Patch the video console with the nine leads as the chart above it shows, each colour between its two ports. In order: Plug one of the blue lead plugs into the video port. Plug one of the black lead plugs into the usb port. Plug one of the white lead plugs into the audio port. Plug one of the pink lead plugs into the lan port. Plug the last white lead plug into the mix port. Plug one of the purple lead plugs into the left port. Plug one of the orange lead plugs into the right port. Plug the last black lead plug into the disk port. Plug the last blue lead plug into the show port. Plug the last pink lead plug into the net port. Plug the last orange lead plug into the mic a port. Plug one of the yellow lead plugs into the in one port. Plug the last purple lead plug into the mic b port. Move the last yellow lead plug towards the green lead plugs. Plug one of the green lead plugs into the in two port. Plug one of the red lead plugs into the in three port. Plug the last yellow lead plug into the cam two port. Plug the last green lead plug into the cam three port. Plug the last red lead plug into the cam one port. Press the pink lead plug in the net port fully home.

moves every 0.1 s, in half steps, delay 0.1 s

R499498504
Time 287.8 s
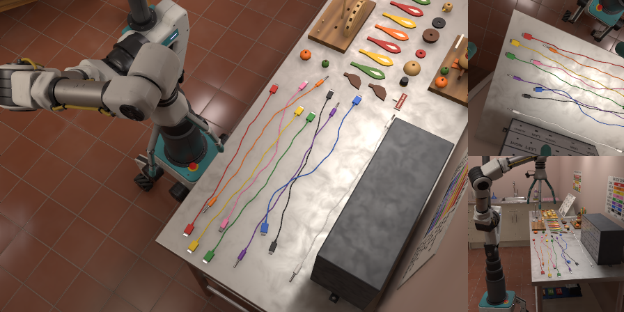C562 R447753390500600500563500577175t500404700i583548700m417548700e366713408

R499492504t500506500i495497500m505497500
R499486504t500512500i490494500m510494500
R499482504t500512500i490494500m510494500
Rt500511500i491495500m509495500
Rt500511500i490495500m510495500
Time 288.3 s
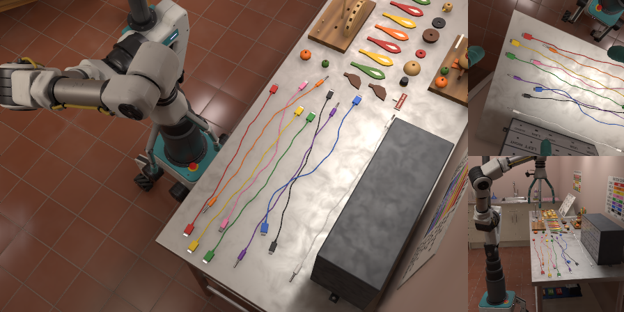C562 R447751390500600500563500577155t500417700i573542700m427542700e366712408

Rt500511500i490495500m510495500
R501498504t500511500i491495500m509495500
Rt500511500i491494500m509494500
Rt500511500i491494500m509494500
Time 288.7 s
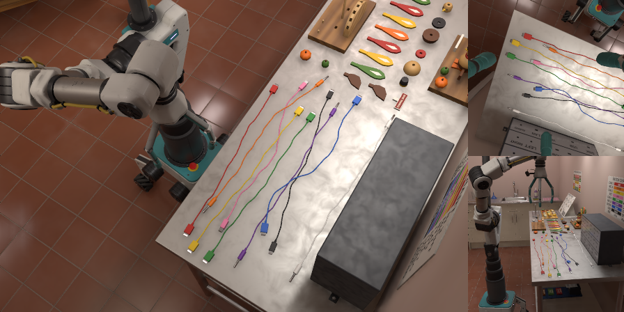C562 R447751390500600500563500577127t500431700i561535700m439535700e366712408

Rt500511500i490494500m510494500
R499496506t500511500i490494500m510495500
Rt500511500i490494500m510494500
R501496506t500511500i490494500m510494500
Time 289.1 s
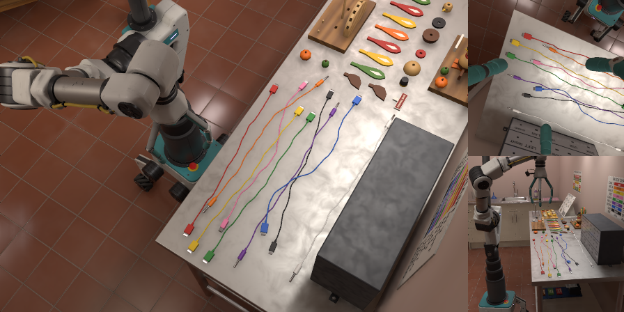C562 R447751390500600500563500577098t500446700i548528700m452528700e366712408

R501496506t500512500i490494500m510494500
Rt500512500i490494500m510494500
Rt500512500i489494500m510494500
Rt500512500i489494500m511494500
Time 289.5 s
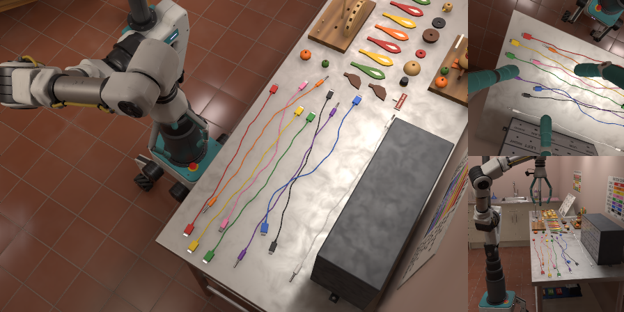C562 R447750390500600500563500577069t500461700i536520700m464521700e366712408

Rt500513500i489494500m511494500
R499492504t500513500i489494500m511494500e497494505
R497480505t500506500i490495500m510494500e494470523
R496464507498500500500t500504500i495497500m505497500e493444539
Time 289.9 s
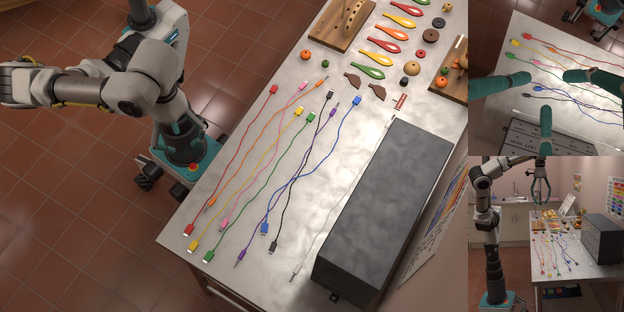C562 R447750390500600500563500577037t500477700i522513700m477513700e366710410

R496446507t500503499i498498499m502499499e495432540
R498434508t500502500i499499500m501499500e500434527
R501434504e502442511
R502440500e500448500
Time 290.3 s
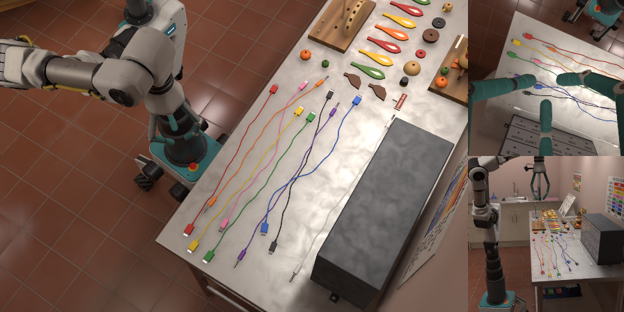C562 R447741391500600500563500577029t500480699i518510699m481511699e366698416

R500444500e499450496
R500444502e499452494
R500446502e499452494
R501448502e499452494
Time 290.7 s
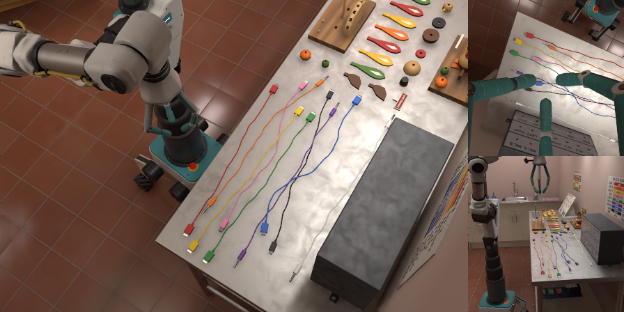C562 R447731391500600500563500577028t500480700i518510700m482510700e367689416

R501448502e499452494
R501448502e499452494
R501456504e496454491
R501470502e496464491
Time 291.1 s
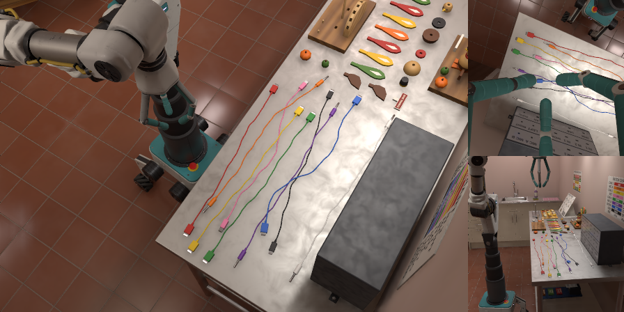C562 R447723390500600500563500577028t500480700i518510700m482510700e367681416

hold
hold
hold
hold
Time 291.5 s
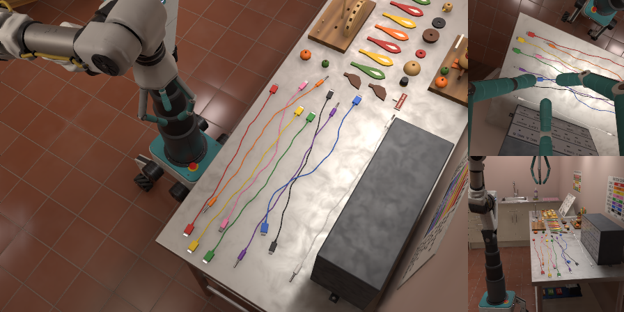C562 R447721390500600500563500577028t500480700i518510700m482510700e366678415

R501496506500500500500
hold
B500501500
B499508503
B498521508
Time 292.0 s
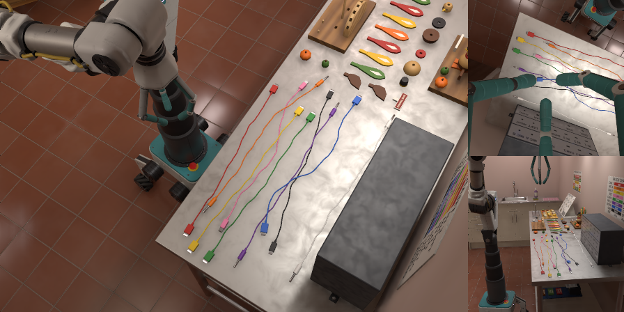C562 R448721390500600500563500578028t500480700i518510700m482510700e368678416

B497536514
B495549519
B494557522
B494560523
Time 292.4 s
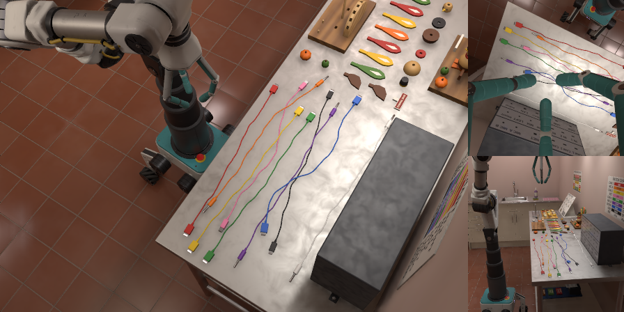C562 R465721409500600500559500581028t500480700i518510700m482510700e385677432

B494557522
B494550520
B495540516
B497528512
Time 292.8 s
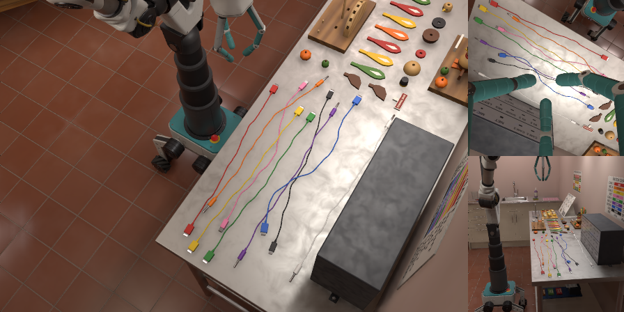C562 R484720435500600499554501584028t500480700i518510700m482510700e400678448

B499513506
hold
hold
hold
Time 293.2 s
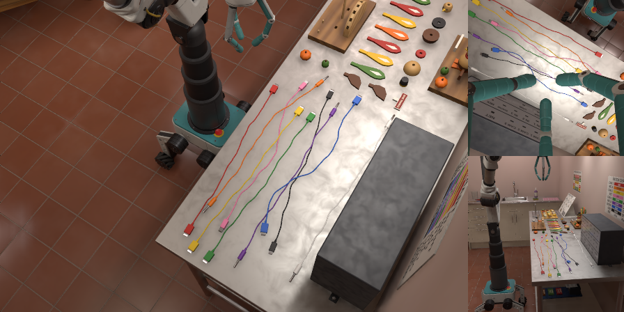C562 R485721436500600500553500585028t500480700i518510700m482510700e401679450

hold
hold
hold
hold
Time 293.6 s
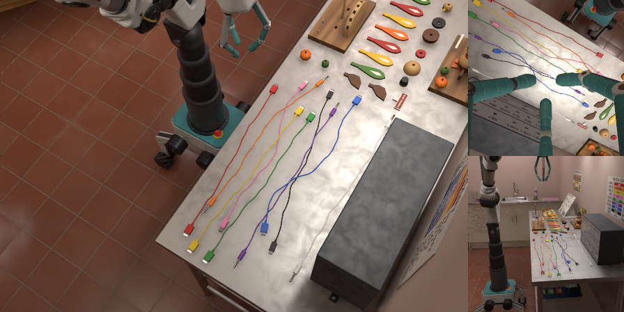C562 R485721435500600500553500585028t500480700i518510700m482510700e402678451

hold
hold
hold
R498498501 B500500500
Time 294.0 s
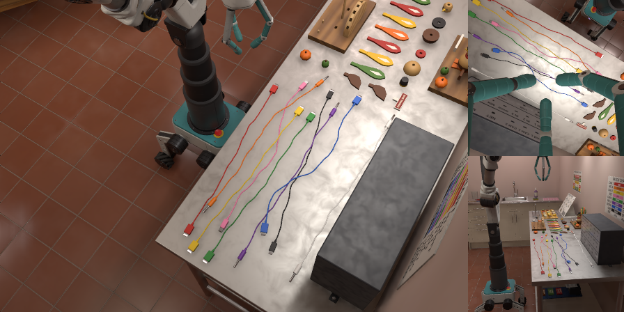C562 R486721436500600500553500585028t500480700i518510700m482510700e402678451

R501498504
R503502503501502496500
R509508498502504492500
R511514490505506487500
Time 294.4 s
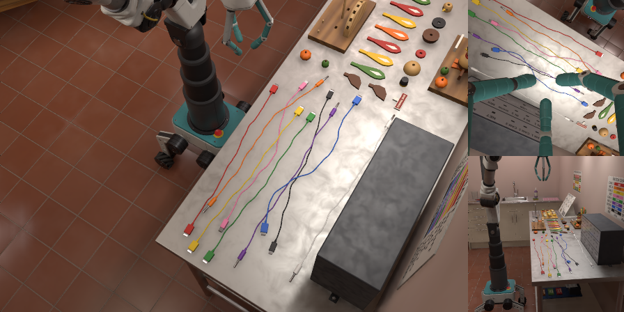C562 R487721436502600500554499584028t500480700i518510700m482510700e402678450

R514520485509508481500e473520477
R519524482511508478500e467524474
R524528479512512474500e462528470
R528532478516514469500e457536463
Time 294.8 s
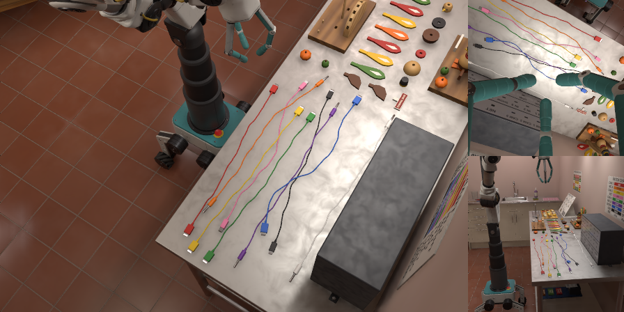C562 R490725433513599506557487581028t500480700i518510700m482510700e397682447

R533536475519518465500e450542459
R536538472523520462500e447550456
R542536471526524459500e443558453
R546536472531528456500e442566451
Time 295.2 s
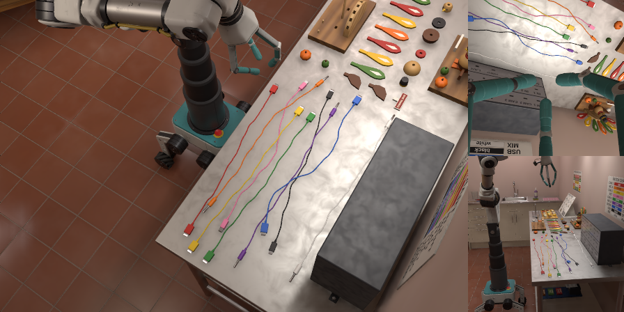C562 R498732428535592515561465571028t500480700i518510700m482510700e389689440

R548534470534532453500e438576450
R551534469538536452500e436584450
R551530467543540449500e436594450
R552528465549542450500e438602450
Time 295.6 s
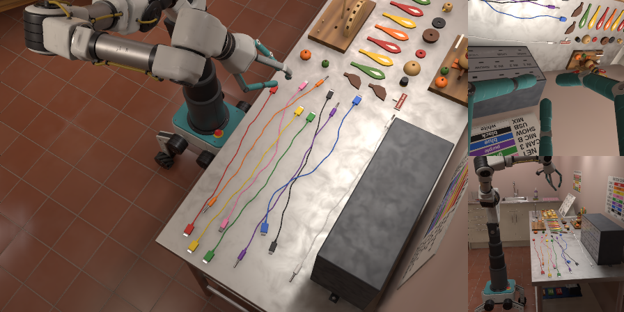C562 R509736423562574524559435548028t500480700i518510700m482510700e380701433

R550526463555546450500e441610453
R547526458559548450500e445618456
R544528455563552451500e448628459
R538534452568554455500e454636462
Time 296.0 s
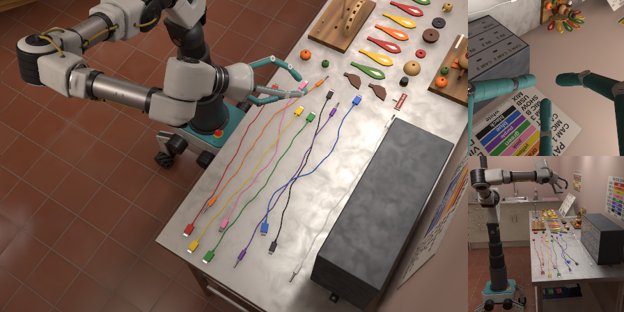C562 R519739416586545523544411506028t500480700i518510700m482510700e371719425

R533542450572554458500e461644466
R529552449577556463500
R524566452580556468500
R518582459583556473500
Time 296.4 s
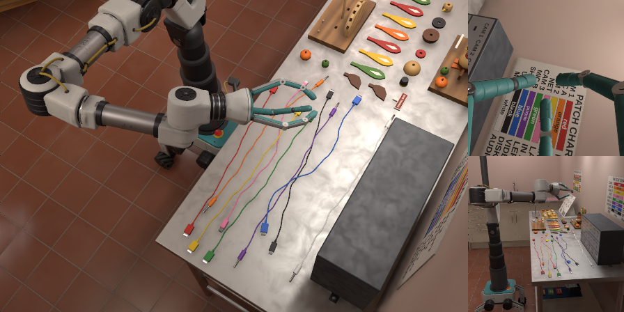C562 R525746405598517507518412455028t500480700i518510700m482510700e366741420

R515598471586554477500
R512610482584552483500
R512620495583550489500
R508626502575550495500e525646506
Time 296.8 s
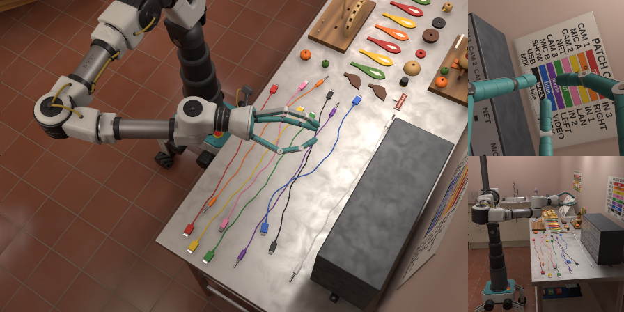C562 R526764399598509482490445417028t500480700i518510700m482510700e366766419

R501628504567550502500e532638512
R491624502556550507500e533624516
R479618495544550513500e537606519
R469608484533552516500e535592519
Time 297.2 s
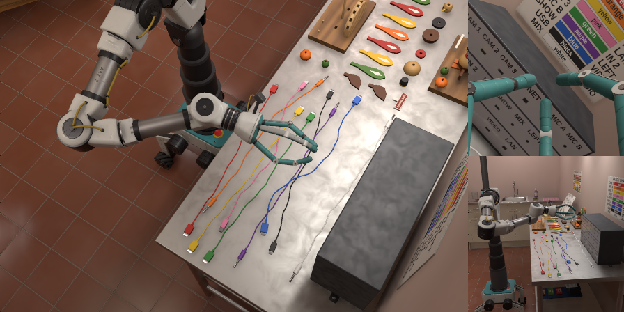C562 R525786398589521460465476409028t500480700i518510700m482510700e372788421

R457598473524552518500e532582520
R446588467515552522500e532572522
R435578462508552525500e530564522
R428568464506550526500e530558522
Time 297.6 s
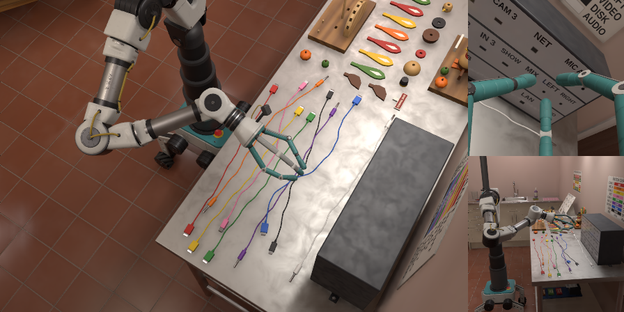C562 R516803391571536439442480421028t500480700i518510700m482510700e378802425

R425562468504548526500e528554521
R424554474504546526500e528550521
R424548482502544525500e526544519
R425542488503540523500e526538519
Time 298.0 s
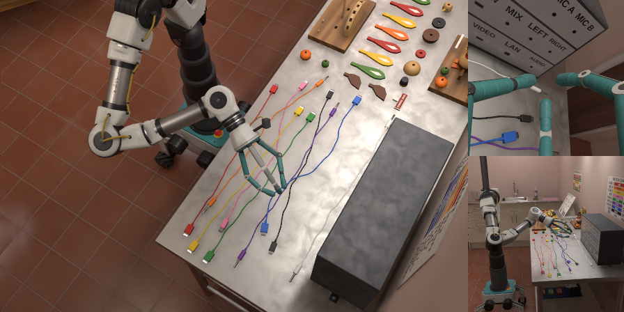C562 R501814384547546425427473438028t500480700i518510700m482510700e384811428

R429538497503538521500e522536518
R436532503504534519500e522532518
R443526507504530517500e521526515
R451520509505526515500e518522512
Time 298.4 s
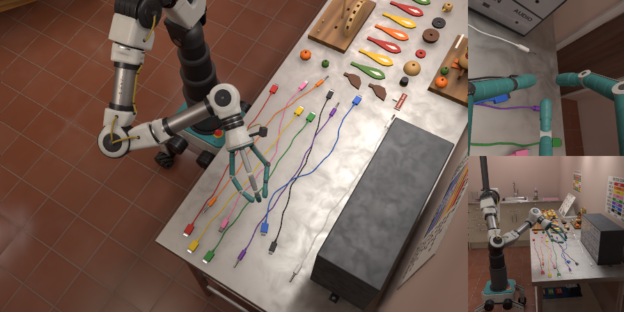C562 R488821383525552418419465453028t500480700i518510700m482510700e388817431

R456516510505522514500e514518512
R462512512504518511500e510516511
R471510511502514509500
R479506509501510506500
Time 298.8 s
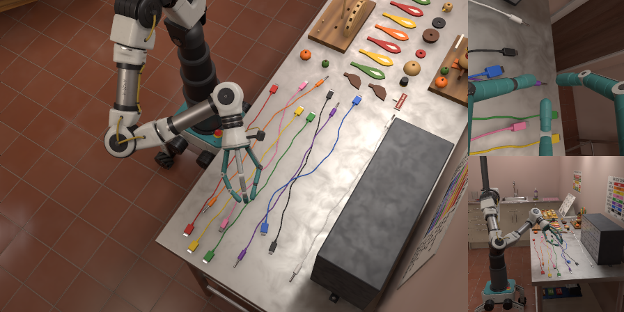C562 R481824384512555418417460461028t500480700i518510700m482510700e390820433

R488502507501506504500
hold
hold
hold
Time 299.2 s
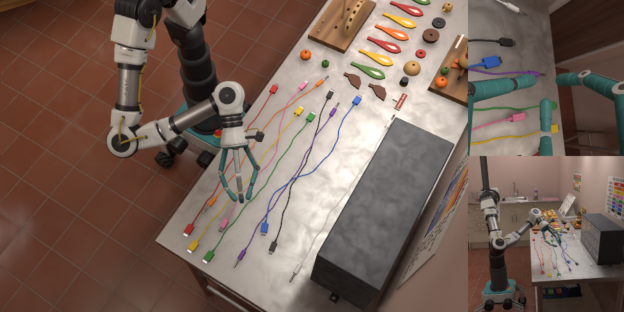C562 R479825385509556418417459463028t500480700i518510700m482510700e391821433

R505512514500504500500t500497500i503502500m498502500
R513526524502510500500t500493500i506503500m495503500
R521544532504518501500
R528550536504524501500e578572562
R537564534506528499500e599600604
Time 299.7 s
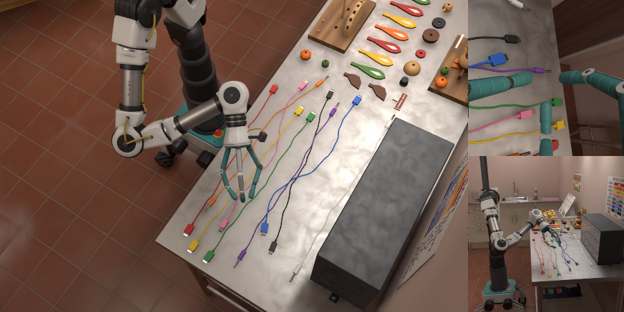C562 R481830388503557418415459468040t500473700i523513700m478513700e399827438

R550578531506528499500e613604630
R558584516504524501500e606584624
R562578498502516500500e586556603
R558562483e566536576
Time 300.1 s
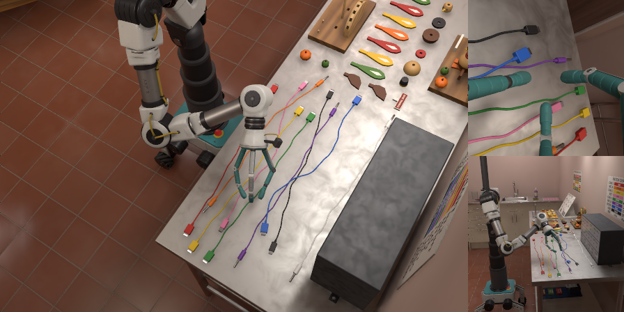C562 R489843392491560421411460480041t500473700i524513700m477513700e418842459

R547544474e550520555
R532528477e534512537
hold
hold
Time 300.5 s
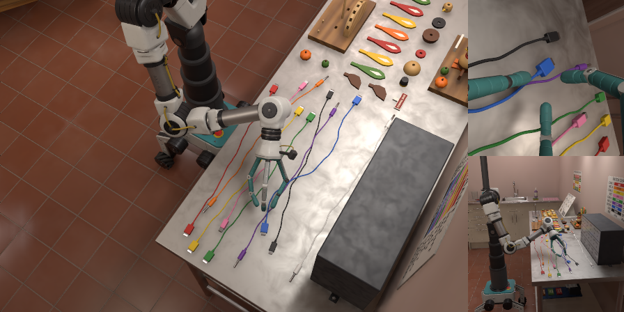C562 R496851388489560421410460482041t500473700i524513700m477513700e425845466

hold
hold
R498498489500496500500t500502499i497499499m503499499
R496502472502494500500
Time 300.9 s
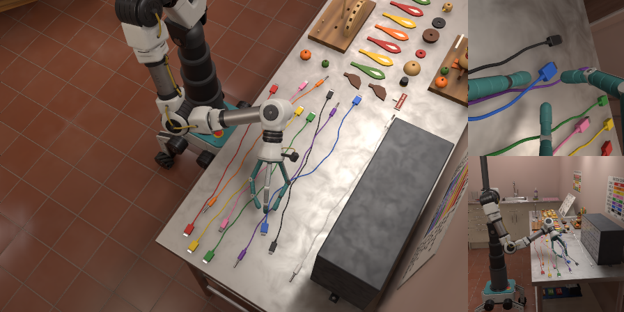C562 R497852388490560421410460482041t500473700i524513700m477513700e425845466

R494506457504490501500
R492512449504488499500t500501500
R491518451504490499500
R494522457502492499500
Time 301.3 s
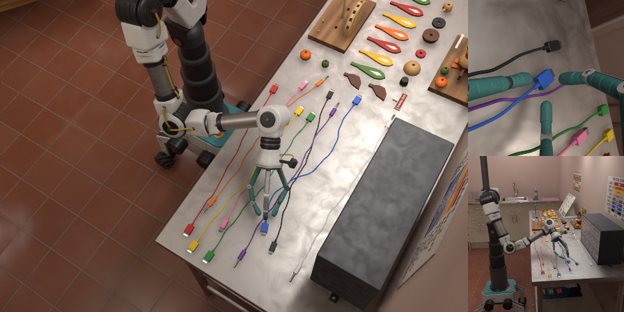C562 R496853380494562422411461476036t500475699i521512699m480512699e422844463

R496524472m500499500
R497522485
R499516496500498500500m501499500
hold
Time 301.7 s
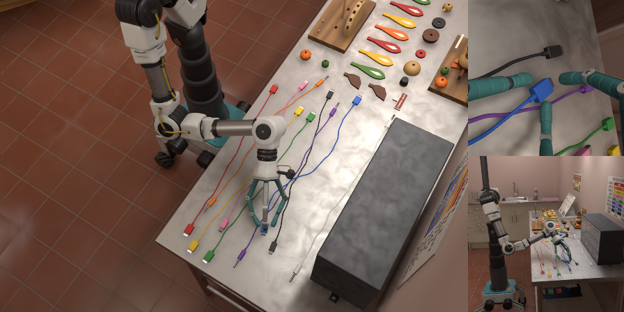C562 R496857375496563422412461473034t500476699i521512699m482512698e420844462

hold
Ri499499500
Rt500499501
hold
Rt500503500i495497499m503496500
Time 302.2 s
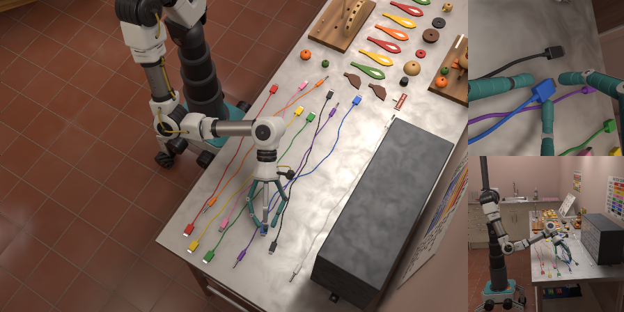C562 R496858375497562422412461473032t500477699i520511699m483513698e420844462

Rt500507498i490495497m508493498
Rt500507498i490495497
Rt500506499i493496498m506494498
R497496503i496498500
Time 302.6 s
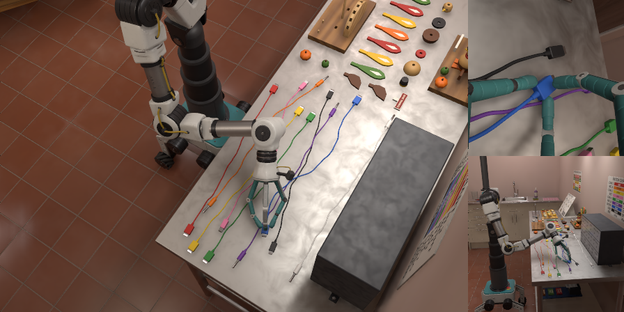C562 R496858375497563422412461473018t500482697i511507696m488510698e420844462

R497490503i498498500m505493498e500496490
R498480501t500506499i498499500m506493498
R500468502t500505499i500499500m505494498
R500460502t500503500i503502502m501496500
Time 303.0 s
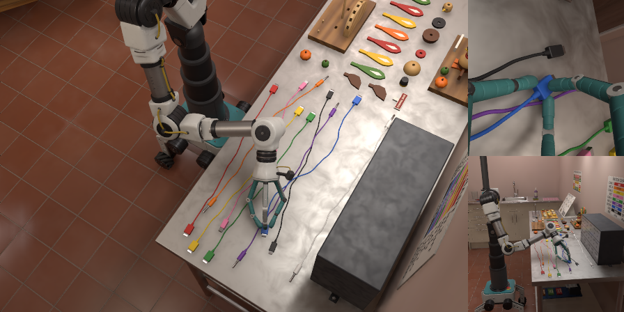C562 R496857375497563422412461473015t500482698i508505696m489510698e420844461

R499456504t500502500i504502502
R501460504
hold
hold
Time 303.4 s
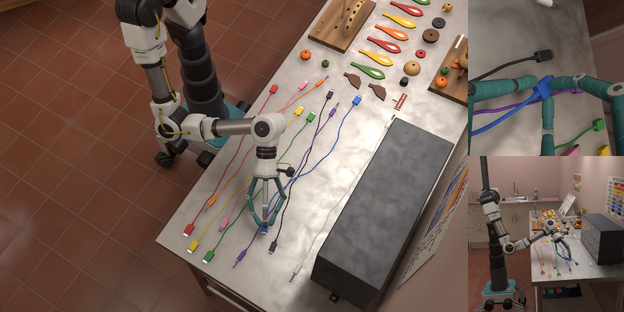C562 R496851375497563422412461473019t500482699i511506698m487510699e422843460

hold
hold
R501476506500492500500t500506498i496498498m508494497
R506458510498484500500t500509497i493496497m511492496e485492484
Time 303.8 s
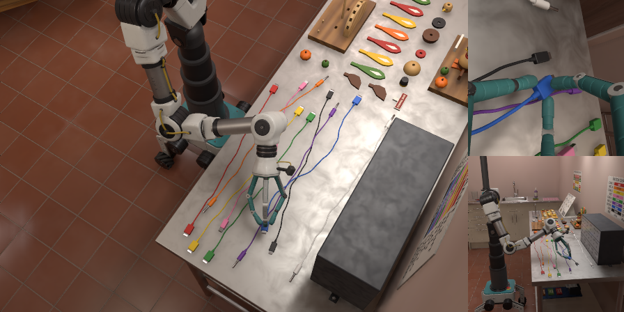C562 R496849375497563422412461472018t500482699i511506698m488510699e422843460

R516448518498472500500i493496497e474492479
R529454525498462500500t500510497i494497498m509490496e463492481
R540468532498454500500m506489497e458496486
R547480536497452497500t500511497i496498499m507488496e453498489
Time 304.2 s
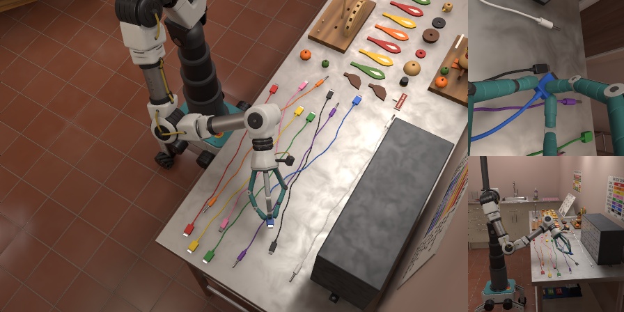C562 R501842378513562423419461456011t500483698i504503695m492512698e417841457

R548494538497452497500t500513496i494497498m510485494e450498492
R548502538497452497500t500515495i492495497m514483493e449496490
R551506537499452498500e449492488
R552508533499452498500t500515495m513483493
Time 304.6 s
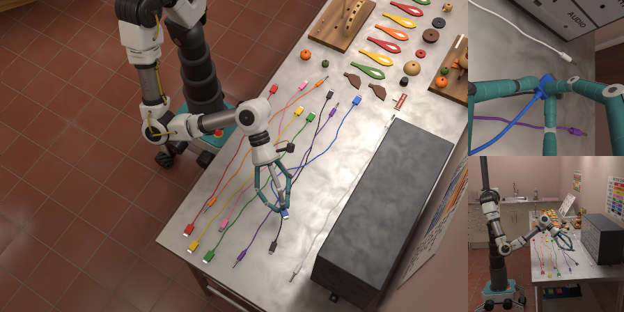C562 R511842385534560428434461436010t500484698i503502695m492511698e409841456

R553510527499450498500m512482493
R555512519499450498500
R557512512499450496500
R559514504499452496500t500517495i492496497m514480492e467468459
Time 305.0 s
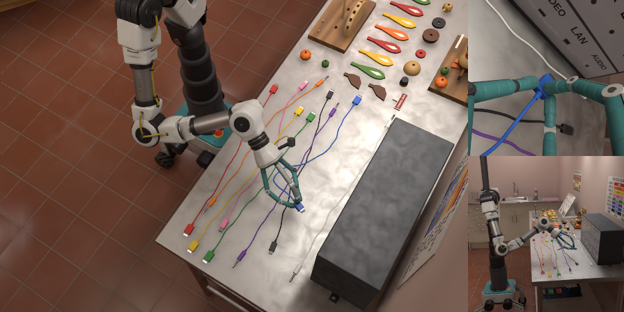C562 R522844389554559440455461420009t500484698i503501695m492511698e403838452

R560516498499452496500t500515495i494497497m512481492e471462450
R562516490499452496500m512480492
R562516482499452496500t500518494i491496496m515479490
R562514474501458496500t500520493i489494495m518477489
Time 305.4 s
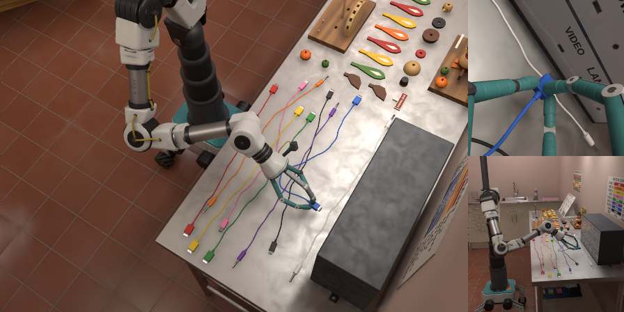C562 R534847388570558458478461411009t500484698i502501695m491511698e399832443

R556512472500470498500t500523492i487493494m521475487
R547508476m520475487
R530504485t500519493i491496496m516476489
Rt500515495i496499499m512478492
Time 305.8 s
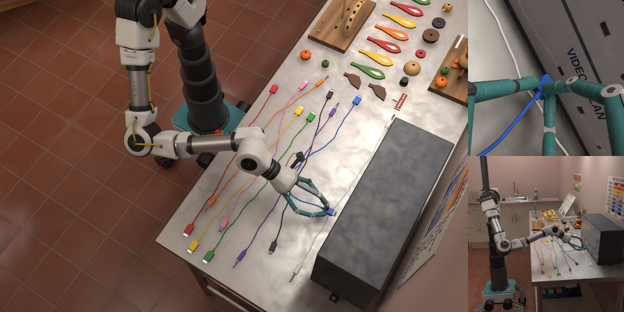C562 R542850384575557467489462408008t500484698i502501694m491510698e404828438

R504498501
Rt500516495
hold
hold
R501496502501504496500
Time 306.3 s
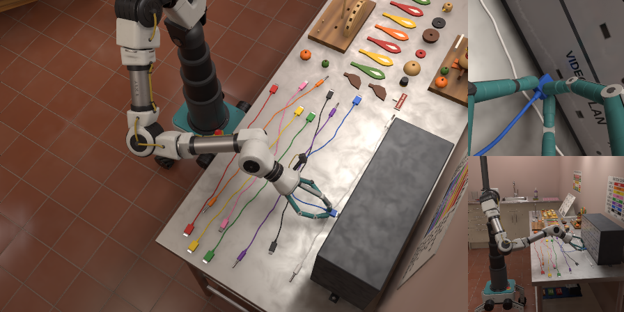C562 R543850384575557467489462408009t500484698i502501695m490510699e404828438

R501496502501510494500i497499499m513477491
R504496501504514493500
R506496501504516493500
R506496501504516493500t500517494i498500499
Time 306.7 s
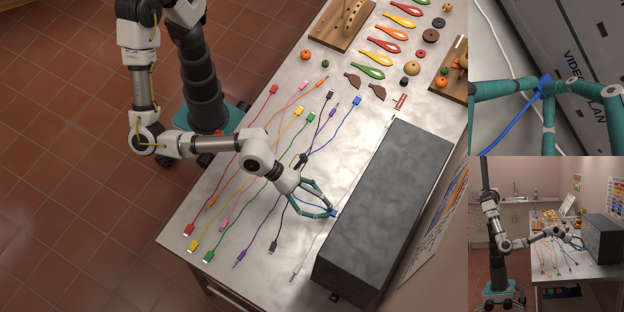C562 R544850384575555464483463408009t500483698i502501695m490510699e406831441

R505496503504514493500
R506496501501510494500
R509496498
R509498498
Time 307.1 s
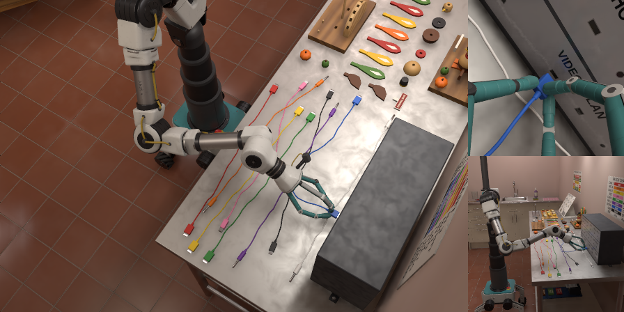C562 R545849383574553460475466409009t500483698i502501694m490510699e409834445

R509498498i499500500m513477490
R507500498
R507498498501500502500
R510490494508496510500
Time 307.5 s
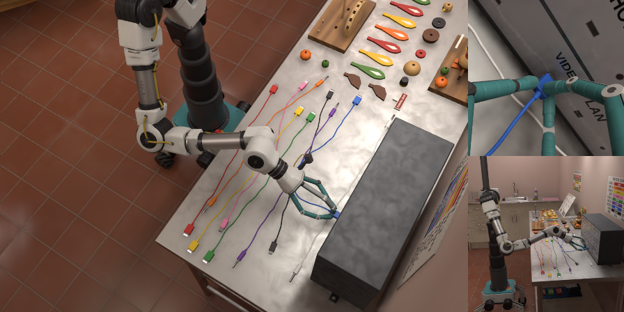C562 R546850382574553459475466409009t500483698i503501695m491510698e411834445

R511482490513492515500
R507484489505484512500t500520493i495498498m515476489
R502494490495480503500t499522492i493496497m519475487
R501506494485482494500t499524491i491494496m522473486
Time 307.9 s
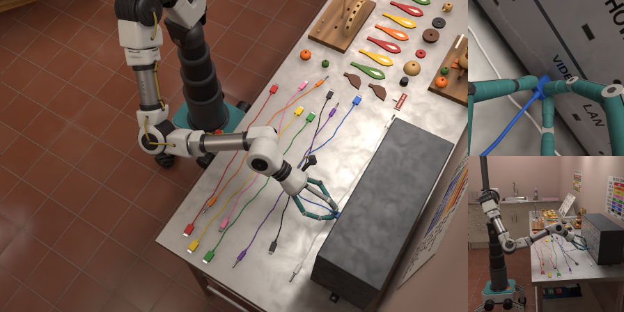C562 R547848381573560466482468407009t500483698i501501694m490509698e412828439

R500512498480492487500t499523492i493496497
R505512503481504485500t499523492i494496498m522474486
R508510508487516485500t499523492e509546556
R512502509496524493500e531540553
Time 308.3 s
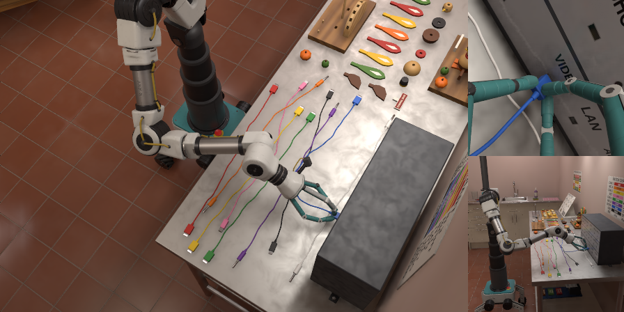C562 R547850381577552463483461410008t500483698i500500694m489508698e409833443

R515496506504526499500
R516488500512520509500t499523492i496497499
R516486494517510514500
R513484489515496516500
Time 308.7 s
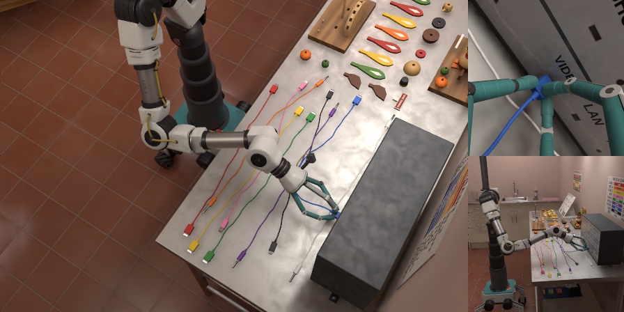C562 R548849382572554455472463411008t500483698i500500694m489508698e416835447

R510488486509484513500
R508494485501476506500
R502500490492476500500t499523492i497497499
R503500497489490493500
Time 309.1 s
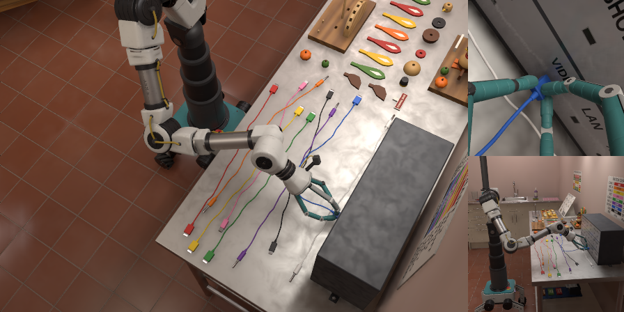C562 R548849381571561464483466408009t500482698i500499694m488507698e415829440

R506504501490506489500t499524492i499499500
R509504506493514488500t499524492
R509504504496516489500t499524492
Rt499524492
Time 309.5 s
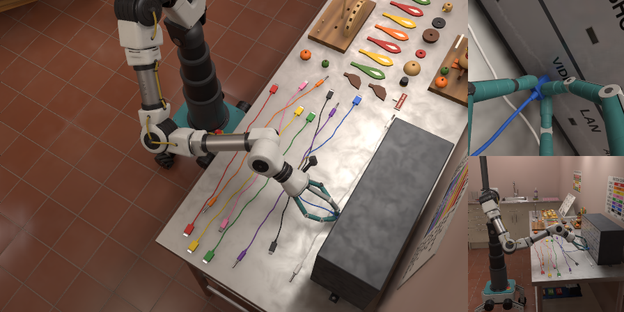C562 R548849381573556460479462410009t500482698i500499694m488507698e415834445

Rt499524492i499498500
R510500500499502498500t499524492
Rt499524492i499498500
Rt499524492
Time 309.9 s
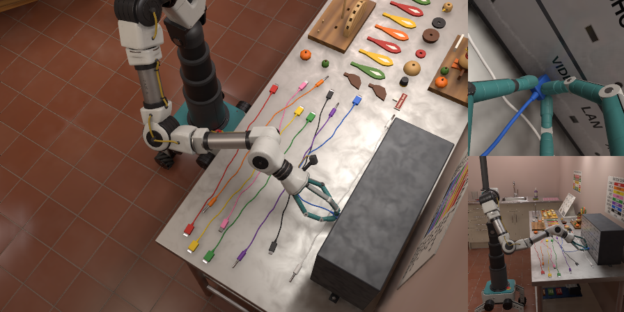C562 R548850381573554458476463411009t500483698i501499695m489508698e415835447

R508498500t499524492i499498500
R506498499t499512496i500499500m512487494
R501498502t500499500i499500500m500499500
R500498502i501500500m499500500
Rt500498500i502501500m499500500
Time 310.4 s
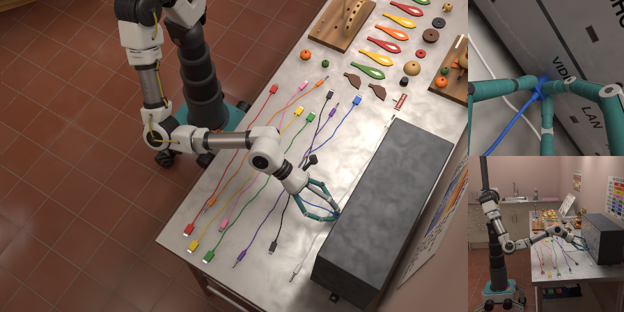C562 R548850381573554457476462411011t500481698i501500695m487509698e415835447

Rt500498500i503501500m499500500
Rt500498500i503502500m498500500
R494492507t500494500i511507502m493502500
R485484513t500495501i515510504m492503501
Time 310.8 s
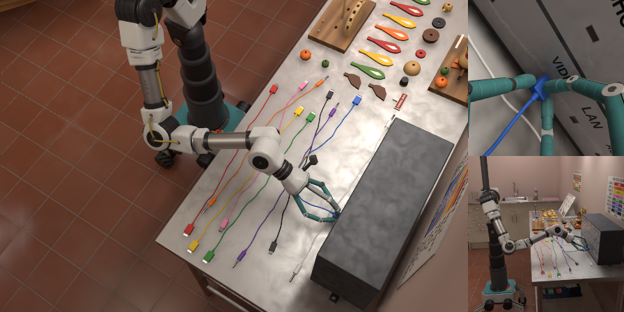C562 R548850381573553457475462411019t500478698i506502695m484510699e415835447

R473474518500506500500t500497501i514509504m495502501
R463466526500516502500t500501501
R460464529500526502500
R460464528500536502500t500501500i502501500e519526540
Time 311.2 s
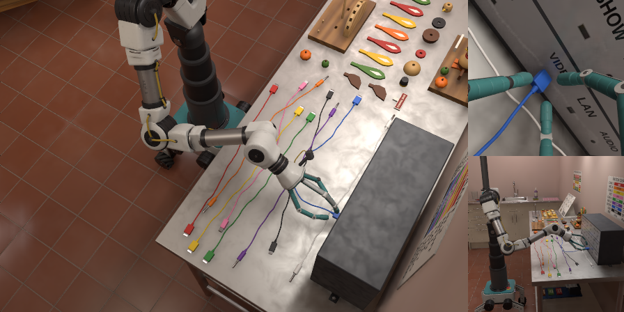C562 R543845384569554452469462413035t500476700i520511699m479512699e413837450

R461468524500544502500i501501500e535526543
R462470520500548502500i501501500
R463472518501548504500
R462474513501548504500
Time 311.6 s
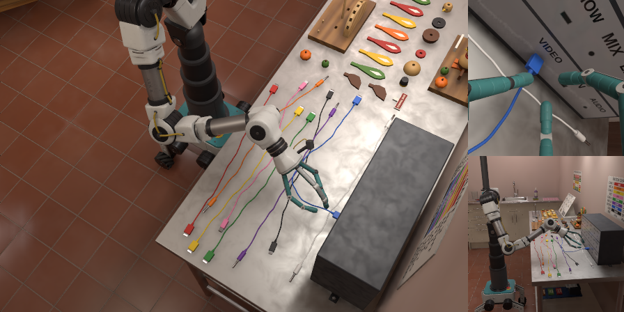C562 R535841386554555436449462423035t500476699i521512699m479512699e419842458

R461478509501548502500
R458484504501548502500
R459486498501548502500e554500523
R461488493501548502500e554494517
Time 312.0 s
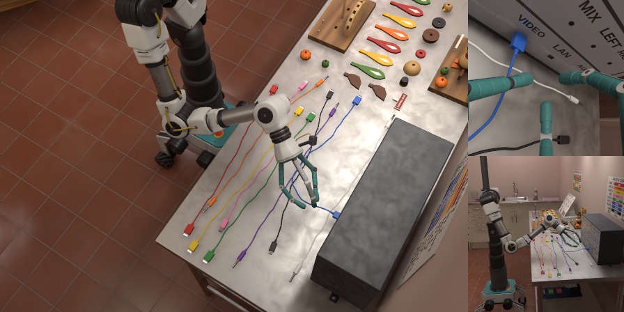C562 R527838386534557425430462440035t500476699i521512699m479512699e429843464

R462494487501548504500e553492511
R463498483501548502500e553488509
R463504481501548502500
R466506478501548502500
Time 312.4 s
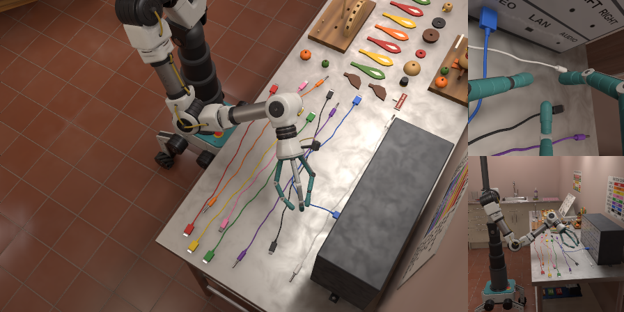C562 R519838382511558419416461461035t500476699i521512699m479512699e438842466

R469510476501548502500
R469514474501548502500
R471518475501548502500
R474522473502548500500
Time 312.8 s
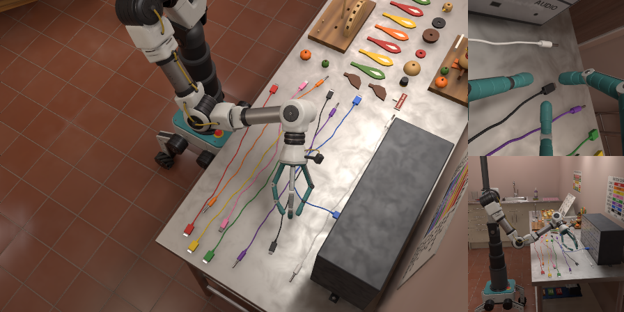C562 R512841377488559420409461485035t500476699i521512699m479512699e447838467

R477526474502548500500
R478528472502548500500
R479534474502540500500e554466497
R483538477502528500500e539476501
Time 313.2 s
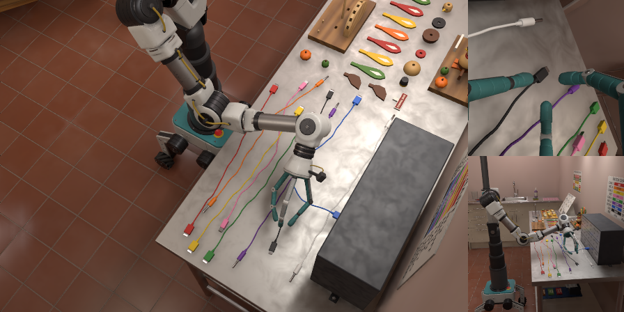C562 R507846373466560427409460510035t500476699i521512699m479512699e457832466

R485534484502516500500
R492520492
hold
hold
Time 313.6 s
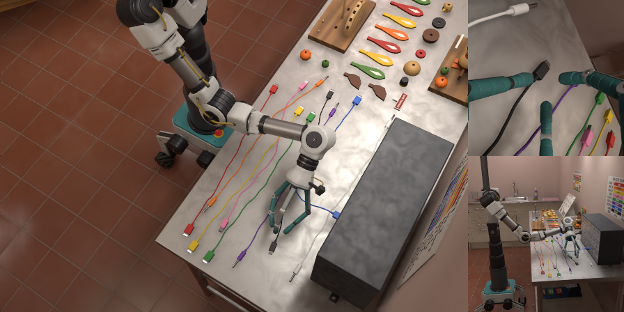C562 R505851370461560431410460516035t500476699i521512699m479512699e460831466

hold
hold
hold
R500496502
R500494502
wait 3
R491504486498494500500
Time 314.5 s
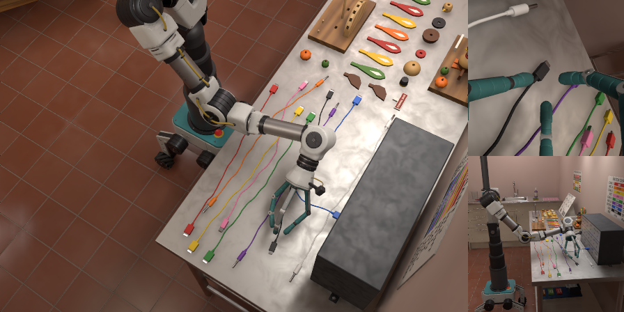C562 R505851370461560431410460516035t500476699i521512699m479512699e460831466

R483510469498490500500
R475524457498484500500
R475532457500482500500
R483536467
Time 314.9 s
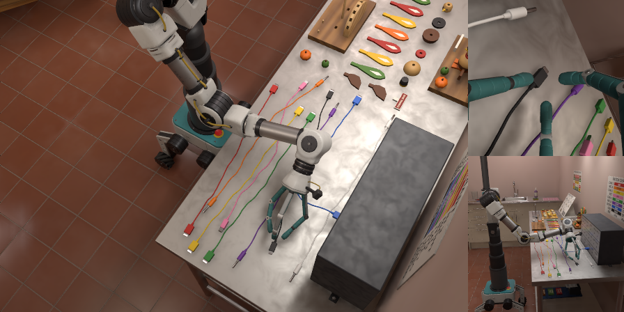C562 R503853365465560428409460511035t500476699i521512699m479512699e454833464

R490532481500492500500
R496520493
R498510500t500499500
Rm499500500
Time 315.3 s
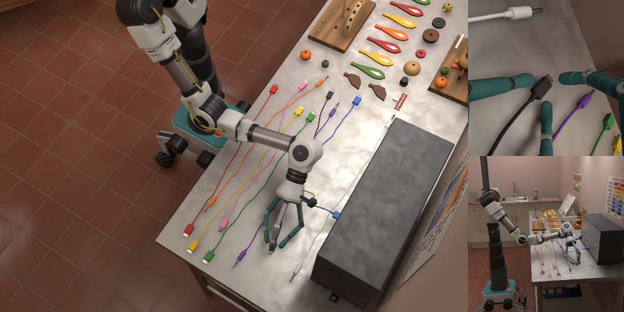C562 R502858361469560426408460506034t500478699i521512699m480513699e451834464

Rt500497501m498499500
Rt500496501
hold
Rt500502501i496498500m503496500
Rt500509501i491495500m508494500
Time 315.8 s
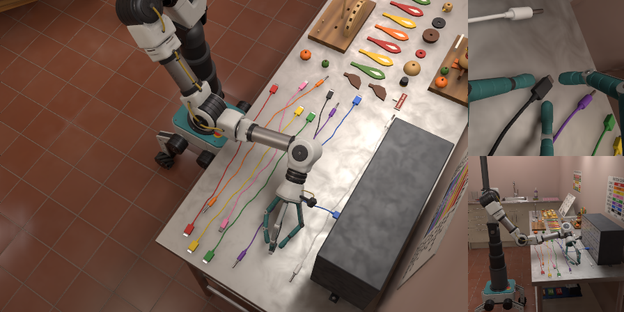C562 R502858361469560426408461506033t500479699i520512699m481513699e451835464

Rt500510501i490494500m509493500
Rt500500501i499499500m500499500
Rt500501499i496498498m504496498
Rt500505497i493496496m509493495
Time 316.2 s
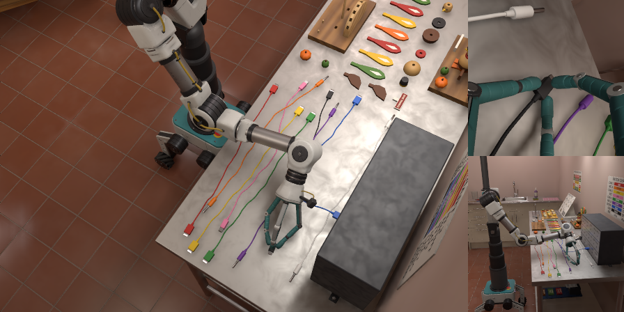C562 R502858361469560426408460506018t500486699i513508699m486510699e451835464

R497498503t500505498m509493497
R497490503t500506498i494497498m509493497
R497478503m507492498
R499468504t500503500i502501502m503493499
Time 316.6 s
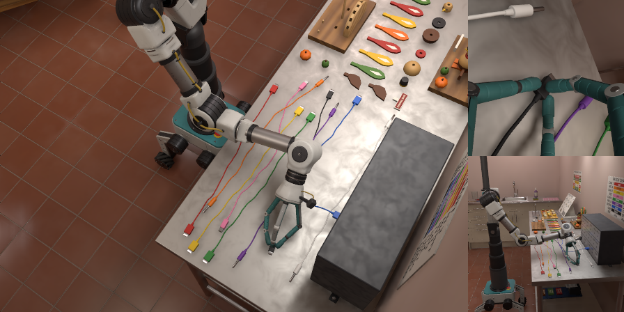C562 R501858361469560426409460506010t500487698i505503695m489510698e451835464

R501460504t500502500i505503502m500494499
R501456504
R500460502
R500472502m503496499
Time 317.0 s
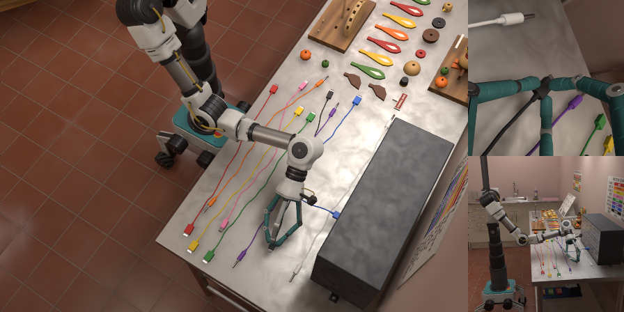C562 R502851361469560426408460506015t500485699i509506697m486508699e453833463

hold
hold
hold
hold
R504480511500496500500t500507498i495497499m509494497
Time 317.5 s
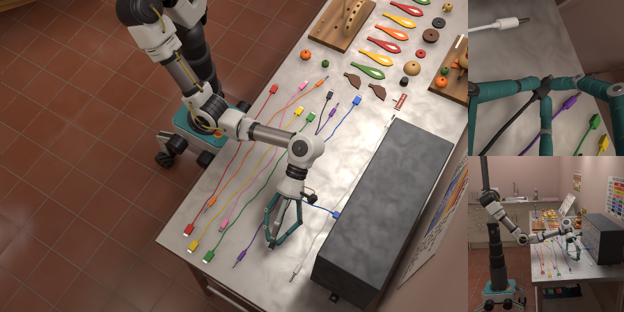C562 R502850361469560426409460506015t500485699i510506697m486508699e453833463

R507462520500492500500t500508497i494496498m510493496
R518454537498480500500t500509497i494496498m511492496e484514506
R526456554498468500500i496498499m509490496e470524513
R532468563500460500500
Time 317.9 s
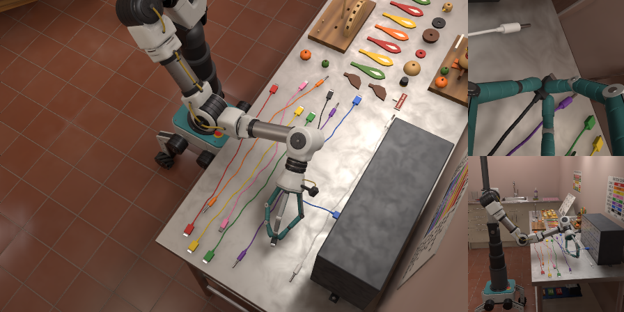C562 R505844365476560423408460497008t500487698i503502696m489510699e451835464

R535474568500456502500m508489496
R539484571500454502500
R538490573500454502500t500510497i497498498m510487495
R539494571500454500500t500512496i494497497m512485494e453528524
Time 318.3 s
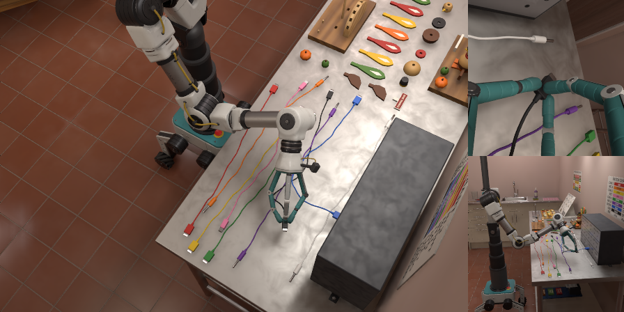C562 R513841376497560420413460473007t500487698i503502696m489510699e444841469

R537498570500456500500i494496497m513484493e450526519
R537500569498456500500t500512496i495497498e449522515
R537502569500456500500i496498499m514483493e452520513
R539502569500454500500e452518511
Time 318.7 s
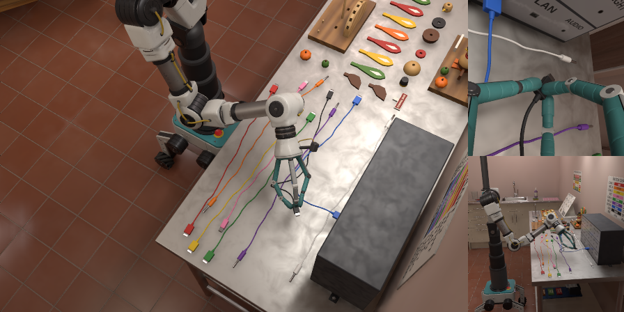C562 R520841388518559421422459452006t500487698i501500695m489509699e436845473

R539502567500454500500e455516508
R542504566500454500500t500513496m513483493e456512502
R545506562500454500500m513482493e460508497
R548506559500454500500e463504491
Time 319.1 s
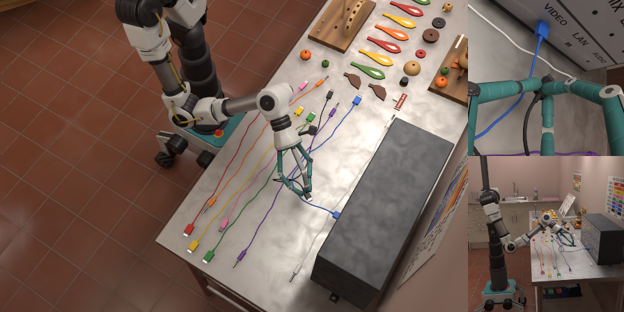C562 R529842399538559429438459433006t500487698i501500695m489509699e428847474

R550508555500456500500i497499499e466502486
R554508550500456498500
R559510545500454498500
R563512536500454500500m513481493
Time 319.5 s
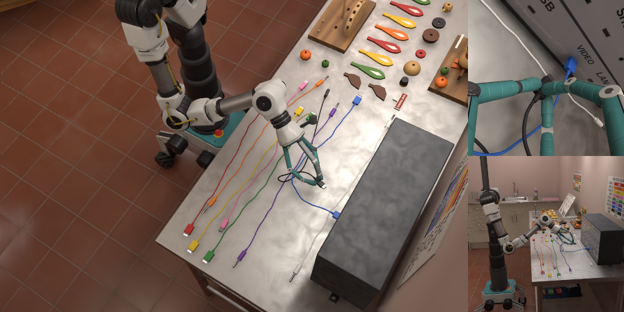C562 R539844408555559441458459419006t500487698i501500695m489509699e424847471

R568514527500456500500
R574516509500462500500
R577516498500472498500t500514495i497499498m515480491
R568514490500482498500t500516494i494498497m518479489e530480470
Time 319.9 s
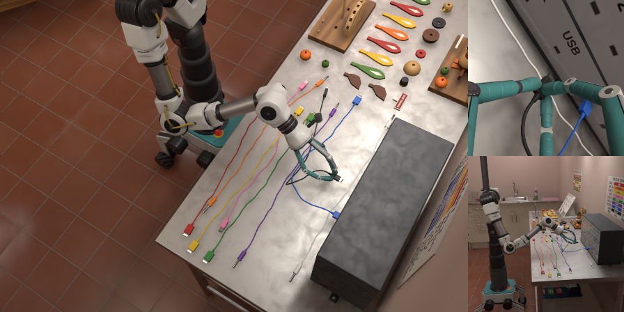C562 R552848412567559455477459412006t500487698i500500695m487508699e425845465

R552510488t500513496i499500500m514481492e528484478
R531506491
hold
Rt500514495
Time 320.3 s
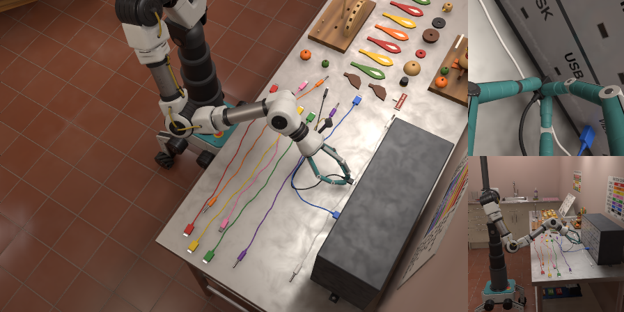C562 R559849410569559458480459411006t500487699i500500695m487508699e429843463

R500496502
hold
hold
R506496499496504499500
R511496496494508499500i501500500m515481491
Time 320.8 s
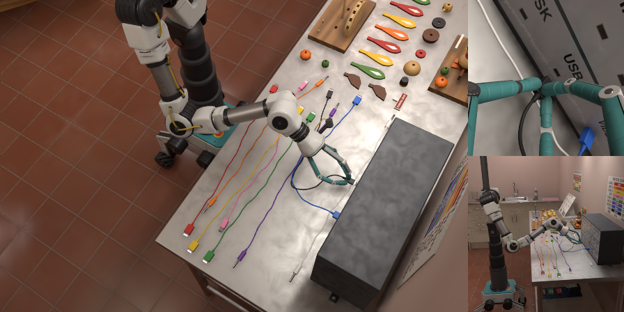C562 R559849410569559458480459411006t500487698i500500695m487508699e429843463

R515498495494508501500
R513498497
R509498498
R507498498498502500500
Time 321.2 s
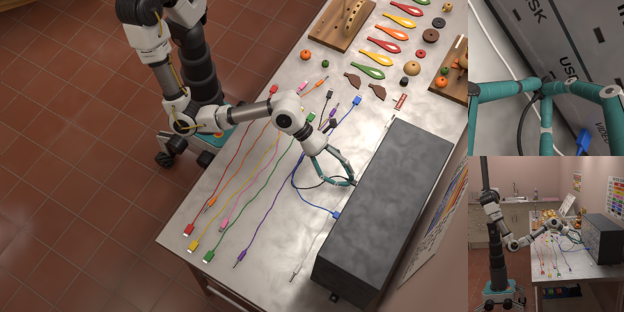C562 R562849408567558454477457413006t500487698i501500695m488508699e433843464

R507498498
R507498498500500500500
R510490494510496511500
R511482490516492518500t500511497i501501501m512486494
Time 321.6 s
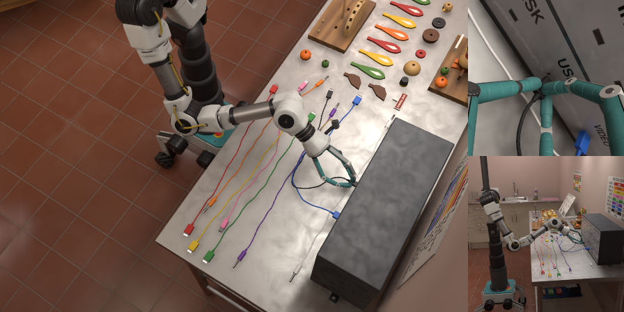C562 R563850408567558453477457413006t500487698i501500695m487508699e434842464

R509482490508482516500t500512496i498499499m515485492
R504494491497476505500t500515495i494497497m518484491
R499504494483480492500t500517494i492495496m520482490
R498512500479490485500t499518493i492495496m521481489
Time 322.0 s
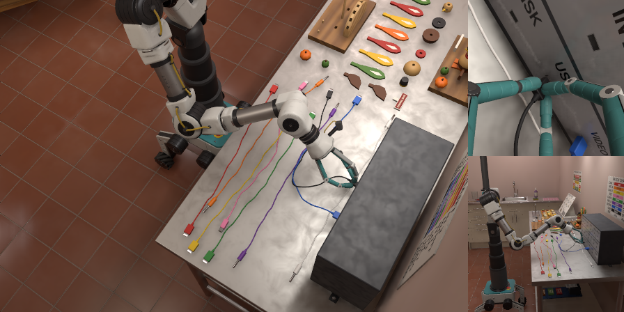C562 R564848407566564462488458410006t500487699i499500694m487507699e435839458

R501512504479506483500t499519493i492495496m523480488
R506510508485518484500t499519493
R512502511496526491500
R515494508506530499500e550504541
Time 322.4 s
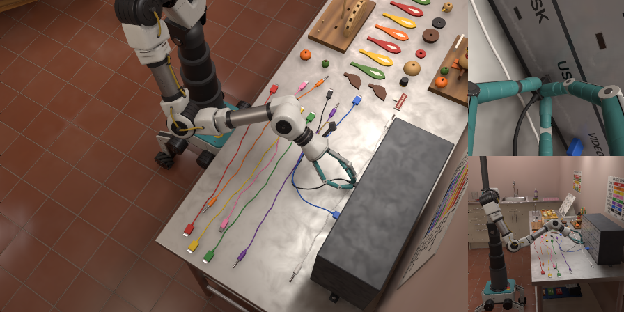C562 R563850407570554454482451415007t500487698i499499694m487507699e432843466

R514488501515522508500
R512486495519512515500
R509484490519494517500
R505486487513482515500
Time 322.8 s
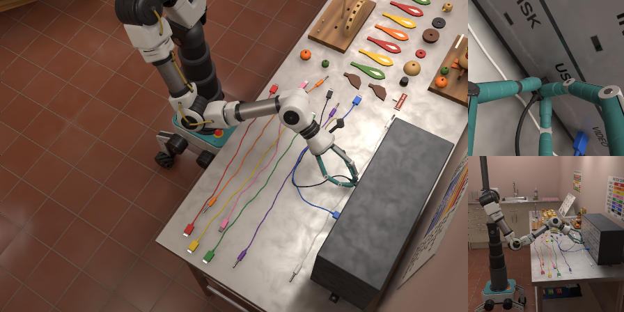C562 R564849407562561451474457413007t500487698i498499694m487507699e441841466

R503492488501472506500t499519493i494496497m523481488
R498498489490472498500
R498504493482478488500
R499510498479490483500
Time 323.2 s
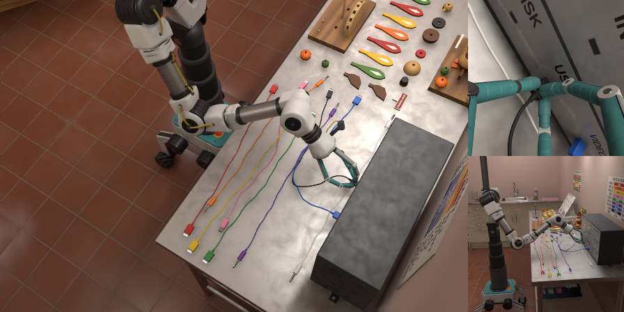C562 R564848407566564460488457411008t500486698i498498693m487505698e437840461

R501512502482506481500
R507510506485518484500t499520493i495497498m524484488
R513502507496526491500
R515496506506528499500
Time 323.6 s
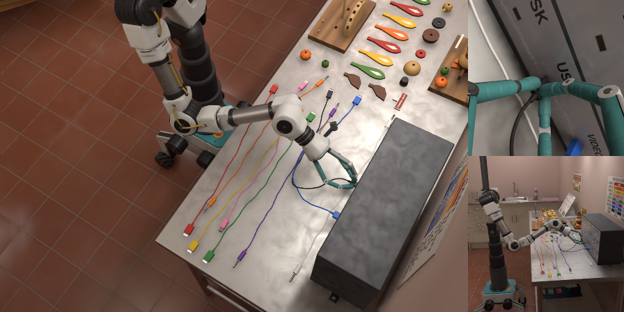C562 R564849407570554453482450415008t500486698i498498693m487506699e435844468

R516490500515522508500
R514486495517512514500t499520493i496496498m524482488
R508490494508494510500
R502496492498482501500
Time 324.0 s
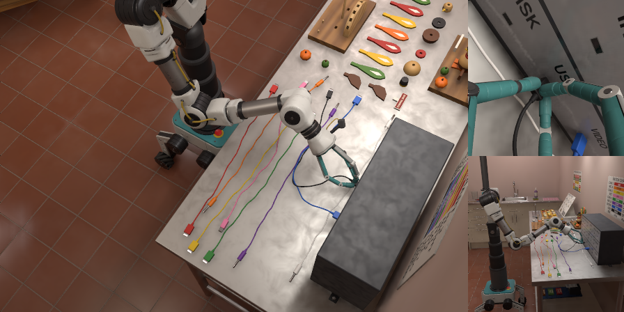C562 R565849407561561450475455414008t500486698i498498693m487506698e443842470

hold
R501498496495490497500
hold
hold
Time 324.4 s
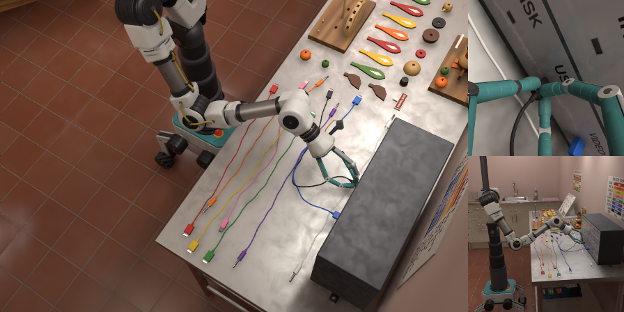C562 R565849407565560454481454413008t500486698i498498693m487506698e439842468

hold
R505498495500496498500t499520493i497496499m525483488
R506498493501492496500
R504498491499488496500
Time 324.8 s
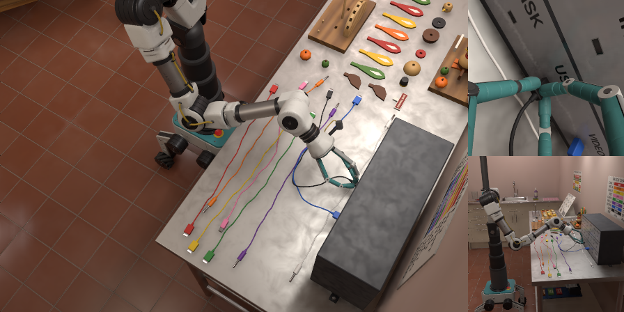C562 R565849407567560456483454413008t500486698i499498694m487506698e439842467

R506500491497488495500
R506502493493492494500t499520493m525484488
R507502496491496494500t499520493e483504494
R509502498495502495500t499520493i498496499
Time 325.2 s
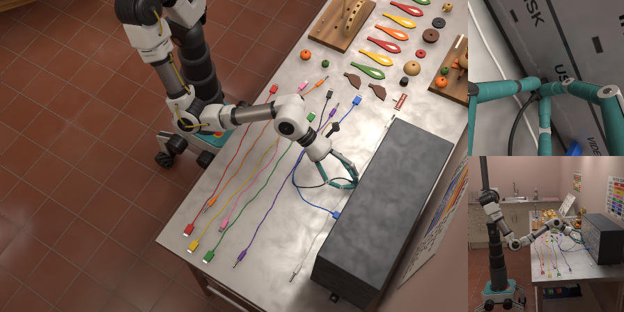C562 R565849406570557458486453413008t500486698i499498694m487506698e435842466

R511498498499506498500t499520493
Rt499520493
R511496496500504500500t499520493
R509498496t499520493
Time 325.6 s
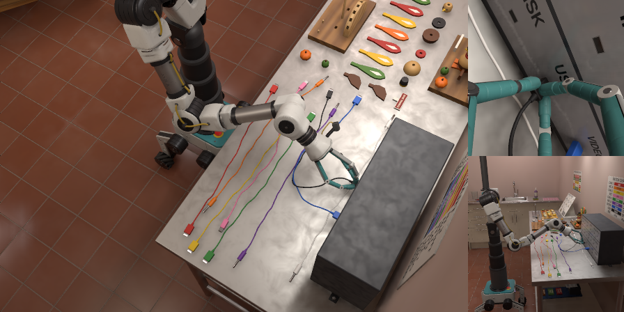C562 R565849406569557456484453413008t500486698i499498694m487506698e436843467

Rt499520493
Rt499520493
Rt499520493m526485488
R507498498t499510497i499498500m513492495
R502498500t500501500i499500500m500500501
R500498502t500499500i501500500m499500500
Rt500499500i502501500m499500500
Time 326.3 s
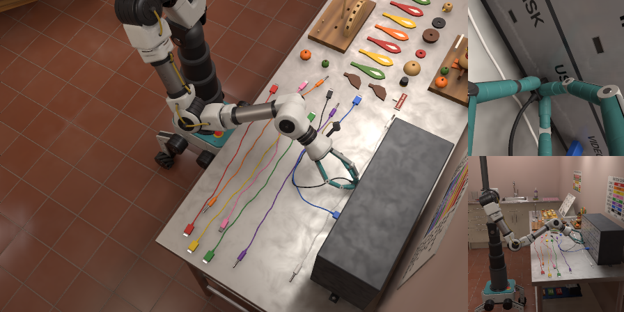C562 R565849406569557456483453413010t500485699i498498694m486507699e436843467

Rt500498499i503502500m499500499
Rt500498500i503502501m498501500
R493492504t500497500i503502501m497501500
R485484511i502501500m498501500
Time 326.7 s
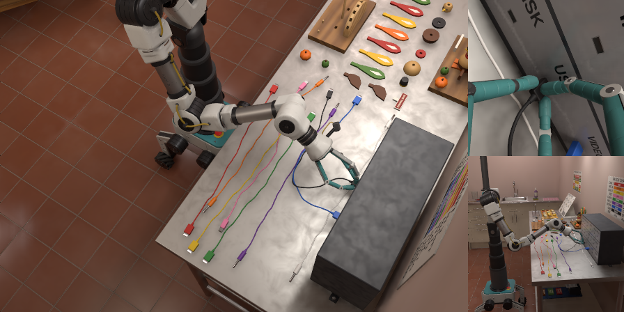C562 R565849406569557456483453414012t500482698i501500694m484508699e436843467

R470474515500502500500i508505502m500501500
R457462518500504500500i511507503m500501500
R443456515500512498500t500500501i512508504
R433452506502524499500i508505503m500501501
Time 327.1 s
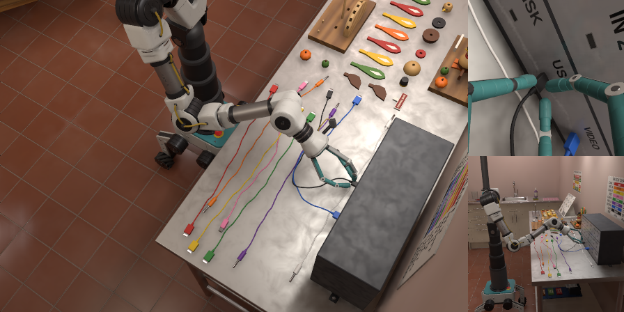C562 R560845408569557455482453414021t500480699i511505697m483509699e433844468

R428454493502536499500i504503502e501508523
R429460477502542500500t500499500i502502501
R436468460502544500500
R441476447502546499500
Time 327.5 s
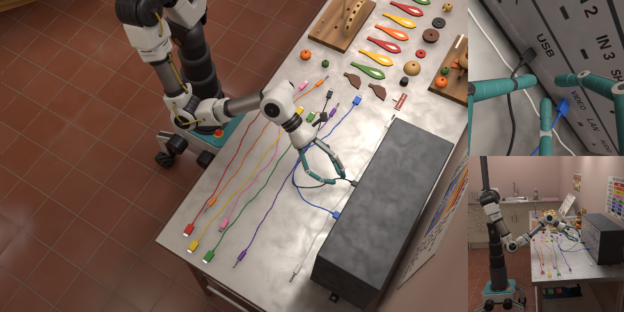C562 R547838405559557443465454418027t500480699i517510699m483510700e433846472

R449484438502546499500
R455492432502546499500i501500500e533488500
R458496428502546500500e535484492
R462498425500546498500e538482487
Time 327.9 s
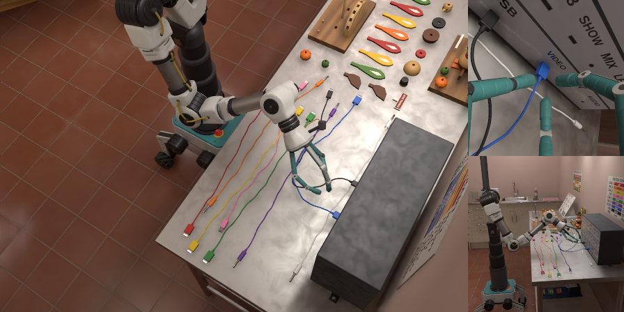C562 R538836393543558430445456429028t500479699i517510699m483510700e439844473

R463502423500546498500e541480485
R467504422500546498500e542476481
R467510422500544498500
R469514423500544498500
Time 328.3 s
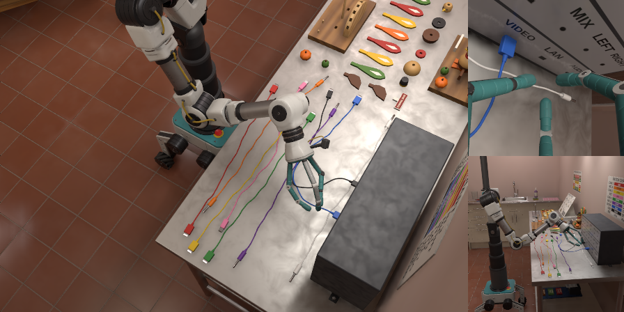C562 R530837379523558422427457446028t500479699i518510699m483510700e446841470

R471520425500544498500
R473526426500546498500
R476534428500542498500
R479542433500538498500
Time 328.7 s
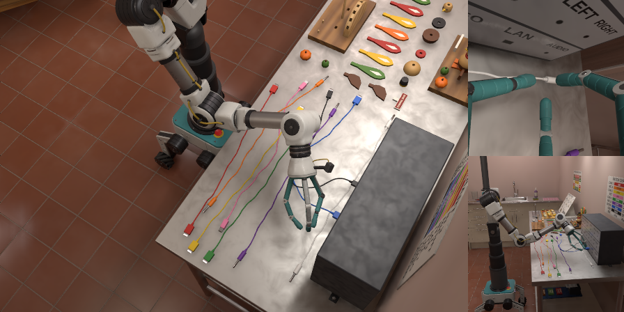C562 R524841365503559419415458467028t500479699i518510699m483510700e453835467

R483544442500528498500
R487542458500518498500
R492532473
R495518488
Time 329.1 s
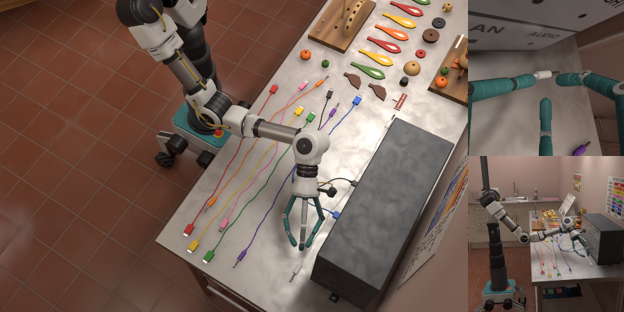C562 R521849355490559420411459481028t500479699i518510699m483510700e457831464

hold
hold
hold
hold
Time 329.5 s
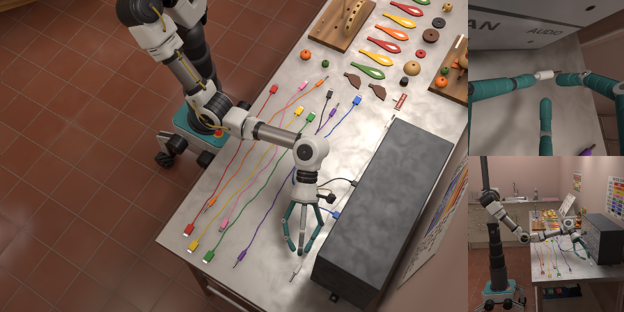C562 R520851354490559420410460481028t500479699i518510699m483510700e457831463

R498502483498500500500
R494508464496498499500e492488471
R492520447496498501500e492484465
R491528444496498501500e492484465
R494532455
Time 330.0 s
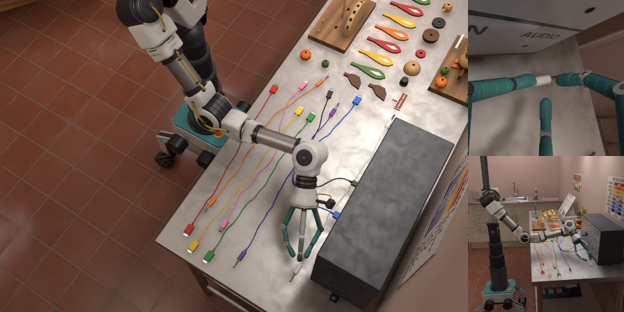C562 R520853348491558419411459481028t500479699i518510699m483510700e456829459

R496532472
R498522489
hold
hold
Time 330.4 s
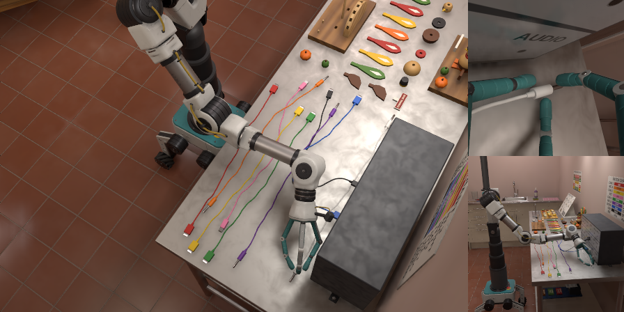C562 R519858343491557418411459481027t500481699i518510699m483510700e455828457

R498502501m499500500
hold
Rt500498501
Rt500503501i496498500m504497500
hold
Rt500504500m504497500
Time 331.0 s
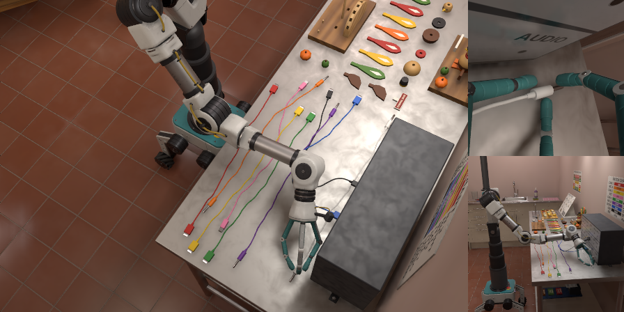C562 R520858343491557418411459481023t500483699i516509699m485509700e455828457

Rt500505500i496498500m504497500
Rt500499500i496498500m501499499
Rt500499500i500500501m501498499
Rt500503498i496498498m506495497
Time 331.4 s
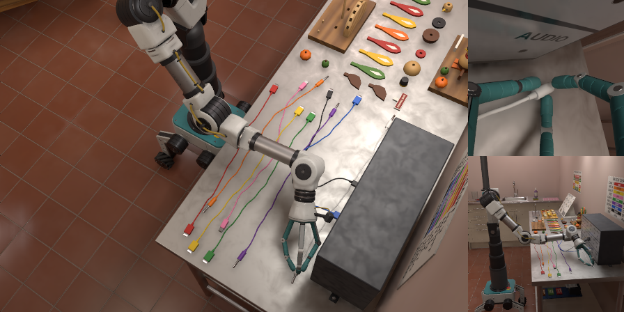C562 R519858342491557418411459481016t500486699i511507699m487509700e455828457

Rt500507498i494496497m510493497
R499494504
R499488504t500505499i498499499m505494498
R499476504t500503499i501501500m502494498
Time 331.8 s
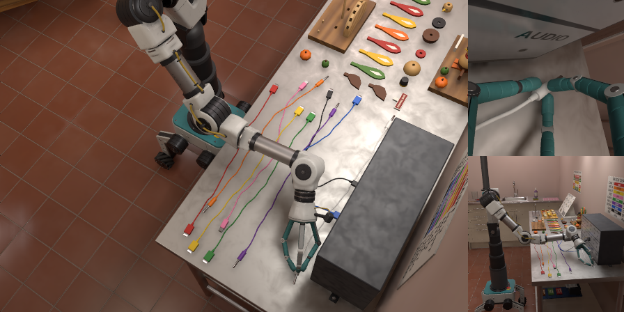C562 R519858343491557418411459481010t500487699i507504697m491508699e455828457

R500466502
R500460502i501501501m502494499
R500456502
R499460504
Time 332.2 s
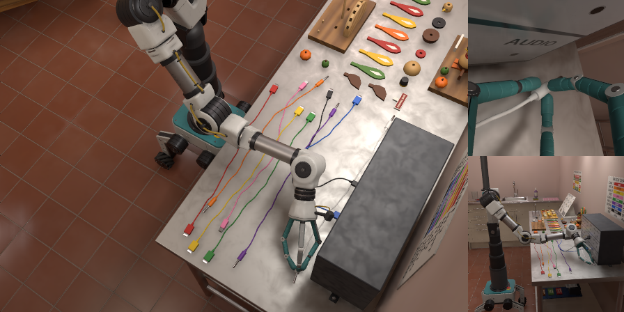C562 R519854342491557418411459481012t500486699i508505698m489508699e456828457

hold
hold
hold
R500496502
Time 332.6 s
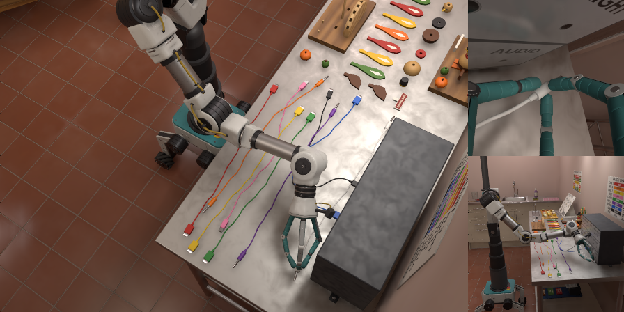C562 R519850343491557418411459481012t500487699i508505698m489508700e456827457

hold
hold
R497480505500490500500
R492466508500478500500i499499499m504494497
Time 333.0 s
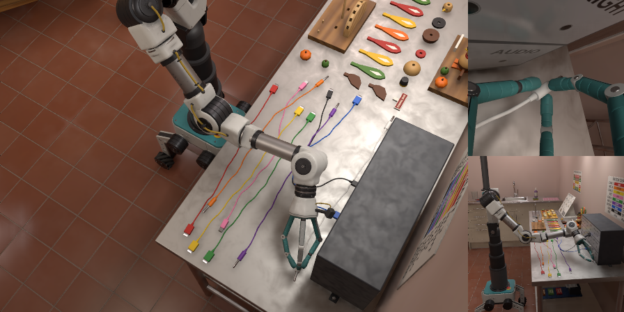C562 R519850343491557418411459481012t500487699i508505698m489508700e456828457

R485456511502468499500
R480458516502460499500
R476464521502456500500m504494498e423536496
R473472526502454500500e413536496
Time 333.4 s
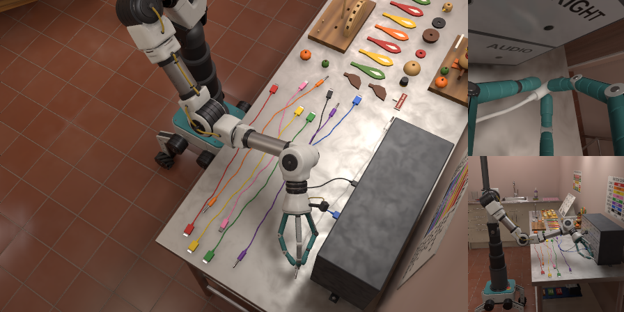C562 R518844344507558419416460464011t500486699i508504697m489507699e446834457

R470480530502454500500
R468486531502454500500
R467494533502454500500
R467498533502454500500
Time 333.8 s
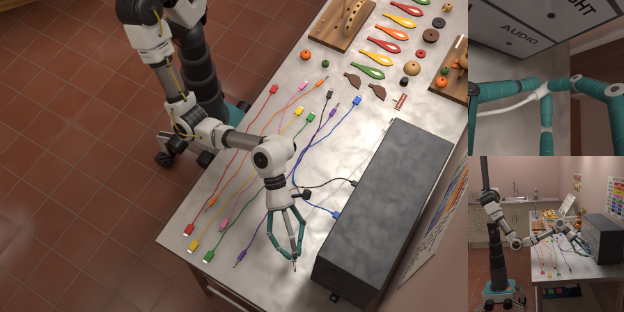C562 R515841349528559424429460442011t500486699i508504697m489507699e430839457

R470500532502454500500
R470502530501454502500
R474506531501454502500t500504499m503493498e399494476
R476510531501454502500t500505499i499500500m504493498
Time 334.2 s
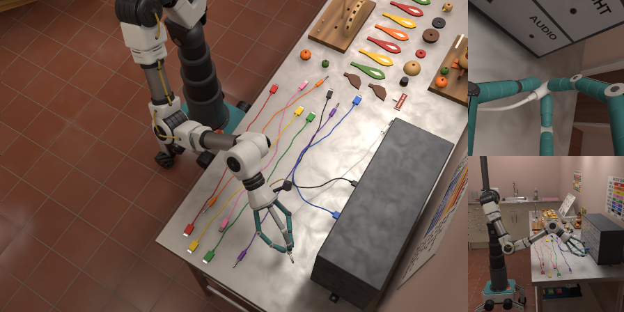C562 R511842355546560435447460425011t500486699i508504697m489507699e414841455

R490516524502454500500i500500501
R503520515502452500500m504494498
R518520502501452502500
R525516492501454502500
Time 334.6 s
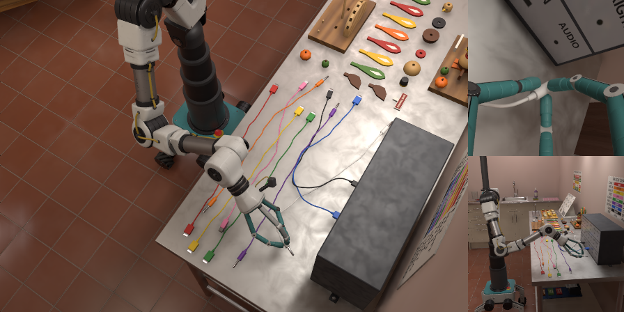C562 R510846359562561450470460413011t500486699i508504698m488507699e401837449

R531512483501454502500
R532510479501456502500
R535508475502466500500i498499499m505493498
R534506477502480500500t500504499i500500499m504494498
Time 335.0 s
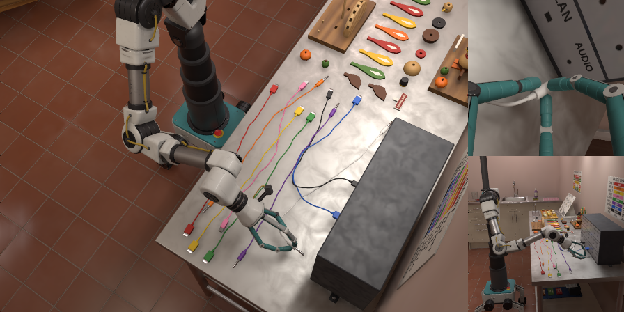C562 R516849357571562468494460408011t500486699i508504698m488507699e400828439

R526504488
R513500497500496500500
hold
hold
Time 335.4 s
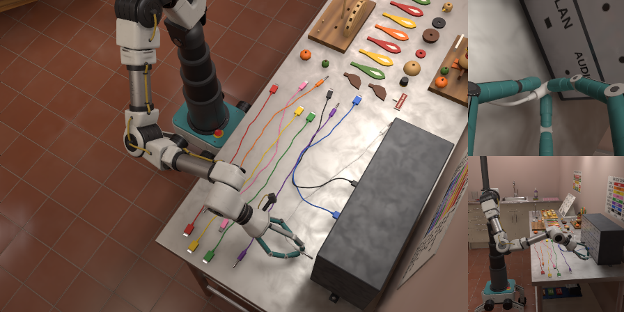C562 R520850355573563473500461408011t500486699i507504697m488507699e403826437

hold
R504498499500496502500
R507498496501494502500
R510498492501490502500
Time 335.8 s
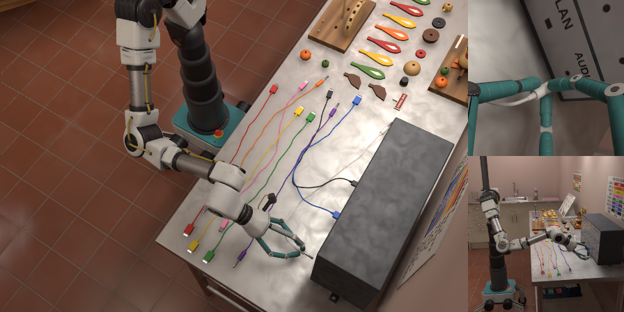C562 R521850354573563474501461408011t500486699i507504697m488507699e404825436

R510498492501490502500
R510496494500492502500
R509496496
R509498496
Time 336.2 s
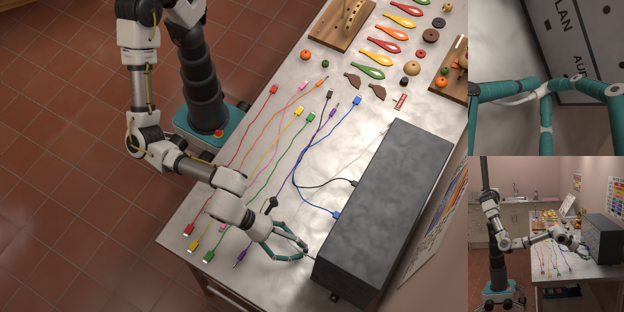C562 R523850353574564478506462408011t500486699i508504697m488507699e406823433

R509496498
R509498498
R507498498
R509496498
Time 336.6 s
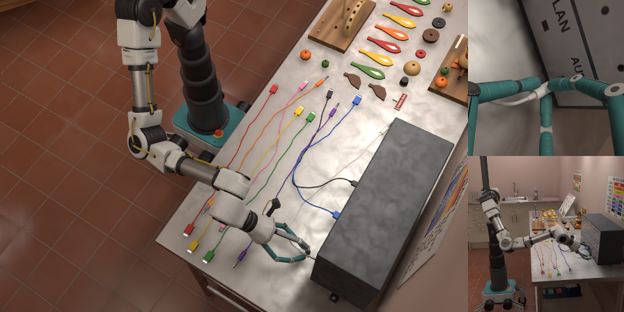C562 R524850352574564479507462408011t500486699i508504697m488507699e408823433

R509496496
R511496496
R509498498
R507496498501500502500
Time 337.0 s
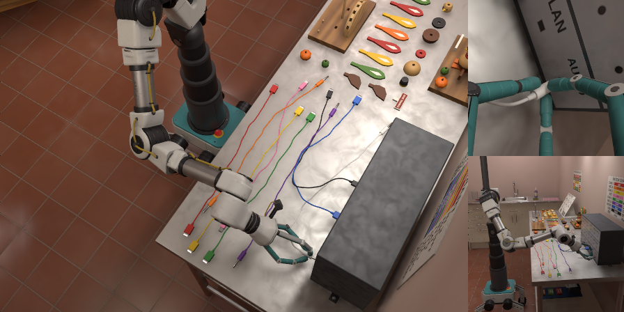C562 R526850351574564478507462408011t500486699i508504697m488507699e410822432

R507494498503500503500
R505494497501494502500t500506498i499499500m506495498
R503496495500488500500t500508497i497498499m508495497
R501498496497488497500t500509497i496498499m510495497
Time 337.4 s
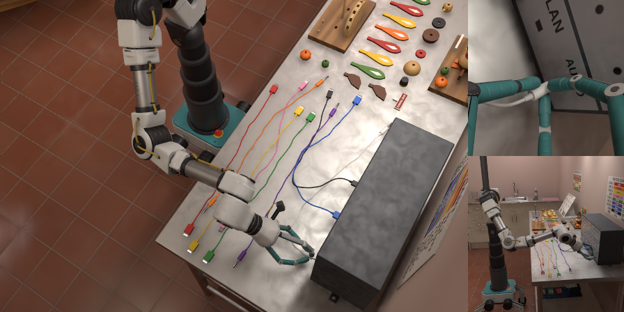C562 R526850350573566480509463408011t500486699i507504697m487505699e412820431

R502498499495494497500t500509497i495497498m511494496
R503500503495504497500t500510497i495497498m513494496
R507500506497512497500t500511497
R509500506499518498500
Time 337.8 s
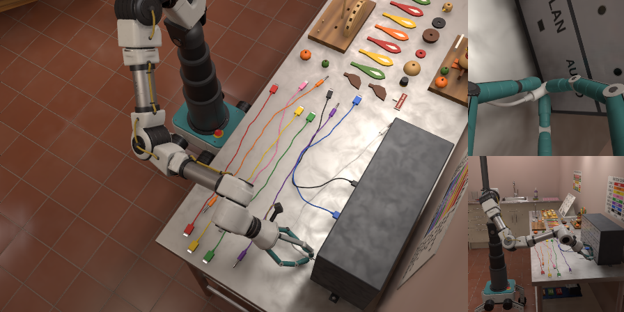C562 R527850350574564481510461409009t500486699i506503697m488505699e411821431

R511498507500520498500i495497498m513494496
R511496505504514501500
R510494502
R507496498502496500500
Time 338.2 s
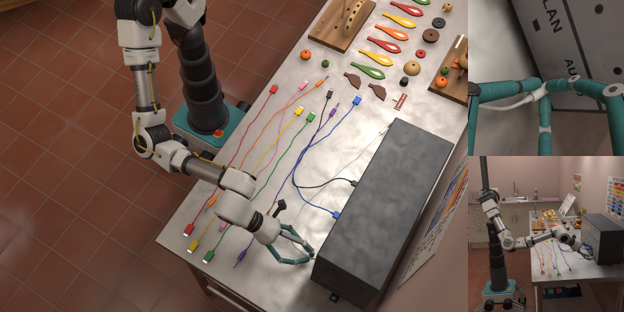C562 R527850350572564474502462408009t500487699i505503696m488505699e412823433

R505498495500488500500m514495495
R505498495498488500500
hold
hold
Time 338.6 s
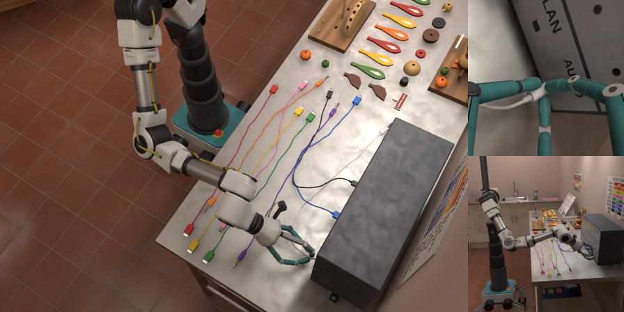C562 R527850350573565478506462408009t500487699i505502696m488505699e412821432

hold
Rm515496496
hold
R506496499502500500500
R504494499503500503500t500511496i498498499m511493496
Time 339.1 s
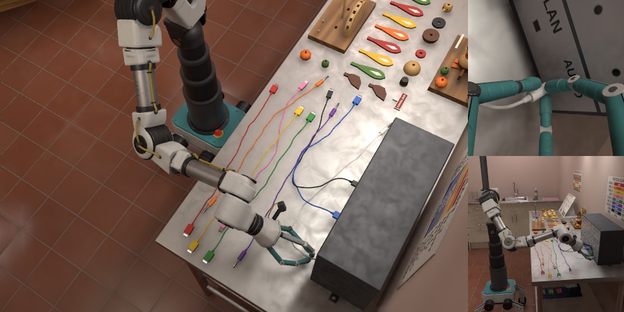C562 R528850350573565478507462408006t500488699i504501695m492508698e413821432

R502496499503496503500m509491496
R501498496500488500500
R501500496497484497500
R500502498493488494500
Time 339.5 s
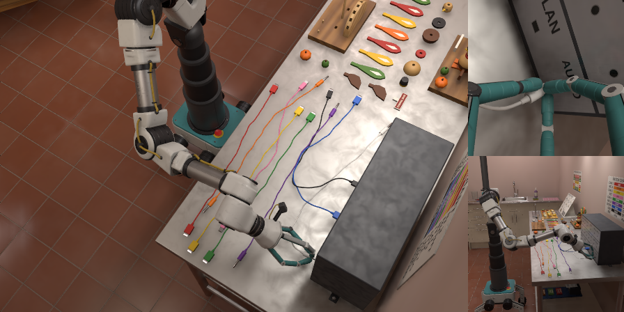C562 R528850349573566482510463408005t500488698i503501695m491507699e414819430

R502504500493498494500
R503504505495510495500t500510497i499500501m509491497
R506502508497518495500
R508502508500524498500
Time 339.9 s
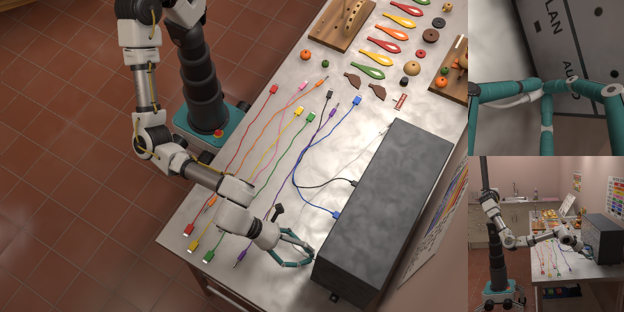C562 R528850349575563480509460409005t500488698i503501695m491507699e412821432

R509500506504520501500
R509498504507512504500m509490496
R508498502505502505500
R505498497501490502500
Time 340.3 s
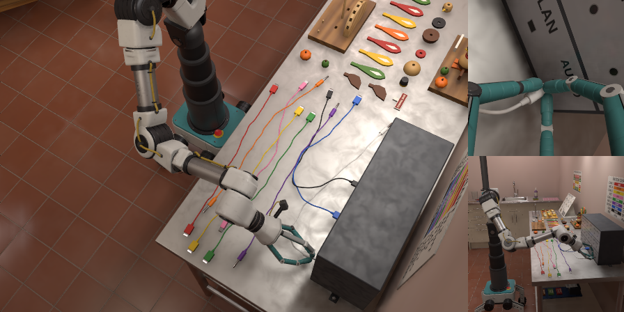C562 R528850350572564474500462407004t500489698i503501696m490506699e413823433

R503500497498486500500
hold
hold
hold
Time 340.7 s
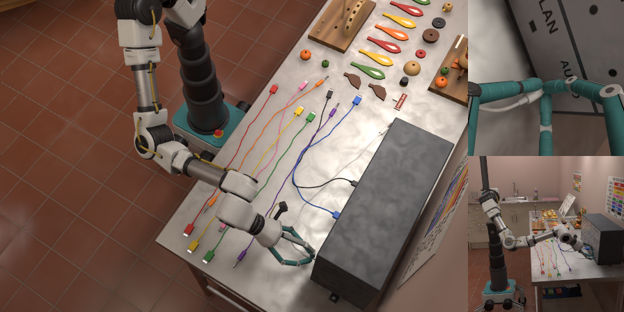C562 R528850349573564478506462408004t500489698i503501696m490505699e413821432

hold
Rt500507498m507493497
Rt500502499m502498499
Rt500499500i501500500m499500500
Rt500499500i502501500m499501500
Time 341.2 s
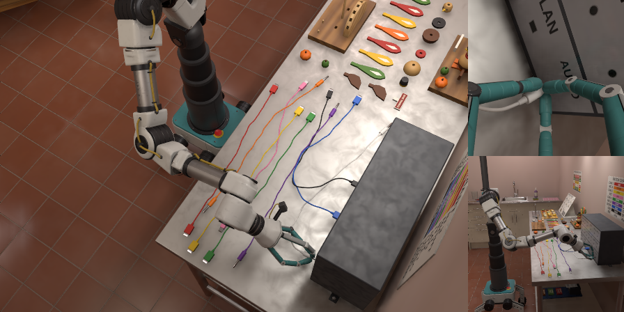C562 R528850349573564478506462408006t500487698i502500696m489506699e413821432

Rt500499500m499501500
Rt500498500i503502500m498501500
Rt500496500i503502500m497501500
Rm496501500
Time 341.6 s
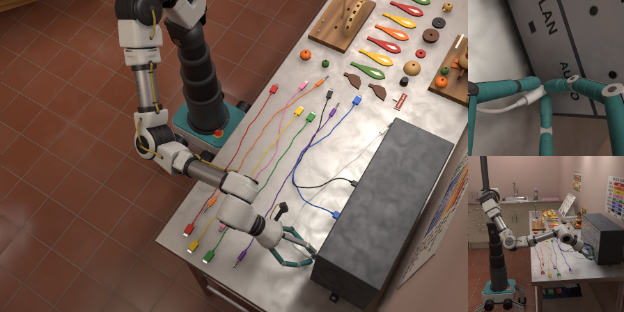C562 R529850349573564478506462408012t500484699i506502696m487508699e414821432

Rm498501500
Ri502501500
R497496505i506504502
R491500510496504493500t500500501i507505503m500501501
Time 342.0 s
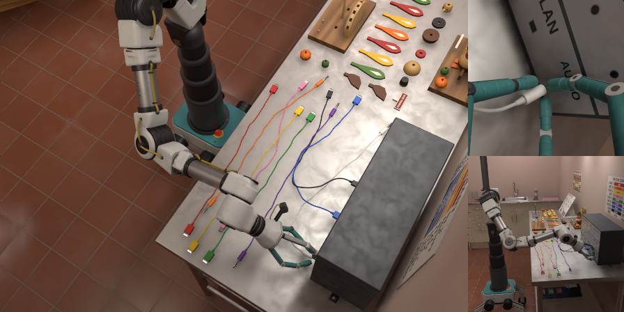C562 R529850349574564478506462408017t500482699i509504696m485509699e413821432

R486504515494510484500t500499501i506505503m499501501
R481506520491516479500
R478506522489518477500i502501501
R478506522488518474500
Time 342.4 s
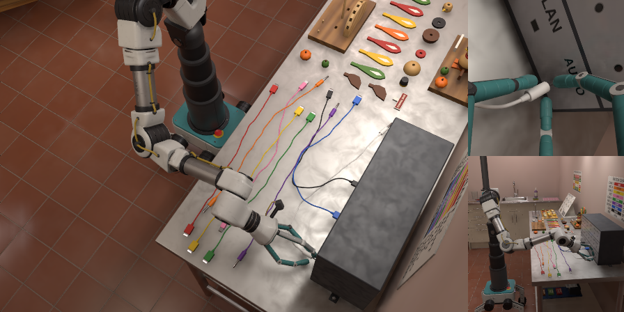C562 R526851351577556470495458410023t500482700i515509699m484509700e408828438

R476506521488518474500
R476508521488518474500
R478508522489520477500
R481508520489520477500i501501500
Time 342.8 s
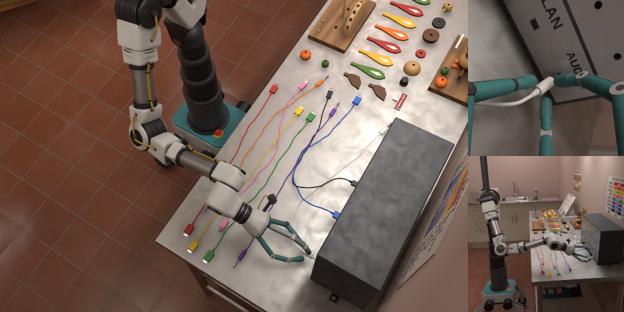C562 R523852353581542458480454414024t500481700i515509700m484509700e403838451

R481506520489518477500
R484504515492512484500
hold
hold
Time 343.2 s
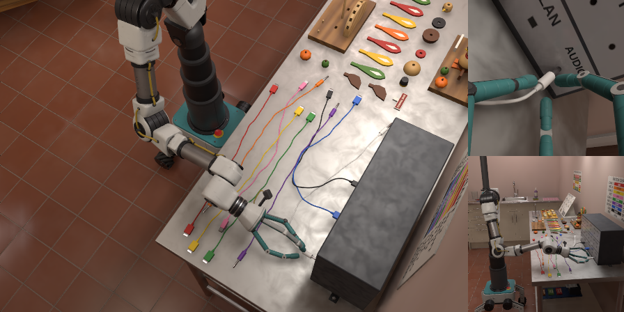C562 R520852355581531450468452418025t500481700i516509700m484509700e403844461

hold
hold
hold
R500504510t500505500i495497500m505497500
R499510514500500498500
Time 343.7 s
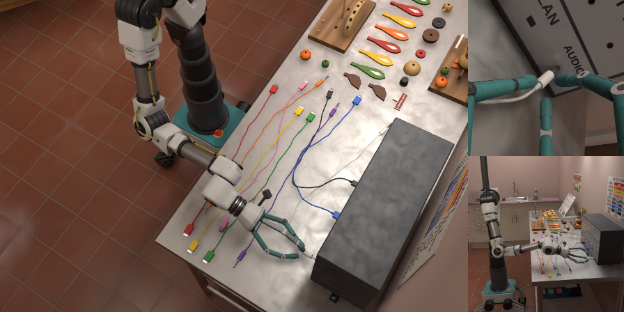C562 R520853355581531450468452418023t500482700i515509700m485509700e403844461

R499510514t500505500
Rt500505500i495497500m505497500
Rt500505500
Rt500504499i495497498m505497498
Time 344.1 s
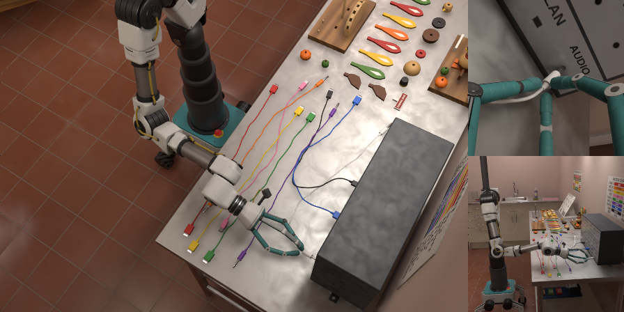C562 R520854356581531450467453418008t500490700i509505700m491505700e403845463

Rt500510497i487493495m513492495
R501496502t500501500i499500500m500499500
R502494500m498501501
R500490498t500498501i502501501
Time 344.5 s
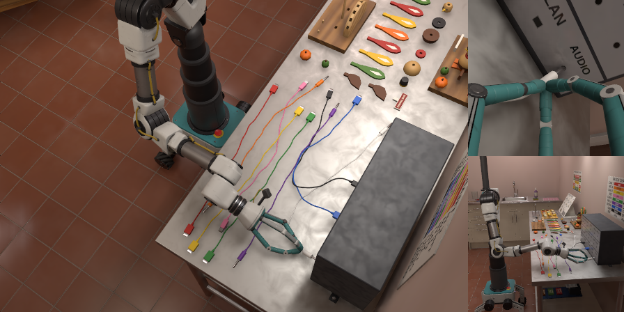C562 R520854356581531450467453418002t500492699i506504699m494503699e403845463

R501488496
R501488494
R501490494
R501490494
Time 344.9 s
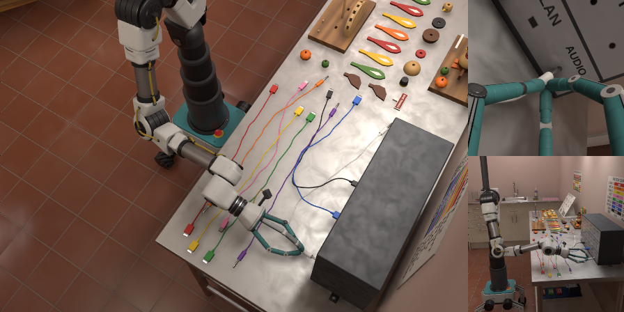C562 R520853355581531450467453418003t500492700i507504699m493504699e404844461

R503492497
R505494497
R507498498
R509498498
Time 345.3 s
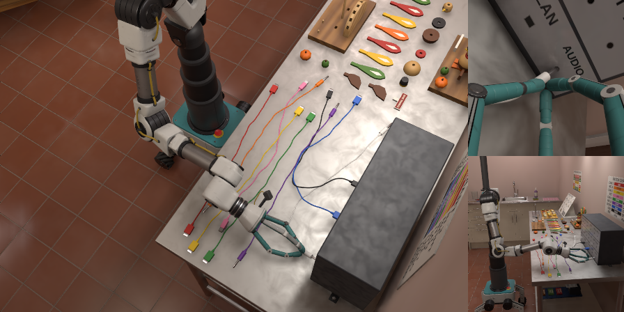C562 R521853354581531450467453418003t500492700i507504699m493504699e404844460

R509498498
R511498496
R512498495
R514496495
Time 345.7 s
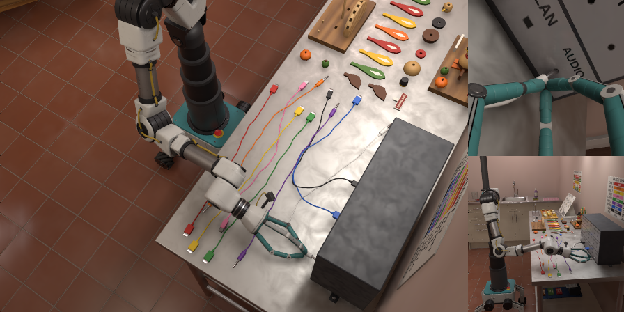C562 R523853353581531450467453418003t500492700i507504699m493504699e406843460

R514496495
R514496495
R512498495
R514498495
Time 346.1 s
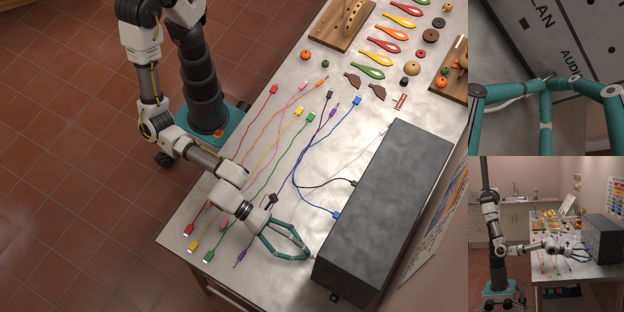C562 R525852351581530450467453418003t500493699i507504699m493504699e409843458

R514498495
R514500495
R511502496t500497501
hold
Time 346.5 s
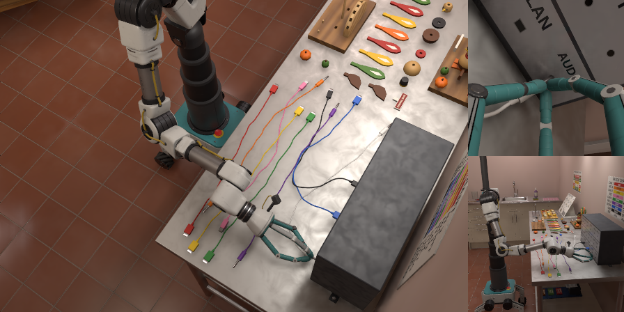C562 R527852350581530450467453418002t500494699i507504699m493504699e411842457

Rt500496501
hold
hold
R500500502t500494501i502501500m498501500
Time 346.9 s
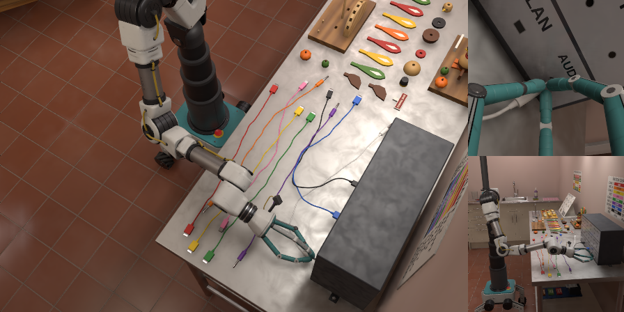C562 R528852350581530450467453418003t500492699i507504699m493504699e411842457

R499498504t500488501i507504500m493504500
Rt500485501i508505500m492505500
R499496504t500488501
R497490505t500499500
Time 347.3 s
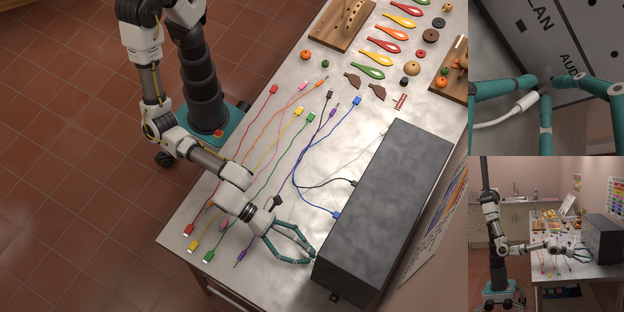C562 R528853350581531450467453418025t500477700i514508699m485508699e411842457

R492488508t500505499
R487484511
R482482514
R480480516t500501500
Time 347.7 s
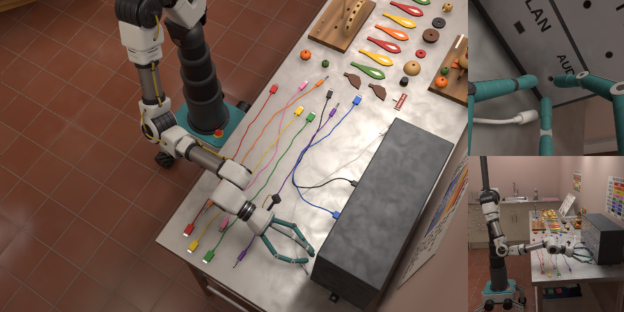C562 R526851351581531450467453418023t500482699i515509699m485509699e409843458

R480478516
R485484511
hold
R497494503
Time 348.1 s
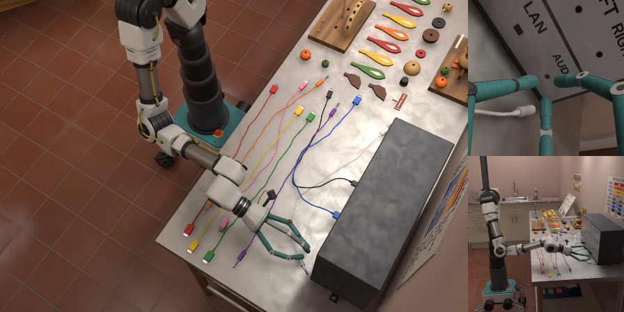C562 R523849353581531450467453418023t500482699i515509699m485509699e407843459

hold
hold
R495496503502514507500t500499500i501500500m499500500
R491496504507526512500
R491500504511536515500
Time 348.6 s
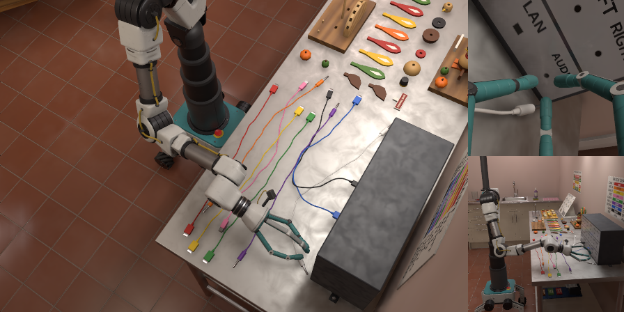C562 R522849352579532447465453419023t500482699i516509699m484509699e411845462

R493504502515540516500
R498508500515542516500
R502510499515544516500e611494541
R506512499517544514500
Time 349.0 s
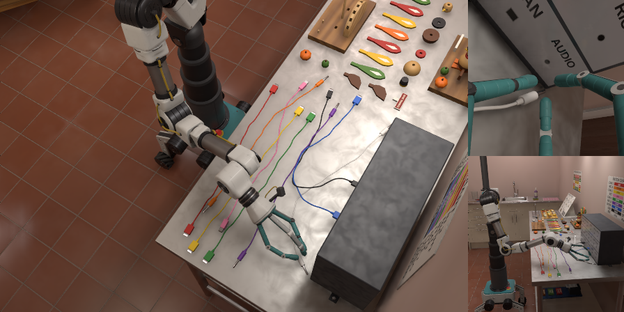C562 R521851351562544435452456424024t500481699i516509699m484509699e429847472

R508512500517542514500
R508514500518542512500
R508516500516538512500
R506520501511528507500
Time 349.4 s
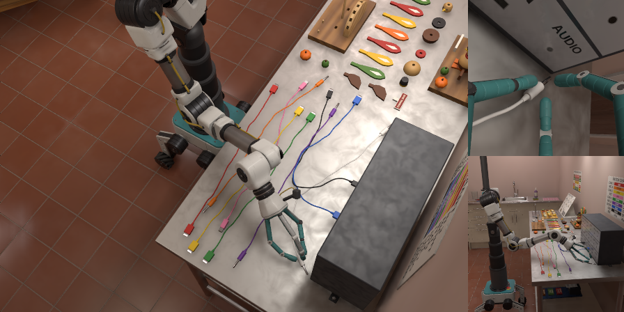C562 R521854350541555427438459433024t500481699i516509699m484509699e446843476

R502524500
R500520502
hold
hold
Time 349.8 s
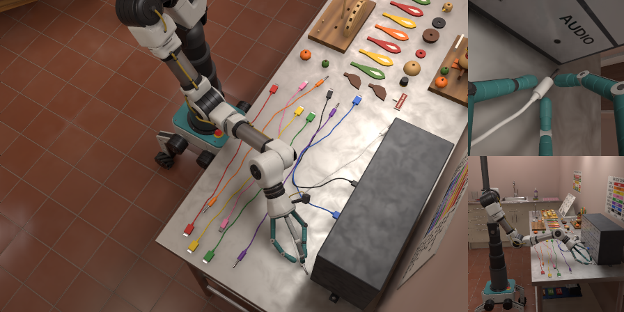C562 R521858350533558426433459438024t500482699i516509699m484509699e449841477

hold
R500502502502500500500t500504500i496498500m503498500
hold
Ri496498500m503498500
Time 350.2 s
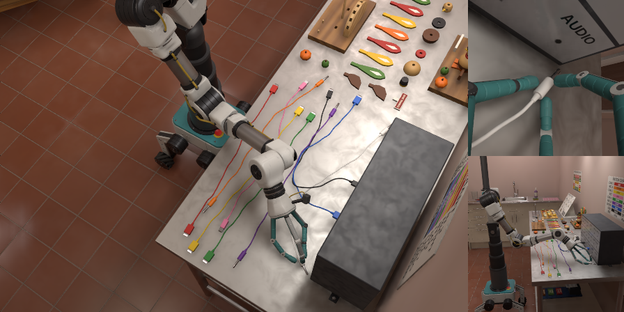C562 R521858350533559426433460438017t500486699i513507699m487508699e450841477

Rt500503500i497498500m503498500
Rt500499500i499500500m500499500
Rt500503499i495497498m505496498
Rt500505498i493496497m507494497
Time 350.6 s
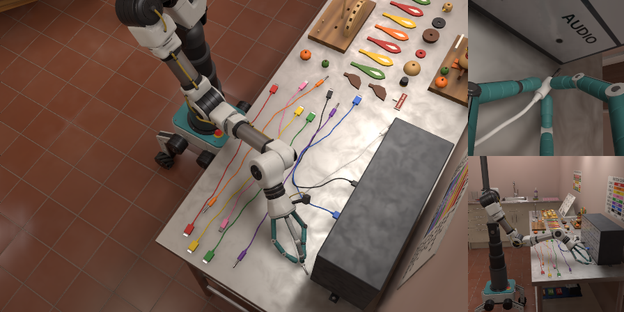C562 R521859350533559426433460438014t500487699i510506699m488508699e450841477

Rm507495497
R499494504t500504499i497498499m505495498
R499488504t500503500i499500500m503496499
R500478502
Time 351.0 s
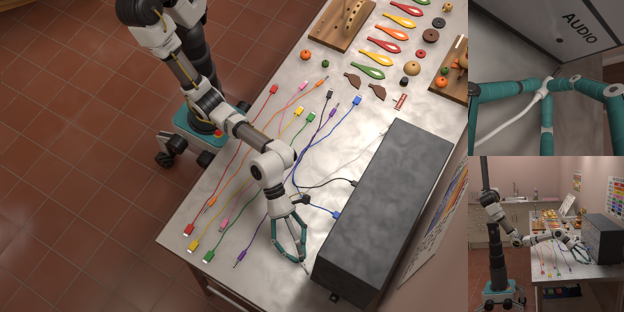C562 R521858350533559426433460438010t500487699i507504697m489508699e450841477

R500466502
R500458502i500499500
R499454504
R499460504
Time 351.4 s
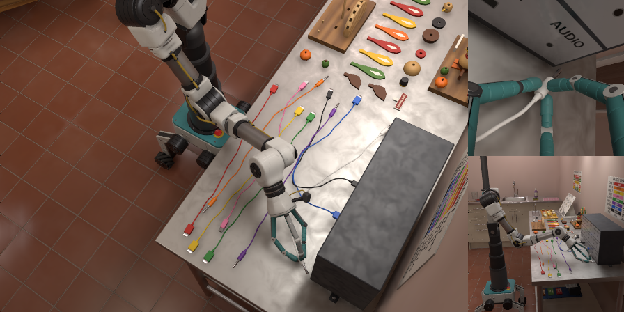C562 R521853350533559426433460438010t500488699i507504698m489508699e451840476

hold
R500486502t500503499m502496499
hold
Ri499500500m503495499
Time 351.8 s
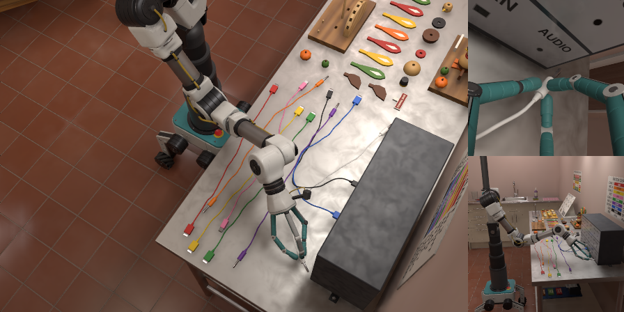C562 R521850350533559426433460438010t500487699i507504698m488508699e452840476

Rm503496499
R499496504
R489496510500490500500
R480494516500480500500m504495498
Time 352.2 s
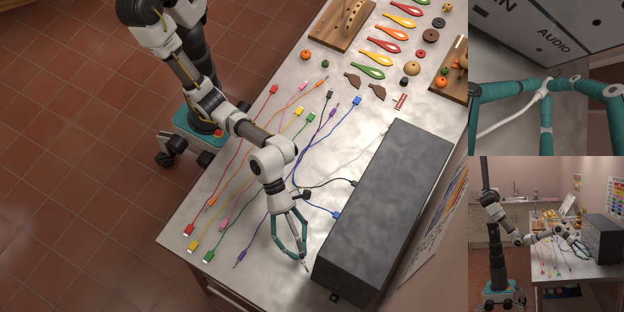C562 R521850350534559427434460437010t500488699i507504698m488508699e451840476

R473494516502470500500
R473494516501462502500
R476494515501456502500
R480496516501454502500e421510452
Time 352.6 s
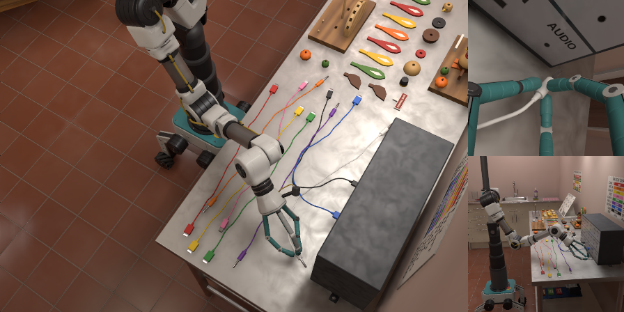C562 R517850353547560435448460425010t500487699i507504698m488507699e442843473

R489494512502454500500
R501498506504454501500m504496498
R510500500503456503500
R515500495501460502500t500504498i498499499
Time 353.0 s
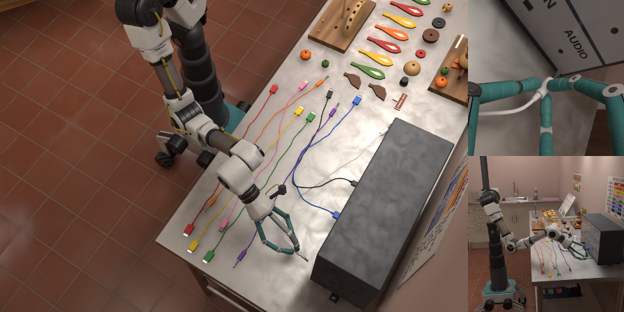C562 R517850355561561450470460413010t500487699i507504698m488507699e431843464

R513498497502472500500t500506498i497498499m506495498
Ri496497498m507494497
Rt500506498
Ri497498499
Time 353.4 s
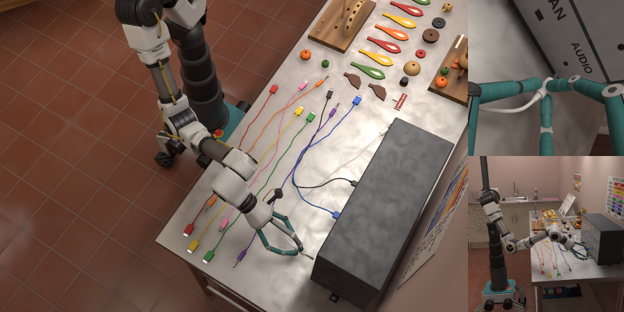C562 R519850355567562459481461410009t500488699i506503697m488507699e428841458

Rm507494497
hold
R501496502498500500500
R504496501497500497500
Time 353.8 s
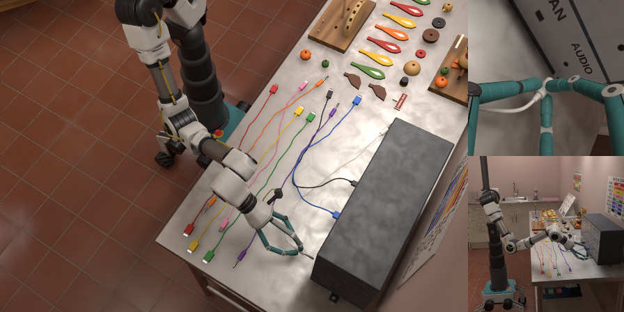C562 R520850355567562459481461410008t500488699i506503697m489507699e428841458

R506496499497498497500
R507496498497498495500
R507494498497498497500
R509494496
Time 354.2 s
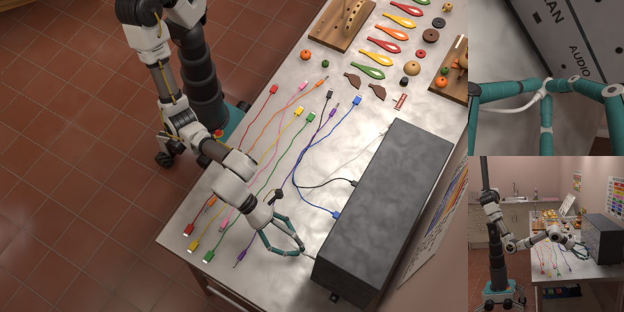C562 R521850354569560458481460410008t500488699i506503697m489507699e428841458

R509494496
R509496498
R507498498
R507498498
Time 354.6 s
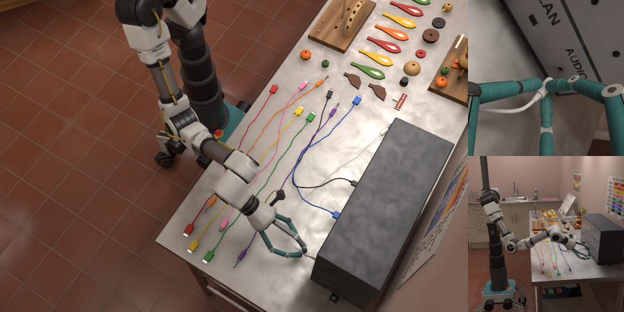C562 R522850353569559458481459411008t500488699i506503697m489507699e429840458

R509498498
R509498496i497499499m507493497
R509496496
R509496496
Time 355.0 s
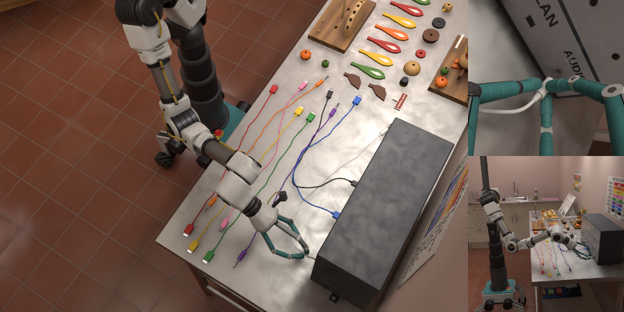C562 R524850352569559458481459411008t500488699i505503697m489507699e431839457

R509496498
R507494498502500500500
R505494497504496501500
R503496495502490500500t500508498i497499499m509492497
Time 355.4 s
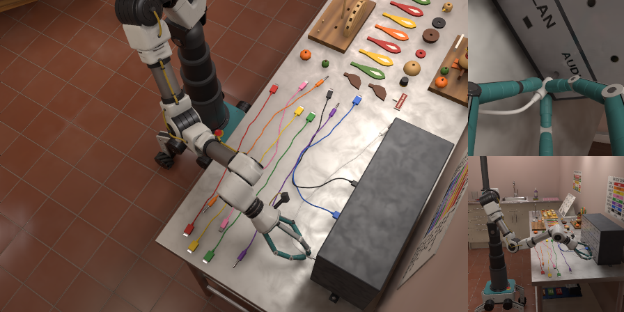C562 R525850352569560459481460410008t500488699i505503697m488506699e432838456

R501498494498486500500t500509497i496498499m511492496
R501500496494490499500t500510496i495498498m512492495
R504502501495498497500m513492495
R507502504495510497500t500510497i496498499
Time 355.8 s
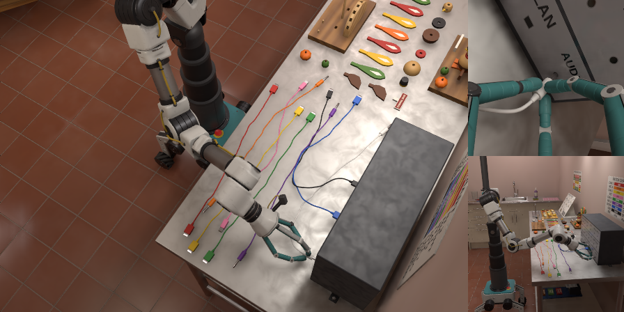C562 R525850351571559462486459410007t500488698i504502696m488506699e430837454

R511500507497516497500
R512498509500520498500
R513496507502518500500
R512494503504512501500
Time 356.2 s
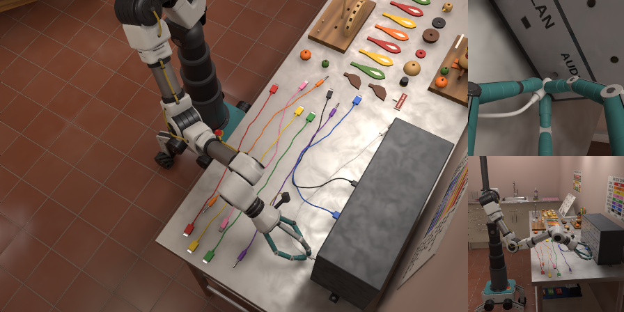C562 R526850352568558455477459412007t500489698i504502696m488506699e433839458

R509494498504502501500
R505498495502490500500
R501500494500488500500t499507497i497498498
R500500498498490500500t500505498i497497498m509493496
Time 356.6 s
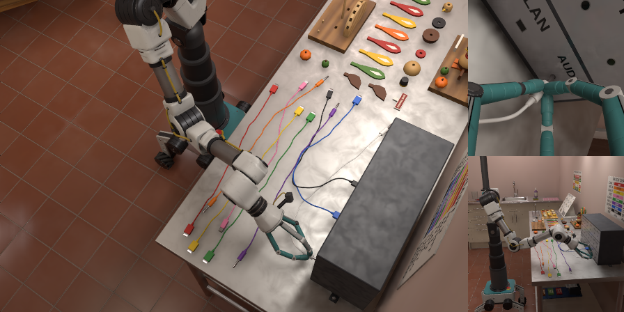C562 R527850351568559457479460411002t500491697i501502696m492507698e434838456

hold
R501500502
hold
hold
Rt500504499i499499499m506494497
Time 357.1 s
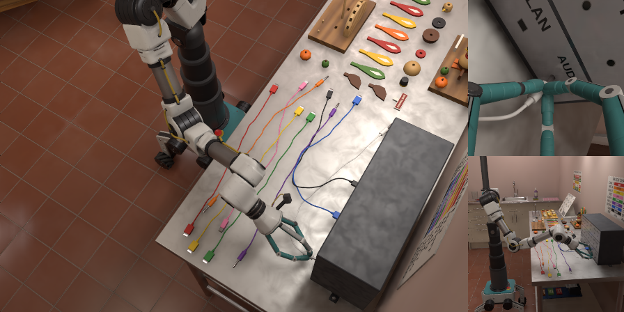C562 R527850351569559458480459411001t500491697i501501696m493507698e433838456

Rt500497500i506503501m499498499
Rt500490502i514508503m492503501
Rt500488502i516509504m489504502
Rt500489502i512507503m488505503
Rt500495501m494503501
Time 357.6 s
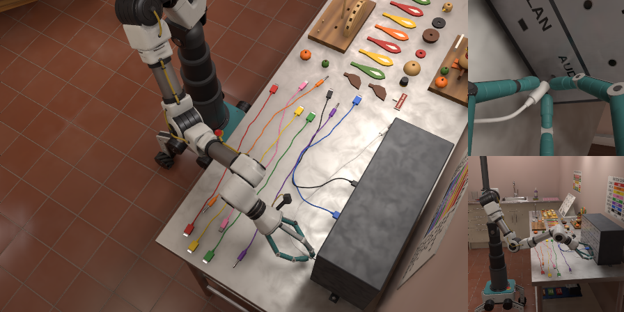C562 R527850351569559458480459411024t500480699i515509699m484509699e433838456

Rt500499500m498501500
Rt500501500m501500500
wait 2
R494500507499500498500t500501499i498499499m502499499
R487504511497500495500t500506499i492496498m507495498
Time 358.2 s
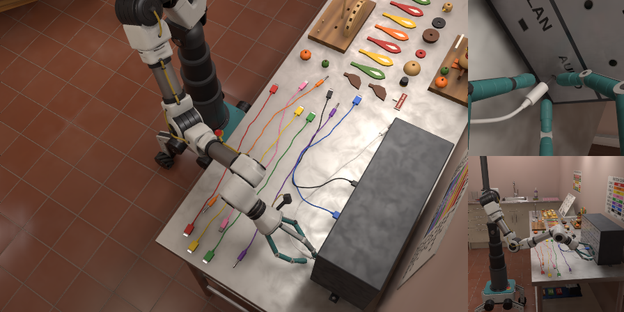C562 R527850351569559458480459411030t500479699i518511699m482511699e433838456

R482508514496500493500t500501500i498499500m502498500
R480508514494500490500t500504499i495497498m505497498
R480508514492502490500t500498501i504502501m497502501
R480508514494502490500
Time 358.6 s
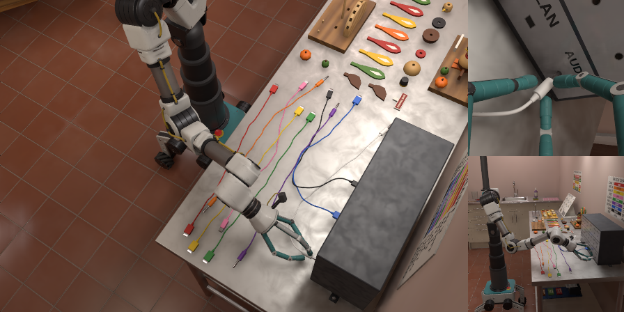C562 R524852352572554456478458412020t500482698i513508698m487508698e429842460

R480508514494502490500
R480506514494500490500
R482510514494500490500
R482508514494500492500
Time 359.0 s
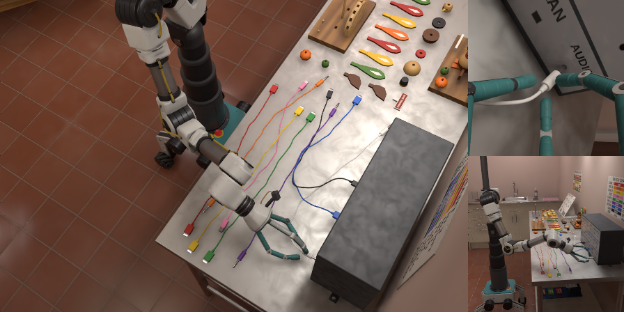C562 R521853354574548454475456414027t500480700i517510699m483510699e425845465

hold
R492500506497500497500
hold
hold
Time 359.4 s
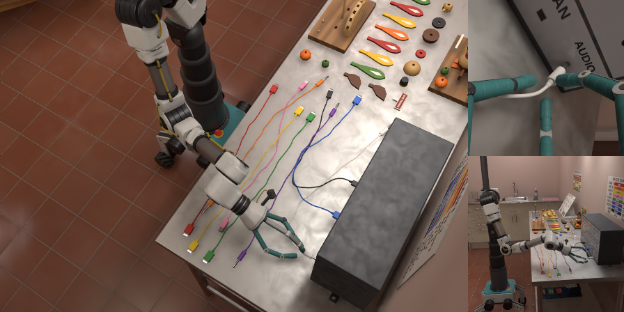C562 R519854355576546453474455414027t500480700i517510699m483510699e423846467

hold
R501496504500500498500t500505500i496498500m504498500
hold
R501498504t500505500m504498500
R499498504499500496500t500505500i496498500m504498500
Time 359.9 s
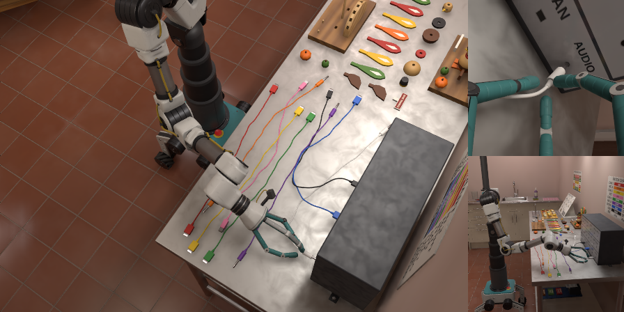C562 R520854355576545453474455414018t500485700i514508699m487508699e423846468

Rt500505500i497498500m504498500
R500498502497500495500t500505500i497498500m504498500
R501498502497500495500i496498500m504498500
R501498502495500495500i501500500
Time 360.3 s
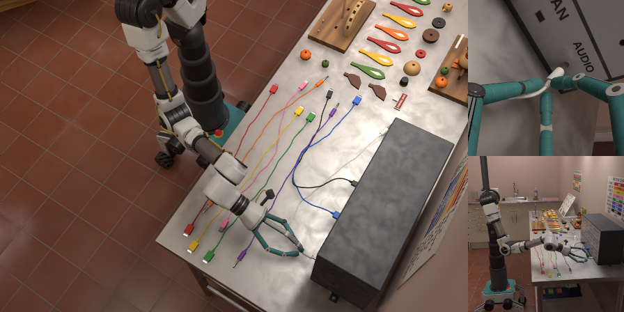C562 R520854355577543453472455415009t500490700i511506699m491505699e422847468

R500496502495500495500t500506498i493496498m506496498
R500494500496500493500t500509497i491494497m508495497
R500492500494500490500t500509497i490494496m508495496
R502492499495500488500t500507498i491495497m507496497
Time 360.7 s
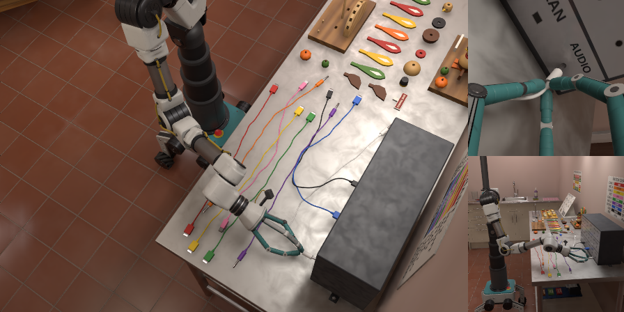C562 R520853355579538452471454416002t500493699i507504698m494505699e421847469

R505492497493500488500t500507498m507495497
R507492496492500490500i494496498
R509496496494500492500t500508497i492495497m509493496
R511498496t500509497
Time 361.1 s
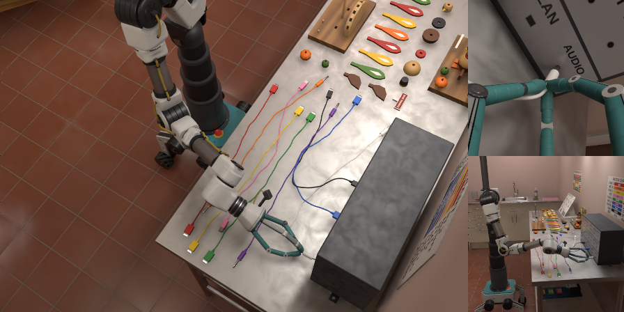C562 R520852354581532450468453418002t500493699i506504698m494505699e420848470

R512498495t500508497
R514498495i493496498m508494497
R516496494500500500500i494496498
R520496493t500509497i492495497m510493496
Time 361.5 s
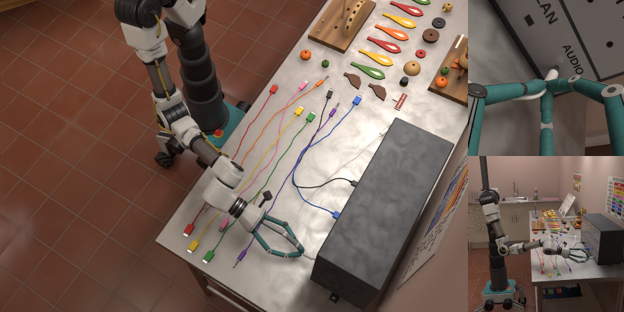C562 R521853354581531450467453418001t500493699i506503698m494504698e420848470

R523496491t500511496i490495496m512492495
R521498491i489494496
R521498491t500513495i488494495m514491494
R526498488t500515494i486492494m516490493
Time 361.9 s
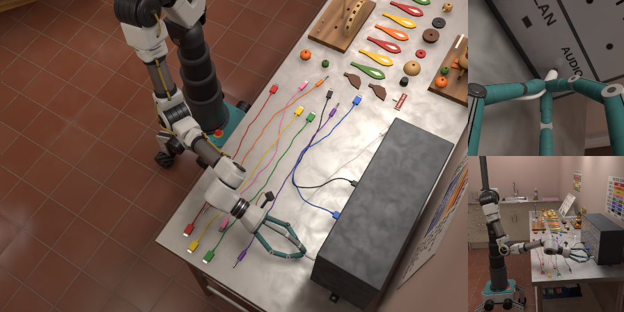C562 R522852353581531450467453418001t500492699i505502697m494504698e422847469

R528498486t500517494i484491493m519489492
R530500485t500520492i480490491m522487490
R532500485t500521492i479489491m523487489
R533502483
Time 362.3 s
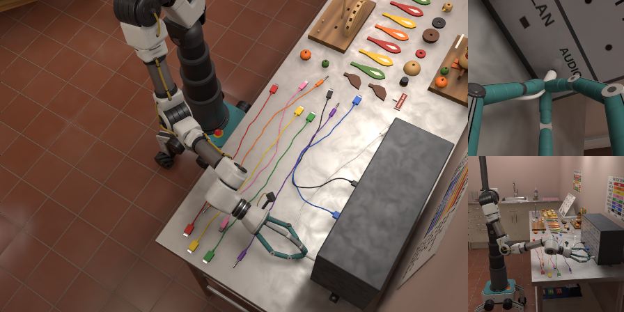C562 R524852352581531450467453418000t500492699i505502696m494503697e423846468

R528502486m524487489
hold
hold
R509500498m523487490
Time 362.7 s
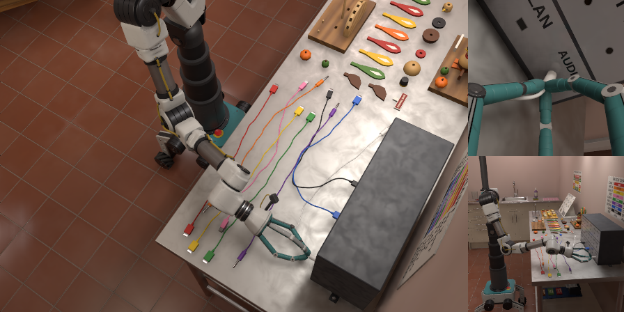C562 R525852351581531450467453418001t500492699i505502696m494503697e424846467

R501498502t500514495i487494495m516492494
R500496502t500499498i501502500m501500499
Rt500490501i511507503m491506502
Rt500488501i513508504m489506502
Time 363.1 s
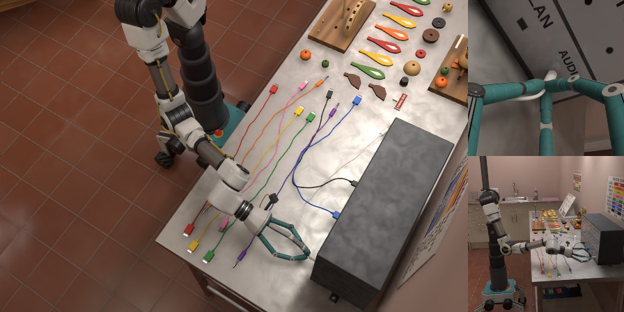C562 R525852351581531450467453418005t500489698i507503696m492505698e424846468

R499494504t500489502i513509504m489506502
R491486510t500496501i514509505m495503501
R481478520t500501500i503502501m499501500
R466468537t500501500i498499499
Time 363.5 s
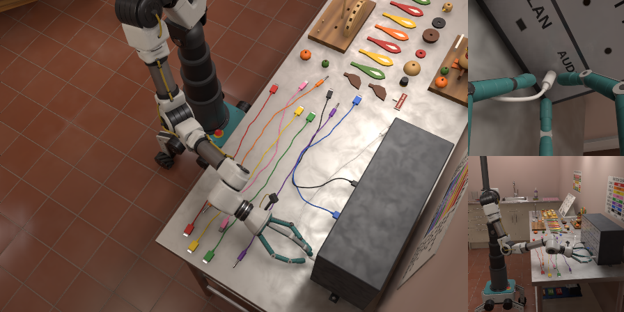C562 R524851352581531450467453418030t500480700i520512701m482510700e423847468

R458458554m501499500
R454454573501492502500
R453450592501482502500i499499500
R456450605503470505500
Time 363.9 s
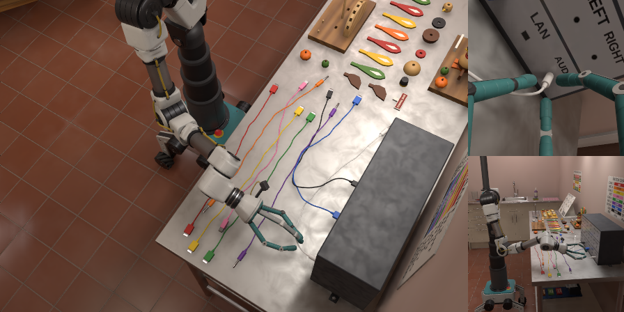C562 R516844363582532453471453417027t500480700i517510699m483509700e415849474

R463456612502462507500
R472462617504456509500
R480468619504454511500
R485470622504452511500e425480470
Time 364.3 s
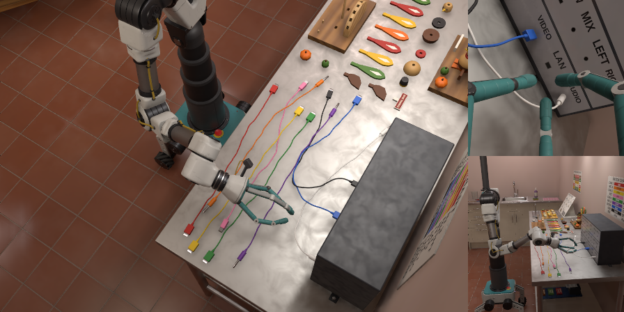C562 R511838383589537473492454412026t500480700i517510700m483509700e399848472

R489474623502452511500e437478471
R491476623502452511500e445478470
R495478622502452511500e454476468
R497482623502452511500e463476466
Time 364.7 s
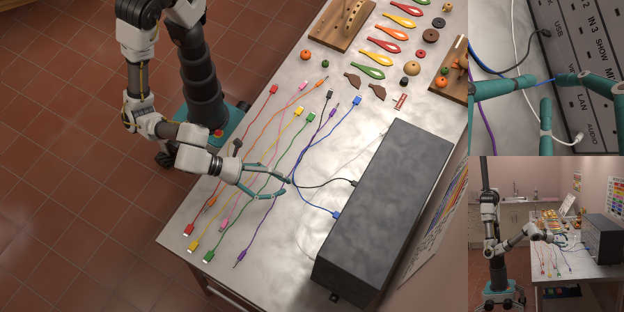C562 R510834405590543497519455413026t500480700i517510700m483509700e389845468

R501482624500452510500e471478466
R503484624498452510500e479480466
R505486625498452510500e488480466
R506488623498452510500e496482464
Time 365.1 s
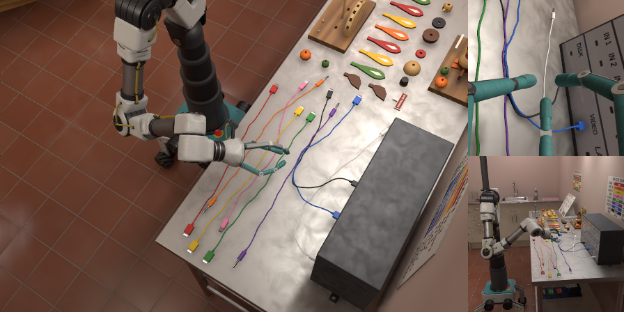C562 R510832427585548521544456422026t500480700i517510700m483509700e386842463

R507490623498454510500e505482464
R509492626496454509500e512484466
R509496626496454509500e519486465
R511500626496454509500e526488467
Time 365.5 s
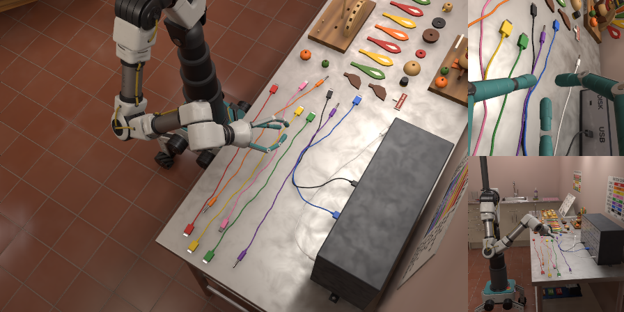C562 R510832449574553542566457438026t500480700i517510700m483509700e387839458

R511504624494454509500e536490470
R516510623494454509500e543494475
R516518621494458507500e547498485
R519526609495466505500e539506499
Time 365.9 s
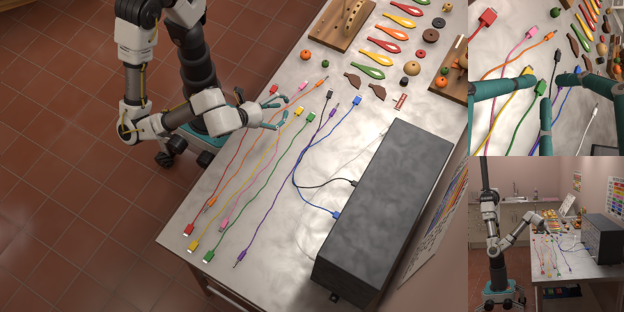C562 R512834471558558557582459459026t500480700i517510700m483509700e394838453

R519534593497478503500e528512513
R516536570498488501500e515516522
R514534546
R508524527
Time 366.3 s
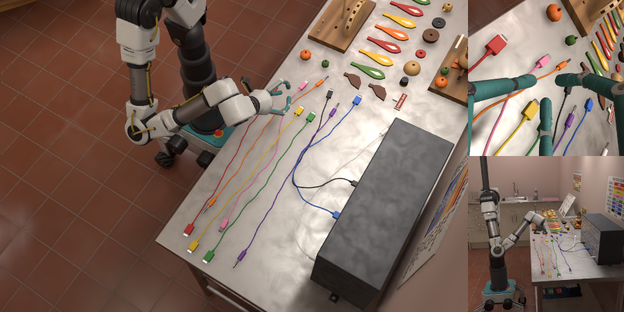C562 R514840484551560561586460468026t500480700i517510700m483509700e399841456

hold
hold
hold
hold
R510506517
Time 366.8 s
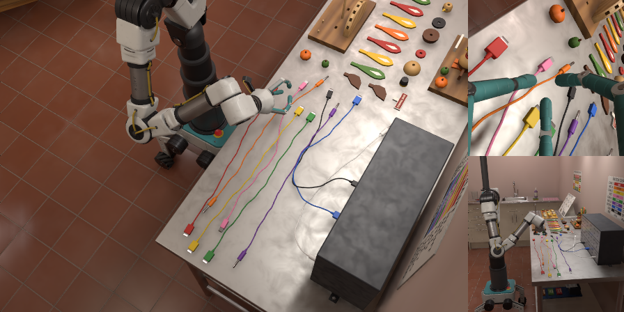C562 R515842485551560562586460468026t500480700i517510700m483509700e398842457

R522516530
R534528545
R541536551500502500500
R545540554
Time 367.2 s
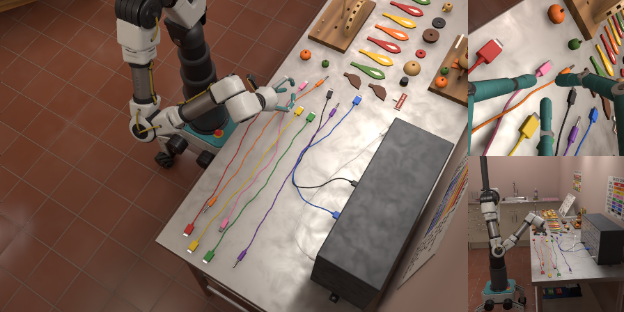C562 R519846491551560562586460468026t500480700i517510700m483509700e402844461

R544542556
R541544551e525520541
R536546546500502500500
R527542535
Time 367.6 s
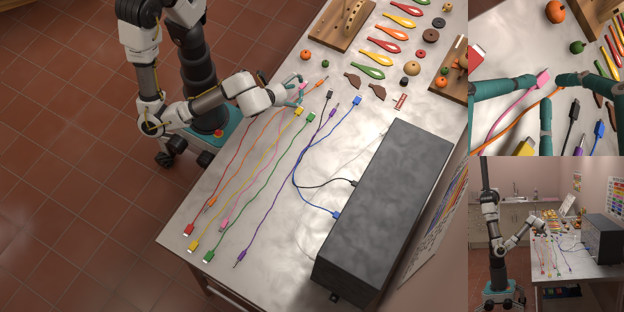C562 R527854499551560561586460467026t500480700i517510700m483509700e406847468

R515536524
R507522512
hold
Rt500499500m499500500
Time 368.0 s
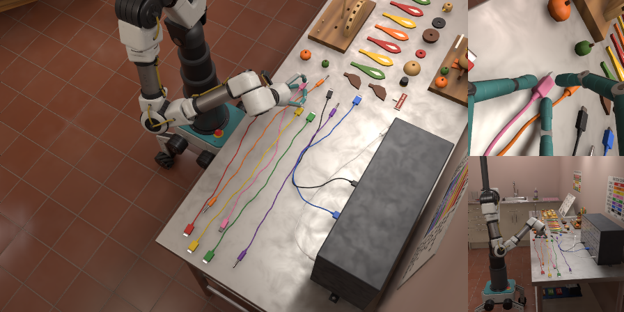C562 R529858502552560561585460467025t500482699i517510700m484510699e407848470

hold
hold
Rt500503501i495498500m503497500
hold
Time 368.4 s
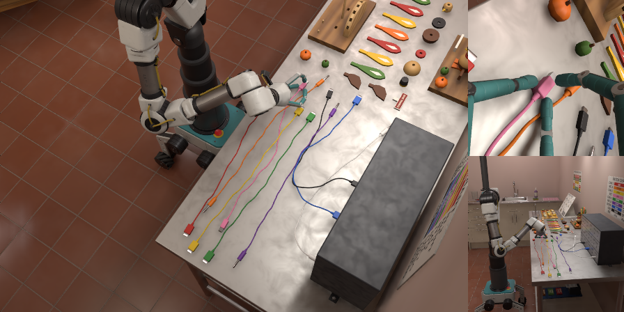C562 R529858502552560561585460467023t500483699i516509700m485510699e407848470

Rt500504501i495497500m503497501
Rt500505500i496497500m503497500
Rt500499500i496497500m499499500
Rt500502499i498499499m503497499
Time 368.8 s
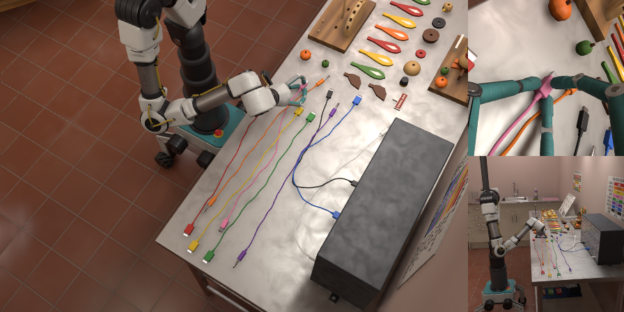C562 R529858502552560561585460467013t500487700i510506700m488509700e407848470

Rt500507498i493496497m508493497
Rt500510497i491495496m512491496
R500496502
R500490502t500506498i496498498m507493497
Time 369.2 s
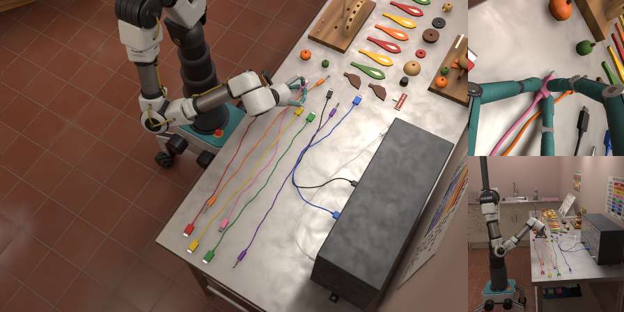C562 R529859502552560561585460467009t500488699i506504698m490509700e407848470

R500480502
R500470502i497498499
R500462502
R500456502
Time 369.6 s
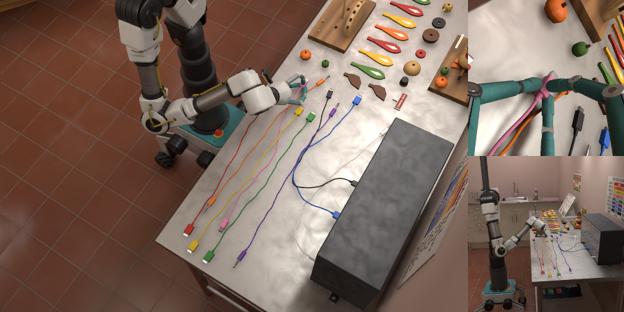C562 R529855502552560561585460467009t500488699i506504698m489509700e408848469

R499462504
hold
hold
R500496502
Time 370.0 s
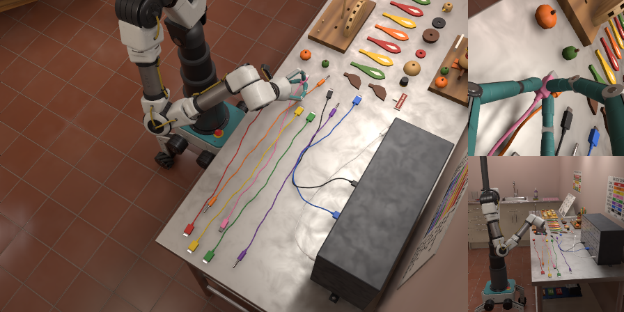C562 R529850502552560561585460467009t500488699i506503698m489509700e410847468

hold
hold
hold
hold
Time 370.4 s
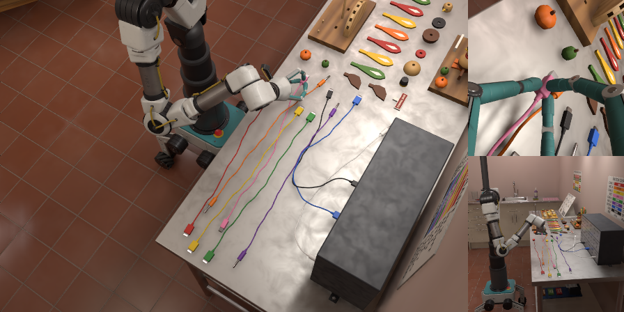C562 R529850502552560561585460467009t500488699i506503698m489509700e410847468

hold
R500500502
hold
hold
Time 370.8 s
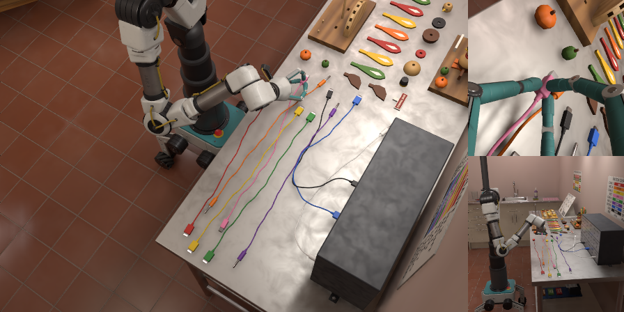C562 R529850502552560561585460467009t500488699i506503698m489509700e410847468

hold
hold
R498482491500502500500
R496464474500506500500t500510497i492495497m512490495
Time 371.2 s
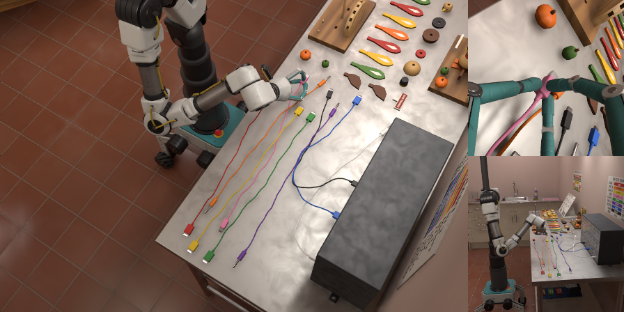C562 R529850502552560561585460466009t500488699i506503698m489509700e410847467

R491456444500516500500t500516494i484491493m520486491
R487460417500526498500t500518493i483490492m521485490e473494485
R482470397502536499500e455498498
R480478386502542499500m521484490
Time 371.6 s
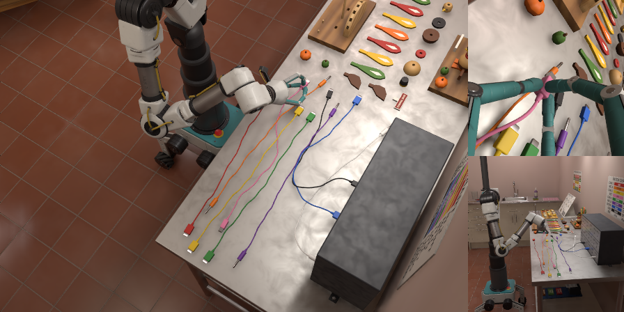C562 R528843489560559554580460455007t500489699i504503697m490509699e406846465

R481486382503546497500
R481492382503548497500
R481496382503548497500e455506526
R481498382501548496500
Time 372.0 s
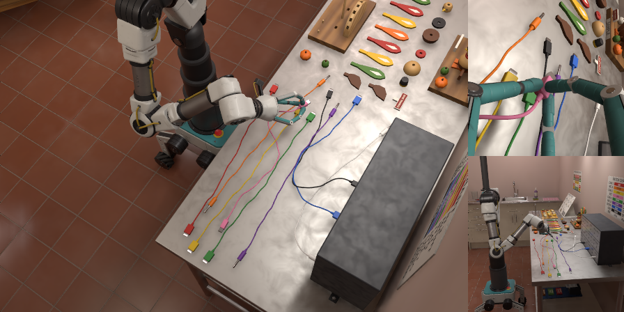C562 R526842467573557537565460435007t500489698i504503697m490509699e398846467

R481500382501548496500
R483502383500550498500
R483504383500550498500
R485504383499550496500
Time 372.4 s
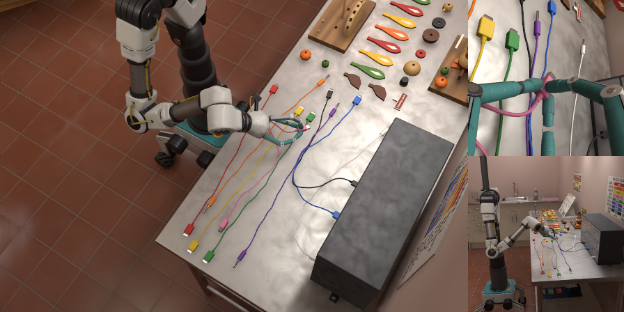C562 R523842445582556516543460419007t500489698i504503697m490509699e394847472

R485506383499548496500t500516494m521483489e510514535
R487506384499548496500e521514534
R491506385499548496500
R495508384499550496500t500518494i483491492m522482489
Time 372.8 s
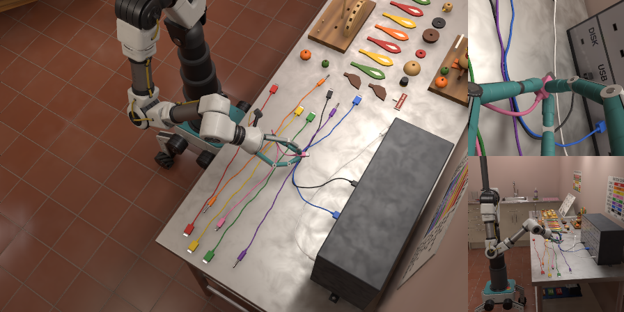C562 R521843423584554493518460410007t500489699i504503697m490509699e397850477

R499508383499550496500t500517494i485492493m520483490
R503508384499550496500
R509510385499548498500t500519493i482490491m523481488
R513512384499548498500t500521492i479488489m526479486
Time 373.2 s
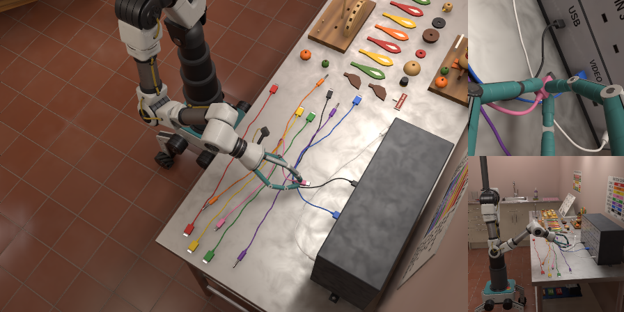C562 R522845401580552469491460409007t500489699i504503697m490509699e407851480

R522512382499546498500t500524490i476486487m529477484
R532514384497542497500
R542516395497530497500i477487488
R548516411498518500500
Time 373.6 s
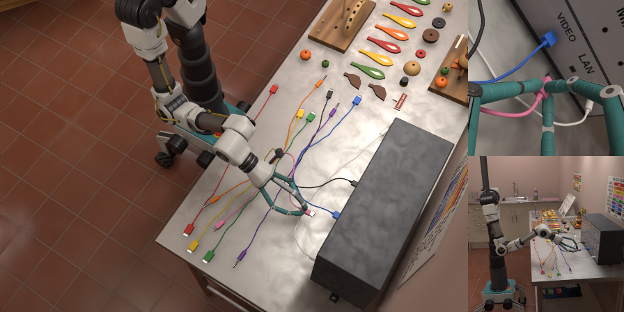C562 R526848380571550451469459414006t500489698i503502697m490509699e422850480

R544514435498510500500
R537510457t500520492i481489490m525479486
R524504479t500516494i486492493m520482489
R512498493
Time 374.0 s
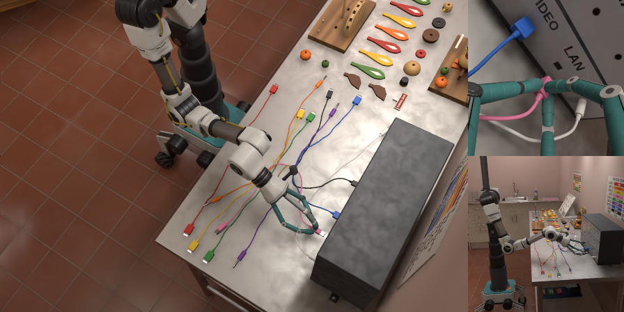C562 R533851370569550448466459416006t500489699i504502697m490509699e430847475

hold
hold
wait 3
R499496504
hold
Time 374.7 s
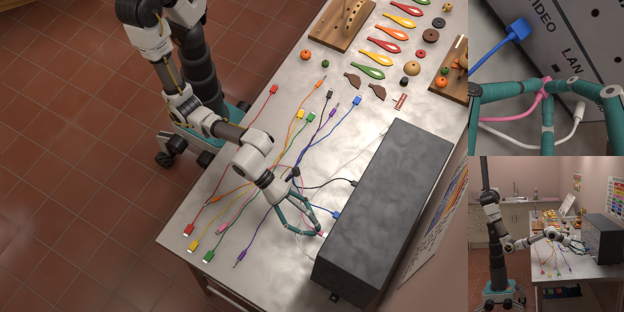C562 R533851370569550447465459416006t500489699i504502697m490509699e430847475

Rm520481489
hold
hold
R504492499
R509490496498498501500
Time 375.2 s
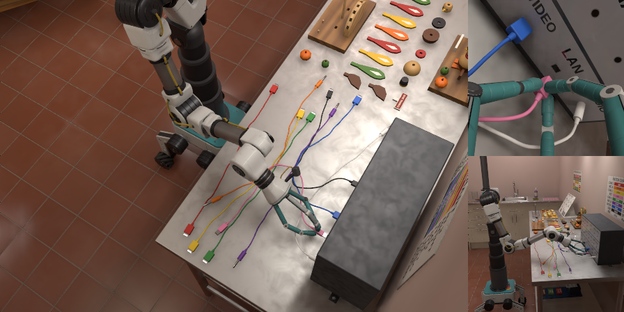C562 R533850370569550447465459416006t500489699i504502697m490508699e431847475

R514490495
R512492495
R509494496
R507496498
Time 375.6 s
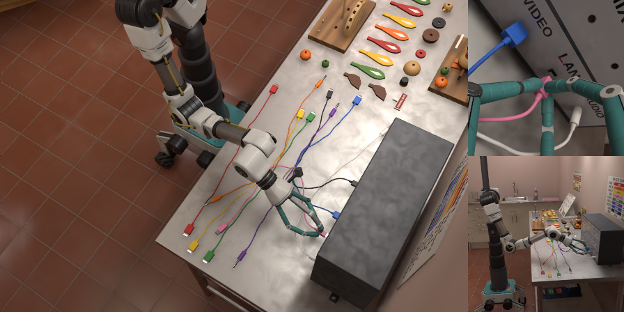C562 R536849368569550448467458416006t500489699i504502697m490508699e432846473

R507500498
R507500498
R507500498t499517494i487492494m520481489
R509496498
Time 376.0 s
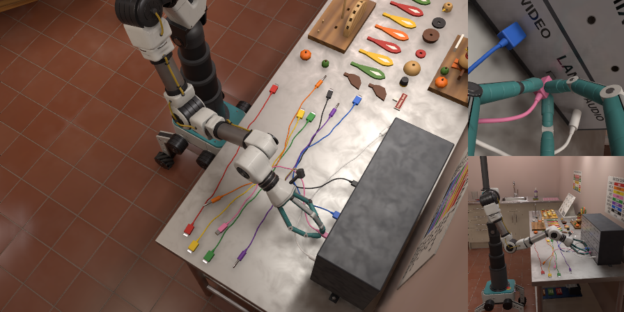C562 R537850368569550448467458416006t500489699i503502697m490508699e433846473

R509494496503500505500t499518493i486492493m522480488
R512490495506498508500t499521492i483490491m525478486
R510494494502494507500t499523491i480489490m528477484
R506500493493488502500t499525490i479488489m529477483
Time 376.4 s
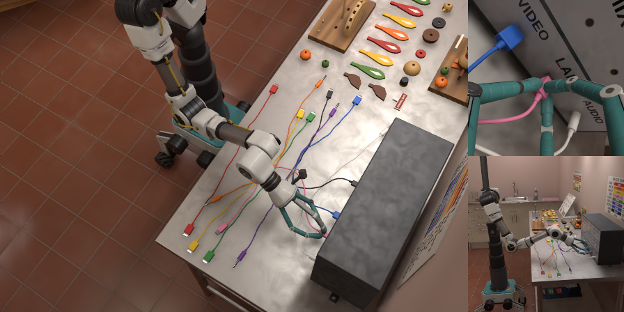C562 R538849367568553449469459415006t500489699i503502697m490508699e435844470

R505506495487488495500t499525490
R507510498482492490500t499524490
R510510500484504488500
R516510504488512491500
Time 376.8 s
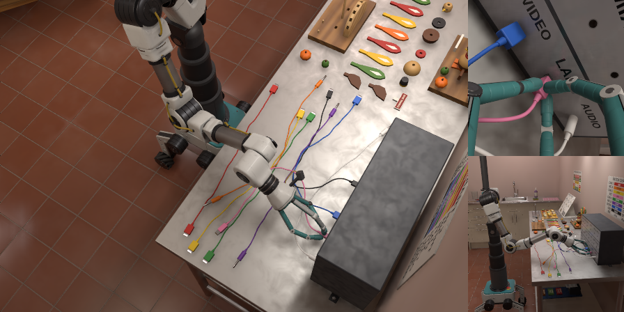C562 R538850366572546448471453417005t500489698i503501696m489507699e431846471

R520504503495520497500t499524490i480489490
R520500501501520502500
R519498496505508505500
R514496493504496507500t499524491i481489491
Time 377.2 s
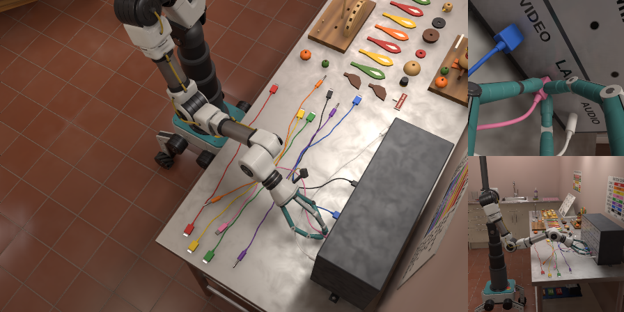C562 R539850367567546441463452420005t500489698i502502696m489507699e437846477

R511498490503490505500i478487489m531481485
hold
hold
R506500499
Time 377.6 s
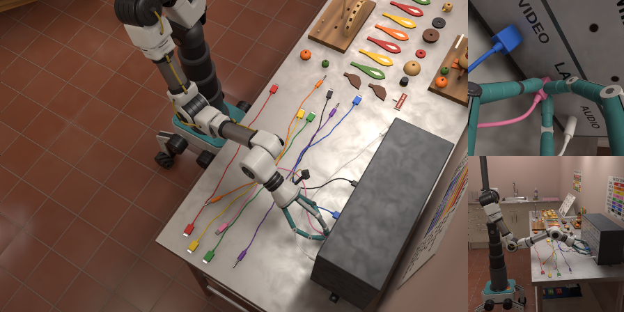C562 R539850366568548445467453418005t500489698i502502696m489508699e436845473

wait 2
R509498498503504503500
R511496498507506504500
R511496498505502503500
R509498498502498500500i478487488m530479484
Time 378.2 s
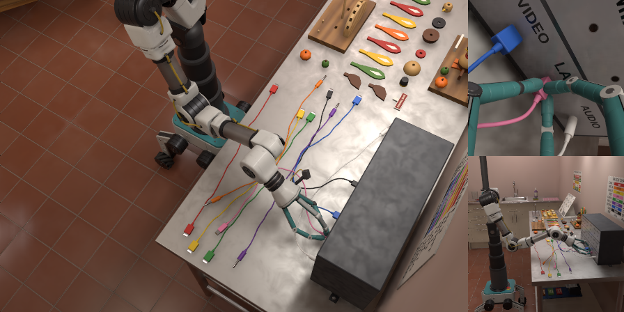C562 R539850366566550445466454418005t500489698i502502696m489508699e439844473

R507502498497496497500
R507502498495498495500
R509502498497502495500
R511500498500504498500
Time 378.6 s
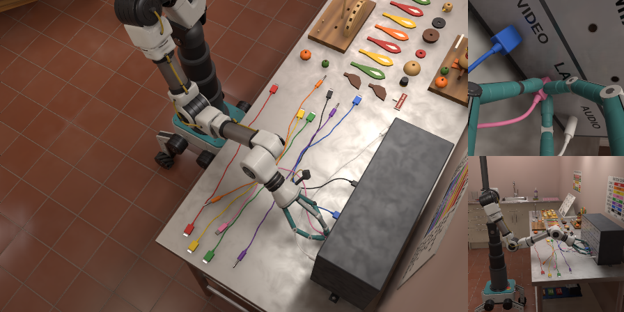C562 R539850366568549445467453418005t500489698i502502696m489508699e437845474

hold
hold
hold
R504498501t500518493i483491492m523483489
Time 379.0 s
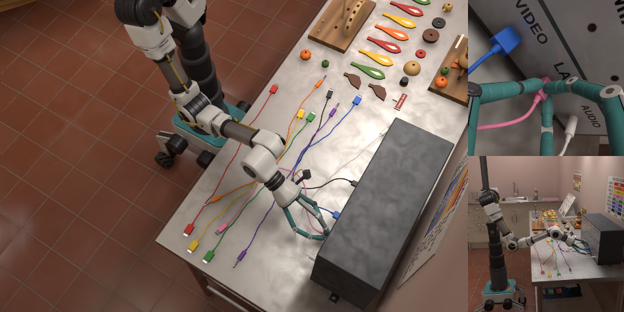C562 R539850366567549444465454418005t500489698i502502696m489508699e438845474

R500496502t500506498i494497498m508494497
Rt500499500i501500500m499500500
R500496502t500499500i501501500m499500500
Rt500499500i502501500m499501500
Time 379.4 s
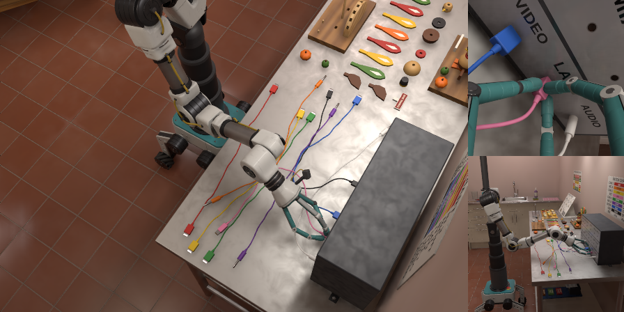C562 R539850366567549444465454418009t500487698i503502696m487509700e438845474

R499494504t500498500i502501500m499501500
R489488510t500495500i506504501m497502500
R479476520t500494501i509505502m496501500
R463462532t500496501i510505503m498500500
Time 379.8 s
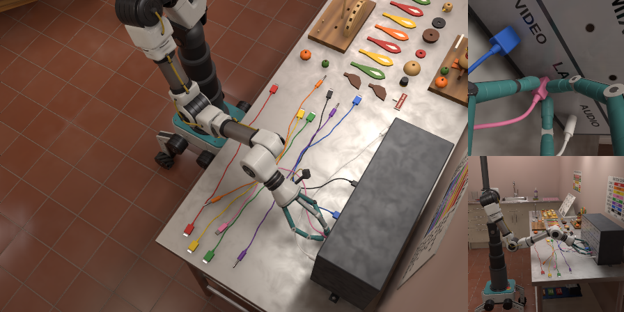C562 R538848367567549444465454418019t500482699i509506697m484511700e437845475

R454450547500498500500m499499500
R449440566501488502500i504502501
R455432584501476502500
R471434602501464502500e437508479
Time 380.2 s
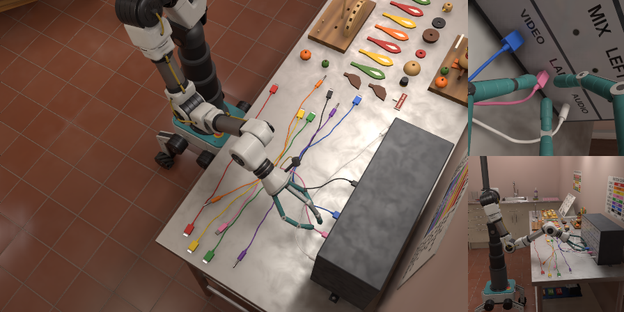C562 R531839377570549448470454416025t500481699i516509699m483510700e431848477

R495442616503456503500i501501500e445502472
R523456621503452505500
R545468622503450505500
R565482616503450505500
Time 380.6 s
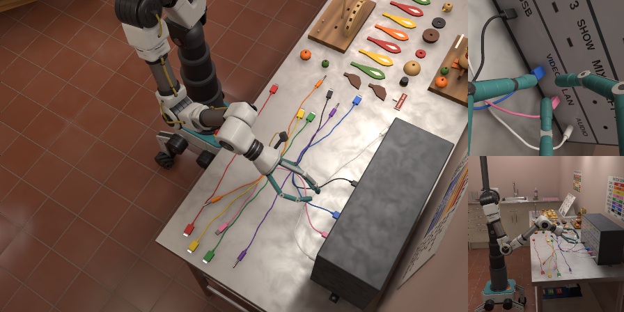C562 R533832397579552468493455411026t500481699i517510699m483510700e424848473

R576490611503452505500
R586498605503452505500
R591504602503452505500
R593510600503450505500
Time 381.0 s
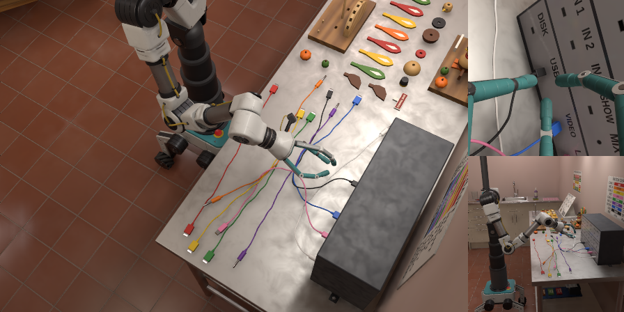C562 R547832417583555492520456412026t500481699i517510699m483510700e428845469

R596512599503450505500
R596518597501452504500
R596522595501452504500
R597530591501452504500
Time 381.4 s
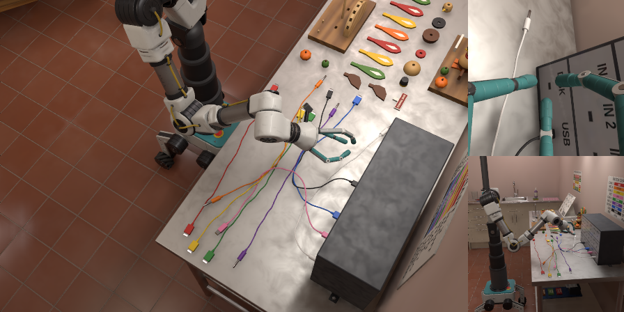C562 R563835435581557516545458421026t500481699i517510699m483510700e437841464

R594536586501454504500e573464487
R583544573500464502500
R569548562500474502500
R553546546500484502500
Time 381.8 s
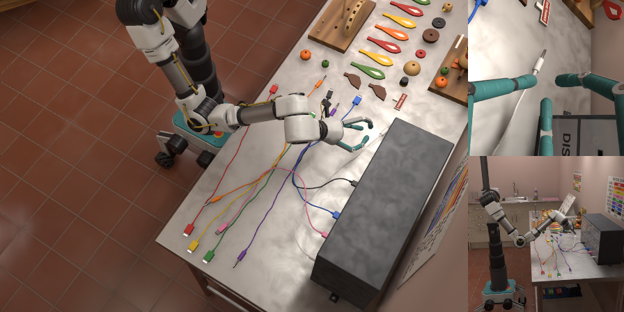C562 R578842449574558534563460433026t500481699i517510699m483510700e448836463

R538540532
R521526517
R508514510
hold
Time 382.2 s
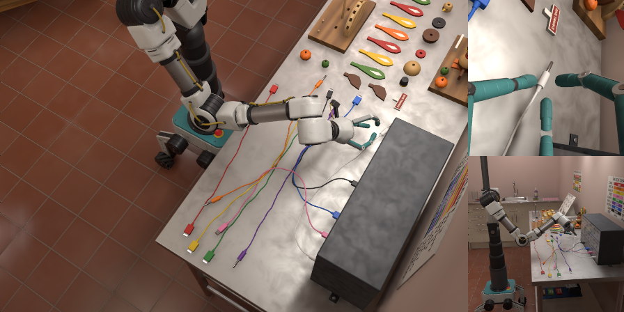C562 R583848453572559536565460436026t500481699i517510699m483510700e452835464

hold
hold
hold
R515498506
R533500508498502500500
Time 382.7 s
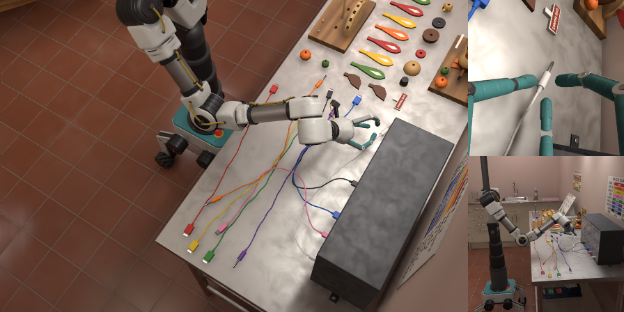C562 R583848453572559536565460436026t500481699i517510699m483510700e452835464

R551508510
R557516512499504498500
R546532513
R530544511
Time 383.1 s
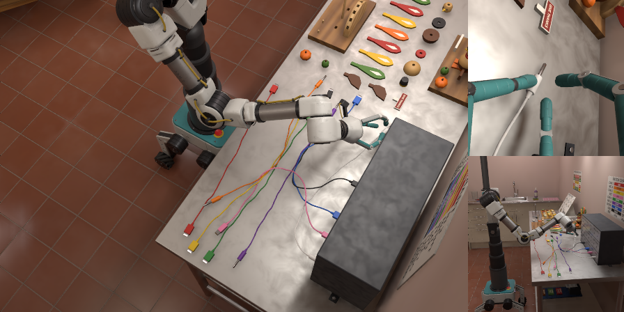C562 R592851454573559535564459435026t500481699i517510699m483510700e458832466

R514544510
R505536505
R501522504
hold
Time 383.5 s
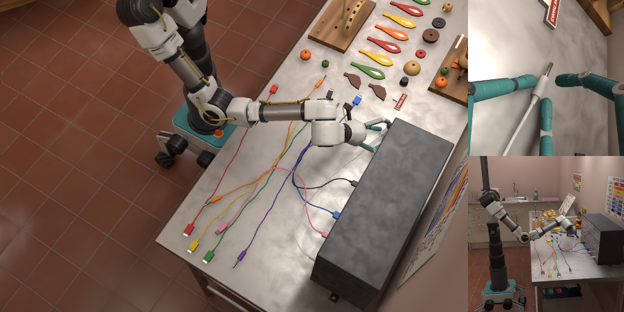C562 R594858455573558535564459435025t500482699i517510699m483510700e458833468

hold
Rt500498501
hold
Rt500497501m499499500
Rt500503501i497498501m504496500
hold
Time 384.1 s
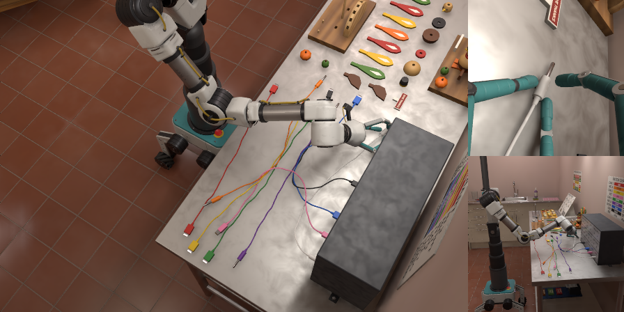C562 R594858455573558535564459435024t500483699i516510699m484510700e458833468

Rt500504500i496498500m504497500
Rt500501500i499499500m501499500
Rt500504499i494496498m506496498
Rt500506498i491495497m509494497
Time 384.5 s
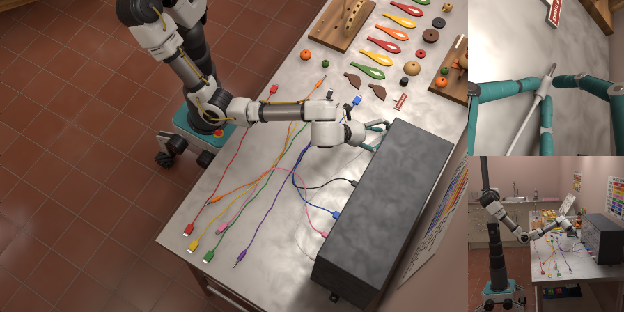C562 R594858455573558535564459435016t500487699i513507700m487508700e458833468

R500496500m509494496
R500488500t500506498i495497498m509493496
R500478502m508492497
R500468502t500504499i499500500m504493498
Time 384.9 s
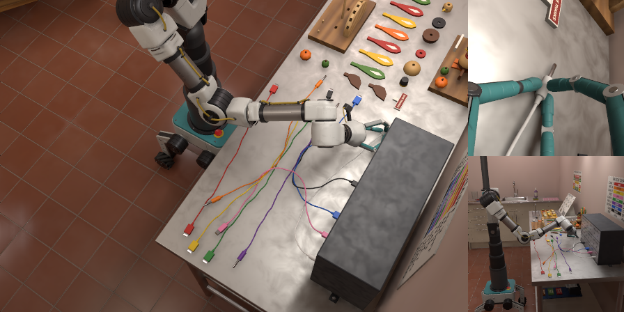C562 R594857455573558535564459435009t500488699i507504697m490508699e458832468

R497460503i500501500
R498456501
R500462502
R500476502t500504499m504495498
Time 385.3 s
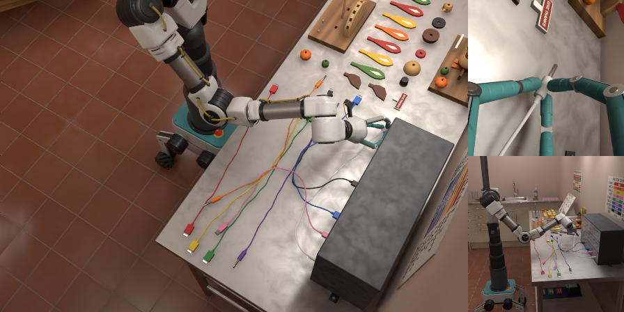C562 R594851455573558535563459435010t500487699i507504698m489507699e459831467

hold
R499494504
Rm504494498
hold
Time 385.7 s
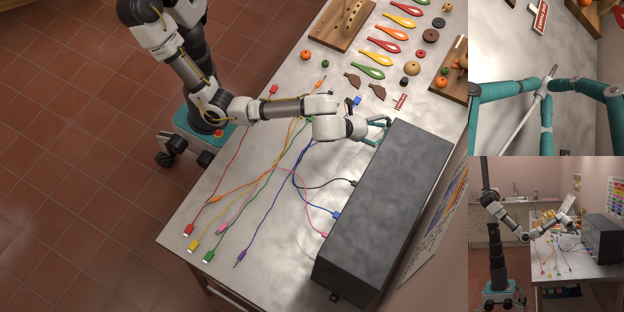C562 R594850455573558535564459435010t500487699i507505698m488507699e459831467

R498494501
R492480498500502500500i499499500m505494498
R484462490500506500500t500505499
R462450477500516500500
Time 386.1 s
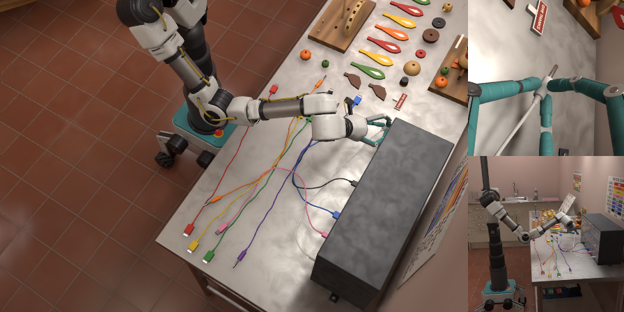C562 R593847454574558534563459434010t500487699i506504698m488507699e459831466

R443444462500526502500
R425448451500534502500
R417452441500540502500t500506498i498498499m507493497
R410462437500544502500t500507497i497498498m509492496
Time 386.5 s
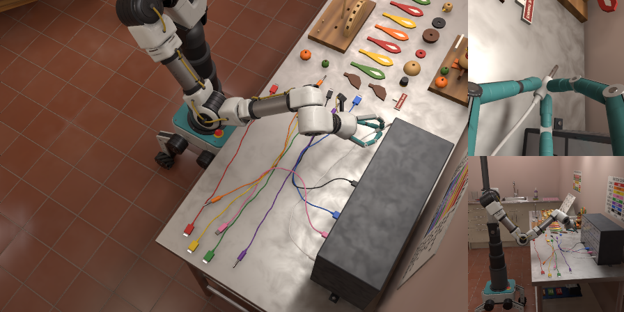C562 R582839445578559520550459424010t500487699i506504698m488507699e451836466

R408466437500544500500t500508497i496497498e449534523
R409470435500546500500t500508497i496497498m511491495
R409474435500546502500t500509497i495497498m512490495
R409478435500546502500t500508498i496498499m511491496
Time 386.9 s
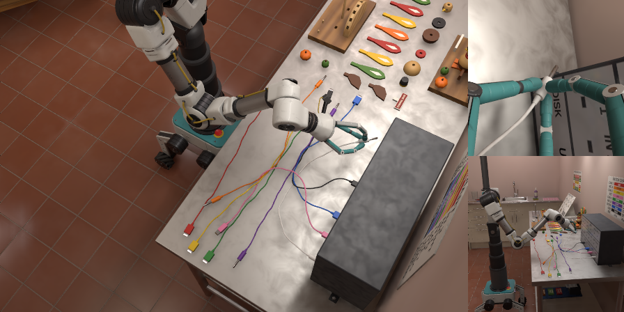C562 R567834432580559499529460413008t500488699i505503697m489507699e443842471

R409478433500544502500t500509497i495497498m512490495
R409480433500544502500t500508498i497498499m510491496
R412480431500544502500t500507497i498499499m509492496
R414482428500546502500
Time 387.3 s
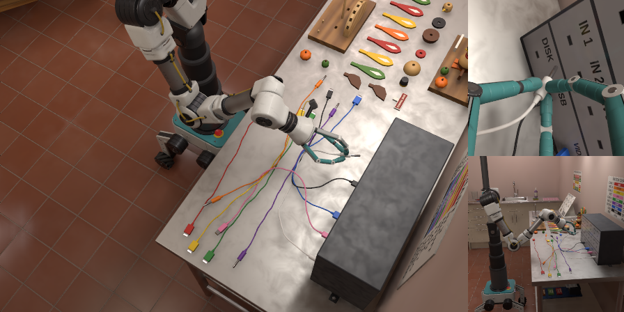C562 R551831419577560479506460408008t500488699i505503697m489507699e437845474

R419480425500546502500
R422484422500546502500t500507498m509491496
R427486417500544502500
R438490409500544500500
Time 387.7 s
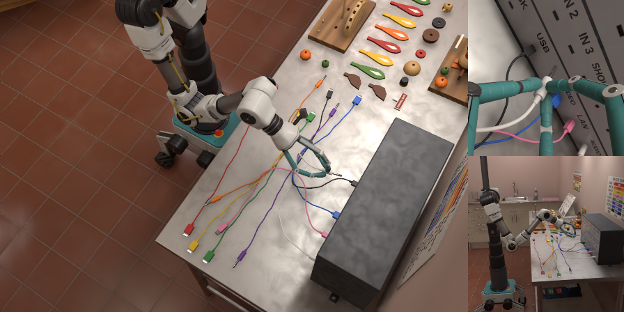C562 R537829403568561460482460410008t500488699i505503697m488507699e436846475

R453492402500542500500
R481500407500532500500
R506504415500520502500e521478462
R522506435
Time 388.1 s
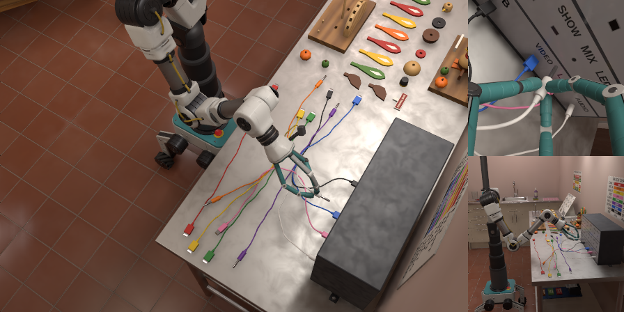C562 R532829386559561447465461415008t500488699i505503697m488507699e439844472

R527506457
R521504480
hold
hold
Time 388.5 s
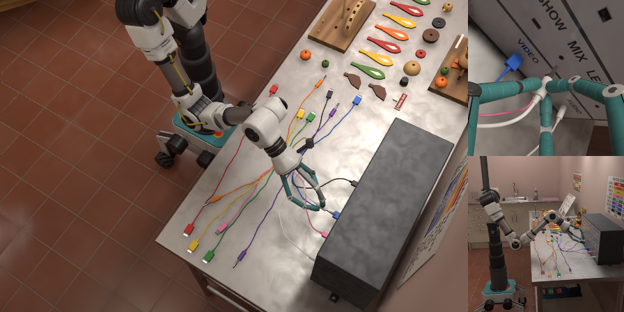C562 R536830380558562446464461416008t500488699i505503697m488507699e442841468

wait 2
R501496502499498498500
R504496499497496495500
R505494497495494495500i499499500
R505494495495494495500
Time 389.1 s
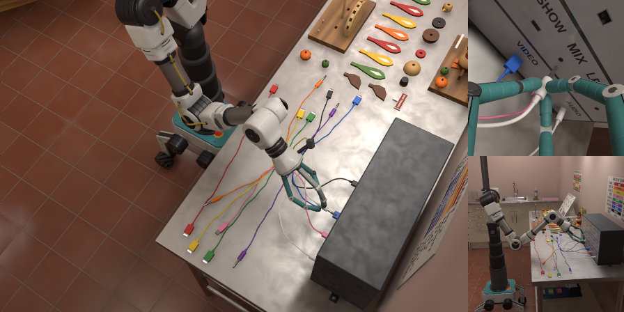C562 R536830380559560447464460415008t500488699i505503697m488507699e441842468

R507494496
R509496496
R509498498
R509498498
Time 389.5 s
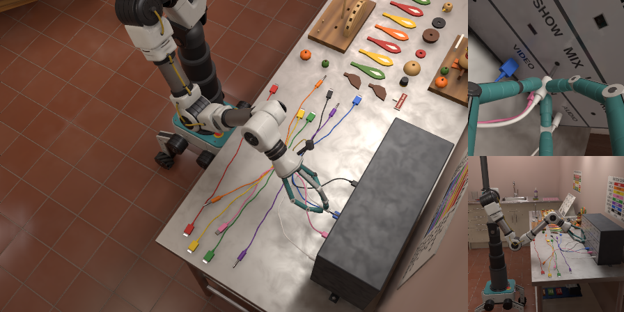C562 R538829379562558447465460415009t500488699i506503697m488507699e440841468

R506498499
R507498498
R509498498
R509498496
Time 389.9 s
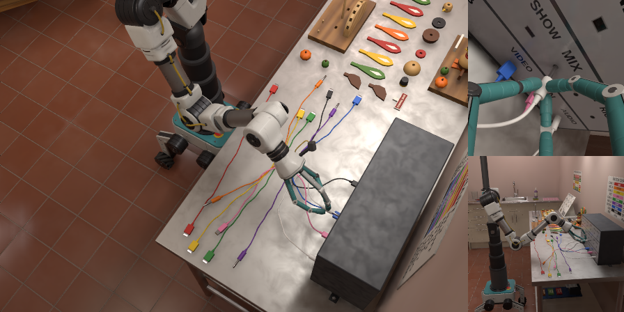C562 R539830378562558447465460415009t500488699i506503697m488507699e441841467

R509498496
R509498498
R509494498502500500500
R507492498503498503500
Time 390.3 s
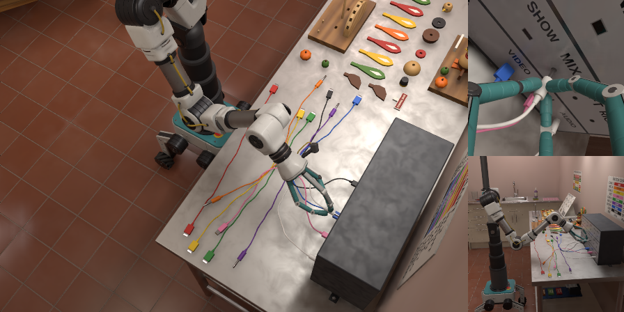C562 R541830377562558447465460415009t500488699i505503697m488507699e443840467

R503494497501492502500
R501498494498486500500t500509497i497499499m511490495
R501500496495488497500t500510497i496499498m513490494
R501500496495494497500t500511497i495498498m514489494
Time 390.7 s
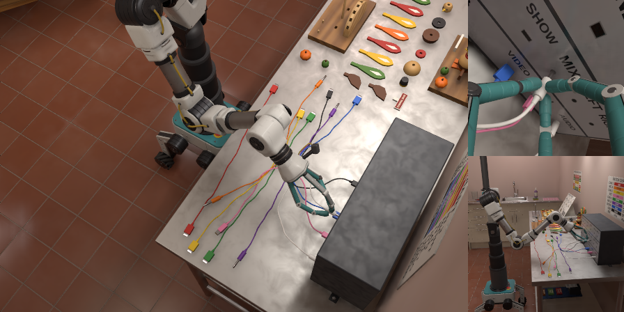C562 R541830377564559450470460414008t500488699i504503697m488506699e442839464

R504502501495504497500
R507500504497512495500m514490494
R511500507499518498500i497498499
R510496509502520500500
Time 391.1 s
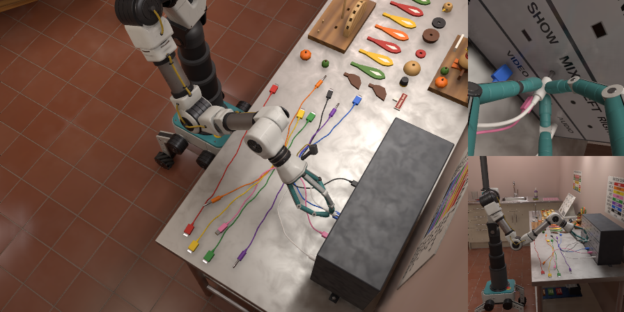C562 R542830376564557448467459415008t500488699i504503696m488506699e442840467

R509494506504516501500
R507492504503508503500
R504494499502496500500
R501496496500488500500
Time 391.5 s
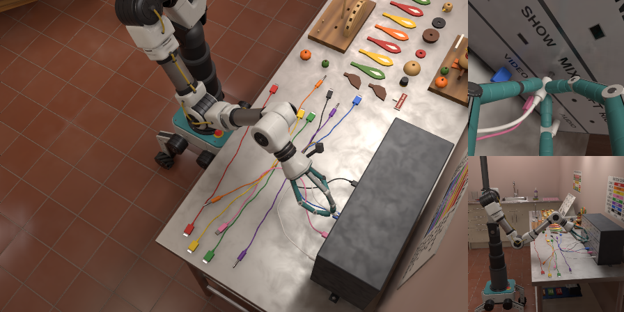C562 R543830377559559444461460417007t500489699i504503697m488507699e446839468

R499496496498488500500
hold
hold
hold
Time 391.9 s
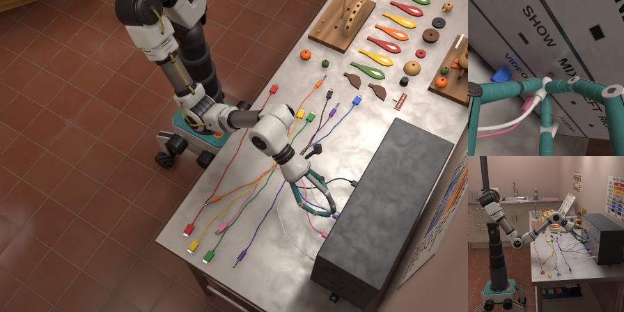C562 R543830376562558447466460415007t500489699i504503697m488507699e444839467

Rt500507497i498498499m511491495
Rt500502499i499499500m504497499
Rt500499500i501500500m499500500
Rt500499500i501501500m499501500
Rt500499500i502501500m498501500
Rt500498500i503502500m498501500
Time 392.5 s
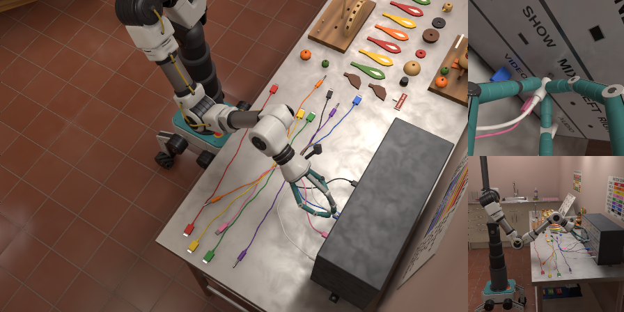C562 R543830376562558447466460415011t500487699i505503697m486508700e444839467

R500498502t500496500i504502500m497502500
Ri503502500m498501500
Ri505503501
Rt500499500i506503502
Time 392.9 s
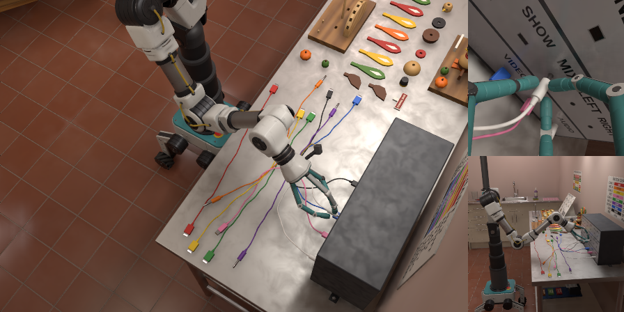C562 R543830376562558447466459415018t500483699i509506697m484510700e444839467

R499498504499500498500i506503502
R492500506496496493500
R485504511491492487500i502501501
R479506511486488482500t500499501
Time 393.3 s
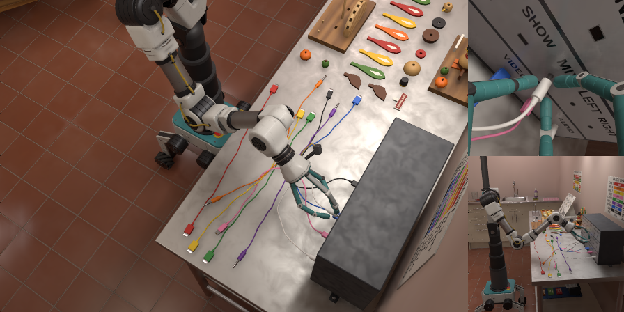C562 R543830376564556447466459415023t500482699i515509699m484509700e441841468

R478508513484488480500
R478508513483486477500
R480508514485486478500
R478508513485486478500e424524515
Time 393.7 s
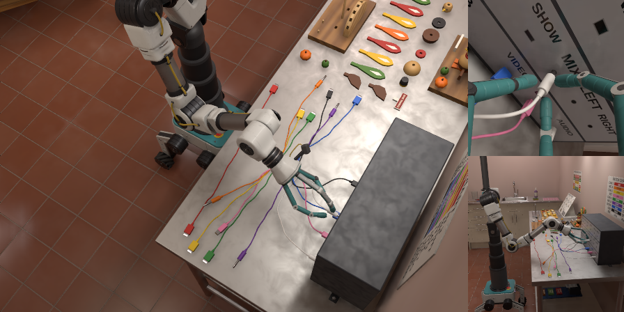C562 R540831378573544448467456417025t500481700i516509699m484509700e430846472

R479506511484488480500e429518512
R486504509489492485500e447512506
R492500506e473504502
hold
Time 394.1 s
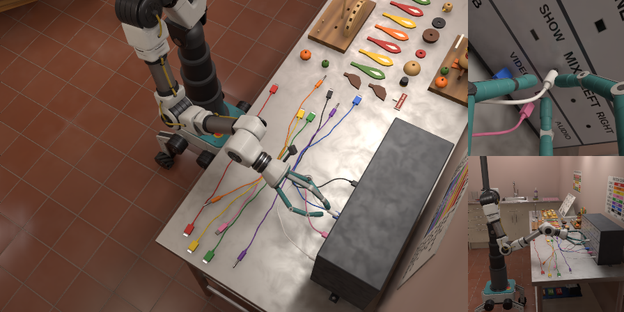C562 R537832379581532450467453418025t500481700i516509699m484509700e421849474

hold
hold
R500500500t500506500i496497500m505497500
R500502498498500501500
R500502498t500506500i496497500
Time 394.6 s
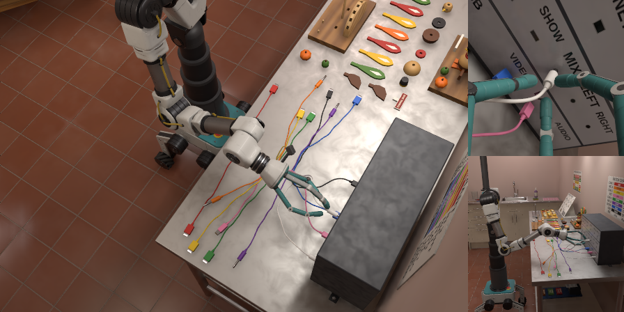C562 R537832379581531450467453418019t500484700i514508699m486508700e421849474

Rt500506500i496498500m505497500
Ri496498500
Rt500503499i498499499m503498499
Rt500508497i490494496m509495496
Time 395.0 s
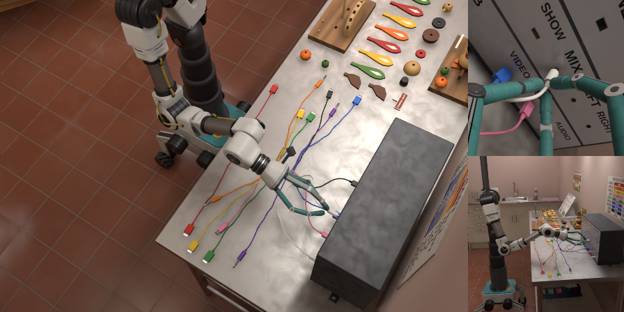C562 R537832379581531450468452418007t500491700i510506700m492505700e421849474

hold
R501496502i492495497m506497498
Rt500508497i489493496m508495497
R506496499t500509496i487492495m510494496
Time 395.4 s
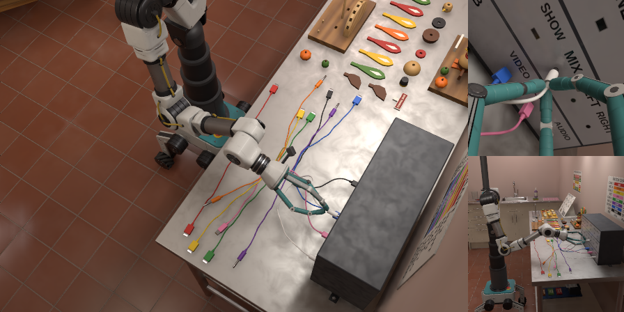C562 R538832379581531450468452419004t500493699i509506699m494504698e421849474

R509496498
R511496496t500510496i486491494m511494495
R512500495t500514495i482489492m515491493
R512502495t500518493i477486490m520489491
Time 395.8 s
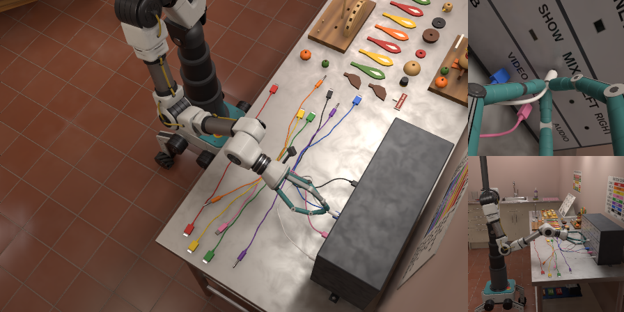C562 R538832378581530450467452419003t500493699i508505698m494503698e422849474

R514502495t500520492i475485488m522488489
R516502494
R521502491m522487489
R521502491
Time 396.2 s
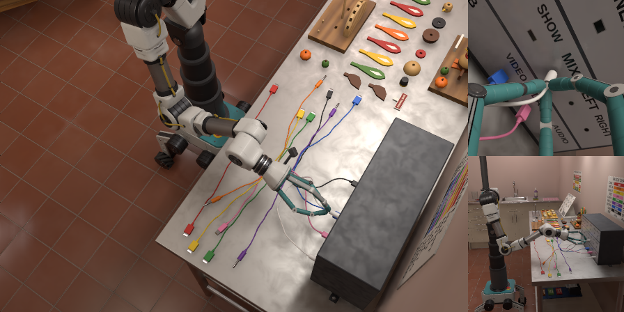C562 R540832377581530450467452419003t500493698i508505698m494503698e423848473

R518502492
R518502492
R518502492
hold
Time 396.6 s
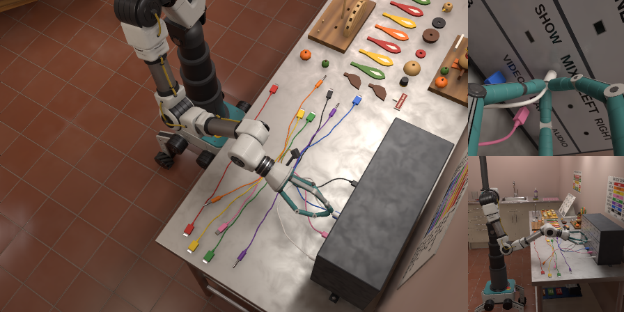C562 R541832377581530450467452419003t500492699i508505698m494502698e424848472

hold
hold
R509500498t500519492i477486490m522489490
R500498502t500510496i486492495m512495495
R500496502t500497499i500500499m498503500
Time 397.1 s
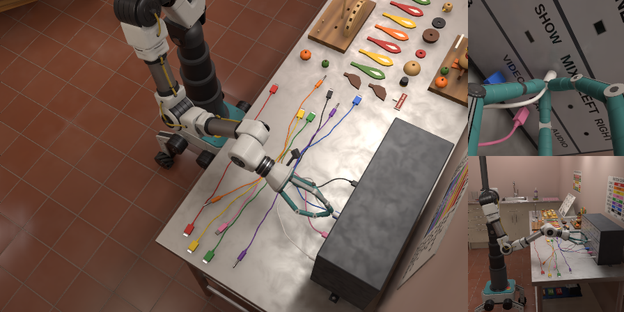C562 R541832377581530450468452419003t500492699i508505698m494502697e424848472

R500496502t500490501i507504501m490507502
Rt500489501i509505501m489508502
R499496504i510506502m491506502
R489488512i504502501m497502501
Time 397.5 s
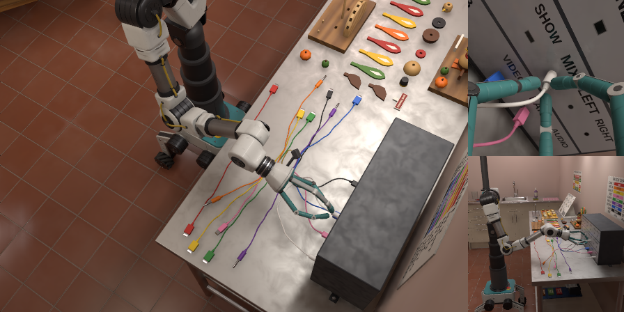C562 R541832376581531450468452418023t500482699i515509699m485509699e424848472

R477478519i500500501
R465468535500498500500t500501500i499499500
R457460551502494500500
R455460567501482502500
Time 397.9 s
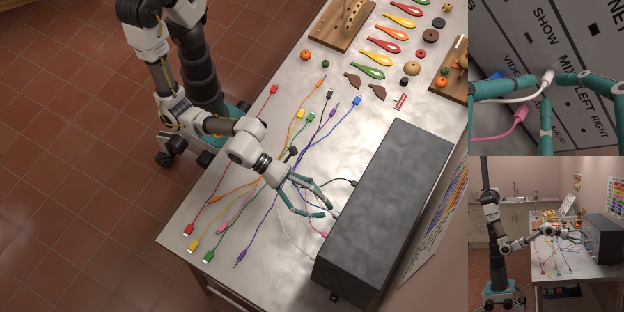C562 R537829380581531450468452418026t500481699i517510700m483510700e420849474

R459464577503468505500
R470474583504458509500
R479484586504452509500
R492492586504452511500
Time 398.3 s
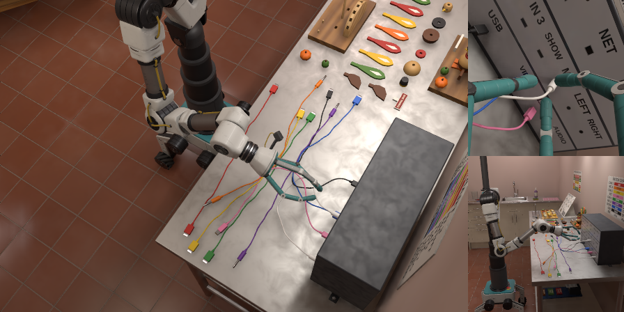C562 R531824393587534465484453413025t500481699i517509699m483510700e406846466

R497500588502452511500
R504504585502452511500
R509510584502450509500
R515512584502450509500
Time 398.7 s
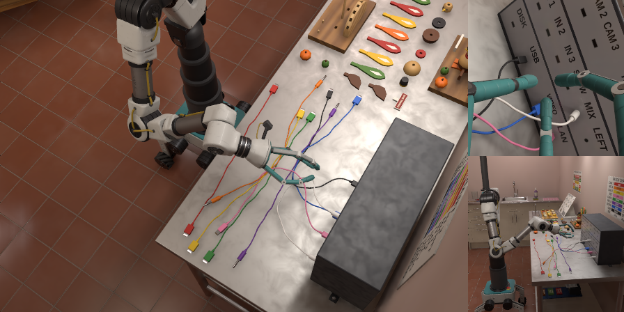C562 R531825409591540491511454412025t500481699i517509699m483510700e397841456

R517514582500452510500
R522516581500452510500
R522516579498452510500
R524520580498452510500
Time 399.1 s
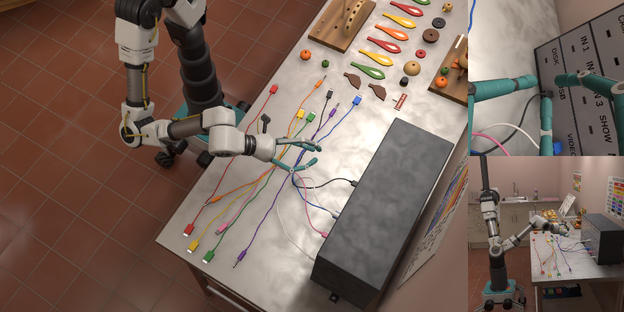C562 R534828424588545516538455419025t500481699i517509699m483510700e396835448

R524522580498452510500
R526524580498452510500
R526526578496452509500e558482473
R527528576496452509500
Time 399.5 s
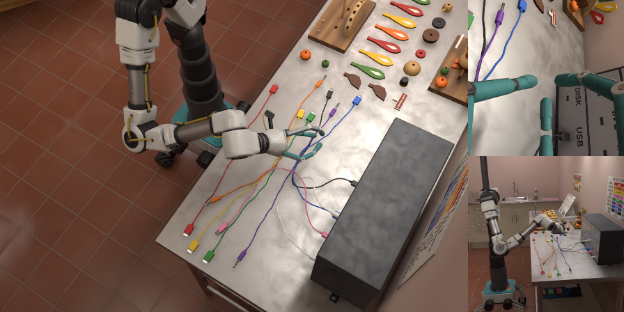C562 R537832439577550539561457434025t500481699i517509699m483510700e403831441

R529532577494452509500
R529536575494452509500
R532540573494454507500
R531546569494458507500
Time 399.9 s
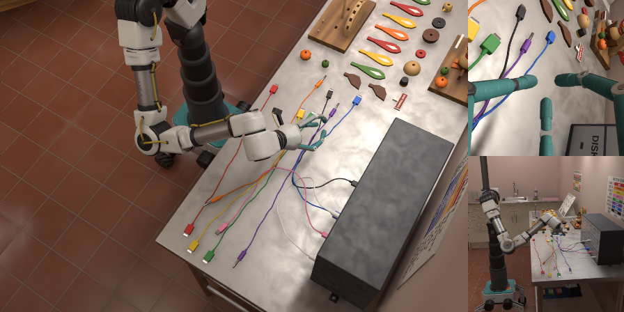C562 R541839453561555557579458455025t500481699i517509699m483510700e416828439

R529552567495464505500
R524550555495476503500
R519544542
R511528523
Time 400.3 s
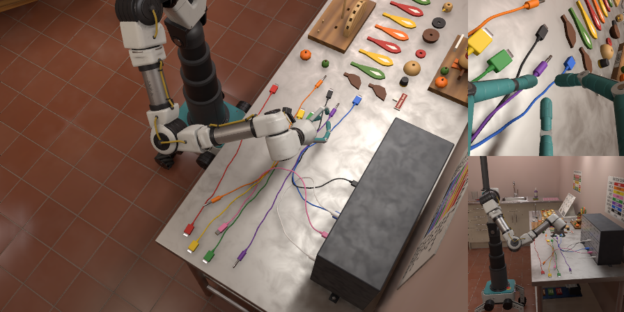C562 R545848463548558566587460472025t500481699i517509699m483510700e425829441

hold
R501504504
hold
hold
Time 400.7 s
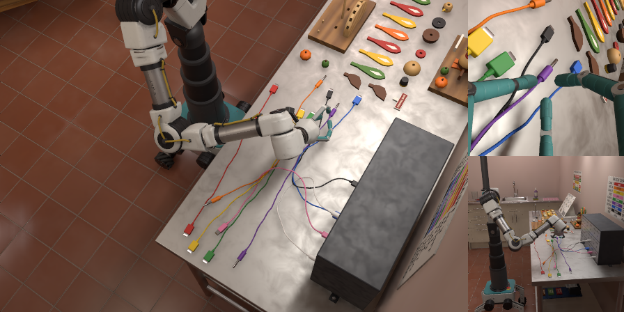C562 R546851465547558566587459473025t500481699i517509699m483510700e425829442

hold
hold
R510502517500498500500
R523510532500494502500
R534520545498492501500
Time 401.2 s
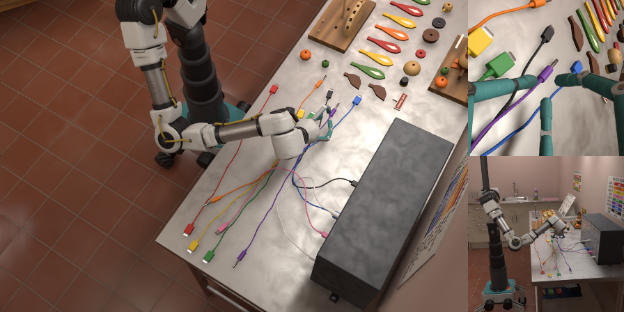C562 R548852467547558566588460474025t500481699i517509699m483510700e427830442

R538528548498492501500
R528534538
R516534527
R507522512
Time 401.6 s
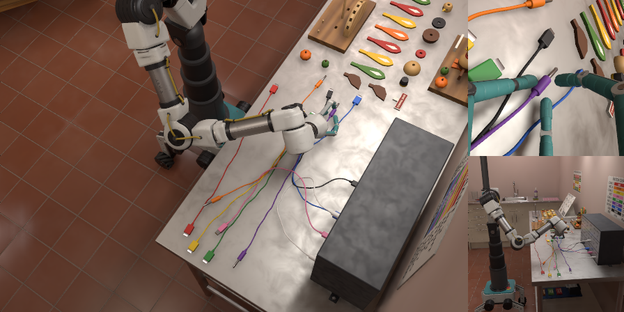C562 R553857474544559568589460478025t500481699i517509699m483510700e433831446

hold
hold
Rt500498501
Rm499499500
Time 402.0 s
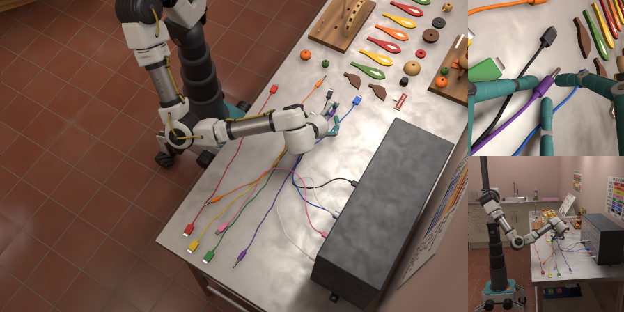C562 R553858474544559568589460477024t500483699i517509699m484510700e433831446

hold
Rt500501501i497499500m503497500
R499504504t500504501i496498500m504497500
Rt500504500i496498500m504497500
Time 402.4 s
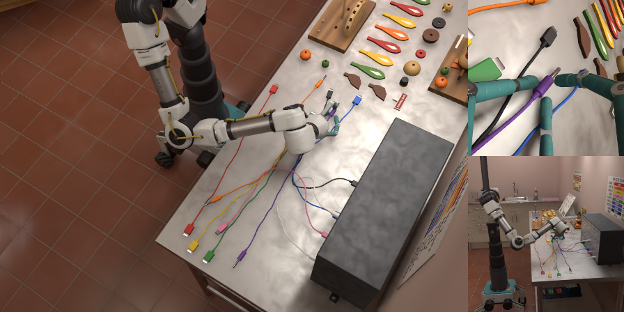C562 R553858474544559568589460477019t500485699i514508699m487508700e433831446

Rt500503500i496498500m504498500
Rt500502499i497498499m504497498
Rt500506498i493496497m509494496
Rm508493496
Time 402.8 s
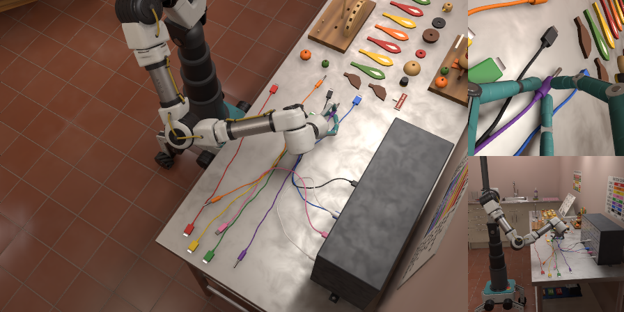C562 R553859474544559568589460477012t500487699i510505698m490508699e433831446

R500492502t500507498i495497498
R500484502m506492497
R500472502t500505499i499500500m505493498
R499464504t500504499i501501501m503493499
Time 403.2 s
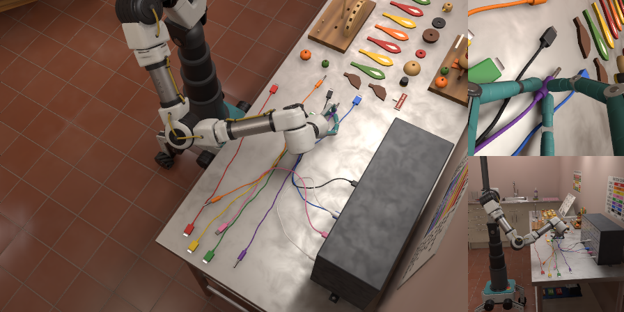C562 R553857474544559567589460477009t500488699i507504697m490508699e433831446

R499458504
R499458504i500499500
R500470502t500504499i500499500m503494498
R500482502
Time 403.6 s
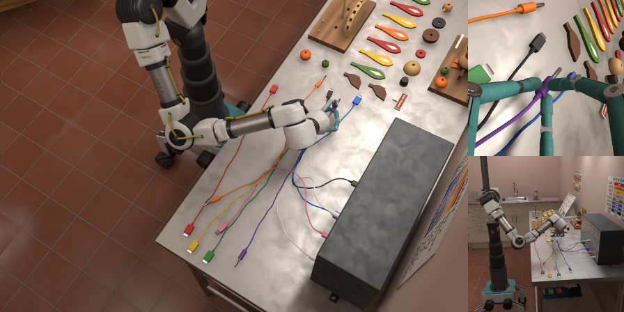C562 R553851474544559567589460477010t500488699i508504698m489507700e434829444

Rm504494498
Ri500501500
hold
hold
R495486497
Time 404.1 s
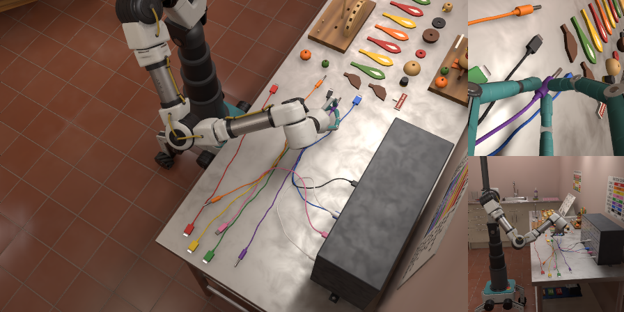C562 R553850474544559568589460477011t500487699i508505698m489507700e434829444

R490468489500502500500i499499500
R478450470500512500500m505494498
R463442450500524500500
R448444434500534500500t500505498e420502481
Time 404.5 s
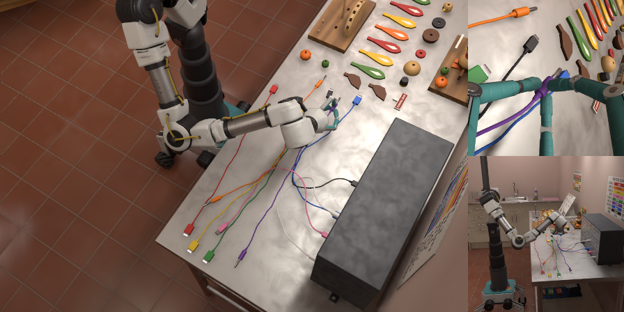C562 R551844469548559565587460472010t500487699i507504698m489507700e430828441

R439450422500542500500e407506484
R438456417500546500500
R436462415500546500500
R436464415500546500500m505493498
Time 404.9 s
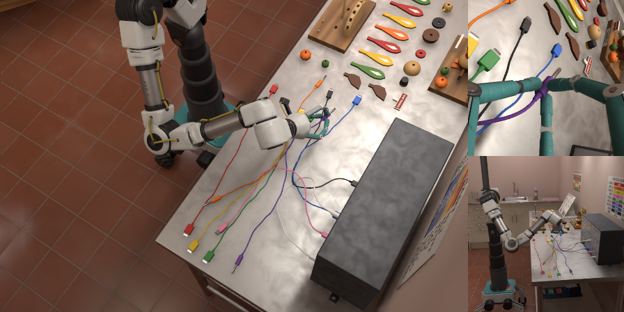C562 R541836454563559550577460451010t500488699i507504698m489507700e414829439

R436468415500546500500
R438470415498548500500
R438474415498548500500e421502514
R439476413500548500500e428502518
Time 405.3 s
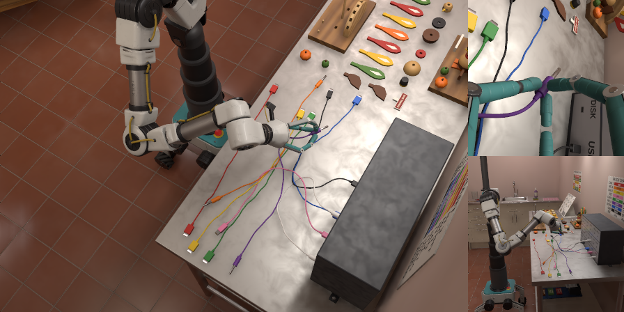C562 R531831438574560531561460432010t500488699i507504698m489507700e399828439

R439476413500546500500e438504520
R441478412500546500500
R443480410500546502500
R450482408500548502500
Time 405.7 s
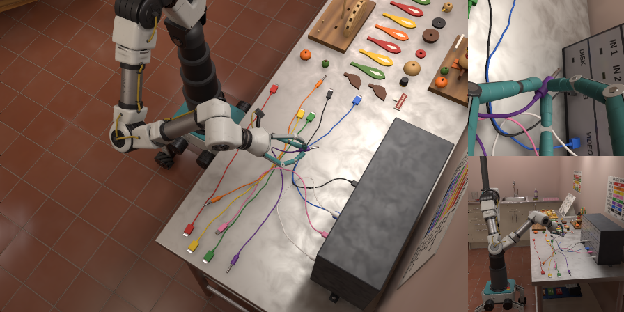C562 R522828421580560510540460418010t500487699i507504698m489507700e389829442

R455482405500548500500
R464484403498548500500
R470486400498548500500
R482490397498548501500
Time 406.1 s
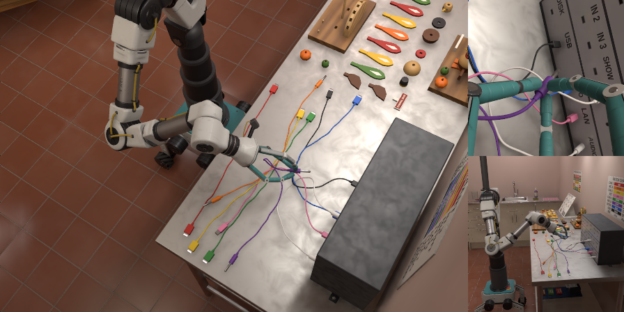C562 R515826402579560488516460410010t500487699i507504698m489507700e387830444

R494496396500548502500
R513502396500548500500
R533508397500546500500
R549514407498538500500
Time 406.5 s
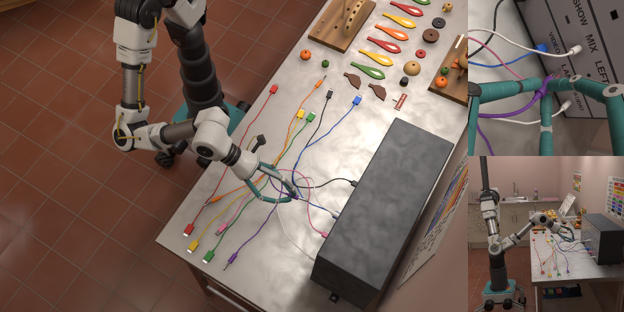C562 R516826382573560467491461408010t500487699i507504698m489507700e396832444

R561518418498524500500t500506498i498498498m507492496
R558518438498514500500t500507498i496498498m509491495
R550516456t500506498i498499499m507492496
R532508477t500507498i498499499m508491496
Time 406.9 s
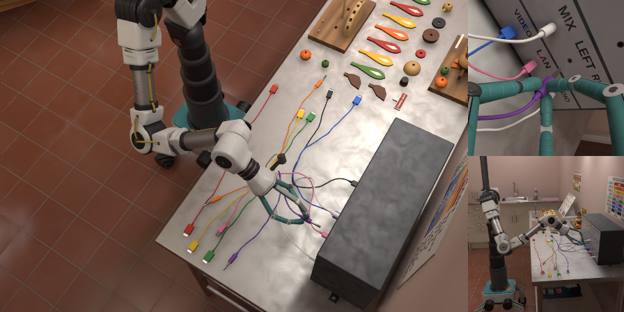C562 R525830369568560459481461410009t500487699i506503697m489507699e408831442

R516504492
hold
hold
hold
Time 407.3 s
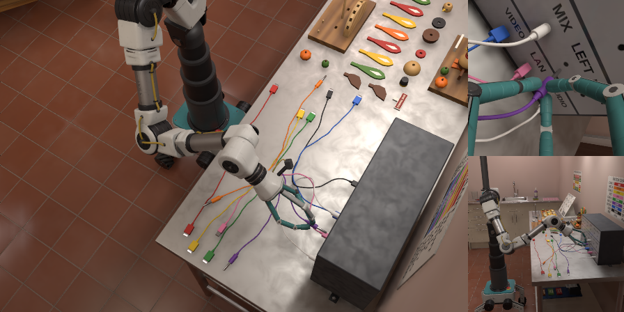C562 R527831368568560459481460410009t500487699i506503697m489507699e411831442

R504494499499498498500
R509492496495498495500
R512492495
R512496495
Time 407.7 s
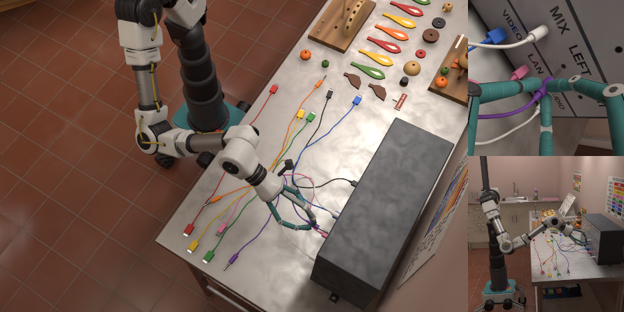C562 R529830367570558458480459411008t500487699i506503697m489507699e411831442

R511496496
R509498498
R507498498
R507498498
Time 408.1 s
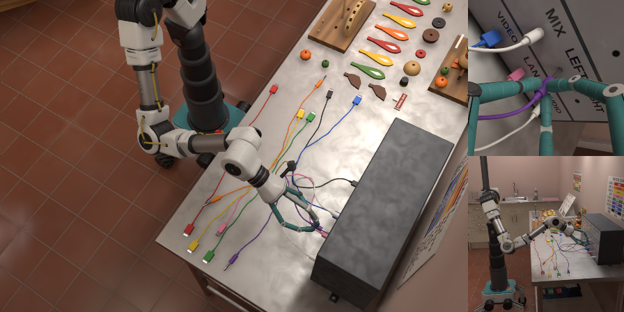C562 R530830366570558458480459411008t500487699i506503697m489507699e412831442

R509498498t500508498i499500500m507490496
R509496496
R509496496
R509496496500500500500
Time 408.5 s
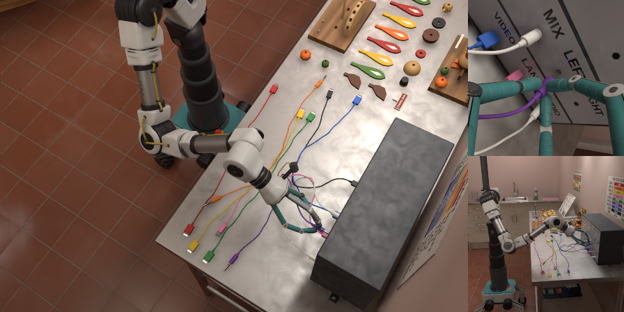C562 R532830365570558458480459411009t500487699i506504697m489506699e414830441

R509494498502500500500
R507494498503498503500
R503496497501492502500
R501498494500488502500t500510496i498498499m510490495
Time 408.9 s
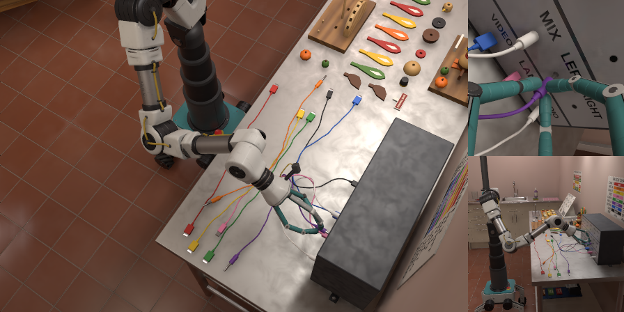C562 R533830364570559460482460410009t500487699i505503697m488506699e415829440

R499500494496488499500t500511496i497497498m512489494
R500500498495494497500i496496498m513488494
R503500503495504495500i497497499
R506500508497514495500m512489495
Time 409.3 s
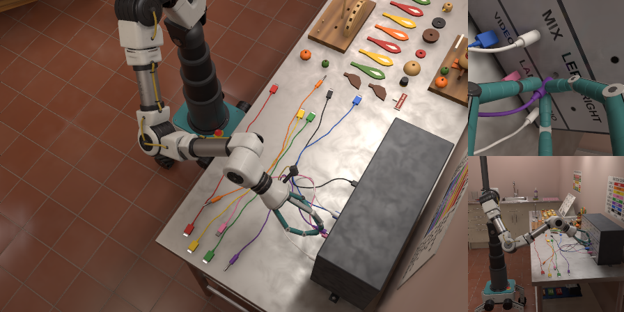C562 R533830364572557462485458410008t500487699i505502696m489505699e414829439

R510500509499520498500
R510496509500520500500
R509494506504514501500
R505494503503506503500
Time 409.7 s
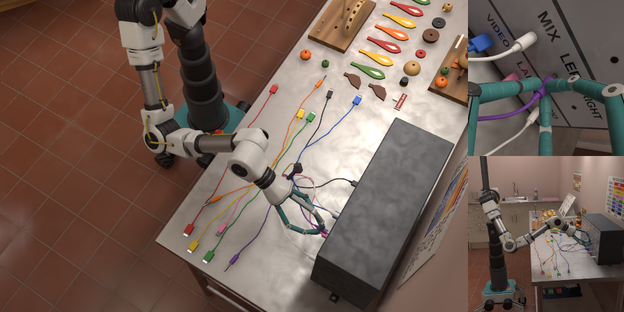C562 R534830364568557454476459412008t500488699i505502696m489506699e418831443

R504496499501496502500
R501496496500488500500
hold
R500498498
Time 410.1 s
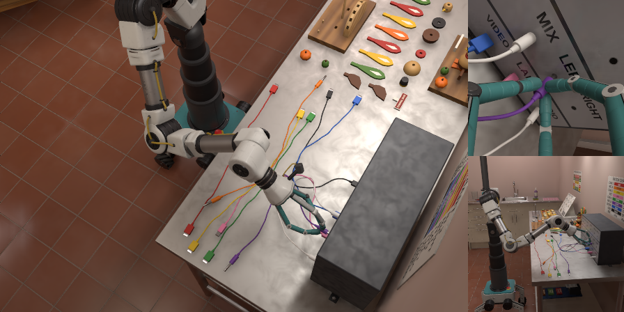C562 R534830364569558458479460411008t500488699i505502696m489506699e417830441

R502498500498498500500
hold
Ri497499499m512488494
hold
Rt500506499i499499500m506494498
Rt500499500i500499500m500500501
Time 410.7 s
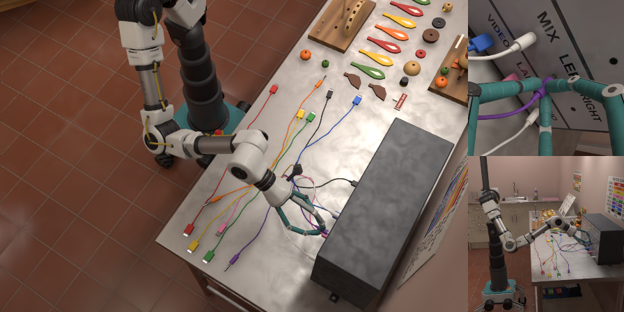C562 R534830363570558458480459411008t500488699i505503696m489506699e417830441

Ri501500500m499500500
Rt500499500i502501500m499501500
Rt500499500i503502500m499501499
Rt500497499i503502500m498501499
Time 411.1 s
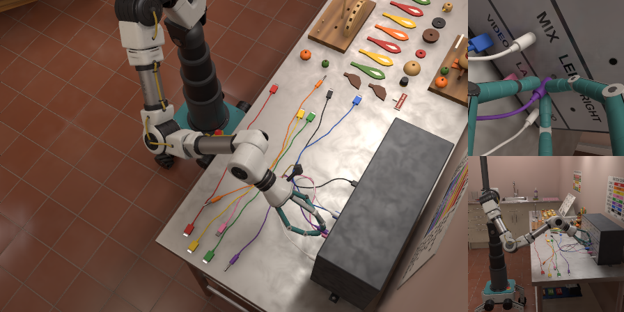C562 R535830363570558458480459411012t500485699i506503697m487507699e417830441

Rt500497499i503502500m498501499
Rt500498500i504502501m498501500
Rt500499501i505503502m499501501
Rt500499501i505503502m499501501
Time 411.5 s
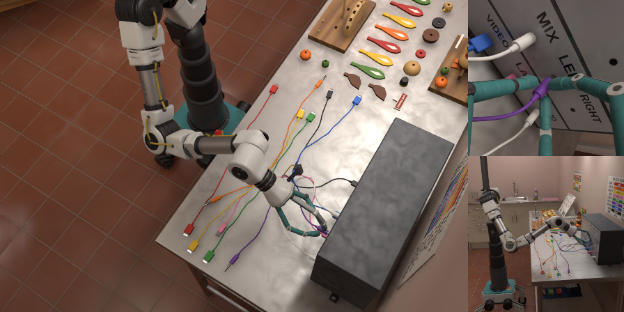C562 R535830363570558458480459411018t500482699i510505697m485508699e417830441

R495498505497500495500i504503502
R489504512491500486500i503502501
R482508516487500478500
R477510519484500473500
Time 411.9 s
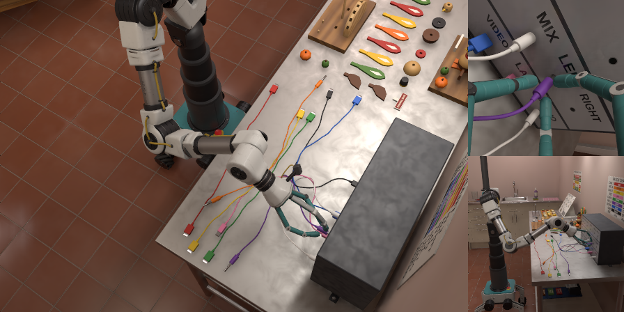C562 R534831364572554456478458412023t500482699i515509699m484509699e413833444

R475510519482502471500
R477510517481502469500
R480508514483502475500
R487504511
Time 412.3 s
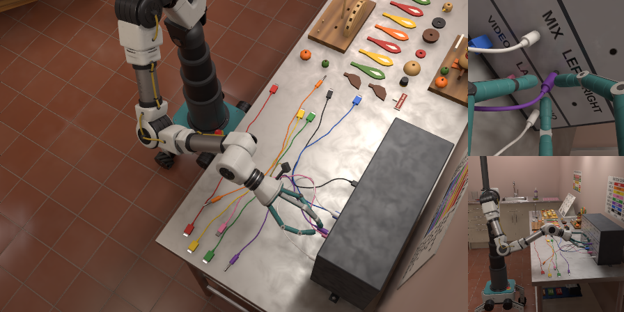C562 R531832366580536452470454417024t500482699i516509699m484509699e406841455

hold
R499498504499500498500
hold
hold
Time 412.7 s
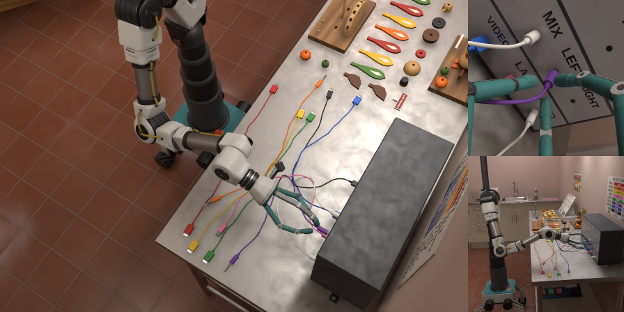C562 R529832367581531450468452418024t500482699i516509699m484509699e405842457

R500502500t500503500i498499500m502499500
R500504498500502500500t500505500i496498500m504498500
Rt500505500m504498500
Rt500505500i496498500m504498500
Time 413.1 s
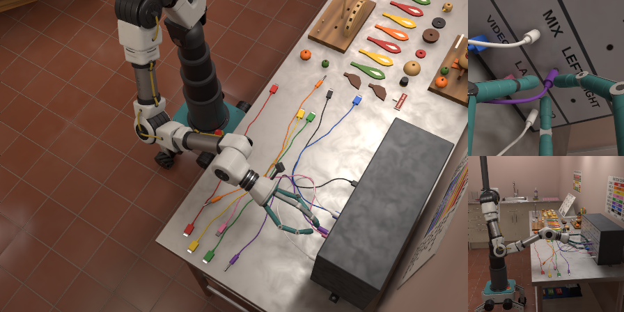C562 R530833366581531450468452418017t500485699i513508699m486507699e406842458

Rt500505500i496498500m504498500
R501496502t500504500i496498500m504498500
Rt500501499i498499499m502499499
R501498502t500506497i491495496m508495496
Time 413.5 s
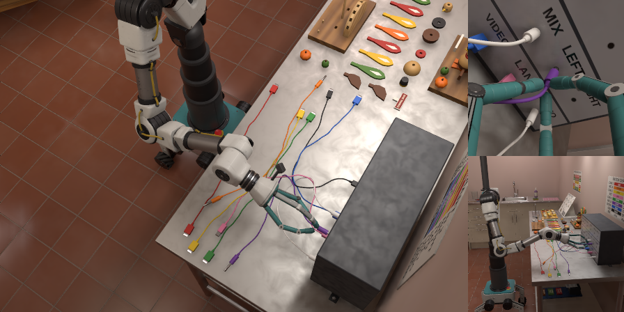C562 R530832366581531450467452418008t500491699i510506700m491505699e406842458

R501498502t500510496i487492494m512493494
R501496502t500508498i489493496m509495497
R506496499t500509497i487492495m510495496
R509496498t500511496i484490493m513493495
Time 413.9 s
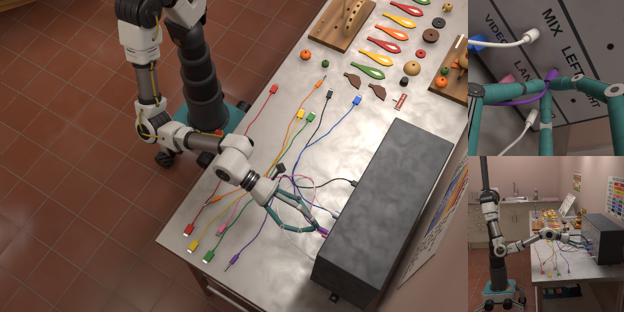C562 R530832366581531450467452418004t500492698i509506699m494503698e406842458

R511496496t500514495i481489492m515491493
R511500496t500515494i479487491m518490492
R514500495t500517493i477486489m520489490
R514502495t500518492i476485488m521488489
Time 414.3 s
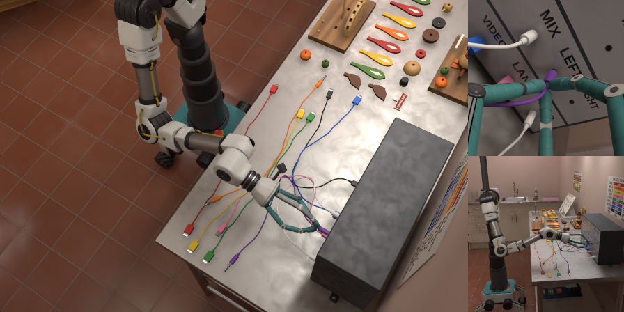C562 R531832365581531449467452419003t500493698i508505698m494503697e407842457

R516502494m521488490
R516502494
R516502492
R516502492
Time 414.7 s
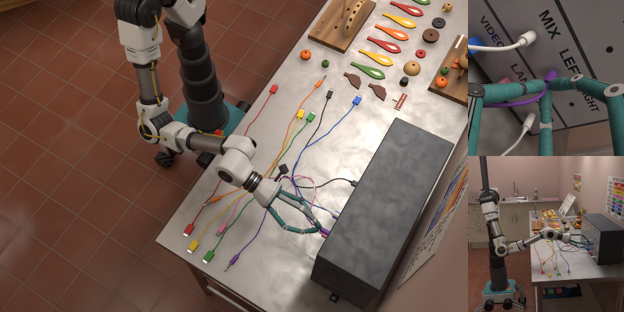C562 R532832364581530449467452419003t500493698i508505698m495503697e409842457

R518502492
R518502492
hold
hold
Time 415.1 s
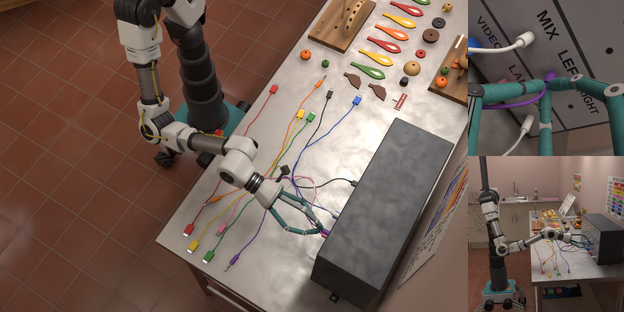C562 R533832364581530449467452419003t500492698i508505697m494502697e410841456

hold
R509500498t500516494i479488491m519491491
R501498502t500506498i491495497m508497497
R500498502t500494501i504502501m495505501
Rt500489502i508505502m490507503
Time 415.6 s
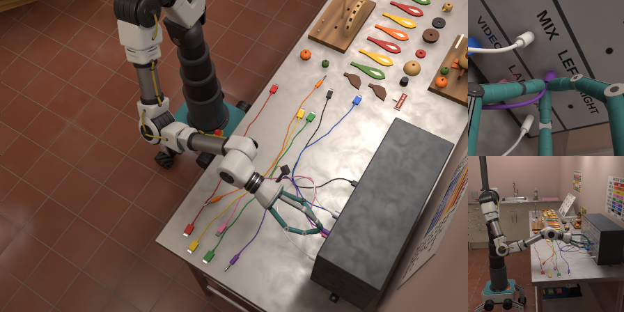C562 R533832364581531450467452419004t500492698i508505698m494503697e409842456

R501496502t500489502i509505502m489508503
R499494504500500500500i509505502m493504502
R487486511t500499500i503501500m498501500
R476478523i500499500
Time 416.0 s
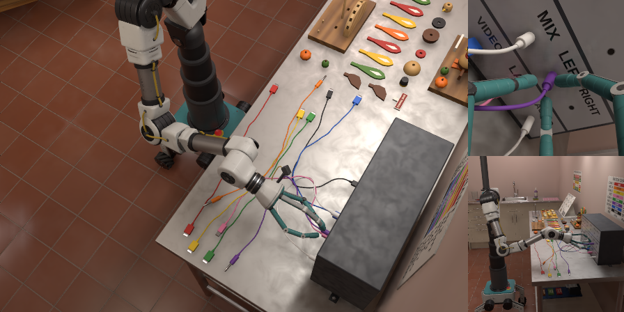C562 R533832364581531450467452418027t500480700i517510700m483510700e409842456

R464468541i498499500e459502507
R459462560500498500500
R457462586501490502500
R458466607503482503500
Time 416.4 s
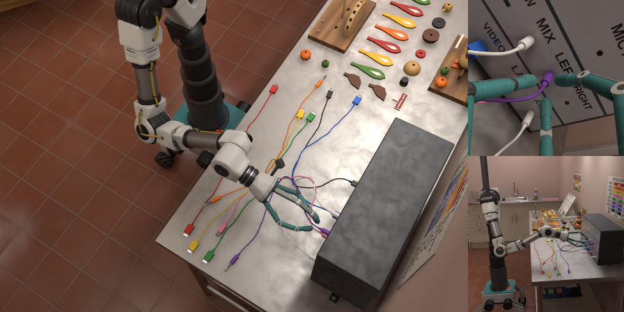C562 R527827371581531450468452418025t500481700i516509700m484510700e402842459

R464472623502470507500
R475482632504462507500
R484490636504458509500
R492500638504456511500
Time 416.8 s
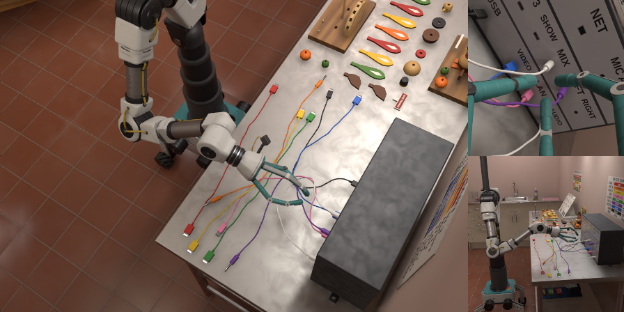C562 R522823392587535465483453413025t500481700i516509700m484510700e387839457

R500504638504454511500
R504508637502454511500
R509512636502454511500
R511514636502454511500
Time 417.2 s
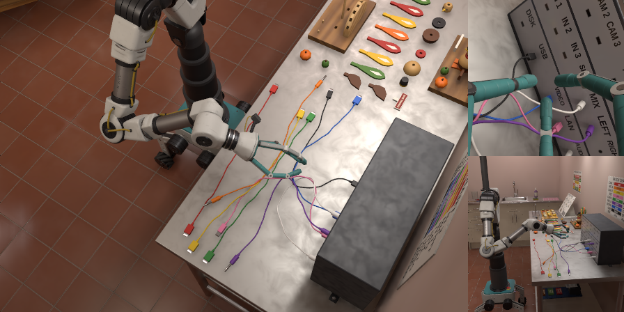C562 R522825416591541488509454412025t500481700i516509700m484510700e377832452

R512516637502454511500
R517518636499454512500
R519520634499454512500
R519522634497454512500
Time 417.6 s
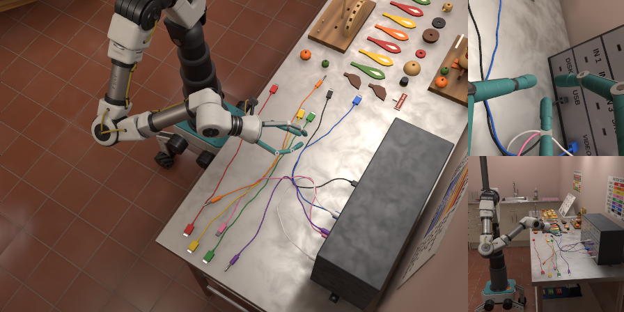C562 R524828440588546511534455417025t500481700i516509700m484510700e377827445

R519526634498454510500
R521528635498456510500
R524532633497456512500
R526534632495456511500
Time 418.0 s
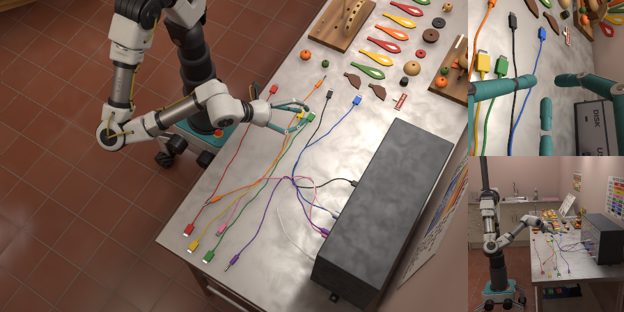C562 R527834464579552532557457430025t500481700i516509700m484510700e385826441

R527540628496456509500
R530546622494458509500
R530550608496466507500
R528552591497476505500
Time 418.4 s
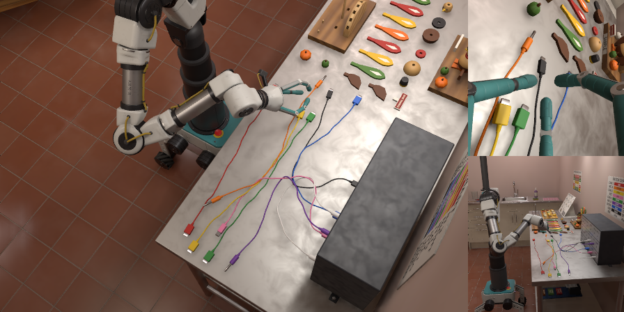C562 R531841486566557549575459448025t500481700i516509700m484510700e399830441

R523548567
R518540545
R512528526
hold
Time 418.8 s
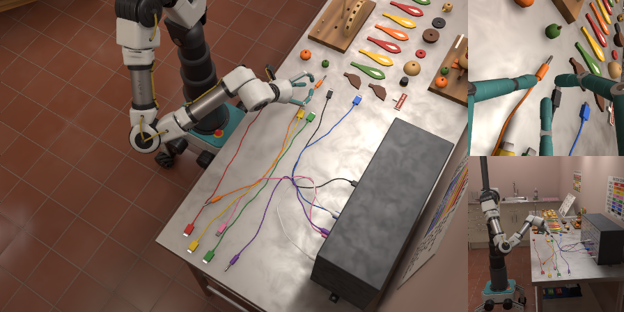C562 R535850497561559553579460454025t500481700i516509700m484510700e404834445

hold
hold
hold
R512498509500494500500e516502502
R525500516500488500500
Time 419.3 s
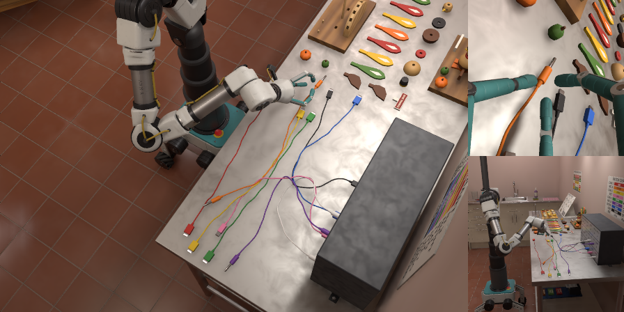C562 R535851498561559553579460454025t500481700i516509700m484510700e405834446

R541504524500480500500
R545512527498476500500
R537522525498476500500
R522534520498482500500
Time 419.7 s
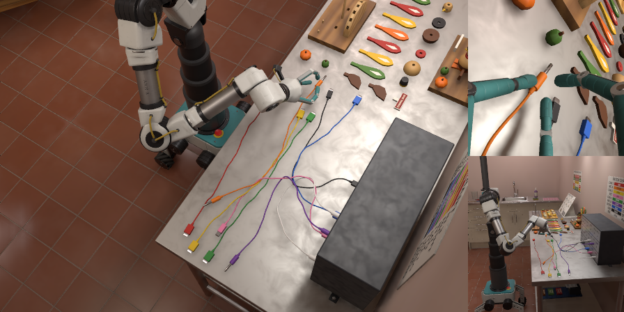C562 R541852502554559560584460463025t500481700i516509700m484510700e415834446

R511534513500490500500
R504530507
R501518504
hold
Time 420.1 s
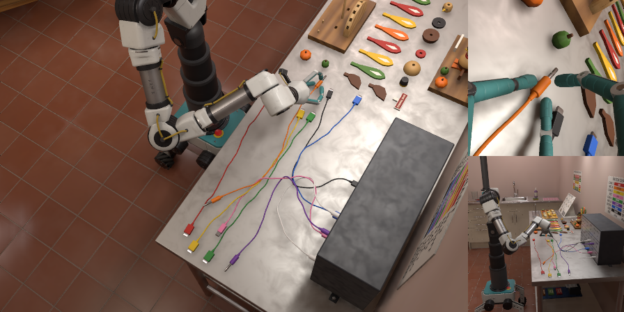C562 R543858504551559563586460469024t500482699i516509700m484510700e417834446

hold
R500504502
Rt500498501
Rm499499500
Rt500503501i495497500m504497500
Rt500504501
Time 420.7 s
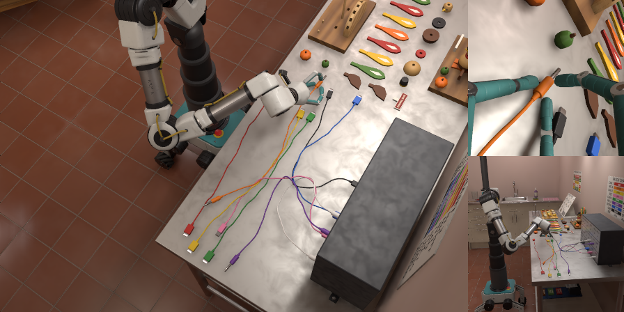C562 R543858504551559563586460469022t500484699i515509700m485509699e417834446

Rt500504500i495497500m504497500
Ri498499499
Rt500504498i494496497m507495497
Rt500506498i493496497m508494497
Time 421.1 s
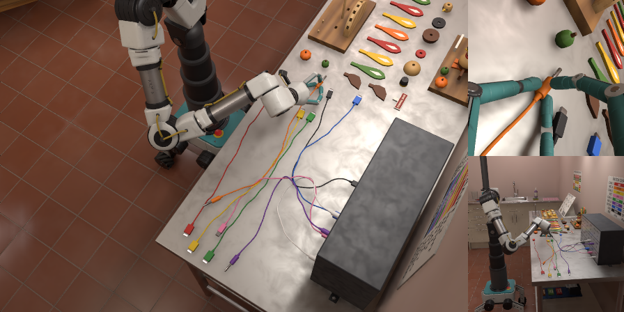C562 R543859504551559563586460469012t500488699i509505699m488508700e417834446

R500496502t500506498i493496497m508493496
R500490502i496498499
R500480502t500504499i498499500m506493498
R500468502i499500500m504494498
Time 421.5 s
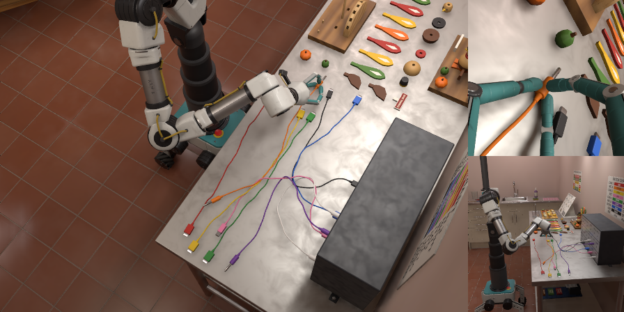C562 R543858504551559563586460469009t500488699i506504698m489508699e417834446

R499462504t500504499
R500458502
R500462502
R500474502
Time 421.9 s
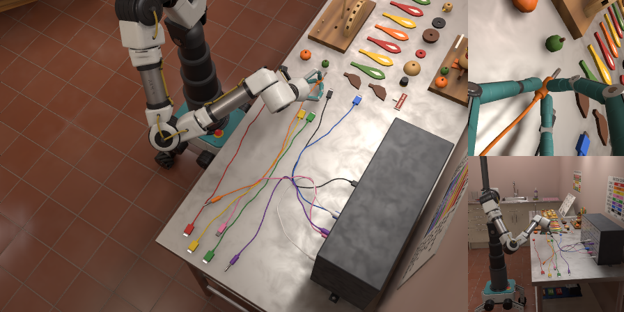C562 R543851504551559563586459469009t500488699i506504698m488508699e419833445

hold
hold
hold
R496480493t500505498i497498499m507493497
R489464479500502500500t500507498i496498498m508492496
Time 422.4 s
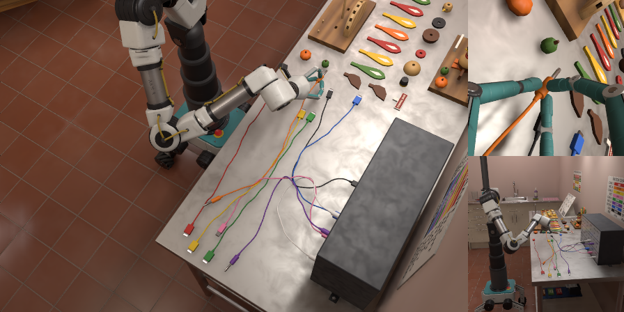C562 R543850504551559563586460469009t500488699i506504698m488508699e419832444

R478450454500510500500
R465448430500518500500
R456450407500528500500m508491497
R451454396500534500500i497498499
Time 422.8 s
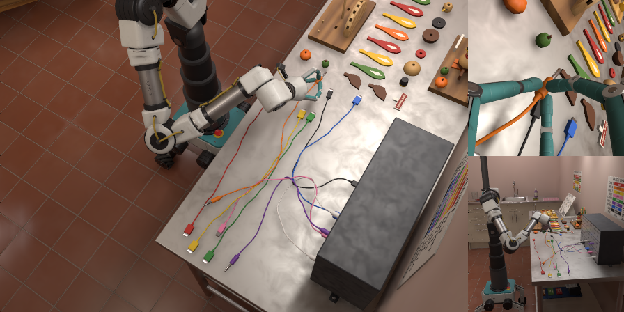C562 R540842495555559559584460463008t500488699i506503697m489507699e412828439

R448460389500538500500
R447464387500540500500e397470482
R447468387500542500500
R447472387500542500500
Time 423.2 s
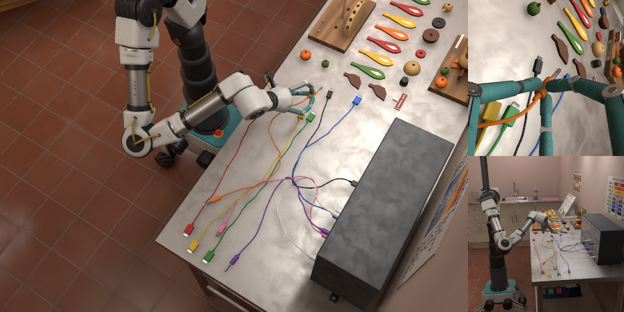C562 R532836474567559546573460445008t500488699i505503697m489507699e395823435

R449474387500540500500
R449476387498540500500
R449476387498540500500
R449478387498542500500e423474512
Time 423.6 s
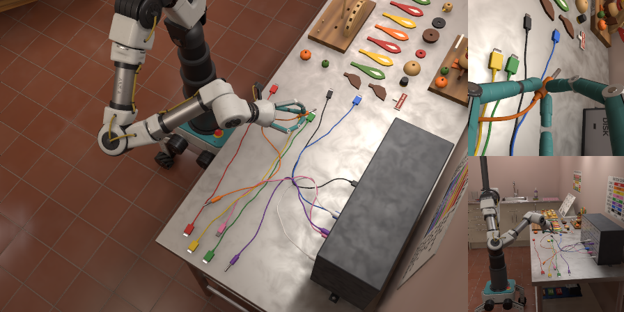C562 R524832453576559529558460429008t500488699i505503697m488507699e380817434

R449478387500542500500e432482517
R451480386500542500500e442488519
R454480384500542500500i498499500m509491496e454494520
R456482383500542500500
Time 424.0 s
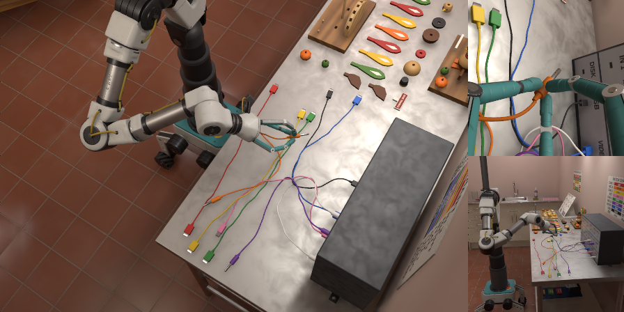C562 R515829432580559510539460417008t500488699i505503697m488507699e370815437

R459482381498542500500
R463484380498542501500
R469486380498542501500
R476488377500542502500
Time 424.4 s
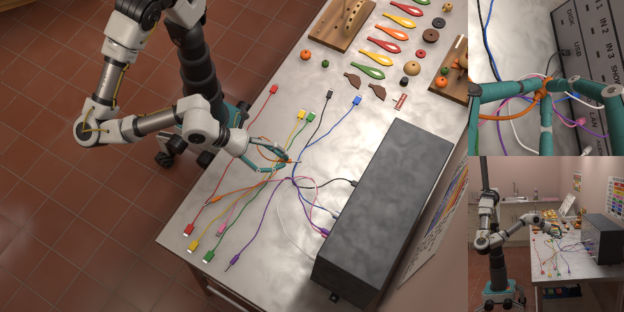C562 R509826410580559490519460410008t500488699i506503698m488507699e368815439

R482490376500542500500
R489492376500542500500
R501496377498540500500
R515502376498540500500
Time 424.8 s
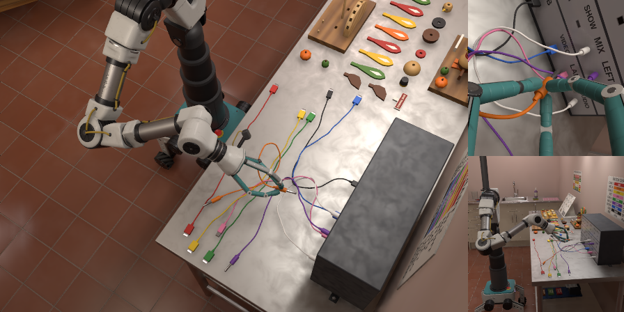C562 R506825387575559472497460408008t500488699i506503698m488507699e373817438

R531508380498534500500t499508497i498498499m510490495
R545512388498528500500
R553516406498518500500t499509497i497497499m511489495
R557516425t499510497i495497498m512488494
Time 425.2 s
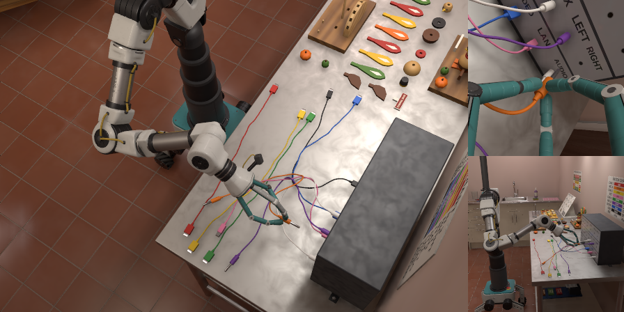C562 R511827365569559458480460411008t500488699i506503698m489507699e387820434

R549514448t499511497
R539510466t499511497
R524504485t499506498i500499500m508491496
R511500496t499506498m507491496
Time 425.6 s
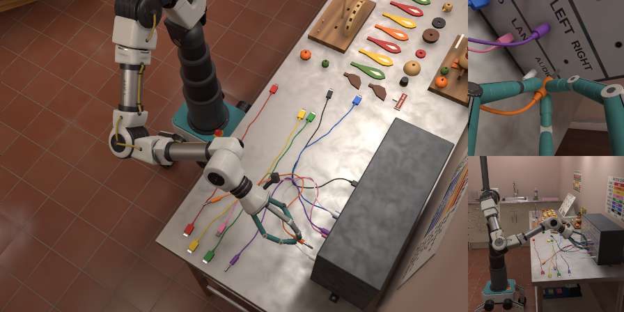C562 R519830356568559456477460411008t500488699i505503698m489507699e397820431

hold
Rt499508497i499499499m508491496
hold
hold
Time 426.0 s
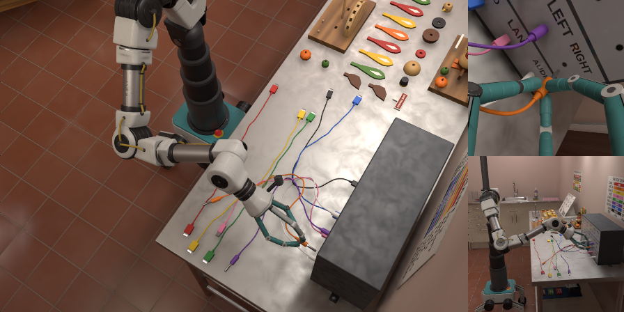C562 R520830355568559456477460411008t500488699i506503698m488507699e397820432

R500496500499498498500
R500496498495494495500
R501496496494492492500
R503496497494492490500
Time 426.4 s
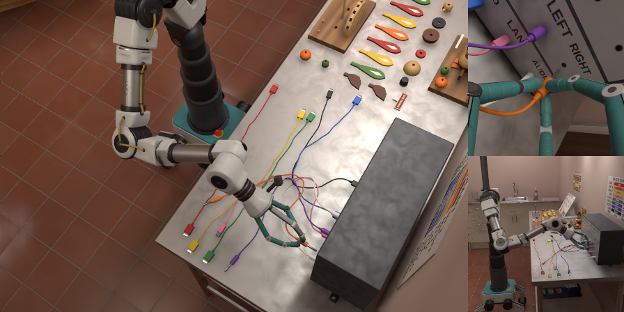C562 R520830355569557456478459412008t500488699i506503697m488507699e396820432

R505496495
R509496496497498495500
R509498498
R509498498
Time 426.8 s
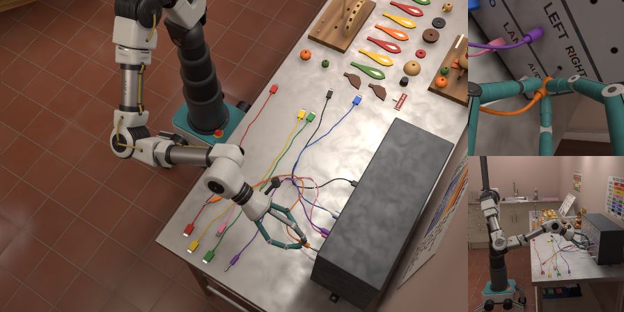C562 R521830354573554457479458412008t500488699i506503697m488507699e396821432

R507496498
R509496498
R509498498
R511498498
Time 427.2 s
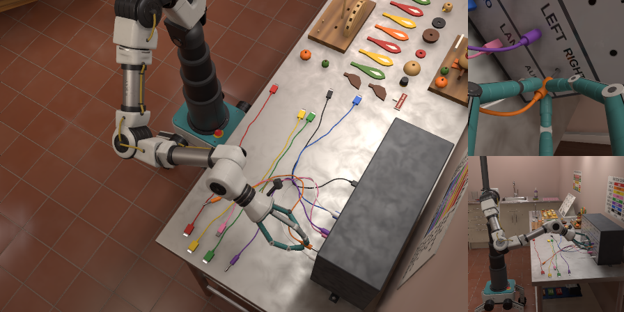C562 R523830353573553457479458412008t500488699i506503697m488507699e397820432

R509496496
R509496498
R509494498501500502500
R506494499503498503500
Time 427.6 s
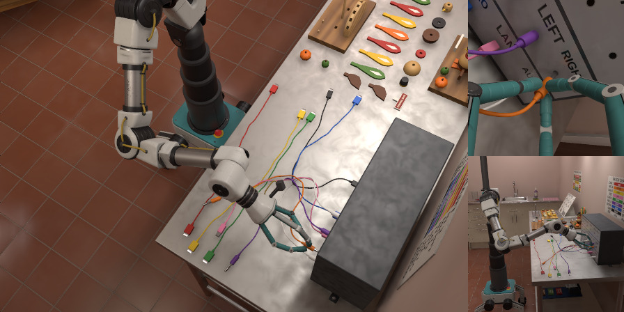C562 R524830352573553457479458412008t500488699i506503697m488507699e399820431

R503494497501492502500
R499498494500486500500t499509497i497499499m510490495
R499500494497488497500t499510497i496498499m512489495
R501500496495494497500t499511496i495497498m513489494
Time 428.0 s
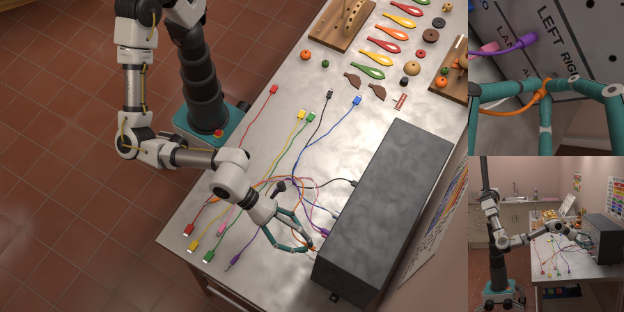C562 R525830351574555461484458411008t500488699i505503697m488506699e399817429

R505502503495504497500t499510497
R509500506497514497500t499510497
R510498509499520498500t499510497i497498499m512490495
R513496507500520498500
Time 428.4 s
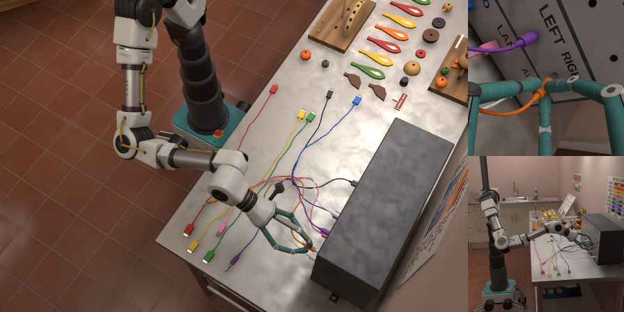C562 R525830351574553458481457412007t500488699i504502697m488505699e400821432

R511494505504514501500e523508506
Re514494495
R504494499502496500500t499512496
R501498496500488500500
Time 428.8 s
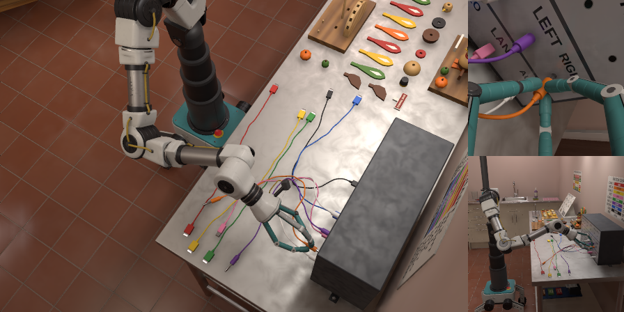C562 R526830351570554453474458413007t500488699i504502697m488506699e403821432

Rt499511497
R500498498
hold
hold
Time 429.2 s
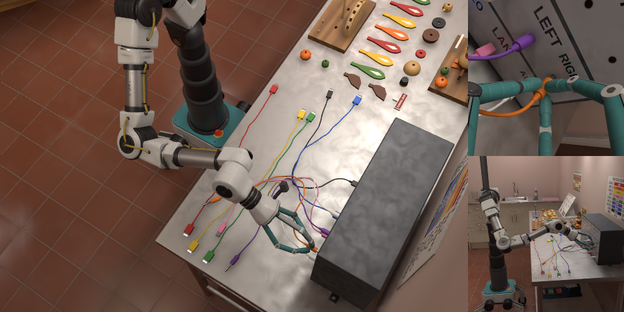C562 R526830351573554457479458412007t500488699i505502697m488506699e401819431

Rt499508497i498498499m509492496
Rt500503499i499499500m503497499
Rt500499500i501500500m499500500
Rt500499500i501501500m499501500
Rt500498500i502501500m499501500
Rt500498500i503502500m498501500
Rt500496500i504502500m497502500
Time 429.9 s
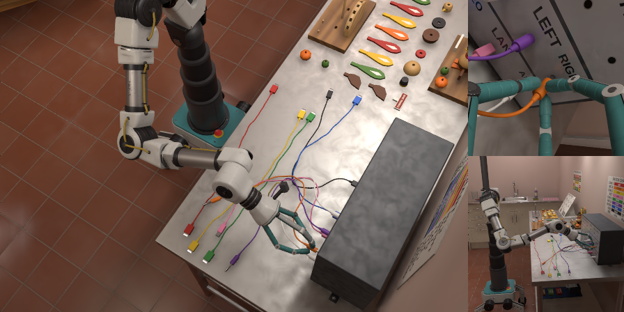C562 R526830351573553457479458412012t500485699i506503697m486507699e401819431

Rt500497500i504502500
Ri506504501m499501500
Rt500499500i506504502
R497496503498500500500
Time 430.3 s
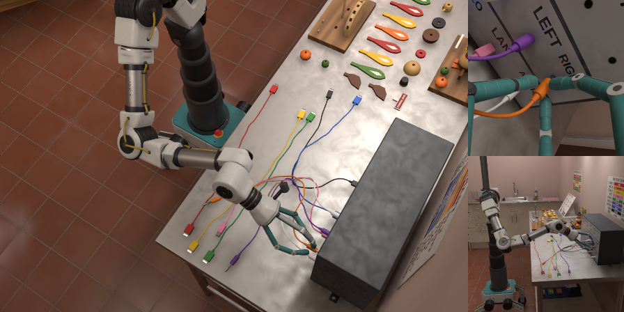C562 R526830351573553457479458412021t500482699i512506697m483509699e401819431

R492500508494500492500i503502501
R485504513489500485500
R480510516487502478500
R477508517485502476500
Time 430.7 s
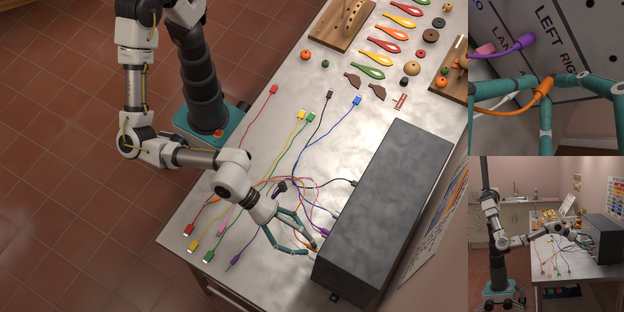C562 R525831351575548455477456413024t500482699i516509699m483509699e397823435

R479510518485504476500
R479508518485502478500
R485506513490502483500
hold
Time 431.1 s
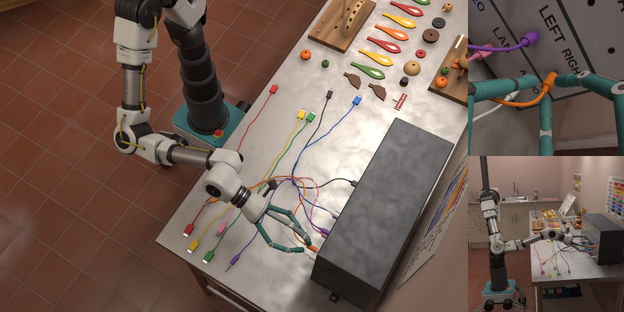C562 R522832353580534451469453417024t500482699i516509699m483509699e393831444

hold
hold
hold
R500500500t500502500i499499500m502499500
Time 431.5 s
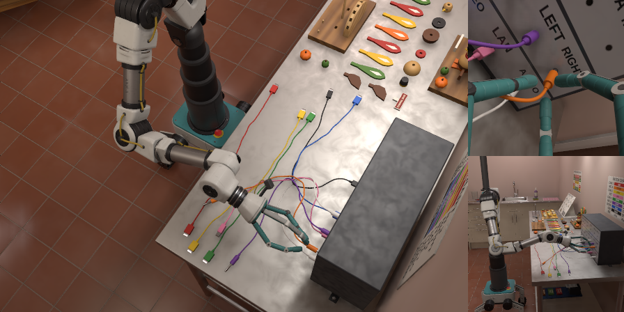C562 R521832354581531450468453418024t500482699i516509699m483509699e393832445

R500502500t500504500i497498500m504498500
R500502500
Rt500504500i497498500m504498500
R500498502t500504500i497498500m504498500
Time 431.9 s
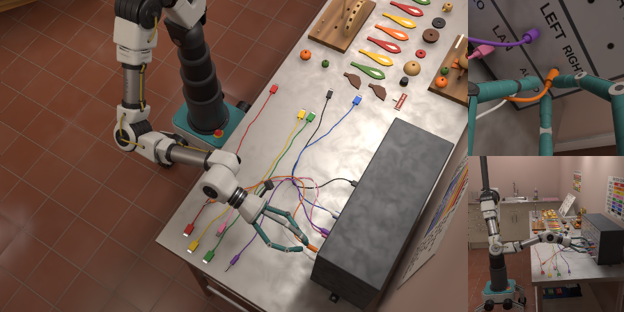C562 R521833353581531450468453418016t500486699i513507699m487507699e393832445

Rt500504500i497498500m504498500
R501496502t500504500i497498500m504498500
R501496502i497498500
R501496502t500502499i497498499m503498499
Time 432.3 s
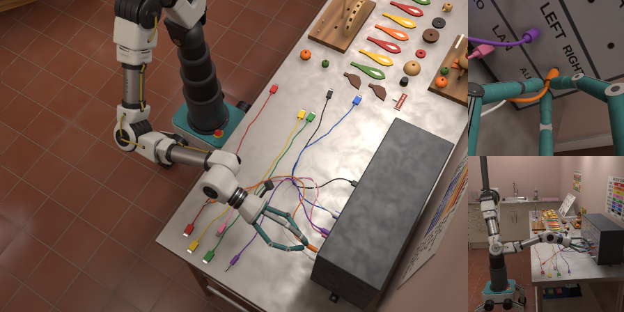C562 R522832353581531450468453418007t500491699i510505699m492504699e393832445

R504496501t500509497i489494496m511494496
R506494499t500511496i485492494m514492494
R509494498t500509497i487493495m511494495
R511496498t500511496i485491494m513493494
R513500497t500513495i483490493m516491493
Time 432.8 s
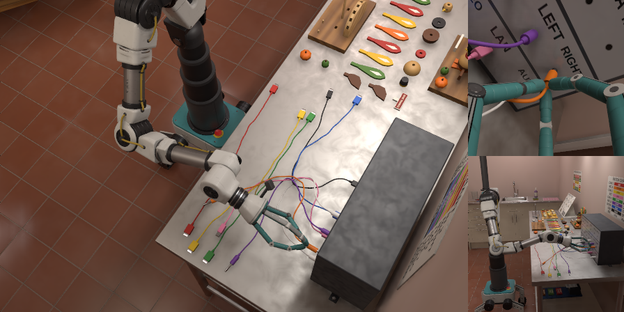C562 R522832353581531450468452418003t500492699i509505699m494503698e394832444

R513502497t500515494i480489491m518490491
R514502495t500517493i478487490m521489490
R516502494t500519492i476486488m523487488
R520502493i476486489
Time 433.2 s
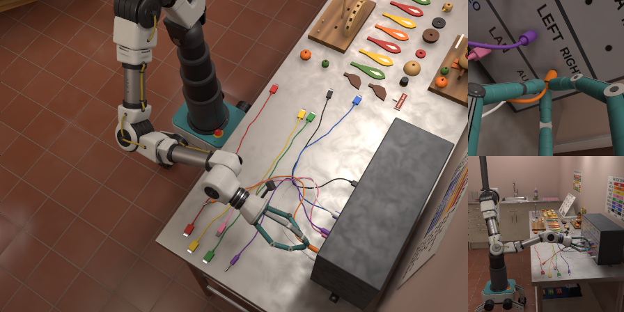C562 R523832352581531450467452418003t500492698i509505698m495503698e395832444

R520502493
R518500492
R518500492
R518502492
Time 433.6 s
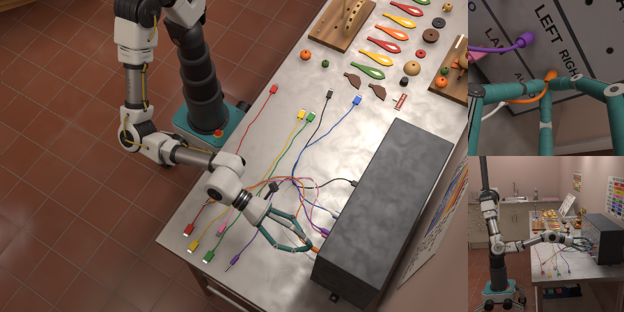C562 R525832351581531450467452418003t500492698i508505698m495502698e397831443

hold
R518502494
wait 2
R509500498t500517494i479489491m520490491
R501498502t500505497i491495496m508497496
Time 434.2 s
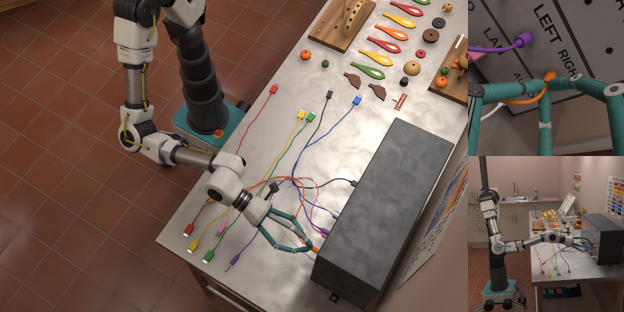C562 R525832351581531450467452418003t500492698i508504698m494502698e398831443

R500496502t500492501i504503501m493505501
Rt500488502i509506502m488508502
Rt500487502i511507502m487509502
R499494506t500493500i510506502m492505501
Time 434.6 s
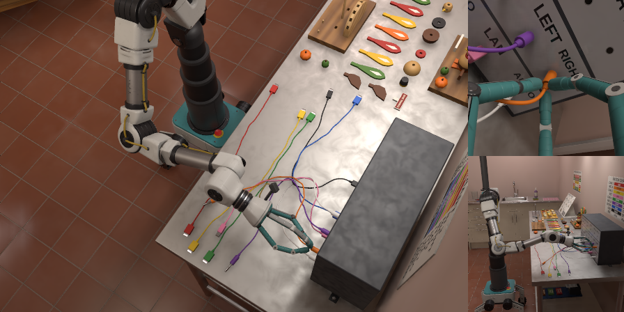C562 R525832351581531450468453418020t500482700i514508699m486507699e397831443

R489486512t500499499i503502500m498501500
R474476521t500501500i499500500
R461462532i498499500
R449452543
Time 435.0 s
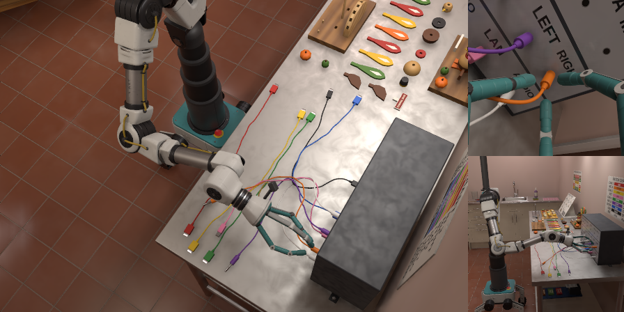C562 R523830352581531450468453418030t500479699i519511699m482510699e393831444

R438438559500492502500
R433434574501484502500
R436436587503470505500
R446442596502460507500e360378456
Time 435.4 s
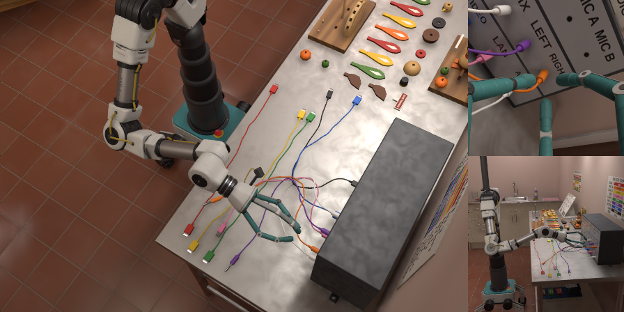C562 R512821362583532454472453416029t500479700i518510700m482510699e377825443

R463452604502454509500e372360451
R480462610502452509500
R495474616504452509500
R507482617502452509500
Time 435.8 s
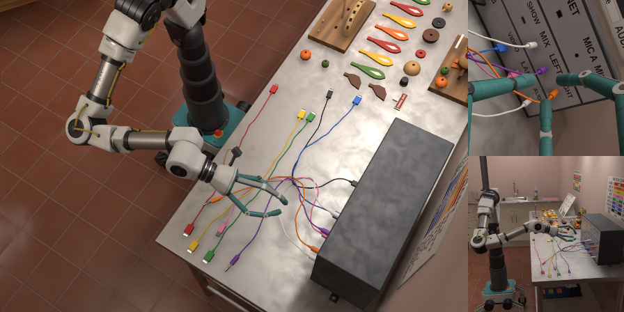C562 R506814381590536477496453412029t500479700i518510700m482510699e359804436

R519494618502450509500
R528502614500450508500
R535508611500452510500
R542514609500452510500
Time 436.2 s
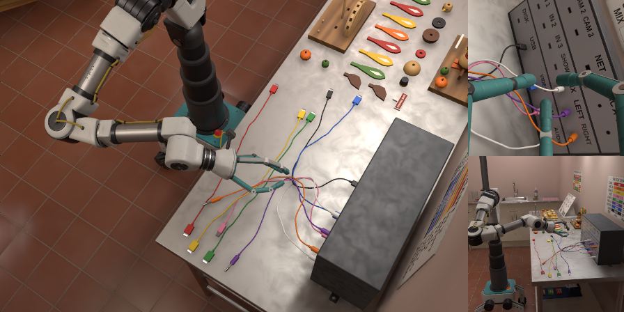C562 R509813401591541503523454414029t500479700i518510700m482510699e357788429

R544516601500454510500e550458454
R546520593500456508500e561508467
R548522590498456508500e575560481
R555526596498454508500
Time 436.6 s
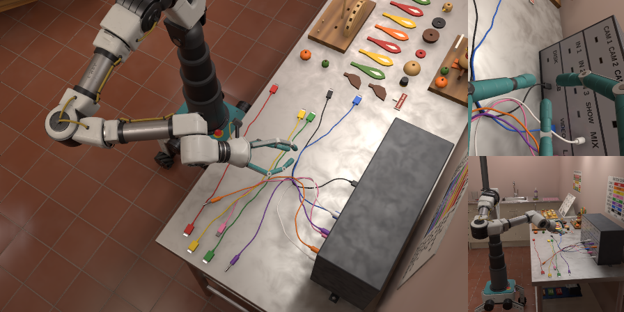C562 R516817419585546526547455424029t500479700i518510700m482510699e367786423

R561526599496452507500
R562528601496452507500
R562528601494452507500
R560530601494452509500
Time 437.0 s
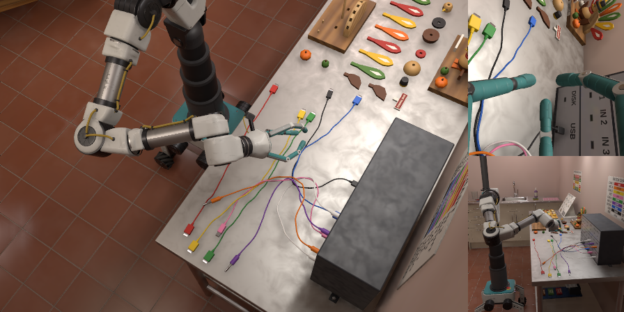C562 R525823437573550547568457441029t500479700i518510700m482510699e386801421

R561534599494452509500
R561536599494454507500
R561538599492454506500
R559540598493454504500
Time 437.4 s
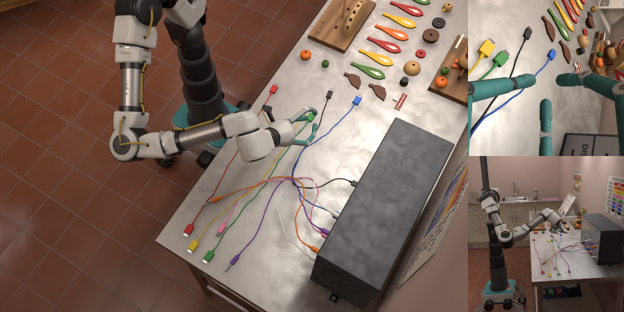C562 R535829454555554563583458463029t500479700i518510700m482510699e408809423

R559544598491454504500
R557550598493456504500
R550554590493464504500
R542556582495474503500
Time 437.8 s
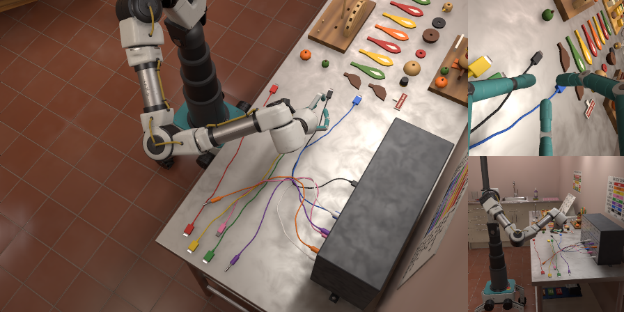C562 R543838471535558573591460488029t500479700i518510700m482510699e430813428

R532552565496486501500
R521546550
R511532529
R505516515
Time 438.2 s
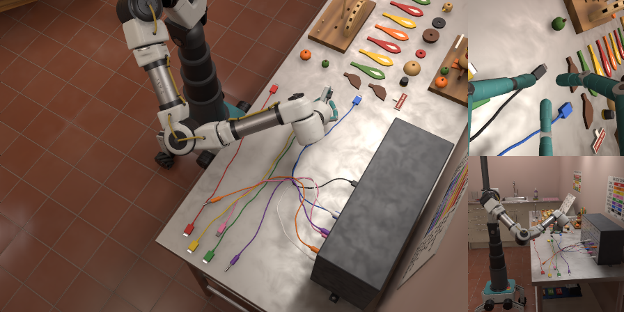C562 R548847482528560575592460498029t500479700i518510700m482510699e437816433

hold
hold
hold
R505504515
R509512529
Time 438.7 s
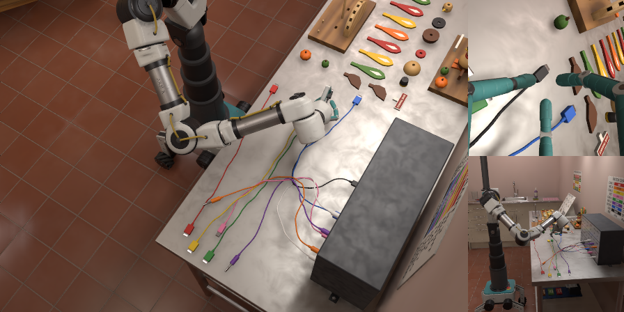C562 R549848483528560575592460497029t500479700i518510700m482510699e437817433

R514522543
R515530549
R514534546
R511536540
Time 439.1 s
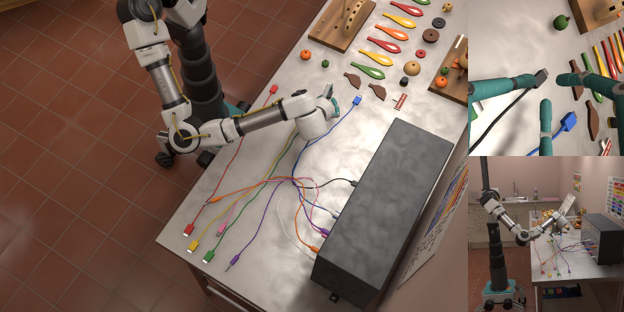C562 R551852489528560575592460497029t500479700i518510700m482510699e439820437

R508534527
R504530517
R502518507
R501508504
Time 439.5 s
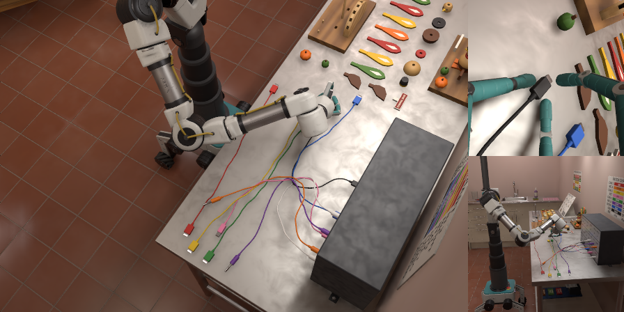C562 R552858493528560575592460497028t500480699i518510700m482510699e440822439

hold
hold
Rt500504501i495497500m504497501
Rt500509501i491495500m508495501
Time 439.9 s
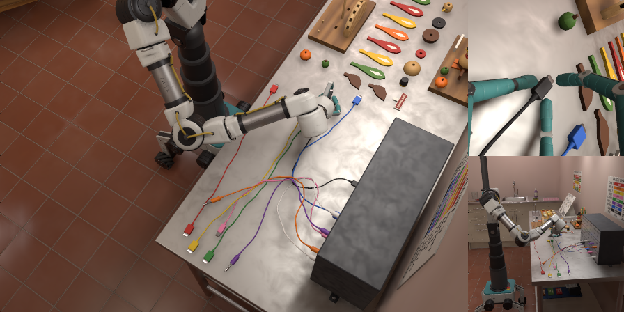C562 R552858493528560575592460497025t500483699i517510700m484510699e440822439

Rt500502500i495497499m503497499
Rt500505498i492495497m508494497
R500498502i493496496m509492495
R500490502t500506498i492495497m510491496
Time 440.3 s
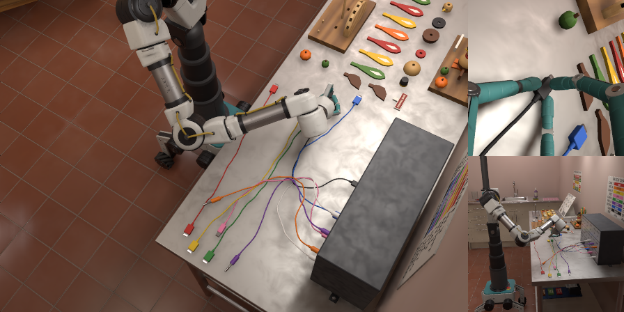C562 R552859493528560575592460497011t500487698i507504697m488510699e440822439

R500480502t500506498
R500468502t500504499i501500501m504493498
R500460502t500503500i505503502m501494499
R500456502
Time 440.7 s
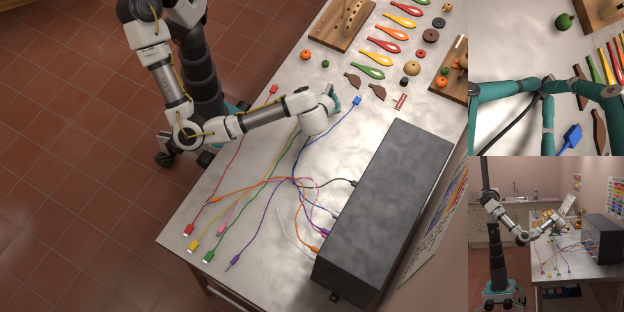C562 R553855493528560575592460497010t500486699i505503697m488509699e440821438

R500464502m502494499
R497476503
hold
hold
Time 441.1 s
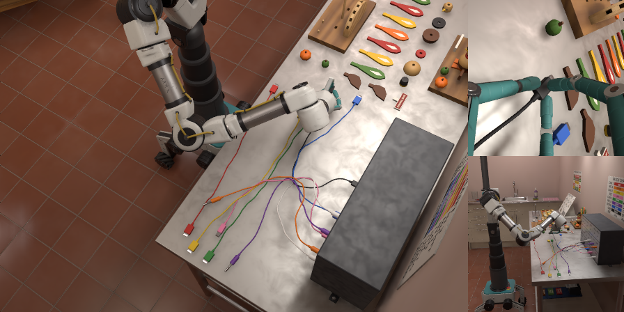C562 R552850493528560575592460497013t500486699i508504697m487508699e440820437

R500498502
hold
R500494502500502500500t500505498i498499499m506494497
R499478496500508500500t500508497i494497498m510492496
R497460487500516500500
R496454474500528500500t500509497i495497498m510491496
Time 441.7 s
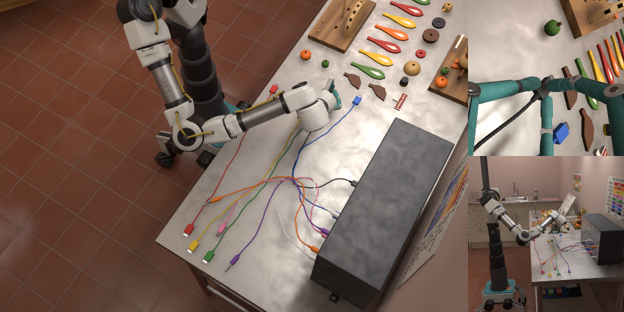C562 R553848493530560574592460495009t500487699i504503696m488509699e439819436

R494460464500538500500m509489496
R492470455500544500500
R493478451500546498500t500510497i497498499m511487495
R494486449500548498500t500512496i495497498m514486494
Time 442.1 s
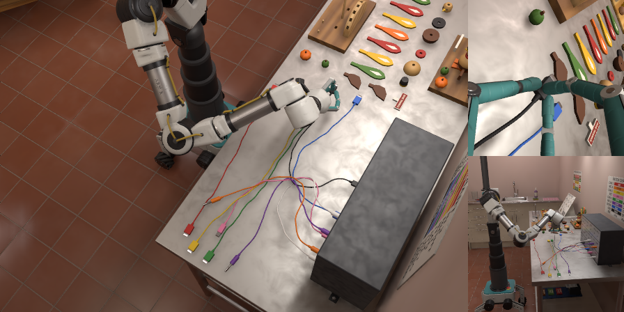C562 R553842485545560566589460475007t500487699i502501695m488509699e429820433

R496490448502548499500t500513495i494497497m515485493
R496494448502548500500
R496498448500548500500i494497498m514484493
R496500450500548500500i495497499
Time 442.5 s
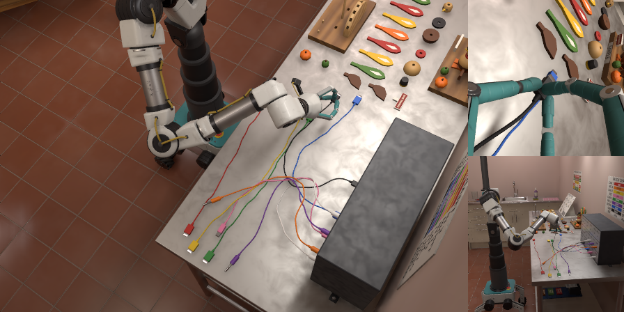C562 R553841475562560551578461451006t500488698i501501695m489509699e419822433

R498502450500548500500
R500502449500550498500
R500504449500550498500
R501506451500550498500
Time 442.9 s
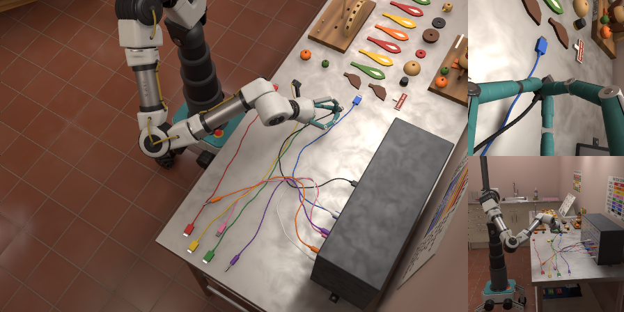C562 R554842464574560532561461431006t500488698i500500695m488509699e413827437

R505506452500548500500i496498498m515483492
R510506451500548500500
R512506451500548500500
R513508454500550500500
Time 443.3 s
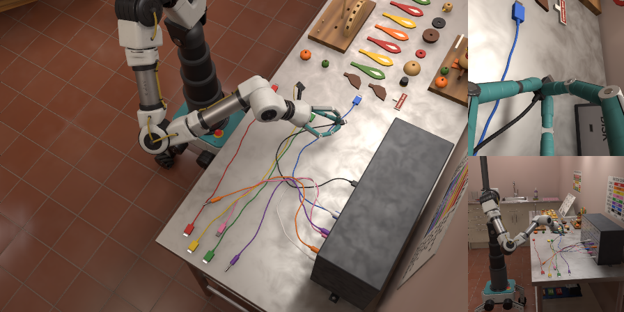C562 R555843454580560510540461417006t500488698i500500695m488509699e413834445

R517508455498550500500t500514496i494498498m515482492
R523508456498550500500m515481492
R527508455498550500500t500516494i492496496m518480490
R531510458500550500500t500513495i496499498m514482492
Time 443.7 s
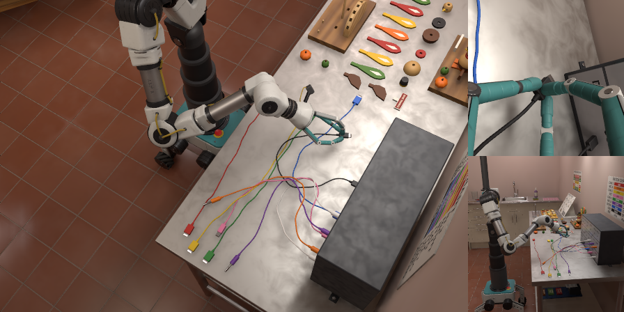C562 R559845444579560487514461409006t500487699i500500695m488508699e420841456

R535510459500548500500e565518557
R543512459498544500500t500515495i494498498m517481491e570510550
R550514456498540500500t500513495i497499499m515482492e573500540
R551512461
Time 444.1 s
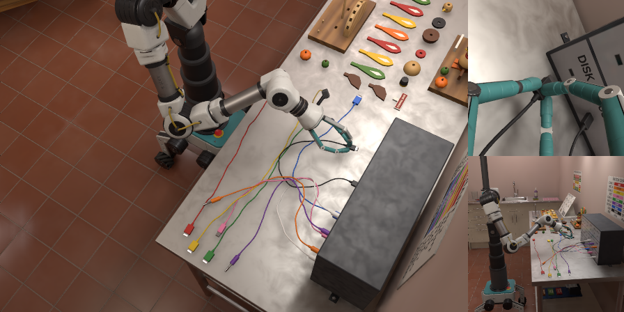C562 R564847435573560467489461408006t500487699i499500695m488508699e432843465

R544510469498514500500
R527506480
hold
R502498499
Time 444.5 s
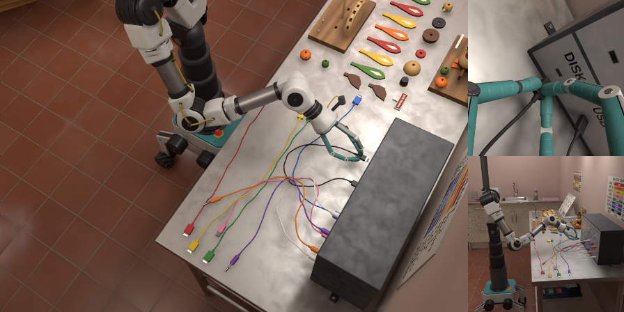C562 R571849429570559460481461410006t500487698i500500695m487508699e438842466

R501496502500500498500
Rt500514496i498500500
hold
hold
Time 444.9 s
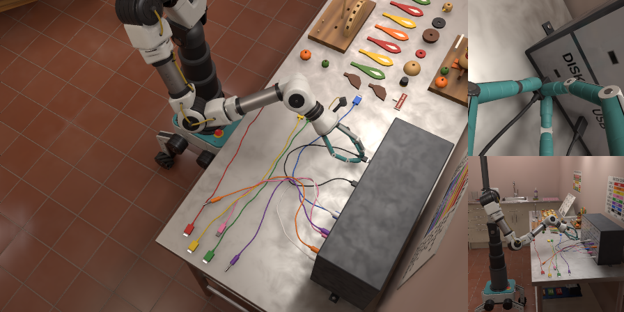C562 R572849429570559460481461410006t500487699i500500695m488508699e438842467

R504496501494504499500
R509496498491506496500
R513498497
R511498496495504497500
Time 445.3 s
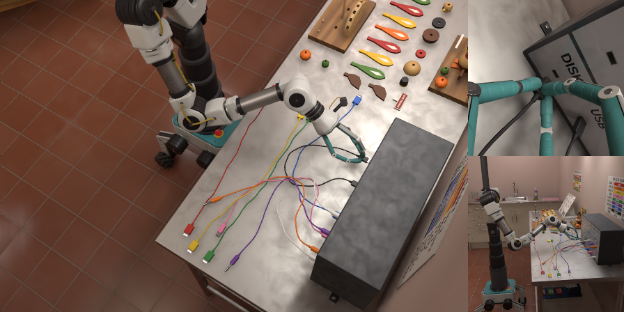C562 R573849428570557457479459411006t500487699i500500695m488508699e439842468

R509498496
R507498498
R507500498
R507498498501500502500
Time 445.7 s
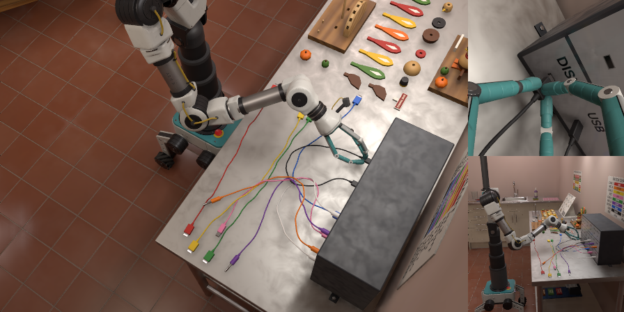C562 R574849427570556455477458412006t500487699i500500695m488508699e440842468

R510490494510496511500
R511482490516490518500t499515495i499500500m515481492
R509484490508482516500t499517494i497498498m518480490
R504494491496478507500t499519493i495496497m521479489
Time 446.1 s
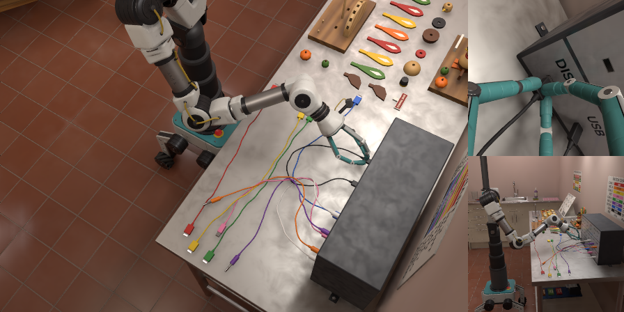C562 R575849426567562460482461409006t500487699i499500695m487507699e444838465

R499504494483482492500t499520492i493495496m523478487
R500512500479490483500t499519493m522479488e453518497
R501514504480504481500t499519493
R506510510487518485500t499519493i494497498
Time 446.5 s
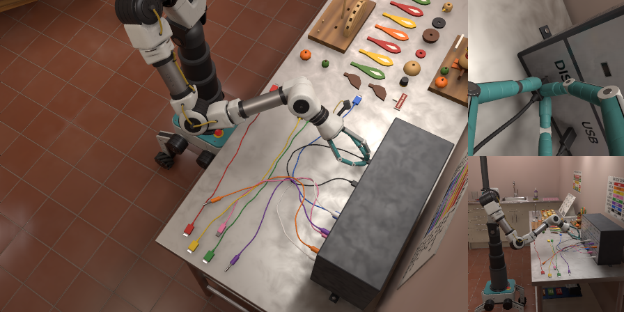C562 R575849426573557462489455411007t500487699i498499694m487506699e438840463

R510502511496526491500
R514496510506528499500
R514488501514522510500
R514484495519512515500
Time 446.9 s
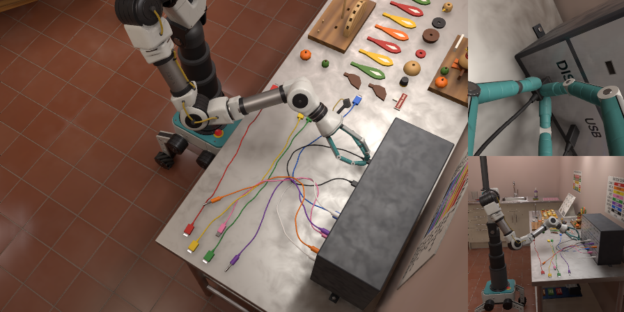C562 R576849427569554452476455414007t500487699i498499694m486506699e443842472

R509484490519496517500t499519493i496497498m523480488
R505488487513482515500
R503492488502472507500
R498498489492470498500t499520493i497498499
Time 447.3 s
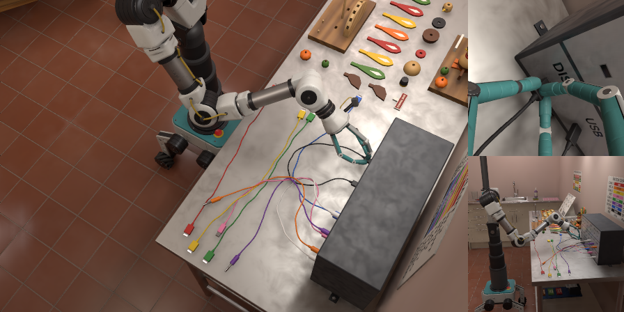C562 R576848426564565459482461410008t500486699i498499694m487506699e447838468

R498506493482478488500t499520492
R499512498478490482500t499520492
R503514505480506481500t499520493
R508508508485518484500t499520493e494522544
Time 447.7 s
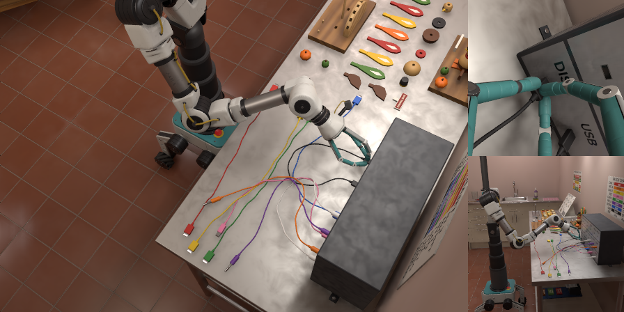C562 R576849425572557461489453412007t500486698i499499694m487506699e440842467

R512502509496526491500t499520493i497497499
R515496508506528499500t499520493
R514490501515522508500t499520493
R513486497517510514500t499520493i498497499
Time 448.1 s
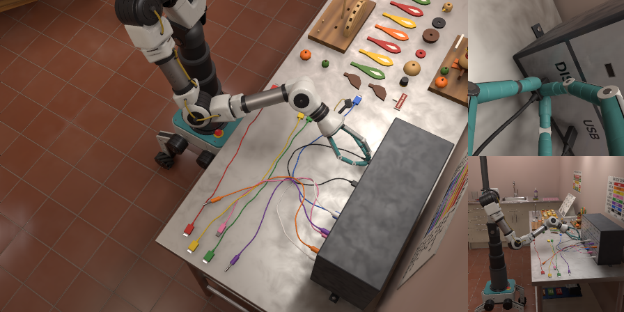C562 R577849426568554451476453415007t500487698i499499694m487506699e445842475

R508490494510494511500t499520493m523481488
R501496494500482502500t498520493
R501498496495484497500t498520493
R501498496495490497500t498520493
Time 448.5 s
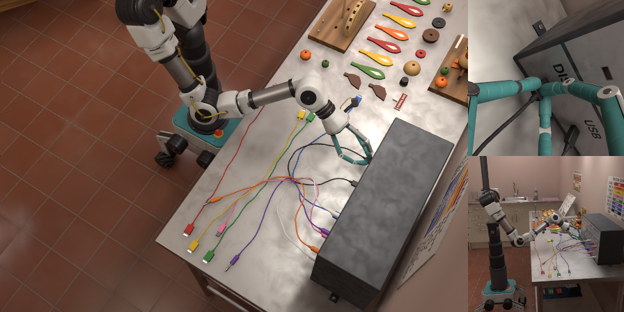C562 R577849426567560455481456412007t500486698i499499695m487506699e446841472

Rt498520493
Rt498520493
Rt498520493
Rt498520493
R505498497500498498500t498520493
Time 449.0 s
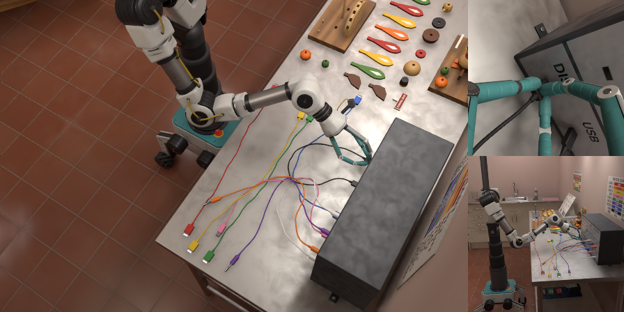C562 R577849426568559456483455412007t500487698i499499695m487506699e445841472

R505496495502494499500t498520493
R506498493500490498500t498520493
R506498493497488497500t498520493
R505500495495490495500t498520493i499498500
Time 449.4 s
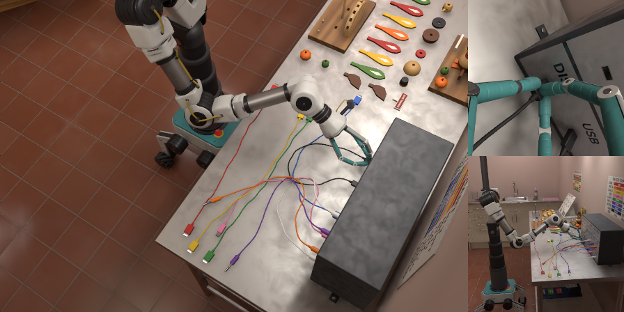C562 R577849425570559460486455412007t500486698i499499694m487506699e444841470

R505502497492494492500t498520493
R507502498494500492500t498520493
R509500498497504495500t498520493m524481488
R511498498500506498500t498520493
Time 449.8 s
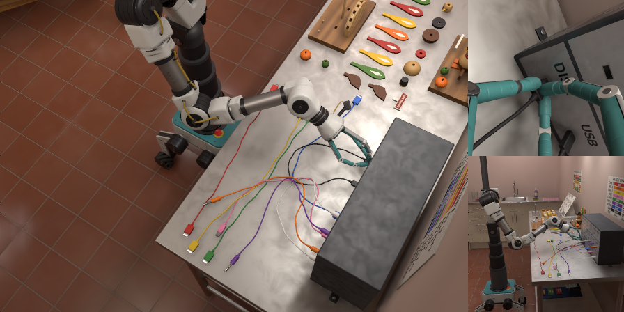C562 R577849425573555459486453413007t500486698i499499695m487506699e442842470

Rt498520493
Rt498520493
Rt498520493
Rt498520493
Rt498520493
R507498498500500500500t499515495m518485492
R504498501t500505499i500499500m506495498
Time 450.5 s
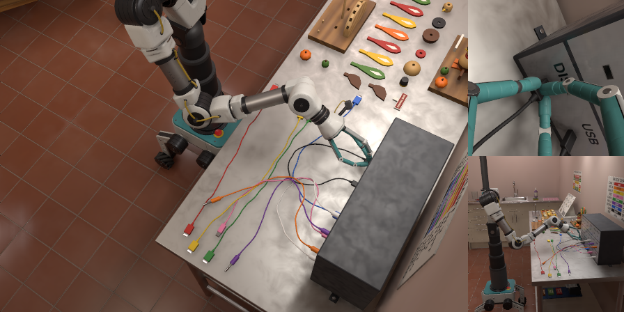C562 R577849425572556458484454413007t500486698i499499695m487506699e443842471

R500498502t500499500i501500500m499500500
R499498504t500499500i501501500m499501500
Rt500498500i502501500m499501500
Rt500498500i503502500m499501500
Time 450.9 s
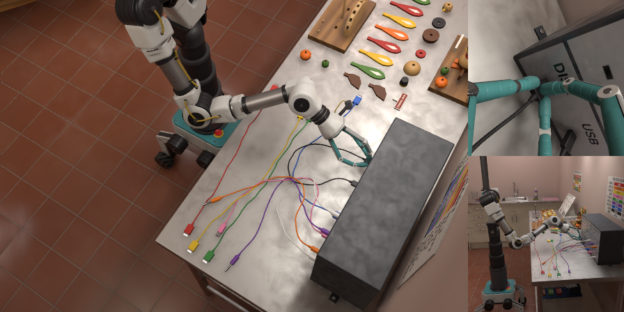C562 R577849425571556458485454412010t500484699i500499695m485507699e442842471

R497496505t500494500i508505501m496502500
R489490510t500493500i515509503m494504500e491500494
R480480516t500495500i514509503m496503500e483502492
R467470525500492500500t500499500i511507503m499502500
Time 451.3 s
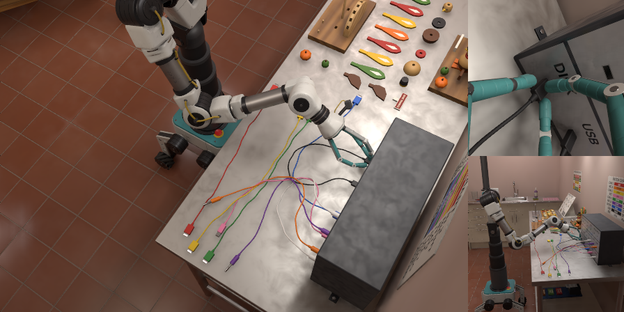C562 R576849426572556458484454412026t500477699i511506697m480510699e441843471

R458460531500484500500
R455460532500472500500
R459462533502462500500t500500501i501501501
R463466534502456500500i501501501
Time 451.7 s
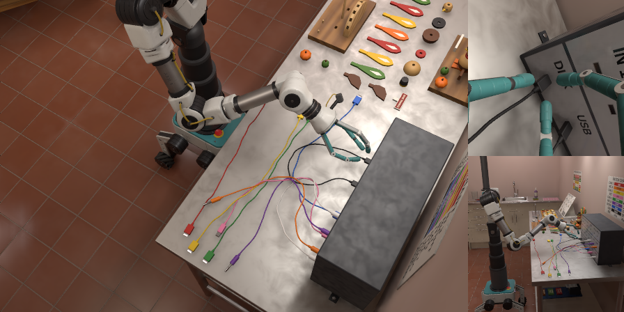C562 R570843431576556466493454411032t500477699i519511699m480512699e433843466

R468468538502454500500
R471470542501454502500
R477472546501452502500
R482476549501452502500
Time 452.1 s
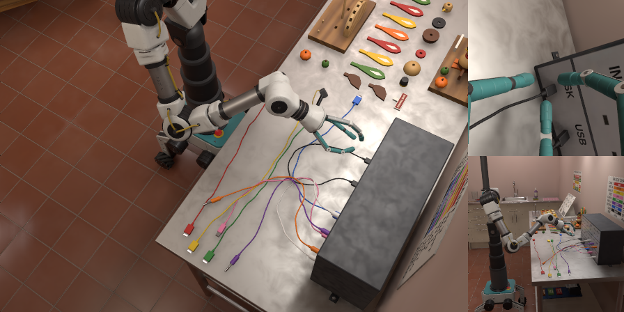C562 R565838439581557487517455412033t500477700i520511700m480512699e425839455

R486480550503452503500
R491484553503452503500
R496490552503454503500
R501494554501454502500
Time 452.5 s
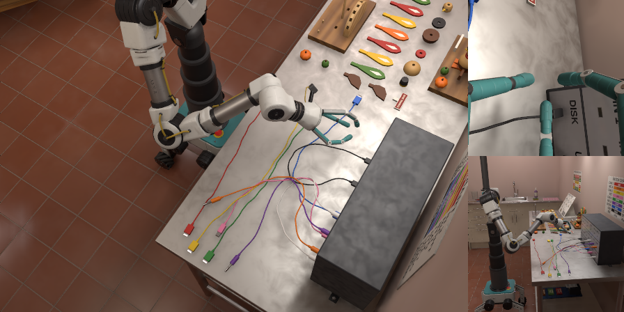C562 R563835448581558510541457420033t500477700i520511700m480512699e422833445

R505498555501454502500
R508498553501452502500
R510502554501452502500
R512508552501452502500
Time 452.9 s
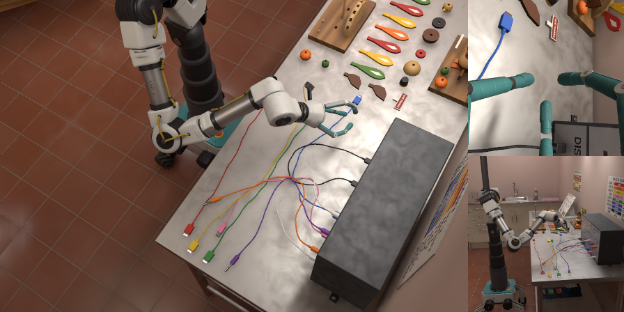C562 R563836458574559532562458434033t500477700i520511700m480512699e425827439

R514514553501454502500
R515518551501454502500
R517524549500454502500
R518530545500454502500
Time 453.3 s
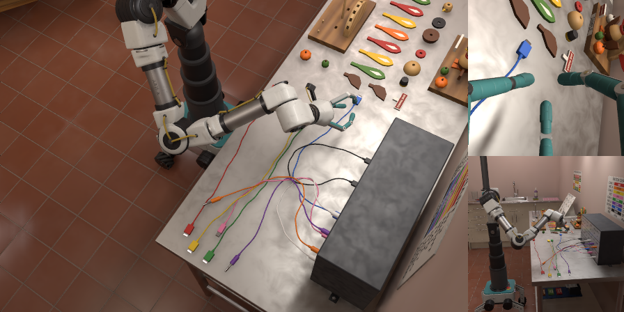C562 R565838468562559551578459453033t500477700i520511700m480512699e433823437

R519538542500456502500
R518542535500468502500
R515540530500480502500
R509526521
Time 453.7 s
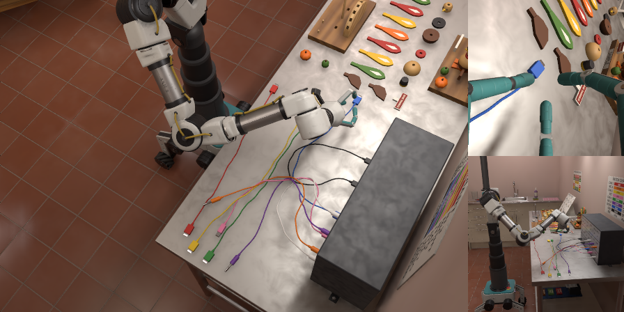C562 R567845475548560564587460472033t500477700i520511700m480512699e443821439

R504512511
hold
hold
hold
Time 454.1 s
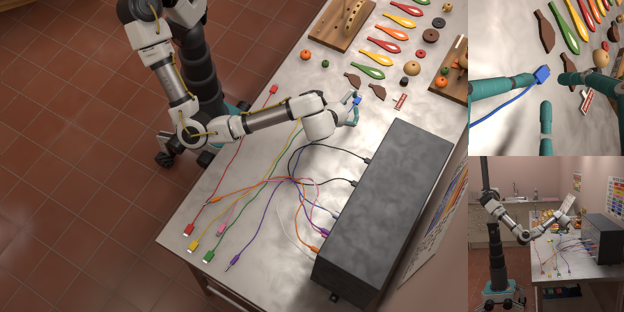C562 R568848477546560565588460474033t500477700i520511700m480512699e444821440

hold
R507504514500498500500
R517512525
R526520537500496500500
R529528540498494500500
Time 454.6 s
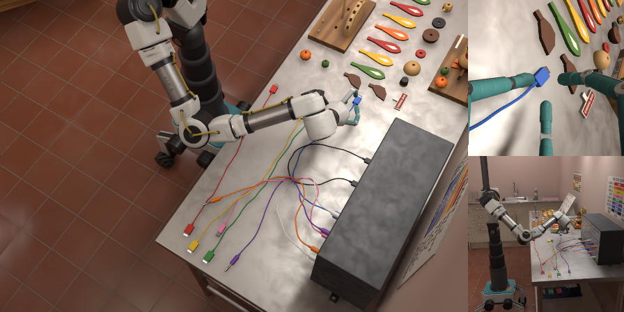C562 R570850480545560566588460475033t500477700i520511700m480512699e446821442

R528532540
R523536532498496500500
R515534524
R509528514
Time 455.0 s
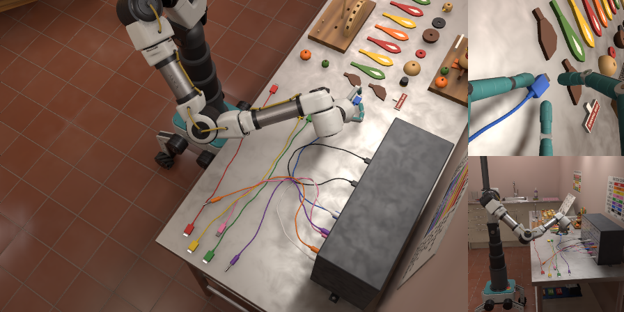C562 R574856485544560567589460478033t500477700i520511700m480512699e451822446

R504516509
hold
R500504502t500499500
hold
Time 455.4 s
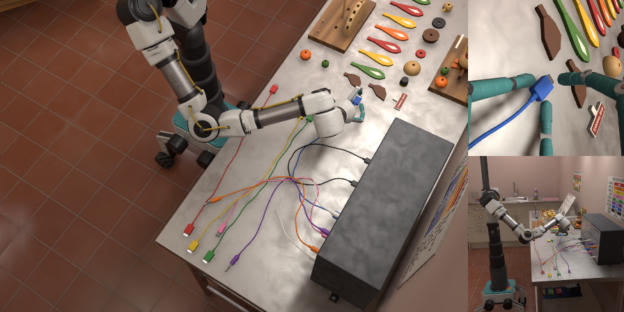C562 R575858486544560567589460478032t500479699i520511700m480512699e452823447

hold
Rt500505501i495497500m504497501
Rt500510501i490494500m509495501
Rt500501500i498499499m501499500
Rt500503498i494496497m506495497
Rt500506497i492495496m510491495
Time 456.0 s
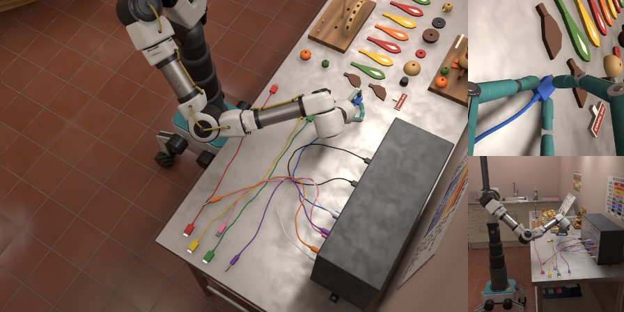C562 R575858486544560567589460478021t500484699i514508699m484511700e452823447

Rt500505498i493496498m508493497
R498494501t500503500i500500501m503495499
R500488502t500502500m501495499
R500478502
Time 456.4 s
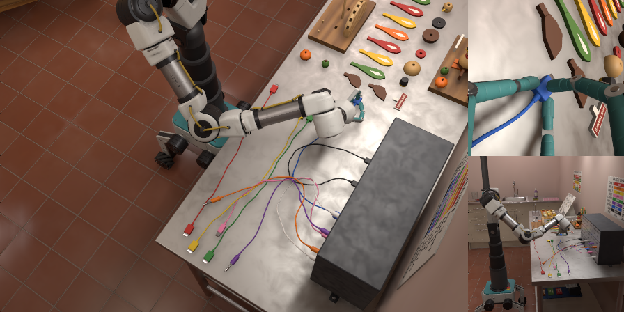C562 R575858486544560567589460478016t500484699i508505697m486510699e451823447

R500468502t500503499
R500462502
R499456504
R499462504
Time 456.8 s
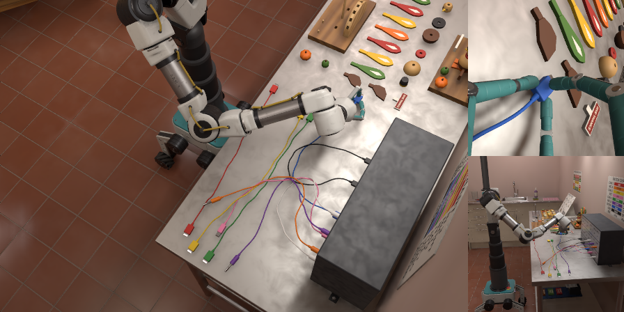C562 R575853486544560566589460478018t500484699i510505698m484510699e452821446

hold
hold
hold
hold
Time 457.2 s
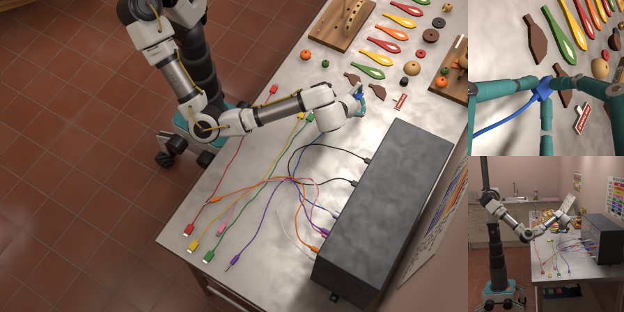C562 R575850486544560567589460478018t500484699i510505698m484510699e452821445

R495478497500502500500t500507498i496498498m508493497
R489460485500506500500t500509497i493496497m512491496
R475446465500518498500t500509497i493496497
R463446448500530500500t500510497i494497498m512489495e435500462
R454452433500538500500m509488496
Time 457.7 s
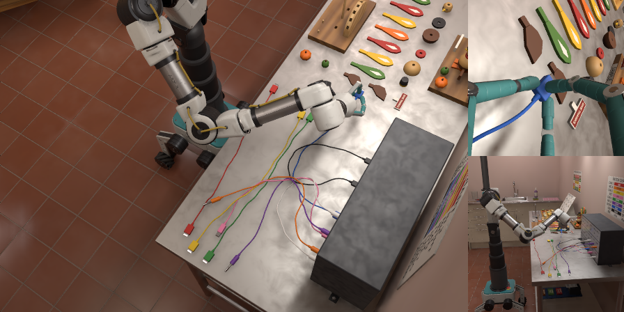C562 R573844482548560564587460472011t500485699i504502695m487511699e446821441

R451458429500542500500t500512496i495497498m512486494
R452466427500544498500t500515495i493496497m515484493
R452468427500546498500t500516495i492495496m516483492
R450472426500546500500m516482492
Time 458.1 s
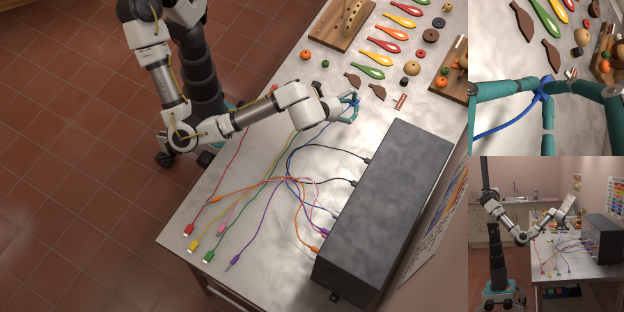C562 R566837469562560550578460452010t500485698i502501695m487511699e431822436

R450474424500546500500t500515495i493496497
R450478424500546500500m516481492
R450482424500544500500
R452482425500546500500
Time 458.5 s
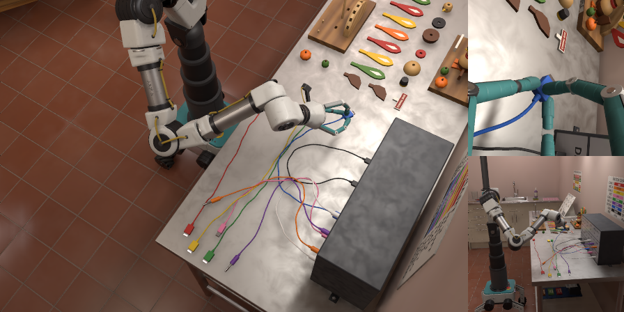C562 R558833454573560532562460432009t500486698i501501694m487510699e418824435

R452482425500546498500
R455482423500546498500
R455484421500546500500m516480491
R458486420498546500500
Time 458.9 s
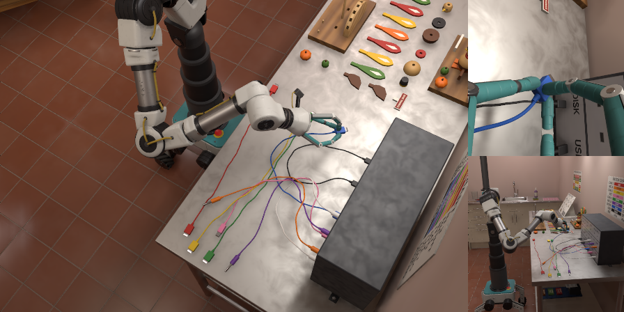C562 R551831439579560511542460418009t500485698i501501694m486510699e409826436

R461486421498546500500
R466486420498546500500
R470486421500546500500
R475488416500546500500
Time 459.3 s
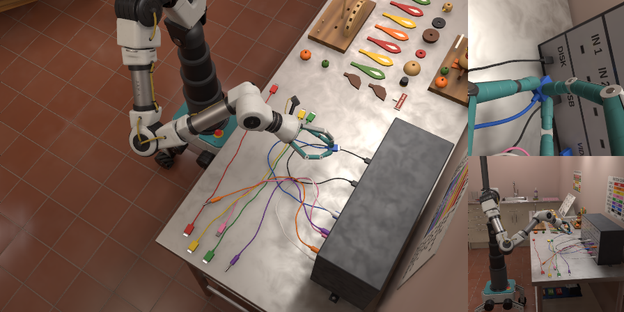C562 R544829423580560490519460410009t500485698i501501694m486509699e407829439

R479492415500546500500
R491494409498546500500i495497498m516479491
R502496408498544500500
R519502412498534500500
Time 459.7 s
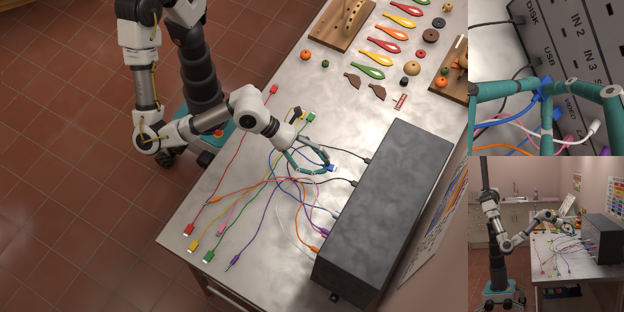C562 R541828407574560469494460409009t500485699i501500694m486509699e411831442

R532506419498522501500
R537508439
R535506459t500516495
R523502481500502500500i496498499
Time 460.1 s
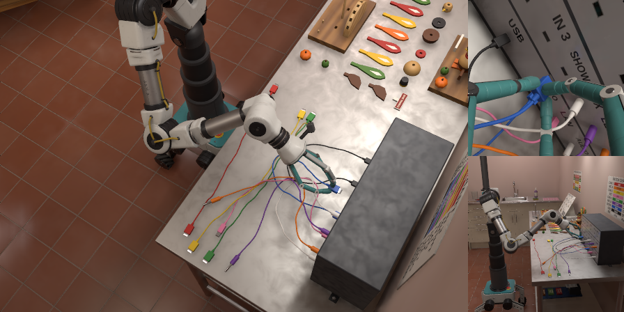C562 R546829393569560460483459410009t500485699i501500694m485509699e419830441

hold
hold
R500498502
hold
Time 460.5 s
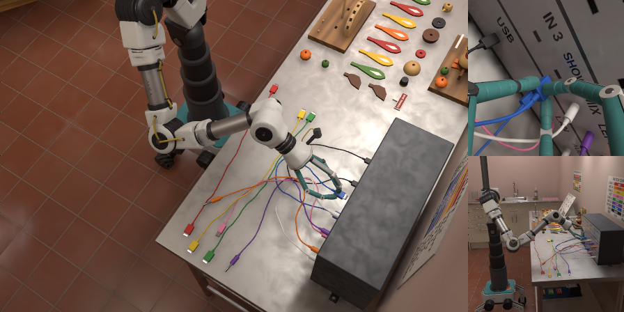C562 R548830391569560460483460410009t500485699i500500695m485509699e421830441

hold
hold
R504494499498502500500
R509492496496504501500t500517494i497499499m517479491
R514492495
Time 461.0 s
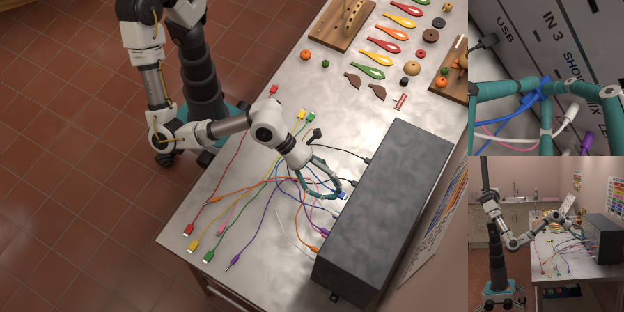C562 R548829390569560459482459411009t500485699i500500695m485509699e422830441

R513496497
R509496498
R507496498
R507498498
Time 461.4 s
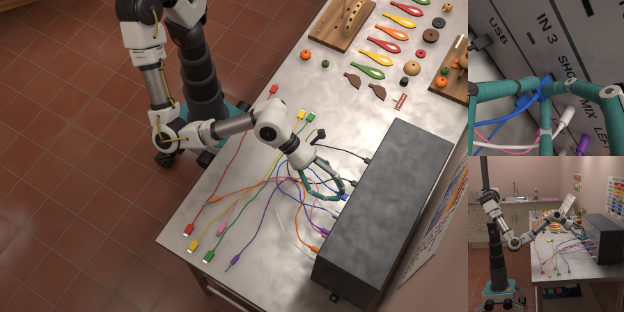C562 R550829389568559457481458411009t500485699i500500695m485508699e424829441

R507498498t499517494i498498499m518479490
R509492496506496508500e516476477
R510486492513492515500t499518493i497497498m521479489
R509488490507484514500t499520492i495496497m523478487
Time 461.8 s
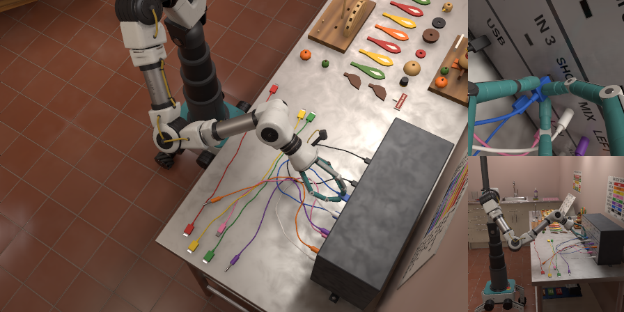C562 R551829388567562459483459410009t500485699i500500694m484507699e426826439

R504496491497480505500t499523492i492494496m527476486
R501506494485482494500t499523492i491494496m527476485
R500510498481492485500t499522492m526477486
R503512503481504483500t499522492i492495496
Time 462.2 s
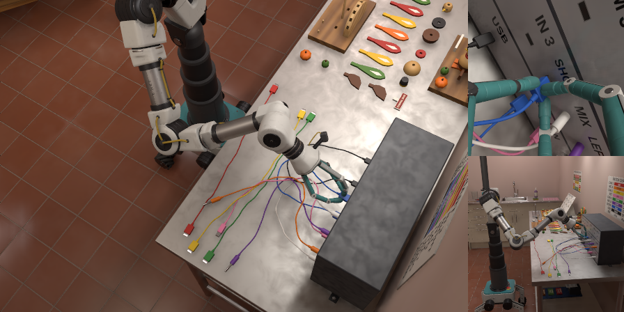C562 R552829387569563464493457410010t500485698i499499694m484507699e423825437

R508508508487516485500
R513502507496524493500
R515496506504526501500
R517490498512520509500t499522492i493495497m527478486
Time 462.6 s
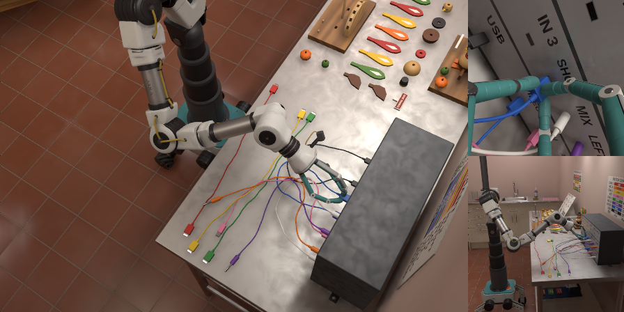C562 R552830388570556455482453414010t500484698i499499693m484507699e425830443

R516486494515510514500t499522492i494495497
R513488489515496516500t499522492
R512490486509484513500t499523492
R507496487501476506500t499523492i495497498
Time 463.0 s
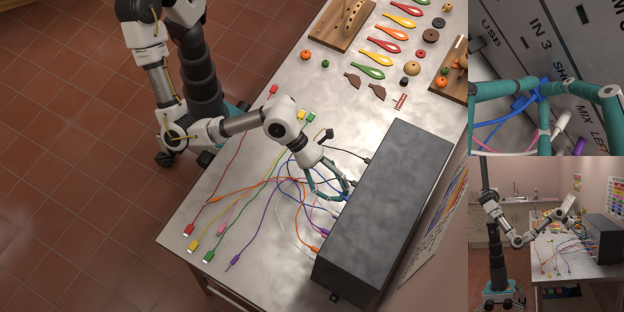C562 R553829388563565457482458411011t500484698i499498693m484506699e432826440

R505500489492476498500t499523492
R505504495489488493500t499523492
R506502501488506489500t498523492i496497499m528479486
R507502504493514488500t498523492
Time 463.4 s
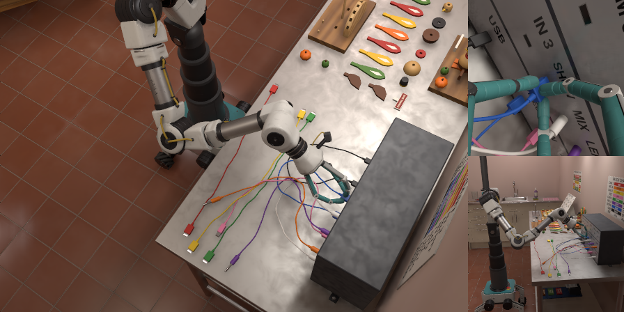C562 R553829387567564462491456411011t500484699i499498693m484506699e429826439

R509504504496516489500t498523492i497497499
Rt498523492
Rt498523492
R509500498t498523492i497497499
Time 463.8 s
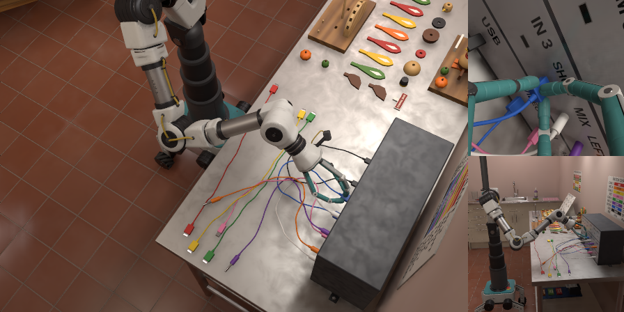C562 R553829387567560456482455413011t500484698i499498693m484506699e429829443

Rt498523492
Rt498523492
Rt498523492
R506498499t499512496i499498500m515489494
R501496502t500501500i500500501m500500501
R500496502t500499500i501500500m499500500
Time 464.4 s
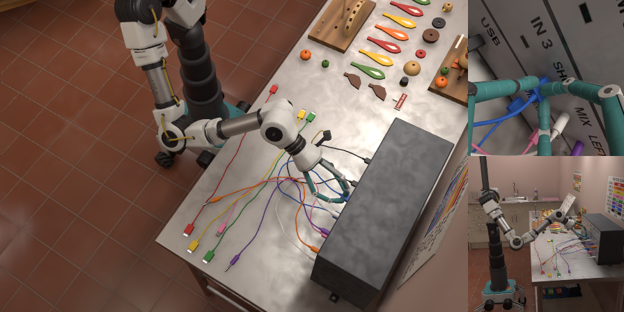C562 R553829387567560455482455413012t500484699i499498694m483507699e429829443

Rt500498500i502501500m499500500
R498496501498500500500t500498500i503501500m499500499
R497496503t500498500i503502500m499501499
R492492506t500498500
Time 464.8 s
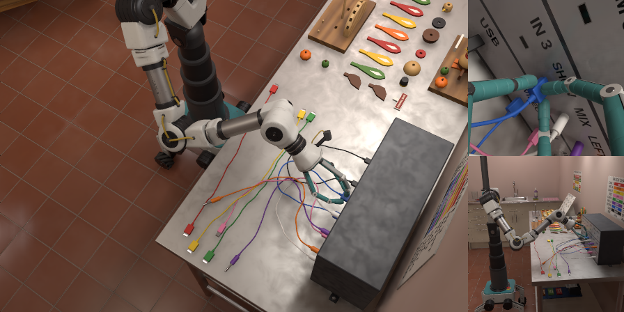C562 R553829387567559455482454413015t500481699i502499694m481508699e428830443

R483484512
R464474520500502500500i506504502m501500500e471500491
R445466530500504500500i511507504m501501501
R430464537500512500500i512507505
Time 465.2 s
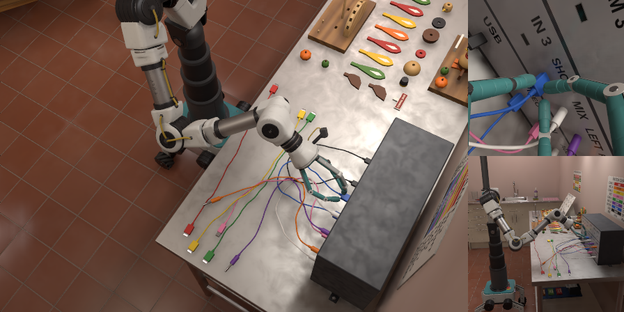C562 R549826389567559454481454413021t500479699i508503695m481509699e425830442

R419468538500526500500t500500501i509506504
R415474537502538499500i505504502m500501500
R414482535502546499500e496526534
R414490533502548499500i502501500
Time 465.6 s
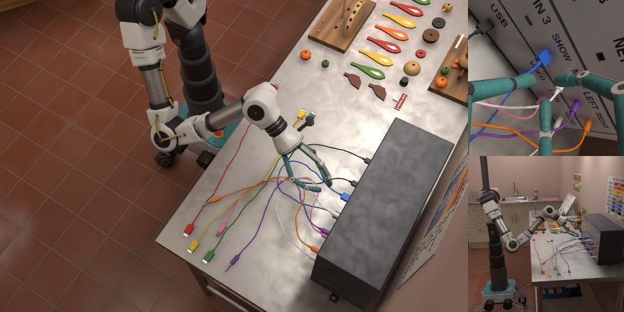C562 R534822394558559444466455418028t500479700i517510699m481510699e421834446

R415494529502550500500
R416502525502550500500
R417506521500550500500
R415512519500550500500e501520531
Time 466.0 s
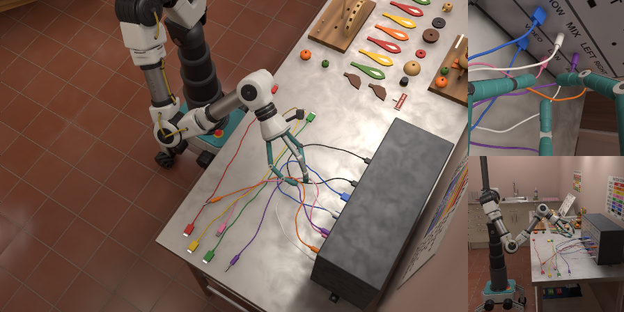C562 R518822397540560430443456430029t500479700i518510699m481510699e422839453

R416514517500550498500e497518528
R418516515500550498500i500501500
R419520513500550498500e509526549
R419524511500548500500e520534573
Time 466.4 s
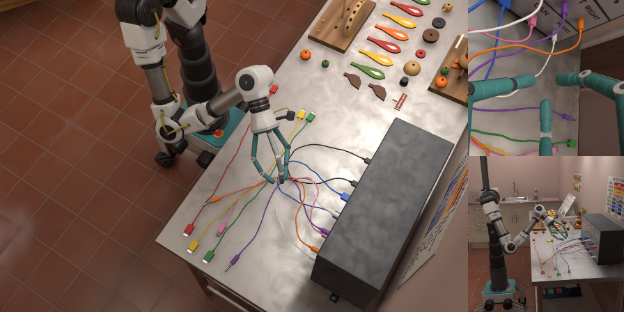C562 R503825399519560422425457449029t500479700i518511699m481510699e422842459

R420526510500548498500e528538591
R420528508500550500500e530534598
R421530504500550500500e532528598
R422536498500550500500e532522596
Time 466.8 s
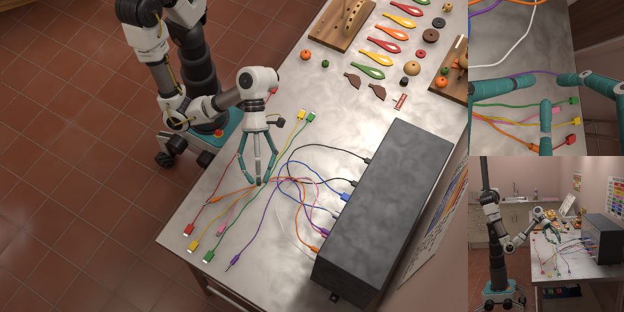C562 R488830399497560420413459472029t500479700i518511699m481510699e427848475

R424540492500550500500e535516593
R430546485498550500500e539510585
R437550479498550500500e547502577
R452558468499546498500e555494563
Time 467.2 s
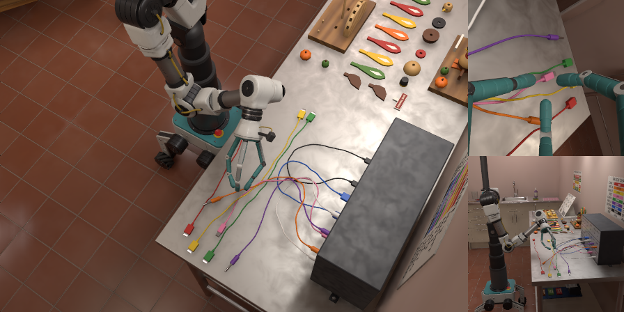C562 R474838397475560424409459498029t500479700i518511699m481510699e434850490

R469564456499540498500e560488543
R489562452498530500500e546486513
R504554456500518500500
R509536469
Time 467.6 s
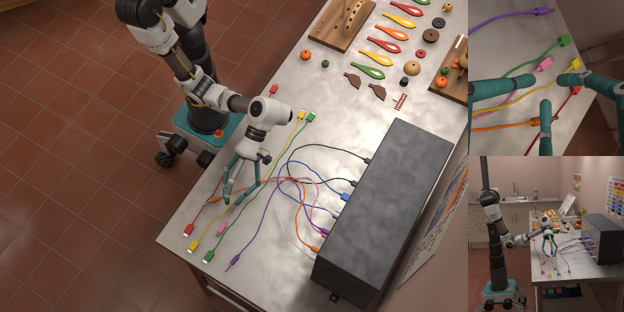C562 R470848390461560431410460516029t500479700i518511699m481510699e442848495

R506518483
hold
hold
hold
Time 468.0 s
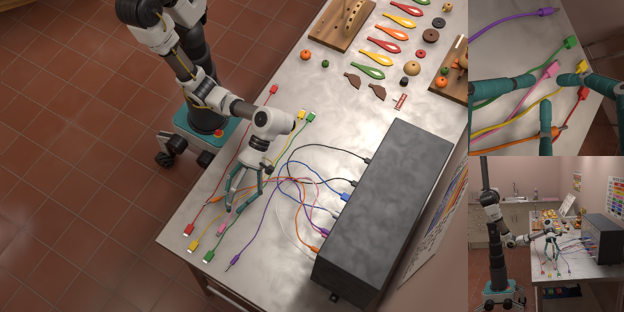C562 R471851387460561431410460517029t500479700i518511699m481510699e443848494

R492500490t500501500i499499500m502499500
R483502477t500502500
R472508462502498499500t500501500
R466512453503498497500
R466518453503498497500
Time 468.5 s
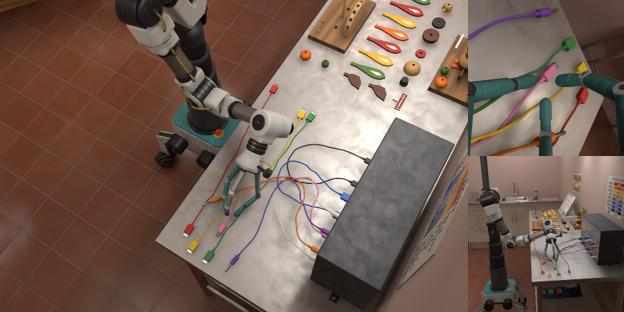C562 R468852383461561431410460516026t500481700i517510699m483509699e441848491

R471524460
R479528474
R487526487
R493516494
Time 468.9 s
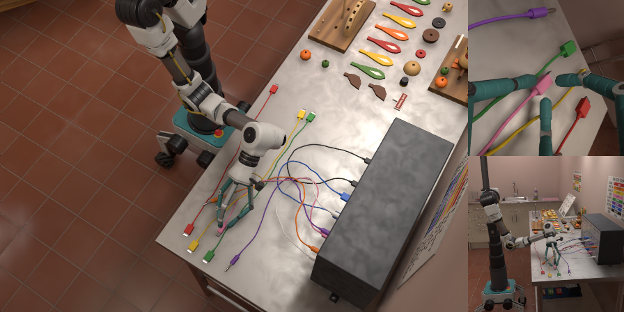C562 R463857376462563432409461515026t500481700i517510699m483509699e438849489

hold
hold
R498504501502500500500
Rt500498501
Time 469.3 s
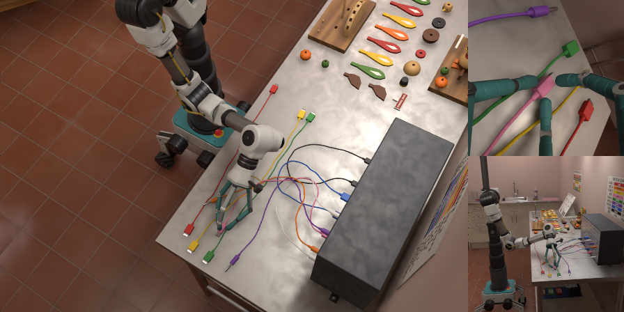C562 R463858375462562431409462515025t500482699i517510699m483509699e438849489

Rt500497501
Rt500503500i497498500m504498500
hold
Rt500503500i497498500m504498500
Rt500503501i497498500m504498500
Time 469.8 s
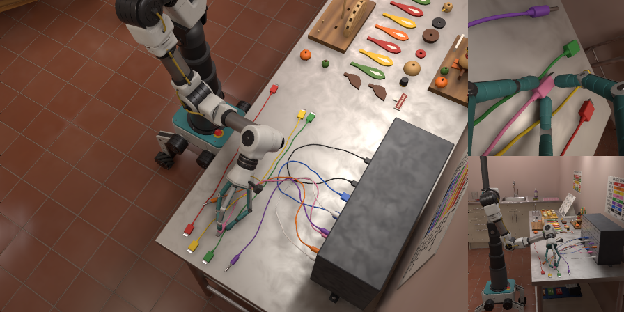C562 R463858375463563432409462515019t500485699i514508699m486508700e438849489

R497502503t500498501i497498500m500499500
Ri497498501
Ri497498500m500500499
Ri496498500
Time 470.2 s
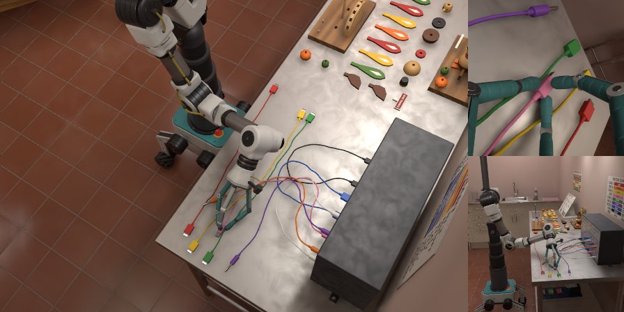C562 R463858375462563432409461515016t500486699i511506700m486508700e438849489

Rt500503499i496498498m506496498
Rt500507498i492495496m511493496
R499498504t500508498i492496496m511493496
R499490504
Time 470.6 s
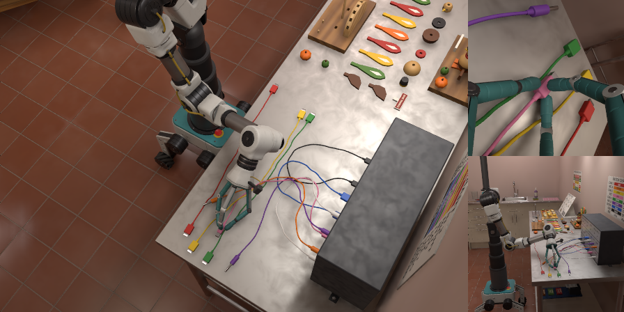C562 R463858375462563432409461515009t500487698i506503697m489508699e438849489

R499480504e500498490
R499470504t500505498i497498499m508493497
R499462504t500504499i499499500m507494498
R500456502
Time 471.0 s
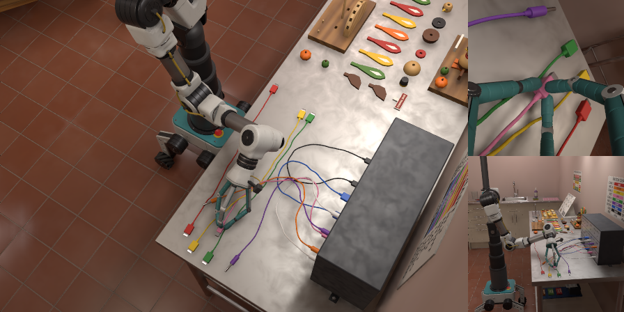C562 R463855375462563432409461515008t500487698i505503697m489508699e439848487

R500460502
hold
hold
R499494504
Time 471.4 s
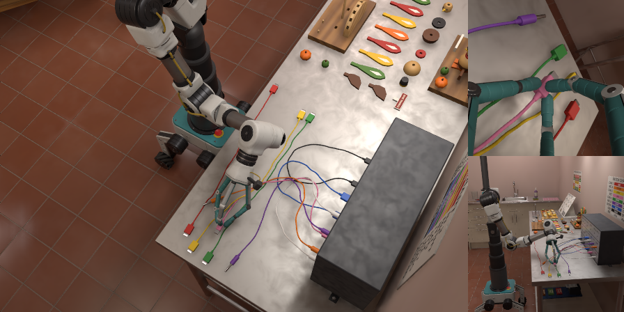C562 R463850375462563432409461515009t500487699i505503697m489508699e440847486

hold
hold
R505476505498496500500t500507498i496498499m508493497
R513456507498490500500t500512496i489494496m515489494
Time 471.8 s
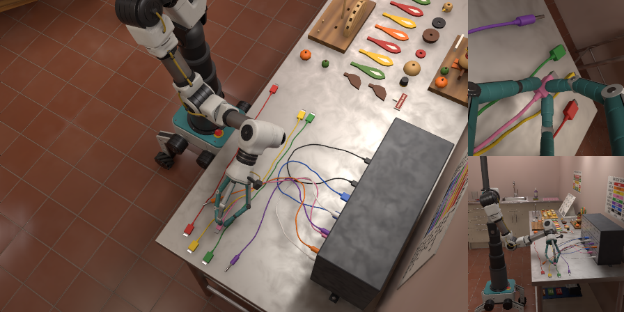C562 R463849376463563432409461514009t500487699i505503697m489508699e441847486

R525436514498478501500t500516494i484491493m520486491
R539430520498466501500m521486490e495502495
R550432524496458501500i486492493
R556436526494456501500
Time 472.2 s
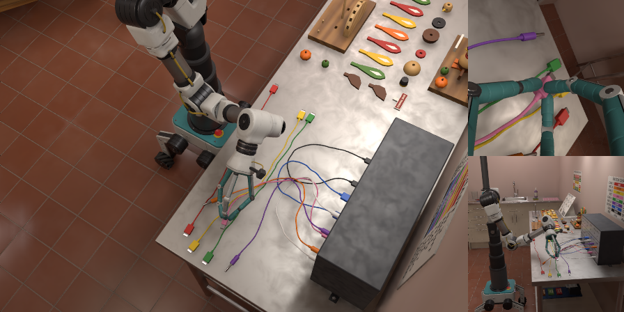C562 R470839377474562425408461500006t500488698i503502697m490508699e441847486

R559442527494454499500m520485490
R563444528494452499500
R563448528494452499500e489502495
R565450528494452499500e488502489
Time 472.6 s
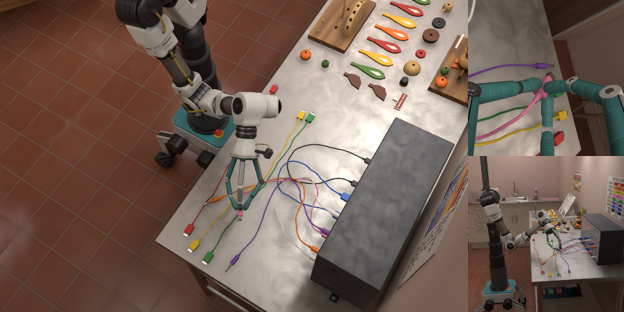C562 R482829381496559419411461476006t500488698i503502697m490508699e439848487

R566452526494454499500e491500486
R568454527497452497500e495498485
R568456525497452497500e496496483
R568456525497452497500e497494479
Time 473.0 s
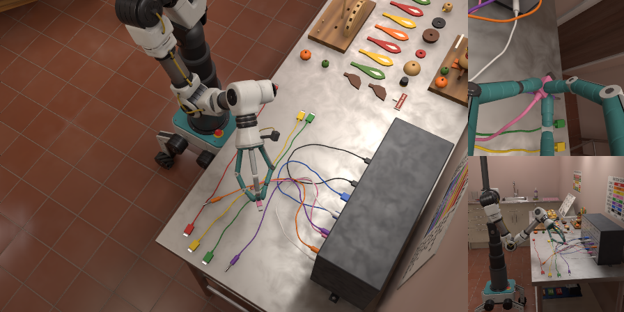C562 R495822385519557420421461453006t500488698i503502697m490508699e438848485

R571458521495452497500e498494475
R571460519495452497500e501492469
R574462516497452495500e502490466
R575464512497454495500e503488460
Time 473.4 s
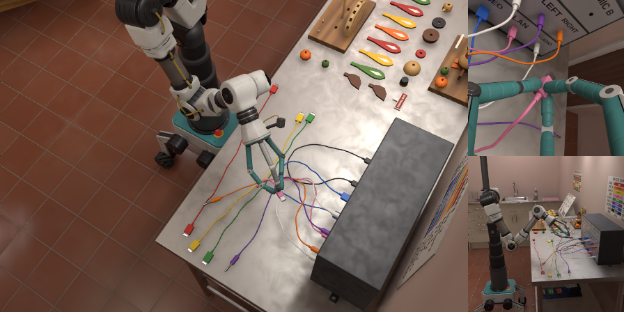C562 R508815389541554427436461434006t500488698i503502697m490508699e438847480

R577468506497454495500
R578472502497452495500
R579476496497452495500
R582480491497454495500m520484490
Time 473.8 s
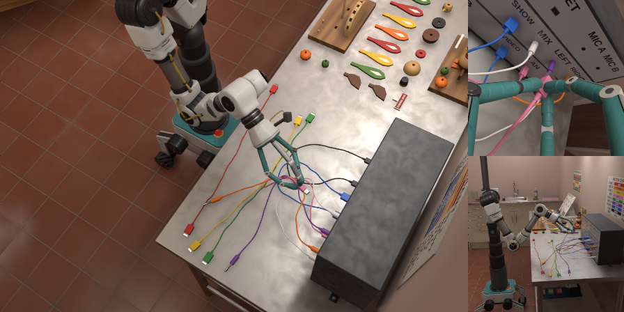C562 R523811390561552440455461420006t500488698i503502697m490508699e439844473

R586488484497462495500i487493494
R588494476499470496500
R574500475
R557502479
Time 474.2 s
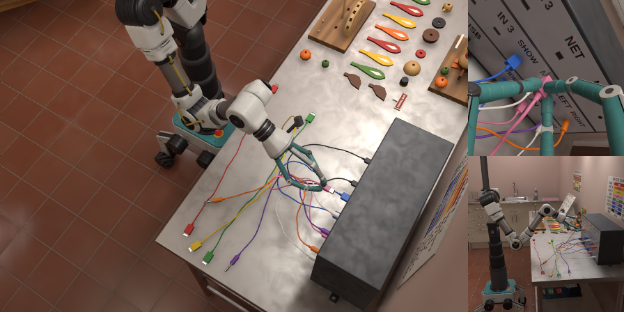C562 R538810386572550453470461413006t500488698i503502697m490508699e443840465

R531502489
R515498497
hold
hold
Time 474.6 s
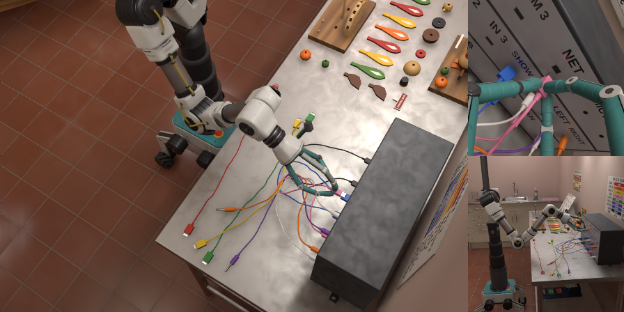C562 R543810385573550453471461413006t500488698i503502697m490508699e445838465

hold
R506494501499504506500
R510490500500506510500
R515488497
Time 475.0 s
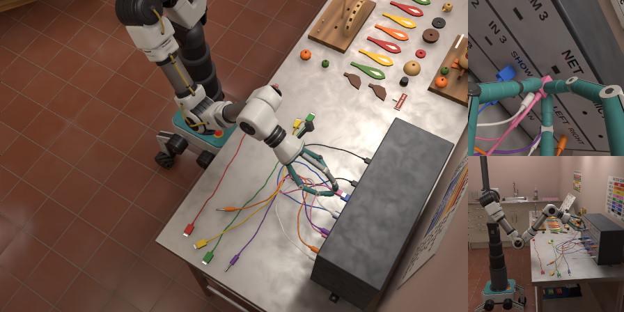C562 R543810384571552452470460413006t500488698i503502697m490508699e446837464

R513492497501504504500m520483490
R509496498
R507498498
R507498498
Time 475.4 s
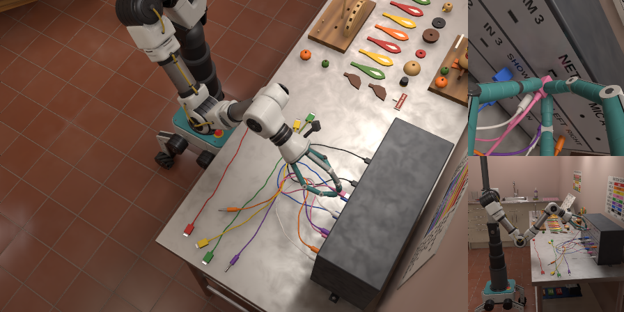C562 R545810383569553451470460413006t500488698i503502697m489508699e449836463

R507498498
R506498499
R507496498500500502500
R509494496503500505500t499516494i487492493m522482488
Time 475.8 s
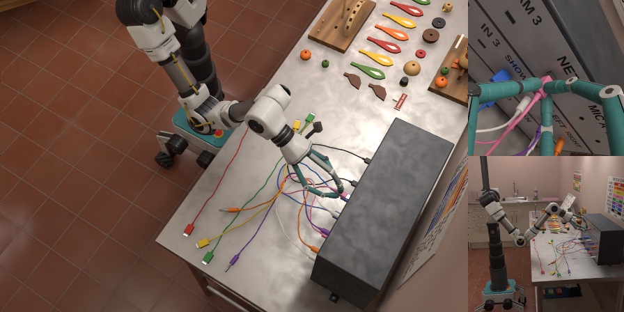C562 R546810383569553451470460414006t500488698i502502696m489507699e450835463

R512492495506498510500t499519493i484491492m525481486
R510496494502492507500t499521491i482489490m528480484
R508500494493488502500t499523491i481489490m530479484
R505510495487488495500t499522491m529479484
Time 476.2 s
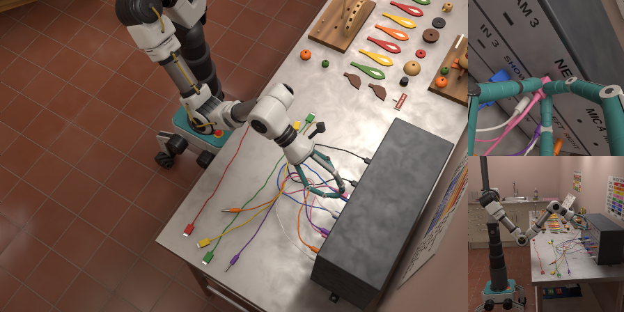C562 R547809382568556454474460412005t500488698i502501696m489507699e451832460

R507512498484494490500
R510512500484504488500
R514510503488512491500
R518506502495518497500
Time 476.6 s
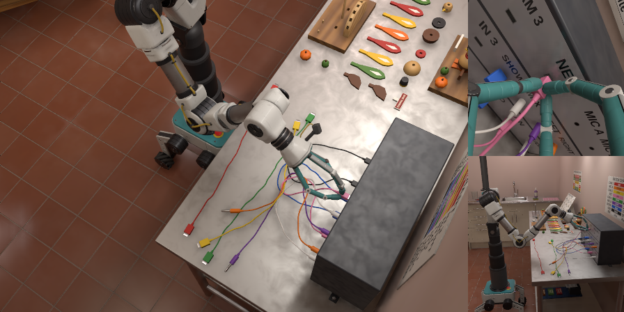C562 R547810382571548449472454416005t500488698i501501695m489507699e447837463

R520502501501518502500
R519500496505508505500t499522492i483490492
R514500493504496507500
R510500492505492505500i480488490m530483485
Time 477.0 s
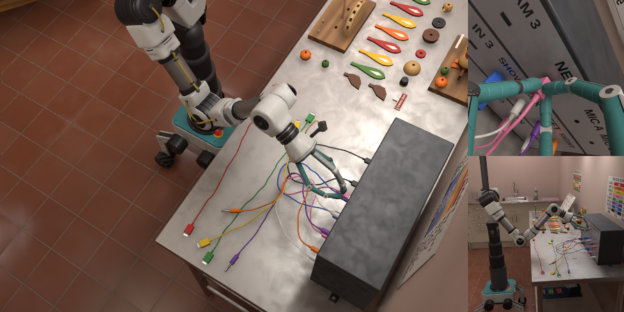C562 R548810382567550446467454417005t500488698i501501695m488506699e451835465

hold
hold
hold
hold
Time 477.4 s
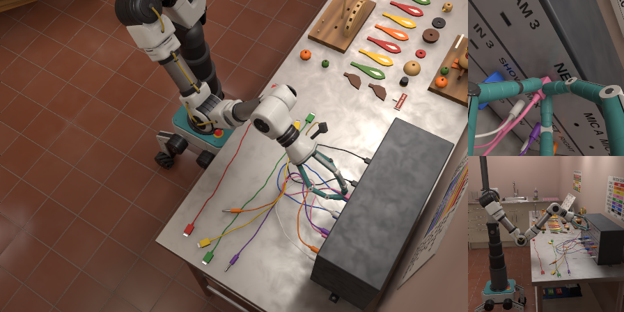C562 R549810381568552448470455416005t500488698i501501695m489507699e451834463

hold
hold
R507502498500498500500
R507502496502496500500i479488489m529481485
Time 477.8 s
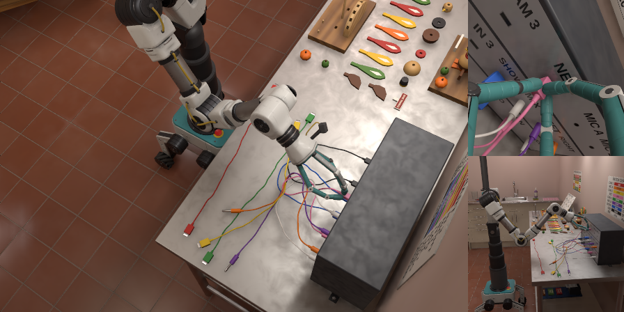C562 R549810381568552448470455416005t500488698i501501695m489507699e451834463

R507504496500494498500
R507504496499492498500
R507506498495494497500e479506493
R507506498495498497500
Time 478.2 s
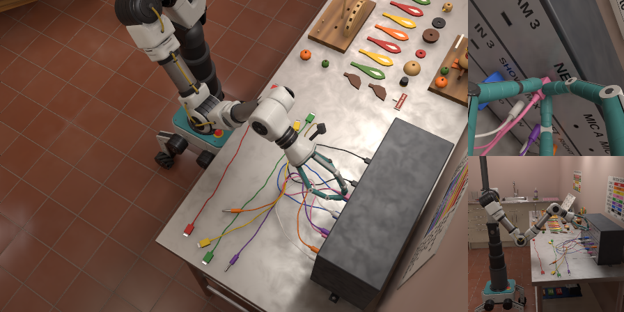C562 R549810381570551450473455415004t500488698i501501695m489507699e450835462

R509506498497502497500
R511504498500504500500
R511504498502504500500
hold
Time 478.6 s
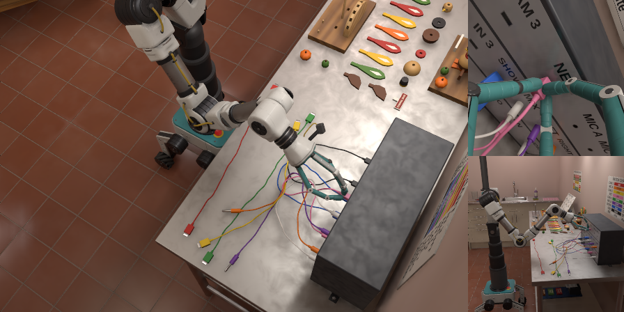C562 R549810381570550449471454416004t500488698i501501695m489507699e449835463

hold
hold
R504502501t500511496i490494495m515490494
R500500502t500501500i500500501m500500501
R499498504t500499500i501500500m499500500
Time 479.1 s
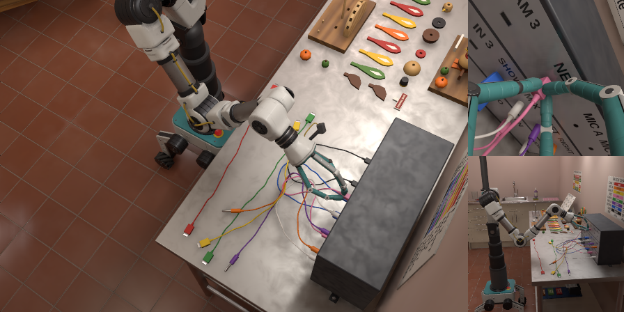C562 R549810381570550448471455416006t500488698i501501695m488508699e449835463

Rt500498500i502501500m499500500
Rt500498500m499500499
R497496503t500498500i503501500m498500500
R489488510t500494501i511506502m495502500
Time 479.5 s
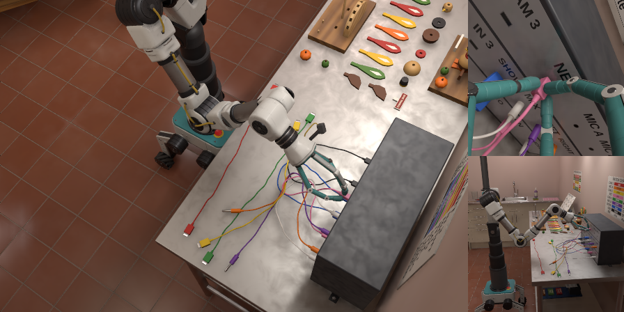C562 R549810381570550449471455416011t500485698i503502695m487509699e449835463

R477478517i512507503
R459466527500504500500t500497501i510506503m497501500
R444456536500512500500i506503502
R441456539501524502500
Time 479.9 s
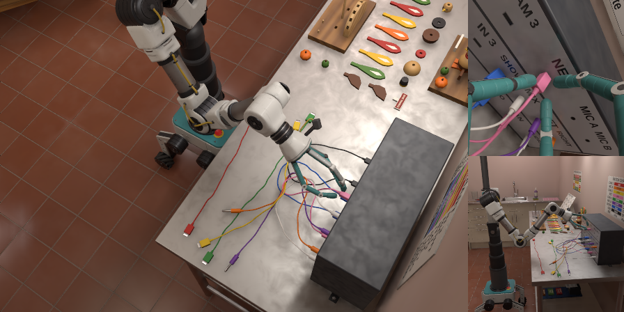C562 R543805384568550447469455417026t500480699i516509699m482510700e448836464

R444460538503536503500t500499500i502501501
R448466535505544505500
R449470531505548503500
R450474529505550503500e536490521
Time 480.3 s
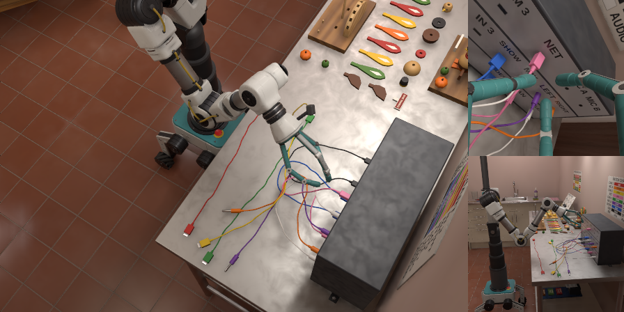C562 R533800389554553434452456425028t500479699i518510699m482510700e454836469

R448480527505550503500
R447486524505550503500
R445490522505548503500
R444494518504548501500e539488536
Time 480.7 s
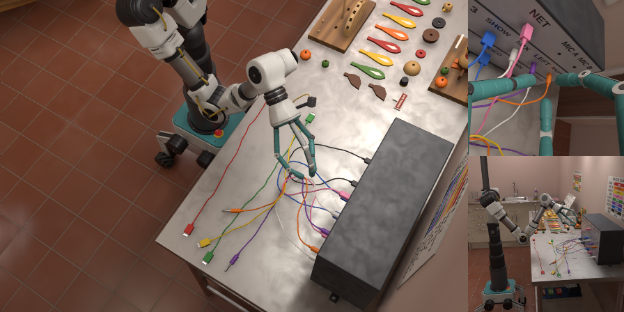C562 R522798392532556424433457440028t500479699i518510699m482510700e459834472

R445500514504550501500e550488557
R446508512506550501500e551486564
R448514510506550501500e538486546
R447518506506550501500e527488531
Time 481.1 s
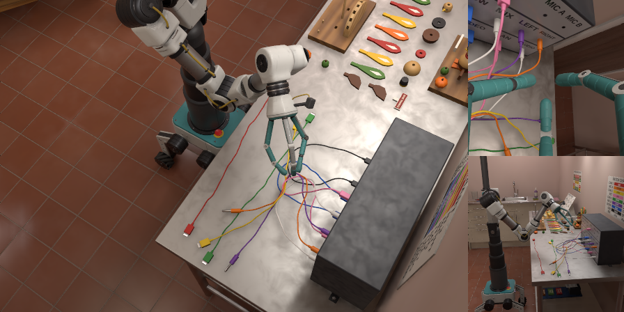C562 R512799393510559420418459460028t500479699i518510699m482510700e467832482

R449522500506548501500e527488533
R451526497506548501500e525486526
R453530497504548499500
R456532496504550499500
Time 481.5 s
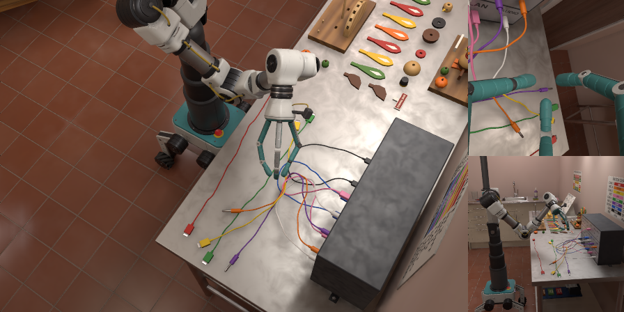C562 R502804393487561422410459483028t500479699i518510699m482510700e471830487

R455534491505550497500
R457536490505548497500
R459538492505548497500e516484494
R459540492505548497500e522480501
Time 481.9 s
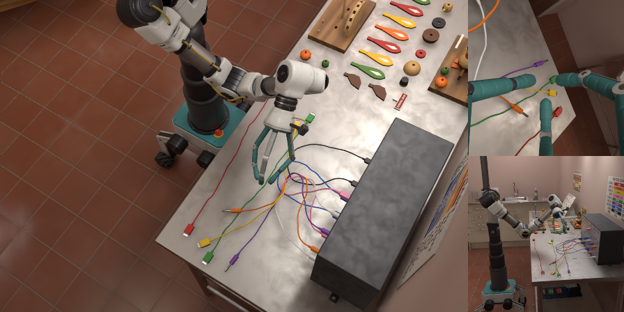C562 R493810391467564431408461508028t500479699i518510699m482510700e473828486

R461540493505548497500e523480497
R463542493505548497500
R463544491503548497500
R464546489503548497500e520474486
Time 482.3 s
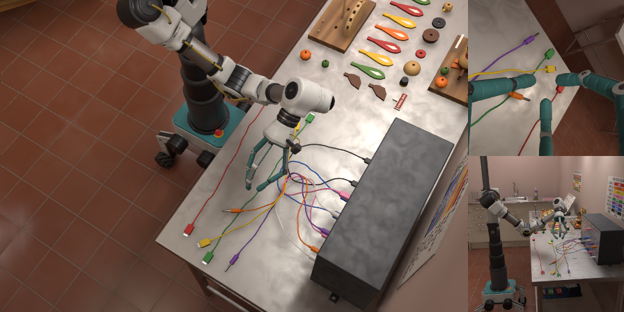C562 R486818390450567445413462533028t500479699i518510699m482510700e476825485

R467548490503548497500e524470487
R471556493503546495500
R475562494501542494500e513480487
R478562497501530496500e511488498
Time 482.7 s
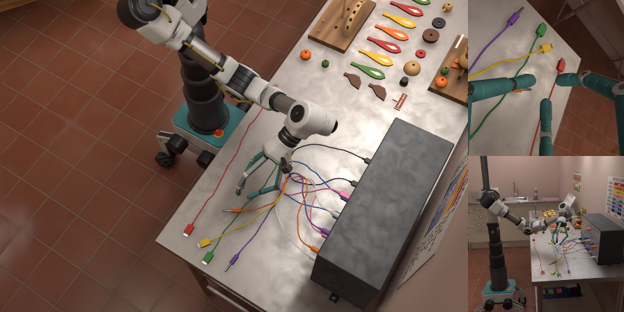C562 R480828389439569461425463555028t500479699i518510699m482510700e479821482

R486554499e506496508
R493536502
hold
hold
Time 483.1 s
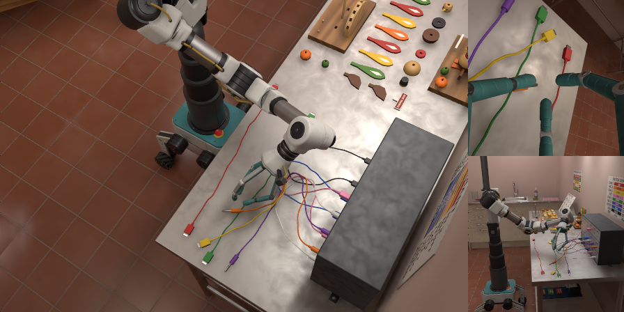C562 R478836389437569466428464560028t500479699i518510699m482510700e480821484

hold
hold
R500514498501510496500
R502532492501522494500
R503548486504532491500
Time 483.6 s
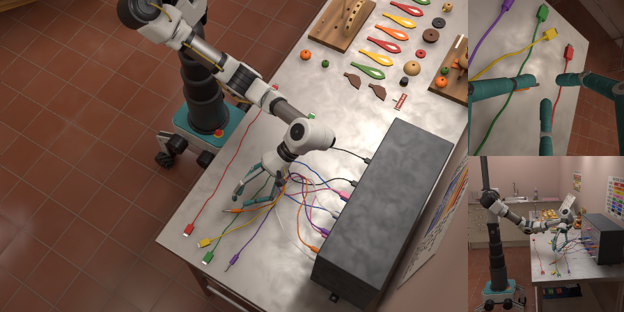C562 R478838389436571469431465563028t500479699i518510699m482510700e480820482

R504556484505536489500e517458453
R503554488503536488500e520456460
R501546494502530490500e516464469
R500530500e508478477
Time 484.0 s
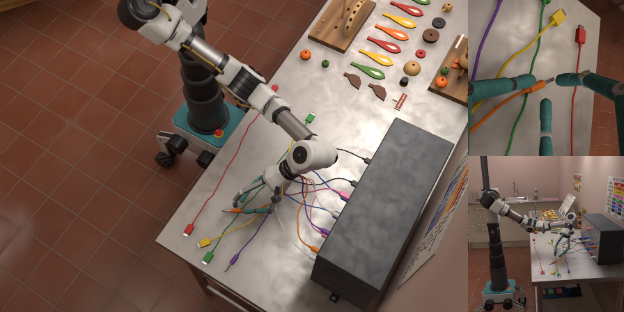C562 R479848387435575484443467575028t500479699i518510699m482510700e483813476

hold
hold
hold
hold
R491506502498502500500
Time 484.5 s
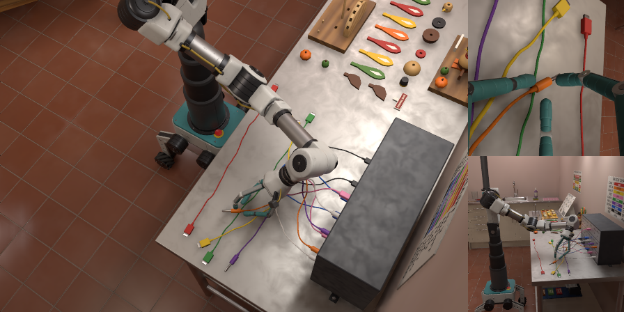C562 R479850387436576487445467577028t500479699i518510699m482510700e483812475

R483516504498504501500
R476526505498506501500
R478530505
R485528505500504502500
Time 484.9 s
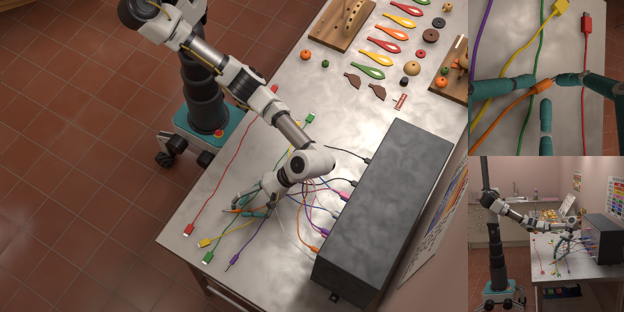C562 R476853388435575488447467578028t500479699i518510699m482510700e482815476

R491524504
R497514503
hold
R499500504
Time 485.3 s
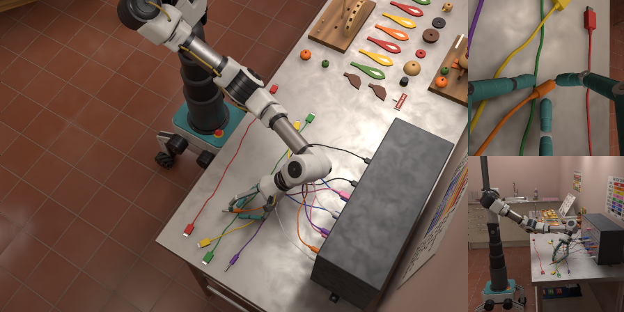C562 R474857388434574489449467579028t500479699i518510699m482510700e481816475

hold
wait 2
Rt500504500i496498500m504498500
hold
Rt500504500i496498500m504498500
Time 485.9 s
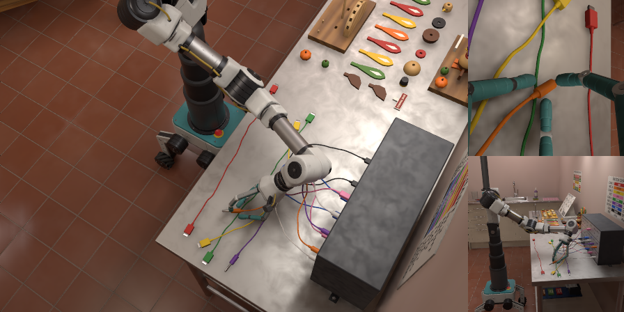C562 R474858388434574488449467579024t500481699i516509700m484509700e481816476

Rt500504500i496498500m504498500
Rt500504500i496498500m504498500
Rt500504500m503498500
Rt500504499i495497498m506496498
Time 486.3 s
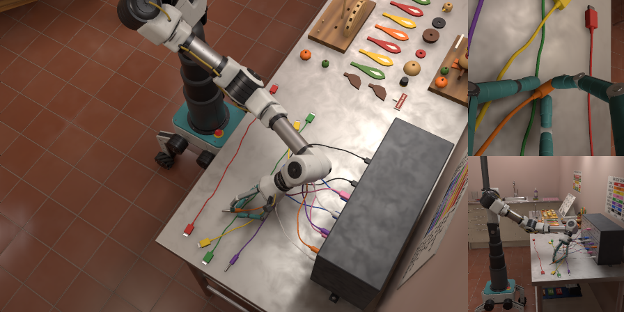C562 R474858388434574489449467579015t500486699i511506699m488508700e481816476

Rt500506498i492495497m509494497
R500494502t500506498
R500488502
R500478502t500504499i495498499m506495498
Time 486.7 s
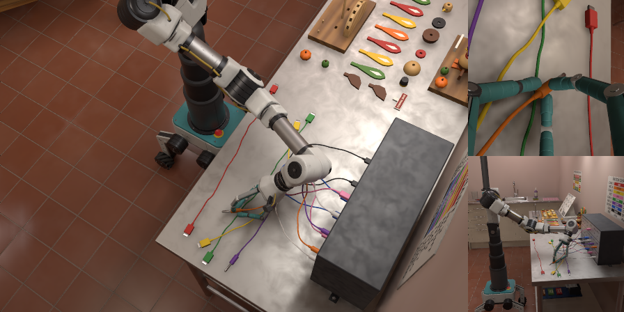C562 R474857388434574489449467579011t500487699i509505699m489507700e481816475

R500468502
R499460504t500505499
R499456504i496498498m507495497e518478500
R499462504e520476503
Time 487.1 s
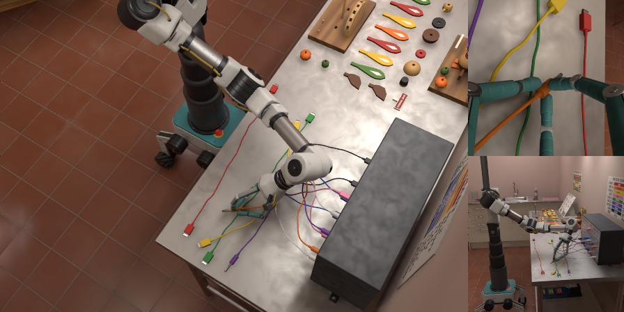C562 R474853388434575488448467579011t500487699i508505699m489507700e482814475

hold
R500486502
hold
hold
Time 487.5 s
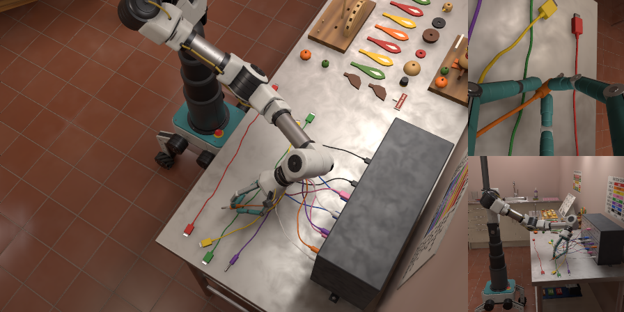C562 R475849388434575489448467579011t500487700i508504699m489507700e484812476

hold
R501476502t500506498i494497498m508494497
R505452503500498500500t500508497i492496497m510493496
R512426503500492500500
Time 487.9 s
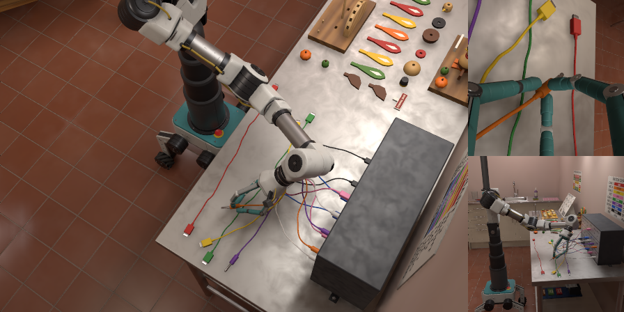C562 R475846388434574488448467579010t500488699i508504698m490507700e485811476

R517416506500484502500
R517424506499472504500i492496497m510492496
R515440508497462503500
R513454507497454503500
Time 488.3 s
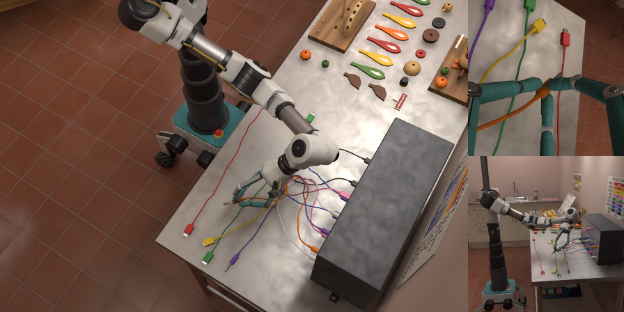C562 R478834387436574479438467571010t500488699i508504698m490508700e487810479

R512460509499452504500
R513460507499452506500
R513462505497452505500
R512464503497454505500
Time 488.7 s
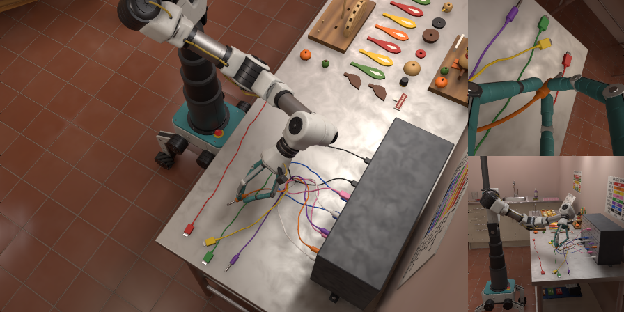C562 R481827387443572461422465551010t500488699i508504698m490508700e486814488

R514464503497454503500e479532526
R514466503497454503500e472538514
R516466504497452503500e463544501
R516468502497452503500e466540504
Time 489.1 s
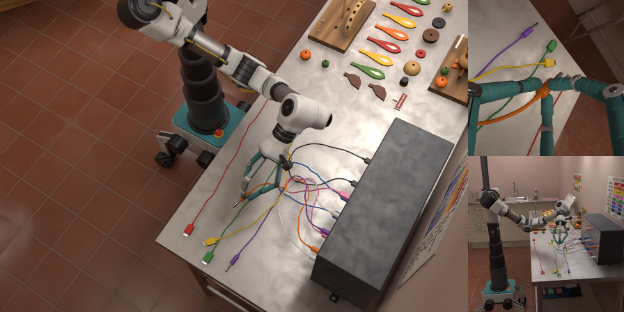C562 R484822386454570446411465529010t500488699i508504698m490508700e482820492

R518468500495452503500e466538498
R518470500496452501500e465536494
R518472500496452501500e468530494
R521472499496452501500e476522498
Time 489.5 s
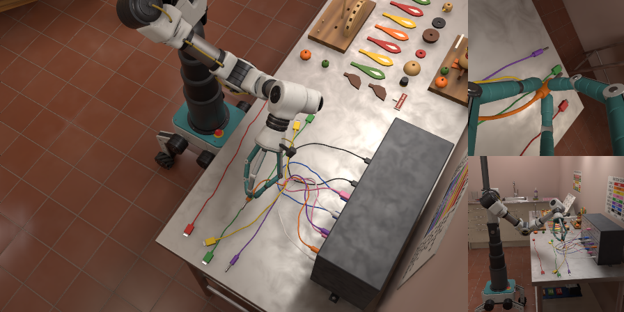C562 R488817385471568433407464504010t500488699i508504698m490508700e476827492

R523474497496452501500
R522476495496452501500e479518495
R522476495496454501500e467524476
R522478493496454501500t500506498i491497497m510491495e466524469
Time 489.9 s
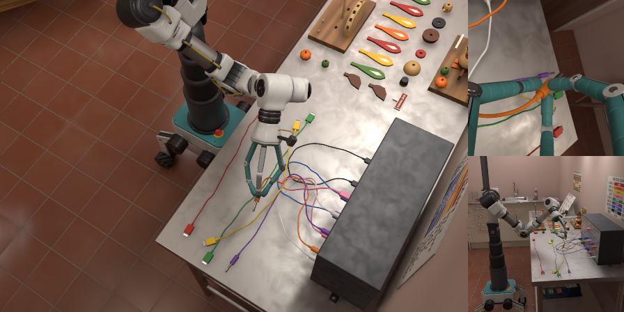C562 R493813383490567426410463479010t500488699i508504698m490508700e472830491

R524480493496452499500e471518475
R525482492496452499500
R525482492496452499500
R525486490496452499500
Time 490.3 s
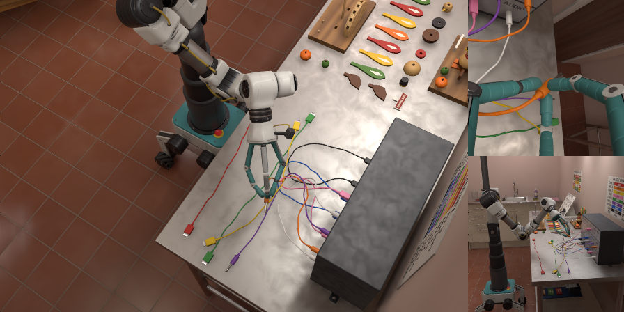C562 R499810381511565425419462455010t500487699i507504698m489507699e468833488

R526486488496452499500
R526488486494452499500
R526488486495452497500
R526492486497452497500
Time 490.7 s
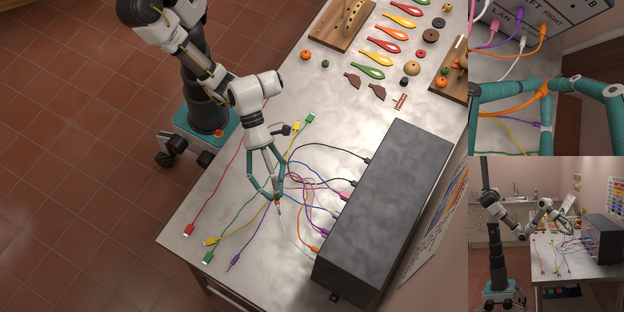C562 R505809379532563429434461435010t500487699i507504698m489507699e465834484

R527492484497452497500e478502454
R527496484497452497500
R527496482497452497500
R525498481497452497500
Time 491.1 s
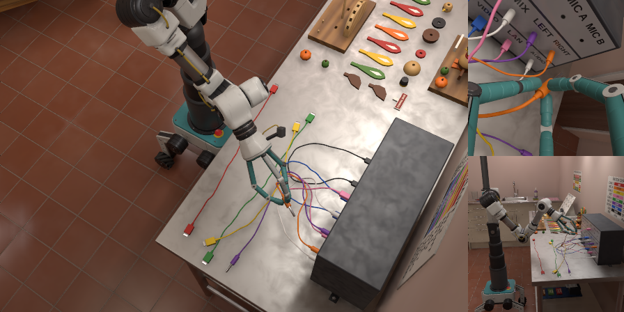C562 R511808376552561440454461420010t500487699i507504698m489507699e462834476

R527498482497452497500
R527500482497452495500
R529500480497452495500
R537504474497454495500
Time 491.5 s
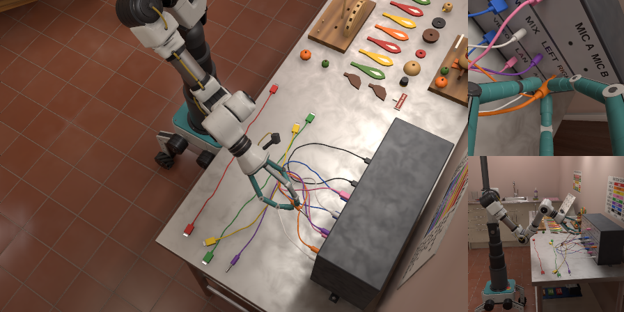C562 R517809373568559456477460411010t500487699i507504698m489507699e459832468

R546506470499460498500
R548508472499472498500
R544506478
R528504488
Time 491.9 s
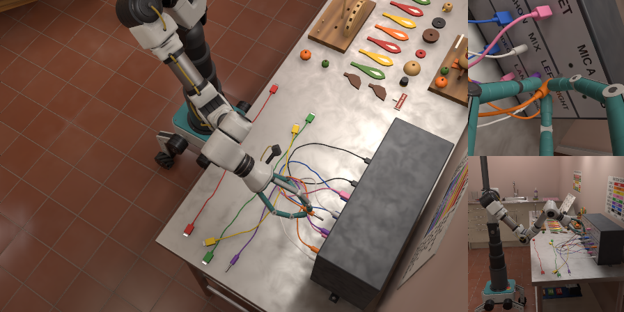C562 R525810369575558469494459409010t500487699i507504698m489507699e458828460

Ri493496497m511493496
hold
hold
hold
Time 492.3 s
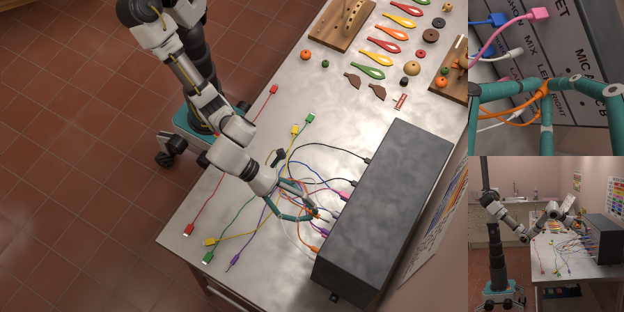C562 R527811368576558469494459409010t500487699i508504698m490507699e458828460

R503494503500504500500
R506492501499506498500
R508490502499506498500
R506492501499506498500
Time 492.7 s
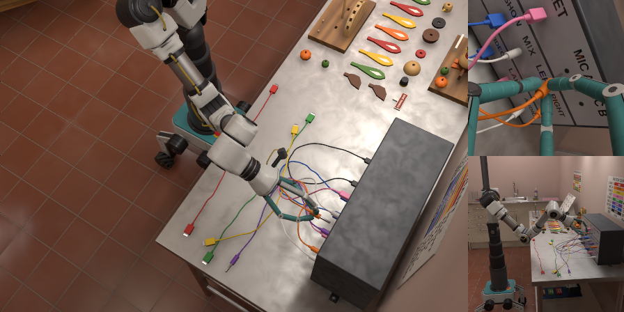C562 R528810368575557467491459409010t500487699i508504698m490507699e459828460

R506494499
R509494498
R509496498
R509498498
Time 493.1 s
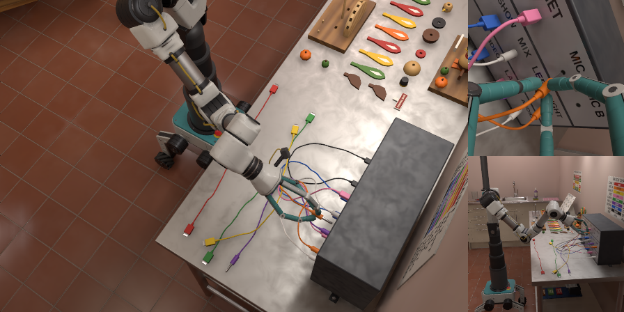C562 R529810367575556466490459409010t500487699i508504698m490507699e460827461

R507498498
R507498498
R509496498
R509496496i492497497m510492496
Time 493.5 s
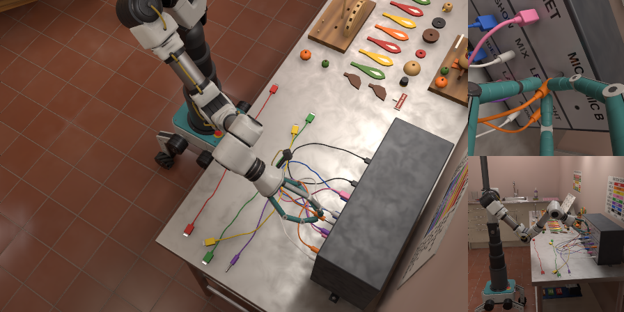C562 R531810366575556466489459409010t500487699i508504698m490507699e460827460

R509496496
R509496496
R509494498502502500500
R506494499503500503500
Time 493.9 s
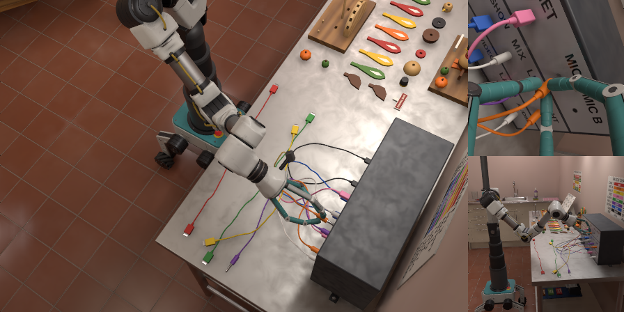C562 R533810365575557466489459409010t500487699i507504698m489507699e461826459

R503494497501494502500
R499498494498488500500t500508498m512492496
R499500496495488497500t500509497i492497497m514492494
R502500499t500511497i491496497m515492494
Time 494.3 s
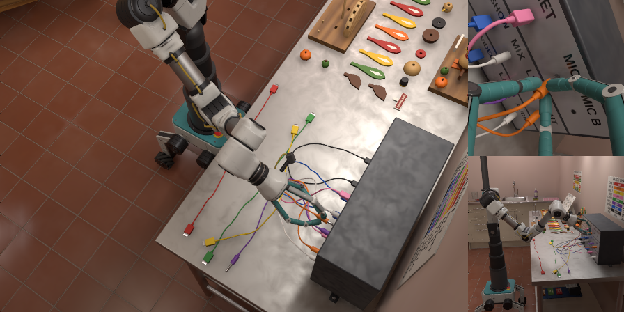C562 R532810364576557469494459409009t500487699i506503698m489506700e460825457

R505502503495504497500m516492494
R508502508497512497500
R512500511499518498500t500511496i491497497
R514498512502520499500
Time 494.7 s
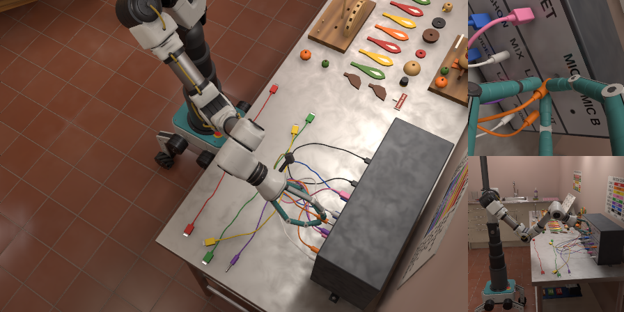C562 R533810364575555465489457410009t500487699i506503698m489506699e461826460

R511494507504516501500
R510494502506508501500
R507494498501496502500
R505496495500488500500
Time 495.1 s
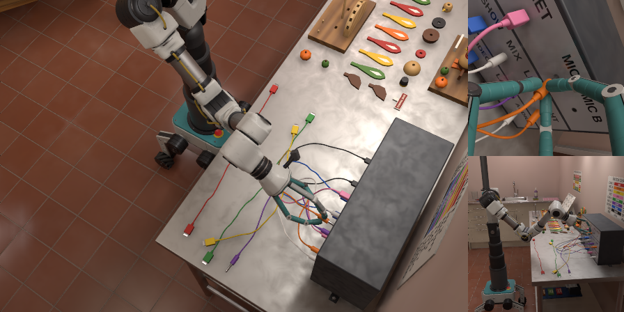C562 R534810364573557461484459410008t500488699i505503697m488506700e462826461

R503498497498488500500
hold
hold
hold
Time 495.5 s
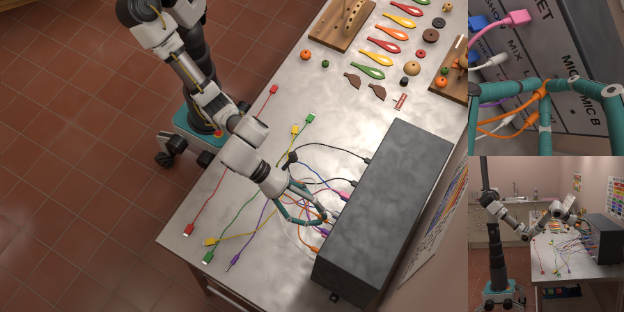C562 R533810364574557465489459410008t500487699i505503697m488505700e461825459

hold
Rt499511497i493497498m518493493
R506496499501498502500
R506494499503498503500
R505494497501492502500
R503496495500486500500t499511496i494497498m517491493
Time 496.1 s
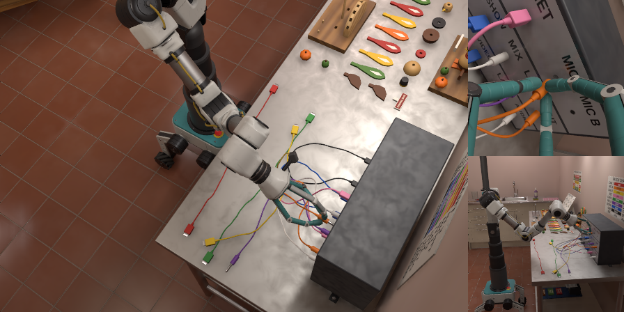C562 R534809364574558466490460409004t500489699i503501697m492508698e462824458

R499502496497486497500t499508497i498500500m511489495
R496506501493492494500t500503499m502495499
R499506506494504492500t500501500i500502500m499497500
R504504511495514495500i500501500
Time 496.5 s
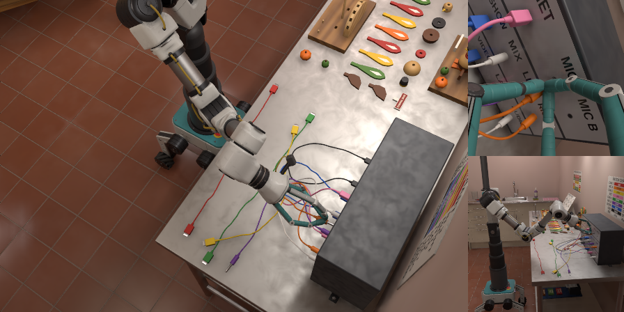C562 R534810363577555469494457410000t500492698i504501697m497506697e460825457

R507502512500522498500t500500501i501502501m498497501
R509500514502522500500i502502501m498497501
R508496510505516503500t500499501i502502501m497497501
R507496506507508506500
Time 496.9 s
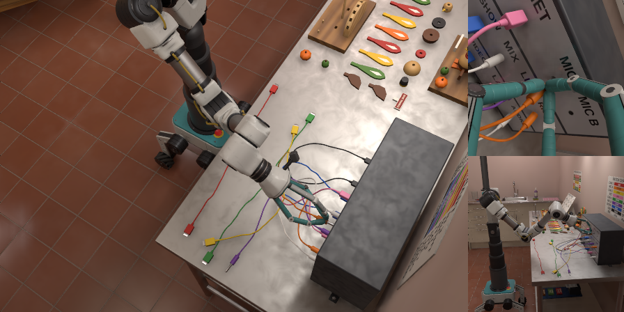C562 R534810364574555460483458411004t500491699i506503698m495508698e462826462

R504496501505496503500t500499500i502502501
R499500498500486500500t500497500i503503501m494498501
Ri503502501m493497501
R498500500498492500500m492497502
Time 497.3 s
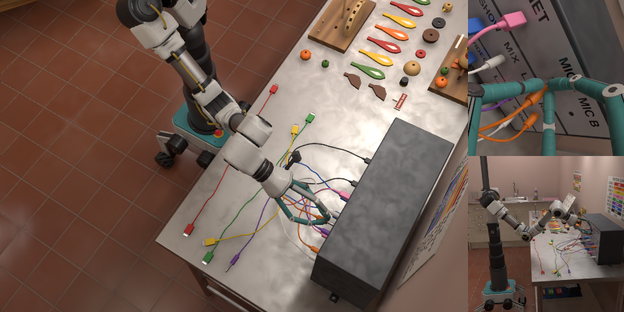C562 R535810364575556464488459410009t500489699i509505699m492508699e462825460

hold
Rm496497501
hold
Rm498497500
Rt500494500i506504500m492501500
Rt500491500i509505500m488503500
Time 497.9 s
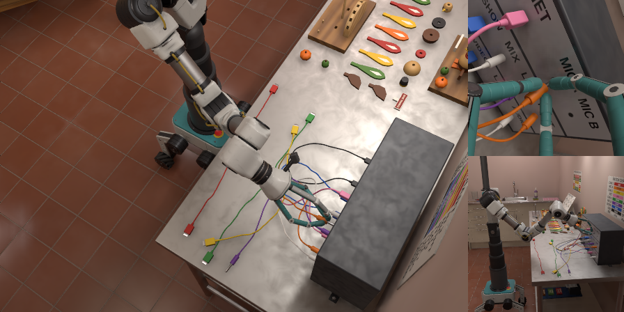C562 R535810363575556465489458410011t500488699i510506699m489506700e462825459

Rm487503500
Rm496503500
R499496504m503502500
Rm505501500
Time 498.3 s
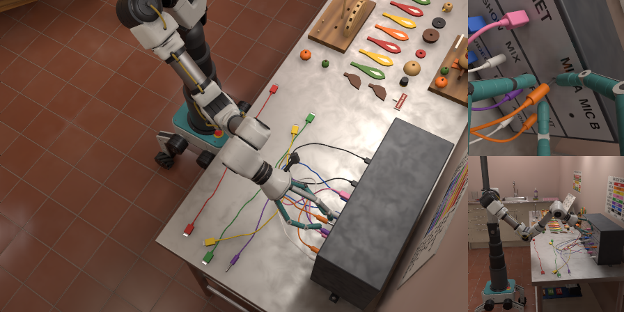C562 R535810364575556465489458410032t500479699i518510699m477510700e462825459

R497498505
R489502510499504496500
R485506513498506493500
R482508514496508493500
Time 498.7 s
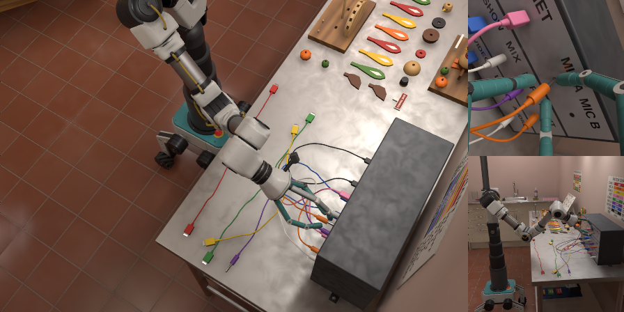C562 R534810364575555464487458410029t500479699i518510699m481510700e461827461

R484508515496508493500
R484508517496508493500
R482506514496508493500
R482508516496508493500
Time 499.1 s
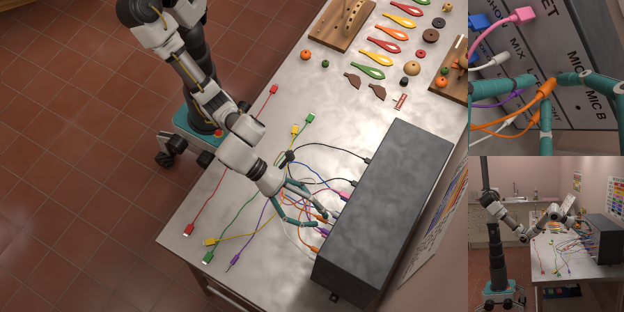C562 R531812366576551459481457412029t500479699i518510699m481510700e460831467

R482506514496510493500
R482508514496510493500
R487506513496508493500
hold
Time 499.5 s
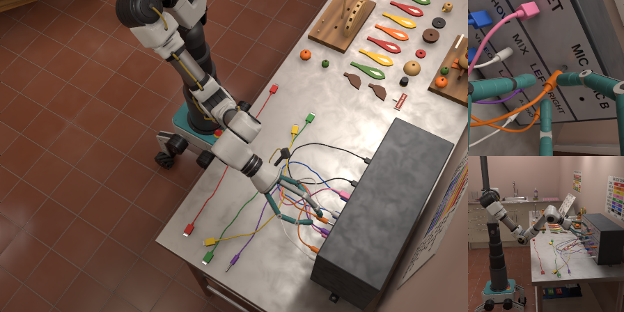C562 R528813367575547454475456414029t500479699i518510699m481510700e458835473

hold
hold
R499498504
hold
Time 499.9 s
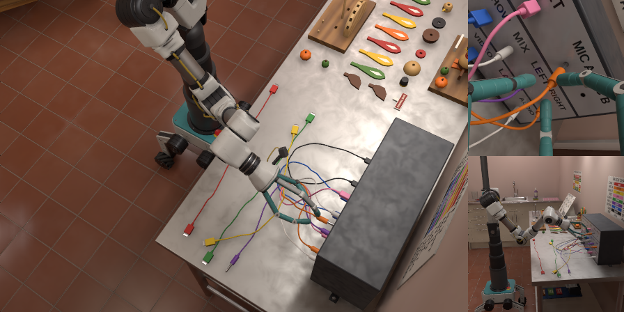C562 R528814368575545453473455415029t500479699i518510699m481510700e458835474

Rt500502500i498499500m503499500
R498498500t500504500i496498500m505498500
R499498498500498500500m505497500
R499498498499498498500t500504500i496498500m505497500
Rt500504500i496498500m504497500
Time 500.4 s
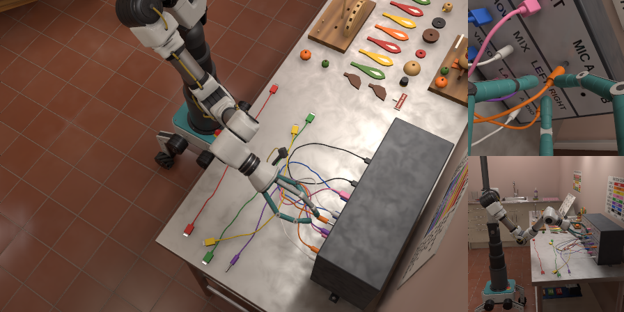C562 R528814367576545453474455414019t500483699i514508699m487508700e458835474

R500498502497500495500t500504500i496498500m505497500
R500498502t500504500i501500500m504497500
R500500502497500495500t500504501i501501500
R500500502497500495500t500504501
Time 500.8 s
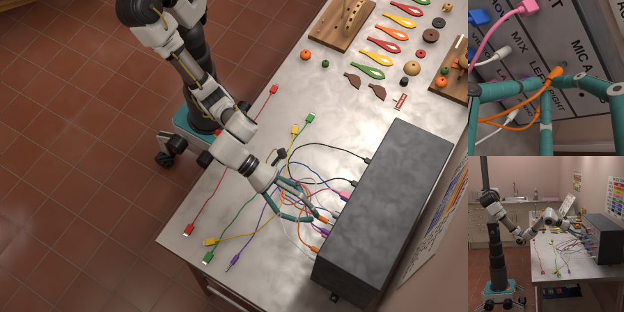C562 R528814367577543453473455415011t500489699i513508699m492504700e457836474

R499498504496500493500t500501499i495497498m504498498
R501494504496500493500t500504497i490494497m509495496
R501492502494500490500t500506497i488493497m510494496
R503490503494500490500t500508498i488493497m509495497
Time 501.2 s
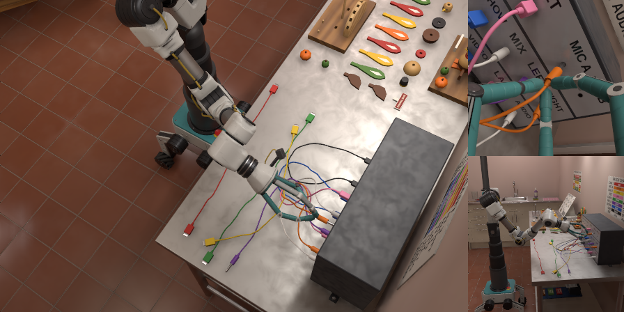C562 R528813367579538452471454416005t500490699i511506699m496502698e456837476

R506492501493500488500t500509497i488493496m510495496
R510494500492500490500t500510497i487492495m511494496
R511496496t500510496i486492494m513493495
R513498497t500511496i485491494m514492494
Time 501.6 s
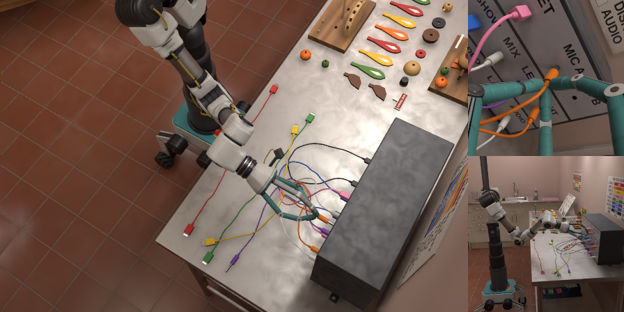C562 R528812367581532450468453418003t500491699i509506699m496502698e455839479

R514500495t500512495i484490493m515492493
R515500495t500513495i482490492m517491493
R516500494t500514495i481489492m518490492
R515498495t500515494i479488491m519490491
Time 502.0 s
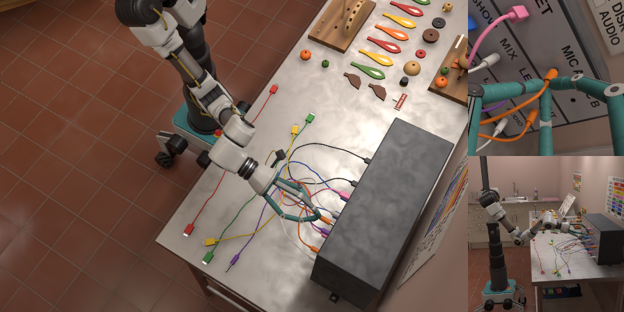C562 R530812366581531450468452418003t500491698i509505699m496501698e456838478

R520500494t500516494i478487490m520489491
R523500491t500517493i477487489m521488490
R527502490t500519493i476486489m523488489
R529502489
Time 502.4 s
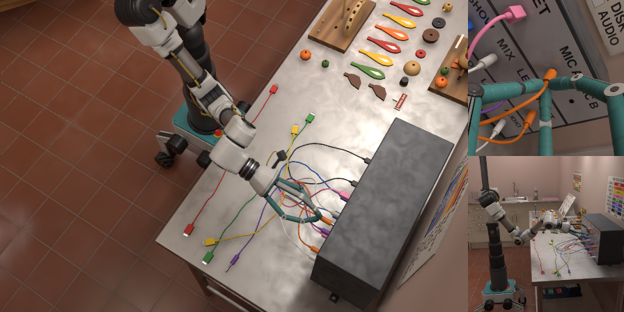C562 R530812365581531450467452418003t500491698i509505698m496501697e456838477

R531502489
R529502491
R522500495
hold
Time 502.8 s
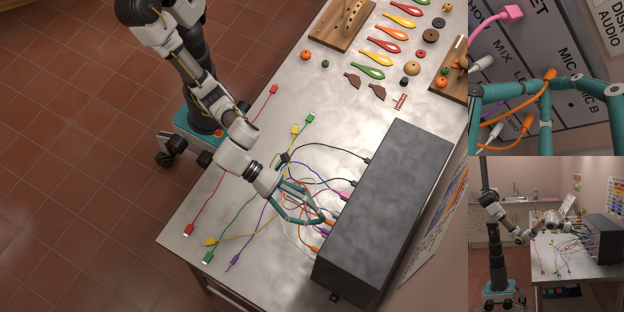C562 R532812364581531450467452418003t500491698i509505698m496501697e457837477

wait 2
R524500495
R524500493
R527500492
R529502492
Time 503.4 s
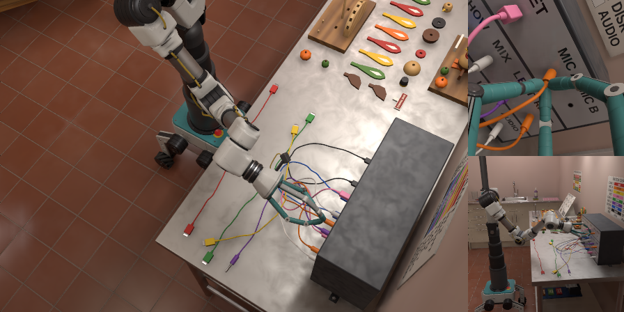C562 R533812363581531450467452418003t500491698i509504698m496501697e457837476

R529502492
hold
hold
R513500499t500518493i479489491m521490490
R501498504t500508497i490495497m508497497
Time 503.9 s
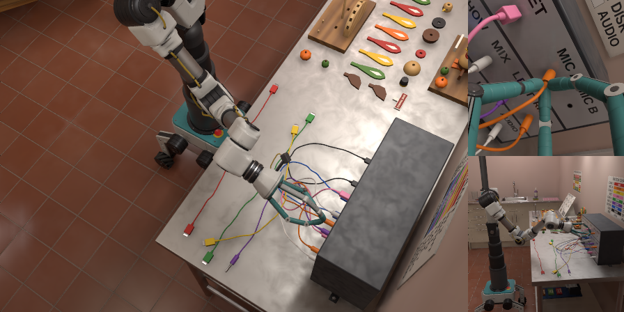C562 R533812363581531450467452418003t500490699i508504697m496501697e457837476

R499496504t500497500i502502501m494505501
R499496504500500500500t500492501i506504502m489508502
R497492505t500491501i508504502m488508502
R492490508t500494501i509504502m493505501
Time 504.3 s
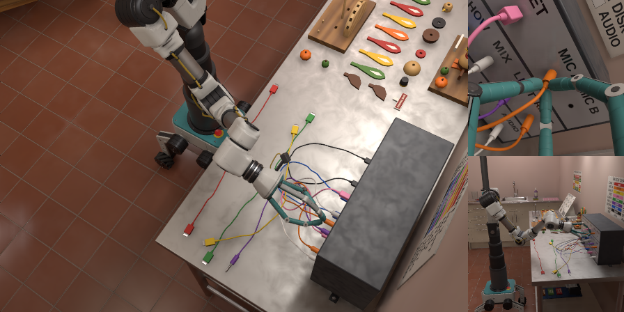C562 R533812364581531450468452418015t500485699i511507699m489507699e457837476

R485484511t500499500i503501500m498501500
R480480514i499500500
R480478516
R480480516
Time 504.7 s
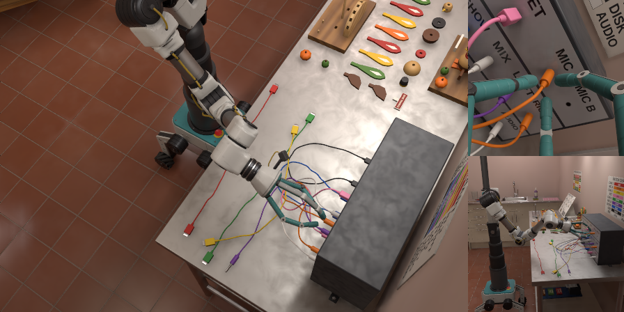C562 R531810365581531450468452418023t500482699i516509700m484509699e456837477

R485486513
hold
hold
hold
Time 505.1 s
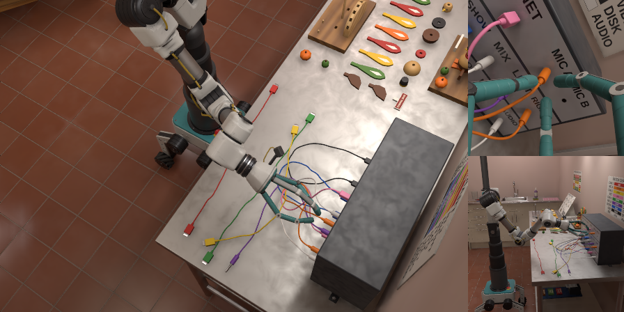C562 R528808366581531450468452418023t500482699i515509700m484509699e456838477

R485482513t500497500i503502500m497501500e502498499
R468468523t500495500i505503500m496502500e502500500
R446452536501508502500
R434446544503516503500
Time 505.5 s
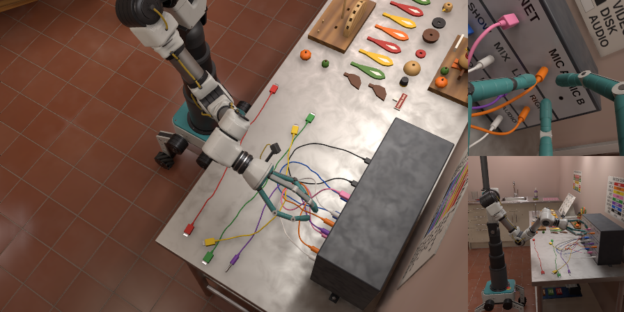C562 R524804369580531449467452419031t500478699i519511700m481511699e456838478

R436448544505528505500
R441454541504538507500
R448460537506544508500
R449464533506546508500
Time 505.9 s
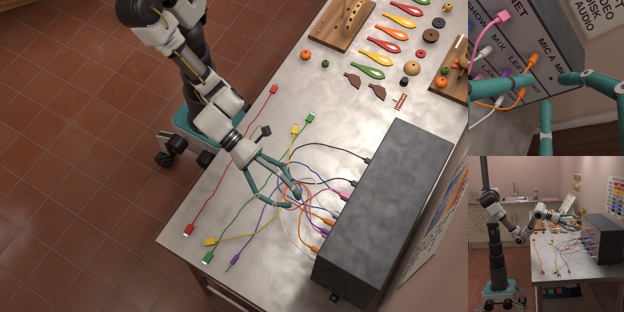C562 R513797374568535436453453425033t500477699i520512700m480511699e461837484

R449470531509546506500e519492525
R448474529509546506500e509496514
R445480524509548506500e501500504
R446486520509548506500e496502493
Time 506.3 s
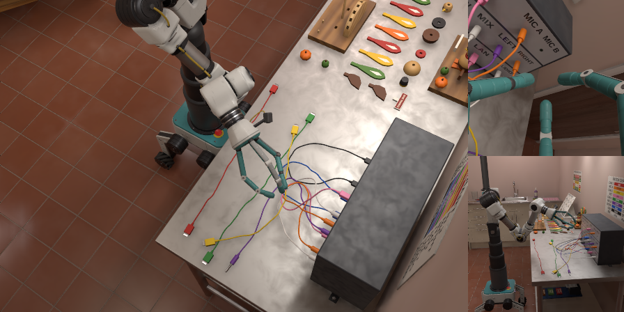C562 R502793378547541422436455437033t500477699i520512700m480511699e464836488

R445494516509548506500e496502493
R446502512509546504500e502498499
R447512506510546502500
R450520502510546502500
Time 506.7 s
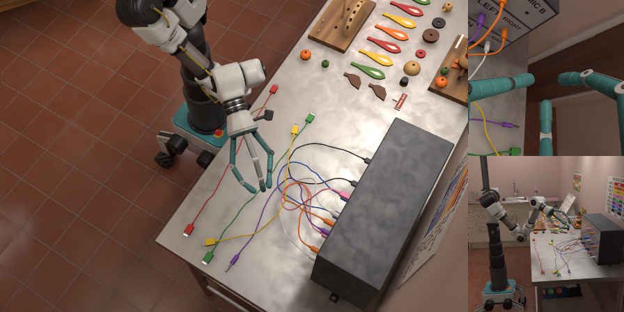C562 R491794379524547415423456454033t500477699i520512700m480511699e464836488

R453528497510546502500
R457534492510546502500
R464540487510546500500
R469542484510548500500e511490488
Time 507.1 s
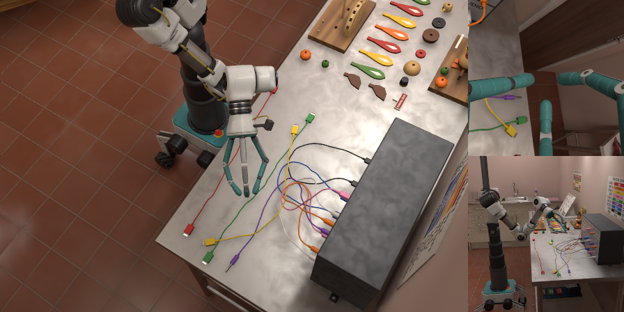C562 R483800377500552415413458474033t500477699i520512700m480511699e466834490

R472546481511548498500e510488482
R474546479511546498500
R475548477511546498500
R477550478511546496500
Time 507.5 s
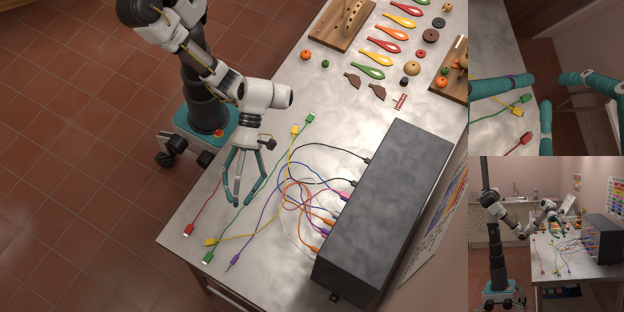C562 R477809374478558422409459496033t500477699i520512700m480511699e468832487

R477550478509546496500
R478550478510546494500
R477550478510546494500
R478550478510546494500e523466462
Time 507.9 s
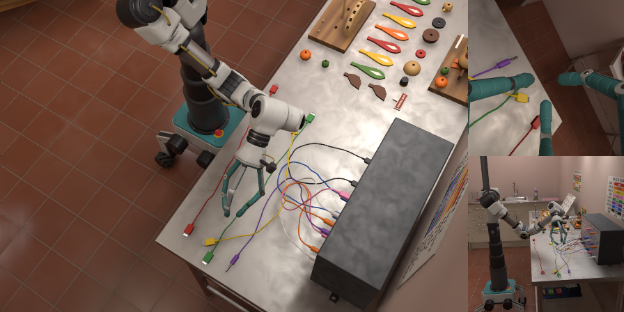C562 R472818371459563434410461519033t500477699i520512700m480511699e471828482

R478552478508546494500
R480554479508546494500
R480554479506546491500
R480554479506546491500
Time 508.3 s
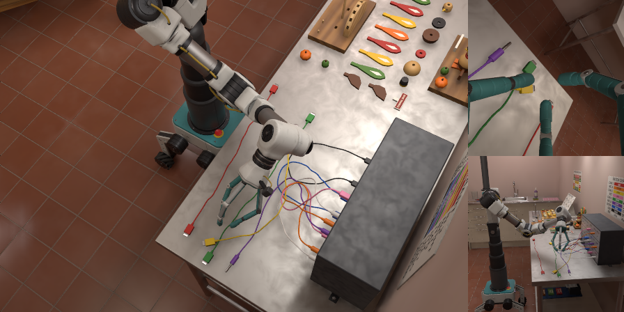C562 R467828367446568450417463541033t500477699i520512700m480511699e474823475

R480554481506546491500
R480556481506544491500
R482562481504542491500
R481570483504538491500
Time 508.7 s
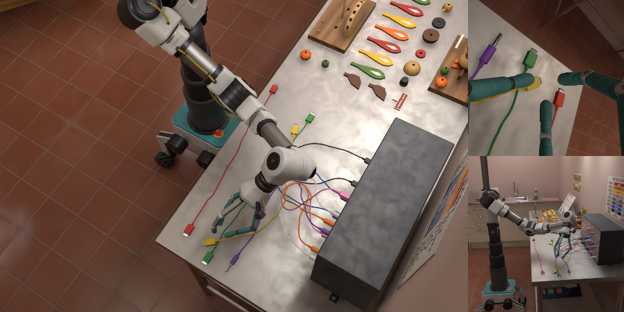C562 R464839365438572469428465560033t500477699i520512700m480511699e475817466

R486570490502526492500
R491558496501514496500
R496538501
hold
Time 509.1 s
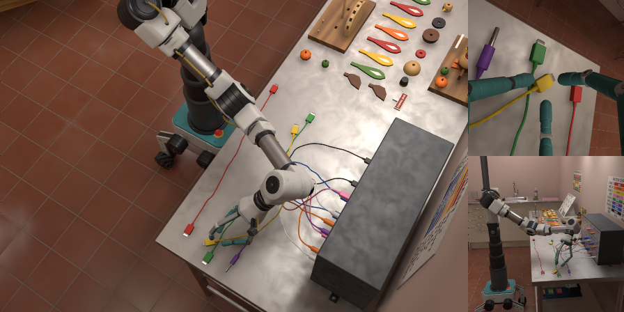C562 R462850363437574477435466568033t500477699i520512700m480511699e474815462

hold
hold
hold
R485504503500508500500
R473512502498518501500
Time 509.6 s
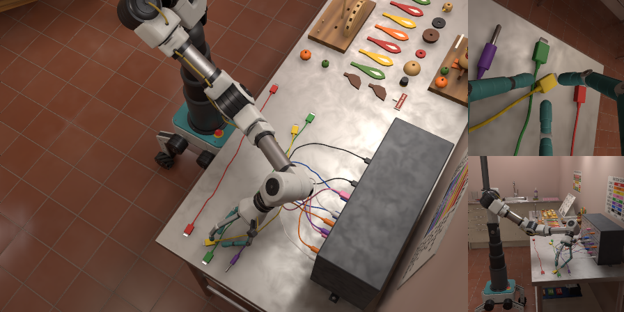C562 R462851363437574477435466568033t500477699i520512700m480511699e474816462

R463524499497524503500
R463530499497526505500
R473532502499518504500
R483528504500510502500
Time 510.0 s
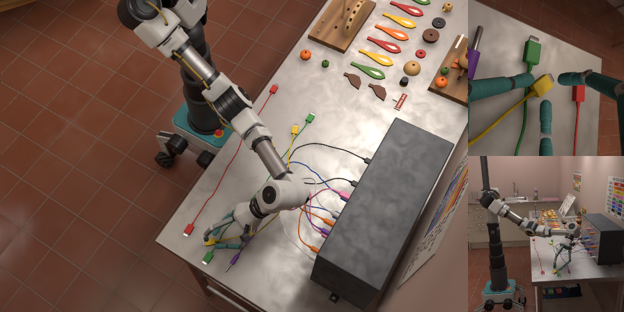C562 R456855363433573485446466577033t500477699i520512700m480511699e471815457

R491518504
hold
hold
Rt500501501i497498500m502499500
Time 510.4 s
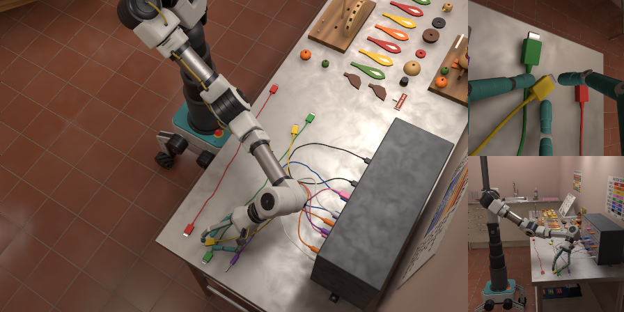C562 R455857363432572486448466578032t500478699i520512700m480511699e471815457

Rt500506501i493495500m507496500
Rt500502501i498499500m502499500
Rt500504499i493496498m506497498
Rt500508497i489494496m512493496
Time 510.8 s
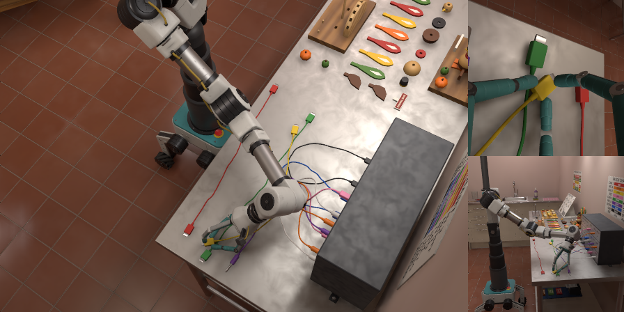C562 R454858363432572486448466578024t500482699i515509700m484510700e470815457

hold
hold
R499494506
R499486504
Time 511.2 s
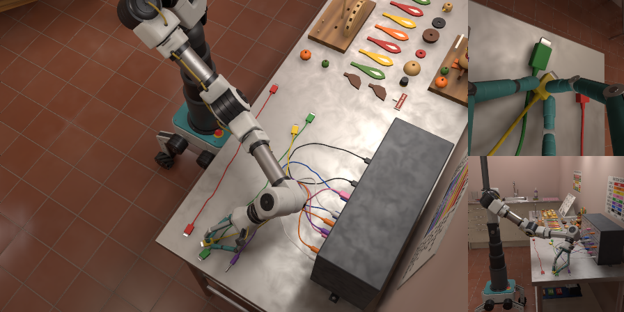C562 R454858363432572486448466578012t500484698i504503696m489512698e470815457

R499476504
R501464504
R499458504e514480495
R499456504e519476496
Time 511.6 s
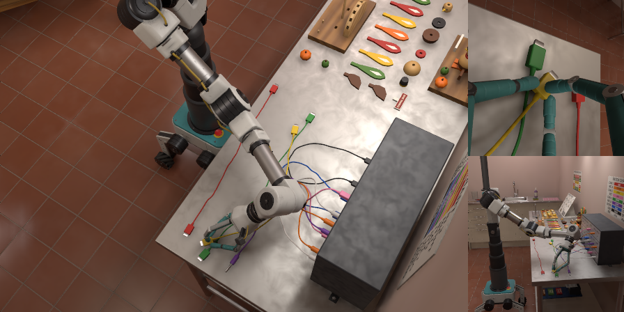C562 R454854364432572486448466578012t500484698i504502696m489511698e471814457

R500468502e515478495
R500480502
hold
hold
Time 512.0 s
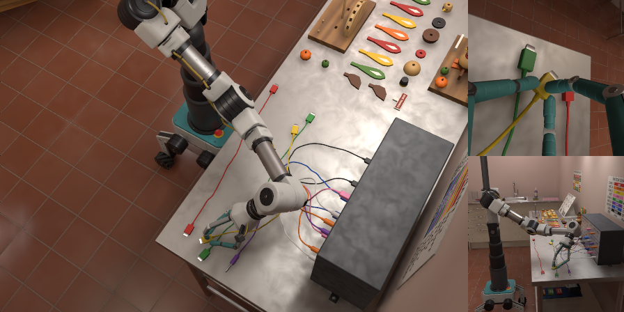C562 R454850363432572486448466578012t500484698i504502696m489511698e474812457

hold
R505476512t500513497i493496497m514487494
R513456522t500521493i483490492m523481489e522482511
R528432540500494500500t500522492i483490491m525480487e545472535
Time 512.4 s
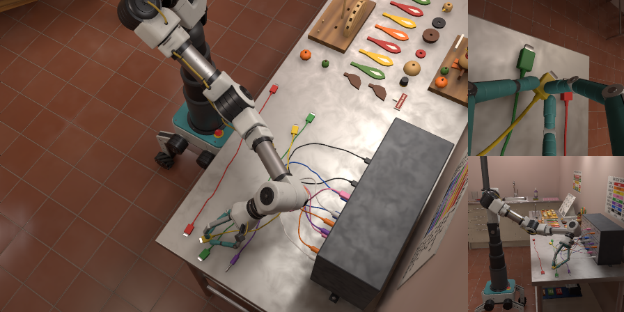C562 R455847364432572486448466578009t500485698i502501695m490512698e475811458

R538422556500488500500i485492493m524479487e556474559
R545424568498476501500t500514495i495498498m516483492e552492582
R546434573498466501500t500515495i494498498m517482491e537514595
R546448575498458501500t500518494i491497497m520480490e517534599
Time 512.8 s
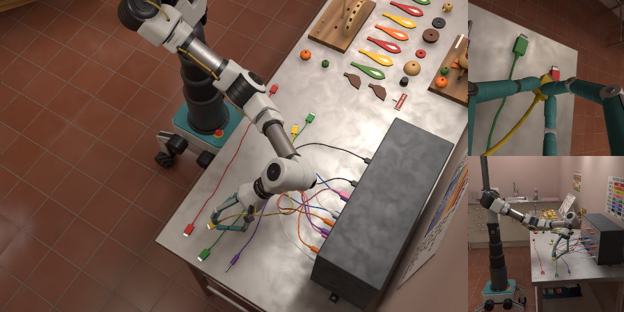C562 R462835374435572478439466572008t500485698i501500694m490512698e484810472

R546458573498454501500t500516495i493499498m517481491
R546466573498454501500t500514495i495500499m516481491e498540594
R547470571496454501500e486546583
R547472571496456501500e471554569
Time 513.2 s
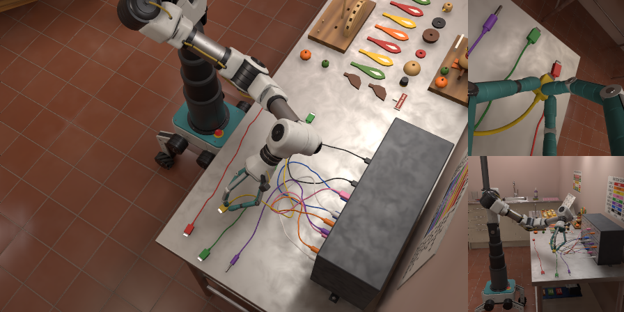C562 R471829384443572460422467553008t500486698i501500694m490512699e484817489

R547476571496456499500e460558556
R547478571498454500500e452558544
R549482571498454500500i495500499m515480491e446558536
R548484573498454500500e448552535
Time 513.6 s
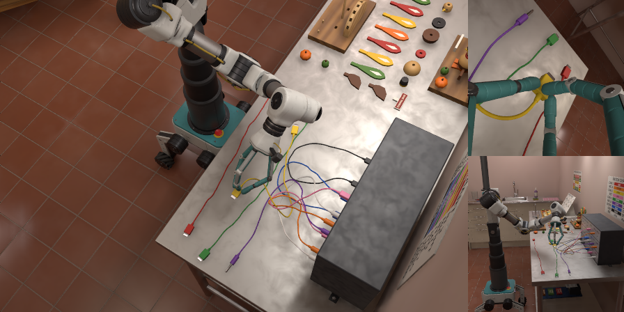C562 R480825395456571444410469531008t500486698i501500694m490512699e476827499

R549486571498454500500t500516494i493500498m517478490e449546531
R549488571499454498500t500514495i495500499m515479491e454540530
R549488569499454498500t500516494i494499498m517478490e460534531
R550488567499454498500t500518493i491498497m520477488e458532521
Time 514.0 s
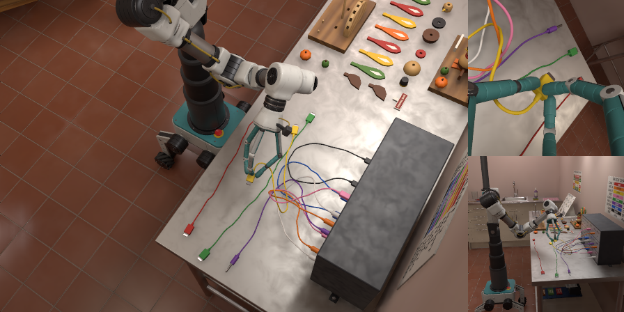C562 R489823406474570434405470506008t500485698i501501695m490511699e468835505

R552488566499454498500t500519493i490497496m521476487e460528519
R553490564499454498500t500520492i489496495m523475486e465522525
R555492563499454498500t500521492i488496495m524474485e472518530
R555492563499454498500t499518493i492498497m520476488e469520511
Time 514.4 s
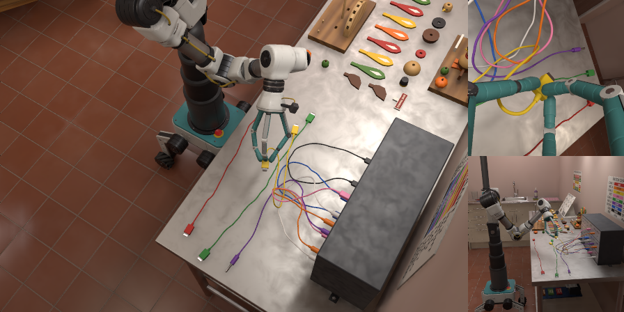C562 R500822416493569428406471480007t500486698i500501694m490511699e462839509

R558494559499454498500t499514495i497501500m516478490e467522500
R559496555499454496500t499516494i496500499m517477489e469518501
R559498553501454496500t499518494i492499498m520476488
R562498550501452496500t499515495i497501500m516478490
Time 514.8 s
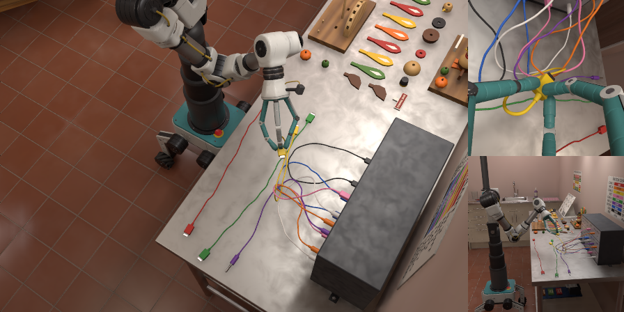C562 R511821425514569429415472456008t500485698i500501695m490511699e456842510

R565502546501452496500e477512494
R568504541499452496500t499515495i498501500e472516471
R568508535499454496500t499515495e473516467
R571512529500454498500e481512475
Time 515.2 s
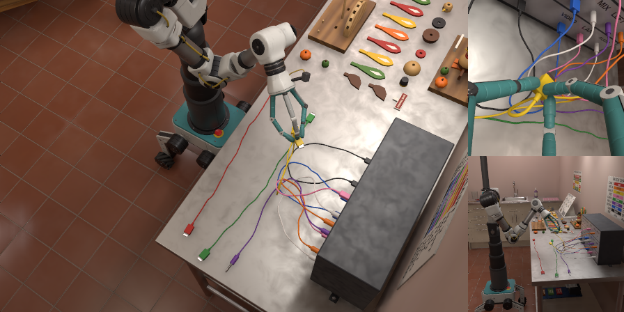C562 R524822433534568435429473435008t500485698i501502695m490511699e452844508

R572514526501454496500
R574514518501452496500
R576514510501452496500
R584514502501454496500t499517494i497499499m518477489
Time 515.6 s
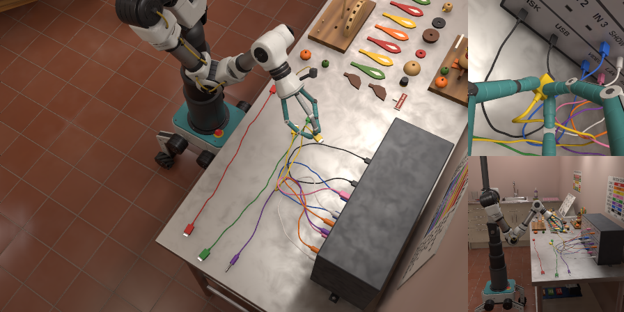C562 R538825437551568447449475418008t500485698i501502695m490511699e451845505

R592514493501456496500t499517494e511494453
R605514484501466496500t499517494e527484449
R611514475500478498500t499519493i494498498m521475487
R606512468500488498500t499521492i492496497m523473485
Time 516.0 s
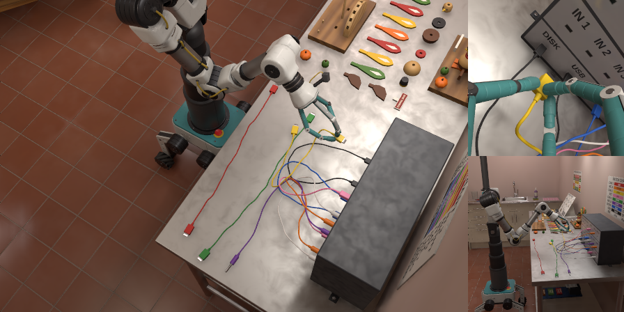C562 R555828435562567460467476409008t500485698i501502695m490511699e455843497

R596510468t499522491i490495496m525473484
R572504472t499522491i491495496
R550502479t499522492m523473485
R528500488t499518494i496498499m519476488
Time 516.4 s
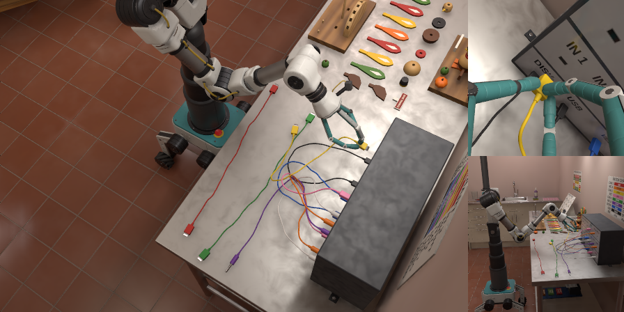C562 R570830430563567462470476408008t500486698i500501695m490511699e462838493

Rt499514495i501501501m515478491
Rt499515495m516478490
Rt499516495m518477489
Rt499516494
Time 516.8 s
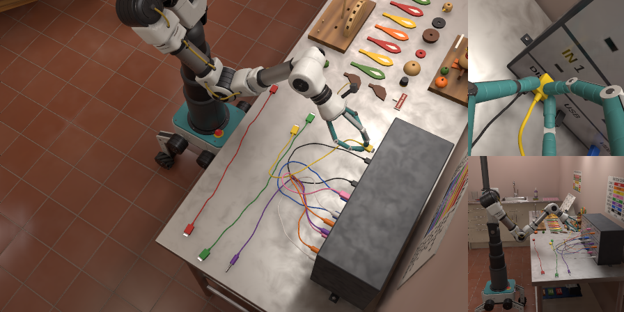C562 R571830429563567462470476408009t500485698i502502696m490511699e463837492

Rt499517494i499499500
R499496504497502497500t499518494i498499499m518476488
R501496504495502495500t499518494i497498499m519476488
R503496505491504494500t499518493
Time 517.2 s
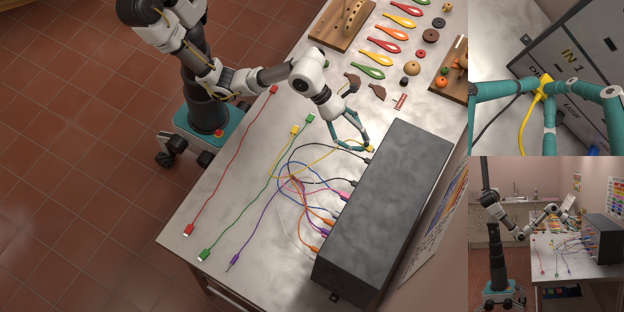C562 R571830429564566460469475408009t500485698i502502696m490511698e462838492

R503496505491504494500t499519493i496498498m519475487
R505496503490504491500t499519493i496497498m520475487
R503496503490504491500t499520493i495497498
R506496501492504492500t499520493
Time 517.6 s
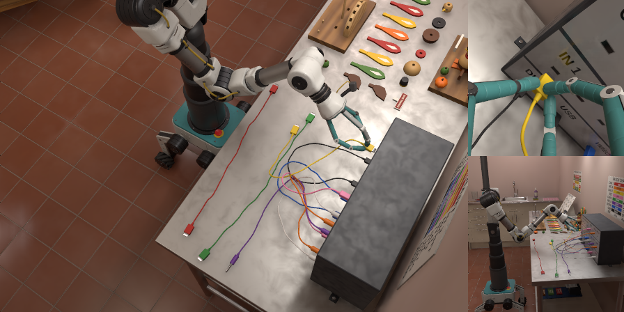C562 R572829428566561455465472411008t500485698i502502696m491511698e460839494

R506498499t499519493i496497498
R509498498t499519493e500498490
R509498498
R507498498
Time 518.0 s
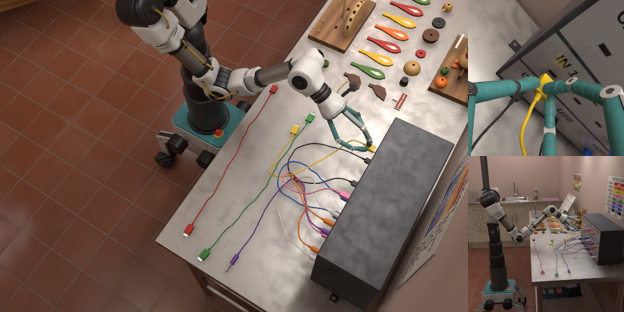C562 R574829428566559453464471412008t500485698i502501695m491511698e460840494

R507500498
R507496496503498505500
R510488492511494515500
R511486490510488517500t499521492i494496498m522473485
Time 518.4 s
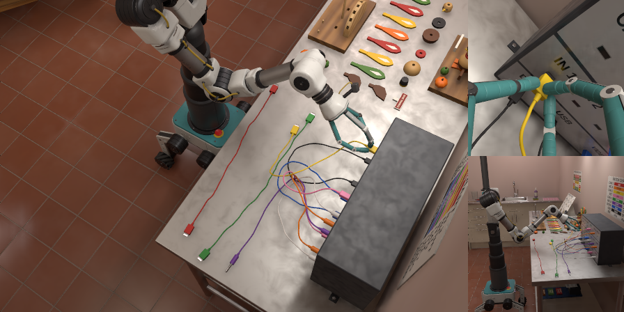C562 R574829427565561455465471411008t500485698i501501695m490511698e462838492

R507492489502482511500t499522491i493496497m524472484
R502504492490480498500t499522492m522473486
R501512496482486490500t499522492
R504514501481498485500
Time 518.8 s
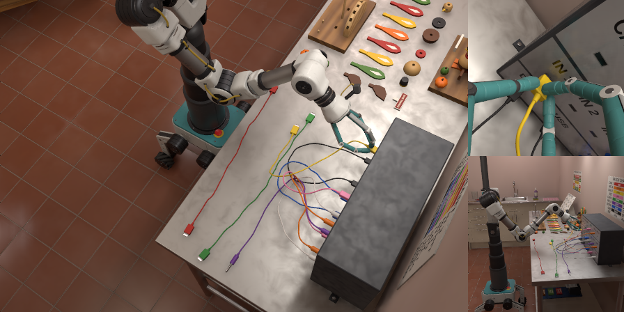C562 R575829426568562460475469408007t500485698i501500695m490510698e461838488

R509512506483512484500t499523492i495497498
R513508507491520487500t499523492
R517502506501526496500t499523492
R518494500509522504500t499522492
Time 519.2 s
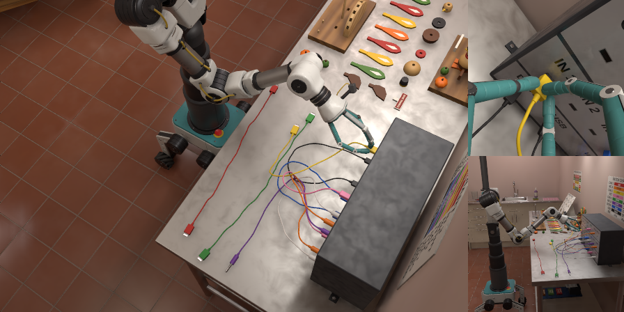C562 R575829427568555451465465413008t500485698i500501694m490510698e459840494

R519490496516514512500t499522492i496497499e554464488
R516488492515502516500t499522492e542464454
R513490487513488515500t499522492e526470434
R510494486505478512500t499522492i497497499e504484439
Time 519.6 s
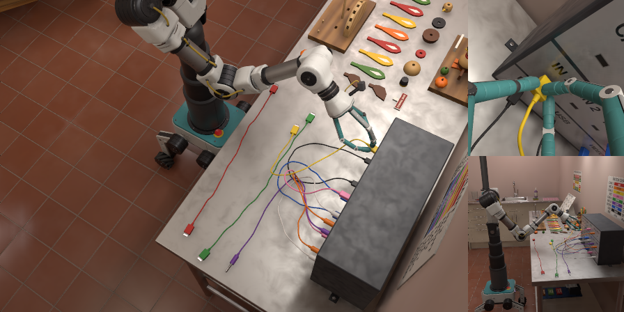C562 R576828427561564453464470412007t500485698i500500695m489510698e466835490

R508500485495474503500t499523492
R507504489489482495500t499523492m524475486
R507510498490498491500t500522492i486493492m526482488
R508512500492512490500
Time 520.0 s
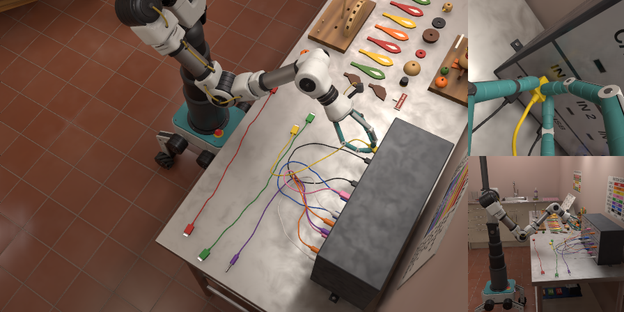C562 R576828426565563458473467410008t500485698i500499694m489510698e463836486

R512510501495516488500
R512510501496512491500
Rt500520493m525479487
hold
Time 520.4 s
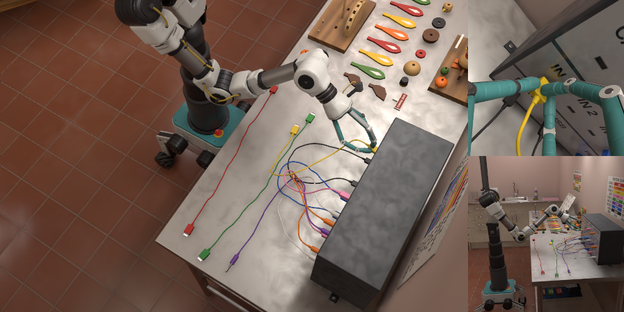C562 R576828426565558452465466413008t500486697i499500694m490511698e461838490

hold
R508506492504496501500m524478488
R507506489506490501500
R505506487502482500500
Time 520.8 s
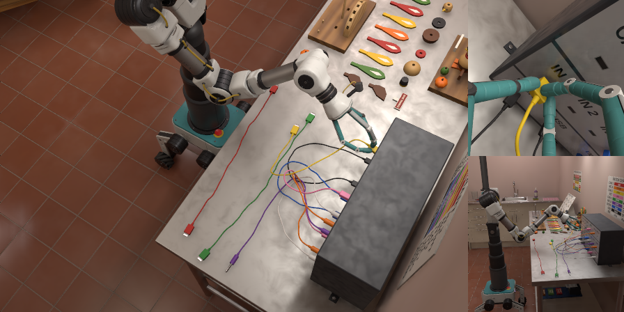C562 R576828426566559454467468411008t500485697i499499693m490511698e461838489

R505508489493478496500
R504514491486482490500i487494494
R505518495481490485500t500521493i487493494m525481488
R509518498483504484500
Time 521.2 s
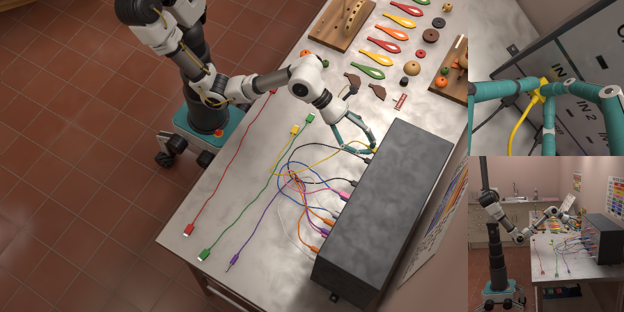C562 R576829426572554457474464410008t500485697i499499693m489511698e455841487

R512514503487516485500
R516508504498524491500
R518502502506526499500
R515496499515520508500
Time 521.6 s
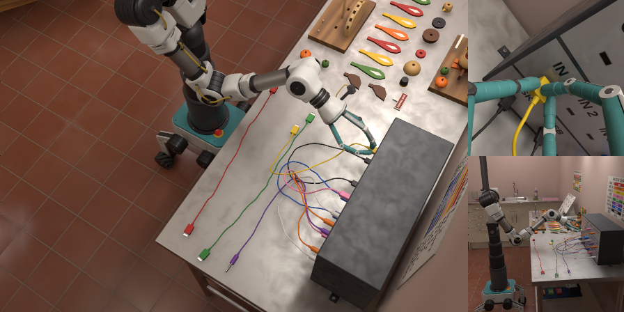C562 R577830426570548448463463415008t500486697i499500694m490512698e455842494

R512494495518510512500
R508498494510494509500
R504502493500484502500
R503504495494484499500
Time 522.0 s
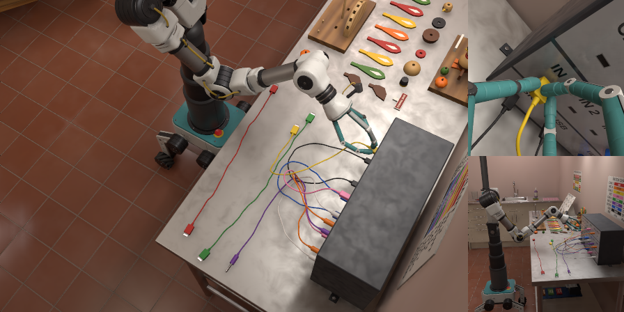C562 R577829426567555451464466413008t500486697i499500694m490512698e460839493

hold
hold
hold
R504500501t500515495i490494495m519484491
R500498502t500505499i497498499m507494498e496502493
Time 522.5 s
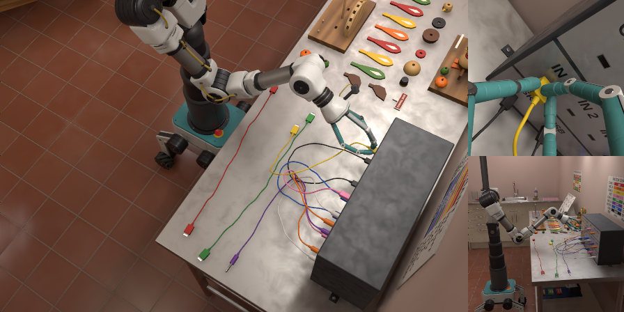C562 R577829426570554452467465412008t500486697i499500694m490512698e458840492

Rt500499500i501500500m499500500
Rt500499500i501501500m499500500
Rt500498500i502501500m499501500
R499496504t500498500i502501500m498501500
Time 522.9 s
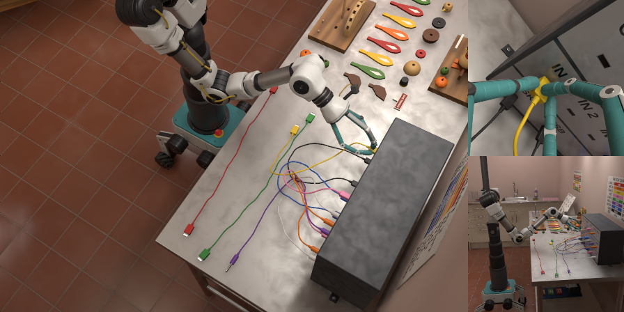C562 R577829425570554453467465412010t500484698i500500694m488513699e458840492

R487488509i502501500
R476480515
R457470518t500499501i509505503m498499500
R439466516500502500500t500499501i513507504m497498500
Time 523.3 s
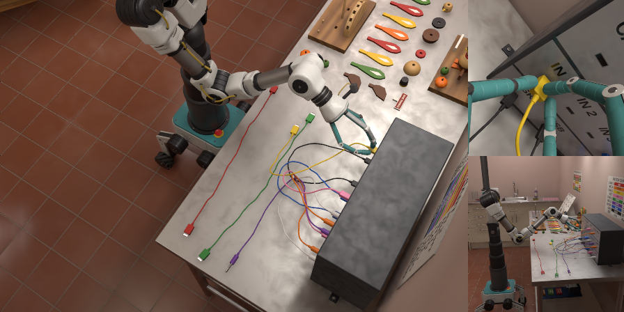C562 R575828427570554453467465412014t500482698i502502694m486514699e457841493

R416466509500508500500t500498501i513507504m496497500
R398468498500518502500t500498501i508505503m497498501e466518514
R384476487499528504500i504502502e467518519
R380484475499538504500i502501501e470516522
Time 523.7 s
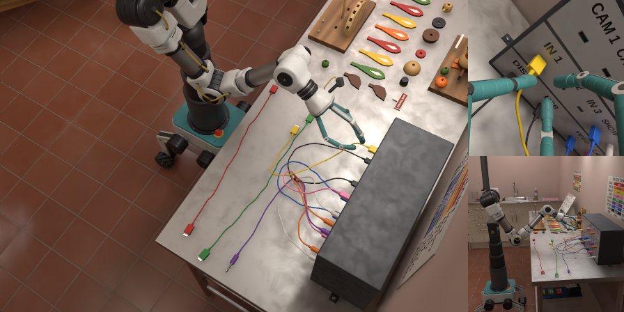C562 R560822427567554449462465414027t500480699i516510699m482511699e451844496

R381496465499544504500e474516523
R383502457499546504500
R385508450499546504500
R388512444501546504500
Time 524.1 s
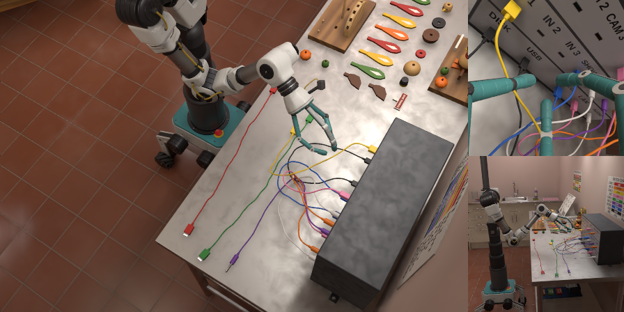C562 R539822419552555434443464426029t500479699i518510699m482511700e447847499

R391516441501546504500e481506502
R393520439501546504500e483506494
R394522436501548504500e484506488
R397524432501548504500e489504485
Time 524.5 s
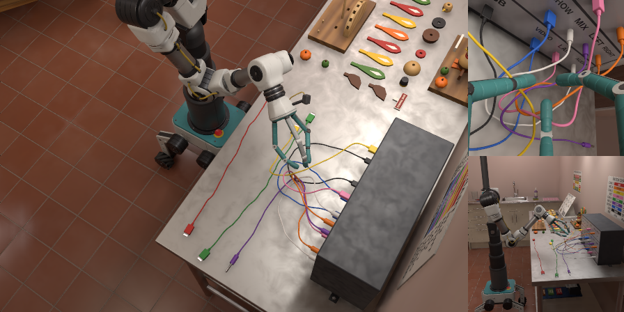C562 R519825408531556423427463443029t500479699i518510699m482511700e443848499

R399526431501548504500e492502482
R402528427501546504500e493500478
R405530424501546504500e496500472
R408534420501546504500e498498465
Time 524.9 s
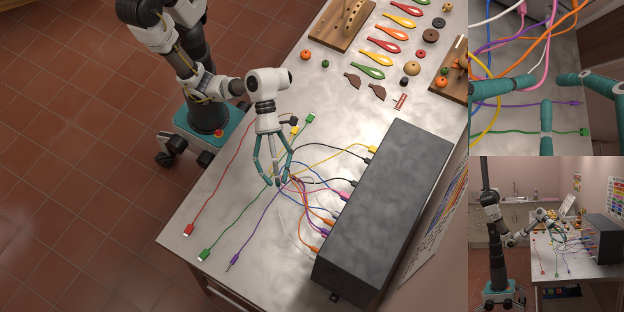C562 R501830395508558419415462464029t500479699i518510699m482511700e442848496

R413540417501546502500e502494459
R418544412501546502500e505492452
R430548407501544502500e511486445
R446552407501540502500e518482441
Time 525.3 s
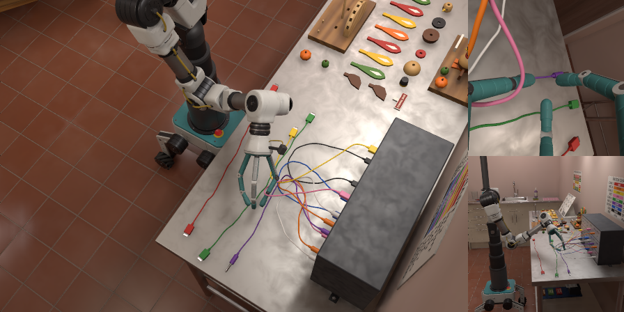C562 R485838380485558420409461488029t500479700i518510699m482511700e443847489

R468554412501532502500e518480443
R485552424500522500500e515482448
R500542440
R508532459500504500500
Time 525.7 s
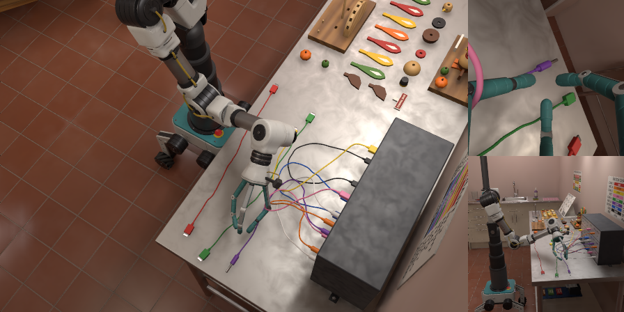C562 R478847366470559425409459504029t500479699i518510699m482511700e446844480

R508520477
R504508491
hold
hold
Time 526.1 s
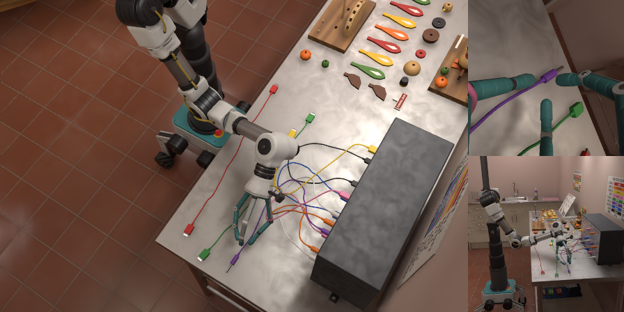C562 R480851361470559425409459505029t500479699i518510699m482511700e447843478

hold
R491502486498508500500t500501500i499500500m501499500
R481510467498518500500i498499500m502498500
R475520449498528500500
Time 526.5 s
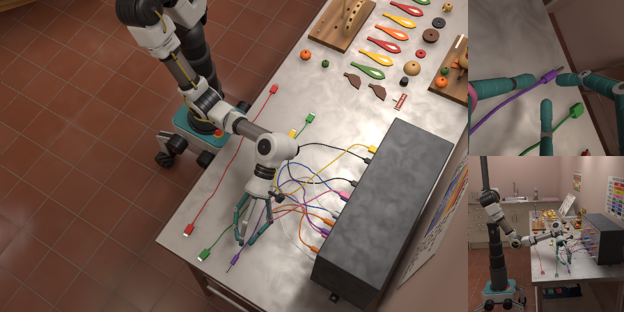C562 R479851360468559426409460507028t500479699i517510699m482511700e448842476

R472530446500530500500
R475536457500522500500t500502500i499499500m502499500
R482534473500512500500i501500500m500501500
R488524489t500502500i501500500m499500500
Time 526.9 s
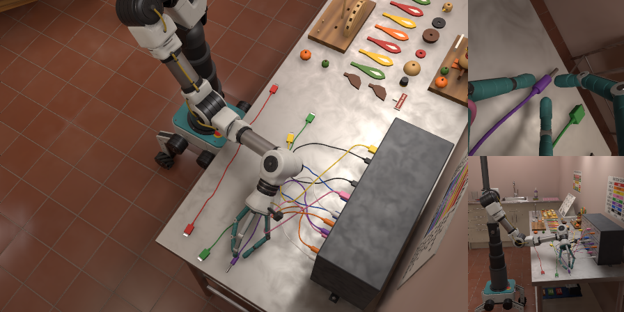C562 R475856352457559431411460521025t500479700i515509699m485509700e451838469

Rt500502500
hold
R498504501
hold
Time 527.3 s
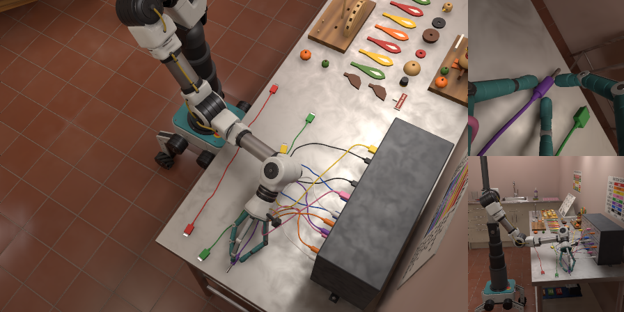C562 R474858351457559432411460522024t500483699i516509699m484509699e451838469

hold
Rt500504500i496498500m504497500
hold
Rt500504500i496498500m504497500
Rt500499501i499500500m501499500
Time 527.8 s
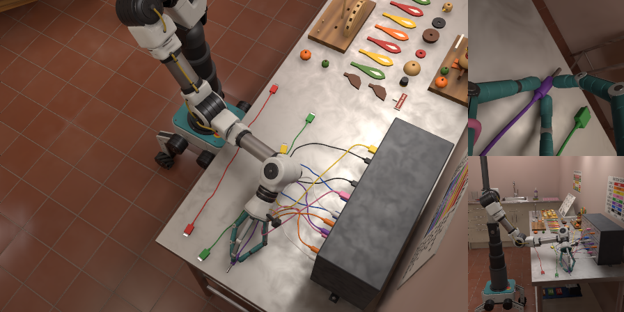C562 R474858351457559432411460522016t500486699i513507699m488508700e451838469

Rt500504499i494497498m506496498
Rt500507498i491495497m509494497
R498496501
R498490501m508494497
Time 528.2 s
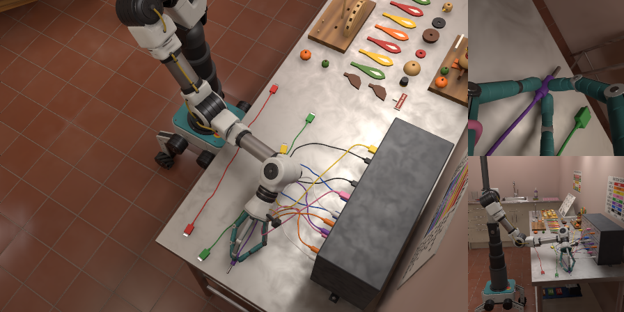C562 R474859351457559432411460522009t500488699i507504697m490508699e451838469

R498480501t500506498
R500468502i498499499m506494497
R499460504t500504499i499499500m505495498
R499456504
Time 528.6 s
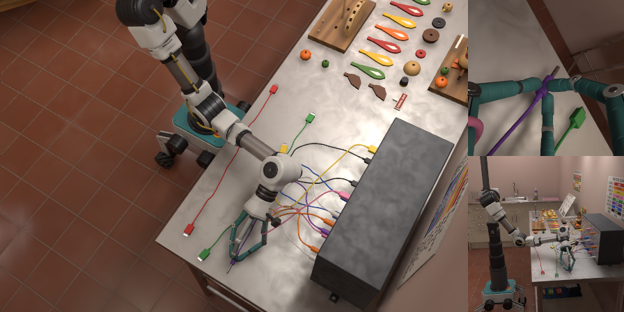C562 R474855351457559432411460522009t500488699i507504698m490508699e451837469

R499462504
hold
R501486502
hold
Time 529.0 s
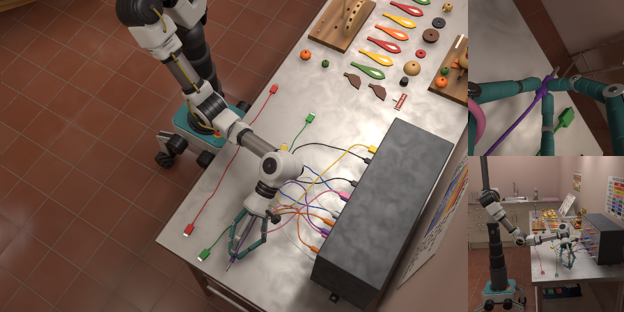C562 R474850351457559432411460522009t500487699i507504698m491508699e452836468

hold
R499496504
Rt500505499i498499499m505494498
R489486510500496500500t500507498i495498498m508493497
R477472519500492500500t500508498i495497498
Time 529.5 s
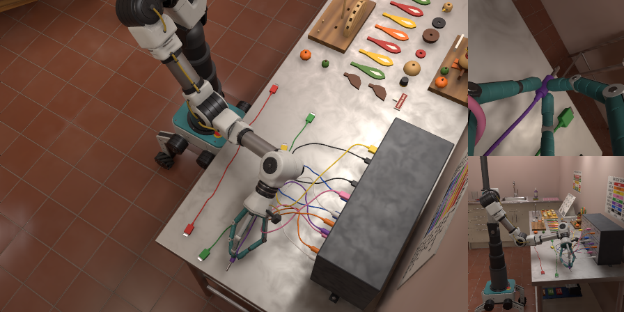C562 R473850351457559431411460521009t500487699i507504698m491508699e452836468

R468456529500480500500i495497498m509492496e458530521
R466444537498468500500
R477436538498458500500i495497498
R490434535498456500500
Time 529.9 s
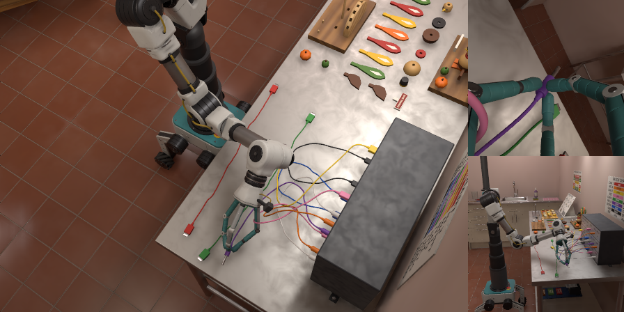C562 R469842356469559425409460507008t500488699i506503697m491508699e444842473

R505434532500454502500
R516436527500454502500
R525438523500454500500
R530440520500454500500e476502488
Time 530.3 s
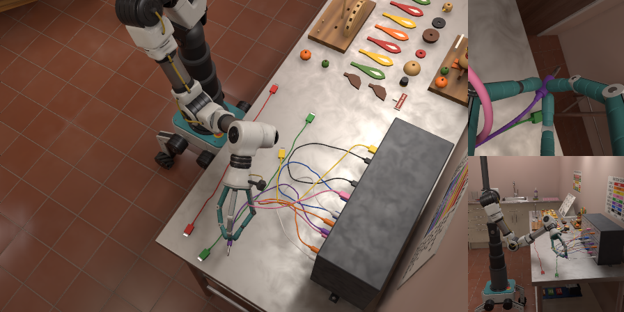C562 R473832360489558419410459482008t500488699i506503697m491508699e439845476

R537444517498454500500e478500482
R539446516498454500500t500509497i494497498m510491496e479498476
R544450513500452500500t500510497i492496497m511491495
R547450511500452500500t500511496i491495496m513490494
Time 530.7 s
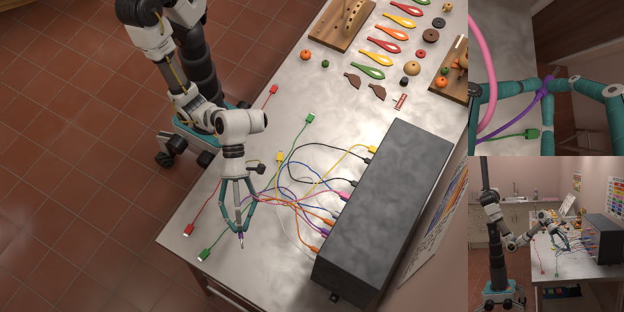C562 R481823362511558419418459459008t500488699i506503697m491508699e436845473

R550452508500452500500
R552456506498452500500t500510497i492496497m511490495
R553458502499452498500t500507498i495497499m508492497
R554462499500454498500
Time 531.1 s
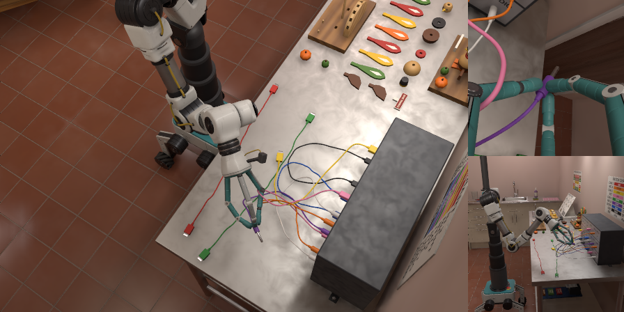C562 R491816363533557425433459439008t500488699i506503698m491508699e435843467

R555464495500454498500e490476446
R558470491500452500500i496498498
R559476487498452500500t500507498m507492497
R560478481498452500500t500506498i497499498m506493497
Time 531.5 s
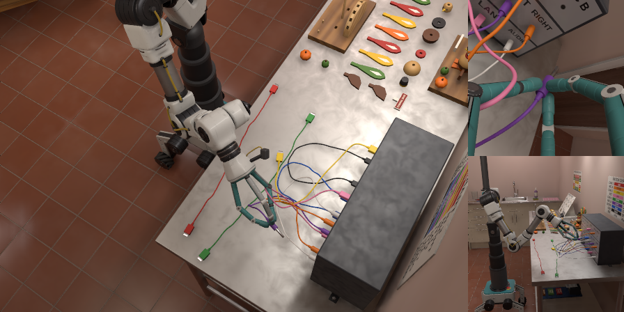C562 R502811362552557437452459423008t500488699i506503698m491508700e434839458

R565486477500458498500i498499499
R569490469500464498500
R565498470500474498500t500507498i496498499m508492497
R554502474i495497498m509492496
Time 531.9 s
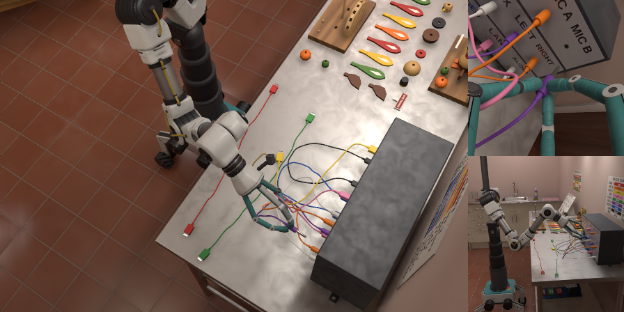C562 R514810358565557450470459414008t500488699i506504698m491508700e435833450

R537502484
Ri496498499m508492497
Rm507493497
hold
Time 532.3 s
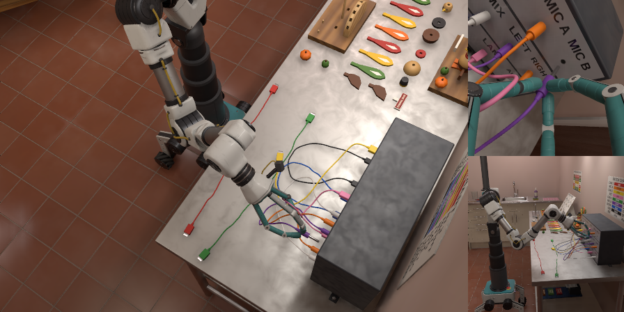C562 R519810355567557452472459413008t500488699i506503698m491508700e437831448

Rt500506498i497498499
Ri498499499m506493497
hold
R501496502498500500500t500505499m505494498
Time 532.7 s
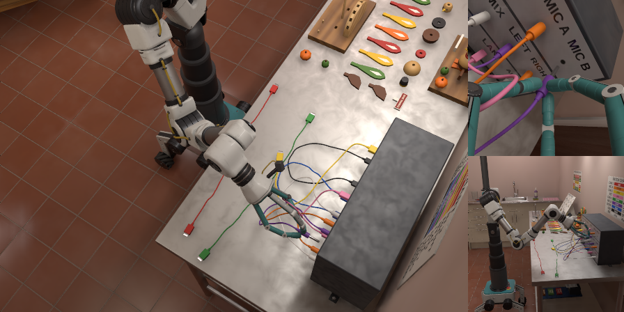C562 R519810355567557452472459413008t500488699i506504698m491508700e437831449

R504496501497500497500
R509496498495502497500m506493497
R511496496
R511496496i499499500m505494498
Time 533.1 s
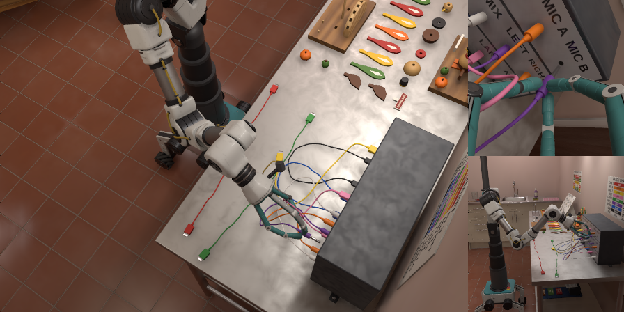C562 R520810354567555450471458414009t500488700i506504698m491508700e437832449

R509496498
R507496498
R506498499t500504499i499500500m504495498
R509498498i500501500m503495498
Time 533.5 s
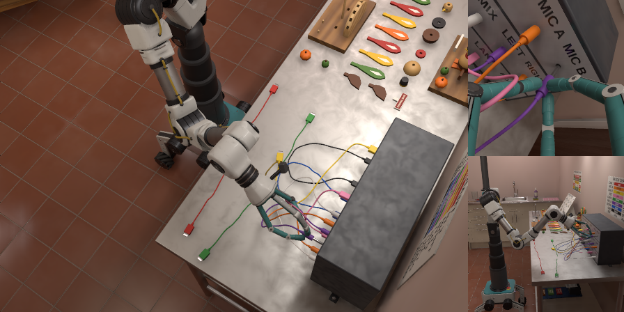C562 R522810353567555450470458414009t500488700i507504698m491508700e438831449

R511498498t500503499
R511496496i501501500m502496499
R509496496
R509496498t500504499i499499500m504495499
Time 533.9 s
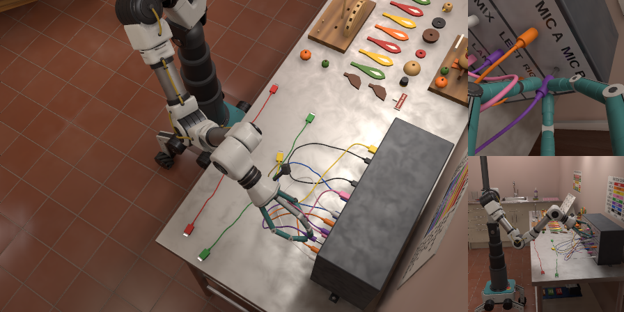C562 R524810352567555450470458414010t500488700i508505698m490509700e439830448

R507494498502500500500t500505498i497498499m506494497
R505492497504496501500
R501494494502490500500i499499500m505494498
R499500494498486500500i498499500m505494498
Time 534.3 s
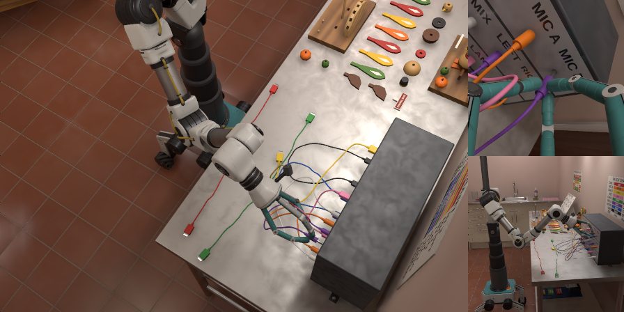C562 R525810352568556452472459413009t500487699i506504698m490508699e440829447

R499502496495490497500t500507498i496498499m508493497
R502502500495498497500t500509498i495497498m510493496
R507502506495508497500t500510497i494497497m511492496
R510500509499516498500
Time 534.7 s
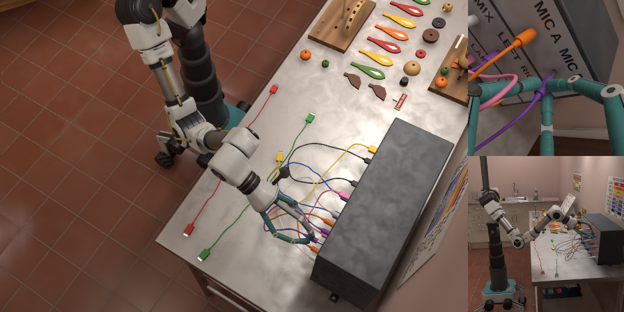C562 R525810351570553452474457414008t500488699i505503698m490507699e439830447

R512500509500520498500t500508497i496498498m509493496
R512496509502518500500t500508498i497498499m508493497
R509494506504512501500m509493497
R506494501503502503500t500509498i494496498m511491496
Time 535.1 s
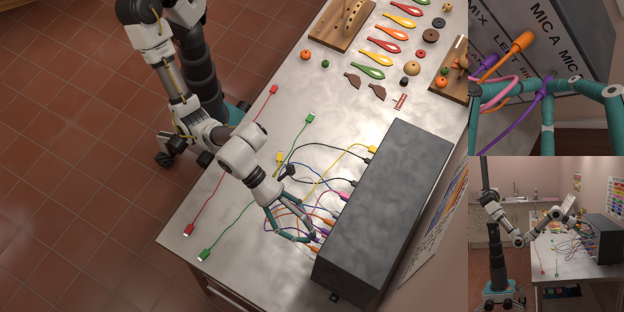C562 R526810352565554446465458416008t500488699i506503698m490508700e442831450

R503496497501492502500i495497498m510491496
R501498494500488500500t500506498i497498499m508492497
R499498496498490500500t500505499i499499500m506493498
Rt500504499i501500500m505494498
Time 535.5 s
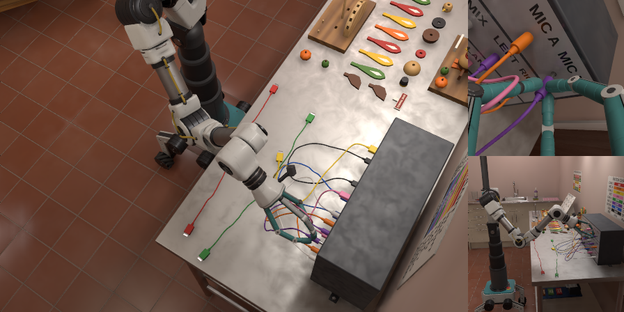C562 R526810351567555449470458414008t500488699i505503698m490508700e441829448

Rt500503499m504495498
Ri501501501
Rt500503499i501501501m503496499
Ri501501501
Rt500501499i503501500m501497499
Rt500497499i506503500m498499499
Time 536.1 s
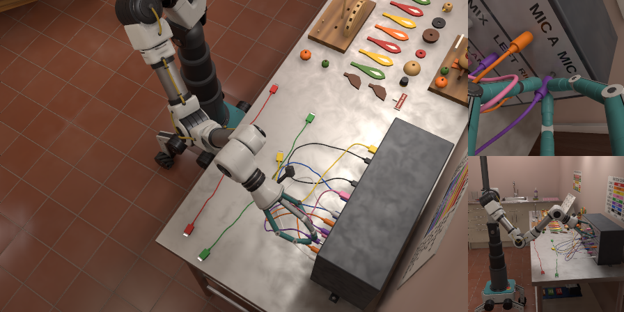C562 R526810351567554450470458414010t500488700i507504699m489508700e441829448

Rt500494500i508505501m495501500
Ri507504501m495502500
Rt500496501m495501500
Rt500499500m498501500
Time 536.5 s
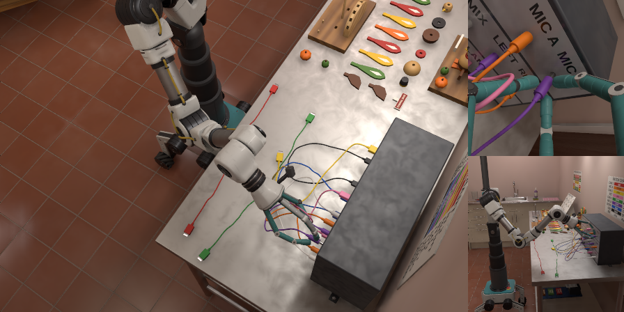C562 R526810351567554450470458414023t500482700i515509700m485509700e441829448

R492502506496496493500
R485506511489494485500
R480510516485492478500
R478508515483492475500
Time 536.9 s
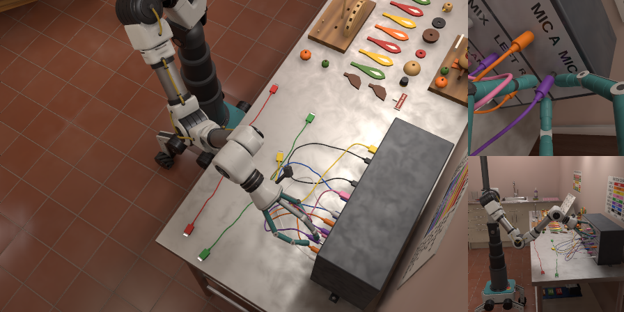C562 R525811352571549450470456415025t500481699i516509700m483510700e437833451

R478508515483490475500
R476508513483492475500
R481506510488494483500
R490502508
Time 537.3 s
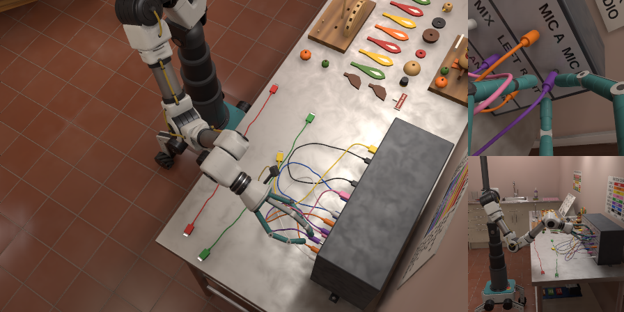C562 R522812354579534450468453418025t500481699i516509700m483510700e430840458

hold
hold
hold
R500498500t500505500i495497500m505497500
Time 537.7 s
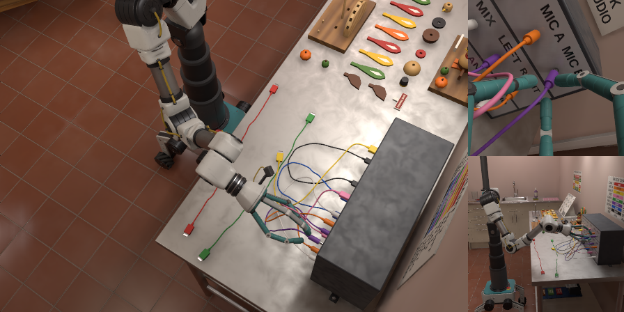C562 R521812354581531450468452418025t500481699i516509700m483510700e429841459

R500500498500500498500
R500500498t500505500m505497500
Rt500505500i495497500m505497500
R500498502t500505500m505497500
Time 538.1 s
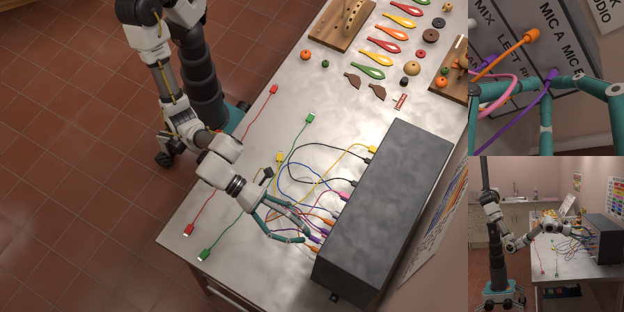C562 R522813353581531450467453418012t500488699i511506700m489506700e429841459

Rt500503499i496498498m504498498
R501498502t500509497i487493495m512493495
Rt500510496i485492494m512493495
R501498502t500510497i485491495m511493496
R504496501t500513495i481489492m515491493
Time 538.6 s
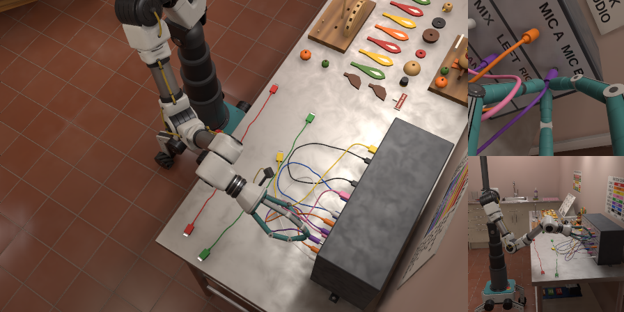C562 R522812353581530450467453418004t500492699i509505699m495503698e429841459

R506496499t500514495i480488491m516490493
R511496498t500515494i479487490m518490492
R511498496t500516494i477487490m519489491
R513498497
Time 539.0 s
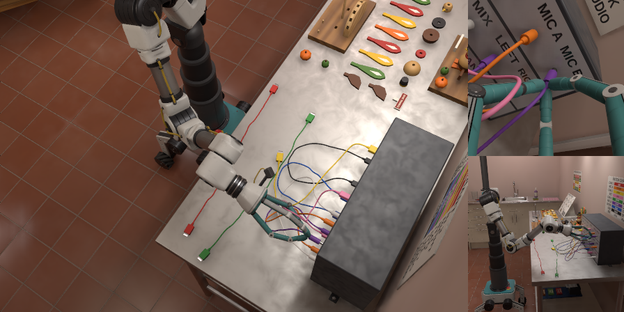C562 R522812353581530450467453418003t500492698i508505699m495503698e430840459

R514500495i477487490
R515502495i478487490
R518502494
R520502493
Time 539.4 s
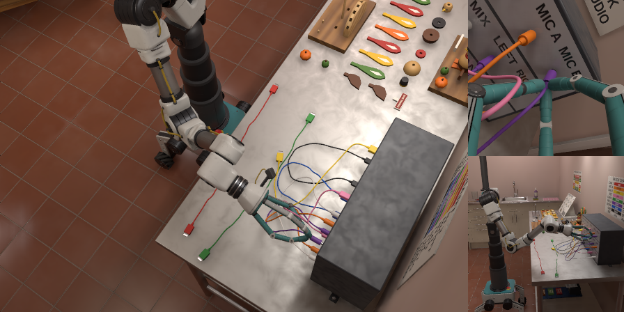C562 R523812352581530450467453418003t500492699i508505699m495503698e431840458

R520502493
R518502492
R518502492
R520502493
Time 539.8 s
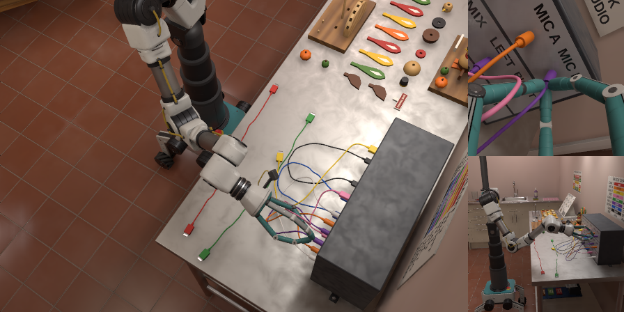C562 R525812351581530450467453418003t500492699i508505699m495503698e432839457

R520502493
Rt500518493i476486489m521489490
Rt500519492i475486488m523488489
Rt500520492
hold
Ri475486488
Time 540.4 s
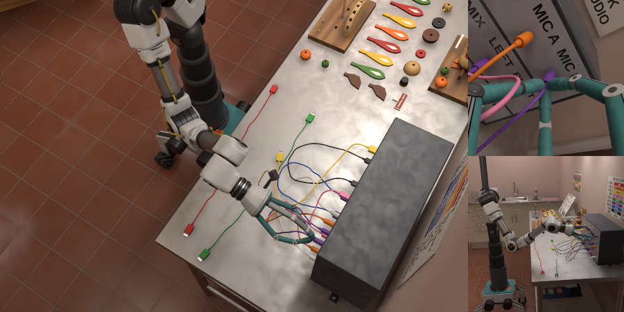C562 R525812351581530450467452419003t500491698i507504698m495502698e432839457

R513502497t500516493i479488490m519490491
R504500501t500501498i495497497m503499497
R500498502t500483501i514508501m484510502
R499496504t500477501i520512501m477514502
Rt500477502i523514502m477514503
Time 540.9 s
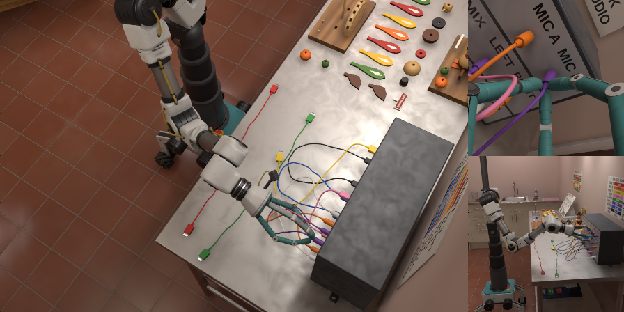C562 R525812351581531450467453418030t500476699i518510699m482510699e432839457

Rt500490501i512507501m489507501
R492492508t500498500i503502500
R482492514t500501500i499499500m501500500
R474488523502496507500
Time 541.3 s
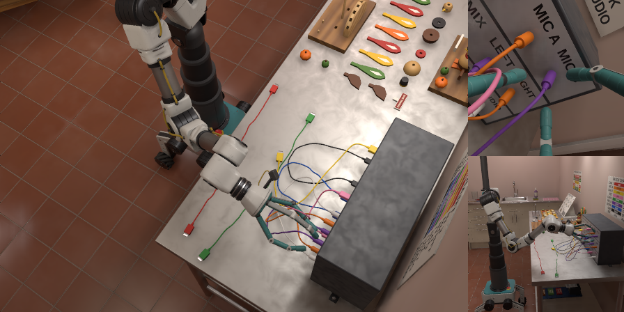C562 R524812352581531450467453418054t500467699i529517699m471517700e431839457

R466482529508492516500
R464476530516488528500
R464476528520486536500
R464476528522484538500
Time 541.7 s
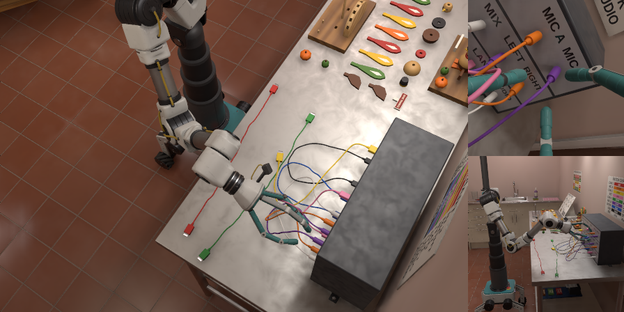C562 R518810356579544457478455414053t500467699i528516699m472517700e428836450

R466478529521484540500
R468478529519484542500
R469478527519484542500
R471478528519484542500t500501500e492424424
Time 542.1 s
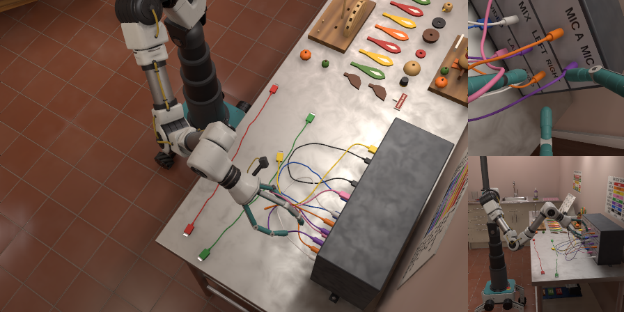C562 R512808362569566470496462408053t500467699i528516699m472517700e427825438

R470478530517484541500e474414420
R470480530515484541500e459412424
R470482532514486536500e456418434
R473486526510490527500e466438453
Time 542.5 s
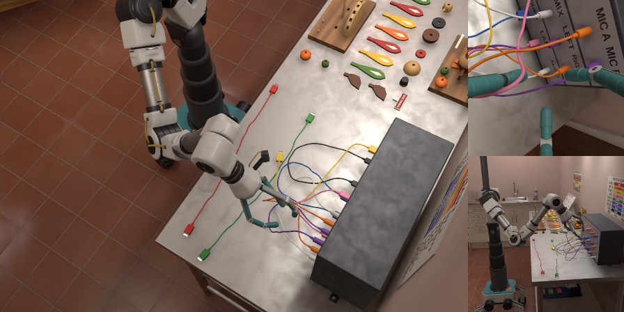C562 R506806367553583482512472405052t500468699i528516699m472517700e422812425

R483490519506494516500e479464474
hold
hold
hold
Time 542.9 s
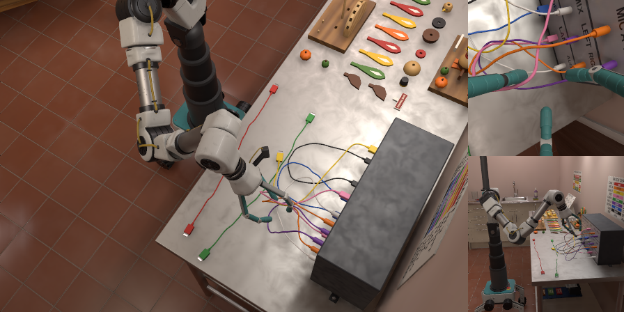C562 R504806369548587486516475405052t500468699i528516699m472517700e419807422

hold
hold
hold
hold
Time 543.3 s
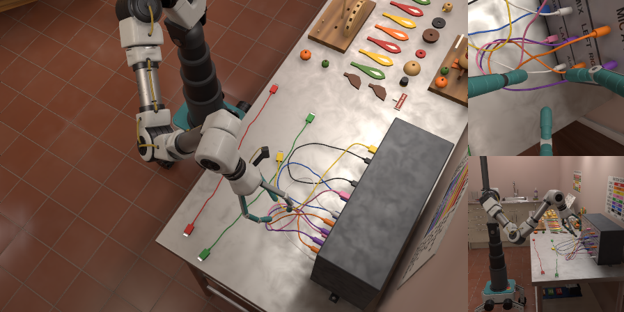C562 R504806369548587486516475404052t500468699i528516699m472517700e419807422

hold
hold
hold
hold
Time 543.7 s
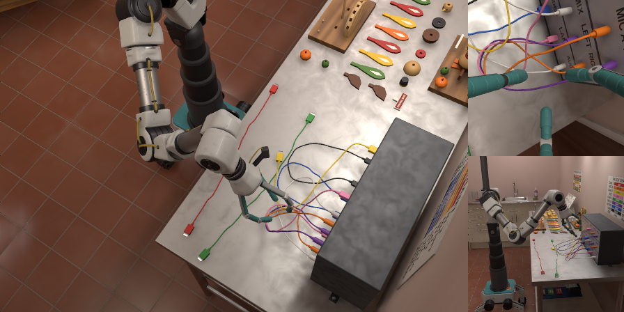C562 R504806369548587486516475404052t500468699i528516699m472517700e419807422

hold
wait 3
R496478509t500504500i496498500m504497500e486484488
R491458519t500505500m505497500e470468478
R476446541498498500500t500505500i496498500e435458472
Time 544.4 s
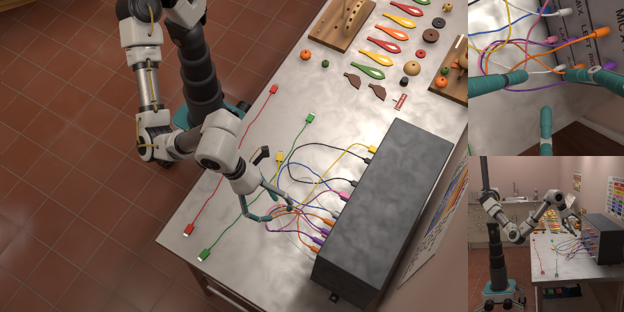C562 R504803370548587486516475404045t500471699i526515699m475514700e418805421

R463450569499492498500t500504500i496498500m504498500e399454474
R450468589499480494500t500501500i499500500m502499500e362456483
R444486598500466492500t500501500i499499500m502498499e338456496
R443502600500456490500t500501500i499499500m501499500e340460509
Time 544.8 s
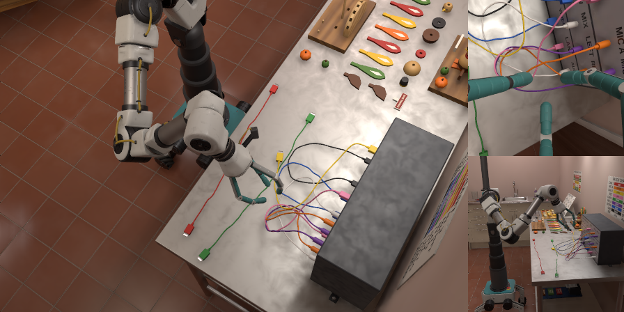C562 R497797382551585489524473407039t500474699i523514699m478513700e398798417

R450512599501452488500m502499500e371484523
R460520599501452488500
R468528597501452488500i499499500m500501500
R477538595503452488500m499501500
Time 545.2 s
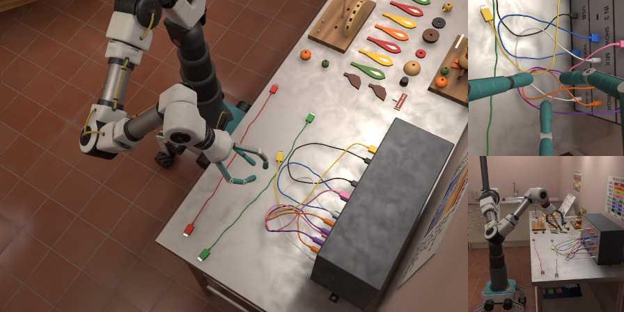C562 R489801399558581504546471416036t500476699i522512699m480512699e380798422

R486546591503452488500
R497554588505452489500
R509560584505454489500
R520564579505454489500
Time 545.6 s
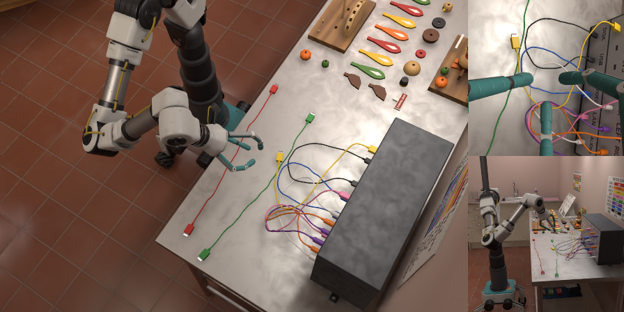C562 R488809415560577522566468432036t500476699i521512699m479513700e379810429

R527568574505454489500
R533574568507454489500
R535578560507454489500e530540522
R535584552506452491500e539538518
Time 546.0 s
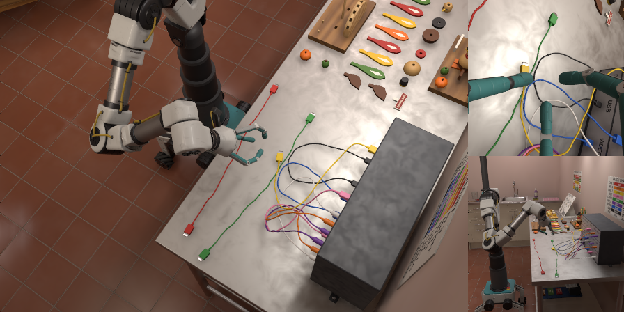C562 R493821428557572540579465450036t500476699i521512699m479513700e382817433

R537590544508454492500
R536596531508462494500
R534598521505470495500
R526586512503482497500
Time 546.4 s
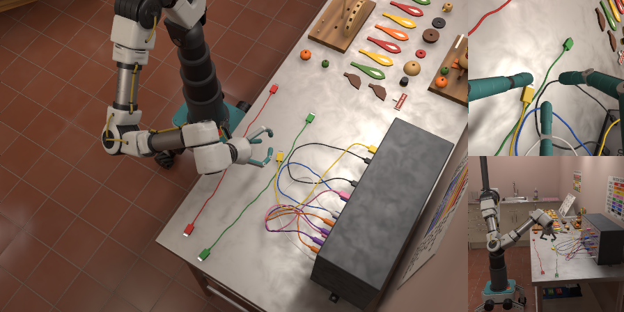C562 R499837435548567556588464469036t500476699i521512699m479513700e389823436

R519568505
R510540502
R504518501
hold
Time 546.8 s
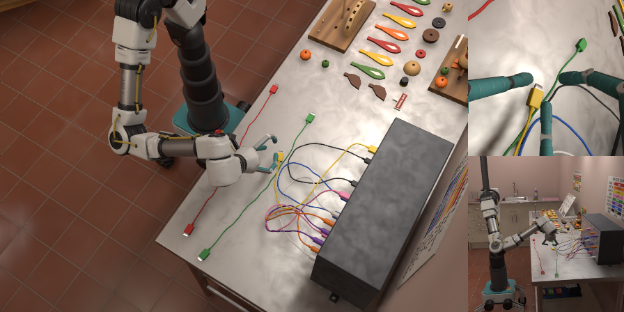C562 R501846435546567559589463472036t500476699i521512699m479513700e392825437

hold
hold
R516500500498488500500t500501500i499500500m501499500
R533504498498476500500m502499500
R546514499498464501500m501499500e583474462
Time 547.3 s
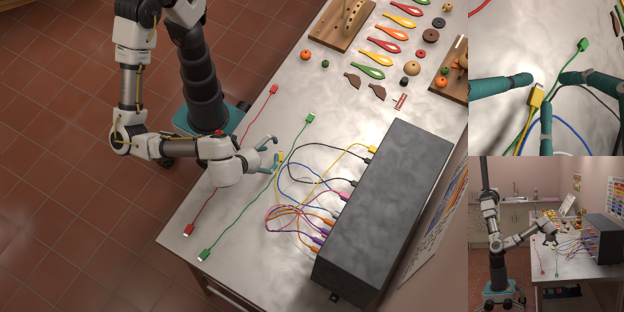C562 R503847435543567560590463477034t500476699i521512699m480512699e396824436

R544524504498460501500t500501500i499499500m502499500e582464458
R529534507496460501500m499500500e563460462
R516542510496466501500e544466469
R506542508498478500500m499500500e525480483
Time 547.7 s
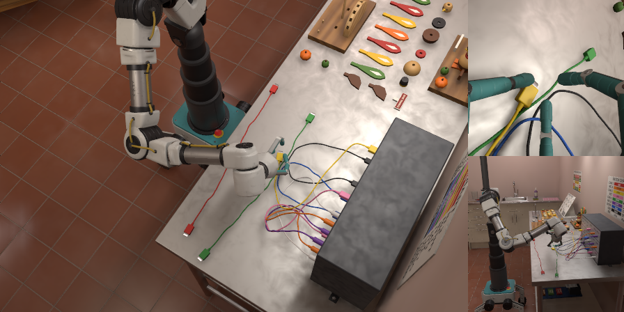C562 R508853436528568568593463499033t500477699i520511699m480511700e408819430

R502538507i500501500
R499524504
hold
hold
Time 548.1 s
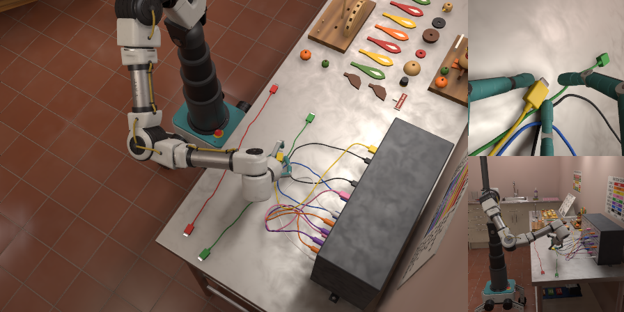C562 R508858436525568569593463503032t500478699i520512699m482513699e409818429

Rt500499501m497499501
Rt500498501m497498501
Rm496498501
Rt500504500i496497500m502496500
Rt500510500i491495500m507493500
Rt500506500i491494500m508493500
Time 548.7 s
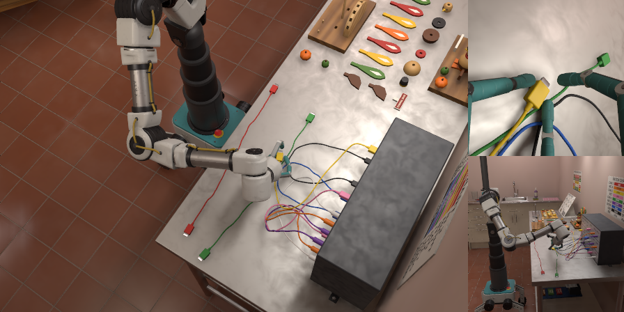C562 R508858436525568569593463503024t500482699i516509699m485511699e409818429

Rt500504499i496497499m503495499
Rt500510497i492495497m510491496
Rt500511497i492496497m510490496
R501496504
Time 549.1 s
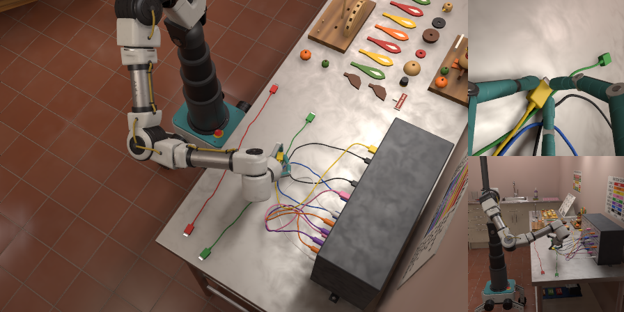C562 R508858436525568569593463503013t500485699i506503697m488512699e409818429

R501488504t500508498i499499500m508490497
R499480506t500505499i504502501m504492498
R496474509t500504499
R493476511i504502501
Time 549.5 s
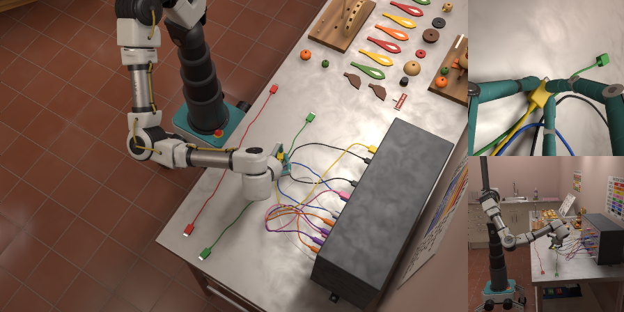C562 R508856437525568569593463503014t500485700i507504697m488512699e408818429

Rt500505498
R497490505
hold
hold
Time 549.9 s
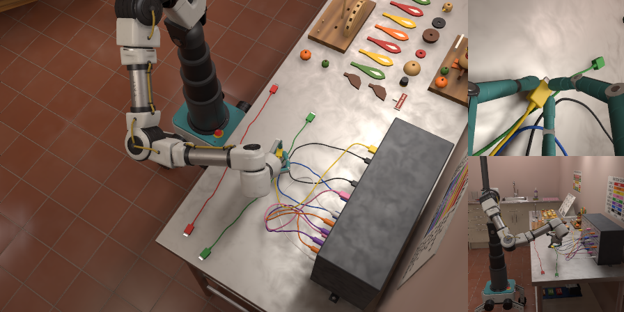C562 R508854437525568569593463503015t500485699i509505697m488512699e408817429

hold
hold
R497496520
R493496537500502500500
R490496557
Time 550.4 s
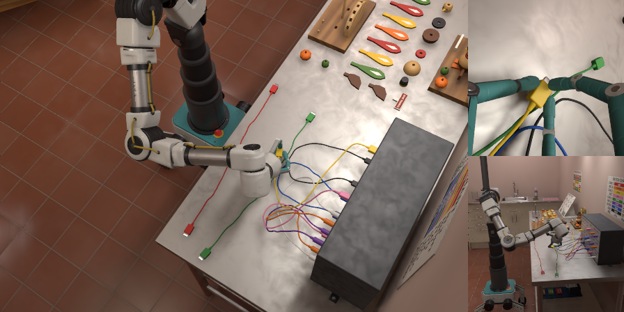C562 R508854439525568569593463503015t500485699i509505697m488512699e406818429

R488498565500504500500
R488502569500504500500
R488510567500504500500
R490516559500504500500m504494498
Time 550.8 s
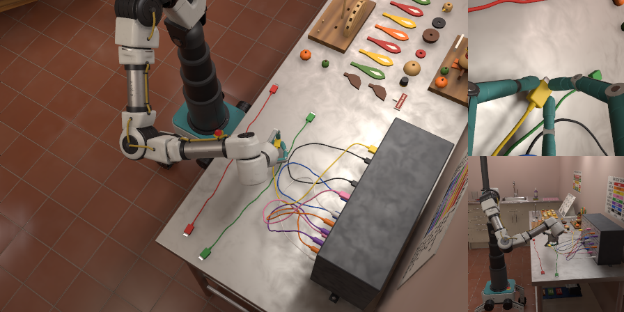C562 R506854449526568568593463501015t500485699i509505697m488512699e401820432

R493520546
R495514528
hold
R499502506
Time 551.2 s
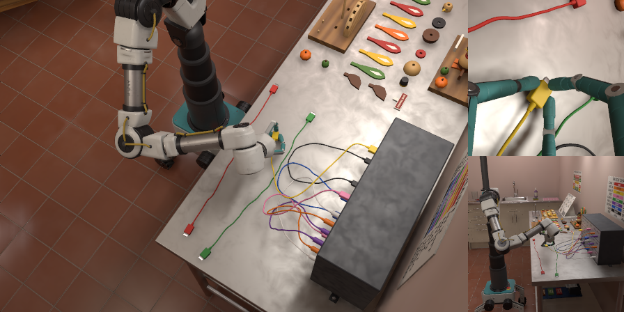C562 R505858456527568568593463500016t500485699i509505697m487512699e398822434

hold
hold
hold
hold
Rt500504499m504495499
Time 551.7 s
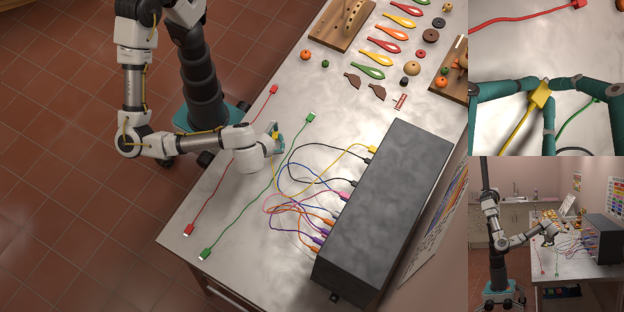C562 R505858456527568568593463499016t500485699i509505697m487512699e398822434

Rt500501500m501498500
Rt500499500m499500500
Rt500499500i501501500m499500500
Rt500498500i502501500m498501500
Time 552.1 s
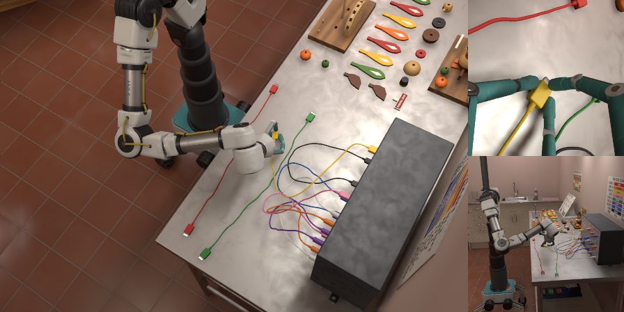C562 R505858456527568568593463499018t500483700i509505697m486513700e398822434

Rt500498500i503502500
Rt500495500i507504501m495502500
Rt500495500i508504501m496500500
Rt500495500i507504501m497498499
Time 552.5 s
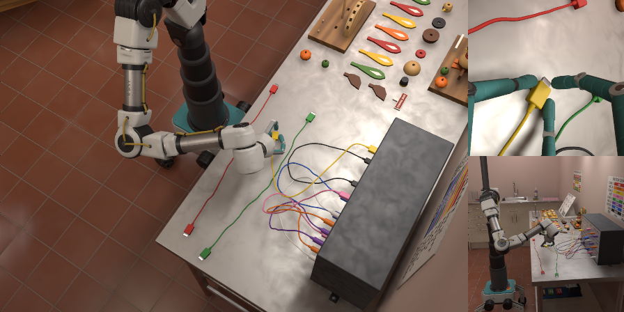C562 R505858456527568568593463499028t500480699i515509698m482514700e398822434

Rt500496500
R500496502t500496501i502502501m499498500
R500488502t500496501i501501501
R498478500500502500500
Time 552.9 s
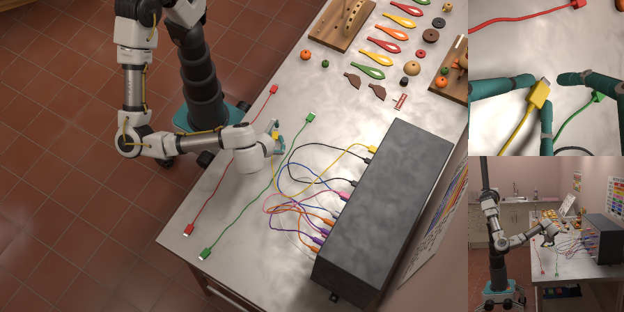C562 R505857456527568568593463499033t500477700i520511699m480512700e398822434

R497466485500508500500
R495460468500516500500t500501500
R492464455500528500500t500502500
R488472454500536500500
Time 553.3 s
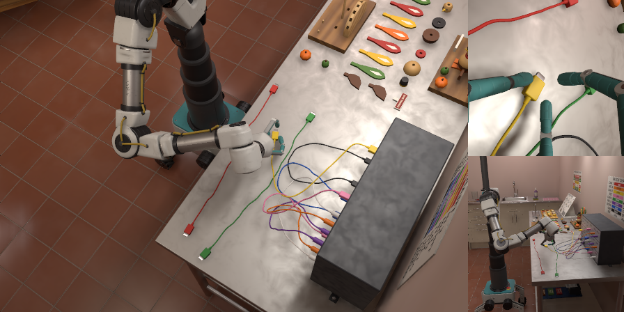C562 R505852451533568565593463492033t500476700i520511699m480511700e395820432

R489482469500530500500
hold
hold
hold
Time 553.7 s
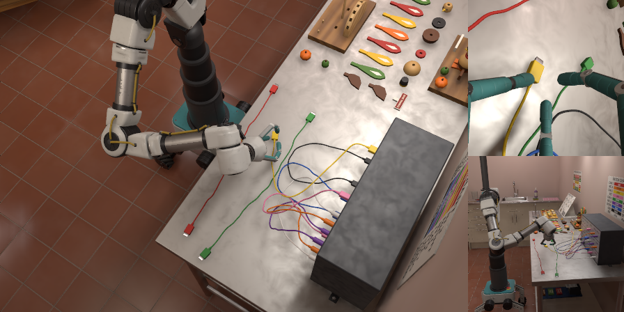C562 R504850446541568561591463480033t500477700i520511699m480511700e389818432

R500498502
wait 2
R494494490500516498500
R489490477500532498500e451502517
R483486467500544498500
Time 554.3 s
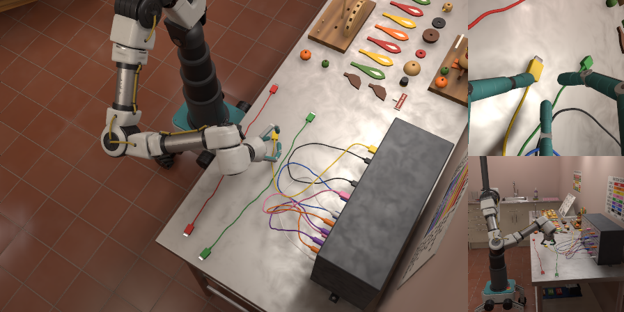C562 R504850445544568559590463476033t500477700i520511699m480511700e385818433

R482486465500548498500
R484486463500548498500
R484488463500548498500
R484488465500548498500
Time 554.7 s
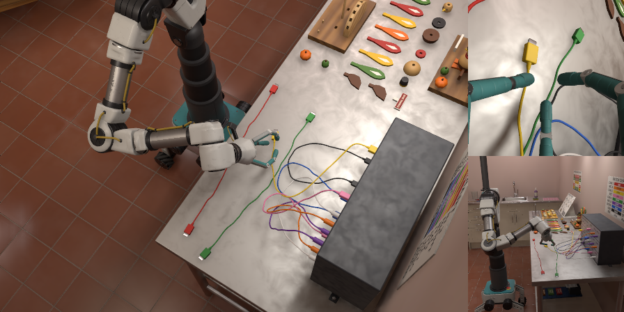C562 R502848438559567545579463452033t500477700i520511699m480511700e374819438

R484488465500548498500
R484488465500548500500
R486488466500548498500
R486490466500550498500e475530554
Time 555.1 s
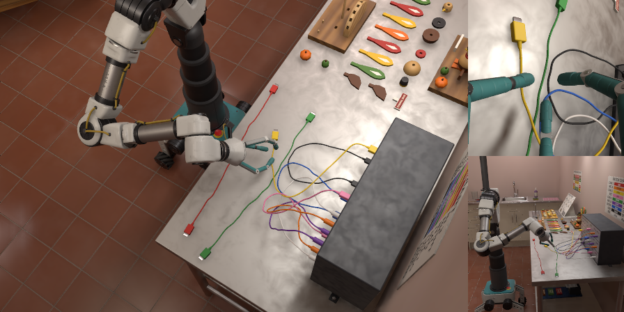C562 R500846430569567527563463432033t500477700i520511699m480511700e366821445

R486490466500550498500e482536557
R486490466500550498500
R486490466500548498500
R486490466500548498500
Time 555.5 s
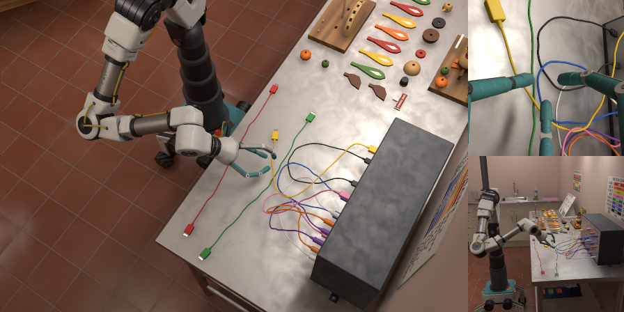C562 R498845422575566506540463416033t500477700i520511699m480511700e364827454

R488490466498548500500
R488492466498550500500
R489490467498550500500
R489490467499550498500
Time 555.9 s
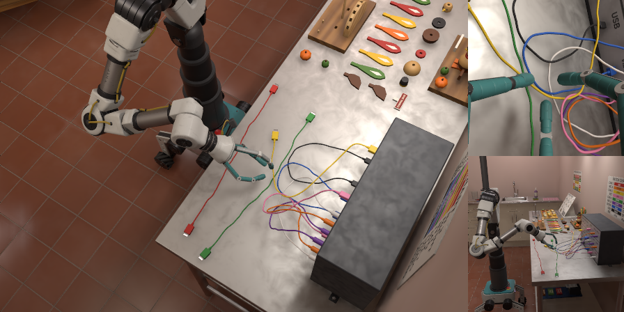C562 R496844414574566485515462409033t500477700i520511699m480511700e367834462

R489490467499548498500
R489492467499548498500
R490492465498548500500
R490492465498550500500
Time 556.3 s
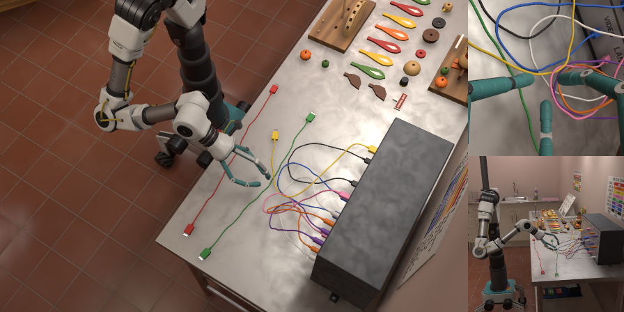C562 R494842407568565465488462408033t500477700i520511699m480511700e375841469

R488492464498550500500
R488492466498550500500
R488494466498550500500
R489494467498548500500
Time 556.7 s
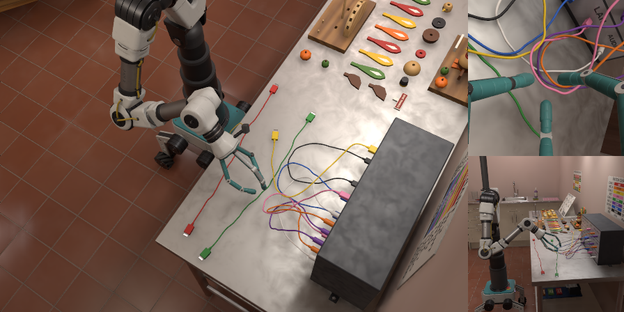C562 R491842399555564446462462416033t500477700i520511699m480511700e387847474

R488494464498548500500
R488494464498548500500
R488496464498550500500e573510505
R488496464498550500500
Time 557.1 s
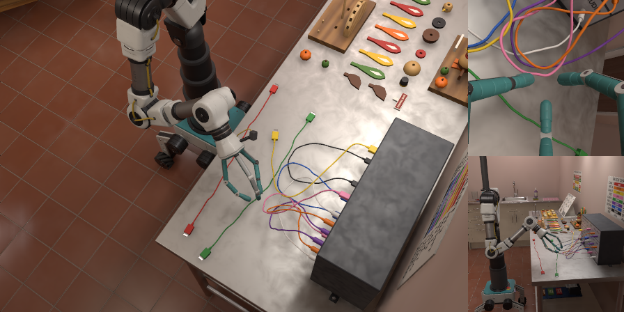C562 R488841391538564433440461430033t500477700i520511699m480511700e400850477

R486496464498550500500
R484496463498548500500
R484496463498548500500
R484498463498548500500e569494488
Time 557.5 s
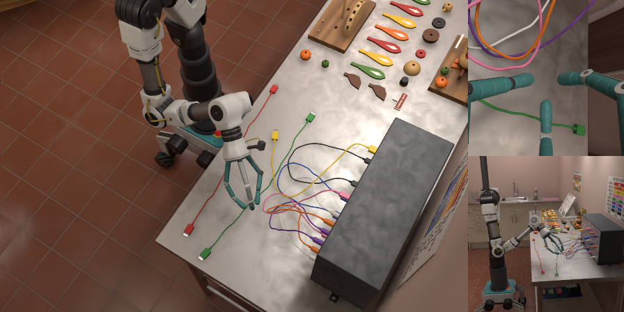C562 R484841384517563424422461450033t500477700i520511699m480511700e413850477

R484498465498550500500e566490483
R482500465498550501500
R480500464498548501500
R480502464498548501500
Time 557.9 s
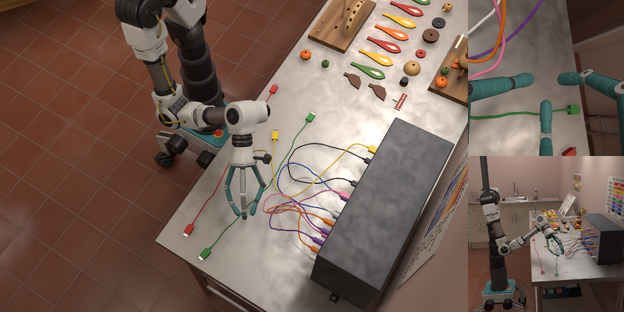C562 R480841377495562422412461475033t500477700i520511699m480511700e424848474

R477504466498548500500
R477506468498548500500
R473506467498550501500e566476483
R473506469498548501500e573472489
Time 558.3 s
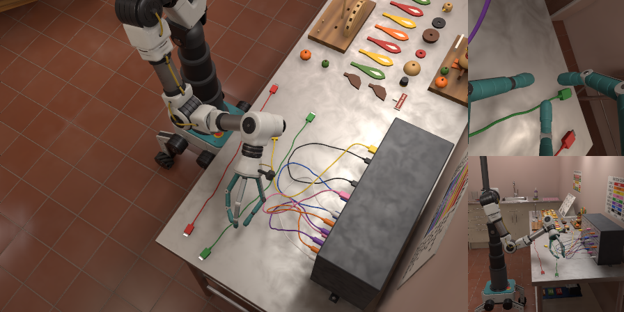C562 R475842371473562426408461501033t500477700i520511699m480511700e435845471

R470508470498548501500e578470494
R466512471498548501500e573468495
R458518471498546501500e566468491
R453522474498536501500e547476495
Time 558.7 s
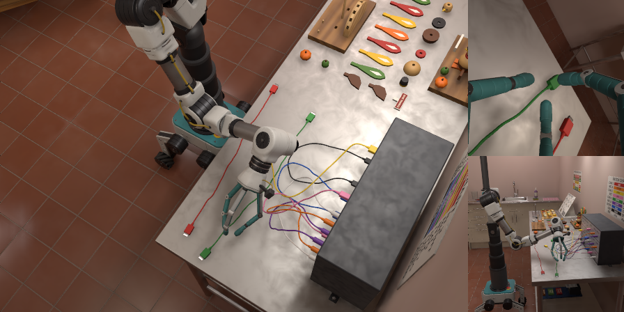C562 R468844366452561436412460527033t500477700i520511699m480511700e448840470

R453522481498524500500
R467514492
R482504498
hold
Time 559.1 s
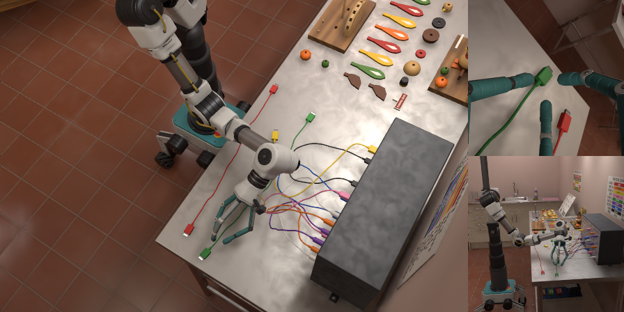C562 R460848363444560443417460539033t500477700i520511699m480511700e450838470

hold
hold
R489504495500498500500
R479510487500496502500
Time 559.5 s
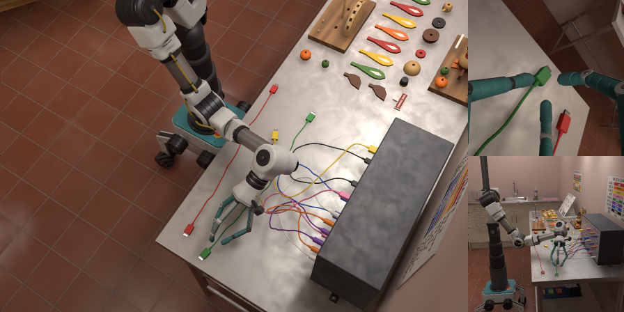C562 R460848363444560443417460539033t500477700i520511699m480511700e450839470

R466520478500492502500
R461526472500490500500
R463530475500490500500
R470534478
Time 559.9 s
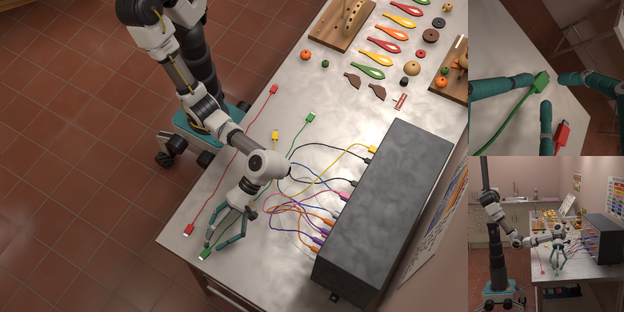C562 R454853358447560440415460535033t500477700i520511699m480511700e444841470

R480532487
R487528493
hold
R498506501
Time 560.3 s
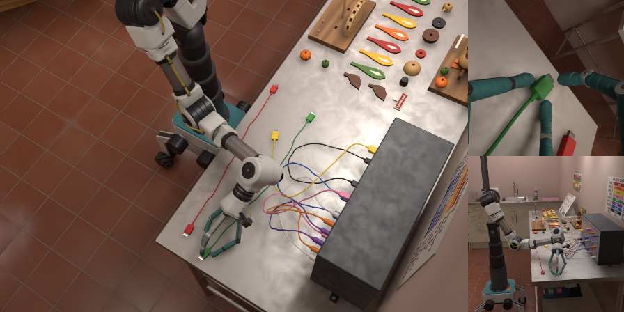C562 R452858356447560440415460534032t500478699i520511699m480511700e441842470

hold
hold
Rt500502500i498499500m502498500
Rt500508500i493496500m507495500
Rt500501500i498499500m502498500
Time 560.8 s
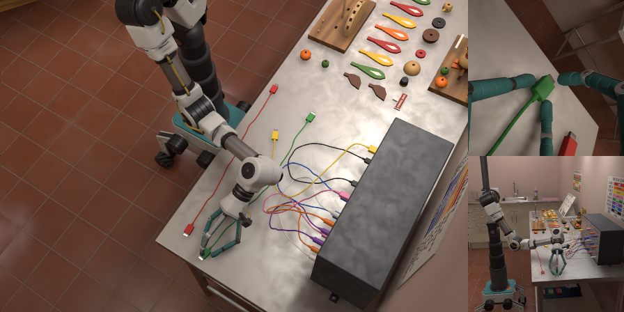C562 R452858356448560439415460534029t500480699i519511699m482511700e441842470

Rt500504499i493496498m507495498
R497498503t500506497i491495496m510493495
R499492504m509493496
R499484504t500507498i494497498m508492497
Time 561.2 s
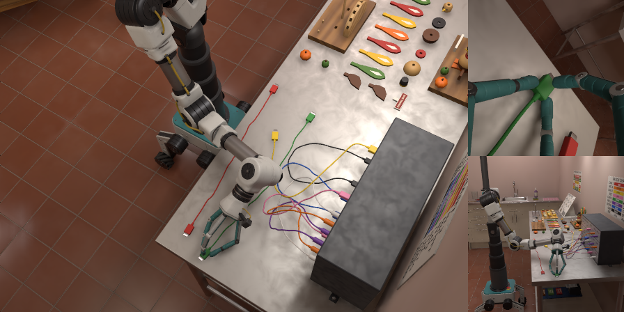C562 R452858356447560440415460534016t500484698i509505697m487511699e441842470

R500472502t500504500i501500501m503493499
R500462502t500503500i504502502m500494500
R500456502
R500456502m502494499
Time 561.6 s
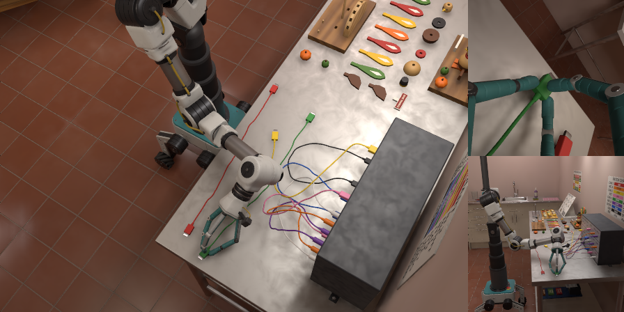C562 R452854356448560440415460534017t500483699i509505697m485510699e442841469

R499468504t500503499m504495498
hold
hold
hold
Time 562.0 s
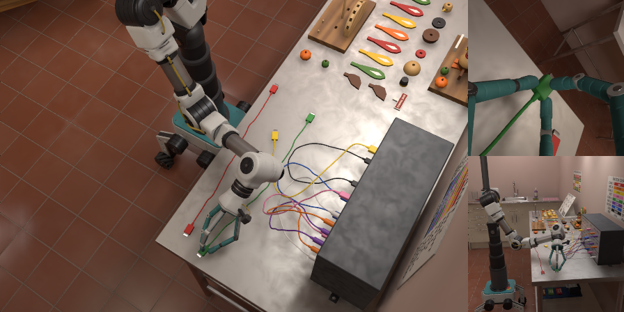C562 R452850356447560440415460534018t500483699i510506698m485509699e443841469

R500496502
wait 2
R505476512500498500500t500506499i499499500m506495498
R511456523500494500500t500510497i493496498m511492496
R523432541500486500500i493496497m511491495e504502509
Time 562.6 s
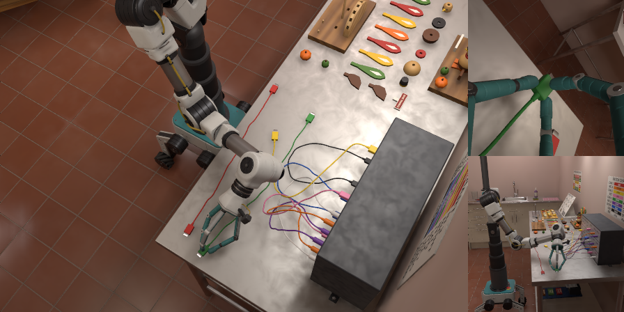C562 R452848356448560439415460533017t500484699i510505698m485510699e444841469

R532418555500476500500t500511497i493496497m512488495
R541414569500466500500m511487495
R549418580500460500500
R555428587498456501500t500512496i496498499m513484494
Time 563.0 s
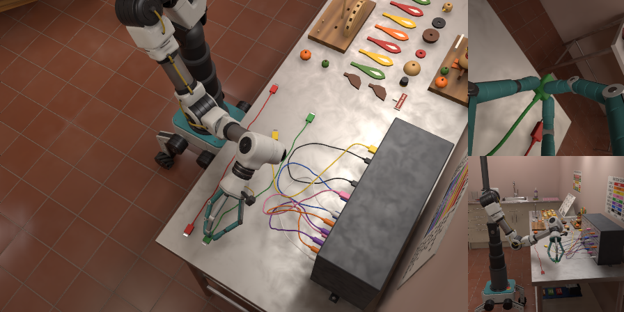C562 R459835365458560432411460520011t500485699i503502695m487511699e444843474

R560436593498454501500t500515495i493496497m516482492e515514567
R562448595500454502500t500516495i492496497m517481492e518514572
R565454598500454500500e514512569
R567462598500454500500t500516494e502512560
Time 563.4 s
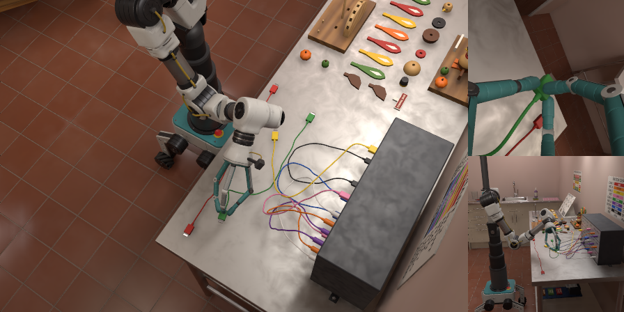C562 R470825379477560423409460496009t500485699i502501695m487510699e446845486

R569470597500456500500m517480491e495512554
R572474595500456500500e494510550
R574478596500454500500e493508548
R576480594500454500500e494508544
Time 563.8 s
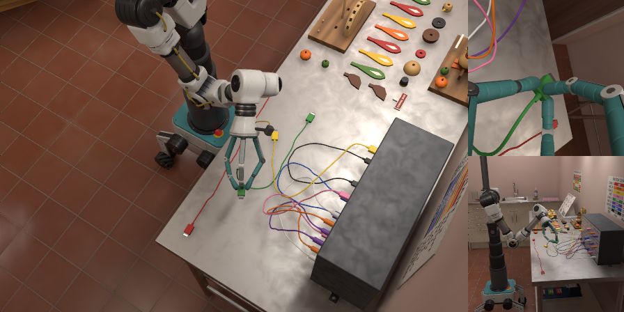C562 R483820395498559420413460472009t500486699i501501695m487510699e445847495

R577482590500454500500e495506540
R580484587500454500500m517479491e498504534
R585486584500454498500t500516494i493496497m519478490e499502531
R588488579500452498500t500515495i494497498m517478491e501502523
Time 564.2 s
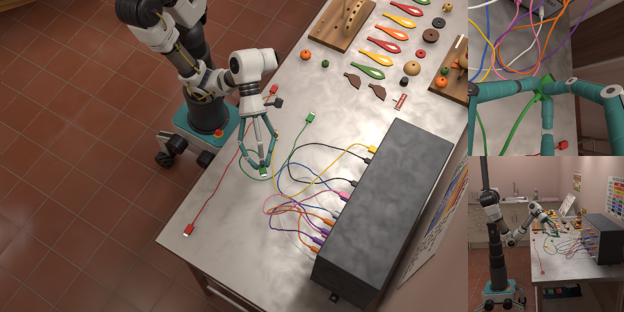C562 R498818410520559422424459450009t500486699i501501695m486510699e445848502

R594492572500452498500e495502503
R600498563500452500500e494502490
R604504554500454500500e498500483
R608512538500454500500
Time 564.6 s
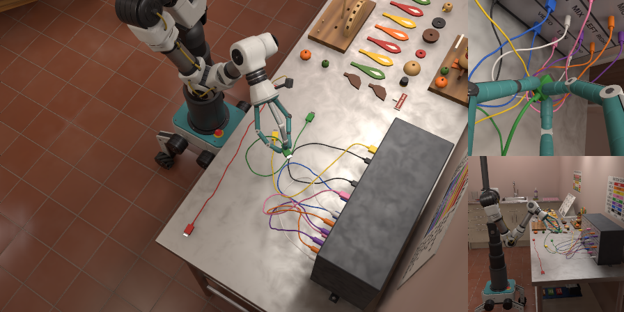C562 R516817423540559430440459431009t500485699i501501695m486509700e444848502

R612518521500452498500
R613522500500452498500
R613528484500454498500t500518493i492496496m521476488
R612532469500458498500t500520493i489495495m523475487e511490439
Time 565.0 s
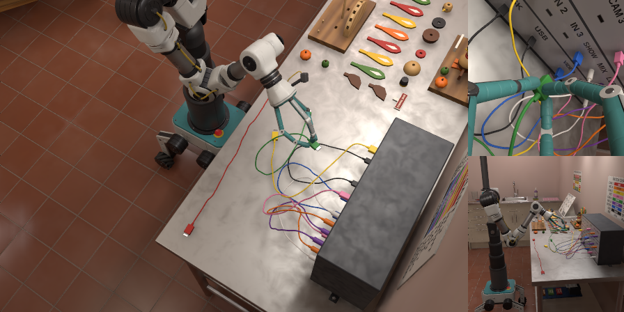C562 R536820426558559444461460417009t500485699i501501695m486509700e446847497

R610534461500464498500t500523491i487493493m526473485e514486433
R601534456500476498500i488494494
R586530457m525474485
R568522467i489494495
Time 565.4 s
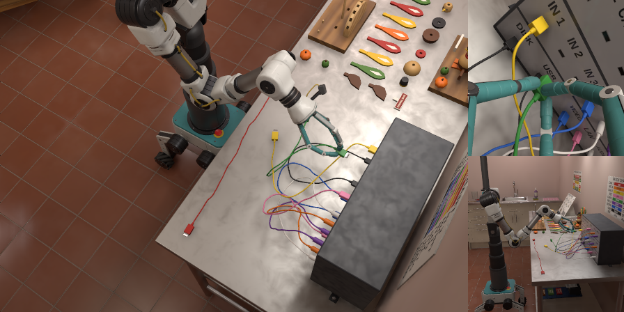C562 R555827420567559456477460411009t500486698i499500694m485509699e450844487

R547514476
R526508486t500519493i494497497m522476488
Rt500515495i499500500m517479491
R502500500498500500500t500516494m517479490
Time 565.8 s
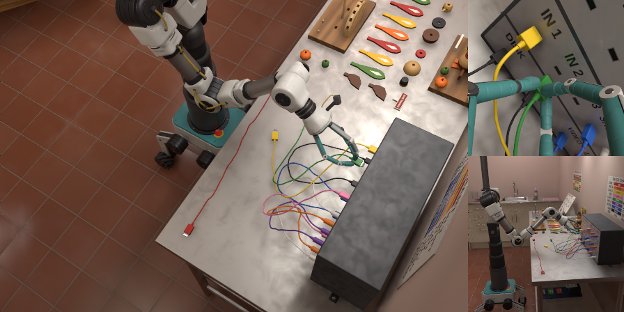C562 R563829416568559457478460411009t500485698i499500694m485509700e453842486

Rt500517494i499500500m519478489
R499498504
hold
R502496500498500501500
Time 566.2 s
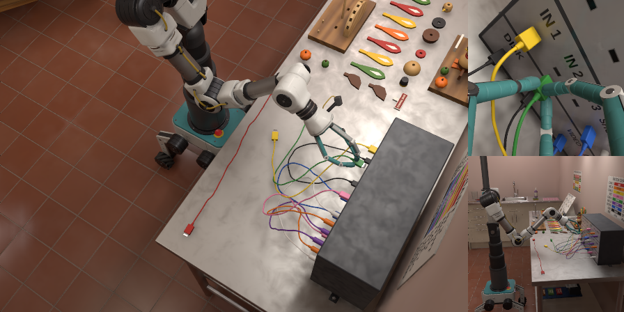C562 R564830416568559456478460411009t500486698i500501694m485509700e453842486

R508494500491502502500
R513494499489502504500
R515494499
R513496499
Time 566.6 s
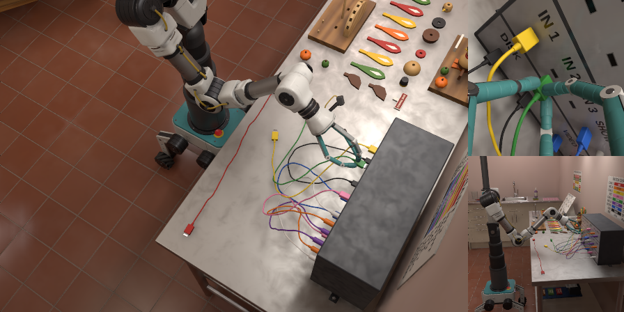C562 R565829415567558453478455413009t500486698i500501694m485509700e454841485

R509496498t499517494i500499500m520478489
R507498498
R507498498
R507496496503498505500
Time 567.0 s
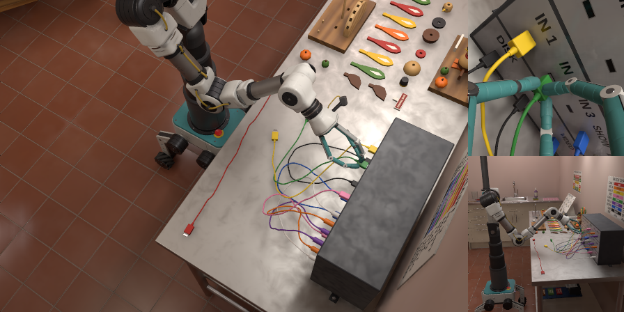C562 R567829414567558453478455414009t500485698i500501694m485509700e454841485

R510488492511494513500t499518494i498499500m522477488
R509486488511488515500t499520492i495497498m525475486
R507490489502480509500t499523491i493496497m527474484
R504502493490480500500t499522491i492495496
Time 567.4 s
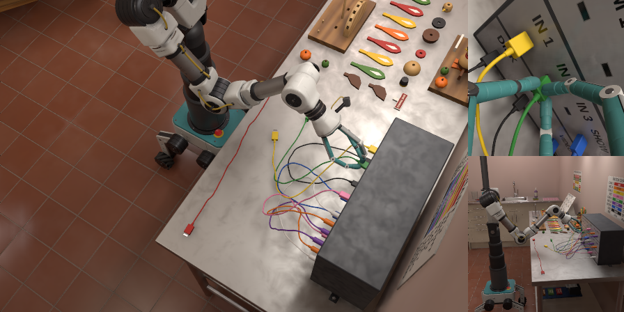C562 R567828414565564459486458411009t500486698i500500694m485508699e459837480

R503510497482486490500t499522492m527475485
R504514501479498485500t499522492i493496497
R509514506483510484500
R513508507491520487500
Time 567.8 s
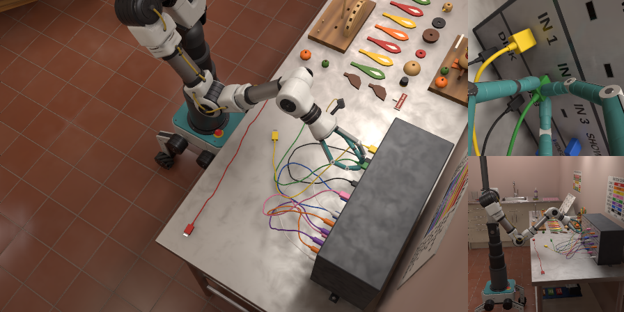C562 R567829413570556456486450415009t500485698i499500694m485508699e452841482

R517502506501526496500
R518494502509524504500t499522492i494497498
R519488496514516512500t499522492i495497498e557466493
R517488490515502516500t499522492
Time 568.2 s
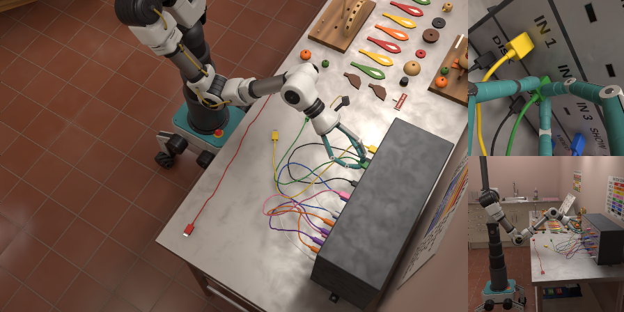C562 R568829414564558449475453415009t500485698i499500694m484507699e458839487

R513490487513488515500t499522492
R510494484506478510500t500523492i488493493m531484486
R508500485495474503500
R506506491489482495500
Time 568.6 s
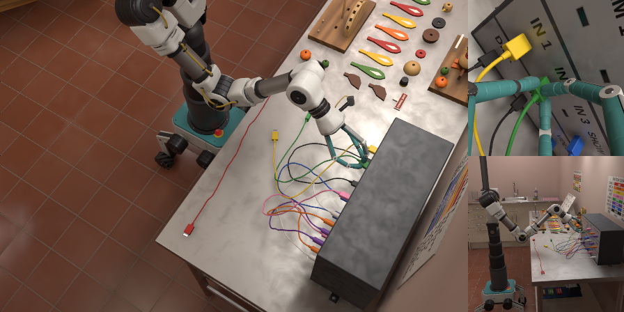C562 R569828413563564457487455412010t500485698i497499692m486509699e461836481

R507508498488498491500i491494496m529481486
R510510502490510489500
R512510501494514490500
R513510499498512491500m529480486
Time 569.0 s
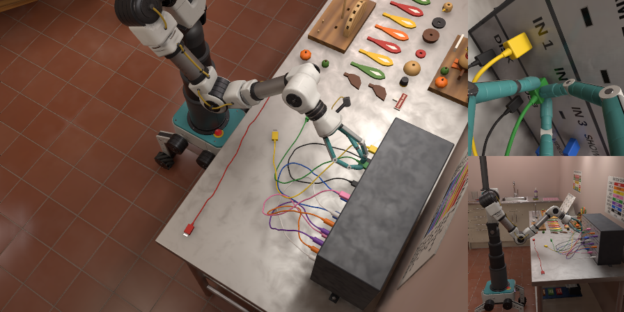C562 R569828413566559453483451414010t500486698i497499692m486509699e458839484

Ri490494495m530482486
hold
hold
R511506496498500500500
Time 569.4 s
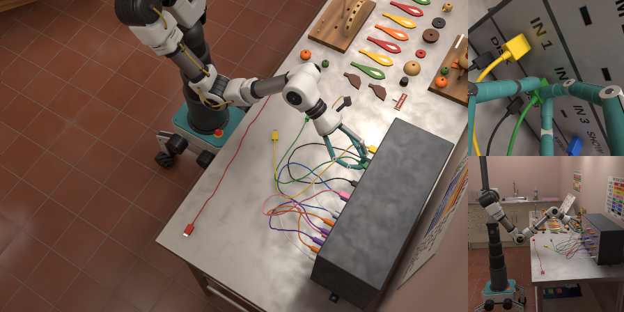C562 R569828413566558451479452415010t500486698i497499691m486509699e458839485

hold
hold
R512502493503500503500
R512500493509500506500
R510500492503492503500
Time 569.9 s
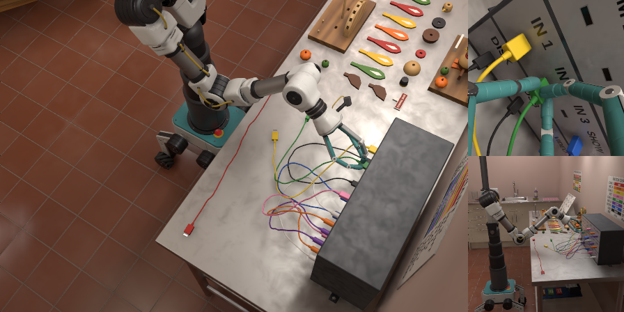C562 R569828413565559452479452415010t500486698i497499691m486510699e459838485

R508506492494484499500
R506512493486484490500
R505516495481492485500
R508516500483506484500
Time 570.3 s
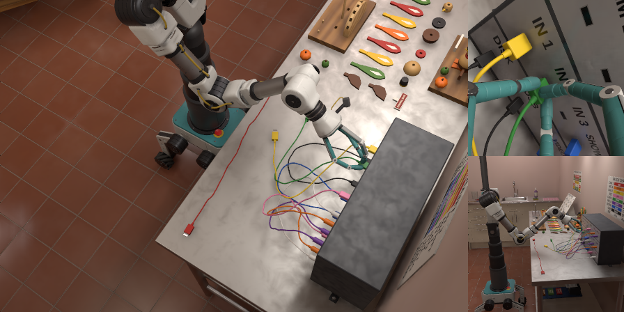C562 R569829413569557455485450415010t500486698i497499691m486509699e455841484

R512514503487516485500
R516506504496524491500
R518502502506524499500
R519496498515518508500
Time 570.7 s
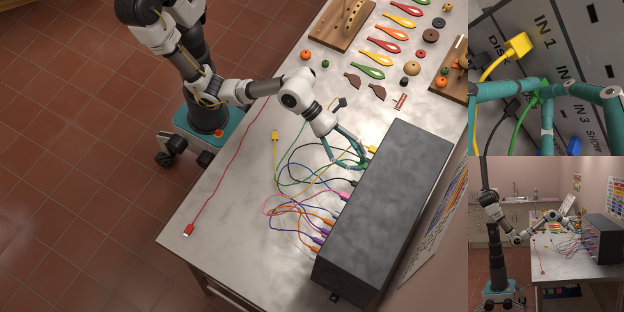C562 R568830413568549446473447419010t500486698i497500691m486510699e455842491

R518494494516508512500
R512496493508496508500
R508502492498486501500
R506504493494484499500
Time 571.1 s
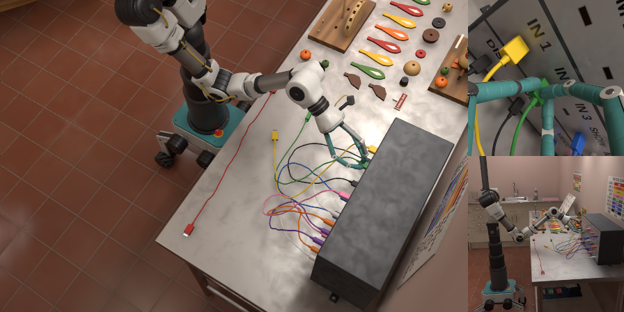C562 R569829413563557447473452417010t500487698i496500691m486510699e460839490

hold
hold
hold
hold
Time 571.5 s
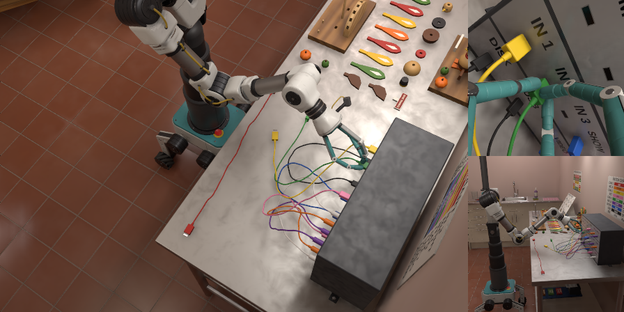C562 R569829413566555449477451416010t500487698i496500691m486510699e458840489

R512498493507502506500
R514496491512500511500
R513496491508492508500
R510502492496484501500
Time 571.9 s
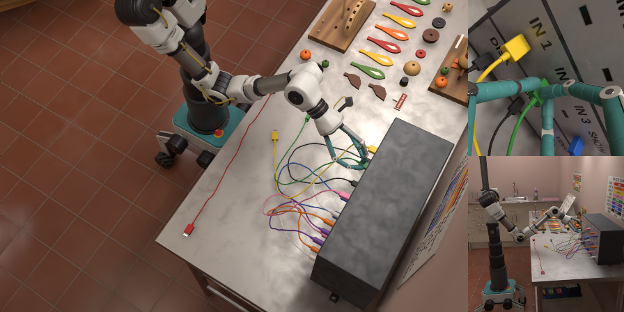C562 R569829413564560452480454414010t500486698i496499691m486510699e461837487

R506508493486484490500
R505512495481492485500
R508514500483506484500
R512512503487516485500
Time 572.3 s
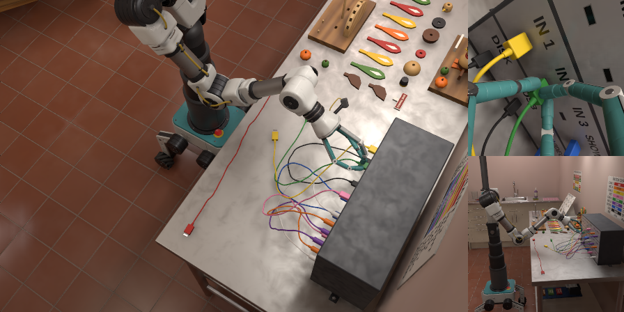C562 R569829413570553451481448417010t500486698i496499691m486510699e455841488

R516506504498524491500
R518502502506524499500
R519496498515518508500
R516494494516508512500
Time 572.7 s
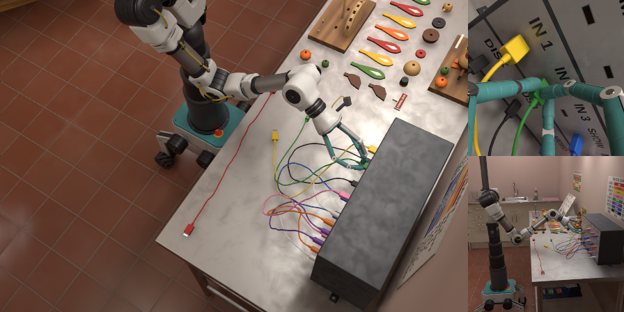C562 R569829413564553444470450419010t500487697i496500691m487511699e459840495

R512496493508494508500
R506502491498484501500
hold
R505504495494490499500
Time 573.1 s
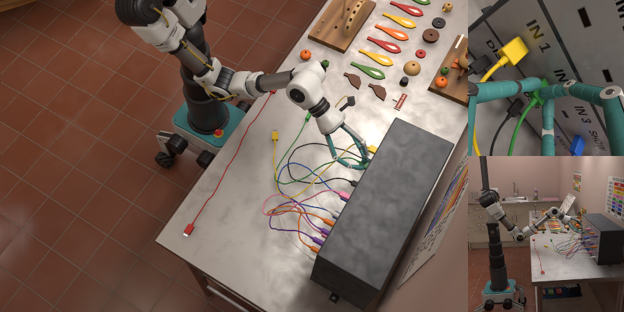C562 R570829413565556448475451416010t500487698i496500691m487511699e461839492

R507500498496496499500e491502486
R509500498
hold
hold
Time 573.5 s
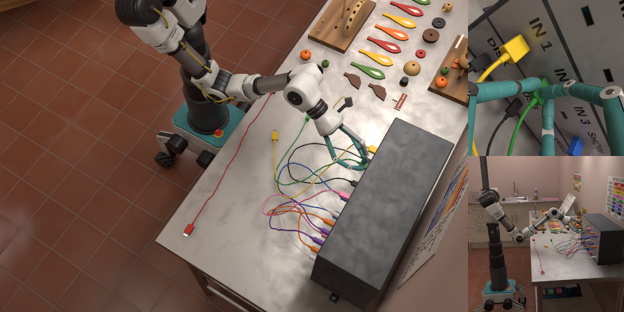C562 R570829413566555449476451416010t500487698i496500691m487511699e459839491

R509500498502502500500
R511498498505504503500
R511498496503502503500
R509500496498496500500
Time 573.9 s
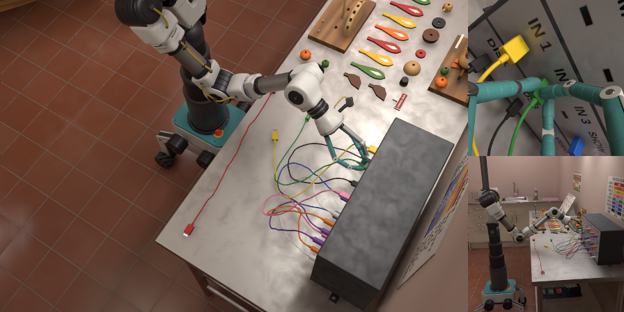C562 R570829413564557449476452416010t500487697i496500691m487511699e461838491

R507504496495494497500
R507506498493496494500
R511504496495502495500
R513502497499506498500
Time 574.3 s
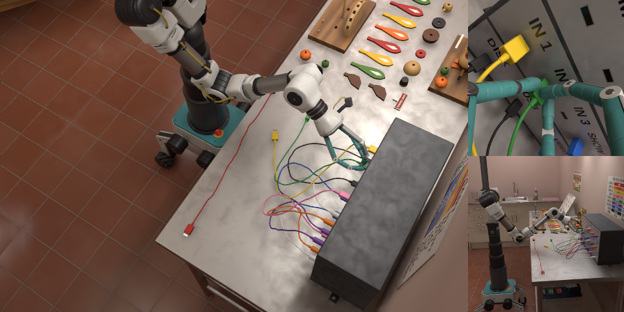C562 R570829413566555449476451416010t500487698i496500691m487511699e459839491

hold
hold
R511502496
R511502496500500500500
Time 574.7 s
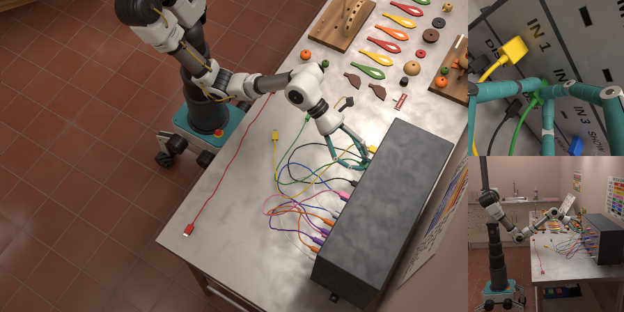C562 R570829413565555447474451417010t500487697i496500691m487511699e460839492

hold
hold
hold
R504500499t500511497i495496499m515490495
R500496502t500501500i499500500m500500501
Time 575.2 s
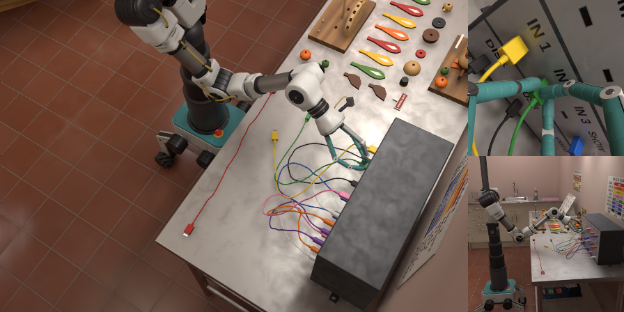C562 R570829413564556447474451417010t500487698i496500691m486511699e460839492

Rt500499500i501500500m499500500
R500498502t500499500i502501500m499501500
Rt500498499i503501500m499500499
R497496505t500498499i503502500m498501499
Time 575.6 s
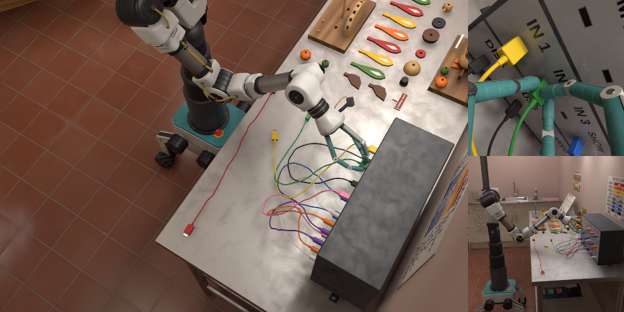C562 R570829413565555447474451417013t500484698i498500691m484513700e460839492

R489488510t500494501i512507504m496501500
R477478517t500493502i516508506m496500500
R460468528t500496502i516508506m498499500
R447460539500496500500i510505504m499498500
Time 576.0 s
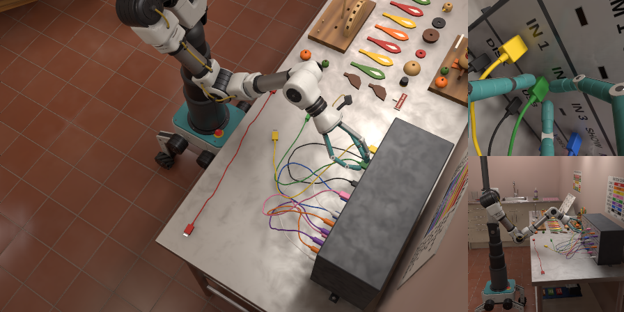C562 R567827415565555447474451417028t500477699i513508697m480513699e459840493

R433454548500486500500i506503502
R424452552502474500500e462520495
R420460551502464500500t500499500e453522481
R422466551504458501500i501500501e454520470
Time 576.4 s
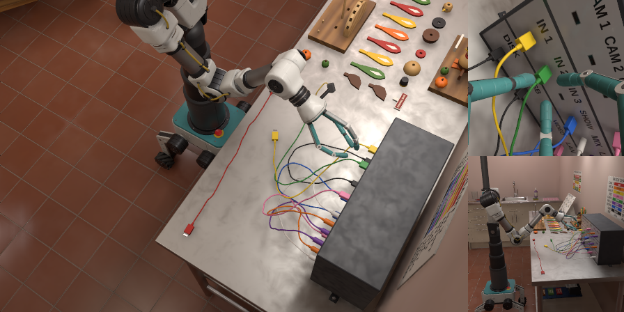C562 R555819423571555456484452414032t500478699i519511699m480511699e453843494

R424474552502454500500
R427478555502452500500
R427484556502452500500
R429490557503452503500
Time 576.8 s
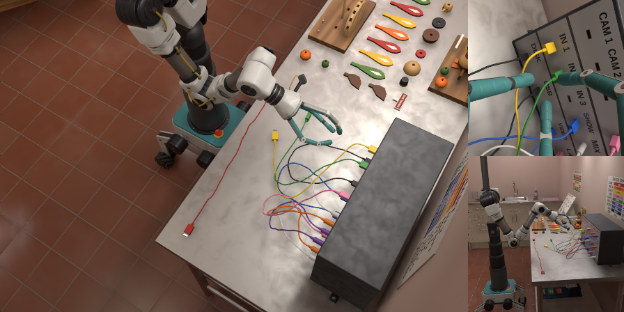C562 R543816433580556477508453412033t500477699i519511700m480511699e445846490

R431498557503452503500
R433502558503452503500
R435508558501452502500e447510471
R437512559501452502500e425510453
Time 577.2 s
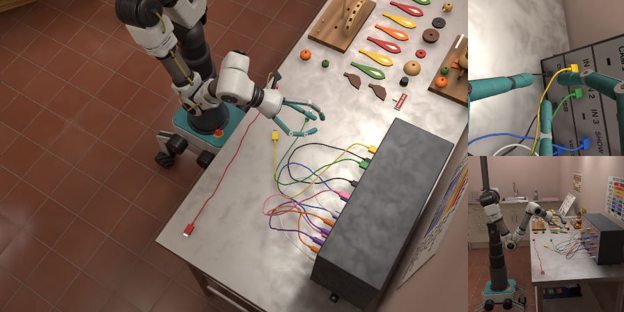C562 R532816444582557500532454417033t500477699i519511700m480511699e437848486

R438518559501452502500e400508437
R438522559503452503500e382502424
R440524560503452503500e375492423
R442528560503452503500e373482422
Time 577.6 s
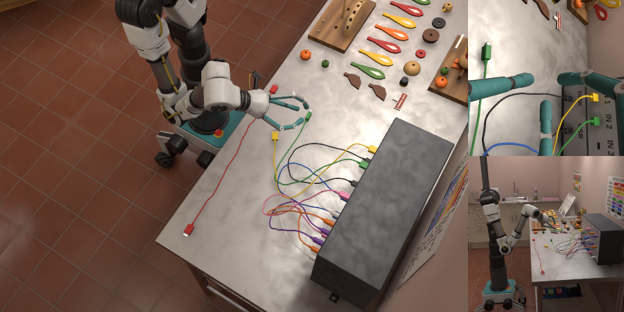C562 R521820455578558523554455429033t500477699i519511700m480511699e419849475

R446530561503452503500e374474425
R448532562503452503500e395474440
R450534562503452503500
R452536563501452502500e436478466
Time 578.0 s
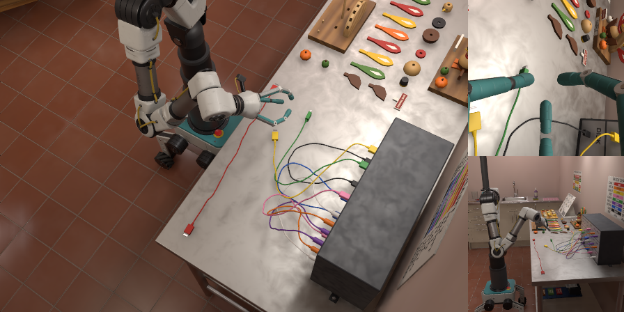C562 R511826466568559544572457446033t500477699i519511700m480511699e401845464

R454540563501452502500e439474463
R456542562501454502500
R460548562501454502500
R469550562500454502500e477480474
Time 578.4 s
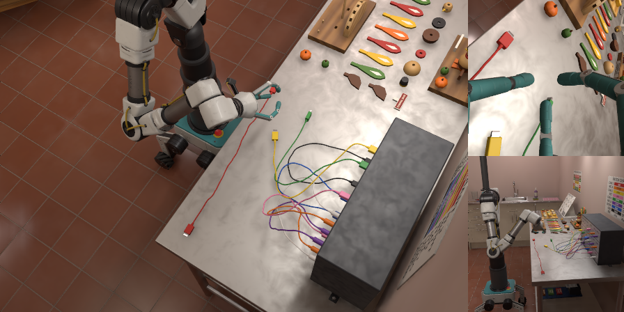C562 R503834477553559561585459467033t500477699i519511700m480511699e393842459

R475558562499460504500e474478471
R482560559499468504500e478484482
R490558549500480502500e483498504
R497548538e488508518
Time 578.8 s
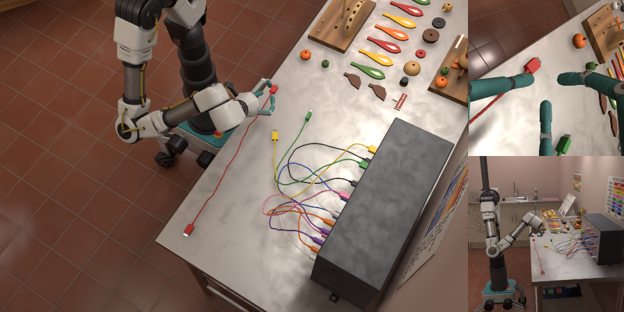C562 R498844487538560570590460485033t500477699i519511700m480511699e390839457

R500532525
R501514513500500500500
hold
hold
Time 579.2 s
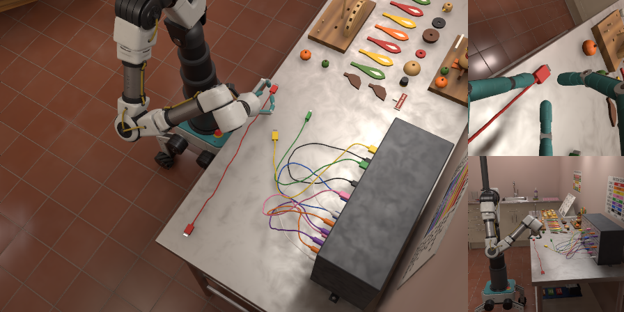C562 R499848490537560571591460486033t500477699i519511700m480511699e389841459

hold
R505504514
R512510528
R521520540
R524526545
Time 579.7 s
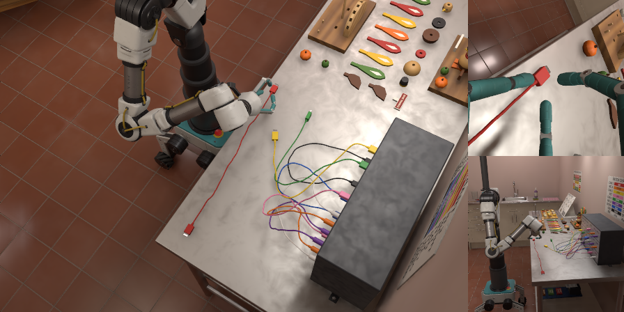C562 R500850493537560571591460486033t500477699i519511700m480511699e390842460

R522532544
R518534537
R512534528
R506530516
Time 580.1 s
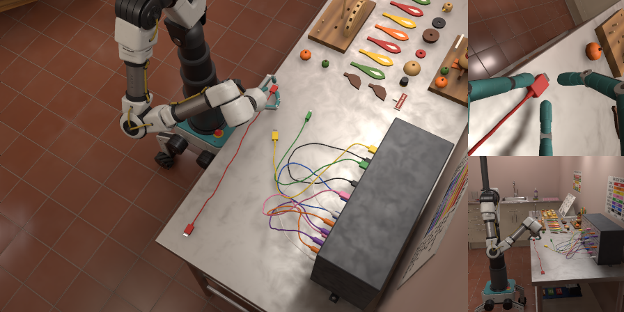C562 R504856499537560571591460486033t500477699i519511700m480511699e392844464

hold
R501508504
hold
hold
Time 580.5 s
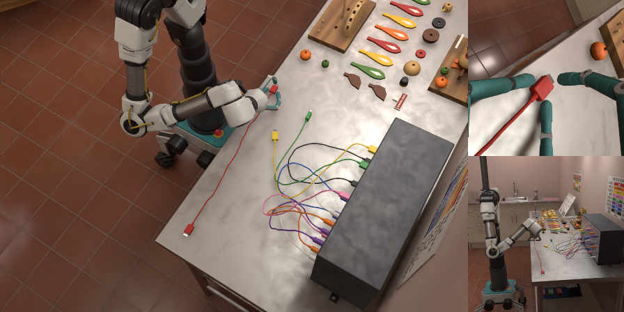C562 R504858500537560571591460486032t500478699i519511700m481512699e392844465

Rt500501501i497498500m502498500
Rt500507501i492496500m507496500
Rt500500501i498499500m501499500
Rt500504499i493496498m507495498
R500498502t500506497i491494496m510493496
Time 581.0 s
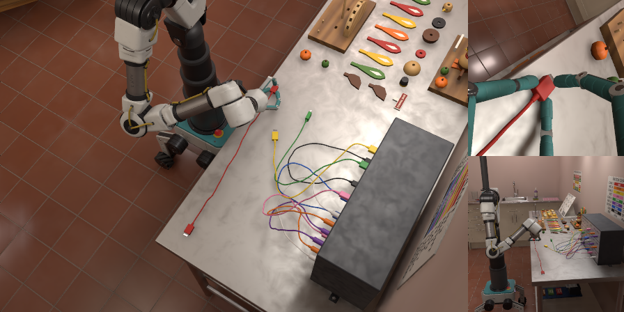C562 R504858500537560571591460486023t500483699i515509700m484510700e392844465

R500492502
R500484502i495497499m507494498
R500472502t500503500i502502501m502494499e507500496
R499466504i504503502m501494499
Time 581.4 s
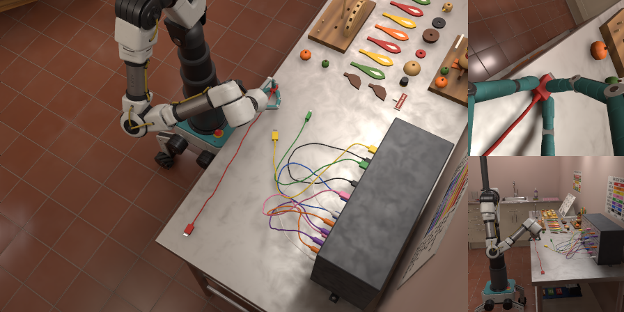C562 R504857500537560571591460486013t500484698i506503696m487511699e392844465

R499460504
R500458502
R500468502
hold
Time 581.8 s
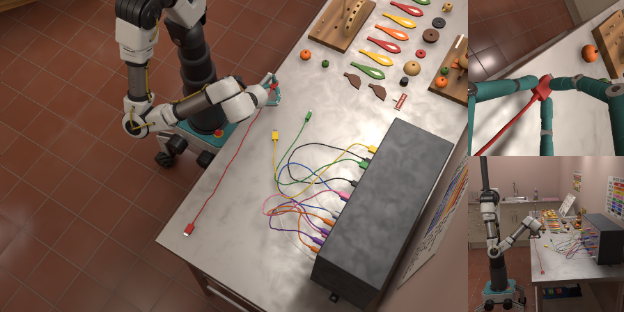C562 R504851500538560570591460486017t500483699i509506698m485509699e394844463

hold
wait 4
R500500502
hold
hold
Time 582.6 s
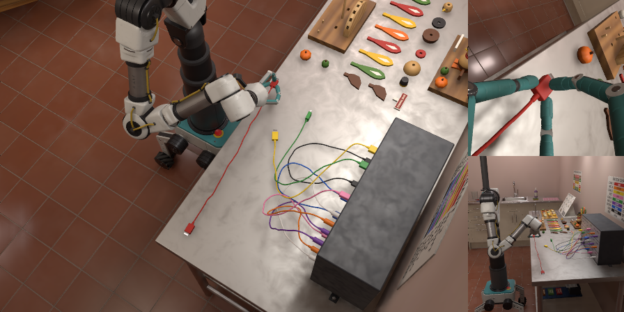C562 R504850500537560571591460486018t500483699i509506698m485509699e394844463

hold
R505478495t500505498i498499499m505493498
R514456485t500509497i493496497m510490496
R522428466t500510497i492495497m511490496
R531412450m511489495e563474443
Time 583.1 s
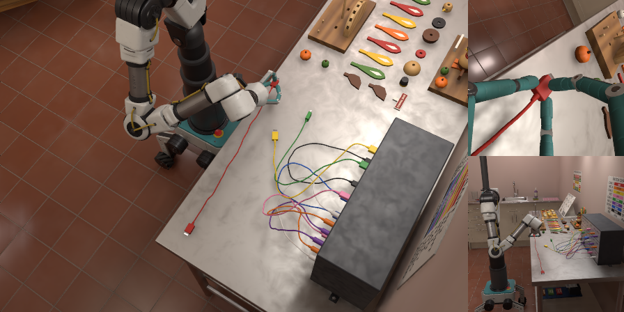C562 R505845498537560571591460486013t500484699i505503696m486509699e398843459

R535402430m510488496e568462430
R538404417t500511497i497498499m511487495e557440407
R540414401500504500500t500513496i494497498m514485494e541432405
R536430391500510500500t500515495i492495496m517483492
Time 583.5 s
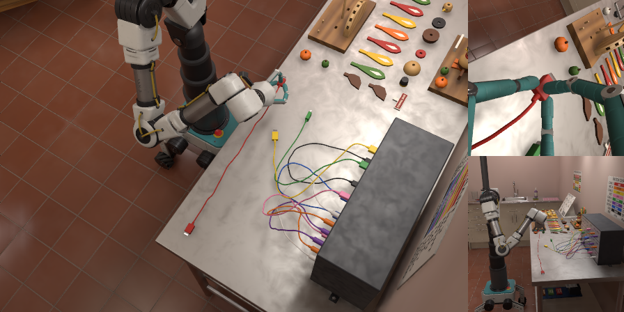C562 R512830486537560570591460486010t500484699i502501695m487510699e409834445

R528448400502524500500
R521464414502536499500
R515476428500544498500t500515495i494497498m517482492
R514482433500548500500
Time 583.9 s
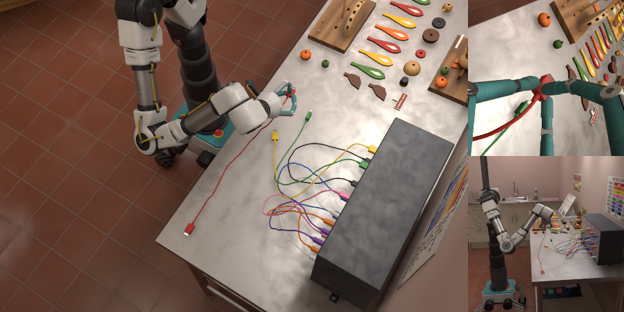C562 R517822469547560565588461473009t500485699i501500694m487509699e408829440

R515484436500550500500
R517486438500550500500e474512514
R515488438500548498500e479514518
R517488438500548498500e485514519
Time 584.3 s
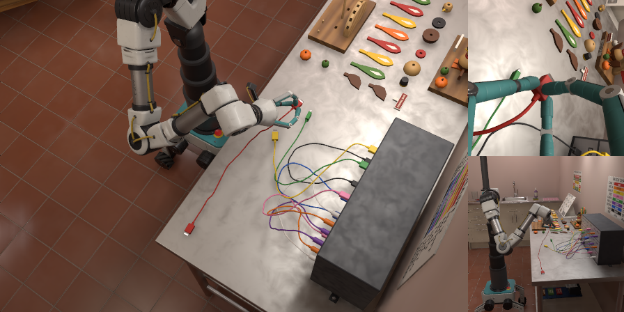C562 R521820456563560549577461449009t500485699i501500695m486509699e404831441

R517490436500548498500m517481491e490512518
R519490437500550500500e496512518
R519492439500550500500e502514519
R521494439500550500500
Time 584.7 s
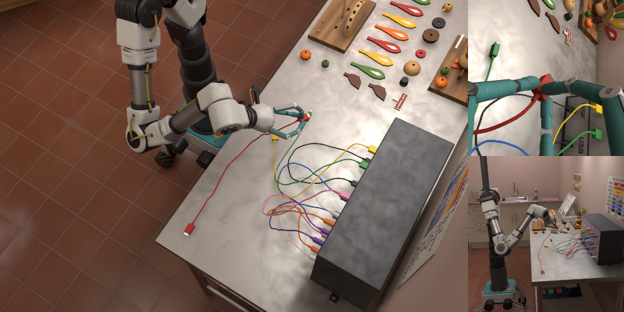C562 R525818443575559530559461430009t500484699i501500695m486509699e403833444

R523496440500548498500
R525498440500548498500m517480491
R529502441500548500500
R534506444500550500500
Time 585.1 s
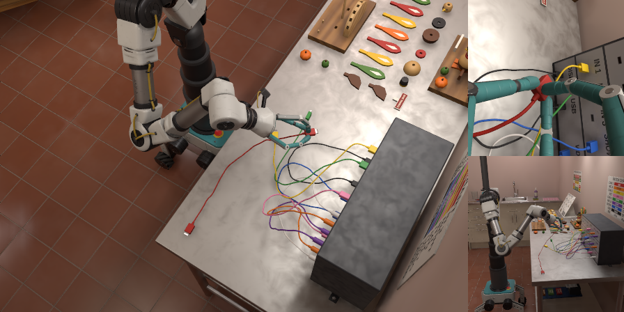C562 R529818431580559508537461416009t500484699i500500695m486509699e406836448

R539508448500550500500
R545512451499550498500
R548514454499548498500t500517494i494497497m518479490
R550520456499548498500
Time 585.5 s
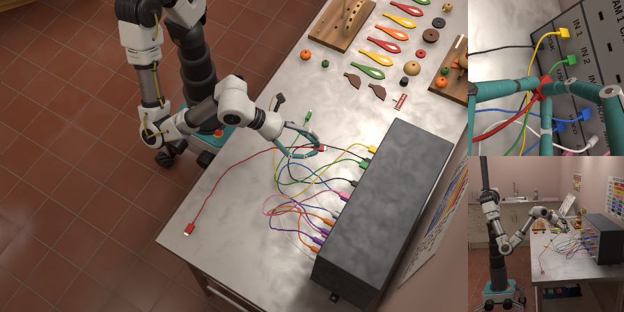C562 R536820420580559485511462408009t500484699i500500695m486508699e415839453

R553520457498550500500
R557524460500548500500
R566528458498538500500
R568532457498528500500i495497497
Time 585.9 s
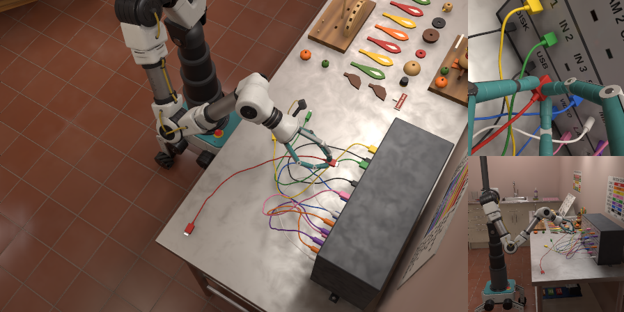C562 R545824411573559464486462409009t500484699i500500694m486508699e429841460

R561530461t500516495i497498499m517480491
R546522470
R527512484i497499499
hold
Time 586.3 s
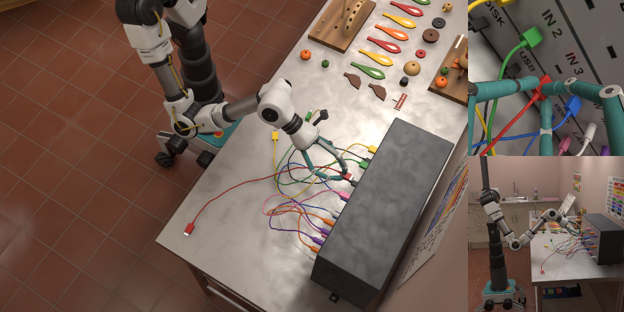C562 R555830404569558458478461411009t500484699i500500695m486508699e436840461

R502498500
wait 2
Rt500516494i498499499m517479490
hold
R504496501496502501500
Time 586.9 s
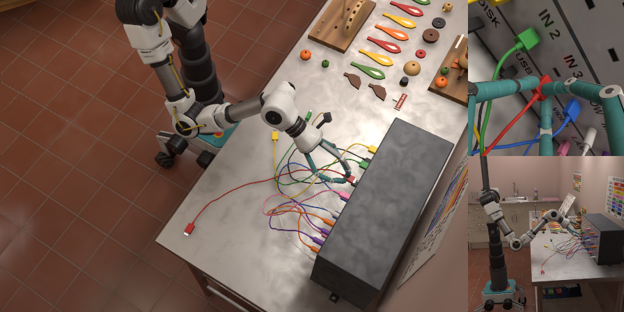C562 R556830403569558457478461411009t500484699i500500694m486508699e436840461

R511494498493502502500
R513492497493502502500
R514494495
R511496496
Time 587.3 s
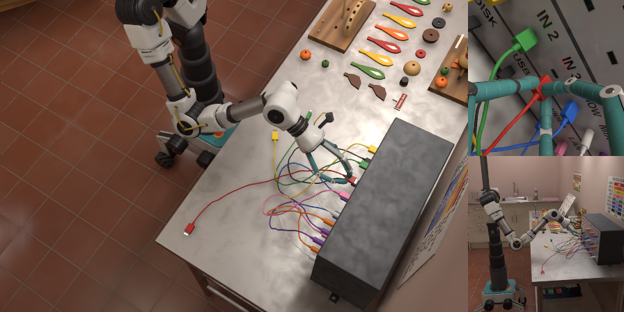C562 R557829402568558455477458412009t500484698i500500694m486508699e438839461

R509498498
R506500499
R506498499500498502500
R509492496506496510500
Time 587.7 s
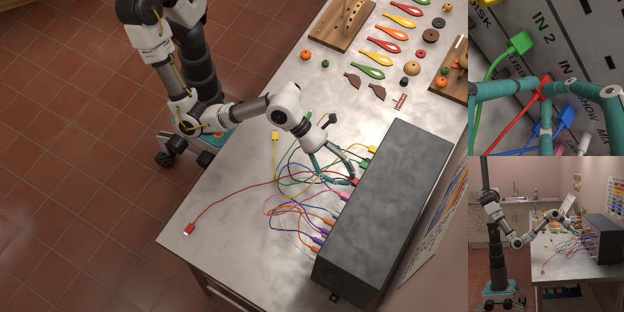C562 R559830401568558455477458412009t500484698i500500694m485508699e439838460

R511486490513492515500t499518494i497498499m520479489
R509486490507484512500t499520493i495496498m523477487
R504496491495478505500t499522492i492495496m526477485
R501506494485482494500t499523491i492495496m528476484
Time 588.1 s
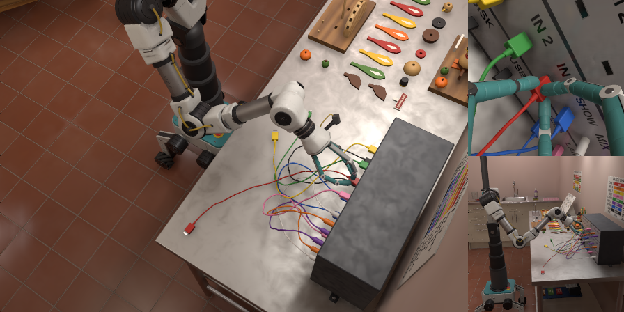C562 R560829401566564461485460409010t500484698i499500694m484507699e441834455

R502512499480492487500t499522492m527477485
R505512503481506483500t499522492
R509510506487516485500
R513502507496524493500e518514535
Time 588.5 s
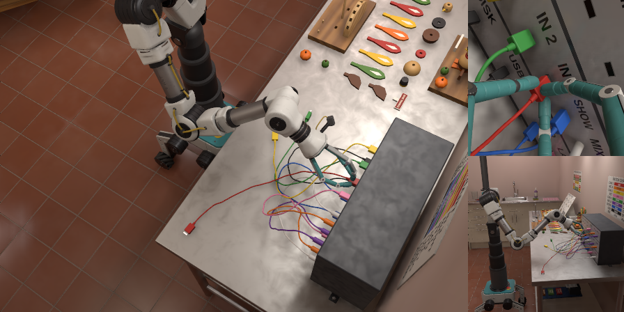C562 R560830400571556458485453413010t500484698i499499693m485507699e436839459

R516496504504526499500t499522492i493496497
R517490498512520509500
R516486494515510514500
R513486489515494516500t499522492i494496498m528478485
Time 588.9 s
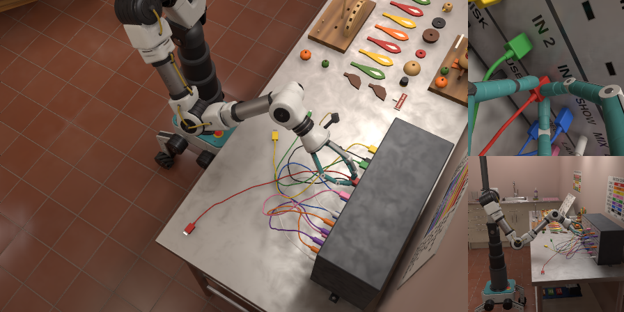C562 R560829401565558451475455414010t500484698i499499693m484506699e444837462

R512492486509482514500
R508496485501476506500
R507502487492476498500
R506506493489490493500t499523492i496497499
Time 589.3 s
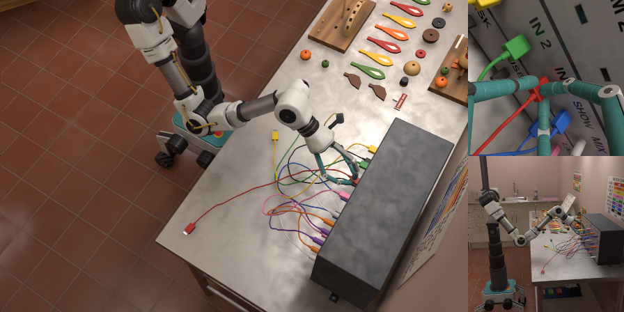C562 R561828400565564459486457411011t500483698i499498693m484505698e444834457

R508508500490506489500
R507504504493516488500t499523492m528480486
R509504504496516489500t499523492
R510504502t499523492i496497499
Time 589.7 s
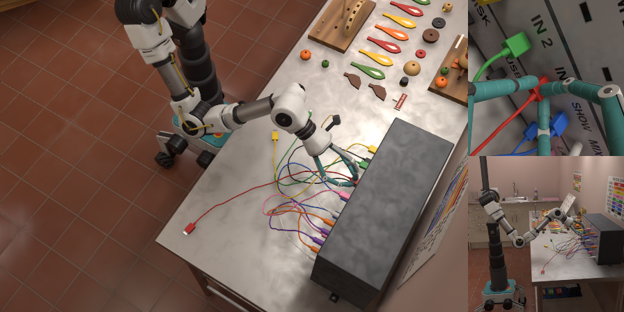C562 R561829400567559455482454413011t500483698i499498694m485506698e442837460

R510502500t499523492
Rt499524492i497496499
Rt499523492
Rt499523492
Rt498523492
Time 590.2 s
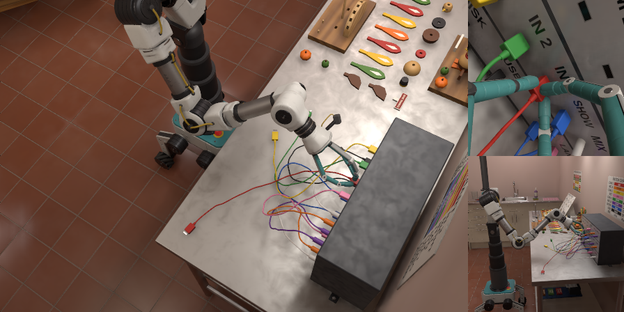C562 R561829400567558453479454414010t500483698i499499694m485506698e443838462

R506500499t499512497i499498500m515489494
R501498502t500501500i499500500m500500501
R500498502t500499500i501500500m499500500
Rt500498500i502501500m499500500
Ri503501500m499500499
Rt500498500i503502501m498501500
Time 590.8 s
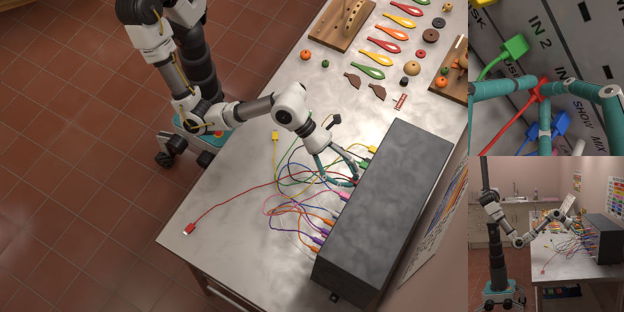C562 R561829400567557453479454414013t500481699i500499694m482508699e442838462

R492492508t500496500i503502501m497501500
R482484514
R466474523t500498500i509506502m500501500
R449464533t500501500i513508503m500502500
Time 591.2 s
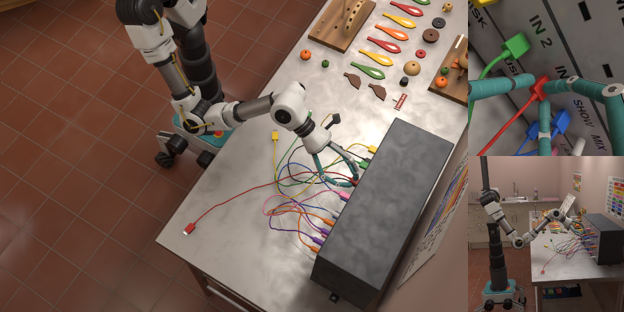C562 R560828401567557453478454414020t500477699i504501695m480509699e441839462

R430462545500498500500t500501501i513508504e458516502
R411464555500496500500t500500501i509505503e442520502
R405470553500486500500i504503502
R413480545500472500500i502502501
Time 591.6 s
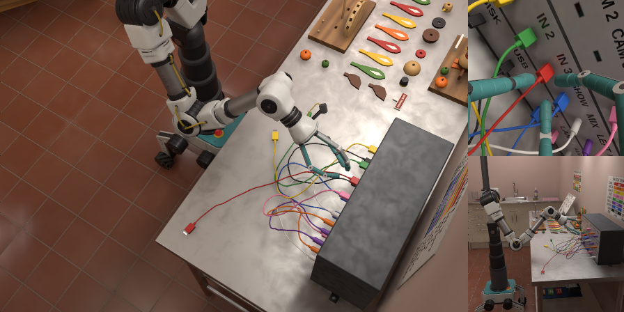C562 R548823408568557454480454413031t500478700i518510699m480511699e432842463

R426488536501460502500m500501500
R438494528501454502500
R443498525502452500500
R444500526502450500500i501500500
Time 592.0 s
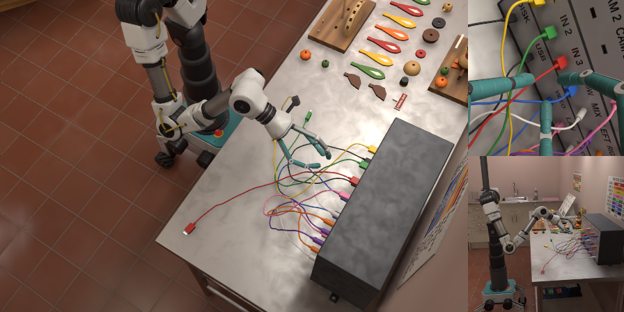C562 R535821415576558470499455411032t500477700i519511700m480511699e417842458

R446502526502450500500
R447502524502450500500
R449504525502450500500
R449506525502452500500
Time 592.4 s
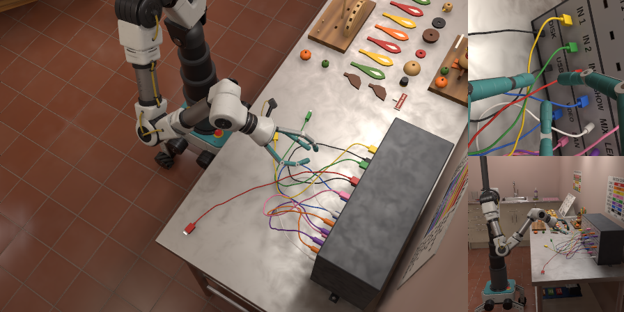C562 R527822420581558493525455414033t500477700i520511700m480512699e402839452

R449508525502452500500
R449510523501452502500
R451512523501450502500
R451512523501450502500
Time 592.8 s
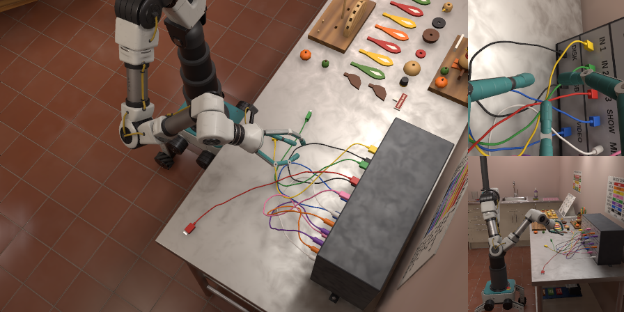C562 R518824425579559516548456424033t500477700i520511700m480512699e393833447

R453512524502450500500
R453514524502450500500e486476474
R455516524501450502500e495478476
R457516525501452502500
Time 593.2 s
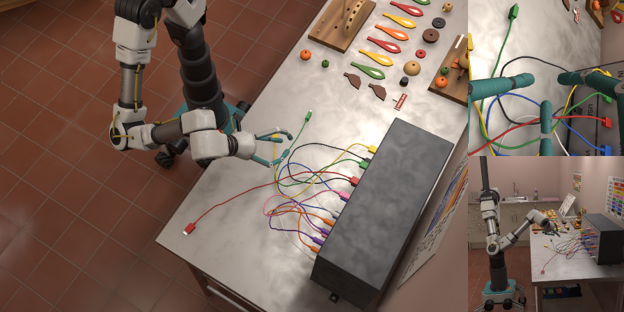C562 R509827430571559539568457441033t500477700i520511700m480512699e389829442

R459520525501452502500
R459522527501452502500
R463526526500450502500e504468466
R465528527500450502500e500458459
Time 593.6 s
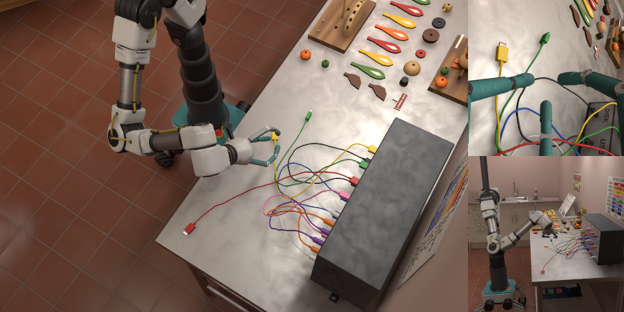C562 R501831435557559558582458462033t500477700i520511700m480512699e390825438

R471532526500450502500e503452453
R477538527500452502500e508446450
R492546527500454502500e524450452
R505556522499454504500e547462460
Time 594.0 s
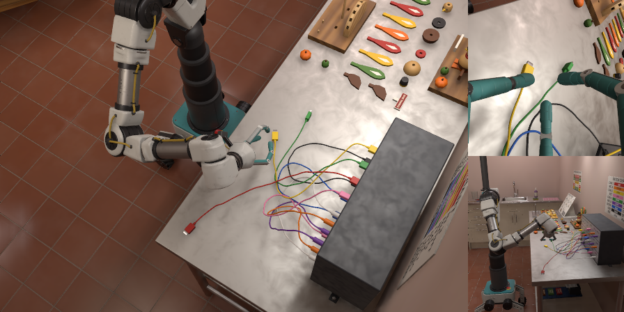C562 R495837440537560571590459488033t500477700i520511700m480512699e391817430

R519556517500462502500e559474469
R528550511500476502500e554486482
R527536507e537496492
hold
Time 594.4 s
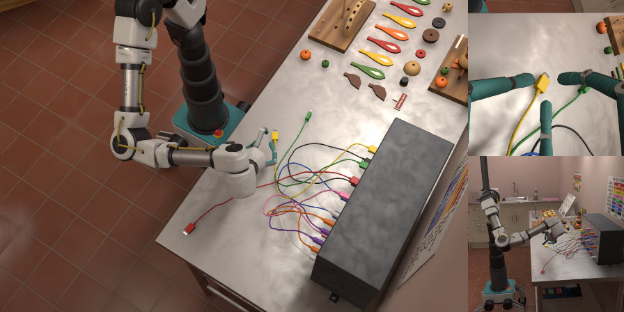C562 R498846443521560578591460506033t500477700i520511700m480512699e400814427

R507506504498500500500
hold
hold
hold
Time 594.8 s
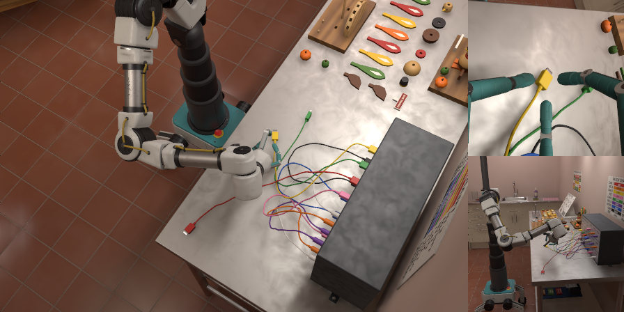C562 R499848443521560577591460507033t500477700i520511700m480512699e401814427

R511498515500492500500e518492492
R524500530500484500500e538484487
R537506544500474500500e561482486
R539516551498468500500e575484489
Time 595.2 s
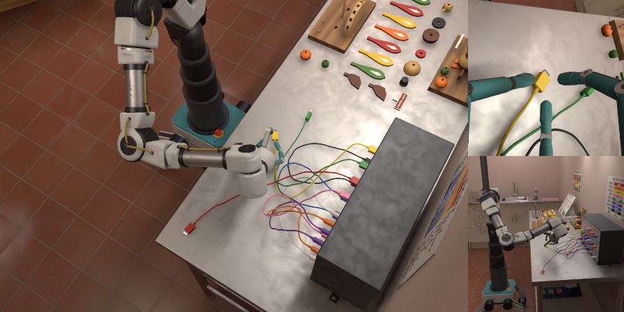C562 R502849446514560579591460514033t500477700i520511700m480512699e406812425

R531530544498470500500e566486491
R517542533498476500500e547488493
R504544517e523494497
R500536510e510500500
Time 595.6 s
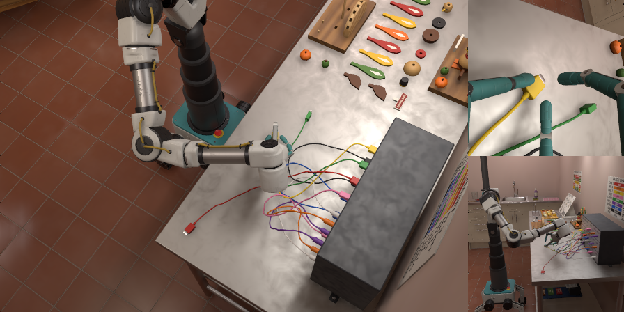C562 R505855452502560580588460527033t500477700i520511700m480512699e415811424

R499522506
hold
R500504502500500500500
hold
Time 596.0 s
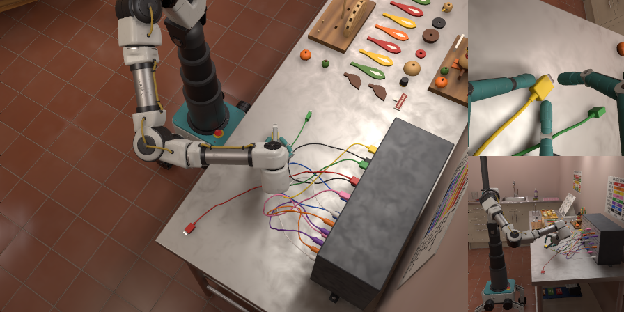C562 R505858453502560580587460528032t500479699i520511700m480512699e416811424

Rt500497501
hold
Rt500504501i495497500m504497501
Rt500509501i490495500m508494501
Rt500501500i498499500m501499500
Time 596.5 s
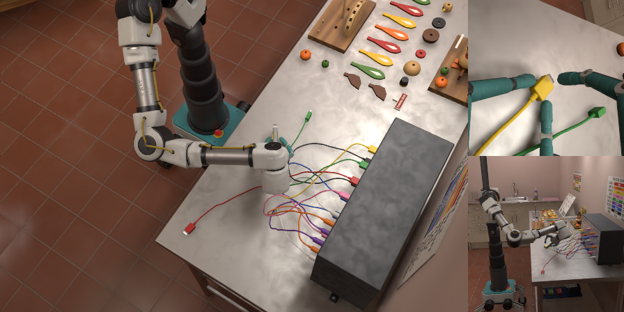C562 R505858452502560580587460528027t500482700i518510700m483511700e416811424

Rt500504498i494497498m505496498
Rt500506497i492495496m510492495
Rm510492496
R500494502i496498499m508493497
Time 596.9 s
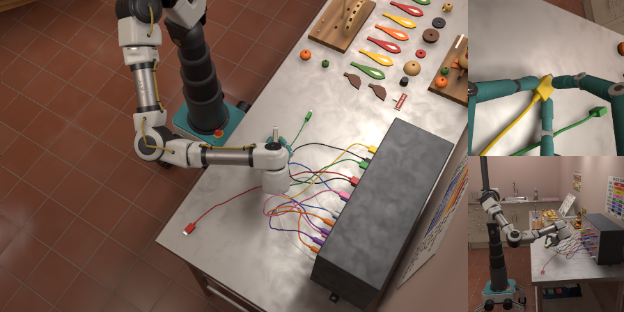C562 R505858452502560580587460528016t500485699i508505697m486511699e416811424

R499486504t500503500i503502502m502494499
R499478504m501494499
R499468504i503502501
R500462502
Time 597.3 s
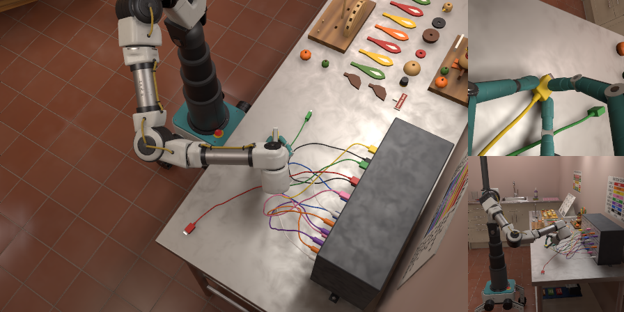C562 R505856453502560580587460528017t500484699i509505698m485510699e416810424

R500456502
R500462502
R499474504
hold
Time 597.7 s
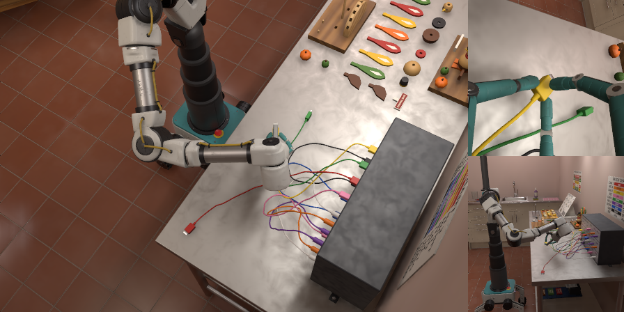C562 R505850452502560580587460528018t500484700i510506698m484510699e415808423

hold
hold
R499476498500506500500t500505498i498499499m506494498
R499454496500512500500t500510497i493496497m511491496
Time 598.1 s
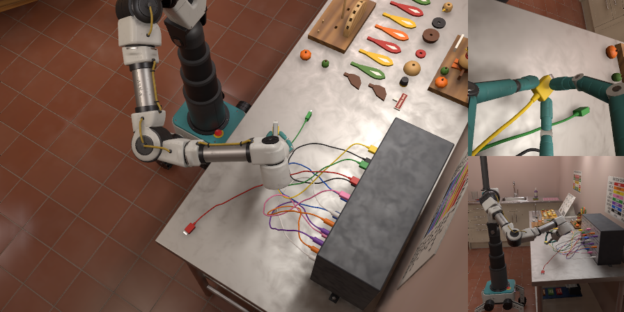C562 R505849452503560580588460527018t500484699i510506698m485510699e415808422

R498436491500526500500i492495497m512491496
R498432491500536500500t500510497m512490496
R498432489500544500500m511488495
R502434490502546500500t500511497i497498499m512486495
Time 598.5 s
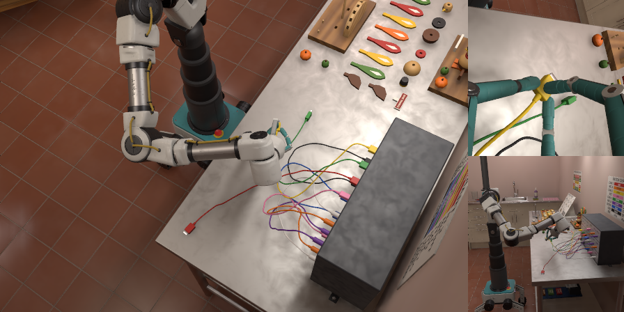C562 R506838450517560578591460511011t500485699i503502695m487511699e405804420

R506436491502548500500t500513495i494497497m515484493
R509438490502548499500t500516494i491495496m517483491
R513440491502548499500i492496496
R515442489502548499500t500515495i493496497m517482491
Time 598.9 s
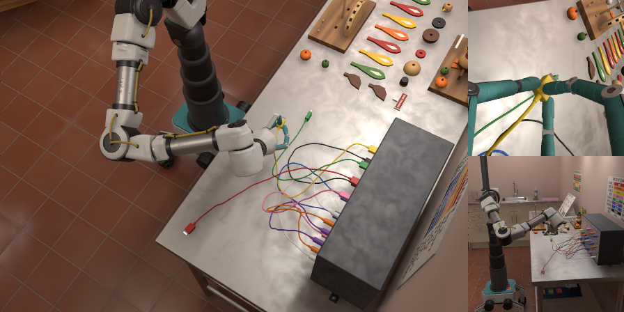C562 R509828447538560570590460485009t500486698i502501694m487511699e393798418

R521444489502548500500m517481491
R526446488500548500500
R529448489500548498500
R532452487500546498500
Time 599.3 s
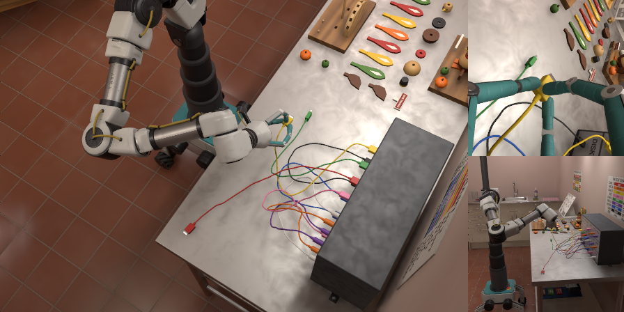C562 R514819444556560557583461460009t500486698i501501694m487511699e384791418

R536458486502548499500
R539460485500548498500i493497497m517480491
R542464487500548498500
R544466488500548498500
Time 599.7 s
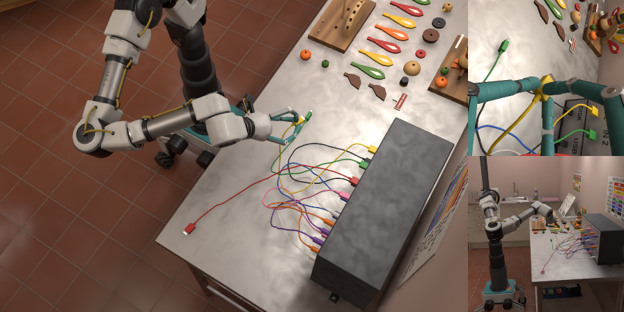C562 R521813440570559540568460439009t500486699i501501694m486510699e381787417

R548470487502548499500
R551472485500548498500m517479491
R551476483500548498500
R551480483500548498500
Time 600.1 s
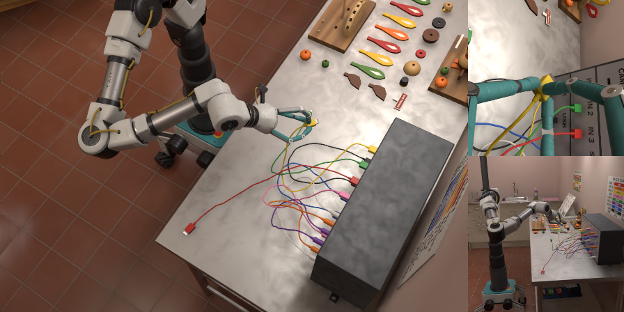C562 R530809435578559520549461422009t500486699i501501694m486510699e386792417

R554484482500548498500
R556486482500548498500i494498498m517479491
R556490482500550498500
R556492481500550498500
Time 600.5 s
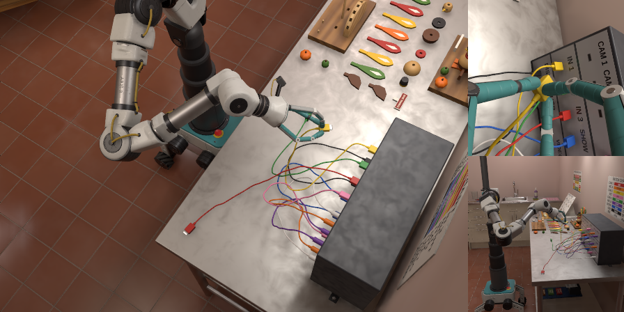C562 R540807430581558498526461411009t500486699i500501694m485510699e399803420

R554496480498550500500t500516494m519478489
R557498479498548500500t500515495i495499499m518479490
R556500481499548498500t500516494i494498498m519478489
R558504479499548498500t500516495i496499499m518479490
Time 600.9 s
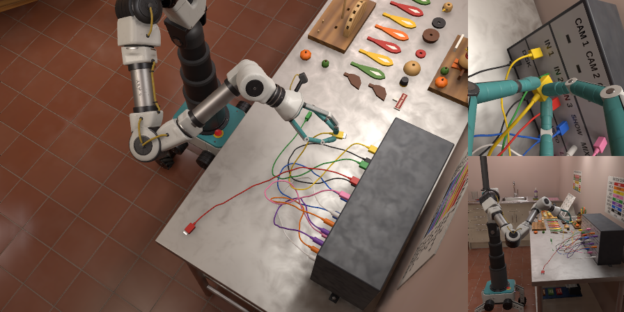C562 R549807425577558475500461408009t500486699i500501694m485509699e418812425

R564508474499542498500e597520532
R570510467498534500500
R563512468
R550512473500510500500
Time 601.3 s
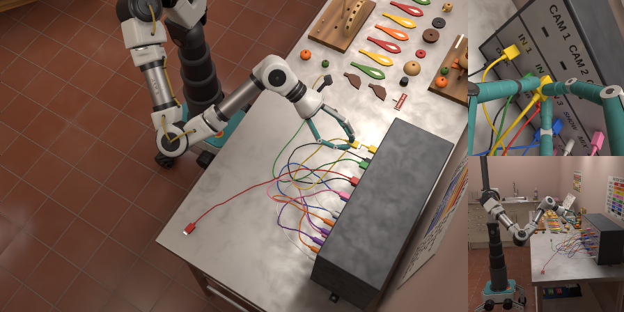C562 R560809418571558459480461410009t500486699i500501694m485509699e434815430

R528506484
hold
hold
R500498502
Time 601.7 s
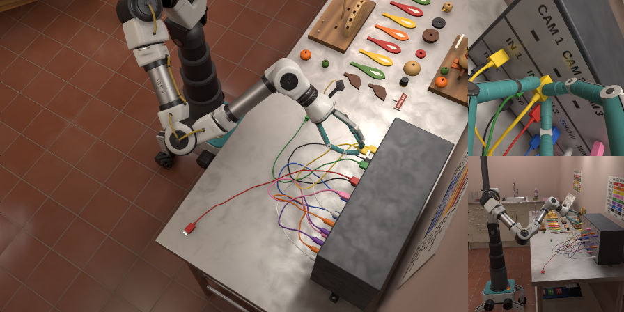C562 R564810416570558458479461410009t500486699i500501694m485509699e436814431

hold
Ri497499499m519478489
R503496503496502501500
R510494502492506506500
R514494501490506508500
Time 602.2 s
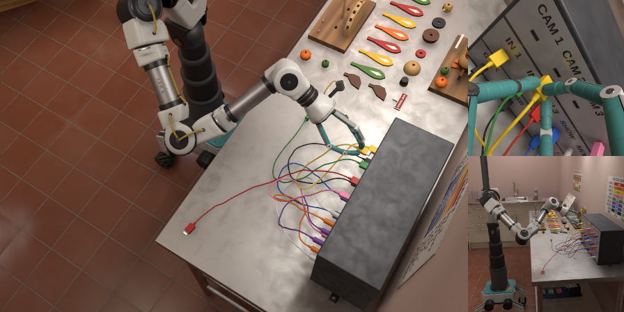C562 R564810416570557457479460411009t500485699i500501694m485509699e438814431

R515494499t499517494i498500499
R511496498
R507496498
R506498499
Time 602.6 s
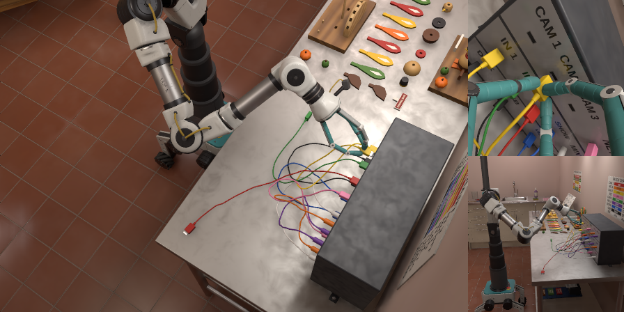C562 R566809415567558454478456413009t500486699i500501694m485509699e441813432

R506500499
R509496498503498505500t499517494i499500500m520478489
R510488492511494513500
R511484490511488515500t499519493i497498499m523477487
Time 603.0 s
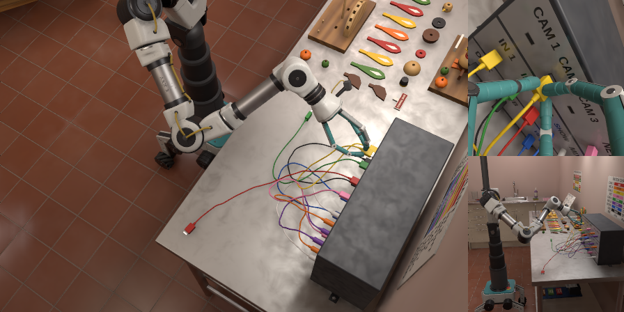C562 R567810414566560454479456412009t500485699i500501694m485509699e443812432

R507490489502482511500t499521492i494496497m526476485e491472477
R504502493490480500500t499523491i492494496m528475484
R501510496480486489500t499522491m527477485
R504514501479498485500t499522492i493495497
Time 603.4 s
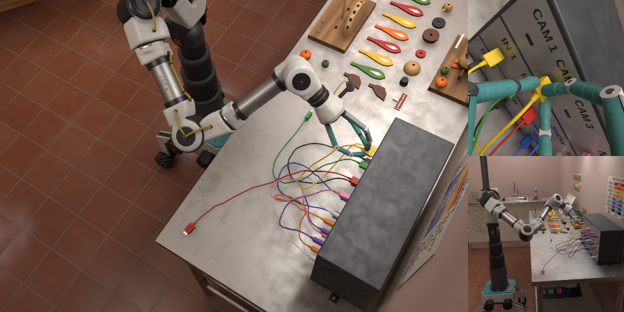C562 R567809413567563461489456411009t500485699i499500694m484507699e440809429

R509512504483512484500t499522492
R513506505493522488500t499523492
R515500506501526496500t499523492i494496498
R516494502509522504500t499523492m528478485
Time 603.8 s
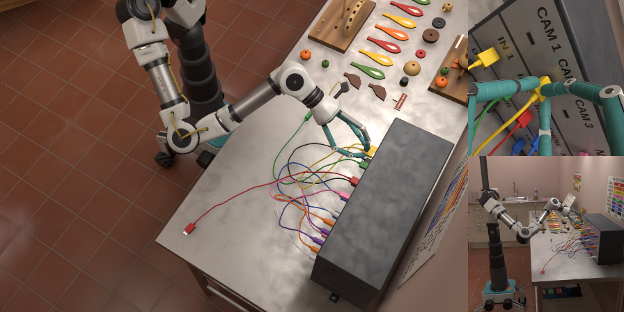C562 R568810414569554452480450415010t500485698i499500693m484507699e441814433

R517488496514514512500t499523492i495496498
R515488489515502516500t499523492
R512488486513490515500t498523492
R508494483505480512500t498523492i496496499
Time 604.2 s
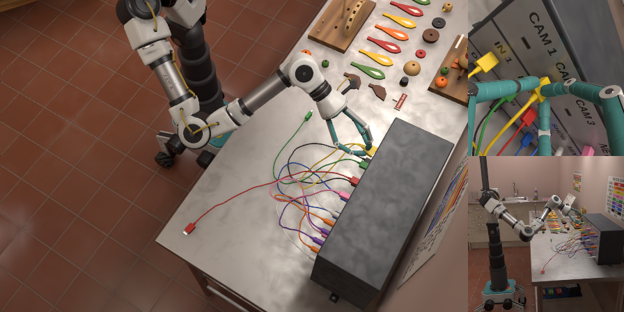C562 R569809414562562452478455413010t500485699i499500693m484507698e449811434

R506500485495474503500t498523492m529479486
R505504489491482496500t498523491i497496499
R507510496490498491500t498523491m529480486
R511510498492512490500t498523491e494518509
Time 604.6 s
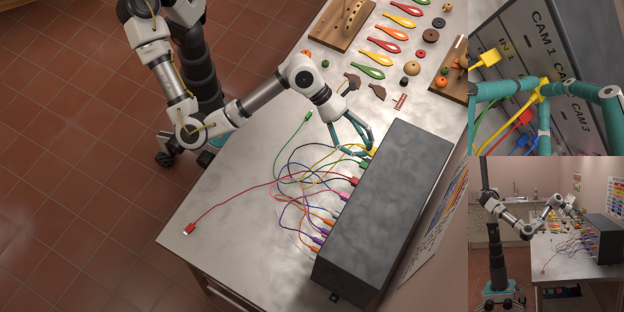C562 R568808413566563459489454412010t500484699i499499694m484506698e445810432

R514510501495516488500t498524491e501516513
R513508497496512491500i488493494m531486488
R514506495498508493500
hold
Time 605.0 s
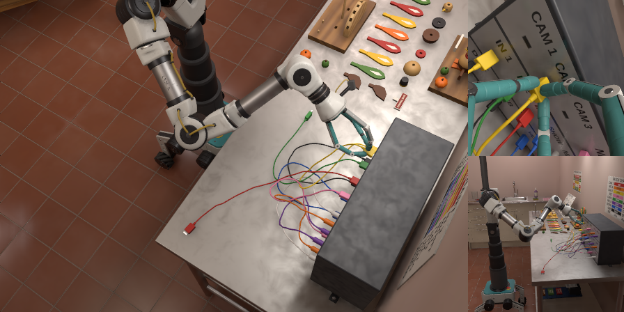C562 R569809414565559452480452414010t500484698i499499693m484507698e445812433

hold
hold
R511500490507494506500
R510498486512488511500
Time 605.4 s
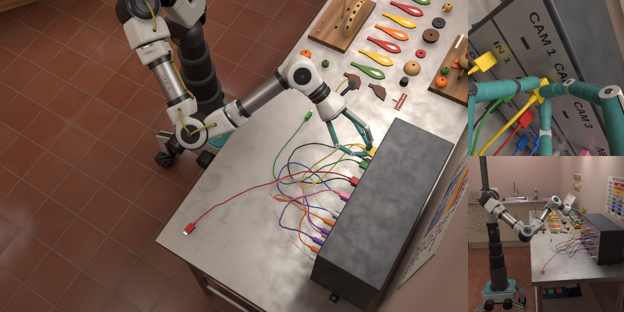C562 R569809414565558451479452415010t500485698i498499692m485508699e445812434

R508498485506480508500
R505504487496478501500
R502510492486482490500
R500510498481490485500
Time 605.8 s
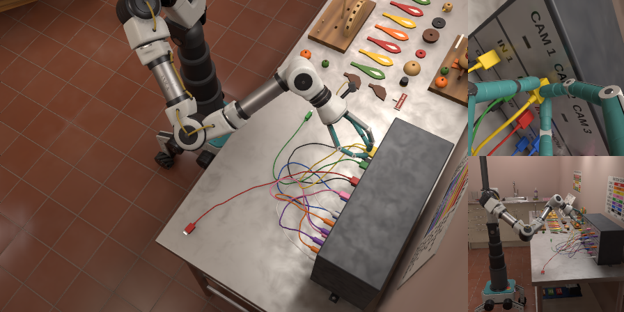C562 R569809413568562460490454412010t500485698i498499692m485508699e442811431

R503512503483504484500
R507510504487516485500
R511506505498524491500
R514502503506526499500i488492494m530482486
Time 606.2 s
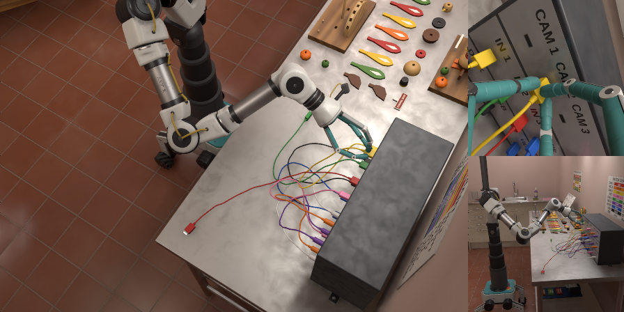C562 R569809413571552453483448416010t500486698i498500693m485509699e440816434

R515498499514520510500t500521493
R514494495517510514500
R508496494508494510500e507480487
R504500493498484501500e474490479
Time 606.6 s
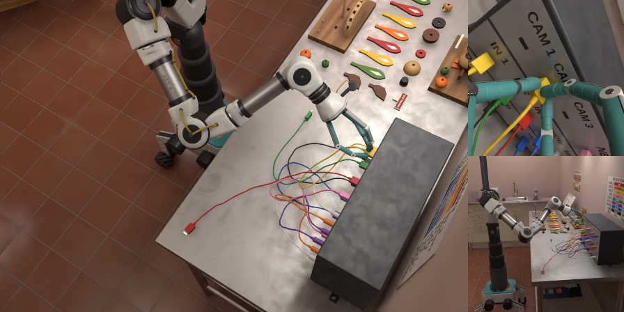C562 R570809413564559451477453415010t500486698i497500692m485510699e447814436

R501502494
hold
R505502497498496500500
hold
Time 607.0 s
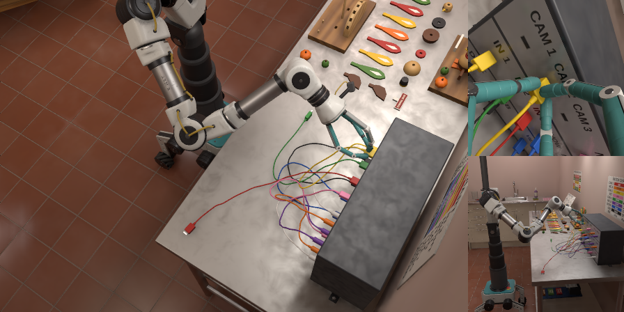C562 R569809413568558454483452414010t500486698i497499692m485509699e444814434

hold
hold
R507500496501502502500
R509498496505502503500i489493495m530481486
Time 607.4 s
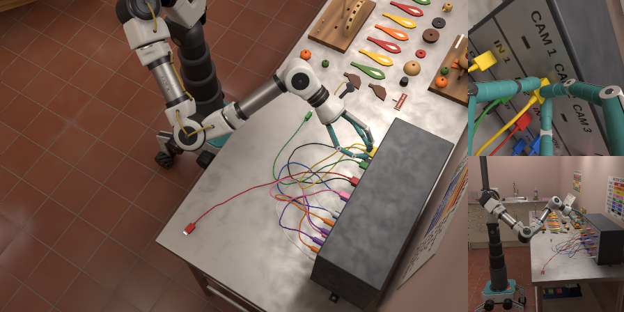C562 R569809413568558454483452414010t500486698i498500692m485509699e444813434

R509500496503498503500
R507502496498494500500
R505504495495494497500
R505504495493496494500
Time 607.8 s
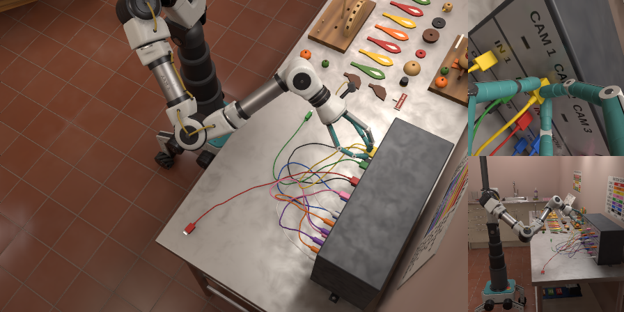C562 R570809413568559456485453413010t500486698i497499692m485509699e443813433

R507504498495502495500
R509502496499506498500
hold
R509502496502504500500
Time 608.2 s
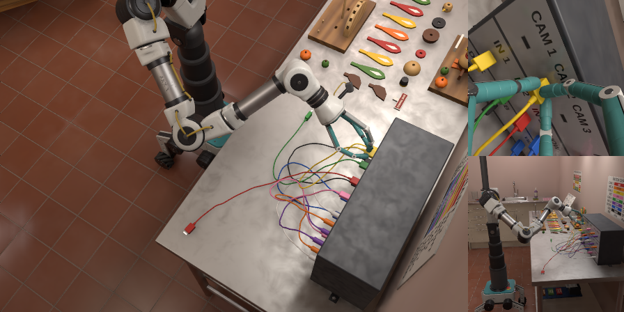C562 R570809413568557454483451414011t500486698i497499692m484509699e444814434

hold
hold
hold
R504500499t500511497i495497498m516490494
R500498502t500499500i499500500m500500501
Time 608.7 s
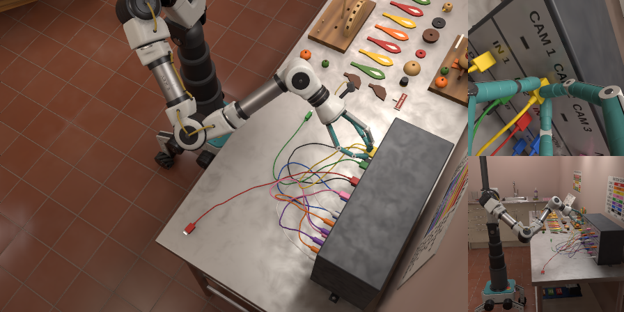C562 R570809413568557454482452414011t500486698i497499692m485509699e444814434

Ri501500500m499500500
Rt500499500i502501500m499501500
R499498504t500499499m499501499
R497496505t500498500i503502501m498501500
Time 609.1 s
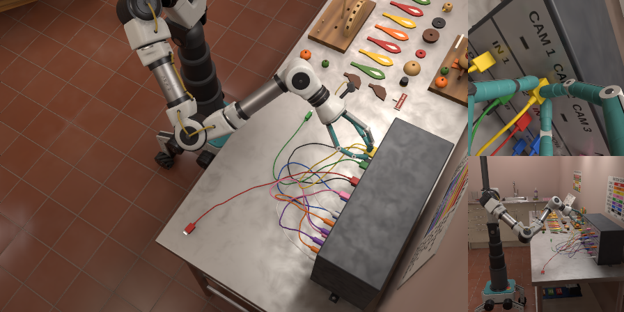C562 R570809413568557454482452414013t500483698i498500692m483510699e444814434

R487490511t500491501i514508504m493503500
R475480519t500491501i518510505m495503500
R458470531500496500500t500494501i517509505m498501500
R443466540500490500500i510505503e458498480
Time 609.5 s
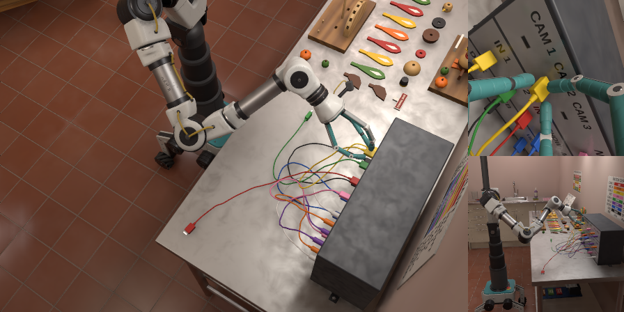C562 R567808414568557454482452414032t500475699i513508697m477513699e442815434

R432472545500476500500i506503502e429496469
R427482546502464500500e404494463
R427494546502456500500e390492463
R431504547504452501500
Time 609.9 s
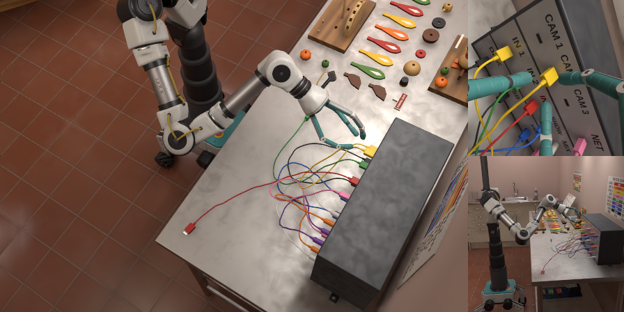C562 R557804422574557464494453412037t500474699i521512699m478512699e429814428

R435516548504450501500
R439524549504450501500
R443532548504450501500
R446538547502452500500
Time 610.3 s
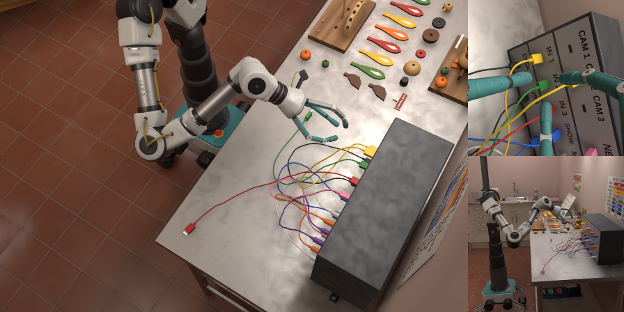C562 R546807431580558488520454413038t500474699i521512699m478512699e409811424

R450544544502450500500
R453548542503450503500
R457550541503450503500
R460552540503452503500
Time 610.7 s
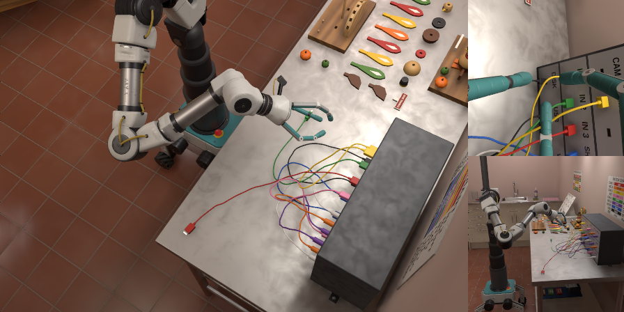C562 R537815439580559512544456422038t500474699i521512699m478512699e394805422

R462556538503452503500
R466556539501452502500
R469560542501450502500
R472560541501450502500
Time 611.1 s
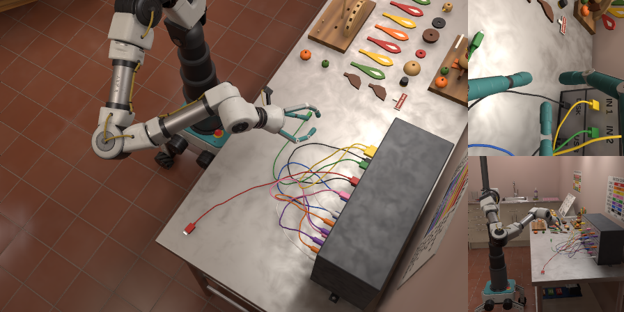C562 R531825447573560534565457437038t500474699i521512699m478512699e388800420

R478562542503450503500
R482564541501452502500
R490568543501454502500
R496568542501458502500
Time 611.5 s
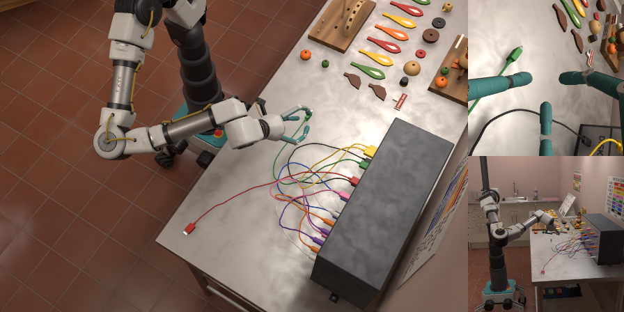C562 R526836455560560554580459457038t500474699i521512699m478512699e393803421

R503564540501470502500
R507554530500484502500
R506534520
hold
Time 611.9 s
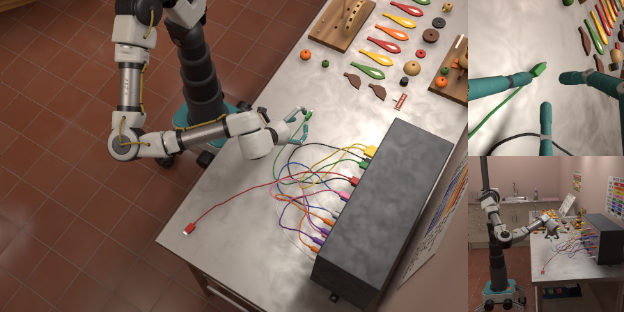C562 R526847461549560563587460470038t500474699i521512699m478512699e399809423

hold
hold
hold
R509502514500498500500
R518504527
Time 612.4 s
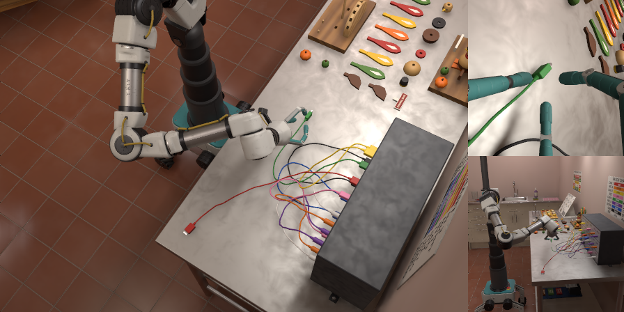C562 R526848462549560563587460470038t500474699i521512699m478512699e399809423

R530510538
R535512543500498500500
R535516543498496500500
R531520540
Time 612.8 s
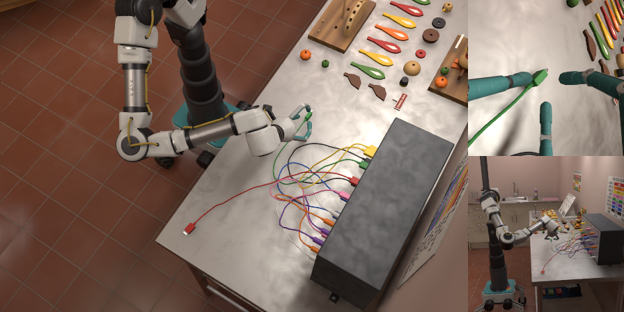C562 R531850467548560564587460472038t500474699i521512699m478512699e405813425

R524522530
R516522520
R511514507
R511506498500500500500
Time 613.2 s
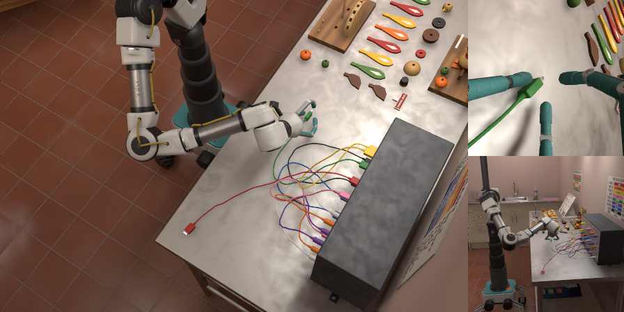C562 R535854472547560564588460473038t500474699i521512699m478512699e409816427

R512500493
R512496493
R512496493
R512496495
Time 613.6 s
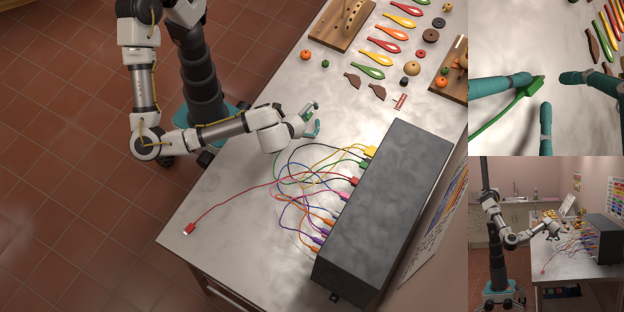C562 R537855470547560564588460473038t500474699i521512699m478512699e411816428

R511494496
R509494496
R501486496
R488480497
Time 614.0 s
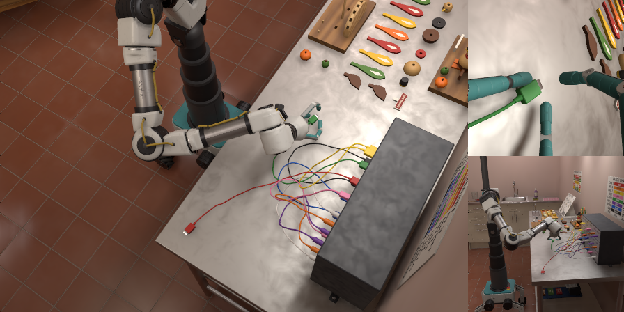C562 R539854469547560564588460473038t500474699i521512699m478512699e413816427

R473476493
R459478492
R457484492
R463490493
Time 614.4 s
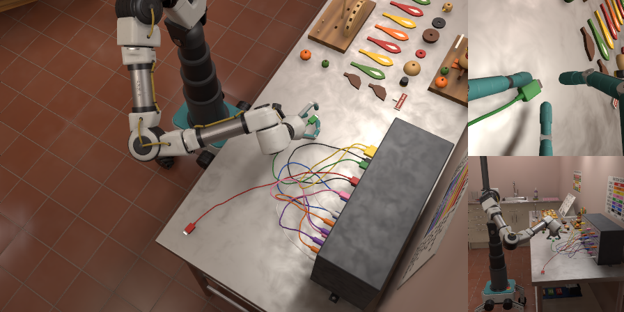C562 R534851468547560564588460473038t500474699i521512699m478512699e407813426

R476494496
hold
R495498503
hold
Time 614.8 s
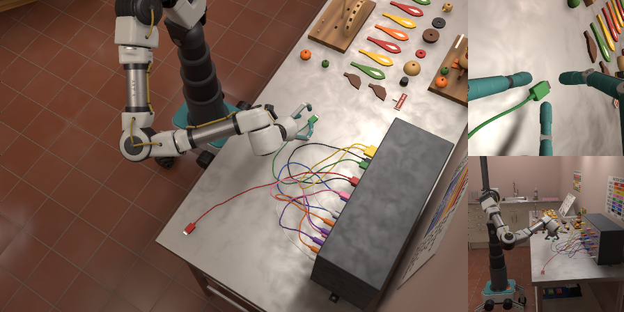C562 R530850467547560564588460473038t500474699i521512699m478512699e404812425

hold
R513502505500510500500t500501500i499499500m501499500
R527508508500518500500
R528522513500526500500t500502500
R523534516500528500500t500501500i499499500m501500500
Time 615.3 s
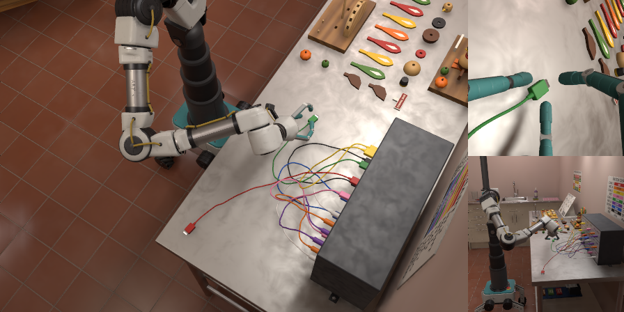C562 R533851467551560561586460468036t500475699i521512699m479512699e404814426

R511538513500522500500t500501500i499499500m501500500
R505532512t500501500
R501522506i499500500m501499500
Ri499500500
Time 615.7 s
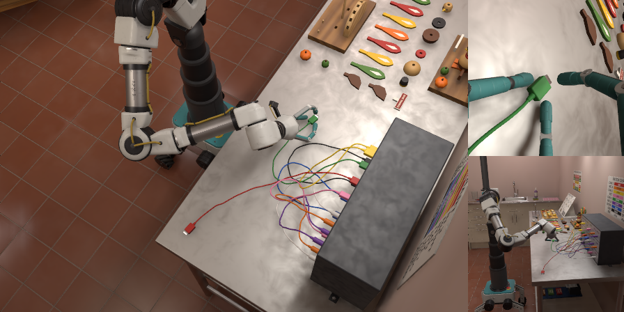C562 R536857468557560555582460458033t500477699i520511699m480512699e402817429

R500504502i500501500
Rt500499501m500500501
hold
Rm499501500
Rt500504500i496497500m504497500
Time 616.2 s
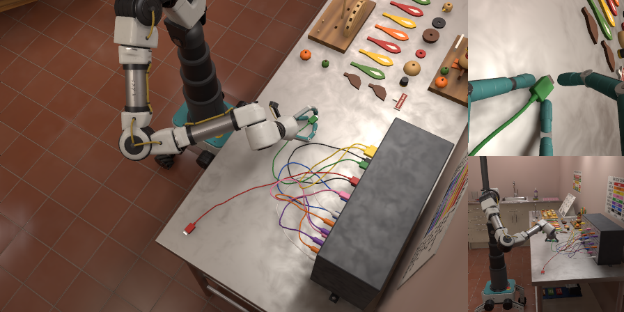C562 R536858468558560555582460458031t500479699i519512699m481511700e402817429

Rt500509500i491494500
Rt500505500m508495500
Rt500502499i497499499m504497498
Rt500504498i496498497m509492496
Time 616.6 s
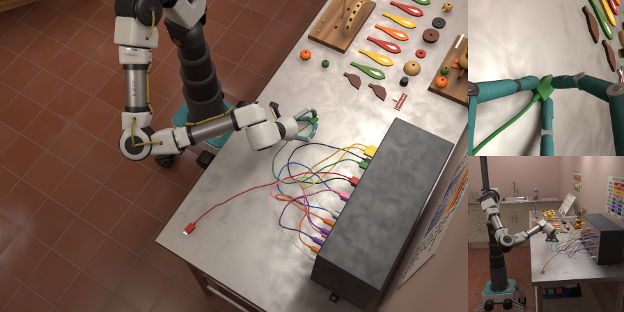C562 R536858468558560555582460458019t500484699i511506699m485510700e402817429

Rt500504498i498499498m507493496
R498494501t500501500i501501500m502495499
R500488502i503502501
R500478502
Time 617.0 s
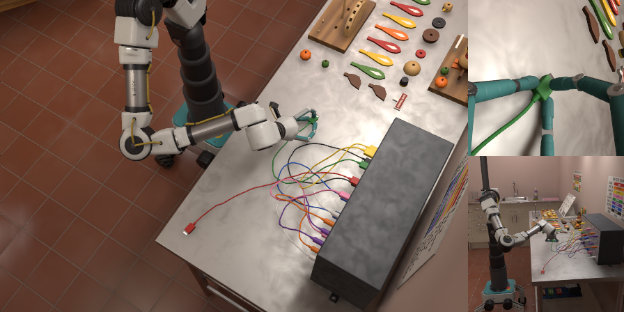C562 R536858468558560555582460458019t500483699i511507698m485509699e402817429

R500468502m502497499
R500462502
R499456504
R501462504t500505499i499499500m504496499
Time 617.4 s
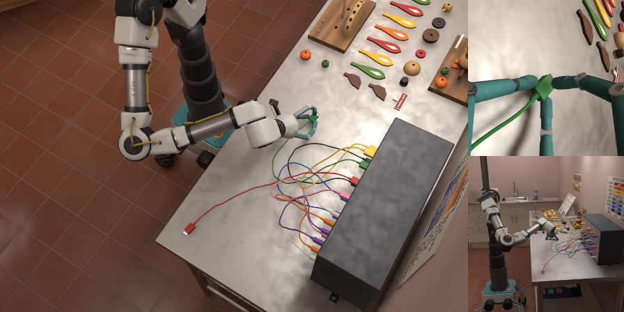C562 R536852468558560555582460458020t500482699i512507698m485509699e402815427

R499474504
hold
hold
hold
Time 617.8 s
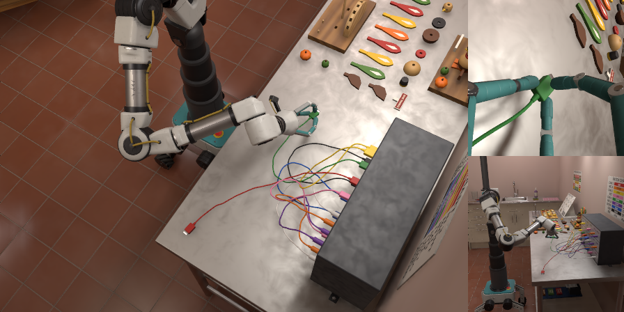C562 R536849468558560555582460458019t500484699i511506698m485510700e402815427

hold
R499478496t500507498i495497498m509492496
R495454485t500509497i492495497m512490495
R492422471m512490495
R491402461500504500500t500510497i495497499m512488496
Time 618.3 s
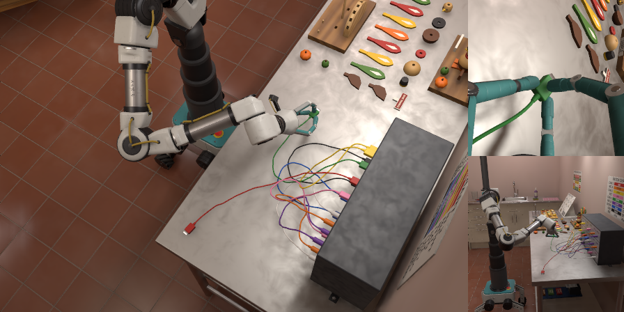C562 R535843466558560555582460458012t500485699i504502695m487511699e402812425

R487396458500516500500t500510497
R488400456500530500500m510487496
R485412459500540498500t500513496i496498498m513485493
R487420460500546498500t500515495i493496497m516483492
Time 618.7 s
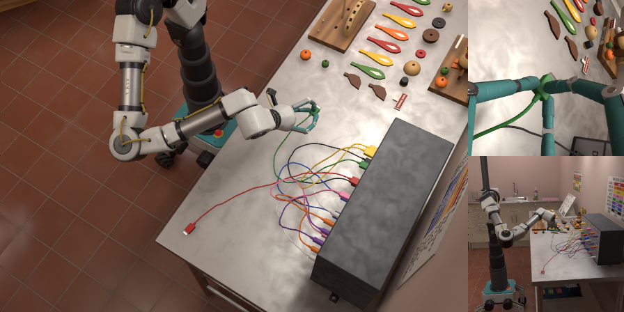C562 R534827457565560546575460447011t500485699i503502695m488511700e397804421

R489426458500548498500t500516495i492496496m517482491
R490430456500548498500m516481491
R491436453500548498500
R492442449500550498500i494497498m516480491
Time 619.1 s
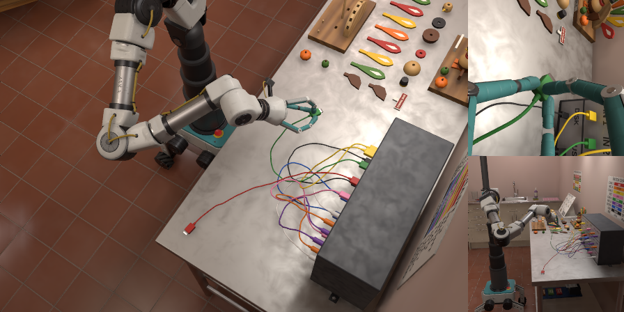C562 R533815448576560527557460428009t500485699i501501694m487510699e391800420

R493446443500550498500
R494452439500550500500
R499460434500548500500
R506466433500548500500
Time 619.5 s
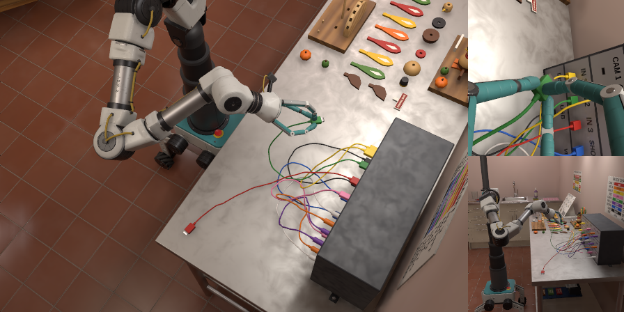C562 R532807435580560504534460415009t500485699i501501695m487510699e391801420

R518474432500548498500i495498498m516479491
R528482435499550498500
R540490436498550500500
R547498439498550500500
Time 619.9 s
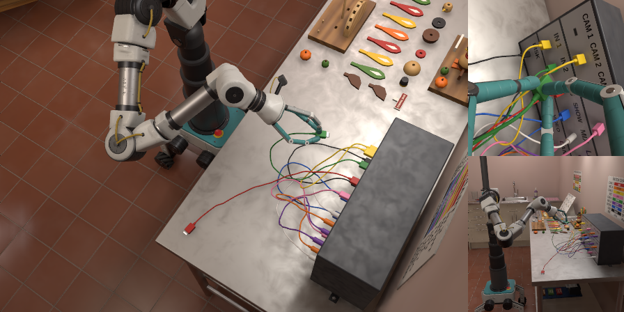C562 R536804422578559482509460409009t500485699i501501694m487509700e401806421

R557504444498550500500t500516494m516479490
R562512447498548500500e602530522
R570516447498538500500t500518494i494498498m518477490e592520520
R574520448498524500500t500516494i496499498m517478490
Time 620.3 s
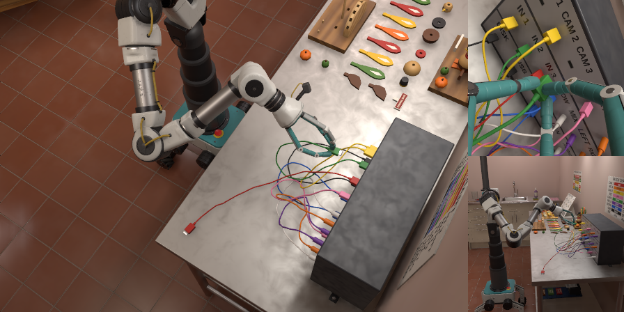C562 R546806410571559461484460410009t500485699i501501694m486509700e419811425

R566520456498512500500i497499499
R551518469
R529510482
hold
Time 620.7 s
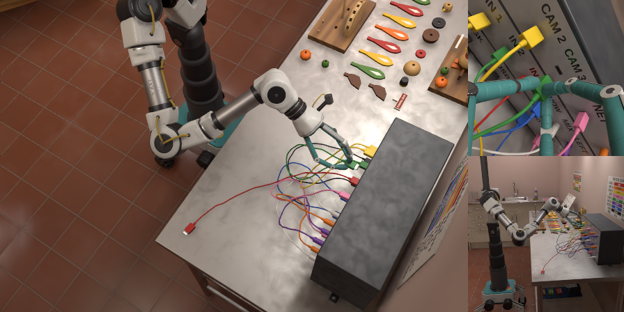C562 R556810404568559457479459411009t500485698i501501694m486509700e428812427

hold
hold
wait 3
R499496504t500517494i498500499m518478489
hold
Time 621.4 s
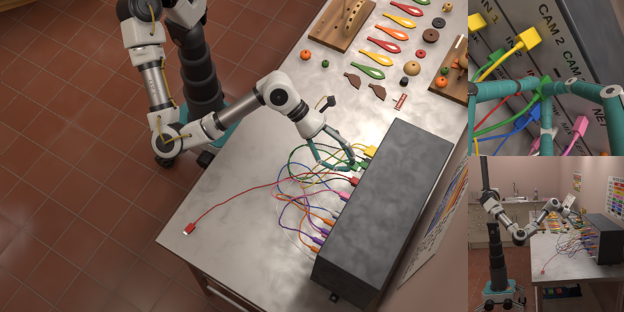C562 R556810403569559457479459411009t500485698i501501694m486509700e428812427

hold
R504494501498504501500
R511492498495506503500
R513492497i499499500
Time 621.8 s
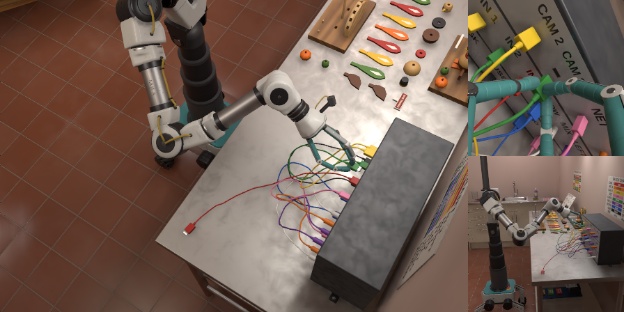C562 R556809403567559455478458412009t500485698i501501694m486509699e429812427

R513496497
R509496498
R507498498
R507498498
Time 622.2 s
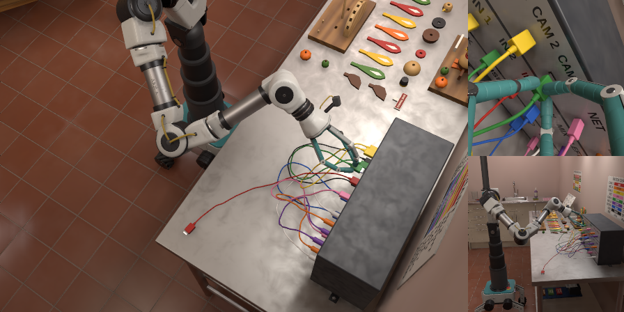C562 R558809402567559454477457413009t500485698i501501694m486509699e432812428

R507498498
R510492494506498508500t500518494i494496497m519479489
R510486492513492515500i495498498m520478489
R509486490507484514500t499520493i493497497m522476487
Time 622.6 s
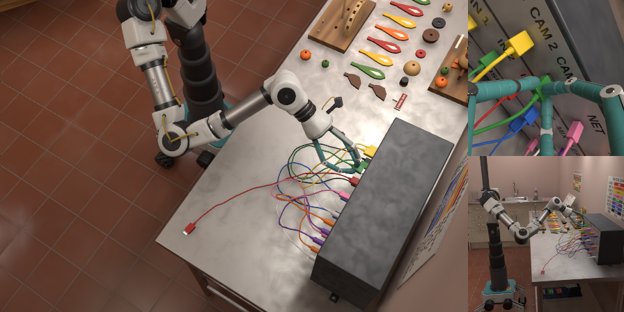C562 R559809401565562457480459411009t500485698i500500694m486509699e434810427

R504496491497480505500t499523492i491496496m525474485
R501506494485484494500i491495495e457502490
R500512498480492487500t499522492
R505514503481504485500t499522492i492495496
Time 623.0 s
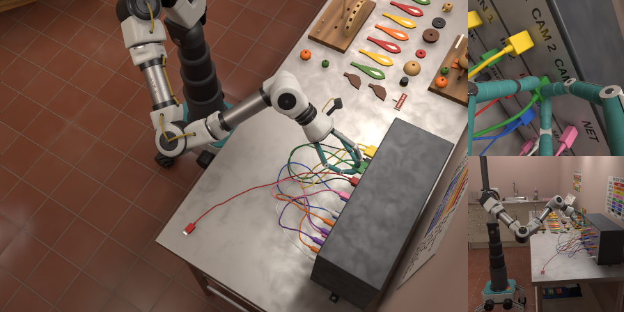C562 R560809400569561460488455412010t500485698i499500693m485508699e430808425

R509512506487516487500
R513506505496524493500
R516498504504526499500
R517492498513520507500
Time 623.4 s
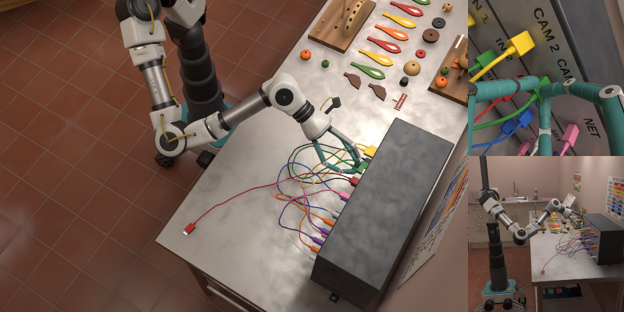C562 R560810401567556451477452415010t500484699i498499693m485507699e433813429

R516488492515510514500t499523492i494496498m527477485
R513488487515496516500
R510490484509484514500
R506498485501476506500
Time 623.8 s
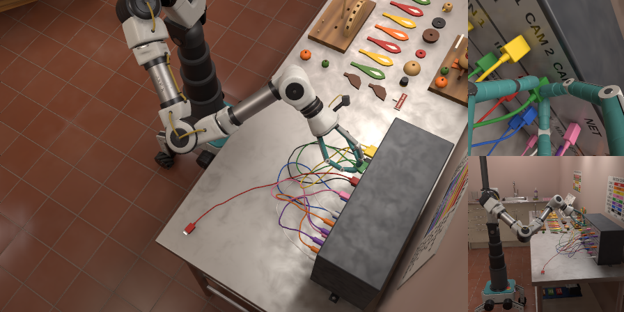C562 R561808401561565455480458412011t500484699i498499693m484506699e440809429

R503504486492476500500
R506508493489490493500t499524491i495497498m528479486
R509510498490506489500
R512510501493516488500
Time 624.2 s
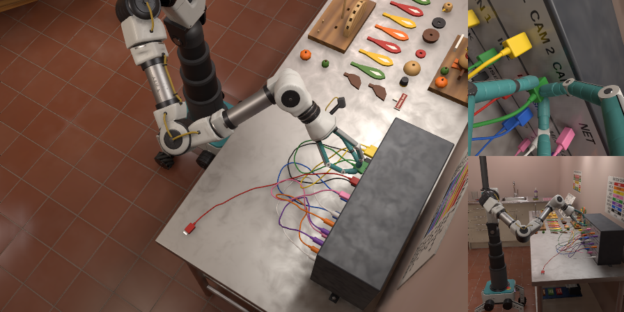C562 R561808400565562457486454412011t500484699i498498693m484506699e436809427

R513510499496516489500t499524491i496496498
R511508496498510493500i490494495m531485487
hold
hold
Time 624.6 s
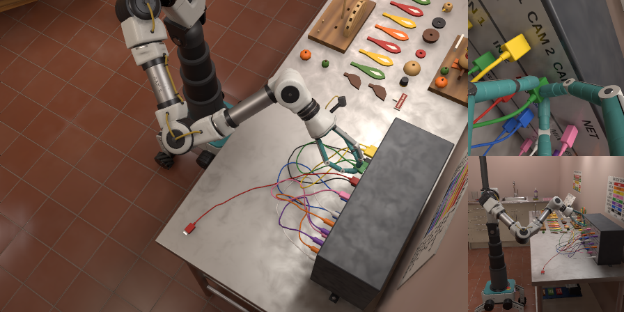C562 R561809401565559452478454414011t500484698i498499692m485507699e436812430

hold
R509502490503494503500
R507500487509488506500
R505500487503480503500
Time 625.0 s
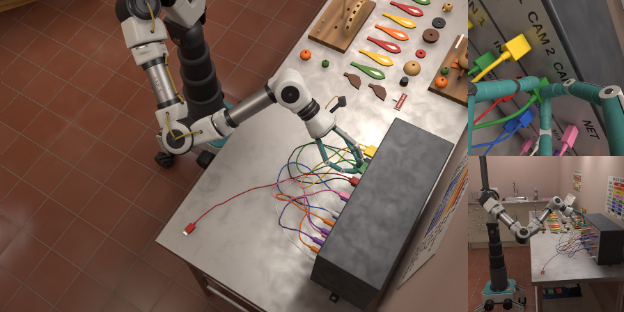C562 R561809400565561455481455413011t500484698i498499692m485507699e436811429

R505504489495476497500e456492479
R502510492486482488500
R503514495481490485500
R506514499483504484500
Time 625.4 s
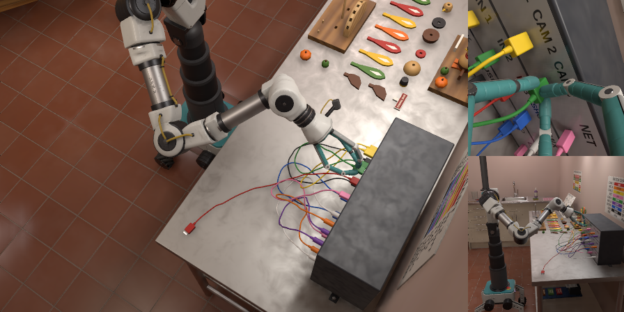C562 R560809400572556459489452413011t500484698i498499692m485508699e429811427

R510512502487516485500
R514508503498524491500
R518502502506526499500
R517496498515520508500
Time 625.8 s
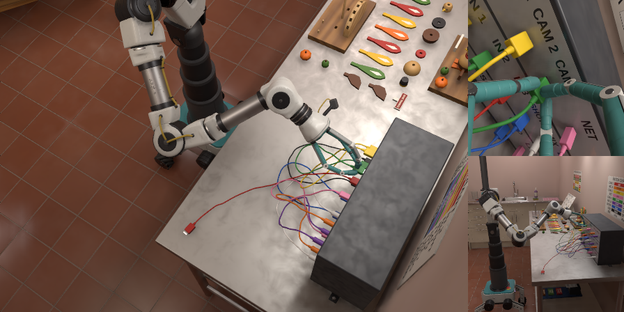C562 R560809400570551450477450416010t500485698i498500692m486509699e431816431

R516494494516510512500
R512496493508496508500
R506502491498484501500
hold
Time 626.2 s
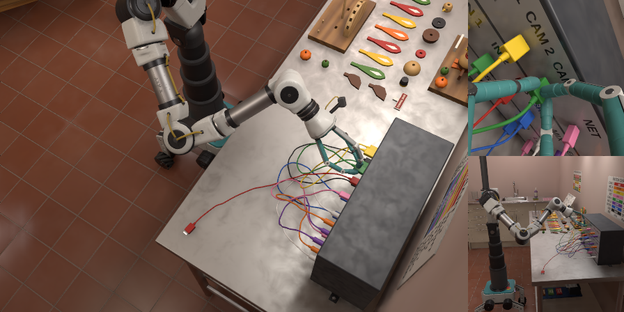C562 R561809400567557453479454414010t500485698i498500692m486509699e435814431

hold
R507502496498496500500
hold
hold
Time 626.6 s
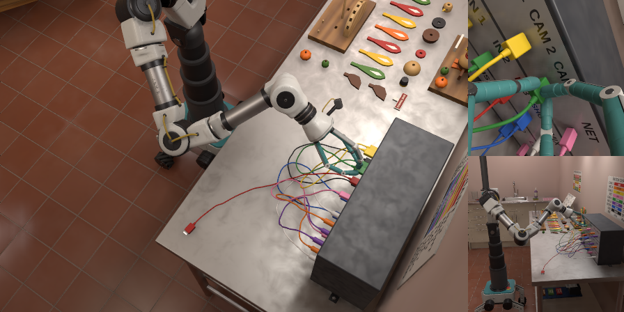C562 R561809400569556455482453414010t500485698i498500692m486509699e433814430

hold
R509500498500504500500
R508500500502506500500
R509500498500504500500
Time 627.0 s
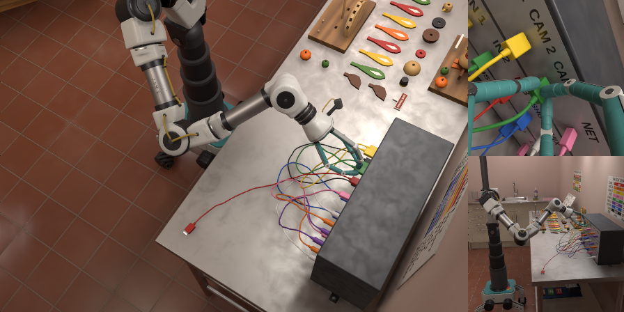C562 R561809400568557454481453414010t500485698i498500692m486509699e434814430

R509502498498498500500
R507504498495496497500
R507506498493498494500
R509506496495502495500
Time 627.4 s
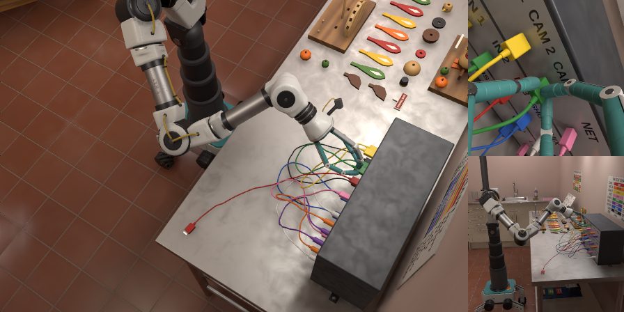C562 R561809400569555454481452414010t500485698i498500692m486509699e433815430

R511502496499506498500
R513502497
hold
hold
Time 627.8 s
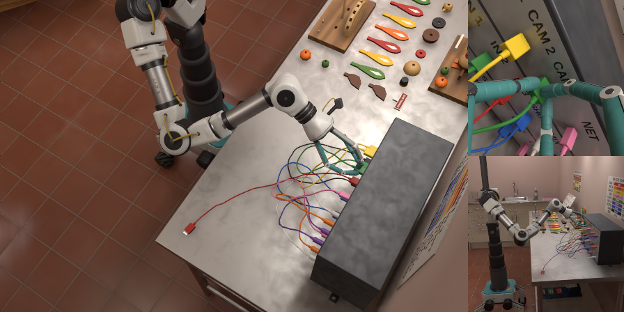C562 R561809400569554452478452415010t500485698i498500692m486509699e434816431

hold
R504498501500500500500t500515495i493495496m521487491
R499496504t500505499i498498499m506496498e491494494
Rt500499500i501500500m499500500
Rt500499500i501500500m499500500
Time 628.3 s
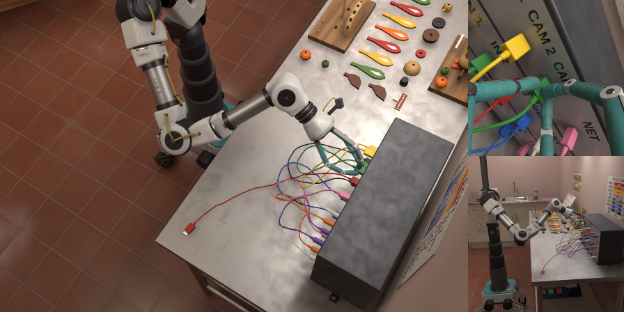C562 R561809400568555452478452415011t500485698i498500692m485510699e433815431

R499496504t500498500i502501500m499500500
R497496505t500498500i503502501m499501500
R487488509t500496500i503502501m497501500
R476480515t500497500m497501500
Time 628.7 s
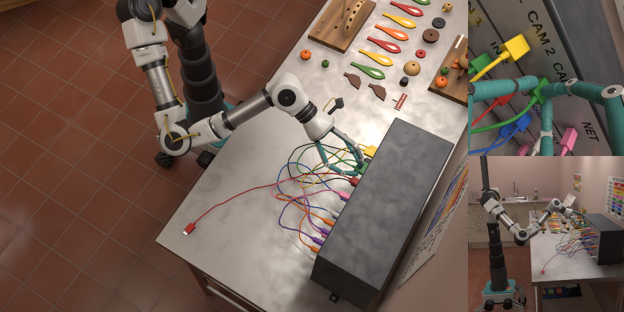C562 R561809400569555452478452415014t500482698i500501693m483511699e433815430

R456472520t500499500i507504502m499500500
R437470524500504500500t500499501i513507504
R416472525500512500500i514507505m499500500
R403480526502522500500t500498501i511505504m499500500e458508496
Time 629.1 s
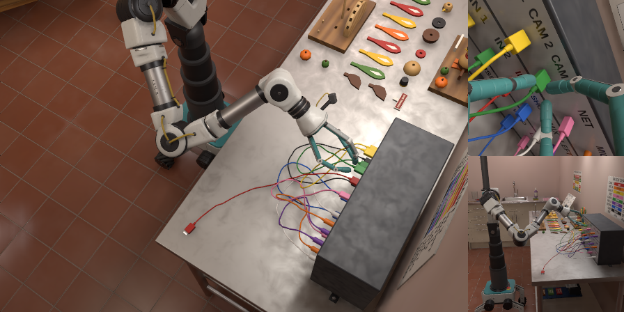C562 R554805403568554451477452415024t500479699i510507696m481511699e428816429

R401488519502534500500i506503502e470512503
R404500514502542500500i504502501e484516508
R409508509502546500500
R412514506502546500500
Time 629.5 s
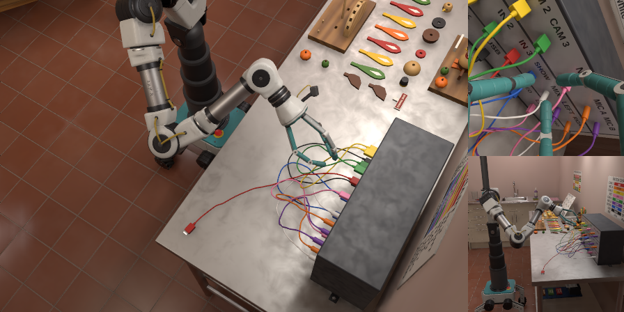C562 R536804405558555440461453421032t500478699i519511699m480511699e424818431

R413518502502546500500
R414522498502548500500
R415526494502548500500e494520517
R421526493502546500500e506542543
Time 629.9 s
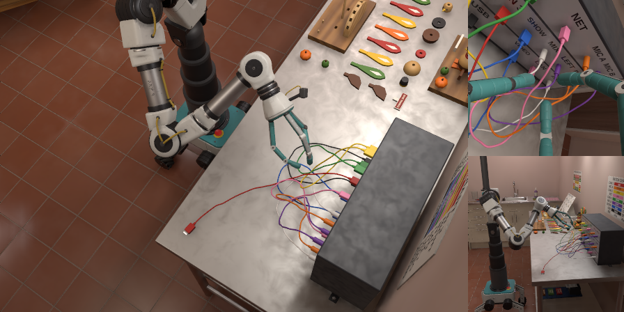C562 R520807403540556427441454433032t500478699i519511699m480511699e424823434

R430524493502542500500e530582598
R436524493502538500500e542594623
R438528493502536500500e540584623
R432530490502540500500e528564605
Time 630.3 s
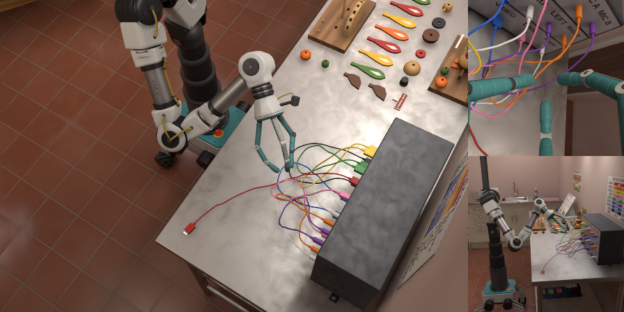C562 R507812401522557421427456448032t500478699i519511699m480511699e429836451

R425534486500544500500e521550593
R422536483500546500500e518540587
R422538483500546500500e519536585
R422538483500546500500e521530583
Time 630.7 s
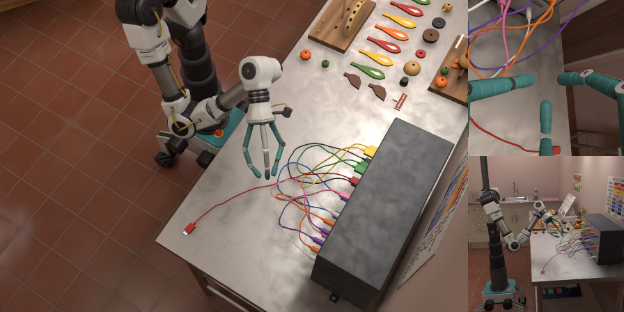C562 R494818398503558419416457467032t500478699i519511699m480511699e433844467

R424540484500548500500e524524582
R424540482500548498500e528516579
R425542480500548498500e531512575
R425542480500546498500e536506572
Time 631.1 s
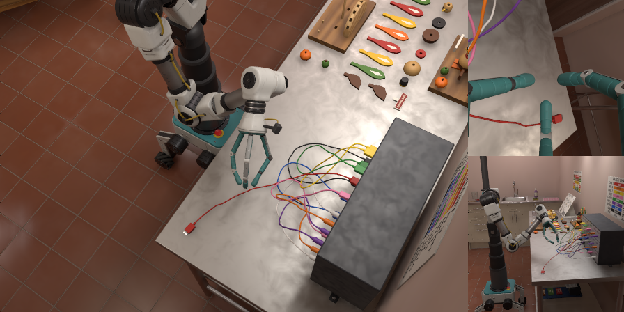C562 R479825395481559421410458490032t500478699i519511699m480511699e437847481

R425544480500546500500e540502565
R427546478500546500500e544496558
R427548476500546498500e545492546
R430552475500546498500e540488530
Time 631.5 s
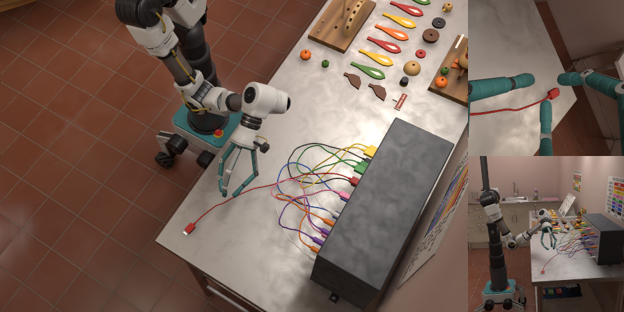C562 R465833391461560430410459514032t500478699i519511699m480511699e445847491

R430556473499544498500e535488519
R434558474498536500500e517494506
R442558476498526500500e497500497
R454552479
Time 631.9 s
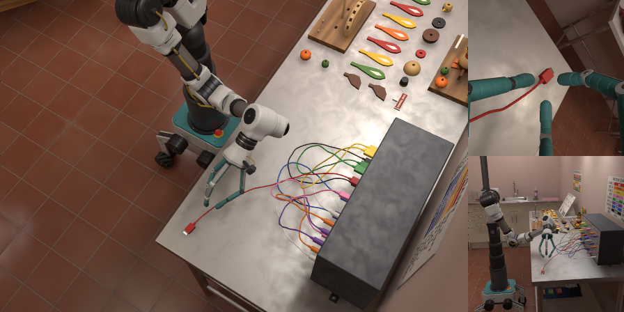C562 R453843387446560441416460536032t500478699i519511699m480511699e448846494

R467542484
R481526491500502500500
hold
hold
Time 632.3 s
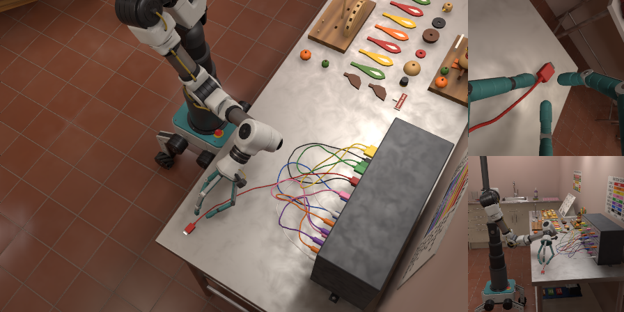C562 R447850384444560443417460540032t500478699i519511699m480511699e445847493

hold
R498498501
R484502490500496500500
R471508477500492500500
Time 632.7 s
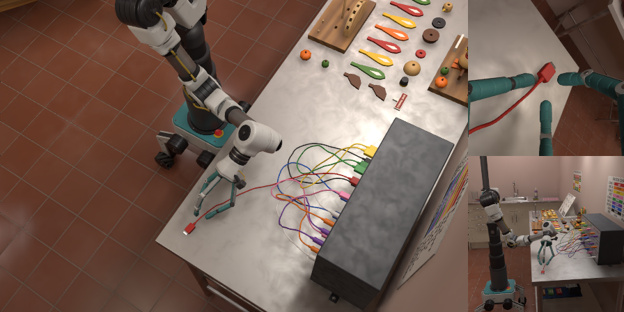C562 R447851383444560443417460539032t500478699i519511699m480511699e445847493

R457518465500490500500
R454526462499488498500
R462530470
R478532482
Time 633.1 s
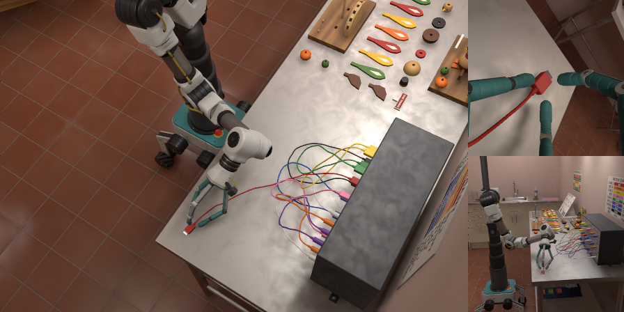C562 R440855377448560440415460534032t500478699i519511699m480511699e439849492

R489522493
hold
hold
Rt500498501
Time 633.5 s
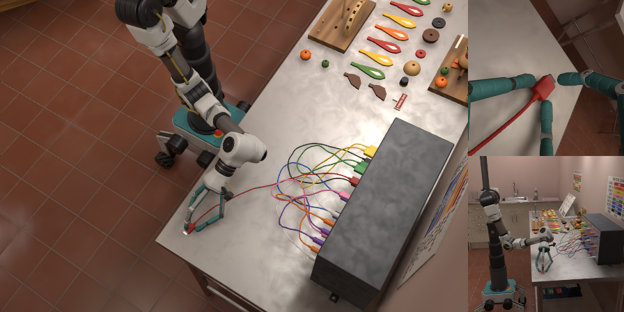C562 R439858376448560439414461534032t500479699i519511699m481512699e437849493

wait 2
Rt500504500i496498500m504497500
Rt500509500i491495500m509494500
Rt500502499i496498499m503497499
Rt500505498i493496497m507495497
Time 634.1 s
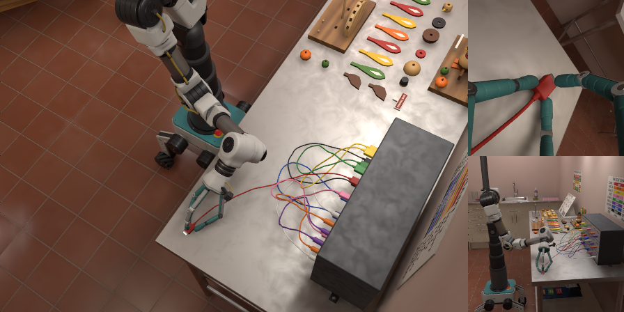C562 R439858376448560439414461534020t500484699i513508699m485510700e437849493

R497494503t500505498i494496497m508493496
R500488502t500504499i497498499m505495498
R500476502t500502500i502501501m502496499
R500468502m501496500
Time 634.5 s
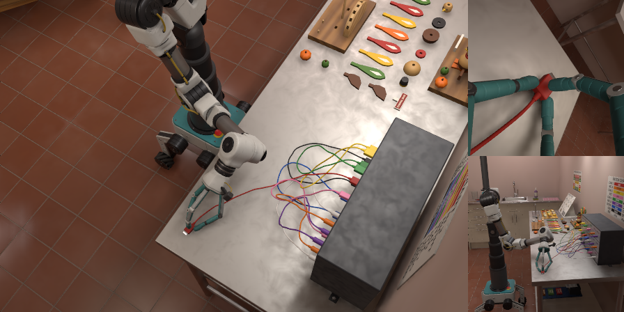C562 R439857376448561440414461534017t500483698i509505697m486510699e438849492

R500460502
R500456502m502496499e507494479
R500460502
R499474504
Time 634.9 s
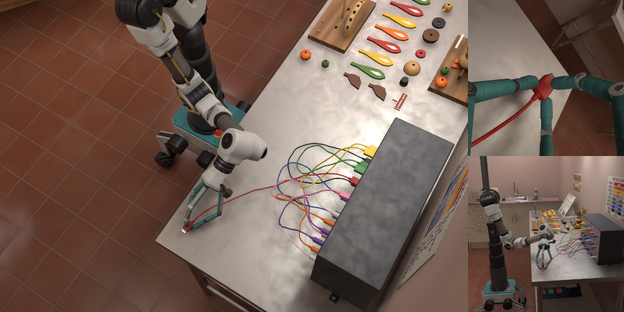C562 R439851376448560439414461534020t500483699i512507698m485509699e439848490

hold
hold
hold
hold
R506476508500498500500t500507498i495497498m508493497
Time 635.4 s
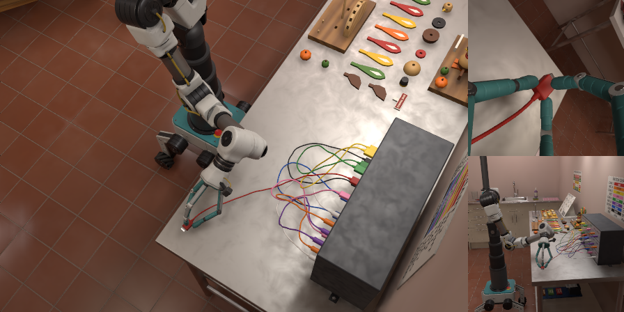C562 R439849376448560439414461534020t500483699i512507698m485509699e439848490

R515452516500496500500t500510497i492495497m511491496
R526422527500488500500i492495497m512491496
R534404537500478500500i495497499m511490496
R544392548500466502500t500509498m509488496e518494502
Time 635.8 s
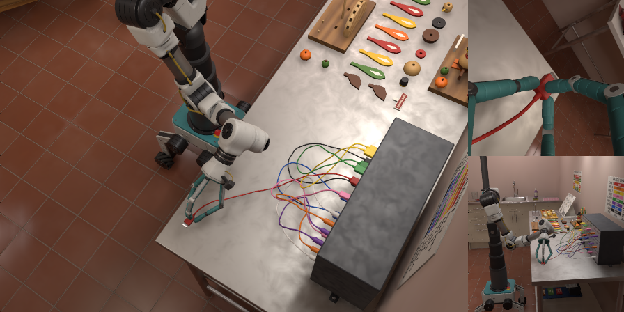C562 R443839379452561437413461528011t500484698i504502695m488511699e443847490

R552388556500458502500e518496504
R563394564498454501500t500512496i496498498m511486494e520494509
R570402570498454500500t500514495i493497497m514484493e527490515
R578414578500454500500t500515494i492496496m515483492e530490520
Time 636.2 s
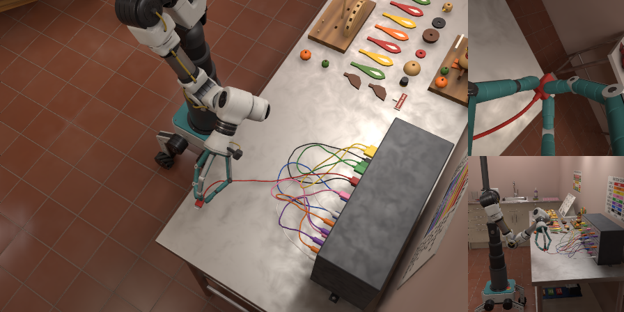C562 R454822388470560426408460506010t500485698i503502695m488511699e446846492

R583426582500454500500t500515495i493496497m515482492e533488524
R589440585500452500500e529490532
R594452586500452500500i495497498m515481492e526492537
R598460587498452500500e523492541
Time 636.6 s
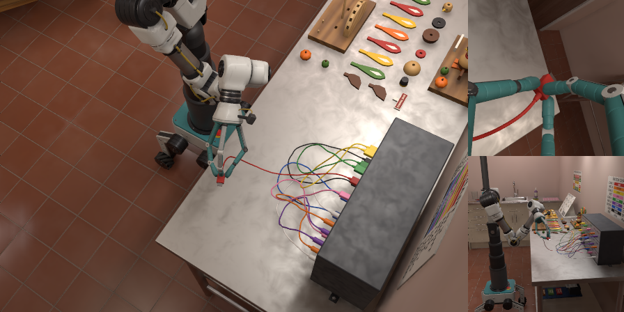C562 R470811401491560420410460480009t500485698i502501694m487510699e451844497

R601466586498452500500e523492541
R601470584500452500500e522490538
R604472582500452500500e523488534
R607474577500452498500m515480492e524486530
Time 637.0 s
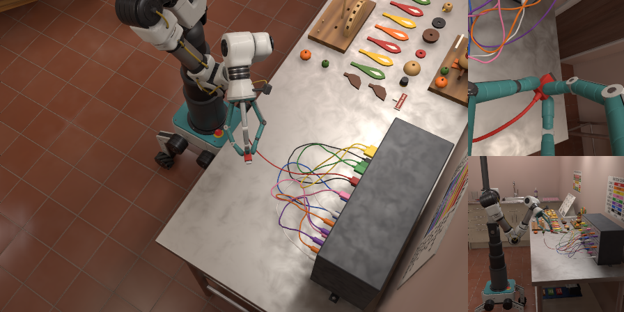C562 R489806415514559421419460456009t500485698i502501694m487510699e455843504

R610478574500452498500e522488528
R613480568500452498500e523486524
R616482567500452500500e522486520
R617486561498452500500m515479491e516492494
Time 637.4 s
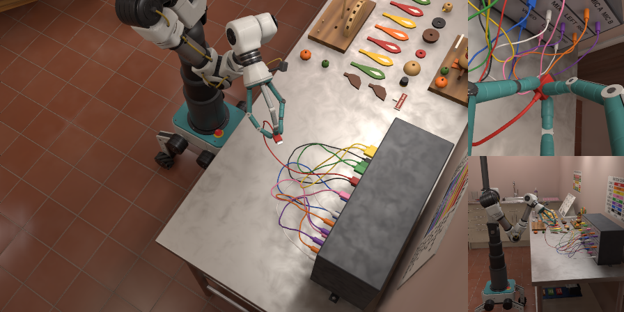C562 R510802427535559427434460436009t500485698i501501694m487510699e459840508

R620490556500450498500e511496472
R623496544500450498500t500516494i495497497m517478490e512494468
R628500533500450498500t500518493i492495496m520477488e509492453
R630508517500452498500t500521493i490494495m523475487e504494439
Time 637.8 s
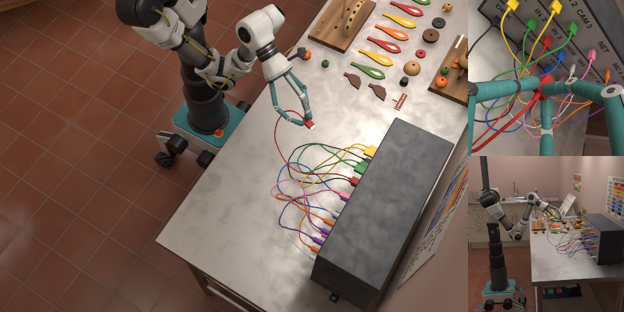C562 R532802436554559440455460420009t500485698i500500693m486509699e461839504

R631512503500454498500t500522492i489494495m524474486e507492436
R629520484500460498500i490494495
R626524473500466498500
R613526465500478498500
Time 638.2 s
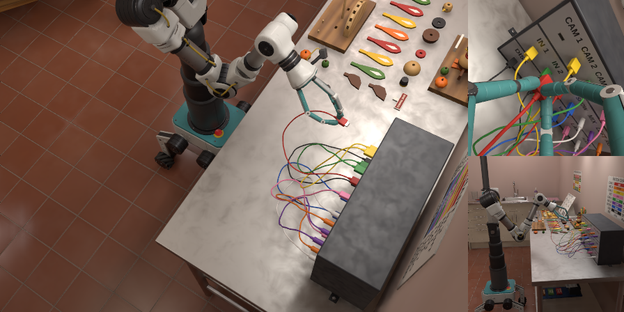C562 R555805436567559455475460412009t500485698i499500693m486509699e464837494

R595526463t500521492i491495496m523474486
R571520468
R549516475
R528508486t500518494i496498499m520477488
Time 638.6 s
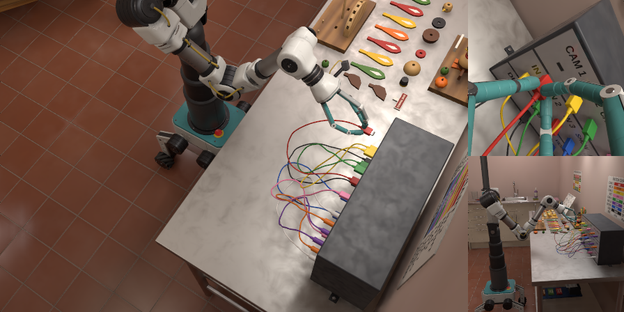C562 R570809430569559459480461410009t500485698i499499693m486508699e467834491

Rt500515495i501501501m515480491
Rt500516495
Ri501501501m517479490
R498498501498500500500
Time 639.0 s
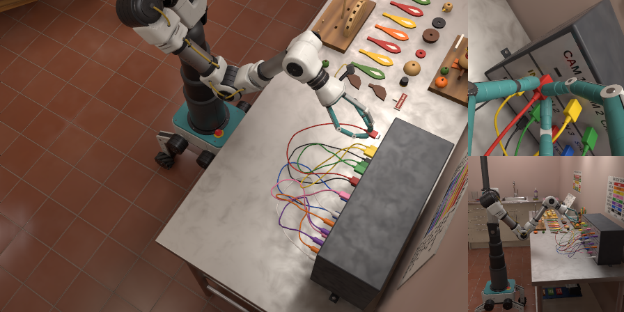C562 R571810429569559459479461410009t500485698i500500694m485508699e468833490

hold
hold
R506496501496500501500
R513496499491500504500
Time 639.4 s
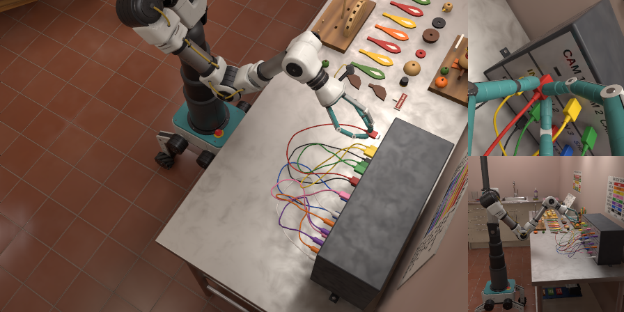C562 R571810429569558458479460411009t500485698i501501694m486508699e467834490

R515496495e504494482
R514496495
R509496496
R508498500
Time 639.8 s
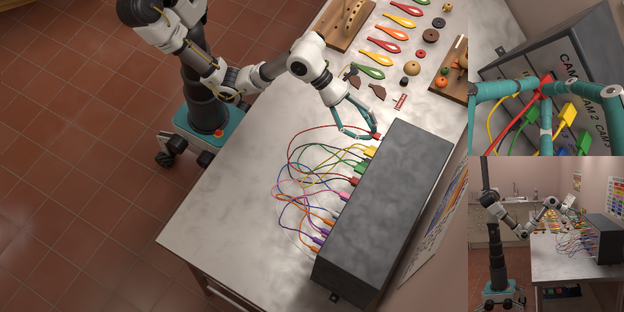C562 R574809427568558456480457412009t500485698i501501694m486508699e468833488

R506500499
R507498498t499517494i501499500m518479490
R510492494506496508500
R511486490513492515500t499519493i498498499m521478488
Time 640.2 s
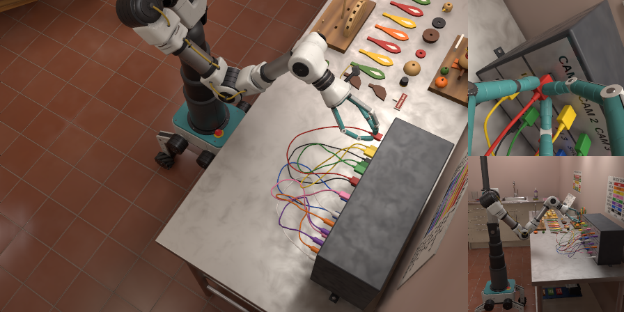C562 R575810427568559457481457412010t500485698i501500694m485508699e469832487

R509486490507484514500t499521492i495496497m524476486
R506496491495480505500t499523492i492495497m527475485
R503508495485482494500t499521492i493496497m525476486
R502512499480490487500t499521492m525476486
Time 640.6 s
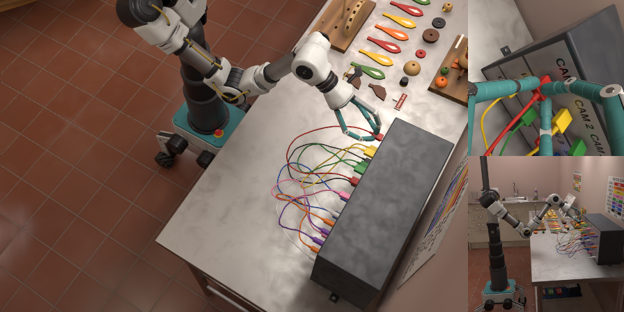C562 R575809426569562463491457410009t500485698i500499694m485508699e471829483

R505514503481504483500t499521492
R511510507487516485500
R515504508496524493500t499522492i495498498
R517498506504526501500
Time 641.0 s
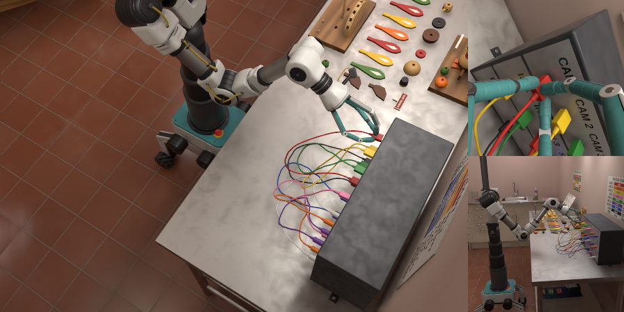C562 R575810426571554455483451414010t500484698i500499693m485507699e466834488

R518492500512520509500
R518488494515510514500
R513488489515496516500
R512492486509482514500t499522492i497498499m527478486
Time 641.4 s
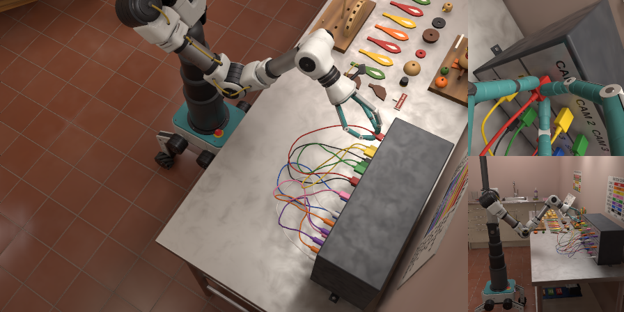C562 R577809426563562454480456412010t500484698i500499693m484507699e474828489

R505496487501476506500t499522492
R502500490492476498500t499522492
R503502495490490491500t499522492
R506504499490506489500t499523492i498499500
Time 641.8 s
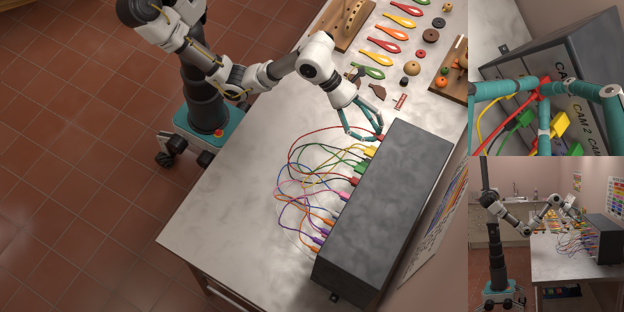C562 R577809425567563461491455411011t500484698i500498693m484506699e473828485

R510504502492514490500t498523492
R512506503494514490500t498523492
Rt498522492
Rt498522492
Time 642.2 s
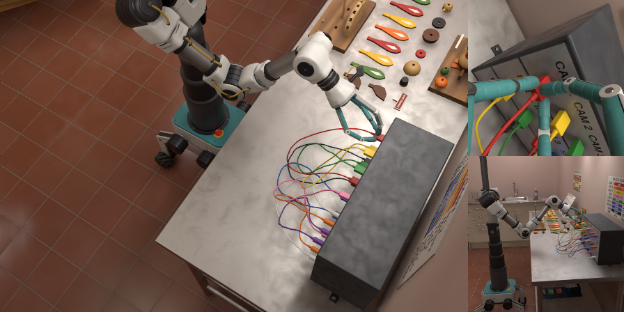C562 R577809426567559454483453414010t500484698i500499693m484506699e471830489

R511502498499502498500t498522492
Rt498522492
Rt498522492m528479485
Rt498522492i498498499
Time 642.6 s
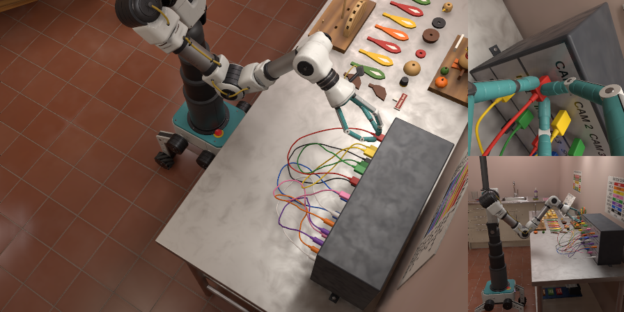C562 R577809426567558454482453414010t500485698i500499694m484507699e471830489

R509500496500500500500t498522493i498497499
R509498496501500502500t498521493
R509498496501498502500t498521493
R507500496498494500500t498522493e496498483
R507502496495492497500t498522493
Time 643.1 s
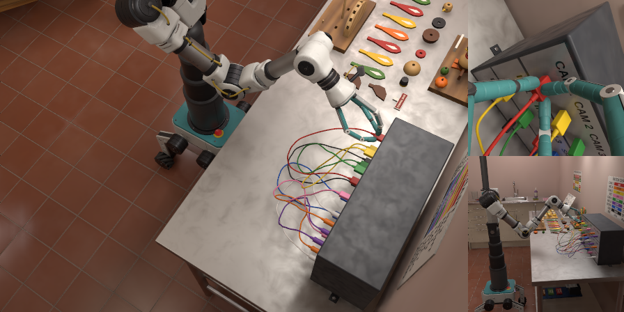C562 R577809426566560455483453413009t500485698i500499694m484507699e472830488

R507504496491494494500t498522493
R509504498493500494500t498522492
R511502498499504498500t498522492
R513500497502506500500t498522492
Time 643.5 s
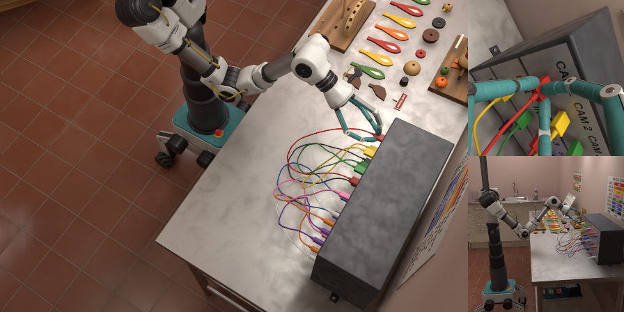C562 R577809426569556454484451414010t500484698i500499694m484507698e469832488

Rt498522493
Rt498522493
Rt498522493
R511502496499500498500t498522493
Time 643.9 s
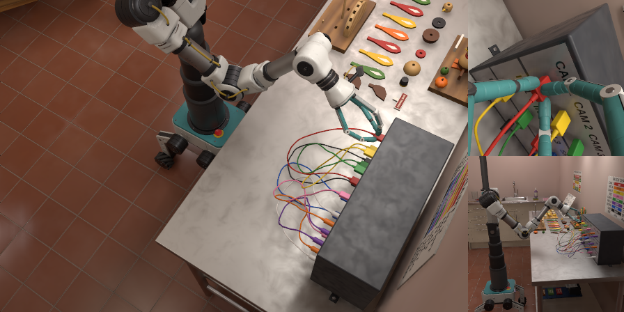C562 R577809426567558454482452414010t500484698i500499693m484507698e470831488

Rt498522493
Rt498522493
R509500496t499516495i498498500m522484490
R504500499t500506499i499499500m508494498
R500498502t500499500i501500500m499500500
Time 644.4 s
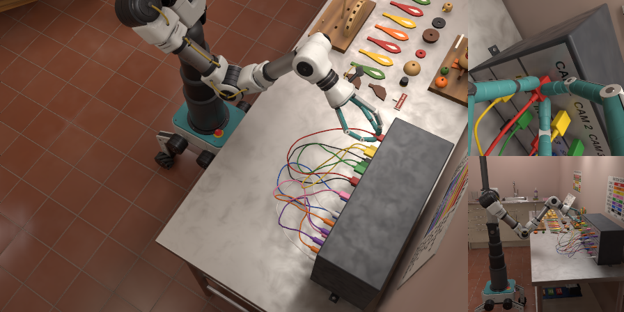C562 R577809426568557454482452414010t500484698i500499694m484507698e470831488

Rt500499500i501501500m499501500
R499498504t500498500i502501500m499501500
R495494505t500498500i503502500m499500500
R490490508t500498500m498500500
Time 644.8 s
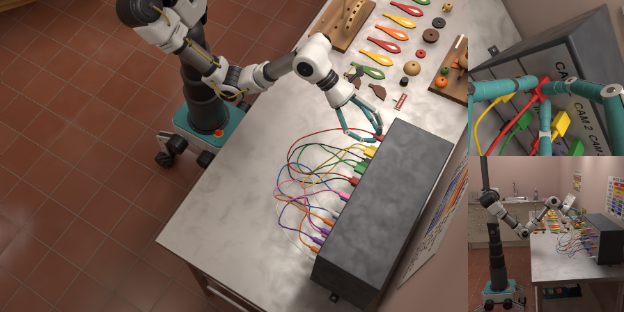C562 R577810426568557454482452414014t500482698i501500694m482509699e470831489

R485486511i502501500
R482482514i502501501
R480480516t500499500i510506503m501501500
R480480516t500499501i512508505
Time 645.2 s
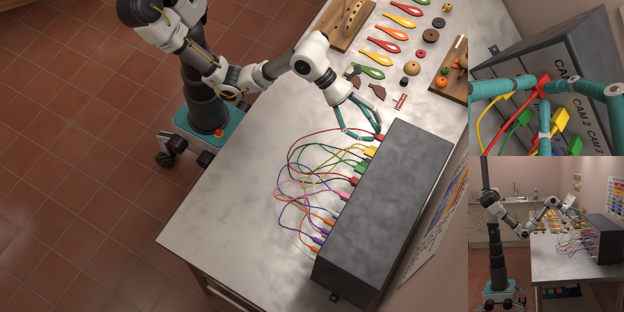C562 R575808427568557453482452414018t500480698i504502694m480509699e470832489

R485484513t500498501i512507504m500502500
Ri507505503
hold
hold
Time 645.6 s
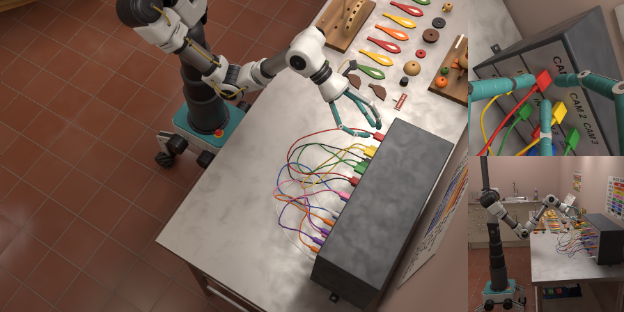C562 R572806428568557453482452414031t500478699i518511699m480511699e470832490

Ri501501500
hold
R492492506t500494500i506503500m495503500
R480480516t500488500i510506500m490506500
R460464528t500484500i514508500m486508500
R442450537504502499500t500483500i515509500m485509500
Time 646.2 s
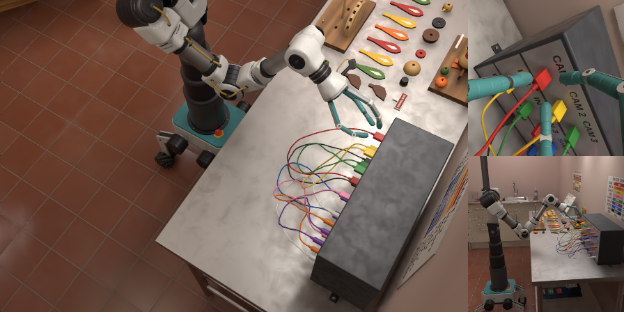C562 R570804429568557453482452414048t500469699i526515699m474515699e470832491

R423442545507502498500t500483500i516509500m485509500e505498514
R408436550509502496500t500483500i516509500m485509500
R400442548507502496500t500486500i513507500m487508500
R399452544507502496500
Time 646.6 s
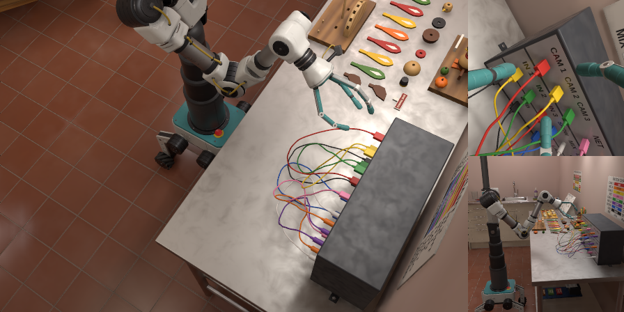C562 R558794437569557455480455413093t500447699i546526700m455526699e470832494

R410470534507500498500
R425486523
R445496514504500499500
R470500507
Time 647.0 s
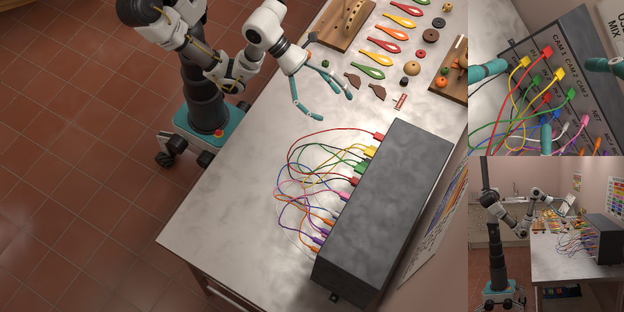C562 R543790442570557457479458411104t500442699i551529700m449530699e470833497

hold
hold
hold
hold
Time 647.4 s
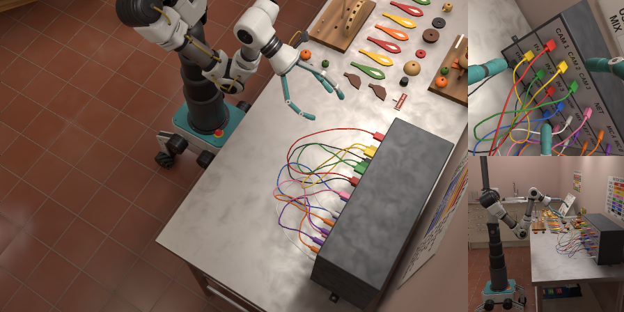C562 R540790442570557457479459411104t500442699i551529700m449530699e469833497

R494498484498500500500t500506500i495497500m505497500
R490500465497500497500t500512500i490495500m510494500e488508474
R486502447495500495500t500512500i490494500m511494500e479514468
R484504439494500490500t500512500i490494500m511494500e471518468
R484506437494500490500t500512500i490494500m510494500e467520474
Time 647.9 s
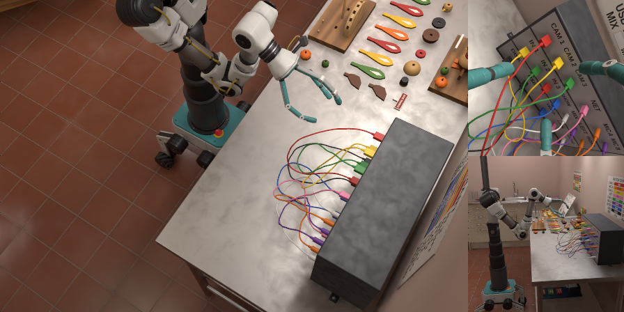C562 R539791436571555456478458412082t500454699i541524700m459524699e467835493

R485506435492500490500t500512500i490494500m510494500e465520475
R485508435492502490500t500512500i489494500m510494500e464520477
R487508435493502488500t500512500i489494500m510494500e464520479
R489510436493500488500t500512500i489494500m510494500
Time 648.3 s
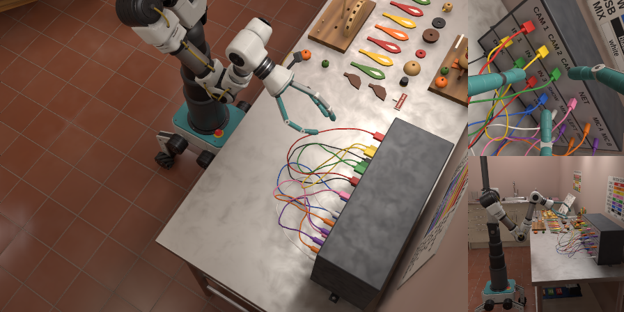C562 R537792424574549454475456413052t500469699i528516700m471517699e461838489

R491512436493500488500t500505500i490494500m510494500
R493514435492500490500t500505500i495497500m504498500
R495514435492500490500i497498500m504498500
R499518436492500490500t500502500m501500500
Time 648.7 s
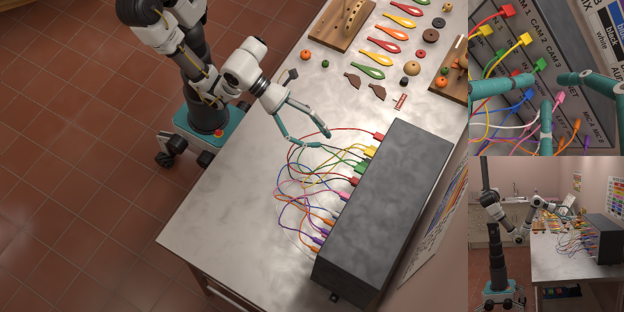C562 R536794412577543453473455415030t500479699i518510700m481511699e455841486

R501518436493500488500t500501500m501499500
R503522437493500488500t500501500i498499500m501499500
R506524440495502488500
R512528441494502490500i500500499
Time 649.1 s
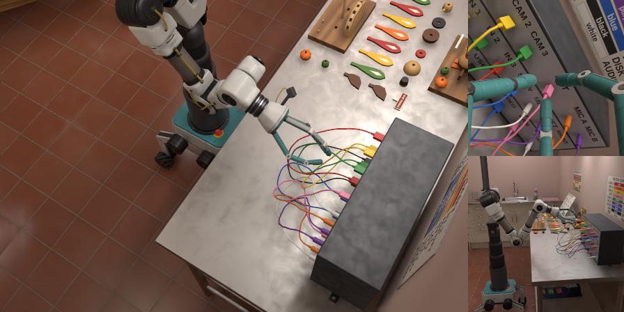C562 R536797401580536451470453417026t500481699i516509700m483510699e450843484

R515528444494500492500i501500500
R519532445495500495500
R522532450
R524530459
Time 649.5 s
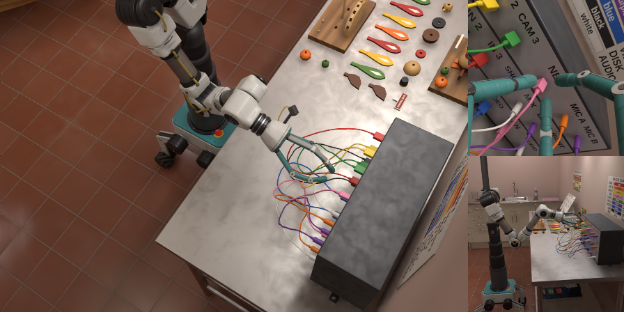C562 R539802390581531450468452418026t500481699i517509699m483510699e447844482

R524526469
R515516481
R508508492
hold
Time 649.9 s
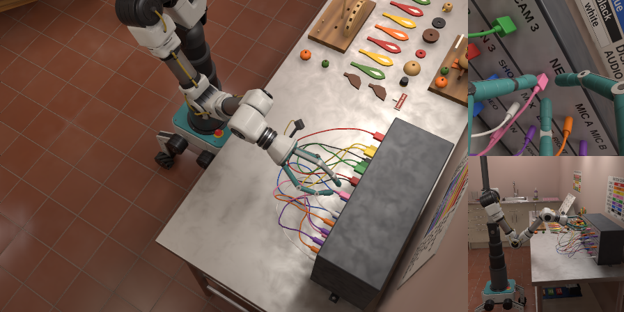C562 R543807385581531450468452418026t500481699i517509700m483510699e448843480

hold
hold
R499502504
R501508504
R501514504
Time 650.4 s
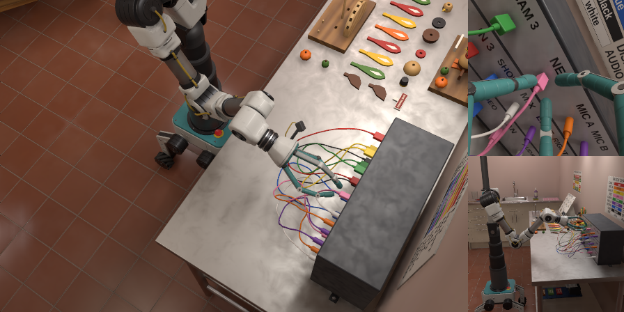C562 R543807384581531450468452418026t500481699i517509700m483510699e447843481

R501516502
R501516502
R501516502
hold
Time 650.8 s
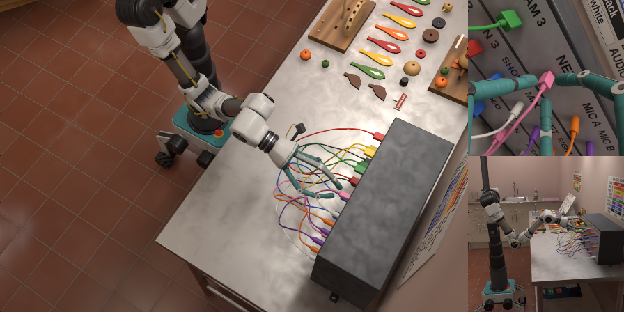C562 R544811384581531450468452418026t500481699i517509700m483510699e446844482

hold
hold
hold
R500500500t500505500i495498500m504498500
R499504496
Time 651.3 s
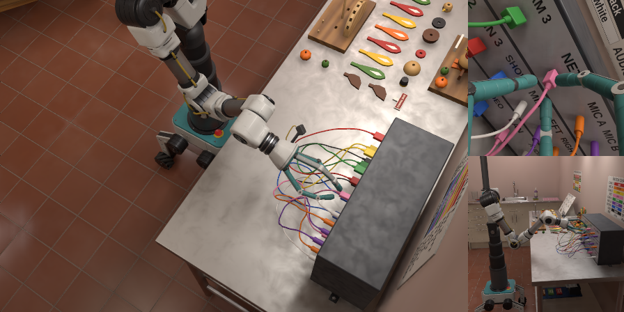C562 R544812384581531450468452418024t500482699i516509700m484509699e446844482

R499504496500502500500t500505500i495498500
Rt500505500i496497500m504498500
Ri496497500
Rt500504500i496497500m504498500
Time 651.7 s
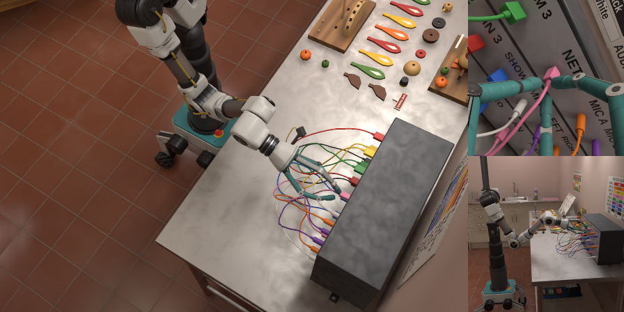C562 R544813383581531449467452419011t500489699i511506700m489507699e446844482

R501498502i500500499m504498500
R501498502t500504498i493496497m505497498
R503498503t500510496i485491494m512493495
R503496503t500514495i480488492m515491493
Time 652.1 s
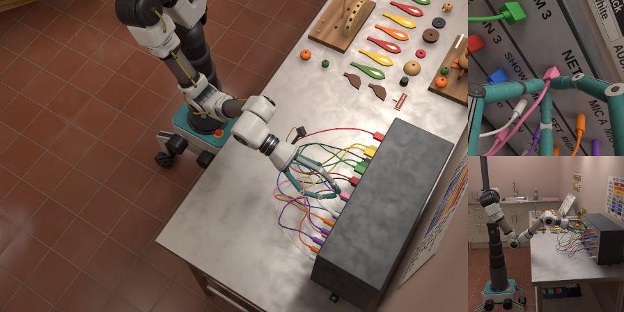C562 R544812383581531449467452419004t500492698i510506699m495503698e446844482

R506496501i480488492
R510494500t500514494i478487490m515491492
R513496497t500516493i476485488m518489491
R513498497t500518492i473484487m520488489
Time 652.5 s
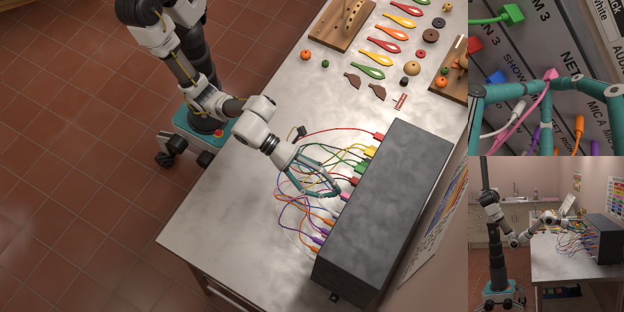C562 R544812383581531449467452419003t500493698i509506699m495503697e447844482

R515498495i474484488m520489490
R516500494
R518500492
R521500491
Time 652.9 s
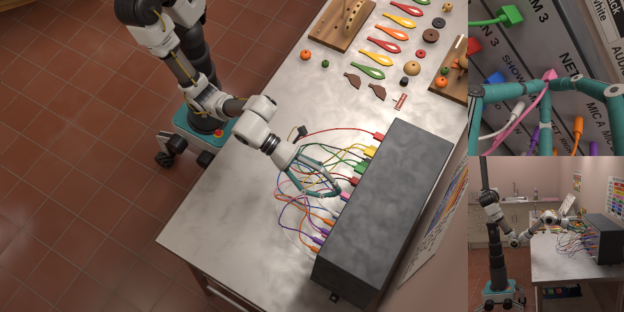C562 R544812383581530449467452419003t500492698i508505698m495502697e447844482

hold
hold
hold
R509500498t500515494i480488491m517492492
R501498502t500496499i499499498m499503499
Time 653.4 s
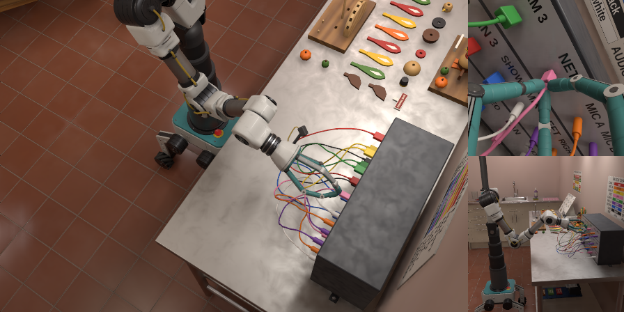C562 R545811383581530449467452419003t500492698i507505697m494501697e448843482

R500498502t500475502i521511502m478515503
Rt500468502i528516502m471519503
Rt500473502i530517503m473517503
R494492507t500489500i514508500m487507500
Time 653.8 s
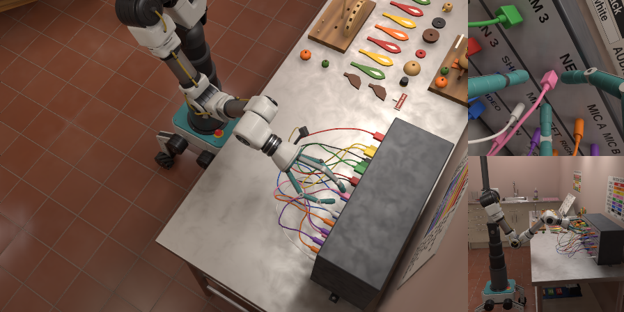C562 R545812383581531449467453418064t500461700i533519700m467519700e448844482

R489488510i503502500m497502500
R484480515
R474468523501500502500
R467458533
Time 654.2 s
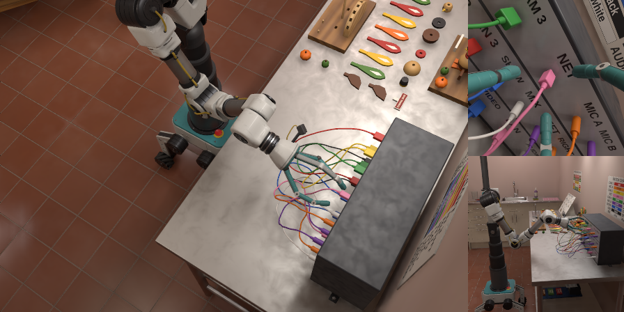C562 R543810384580531449467453418070t500459700i536521699m464521700e447844482

R458446547504500507500
R455438561507498512500
R453430577510498517500
R454430590512498519500
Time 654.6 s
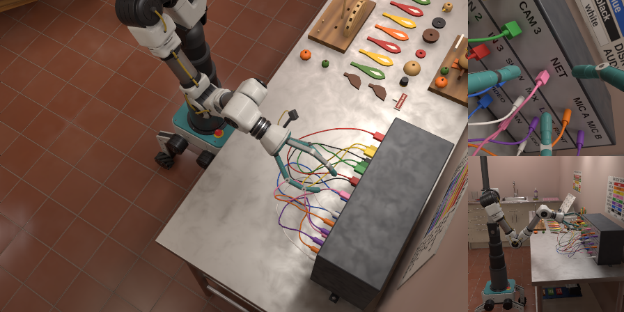C562 R535800394579538451470454416070t500459700i536521699m464521700e449842481

R454432596512500519500
R460438597512500519500
R466448591510500517500e548464479
R472456582511500515500e543466482
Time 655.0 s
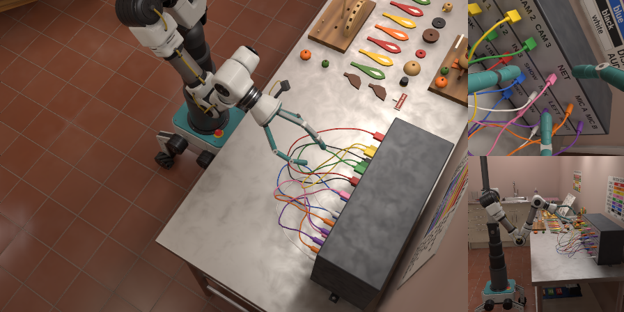C562 R528791409574549454475456414070t500459700i536521699m464521700e457837478

R478466567507500512500e536472488
R485472554e528478494
R492484535
hold
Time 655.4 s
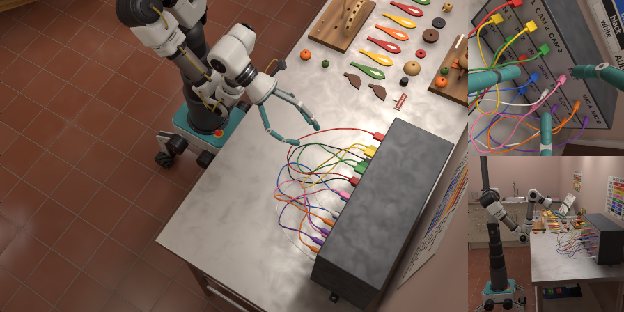C562 R525787419571554455477458412070t500459700i536521699m464521700e462834477

hold
hold
hold
hold
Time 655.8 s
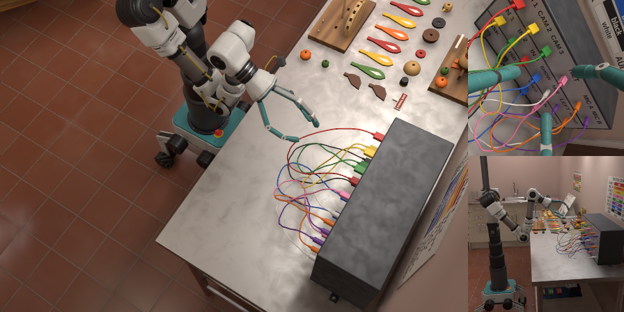C562 R525786419571554455477458412070t500459700i536521699m464521700e463833477

hold
hold
hold
hold
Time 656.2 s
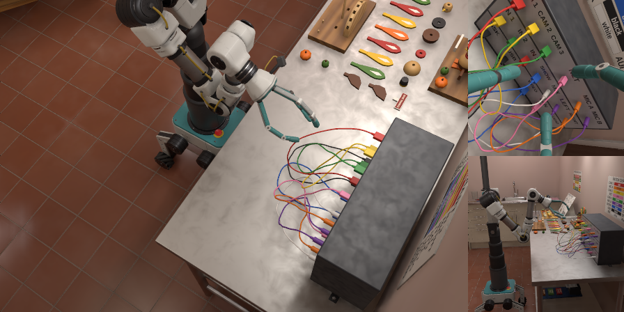C562 R525786419571554455477458412070t500459700i536521699m464521700e463833477

done
